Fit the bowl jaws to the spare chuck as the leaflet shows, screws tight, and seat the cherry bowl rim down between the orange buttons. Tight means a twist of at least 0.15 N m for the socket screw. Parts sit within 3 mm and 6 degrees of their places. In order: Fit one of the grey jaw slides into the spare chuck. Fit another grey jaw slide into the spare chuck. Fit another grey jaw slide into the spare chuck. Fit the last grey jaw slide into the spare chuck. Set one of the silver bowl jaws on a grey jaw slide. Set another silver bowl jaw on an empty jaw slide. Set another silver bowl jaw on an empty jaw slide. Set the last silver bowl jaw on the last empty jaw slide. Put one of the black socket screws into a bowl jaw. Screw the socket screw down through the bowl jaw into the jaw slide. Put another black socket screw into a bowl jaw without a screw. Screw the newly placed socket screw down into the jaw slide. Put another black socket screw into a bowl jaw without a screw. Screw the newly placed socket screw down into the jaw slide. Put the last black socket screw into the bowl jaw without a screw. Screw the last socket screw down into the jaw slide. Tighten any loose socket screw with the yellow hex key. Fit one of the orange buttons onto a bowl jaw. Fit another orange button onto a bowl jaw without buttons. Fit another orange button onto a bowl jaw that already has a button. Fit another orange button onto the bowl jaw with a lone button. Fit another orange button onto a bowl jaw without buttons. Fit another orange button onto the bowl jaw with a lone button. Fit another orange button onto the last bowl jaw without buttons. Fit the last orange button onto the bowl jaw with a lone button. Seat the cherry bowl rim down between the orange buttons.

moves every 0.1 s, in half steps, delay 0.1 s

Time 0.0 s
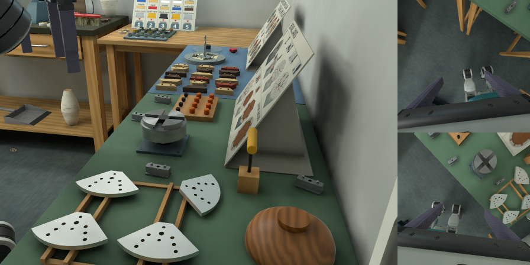C526 R431550435501600500549499413128e432517368 L376558504501600501549500413128e334525556

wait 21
B502500500
B512500500
B527500500
B538500500
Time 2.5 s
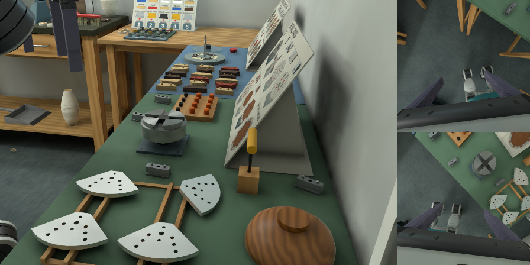C526 R435549437502600500549499413128e437517371 L381558507501600501548500413128e339525559

B538500500
B527500500
B512500499
B507500491
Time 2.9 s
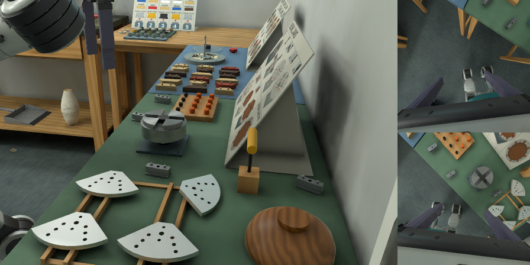C526 R447550444501600500549499413128e448517377 L393559513501600501548500413128e350525565

B514500477
B526499462
R506504500 L506502500 B537498449
R503502497 B544498440
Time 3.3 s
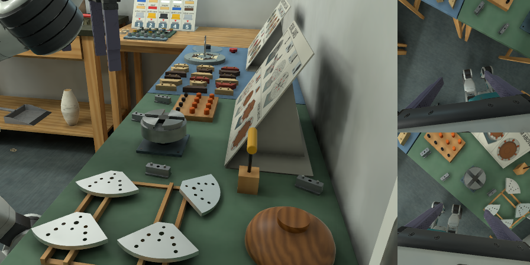C526 R456550436502600500539499408128e450517370 L409558511501600501539500408128e373525567

L503500499 B549497433
B551497430
B550497431
B547497436
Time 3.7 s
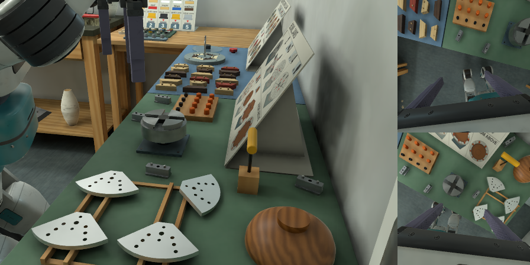C526 R473550420501600500519500402128e453517356 L444559503501600501518500402128e420525565

B541497444
B533498454
B524499467
R497498503 B513500481
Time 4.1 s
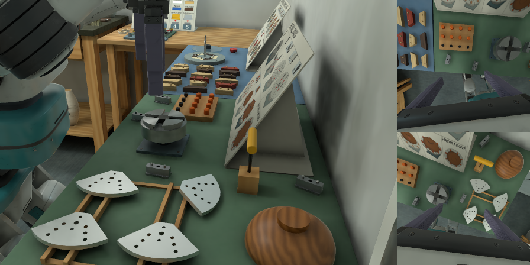C526 R483550407501600500505500400128e454517347 L465559493501600501505501400128e446525559

hold
L495500502
hold
L502500501
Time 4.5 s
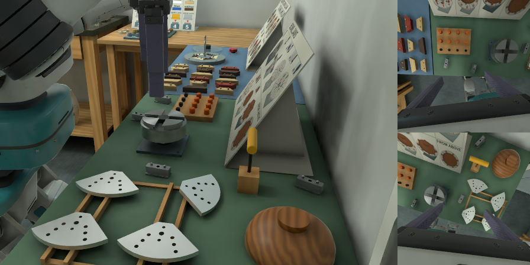C526 R483550405501600500503500400128e453517345 L467559492501600501503500400128e453525557

hold
hold
hold
R499512502500502500494
R498526504500506500479e493500491
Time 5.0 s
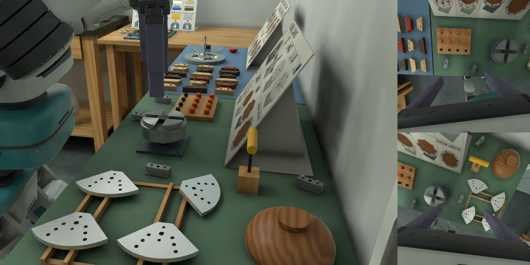C526 R483550405502600500503500400128e454517345 L467558492501600500503500400128e453525557

R498542504500508500500e485494485
R497554503500512500461e483494484
R496564505500514500500
R497568507500514500465e498518488
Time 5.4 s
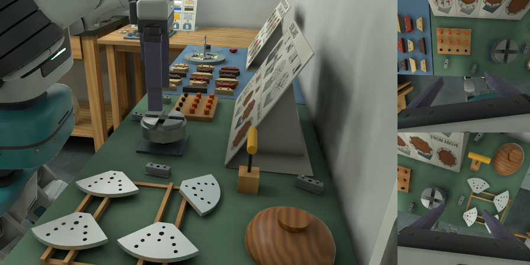C526 R483561406501600499495499400096e451517342 L467559492501600500503500400128e453525557

R497572507500516500500
R497570507502516501482
R497570507502514501500
R496570505500514500486
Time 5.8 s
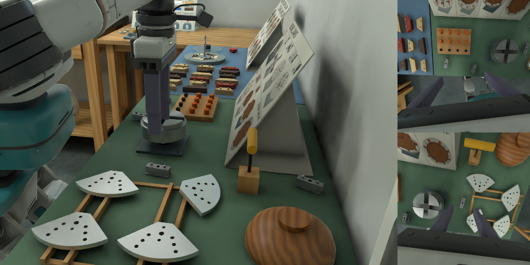C526 R482576408501600499484499401054e452523340 L467558492501600500503500400128e453525557

R497564503501514498500e502518494
R498556504501512498495
R498540504500510500500
R497528501
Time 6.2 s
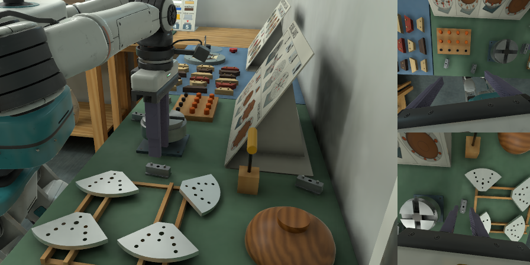C526 R481590409501600499474499403034e453527340 L467558492501600501503500400128e453525557

R498514499500502500500
hold
hold
hold
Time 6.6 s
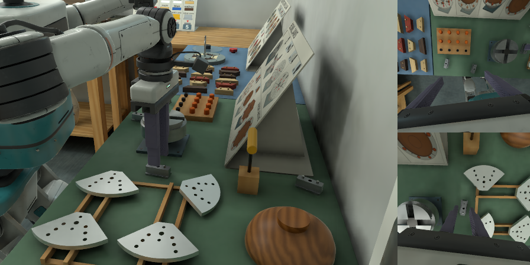C526 R481592409501600499472499404034e453528339 L467558492501600500503500400128e453525557

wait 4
R500504500
R500510500
R499516502
R499520502
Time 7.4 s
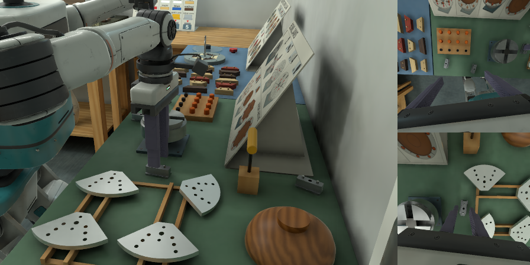C526 R481594409501600499472499404034e453529339 L467558492501600500503500400128e453525557

R500522500
R500520500
R500516500
R500510500501500498500
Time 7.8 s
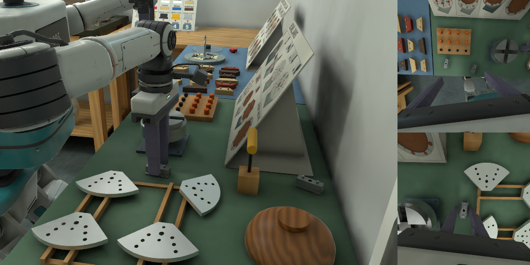C526 R481599409501600499472499404034e454531339 L467558492501600500503500400128e453525557

hold
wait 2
R500500500500500500466
hold
hold
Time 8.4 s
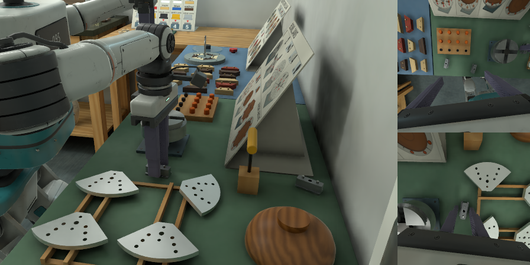C526 R481599409502600499472500404024e453531339 L467558492501600500503500400128e453525557

hold
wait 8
R501492498
R499480497
R498466499500506500500
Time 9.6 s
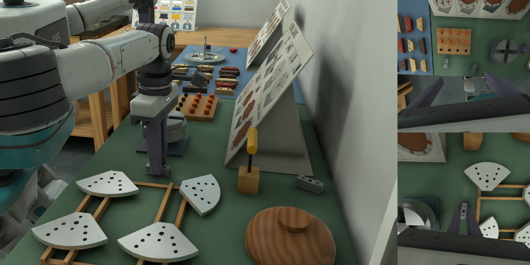C526 R481599409502600499472500404016e453531339 L467558492501600501503500400128e453525557

R499458502500514500500
R498464504500522500500
R497474507500530500500e498480506
R497480507500532500500
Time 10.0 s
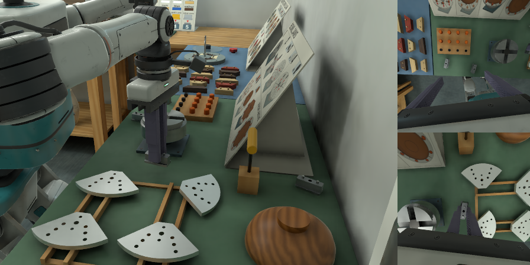C526 R481591409502600499463500407016e453528339 L467558492501600500503500400128e453525557

R497482507500532500500
R494484508502532501500
R495486507500532500500
R495488507500532500500
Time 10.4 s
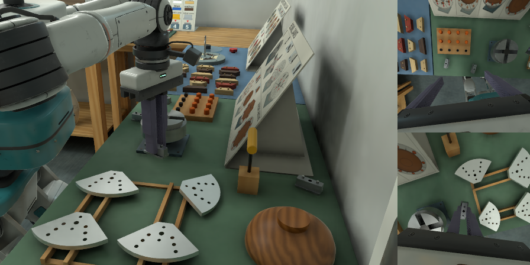C526 R480587411501600499441500419016e453524341 L467558492501600500503500400128e453525557

R497490507500532500500
R497490507500532500500
R497490507500532500500e500484506
R496490509500532500500
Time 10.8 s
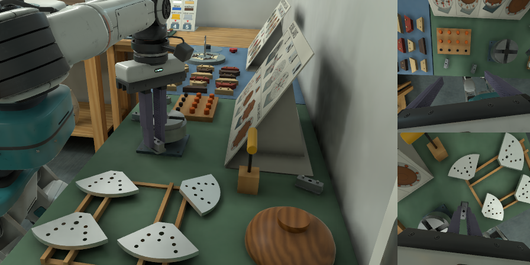C526 R479585412501600498421500439016e453521342 L467558492501600501503500400128e453525557

R497488507500532500500
R499490508500530500500
R498490510502530501500
R498490510500532500500
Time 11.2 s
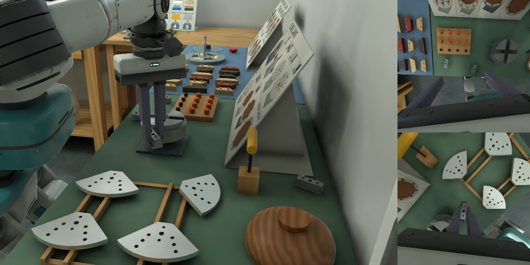C526 R478583414500600498408500460016e453519344 L467558492501600501503500400128e453525557

R498492510500532500500
R497494512500532500500
R498496514500532500500
R501500518500532500500e505484515
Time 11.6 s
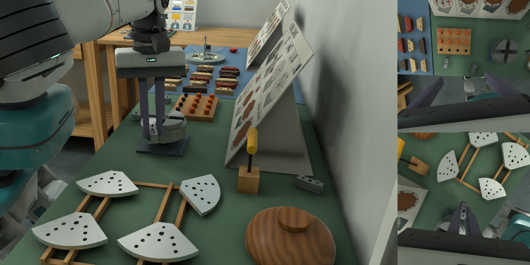C526 R478581417500600498401500484016e454517346 L467558492501600501503500400128e453525557

R502502520500532500500
R502502520501528498500
R503504519501524498500
R503504514500518500500
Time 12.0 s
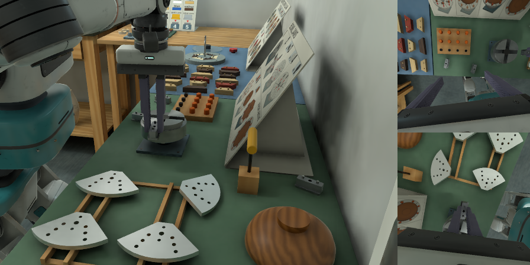C526 R478582421500600498400500507016e456514350 L467558492501600501503500400128e453525557

R501502507500512500500
R501500503502506501500
hold
R500500500500500500500
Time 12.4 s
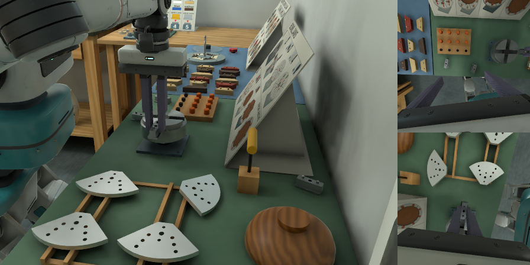C526 R479582423499600499401500515016e456514351 L467558492501600501503500400128e453525557

hold
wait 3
R497498501
R497500503
R497500503498500499500
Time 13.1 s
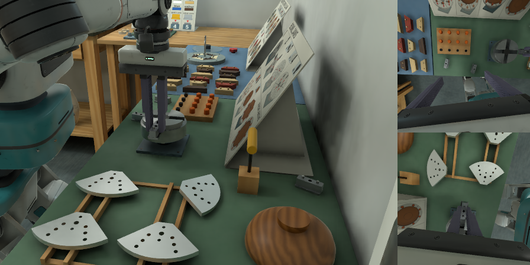C526 R478582423499600499401500515016e457514351 L467558492501600500503500400128e453525557

hold
R499502502
R499504502
R497504501
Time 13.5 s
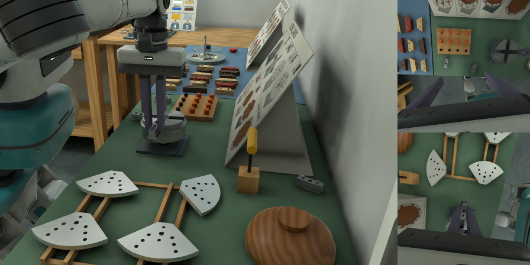C526 R478583423500600498401500515016e457514352 L467558492501600501503500400128e453525557

hold
hold
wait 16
R503500499
hold
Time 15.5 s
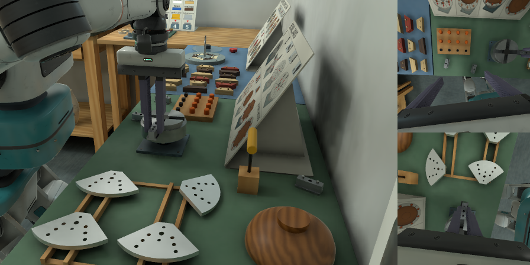C526 R478583423500600498401500515016e457514352 L467558492501600500503500400128e453525557

R502500501
R501500503
hold
R500498504
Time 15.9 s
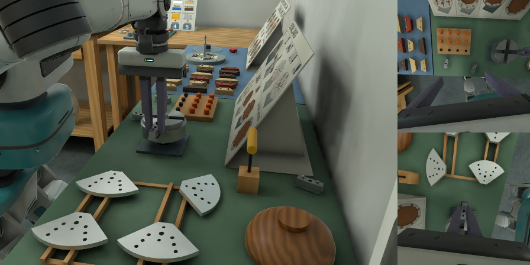C526 R478583424500600498401500515016e457514352 L467558492501600501503500400128e453525557

hold
R500500504
R500500504
R500498504
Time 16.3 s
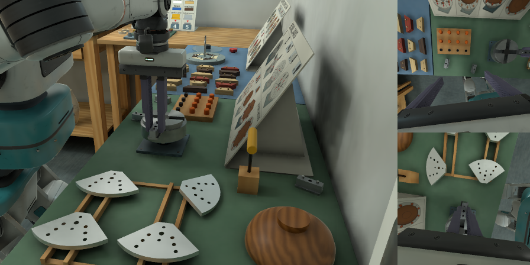C526 R478583425500600498401500515016e458514353 L467558492501600501503500400128e453525557

R500498504
R501498507
R501498507
R501498509
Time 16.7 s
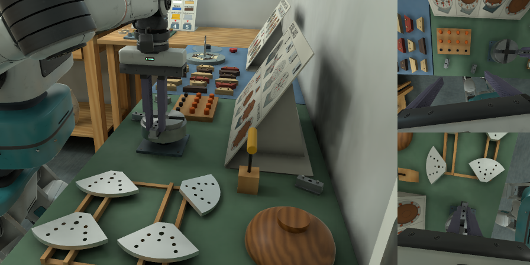C526 R478583426500600498401500515016e458514354 L467558492501600501503500400128e453525557

R501498509
R501498509
R500498511
R500498511
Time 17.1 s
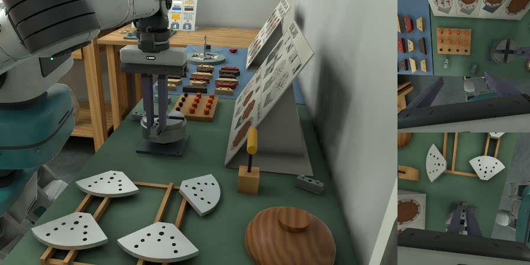C526 R479583427500600498401500515016e459514355 L467558492501600501503500400128e453525557

R502498512
R502500516
R499500502500500500500
R499500502504500500500
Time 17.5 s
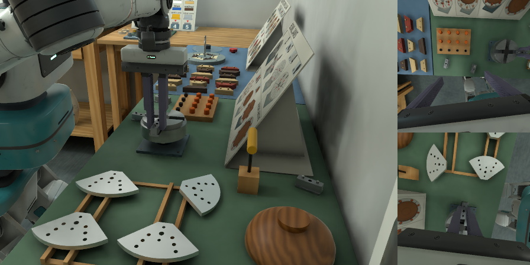C526 R479583428499600495401500515016e460513357 L467558491501600501503501400128e453525557

hold
hold
R501498503500500500500
hold
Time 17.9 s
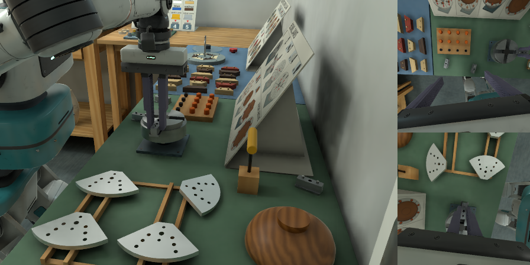C526 R479583428500600497401500515016e459514356 L467558492501600501503501400128e453525557

hold
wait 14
R499500502502500501514
R499500502502500501506
hold
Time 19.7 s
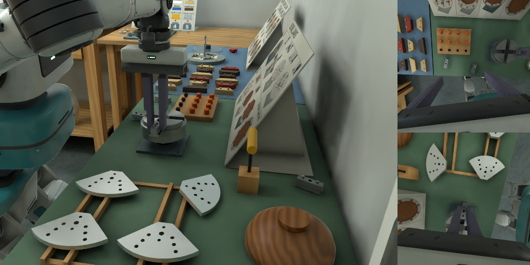C526 R479583428499600497401500515016e460514356 L467558492501600501503500400128e453525557

hold
R500500500
hold
hold
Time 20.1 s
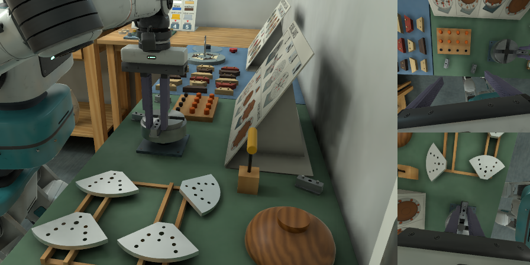C526 R479583428499600497401499515022e460514356 L467558492501600501503500400128e453525557

R499498502503500499500
R499496502504500500500
R499494502
hold
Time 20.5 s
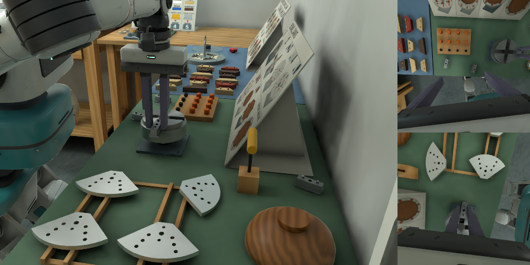C526 R478582428499600499401499515022e459514355 L467558492501600500503500400128e453525557

R500500500
R500500500500500500478
hold
hold
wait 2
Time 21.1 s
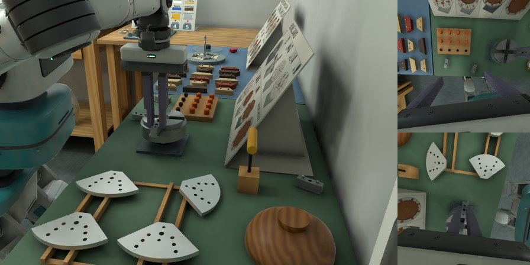C526 R479582428499600499401500515016e459514355 L467558492501600500503500400128e453525557

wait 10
R500500500495500502500
R500500500493498501500
hold
R499500502500500500500
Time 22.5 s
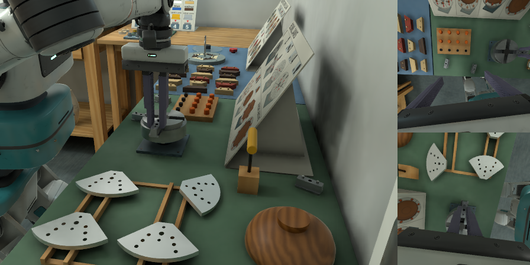C526 R479582428499600496401499514016e460513357 L467559492501600500503500400128e453525557

R501500503
R500500504
hold
R500500504
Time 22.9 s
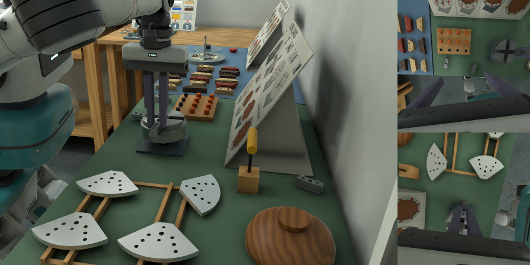C526 R479582429499600496401499515016e460513358 L467558492501600501503500400128e453525557

R500500504
R500500504
R500500504
R501500507
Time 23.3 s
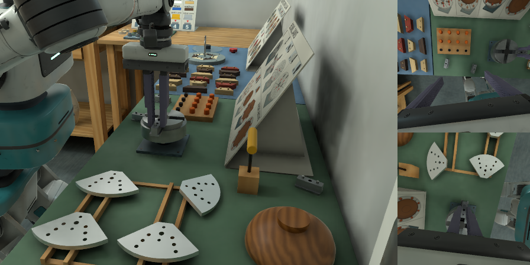C526 R479582429499600496401499515016e461513359 L467558492501600501503500400128e453525557

R501500509
R501500509
R501500509
R501502509
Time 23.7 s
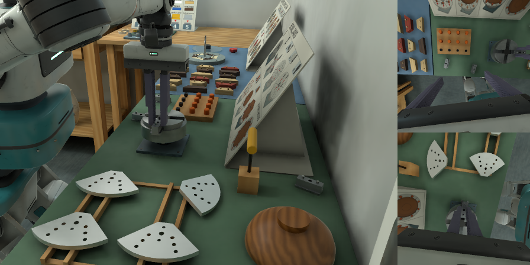C526 R479582431499600496401499515016e461513360 L467558492501600501503500400128e453525557

R500502506
R500502504
R500502504
R500502506
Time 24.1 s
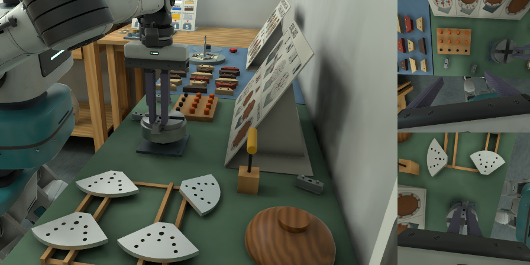C526 R479582432499600496401499515016e462513361 L467558492501600501503500400128e453525557

hold
R500502504
hold
hold
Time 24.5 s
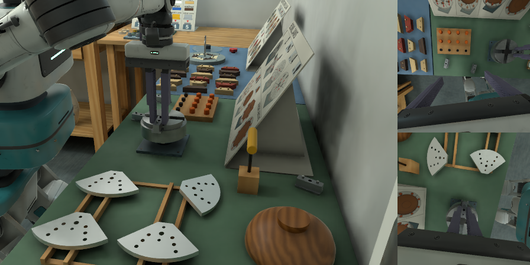C526 R479582433499600496401499515016e462513362 L467558492501600501503500400128e453525557

R499502502
hold
hold
hold
R499502502
hold
hold
hold
hold
R498500504
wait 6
R500500500500500500500
hold
hold
hold
R500500500500500500518
hold
hold
hold
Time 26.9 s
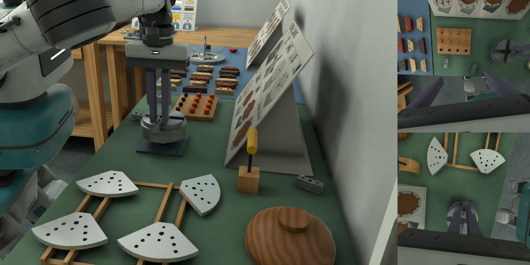C526 R479582433499600496401499515016e462513362 L467558492501600501503500400128e453525557

hold
hold
hold
hold
R501490503
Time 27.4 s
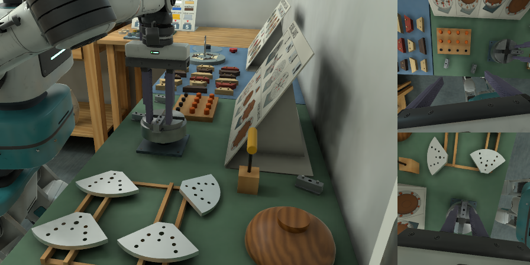C526 R479582433499600496401499515034e462513362 L467558492501600500503500400128e453525557

R501476503
R509464493500494500500
R517458479500488500500
R531466461499480497500
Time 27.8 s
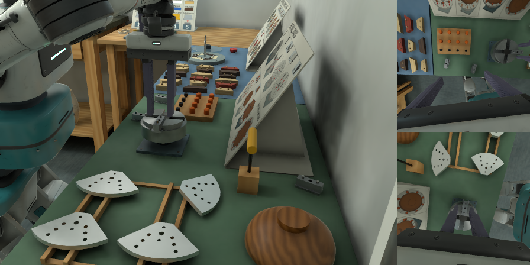C526 R481576432499600496401499512034e461511362 L467558492501600500503500400128e453525557

R541476448500474496500
R544482445500472496500
R543484444498470495500
R544484445498470495500
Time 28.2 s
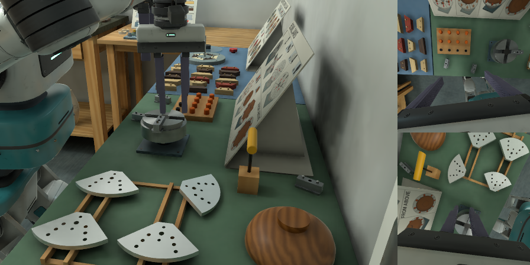C526 R491570420503600496401503489034e458514354 L467558492501600500503500400128e453525557

R544482445498470495500
R544482445498470495500e483504473
R544484445499470493500
R549484449499470493500
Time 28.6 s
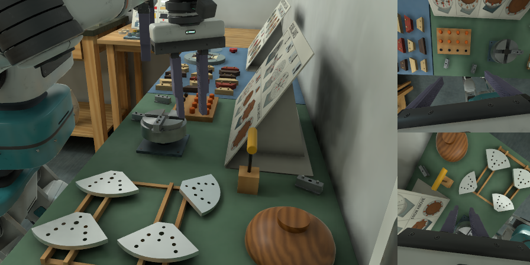C526 R499567409508600496405506469034e455515349 L467559492501600500503500400128e453525557

R555486451500472494500
R557488456500472494500
R561492462501472492500
R565494468501472492500
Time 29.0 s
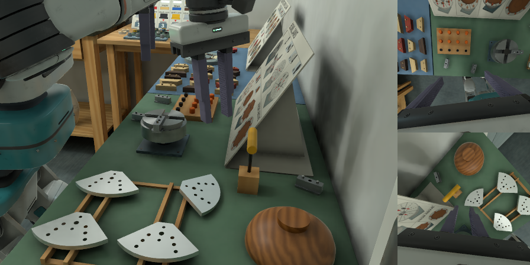C526 R513564398514599500416512447034e454518345 L467558492501600500503500400128e453525557

R568496472502474490500
R571498480504476491500
R571498484504476491500
R571498484504476491500
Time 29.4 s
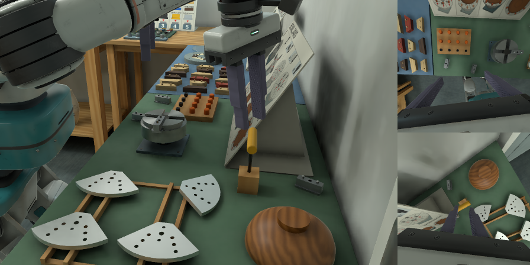C526 R529563392519598506429518432034e457521348 L467558492501600501503500400128e453525557

R571502486505476489500
R568516491506480492500
R561530499508484497500
R551546508509488499500
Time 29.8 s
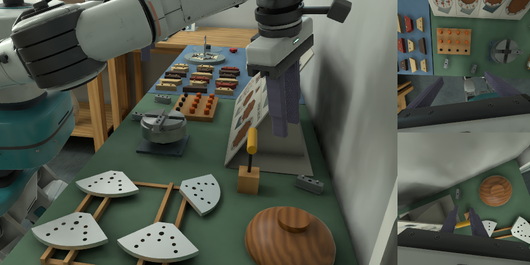C526 R543566390521597514441524423034e463524354 L467558492502600501503501400128e453525557

R540556514510492502500
R532562517508496506500
R528562520507498505500
R521558522503498503500
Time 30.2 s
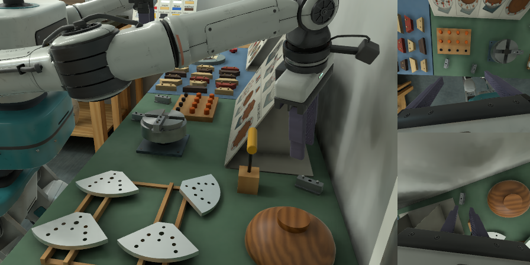C526 R551580394517596522444528422034e469531363 L467558492501600501503501400128e453525557

R513552521500500504500
R508538516
R504524512497500501500
R502510505
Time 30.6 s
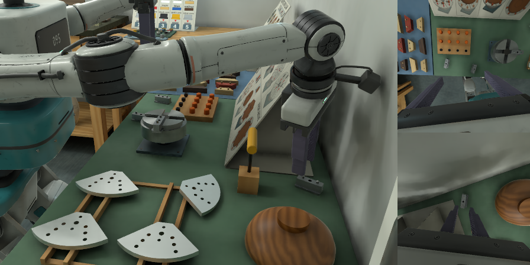C526 R553589398514597522444526422034e471535368 L467558492501600501503501400128e453525557

hold
hold
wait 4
R499504502
R500508504
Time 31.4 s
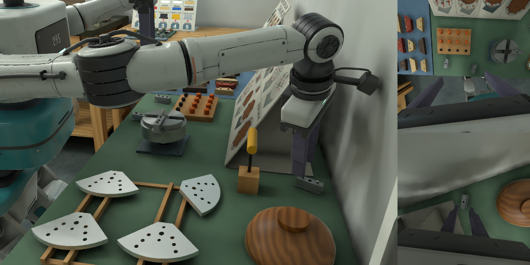C526 R553589398515597521444526422034e471535368 L467558492501600500503500400128e453525557

R503514508499500502500
R504518510497500501500
R502520512497500501500
R501518507497500503500
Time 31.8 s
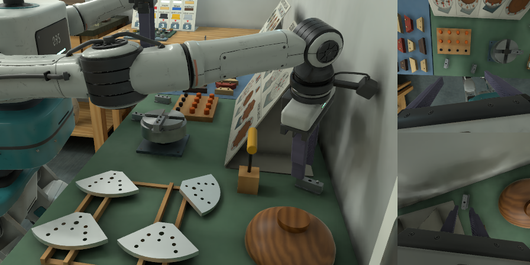C526 R554592400514597520444524421034e472537371 L467558492501600500503500400128e453525557

R501518507495500502500
R501520507493500501500
R500520504493502501500
R498520504492500503500
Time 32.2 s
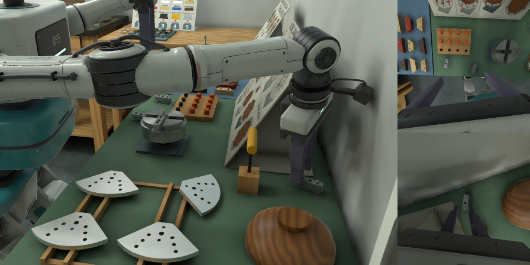C526 R554596401512598517443521421034e473538374 L467558492501600501503500400128e453525557

R499516502495500502500
R499512502497500501500
R500506500
hold
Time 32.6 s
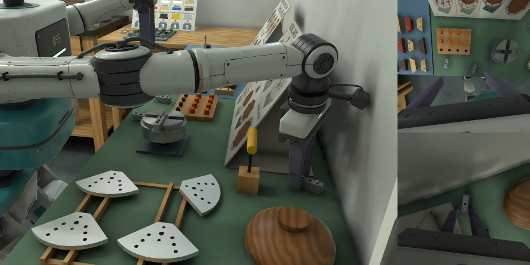C526 R554600402511599513442517420034e474539378 L467558492501600501503500400128e453525557

hold
R500500500500500500466
hold
hold
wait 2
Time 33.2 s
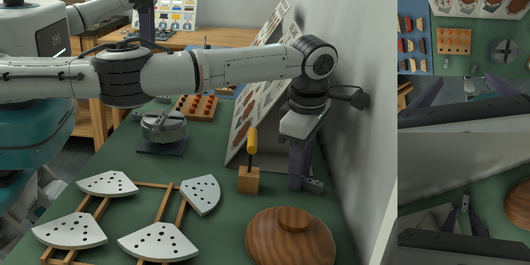C526 R554600402511599513443517420016e474539378 L467558492501600500503500400128e453525557

hold
hold
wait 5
R502496496503500499500
R501486492505500498500
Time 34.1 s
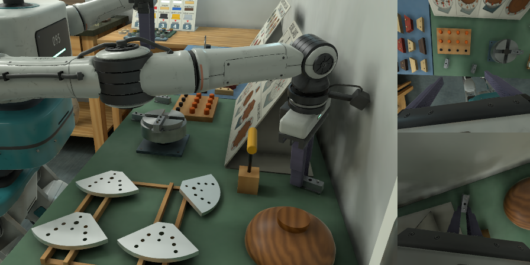C526 R554599401511599513443517420016e474539377 L467559492501600500503500400128e453525557

R499468487510500496500
R495452481513500495500
R494440474511500494500
R490432472507500494500
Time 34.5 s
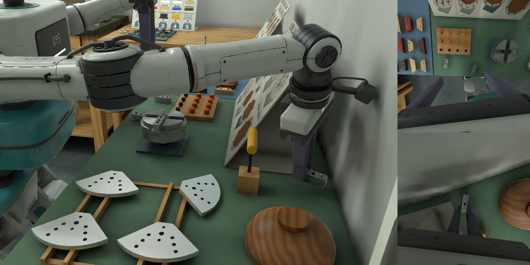C526 R553590397515597521443526422016e471536367 L467558492501600500503500400128e453525557

R484428472502502496500e479462461
R481428473498502495500
R476430479496502494500
R473430482493502495500
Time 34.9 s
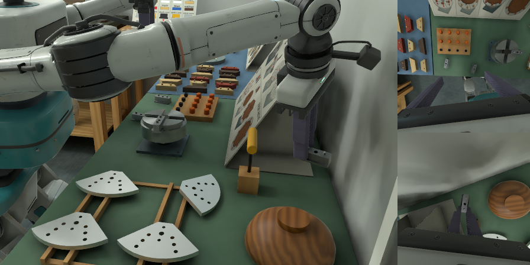C526 R549574391519596520443528422016e466528359 L467559492501600500503500400128e453525557

R467432486493500497500
R458440491492500499500
R446458499491496501500
R433474509492492503500
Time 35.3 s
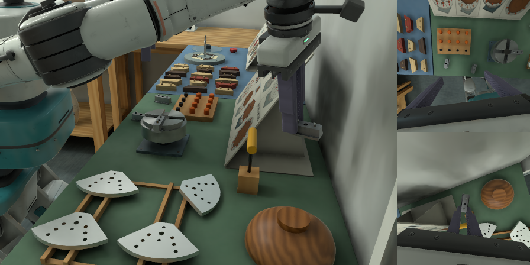C526 R540562390521597514445523420016e461521352 L467558492501600500503500400128e453525557

R427488520493492506500
R425498523494490508500
R426502528494488510500e483492482
R426502528494490510500
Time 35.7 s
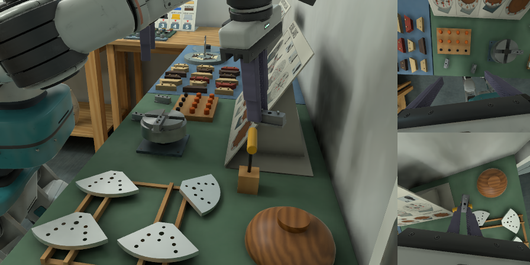C526 R525560393517598510449518416016e457521347 L467558492501600500503500400128e453525557

R426502528494490508500
R427504530497488507500
R430504534495488507500
R432506539495490507500
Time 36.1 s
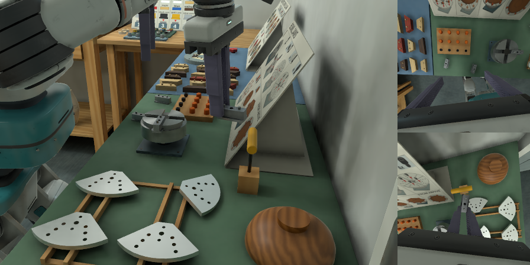C526 R507561401510599507456510411016e453519343 L467558492501600501503500400128e453524557

R433508542496490505500e495490502
R435510542498490506500
R438510546498490504500
R440510547497488503500
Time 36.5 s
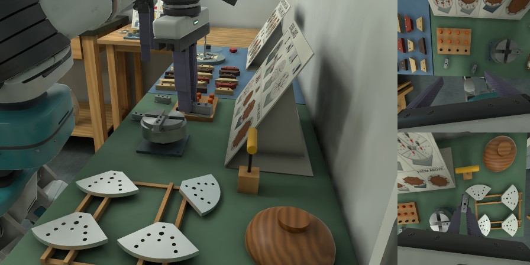C526 R493564411507600504462507408016e453518344 L467558492501600500503500400128e453525557

R440510547497488503500
R440510547498490504500
R440512547498490504500e509486521
R440512547497490503500
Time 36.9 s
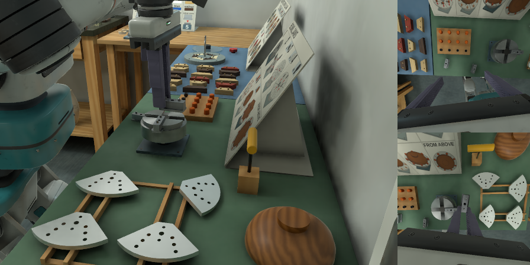C526 R479566421505600502470504405016e455515349 L467558492501600501503501400128e453525557

R440512545497490503500
R442512547498490504500
R442516547498490504500
R443522550498490504500
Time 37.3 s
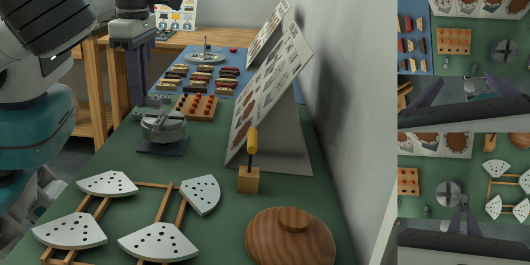C526 R468569430503600500477501403016e458513354 L467558492501600501503501400128e453525557

R452530549499492502500e520490547
R462538549499494502500
R473542545499496502500
R482540538500496500500
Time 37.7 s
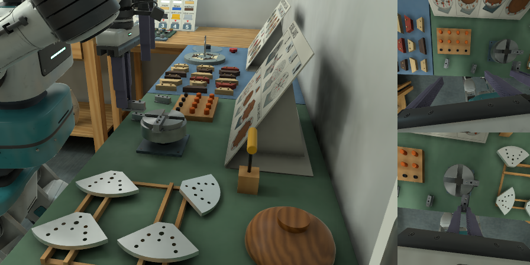C526 R458576441501600499482499402016e463511365 L467558492501600501503501400128e453524557

R489530528
R492518518
R497508507
R499502502
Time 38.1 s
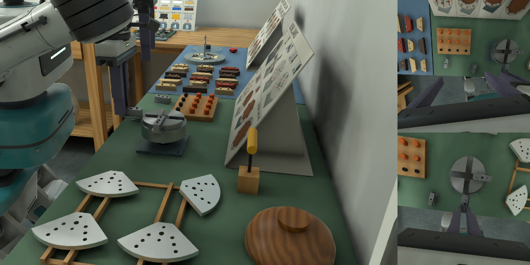C526 R456582446502600499484499401016e466513372 L467558492501600501503500400128e453525557

hold
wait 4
R502500501
hold
R502502501503498499500
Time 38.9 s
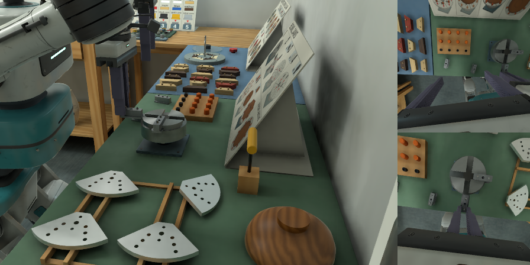C526 R456583446501600499484499401016e466513372 L467558492501600500503500400128e453525557

R502502501
R502502501503500499500
R502502501
R500502500
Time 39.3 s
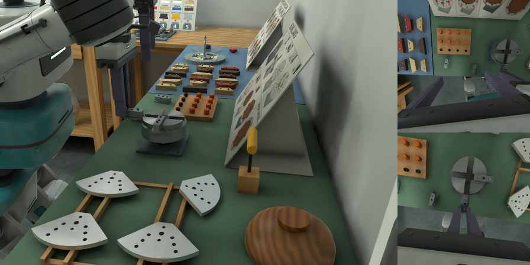C526 R456583447502600501484501401016e466514371 L467558492501600500503500400128e453525557

hold
hold
R500500500
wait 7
R500500500500498500500
R501502498498498499500
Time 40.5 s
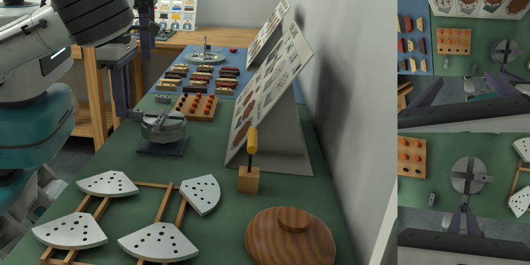C526 R456584447502600501485501401016e466514371 L467558492501600500503500400128e453525557

hold
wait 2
R503500499
hold
R504500500
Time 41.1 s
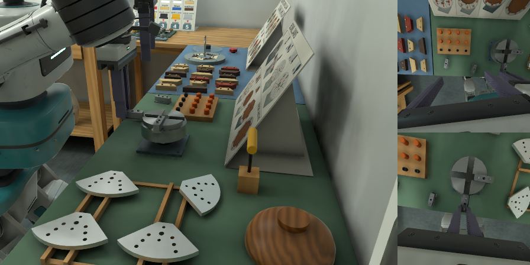C526 R457584446502600500485500401016e466514371 L467558492501600500503500400128e453525557

R504500500
R504500500
R504500500
R505500498
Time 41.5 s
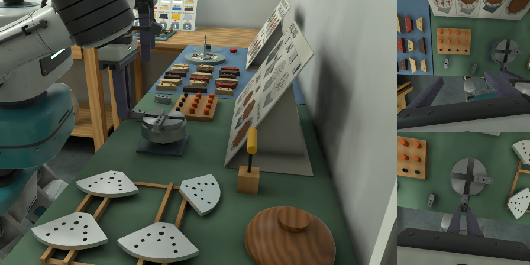C526 R457584446502600500485500401016e466514371 L467558492501600500503500400128e453525557

R507500499
R509500499e496496498
R510500498
R510500498
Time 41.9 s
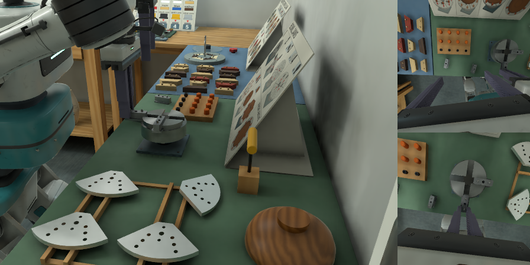C526 R459584446502600500485500401016e466514371 L467559492501600500503500400128e453525557

R509500499
R509500499
R509500499
R509500499
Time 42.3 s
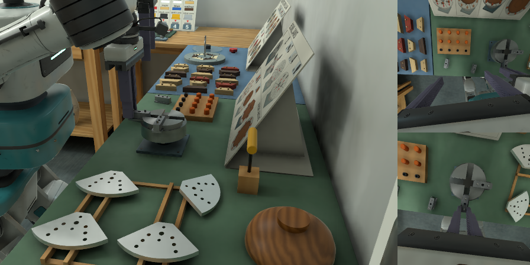C526 R461584446502600500485500401016e466515370 L467558492501600500503500400128e453525557

R509500499
R509500499
R510500498
R510500498
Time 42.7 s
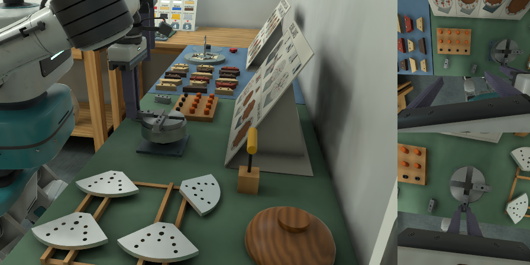C526 R463584445502600500485500401016e466515370 L467558492501600501503500400128e453525557

R509500499
hold
R503500499
R503500499
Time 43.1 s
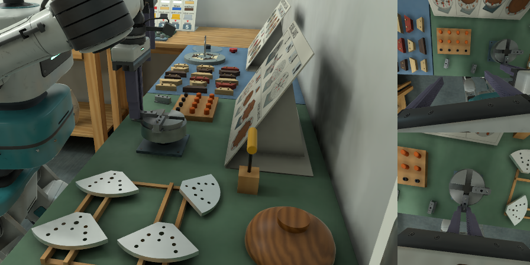C526 R464584445502600500485500401016e466516370 L467558492501600500503500400128e453525557

hold
R502500501
R502500501
R503500499
R504500500
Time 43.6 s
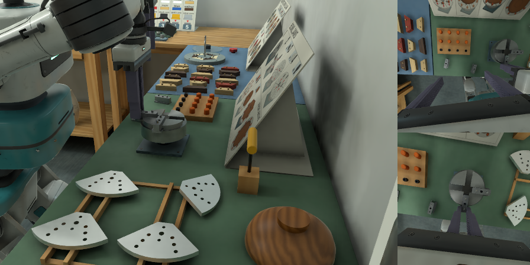C526 R465584445502600500485500401016e466516369 L467558492501600500503500400128e453525557

hold
R502500501
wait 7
R503500499500500500515
R503500499500500500513
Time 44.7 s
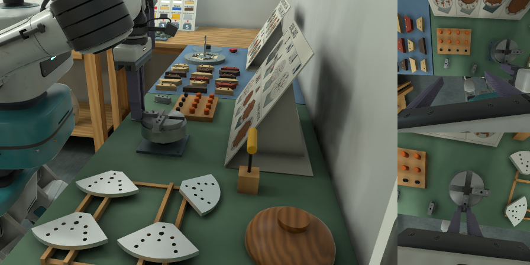C526 R465584445502600500485500401016e466516370 L467558492501600501503500400128e453525557

hold
hold
hold
hold
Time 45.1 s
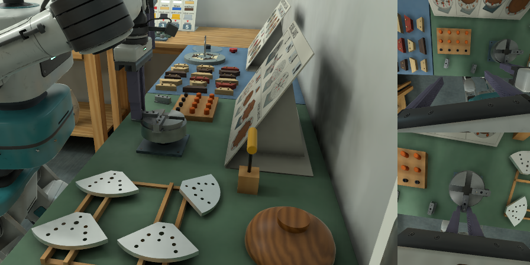C526 R466584445502600500485500401029e466516369 L467558492501600500503500400128e453525557

hold
hold
R497490501
R496478498500500500507
R496468490
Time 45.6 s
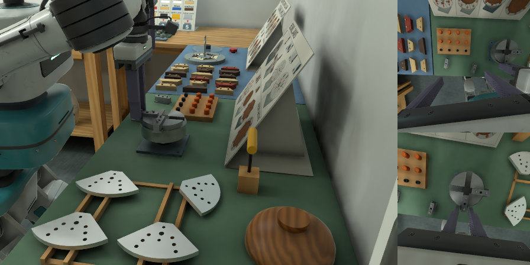C526 R465581445502600500485500401029e466515369 L467558492501600500503500400128e453525557

R492464477500500500517 L500502500500500500494
R492476458 L499508497500502500500
R493496439499500502525e476502443 L497518492500506500479e497496503
R493506432 L495532487500512500500e494494504
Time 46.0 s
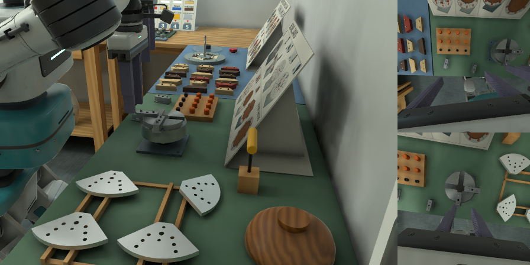C526 R464577436502600500485501401055e462514360 L467561491501600500501500400128e453525558

R493508432498500499510 L492544482500516500461e496496505
R493510434 L493554480500518500500e495492502
R493510432497500501509 L494556478500518500482
R491508432 L492558477500518500500e511514494
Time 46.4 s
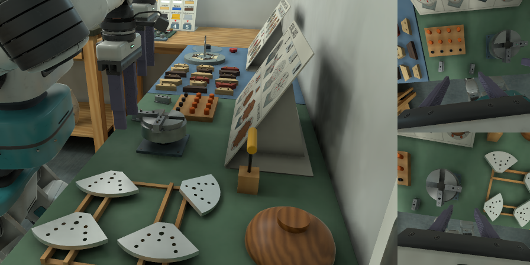C526 R462579421502600500485500401074e455518346 L465572487502600501488501401072e453524558

R489508433499502502510 L490560476500518500482
R489510433 L491558475498518499500
R493514434498500499508 L491556475498518499486
R495522439 L491550479500518500500
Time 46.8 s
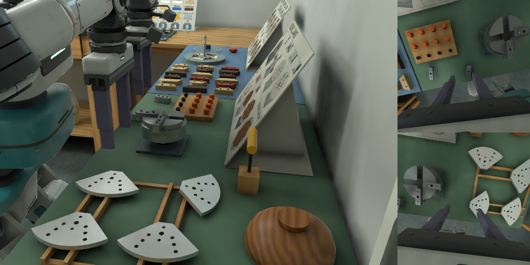C526 R460581408502600500484500401092e447522336 L464583482502600500475501403043e455528556

R495530444497500501503 L492544482500516500495
R496538453 L495532487500512500500
R497540464 L497520492500506500500
R497530477 L498510495
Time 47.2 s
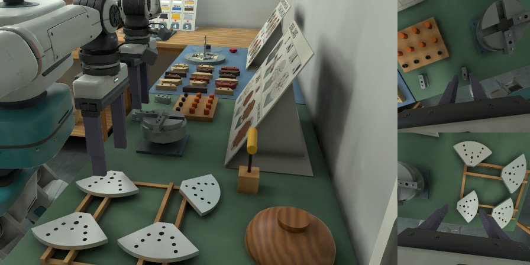C526 R459589396502600499484499401095e436531325 L462592478502600500465501406035e459534552

R497518486500500500500
R499508493
R501502498500500500504
R500500500
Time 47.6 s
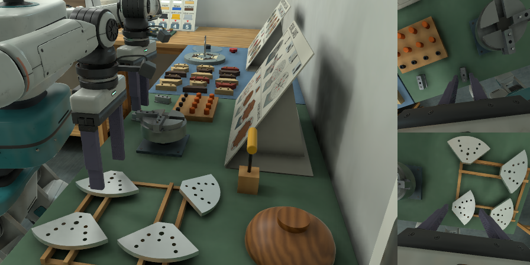C526 R459591394502600499484499401095e434533323 L462593478502600500465501406035e459534552

L500500500500502500500
hold
R500500500500500500497 L500500500500500500500
hold
hold
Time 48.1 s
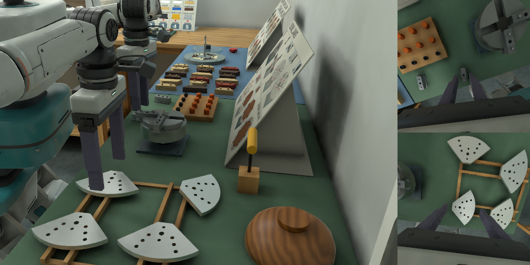C526 R459591394502600499485499401099e434533323 L462593478502600500464501407035e459534552

hold
hold
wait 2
L500504500
L500508500
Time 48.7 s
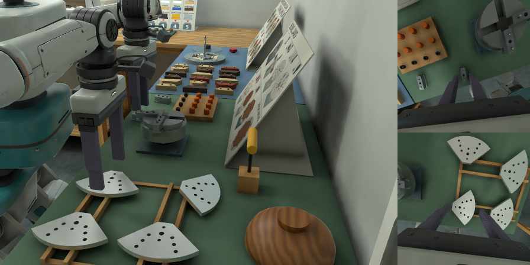C526 R459591394502600499484499401096e434533323 L462593478502600500464501407035e459534552

L500514500
L499518502
L499520502
L500518500
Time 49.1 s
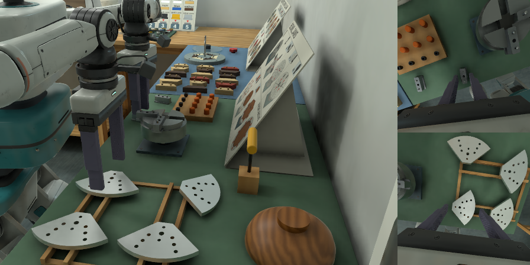C526 R459591394502600499484499401096e434533323 L462597478502600500464501407035e459536553

L500514500
L501508498
L500504500
hold
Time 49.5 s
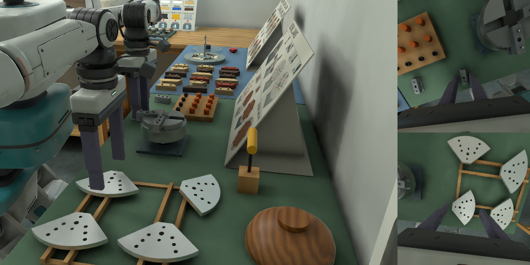C526 R459591394502600499484499401096e434533323 L462599478502600500464501407035e459537553

hold
L498500499500500500466
hold
hold
hold
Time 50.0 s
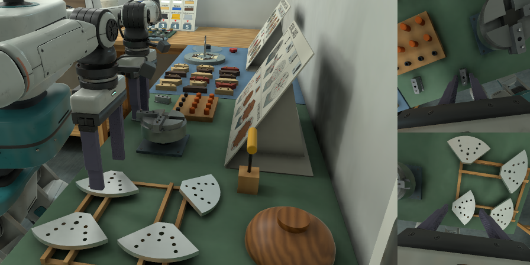C526 R459591394502600499484499401096e434533323 L462599478502600500464501407035e459537553

hold
hold
hold
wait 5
L503490499
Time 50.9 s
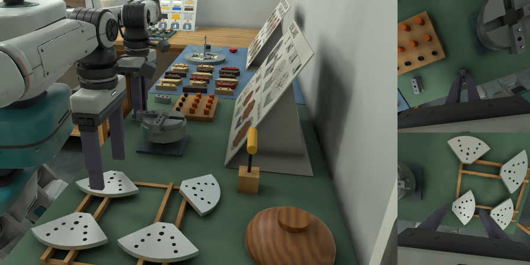C526 R459591394502600499484499401096e434533323 L462599478502600500464501407016e459537553

L507476499
L510458498e497472497
Re499494502 L516446493
L530448484500496500500
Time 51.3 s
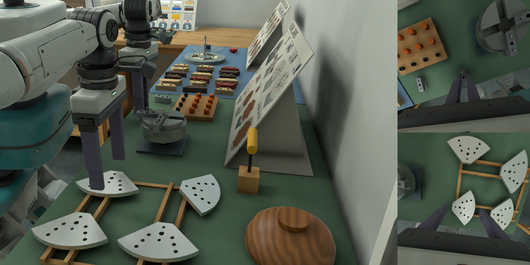C526 R459591394502600499484499401096e434533323 L464591477502600500464501407016e459532552

L544456473500494500500
L553470466500492500500
L556478463500492500500
L556482463501492498500
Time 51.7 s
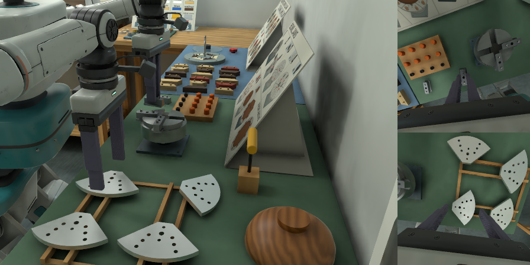C526 R459591394502600499484499401096e434532323 L473584471501600500469501405016e462529546

L555482462499490497500
L555484460499490497500
L557486461499492497500
L556486463499492497500
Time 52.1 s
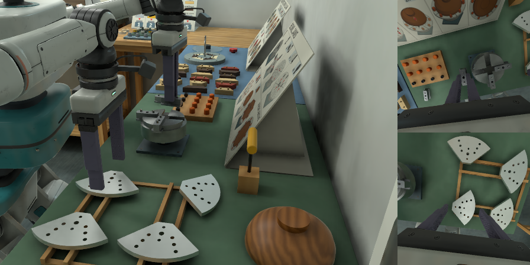C526 R459591394502600499484499401096e434532323 L487580462501600501477501403016e466527532

L556484463498490499500
L555484460500490500500
L551486456501492498500
L534494445
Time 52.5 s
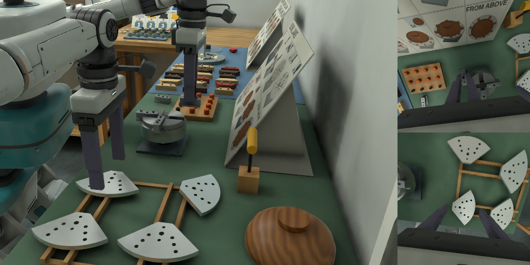C526 R459591394502600499484499401096e434532323 L499577453500600501483501401016e469525519

L515502437499496497500
L502512442
L497520455
L497522475
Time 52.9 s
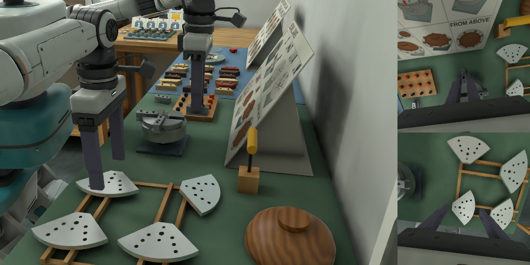C526 R459591394502600499485499401096e434532323 L501579441501600501485501401016e469526507

L499520493
hold
hold
L500500500
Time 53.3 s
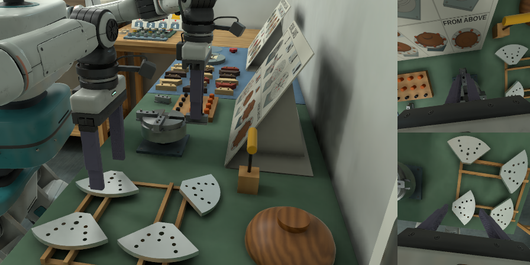C526 R459591394502600499484499401096e434532323 L501582440501600500485501401016e469527507

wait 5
L497500501
L496500500501500498500
hold
L499502502
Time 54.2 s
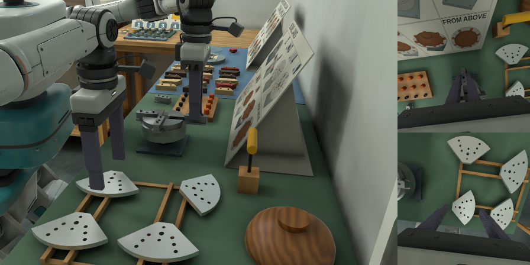C526 R459591394502600499484499401096e434532323 L500582440502600501485501401016e469527507

hold
L500502500
L500502500
hold
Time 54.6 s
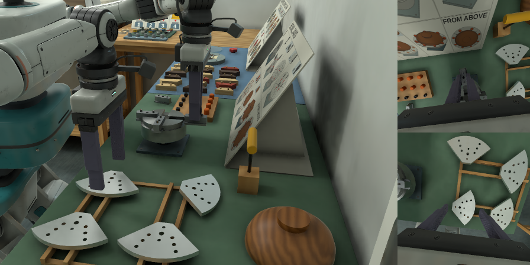C526 R459591394502600499484499401096e434532323 L500583440502600501485501401016e469527507

hold
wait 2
L497498501
hold
L496500500
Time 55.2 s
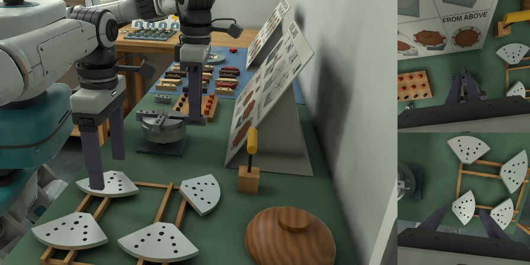C526 R459591394502600499484499401096e434532323 L500583440502600501485501401016e469527508

hold
L497500501
L496500500
L496500500
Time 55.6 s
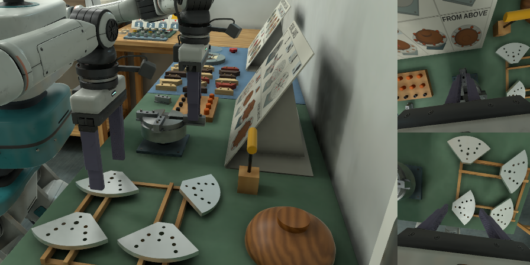C526 R459591394502600499484499401096e434532323 L499583440502600501485501401016e469527508

L494500500
L493500501
L493500501
L493500501
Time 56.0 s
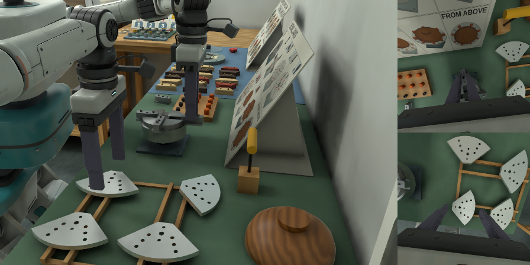C526 R459591394502600499485499401096e434532323 L498583440502600501485501401016e469527509

L490500502
L490500502
L490500502
L490500502
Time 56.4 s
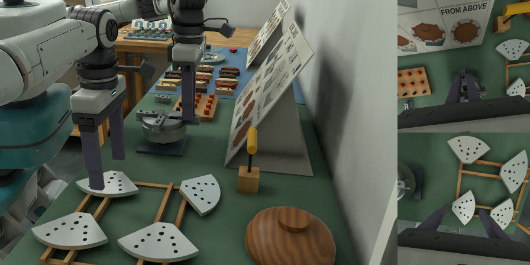C526 R459591394502600499484499401096e434532323 L496583441502600500485501401016e469527510

L491500501
L491500501
L491500501
L491500501
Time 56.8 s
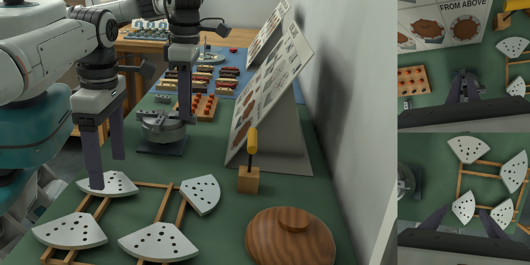C526 R459591394502600499484499401096e434532323 L494583441502600501485501401016e469527511

L491500501
L491500501
L493500501
hold
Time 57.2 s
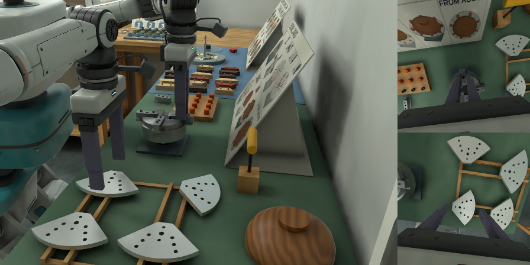C526 R459591394502600499484499401096e434532323 L492583441502600501485501401016e469527512

L497500501
hold
L497500501
hold
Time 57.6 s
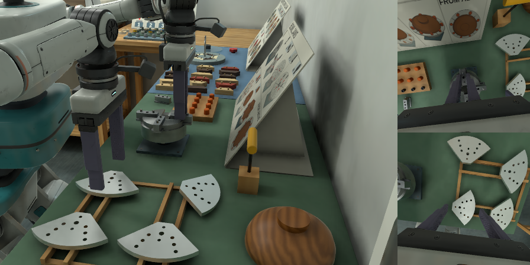C526 R459591394502600499484499401096e434532323 L491583441502600501485501401016e469527512

L498500499
L496500498
L496500500
L496500500
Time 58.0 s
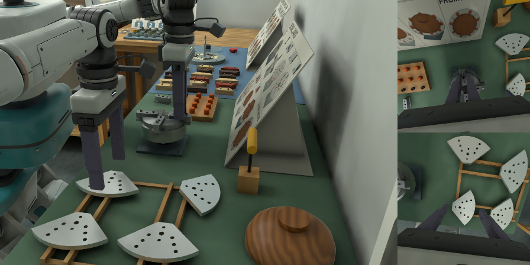C526 R459591394502600499484499401096e434532323 L491583441502600501485501401016e469527512

hold
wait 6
L497500501500500500515
hold
hold
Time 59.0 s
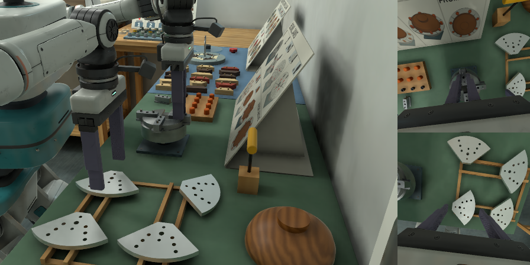C526 R459591394502600499484499401096e434532323 L491583441502600501485501401020e469527512

hold
hold
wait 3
L501488498
L499474502500502500504
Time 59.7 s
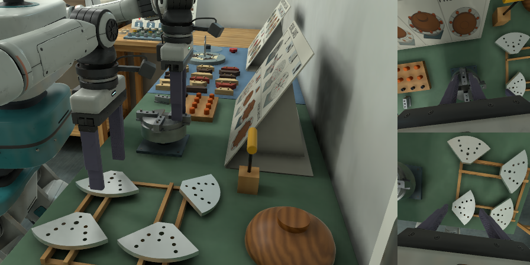C526 R459591394502600499484499401096e434532323 L490583441502600501485501401031e469526512

L495464517
L491464537500504500500
L487480557499506502500
L483498573501508503505e490500572
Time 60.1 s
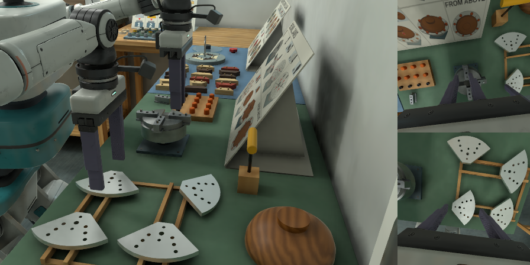C526 R459591394502600499485499401096e434532323 L489575447502600500482501402031e468524520

L482510581502510501505
L481510583502510501505
L480510580500508500497
L478510580499508502500e472502577
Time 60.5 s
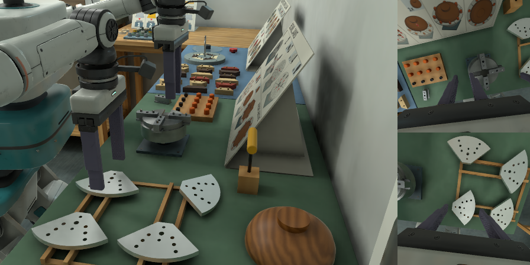C526 R459591394502600499484500401096e433533323 L485577465502600500476501403036e464526538

L480508580501510503500
L484508580502510501500
L482512579502508501500
L481512579501508503500
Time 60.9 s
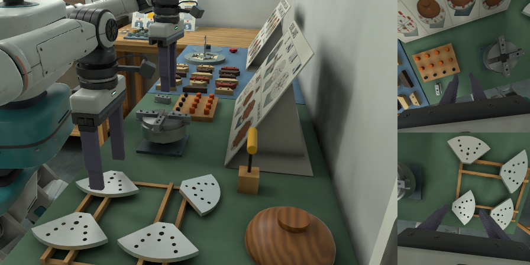C526 R459592394502600499484500401096e433532323 L481579483502600500469501405033e456528554

L480510580501508503500
L480512580502508501500e446514562
L481522577502508501504
L483530573
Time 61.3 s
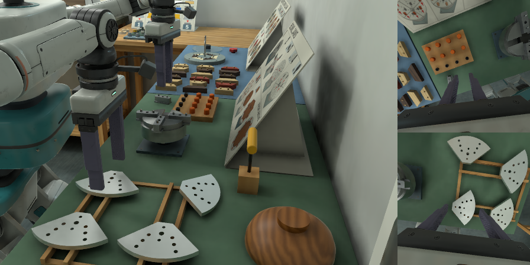C526 R459592394502600499484500401096e433533323 L477582498502600500464501407033e448531565

L487540564502502501500
L489544552
L494534534
L498522521
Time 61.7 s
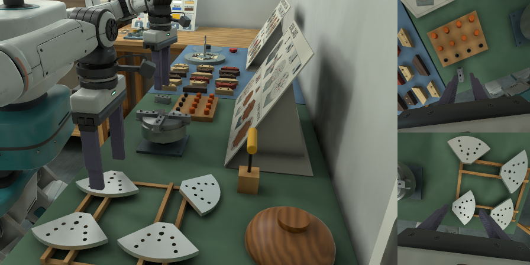C526 R459591394502600499484500401096e433533323 L474590512502600500461501408037e437538576

L498510510
hold
L500500500500500500503
hold
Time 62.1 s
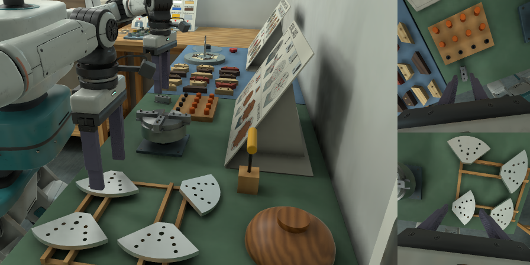C526 R459591394502600499484499401096e434533323 L473593515502600501461501408037e434539577

hold
hold
L500500500500500500494
hold
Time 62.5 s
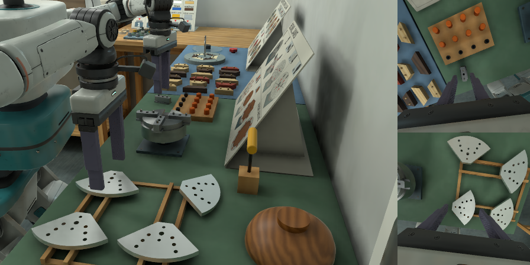C526 R459591394502600499484499401096e434533323 L473593515502600501461501408040e434539577

hold
hold
hold
L501504498
L503508499
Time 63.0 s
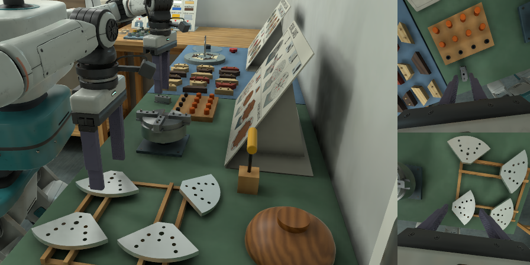C526 R459591394502600499485499401096e434533323 L473593515502600500461501408034e434539578

L503514499
L503520499
L503522499
L503520499e499500502
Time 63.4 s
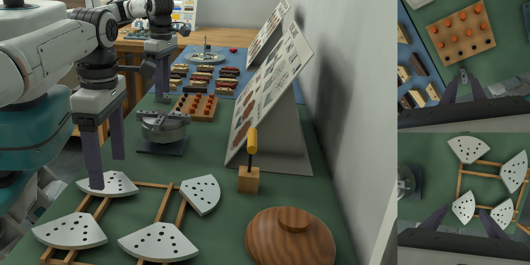C526 R459591394502600499485499401096e434533323 L474597515501600501461501408034e435541577

L501516498
L501512498498500499500
hold
hold
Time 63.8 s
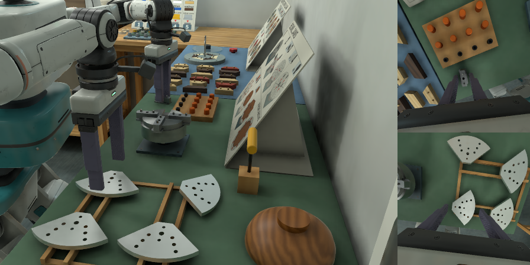C526 R459592394501600499485499401096e434532323 L474600515501600500461500408034e434541578

L500498500500500500466
hold
hold
hold
hold
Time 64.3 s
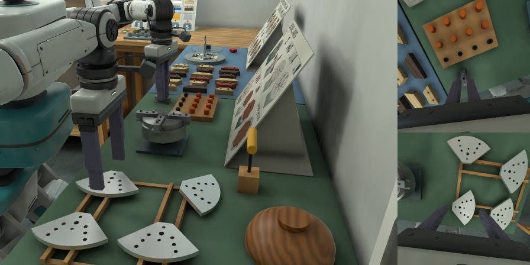C526 R459591394502600499484499401096e434532323 L474600515501600500461500408016e434541578

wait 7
L500490500
L500476500
L500456496500496500500
L499444491500492500500
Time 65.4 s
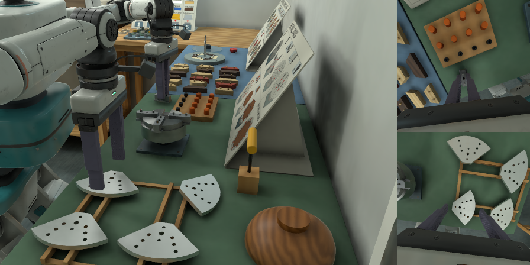C526 R459591394502600499484499401096e434532323 L474596515501600500462500408016e435539577

L503452482500482500500
L509466473500472500500
L510478470500468500500
L509484467500468500500
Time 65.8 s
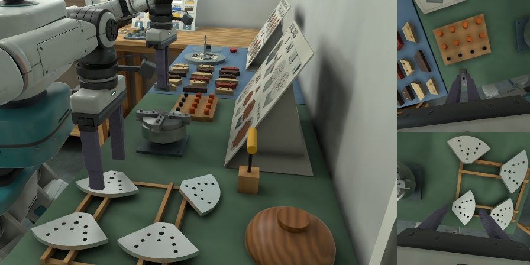C526 R459591394502600499484499401096e434532323 L475587510502600500477501403016e440535573

L509490469500468500500e523482477
L510492470500466500500
L509492467498466499500
L507494466498468499500
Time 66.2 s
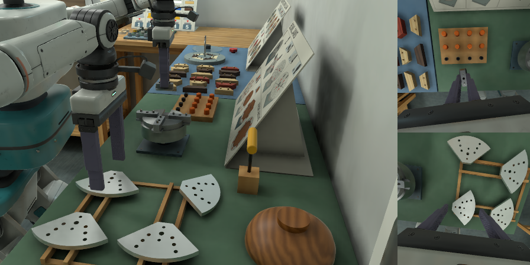C526 R459591394502600499484499401096e434533323 L477584503501600501503501400016e445532568

L509496467500468500500
L509496467500468500500
L509496469498468499500
L509496469498468499500
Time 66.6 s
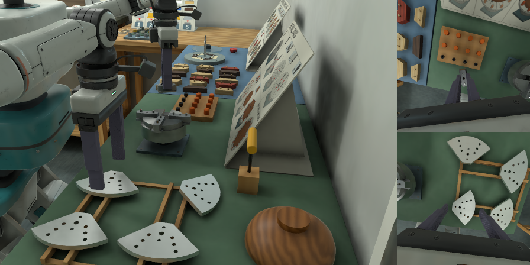C526 R459591394502600499484499401096e434533323 L479584496501600501525501403016e449531564

L509494469500468500500
L510492470500468500500
L509492469500468500500
L506494470498468499500
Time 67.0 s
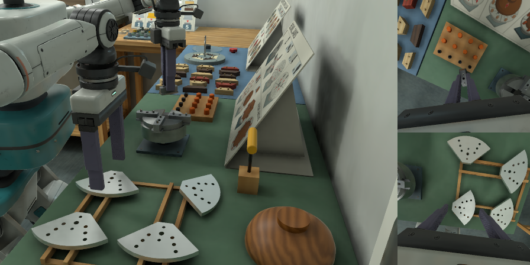C526 R459591394502600499484499401096e434533323 L481582489501600501551500414016e455528557

L506494470498468499500e512484477
L508494471500468500500
R500500500 L509494469500468500500
L509494469500468500500
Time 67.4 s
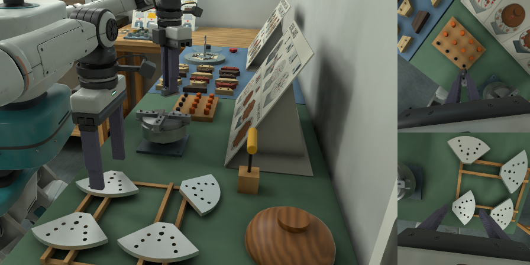C526 R459591394502600499485499401096e434532323 L483581482501600501571500429016e458525551

L507494468500468500500
L507494466498468499500
L507494466499468497500
L506494466500468500500
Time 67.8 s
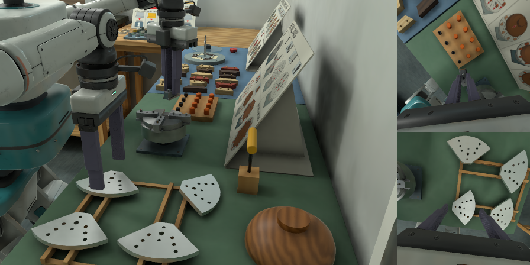C526 R459591394502600499484499401096e434532323 L484580475500600501586500449016e460523544

L504498465500468500500
L501502466500468500500
L500506468498470499500
L497510471498474499500
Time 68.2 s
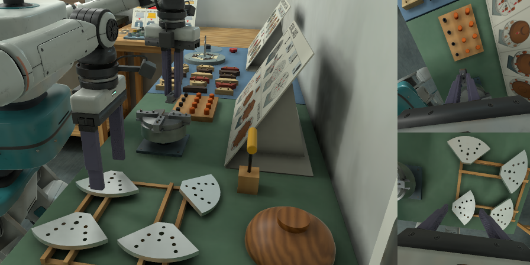C526 R459591394502600499484499401096e434532323 L485580467500600501596501472016e463521538

L496508479500482500500
L497504486500488500500
L499502493
hold
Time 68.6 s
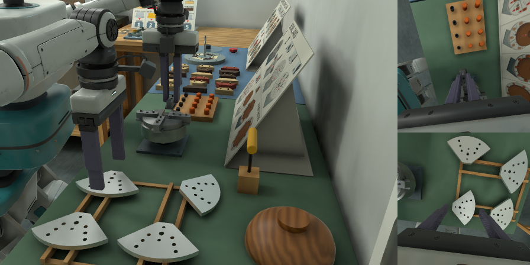C526 R459591394502600499485499401096e434532323 L484582463500600501599500485016e464521535

L500500500500500500500
hold
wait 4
L498500499502500501500
L496502498
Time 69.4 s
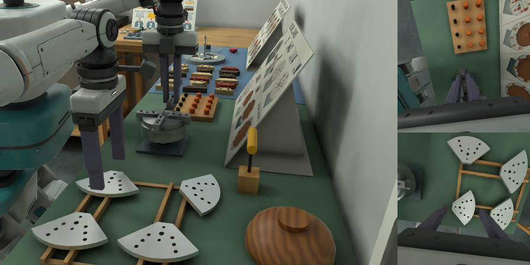C526 R459591394502600499484499401096e434533323 L484582463500600502599501485016e464521534

L497504497
L499504497
L500504500
Le498494499
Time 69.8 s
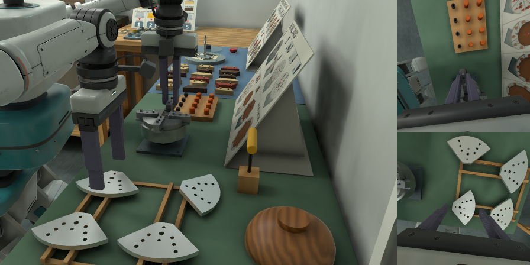C526 R459591394502600499484499401096e434533323 L484583462500600502599501485016e464521534

L502502501
hold
L501500498
hold
hold
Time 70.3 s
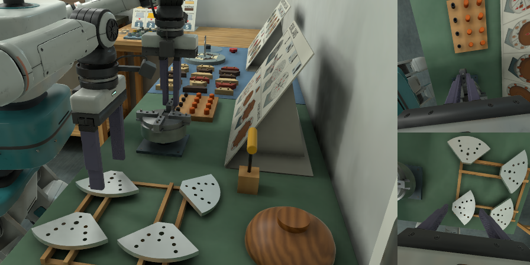C526 R459591394502600499484499401096e434532323 L484584462500600502599501485016e464521534

L499500497
hold
L499500497
L500500496
L500500496
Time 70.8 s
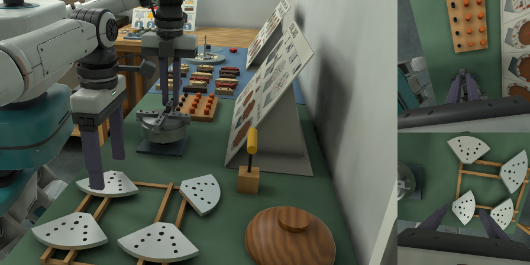C526 R459591394502600499485499401096e434532323 L484584462500600502599501485016e464521533

L500500496
L500500496
L500500496
L499500493
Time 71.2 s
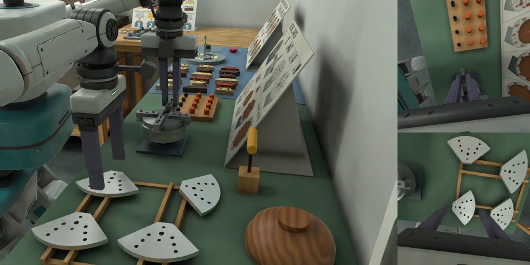C526 R459591394502600499484499401096e434532323 L484584461500600502599501485016e464520533

L499500493
L499500493
L499500491
L499500491
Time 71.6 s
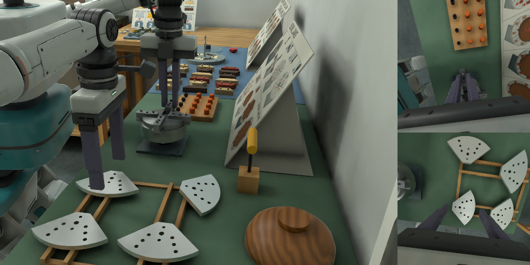C526 R459591394502600499484499401096e434532323 L483584459500600502599501485016e465520531

L499500491
L499500491
L499500491
L499500491
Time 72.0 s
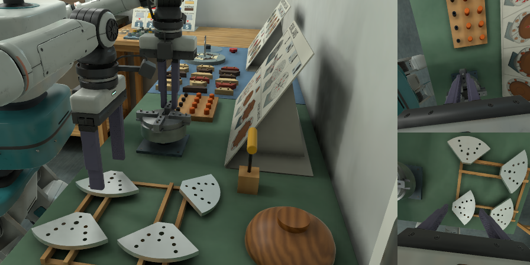C526 R459591394502600499484499401096e434532323 L483584457500600502599501485016e465520529

L499500491
L500500489
L500500489
L499500491
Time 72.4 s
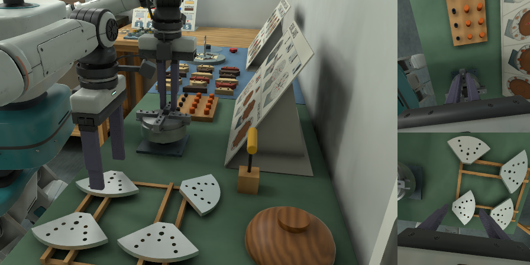C526 R459591394502600499485499401096e434532323 L483584455499600502599501485016e466520528

L500500494
L500500496
hold
L499500497
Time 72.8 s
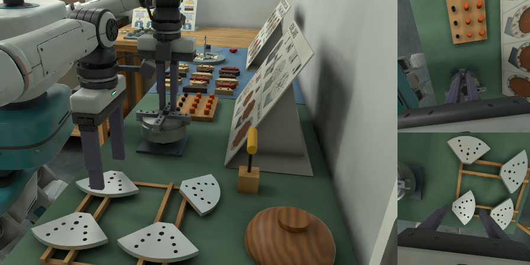C526 R459591394502600499485499401096e434532323 L483584454500600502599501485016e466520526

hold
L501500498
L501500498
L499500497
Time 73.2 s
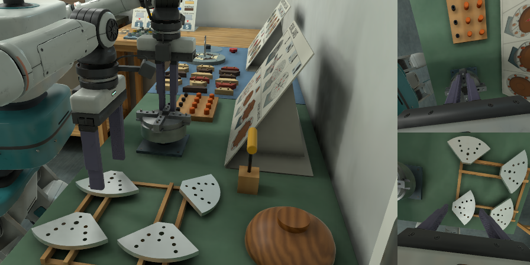C526 R459591394502600499485499401096e434532323 L483584453500600502599501485016e466520526

L500500496
hold
L501500498
L501500498
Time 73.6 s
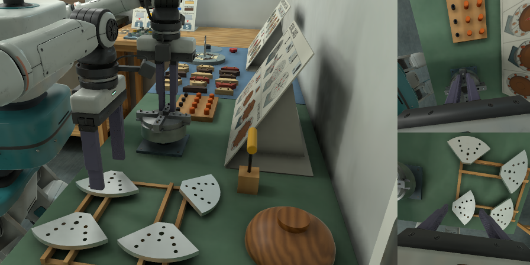C526 R459591394502600499484499401096e434532323 L483584453500600502599501485016e466520526

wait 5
L501500498500500500515
L501500498500500500512
hold
hold
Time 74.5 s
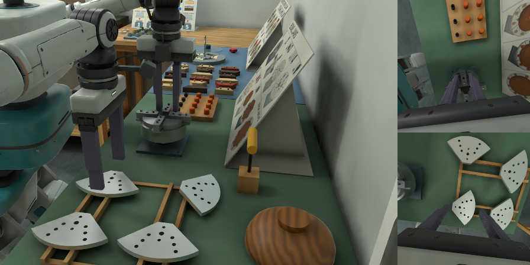C526 R459591394502600499484499401096e434532323 L483584453499600502599501485031e466520525

hold
hold
L500500500500500500507
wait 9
L500488500
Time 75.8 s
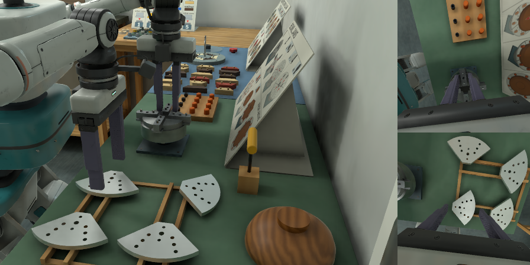C526 R459591394502600499484499401096e434532323 L483584452500600502599501485028e466520525

L501474503500502500500
L501464513500508500500
L501464524500516500500
L504476532500526500500
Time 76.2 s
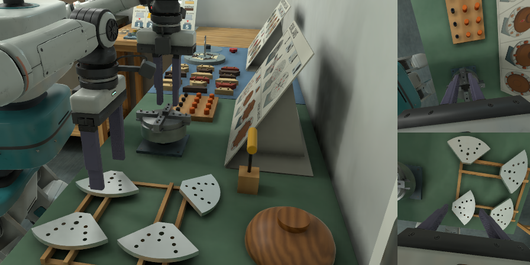C526 R459591394502600499484499401096e434532323 L483578454500600502598501480028e465518527

L506492539500532500500
L507502542500532500500
L506504544502532501500
L504506543502532501500
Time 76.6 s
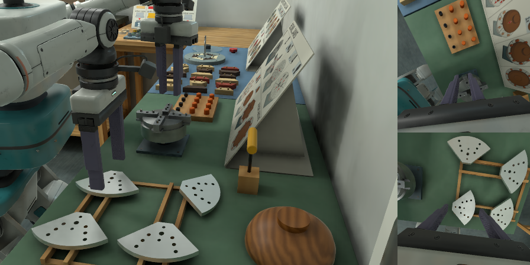C526 R459591394502600499485499401096e434533323 L484576463501600502591500458028e463520535

L507506542500532500500
L506506544500534500500
L506504544500532500500
L507504542502532501500
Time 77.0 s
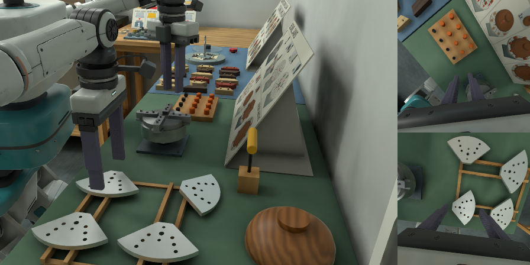C526 R459591394502600499484499401096e434533323 L485577473501600502577500436028e461523544

L509504541502532501500e488504530
L507504540500532500500
L507504542500532500500
L507506542500534500500
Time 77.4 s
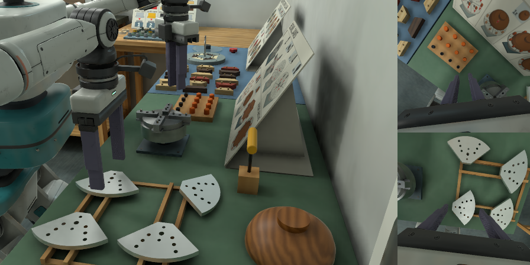C526 R459591394502600499485499401096e434532323 L487578482501600501559500419028e458525551

L506504544500534500503
L506504544502532501500
L507506542502532501500
L507506542500532500500
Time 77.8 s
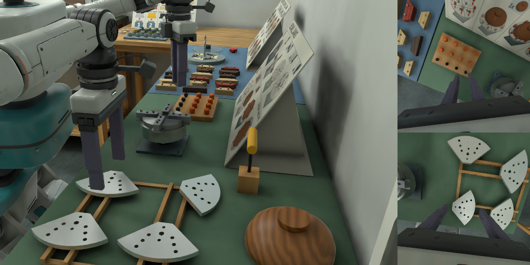C526 R459591394502600499485499401096e434532323 L488579490502600501539500408028e455528556

L504504543500532500496
L506506544500532500500
L507510546501532498500
L506516552501532498506
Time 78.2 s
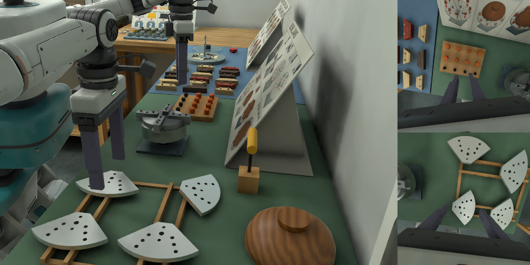C526 R459591394502600499484499401096e434532323 L490580501502600500512500401031e450532564

L509524558500532500500
L511534557502526501500
L511538552502520501500
L507530540500514500500
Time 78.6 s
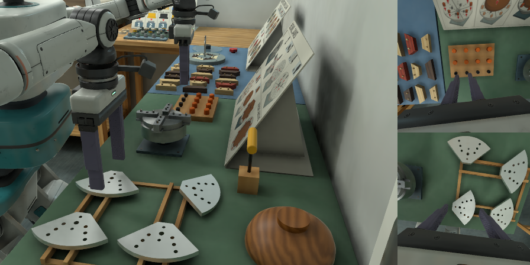C526 R459591394502600499485499401096e434532323 L492585512502600500492500400027e445535569

L503518525500508500500
L502508512
L501502503
hold
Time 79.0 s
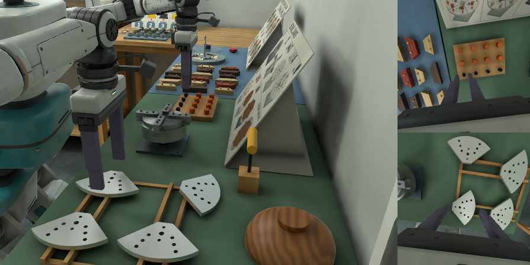C526 R459591394502600499484499401096e434532323 L493590518502600500485500401027e442538572

hold
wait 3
R500504500
R499510502
R497516501
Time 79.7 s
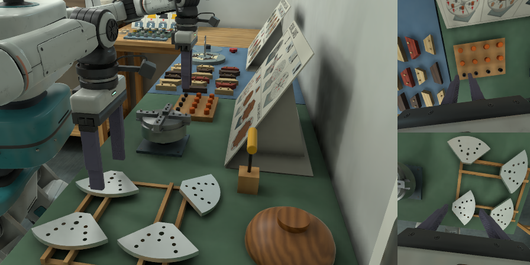C526 R459592394502600499485499401096e434532323 L493590518502600500485500401027e442538572

R497520501
R498522499500502500500
R499520497
R498516499
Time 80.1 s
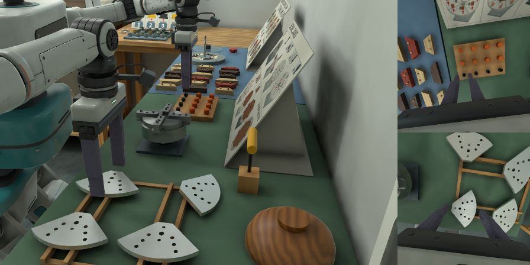C526 R458596394501600499484499401096e434534323 L493590518502600500485500401027e442538572

R500510500
R500506500
R500502500
hold
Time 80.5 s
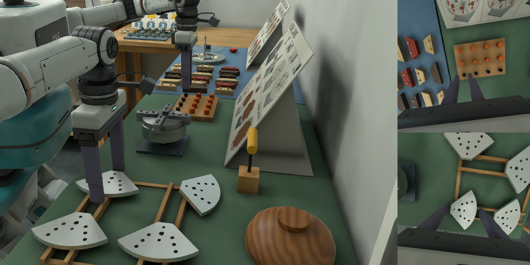C526 R458599394501600499484499401096e434535323 L493590518502600500485500401027e442538572

R500500500500500500460
R500500500500500500460
R500500500500500500460
hold
R500500500500500500460
R500500500500500500490
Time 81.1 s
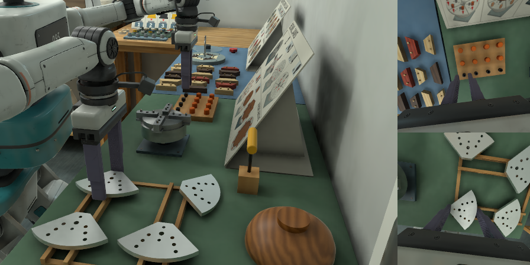C526 R458599394502600499484499401077e434535323 L493590518502600500485500401027e442538572

R500500500500500500490
R500500500500500500490
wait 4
R500490500
R499480502
R500466504
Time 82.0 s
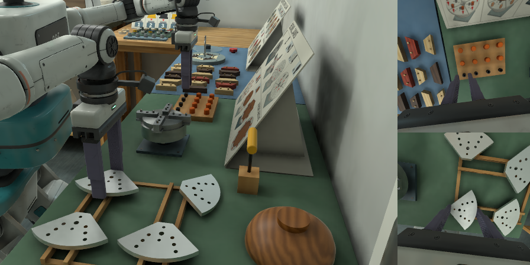C526 R458597394502600499484499401077e433535323 L493590518502600500485500401027e442538572

R501452503
R501444503
R501442503
R504446510
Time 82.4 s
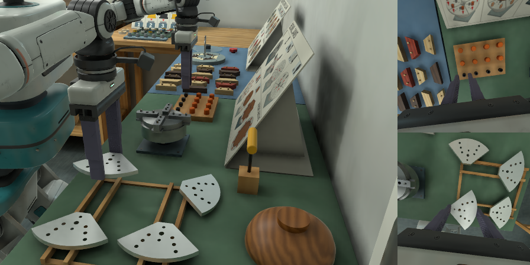C526 R458585394502600499484499401077e435530324 L493590518502600500485500401027e442538572

R511450522e521466522
R519460534 Le497494501
R526472543
R528486546 L499500502
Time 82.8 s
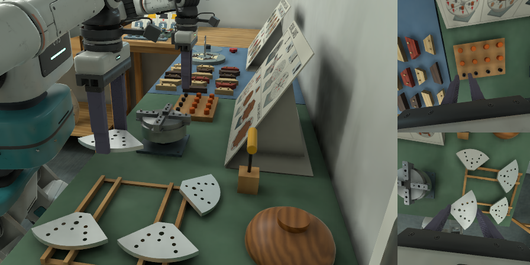C526 R462576401501600499484499401077e442523331 L493590518502600500485500401027e442537572

R530494549
R531498550
R531498550501498498500
R531498552e534484544
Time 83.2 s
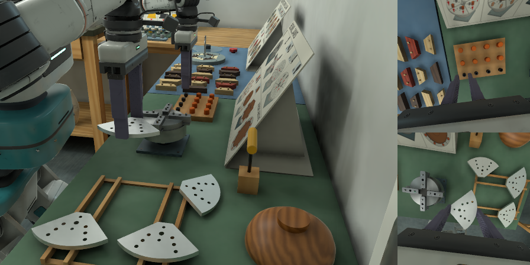C526 R469575412501600499484499401077e451520341 L493590518502600500485500401027e442537572

R531500552
R531500550
R531500550
R527504546
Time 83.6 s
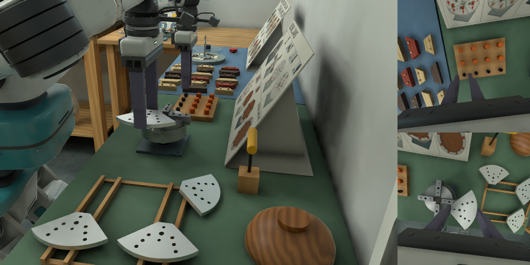C526 R476575424501600499485499401077e459518351 L493590518502600500485500401027e442537572

R521510539
R511512526
R504512512
R500506504
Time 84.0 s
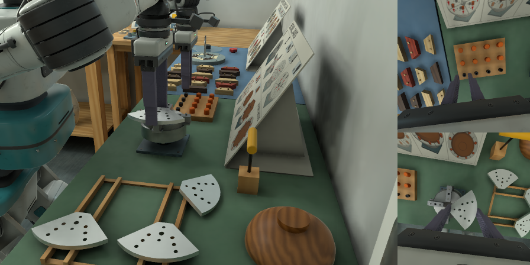C526 R479578430502600499485499401077e462518357 L493590518502600500485500401027e442537572

hold
R500500500
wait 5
R500498500500498500500
R498500499
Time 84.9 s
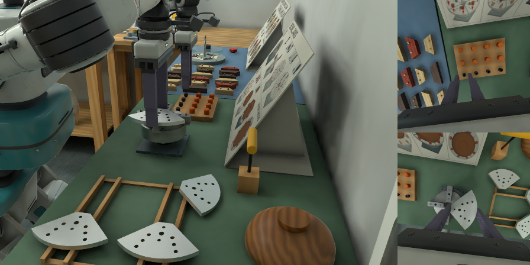C526 R479578430502600499485499401077e462519357 L493590518502600500485500401027e442537572

hold
R501502498
R501504498
R500504500
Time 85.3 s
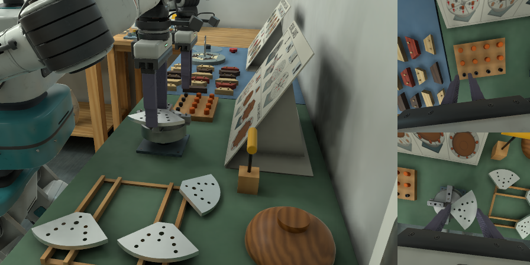C526 R479579429502600499485499401077e462519357 L493590518502600500485500401027e442537572

hold
R499502502
hold
R500502500
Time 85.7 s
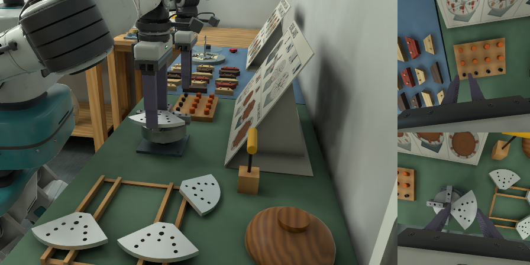C526 R479579430502600499485499401077e462519357 L493590518502600500485500401027e442537572

hold
R500502500
R500502500
R500502500
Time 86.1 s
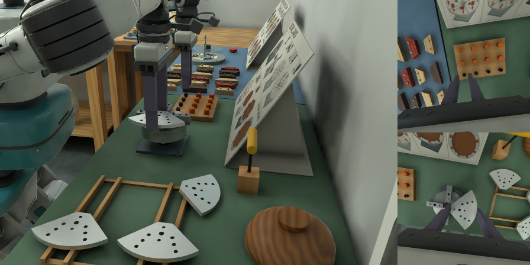C526 R479580430502600499485499401077e462520357 L493590518502600500485500401027e442537572

R500502500
R499502502
R499502502
R499502502
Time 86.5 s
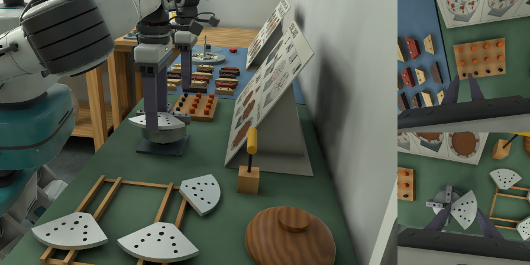C526 R479580430502600499485499401077e462520357 L493590518502600500485500401027e442537572

Re497496497
R500502500
hold
hold
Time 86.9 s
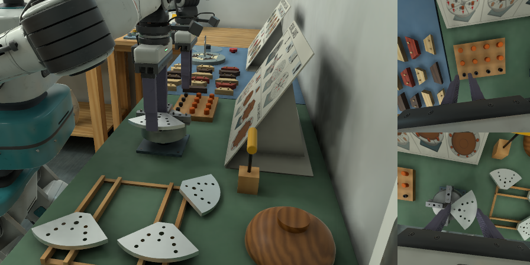C526 R479581430502600499485499401077e462520357 L493590518502600500485500401027e442537572

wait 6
R500500500500500500514
R500500500500500500511
hold
hold
hold
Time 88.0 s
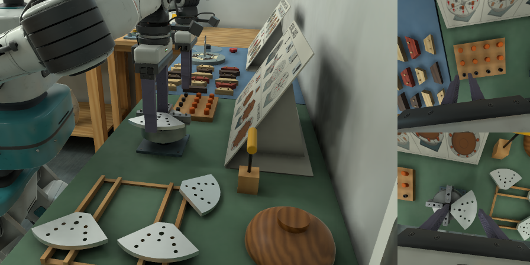C526 R479581430502600499485499401091e462520357 L493590518502600500485500401027e442537572

hold
hold
hold
R500490500
R498478499
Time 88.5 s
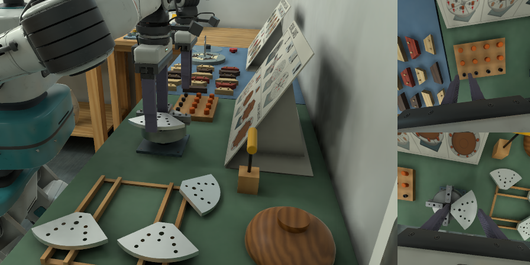C526 R479580430502600499485499401088e462519357 L493590518502600500485500401027e442537572

R492470488500500500505
R486468471500500500503
R478482448e469496450
R471502429501500503504
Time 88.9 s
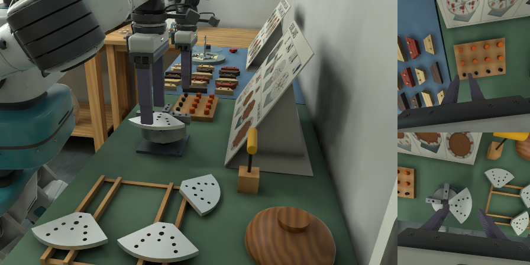C526 R476574425502600499485500401088e460518354 L493590518502600500485500401027e442537572

R469512422
R469512422
R467512424
R466512425e438520440
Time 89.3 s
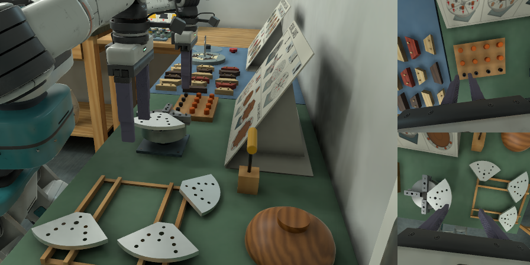C526 R470576408501600500485500401092e450522339 L493590518502600500485500401027e442537572

R468514426
R468514424
R467512422
R466512421497502501503
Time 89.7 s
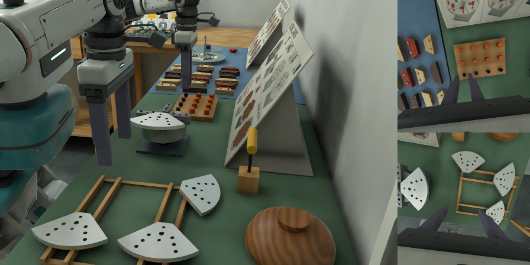C526 R461580389501600500485500401092e430530322 L493590518502600500485500401027e442537572

R466514419
R468518420
R470526421
R474532427
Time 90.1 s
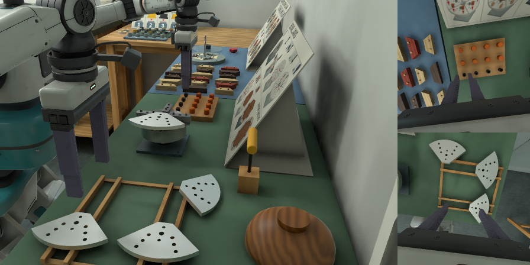C526 R454584371501600500485500401095e410540315 L493590518502600500485500401027e442537572

R483536441
R492536458
R496528472
R498516484
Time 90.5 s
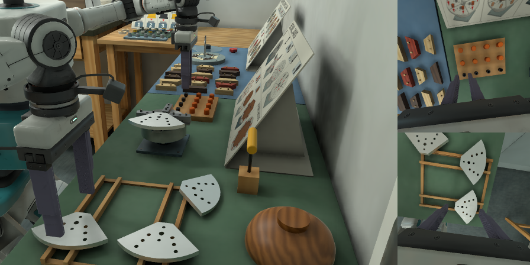C526 R451591361501600500485500401095e398546313 L493590518502600500485500401027e442537572

R499508491
R501502498500500500500
hold
hold
R500500500
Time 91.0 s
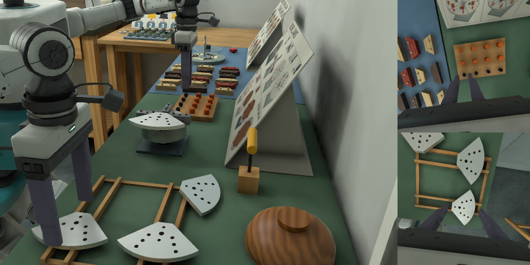C526 R451592360501600499485500401095e397546313 L493590518502600500485500401027e442537572

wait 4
R500504500
R500508500
R500512500
R499516502
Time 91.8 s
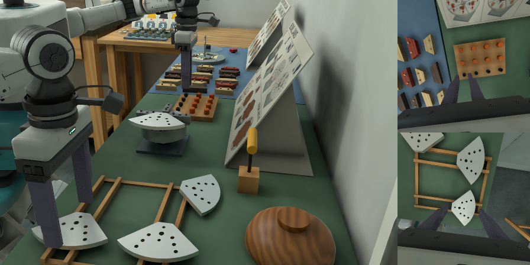C526 R451594360501600499485500401095e396547313 L493590518502600500485500401027e442537572

R497520501
R497520501
R499514502
R500508500
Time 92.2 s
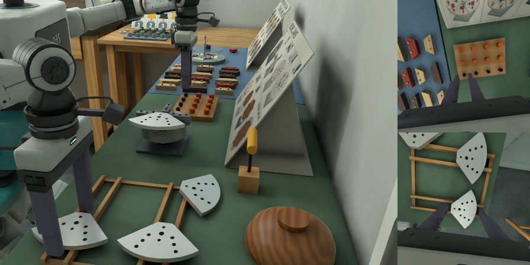C526 R451598360501600499485500401095e395547313 L493590518502600500485500401027e442537572

R500504500
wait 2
R500500500500500500460
R500500500500500500460
R500500500500500500460
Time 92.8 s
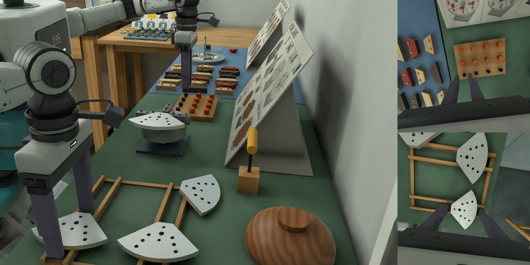C526 R451598360501600499485500401095e395547313 L493590518502600500485500401027e442537572

hold
R500500500500498500460
R500500500500498500490
R500500500500500500490
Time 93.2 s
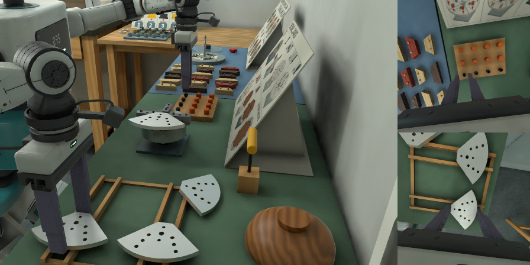C526 R451598360501600499485500401077e395547313 L493590518502600500485500401027e442537572

R500500500500500500490
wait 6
R502490501
R502480501
R501466503
R500452506
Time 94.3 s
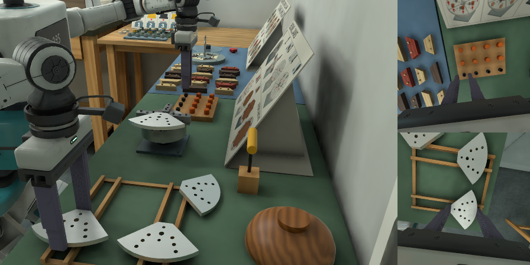C526 R451595361501600499486500401077e396546313 L493590518502600500485500401027e442537572

R502438512500502500500
R504434517500506500500
R507440531500516500500
R509452547500524500500
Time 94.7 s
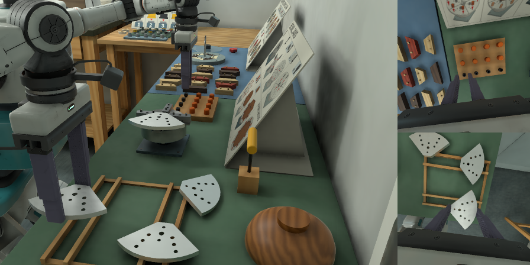C526 R452584363502600499483500401077e402544313 L493590518502600500485500401027e442537572

R510470554500528500500e559462514
R511486557500530500500
R511494558500532500500
R511498558502534501500
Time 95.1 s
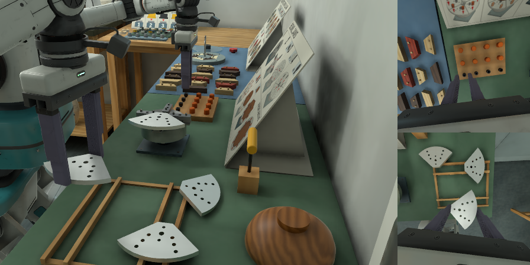C526 R454576376501600498460499408077e419534317 L493590518502600500485500401027e442537572

R513496557503534499500
R513496557503532499500
R513496557500532500500
R511496558500534500500
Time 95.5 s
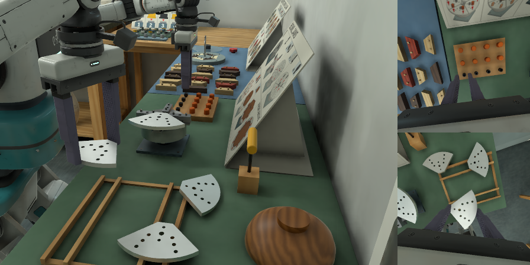C526 R457576389501600498438499421077e431528323 L493590518502600500485500401027e442537572

R512496559503534499500e544464535
R513496557503532499500
R511496558501532498500
R510496560500532500500
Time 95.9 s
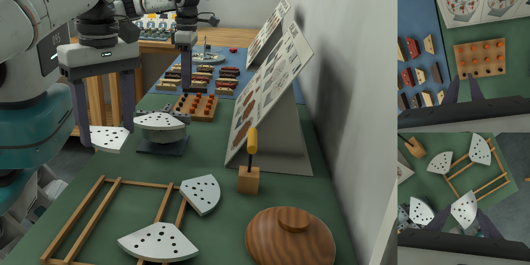C526 R459575402501600498420499440077e442520332 L493590518502600500485500401027e442537572

R511496558500532500500
R511496557503532499500
R513496557503534499500e528470546
R511494557501534498500
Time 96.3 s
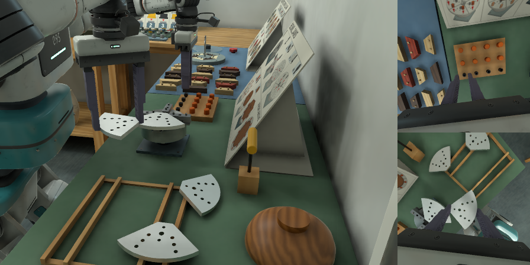C526 R461574413500600498409499458077e449516340 L493590518502600500485500401027e442537572

R511494557501532498500
R511496557500532500500
R511498557500532500500
R511496558501532498500
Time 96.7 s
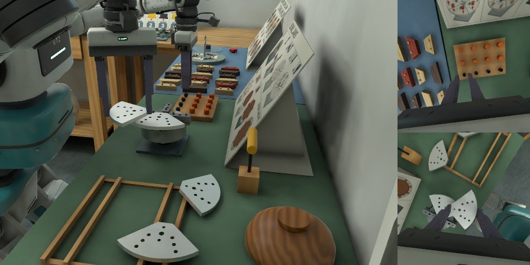C526 R464573428500600497401499486077e456508355 L493590518502600500485500401027e442537572

R512496559503532499500e513476553
R511498557502530501500
R511508548501524498500
R509520536501516498500
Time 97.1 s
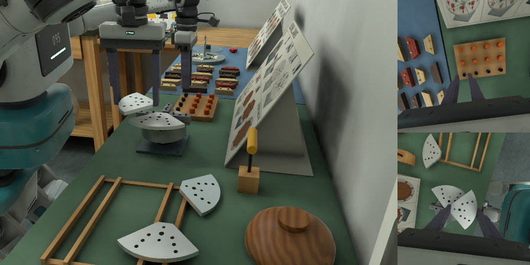C526 R467573440499600498401499510077e459504367 L493590518502600500485500401027e442537572

R506522522
R502518510
R500510504
R499502502500500500500
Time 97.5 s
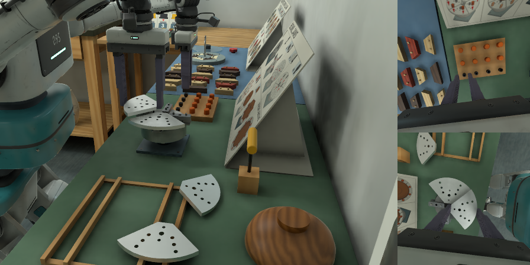C526 R468578445500600498401500515077e461506370 L493590518502600500485500401027e442537572

hold
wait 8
R500500500
R499500502502502501500
R499502502
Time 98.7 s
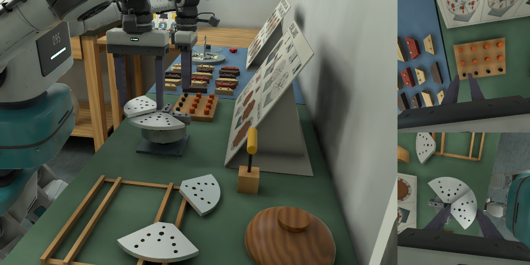C526 R468578445500600498401500515077e461506370 L493590518502600500485500401027e442537572

R499502502
hold
R500500500
R500502500
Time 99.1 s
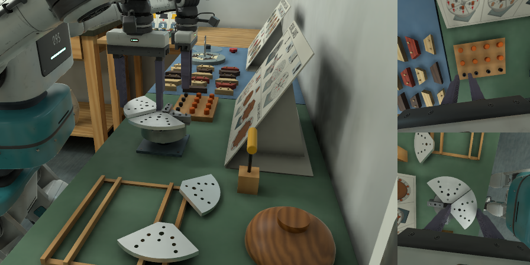C526 R468578445499600499401500516077e461506370 L493590518502600500485500401027e442537572

R500504500
hold
R499502502
R499502502
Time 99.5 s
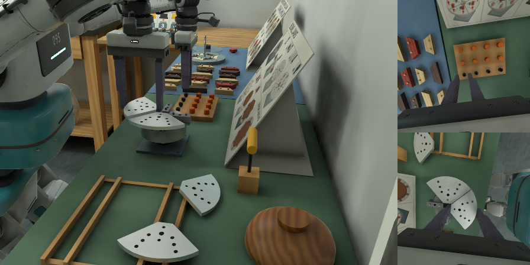C526 R468579445499600499401500516077e462506370 L493590518502600500485500401027e442537572

R500502500
R500502500
R500504500
hold
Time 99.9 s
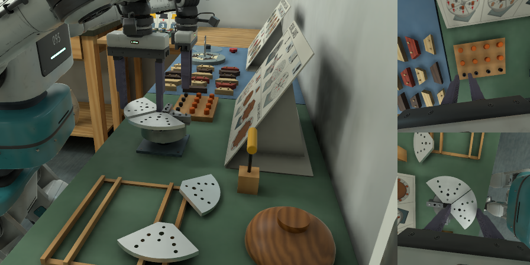C526 R468580445499600499401500516077e462506370 L493590518502600500485500401027e442537572

R500502500
R500502500
R500504500
hold
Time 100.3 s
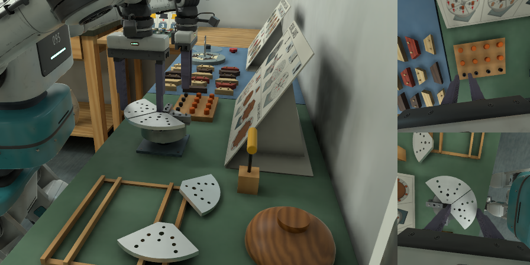C526 R468580445499600499401500516077e462507370 L493590518502600500485500401027e442537572

R500502500
R499504502
hold
R500506500
hold
R500500500
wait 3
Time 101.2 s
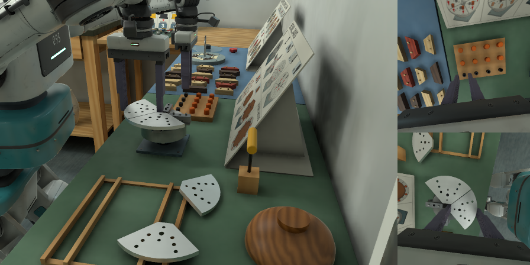C526 R468580445499600499401500516077e462507370 L493590518502600500485500401027e442537572

hold
hold
R500500500500500500514
R500500500500500500511
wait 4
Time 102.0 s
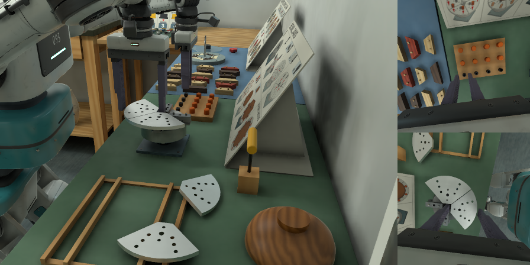C526 R468580445499600499401500516088e462507370 L493590518502600500485500401027e442537572

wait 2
R500490500
R501478498500500500505
R502466490500506500500
R504460480500512500500
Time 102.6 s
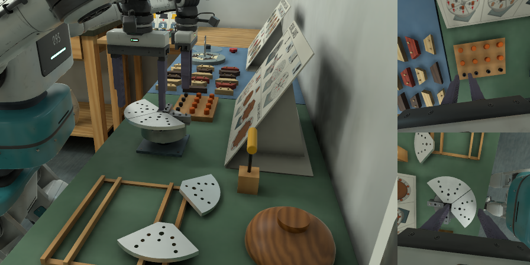C526 R468576444499600499402500518093e461505369 L493590518502600500485500401027e442537572

R510474461500520500497
R515494443500530500500
R516506435500534500500
R516506435498534499500
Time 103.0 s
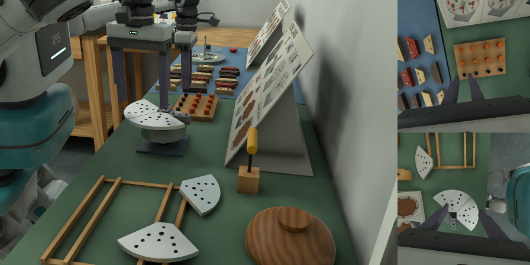C526 R471573433499600500407500537090e456506359 L493590518502600500485500401027e442537572

R517506433498534499500e472506447
R516506431500534500500
R516506431499534502500
R516508431497534501503
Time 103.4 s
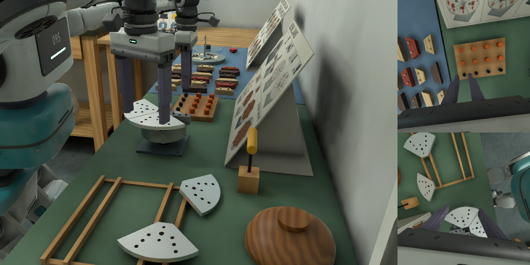C526 R474574418499600500420499560090e450508347 L493590518502600500485500401027e442537572

R516508431498534499500
R515508433500534500500e464514455
R514508434500534500500
R513508436498532499500
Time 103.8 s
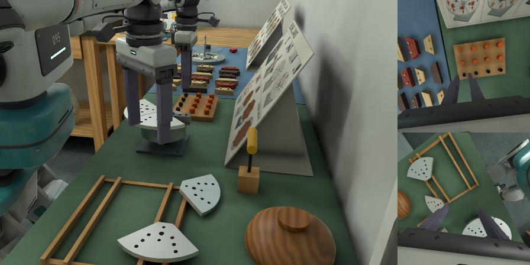C526 R477576405499600500437499577093e444511339 L493590518502600500485500401027e442537572

R513508436498532499500
R516508435498534499500
R517506433498534499505
R517504433500534500500
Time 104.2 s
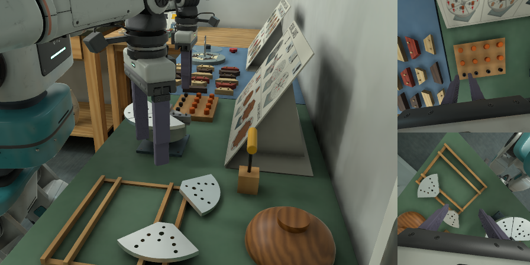C526 R481578388499600500461500592093e435518329 L493590518502600500485500401027e442537572

R514504434499534502500
R516506435497534501503e473514482
R516508435498534499500
R515512433498534499500
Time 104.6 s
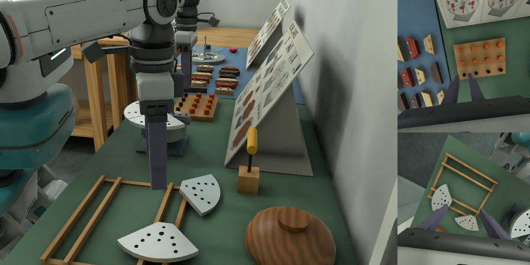C526 R485579374499600501487499599098e429522324 L493590518502600500485500401027e442537572

R513528432500532500500
R510542433500530500500
R506544444498524499500
R504540458498516499500
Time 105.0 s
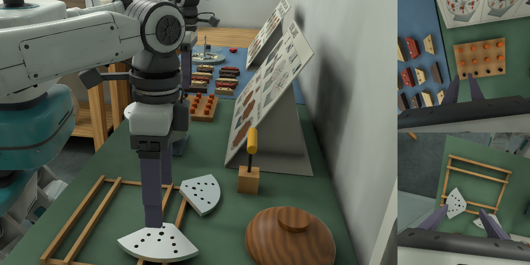C526 R487587360498600501510499600096e424529320 L493590518502600500485500401027e442537572

R503530473498510499500
R502520484498506499500
R500510494e496496498
hold
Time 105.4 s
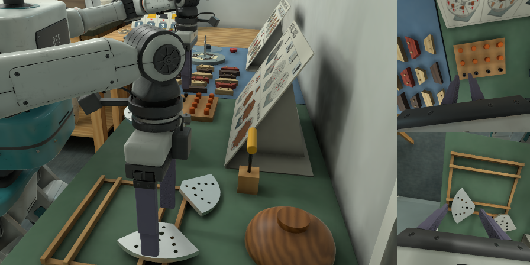C526 R487592355499600500515500599096e422531319 L493590518502600500485500401027e442537572

R500498500500500500500
hold
R500500500
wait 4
R500504500
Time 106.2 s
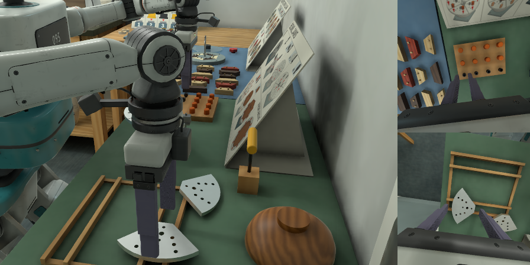C526 R487592355499600500515500599096e422530319 L493590518502600500485500401027e442537572

R500510500
R500516500
R498520499
R498520499
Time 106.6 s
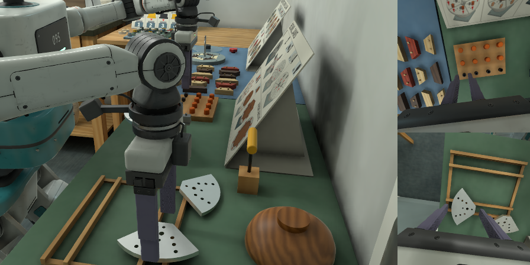C526 R487595355499600500515500599096e422531318 L493590518502600500485500401027e442537572

R498520499
R499516497
R499510497
R500504500
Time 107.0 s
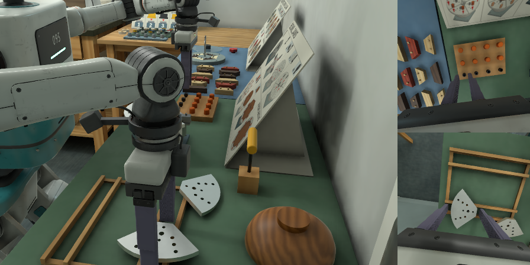C526 R487599355499600500515500599096e421533318 L493590518502600500485500401027e442537572

hold
hold
R500500500502500501460
R500500500502500501460
R500500500500500500460
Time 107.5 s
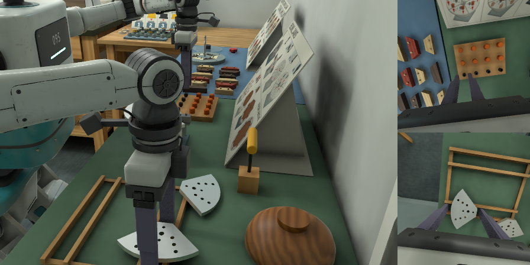C526 R487599355498600501515499599096e421533318 L493590518502600500485500401027e442537572

R500500500498498499460
R500500500500498500490
R500500500500500500490
R500500500500500500490
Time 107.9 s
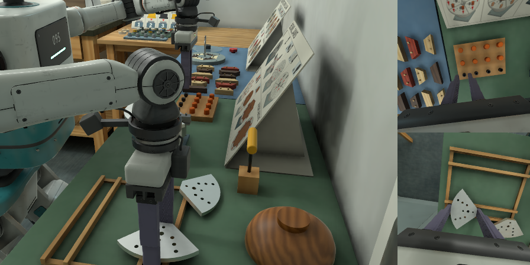C526 R487599355498600501514499599077e421533318 L493590518502600500485500401027e442537572

hold
hold
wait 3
R500492500
R502480501
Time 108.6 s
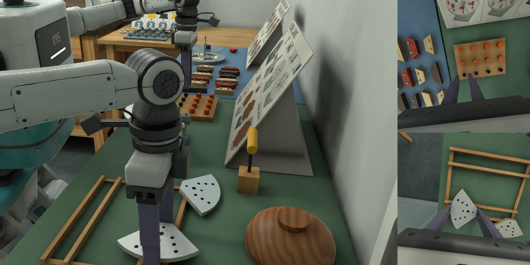C526 R487598355498600501514499599077e421533318 L493590518502600500485500401027e442537572

R501466503
R500454504
R501440509
R503434514500496500500
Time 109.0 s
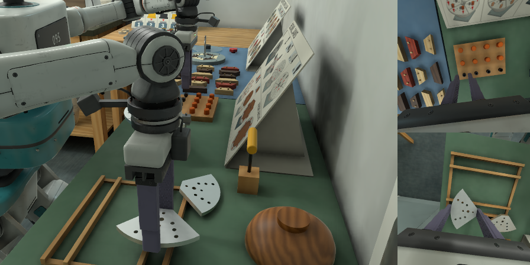C526 R487588356499600501514499599077e422530319 L493590518502600500485500401027e442537572

R505438530500486500500
R504446547500478500500e527460520
R505464556500472500500
R503480560500468500500
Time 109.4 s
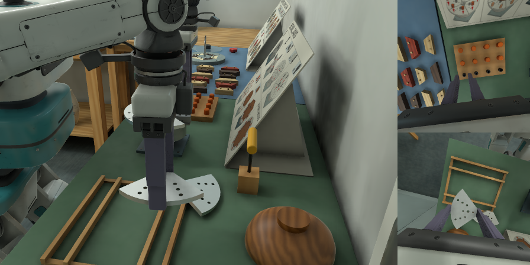C526 R488577365499600501499499600077e427523323 L493590518502600500485500401027e442536572

R503492560500468500500
R506496559500468500500
R505498561502468501500
R505496561502468501500
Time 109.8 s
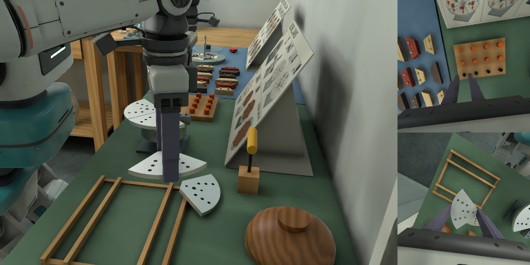C526 R489576379498600500474500597077e435519328 L493590518502600500485500401027e442537572

R503496560500466500500e528478531
R503496560500466500500
R503494560500468500500
R504494558502468501500
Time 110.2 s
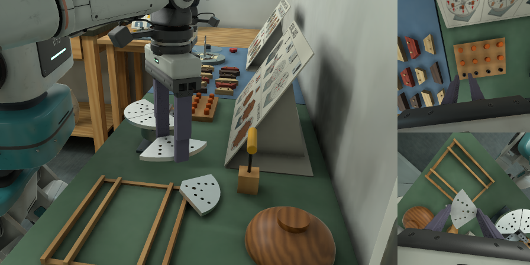C526 R490575392498600499450500587077e442514335 L493590518502600500485500401027e442537572

R506496559502468501500
R508498560501468498500
R506498559501468498500
R506496559500468500500e529486540
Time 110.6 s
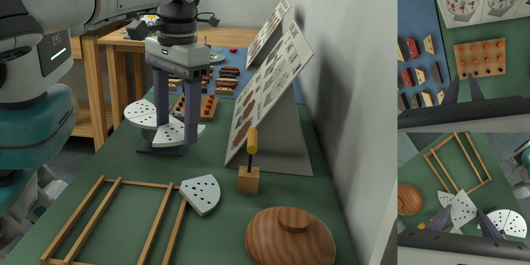C526 R491574405498600499430500571077e449512343 L493590518502600500485500401027e442537572

R506498559500468500500
R503498560500466500500
R503498560502466501500
R505498561502468501500
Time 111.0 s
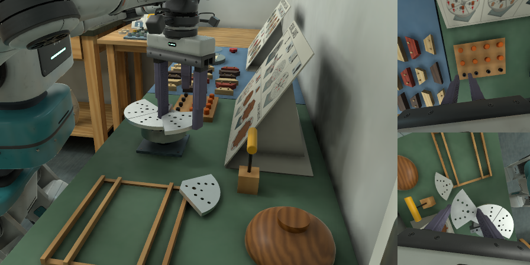C526 R492574419498600498414499551077e456510353 L493590518502600500485500401027e442537572

R507498561501468498500
R508496560501468498500
R504496558500468500500e519494549
R503500555500468500500
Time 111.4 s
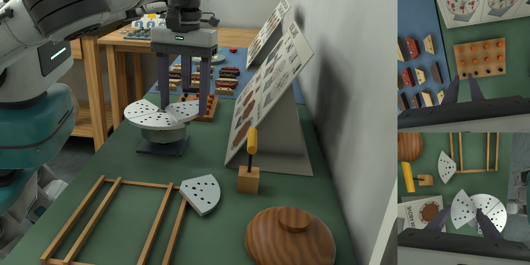C526 R494573432498600498404499528077e462510365 L493590518502600500485500401027e442537572

R504510549500476500500
R504520536502484501500
R502520522
R500514511501498498500
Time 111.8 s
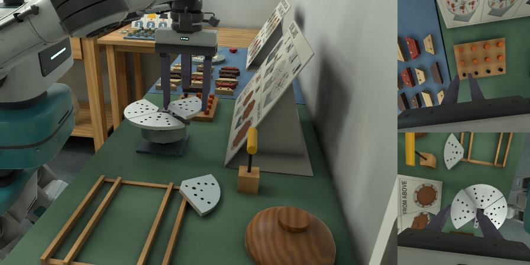C526 R494577440498600498401499515077e465511372 L493590518502600500485500401027e442537572

hold
R500502500
hold
hold
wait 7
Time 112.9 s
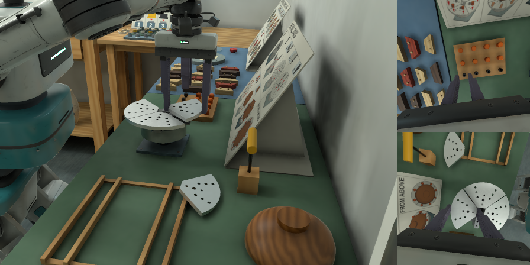C526 R494578441499600498401499515077e465512372 L493590518502600500485500401027e442537572

hold
R498500499
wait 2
R500502500
R500504500
R500506500
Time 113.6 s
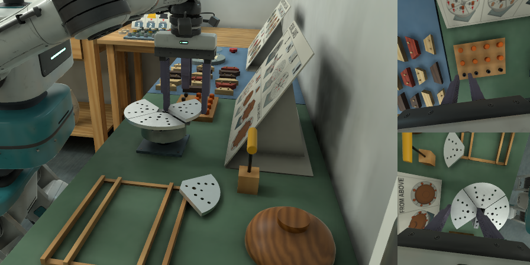C526 R494578441499600498401499515077e465512372 L493590518502600500485500401027e442537572

hold
R500502500
R500502500
R498502499
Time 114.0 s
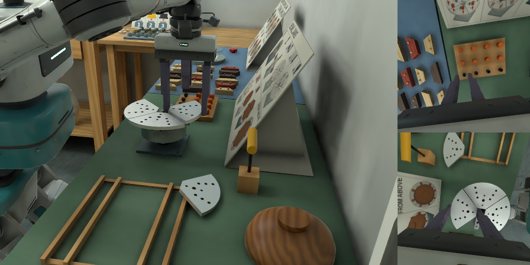C526 R494579441499600498401499515077e465512372 L493590518502600500485500401027e442537572

R498502499
R500502500
R500504500
R500504500
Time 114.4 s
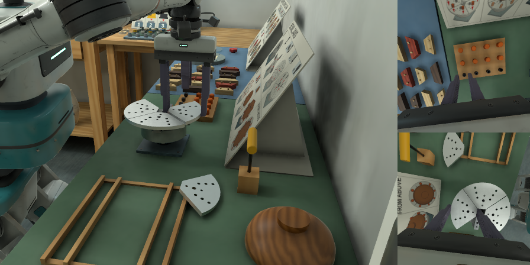C526 R494580441499600498401499515077e465513371 L493590518502600500485500401027e442537572

R500502500
hold
R500502500
R500502500
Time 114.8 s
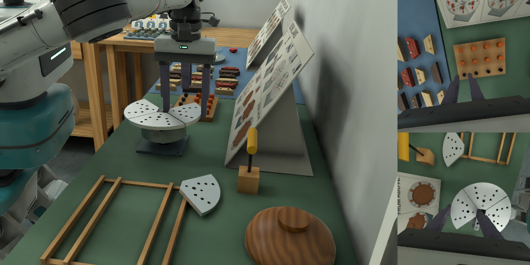C526 R494580441499600498401499515077e466513371 L493590518502600500485500401027e442537572

R500502500
R500502500
hold
hold
R500504500
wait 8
R500502500
R500502500500500500514
R500502500500500500511
hold
hold
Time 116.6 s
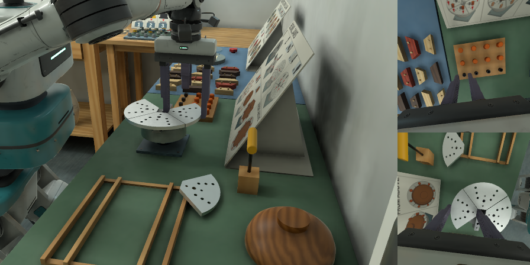C526 R494581441499600498401499515077e466513371 L493590518502600500485500401027e442537572

hold
hold
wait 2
R500492500
R500482500
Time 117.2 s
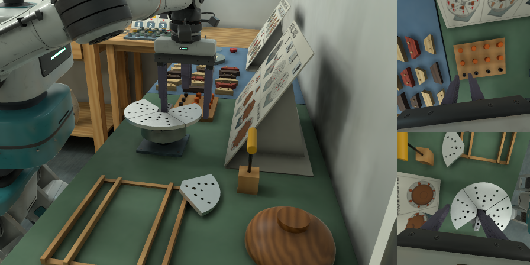C526 R494581441499600498401499515088e466513371 L493590518502600500485500401027e442537572

R498468499
R499462491
R503472467
R507488442
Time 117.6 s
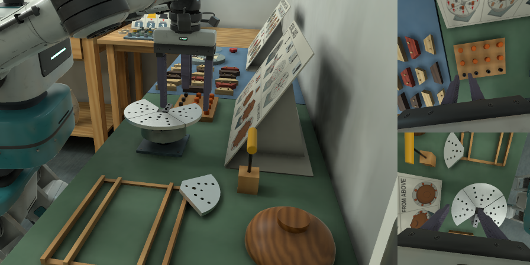C526 R494574439499600498401499514088e464511369 L493590518502600500485500401027e442537572

R508498428501500503500e480504444
R507504425
R507504425501502503500
R505502424499502502503
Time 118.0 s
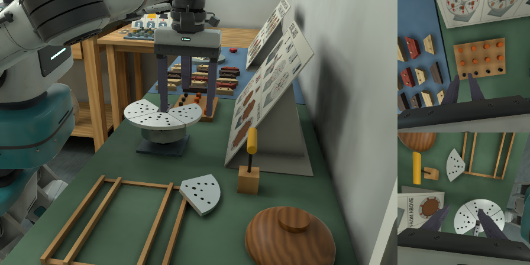C526 R495574423498600499401498515088e459513356 L493590518502600500485500401027e442537572

R503502424499500502500
R502504423
R503508425498500504500
R506512429500500504494e475512461
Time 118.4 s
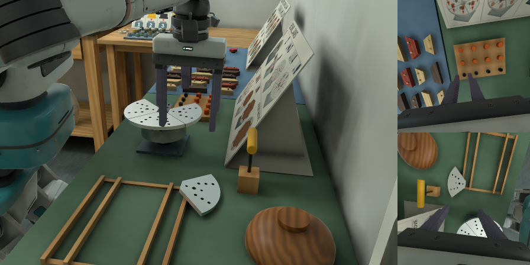C526 R496574406497600500401497515091e453517344 L493590518502600500485500401027e442537572

R511526435500500506500
R516540446501500509500
R518554462500500511504
R520558478501500509500
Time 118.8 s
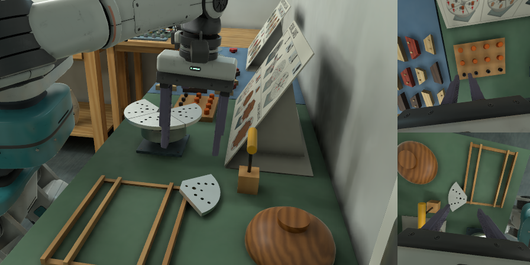C526 R499581393490600501402490515085e451522340 L493590518502600500485500401027e442537572

R517552490501500509500
R514542493501500507500
R510528496500500504500
R506518496
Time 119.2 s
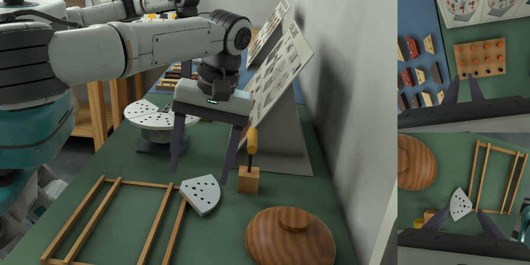C526 R502592390484599501402484515085e454526341 L493590518502600500485500401027e442537572

R503508499500500500500
hold
hold
hold
hold
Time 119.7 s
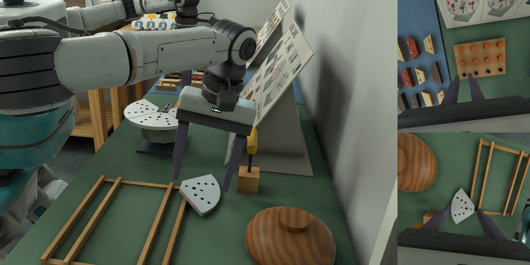C526 R503594390483599501402483515085e455527342 L493590518502600500485500401027e442537572

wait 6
R500502500
R500506500
R501510498
R501512498499502502500
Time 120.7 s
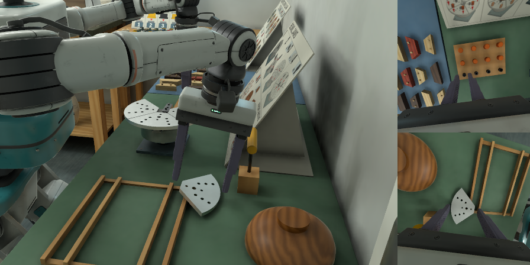C526 R503595390483599501402483515085e455527341 L493590518502600500485500401027e442537572

R501514498
R500516500
R500514500
R497512501
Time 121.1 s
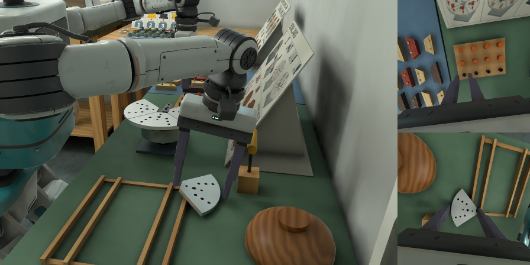C526 R503598390483598501403483516085e455528342 L493590518502600500485500401027e442537572

R497510501
R500506500
R500504500
hold
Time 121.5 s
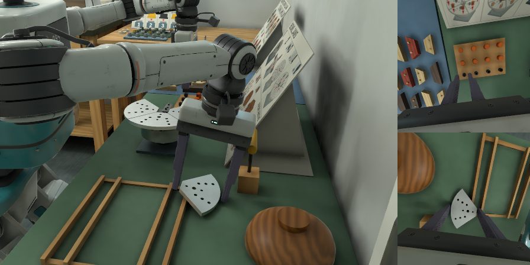C526 R503599390483598501403483516085e455529341 L493590518502600500485500401027e442537572

R500500500
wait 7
R500498500500500500460
R502498501500500500460
R502498501500500500460
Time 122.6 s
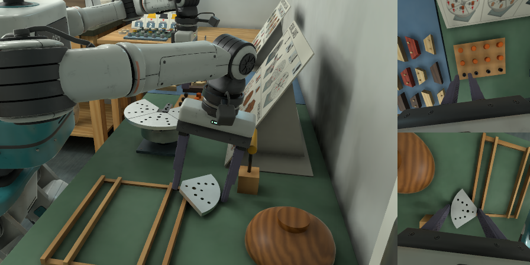C526 R503599390483598501403483516085e455529341 L493590518502600500485500401027e442537572

R500500500500500500460
R500500500500500500490
R500500500500500500490
R500500500500500500490
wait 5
R498492499
R496480500
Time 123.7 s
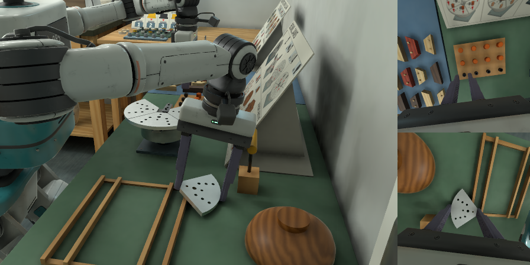C526 R503599390483598501403483516077e455529341 L493590518502600500485500401027e442537572

R492464503e492480499
R490450504500500496500
R484440508498500490500
R477436514497498486500
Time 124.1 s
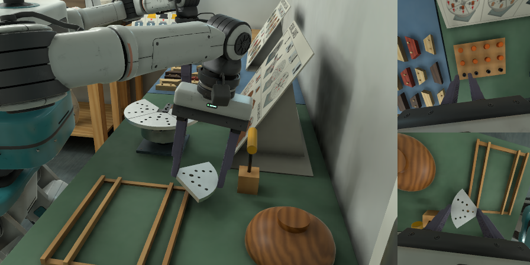C526 R500589391487599501402487516077e452524340 L493590518502600500485500401027e442537572

R473434519498494484500
R473438523498490484500
R476452531499482487500
R479466541499472491500
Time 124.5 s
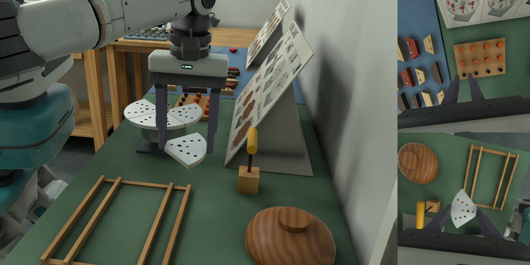C526 R495576396500600498400500508077e448519338 L493590518502600500485500401027e442537572

R484480545500466496500e507482516
R485490541501466498500
R488494540501468498500
R488498539501466498500
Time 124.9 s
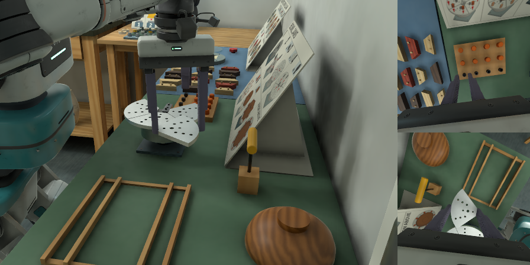C526 R491573406503600499402503482077e450516342 L493590518502600500485500401027e442537572

R490500539502466501500
R492498540502468501500
R492498540500468500500
R490500539500466500500
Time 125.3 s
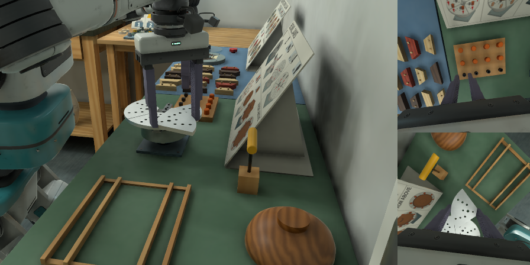C526 R489572415503600500410503457077e454515347 L493590518502600500485500401027e442537572

R488500539500466500500e514492523
R488500539502468501500
R490500539502468501500
R491500537500466500500
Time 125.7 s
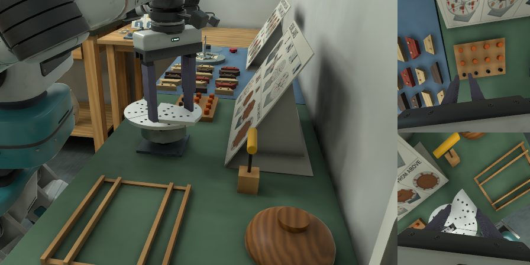C526 R487573423503600501424503436077e458515352 L493590518502600500485500401027e442537572

R491498537500466500500
R493498538500468500500
R492498540500468500500
R492498540501466498500
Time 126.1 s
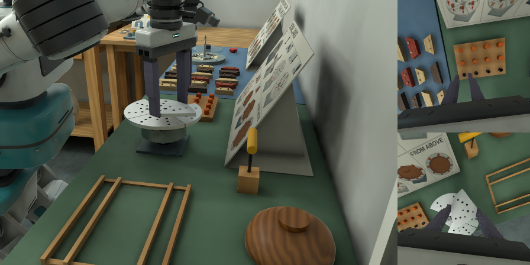C526 R485572432502600501443502418077e462515359 L493590518502600500485500401027e442537572

R490498539501466498500
R490498539502468501500
R490498541502468501500e510496532
R489500543500466500500
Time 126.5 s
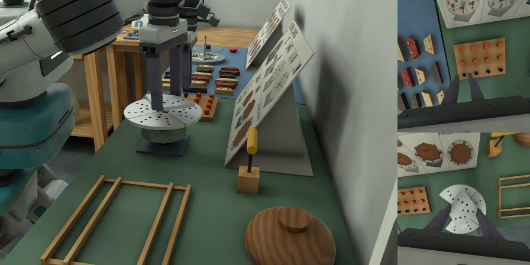C526 R483572439502600502463503407077e464515364 L493590518502600500485500401027e442537572

R493504549500468500500
R499508556500474500500
R502512553501486498500
R504514543501496498500
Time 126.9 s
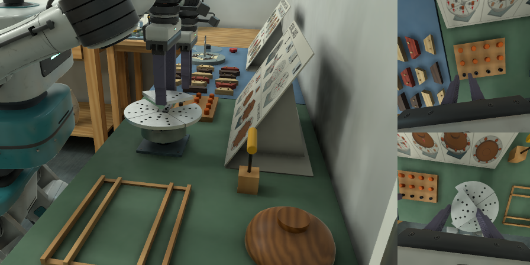C526 R482574452502600502484502401077e468515377 L493590518502600500485500401027e442537572

R505516524
R503516508
R500510500
hold
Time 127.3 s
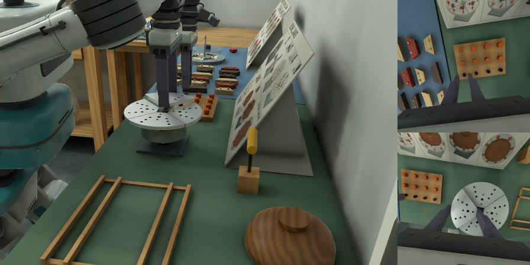C526 R483577455502600503484503401077e469517379 L493590518502600500485500401027e442537572

hold
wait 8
R501500503500498500500
R502502505
R500502504
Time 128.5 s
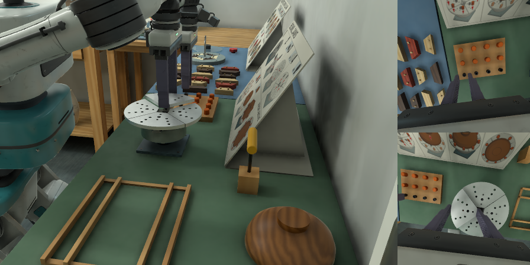C526 R483577455502600503485503401077e469517380 L493590518502600500485500401027e442537572

hold
R500500500
R500502500
hold
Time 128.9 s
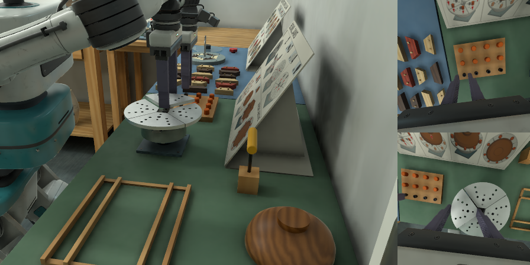C526 R483578456502600503485503401077e469517380 L493590518502600500485500401027e442537572

hold
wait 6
R501498498
R499500497502502501500
hold
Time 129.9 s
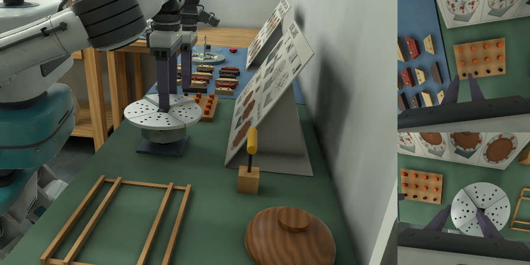C526 R483578456502600503485503401077e469517379 L493590518502600500485500401027e442537572

hold
R499500502
R502502501
R502502501
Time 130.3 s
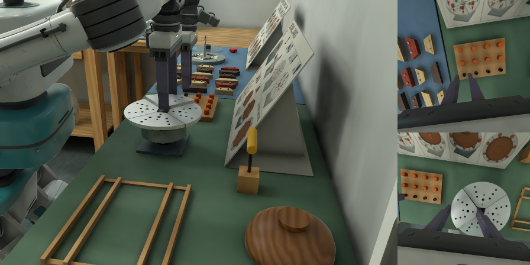C526 R483578456502600503484503401077e469518379 L493590518502600500485500401027e442537572

hold
R500502500
hold
R500502500
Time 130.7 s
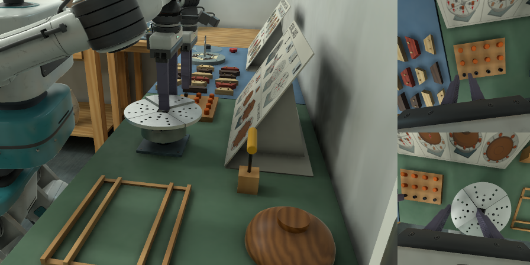C526 R483579456502600503484503401077e469518379 L493590518502600500485500401027e442537572

R498502499
R498504499
hold
R499502502
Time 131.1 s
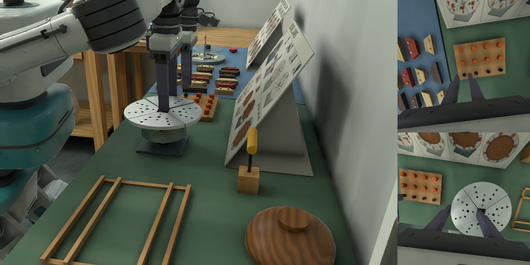C526 R483579456502600503484503401077e469518379 L493590518502600500485500401027e442537572

R499502502
R500502500
R500502500
hold
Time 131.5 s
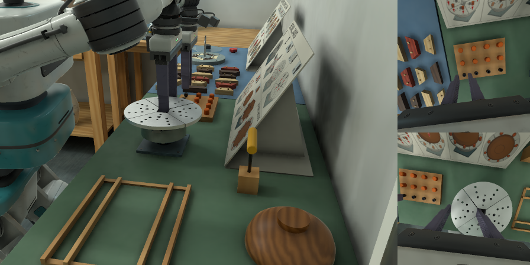C526 R483580456502600503484503401077e470518379 L493590518502600500485500401027e442537572

R500502500
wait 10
R500500500500500500514
R500500500500500500510
hold
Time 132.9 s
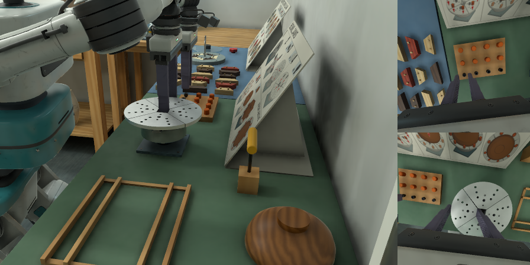C526 R483580456502600503484503401088e470518380 L493590518502600500485500401027e442537572

hold
hold
hold
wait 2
R500490500
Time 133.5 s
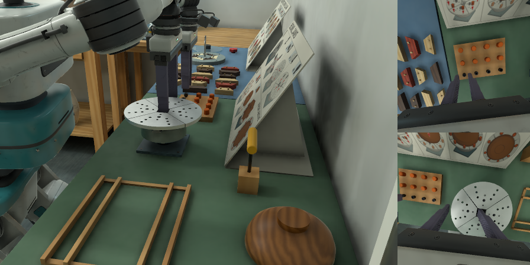C526 R483580456502600503484503401087e470518380 L493590518502600500485500401027e442537572

R500476500
R501458498
R503446488500500500503e487470495
R509454458
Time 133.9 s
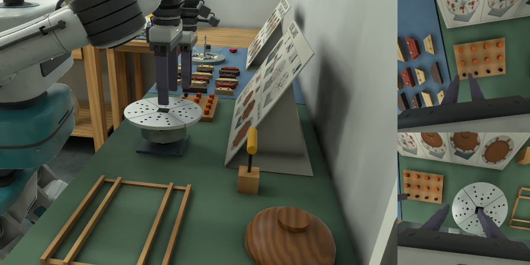C526 R483572455502600503484503401087e468514379 L493590518502600500485500401027e442537572

R516472429497500501497
R522490414
R524498410498498499493
R523502408
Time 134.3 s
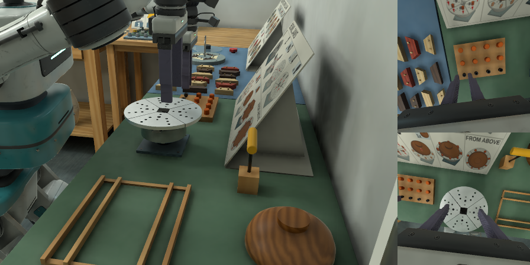C526 R488568437502600502485503401083e464515365 L493590518502600500485500401027e442537572

R521504407497500501500
R523502408e471512438
R523500408497500501497
R522500410
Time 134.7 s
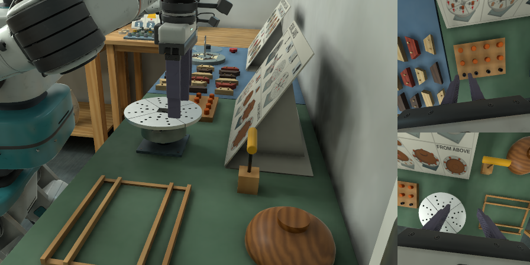C526 R493568416501600502485502401080e458519350 L493590518502600500485500401027e442537572

R523502412
R524502415
R525502413496500498497e472508463
R529504415496500500507
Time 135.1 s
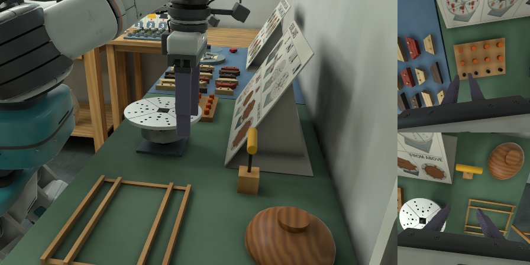C526 R497569399501600501485501401077e454522342 L493590518502600500485500401027e442537572

R535506415
R542510418
R550508421498500499496
R558512429
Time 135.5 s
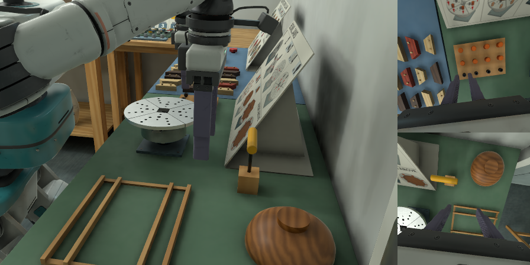C526 R507570378501600500485500401077e449525336 L493590518502600500485500401027e442537572

R565516438498500499494
R572516445
R577516450499500497497
R579520455
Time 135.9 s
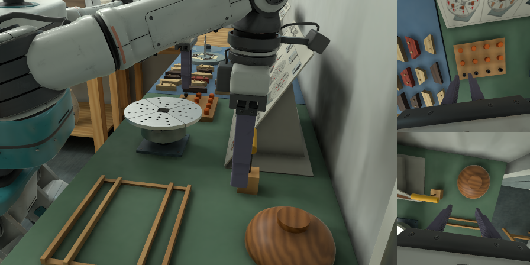C526 R520573367500600500485500401068e453527339 L493590518502600500485500401027e442537572

R578524458
R566530471
R549534481
R534528490
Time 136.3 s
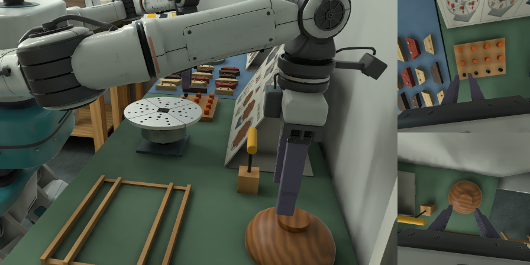C526 R536580358500600500485500401068e463529353 L493590518502600500485500401027e442537572

R522520498
R513510501
hold
hold
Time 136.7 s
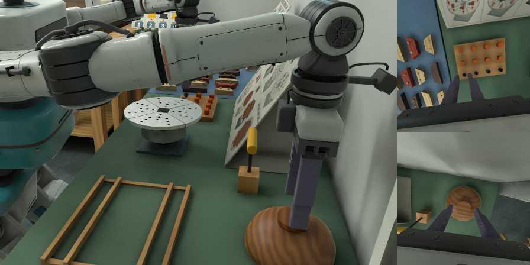C526 R539583358501600499485500401068e465530356 L493590518502600500485500401027e442537572

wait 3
L500502500500500500503
L500506500500500500497
L498512499
L498516499
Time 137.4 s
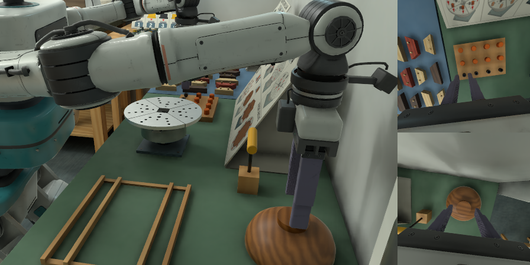C526 R539583358501600499485500401068e465530356 L493591518502600500485500401027e442537572

L499518497
L499520497
L498518499502500501500
L499516502
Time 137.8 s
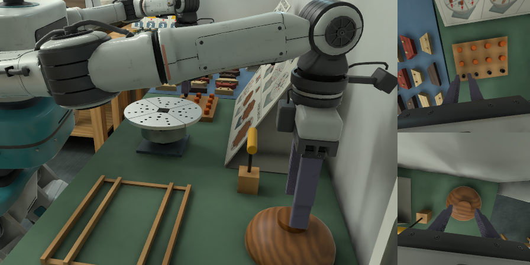C526 R539583358501600499485500401068e465530356 L492595518502600500485501401024e442539572

L500512500
L500508500
hold
hold
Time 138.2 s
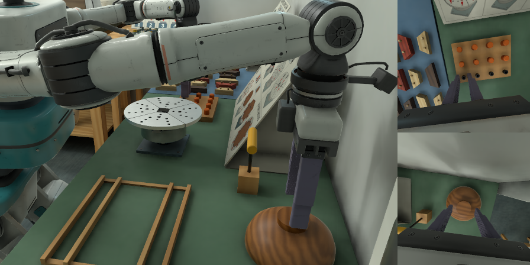C526 R539583358501600499485500401068e465530356 L492597518501600501485501401024e442540572

hold
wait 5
L501500498498500499476
hold
L500500500
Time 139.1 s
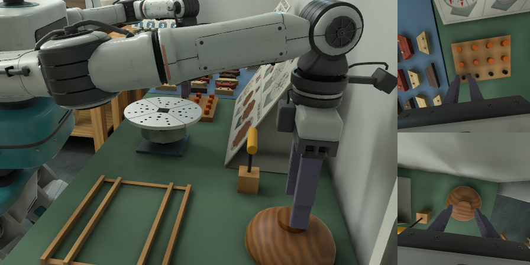C526 R539583358501600499485500401068e465530356 L492597518502600500485500401022e442540573

hold
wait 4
L500498500
L500496500502500501500
L501494498
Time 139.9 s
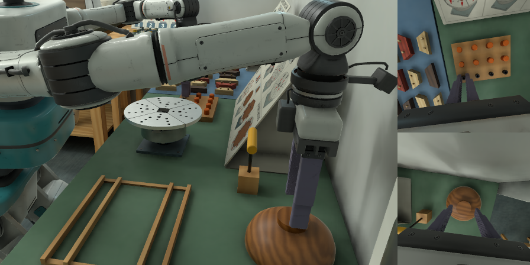C526 R539583358501600499485500401068e465530356 L492597518502600500485500401012e442540572

L501494498
L500492500
L499490502
L499488502
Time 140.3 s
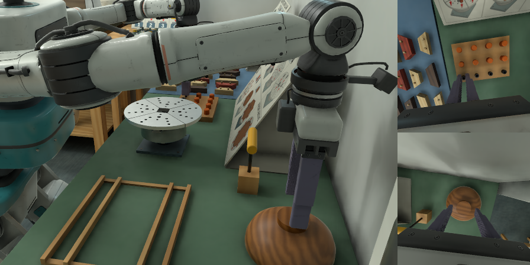C526 R539583358501600499485500401068e465530356 L492595518502600501485501401012e442539572

L500488500
L500488500
L500490500
L500492500
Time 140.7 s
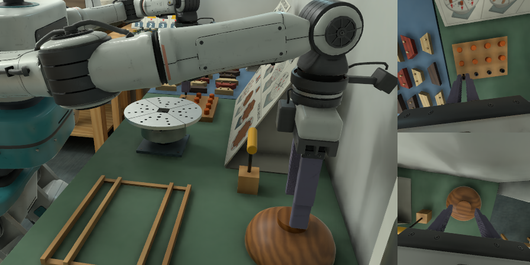C526 R539583358501600499485500401068e465530356 L492593518502600501485501401012e442538572

hold
hold
hold
L502490496500498500500
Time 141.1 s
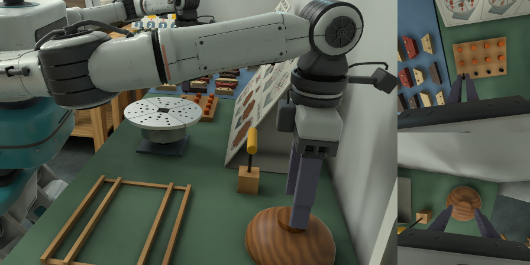C526 R539583358501600499485500401068e465530356 L492592518502600501485501401012e442538572

L499478491500494500500
L498468484500486500500
L497462475500480500500
L496464462500474500500
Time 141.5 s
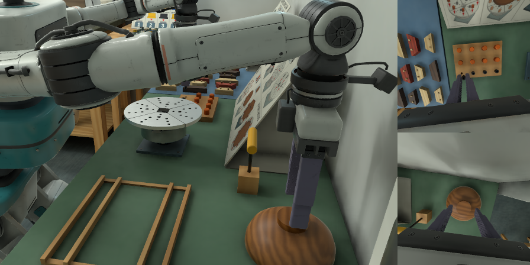C526 R539583358501600499485500401068e465530356 L492585514502600501495501400012e444535570

L492472451500470500500
L494476448500468500500
L494476448498468499500e523476471
L492478445498468499500
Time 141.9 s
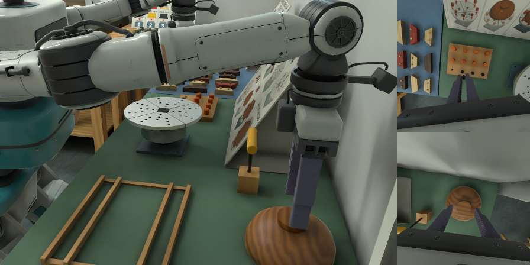C526 R539583358501600499485500401068e465530356 L491580503502600501519501402012e450531563

L489478443500466500500
L491478444499466502500
L492478447497468501500
L494480448498468499500
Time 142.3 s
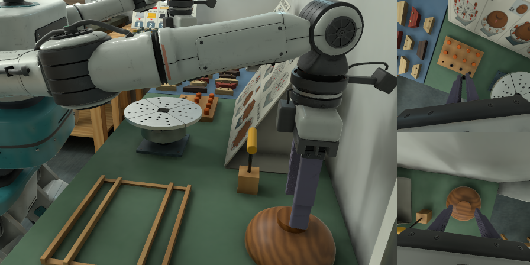C526 R539583358501600499485500401068e465530356 L488575491501600501543501410012e455526555

L492482445500468500500
L491486442500468500500
L491488442500466500500e513474458
L489490442498466499500
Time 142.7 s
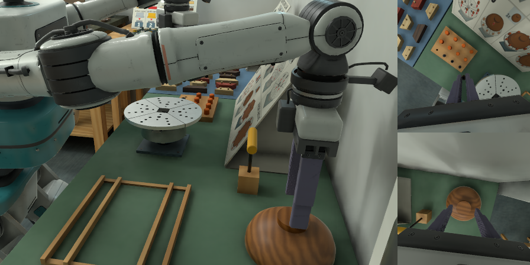C526 R539583358501600499485500401068e465530356 L486571478500600502565501424012e459521545

L490492440498468499500
L490494435500468500500
L491496433500468500500
L491498433498468499500
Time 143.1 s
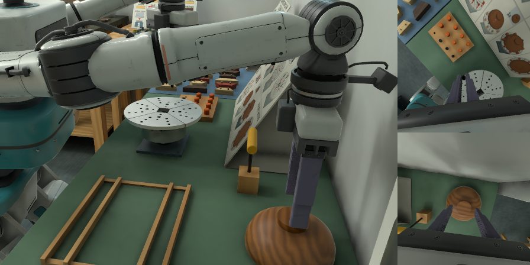C526 R539583358501600499485500401068e465530356 L484570464500600502582501442012e463517534

L490502435498468499500
L488504435500466500500
L489504433500466500500
L489504433498468499500
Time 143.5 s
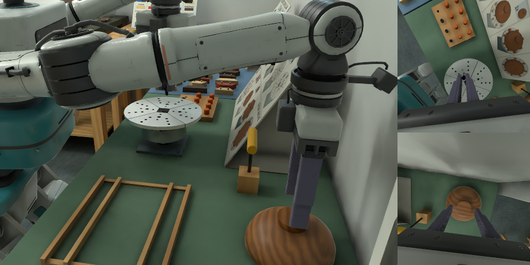C526 R539583358501600499485500401068e465530356 L482570449499600503594502465012e465514520

L491506433498470499500
L494510441498476499500
L495516450500484500500
L497516466500492500500
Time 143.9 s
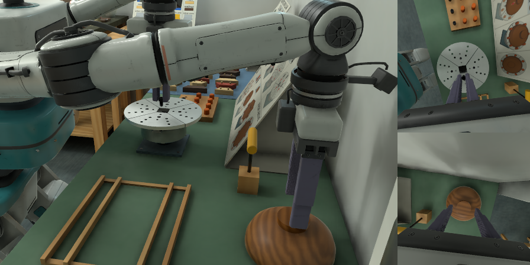C526 R539583358501600499485500401068e465530356 L480573436499600502599501483012e465514508

L497514481
L499508493498500499500
hold
hold
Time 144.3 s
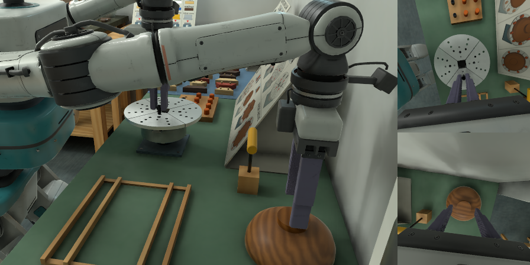C526 R539583358501600499485500401068e465530356 L479575434499600502599501484012e465515506

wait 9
L499502497501498498500
L498504495
L499504497
L500504500
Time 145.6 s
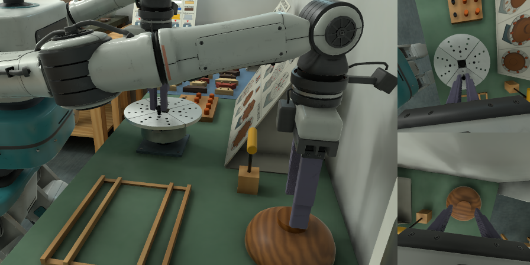C526 R539583358501600499485500401068e465530356 L479575433500600502599500485012e465515506

L500504500
hold
L500502500
L500504500
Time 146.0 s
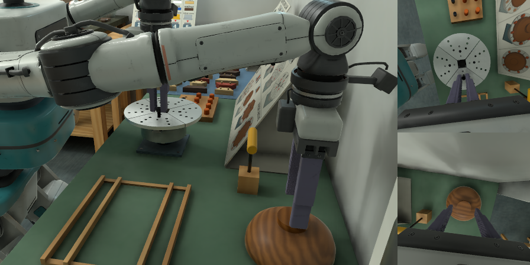C526 R539583358501600499485500401068e465530356 L479576433500600502599500485012e465515506

L500504500
L500504500
L500504500
L500504500
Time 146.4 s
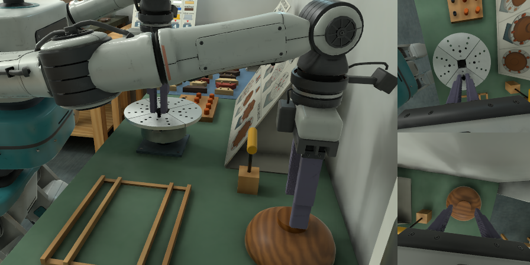C526 R539583358501600499485500401068e465530356 L479577433500600502599500485012e465515506

L500504500
L500504500
L500504500
L500504500
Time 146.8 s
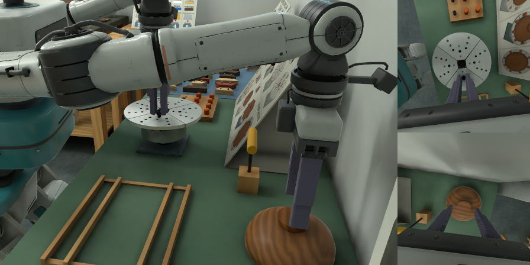C526 R539583358501600499485500401068e465530356 L479578433500600502599500485012e466516506

L500504500
L500504500
hold
L500502500
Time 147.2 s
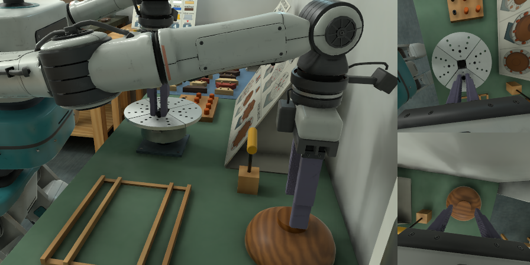C526 R539583358501600499485500401068e465530356 L479578433500600502599500485012e466516506

L500504500
hold
L500500500
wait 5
L500500500500500500506
hold
hold
hold
hold
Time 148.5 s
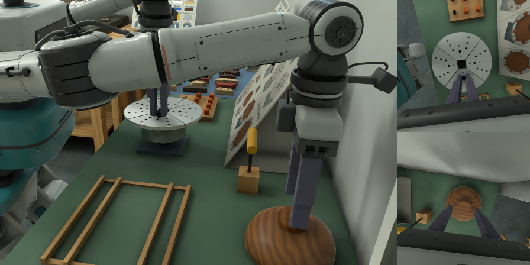C526 R539583358501600499485500401068e465530356 L479578433500600502599500485012e466516506

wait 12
L500500500500506500500
L500500500500518500500
L500500500500526500500
L500500500500530500500
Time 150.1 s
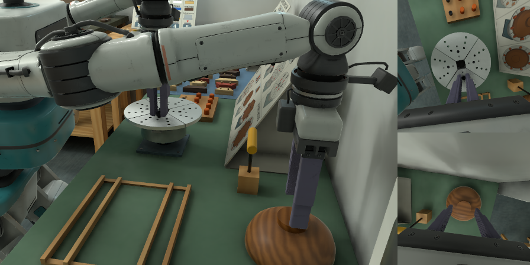C526 R539583358501600499485500401068e465530356 L479578433500600502596500474012e466517506

L500500500500530500500
L500500500500530500500
L500500500500530500500
L500500500500530500500
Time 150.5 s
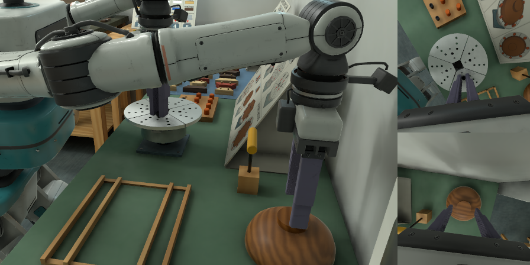C526 R539583358501600499485500401068e465530356 L479578433501600502589500454012e466518506

L500500500500530500500
L500500500500530500500
L500500500500530500500
L500500500500530500500
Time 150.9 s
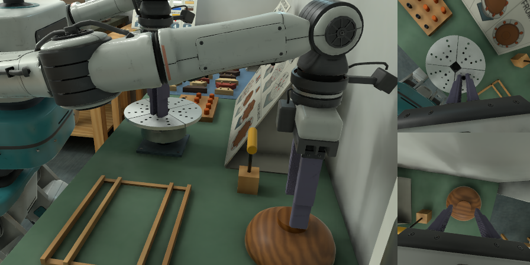C526 R539583358501600499485500401068e465530356 L479578433501600502576500435012e467519506

L500500500502530501500
L500500500502530501500
L500500500500530500500
L500500500500530500500
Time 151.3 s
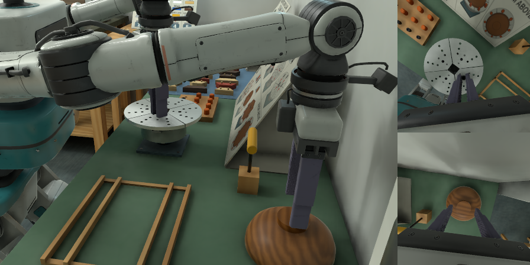C526 R539583358501600499485500401068e465530356 L480578433501600502559501419012e467520506

L500500500500528500500
L500500500500528500500
L500500500500524500500
L500500500500512500500
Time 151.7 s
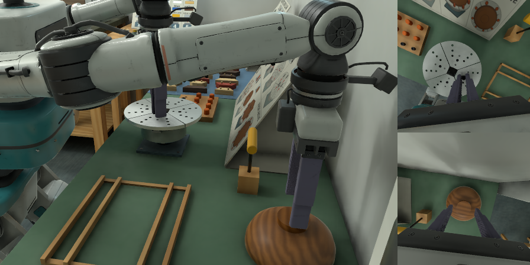C526 R539583358501600499485500401068e465530356 L480578433502600502538501407012e468522506

hold
hold
L500500500500512500500
L500500500500536500500
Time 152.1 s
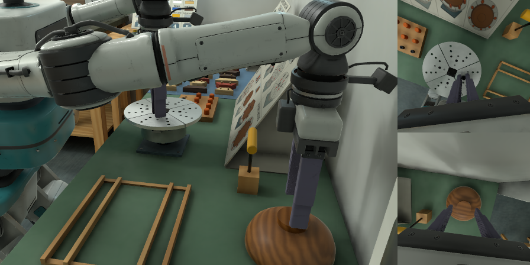C526 R539583358501600499485500401068e465530356 L480578433502600501535501406012e468522506

L500500500500554500500
L500500500502560501500
L500500500502560501500
L500500500500560500500
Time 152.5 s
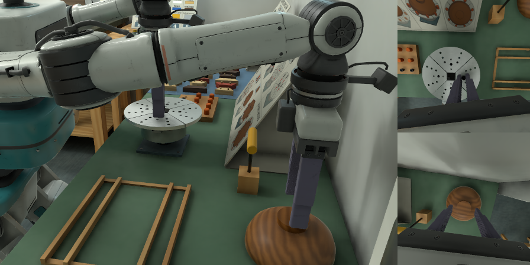C526 R539583358501600499485500401068e465530356 L480578433502600501496501400012e468523506

L500500500500560500500
L500500500500560500500
L500500500500560500500
L500500500500560500500
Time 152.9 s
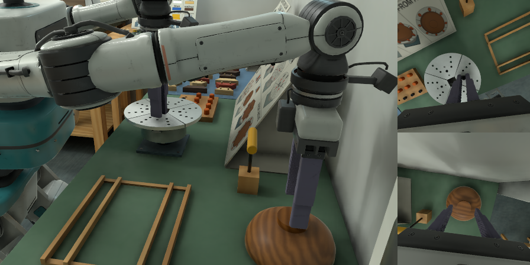C526 R539583358501600499485500401068e465530356 L480578433502600500451501413012e469525506

L500500500502560501500
L500500500502560501500
L500500500500548500500
L500500500500524500500
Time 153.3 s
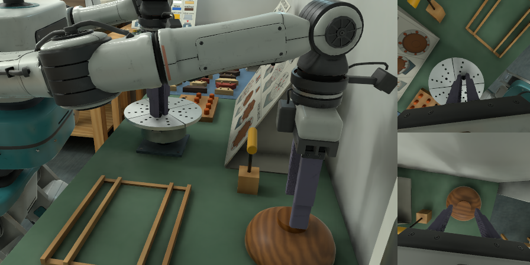C526 R539583358501600499485500401068e465530356 L480578433502600500418501443012e469527505

hold
hold
L500500500500500500514
L500500500500500500509
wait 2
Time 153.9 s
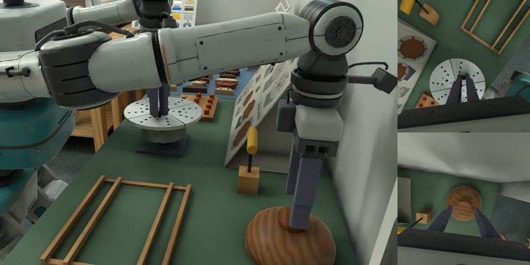C526 R539583358501600499485500401068e465530356 L480578433502600500415501448012e469527505

hold
hold
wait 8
L500500500500488500500
L500500500500464500500
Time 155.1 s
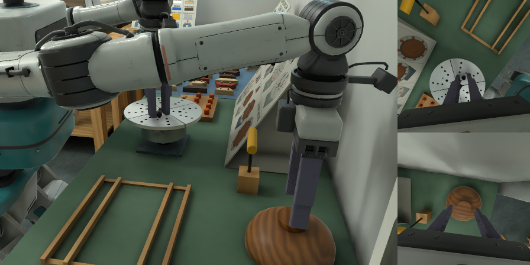C526 R539583358501600499485500401068e465530356 L480578433502600500417501445021e469527505

L500500500500446500500
L500500500500440500500
L500500500500440500500
L500500500500440500500
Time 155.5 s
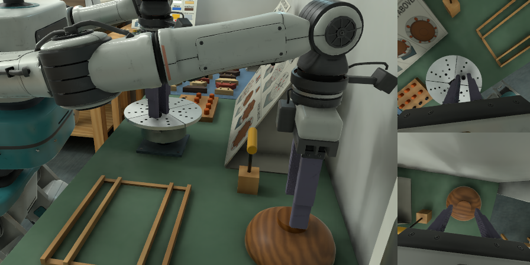C526 R539583358501600499485500401068e465530356 L480578433502600500443501418021e469526505

L500500500498440499500
L500500500498440499500
L500500500500440500500
L500500500500440500500
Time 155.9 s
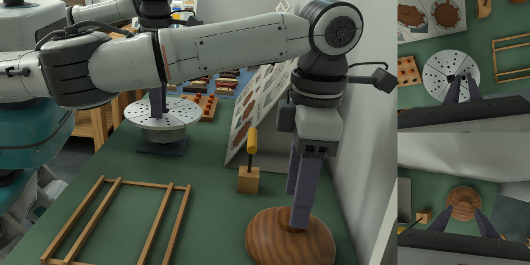C526 R539583358501600499485500401068e465530356 L480578433502600501486501401021e469525506

L500500500500440500500
L501500503500440500500
L500500500500440500500
L500500500500440500500
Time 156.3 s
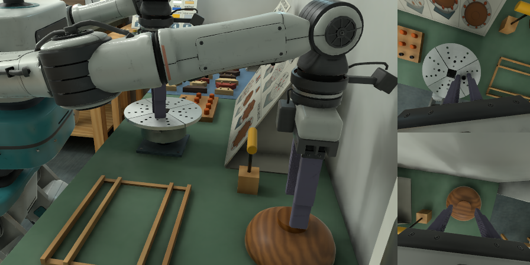C526 R539583358501600499485500401068e465530356 L480578433501600502532501405021e468523506

L500500500500440500500
L500500500498440499500
L500500500498440499500
L500500500500440500500
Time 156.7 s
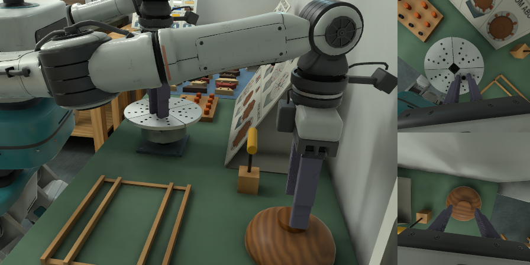C526 R539583358501600499485500401068e465530356 L479578433501600502575500434021e467521506

L498500499500440500500
L498500499500440500500
L500500500500440500500
L501500498500440500500
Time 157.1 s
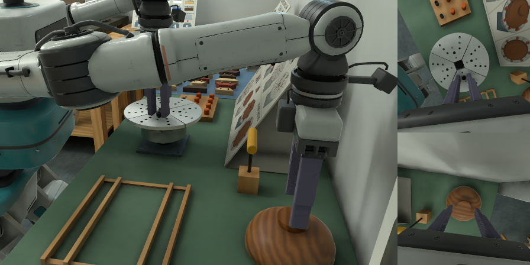C526 R539583358501600499485500401068e465530356 L479578433500600502595500469021e467520506

L500500500500440500500
L500500500500440500500
L500500500498440499500
L500500500498440499500
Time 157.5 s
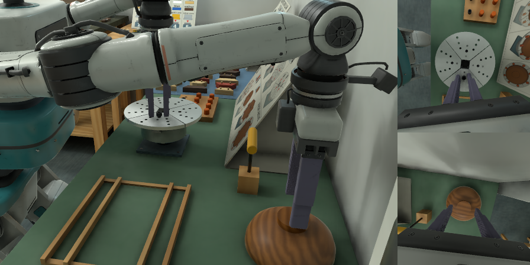C526 R539583358501600499485500401068e465530356 L479578433499600502599500515021e466517506

L502498501500440500500
L500500500500452500500
L498500499500476500500
hold
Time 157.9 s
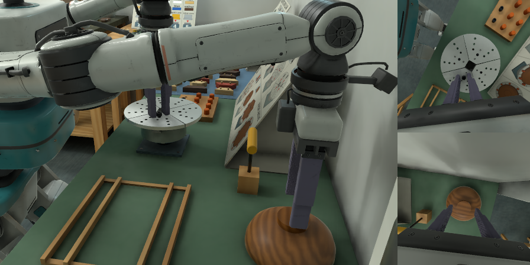C526 R539583358501600499485500401068e465530356 L479578433499600501585500552021e465515506

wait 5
L502500501500500500497
hold
hold
hold
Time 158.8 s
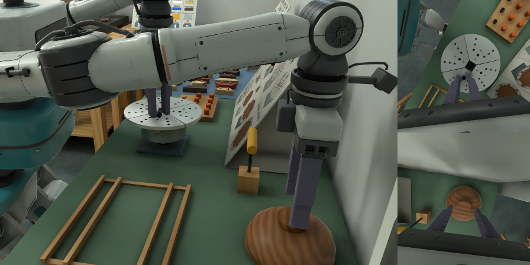C526 R539583358501600499485500401068e465530356 L479578433499600501585500552021e465515506

L500500500500500500497
hold
L500500500500500500497
hold
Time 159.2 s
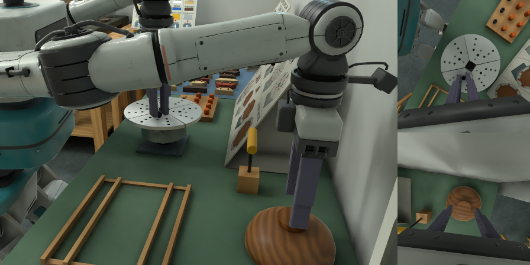C526 R539583358501600499485500401068e465530356 L479578433499600501585500552015e465515506

L500500500500500500497
hold
L500500500500500500497
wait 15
L500500500500516500500
L500500500500546500500
L500500500500570500500
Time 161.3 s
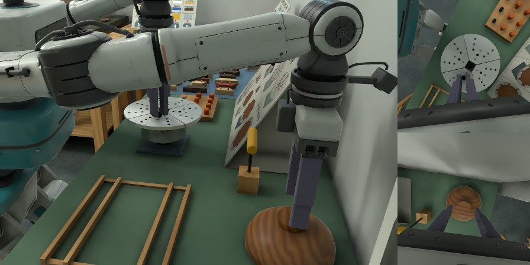C526 R539583358501600499485500401068e465530356 L479578433499600501590500544013e466516506

L500500500500578500500
L500500500500578500500
L500500500500578500500
L500500500500578500500
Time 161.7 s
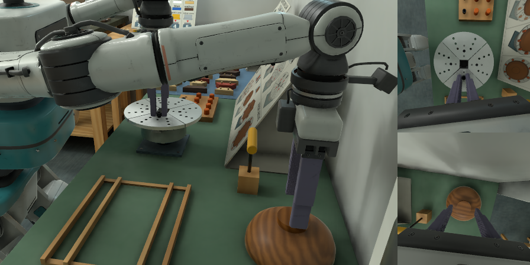C526 R539583358501600499485500401068e465530356 L479578433500600502599500486013e467520507

L500500500502576501500
L500500500502576501500
L500500500500578500500
L500500500500578500500
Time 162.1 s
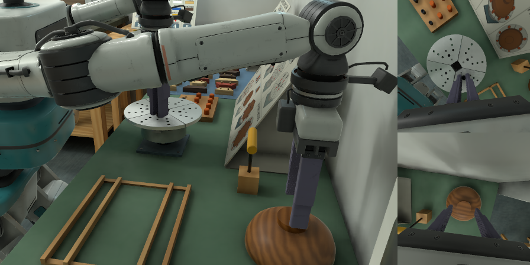C526 R539583358501600499485500401068e465530356 L479578433501600502579501439013e468522506

L500500500500578500500
L500500500500578500500
L500500500500578500500
L500500500502576501500
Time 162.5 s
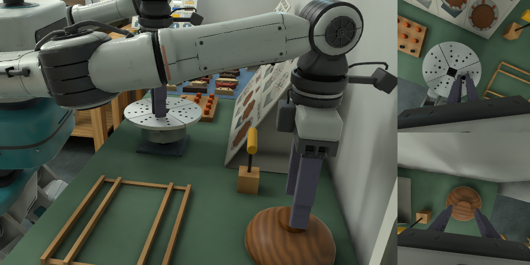C526 R539583358501600499485500401068e465530356 L480578433502600501523500403013e469525506

L500500500502576501500
L500500500500578500500
L500500500500578500500
L500500500502578501500
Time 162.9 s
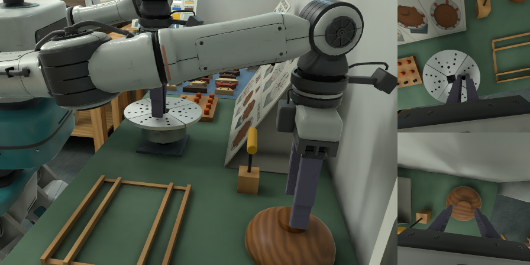C526 R539583358501600499485500401068e465530356 L480578433502600500465501406013e469527505

L500500500502578501500
L500500500500578500500
L500500500500562500500
L500500500500530500500
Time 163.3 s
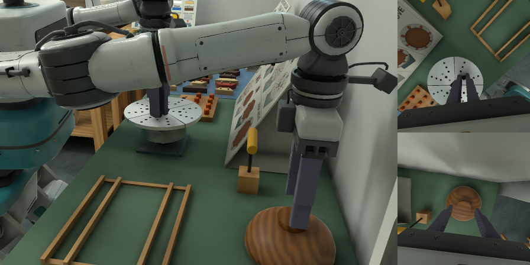C526 R539583358501600499485500401068e465530356 L480578433502600500419501442013e469529505

L500500500500508500500
hold
hold
L500500500500500500508
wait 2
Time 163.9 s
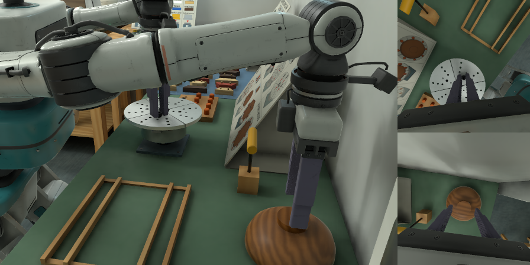C526 R539583358501600499485500401068e465530356 L480578433502600499414501448013e469529505

hold
hold
hold
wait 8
L500500500500488500500
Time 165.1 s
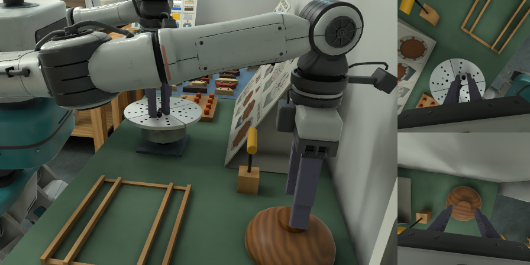C526 R539583358501600499485500401068e465530356 L480578433502600499414501448021e469529505

L500500500500464500500
L500500500500446500500
L500500500500440500500
L500500500500440500500
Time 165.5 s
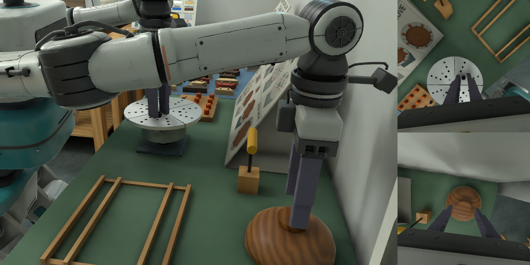C526 R539583358501600499485500401068e465530356 L480578433502600500434501425021e469528505

L502500501500440500500
L500500500500440500500
L500500500500440500500
L500500500498440499500
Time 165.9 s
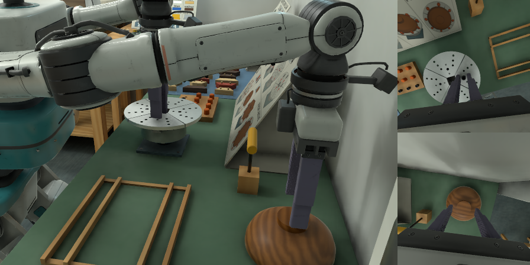C526 R539583358501600499485500401068e465530356 L480578433502600501480501402021e469527505

L500500500498440499500
L499500502500440500500
L499500502500440500500
L500498500500440500500
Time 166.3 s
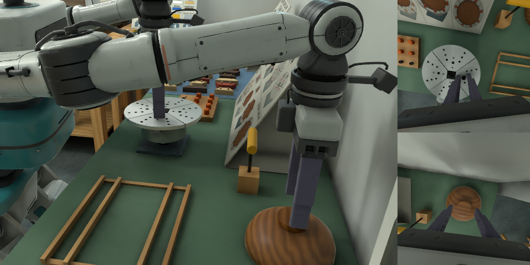C526 R539583358501600499485500401068e465530356 L480579433502600501526501403021e469525506

L500500500500440500500
L501500498500440500500
L501500498500440500500
L498500499500440500500
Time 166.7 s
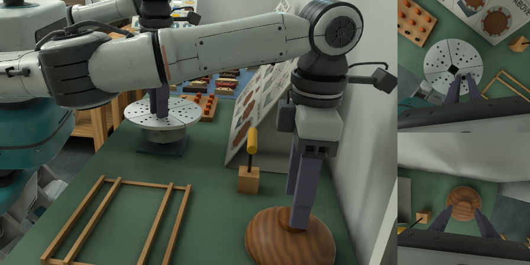C526 R539583358501600499485500401068e465530356 L480578433501600502562501422021e468524506

L498500499498440499500
L500500500498440499500
L502500501500440500500
L502500501500440500500
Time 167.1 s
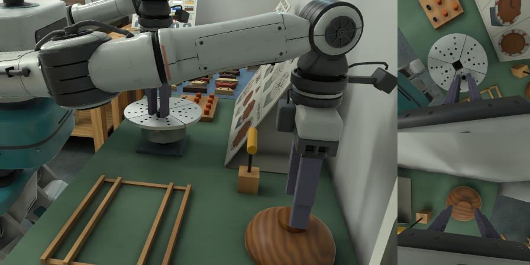C526 R539583358501600499485500401068e465530356 L479578433500600502593500463021e468522506

L500500500500440500500
L499500502500440500500
L500500500500440500500
L500500500500440500500
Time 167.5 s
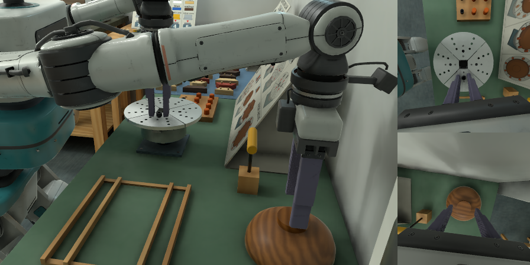C526 R539583358501600499485500401068e465530356 L479578433499600502600500509021e467520506

L498500499500440500500
L498500499500440500500
L500500500501452498500
L500500500500476500500
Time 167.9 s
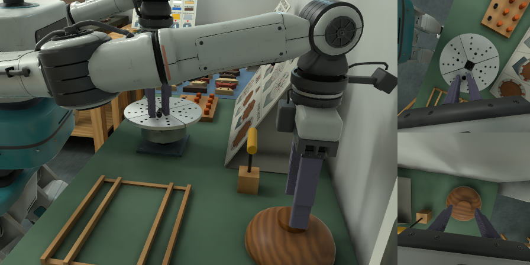C526 R539583358501600499485500401068e465530356 L479578433499600502587500550021e466518506

L500500500
hold
hold
hold
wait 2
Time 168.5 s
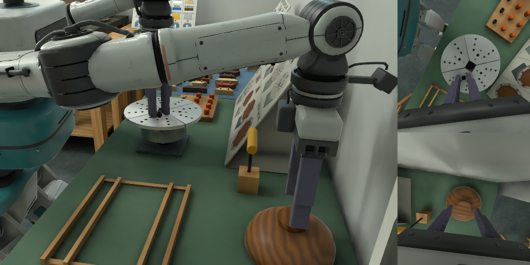C526 R539583358501600499485500401068e465530356 L479578433499600502586500552021e466518506

L500500500500500500497
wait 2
L500500500500500500497
hold
L500500500500500500497
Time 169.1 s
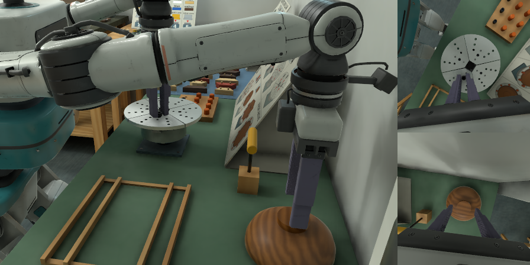C526 R539583358501600499485500401068e465530356 L479578433499600502585500552013e466518506

hold
L500500500500500500497
hold
L500500500500500500497
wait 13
L500500500500516500500
L500500500500546500500
L500500500500570500500
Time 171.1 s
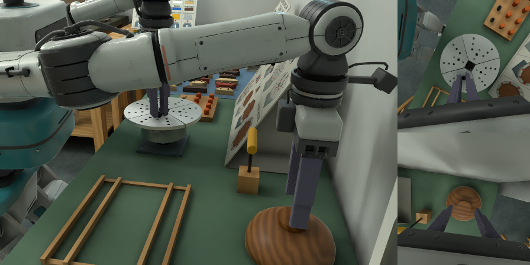C526 R539583358501600499485500401068e465530356 L479578433499600502593500537013e467519506

L500500500500578500500
L500500500500578500500
L500500500500576500500
L500500500500576500500
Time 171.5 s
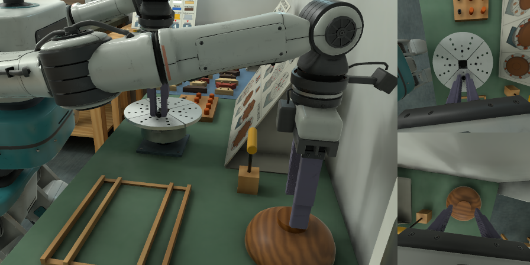C526 R539583358501600499485500401068e465530356 L479578433500600502598500479013e468522506

L500500500500578500500
L501500498500578500500
L500500500500578500500
L500500500500578500500
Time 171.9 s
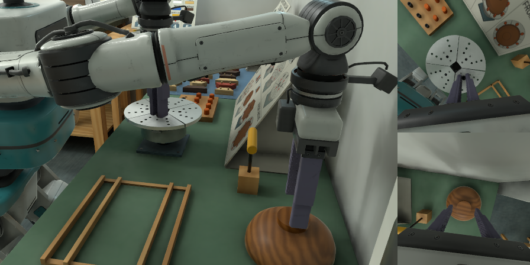C526 R539583358501600499485500401068e465530356 L479579433501600502569500427013e468524506

L500500500502578501500
L500500500502578501500
L500500500500576500500
L500500500500576500500
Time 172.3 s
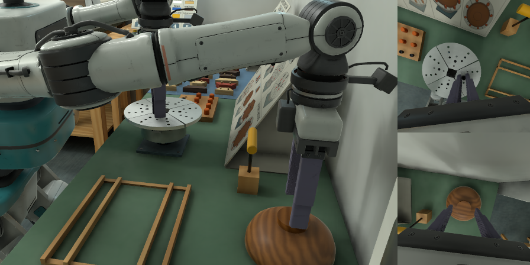C526 R539583358501600499485500401068e465530356 L480579433502600501516501401013e469526505

L500500500502578501500
L500500500502578501500
L500500500500578500500
L500500500500578500500
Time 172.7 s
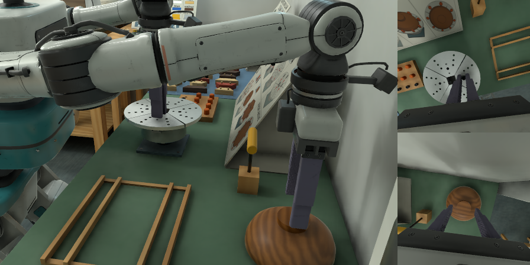C526 R539583358501600499485500401068e465530356 L480579433502600500457501410013e469528505

L500500500502578501500
L500500500502578501500
L499500502500562500500
L499500502500530500500
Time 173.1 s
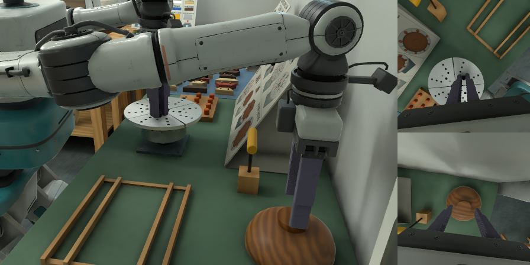C526 R539583358501600499485500401068e465530356 L480579433502600499416501445013e470530505

hold
hold
L500500500500500500508
hold
hold
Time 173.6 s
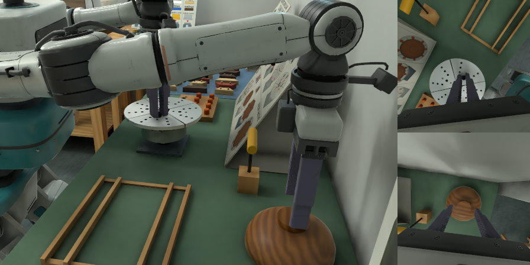C526 R539583358501600499485500401068e465530356 L480579433502600499414501448013e470530505

hold
hold
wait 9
L500500500500488500500
L500500500500464500500
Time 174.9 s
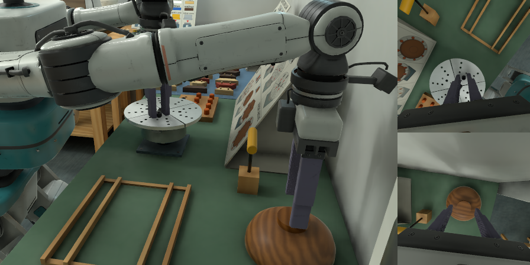C526 R539583358501600499485500401068e465530356 L480579433502600499415501447021e470530505

L500500500500446500500
L500500500500440500500
L500500500500440500500
L500500500500440500500
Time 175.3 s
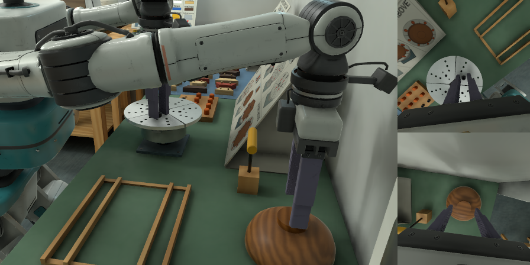C526 R539583358501600499485500401068e465530356 L480579433502600500443501418021e469529505

L500500500498440499500
L500500500498440499500
L499500502500440500500
L502500501500440500500
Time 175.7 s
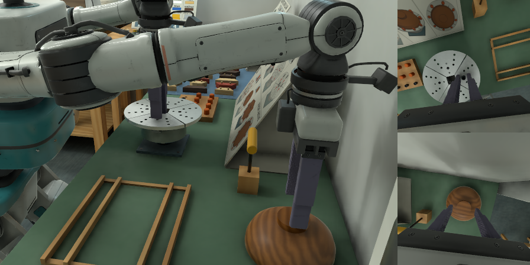C526 R539583358501600499485500401068e465530356 L480579433502600501486501401021e469527505

L502500501500440500500
L500500500500440500500
L500500500500440500500
L500500500500440500500
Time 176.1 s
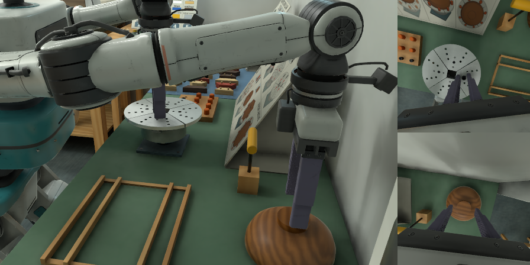C526 R539583358501600499485500401068e465530356 L480579433502600502532501405021e469526505

L500500500498440499500
L498500499498440499500
L500500500500440500500
L501500498500440500500
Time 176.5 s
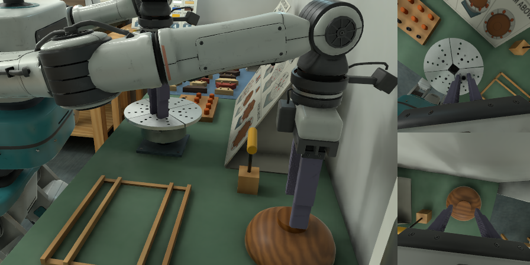C526 R539583358501600499485500401068e465530356 L479579433501600502571500429021e468524506

L501500498500440500500
L500500500500440500500
L499500502500440500500
L499500502498440499500
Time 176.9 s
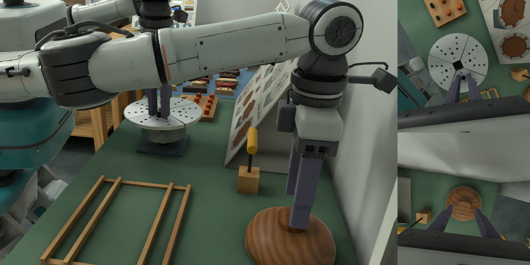C526 R539583358501600499485500401068e465530356 L479579433500600503595501469021e468523505

L500500500498440499500
L498500499500440500500
L499500497500440500500
L501498498500440500500
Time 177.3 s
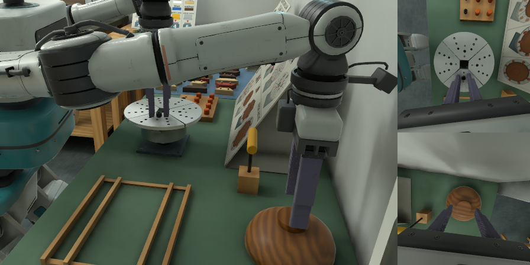C526 R539583358501600499485500401068e465530356 L479579433499600502599500515021e467521506

L502500501500440500500
L500500500500452500500
L499500502500476500500
hold
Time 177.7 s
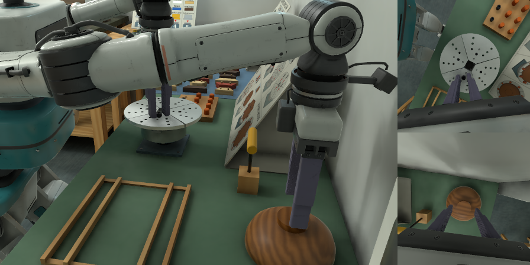C526 R539583358501600499485500401068e465530356 L479579433499600502586500551021e467520506

L500500500
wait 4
L500500500500500500497
hold
hold
hold
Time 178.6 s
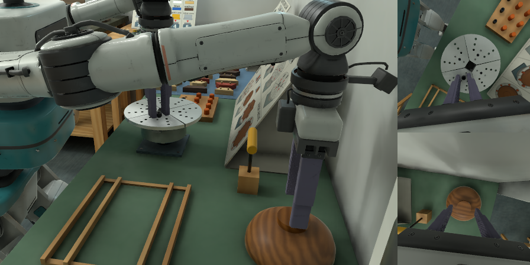C526 R539583358501600499485500401068e465530356 L479579433499600502585500552021e467520506

hold
L500500500500500500497
hold
L500500500500500500497
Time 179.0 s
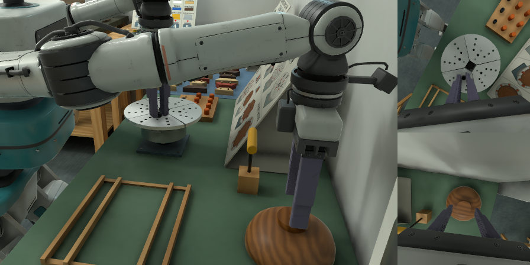C526 R539583358501600499485500401068e465530356 L479579433499600502585500552013e467520506

hold
L500500500500500500497
hold
L500500500500500500497
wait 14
L500500500500516500500
L500500500500546500500
L500500500500570500500
L500500500500578500500
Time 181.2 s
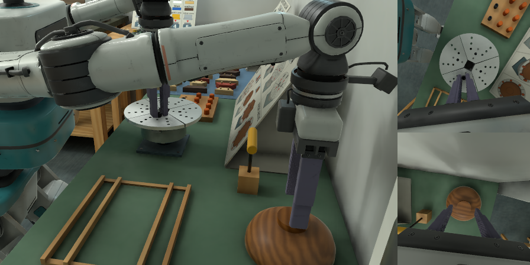C526 R539583358501600499485500401068e465530356 L479579433499600502595500530013e467521506

L500500500500578500500
L500500500500576500500
L500500500500576500500
L500500500502578501500
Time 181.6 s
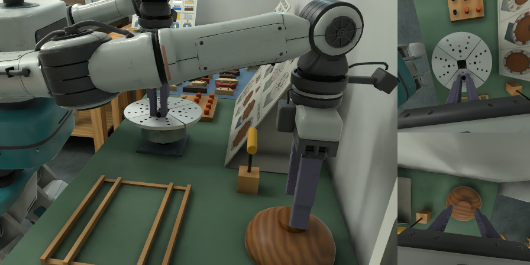C526 R539583358501600499485500401068e465530356 L479579433501600502596500472013e468524506

L500500500502578501500
L500500500500578500500
L500500500499578502500
L500500500499578502500
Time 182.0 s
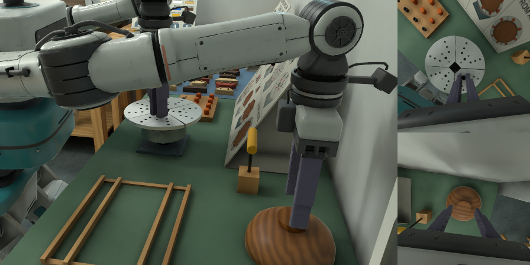C526 R539583358501600499485500401068e465530356 L479579433502600502563500422013e469526505

L500500500500578500500
L500500500500576500500
L500500500502576501500
L500500500502578501500
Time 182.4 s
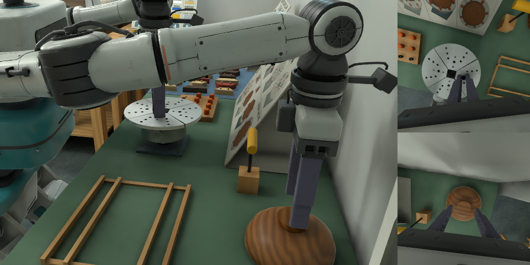C526 R539583358501600499485500401068e465530356 L480579433502600501509501400013e469528505

L500500500500578500500
L500500500500578500500
L500500500500578500500
L500500500500578500500
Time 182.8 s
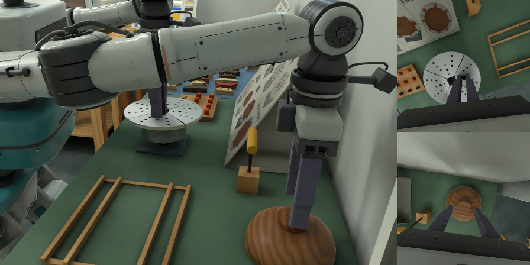C526 R539583358501600499485500401068e465530356 L480579433502600500457501410013e470529505

L500500500500578500500
L500500500500562500500
L500500500500530500500
hold
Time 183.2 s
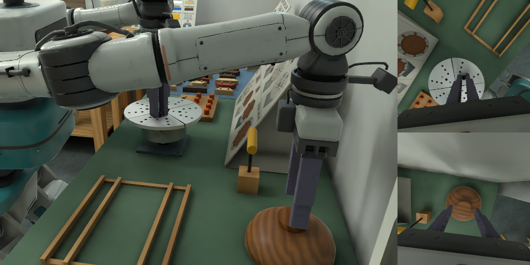C526 R539583358501600499485500401068e465530356 L480579433502600499415501447013e470531505

hold
L500500500500500500508
hold
hold
hold
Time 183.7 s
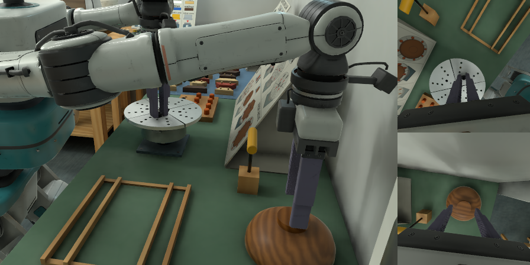C526 R539583358501600499485500401068e465530356 L480579433502600499414501448013e470531505

hold
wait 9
L500500500500488500500
L500500500500464500500
L500500500500446500500
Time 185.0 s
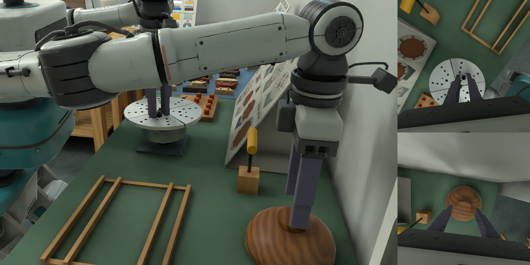C526 R539583358501600499485500401068e465530356 L480579433502600499416501445021e470531505

L500500500500440500500
L500500500500440500500
L500500500500440500500
L500500500500440500500
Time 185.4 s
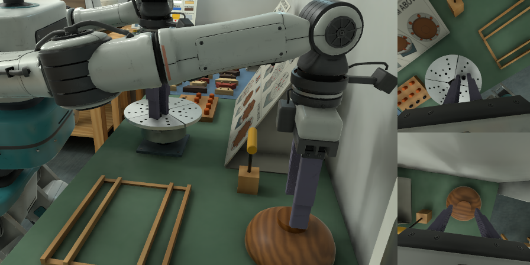C526 R539583358501600499485500401068e465530356 L480579433502600500453501412021e470529505

L500500500498440499500
L500500500498440499500
L502500501500440500500
L502500501500440500500
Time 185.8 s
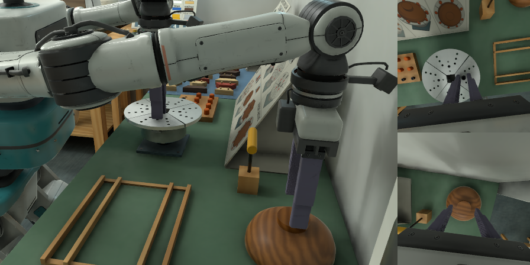C526 R539583358501600499485500401068e465530356 L480579433502600500491500400021e469528506

L500500500500440500500
L500498500500440500500
L501498498500440500500
L499500497500440500500
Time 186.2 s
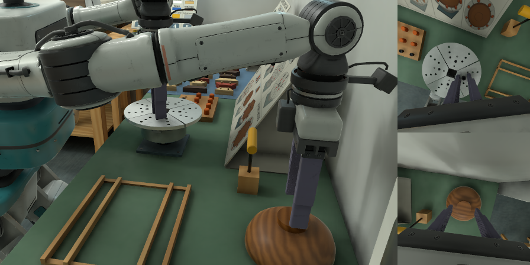C526 R539583358501600499485500401068e465530356 L480579433502600501537501407021e469527505

L498502499500440500500
L500500500498440499500
L502500501498440499500
L499500502500440500500
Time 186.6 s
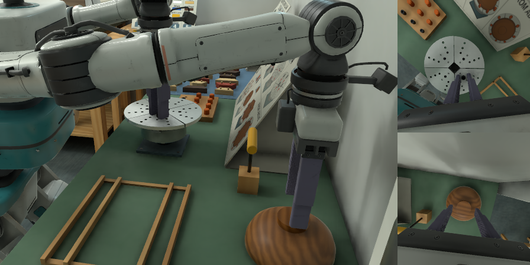C526 R539583358501600499485500401068e465530356 L480579433502600502579500438021e469525505

L499500502500440500500
L500500500500440500500
L500500500500440500500
L500500500500440500500
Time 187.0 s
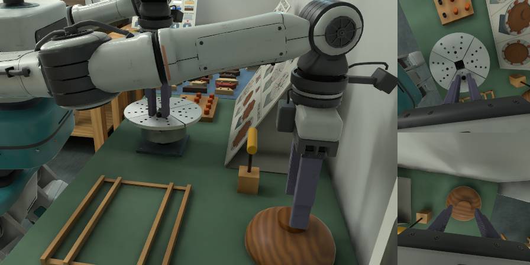C526 R539583358501600499485500401068e465530356 L479579433500600503598500480021e468523505

L500500500500440500500
L500500500500440500500
L500500500498440499500
L498500499498440499500
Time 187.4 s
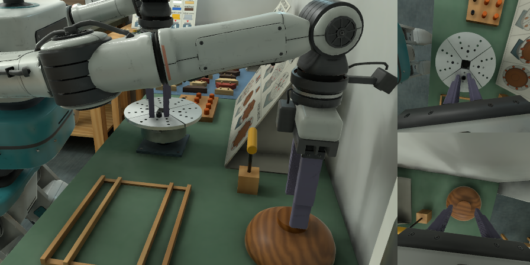C526 R539583358501600499485500401068e465530356 L479579433499600503598500521021e468522505

L499500502500452500500
L500500500500476500500
hold
hold
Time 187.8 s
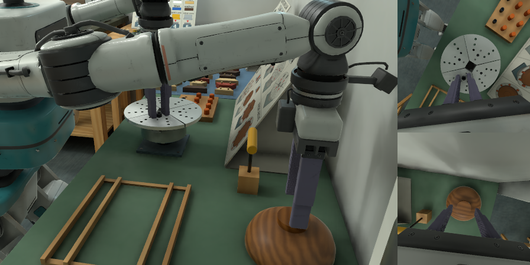C526 R539583358501600499485500401068e465530356 L479579433499600502585500552021e467521506

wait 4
L500500500500500500497
hold
hold
L500500500500500500497
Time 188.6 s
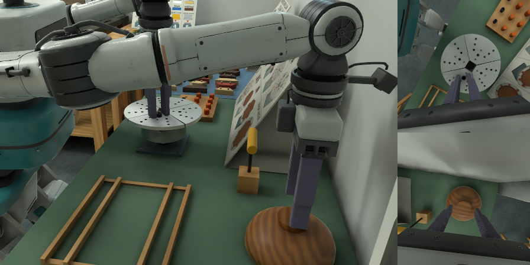C526 R539583358501600499485500401068e465530356 L479579433499600502585500552018e467521506

hold
L500500500500500500497
hold
L500500500500500500497
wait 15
L500500500500516500500
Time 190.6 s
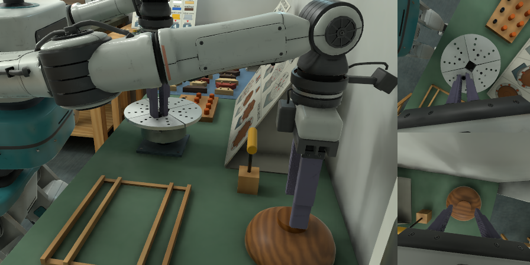C526 R539583358501600499485500401068e465530356 L479579433499600502585500552013e467521506

L500500500502546501500
L500500500502570501500
L500500500500578500500
L500500500498578499500
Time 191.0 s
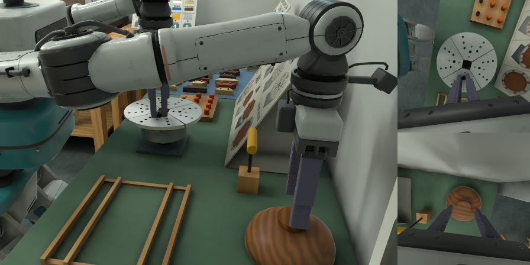C526 R539583358501600499485500401068e465530356 L479579433500600503599500516013e468522505

L500500500500576500500
L500500500502576501500
L500500500500578500500
L500500500500578500500
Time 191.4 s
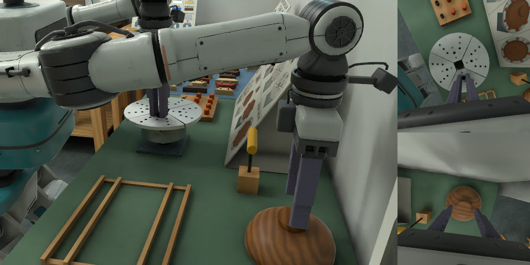C526 R539583358501600499485500401068e465530356 L479579433501600502587500451013e469525506

L500500500500578500500
L500500500500578500500
L500500500500578500500
L500500500502578501500
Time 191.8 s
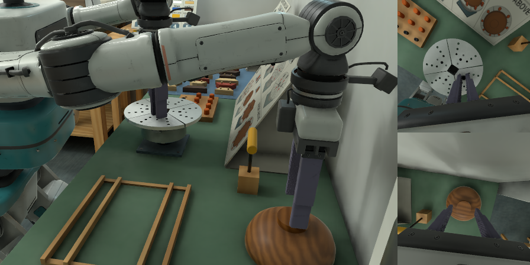C526 R539583358501600499485500401068e465530356 L479579433502600501551500414013e469527506

L500500500502578501500
L500500500500576500500
L500500500500576500500
L500500500502578501500
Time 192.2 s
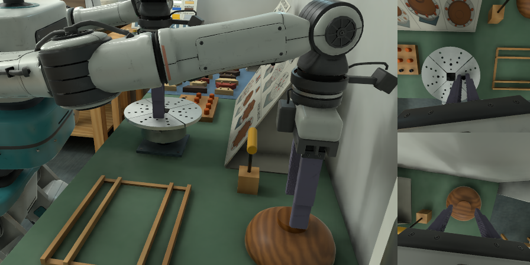C526 R539583358501600499485500401068e465530356 L480579433503600500486500401013e470529505

L500500500502578501500
L500500500500578500500
L500500500500578500500
L500500500500578500500
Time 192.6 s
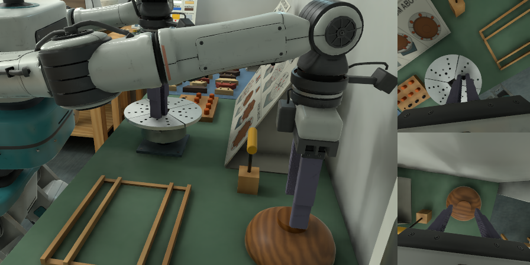C526 R539583358501600499485500401068e465530356 L480579433502600499433501426013e470531505

L500500500500562500500
L500500500500530500500
hold
hold
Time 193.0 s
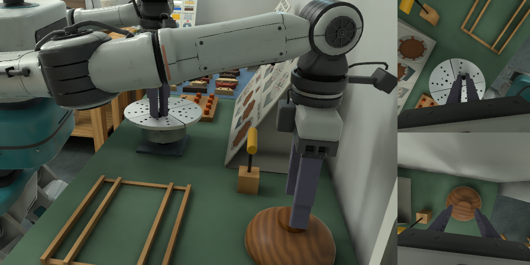C526 R539583358501600499485500401068e465530356 L480579433502600498415501448013e470531505

L500500500500500500508
hold
hold
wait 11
L500500500500488500500
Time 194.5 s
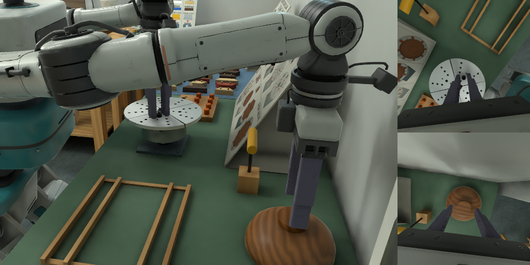C526 R539583358501600499485500401068e465530356 L480579433502600498415501448021e470531505

L500500500500464500500
L500500500500446500500
L500500500500440500500
L500500500500440500500
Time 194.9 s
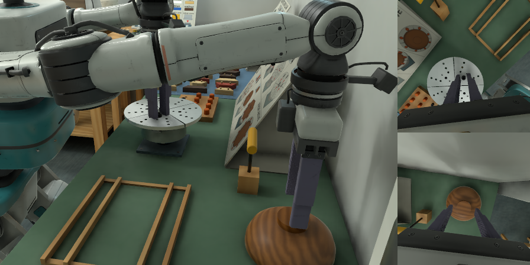C526 R539583358501600499485500401068e465530356 L480579433502600499434501425021e470531505

L502500501500440500500
L502500501500440500500
L500500500498440499500
L498500499498440499500
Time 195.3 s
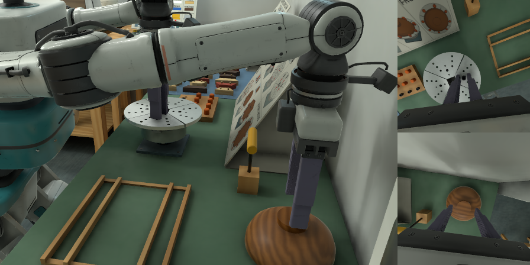C526 R539583358501600499485500401068e465530356 L480579433502600500474501403021e470529505

L500500500500440500500
L500500500500440500500
L500500500500440500500
L499500502500440500500
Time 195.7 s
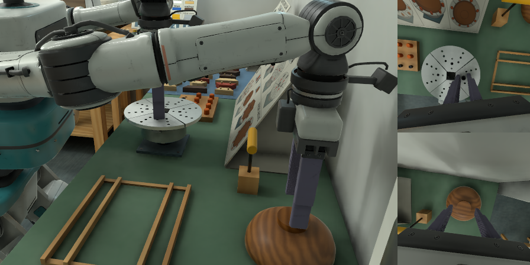C526 R539583358501600499485500401068e465530356 L480579433503600501520500402021e469528505

L500500500500440500500
L500500500500440500500
L500500500500440500500
L500500500500440500500
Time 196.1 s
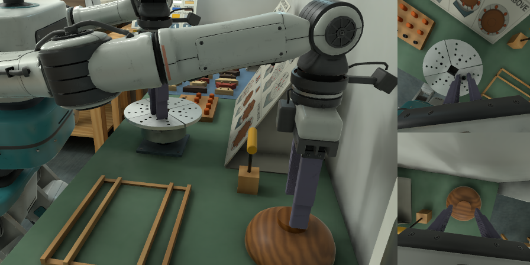C526 R539583358501600499485500401068e465530356 L479579433502600502562500422021e469526505

L500500500498440499500
L500500500498440499500
L502498501500440500500
L500500500500440500500
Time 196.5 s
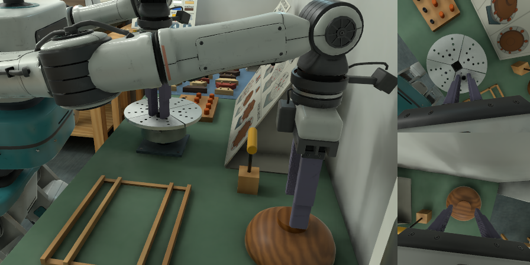C526 R539583358501600499485500401068e465530356 L479579433501600502591500458021e469525505

L500500500500440500500
L500500500500440500500
L500500500500440500500
L500500500500440500500
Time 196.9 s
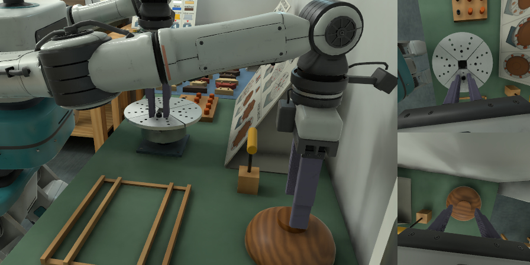C526 R539583358501600499485500401068e465530356 L479579433500600503600500503021e468523505

L500500500500440500500
L500500500498440499500
L500500500499452497500
L500500500500476500500
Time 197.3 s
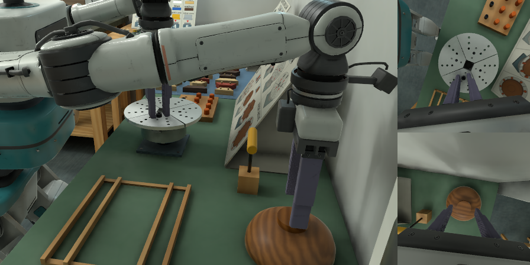C526 R539583358501600499485500401068e465530356 L479579433499600502588500547021e468522506

hold
hold
hold
L498500499
hold
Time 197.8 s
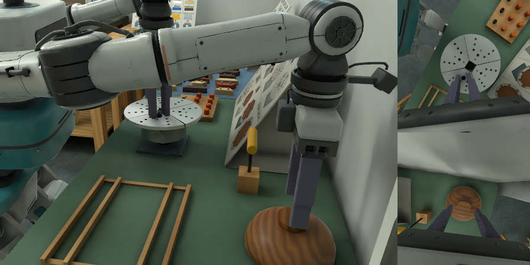C526 R539583358501600499485500401068e465530356 L479579433499600502585500552021e468522506

hold
hold
L500500500500500500497
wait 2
L500500500500500500497
L500500500500500500497
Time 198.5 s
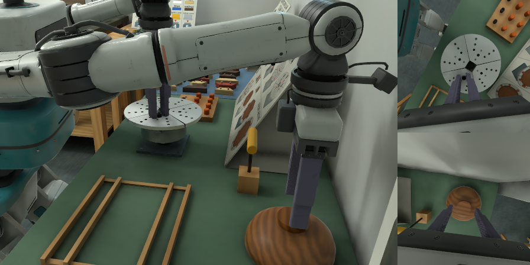C526 R539583358501600499485500401068e465530356 L479579433499600502585500552016e468522505

L500500500500500500497
L500500500500500500497
L500500500500500500497
hold
L500500500500500500497
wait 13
L500500500500516500500
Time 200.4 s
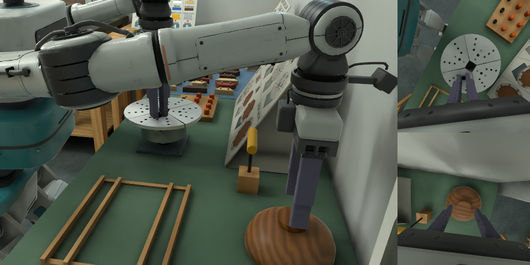C526 R539583358501600499485500401068e465530356 L479579433499600502585500552013e468522505

L500500500500546500500
L500500500500570500500
L500500500500576500500
L500500500500578500500
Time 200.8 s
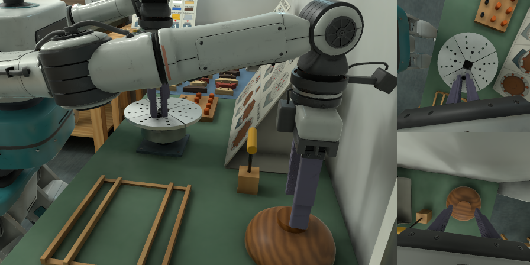C526 R539583358501600499485500401068e465530356 L479579433500600502599500516013e468523505

L500500500500578500500
L500500500500578500500
L500500500500578500500
L500500500502576501500
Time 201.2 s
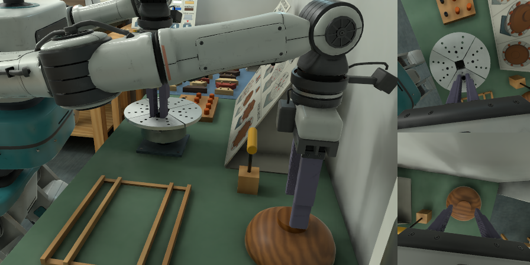C526 R539583358501600499485500401068e465530356 L479579433501600502590500457013e469526506

L500500500502576501500
L500500500500578500500
L500500500500578500500
L500500500500578500500
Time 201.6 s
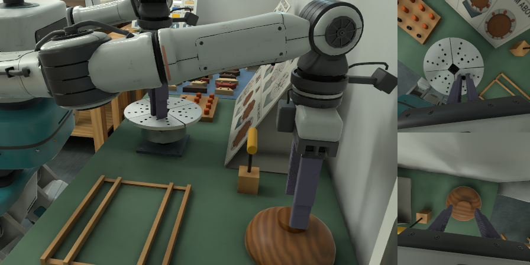C526 R539583358501600499485500401068e465530356 L480579433502600502551500414013e469528505

L500500500500578500500
L500500500500578500500
L500500500502578501500
L500500500502576501500
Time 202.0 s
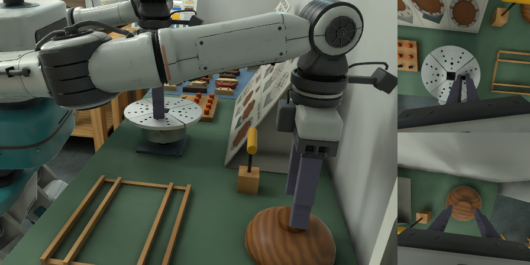C526 R539583358501600499485500401068e465530356 L480579433503600500493500400013e470530505

L500500500500576500500
L500500500500578500500
L500500500500578500500
L500500500502578501500
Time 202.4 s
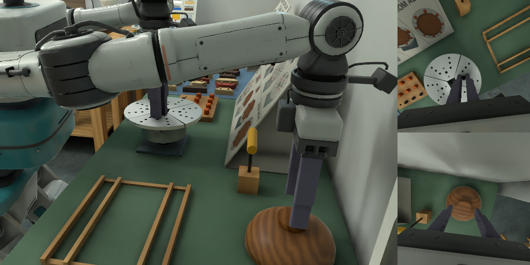C526 R539583358501600499485500401068e465530356 L480579433502600499439501421013e470531505

L500500500502562501500
L500500500500532500500
hold
hold
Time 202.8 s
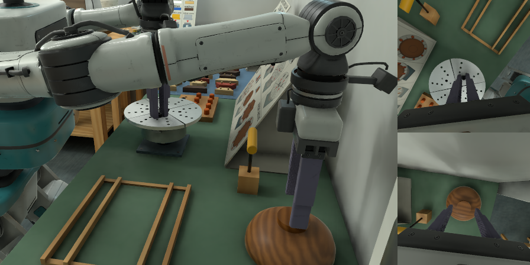C526 R539583358501600499485500401068e465530356 L480579433502600498414500449013e470532505

L500500500500500500508
hold
hold
hold
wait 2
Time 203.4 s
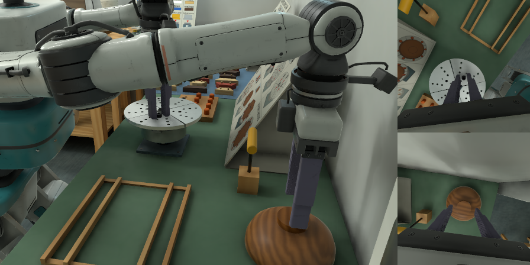C526 R539583358501600499485500401068e465530356 L480579433502600498414500449021e470532505

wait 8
L500500500500488500500
L500500500500464500500
L500500500500446500500
L500500500500440500500
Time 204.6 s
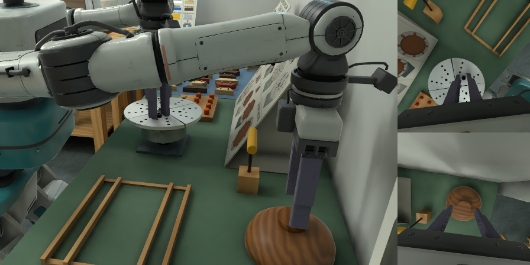C526 R539583358501600499485500401068e465530356 L480579433502600499422501438021e470531505

L500500500500440500500
L500500500500440500500
L500500500500440500500
L500500500500440500500
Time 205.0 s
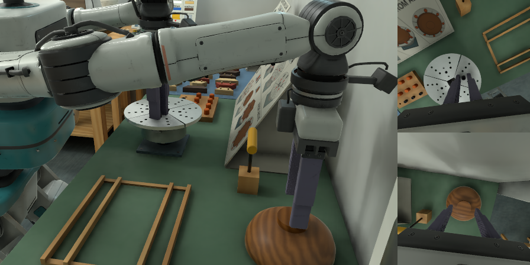C526 R539583358501600499485500401068e465530356 L480579433502600500463501407021e470530505

L502500501498440499500
L502500501498440499500
L500500500500440500500
L498500499500440500500
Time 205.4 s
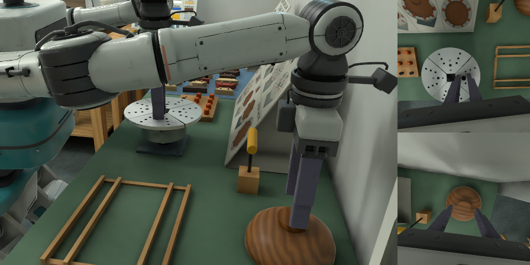C526 R539583358501600499485500401068e465530356 L480579433503600500508500400021e469529505

L498500499500440500500
L500500500500440500500
L502500501500440500500
L500500500500440500500
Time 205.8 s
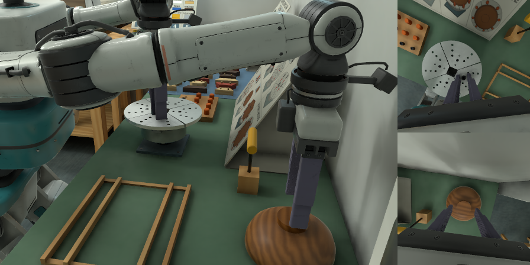C526 R539583358501600499485500401068e465530356 L480579433502600502552500415021e469527505

L500500500500440500500
L500500500498440499500
L500500500498440499500
L500500500500440500500
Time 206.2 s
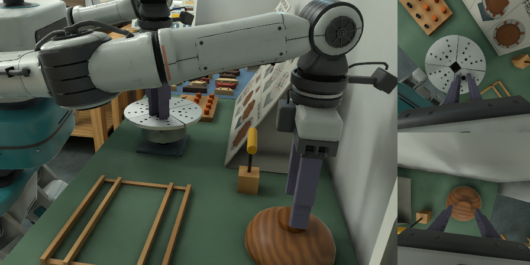C526 R539583358501600499485500401068e465530356 L479579433502600502585500447021e469526506

L500500500500440500500
L500500500500440500500
L500500500500440500500
L500500500500440500500
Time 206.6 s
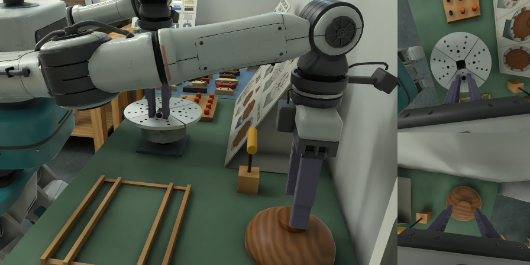C526 R539583358501600499485500401068e465530356 L479579433500600503600500491021e468524505

L500500500500440500500
L500500500500440500500
L498500499500440500500
L498500499498452499500
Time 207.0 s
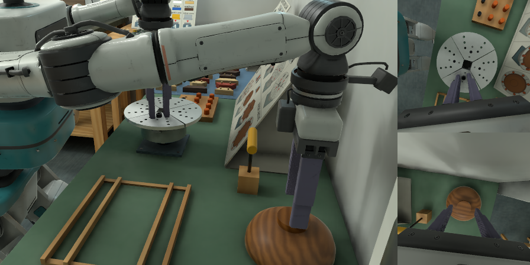C526 R539583358501600499485500401068e465530356 L479579433499600503595500531021e468523505

L500500500499476497500
hold
hold
hold
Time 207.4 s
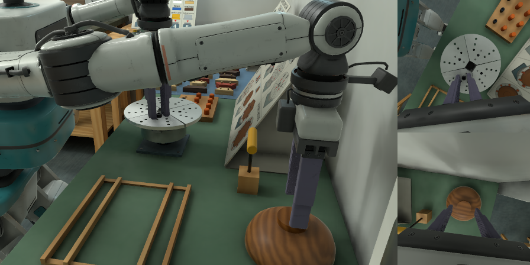C526 R539583358501600499485500401068e465530356 L479579433500600502586499552021e468522506

hold
L502500501
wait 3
L500500500499500502497
hold
hold
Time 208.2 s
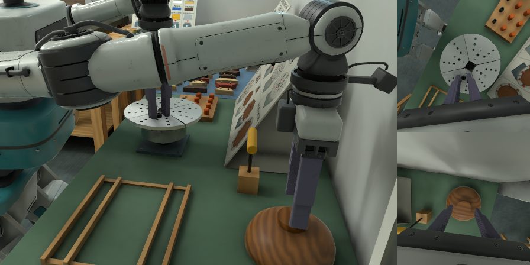C526 R539583358501600499485500401068e465530356 L479579433499600502586500552021e468522506

L500498500500500500497
hold
L500500500501500498497
hold
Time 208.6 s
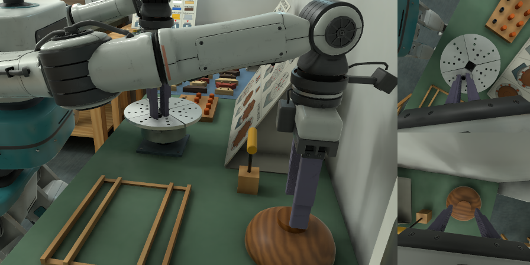C526 R539583358501600499485500401068e465530356 L479579433499600502586500552013e468522506

L500500500500500500497
hold
hold
L500500500500500500497
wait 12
L500500500500516500500
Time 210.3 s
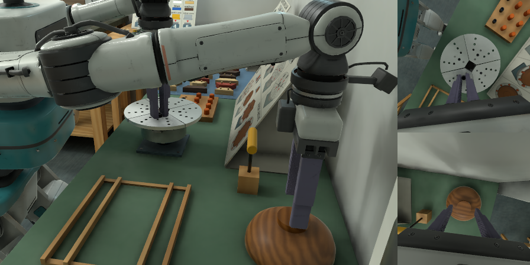C526 R539583358501600499485500401068e465530356 L479579433499600502586499552013e468522506

L500500500502546501500
L500500500502568501500
L500500500500576500500
L500502500500578500500
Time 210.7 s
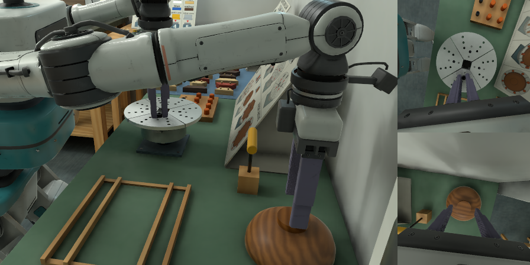C526 R539583358501600499485500401068e465530356 L479579433501600503600499508013e468524505

L500500500500578500500
L500500500499578502500
L500500500501578503500
L500500500502578501500
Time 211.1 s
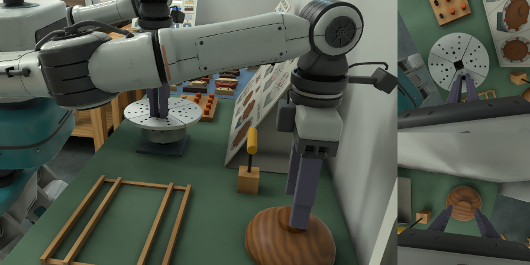C526 R539583358501600499485500401068e465530356 L479579433501600502590500457013e469526506

L500502500500578500500
L500502500500578500500
L500500500500578500500
L500500500500578500500
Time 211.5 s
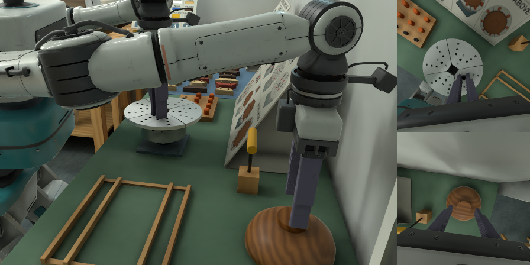C526 R539583358501600499485500401068e465530356 L480579433503600502550500414013e469528505

L500500500500576500500
L500500500502576501500
L500500500502578501500
L500500500500578500500
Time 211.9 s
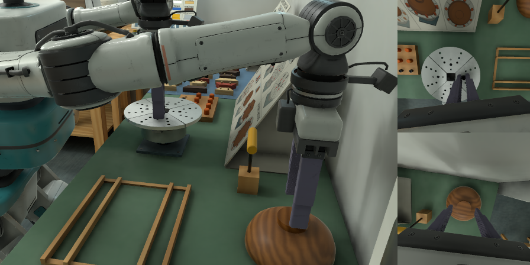C526 R539583358501600499485500401068e465530356 L480579433503600500486501401013e470530505

L500502500500578500500
L500500500500578500500
L500500500502578501500
L500500500502578501500
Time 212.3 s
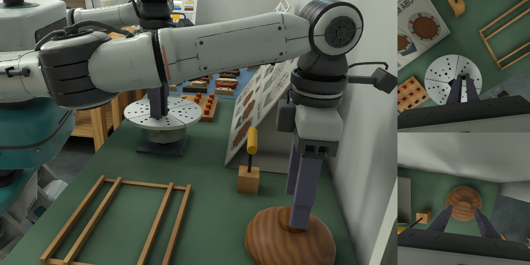C526 R539583358501600499485500401068e465530356 L480579433502600499432500426013e470531505

L500500500500562500500
L500500500500530500500
L500500500500508500500
hold
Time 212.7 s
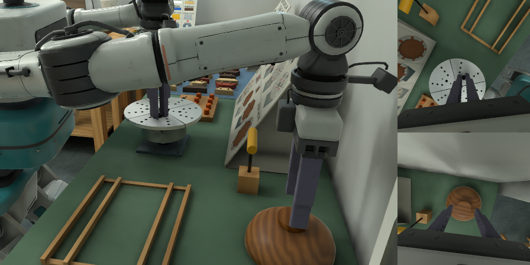C526 R539583358501600499485500401068e465530356 L480579433501600498414500449013e470532505

hold
L500500500500500500508
hold
hold
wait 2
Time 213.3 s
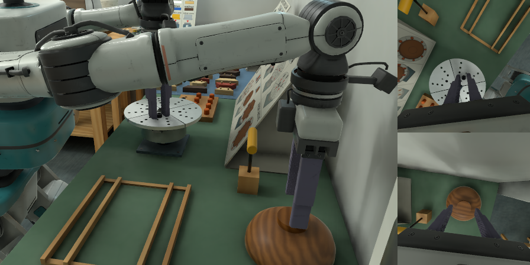C526 R539583358501600499485500401068e465530356 L480579433501600498414500449021e470532505

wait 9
L500500500500500500497
hold
hold
hold
L500500500500500500497
hold
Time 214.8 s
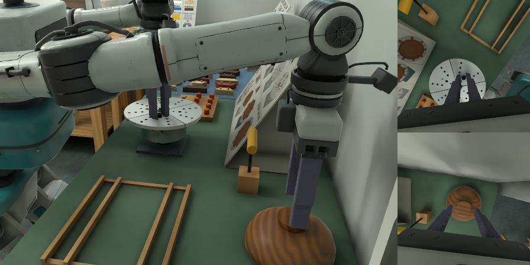C526 R539583358501600499485500401068e465530356 L480579433501600498414500449015e470532505

L500500500500500500497
hold
L500500500500500500497
hold
L500500500500500500497
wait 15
L500500500500500500509
hold
hold
hold
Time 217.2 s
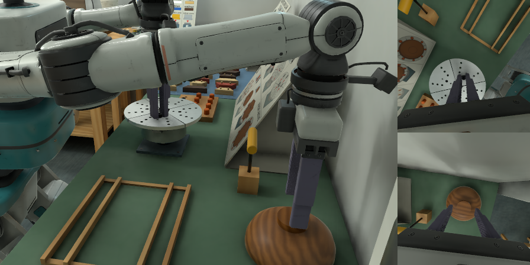C526 R539583358501600499485500401068e465530356 L480579433501600498414500449022e470532505

hold
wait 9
L500500500500488500500
L500500500500464500500
L500500500500446500500
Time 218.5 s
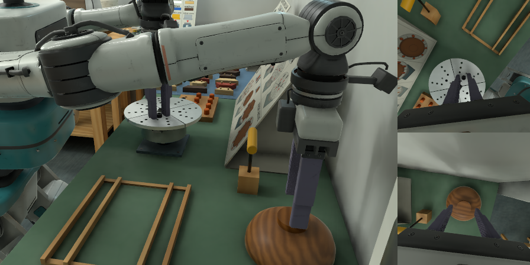C526 R539583358501600499485500401068e465530356 L480579433502600499421500438022e470532505

L500500500500440500500
L500500500500440500500
L500500500499440502500
L500500500499440502500
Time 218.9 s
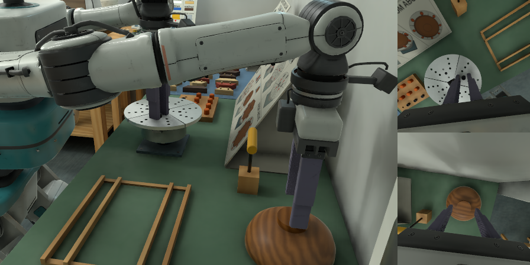C526 R539583358501600499485500401068e465530356 L480579433502600499452500412022e470531505

L502500501500440500500
L500500500500440500500
L499500502500440500500
L499500502500440500500
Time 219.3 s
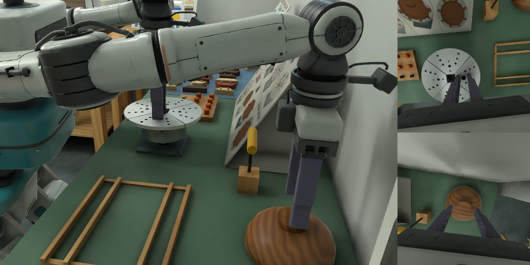C526 R539583358501600499485500401068e465530356 L480579433502600500502500400022e470529506

L500500500500440500500
L500500500499440502500
L500500500499440502500
L500500500500440500500
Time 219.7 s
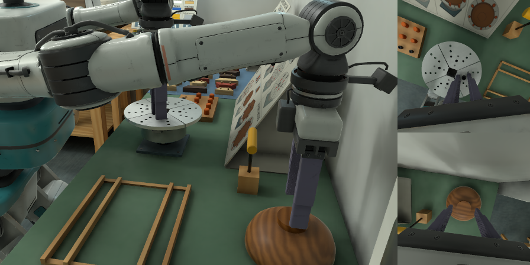C526 R539583358501600499485500401068e465530356 L480579433501600501547500412022e469528506

L500500500500440500500
L500500500500440500500
L500500500500440500500
L501500498500452500500
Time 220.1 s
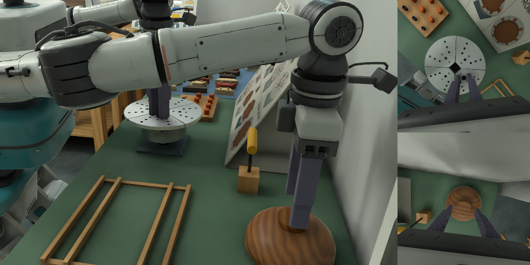C526 R539583358501600499485500401068e465530356 L479579433501600501582500442022e469527506

L503500499498476499500
L500500500
L500500500500500500500
hold
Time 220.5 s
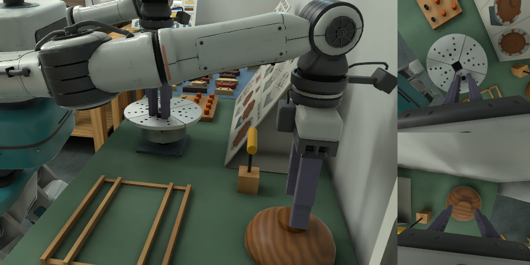C526 R539583358501600499485500401068e465530356 L480579433501600501587500451022e469526507

hold
hold
hold
L500500500500500500497
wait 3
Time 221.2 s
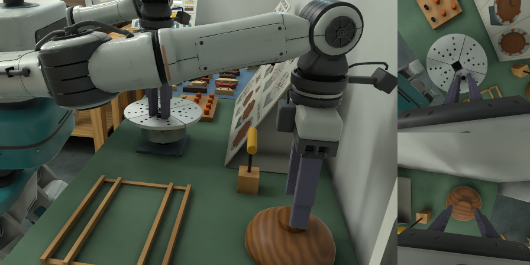C526 R539583358501600499485500401068e465530356 L480579433501600501587500451019e469526506

L500500500500500500497
hold
L500500500500500500497
hold
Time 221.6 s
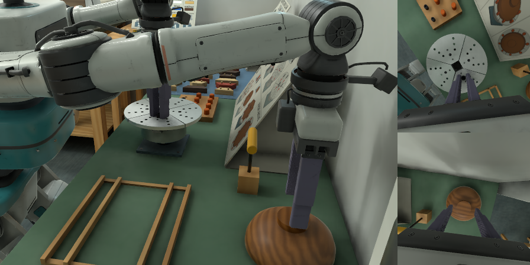C526 R539583358501600499485500401068e465530356 L480579433501600501587500451013e469526506

L500500500500500500497
hold
L500500500500500500497
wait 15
L500500500500506500500
L500500500500518500500
L500500500500528500500
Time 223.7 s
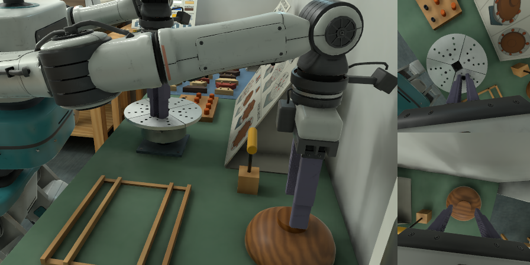C526 R539583358501600499485500401068e465530356 L480579433501600501586500450013e469526506

L500500500500530500500
L500500500500530500500
L500500500500530500500
L500500500500530500500
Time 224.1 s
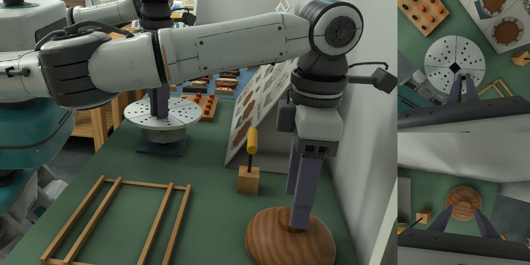C526 R539583358501600499485500401068e465530356 L480579433501600501571500430013e469527506

L500500500500530500500
L500500500500530500500
L500500500500530500500
L500500500500530500500
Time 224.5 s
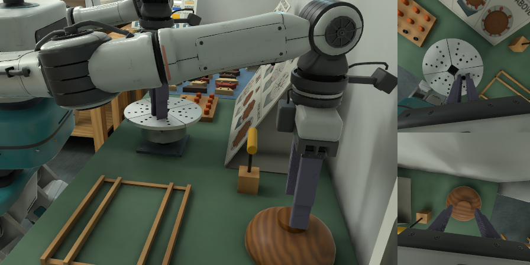C526 R539583358501600499485500401068e465530356 L480579433501600500553500415013e469528506

L500500500500530500500
L501500498500530500500
L501500498500530500500
L500500500500530500500
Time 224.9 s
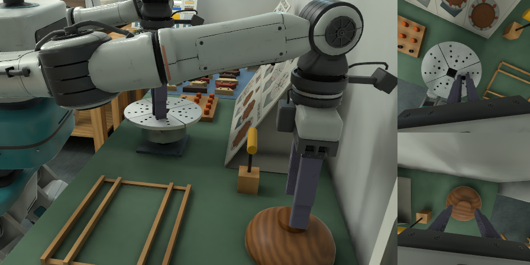C526 R539583358501600499485500401068e465530356 L480579433501600500532500405013e470529506

L500500500501530498500
L500500500501528498497
L500500500500528500500
L500500500500524500500
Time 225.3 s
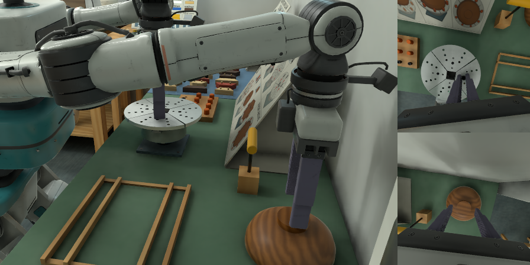C526 R539583358501600499485500401068e465530356 L480579433502600500510500400012e470529506

L500500500500512500500
hold
L500500500
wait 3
L500500500500512500500
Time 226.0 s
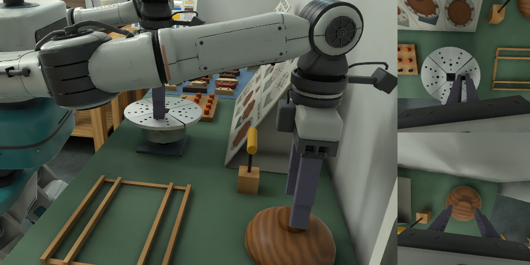C526 R539583358501600499485500401068e465530356 L480579433502600500502500400012e470530506

L500500500500536500500
L500500500500554500500
L500500500500560500500
L500500500500562500500
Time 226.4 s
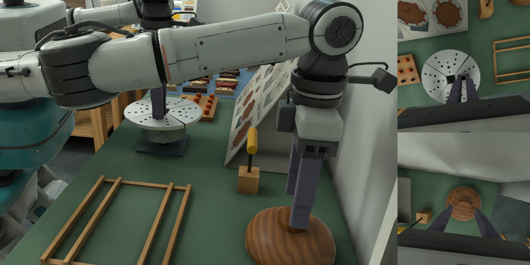C526 R539583358501600499485500401068e465530356 L480579433502600499472500404012e470531505

L500500500501562498500
L500500500501560498500
L500500500500560500500
L500500500500560500500
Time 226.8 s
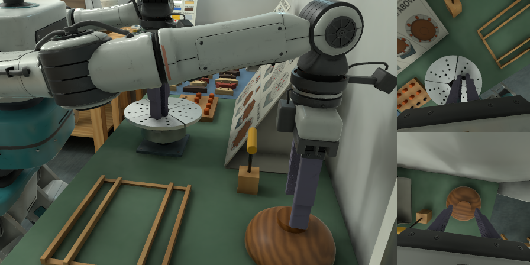C526 R539583358501600499485500401068e465530356 L480579433502600499432500427013e470532505

L500500500500548500500
L500500500501524498500
hold
hold
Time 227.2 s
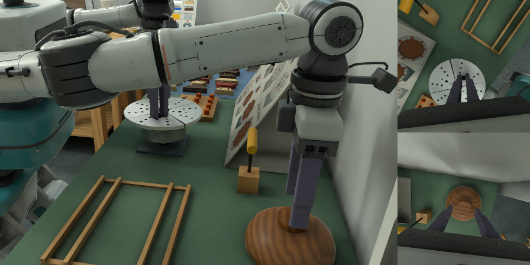C526 R539583358501600499485500401068e465530356 L480579433501600498414500448012e470532505

L500500500500500500509
hold
hold
hold
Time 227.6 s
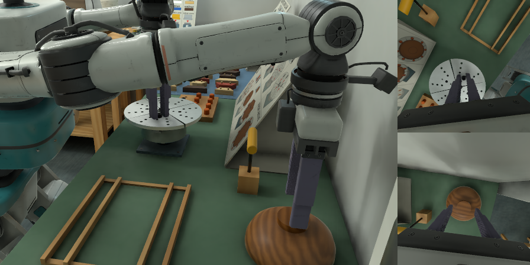C526 R539583358501600499485500401068e465530356 L480579433502600498414501449021e470532505

hold
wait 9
L500500500500488500500
L500500500500464500500
L500500500500446500500
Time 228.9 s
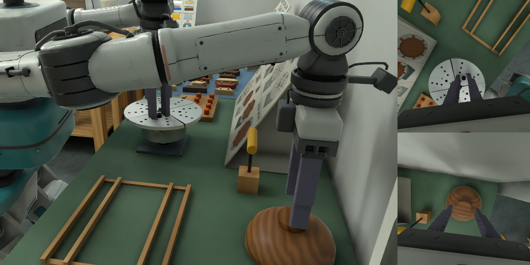C526 R539583358501600499485500401068e465530356 L480579432502600498421501438021e470532505

L499500502499440502500
L499500502499440502500
L499500502500440500500
L500500500500440500500
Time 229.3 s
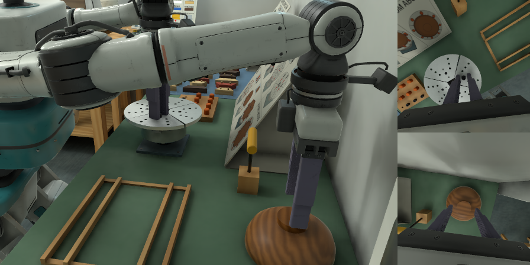C526 R539583358501600499485500401068e465530356 L480579433502600499457500410021e470531505

L500500500500440500500
L502500501500440500500
L500500500500452500500
L500500500499476502500
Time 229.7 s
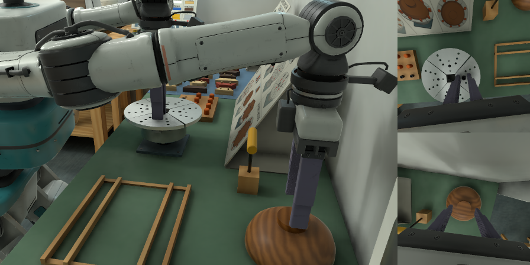C526 R539583358501600499485500401068e465530356 L480579433502600500499500400021e470529505

hold
L500500500500500500500
hold
hold
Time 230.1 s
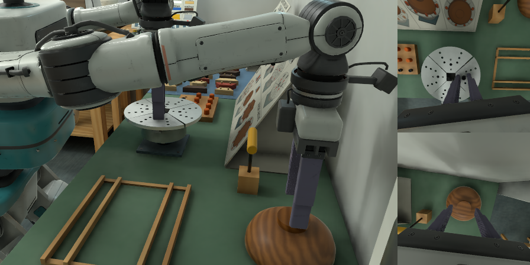C526 R539583358501600499485500401068e465530356 L480579433502600500501500400021e470529505

hold
hold
L500500500500500500497
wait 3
L500500500500500500497
hold
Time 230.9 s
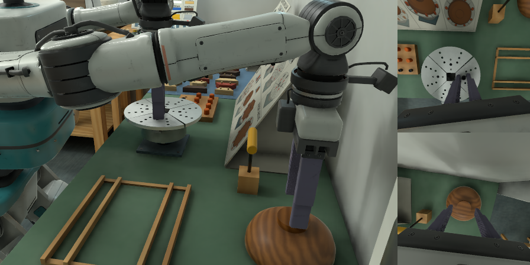C526 R539583358501600499485500401068e465530356 L480579433502600500502500400016e470529505

L500500500500500500497
hold
L500500500500500500497
hold
hold
L500500500500500500497
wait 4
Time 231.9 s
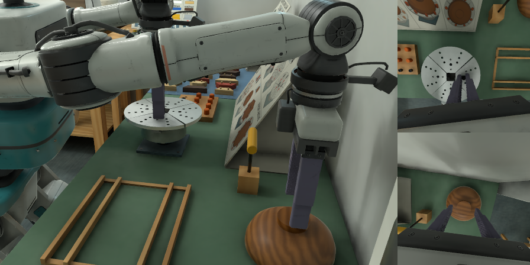C526 R539583358501600499485500401068e465530356 L480579433502600500501500400012e470529505

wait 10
L500500500500514500500
L500500500500544500500
L500500500500568500500
L500500500500576500500
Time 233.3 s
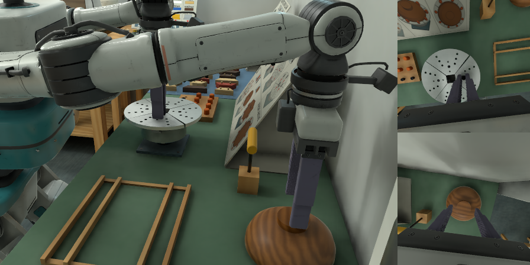C526 R539583358501600499485500401068e465530356 L480579433502600499472500404012e470530505

L500500500500576500500
L500500500501576498500
L500500500501562498500
L500500500500530500500
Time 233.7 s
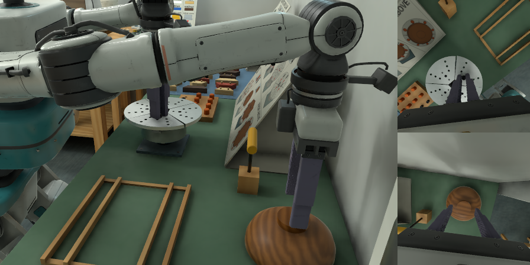C526 R539583358501600499485500401068e465530356 L480579433502600499427501432013e470531505

L500500500500508500500
hold
hold
L500500500500500500515
L500500500500500500509
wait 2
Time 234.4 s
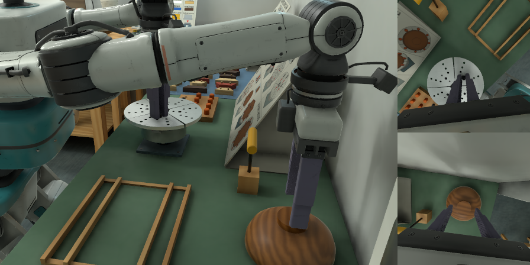C526 R539583358501600499485500401068e465530356 L480579433502600499424500435012e470531505

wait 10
L500500500500500500479
hold
hold
hold
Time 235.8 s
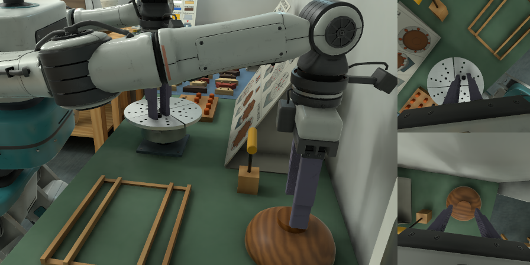C526 R539583358501600499485500401068e465530356 L480579433502600499424500435014e470531505

hold
hold
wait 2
L500500500500506500500
L500500500500510500500e498488504
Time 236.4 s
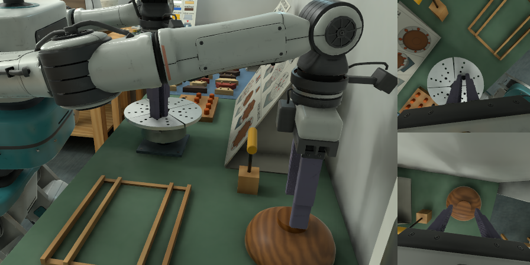C526 R539583358501600499485500401068e465530356 L480579433502600499423500436012e470532505

L500500500500514500500
L500500500500514500500e497486503
L500500500500514500500
L500500500500514500500
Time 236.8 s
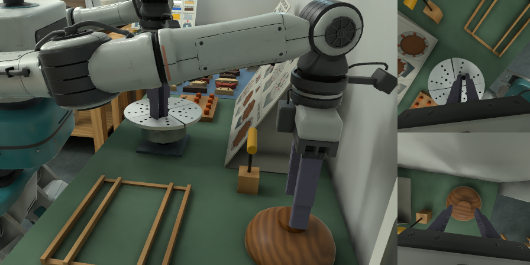C526 R539583358501600499485500401068e465531356 L480579433502600498417500444012e469529506

L500500500500514500500
L500500500500514500500
L500500500500514500500
L500500500500514500500
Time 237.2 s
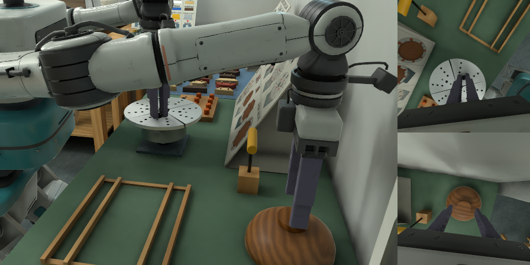C526 R539583358501600499485500401068e465530356 L480579433501600498412500453012e470529506

L500500500500514500500
L500500500500512500500
L500500500500508500500
hold
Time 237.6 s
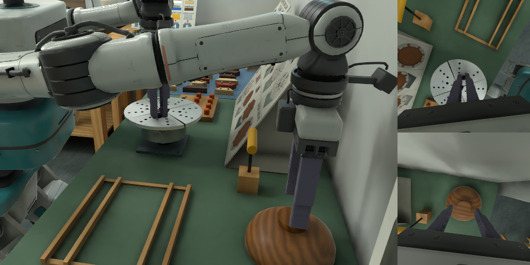C526 R539583358501600499485500401068e465530356 L480579433501600498408500461011e470529506

hold
L500500500500500500514
L500500500500500500512
hold
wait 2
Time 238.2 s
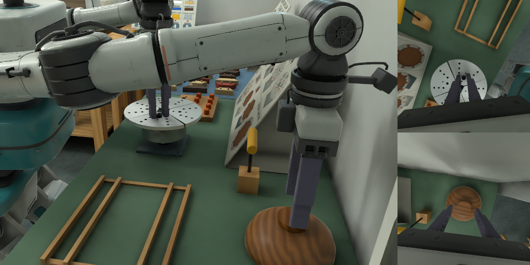C526 R539583358501600499485500401068e465530356 L480579433501600498408500461023e470529506

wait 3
L500494500500496500500
L500488500500490500500
L499482502500484500500e495474502
L500478506502478501500e491460507
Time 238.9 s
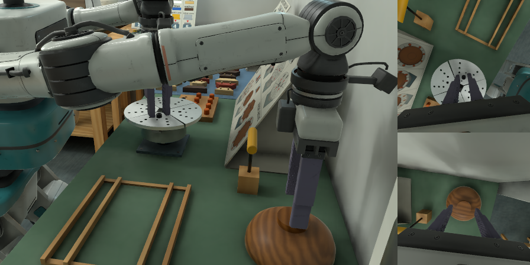C526 R539583358501600499485500401068e465530356 L480578433501600498410500456023e469527506

L503480519502472501500
L506488528500468500500
L504496536500466500500
L504500538500466500500
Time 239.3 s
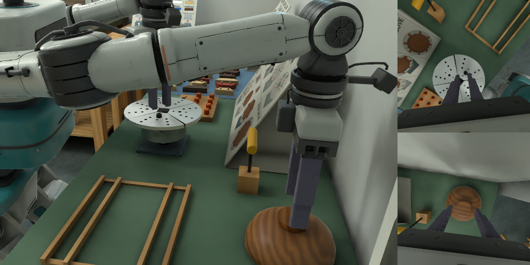C526 R539583358501600499485500401068e465530356 L480574437501600499422501437023e468523511

L506500539500466500500
L506500539500466500500
L506502539500466500500
L504502536502466501500
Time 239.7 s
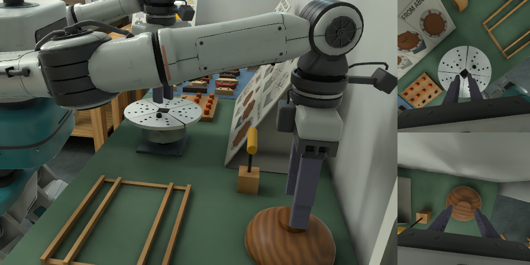C526 R539583358501600499485500401068e465530356 L481574446502600499441501419023e468523520

L504500536502466501500
L506500537500466500500
L508500538500466500500
L508500538502466501500e491492533
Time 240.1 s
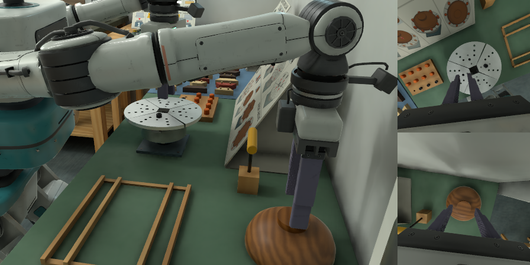C526 R539583358501600500485500401068e465530356 L482574453502600500462501408023e467522525

L506500537502466501500
L504500536500466500500
L506500539500466500500
L506498539500466500500
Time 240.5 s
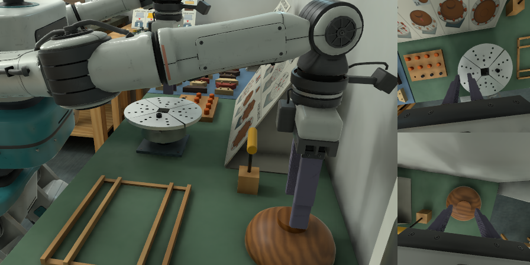C526 R539583358501600499485500401068e465530356 L484574463502600501491501400023e464521535

L504498536500466500500
L505502535499466502500
L505504535499466502500
L505506535502466501500
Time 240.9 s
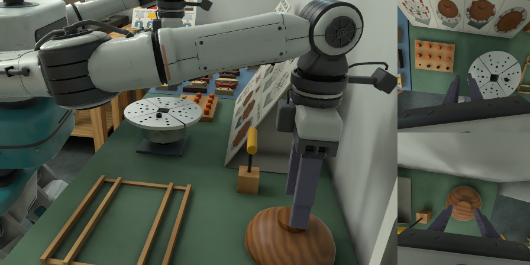C526 R539583358501600499485500401068e465530356 L485574470502600501514500401023e462522540

L504508536502466501500
L504512536500466500500
L504514536500466500500
L505514535500466500500e482500527
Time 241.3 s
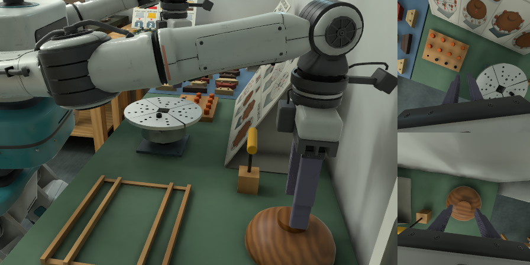C526 R539583358501600499485500401068e465530356 L486577479501600501543501410023e459523548

L505514535500466500500
L505514535500466500500
L505514535500466500500
L503516534502466501500
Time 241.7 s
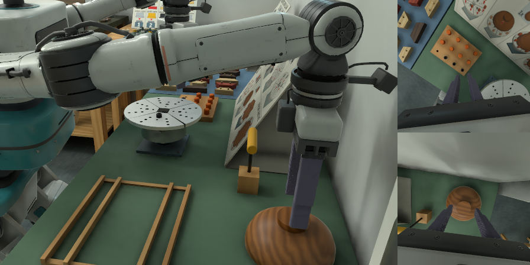C526 R539583358501600499485500401068e465530356 L487580487501600501565500424023e455524555

L505516535502466501500
L505514535500466500500
L504514536500466500500
L504516536500466500500
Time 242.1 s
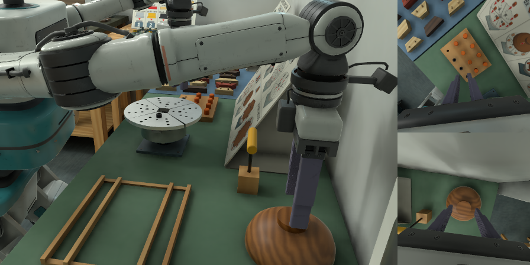C526 R539583358501600499485500401068e465531356 L488583495500600502583501444023e451526560

L505516535500466500500
L505516535500466500500
L505518535500466500500
L506522533500468500500e483504519
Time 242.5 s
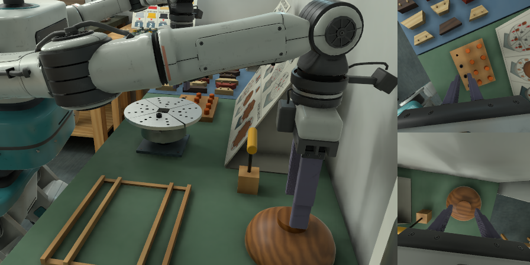C526 R539583358501600499485500401068e465531356 L489587503500600501595501468023e447529565

L505530526500474500500
L503536519501484498500
L501534509503492499500
L498524504
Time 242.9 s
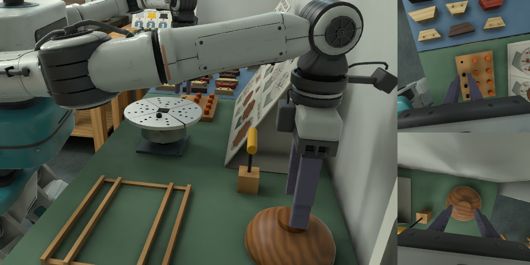C526 R539583358501600499485500401068e465530356 L490594508500600502599501484023e446531568

L500512500500500500500
hold
hold
hold
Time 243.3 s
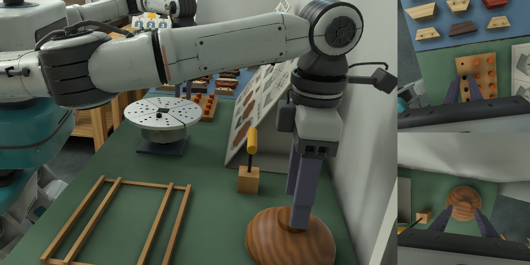C526 R539583358501600499485500401068e465530356 L490596508500600502599501485023e446531568

L500500500
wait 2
L501502498
L502504494497500501500
L502506496
L501504498
hold
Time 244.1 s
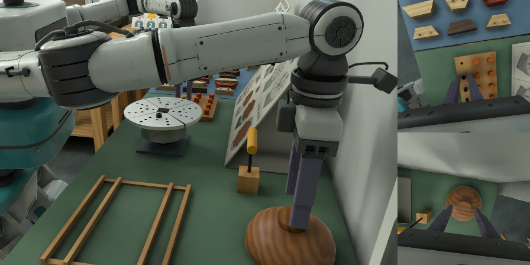C526 R539583358501600499485500401068e465530356 L490597507499600501599501485023e446532568

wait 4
L502502501501500498500
L501504503503500499477
hold
hold
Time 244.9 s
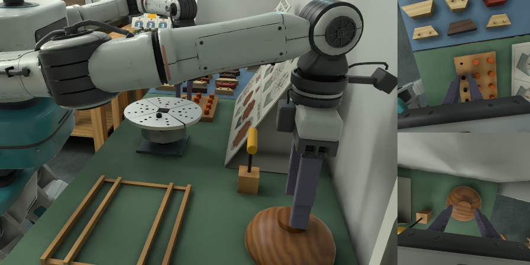C526 R539583358501600499485500401068e465530356 L490598507500600502599501485023e446532567

hold
hold
hold
hold
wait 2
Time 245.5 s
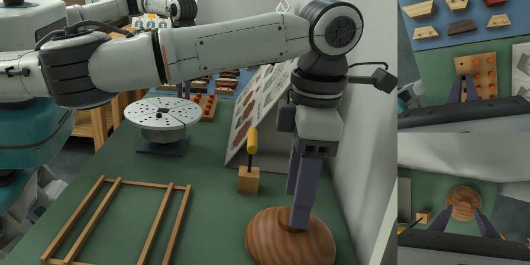C526 R539583358501600499485500401068e465530356 L490598507500600502599501485011e446532567

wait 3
L500490500
L500480500
L499466497
L498456495
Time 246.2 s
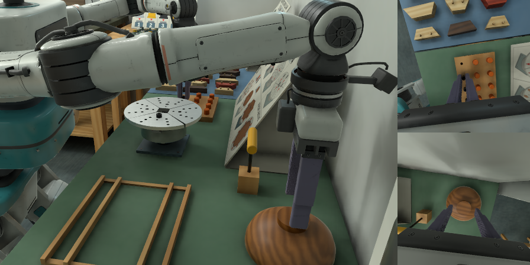C526 R539583358501600499485500401068e465530356 L490595507500600502599501485011e446530567

L500450478
L502448458
L501458444500500500500
L500468437e526472459
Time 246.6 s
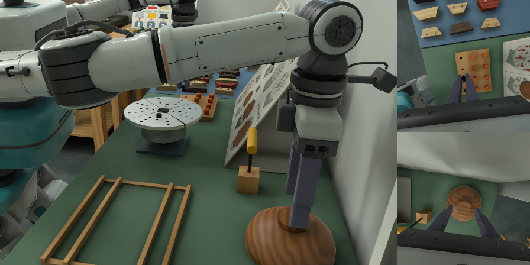C526 R539583358501600499485500401068e465530356 L491583501500600502599501485011e450525561

L500474433
L499474430
L499472428
L501472429
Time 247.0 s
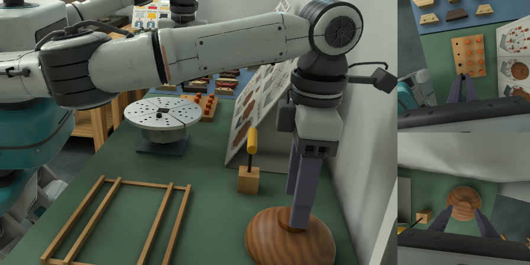C526 R539583358501600499485500401068e465530356 L490577486500600502599501485011e457520549

L501476429
L501482429
L501488429498502499500
L500492426e514484439
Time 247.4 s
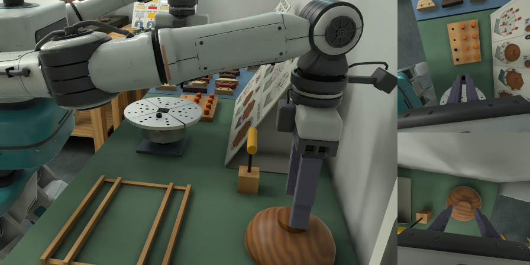C526 R539583358501600499485500401068e465530356 L491573470499600502599501485011e462517536

L500494426
L502496427
L502500427
L503504430
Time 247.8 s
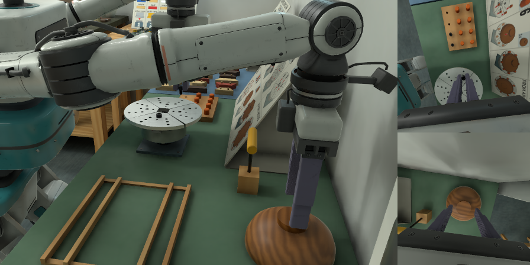C526 R539583358501600499485500401068e465530356 L491571454499600502599501484011e464514521

L501508440
L499512454
L499516476
L500516494
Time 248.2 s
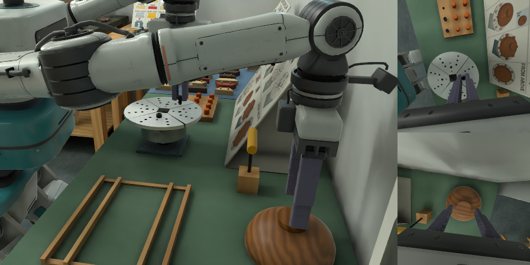C526 R539583358501600499485500401068e465530356 L491573442500600502599501484011e466516511

L500512500
hold
L500500500
hold
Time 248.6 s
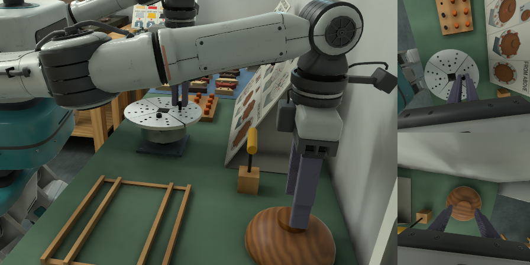C526 R539583358501600499485500401068e465530356 L491576441500600501599500484011e466516512

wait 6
L498502499500498500500
hold
hold
L501502498
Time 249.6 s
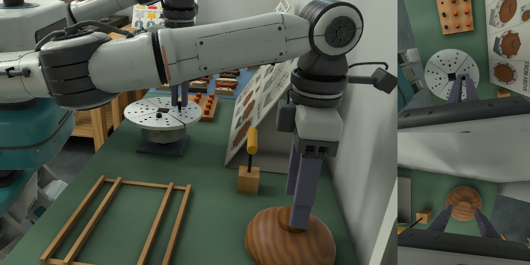C526 R539583358501600499485500401068e465530356 L491576441500600501599500485011e466516512

L501504498
L500504500
L500504500
L500506500
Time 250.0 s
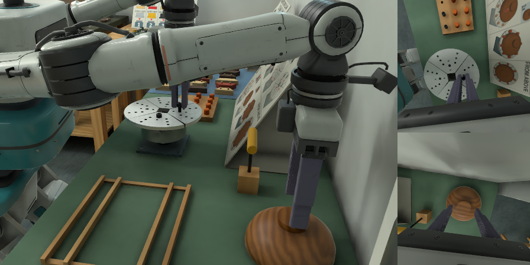C526 R539583358501600499485500401068e465530356 L491576441500600501599500485011e466517512

L500506500
L500506500
L500504500
L500504500
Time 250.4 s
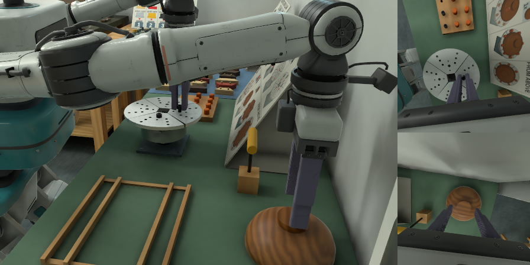C526 R539583358501600499485500401068e465530356 L491578441500600501599500485011e466517512

L500504500
hold
L500502500
hold
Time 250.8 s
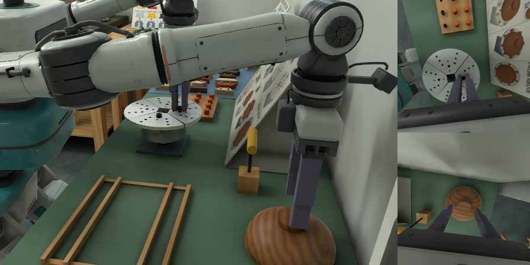C526 R539583358501600499485500401068e465530356 L491578441500600501599500485011e466517512

L500502500
L500502500
L498504499
hold
L500500500
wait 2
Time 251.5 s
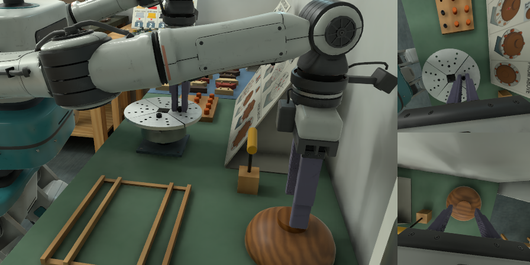C526 R539583358501600499485500401068e465530356 L491579441500600501599500485011e466518512

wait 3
L500500500500526500500
L500500500500554500500
L500500500500576500500
L500502500500592500500
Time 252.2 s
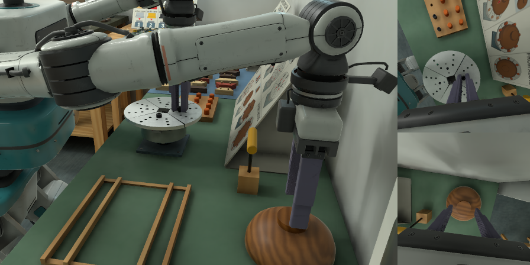C526 R539583358501600499485500401068e465530356 L491579441500600501594500465011e467519512

L500500500500600500500
L501500498500602500500
L501500498500602500500
L498500499500600500500
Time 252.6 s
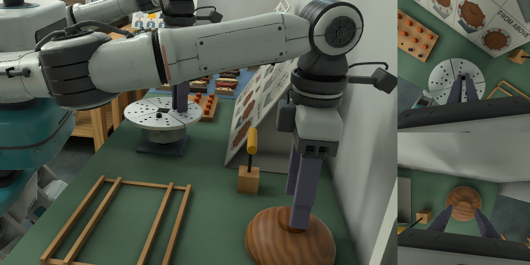C526 R539583358501600499485500401068e465530356 L491579441501600501546500411011e468522512

L498502499500600500500
L498502499500602500500
L498502499500602500500
L498502499500598500500
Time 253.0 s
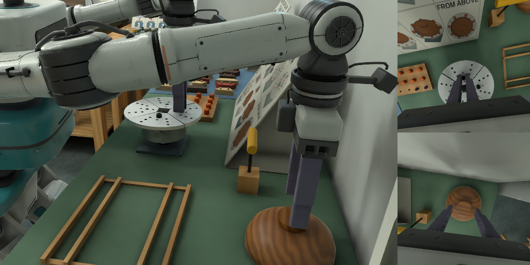C526 R539583358501600499485500401068e465530356 L491579441501600500461500408011e469526512

L498502499500584500500
L498502499500564500500e501500498
L498502499500536500500
L498502499500512500515
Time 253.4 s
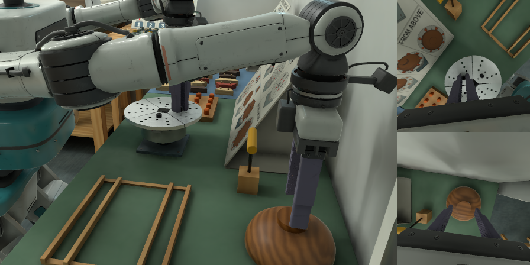C526 R539583358501600499485500401068e465530356 L491579441501600499418501443011e469527511

L498502499499502502509
hold
hold
hold
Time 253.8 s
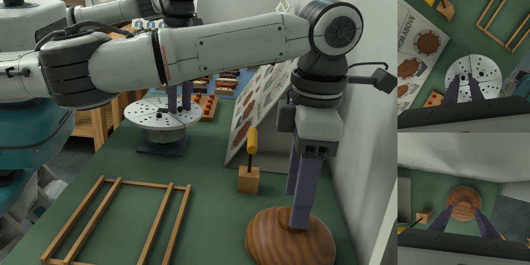C526 R539583358501600499485500401068e465530356 L491579441500600499416500446020e469527511

hold
L502500501501496498500
L502498501501474498500
L500498500500450500500
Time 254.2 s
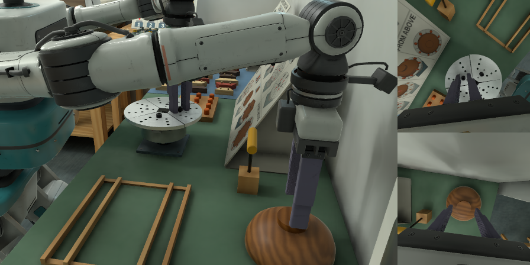C526 R539583358501600499485500401068e465530356 L491579441501600499418501442020e469526511

L500500500499426502500
L499500502500410500500
L499498502500404500500
L500498500500402500500
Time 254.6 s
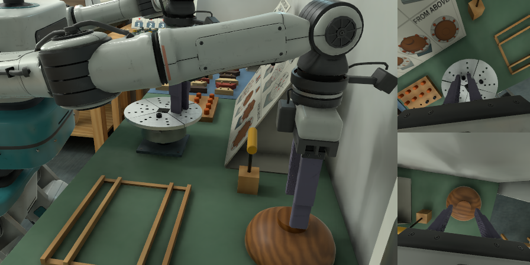C526 R539583358501600499485500401068e465530356 L491579441501600500456500410020e469525512

L503500499500400500500
L501500498500402500500
L500500500500402500500e495482502
L500500500500402500500
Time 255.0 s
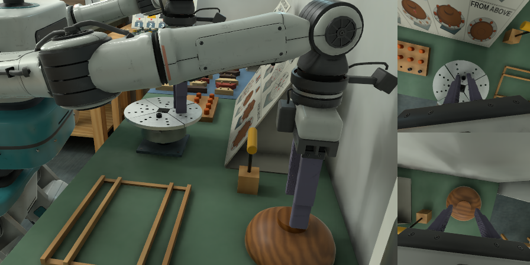C526 R539583358501600499485500401068e465530356 L491579441501600501539501408020e468522512

L500500500500402500500
L500502500498402499500
L500502500498402499500
L500500500500402500500
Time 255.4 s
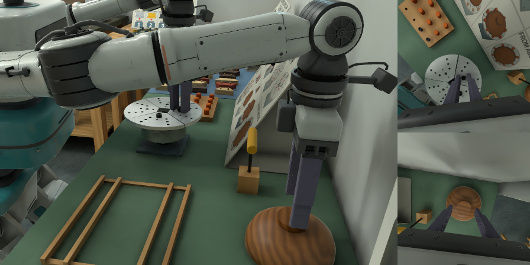C526 R539583358501600499485500401068e465530356 L491579441501600501591500460020e467519512

L500498500500402500500
L500500500500402500500e492480499
L500500500500402500500
L501500498498402499500
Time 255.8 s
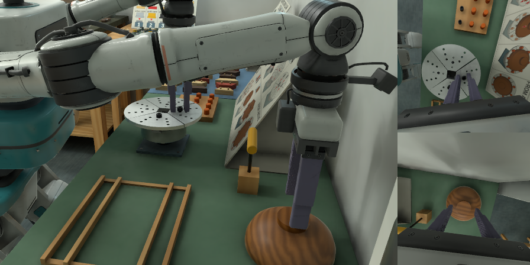C526 R539583358501600499485500401068e465530356 L491579441499600502594500533020e465515512

L500500500500402500500
L500500500500402500500
L500500500500404500500
L499500502500404500500
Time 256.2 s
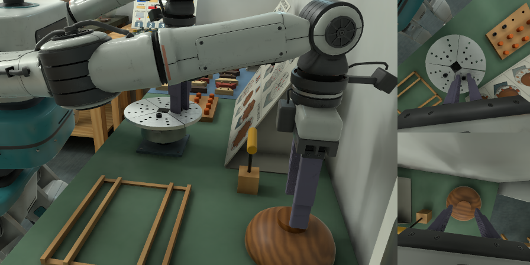C526 R539583358501600499485500401068e465530356 L491579441499600501546500589020e464512511

L500500500500402500500e487476495
L500500500500402500500
L500500500500402500500
L500500500500404500500
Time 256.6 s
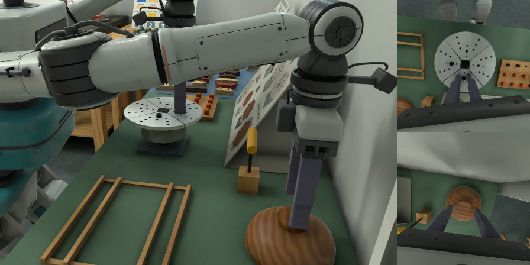C526 R539583358501600499485500401068e465530356 L491579441499600499473500596020e461507510

L500498500500418500500
L500498500500438500500
L500500500500466500500
hold
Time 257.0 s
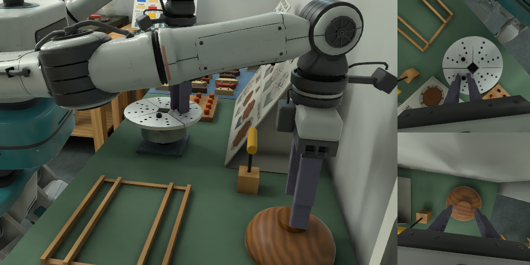C526 R539583358501600499485500401068e465530356 L491579441499600499426500568020e460504509

hold
L500500500500500500480
hold
hold
hold
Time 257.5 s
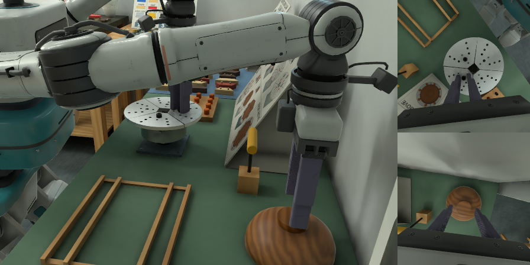C526 R539583358501600499485500401068e465530356 L491579441499600499425500566012e460504509

hold
hold
L500500500500526500500
L498500499500554500500
L498500499500576500500
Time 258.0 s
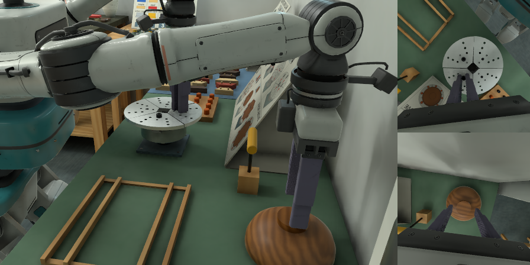C526 R539583358501600499485500401068e465530356 L491579441499600499440500580012e460505509

L498500499500590500500
L500500500500596500500
L500500500500598500500
L500500500499598502500e508516506
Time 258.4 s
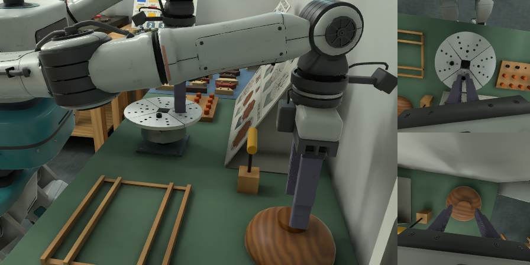C526 R539583358501600499485500401068e465530356 L491579441499600500508500600012e463510511

L500500500499598502500
L500500500500598500500
L498500499500598500500
L500500500500598500500
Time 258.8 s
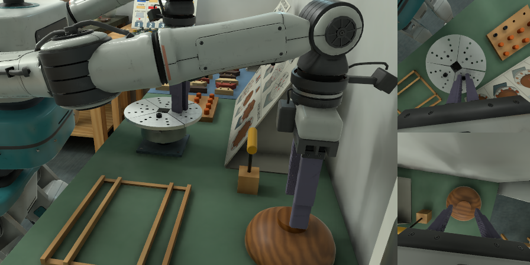C526 R539583358501600499485500401068e465530356 L491579441499600501574500568012e465514511

L500500500500598500500
L500500500500596500500
L500500500500598500500
L500500500499598502500
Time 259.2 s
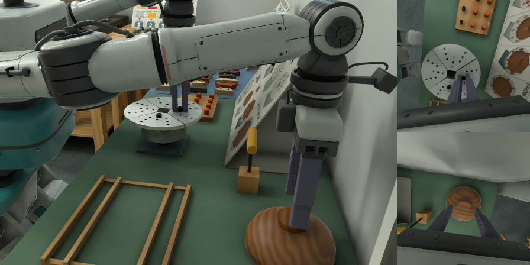C526 R539583358501600499485500401068e465530356 L491579441500600502600500499012e467518512

L500500500499598502500
L500500500500598500500
L500500500500598500500e502508501
L500500500500598500500
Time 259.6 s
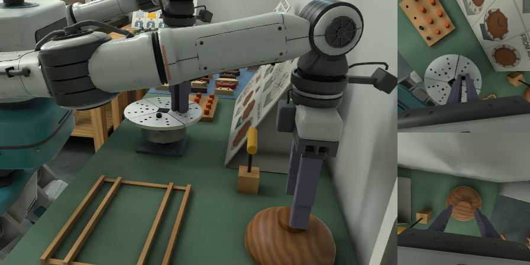C526 R539583358501600499485500401068e465530356 L491579441501600501572500431012e468521512

L500500500500598500500
L500500500500598500500
L500500500500598500500
L500500500500598500500
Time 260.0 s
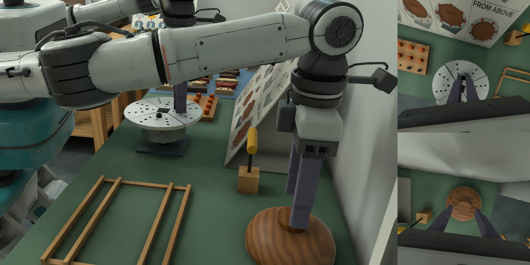C526 R539583358501600499485500401068e465530356 L491579441501600500505500400012e469524512

L500500500500598500500
L500500500500598500500
L500500500500594500500
L500500500500580500500
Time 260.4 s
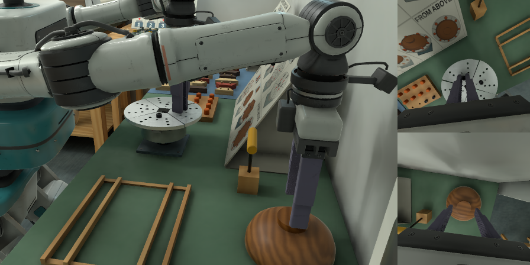C526 R539583358501600499485500401068e465530356 L491579441501600499436500423012e469527512

L500500500500562500500
L500500500501536498500
L500500500501512498515
L500500500500502500509
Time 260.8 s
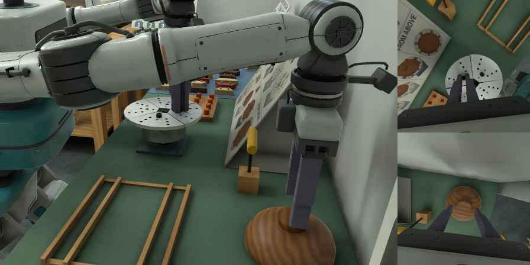C526 R539583358501600499485500401068e465530356 L491579441501600499416501445012e469528511

hold
hold
hold
hold
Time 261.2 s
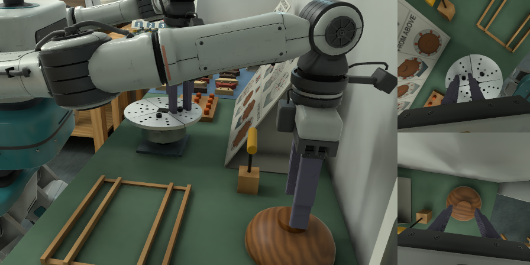C526 R539583358501600499485500401068e465530356 L491579441501600499416500445021e469528511

hold
hold
L500500500500474500500
L500500500500446500500
L500500500500426500500
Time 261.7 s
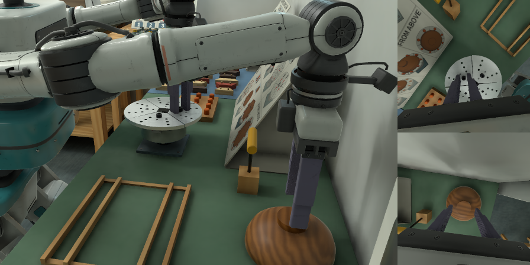C526 R539583358501600499485500401068e465530356 L491579441501600499429500430021e469527511

L500500500500410500500e497484503
L500500500500402500500
L500500500500402500500
L498500499500402500500
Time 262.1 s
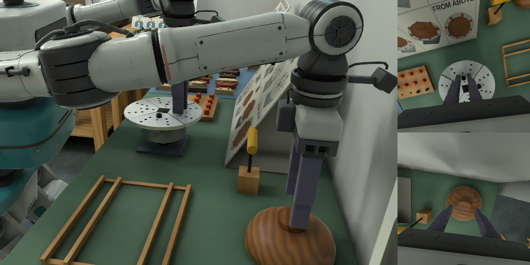C526 R539583358501600499485500401068e465530356 L491579441501600500493500400021e469524512

L500498500500402500500
L500500500500402500500
L500500500498402499500
L500500500498402499500
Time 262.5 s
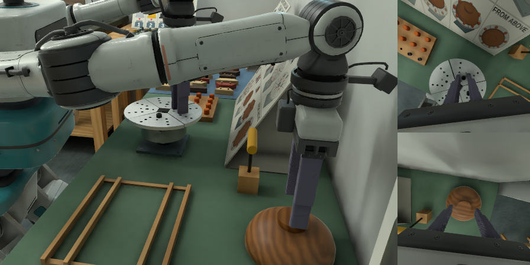C526 R539583358501600499485500401068e465530356 L491579441501600501556500417021e468522512

L502500501500402500500e493482501
L500500500499402502500
L500500500500402500500
L502498501500402500500
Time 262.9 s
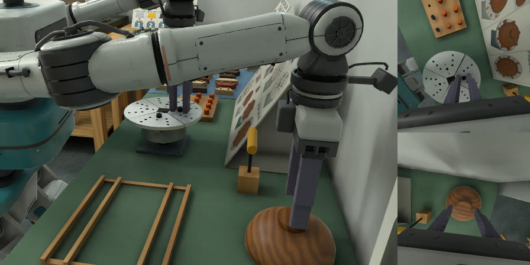C526 R539583358501600499485500401068e465530356 L491579441500600502599500487021e467518512

L500500500500402500500
L500500500500402500500
L500498500500404500500
L498498499500402500500e490478498
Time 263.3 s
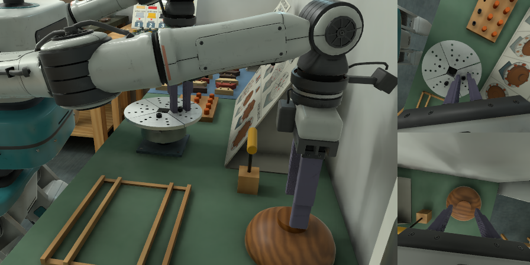C526 R539583358501600499485500401068e465530356 L491579441499600501582500558021e466515512

L500500500500402500500
L500500500500402500500
L500500500500402500500
L499500497501402498500
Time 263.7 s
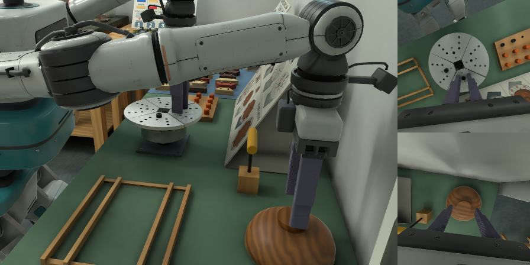C526 R539583358501600499485500401068e465530356 L491579441498600500519500598021e463511511

L500500500501402498500
L500500500500402500500
L500498500500406500500e486476492
L500500500500420500500
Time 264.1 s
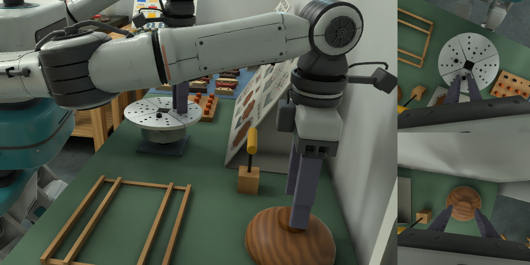C526 R539583358501600499485500401068e465530356 L491579441499600499448500585021e461506509

L500500500500438500500
L500500500500466500500
L500500500500490500500
hold
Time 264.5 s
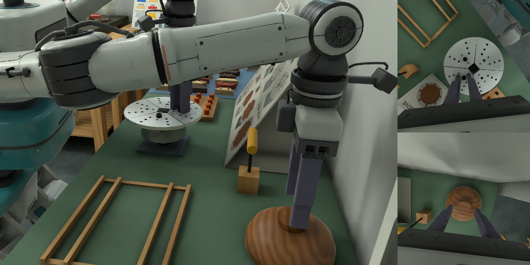C526 R539583358501600499485500401068e465530356 L491579441500600499425500567021e460504509

hold
L500500500500500500479
hold
hold
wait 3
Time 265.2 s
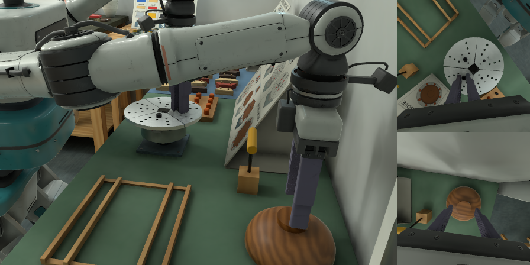C526 R539583358501600499485500401068e465530356 L491579441500600499425500566012e460504509

L500500500500514500500
L500500500500538500500
L500500500500562500500
L500500500500582500500
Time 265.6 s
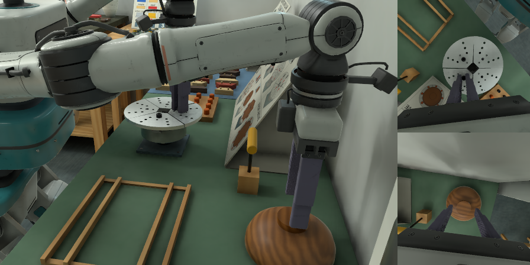C526 R539583358501600499485500401068e465530356 L491579441499600499440500580012e461506509

L500500500500594500500
L500500500500598500500
L500500500499598502500
L500500500499598502500
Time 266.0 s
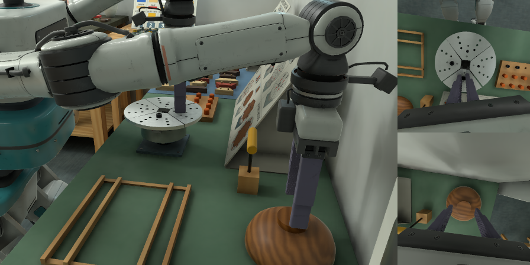C526 R539583358501600499485500401068e465530356 L491579441499600500507500600012e463511511

L501500498500598500500
L499500497500598500500
L499500497500598500500e505512504
L500500500497598501500
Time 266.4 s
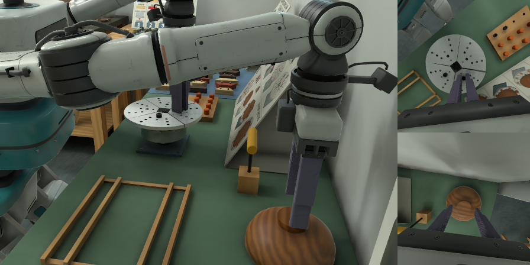C526 R539583358501600499485500401068e465530356 L491579441499600502574500568012e465515511

L500500500497598501500
L500500500500598500500
L498500499500598500500
L498500499500598500500
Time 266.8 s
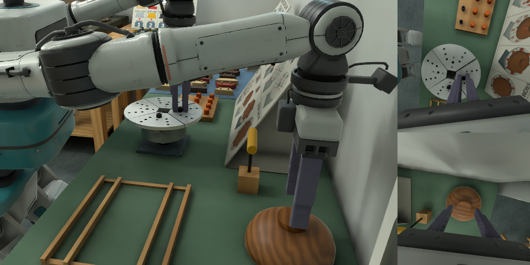C526 R539583358501600499485500401068e465530356 L491579441500600501600500499012e467519512

L501500498500598500500
L501500498500598500500
L500502500500598500500
L498502499500598500500
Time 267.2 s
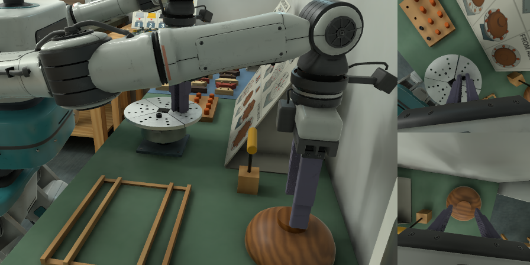C526 R539583358501600499485500401068e465530356 L491579441501600501578500438012e468521512

L498502499500598500500
L498502499500598500500e503506499
L498502499500598500500
L498502499500598500500
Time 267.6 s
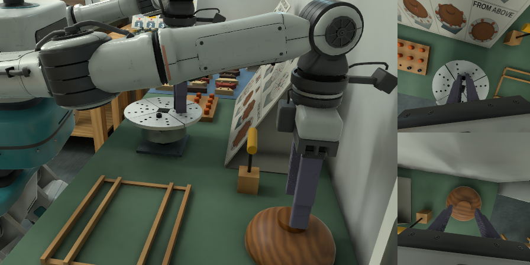C526 R539583358501600499485500401068e465530356 L491579441502600500505500400012e469524512

L498502499502598501500
L497502501501598503500
L497502501499588502500
L497500501500572500500
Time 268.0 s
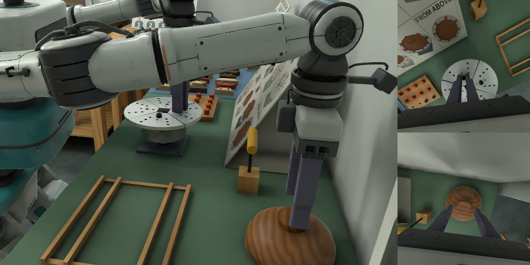C526 R539583358501600499485500401068e465530356 L491579441501600499436500423012e469527512

L498500499500550500500
L498500499500522500500
L498500499500504500515
L498500499500500500508
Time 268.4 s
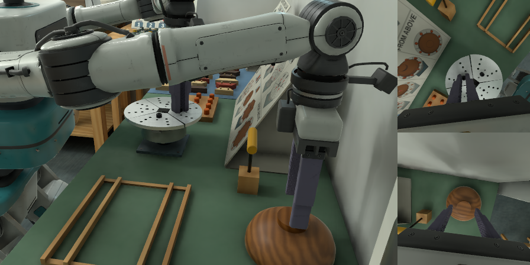C526 R539583358501600499485500401068e465530356 L491579441501600499416501445012e469527511

hold
hold
hold
hold
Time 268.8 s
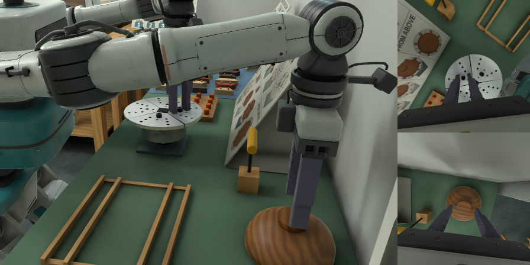C526 R539583358501600499485500401068e465530356 L491579441501600499416500445020e469527511

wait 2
L502500501500474500500
L502500501500448500500
L500500500500426500500
L500500500500410500500
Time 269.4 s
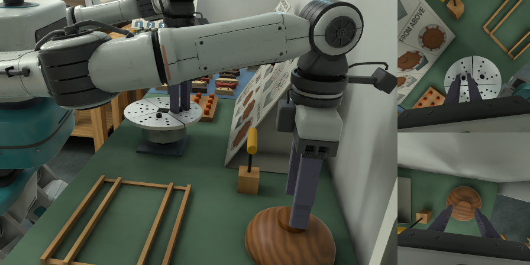C526 R539583358501600499485500401068e465530356 L491579441501600499434500425020e469527511

L500500500500404500500
L500500500500402500500
L500500500500402500500e495484502
L500498500500402500500
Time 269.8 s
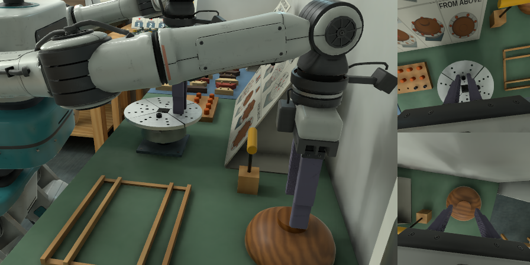C526 R539583358501600499485500401068e465530356 L491579441501600501502501400020e469524512

L500498500500402500500
L500498500498402499500
L500500500498402499500
L500500500500402500500
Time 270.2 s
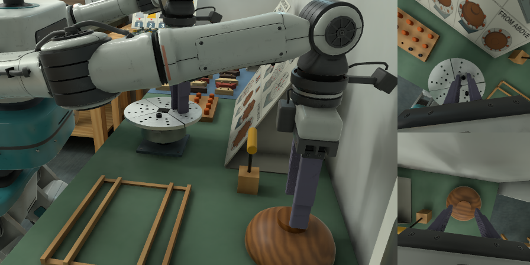C526 R539583358501600499485500401068e465530356 L491579441501600501570500428020e468521512

L501500498500402500500
L501500498500402500500
L500500500500402500500e493480501
L499500502498402499500
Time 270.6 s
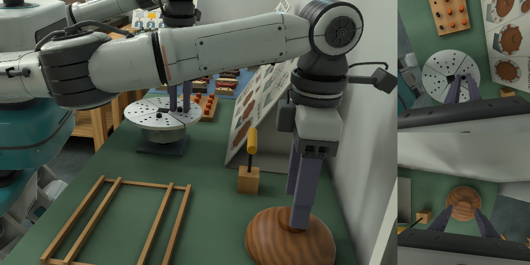C526 R539583358501600499485500401068e465530356 L491579441500600502600500496020e467518512

L499500502498402499500
L500500500500402500500
L500498500500402500500
L500500500500402500500
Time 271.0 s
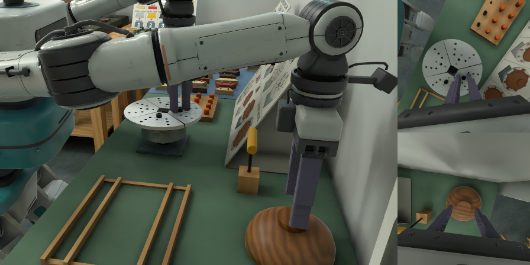C526 R539583358501600499485500401068e465530356 L491579441499600501576500565020e465514512

L500500500500402500500e488478497
L500500500500402500500
L500498500500402500500
L500500500500402500500
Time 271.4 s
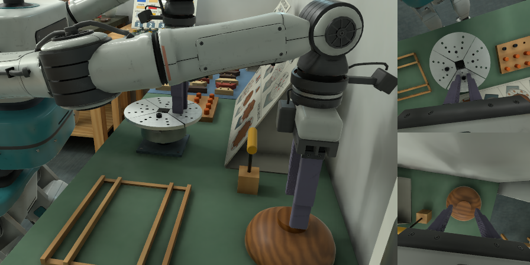C526 R539583358501600499485500401068e465530356 L491579441499600500510500599020e463510511

L500500500500402500500
L500500500500406500500
L500500500500420500500
L500500500500438500500
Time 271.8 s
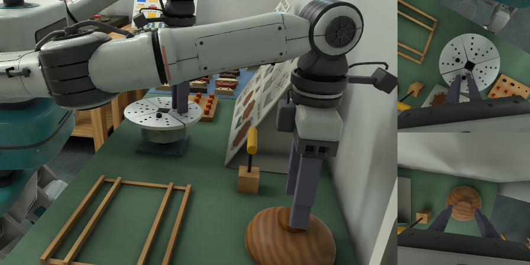C526 R539583358501600499485500401068e465530356 L491579441499600499442500581020e461506509

L500500500500466500500
L500500500500490500500
L500500500
L500500500500500500500
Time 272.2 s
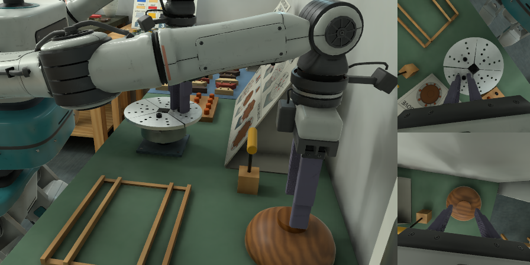C526 R539583358501600499485500401068e465530356 L491579441499600499425500566020e460505509

L500500500500500500480
hold
hold
hold
hold
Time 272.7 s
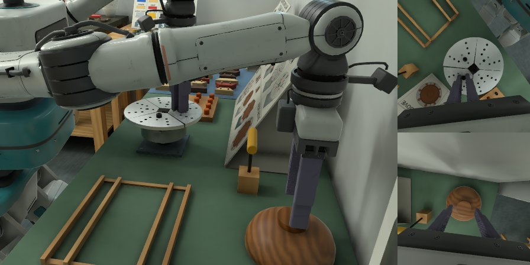C526 R539583358501600499485500401068e465530356 L491579441499600499425500566012e460505509

hold
L500500500500514500500
L500500500500538500500
L500500500500562500500
L500500500500582500500
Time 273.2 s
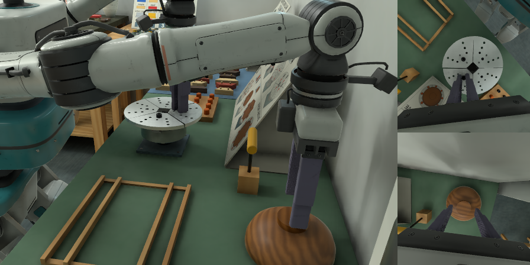C526 R539583358501600499485500401068e465530356 L491579441499600499440500580012e461507510

L500500500500594500500e508514506
L500500500500598500500
L500500500500598500500
L500500500500598500500
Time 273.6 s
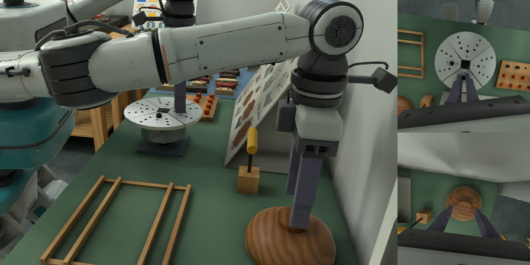C526 R539583358501600499485500401068e465530356 L491579441499600500507500600012e463511511

L498500499500598500500
L498500499499598502500
L500500500499598502500
L500500500500598500500
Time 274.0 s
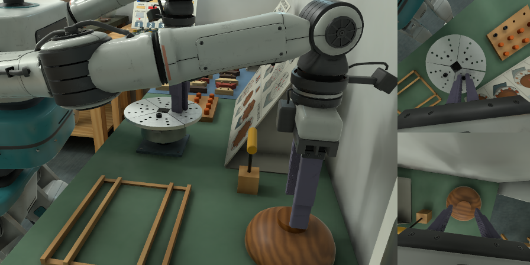C526 R539583358501600499485500401068e465530356 L491579441499600501574500568012e466515512

L500500500500598500500
L500502500500598500500
L500500500500598500500
L500500500500598500500e502510501
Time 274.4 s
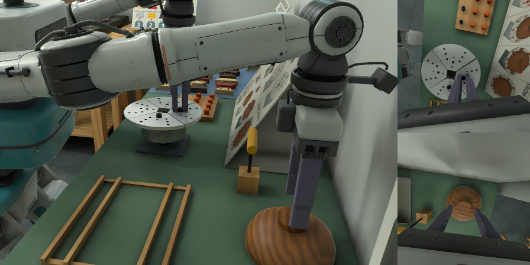C526 R539583358501600499485500401068e465530356 L491579441500600501600500499012e467519512

L500500500500598500500
L500500500500598500500
L500500500500598500500
L500500500500598500500
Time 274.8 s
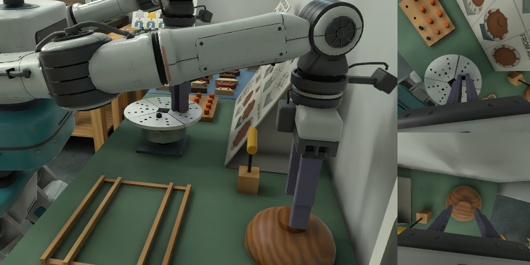C526 R539583358501600499485500401068e465531356 L491579441501600501572500431012e468522512

L500500500500598500500
L500500500500598500500
L500500500500598500500
L500500500500598500500
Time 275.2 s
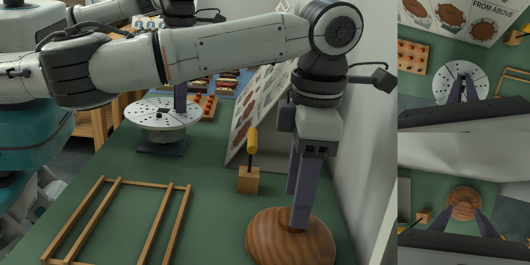C526 R539583358501600499485500401068e465531356 L491579441501600500505500400012e469525512

L498500499501598498500
L498500499501598498500
L500500500500588500500
L500500500500572500500
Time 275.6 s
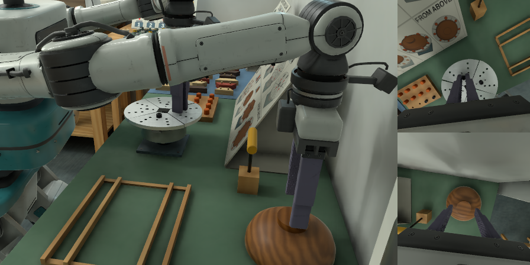C526 R539583358501600499485500401068e465531356 L491579441502600499443500418012e469527512

L500500500500548500500
L500500500500522500500
L500500500500506500514
L500500500500500500509
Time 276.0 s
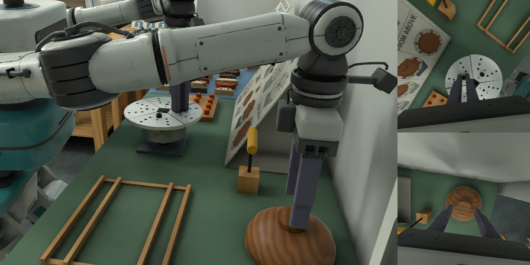C526 R539583358501600499485500401068e465531356 L491579441501600499416500445012e470528511

hold
hold
hold
hold
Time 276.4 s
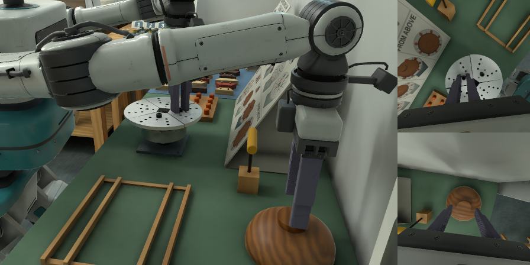C526 R539583358501600499485500401068e465531356 L491579441501600499416500445021e470528511

hold
hold
L500500500500474500500e497490501
L498500499500446500500
L498498499500424500500
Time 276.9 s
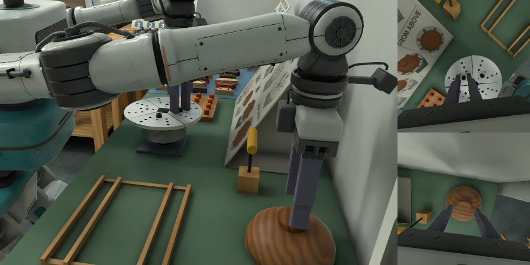C526 R539583358501600499485500401068e465531356 L491579441501600499429500429021e469527511

L500498500500408500500
L500500500500402500500
L500500500500400500500
L500500500500400500500
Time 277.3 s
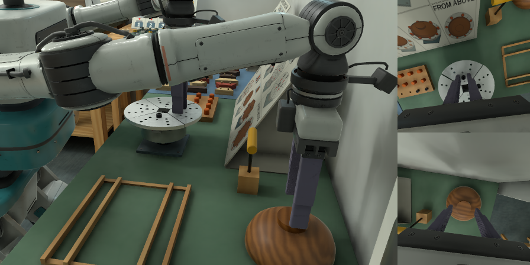C526 R539583358501600499485500401068e465531356 L491579441502600500495500400021e469525512

L500500500500400500500
L500500500500400500500
L500500500500402500500
L500500500498402499500
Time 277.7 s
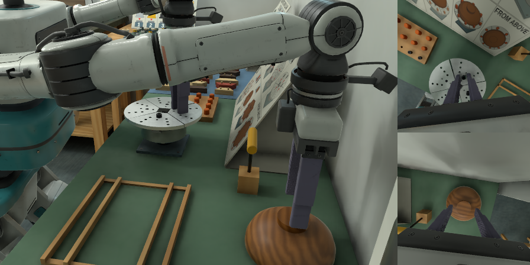C526 R539583358501600499485500401068e465531356 L491579441501600502565501424021e468522512

L500500500498400499500e496480505
L500498500499400502500
L500500500500400500500
L500500500500400500500
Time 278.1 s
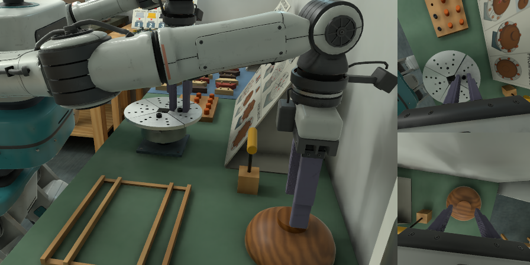C526 R539583358501600499485500401068e465530356 L491579441500600502600500491021e467518512

L500498500500400500500
L500500500500400500500
L502500501500400500500
L500500500498402499500
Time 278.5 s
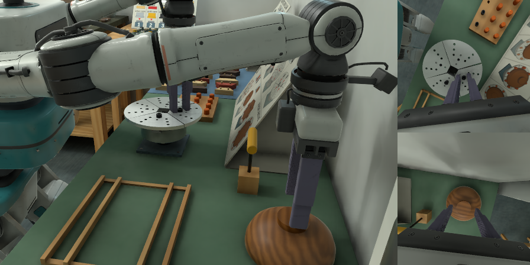C526 R539583358501600499485500401068e465530356 L491579441499600501578500563021e466515512

L500500500500402500500e488476497
L500498500500400500500
L500498500500400500500
L498500499500400500500
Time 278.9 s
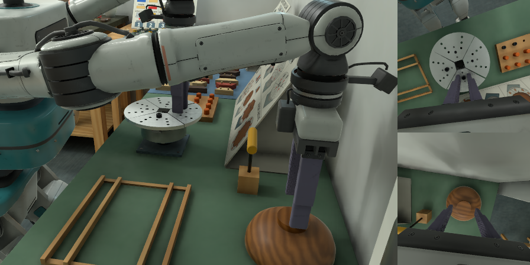C526 R539583358501600499485500401068e465530356 L491579441498600500513501599021e463511511

L500500500500400500500
L500500500500400500500
L499500502500404500500
L500500500500418500500
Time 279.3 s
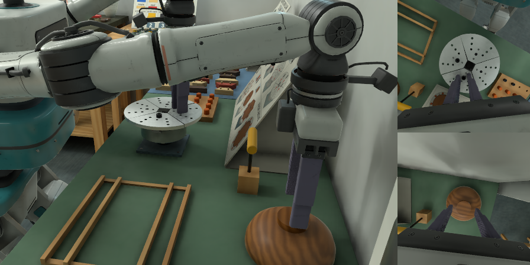C526 R539583358501600499485500401068e465530356 L491579441499600499441501581021e461506510

L500500500500436500500
L500500500500464500500
hold
hold
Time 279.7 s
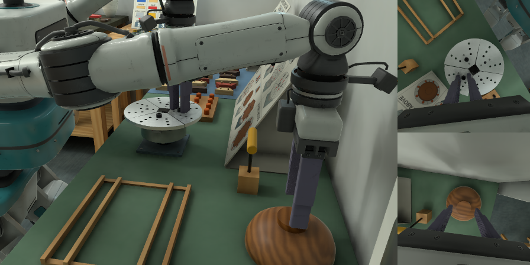C526 R539583358501600499485500401068e465530356 L491579441500600498419501559021e460505509

L500500500500502500479
hold
hold
hold
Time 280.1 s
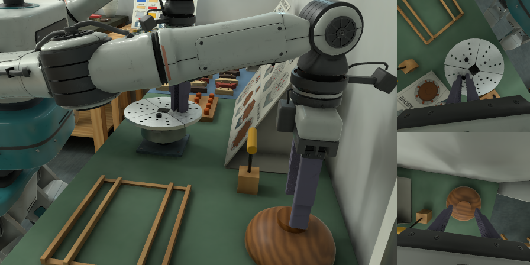C526 R539583358501600499485500401068e465530356 L491579441500600498420501560011e460505509

hold
hold
L500502500502524501500
L500502500502550501500
L500502500500572500500
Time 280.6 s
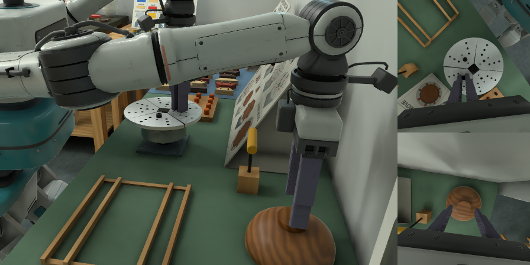C526 R539583358501600499485500401068e465530356 L491579441499600499428500570011e460505509

L500502500500586500500
L502502501500592500500
L502502501499594502500
L502502501499594502500
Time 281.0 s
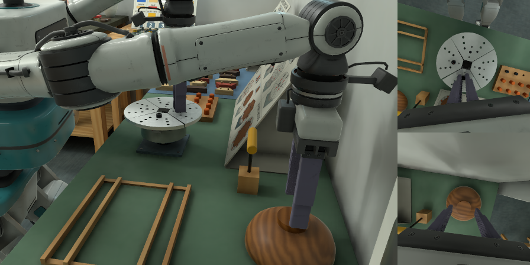C526 R539583358501600499485500401068e465530356 L491579441499600500495500600011e463510511

L503502499500594500500e507514505
L501502498498594499500
L501502498498594499500
L500502500500594500500
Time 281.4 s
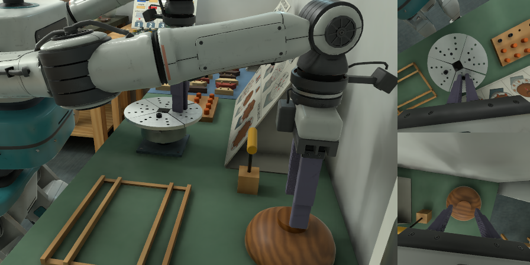C526 R539583358501600499485500401068e465530356 L491579441499600500562500578011e465514512

L500502500500594500500
L500502500500592500500
L500502500500592500500
L501502498500594500500
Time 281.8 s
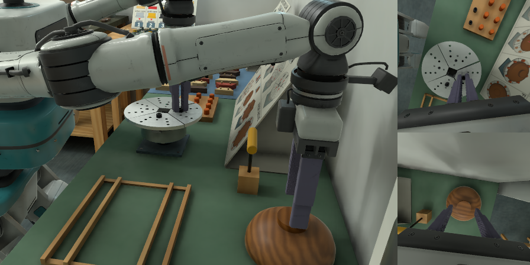C526 R539583358501600499485500401068e465530356 L491579441500600501598500518011e467518512

L501502498500594500500
L498502499500594500500
L498502499500590500500
L498502499502570501500
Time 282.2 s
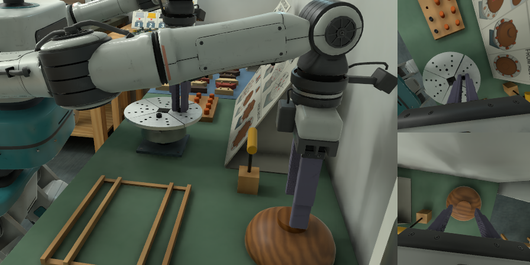C526 R539583358501600499485500401068e465530356 L491579441501600501586500450011e468521513

L500502500502548501500
L500502500499538502500
L500502500499534502500
L498502499500534500500
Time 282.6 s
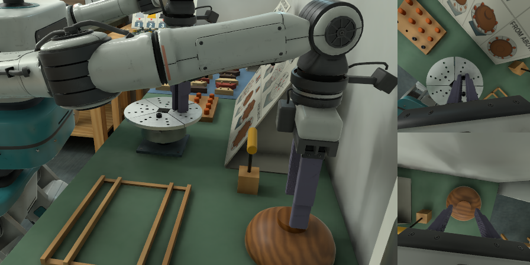C526 R539583358501600499485500401068e465530356 L491579441501600501566500425011e468523512

L498502499500536500500
L498502499500536500500e498498499
L500502500500536500500
L500502500500536500500
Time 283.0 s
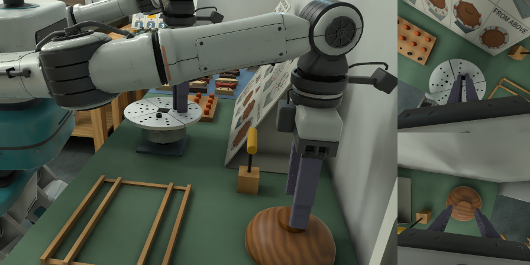C526 R539583358501600499485500401068e465531356 L491579441501600501545500411011e468523512

L500502500500536500500
L500502500500536500500
L498502499502536501500
L498502499502534501500
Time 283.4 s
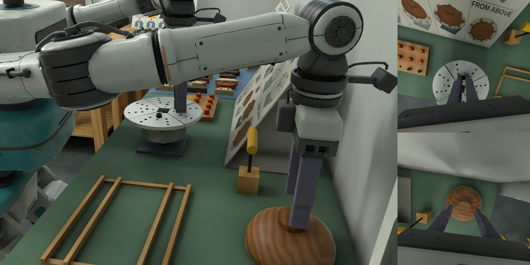C526 R539583358501600499485500401068e465531356 L491579441501600500515500401011e468524512

L498502499500536500500
L498502499500536500500
L498502499500532500500
L498502499500520500500
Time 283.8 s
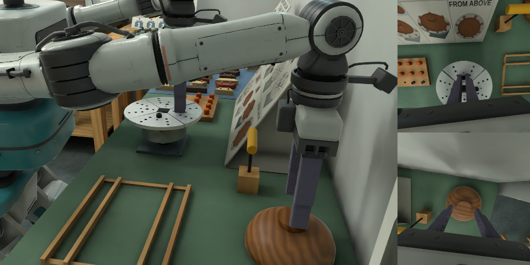C526 R539583358501600499485500401068e465531356 L491579441502600500489500401011e469525512

hold
hold
L498502499500500500514
L498502499500500500513
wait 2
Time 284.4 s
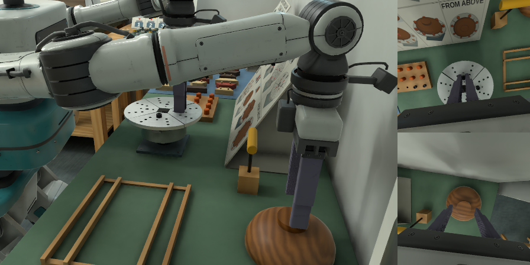C526 R539583358501600499485500401068e465531356 L491579441502600500485500401011e469525512

hold
L500500500
hold
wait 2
L502490501500496500500
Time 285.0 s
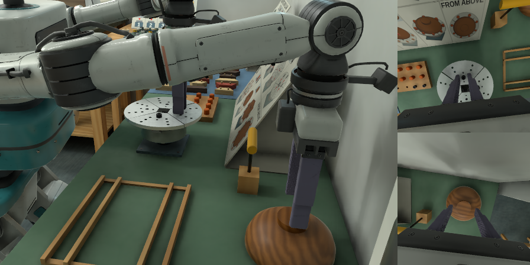C526 R539583358501600499485500401068e465531356 L491579441502600500486500401024e469525512

L502482501500492500500
L500478506502486501500
L498478514502478501500
L499486530500472500500
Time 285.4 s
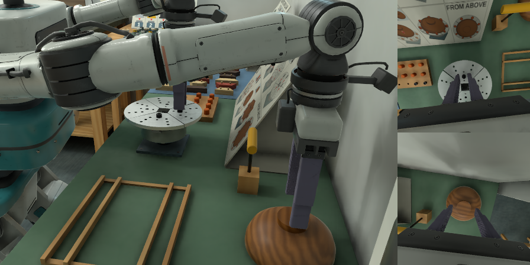C526 R539583358501600499485500401068e465531356 L491575442501600501494501400024e468523512

L498496542500470500500
L498500547500468500500
L498498547500468500500
L498498547500468500500
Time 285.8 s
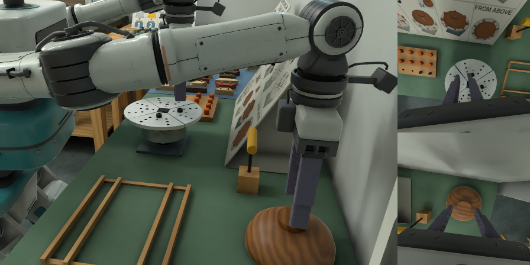C526 R539583358501600499485500401068e465531356 L491574451502600501518500402024e467522522

L500500548499468502500
L500500548501468503500
L498500547502466501500
L499500545500466500500
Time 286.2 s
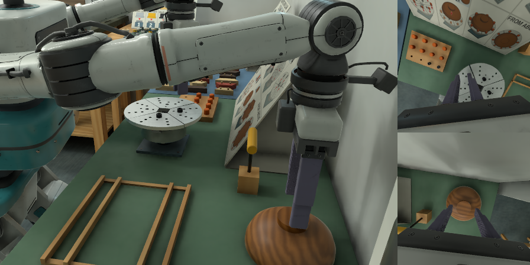C526 R539583358501600499485500401068e465531356 L490574462501600501542501409024e465522532

L499502545500468500500
L497506544502468501500e486496540
L498510542502468501500
L498514542500468500500
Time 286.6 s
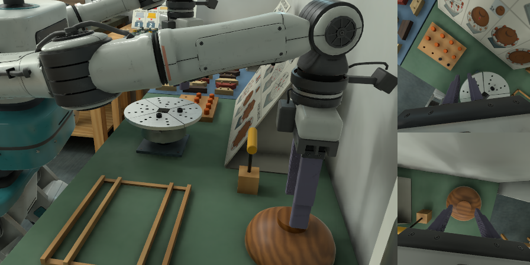C526 R539583358501600499485500401068e465530356 L490575472501600501564500423024e462522541

L496518542499468502500
L497518540500468500500
L499520539500468500500
L499524539500468500500
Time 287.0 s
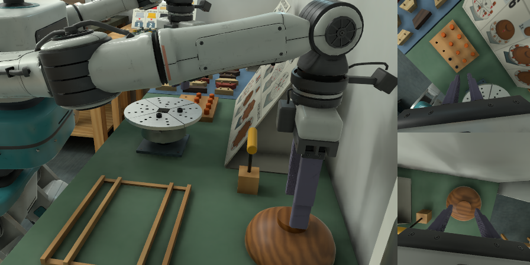C526 R539583358501600499485500401068e465530356 L489578481501600501581500441024e458524549

L499524539502468501500
L497524538502468501500
L497524538500466500500
L498528540500466500500
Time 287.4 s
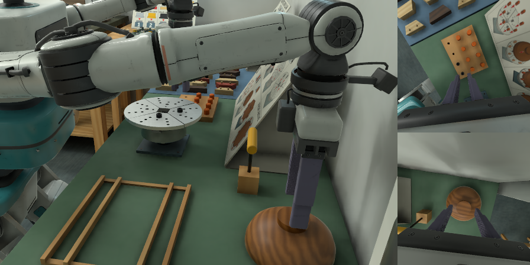C526 R539583358501600500485500401068e465530356 L489584489500600502593501463024e455527557

L499530539500470500500
L500538526500478500500e485512522
L500544515500486500500
L500534506500494500500
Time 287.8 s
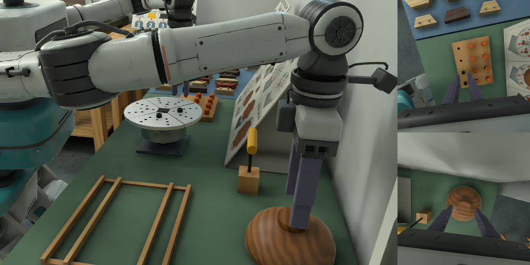C526 R539583358501600499485500401068e465531356 L489592496500600501599500483024e451531562

L501522503
L502510501500500500500
hold
hold
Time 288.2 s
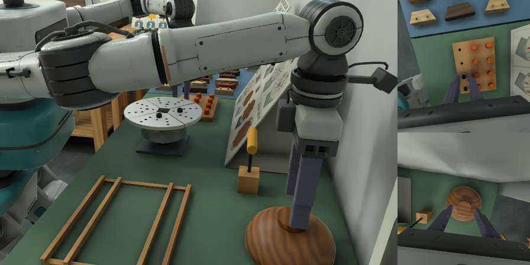C526 R539583358501600499485500401068e465531356 L489596497500600501599501485024e451532562

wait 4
L500502500
L500506500
L500508500
L500506500
hold
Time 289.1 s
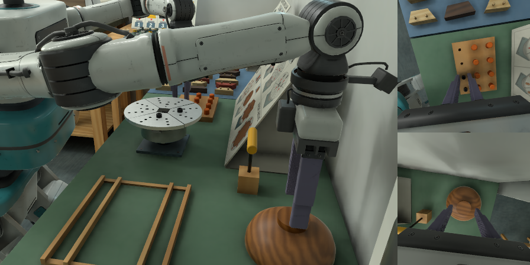C526 R539583358501600499485500401068e465531356 L489597497500600501599501485024e451533562

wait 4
L500500500500500500477
hold
hold
hold
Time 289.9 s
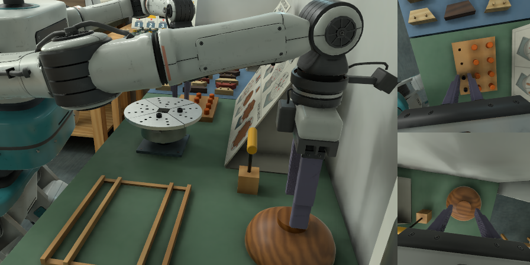C526 R539583358501600499485500401068e465531356 L489597497500600501599501485012e451533562

hold
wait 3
L500492500
L500482500
L500466500
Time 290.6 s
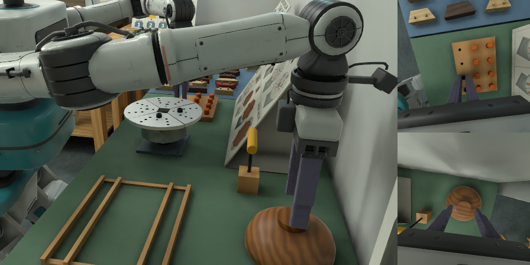C526 R539583358501600499485500401068e465531356 L489596497500600501599501485011e451532562

L497454497
L494448482
L488448465502500501500
L486450451
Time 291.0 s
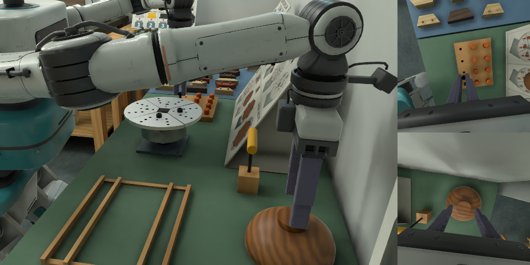C526 R539583358501600499485500401068e465531356 L488586494500600501599501485011e453527559

L482458443e519466460
L479462440
L480466438
L481470436
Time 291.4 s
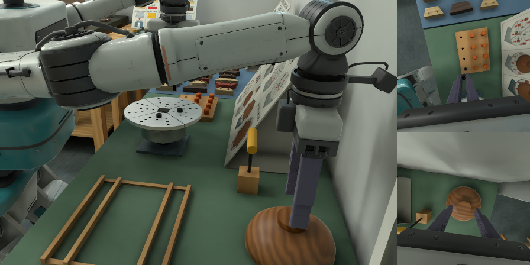C526 R539583358501600499485500401068e465530356 L484577483500600502599501485011e456521551

L480476433
L476482432
L477490430
L477496430
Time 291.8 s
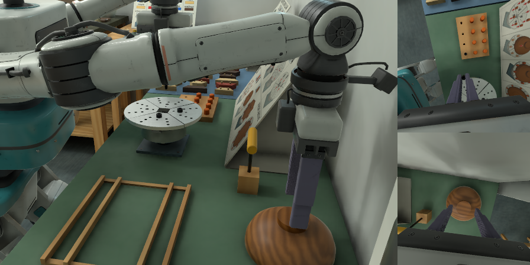C526 R539583358501600499485500401068e465530356 L479572467499600502599501485011e461516536

L477498430
L478500433e508484445
L478502437
L483508447
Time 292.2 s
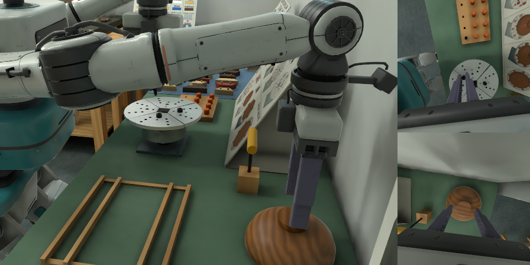C526 R539583358501600499485500401068e465530356 L474571452499600503599501485011e463513523

L486514460
L491516479
L498514495
L500510500
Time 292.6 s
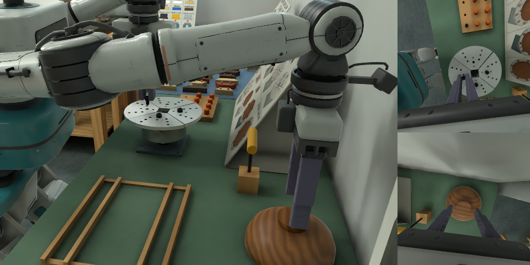C526 R539583358501600499485500401068e465530356 L471574444499600502599501485011e464513518

hold
hold
hold
hold
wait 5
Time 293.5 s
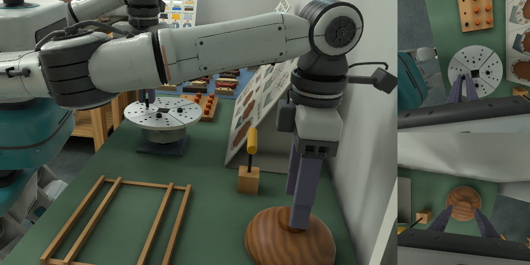C526 R539583358501600499485500401068e465530356 L471575444499600502599501485011e464514519

L500502500498500499500
L497502501
L498502499
L500504500
L500506500
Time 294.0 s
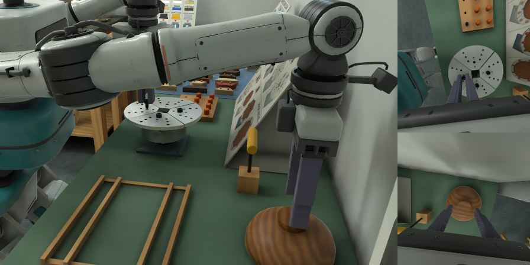C526 R539583358501600499485500401068e465530356 L471575444500600501599500485011e465514519

L500504500
L500504500
L500506500
L500506500
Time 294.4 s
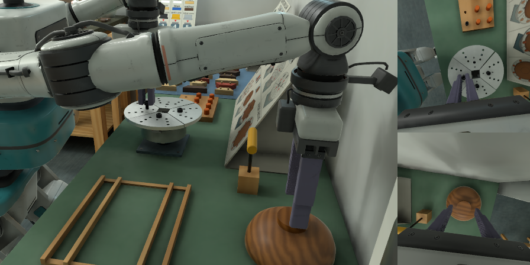C526 R539583358501600499485500401068e465530356 L471577444500600501599500485011e465515519

L500504500
L500504500
L500504500
L500504500
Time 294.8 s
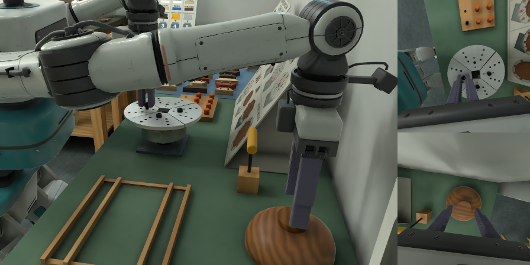C526 R539583358501600499485500401068e465530356 L471578444500600501599500485011e465515519

hold
L499502502
hold
L497504501
L497506501
L500500500
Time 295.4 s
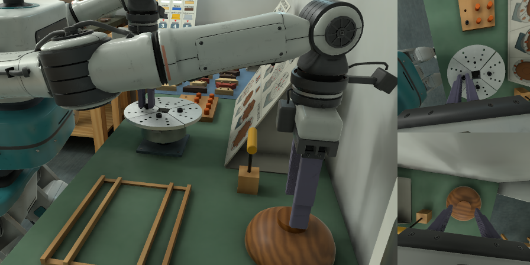C526 R539583358501600499485500401068e465530356 L471578444500600501599500485011e465515520

hold
hold
hold
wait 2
L499500502500524500500
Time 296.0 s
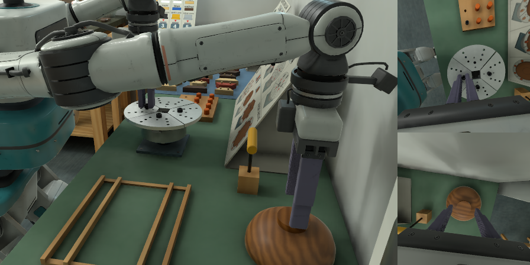C526 R539583358501600499485500401068e465530356 L471578444500600501599500485011e465515519

L499500502500550500500
L499500502500570500500
L499500502502584501500
L499500502502590501500
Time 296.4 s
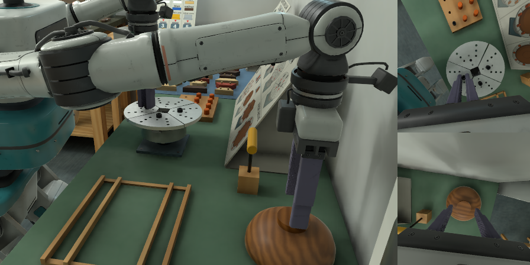C526 R539583358501600499485500401068e465530356 L471578444500600501584500446011e467519519

L499500502502590501500
L500500500500590500500
L500500500500592500500
L500500500500592500500e503512497
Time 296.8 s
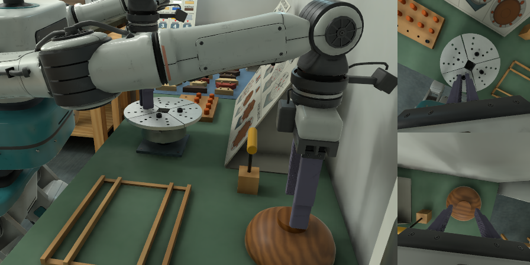C526 R539583358501600499485500401068e465530356 L471578445501600500529500404011e468524519

L500500500500590500500
L500500500500590500500e501498498
L500500500500592500500e497490501
L500500500500592500500
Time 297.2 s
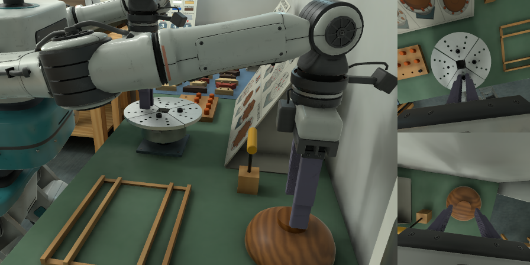C526 R539583358501600499485500401068e465530356 L471578444501600500461500408011e468524518

L500500500500588500500
L500500500500576500500
L500500500500558500500
L500500500500532500500
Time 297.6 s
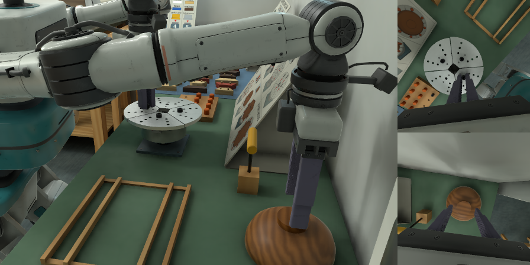C526 R539583358501600499485500401068e465530356 L471578444501600499418500443011e469526518

L500500500500510500515
L500500500500502500509
hold
hold
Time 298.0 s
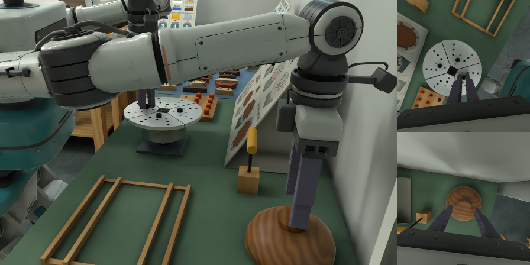C526 R539583358501600499485500401068e465530356 L471578444501600499410501456011e469527517

hold
hold
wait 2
L500500500500474500500
L500500500500444500500
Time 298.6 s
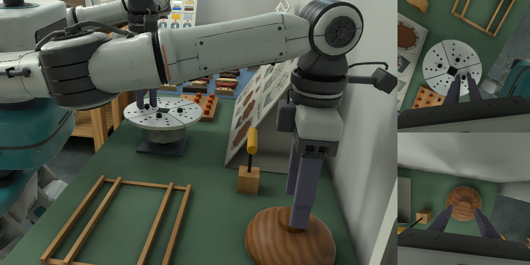C526 R539583358501600499485500401068e465530356 L471578444501600499411500454020e469527518

L500500500500420500500e494480504
L499500502500404500500
L499500502500398500500
L500500500500398500500
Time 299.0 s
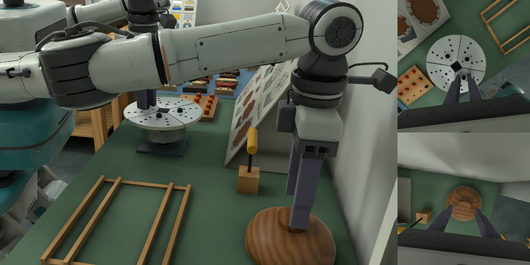C526 R539583358501600499485500401068e465531356 L471578445501600500448501414020e468524518

L501500498500398500500
L501500498500396500500e492474503
L500500500500396500500
L499500502500398500500
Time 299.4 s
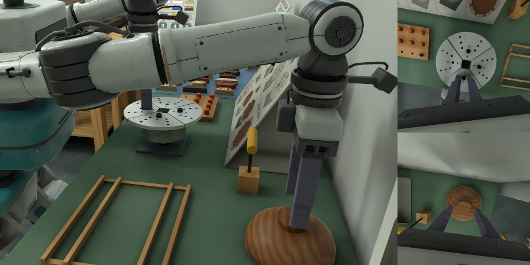C526 R539583358501600499485500401068e465530356 L471578445501600501534501406020e466518519

L500500500498398499500
L500500500498396499500
L500500500500396500500e487470501
L500500500500398500500
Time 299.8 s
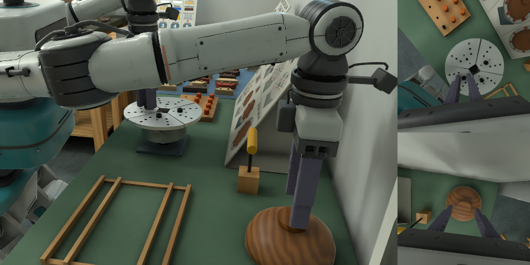C526 R539583358501600499485500401068e465530356 L471579445500600502591500458020e464512519

L500498500500398500500
L500498500500396500500
L500498500500396500500e482470497
L500500500500398500500
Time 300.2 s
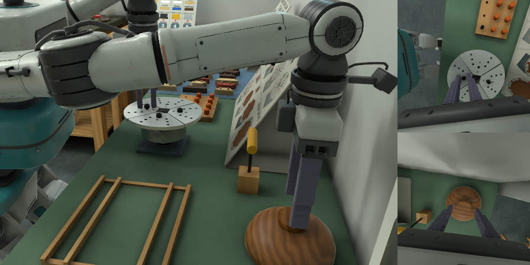C526 R539583358501600499485500401068e465530356 L471578445499600502593500536020e461506519

L500500500498398499500
L500500500498396499500
L500500500500396500500e478466491
L498500499500398500500
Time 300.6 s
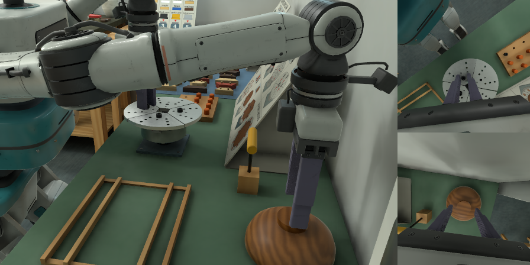C526 R539583358501600499485500401068e465530356 L471578444499600500540501592020e456499517

L500500500500398500500
L500500500500398500500
L500498500500398500500
L500500500500400500500
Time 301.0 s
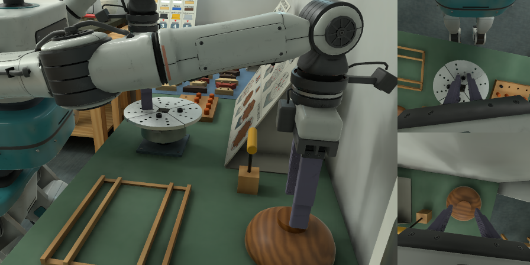C526 R539583358501600499485500401068e465530356 L471578444499600499463501593020e451493515

L500500500500414500500e473470482
L500500500500434500500
L500500500500464500500
L500500500
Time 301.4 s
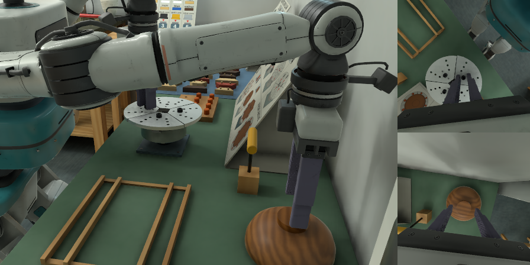C526 R539583358501600499485500401068e465530356 L471578444500600499418501557020e446488512

hold
L500500500500500500480
hold
hold
hold
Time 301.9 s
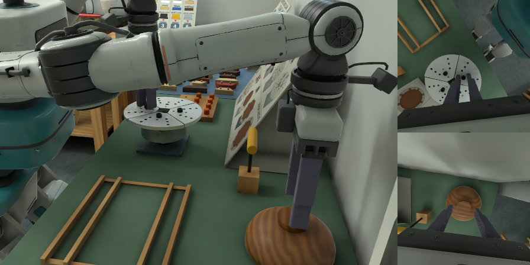C526 R539583358501600499485500401068e465530356 L471578444500600498417501555014e446488512

L500500500500504500500
L500500500500526500500
L500500500500554500500
L500500500500578500500
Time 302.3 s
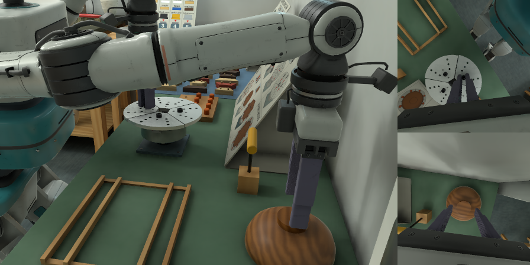C526 R539583358501600499485500401068e465530356 L471578444500600499426501567011e448490513

L500500500500594500500
L498500499500602500500
L498500499500604500500
L500500500499602502500
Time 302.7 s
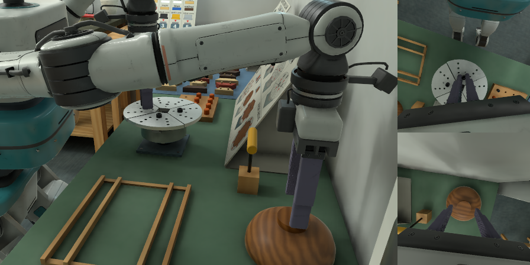C526 R539583358501600499485500401068e465530356 L471578444499600499479500598011e453495516

L500500500499602502500e520530508
L500500500500604500500
L500500500500604500500
L500500500500602500500
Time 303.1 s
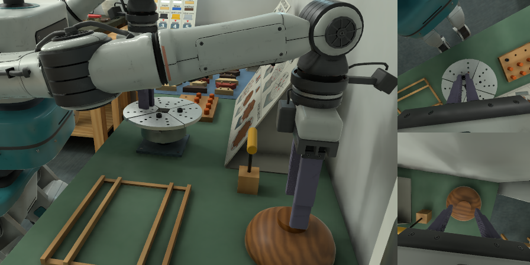C526 R539583358501600499485500401068e465530356 L471578444499600501563500578011e459504518

L500500500500602500500
L500500500500604500500
L500500500501604503500e513524501
L500500500501602503500
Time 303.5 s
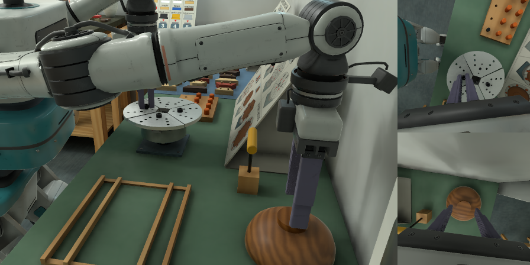C526 R539583358501600499485500401068e465530356 L471578444500600501600500509011e463510519

L500500500500602500500
L500500500500604500500
L500500500500604500500
L501500503500602500500
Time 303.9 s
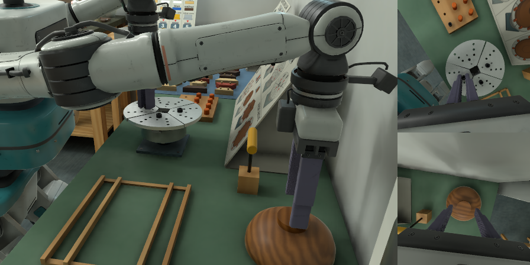C526 R539583358501600499485500401068e465530356 L471578444500600501577500436011e466517519

L501500503500602500500e509518499
L501500503502604501500
L499500502502604501500
L499500502500602500500
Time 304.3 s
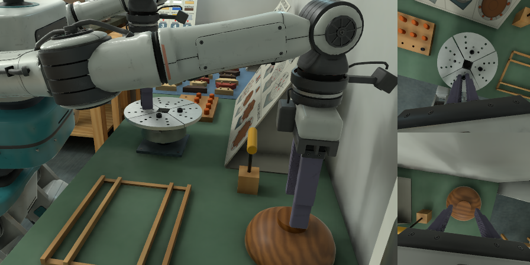C526 R539583358501600499485500401068e465530356 L471579444501600500508500400011e468521519

L499500502500602500500
L499500502503604499500
L499500502503600499500
L499500502500586500500e502508496
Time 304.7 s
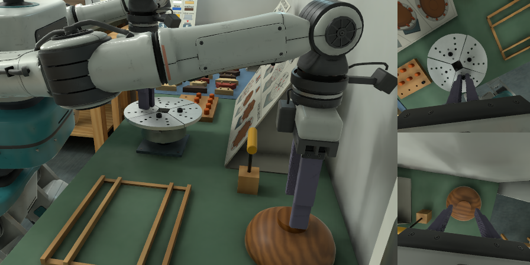C526 R539583358501600499485500401068e465530356 L471579444501600499443500418011e469525518

L500500500500566500500
L500500500500536500500
L500500500500512500515
L500500500500502500509
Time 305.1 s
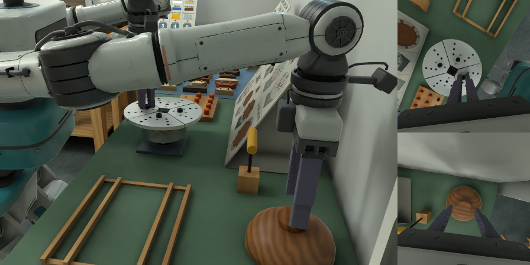C526 R539583358501600499485500401068e465530356 L471579444501600499410500456011e469527518

hold
hold
hold
hold
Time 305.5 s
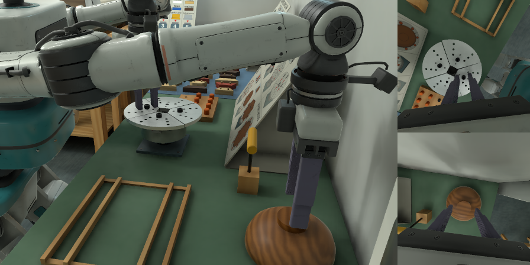C526 R539583358501600499485500401068e465530356 L471579444501600499410500456021e469527518

hold
hold
L499498502500474500500
L499498502500444500500
L500500500500420500500
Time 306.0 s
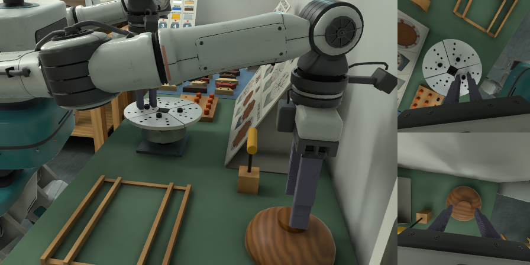C526 R539583358501600499485500401068e465530356 L471578445501600499414501449020e469527518

L500500500500404500500
L500500500500398500500
L498500499500398500500e492476503
L501500498500398500500
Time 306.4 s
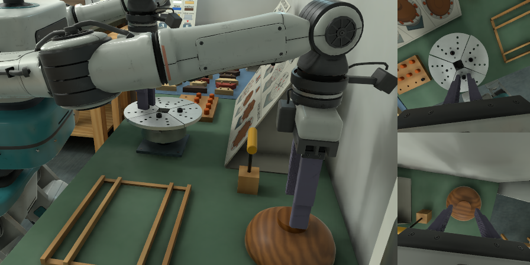C526 R539583358501600499485500401068e465530356 L471578445502600500466501406020e468523519

L501500498499396502500
L500500500499396502500
L500500500500398500500
L500500500501398498500e488472502
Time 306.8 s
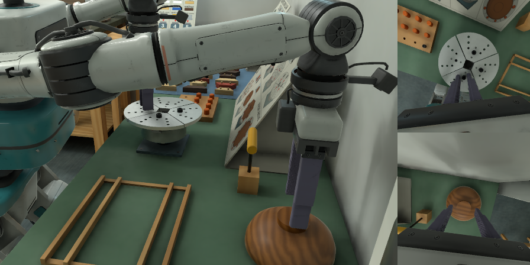C526 R539583358501600499485500401068e465530356 L471579445500600501552501415020e466518519

L500502500500396500500
L500500500498396499500
L500498500498398499500
L500498500500398500500e485470500
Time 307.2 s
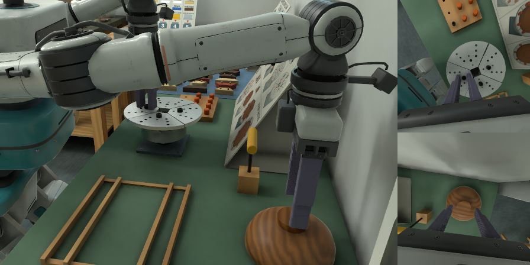C526 R539583358501600499485500401068e465530356 L471579445500600501597500477020e463512519

L502500501500396500500
L500500500500396500500
L500500500500398500500
L500500500500398500500e483468495
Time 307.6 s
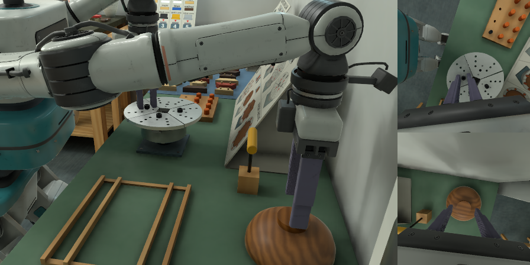C526 R539583358501600499485500401068e465531356 L471579444499600501585501553020e460506519

L500500500500396500500
L500500500500396500500
L500500500500398500500
L500500500500398500500
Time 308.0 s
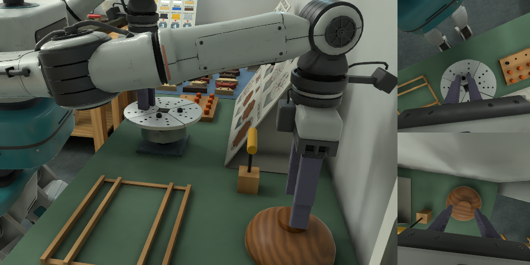C526 R539583358501600499485500401068e465530356 L471579444498600500521500598020e456499517

L500500500500398500500e471464486
L500500500500398500500
L500498500501400498500
L500500500500414500500
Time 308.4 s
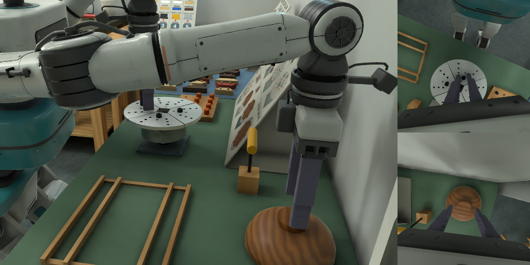C526 R539583358501600499485500401068e465530356 L471579444499600499446501584020e450491514

L498500499500434500500
L500500500500464500500
hold
hold
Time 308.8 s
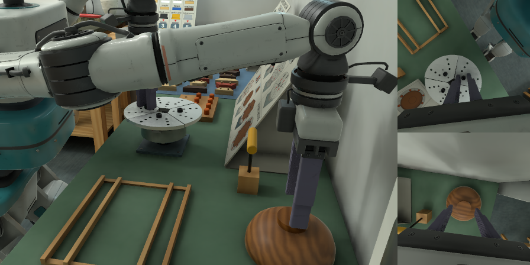C526 R539583358501600499485500401068e465530356 L471579444500600499417501556020e447489512

L500500500500500500480
hold
hold
hold
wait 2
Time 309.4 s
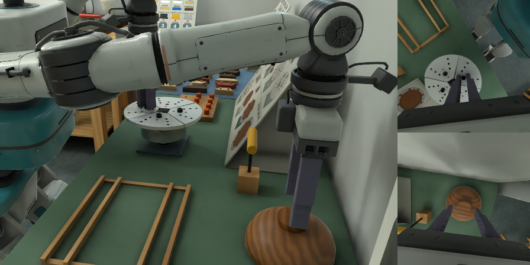C526 R539583358501600499485500401068e465530356 L471579444500600499417501555012e447489512

L499500502500504500500
L499500502500526500500
L500500500500554500500
L500500500500578500500
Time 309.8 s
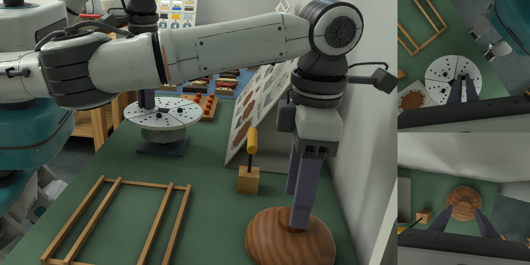C526 R539583358501600499485500401068e465530356 L471579444500600499426501567011e449491513

L500498500500594500500
L500498500500602500500
L502498501500602500500
L502500501500602500500
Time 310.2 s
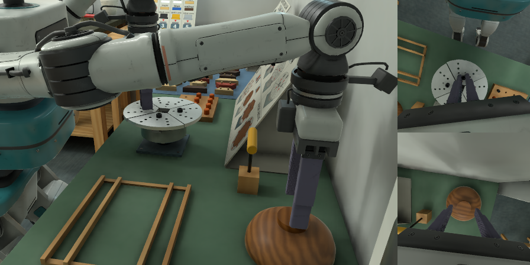C526 R539583358501600499485500401068e465530356 L471579444499600499489500599011e455498517

L500500500500604500500e520528510
L499498502500604500500
L499498502500602500500
L499500502502602501500
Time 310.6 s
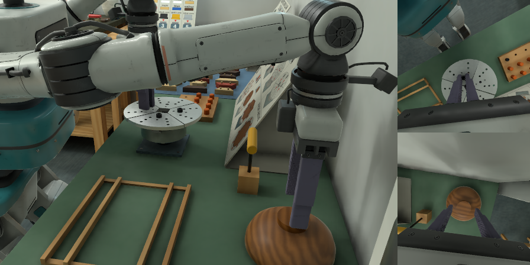C526 R539583358501600499485500401068e465530356 L471579444499600500563500578011e459505519

L499500502502602501500
L500500500502604501500e514524502
L500500500500604500500
L499500502500602500500
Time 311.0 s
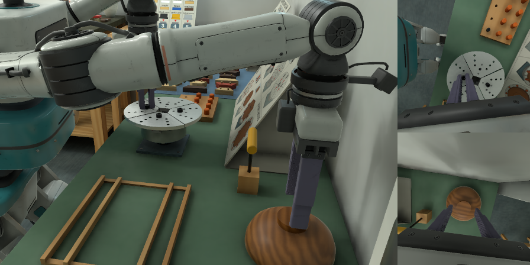C526 R539583358501600499485500401068e465530356 L471579444500600501600500510011e463511519

L499500502502602501500
L499500502502604501500
L499500502502604501500
L500500500501602503500e507520499
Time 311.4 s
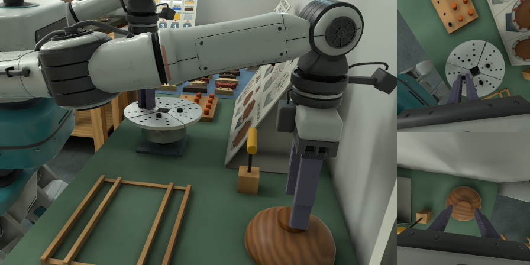C526 R539583358501600499485500401068e465530356 L471579445501600501583500444011e465516520

L500500500501602503500
L499500502500604500500
L499500502500604500500
L499500502500604500500
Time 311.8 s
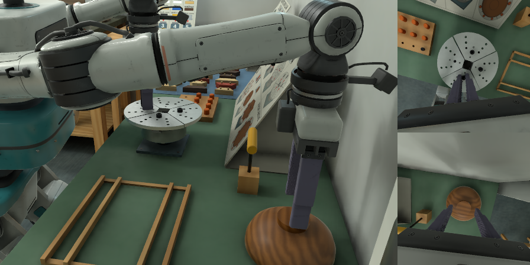C526 R539583358501600499485500401068e465530356 L471579445501600500508500400011e468522519

L499500502502604501500
L499500502503602499500e505512493
L499500502501600498500
L500500500500586500500
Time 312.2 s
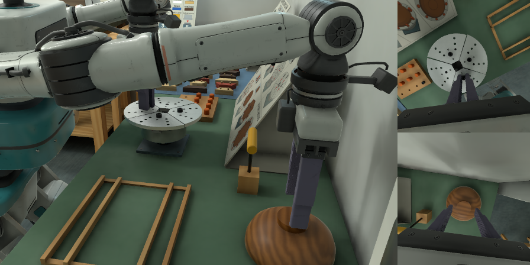C526 R539583358501600499485500401068e465530356 L471579444502600499435501424011e469526518

L500500500502566501500
L500498500502536501500
L500498500500512500515
L499498502500502500509
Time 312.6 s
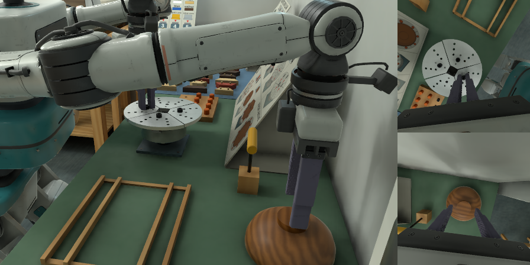C526 R539583358501600499485500401068e465530356 L471579444501600499411501455011e469528517

hold
L500500500
hold
hold
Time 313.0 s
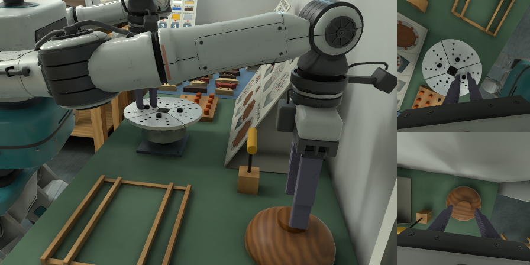C526 R539583358501600499485500401068e465530356 L471579445501600499410501456020e469528518

hold
hold
L500500500500474500500
L500500500500444500500
L500500500500420500500
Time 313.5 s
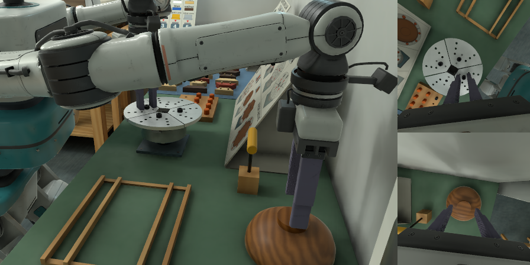C526 R539583358501600499485500401068e465530356 L471579445501600500421501438020e469527518

L498500499500404500500e493478506
L500500500500398500500
L500500500498398499500
L500500500500398500500
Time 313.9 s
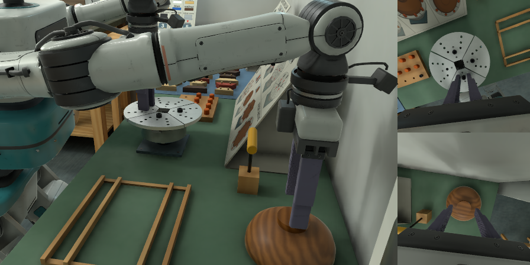C526 R539583358501600499485500401068e465530356 L471579445502600500485501401020e468522519

L500498500500396500500
L500498500500396500500
L500500500500398500500e490474504
L500500500500398500500
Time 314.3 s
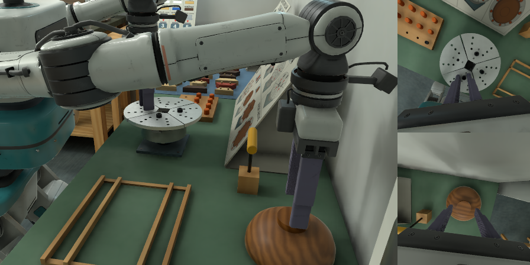C526 R539583358501600499485500401068e465530356 L471579445501600501552501415020e467519519

L500500500498396499500
L500500500498396499500
L502500501500398500500
L501500498500398500500e486470498
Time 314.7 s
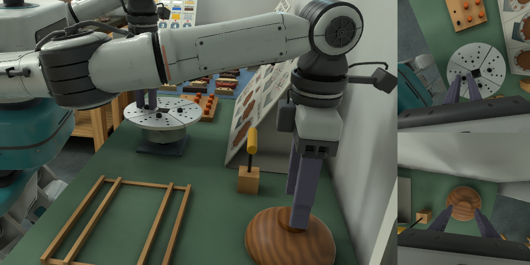C526 R539583358501600499485500401068e465530356 L471579445500600501597500477020e464514520

L500500500500396500500
L500500500500396500500
L500500500500398500500
L500500500500398500500
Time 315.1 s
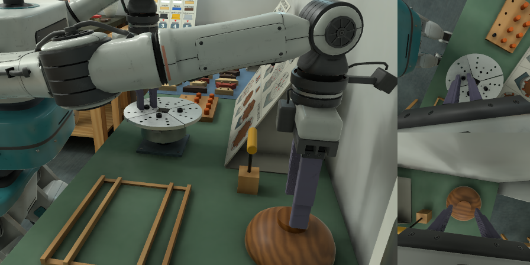C526 R539583358501600499485500401068e465530356 L471579445499600501579500561020e461506519

L500500500500396500500e480466496
L500500500498396499500
L500498500500398500500
L500500500500398500500
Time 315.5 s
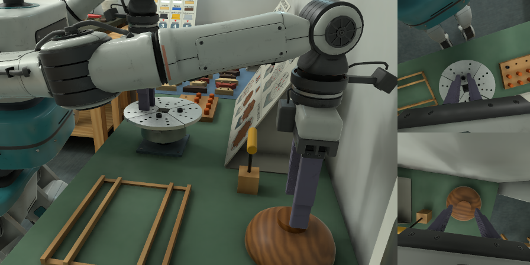C526 R539583358501600499485500401068e465530356 L471579444498600500512501599020e456499517

L500500500500396500500
L500500500500396500500
L500500500500400500500e471466481
L500500500500416500500
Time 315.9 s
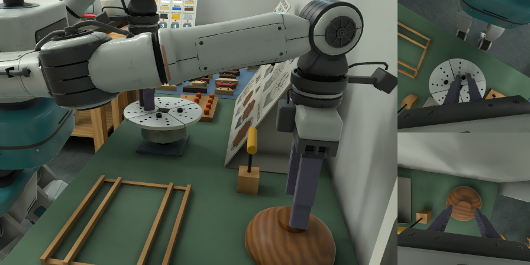C526 R539583358501600499485500401068e465530356 L471579444499600499445501584020e452494515

L500498500500436500500
L500500500500464500500
L500500500500488500500
hold
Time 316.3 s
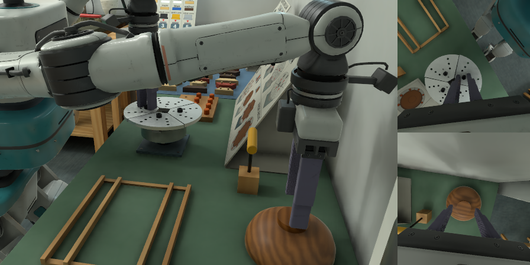C526 R539583358501600499485500401068e465530356 L471579444500600498417501555020e448489513

hold
L500500500500502500480
hold
L500500500500500500500
hold
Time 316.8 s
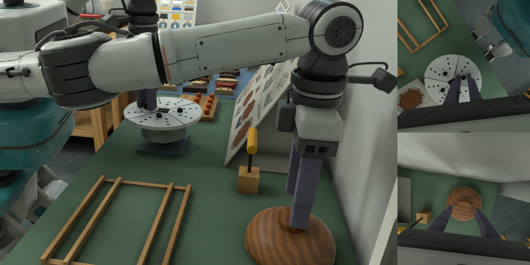C526 R539583358501600499485500401068e465530356 L471579444500600498417501556017e448490513

hold
hold
L500500500500504500500
L500500500500526500500
L500500500500554500500
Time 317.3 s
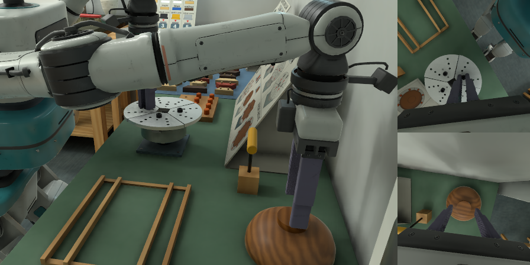C526 R539583358501600499485500401068e465530356 L471579444500600499419501559011e449490513

L500500500500578500500
L498500499500594500500
L498500499500600500500
L500500500500602500500
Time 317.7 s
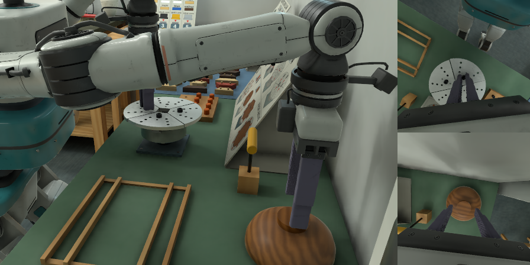C526 R539583358501600499485500401068e465530356 L471579444499600499469500595011e454496516

L500500500500604500500
L500500500500604500500e520528508
L502500501499602502500
L501500503500602500500
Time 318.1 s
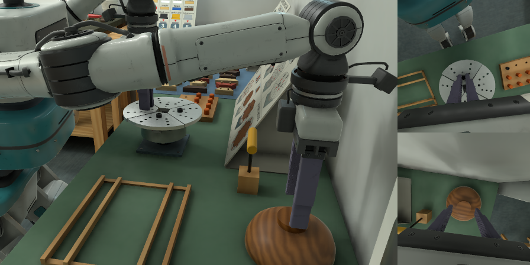C526 R539583358501600499485500401068e465530356 L471579444499600500546500589011e459503518

L499500502500604500500
L499500502502604501500
L499500502502602501500e513524501
L499500502500602500500
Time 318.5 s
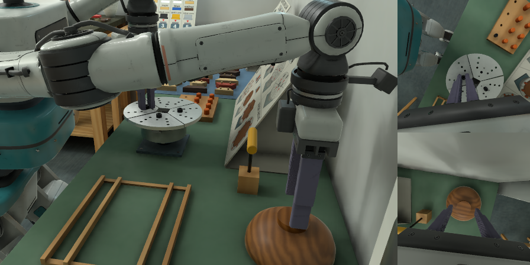C526 R539583358501600499485500401068e465530356 L471579444499600501596501529011e463510519

L499502502500604500500
L501502503502604501500
L501502503502602501500
L501500503500602500500e507520499
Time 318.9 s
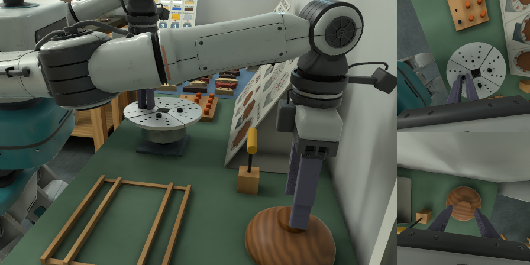C526 R539583358501600499485500401068e465530356 L471579444500600501592500461011e465515520

L501502503500604500500
L501502503501604498500
L501502503503602499500
L501502503502602501500
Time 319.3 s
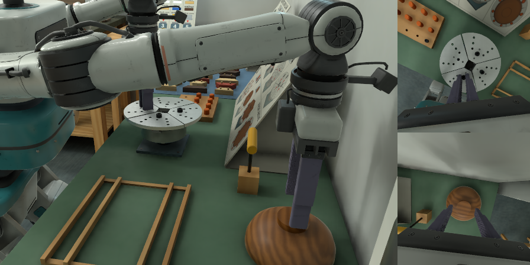C526 R539583358501600499485500401068e465530356 L471579445501600500528500404011e467521519

L502500501502604501500
L502500501500604500500e504514495
L500500500501602498500
L499500502501600498500
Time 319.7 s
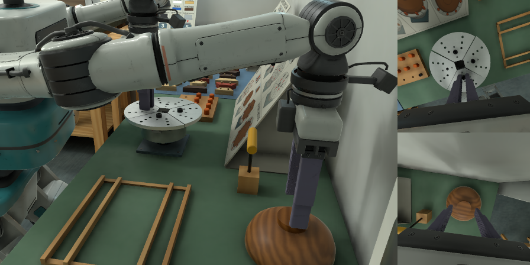C526 R539583358501600499485500401068e465531356 L471579445501600499451500413011e468525518

L500500500500586500500
L500500500502566501500
L500500500500536500500
L500500500500512500514
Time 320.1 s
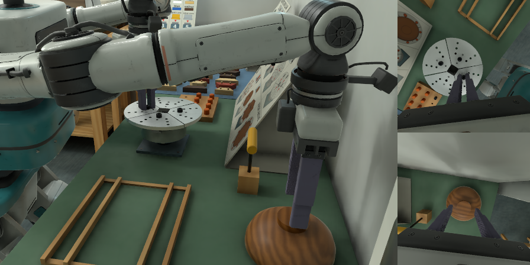C526 R539583358501600499485500401068e465531356 L471579444501600499411501454011e469528518

L500500500500502500509
hold
hold
hold
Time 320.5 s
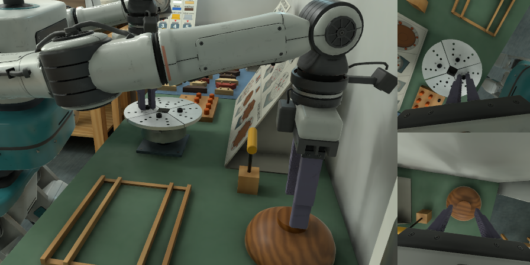C526 R539583358501600499485500401068e465531356 L471579444501600499410501456022e469528518

hold
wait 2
L500500500500474500500
L498500499500444500500
L498500499500420500500
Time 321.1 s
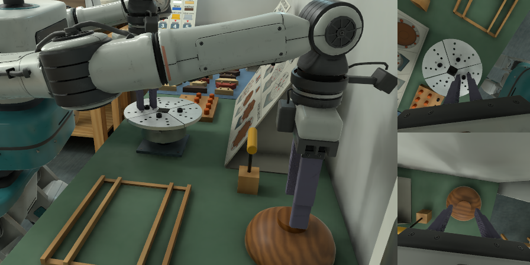C526 R539583358501600499485500401068e465531356 L471579444501600499414501449020e469528518

L500500500500406500500e495478507
L500500500500398500500
L500500500500396500500
L500500500499398502500
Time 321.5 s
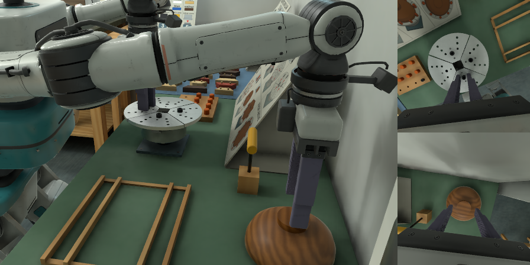C526 R539583358501600499485500401068e465530356 L471579445502600501476501403020e468523518

L500498500498398499500
L500500500500396500500
L500500500500396500500e490474502
L500500500500396500500
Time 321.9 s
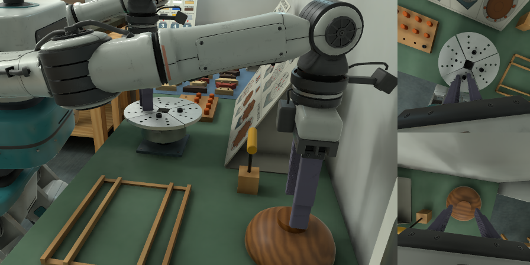C526 R539583358501600499485500401068e465530356 L471579445501600501552501415020e466518519

L500500500500398500500
L500500500498398499500
L501500498498396499500e487472501
L500500500500396500500
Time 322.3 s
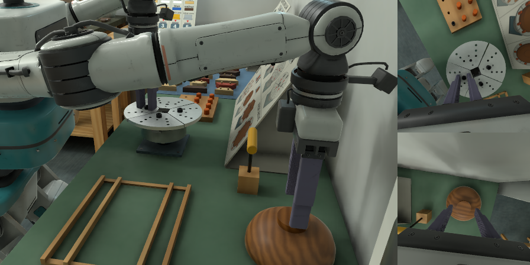C526 R539583358501600499485500401068e465530356 L471579445500600502594500467020e465515519

L500498500500398500500
L500500500500398500500
L500500500500396500500e484470498
L500500500500396500500
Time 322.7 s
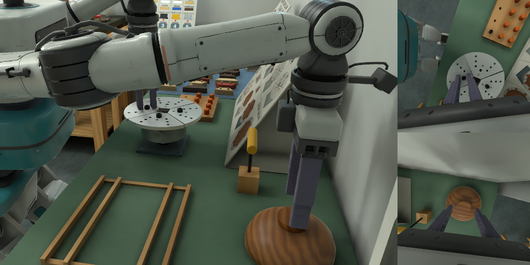C526 R539583358501600499485500401068e465530356 L471579445499600501585500553020e461507519

L500500500500398500500
L500500500500398500500
L500500500500398500500e477466493
L500500500500396500500
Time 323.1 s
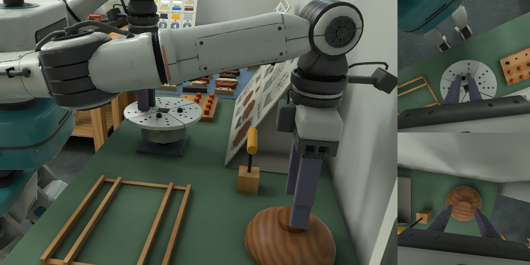C526 R539583358501600499485500401068e465530356 L471579444498600500522500598020e457500517

L500500500500396500500
L500500500500398500500
L500500500501400498500
L500498500501414498500
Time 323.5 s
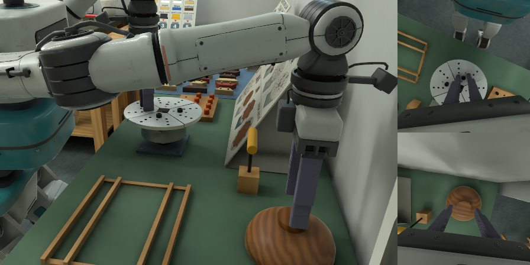C526 R539583358501600499485500401068e465530356 L471579444499600499446500584020e451493514

L500498500500436500500
L502500501500464500500
hold
hold
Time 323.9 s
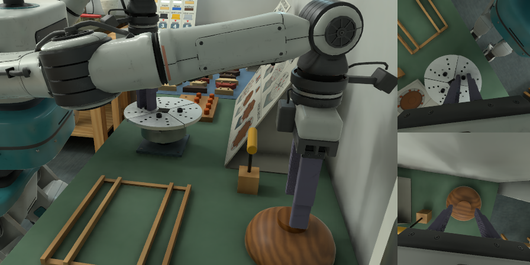C526 R539583358501600499485500401068e465530356 L471579444500600499417501555020e449490513

L500500500500502500480
hold
hold
hold
hold
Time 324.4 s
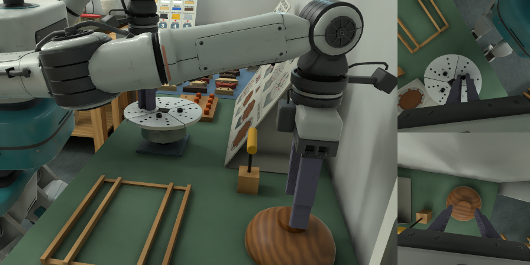C526 R539583358501600499485500401068e465530356 L471579444500600499417500556012e449491513

hold
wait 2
L500500500500524500500
L500500500500554500500
L500500500499576502500
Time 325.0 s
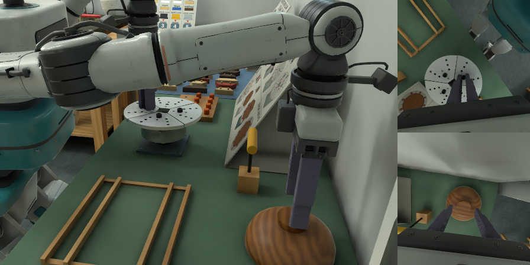C526 R539583358501600499485500401068e465530356 L471579444500600499425501566011e449491513

L498500499499592502500
L498500499500598500500e523526514
L500500500500598500500
L500500500500600500500
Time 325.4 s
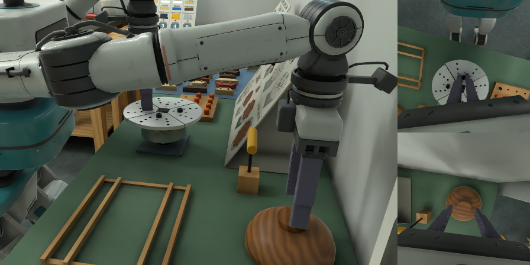C526 R539583358501600499485500401068e465530356 L471579444499600500495500600011e456499517

L500500500499600502500
L499500502499598502500
L501500503500598500500e514526508
L501500503500600500500
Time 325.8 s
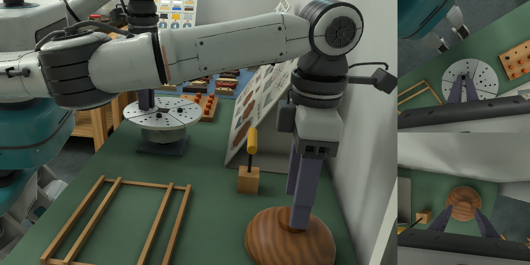C526 R539583358501600499485500401068e465530356 L471579444499600500566501575011e460505519

L499500502500600500500
L499500502500600500500
L499500502502600501500
L501500503502598501500e512520498
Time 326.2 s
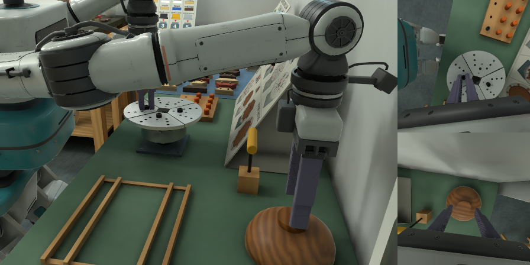C526 R539583358501600499485500401068e465530356 L471579444499600501600500508011e464512520

L501500503502594501500
L501500503500572500500
L501500503500548500500
L501500503502538501500
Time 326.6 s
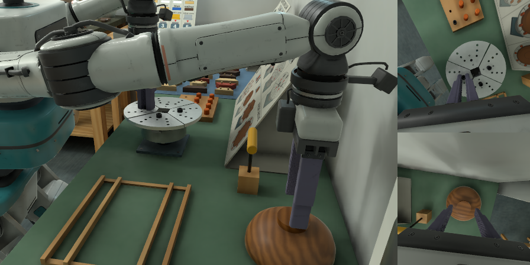C526 R539583358501600499485500401068e465530356 L471579444500600501589500454011e465516520

L501500503503536499500
L502500501501536498500
L502500501500536500500
L501500503502534501500
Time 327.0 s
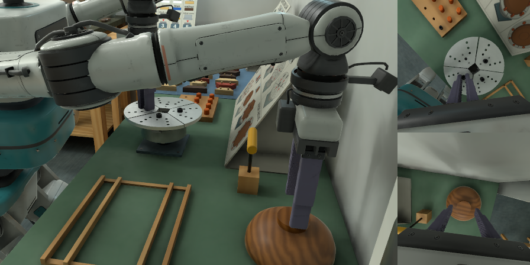C526 R539583358501600499485500401068e465530356 L471579444501600501572500431011e466518519

L501500503502534501500
L501500503500536500500
L501500503500536500500
L502500501502536501500
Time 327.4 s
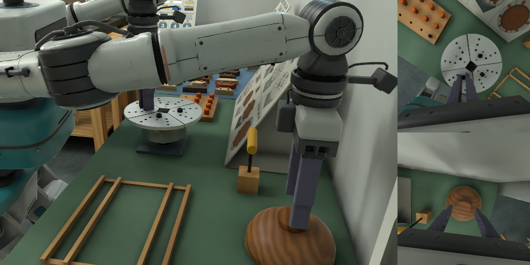C526 R539583358501600499485500401068e465530356 L471579444501600500551500414011e467520520

L502500501503534499500
L502500501501520498500
hold
hold
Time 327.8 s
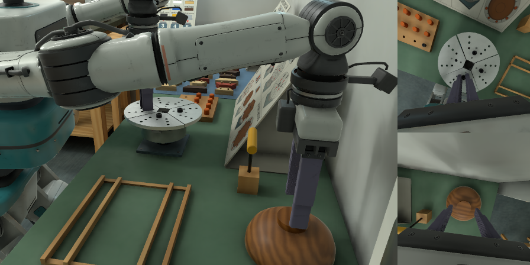C526 R539583358501600499485500401068e465530356 L471579444501600501537500407011e467521519

L499500502500500500515
L499500502500500500512
hold
hold
L500500500
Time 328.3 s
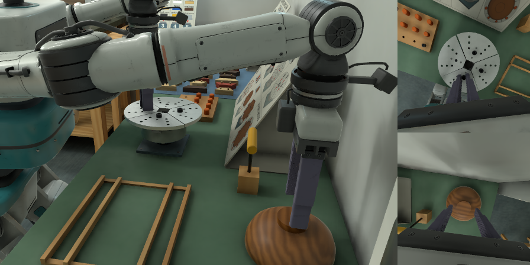C526 R539583358501600499485500401068e465530356 L471579445501600500536500407023e467521519

hold
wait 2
L500490500500496500500
L501480503502494501500
L505476513502488501500
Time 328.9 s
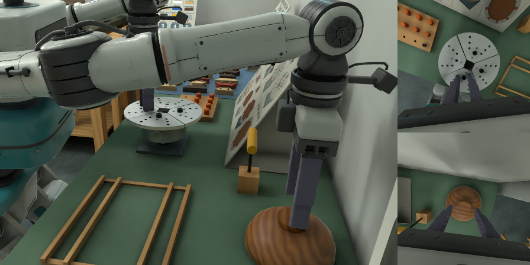C526 R539583358501600499485500401068e465530356 L471578445501600501538500408023e467520519

L509480525500480500500
L518488544500472500500e488486540
L523496559500468500500
L525500566500468500500
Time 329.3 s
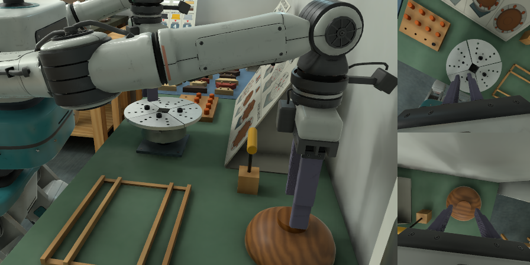C526 R539583358501600499485500401068e465530356 L473574450501600501551501414023e465518524

L526500567500468500500
L525500565502468501500
L522500561502468501500
L520506556500466500500
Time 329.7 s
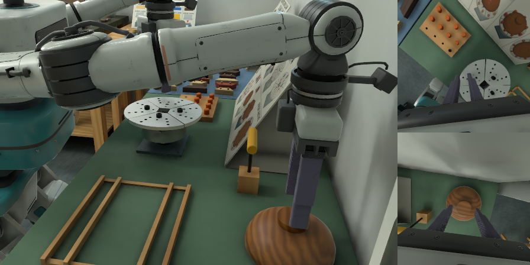C526 R539583358501600499485500401068e465530356 L480574467500600502573501431023e461519540

L520514551501466498500
L517522544502468501500
L513528538502468501500
L510532532500468500500
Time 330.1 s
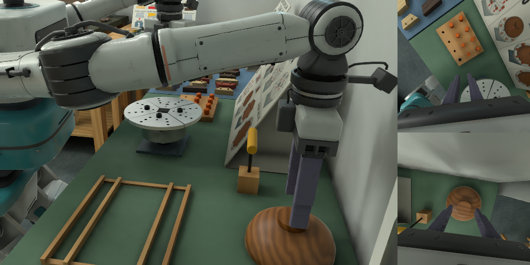C526 R539583358501600499485500401068e465530356 L484578477500600502588501452023e458521548

L509536532500468500500
L511538531500468500500
L512544529500468500500
L509546521501476498500e494514515
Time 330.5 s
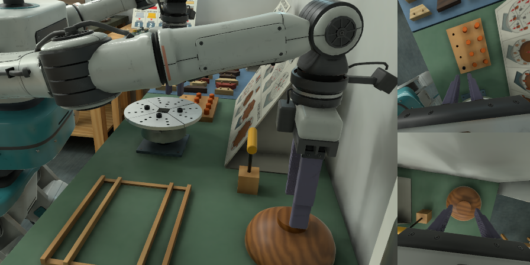C526 R539583358501600499485500401068e465530356 L486586484499600501597501475023e456526554

L505546513500486500500
L502536505500494500500
L499524502
L500512500
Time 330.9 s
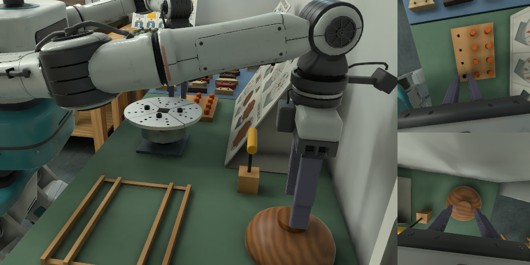C526 R539583358501600499485500401068e465531356 L487595487499600502599501485023e456529555

hold
hold
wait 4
L503502499
L503504497
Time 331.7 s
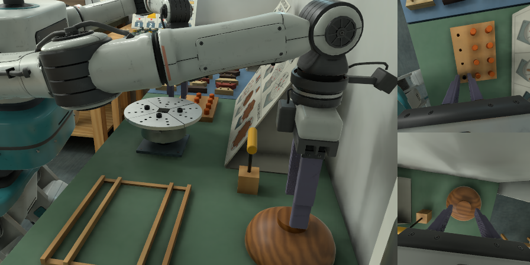C526 R539583358501600499485500401068e465531356 L487596487499600502599501485023e456529555

L503506497
L501504498501500498500
L500502500
hold
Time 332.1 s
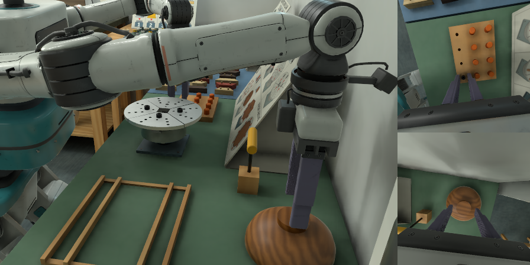C526 R539583358501600499485500401068e465531356 L487597486499600502599501485023e456529554

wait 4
L500500500500500500477
hold
hold
hold
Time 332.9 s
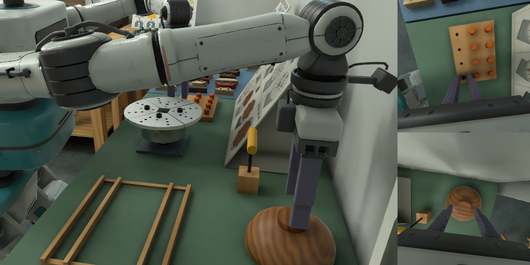C526 R539583358501600499485500401068e465531356 L487597486500600502599500485012e456529555

hold
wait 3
L500492500
L500482500
L500468500
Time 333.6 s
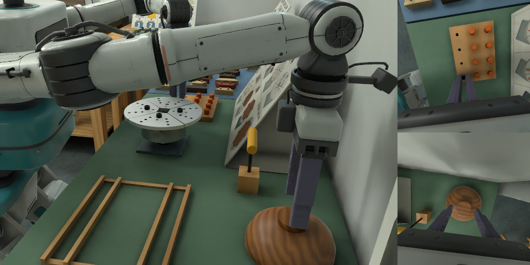C526 R539583358501600499485500401068e465531356 L487596486500600502599500485011e456529555

L499456497499500502500
L498446488
L496440479
L497440466e509464469
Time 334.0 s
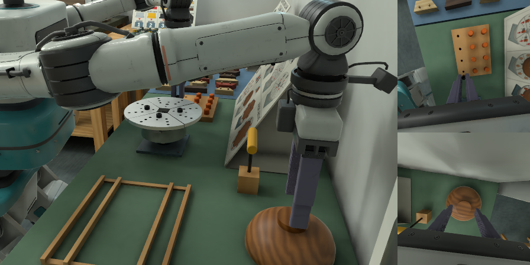C526 R539583358501600499485500401068e465531356 L487584484499600501599501485011e456524552

L496448457
L495454448
L494460441
L490474435
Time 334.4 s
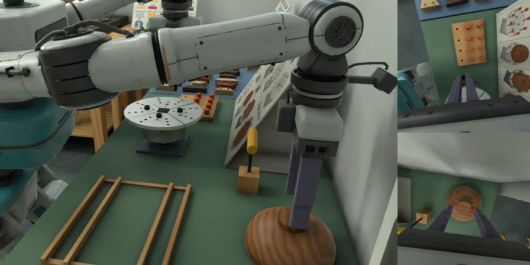C526 R539583358501600499485500401068e465530356 L486573473499600502599501485011e460517542

L488486430
L490494431
L491500433
L492508447
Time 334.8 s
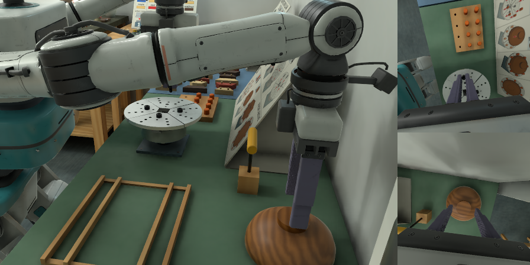C526 R539583358501600499485500401068e465530356 L483571458499600502599501485011e463514529

L494514463e505496472
L498516480
L499514493
L500510500
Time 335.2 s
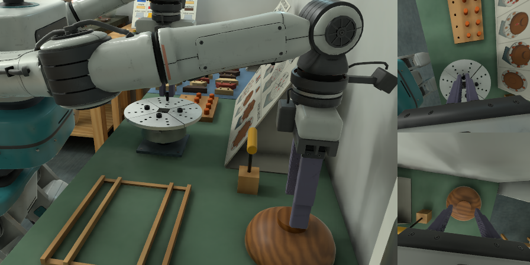C526 R539583358501600499485500401068e465530356 L482574452499600502599501485011e464514524

hold
L500500500
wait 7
L499500502
L499502502
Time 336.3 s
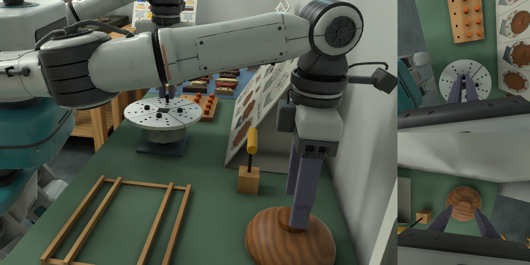C526 R539583358501600499485500401068e465530356 L482575452499600502599501485011e464515525

hold
L500504500
L500504500
L499504502
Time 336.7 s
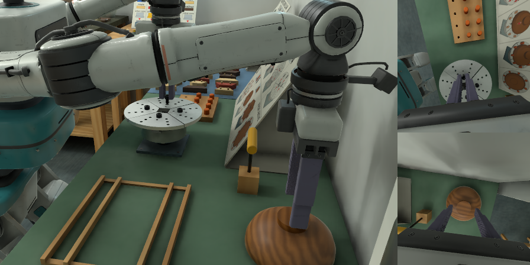C526 R539583358501600499485500401068e465530356 L482576453499600502599501485011e464515525

L499506502
L500506500
L500506500
L500506500
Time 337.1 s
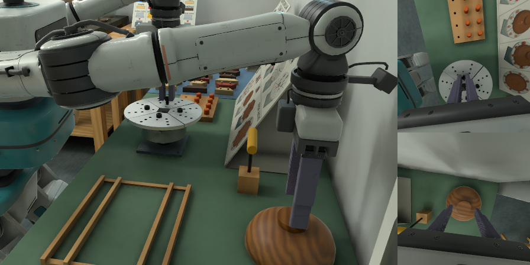C526 R539583358501600499485500401068e465530356 L482577453499600502599501485011e464516525

L500506500
L500504500
L500504500
hold
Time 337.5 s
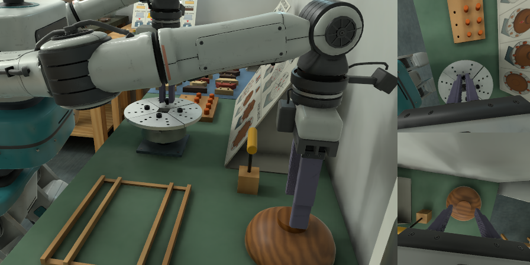C526 R539583358501600499485500401068e465530356 L482578453499600501599501485011e465516525

L500502500
L500502500
hold
L500504500
hold
L500500500
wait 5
L500500500500524500500
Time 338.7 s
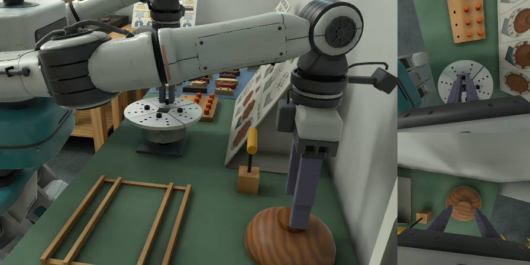C526 R539583358501600499485500401068e465530356 L482578453499600502599501485011e465516525

L500500500500550500500
L500500500500570500500
L500500500500584500500
L502500501500588500500
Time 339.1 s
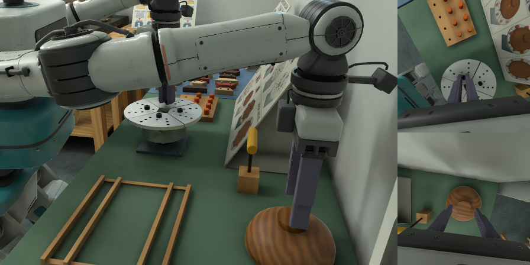C526 R539583358501600499485500401068e465530356 L482578453500600502584501446011e466519525

L503500499500590500500
L501500498500592500500
L501500498500592500500e503510499
L500500500500590500500
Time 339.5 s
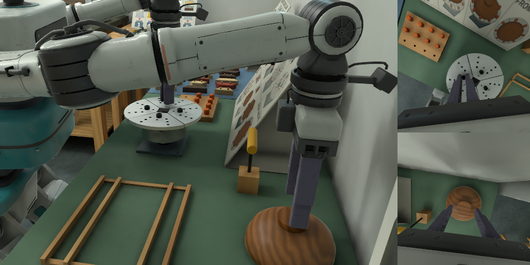C526 R539583358501600499485500401068e465530356 L483578453501600501529501404011e467523525

L500500500500590500500
L500500500500592500500
L500500500500592500500
L501500498500592500500
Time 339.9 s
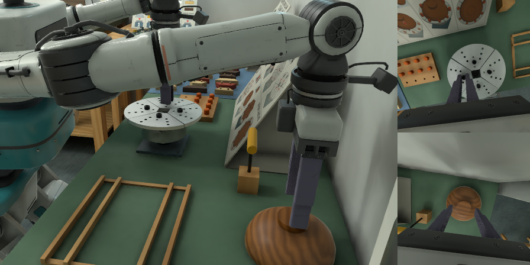C526 R539583358501600499485500401068e465530356 L483578453501600500461501408011e468526524

L501500498500588500500
L501500498500574500500
L500502500500558500500e501502503
L500502500500534500500
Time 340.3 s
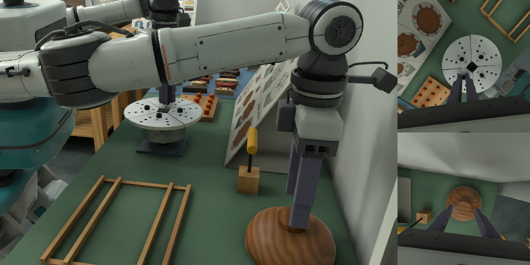C526 R539583358501600499485500401068e465530356 L483578453501600500415501447011e469528524

L500502500500512500514
L501500498500502500509
hold
hold
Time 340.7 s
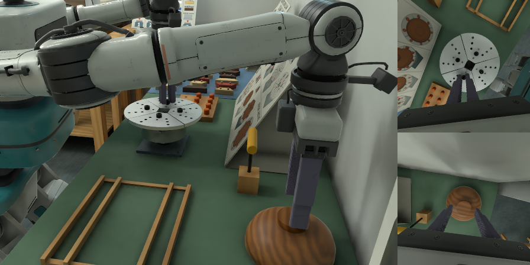C526 R539583358501600499485500401068e465530356 L483578452501600499410501456025e469528524

hold
hold
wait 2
L499502502500472500500
L499502502500444500500
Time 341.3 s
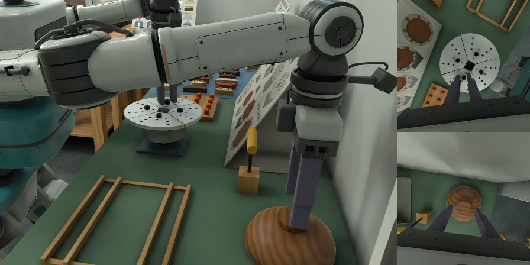C526 R539583358501600499485500401068e465530356 L483578452501600499411501453020e469528524

L500500500500422500500
L500500500500404500500
L500500500500398500500
L500500500500398500500
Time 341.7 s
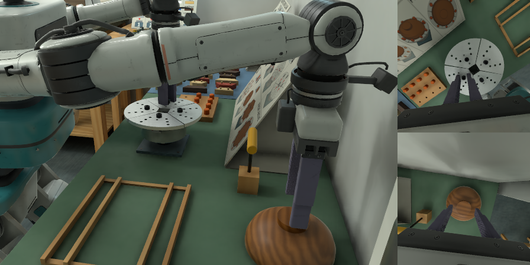C526 R539583358501600499485500401068e465530356 L483579453502600501457501410020e468526524

L500500500500396500500e492480503
L500500500500396500500
L500498500500396500500
L500498500498398499500
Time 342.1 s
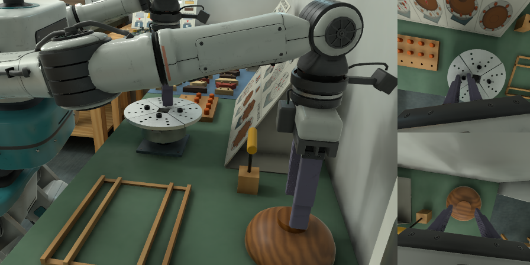C526 R539583358501600499485500401068e465530356 L483579453501600502525501403020e467523525

L500500500498398499500
L499500502500396500500
L500500500500396500500e493476501
L501500498500398500500
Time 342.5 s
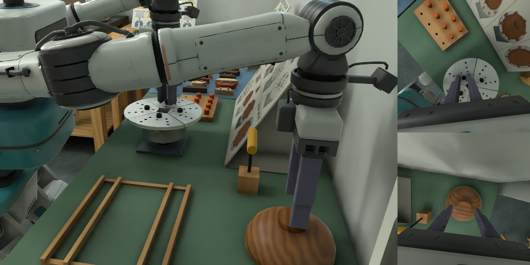C526 R539583358501600499485500401068e465530356 L482579453500600502591501459020e465518525

L500500500500398500500
L500500500500396500500
L500500500498396499500
L500500500500398500500e487474501
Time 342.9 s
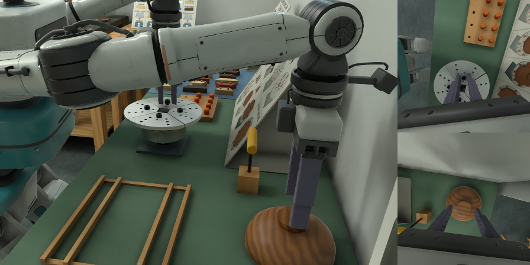C526 R539583358501600499485500401068e465530356 L482579453499600501593501536020e464513525

L500500500500398500500
L500498500500396500500
L500498500500396500500
L500500500500398500500
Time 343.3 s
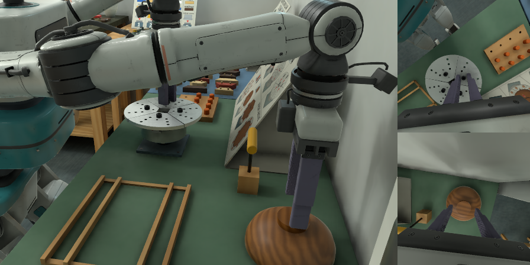C526 R539583358501600499485500401068e465530356 L482578453498600500540501592020e461508525

L500500500500398500500
L500500500500396500500e482468492
L500500500500396500500
L500500500500400500500
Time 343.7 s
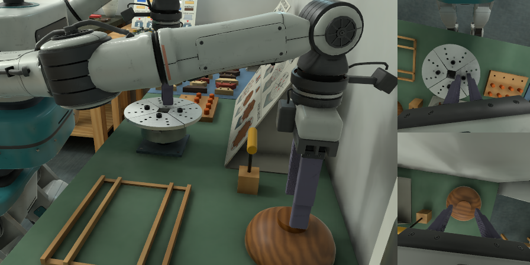C526 R539583358501600499485500401068e465530356 L483578452499600499462501593020e457502523

L500500500500416500500
L500500500500436500500
L500500500500464500500
L500500500500488500500
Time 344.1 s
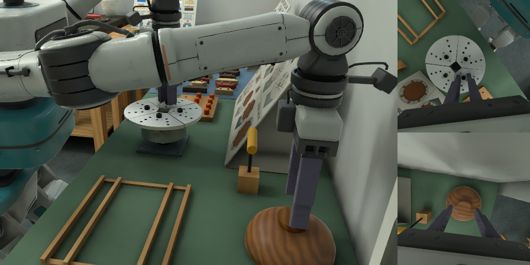C526 R539583358501600499485500401068e465530356 L483578452500600498418501557020e455498522

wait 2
L498500499500500500480
hold
L500500500
hold
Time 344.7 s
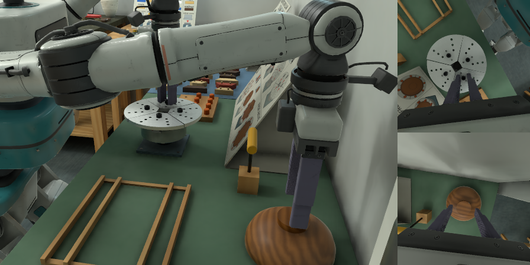C526 R539583358501600499485500401068e465530356 L483578452500600498417501555013e455498522

hold
hold
L500500500500506500500
L500500500500528500500
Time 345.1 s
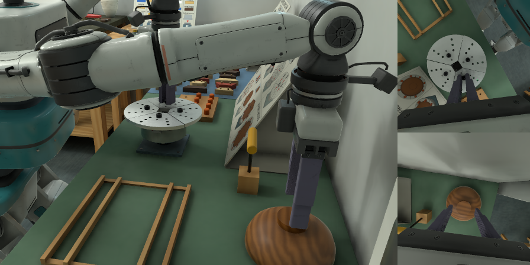C526 R539583358501600499485500401068e465530356 L483578452500600498418501557011e455498522

L500500500500552500500
L500500500500576500500
L500498500500594500500
L500500500500602500500
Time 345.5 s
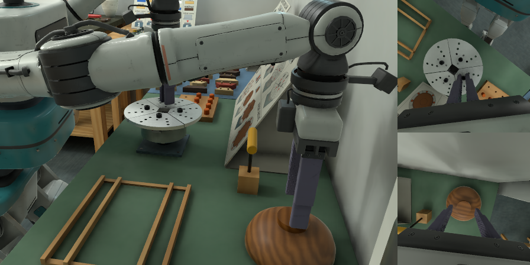C526 R539583358501600499485500401068e465530356 L482578452499600499460501591011e458503523

L500500500500604500500e512522507
L500500500500604500500
L500498500500602500500
L500500500500602500500
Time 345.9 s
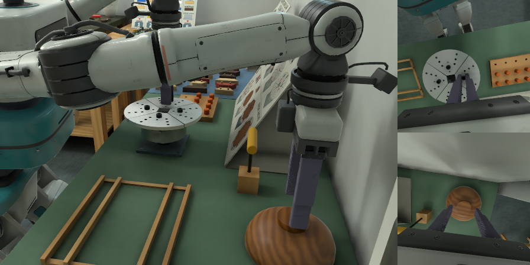C526 R539583358501600499485500401068e465530356 L482579452498600500528500596011e460507524

L500500500500604500500
L500500500500604500500
L500500500499602502500
L501500498499602502500e508518501
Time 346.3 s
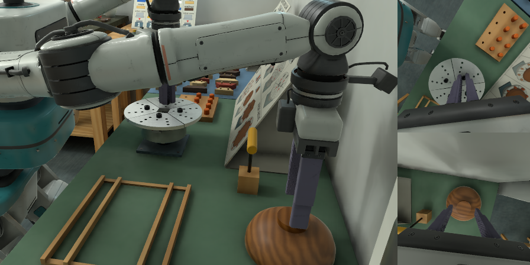C526 R539583358501600499485500401068e465530356 L482579453499600501592501539011e464514525

L501500498500604500500
L498500499500604500500
L500500500500602500500
L500500500500602500500
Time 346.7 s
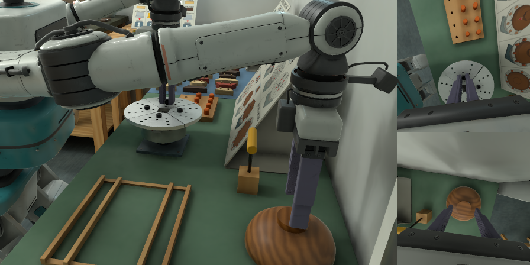C526 R539583358501600499485500401068e465530356 L482579453500600502592501462011e466518525

L500500500500604500500
L500500500500604500500
L500500500499602502500e504512500
L500500500500602500500
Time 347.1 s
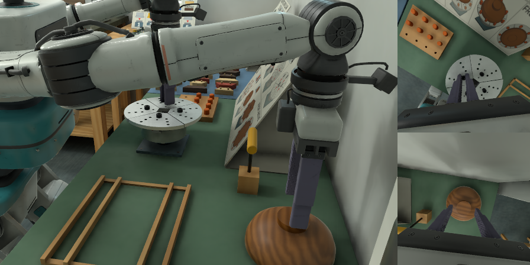C526 R539583358501600499485500401068e465530356 L483579453501600501537501407011e467523525

L498500499500604500500
L500500500502604501500
L500500500502604501500
L500500500500604500500
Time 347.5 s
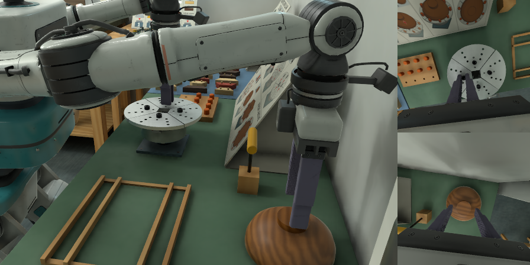C526 R539583358501600499485500401068e465530356 L483579453502600500460501408011e468526524

L500502500500600500500
L500500500500584500500
L500500500500566500500
L500500500500538500500
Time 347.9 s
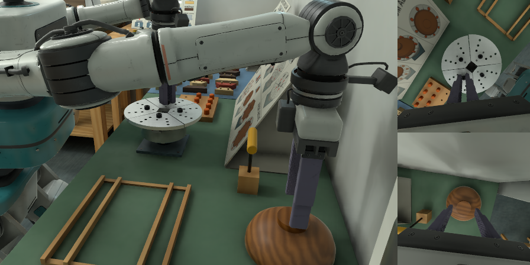C526 R539583358501600499485500401068e465530356 L483579452501600499413501451011e469529524

L500500500500512500515
L500500500500500500509
hold
hold
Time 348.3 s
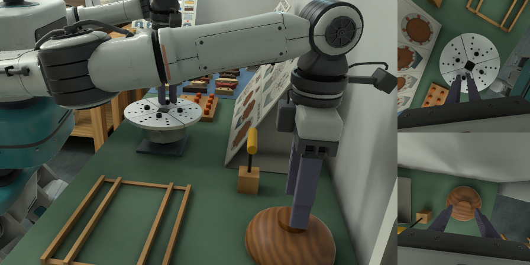C526 R539583358501600499485500401068e465530356 L483579452501600499410501456026e469529524

hold
hold
hold
hold
L500500500500474500500
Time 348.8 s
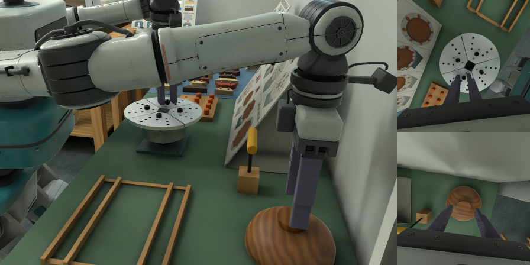C526 R539583358501600499485500401068e465530356 L483579452501600499410501456020e469529524

L500500500500444500500e497486503
L500500500500422500500e490462504
L499500502500406500500
L499498502500398500500e490472502
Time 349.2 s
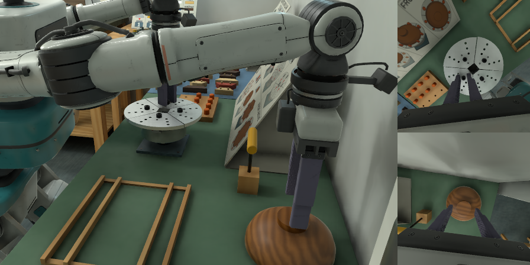C526 R539583358501600499485500401068e465530356 L483579453502600500448501415020e467524525

L500500500500396500500
L501500498500396500500
L500500500500398500500
L500500500500398500500
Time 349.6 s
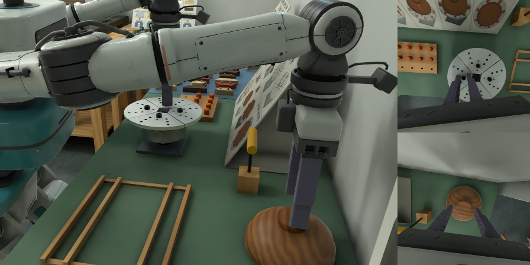C526 R539583358501600499485500401068e465530356 L483579453501600502525501403020e466520525

L500498500500396500500e492476503
L500500500498396499500
L500500500498398499500
L499500502499398502500
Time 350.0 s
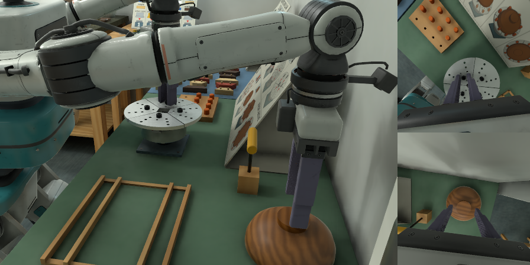C526 R539583358501600499485500401068e465530356 L482579453500600502586501449020e464515525

L500500500500396500500e487476499
L499500497500396500500
L498498499500398500500e494486500
L500498500500398500500
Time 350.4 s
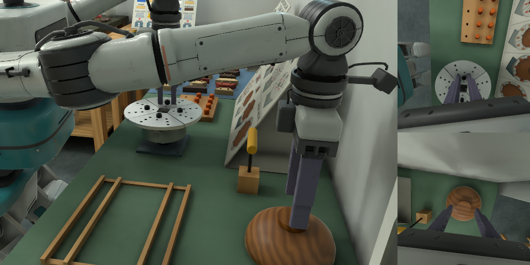C526 R539583358501600499485500401068e465530356 L482579453498600501597501526020e462511525

L502500501500396500500
L500500500500396500500
L500500500500398500500
L500502500500398500500e483470493
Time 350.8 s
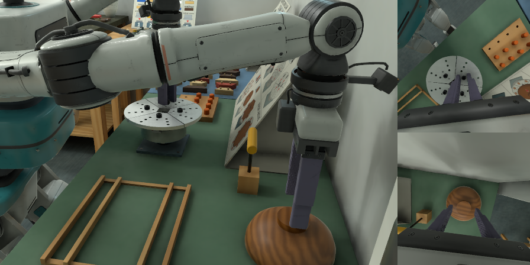C526 R539583358501600499485500401068e465530356 L482579452498600500549501587020e460506524

L500500500501396498500
L500500500501396498500
L500500500500398500500
L500500500500398500500
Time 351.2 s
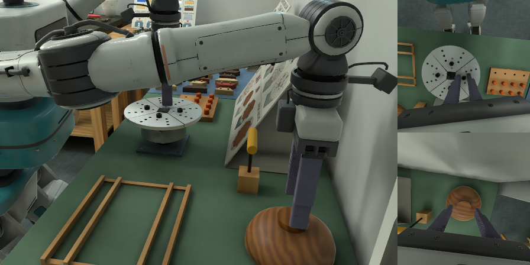C526 R539583358501600499485500401068e465530356 L482579452499600499472501596020e456500522

L501500498500400500500
L501500498500414500500e480472485
L500500500500434500500
L500498500500464500500
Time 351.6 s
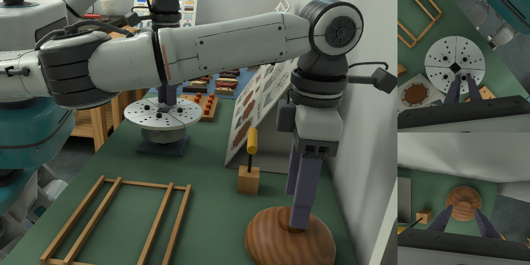C526 R539583358501600499485500401068e465530356 L483579452500600498420501559020e452494519

L500500500
hold
L500500500500500500480
hold
hold
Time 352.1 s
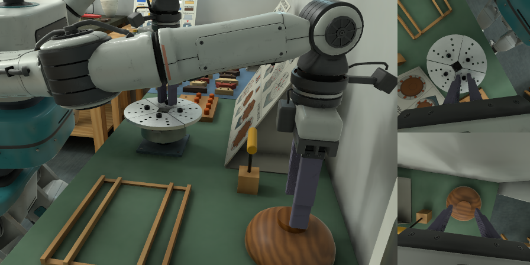C526 R539583358501600499485500401068e465530356 L483579452500600498417501555020e452494519

hold
L500500500500506500500
L500500500500528500500
L499500502500552500500
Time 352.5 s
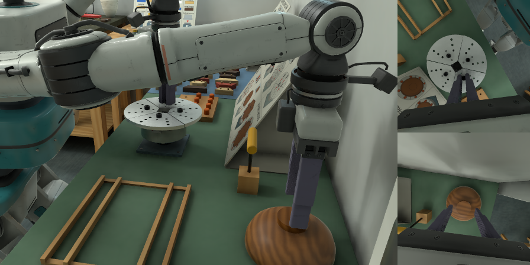C526 R539583358501600499485500401068e465530356 L483579452500600498419501559011e453494519

L499500502500576500500
L500500500500594500500
L500500500500602500500
L500500500500604500500
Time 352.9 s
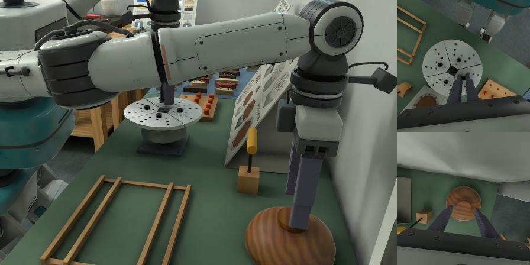C526 R539583358501600499485500401068e465530356 L482579452499600499460501591011e455499522

L500500500500604500500
L501500498500602500500e513524505
L499500497500602500500
L499500497500604500500
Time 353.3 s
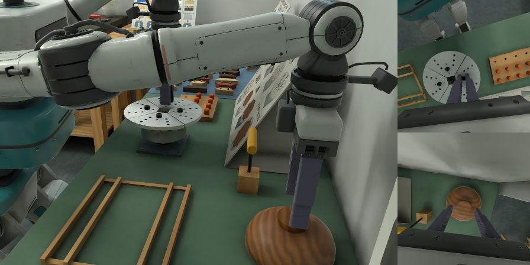C526 R539583358501600499485500401068e465530356 L482579452498600500546501589011e460506524

L501502498499604502500
L501502498499602502500
L501502498498602499500e509520504
L500502500498604499500
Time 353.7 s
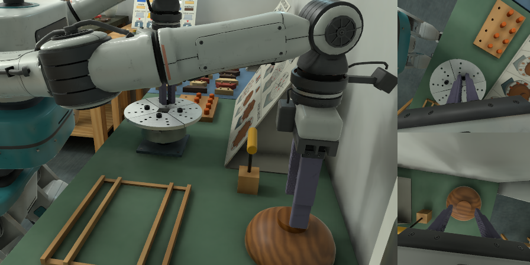C526 R539583358501600499485500401068e465530356 L482579453499600502595501530011e463512525

L499500497500604500500
L501500498500604500500
L501500498500602500500
L501502498499602502500
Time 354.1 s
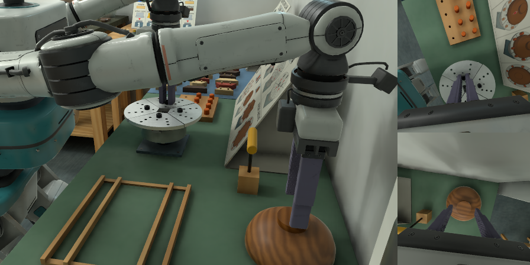C526 R539583358501600499485500401068e465530356 L483579453500600502588501452011e465517525

L500502500500604500500e506514500
L500502500500604500500
L500500500500602500500
L498500499500602500500
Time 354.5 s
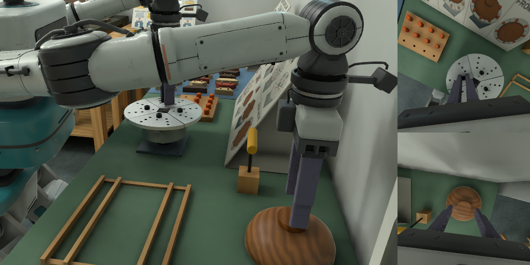C526 R539583358501600499485500401068e465530356 L483579453501600501537501407011e466520525

L498500499500604500500
L500500500500604500500
L500500500502604501500
L500500500502600501500e503510499
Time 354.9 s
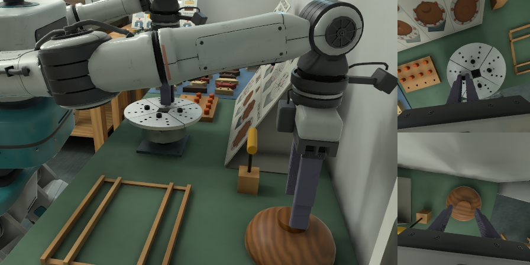C526 R539583358501600499485500401068e465530356 L483579453502600500460501408011e468525525

L500500500500586500500
L499500502500566500500
L499500502500536500500
L500500500500512500515
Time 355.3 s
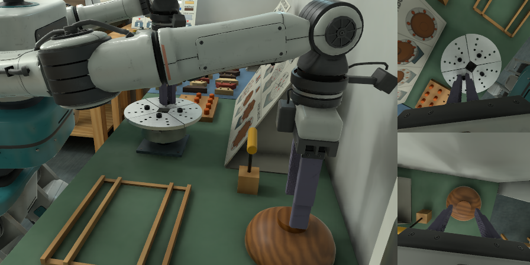C526 R539583358501600499485500401068e465530356 L483579453502600499411501454011e468527525

L500500500500502500509
hold
hold
hold
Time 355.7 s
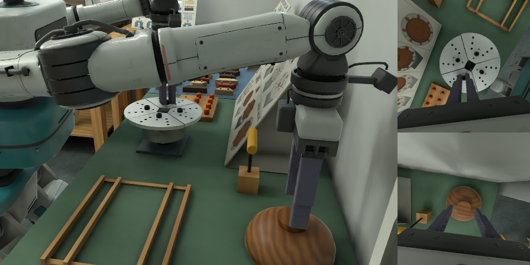C526 R539583358501600499485500401068e465530356 L483579453502600499410501456022e468527525

hold
hold
hold
L500500500500472500500
L500500500500444500500
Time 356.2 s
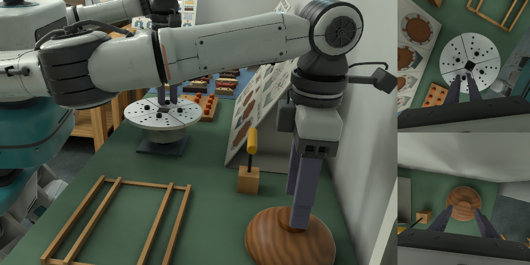C526 R539583358501600499485500401068e465530356 L483579453502600499411501454020e468527525

L500500500500422500500
L500500500500404500500
L500500500500398500500e493480501
L500498500500398500500
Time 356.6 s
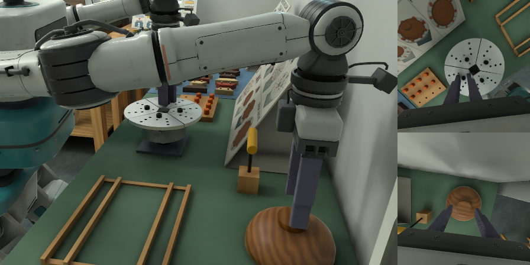C526 R539583358501600499485500401068e465530356 L483579453502600500457501410020e467524525

L500500500500396500500
L498500499499396502500
L500500500500396500500
L500500500500396500500e492476503
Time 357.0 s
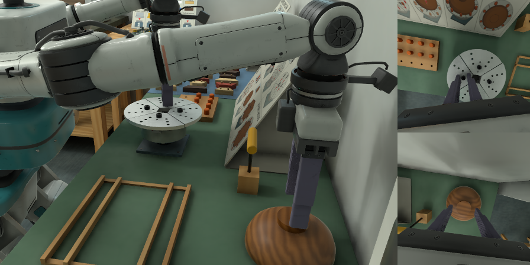C526 R539583358501600499485500401068e465530356 L483579453501600502525501403020e466521525

L500500500498398499500
L499498502498398499500
L499500502500398500500
L500500500500396500500
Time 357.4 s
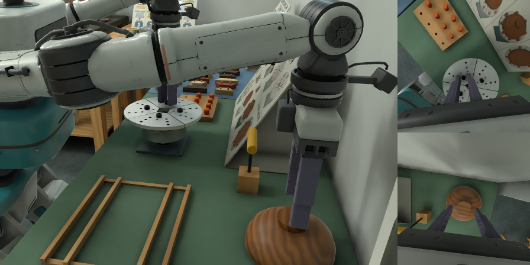C526 R539583358501600499485500401068e465530356 L482579453500600502591501458020e464516525

L499500497500396500500
L500500500500398500500e488474497
L500500500500398500500
L501498498500396500500
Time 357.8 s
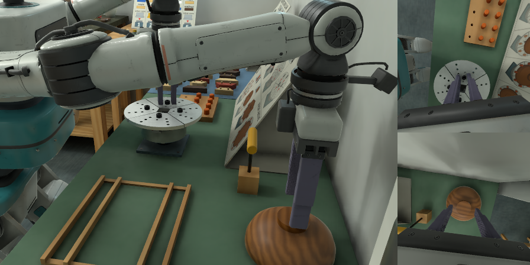C526 R539583358501600499485500401068e465530356 L482579453499600501593501535020e462510525

L501498498500396500500
L500500500498398499500
L500500500500398500500e483470495
L500500500500396500500
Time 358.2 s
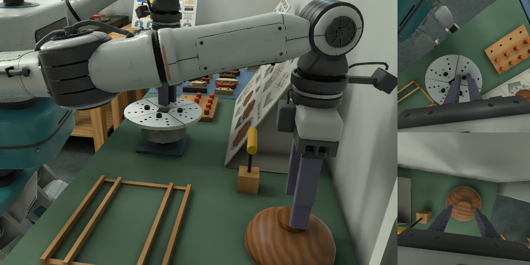C526 R539583358501600499485500401068e465530356 L482579452498600499540501592020e459505524

L500500500500396500500
L500500500500398500500
L500500500500398500500
L500498500500400500500
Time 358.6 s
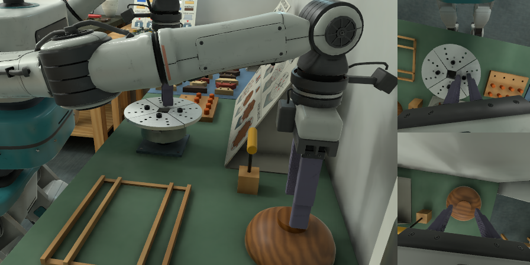C526 R539583358501600499485500401068e465530356 L483579452499600498463501593020e455499522

L500500500500414500500
L500500500500434500500e485476485
L500500500500464500500
hold
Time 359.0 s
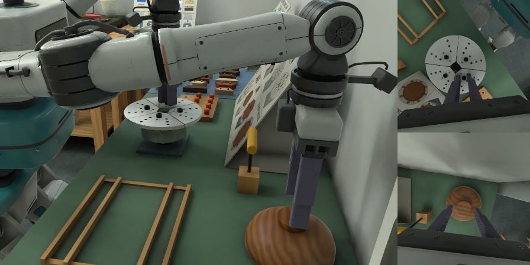C526 R539583358501600499485500401068e465530356 L483579452500600498418501557020e452494520

hold
L500500500500500500480
hold
hold
hold
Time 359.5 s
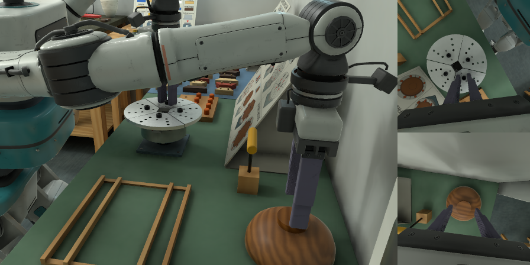C526 R539583358501600499485500401068e465530356 L483579452500600498417501555013e452494520

hold
hold
L500500500500506500500
L500500500500528500500
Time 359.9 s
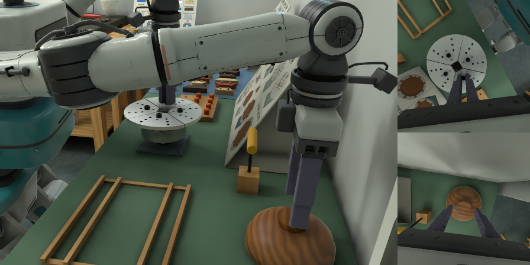C526 R539583358501600499485500401068e465530356 L483579452500600498418501557011e452494520

L500500500500552500500
L500500500500576500500
L500502500500594500500
L501502498500602500500
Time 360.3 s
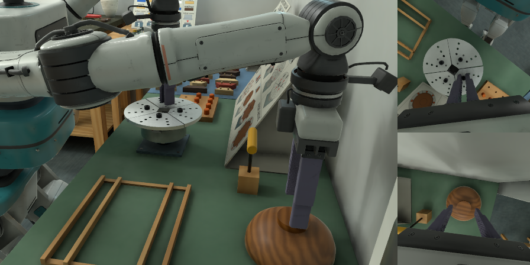C526 R539583358501600499485500401068e465530356 L482579452499600498460501591011e456499522

L501502498500604500500
L503502499500604500500
L501502498500602500500e513524505
L501502498500602500500
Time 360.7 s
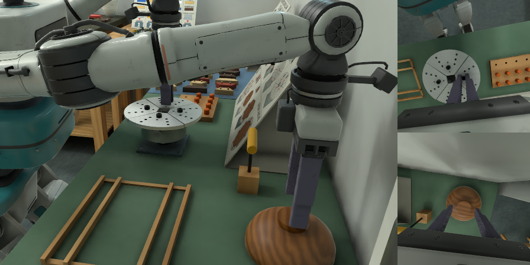C526 R539583358501600499485500401068e465530356 L482579453498600500537501593011e460506524

L501502498500604500500
L501502498500604500500
L501502498498602499500
L501502498498602499500e509520504
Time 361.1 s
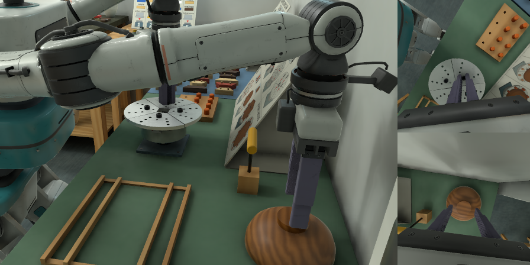C526 R539583358501600499485500401068e465530356 L482579453499600501592501539011e463512525

L501502498500604500500
L501502498500604500500
L501502498500604500500
L499502497500602500500
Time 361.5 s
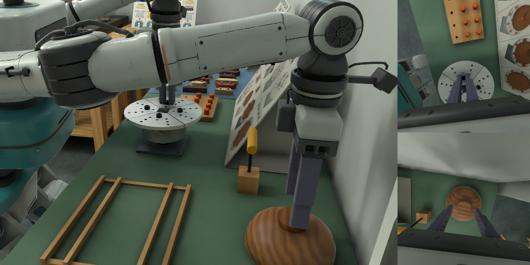C526 R539583358501600499485500401068e465530356 L483579453500600502592501461011e465516525

L499502497500602500500
L498502499499604502500e506516500
L498502499499604502500
L498502499500604500500
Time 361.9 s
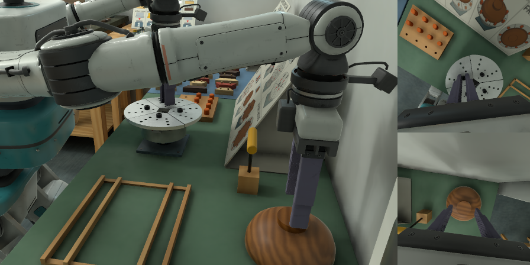C526 R539583358501600499485500401068e465530356 L483579453501600502537501407011e466520525

L498502499500604500500
L498502499499602502500
L498502499499602502500
L498502499500604500500e503512497
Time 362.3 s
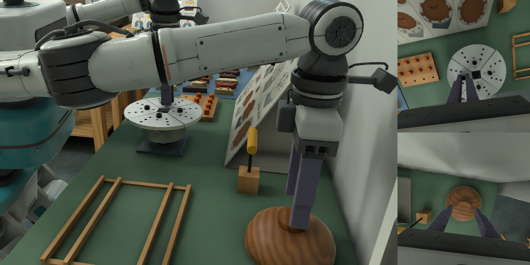C526 R539583358501600499485500401068e465530356 L483579453502600500460501408011e468525525

L498502499502602501500
L497502501502586501500
L499502502500566500500
L499502502500536500500
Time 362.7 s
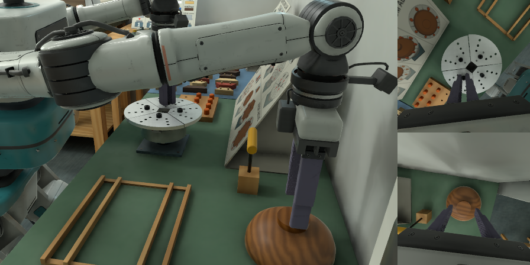C526 R539583358501600499485500401068e465530356 L483579452502600499413501451011e468527525

L499502502500510500514
L499502502500502500509
hold
L500500500
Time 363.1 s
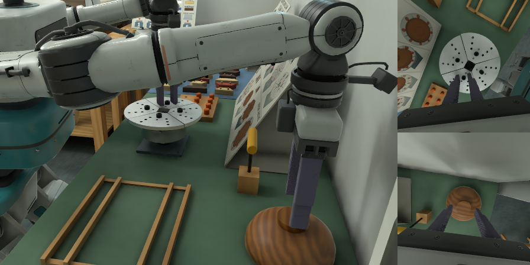C526 R539583358501600499485500401068e465530356 L483579453502600499410501456022e468528525

hold
hold
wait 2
L500500500500472500500
L500500500500444500500
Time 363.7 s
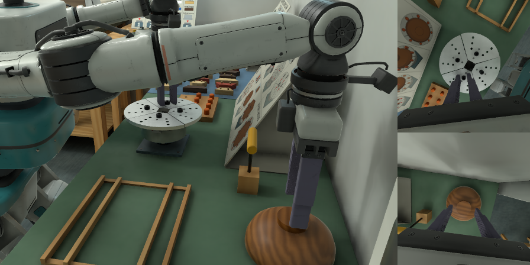C526 R539583358501600499485500401068e465530356 L483579453502600499414501449020e468527525

L500500500500422500500
L500500500499404502500e496482500
L500500500499398502500
L500500500500398500500
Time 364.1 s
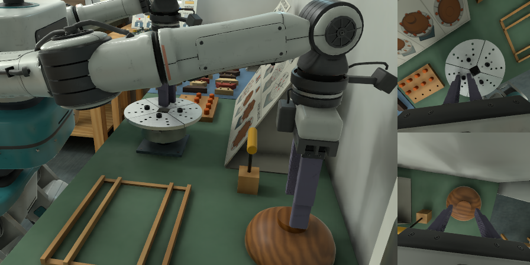C526 R539583358501600499485500401068e465530356 L483579453502600500466501406020e467524525

L500500500500396500500
L500498500500396500500
L500500500500396500500e493478501
L500500500500398500500
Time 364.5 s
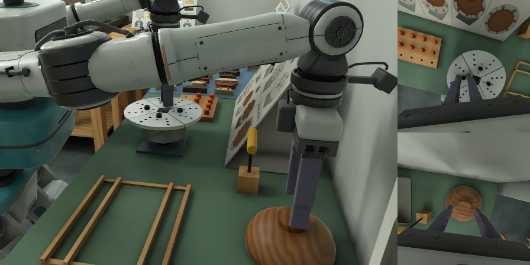C526 R539583358501600499485500401068e465530356 L483579453501600502544501410020e466520525

L500500500500398500500
L502500501500396500500
L501500498498396499500
L498500499498398499500e490476502
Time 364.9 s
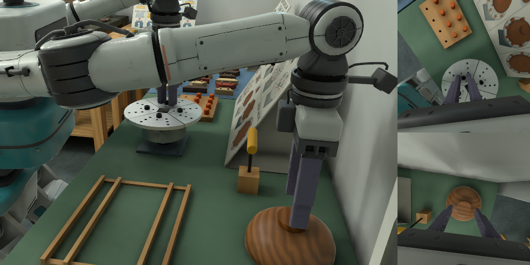C526 R539583358501600499485500401068e465530356 L483579453500600502595501468020e465516525

L498500499500398500500
L500500500500396500500
L500500500500396500500
L500500500500398500500
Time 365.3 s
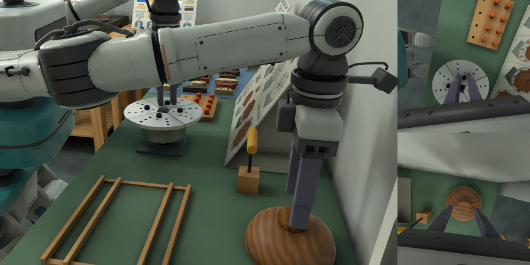C526 R539583358501600499485500401068e465530356 L482579452499600501589501545020e463511525

L500500500500398500500e486472498
L502498501500396500500
L500498500500396500500
L500500500500398500500
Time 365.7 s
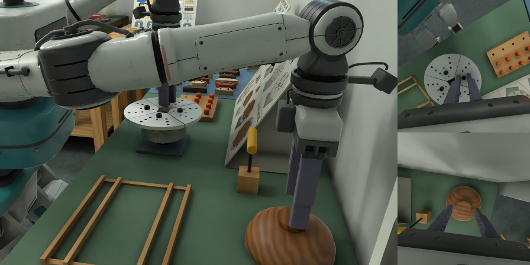C526 R539583358501600499485500401068e465530356 L482579452498600500530501595020e460506524

L498502499500398500500
L498500499500396500500e480468490
L500500500500396500500
L500500500501400498500
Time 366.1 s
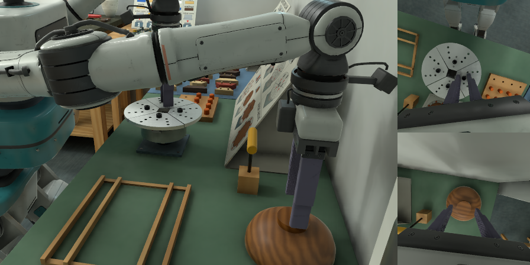C526 R539583358501600499485500401068e465530356 L482579452499600498453501588020e456499522

L500500500500416500500
L499500502500436500500
L499500502500464500500
L500500500500488500500
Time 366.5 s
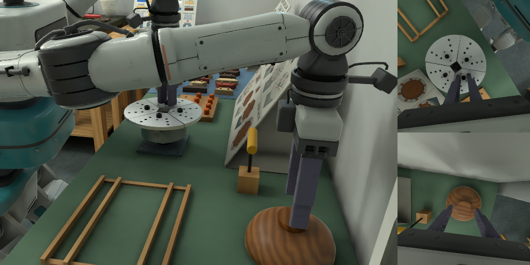C526 R539583358501600499485500401068e465530356 L482579452500600498417501556020e453495520

hold
hold
L500500500500502500480
hold
L500500500500500500500
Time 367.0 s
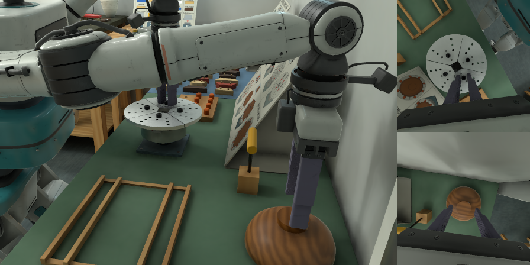C526 R539583358501600499485500401068e465530356 L483579452500600498417501556020e453495520

hold
hold
hold
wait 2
L500500500500526500500
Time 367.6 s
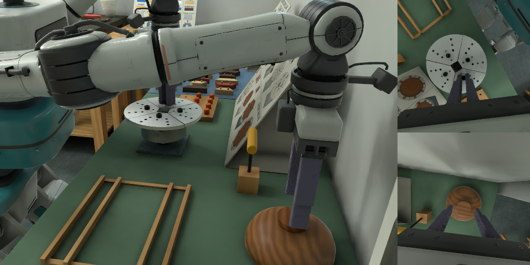C526 R539583358501600499485500401068e465530356 L483579452500600498417501556011e453495520

L500500500500554500500
L500500500500576500500
L500500500500592500500
L500500500500598500500
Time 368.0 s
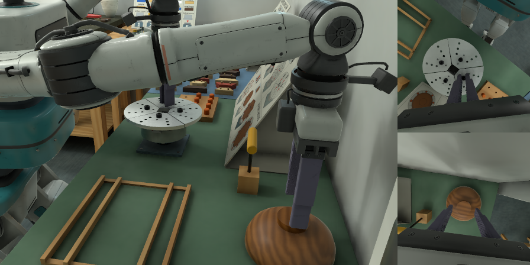C526 R539583358501600499485500401068e465530356 L482579452499600499458501591011e456500522

L500500500500598500500e514522508
L500500500500598500500
L500500500500600500500
L500500500500600500500
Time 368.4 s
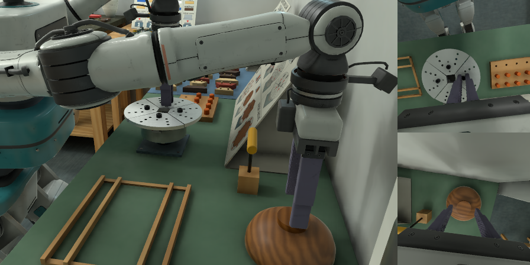C526 R539583358501600499485500401068e465530356 L482579453499600500523501597011e459504524

L500500500500600500500
L498500499500600500500
L498500499500598500500
L501500498500598500500e509518499
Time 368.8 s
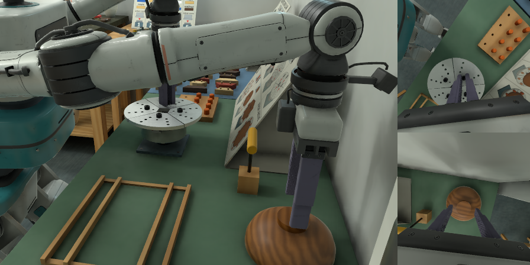C526 R539583358501600499485500401068e465530356 L482579453499600501589500546011e463512525

L501500498499600502500
L501500498500600500500
L500500500500596500500
L500500500500572500500
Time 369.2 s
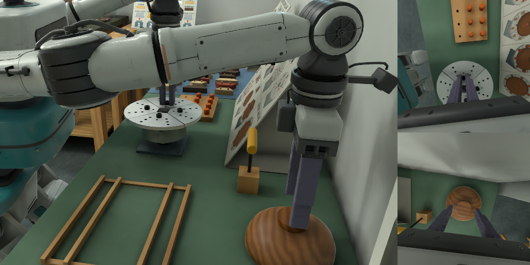C526 R539583358501600499485500401068e465530356 L482579453500600502596501472011e465516525

L500502500500548500500
L500500500500538500500
L500500500500536500500
L500500500500536500500
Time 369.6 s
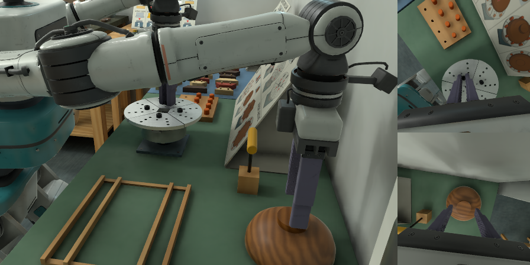C526 R539583358501600499485500401068e465530356 L483580453500600502582501442011e466519525

L500500500500536500500
L500500500500536500500e500500500
L500500500500536500500
L500500500500536500500
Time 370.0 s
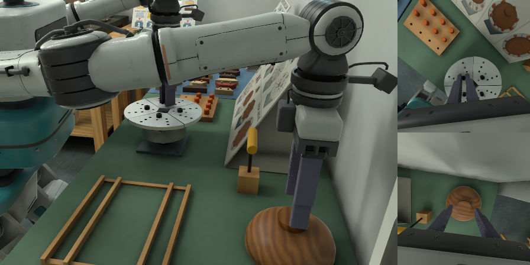C526 R539583358501600499485500401068e465530356 L483580453501600502565501424011e466519525

L500500500500536500500
L500500500500534500500
L500500500500532500500
L500500500500520500500
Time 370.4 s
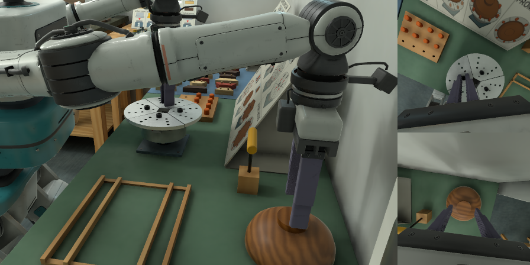C526 R539583358501600499485500401068e465530356 L483580453501600501540501408011e467521525

L500500500500508500500
hold
hold
L498500499500500500514
L498500499500500500512
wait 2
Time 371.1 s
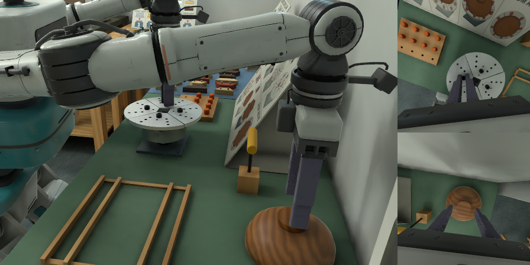C526 R539583358501600499485500401068e465530356 L483580453501600501536501407011e467521525

hold
hold
L502500501
hold
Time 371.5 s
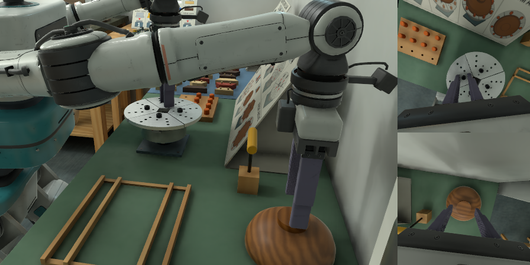C526 R539583358501600499485500401068e465530356 L483580453501600501536501407023e467521525

hold
hold
L500490500500496500500
L501480503500492500500
L505476509500488500500
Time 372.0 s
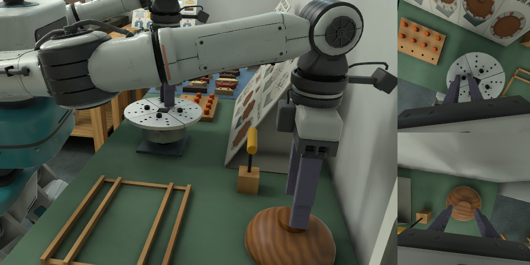C526 R539583358501600499485500401068e465530356 L483578453501600501538501408023e466520525

L509476519500482500504
L514486534500474500500
L519496543500470500500
L524502547500468500500
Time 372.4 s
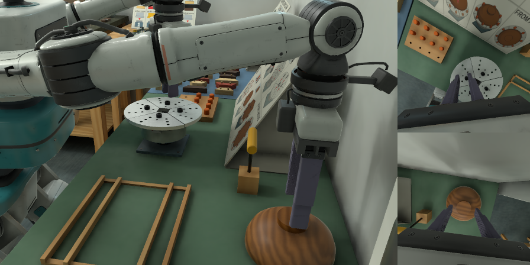C526 R539583358501600499485500401068e465530356 L485574457501600501550501414027e465519528

L524502547500468500500
L523500549500468500500
L526500552500468500500
L528506559502468501503
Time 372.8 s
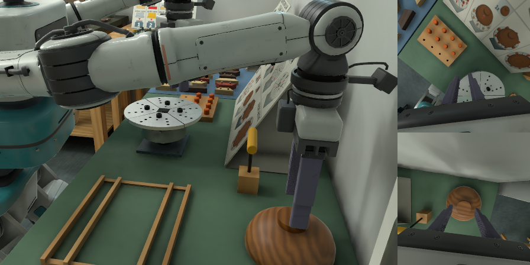C526 R539583358501600499485500401068e465530356 L490574469500600501572500431027e462520539

L530512564502470501500e483502541
L533516568500472500500
L534518570501474498500
L534522570501476498496
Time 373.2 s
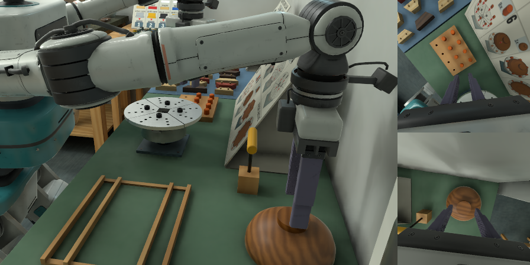C526 R539583358501600499485500401068e465530355 L497577484500600501586501449030e458522548

L535522568500476500500
L535524568500474500500
L536524569502474501506
L536522569502474501500
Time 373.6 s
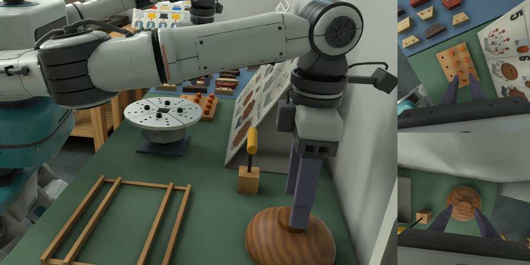C526 R539583358501600499485500401068e465530355 L505582499500600501594501467026e455526555

L533524566501476498500
L527526555501480498500
L520526541501486498500
L512524524500492500500
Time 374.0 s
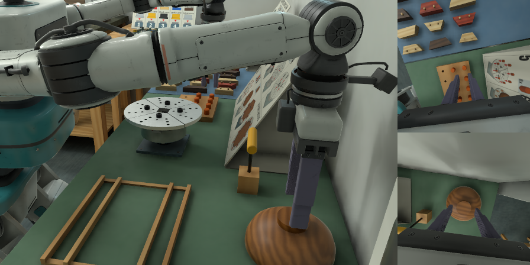C526 R539583358501600499485500401068e465530355 L512588512499600501599501483026e453529559

L502520510
hold
L500502500
hold
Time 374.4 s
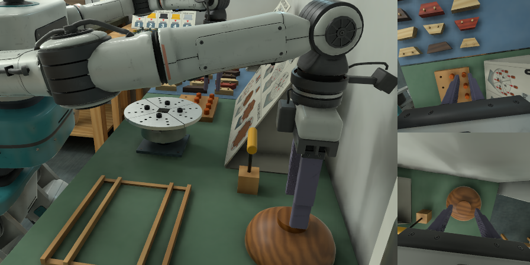C526 R539583358501600499485500401068e465530355 L513591514499600501599501485026e453530559

hold
R497496503500504500503
R493490506500508500497
R489482511500514500500
R485478515500520500491
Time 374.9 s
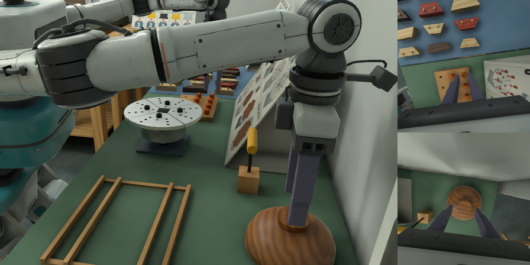C526 R538582359501600499481499402071e464529354 L513591514499600501599501485026e453530559

R483470519500526500500
R482466523500530500489
R481472525500532500500
R485478526500532500500
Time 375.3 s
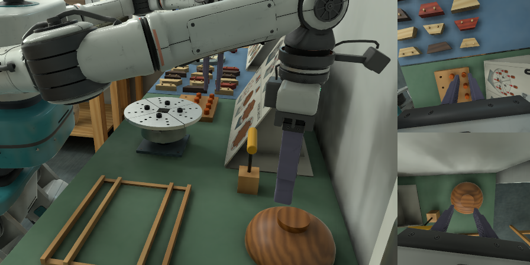C526 R534575363502600499461499408060e462526351 L513591514499600501599501485026e453530559

R487482525502532501500
R489486526502532501495
R490488524500532500500
R493490523500532500500
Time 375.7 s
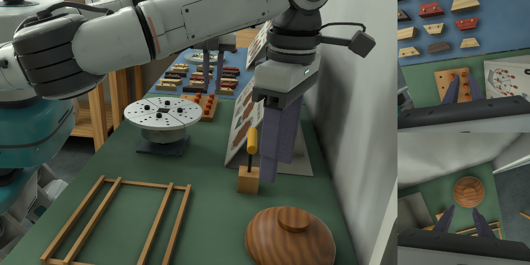C526 R531571369501600498439500421055e461525351 L513591514499600501599501485026e453530559

R495492524502532501500
R494494526501532503496
R493494527499530502500
R493496527500530500500
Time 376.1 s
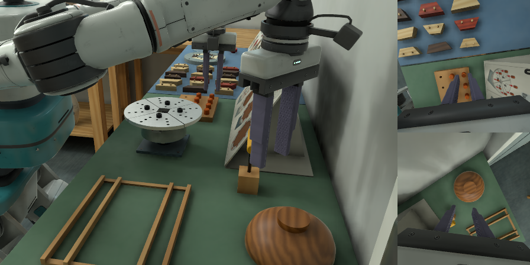C526 R530570374500600498422499438051e462524352 L513591514499600501599501485026e453530559

R494496526500532500500
R496496524500532500495
R496496526500532500500
R496496526503532499500
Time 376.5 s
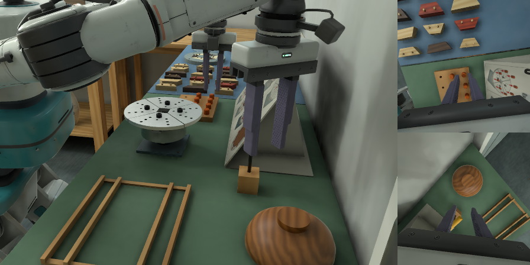C526 R529569380500600498409499459046e462523354 L513591514499600501599501485026e453530559

R496496524503532499500
R495496524500532500496
R496496526499530502500
R496496526500530500500
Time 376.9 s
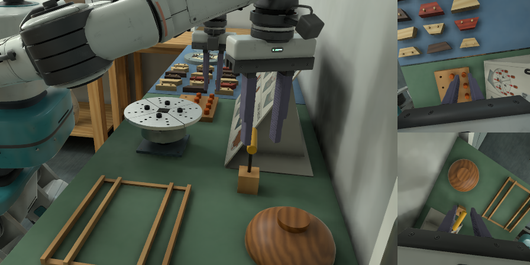C526 R528568386500600498402499483042e463522355 L513591514499600501599501485026e453530559

R496498526500532500500
R496502531500532500496
R498516536500528500500
R501532539500522500500
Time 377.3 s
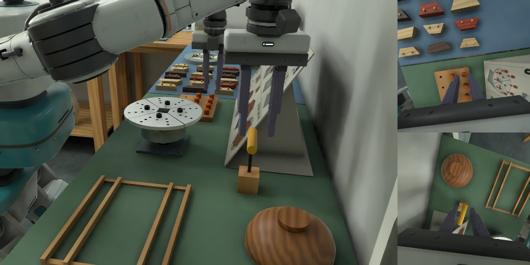C526 R527568393499600498400499507038e464522358 L513591514499600501599501485026e453530559

R503540529500512500500
R502540516
R500530504
R498522499
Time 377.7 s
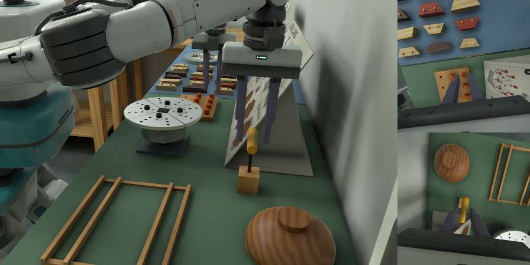C526 R527576398499600498401499515038e466526358 L513591514499600501599501485026e453530559

hold
hold
R500500500
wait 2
R500500500500502500500
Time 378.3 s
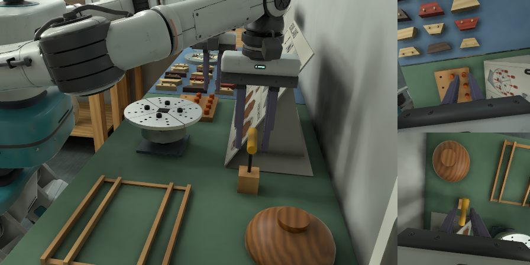C526 R527578398499600498401499514038e465526358 L513591514499600501599501485026e453530559

hold
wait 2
R500502500
R500504500
R500506500
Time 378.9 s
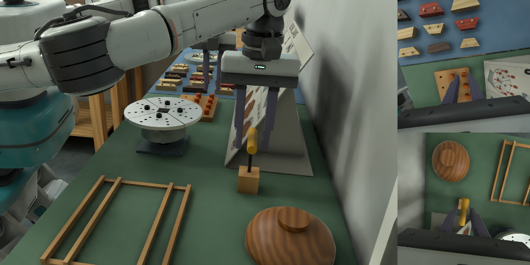C526 R527578398499600498401499515038e465526358 L513591514499600501599501485026e453530559

R500506500
hold
hold
R500500500500500500462
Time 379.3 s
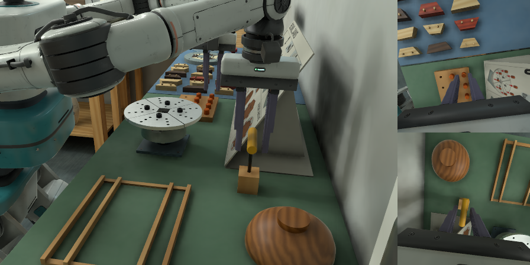C526 R527579398499600498401499515038e465527358 L513591514499600501599501485026e453530559

hold
hold
hold
hold
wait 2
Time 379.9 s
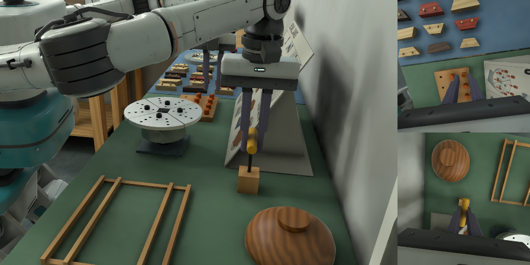C526 R527579398499600498401499515016e465527358 L513591514499600501599501485026e453530559

hold
R500494500
R502484501
R503468499
R501458498
R500446500
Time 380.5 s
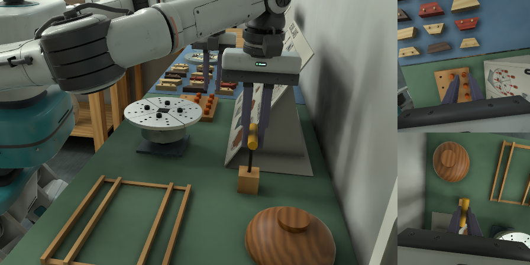C526 R527575398499600499401499515016e465524359 L513591514499600501599501485026e453530559

R496442505
R486444518e494466515
R474452531500502500500e490462513
R470458537500504500500e487462510 Le498494499
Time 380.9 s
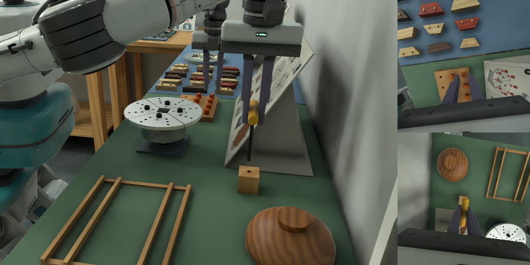C526 R525563400499600498401500516016e464517362 L513591514499600501599501485026e453530559

R466464540500504500500
R463468543500504500500e488466513
R463472543499504502500
R463474543
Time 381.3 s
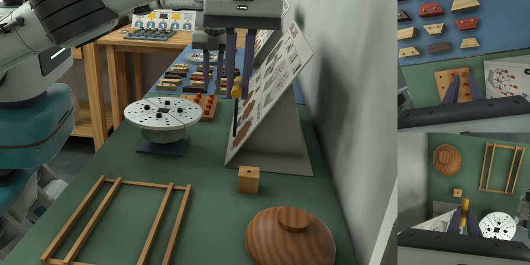C526 R518556408500600498402500518016e462511364 L513591514499600501599501485026e453530559

R461478547500502500500e494478510
R459486546
R459494548
R460498549 L500502500
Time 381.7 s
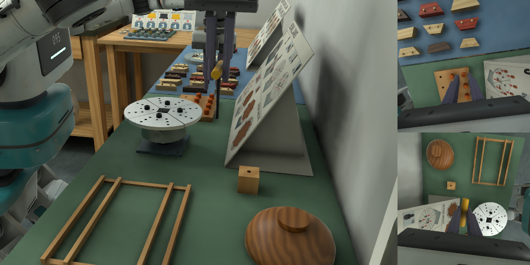C526 R508551419500600497402500520016e461506367 L513591514499600501599501485026e453530559

R460498549
R459498548
R456500549
R458502550
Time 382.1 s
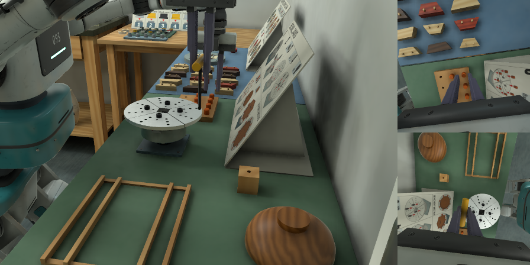C526 R499551430500600497402500520016e461504371 L513591514499600501599501485026e453530559

R462502549
R468504541e499490519
R477508529
R487512516
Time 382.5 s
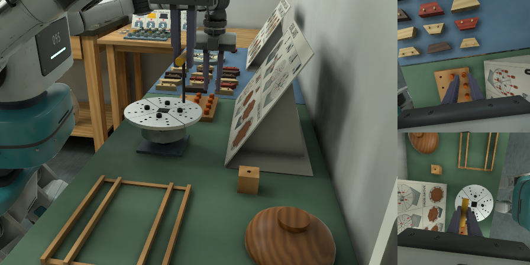C526 R492551440500600497402500520016e461502375 L513591514499600501599501485026e453530559

R496514505502500501500
R500510500
hold
hold
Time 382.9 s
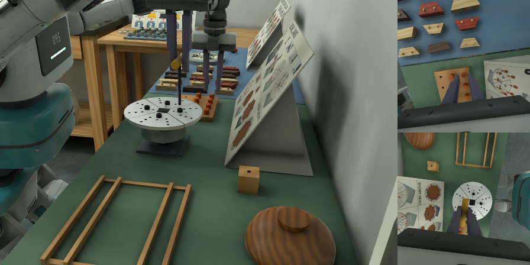C526 R490554441499600498402500520016e461503374 L513591514499600501599501485026e453530559

hold
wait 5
R501502498499498502500
R503504499
R503504499500498500500
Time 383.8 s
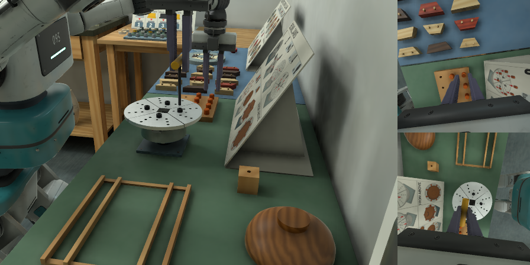C526 R491554441499600498402499519016e461504375 L513591514499600501599501485026e453530559

R501504498
R500504500
R500504500
R500504500
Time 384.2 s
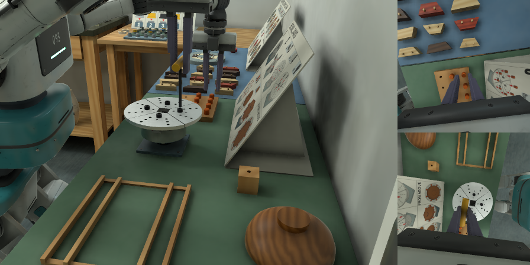C526 R491555441499600498402499519016e461504374 L513591514499600501599501485026e453530559

hold
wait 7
R499500502
R499502502
hold
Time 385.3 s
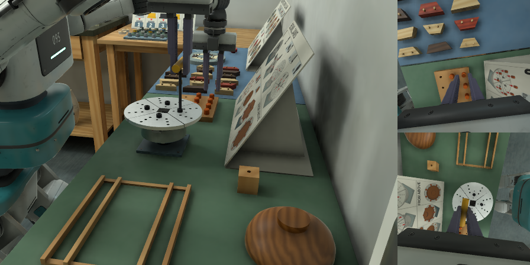C526 R491555441499600498402499519016e462504374 L513591514499600501599501485026e453530559

R500502500
R500502500
hold
hold
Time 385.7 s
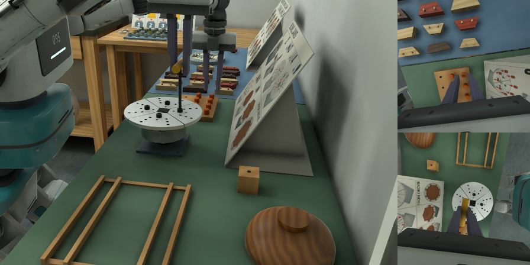C526 R491556441499600498402499519016e462504374 L513591514499600501599501485026e453530559

R498502499
hold
hold
R500502500
R500504500
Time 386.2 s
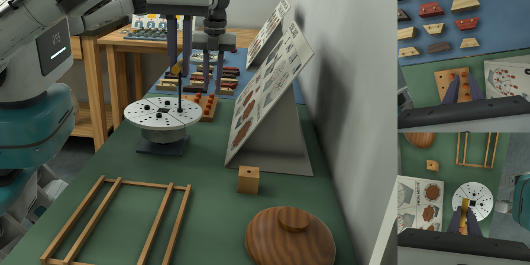C526 R491556441499600498402500519016e462504374 L513591514499600501599501485026e453530559

hold
R500502500
R500502500
R500504500
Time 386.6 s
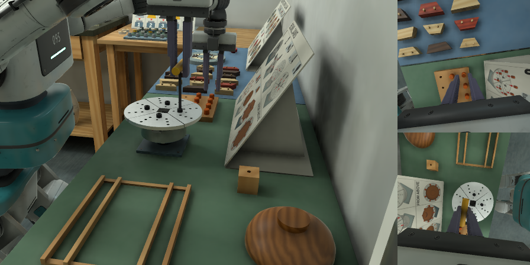C526 R491557441499600498402499519016e462505374 L513591514499600501599501485026e453530559

hold
R500504500
R500506500
R500500500
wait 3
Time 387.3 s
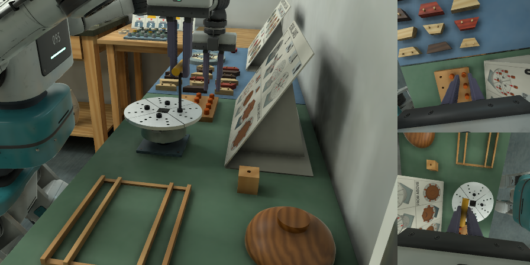C526 R491557441499600498402499519016e462505374 L513591514499600501599501485026e453530559

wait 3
R500500500500504500500
R500500500500508500500
R500500500500510500500
R500500500500508500500
R500500500500508500500
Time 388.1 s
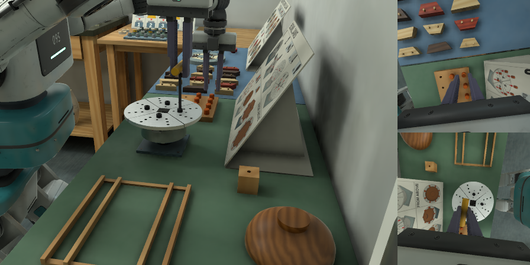C526 R491557441499600498403499523016e462505374 L513591514499600501599501485026e453530559

R500500500500510500500
R500500500500510500500
R500500500500508500500
R500500500500508500500
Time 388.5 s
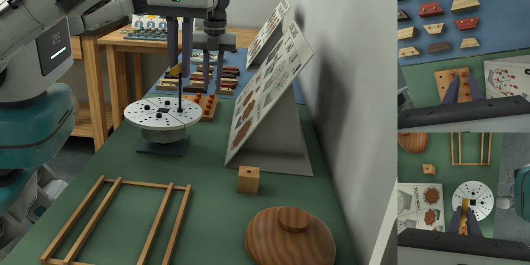C526 R491557441499600498405499531016e462504374 L513591514499600501599501485026e453530559

R500500500500510500500
R500500500500510500500
R500500500500508500500
R500500500500508500500
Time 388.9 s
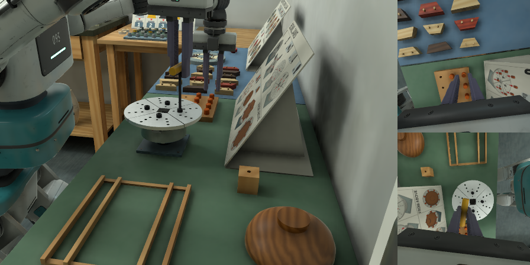C526 R491557441499600498407499537016e461504374 L513591514499600501599501485026e453530559

R500500500500510500500
R500500500500510500500
R500500500500508500500
R500500500500508500500
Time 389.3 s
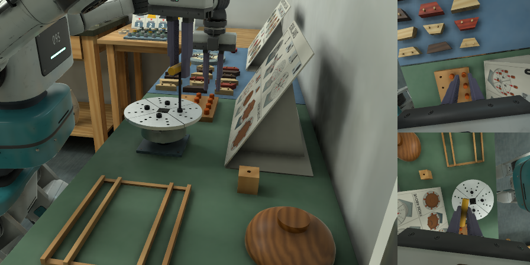C526 R491557441499600499410499544016e461503374 L513591514499600501599501485026e453530559

R500500500500510500500
R500500500500510500500
R500500500500508500500
R500500500500508500500
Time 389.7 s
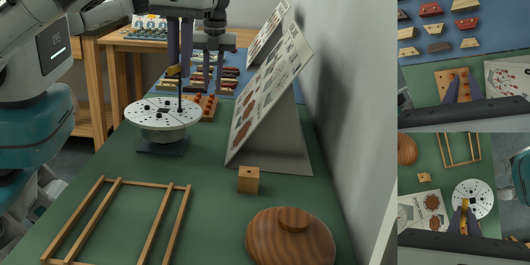C526 R491557441498600499413499549016e461503374 L513591514499600501599501485026e453530559

R500500500500510500500
R500500500500510500500
R500500500500508500500
R500500500500508500500
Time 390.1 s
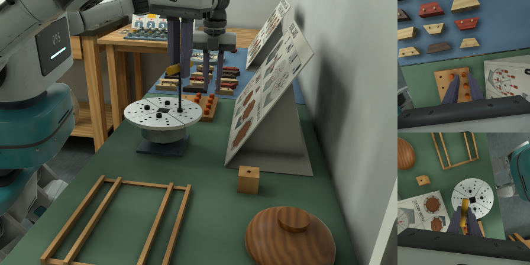C526 R491557441498600499417499556016e461503374 L513591514499600501599501485026e453530559

R500500500500510500500
R500500500500510500500
R500500500500508500500
R500500500500508500500
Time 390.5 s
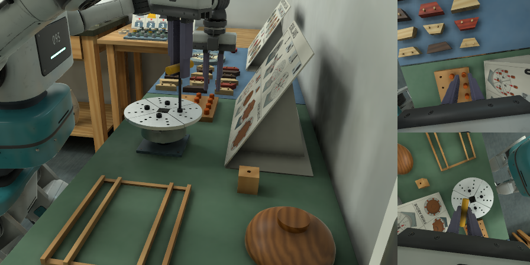C526 R491557441498600499421499562016e460502374 L513591514499600501599501485026e453530559

R500500500500510500500
R500500500500510500500
R500500500500510500500
R500500500500510500500
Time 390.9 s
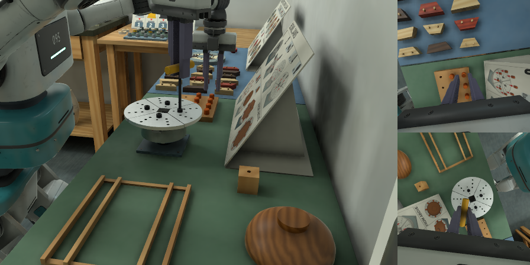C526 R491557441498600499426499567016e460502374 L513591514499600501599501485026e453530559

R500500500500510500500
R500500500500510500500
R500500500500510500500
R500498500500508500500
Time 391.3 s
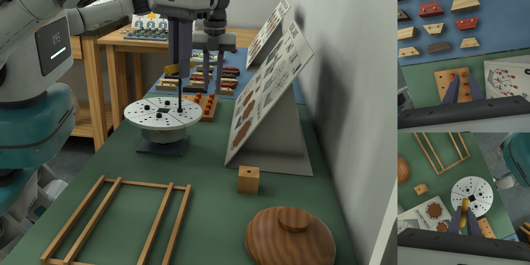C526 R491557441498600499431499572016e460502374 L513591514499600501599501485026e453530559

R500498500500508500500
R500498500500508500500
R500500500500506500500
R500500500500504500500
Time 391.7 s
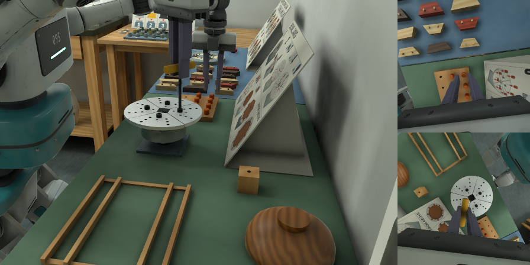C526 R491557441498600499435499576016e460501374 L513591514499600501599501485026e453530559

R500500500500504500500
R500500500500504500500
R500500500500504500500
R500500500500504500500
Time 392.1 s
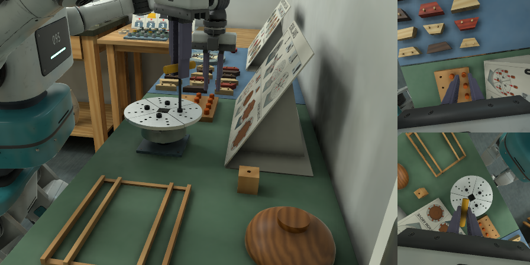C526 R491557441498600499436499577016e460501374 L513591514499600501599501485026e453530559

R500500500500504500500
R500500500500504500500
R500500500500504500500
R499500502500504500500
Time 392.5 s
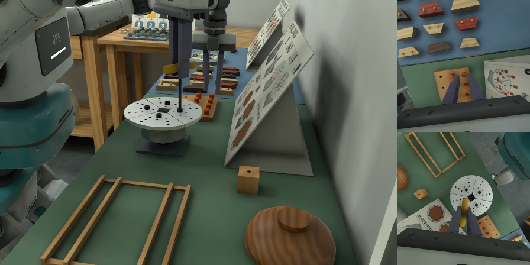C526 R491557441498600499438499578016e460501374 L513591514499600501599501485026e453530559

R499500502500506500500
hold
R500498500500504500500
R500498500500504500500
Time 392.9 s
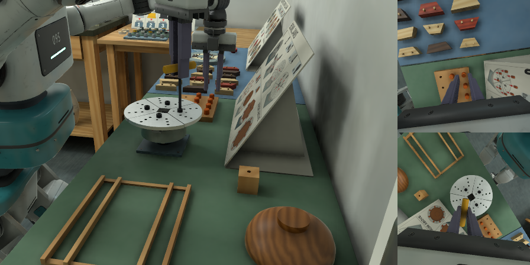C526 R491557441498600499440500580016e459501374 L513591514499600501599501485026e453530559

R500498500500504500500
R500498500500504500500
R500498500500504500500
R500498500500506500500
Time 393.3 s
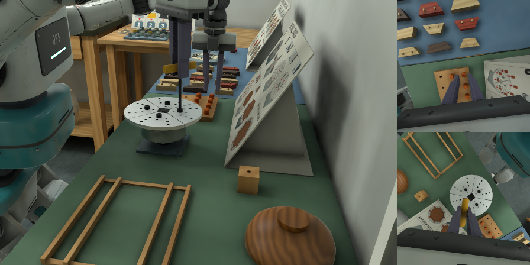C526 R491557441498600499442500581016e459501374 L513591514499600501599501485026e453530559

hold
R500498500500504500500
R500498500500504500500
R500500500500504500500
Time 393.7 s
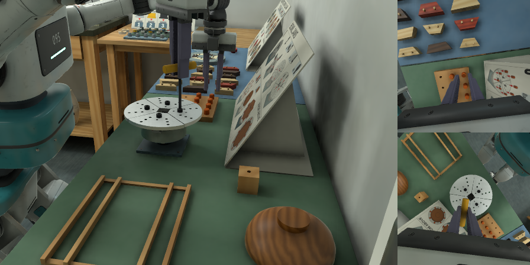C526 R491557441498600499444500583016e459501374 L513591514499600501599501485026e453530559

R500500500500506500500
Re496492500
R500500500500504500500
R500500500500504500500
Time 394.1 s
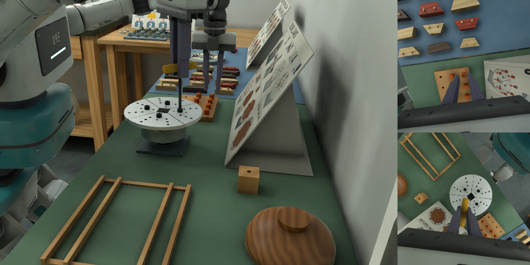C526 R491557441498600499446499584016e459500374 L513591514499600501599501485026e453529559

R500500500500504500500
R500500500500506500500
R500500500500506500500
hold
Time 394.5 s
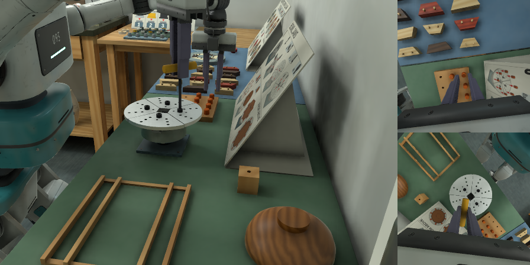C526 R491557441498600499448499585016e459500374 L513591514499600501599501485026e453529559

R500500500500504500500
R500500500500506500500
hold
R498500499500504500500
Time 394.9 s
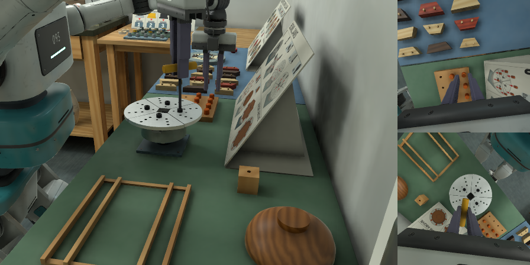C526 R491557441498600499450500586016e459499374 L513591514499600501599501485026e453529559

R498500499500506500500
hold
R500500500499504502500
R500500500499506502500
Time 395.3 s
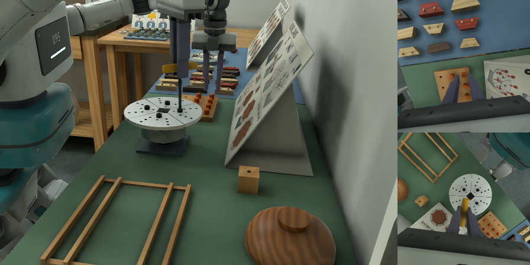C526 R491557441498600500451500587016e459499374 L513591514499600501599501485026e453529559

R500500500500506500500
R500500500500502500500
hold
hold
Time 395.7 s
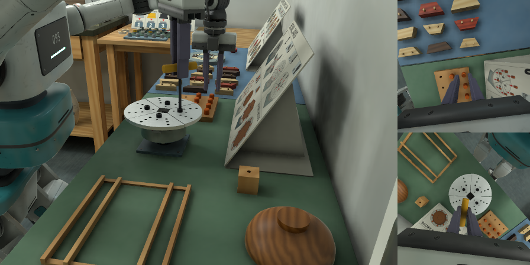C526 R491557441498600500453499588016e459499374 L513591514499600501599501485026e453529559

R500500500500500500500
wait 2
R500498500500498500500
R500498500500496500500
R500496500500496500500
R500492500
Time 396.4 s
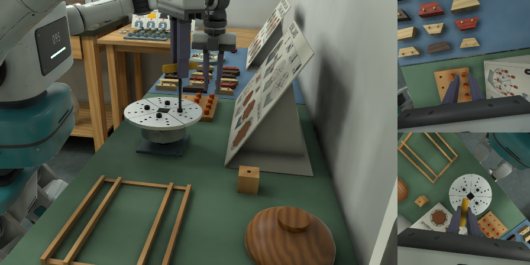C526 R491557441498600499451499587016e459499374 L513591514499600501599501485026e453529559

R500490500
R499486502
R498486504
R495488507500498500500
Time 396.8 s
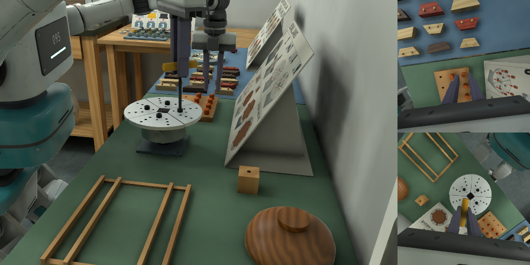C526 R491555442498600500450499587016e458499375 L513591514499600501599501485026e453529559

R491494511500492500500
R487496516500484500500
R483498521500478500500
R481500525500476500500
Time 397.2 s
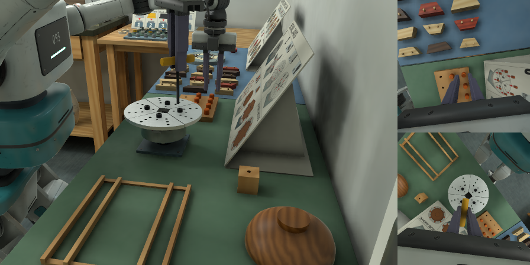C526 R489554444498600499443500582016e458498377 L513591514499600501599501485026e453529559

R481500525500474500500
R481500525499474502500
R482502523499478502500
R485504520502484501500
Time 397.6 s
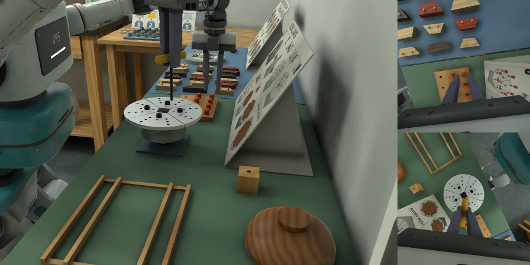C526 R484554450498600499428500570016e460499381 L513591514499600501599501485026e453529559

R490508513502490501500
R495508507500496500500
R498506504
R499502502
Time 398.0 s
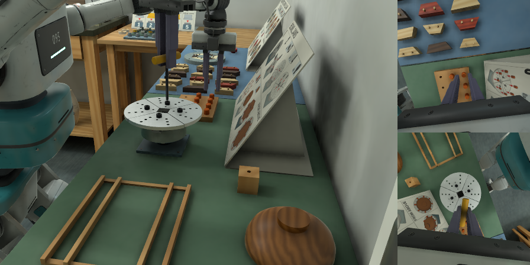C526 R483555452498600499424499565016e460499382 L513591514499600501599501485026e453529559

hold
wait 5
R500500500501500498500
R500502500
hold
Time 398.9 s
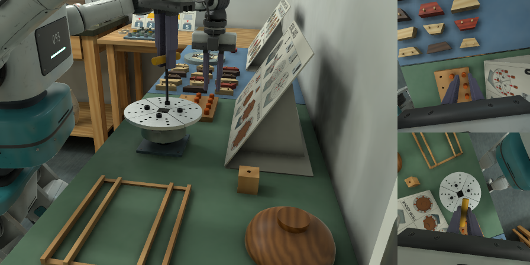C526 R482555453499600499424500565016e460499382 L513591514499600501599501485026e453529559

R501502503
hold
R500502500
R500502500
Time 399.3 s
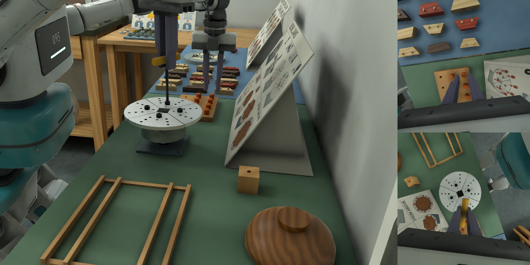C526 R483556453499600499424500565016e460499382 L513591514499600501599501485026e453529559

R500502500
R500502500
R498502499
R500502500
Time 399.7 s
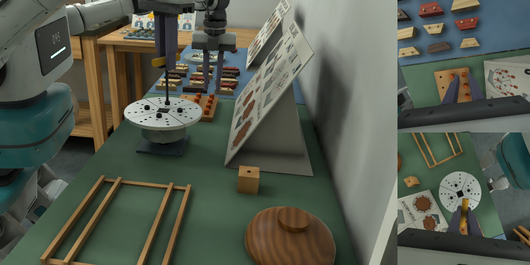C526 R482556453499600499424500565016e460499382 L513591514499600501599501485026e453529559

R500502500
R500502500
R500502500
R500502500
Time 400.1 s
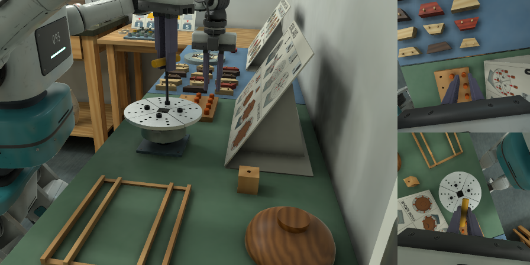C526 R482557453499600499424500565016e460500382 L513591514499600501599501485026e453529559

R500502500
R500502500
R500502500
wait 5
R500504500500504500500
R500504500500508500500
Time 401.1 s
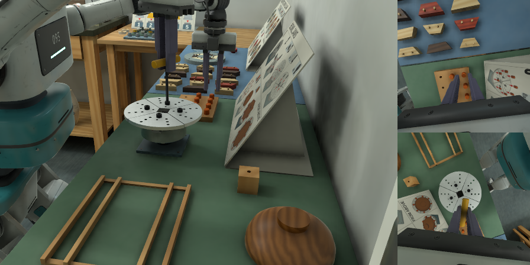C526 R482557453499600499425500566016e460500381 L513591514499600501599501485026e453529559

R500504500500510500500
R500504500500510500500
R500504500500508500500
R502504501500508500500
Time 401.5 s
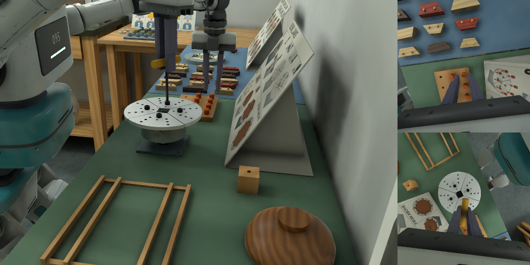C526 R482557453499600499429500571016e460499381 L513591514499600501599501485026e453529559

R500504500500510500500
R500502500500510500500
R500502500500510500500
R502502501500510500500
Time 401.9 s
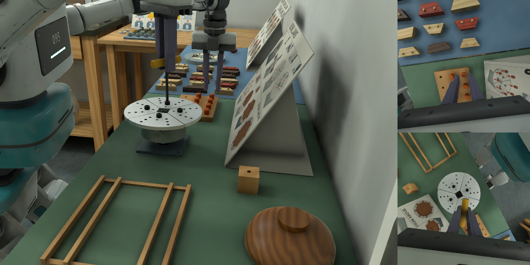C526 R482557453499600499434500575016e460499382 L513591514499600501599501485026e453529559

R500504500500508500500
R500504500500506500500
R500504500500504500500
R502504501500504500500
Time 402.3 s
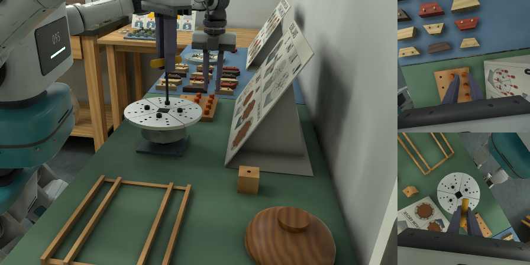C526 R482557453499600499437500578016e460499382 L513591514499600501599501485026e453529559

R502504501500504500500
R500504500500504500500
R500504500500504500500
R500504500500506500500
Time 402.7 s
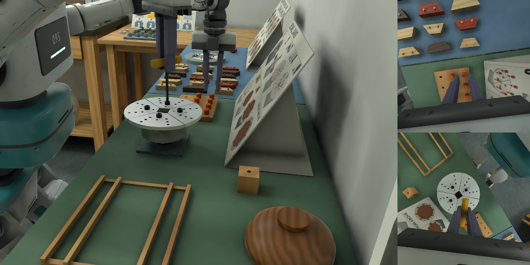C526 R483557453499600499439500579016e460499382 L513591514499600501599501485026e453529559

hold
R502504501500504500500
R502504501500504500500
R502504501500504500500
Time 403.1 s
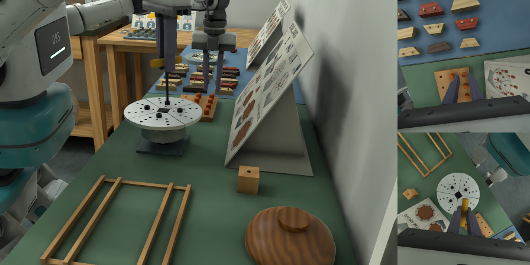C526 R483557453498600499441499581016e459498382 L513591514499600501599501485026e453529559

R500504500501506498500
hold
R502504501500504500500
R502504501500504500500
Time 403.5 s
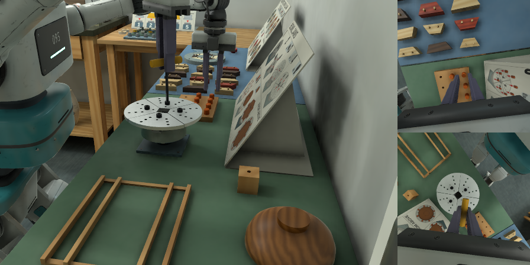C526 R483557453498600499443500582016e459498382 L513591514499600501599501485026e453529559

R502504501500504500500
R502504501500506500500
hold
R502504501501504498500
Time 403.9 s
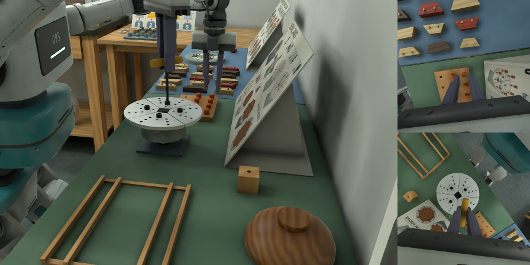C526 R483557453498600499444500583016e459498382 L513591514499600501599501485026e453529559

R502504501501506498500
hold
R502504501500504500500
R502504501500506500500
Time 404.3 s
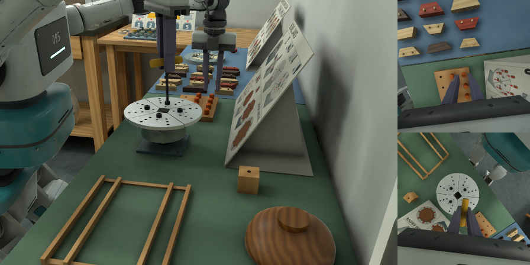C526 R483557453498600499446500584016e459498382 L513591514499600501599501485026e453529559

hold
R500504500500504500500
R500504500500506500500
hold
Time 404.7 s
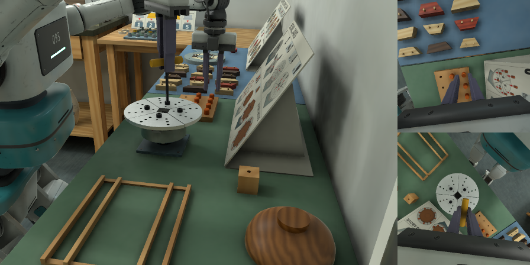C526 R483557453498600499448500585016e459498382 L513591514499600501599501485026e453529559

R500504500500504500500
R500504500500506500500
Re496494500
R500504500500506500500
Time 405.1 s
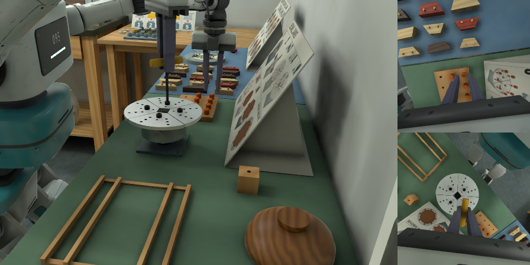C526 R483557453499600500450500587016e458497382 L513591514499600501599501485026e453529559

hold
R500504500500504500500
R500500500500500500500
hold
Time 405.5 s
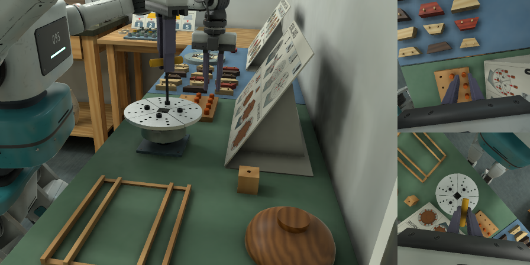C526 R483557453499600500451500587016e458497382 L513591514499600501599501485026e453529559

hold
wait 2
R500500500500498500500
R500498500500496500500
R500496500500496500500
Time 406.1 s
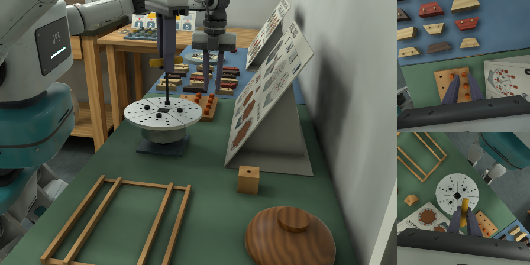C526 R483557453499600499450500586016e458497382 L513591514499600501599501485026e453529559

R500494500
R500490500
R500486500
R496486498
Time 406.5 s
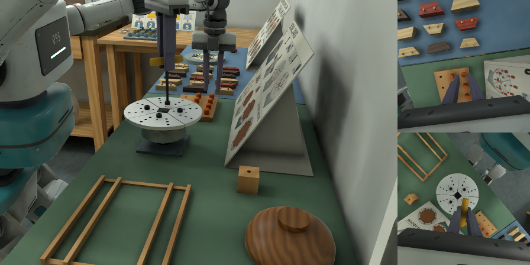C526 R483555453499600500449500586016e458496382 L513591514499600501599501485026e453529559

R493490497500498500500
R489494491500492500500
R482496486500484500500
R477496482500478500500
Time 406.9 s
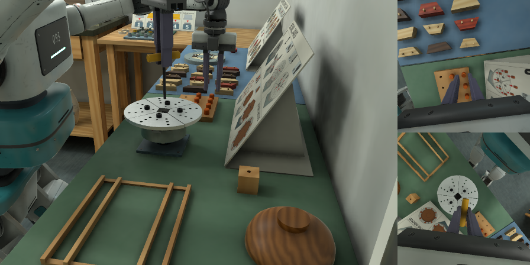C526 R480554451499600500444500583016e457496380 L513591514499600501599501485026e453529559

R475498481499476502500
R475500481499474502500
R475502481499474502500
R476504484499478502500
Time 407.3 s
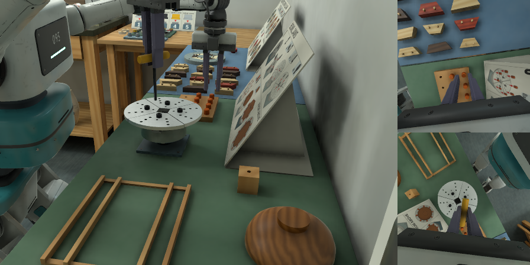C526 R475554447499600499430500572016e457496376 L513591514499600501599501485026e453529559

R480508485499484502500
R487508490502490501500
R493506495
R496504498
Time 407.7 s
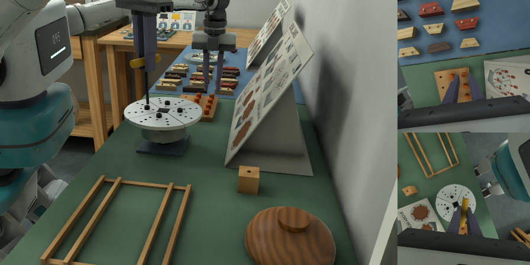C526 R471555444498600500423499564016e457498371 L513591514499600501599501485026e453529559

hold
hold
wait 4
R500500500498500499500
hold
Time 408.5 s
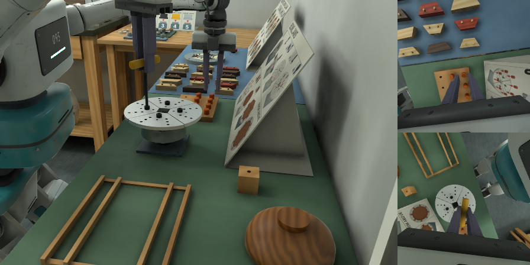C526 R471555444498600500423499564016e457498371 L513591514499600501599501485026e453529559

R500502500
hold
hold
R500502500
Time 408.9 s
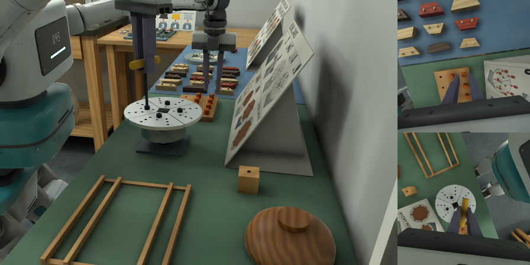C526 R471556444498600499423500564016e457498371 L513591514499600501599501485026e453529559

hold
R500502500
hold
R500502500
hold
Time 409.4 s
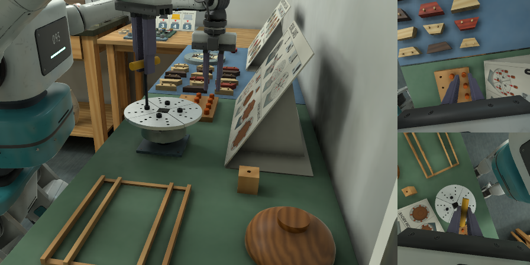C526 R471556444498600499423499564016e457498371 L513591514499600501599501485026e453529559

R500502500
R500504500
hold
R500502500
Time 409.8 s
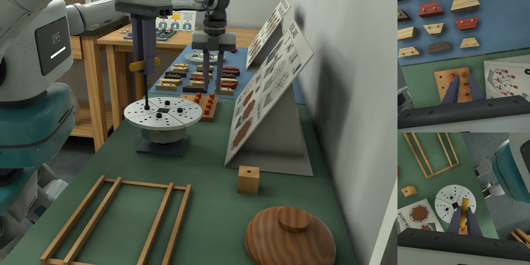C526 R471557444498600499423499564016e457498371 L513591514499600501599501485026e453529559

R499502502
hold
R500504500
R500504500500500500500
R500500500
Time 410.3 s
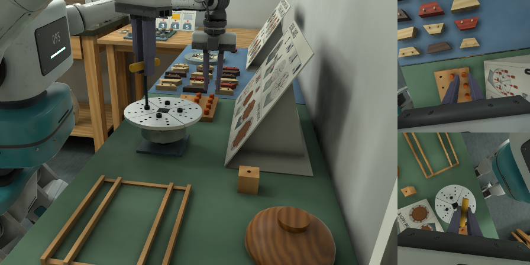C526 R471557445499600499423500564016e457498371 L513591514499600501599501485026e453529559

hold
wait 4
R500500500500504500500
R502500501500508500500
R502500501500508500500
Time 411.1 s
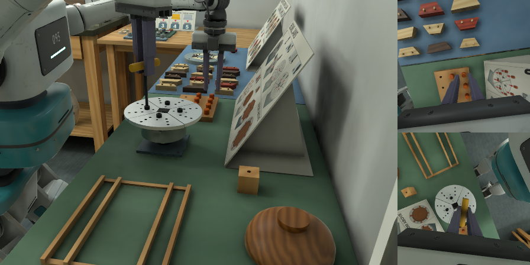C526 R471557445499600499425500566016e457498371 L513591514499600501599501485026e453529559

R500500500500508500500
R500500500501510498500
R500500500501510498500
R500500500500510500500
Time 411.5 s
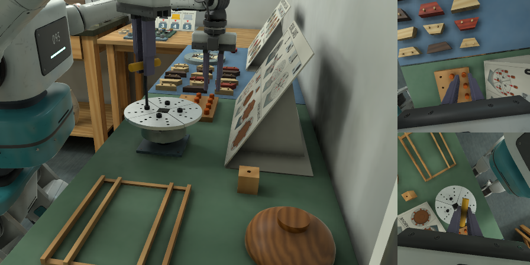C526 R471557445499600499430500571016e456498371 L513591514499600501599501485026e453529559

R502500501500510500500
R500500500500510500500
R500500500500510500500
hold
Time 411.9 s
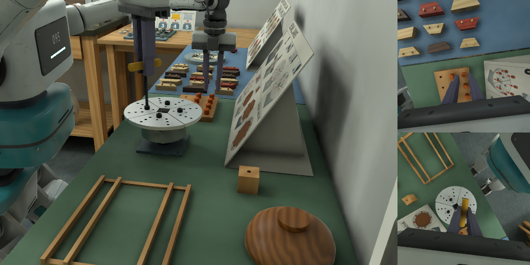C526 R471557445498600499435500576016e456497372 L513591514499600501599501485026e453529559

R500500500500504500500
R500500500500506500500
hold
R500500500500504500500
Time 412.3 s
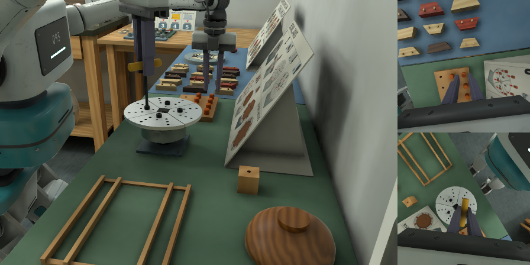C526 R471557445498600499437500578016e456497371 L513591514499600501599501485026e453529559

R500500500500504500500
R500500500500504500500
R500500500500504500500
R500500500500504500500
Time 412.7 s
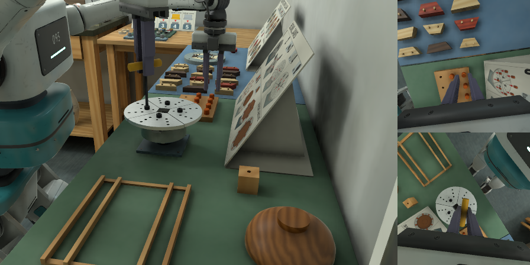C526 R471557444498600499439500579016e456497371 L513591514499600501599501485026e453529559

R500500500500504500500
R500500500500506500500
hold
R500500500500504500500
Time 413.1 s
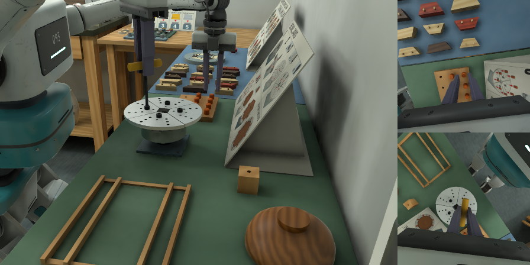C526 R471557444498600499441500580016e456497371 L513591514499600501599501485026e453529559

R500500500500504500500
R500500500500504500500
R500500500500504500500
R500500500500506500500
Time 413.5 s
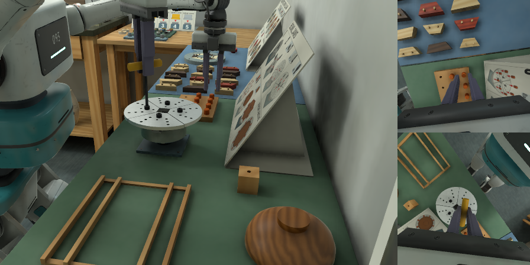C526 R471557444498600499442500582016e455497371 L513591514499600501599501485026e453529559

hold
R500500500500504500500
R500500500500504500500
R500500500500506500500
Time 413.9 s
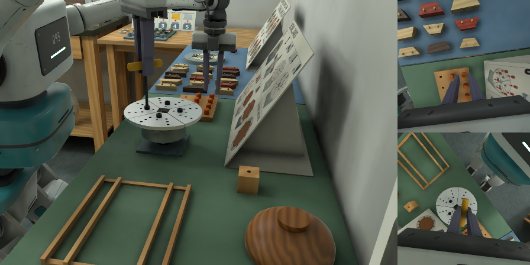C526 R471557444498600499444500583016e455496371 L513591514499600501599501485026e453529559

hold
R500500500500504500500
R500500500500504500500
R500500500500506500500
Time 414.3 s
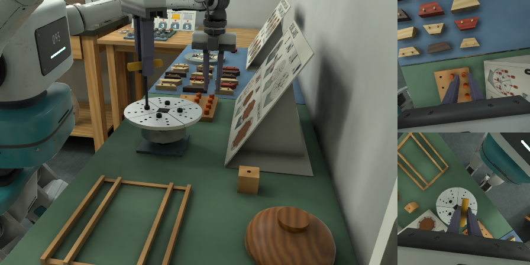C526 R471557444498600500446500584016e455496371 L513591514499600501599501485026e453529559

hold
R499500502500504500500
R499500502500504500500
R500500500500506500500
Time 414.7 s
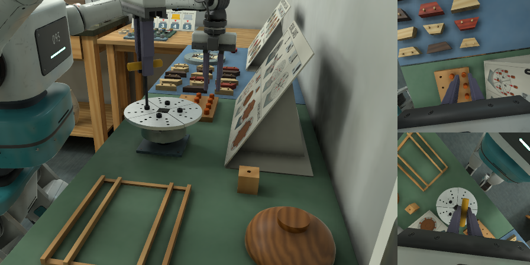C526 R471557444498600499448500585016e455496371 L513591514499600501599501485026e453529559

hold
R500500500500504500500
R501500503500506500500
hold
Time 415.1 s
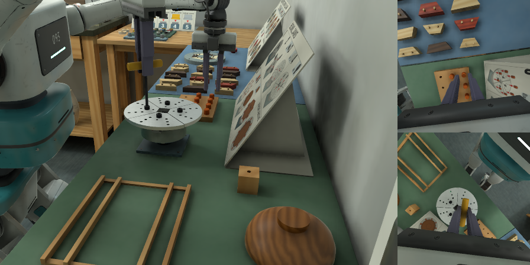C526 R471557445498600499451500587016e455496372 L513591514499600501599501485026e453529559

R500500500500504500500
R500500500500506500500
hold
R500500500500502500500
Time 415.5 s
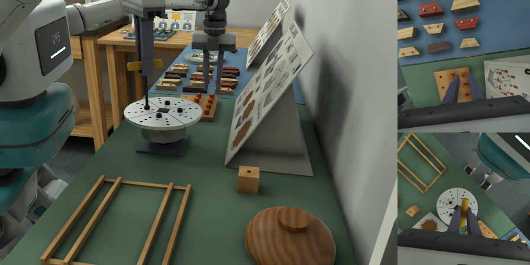C526 R471557445498600499452500588016e455496372 L513591514499600501599501485026e453529559

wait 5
R500500500500504500500
R500500500500506500500
R499500502500508500500
R499500502500508500500
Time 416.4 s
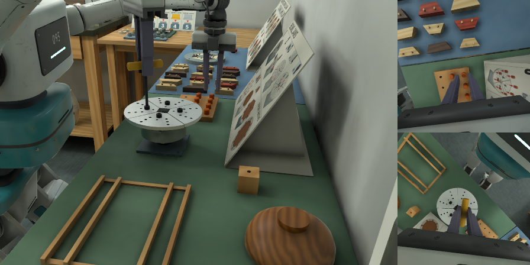C526 R471557445498600499454500589016e455495372 L513591514499600501599501485026e453529559

R500500500500506500500
hold
R500500500500504500500
hold
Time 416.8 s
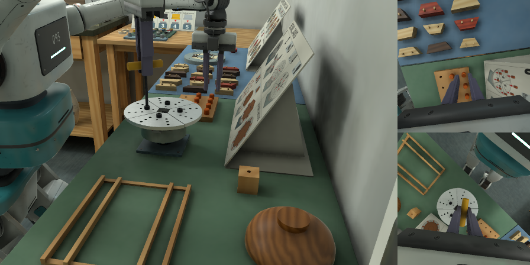C526 R471557445498600499456500590016e454495372 L513591514499600501599501485026e453529559

R500500500500504500500
hold
R500500500500504500500
R500500500500506500500
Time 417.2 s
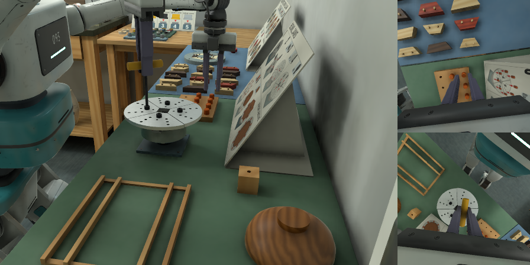C526 R471557445498600499457500590016e454495372 L513591514499600501599501485026e453529559

hold
hold
R500500500500504500500
hold
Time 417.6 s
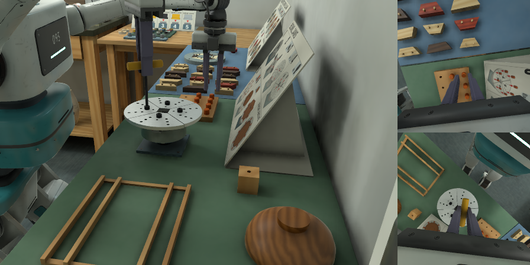C526 R471557445498600499459500591016e454495372 L513591514499600501599501485026e453529559

R500500500500504500500
hold
R500500500500504500500
hold
R500500500500504500500
hold
R500500500500504500500
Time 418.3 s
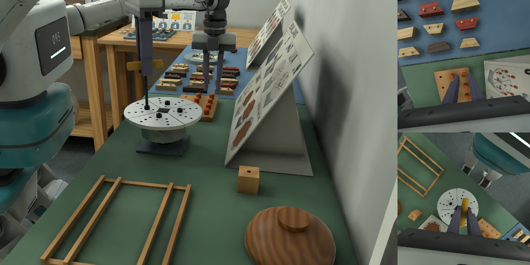C526 R471557444498600500460500592016e454495371 L513591514499600501599501485026e453529559

R500500500500506500500
hold
hold
R500500500500504500500
hold
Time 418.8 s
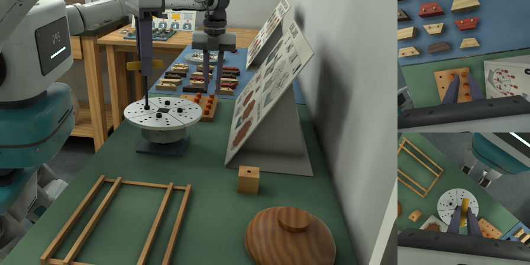C526 R471557444498600500462500592016e454495371 L513591514499600501599501485026e453529559

R500500500499504502500
R500500500500502500500
hold
hold
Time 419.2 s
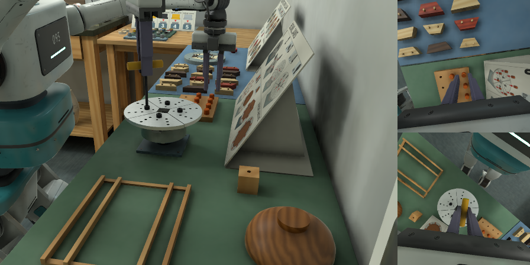C526 R471557444498600500462500593016e454495371 L513591514499600501599501485026e453529559

hold
hold
R500498500500496500500
R500498500500492500500
R500496500
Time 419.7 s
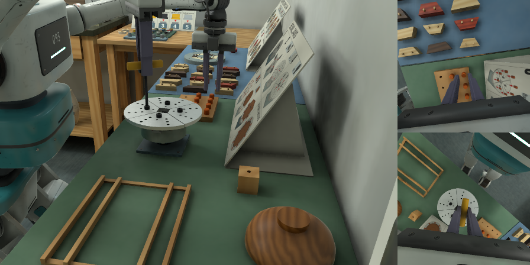C526 R471557444498600500460500592016e454495371 L513591514499600501599501485026e453529559

R500492500500498500500
R500490500
R500488500
R502486496
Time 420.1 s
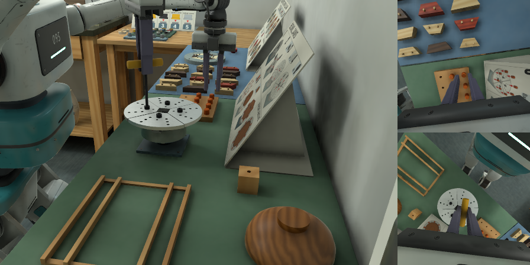C526 R471555444498600500459499591016e454495371 L513591514499600501599501485026e453529559

R505488493500496500500
R508492490500486500500
R509496489500476500500
R510500487500470500500
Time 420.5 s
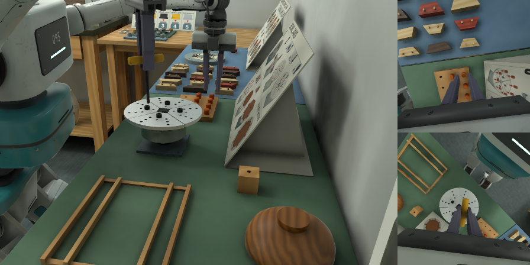C526 R473553442498600500450499586016e454496370 L513591514499600501599501485026e453529559

R510502487500468500500
R510500487500468500500
R509500489500470500500
R509500489500470500500
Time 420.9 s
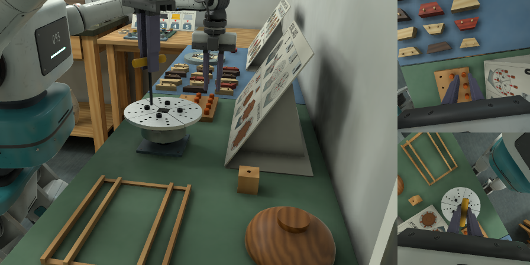C526 R475554440498600500432499574016e456498368 L513591514499600501599501485026e453529559

R510500487500468500500
R510500487500468500500
R509498489500468500500
R508498486498468499500
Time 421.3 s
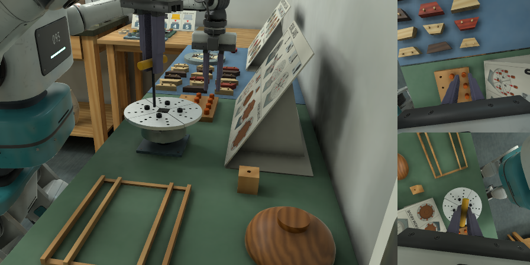C526 R477554437499600499415499552016e457502366 L513591514499600501599501485026e453529559

R508500486498470499500
R510502487500472500500e501506492
R511506489499476502500
R508508492499486502500
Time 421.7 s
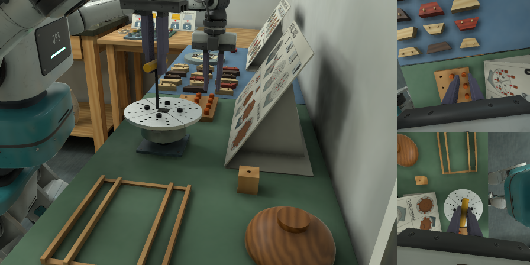C526 R479554434499600498406499533016e458504364 L513591514499600501599501485026e453529559

R505508493
hold
R498500499501500498500
hold
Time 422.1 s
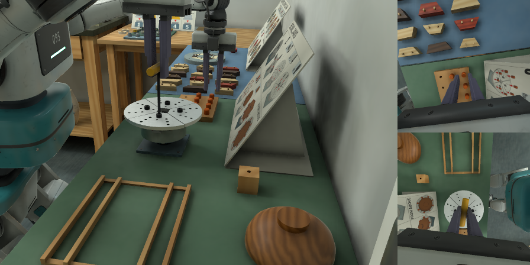C526 R480555433498600498405499531016e458505363 L513591514499600501599501485026e453529559

R500500500500500500500
hold
hold
hold
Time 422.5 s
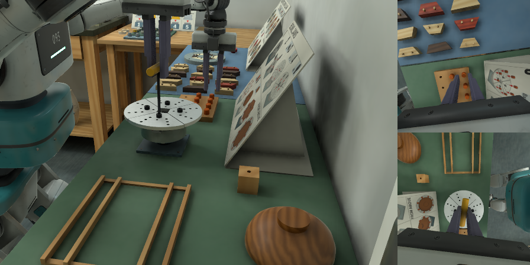C526 R479555433499600498405499531016e458505363 L513591514499600501599501485026e453529559

hold
R498500499
hold
R500502500
hold
R501502498
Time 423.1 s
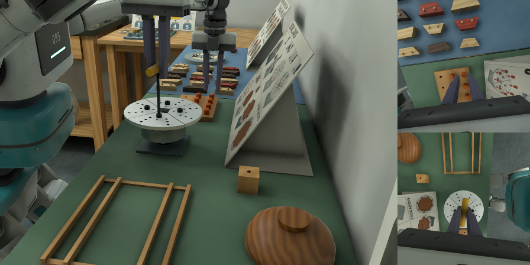C526 R479556433499600498405499531016e458505363 L513591514499600501599501485026e453529559

hold
R498502499
hold
R500502500
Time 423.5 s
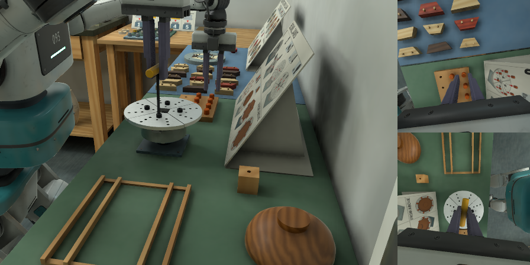C526 R479556433499600498405499531016e458505363 L513591514499600501599501485026e453529559

hold
R500502500
R500504500
hold
R500504500
hold
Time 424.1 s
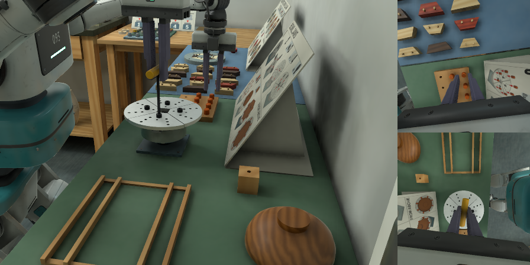C526 R479557433499600499405500531016e458505362 L513591514499600501599501485026e453529559

R500504500
hold
R500504500
hold
R500500500
hold
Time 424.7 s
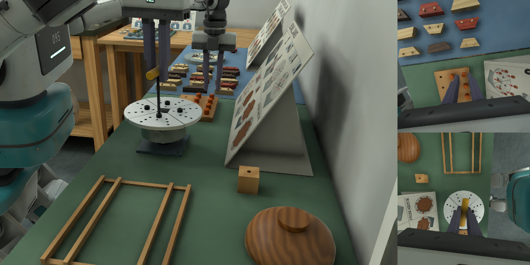C526 R479557433499600498405499531016e459506363 L513591514499600501599501485026e453529559

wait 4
R500500500500504500500
R500500500500508500500
R500500500500508500500
R500500500500508500500
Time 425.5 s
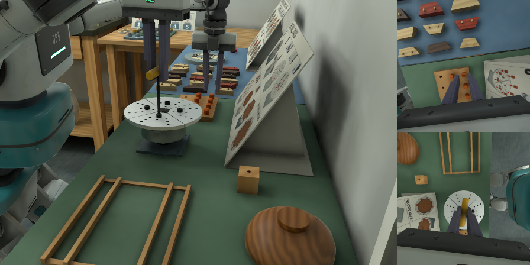C526 R479557433499600498406499535016e458505363 L513591514499600501599501485026e453529559

R500500500500510500500
R500500500500510500500
R500500500500508500500
hold
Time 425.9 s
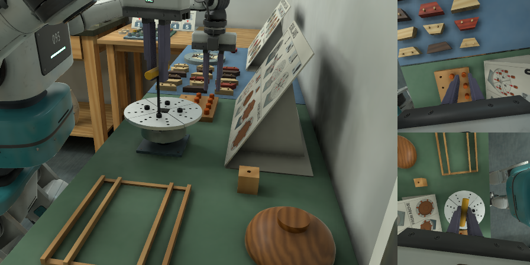C526 R479557433499600499408499540016e458505363 L513591514499600501599501485026e453529559

R500500500500504500500
R500500500500504500500
R500500500500504500500
R500500500500506500500
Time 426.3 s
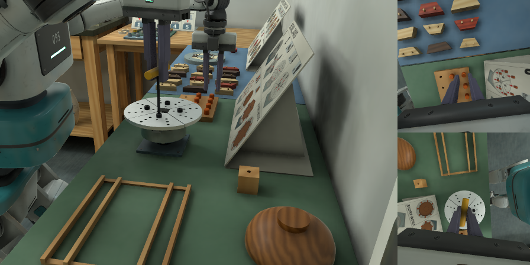C526 R479557433499600499409499542016e458505362 L513591514499600501599501485026e453529559

hold
R500500500500504500500
R500500500500504500500
R500500500500504500500
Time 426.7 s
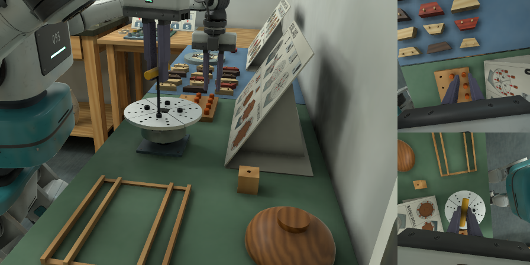C526 R479557433499600499410499544016e458505362 L513591514499600501599501485026e453529559

R500500500500504500500
R500498500500506500500
hold
R499500502500504500500
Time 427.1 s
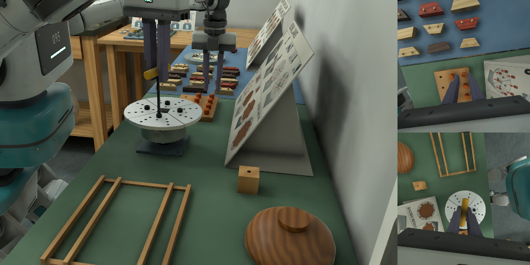C526 R479557433499600499411499546016e458505362 L513591514499600501599501485026e453529559

R499500502500504500500
R499500502500504500500
R499500502500504500500
R499500502500506500500
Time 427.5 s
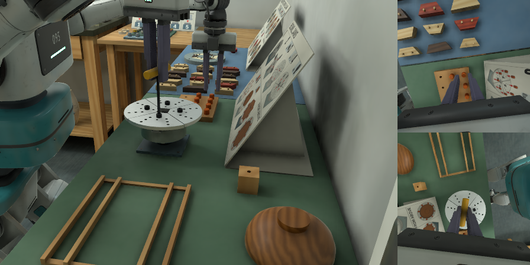C526 R479557433499600498412500548016e458504363 L513591514499600501599501485026e453529559

hold
R500500500502504501500
R500500500502504501500
R500500500500506500500
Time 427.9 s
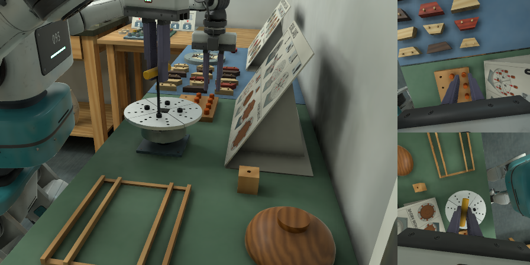C526 R479557433499600499413499550016e458504363 L513591514499600501599501485026e453529559

hold
R500500500500504500500
hold
hold
R500498500500498500500
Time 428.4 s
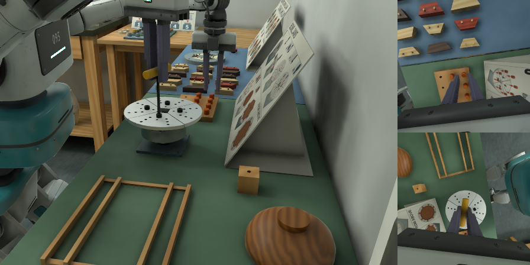C526 R479557433499600499414500551016e458504363 L513591514499600501599501485026e453529559

R500498500500494500500
R500496500
R500494500500498500500
R500490500
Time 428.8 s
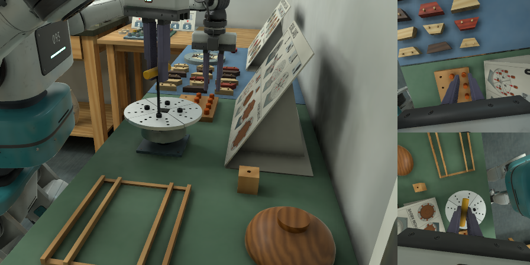C526 R479557433499600499413499549016e458504363 L513591514499600501599501485026e453529559

R500486500
R503484497
R509486493500498500500
R521488485500494500500
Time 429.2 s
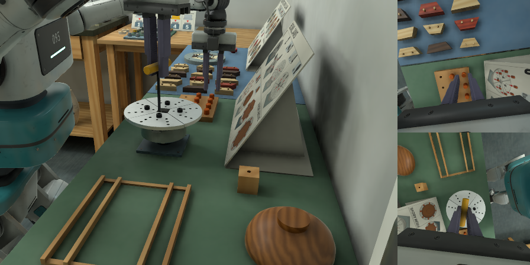C526 R480554433499600499412500548016e457504363 L513591514499600501599501485026e453529559

R533492477500492500500
R543496468500488500500
R553500461500484500500
R556502458500482500500
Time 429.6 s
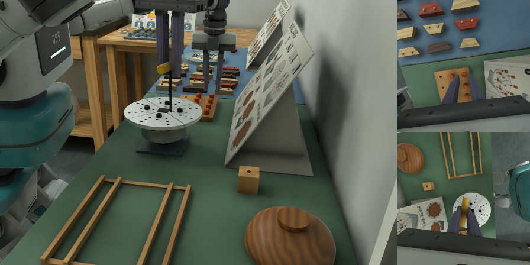C526 R490553426498600499408499540016e458507361 L513591514499600501599501485026e453529559

R554502457498482499500e495500491
R554504459499484497500e492490494
R555506462499486497500
R555512460500488500500
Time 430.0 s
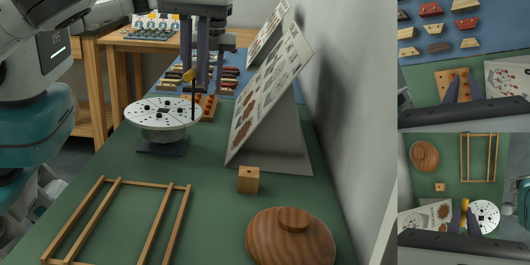C526 R502554417499600499404499528016e458507359 L513591514499600501599501485026e453529559

R554518459500490500500
R551520460499492497500
R550522462499494497500
R553524461500494500500
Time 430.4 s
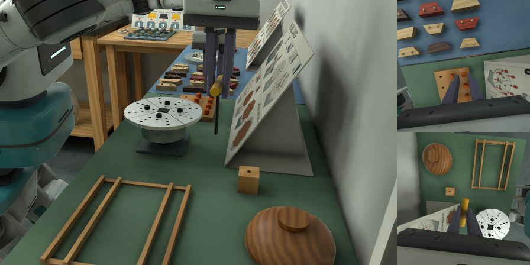C526 R512557409499600499402499522016e460510359 L513591514499600501599501485026e453529559

R553526461500494500500
R550526462
R547528465501496498500
R534532475
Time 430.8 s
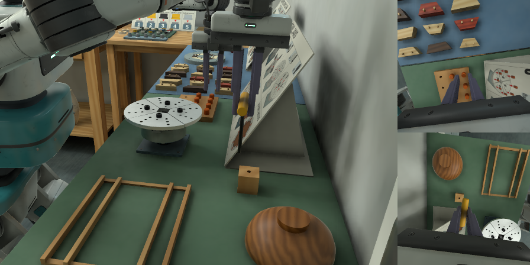C526 R524564399498600499402499518016e463516361 L513591514499600501599501485026e453529559

R521532487498496499500
R509526495498498499500
R500518500
R497510501
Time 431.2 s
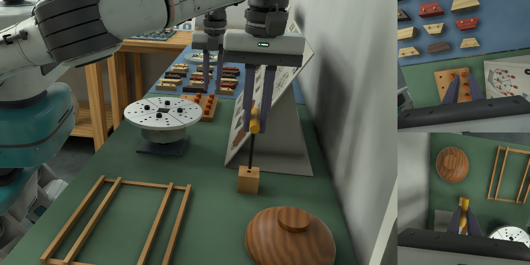C526 R527570397499600498401499516016e464519360 L513591514499600501599501485026e453529559

hold
hold
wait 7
R502500501
R502502501
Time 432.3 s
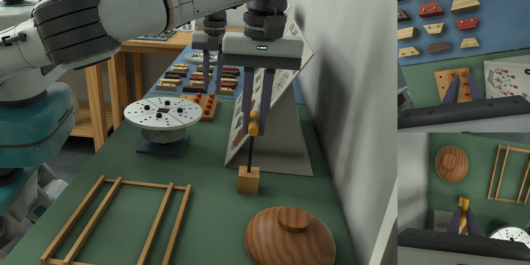C526 R527570398499600499401499516016e464519360 L513591514499600501599501485026e453529559

hold
R500504500
R500504500
R500504500
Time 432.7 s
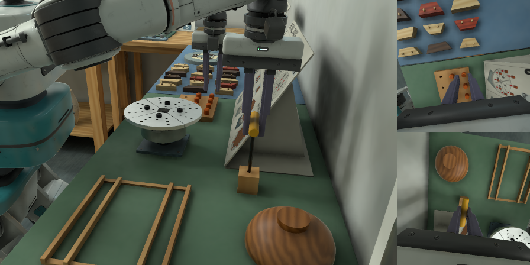C526 R527571398499600499401499516016e464519360 L513591514499600501599501485026e453529559

R500506500
R500510500
R500512500
R500512500
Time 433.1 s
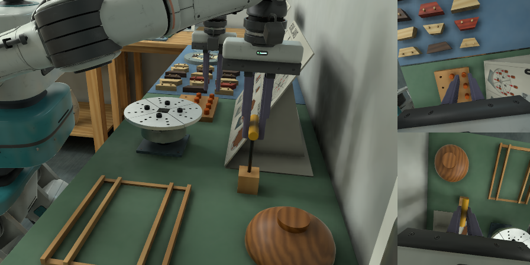C526 R527573398499600499401499516016e464520360 L513591514499600501599501485026e453529559

R500510500
R500510500
R500510500e499498497
R500512500
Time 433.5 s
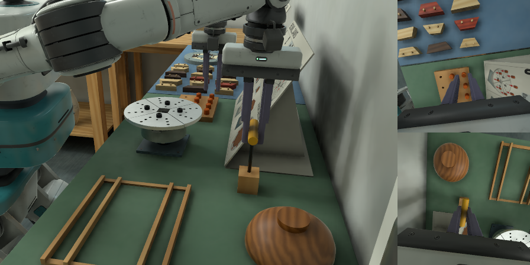C526 R527576398499600499401499516016e464521359 L513591514499600501599501485026e453529559

R500512500
R500512500
R500508500
R500506500
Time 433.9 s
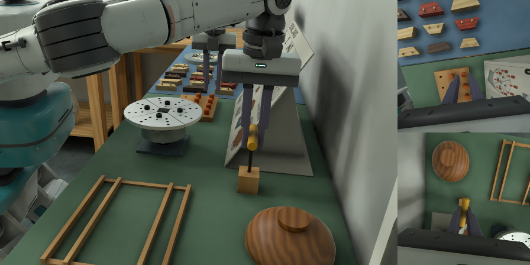C526 R527578398499600499401499516016e464521359 L513591514499600501599501485026e453529559

R500506500
R500506500
hold
R500502500
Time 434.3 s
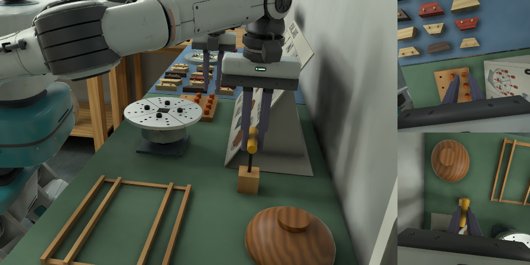C526 R527579398499600499401499516016e464522358 L513591514499600501599501485026e453529559

R500502500
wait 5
R500500500500500500522
hold
hold
hold
hold
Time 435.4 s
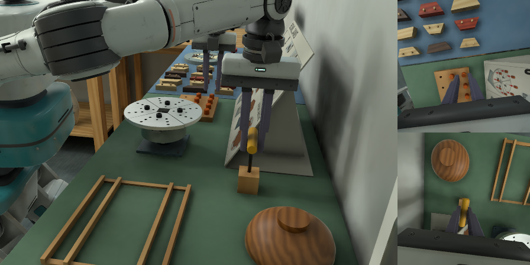C526 R527579398499600499401499516031e464522358 L513591514499600501599501485026e453529559

hold
hold
hold
R500494496
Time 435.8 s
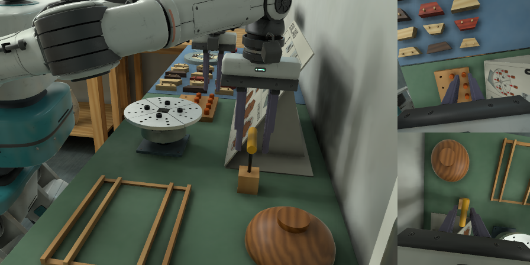C526 R527579398499600499401499516038e464522358 L513591514499600501599501485026e453529559

R498486488
R497476481500498500500
R496470472500498500504
R498468458
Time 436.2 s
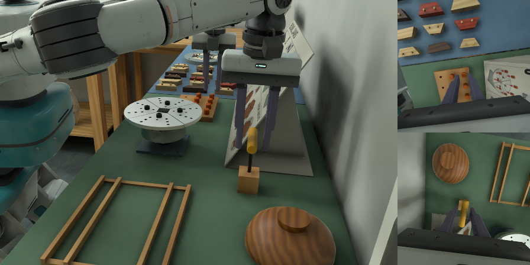C526 R527576395499600499401499515038e463520356 L513591514499600501599501485026e453529559

R499472445501500498511
R504488439
R507502436500498500518
R513510436
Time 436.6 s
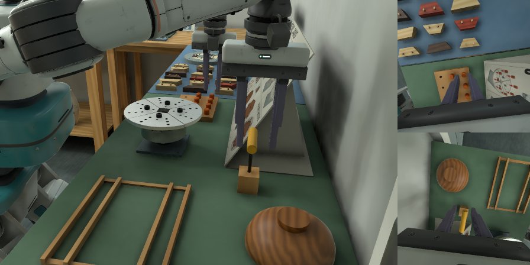C526 R527571382500600499401500515057e460520351 L513591514499600501599501485026e453529559

R519512439497500501505
R523516440
R528520442500500500504
R531522446
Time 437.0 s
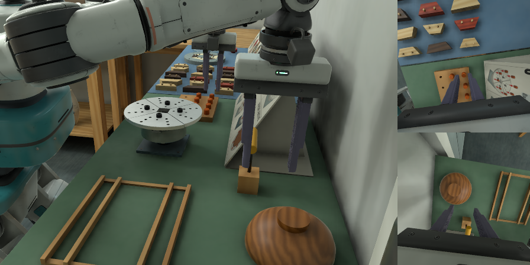C526 R531574369499600499401499514066e461523351 L513591514499600501599501485026e453529559

R533526451
R529526462
R520524473
R512520486
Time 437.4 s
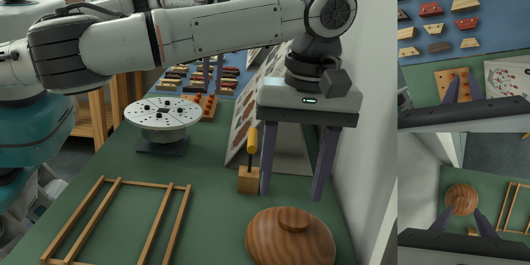C526 R537579360499600499401499514065e464526355 L513591514499600501599501485026e453529559

R506516496498500499505
hold
hold
hold
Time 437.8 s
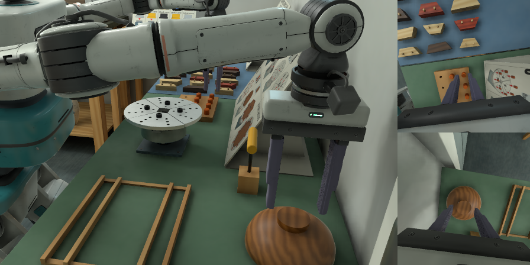C526 R539582358499600499401499514071e465527356 L513591514499600501599501485026e453529559

R500500500500500500497
hold
hold
hold
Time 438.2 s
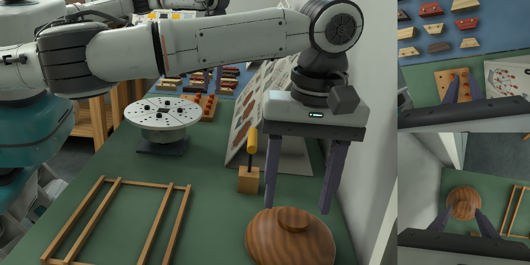C526 R539582358499600499401499514067e465527356 L513591514499600501599501485026e453529559

hold
hold
L500504500
L500508500
L500514500
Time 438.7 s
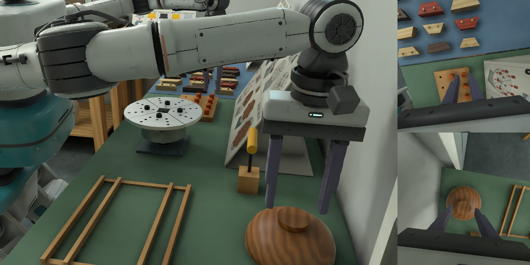C526 R539582358499600499401499514067e465527356 L513592514499600501599501485026e453529559

L500518500
L499518502
L499518502
L502514501
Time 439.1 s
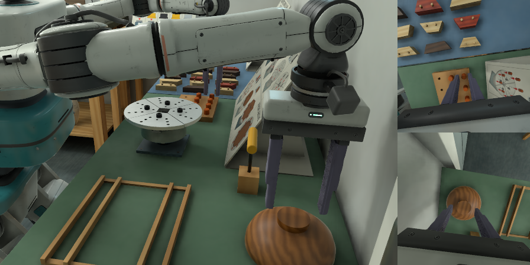C526 R539582358499600499401499514067e465527356 L513596514499600501599501485026e453531560

L502508501
L500504500
hold
hold
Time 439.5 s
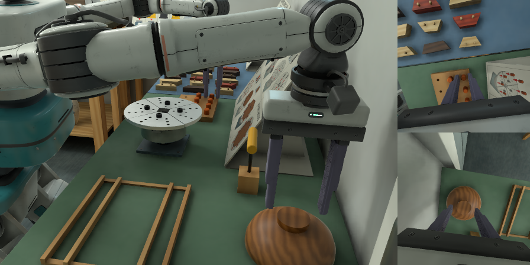C526 R539582358499600499401499514067e465527356 L513597515499600501599501485026e453532560

hold
hold
L500500500500502500474
hold
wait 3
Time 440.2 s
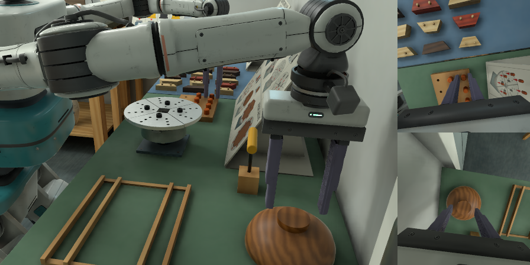C526 R539582358499600499401499514067e465527356 L513597515499600501599501484016e453532560

hold
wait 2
L500490500
L501480498
L501466498
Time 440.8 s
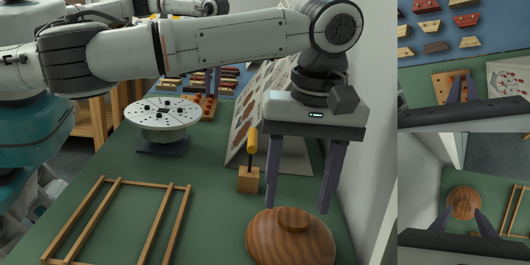C526 R539582358499600499401499514067e465527356 L513596515499600501599501484014e453531560

L499454493
L495450476
L492452456
L488462441500500500500
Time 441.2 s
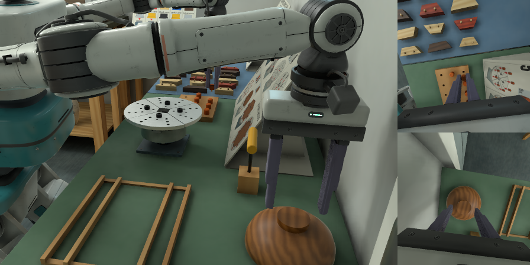C526 R539582358499600499401499514067e465527356 L512586511499600501599501484014e455527557

L487470432
L486476429
L488478430
L489478428
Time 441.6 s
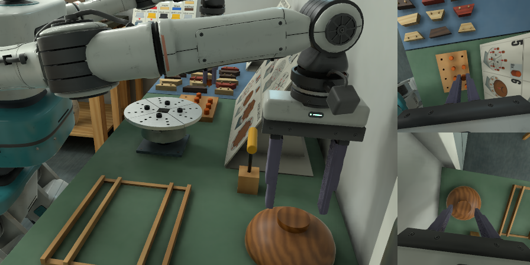C526 R539582358499600499401499514067e465527356 L509579496499600502599501484014e459523548

L487476427
L486476429e513476453
L486478429
L488480430498498499500
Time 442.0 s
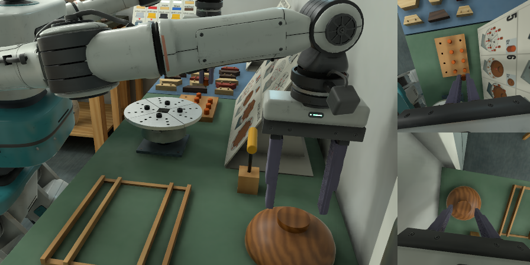C526 R539583358499600499401499514067e465527356 L506574480499600502599501484014e462518538

L489484428
L489490428
L487494426
L487498426
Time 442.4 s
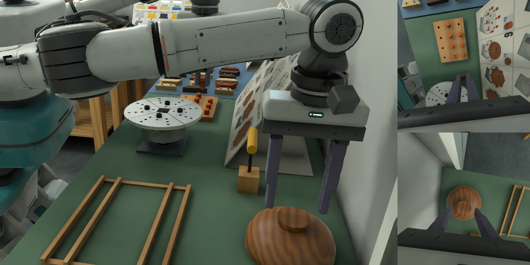C526 R539582358499600499401499514067e465527356 L503571464499600501599501485014e465516525

L489500428
L491504438
L492508451
L494512474
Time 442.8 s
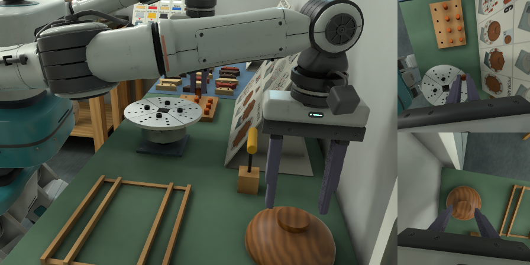C526 R539582358499600499401499514067e465527356 L501571450499600501599501485014e466516516

L498514490
L500510500
L502504501
hold
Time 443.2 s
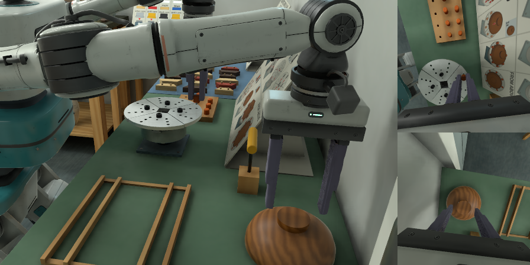C526 R539582358499600499401499514067e465527356 L500574447500600501599500485014e467517513

hold
hold
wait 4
L499504502
L498506504
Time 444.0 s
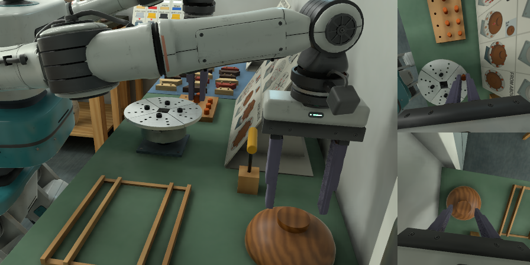C526 R539582358499600499401499514067e465527356 L501574447500600501599500485014e467517514

L498508504
L500508500
L500506500
L500504500
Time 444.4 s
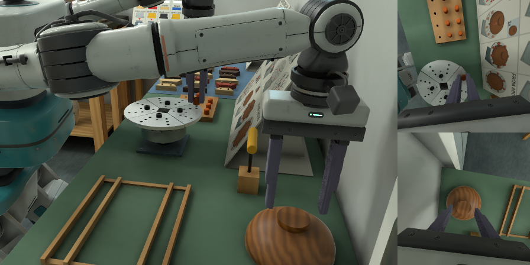C526 R539582358499600499401499514067e465527356 L500576447500600501599500485014e467518514

hold
L500502500
hold
hold
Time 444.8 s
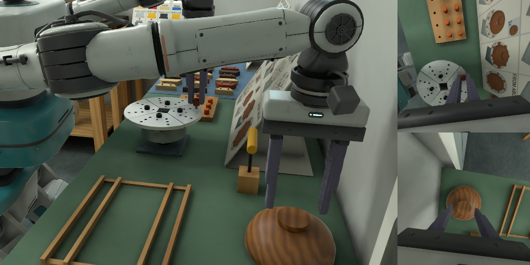C526 R539582358499600499401499514067e465527356 L500576447500600501599500485014e467518514

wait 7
L500502500
hold
L500502500
L501504498
hold
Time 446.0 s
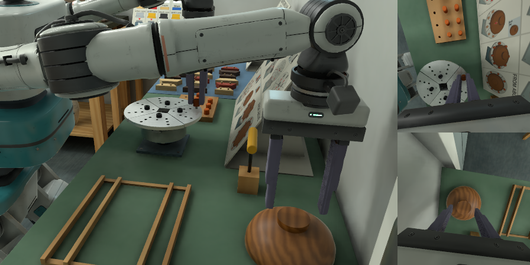C526 R539582358499600499401499514067e465527356 L500577447500600501599500485014e467519514

L500504500
L499504502
L499504502
L500504500
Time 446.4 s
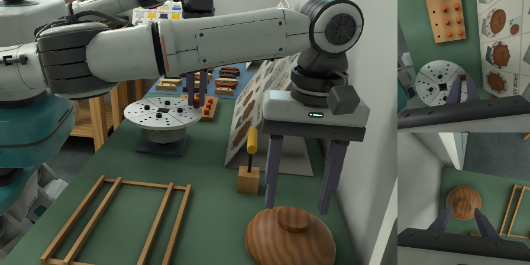C526 R539582358499600499401499514067e465527356 L500578447500600501599500485014e467519515

L500504500
L500504500
L500504500
L500504500
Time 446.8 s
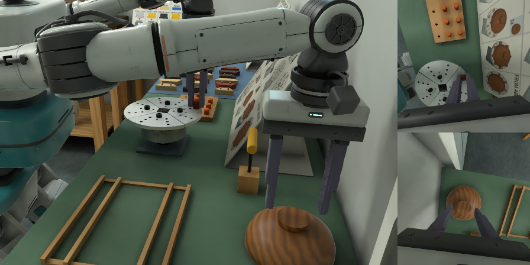C526 R539582358499600499401499514067e465527356 L500578447500600501599500485014e467519515

L500506500
L500508500
hold
L500510500502500501500
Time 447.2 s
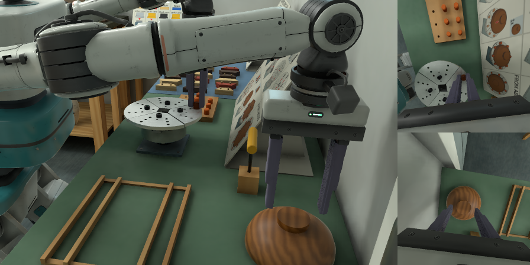C526 R539582358499600499401499514067e465527356 L500578447500600501599500485014e467519515

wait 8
L500506500
hold
L500502500
L502500501
L502498501
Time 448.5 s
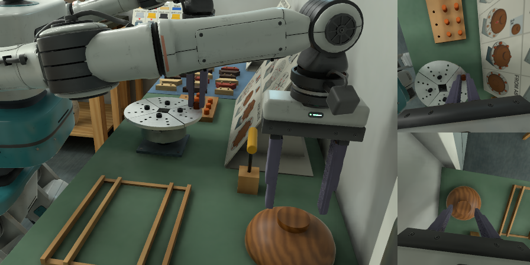C526 R539582358499600499401499514067e465527356 L500578447499600501599501485014e467519514

hold
L500496500
L500496500
L500496500
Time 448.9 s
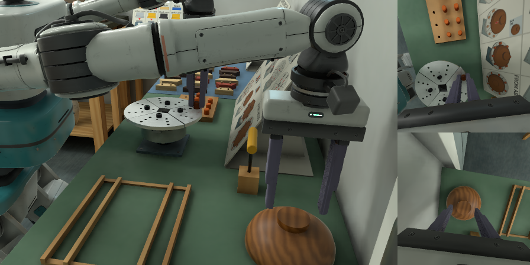C526 R539582358499600499401499514067e465527356 L501578447499600501599501485014e467519514

hold
hold
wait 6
L498502499
hold
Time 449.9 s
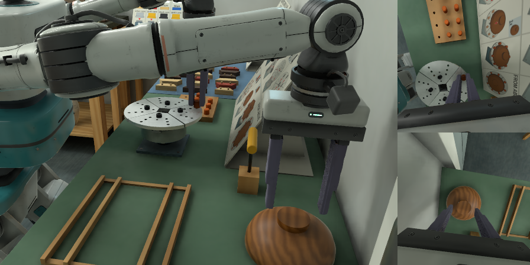C526 R539582358499600499401499514067e465527356 L500578447500600501599501485014e467519514

L500504500
hold
L500504500
hold
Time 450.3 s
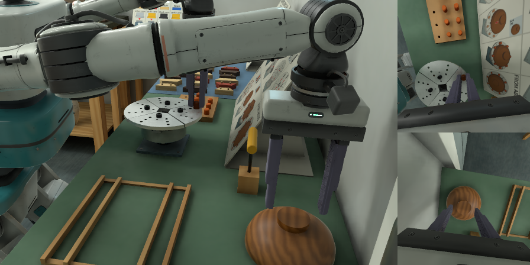C526 R539582358499600499401499514067e465527356 L500578447500600501599501485014e467519514

L500502500
hold
L500504500
hold
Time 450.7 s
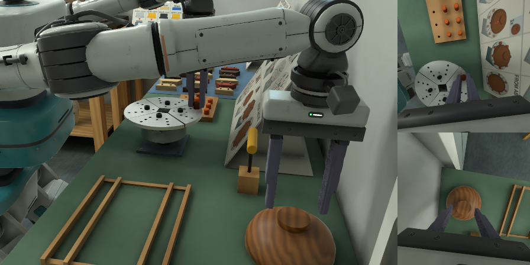C526 R539582358499600499401499514067e465527356 L501578447500600501599501485014e467519514

L500500500
hold
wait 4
L500500500500500500514
L500500500500500500512
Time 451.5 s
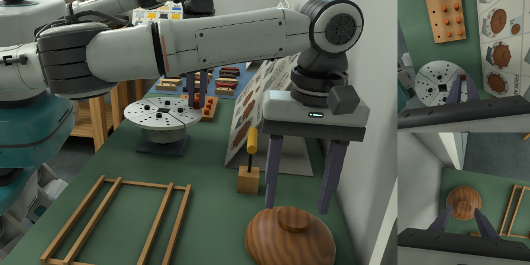C526 R539582358499600499401499514067e465527356 L501578447499600501599501485014e467519514

hold
hold
hold
hold
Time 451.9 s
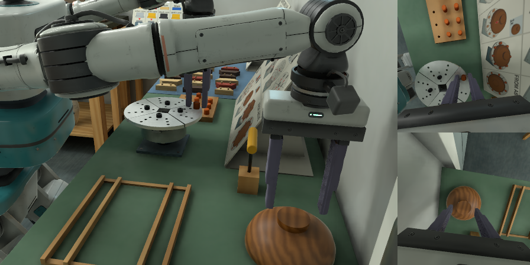C526 R539582358499600499401499514067e465527356 L501578447499600501599501485026e467519514

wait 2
L500490500
L498480504
L501476520
L505480541
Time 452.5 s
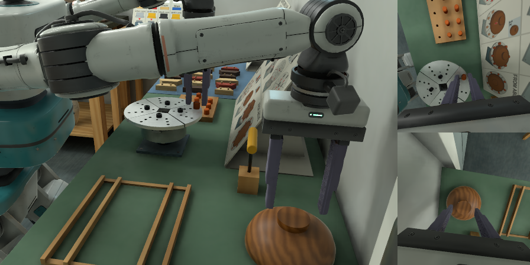C526 R539582358499600499401499514067e465527356 L500575448499600501599501485026e467518515

L504490564
L501498581
L502502585
L502506583
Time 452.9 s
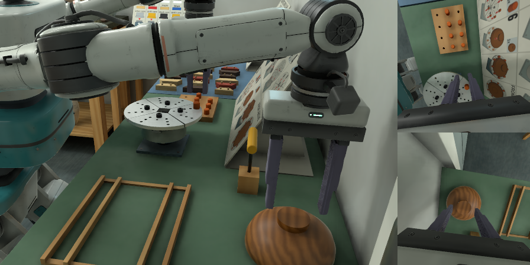C526 R539582358499600499401499514067e465527356 L501573463500600501599500485026e465518530

L505512582
L505518582
L504522584
L503522581
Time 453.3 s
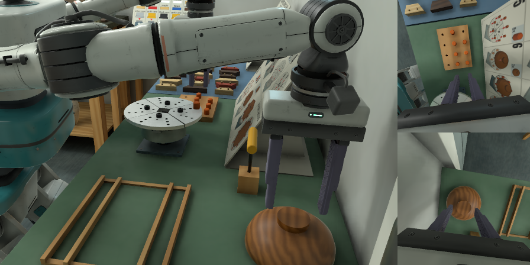C526 R539582358499600499401499514067e465527356 L502577481500600501599500485026e460522545

L501524581e472512558
L500526580
L499526582
L499528582
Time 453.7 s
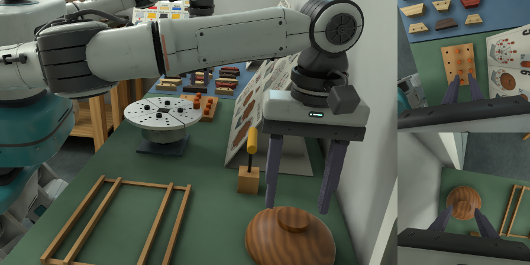C526 R539582358499600499401499514067e465527356 L502582500500600501599500485026e453525558

L502532579
L502538568502502501500
L502544542
L499548517
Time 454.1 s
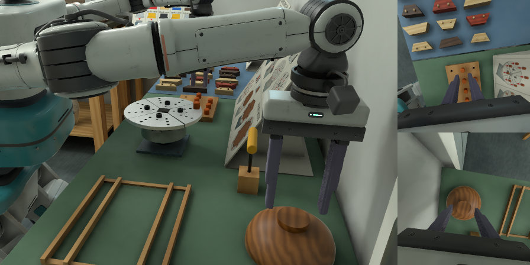C526 R539582358499600499401499514067e465527356 L503590515499600501599501484026e447531566

L500538504
L500526500
hold
hold
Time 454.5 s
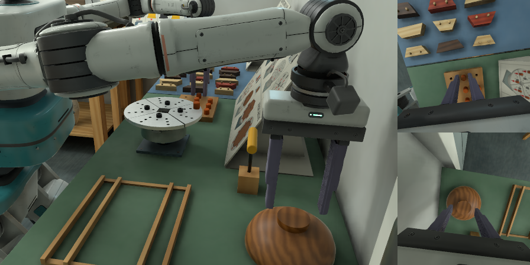C526 R539582358499600499401499514067e465527356 L502597517499600502599501484026e447533567

L500500500
hold
hold
hold
hold
L500500500500500500474
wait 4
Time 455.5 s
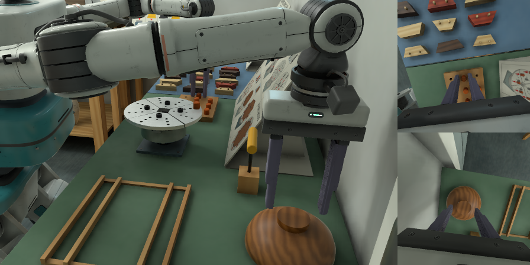C526 R539582358499600499401499514067e465527356 L502597517499600502599501484017e447533567

hold
hold
hold
Re500506504 L500492500
L503480499
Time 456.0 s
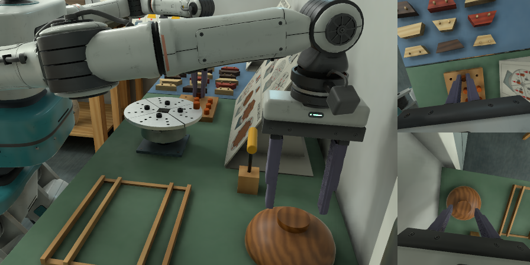C526 R539583358499600499401499514067e465528356 L502597517499600502599501484014e447534567

L503464499
L500452496
L496452479500500500500
L493452458
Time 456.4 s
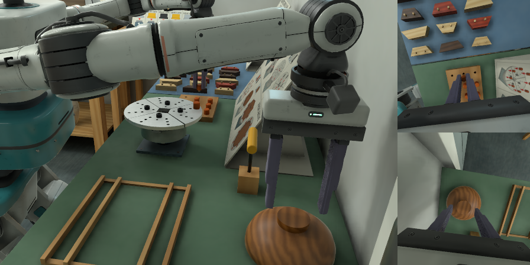C526 R539582358499600499401499514067e465528357 L502588515500600501599500484014e448530565

L491462442
L490472435
L489478433
L488478435
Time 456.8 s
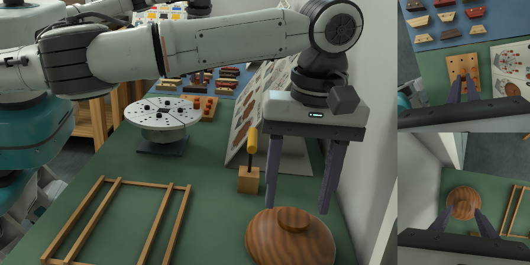C526 R539582358499600499401499514067e465528356 L500580501500600502599501484014e453526558

L488476435
L486476434e519474460
L487476432
L487478432498500499500
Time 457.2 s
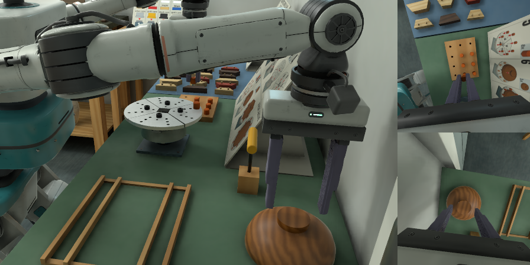C526 R539582358499600499401499514067e465528356 L498576488500600502599501484014e457523551

L487482432
L487484432
L487488432
L490492431
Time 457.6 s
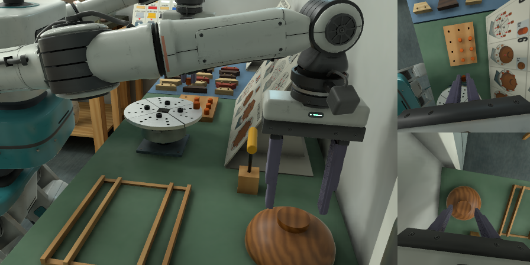C526 R539582358499600499401499514067e465528356 L495572473500600502599501484014e461519540

L489496428
L487500427
L488500430
L487500432
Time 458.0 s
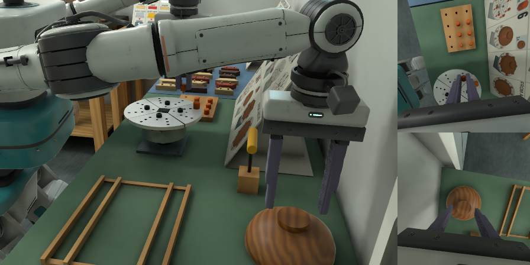C526 R539582358499600499401499514067e465528356 L492571455500600502599501484014e465517524

L487502432
L490502431
L489500428
L487500427
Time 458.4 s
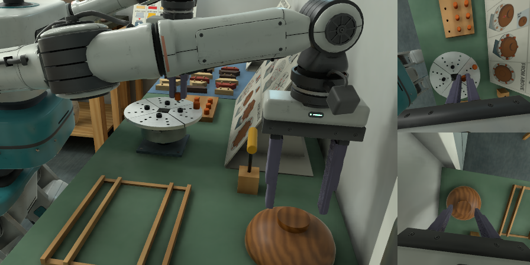C526 R539582358499600499401499514067e465528356 L489571439499600502599501484014e466516510

L486498429
L488500435
L491512449
L494524467
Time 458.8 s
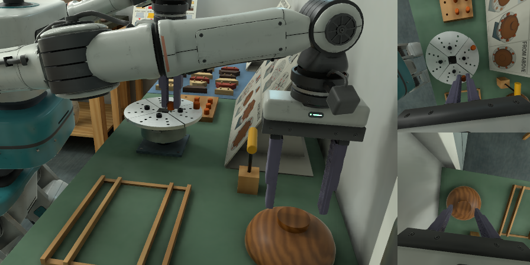C526 R539582358499600499401499514067e465528356 L486572425500600502599501484014e464516496

L498524484
L500518496500498500500
hold
hold
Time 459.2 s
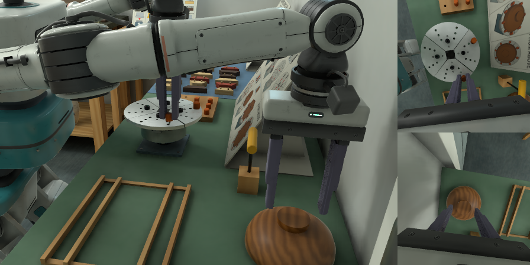C526 R539582358499600499401499514067e465528356 L486576423500600502599500485014e465518495

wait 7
L499502502
L497502501
L497502501
hold
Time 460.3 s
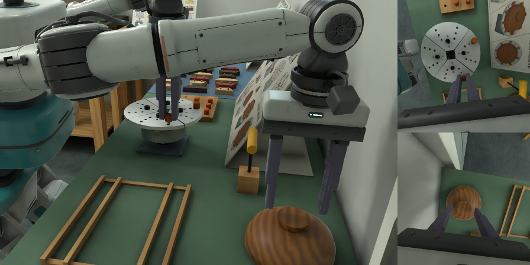C526 R539582358499600499401499514067e465528356 L485576424500600502599500485014e465518495

hold
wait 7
L499502502
hold
L500504500
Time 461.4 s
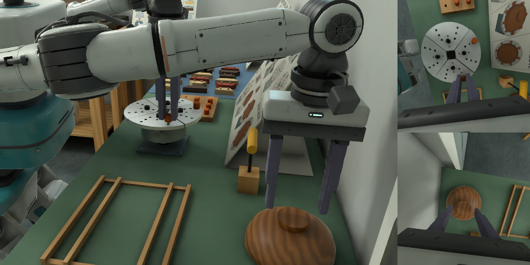C526 R539582358499600499401499514067e465528356 L485577424500600502599500485014e465518495

hold
L500504500
L499504502
L499504502
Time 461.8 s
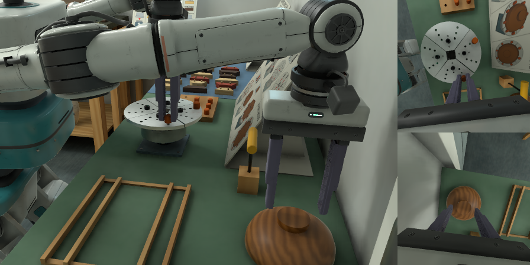C526 R539582358499600499401499514067e465528356 L485577424500600502599500485014e465519496

L500504500
L500506500e497496501
hold
L498502499
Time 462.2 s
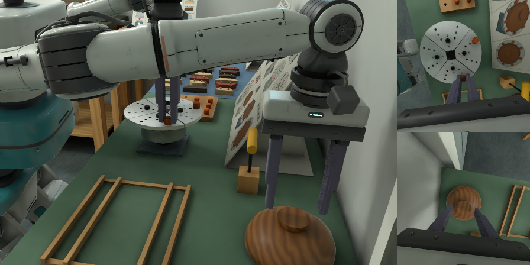C526 R539583358499600499401499514067e465528356 L485578424500600502599500485014e465518496

L498502499
hold
L498504499
hold
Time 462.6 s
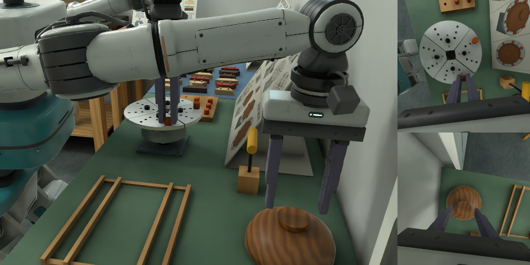C526 R539582358499600499401499514067e465528356 L485579424500600502599500485014e465518496

L500500500
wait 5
L500500500500500500515
L500500500500500500512
hold
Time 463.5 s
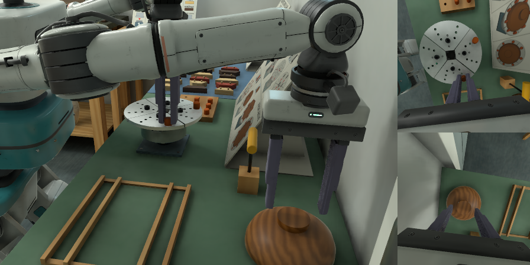C526 R539582358499600499401499514067e465528356 L485579424500600502599500485014e465518495

hold
hold
hold
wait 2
L500490500
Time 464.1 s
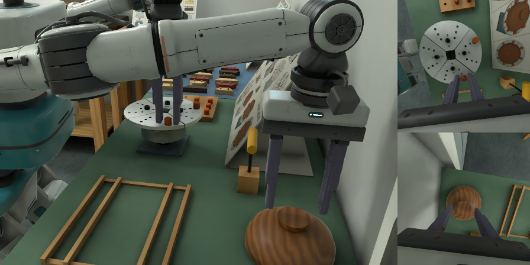C526 R539582358499600499401499514067e465528356 L485579424500600502599500485026e465518495

L501482503
L506478518
L511480537
L517488559
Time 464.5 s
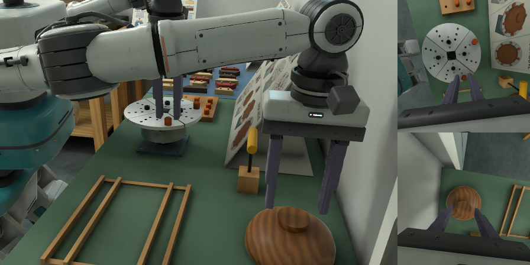C526 R539582358499600499401499514067e465528356 L486575426500600502599500485026e465516499

L524498573
L526502580
L526502580
L526500580
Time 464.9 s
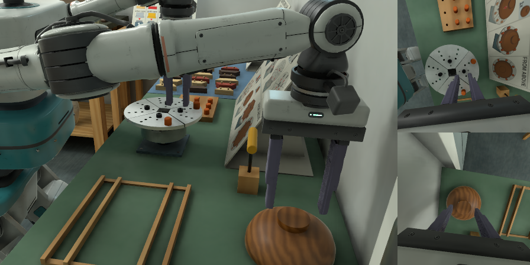C526 R539582358499600499401499514067e465528356 L491574442500600501599500485026e466517515

L526498578
L524498577
L524500577
L524504579
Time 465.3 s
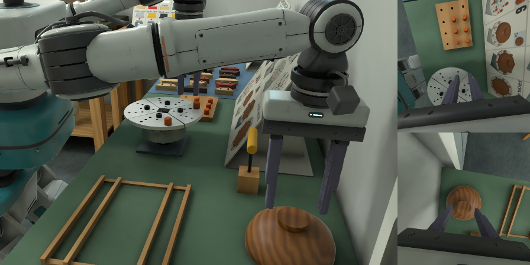C526 R539582358499600499401499514067e465528356 L497574460500600501599500485026e465519529

L523508581
L524514577
L526520573
L524526573
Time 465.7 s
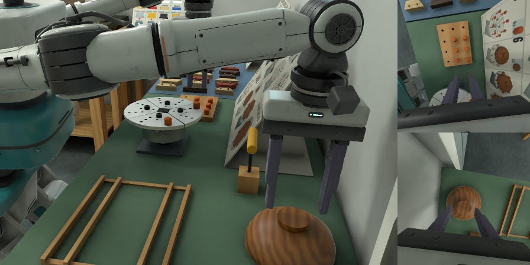C526 R539582358499600499401499514067e465528356 L502576477500600501599500485026e462522541

L522530572e484514545
L523532575
L523534575
L523542570
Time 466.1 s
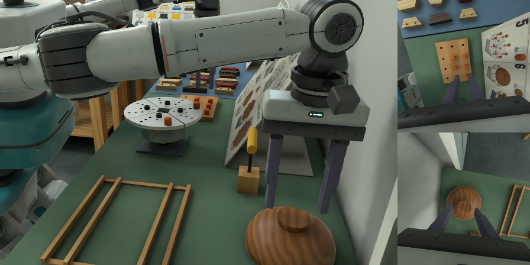C526 R539582358499600499401499514067e465528356 L507582492500600501599500485026e459525549

L521548560
L514552538
L506548518
L503536503
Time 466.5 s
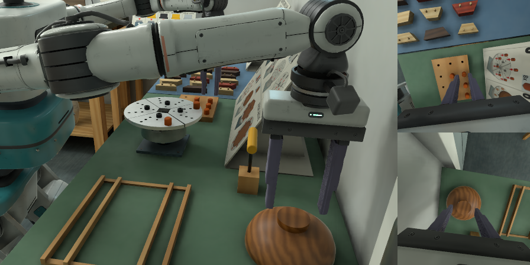C526 R539582358499600499401499514067e465528356 L511592504500600501599501485026e456531555

L500522500
hold
L500502500
hold
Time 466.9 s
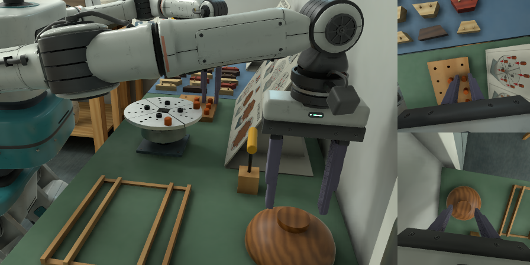C526 R539582358499600499401499514067e465528356 L511598505500600502599500485026e456534556

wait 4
L501498498
L500494496500502500474
hold
L501498498500500500500
hold
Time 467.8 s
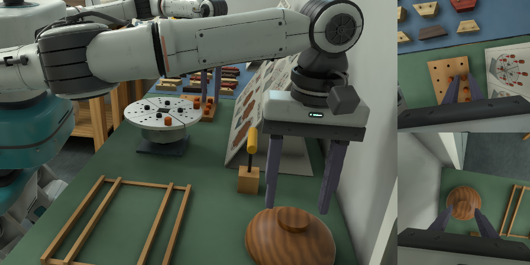C526 R539582358499600499401499514067e465528356 L511597504500600502599500484026e457533556

hold
hold
hold
hold
L500492500
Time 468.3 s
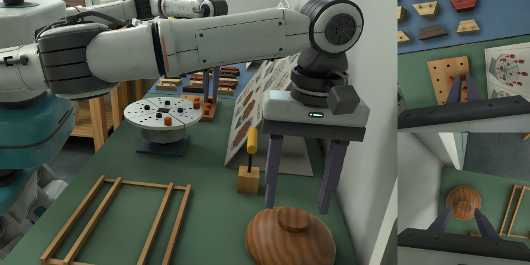C526 R539582358499600499401499514067e465528356 L511597504500600502599500485014e457533556

L500480500
L501466498
L498456495
L489450480
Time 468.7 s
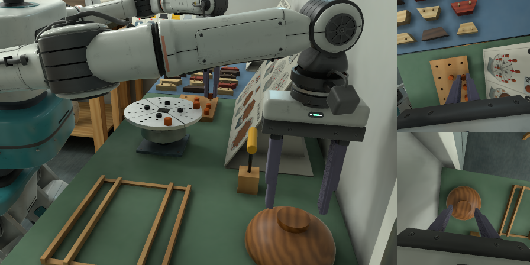C526 R539582358499600499401499514067e465528356 L511590504500600501599500485014e457530555

L478448463
L471456449e504470480
L467466443
L466472441
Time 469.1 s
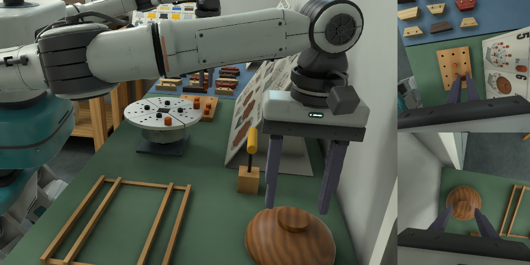C526 R539583358499600499401499514067e465528356 L506581495500600502599500485014e457526552

L467472439
L468472437
L468474437
L469476439
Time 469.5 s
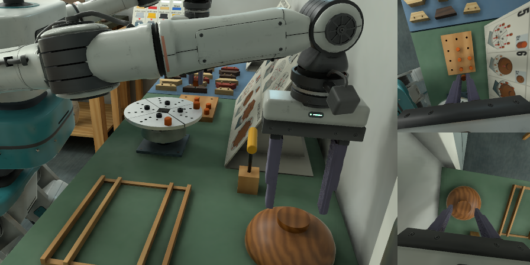C526 R539582358499600499401499514067e465528356 L498574480500600502599500485014e460520543

L469478439
L469482438
L472490437
L470496436
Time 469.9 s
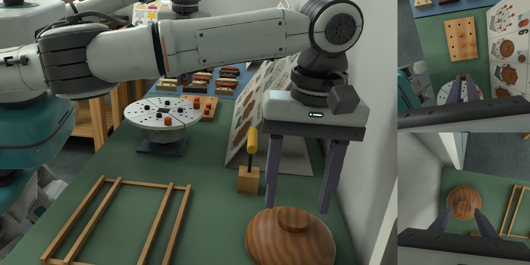C526 R539582358499600499401499514067e465528356 L491571466500600502599500485014e463517533

L467498434e505486457
L465500434
L466502436
L468500435
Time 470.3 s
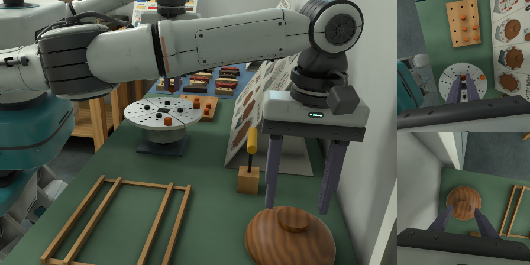C526 R539582358499600499401499514067e465528356 L484571451500600502599501485014e464514523

L468498435
L467498434
L464498435
L466500436
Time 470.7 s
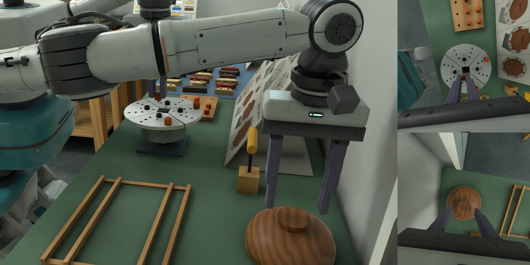C526 R539582358499600499401499514067e465528356 L476570437500600502599501485014e464513510

L469502438
L477512451
L484524470
L493526486
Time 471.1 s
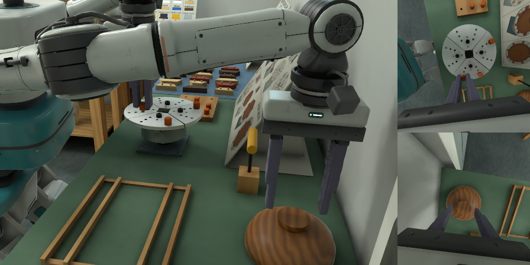C526 R539582358499600499401499514067e465528356 L471573426500600502599500485014e464513500

L497518497
L498510499
hold
hold
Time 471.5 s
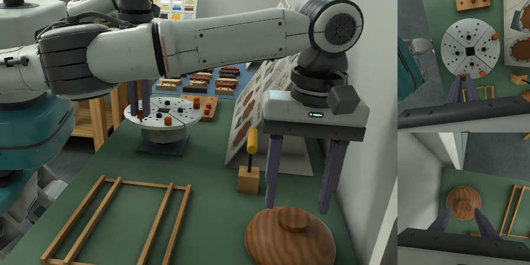C526 R539582358499600499401499514067e465528356 L470575426500600502599500485014e464514500

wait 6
L499500502
L500500504
hold
L499502502
hold
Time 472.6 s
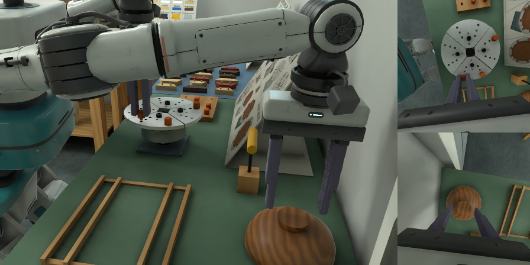C526 R539582358499600499401499514067e465528356 L470575426500600502599500485014e464514501

hold
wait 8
L500502500
hold
L500504500
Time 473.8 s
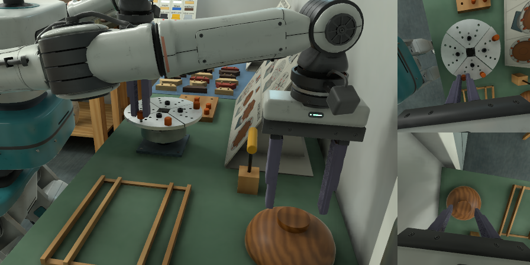C526 R539582358499600499401499514067e465528356 L470576426500600502599500485014e464514501

hold
L500502500
L500502500
L500504500
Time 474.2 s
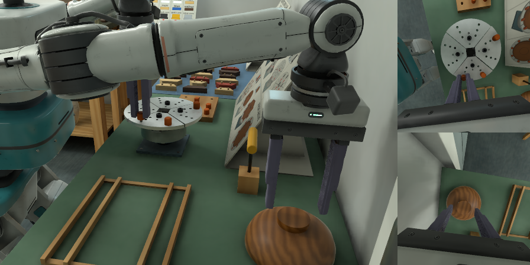C526 R539582358499600499401499514067e465528356 L470577426500600502599500485014e464515501

L500504500
L500504500
L502506501
hold
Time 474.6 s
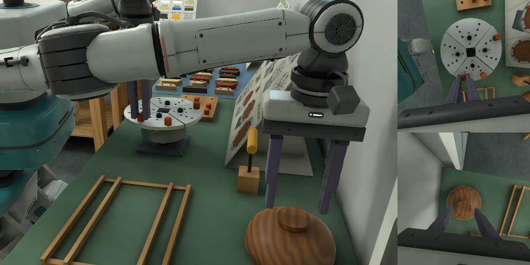C526 R539582358499600499401499514067e465528356 L470578426500600502599500485014e465515501

L500504500
L500504500
hold
L500504500
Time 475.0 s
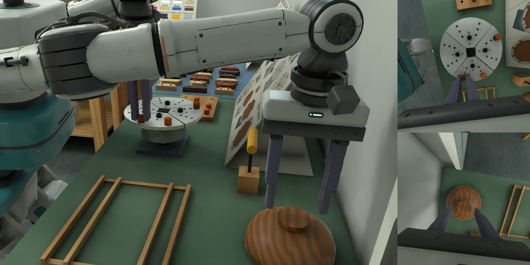C526 R539582358499600499401499514067e465528356 L470578426500600502599500485014e465515501

hold
L500500500
hold
hold
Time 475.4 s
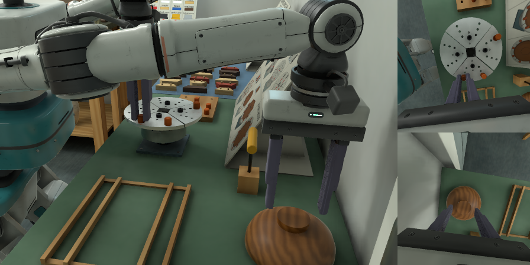C526 R539583358499600499401499514067e465528356 L470578426500600502599500485014e465515501

hold
hold
hold
L500500500500500500514
L500500500500500500512
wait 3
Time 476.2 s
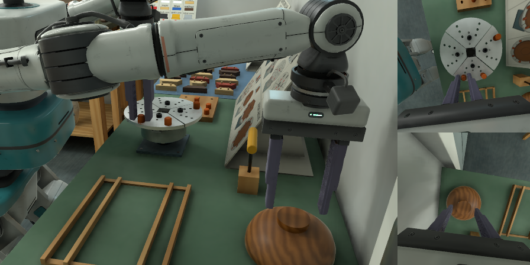C526 R539582358499600499401499514067e465528356 L470578426500600502599500485026e465515501

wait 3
L500494500
L501486503
L504478510
L509478521
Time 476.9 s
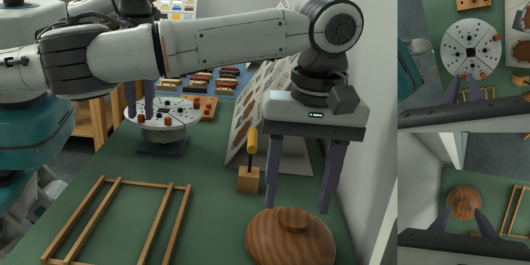C526 R539582358499600499401499514067e465528356 L470576427500600502599500485026e464514502

L513486538
L519496553
L525502566
L525502575
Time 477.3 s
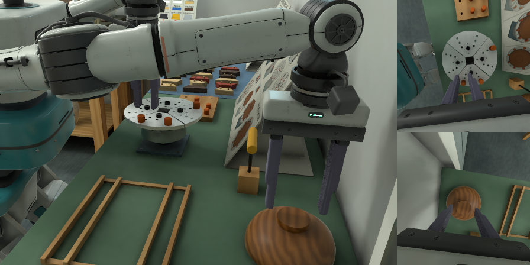C526 R539582358499600499401499514067e465528356 L474574436500600501599500485026e465514512

L528500579
L530500579
L532502580
L533502578
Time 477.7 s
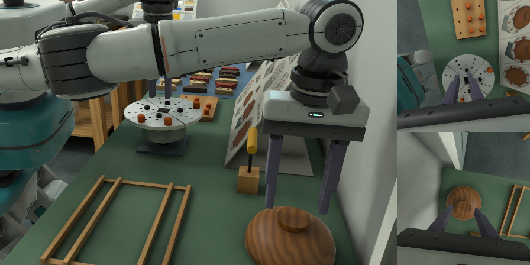C526 R539582358499600499401499514067e465528356 L480574454500600501599500485026e464517528

L529500577
L529500577
L529508577
L529518577e480514554
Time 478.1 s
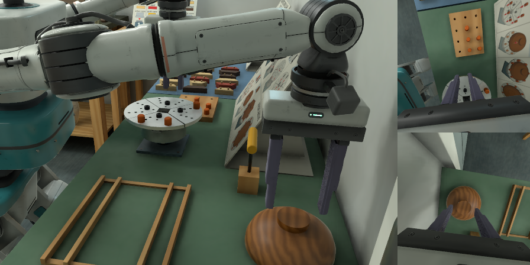C526 R539582358499600499401499514067e465528356 L486574469500600501599500485026e462519539

L528524574
L529526571
L529530572
L529530572
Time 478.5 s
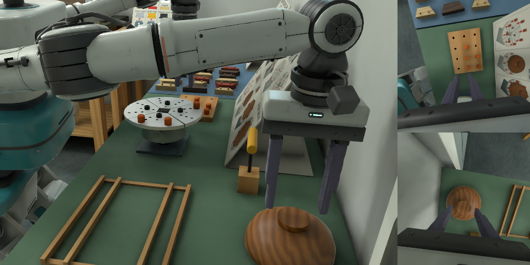C526 R539582358499600499401499514067e465528357 L494580487500600501599500485026e456525553

L527532572
L525534566
L520542551
L515546537
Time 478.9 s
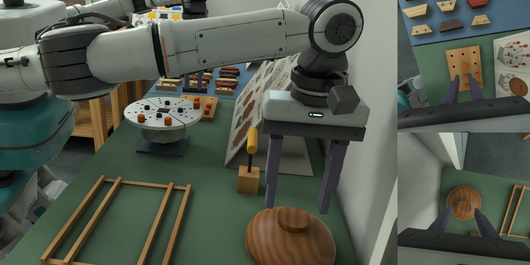C526 R539582358499600499401499514067e465528357 L499587503500600501599501485026e452531561

L509544519
L502536505500500500500
L498526499
L498516499
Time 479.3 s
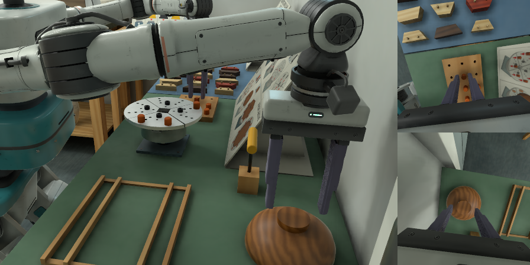C526 R539582358499600499401499514067e465528357 L501596506499600501599501485026e451534562

L500508500e500496500
hold
hold
hold
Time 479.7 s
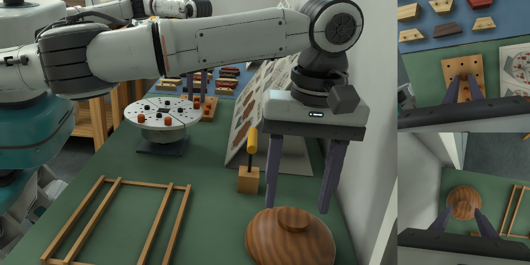C526 R539582358499600499401499514067e465528356 L501598506500600501599501485026e451534562

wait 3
L500498500
L503496499500500500474
hold
hold
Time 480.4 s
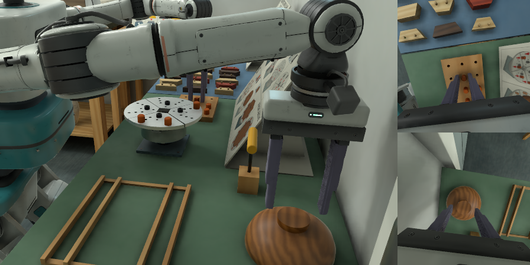C526 R539582358499600499401499514067e465528356 L501597506500600501599501485026e452534562

hold
L500500500
hold
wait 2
L500494500
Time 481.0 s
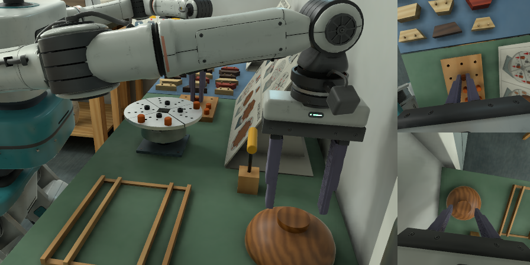C526 R539582358499600499401499514067e465528356 L501597506500600501599501485014e452534562

L498484499
L500474500
L500466500
L501456492
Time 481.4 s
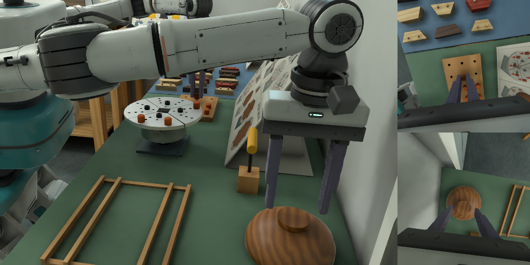C526 R539582358499600499401499514067e465528356 L501592506500600501599501485014e451532562

L501450481
L501454461
L499460444
L496466431
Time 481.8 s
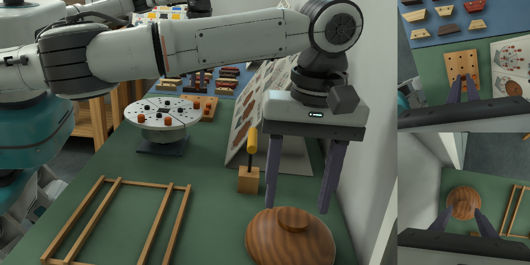C526 R539582358499600499401499514067e465528356 L501582498499600501599501485014e455527556

L496468431
L496468431
L499468430e518472445
L499472430
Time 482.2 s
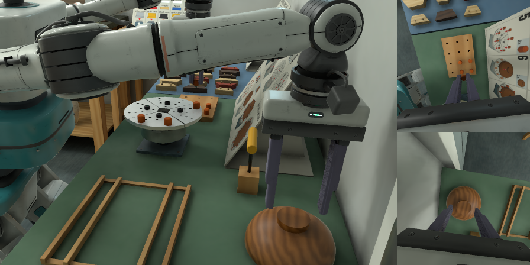C526 R539583358499600499401499514067e465528356 L500575482499600502599501485014e460522544

L495476429
L495480429
L497486428
L498492426
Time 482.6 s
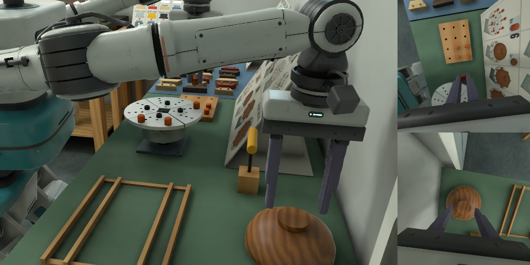C526 R539582358499600499401499514067e465528357 L499570466499600502599501485014e464518530

L498496426
L498500426
L496502425
L496502425
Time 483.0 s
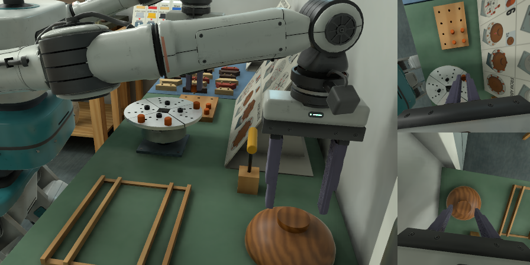C526 R539582358499600499401499514067e465528357 L499570450499600502599501485014e466517515

L497500428
L499502435
L499508445
L498518462
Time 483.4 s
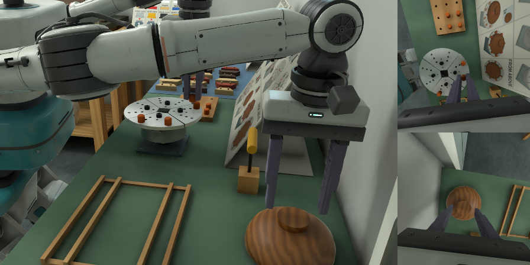C526 R539582358499600499401499514067e465528357 L498571435499600502599501485014e465518501

L499526480
L500522494
L501516498
L500508500
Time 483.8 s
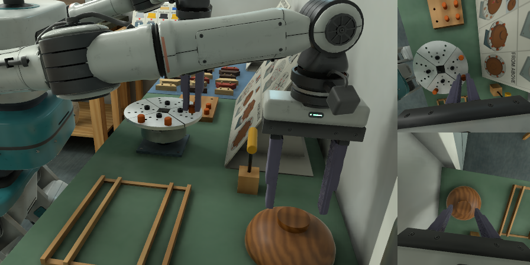C526 R539582358499600499401499514067e465528357 L498575432500600501599501485014e466520499

hold
hold
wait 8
L500502500
L500504500
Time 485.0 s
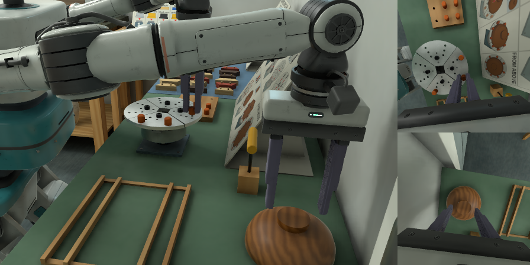C526 R539582358499600499401499514067e465528357 L498576432500600501599501485014e466520499

hold
L500502500
L500504500
hold
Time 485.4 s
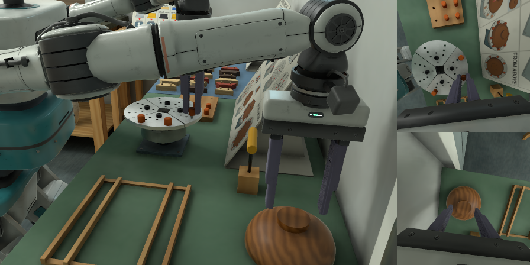C526 R539582358499600499401499514067e465528357 L498576432500600501599501485014e466520499

L500502500
L500502500
L500504500
hold
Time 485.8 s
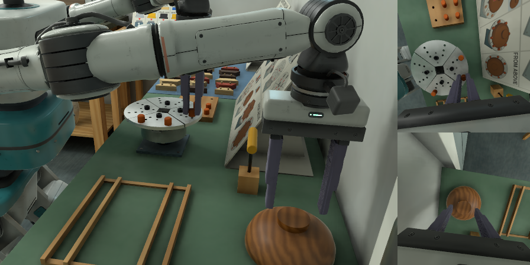C526 R539582358499600499401499514067e465528357 L498577432500600501599501485014e466521500

L500504500
L500504500
L500504500
L502504501
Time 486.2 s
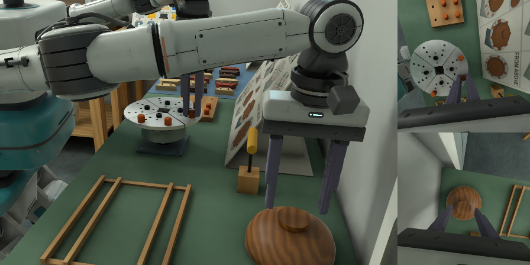C526 R539582358499600499401499514067e465528357 L498578432500600501599501485014e467521500

hold
L500502500
L498504499
hold
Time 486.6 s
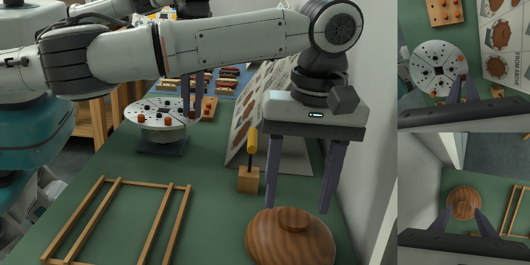C526 R539582358499600499401499514067e465528357 L498578432500600501599500485014e467521500

L499504502
hold
L500500500500500500500
hold
hold
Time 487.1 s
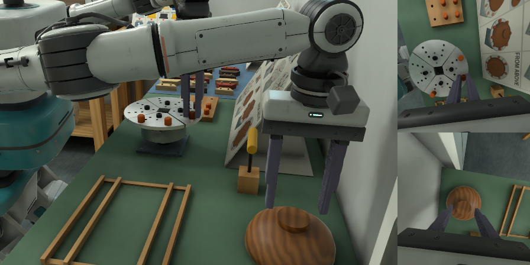C526 R539582358499600499401499514067e465528357 L498578432500600501599500485014e467521500

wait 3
L500500500500500500514
L500500500500500500512
hold
hold
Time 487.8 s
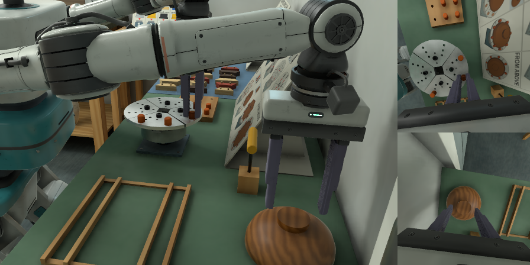C526 R539582358499600499401499514067e465528357 L498578432500600501599500485014e467521500

hold
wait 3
L500494500
L500486500
L501476507
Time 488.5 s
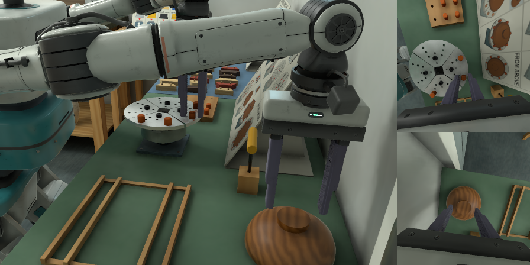C526 R539582358499600499401499514067e465528357 L498577432500600501599500485026e466521500

L504474517
L506484537
L508496555502500501500
L511502567
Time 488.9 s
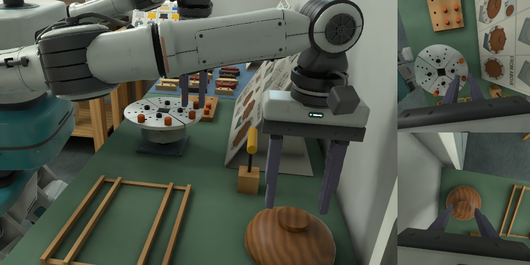C526 R539582358499600499401499514067e465528357 L499573438500600501599500485026e467519506

L514502575
L517502580
L516500582
L515500580
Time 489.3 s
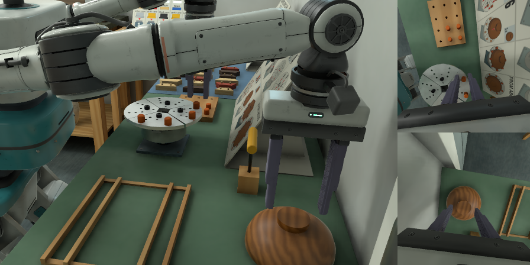C526 R539582358499600499401499514067e465528357 L502574455500600502599500485026e466520522

L514502577
L514512577
L513524574
L513534573
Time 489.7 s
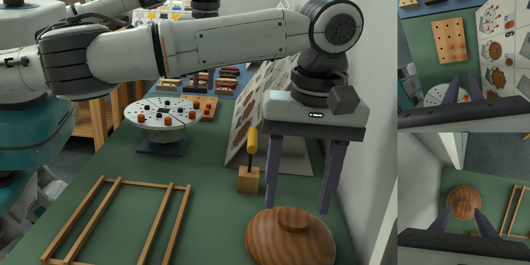C526 R539582358499600499401499514067e465528357 L505575473500600502599500485026e464523535

L513538573
L512540570
L511544567
L509548551
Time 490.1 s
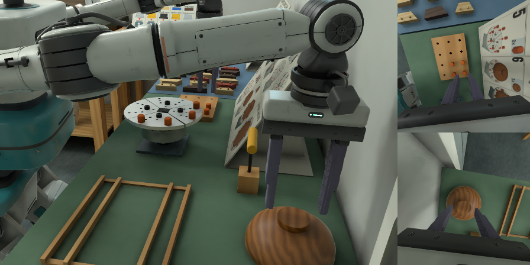C526 R539582358499600499401499514067e465528357 L508584488500600502599501485026e461528547

L509550532
L505544513e498514510
L503538503
L500526500
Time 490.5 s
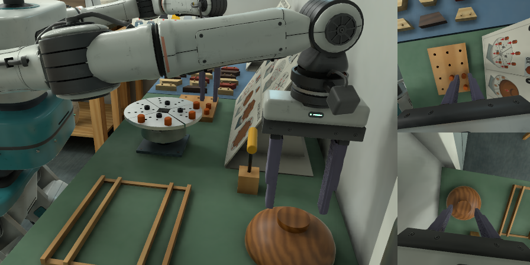C526 R539582358499600499401499514067e465528356 L510593494499600502599501485026e460532550

L500516500
hold
hold
hold
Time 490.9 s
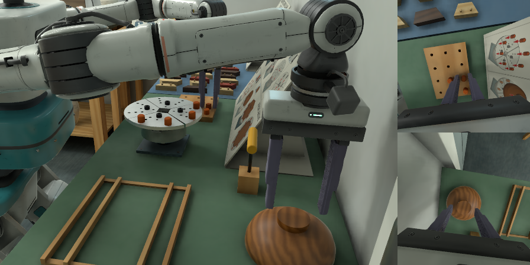C526 R539582358499600499401499514067e465528356 L510597494500600502599501485026e460533550

L500500500
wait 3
L499498497
L499498497500500500474
hold
L501500498
hold
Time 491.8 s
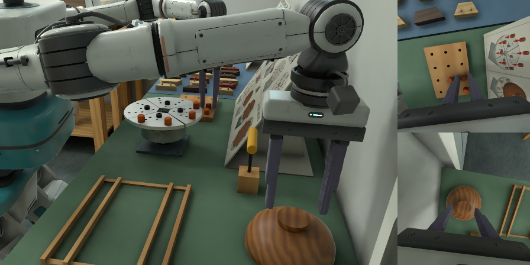C526 R539582358499600499401499514067e465528356 L510597494500600502599501485015e460533550

L500500500
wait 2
L500492500
L500484500
L500474500
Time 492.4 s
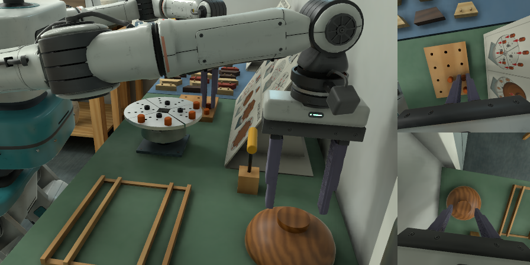C526 R539582358499600499401499514067e465528356 L510596494500600502599501485014e460533550

L501466498
L495456491
L487450484499500502500
L475452470
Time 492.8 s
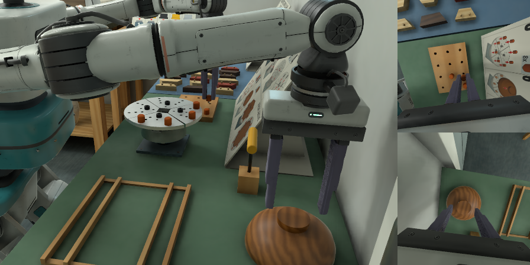C526 R539582358499600499401499514067e465528356 L509588493500600502599501485014e460529548

L465458460
L457462452500500500500
L454462449
L456464449
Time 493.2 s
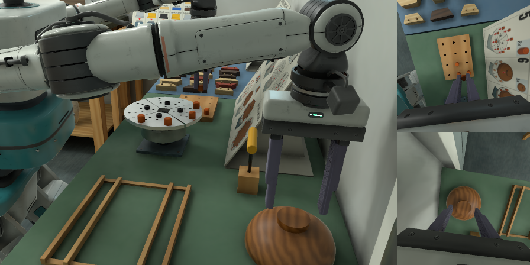C526 R539582358499600499401499514067e465528356 L501578483500600502599501485014e461524544

L458468450
L456474449e500474474
L453480446
L452486443
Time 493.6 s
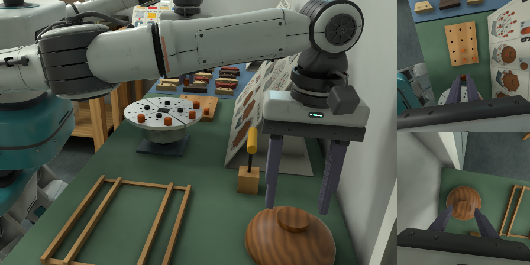C526 R539583358499600499401499514067e465528357 L491572472499600502599501485014e461518538

L452492443
L450498443
L448500442
L448500442
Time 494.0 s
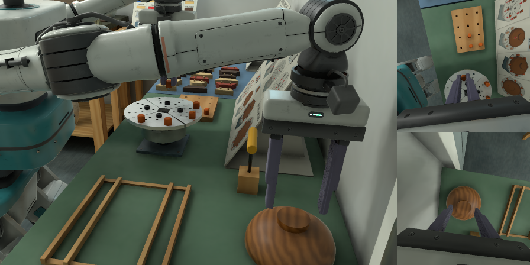C526 R539582358499600499401499514067e465528357 L481570461499600502599501485014e462516532

L450502443
L450502443
L449500444
L455500451
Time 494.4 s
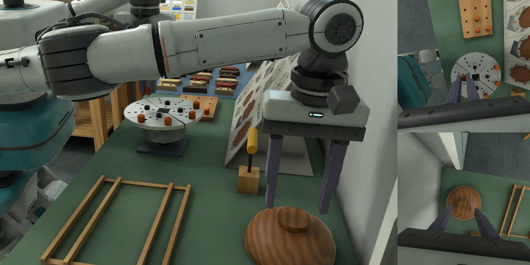C526 R539582358499600499401499514067e465528357 L470570448499600502599501485014e464513522

L463504459
L477514473
L488524487
L496522494
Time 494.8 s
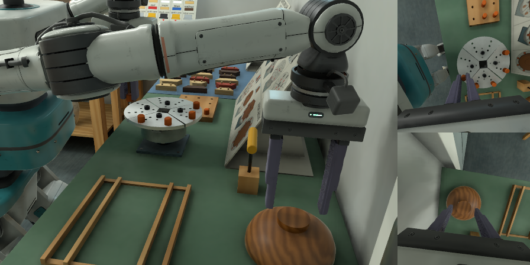C526 R539582358499600499401499514067e465528357 L462572439499600502599501485014e464512514

L499516497
hold
hold
hold
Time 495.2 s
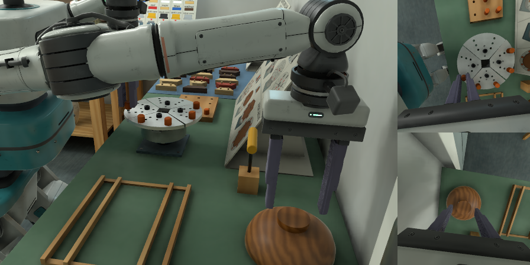C526 R539582358499600499401499514067e465528357 L461575438499600501599501485014e464513513

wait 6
L502500501
L502502501
hold
hold
hold
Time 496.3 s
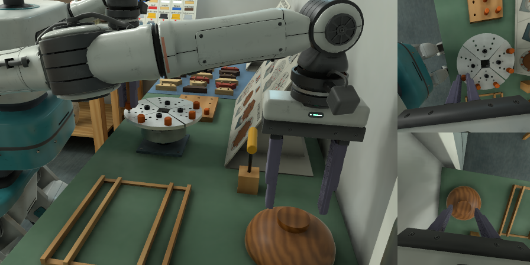C526 R539582358499600499401499514067e465528357 L461576438499600501599501485014e464514513

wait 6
L499502502
hold
L502502501
L502504501
hold
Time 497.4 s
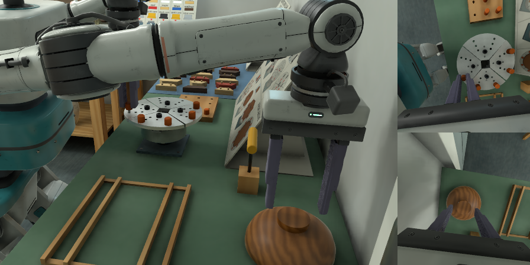C526 R539582358499600499401499514067e465528357 L462576439499600501599501485014e465514514

L500502500
L500502500
hold
L500504500
L500504500
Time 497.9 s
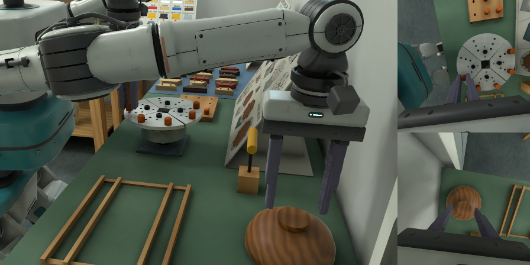C526 R539582358499600499401499514067e465528357 L462577439499600501599501485014e465514514

L502506501
hold
L500500500
hold
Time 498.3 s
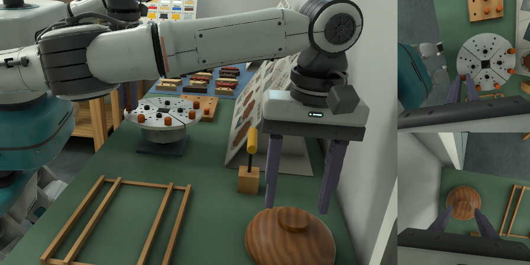C526 R539582358499600499401499514067e465528357 L462577439499600501599501485014e465514514

hold
hold
hold
hold
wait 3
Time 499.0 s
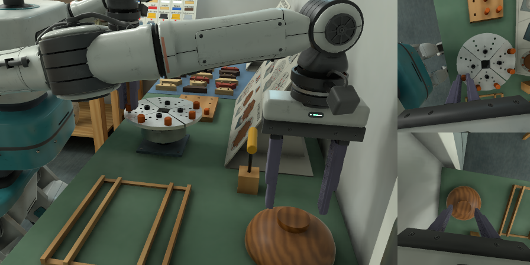C526 R539582358499600499401499514067e465528357 L462577439499600501599501485014e465514514

L500502500
hold
L500502500
L500502500
L500504500
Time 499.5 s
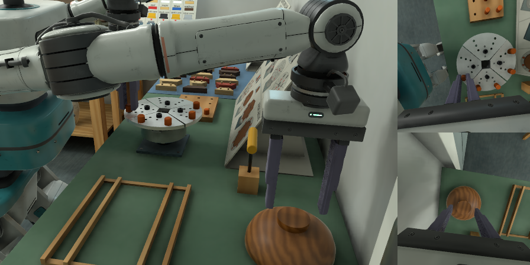C526 R539582358499600499401499514067e465528357 L462577439499600501599501485014e465514514

L500504500
L500504500
L500504500
hold
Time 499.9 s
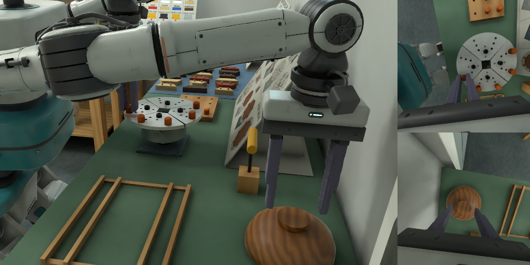C526 R539582358499600499401499514067e465528357 L462578439499600501599501485014e465515514

L499502502
L499504502
hold
L500506500
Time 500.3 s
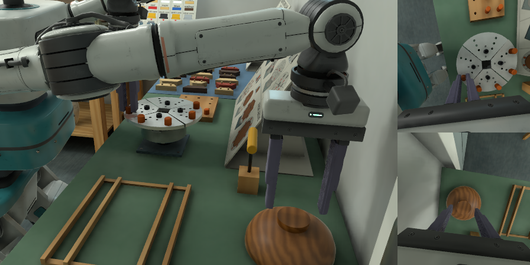C526 R539582358499600499401499514067e465528357 L461578439499600501599501485014e465515514

hold
L500500500500500500500
hold
hold
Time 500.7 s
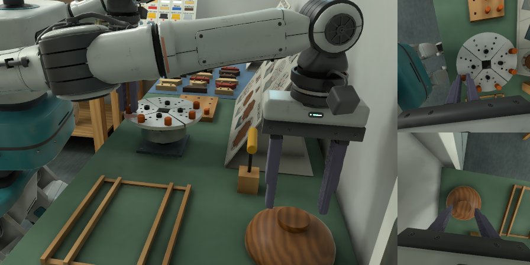C526 R539583358499600499401499514067e465528357 L461578439499600501599501485014e465515514

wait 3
L500500500500500500514
L500500500500500500512
hold
hold
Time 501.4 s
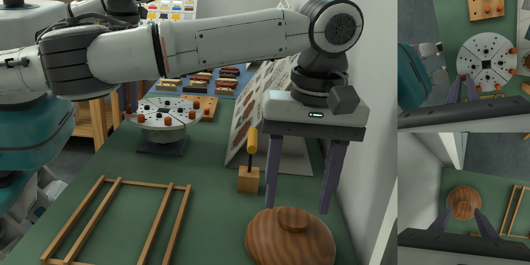C526 R539582358499600499401499514067e465528357 L461578439499600501599501485029e465515514

hold
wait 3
L500494500
L499486502
L502478505
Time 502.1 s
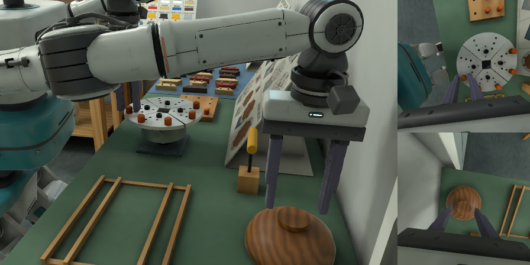C526 R539582358499600499401499514067e465528357 L461577439499600501599501485026e465514514

L507476514
L519484527
L530494543
L537500556
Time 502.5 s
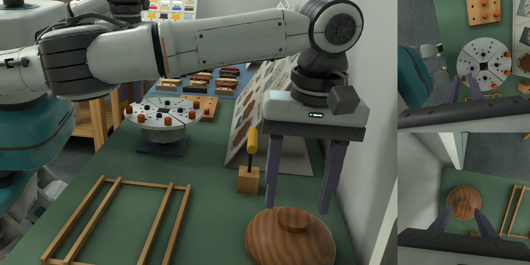C526 R539582358499600499401499514067e465528357 L464573443500600501599501485026e464514520

L543500563
L547500565
L548500563
L543502563
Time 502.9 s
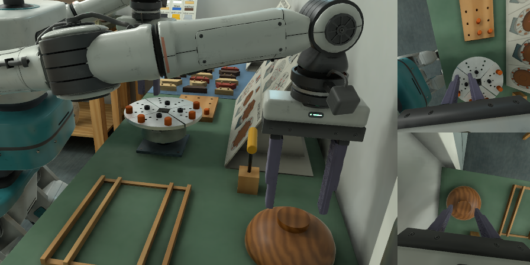C526 R539582358499600499401499514067e465528357 L474573457499600501599501485026e463517532

L541504564
L541506564
L542510565
L543520563
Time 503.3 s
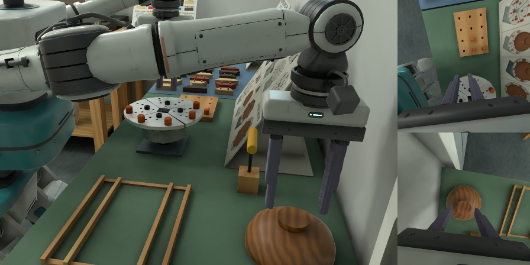C526 R539582358499600499401499514067e465528357 L483574471499600501599501485026e460521543

L542526561e487516536
L541530558
L537534556
L536540554
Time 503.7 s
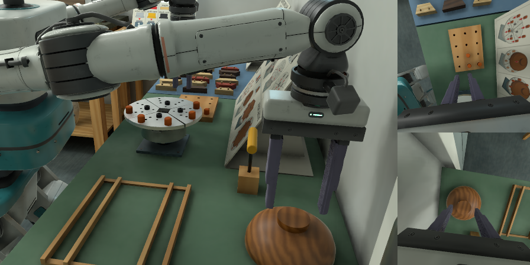C526 R539582358499600499401499514067e465528357 L492579483499600501599501485026e458525549

L533542550
L524544540
L515546526
L506542511
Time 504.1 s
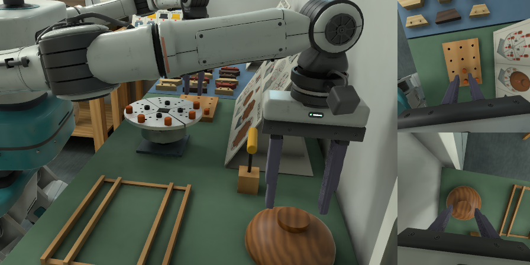C526 R539582358499600499401499514067e465528357 L499590495499600501599501485026e456532556

L500534504
L500524500
L499514497
L498506499
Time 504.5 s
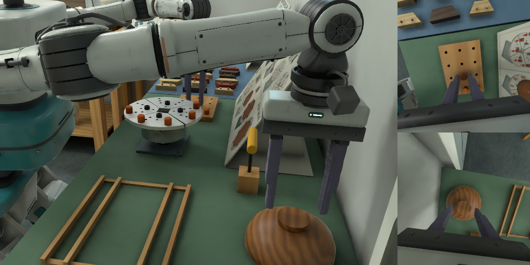C526 R539582358499600499401499514067e465528357 L499597496499600501599501485026e456535557

L500502500
hold
hold
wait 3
L500500500502500501474
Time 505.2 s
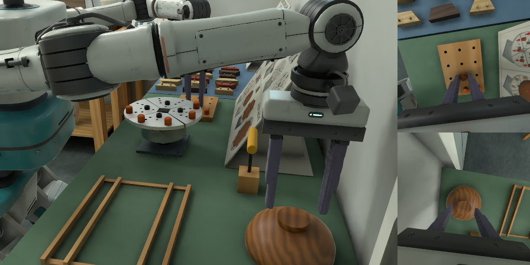C526 R539582358499600499401499514067e465528357 L499597495499600501599501485026e456535557

hold
L500500500500500500500
hold
hold
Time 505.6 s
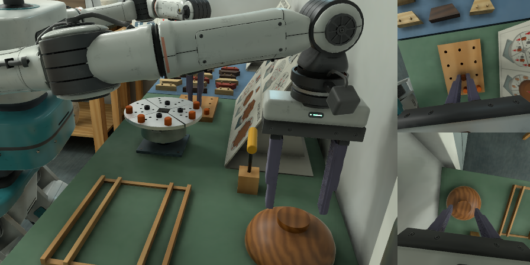C526 R539582358499600499401499514067e465528357 L499597495499600502599501485014e456535556

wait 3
L500494500
L500486500
L500474500
L500466500
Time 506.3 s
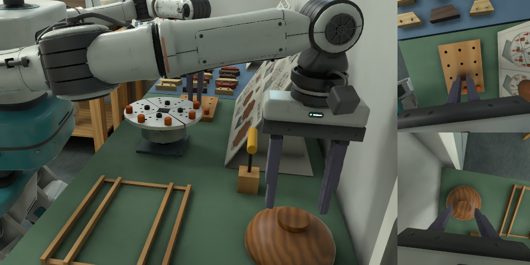C526 R539582358499600499401499514067e465528357 L499595496499600502599501485014e456533556

L497458497
L490454487
L477454471e501470487
L466456458
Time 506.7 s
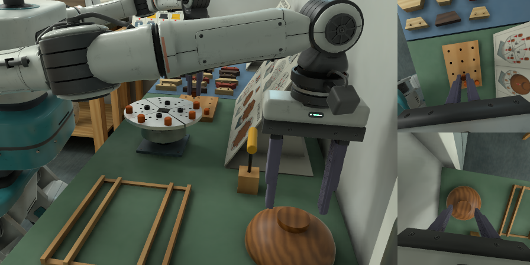C526 R539582358499600499401499514067e465528357 L498587494499600501599501485014e456530555

L460460451
L460462451500500500500
L459464453
L459468453
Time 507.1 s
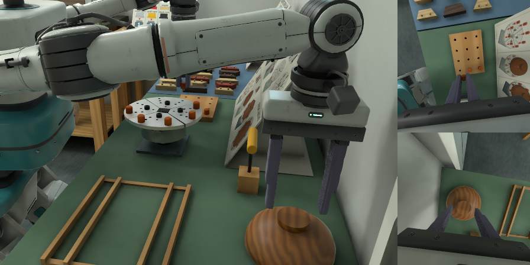C526 R539582358499600499401499514067e465528357 L489577483500600502599500485014e458522549

L459472448
L456476445
L452484443
L450492443
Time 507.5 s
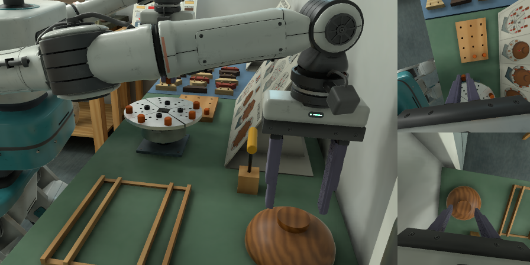C526 R539582358499600499401499514067e465528357 L479571471500600502599500485014e460518541

L450498443
L454500444e506480459
L460504449
L466508458
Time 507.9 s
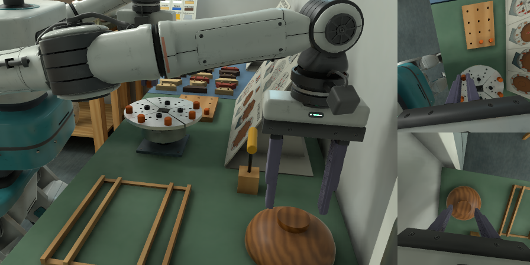C526 R539582358499600499401499514067e465528357 L469570459500600502599500485014e462514531

L478516474
L490524487
L496522494
L499514497
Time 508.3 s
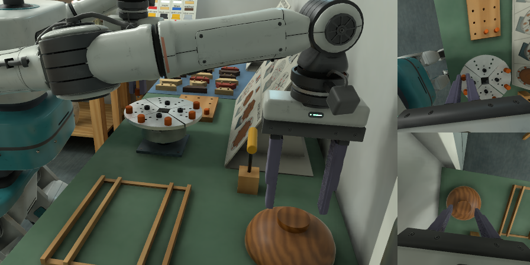C526 R539582358499600499401499514067e465528357 L464574454500600502599501485014e463515528

L500508500
hold
hold
hold
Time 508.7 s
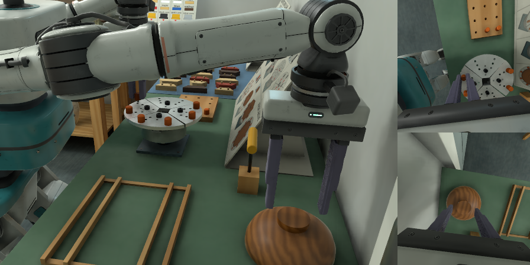C526 R539582358499600499401499514067e465528357 L464576454500600502599501485014e463515528

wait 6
L498502499
hold
L498502499
L500502500
L500504500
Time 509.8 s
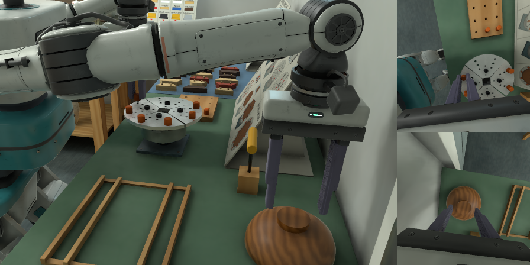C526 R539582358499600499401499514067e465528357 L464576453500600502599501485014e463515528

L499504502
hold
L500502500
L502504501
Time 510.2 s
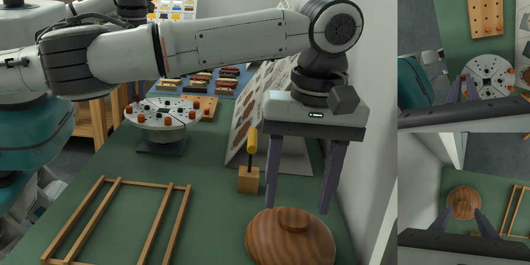C526 R539582358499600499401499514067e465528357 L464577454500600502599501485014e463516528

L502504501
L500504500
L500506500
hold
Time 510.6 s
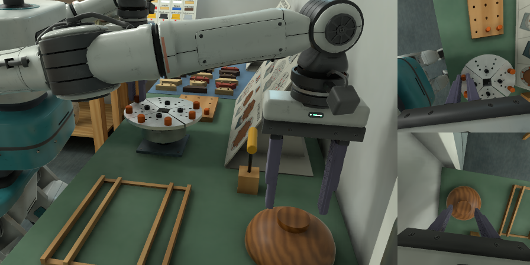C526 R539582358499600499401499514067e465528357 L464578454500600502599501485014e464516528

L500504500
hold
L500502500
L500502500
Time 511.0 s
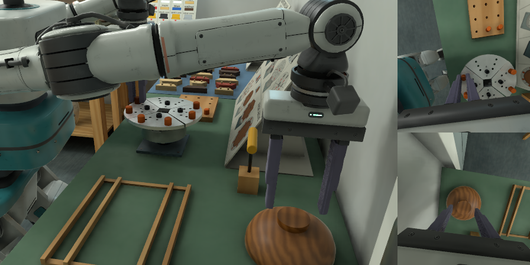C526 R539582358499600499401499514067e465528357 L464578454500600502599501485014e464516528

L500504500
hold
L500500500
hold
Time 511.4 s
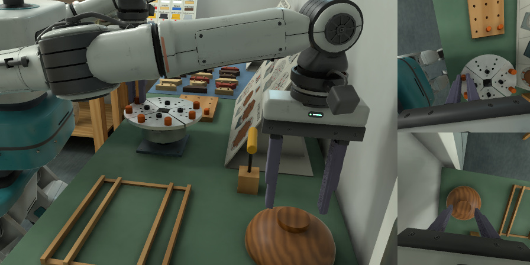C526 R539582358499600499401499514067e465528357 L464578454500600502599501485014e464516528

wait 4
L500500500500500500515
L500500500500500500512
hold
hold
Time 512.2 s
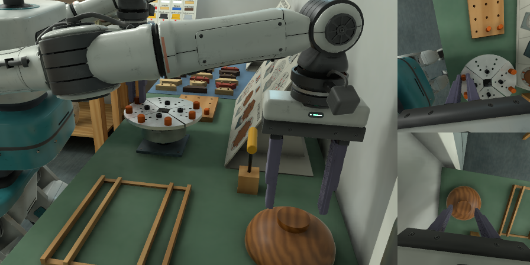C526 R539582358499600499401499514067e465528357 L464578454500600502599501485023e464516528

hold
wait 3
L500494500
L500486500
L505478504
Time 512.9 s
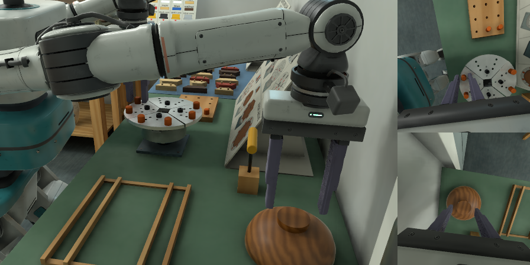C526 R539582358499600499401499514067e465528357 L464577454500600502599501485026e463516528

L511476511
L521484522
L534492533
L547498543
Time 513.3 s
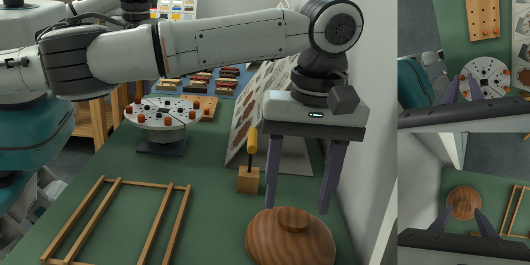C526 R539582358499600499401499514067e465528357 L468573457500600502599501485026e462516532

L554500548
L554502553
L554504553
L555510551
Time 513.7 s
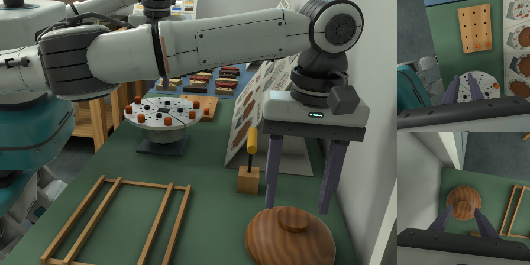C526 R539582358499600499401499514067e465528357 L478573466499600501599501485026e461519539

L552520547
L547532543
L542540541
L538548539
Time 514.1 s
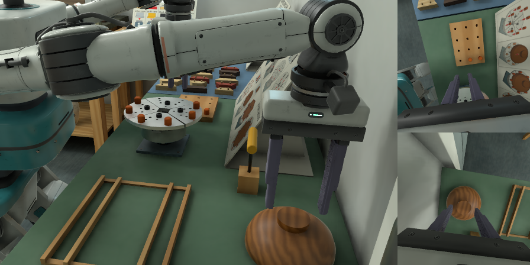C526 R539582358499600499401499514067e465528357 L490579478499600501599501485026e460525546

L537550537
L529550525e498520514
L515548515
L507542505
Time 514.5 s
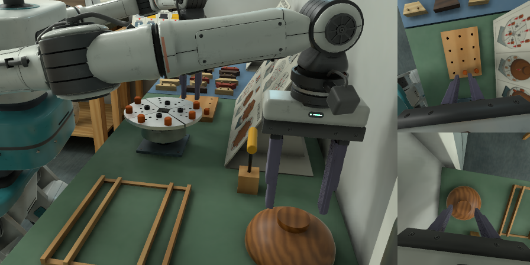C526 R539582358499600499401499514067e465528356 L497590485499600501599501485026e460530550

L502536501
L500524500
L500516500
L500508500
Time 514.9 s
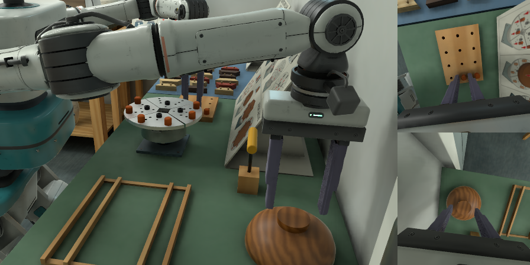C526 R539583358499600499401499514067e465528356 L498596485499600502599501485026e460533550

L500502500
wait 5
L501498498
L501496498500500500474
hold
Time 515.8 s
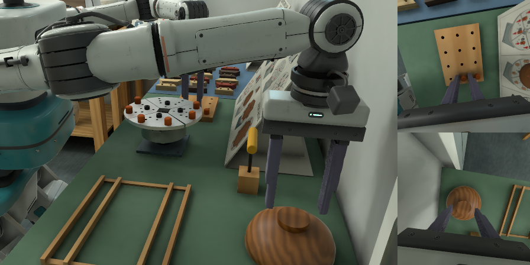C526 R539582358499600499401499514067e465528356 L498597485500600502599501485026e460533550

hold
hold
hold
hold
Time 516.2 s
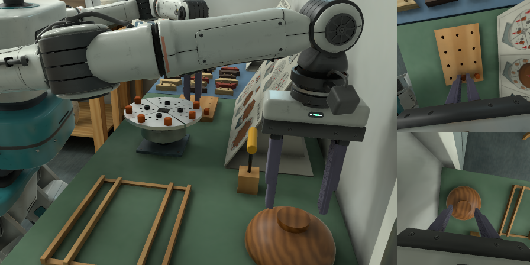C526 R539582358499600499401499514067e465528356 L498597485500600502599501485014e460533550

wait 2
L500494500
L501488498
L501478498
L500470500
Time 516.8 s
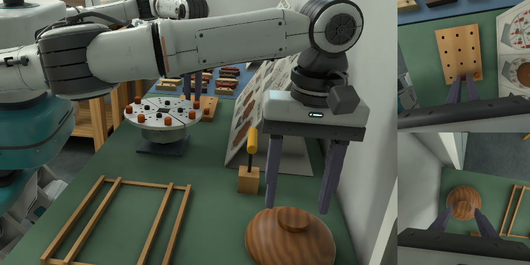C526 R539582358499600499401499514067e465528356 L498594485500600502599501485014e460532550

L498460499
L494454493
L485450483
L477448473
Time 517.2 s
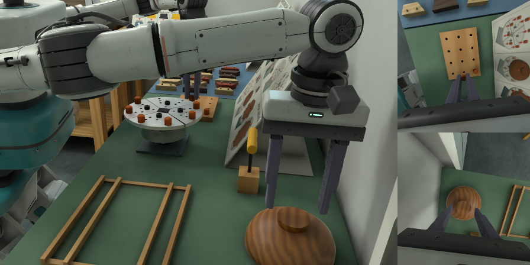C526 R539582358499600499401499514067e465528356 L496584483500600501599500485014e460527548

L470450468
L465454464
L462460461
L460464460e499470476
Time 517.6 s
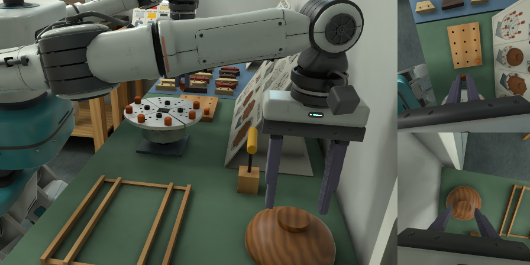C526 R539582358499600499401499514067e465528356 L489574475500600502599500485014e461521543

L458476459
L457488456
L459498457
L465506464
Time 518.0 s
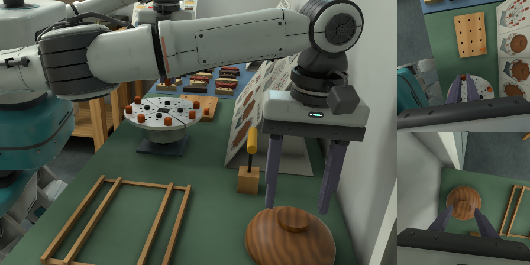C526 R539582358499600499401499514067e465528357 L479571466500600502599500485014e461517537

L479516476
L492524488
L497522497
L501514498
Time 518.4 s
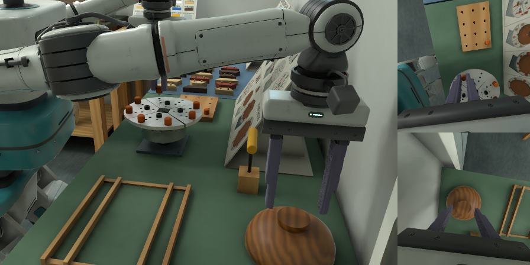C526 R539582358499600499401499514067e465528357 L476575463500600502599501485014e463518535

hold
L500502500
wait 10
L498502499
hold
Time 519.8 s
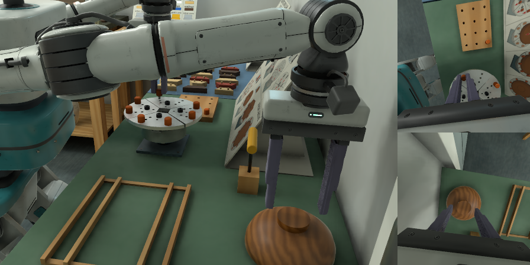C526 R539582358499600499401499514067e465528357 L477576463500600502599501485014e463519535

L500504500
L500504500
L500504500
L502504501
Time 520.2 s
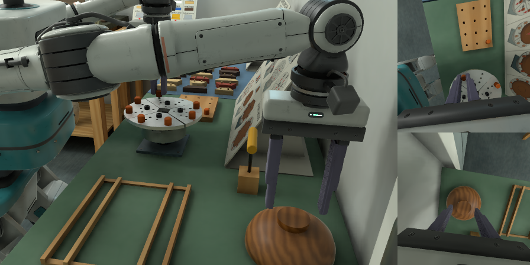C526 R539582358499600499401499514067e465528357 L476576463500600502599501485014e463519535

L502506501
L503506499
L501504498
hold
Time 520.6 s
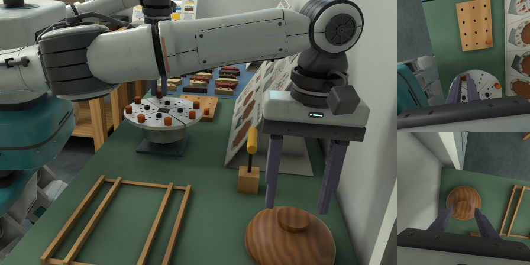C526 R539582358499600499401499514067e465528357 L477577463499600502599501485014e463520535

L500504500
L500504500
L500504500
hold
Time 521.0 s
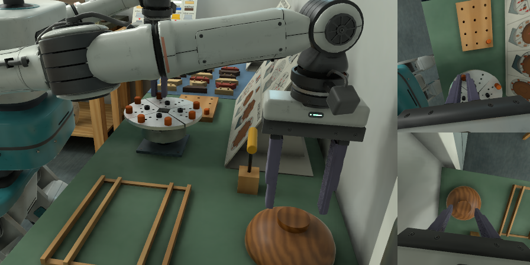C526 R539582358499600499401499514067e465528357 L477578463500600502599501485014e463520536

L500502500
hold
hold
hold
L500502500
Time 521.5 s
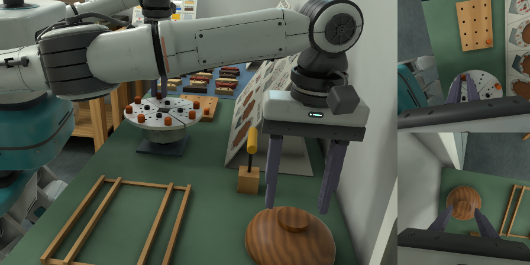C526 R539582358499600499401499514067e465528357 L477578463500600502599501485014e463520536

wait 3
L500502500500500500514
L500502500500500500512
hold
hold
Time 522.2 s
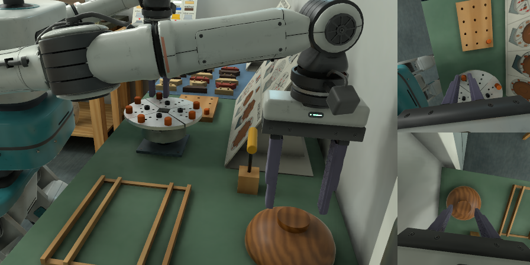C526 R539582358499600499401499514067e465528357 L477578463500600502599501485028e463520536

hold
hold
hold
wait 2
L500492500
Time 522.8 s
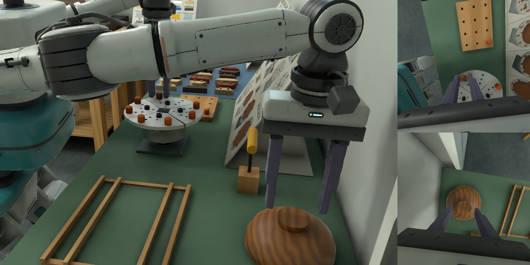C526 R539582358499600499401499514067e465528357 L477578463500600502599501485026e463520536

L500486500
L504480502
L512476507
L525482517
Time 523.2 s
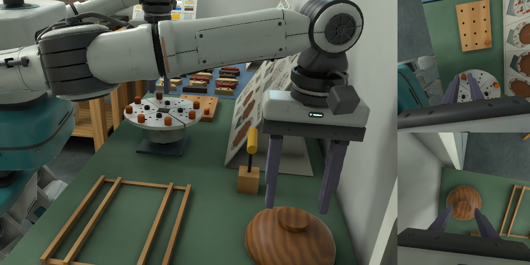C526 R539582358499600499401499514067e465528357 L478574463500600502599501485026e462519536

L539492527
L553498535
L559504540
L559516540
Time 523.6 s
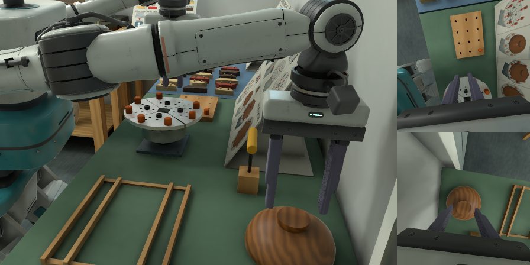C526 R539582358499600499401499514067e465528357 L487573469499600501599501485026e462520538

L558526539
L554534537e498516514
L548540535
L546542530
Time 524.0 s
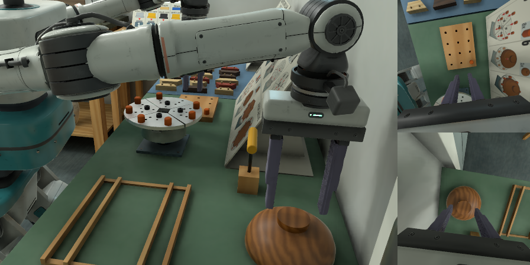C526 R539583358499600499401499514067e465528357 L500581479499600502599501485026e462525542

L545546527
L531550519
L517550511
L509542504
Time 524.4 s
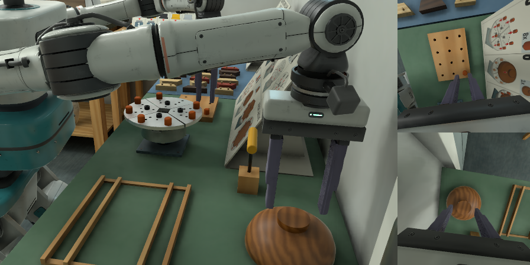C526 R539582358499600499401499514067e465528357 L507590483499600502599501485026e463529543

L503534499
L501524498
L500516500
hold
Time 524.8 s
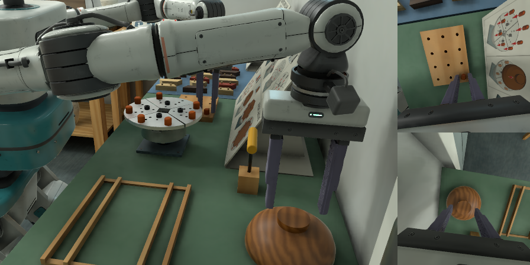C526 R539582358499600499401499514067e465528357 L508597483500600502599501485026e464533543

hold
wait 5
L500500500500500500474
hold
hold
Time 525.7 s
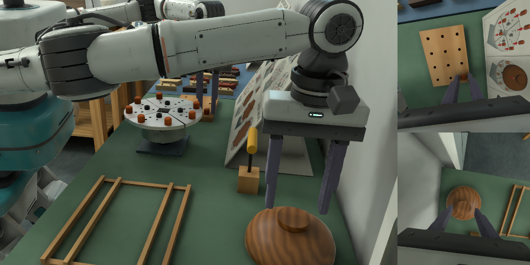C526 R539582358499600499401499514067e465528357 L508597483500600502599501485026e464533543

hold
hold
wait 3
L500494500
L500488500
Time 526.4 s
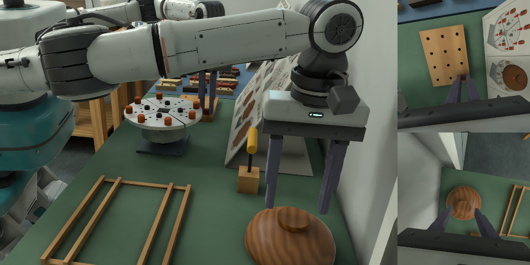C526 R539582358499600499401499514067e465528357 L508597483500600502599501485014e464533543

L502480501
L502472501
L498462499
L493454495
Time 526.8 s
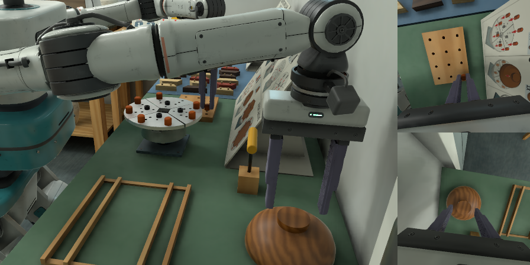C526 R539582358499600499401499514067e465528357 L508592483500600502599501485014e463531543

L487448484
L481446473
L477450467
L476454464
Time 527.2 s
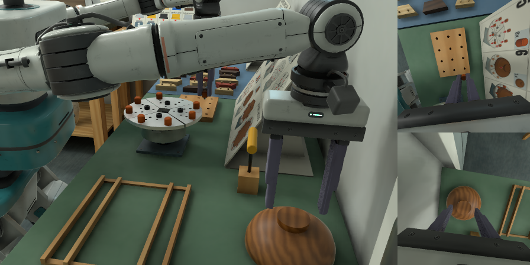C526 R539582358499600499401499514067e465528357 L505580479500600502599500485014e463525539

L473460461
L469466455
L466474451
L465484449e501480472
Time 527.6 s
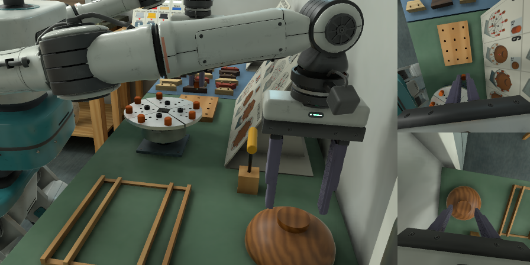C526 R539582358499600499401499514067e465528357 L499573471500600502599500485014e464521535

L467496454
L475508461
L486518477
L493522491
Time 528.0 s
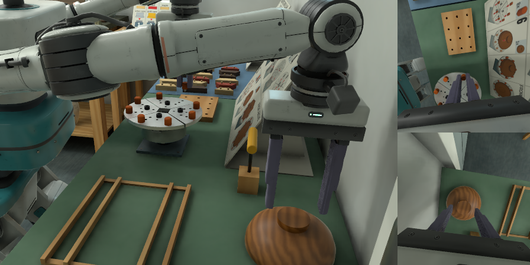C526 R539582358499600499401499514067e465528357 L492572460500600502599500485014e465519528

L497520497
L500514500
hold
L500502500
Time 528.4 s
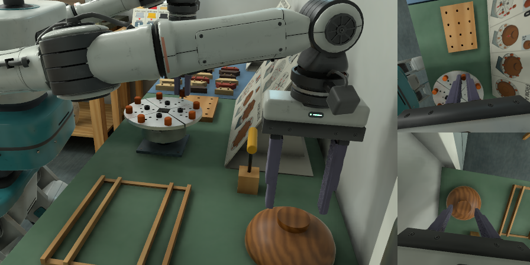C526 R539582358499600499401499514067e465528357 L492576460500600502599501485014e465520529

hold
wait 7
L501502498
hold
L500504500
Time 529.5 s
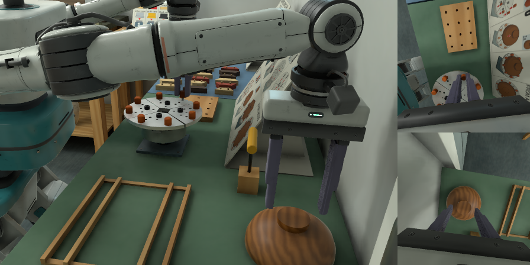C526 R539582358499600499401499514067e465528357 L492576459500600502599501485014e465520528

hold
L500502500
L500502500
L500504500
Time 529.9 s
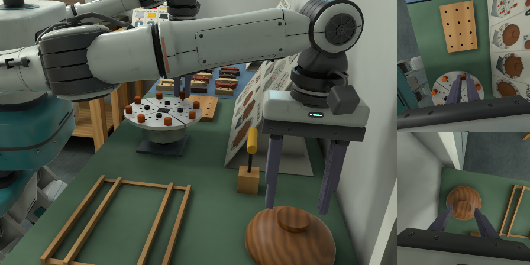C526 R539582358499600499401499514067e465528357 L492577459500600502599501485014e465521528

L500504500
L500504500
L500504500
hold
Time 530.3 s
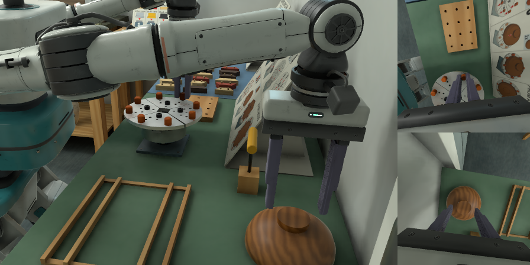C526 R539582358499600499401499514067e465528357 L492577459500600502599501485014e465521529

L500502500
L501504498
hold
L502504501
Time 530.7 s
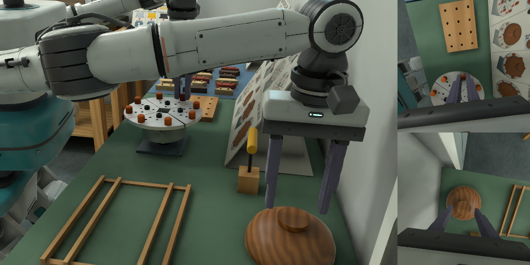C526 R539582358499600499401499514067e465528357 L492578459500600502599501485014e465521529

hold
L500504500
L500504500
hold
L500500500
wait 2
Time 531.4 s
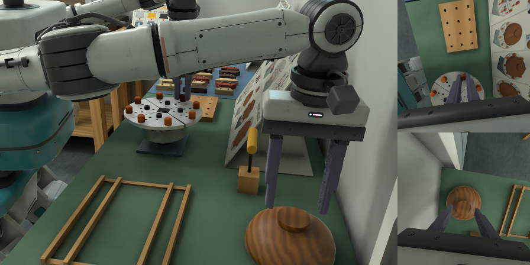C526 R539582358499600499401499514067e465528357 L492578459500600502599501485014e466522529

hold
hold
hold
L500500500500500500514
L500500500500500500512
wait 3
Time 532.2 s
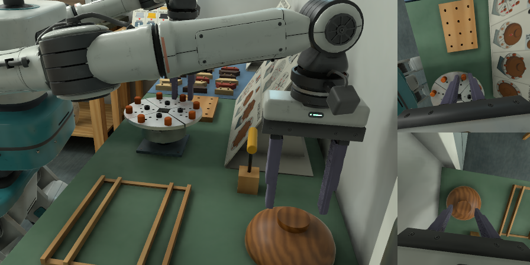C526 R539582358499600499401499514067e465528357 L492578459500600502599501485027e466522529

hold
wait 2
L500492500
L500484500
L500474500
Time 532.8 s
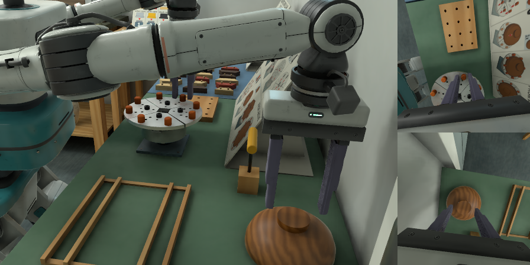C526 R539582358499600499401499514067e465528357 L492577459500600502599501485026e465521528

L500466504500500500503
L503468523
L508476542500500500506
L512488561
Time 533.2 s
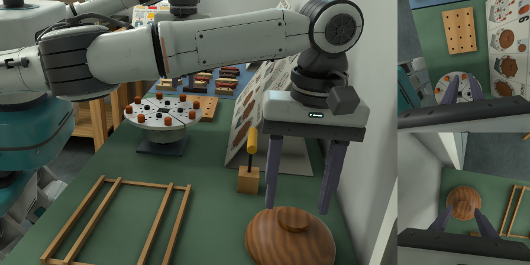C526 R539582358499600499401499514067e465528357 L493570464500600502599501485032e464518531

L511496574500500500504
L512500581
L513500583500500500503
L514502581
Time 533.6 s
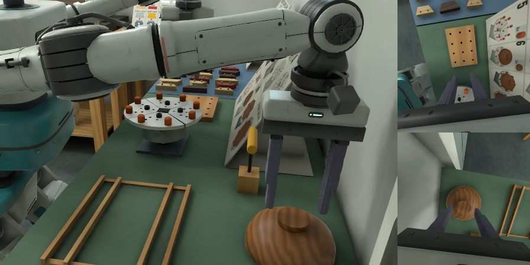C526 R539582358499600499401499514067e465528357 L495570482500600501599500485039e459521545

L515504580502500501504e471500549
L514504577
L514502575502500501503
L514502577
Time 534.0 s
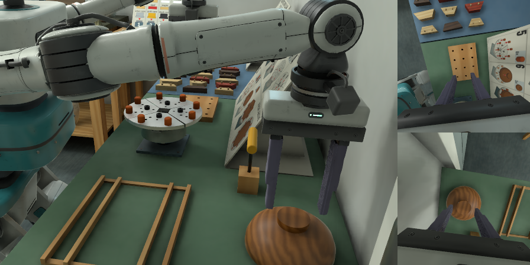C526 R539582358499600499401499514067e465528357 L498570499500600501599501485046e453522555

L512502576500500500503
L511500567
L512500559e480500522
L512500548
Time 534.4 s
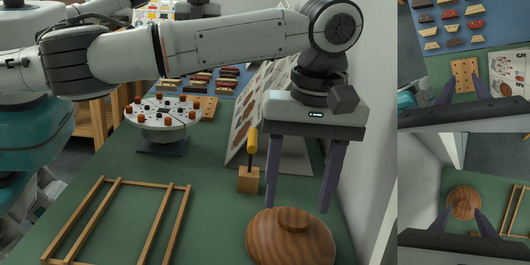C526 R539582358499600499401499514067e465528357 L501571514499600501599501484049e448524563

L508498538
L505498526
L504500517502500501505
hold
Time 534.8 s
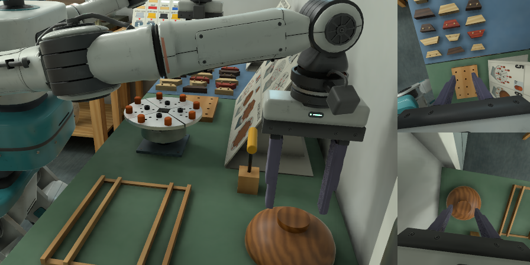C526 R539582358499600499401499514067e465528357 L503570520499600501599501485049e446525565

hold
L500500500
L500500500501500498497
hold
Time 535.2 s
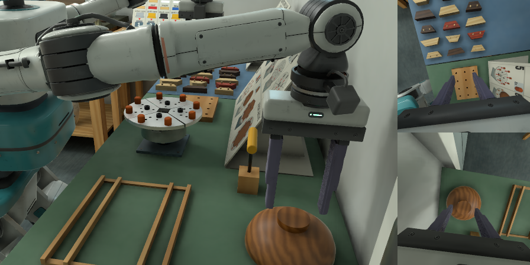C526 R539582358499600499401499514067e465528357 L503570521500600502599501484054e446525565

hold
hold
hold
hold
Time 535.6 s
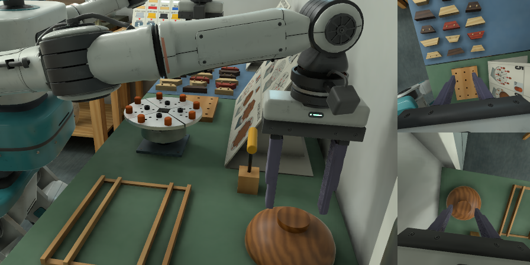C526 R539582358499600499401499514067e465528357 L503570521500600502599500484052e446525565

hold
R500502500
R500506500500500500503
R498510499
R498514499
R500516500
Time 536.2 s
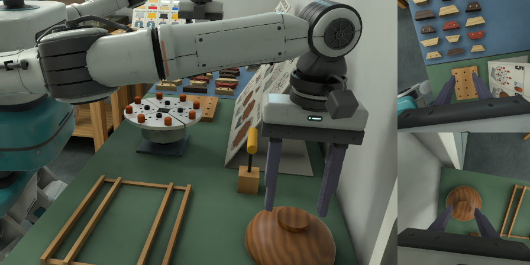C526 R539585358499600499401499514071e465529356 L503570521500600502599500484052e446525565

R502518501500500500494
R502516501
R500514500
R500510500500500500504
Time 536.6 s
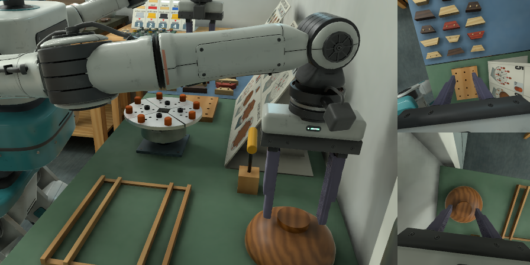C526 R539588358499600499401499514070e465531355 L503570521500600502599500484052e446525565

R501506498
hold
R500502500
hold
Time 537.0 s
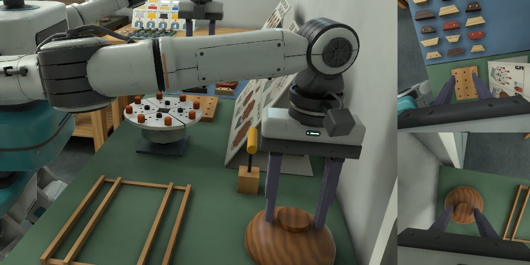C526 R539589358499600499401499514064e465531355 L503570521500600502599500484052e446525565

R500500500
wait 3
R500500500500500500460
R500500500500500500460
R500500500500500500460
hold
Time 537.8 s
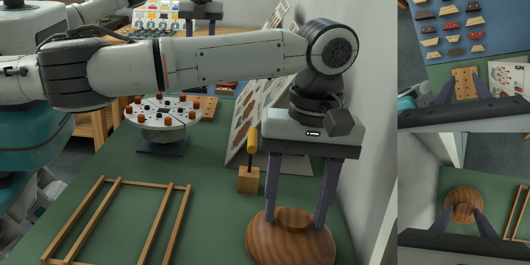C526 R539589358499600499401499514061e465531355 L503570521500600502599500484052e446525565

R500500500500500500460
R500500500500500500490
R500500500500500500490
R500500500500500500490
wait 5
R500494500
R497486501
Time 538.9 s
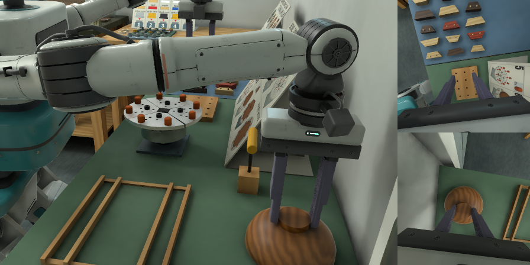C526 R539589358499600499401499514049e465531355 L503570521500600502599500484052e446525565

R496476500
R493468501
R484462502
R474460506
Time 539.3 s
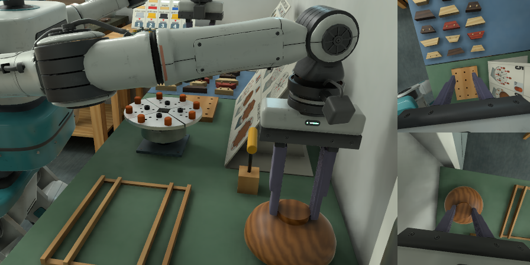C526 R538584358499600499401499514049e464529355 L503570521500600502599500484052e446525565

R459460509
R447462513
R440464514
R437466515
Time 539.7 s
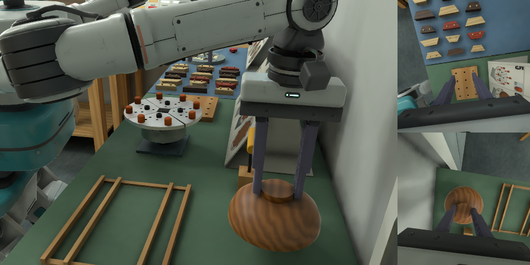C526 R528575360500600498401500514049e455524344 L503570521500600502599500484052e446525565

R437466515
R440468514
R439470516
R439470518e466488473
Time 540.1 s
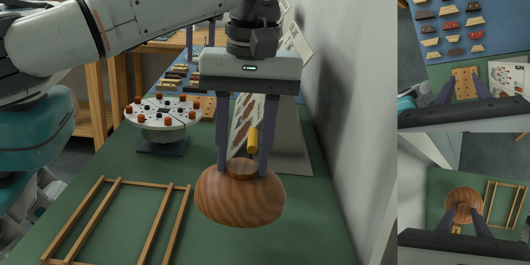C526 R514568364500600498401500515049e447523336 L503570521500600502599500484052e446525565

R441470523
R445470529
R450476538e480480496
R456480549
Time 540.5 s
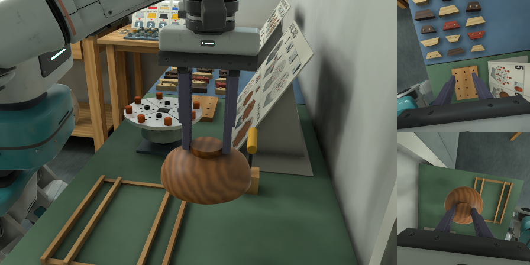C526 R503562368500600498401500515049e442521332 L503570521500600502599500484052e446524565

R461484558
R468488562e504480512
R475494565
R483496569
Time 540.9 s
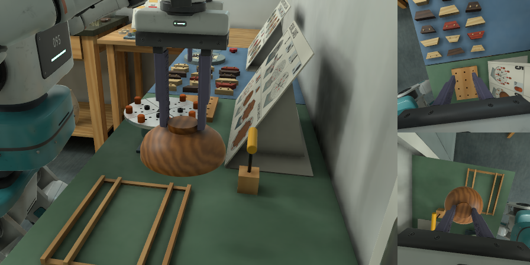C526 R494558382499600498401500515049e442515335 L503570521500600502599500484052e446524565

R486498570
R486498570
R487498568
R486498566
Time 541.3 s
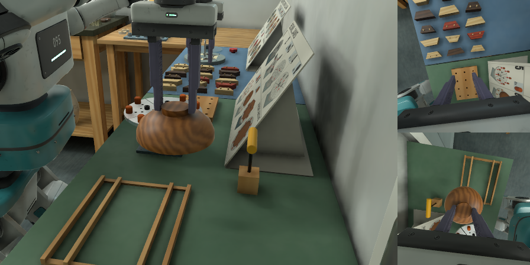C526 R490558398499600498401499515049e447512342 L503570521500600502599500484052e446524565

R486498566e517478533
R485498567
R484498569
R483498569
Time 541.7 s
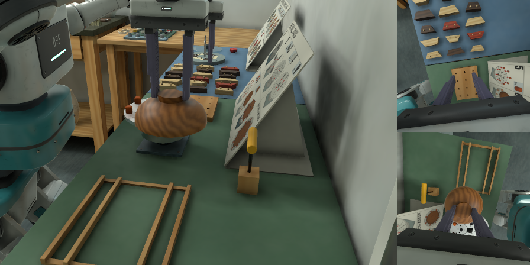C526 R487558412499600498401499514049e451507350 L503570521500600502599500484052e446524565

R484498569
R486498570
R487498568e514482549
R488500566
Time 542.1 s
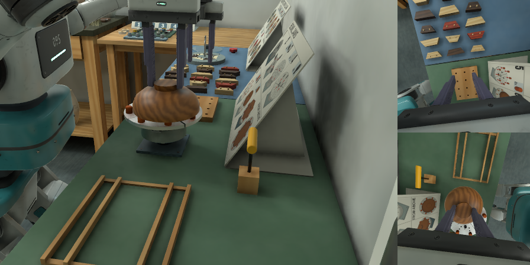C526 R484557428499600498401499514049e456504361 L503570521500600502599500484052e446524565

R488500560
R489500552
R493506538
R495514524
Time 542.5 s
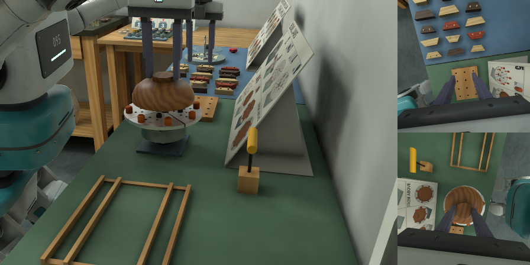C526 R481558440499600498401499515049e458502371 L503570521500600502599500484052e446524565

R498514510
R498510504
R500506500
hold
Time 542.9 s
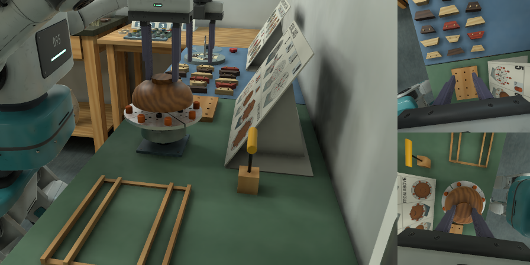C526 R481560443499600499401499515049e459502371 L503570521500600502599500484052e446524565

hold
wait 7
R501502503
hold
R500504500
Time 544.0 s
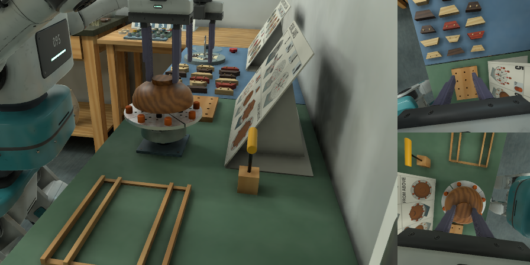C526 R481561443499600499401499514049e459503372 L503570521500600502599500484052e446524565

R500504500
R500504500
R500504500
hold
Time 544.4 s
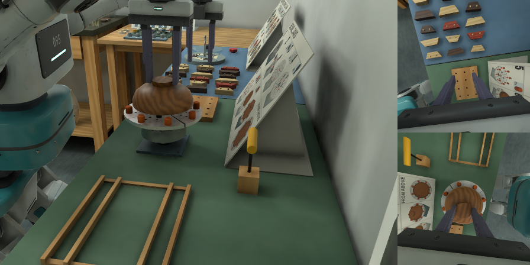C526 R481562443499600498401499514049e459503371 L503570521500600502599500484052e446524565

hold
hold
hold
R500500500
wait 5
R502500501
hold
hold
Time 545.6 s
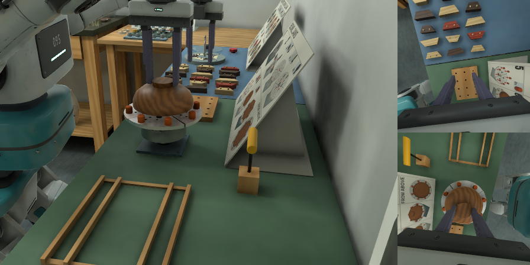C526 R481562443499600499401499514049e460503371 L503570521500600502599500484052e446524565

R500500500
R500502500
hold
R500502500
R500504500
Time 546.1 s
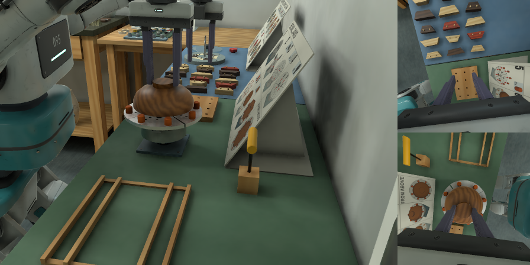C526 R481563443499600499401499514049e460504371 L503570521500600502599500484052e446524565

R500504500
R500504500
R500506500
R500506500
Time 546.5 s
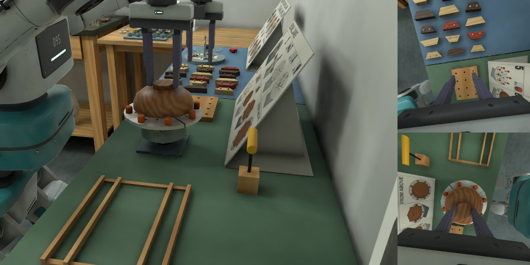C526 R481564443499600499401499514049e460504371 L503570521500600502599500484052e446524565

R500504500
R500504500
R500506500
R500506500
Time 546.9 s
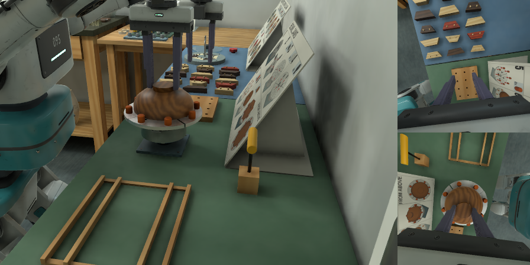C526 R481565443499600499401499514049e460505371 L503570521500600502599500484052e446524565

R500504500
R500502500
R498502499
hold
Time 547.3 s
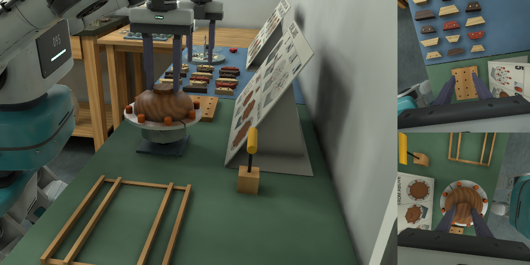C526 R481566443499600499401500514049e460505371 L503570521500600502599500484052e446524565

R500502500
R500504500
Re496496498
R500500500
hold
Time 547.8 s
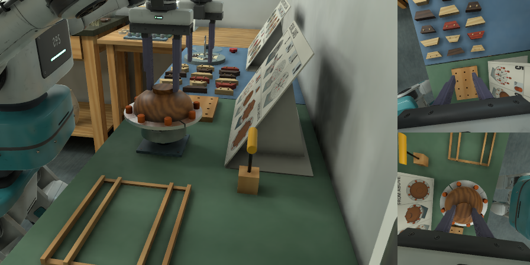C526 R481566443499600499401499514049e460504371 L503570521500600502599500484052e446524565

hold
hold
hold
hold
R500500500500500500522
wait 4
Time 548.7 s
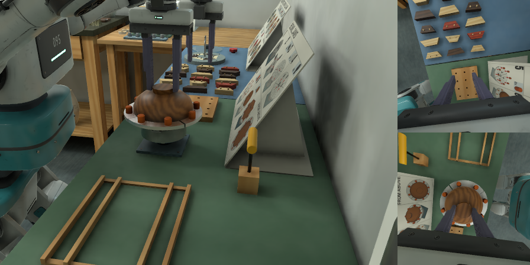C526 R481566443499600499401499514066e460504371 L503570521500600502599500484052e446524565

hold
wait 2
R500494500
R500486500
R502476501
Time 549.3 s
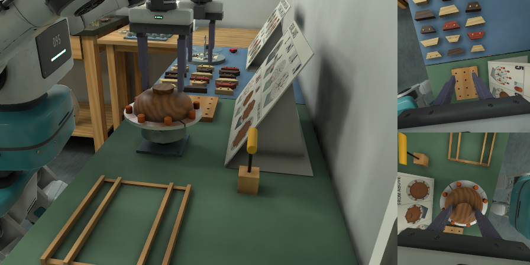C526 R481565443499600499401499515071e460504371 L503570521500600502599500484052e446524565

R502466501
R500456494
R498452484
R497462460
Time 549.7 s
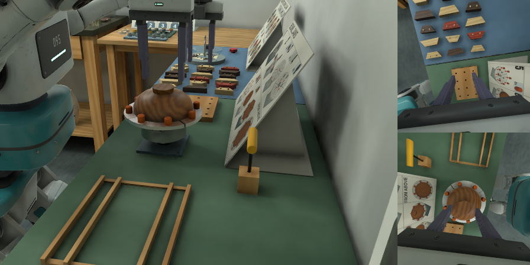C526 R481557442499600499401499514071e458501371 L503570521500600502599500484052e446524565

R495474438
R496486427
R496494425
R497496423
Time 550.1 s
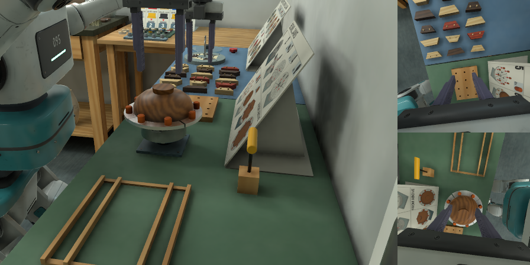C526 R480552428499600499401500514071e453503358 L503570521500600502599500484052e446524565

R497494423
R497494423
R497496423
R497496423e462510450
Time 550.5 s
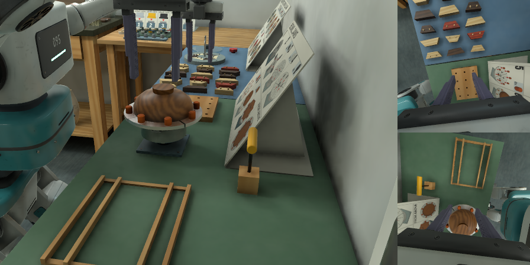C526 R480551411500600499401500514071e447507345 L503570521500600502599500484052e446524565

R496494425e454500455
R496492425
R497494423e458510461
R497496423e454506464
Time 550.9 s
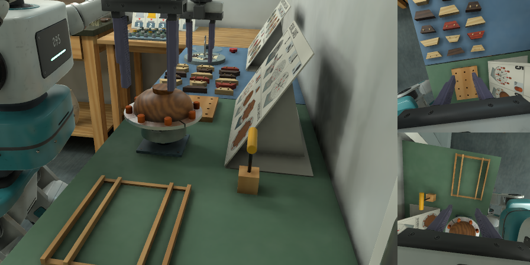C526 R479549394499600499401499514071e437509335 L503570521500600502599500484052e446524565

R496494425e457506469
R496494431e461506473
R497496440
R498498452
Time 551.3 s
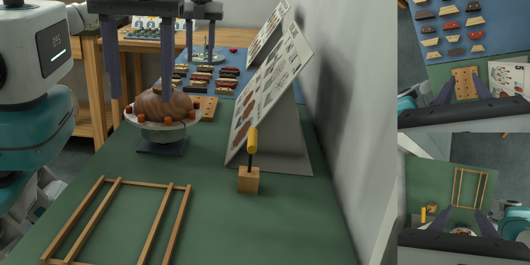C526 R478548380499600499401499514071e430510330 L503570521500600502599500484052e446524565

R498498462
R498498473
R499498482
hold
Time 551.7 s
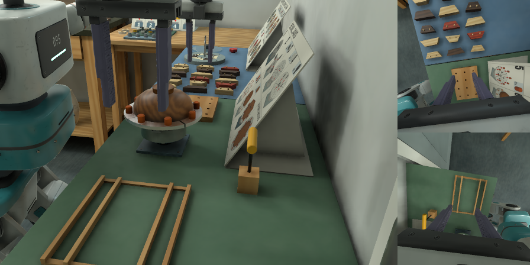C526 R478548371499600499401499514071e426514326 L503570521500600502599500484052e446524565

hold
R500500500
hold
hold
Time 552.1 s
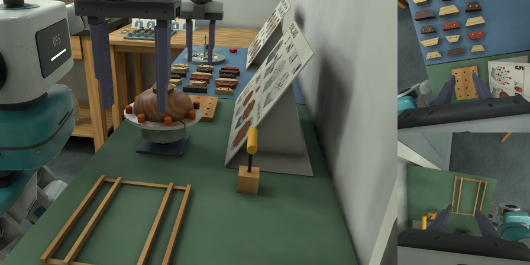C526 R478548370499600499401499514071e426514326 L503570521500600502599500484052e446524565

hold
hold
hold
hold
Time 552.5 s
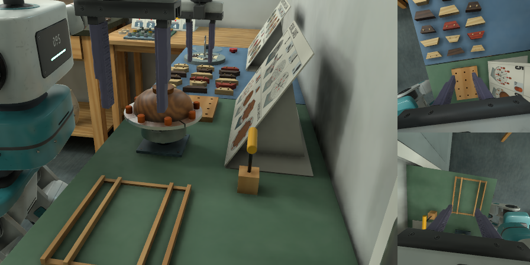C526 R478548370499600499401499514071e426514326 L503570521500600502599500484052e446524565

done
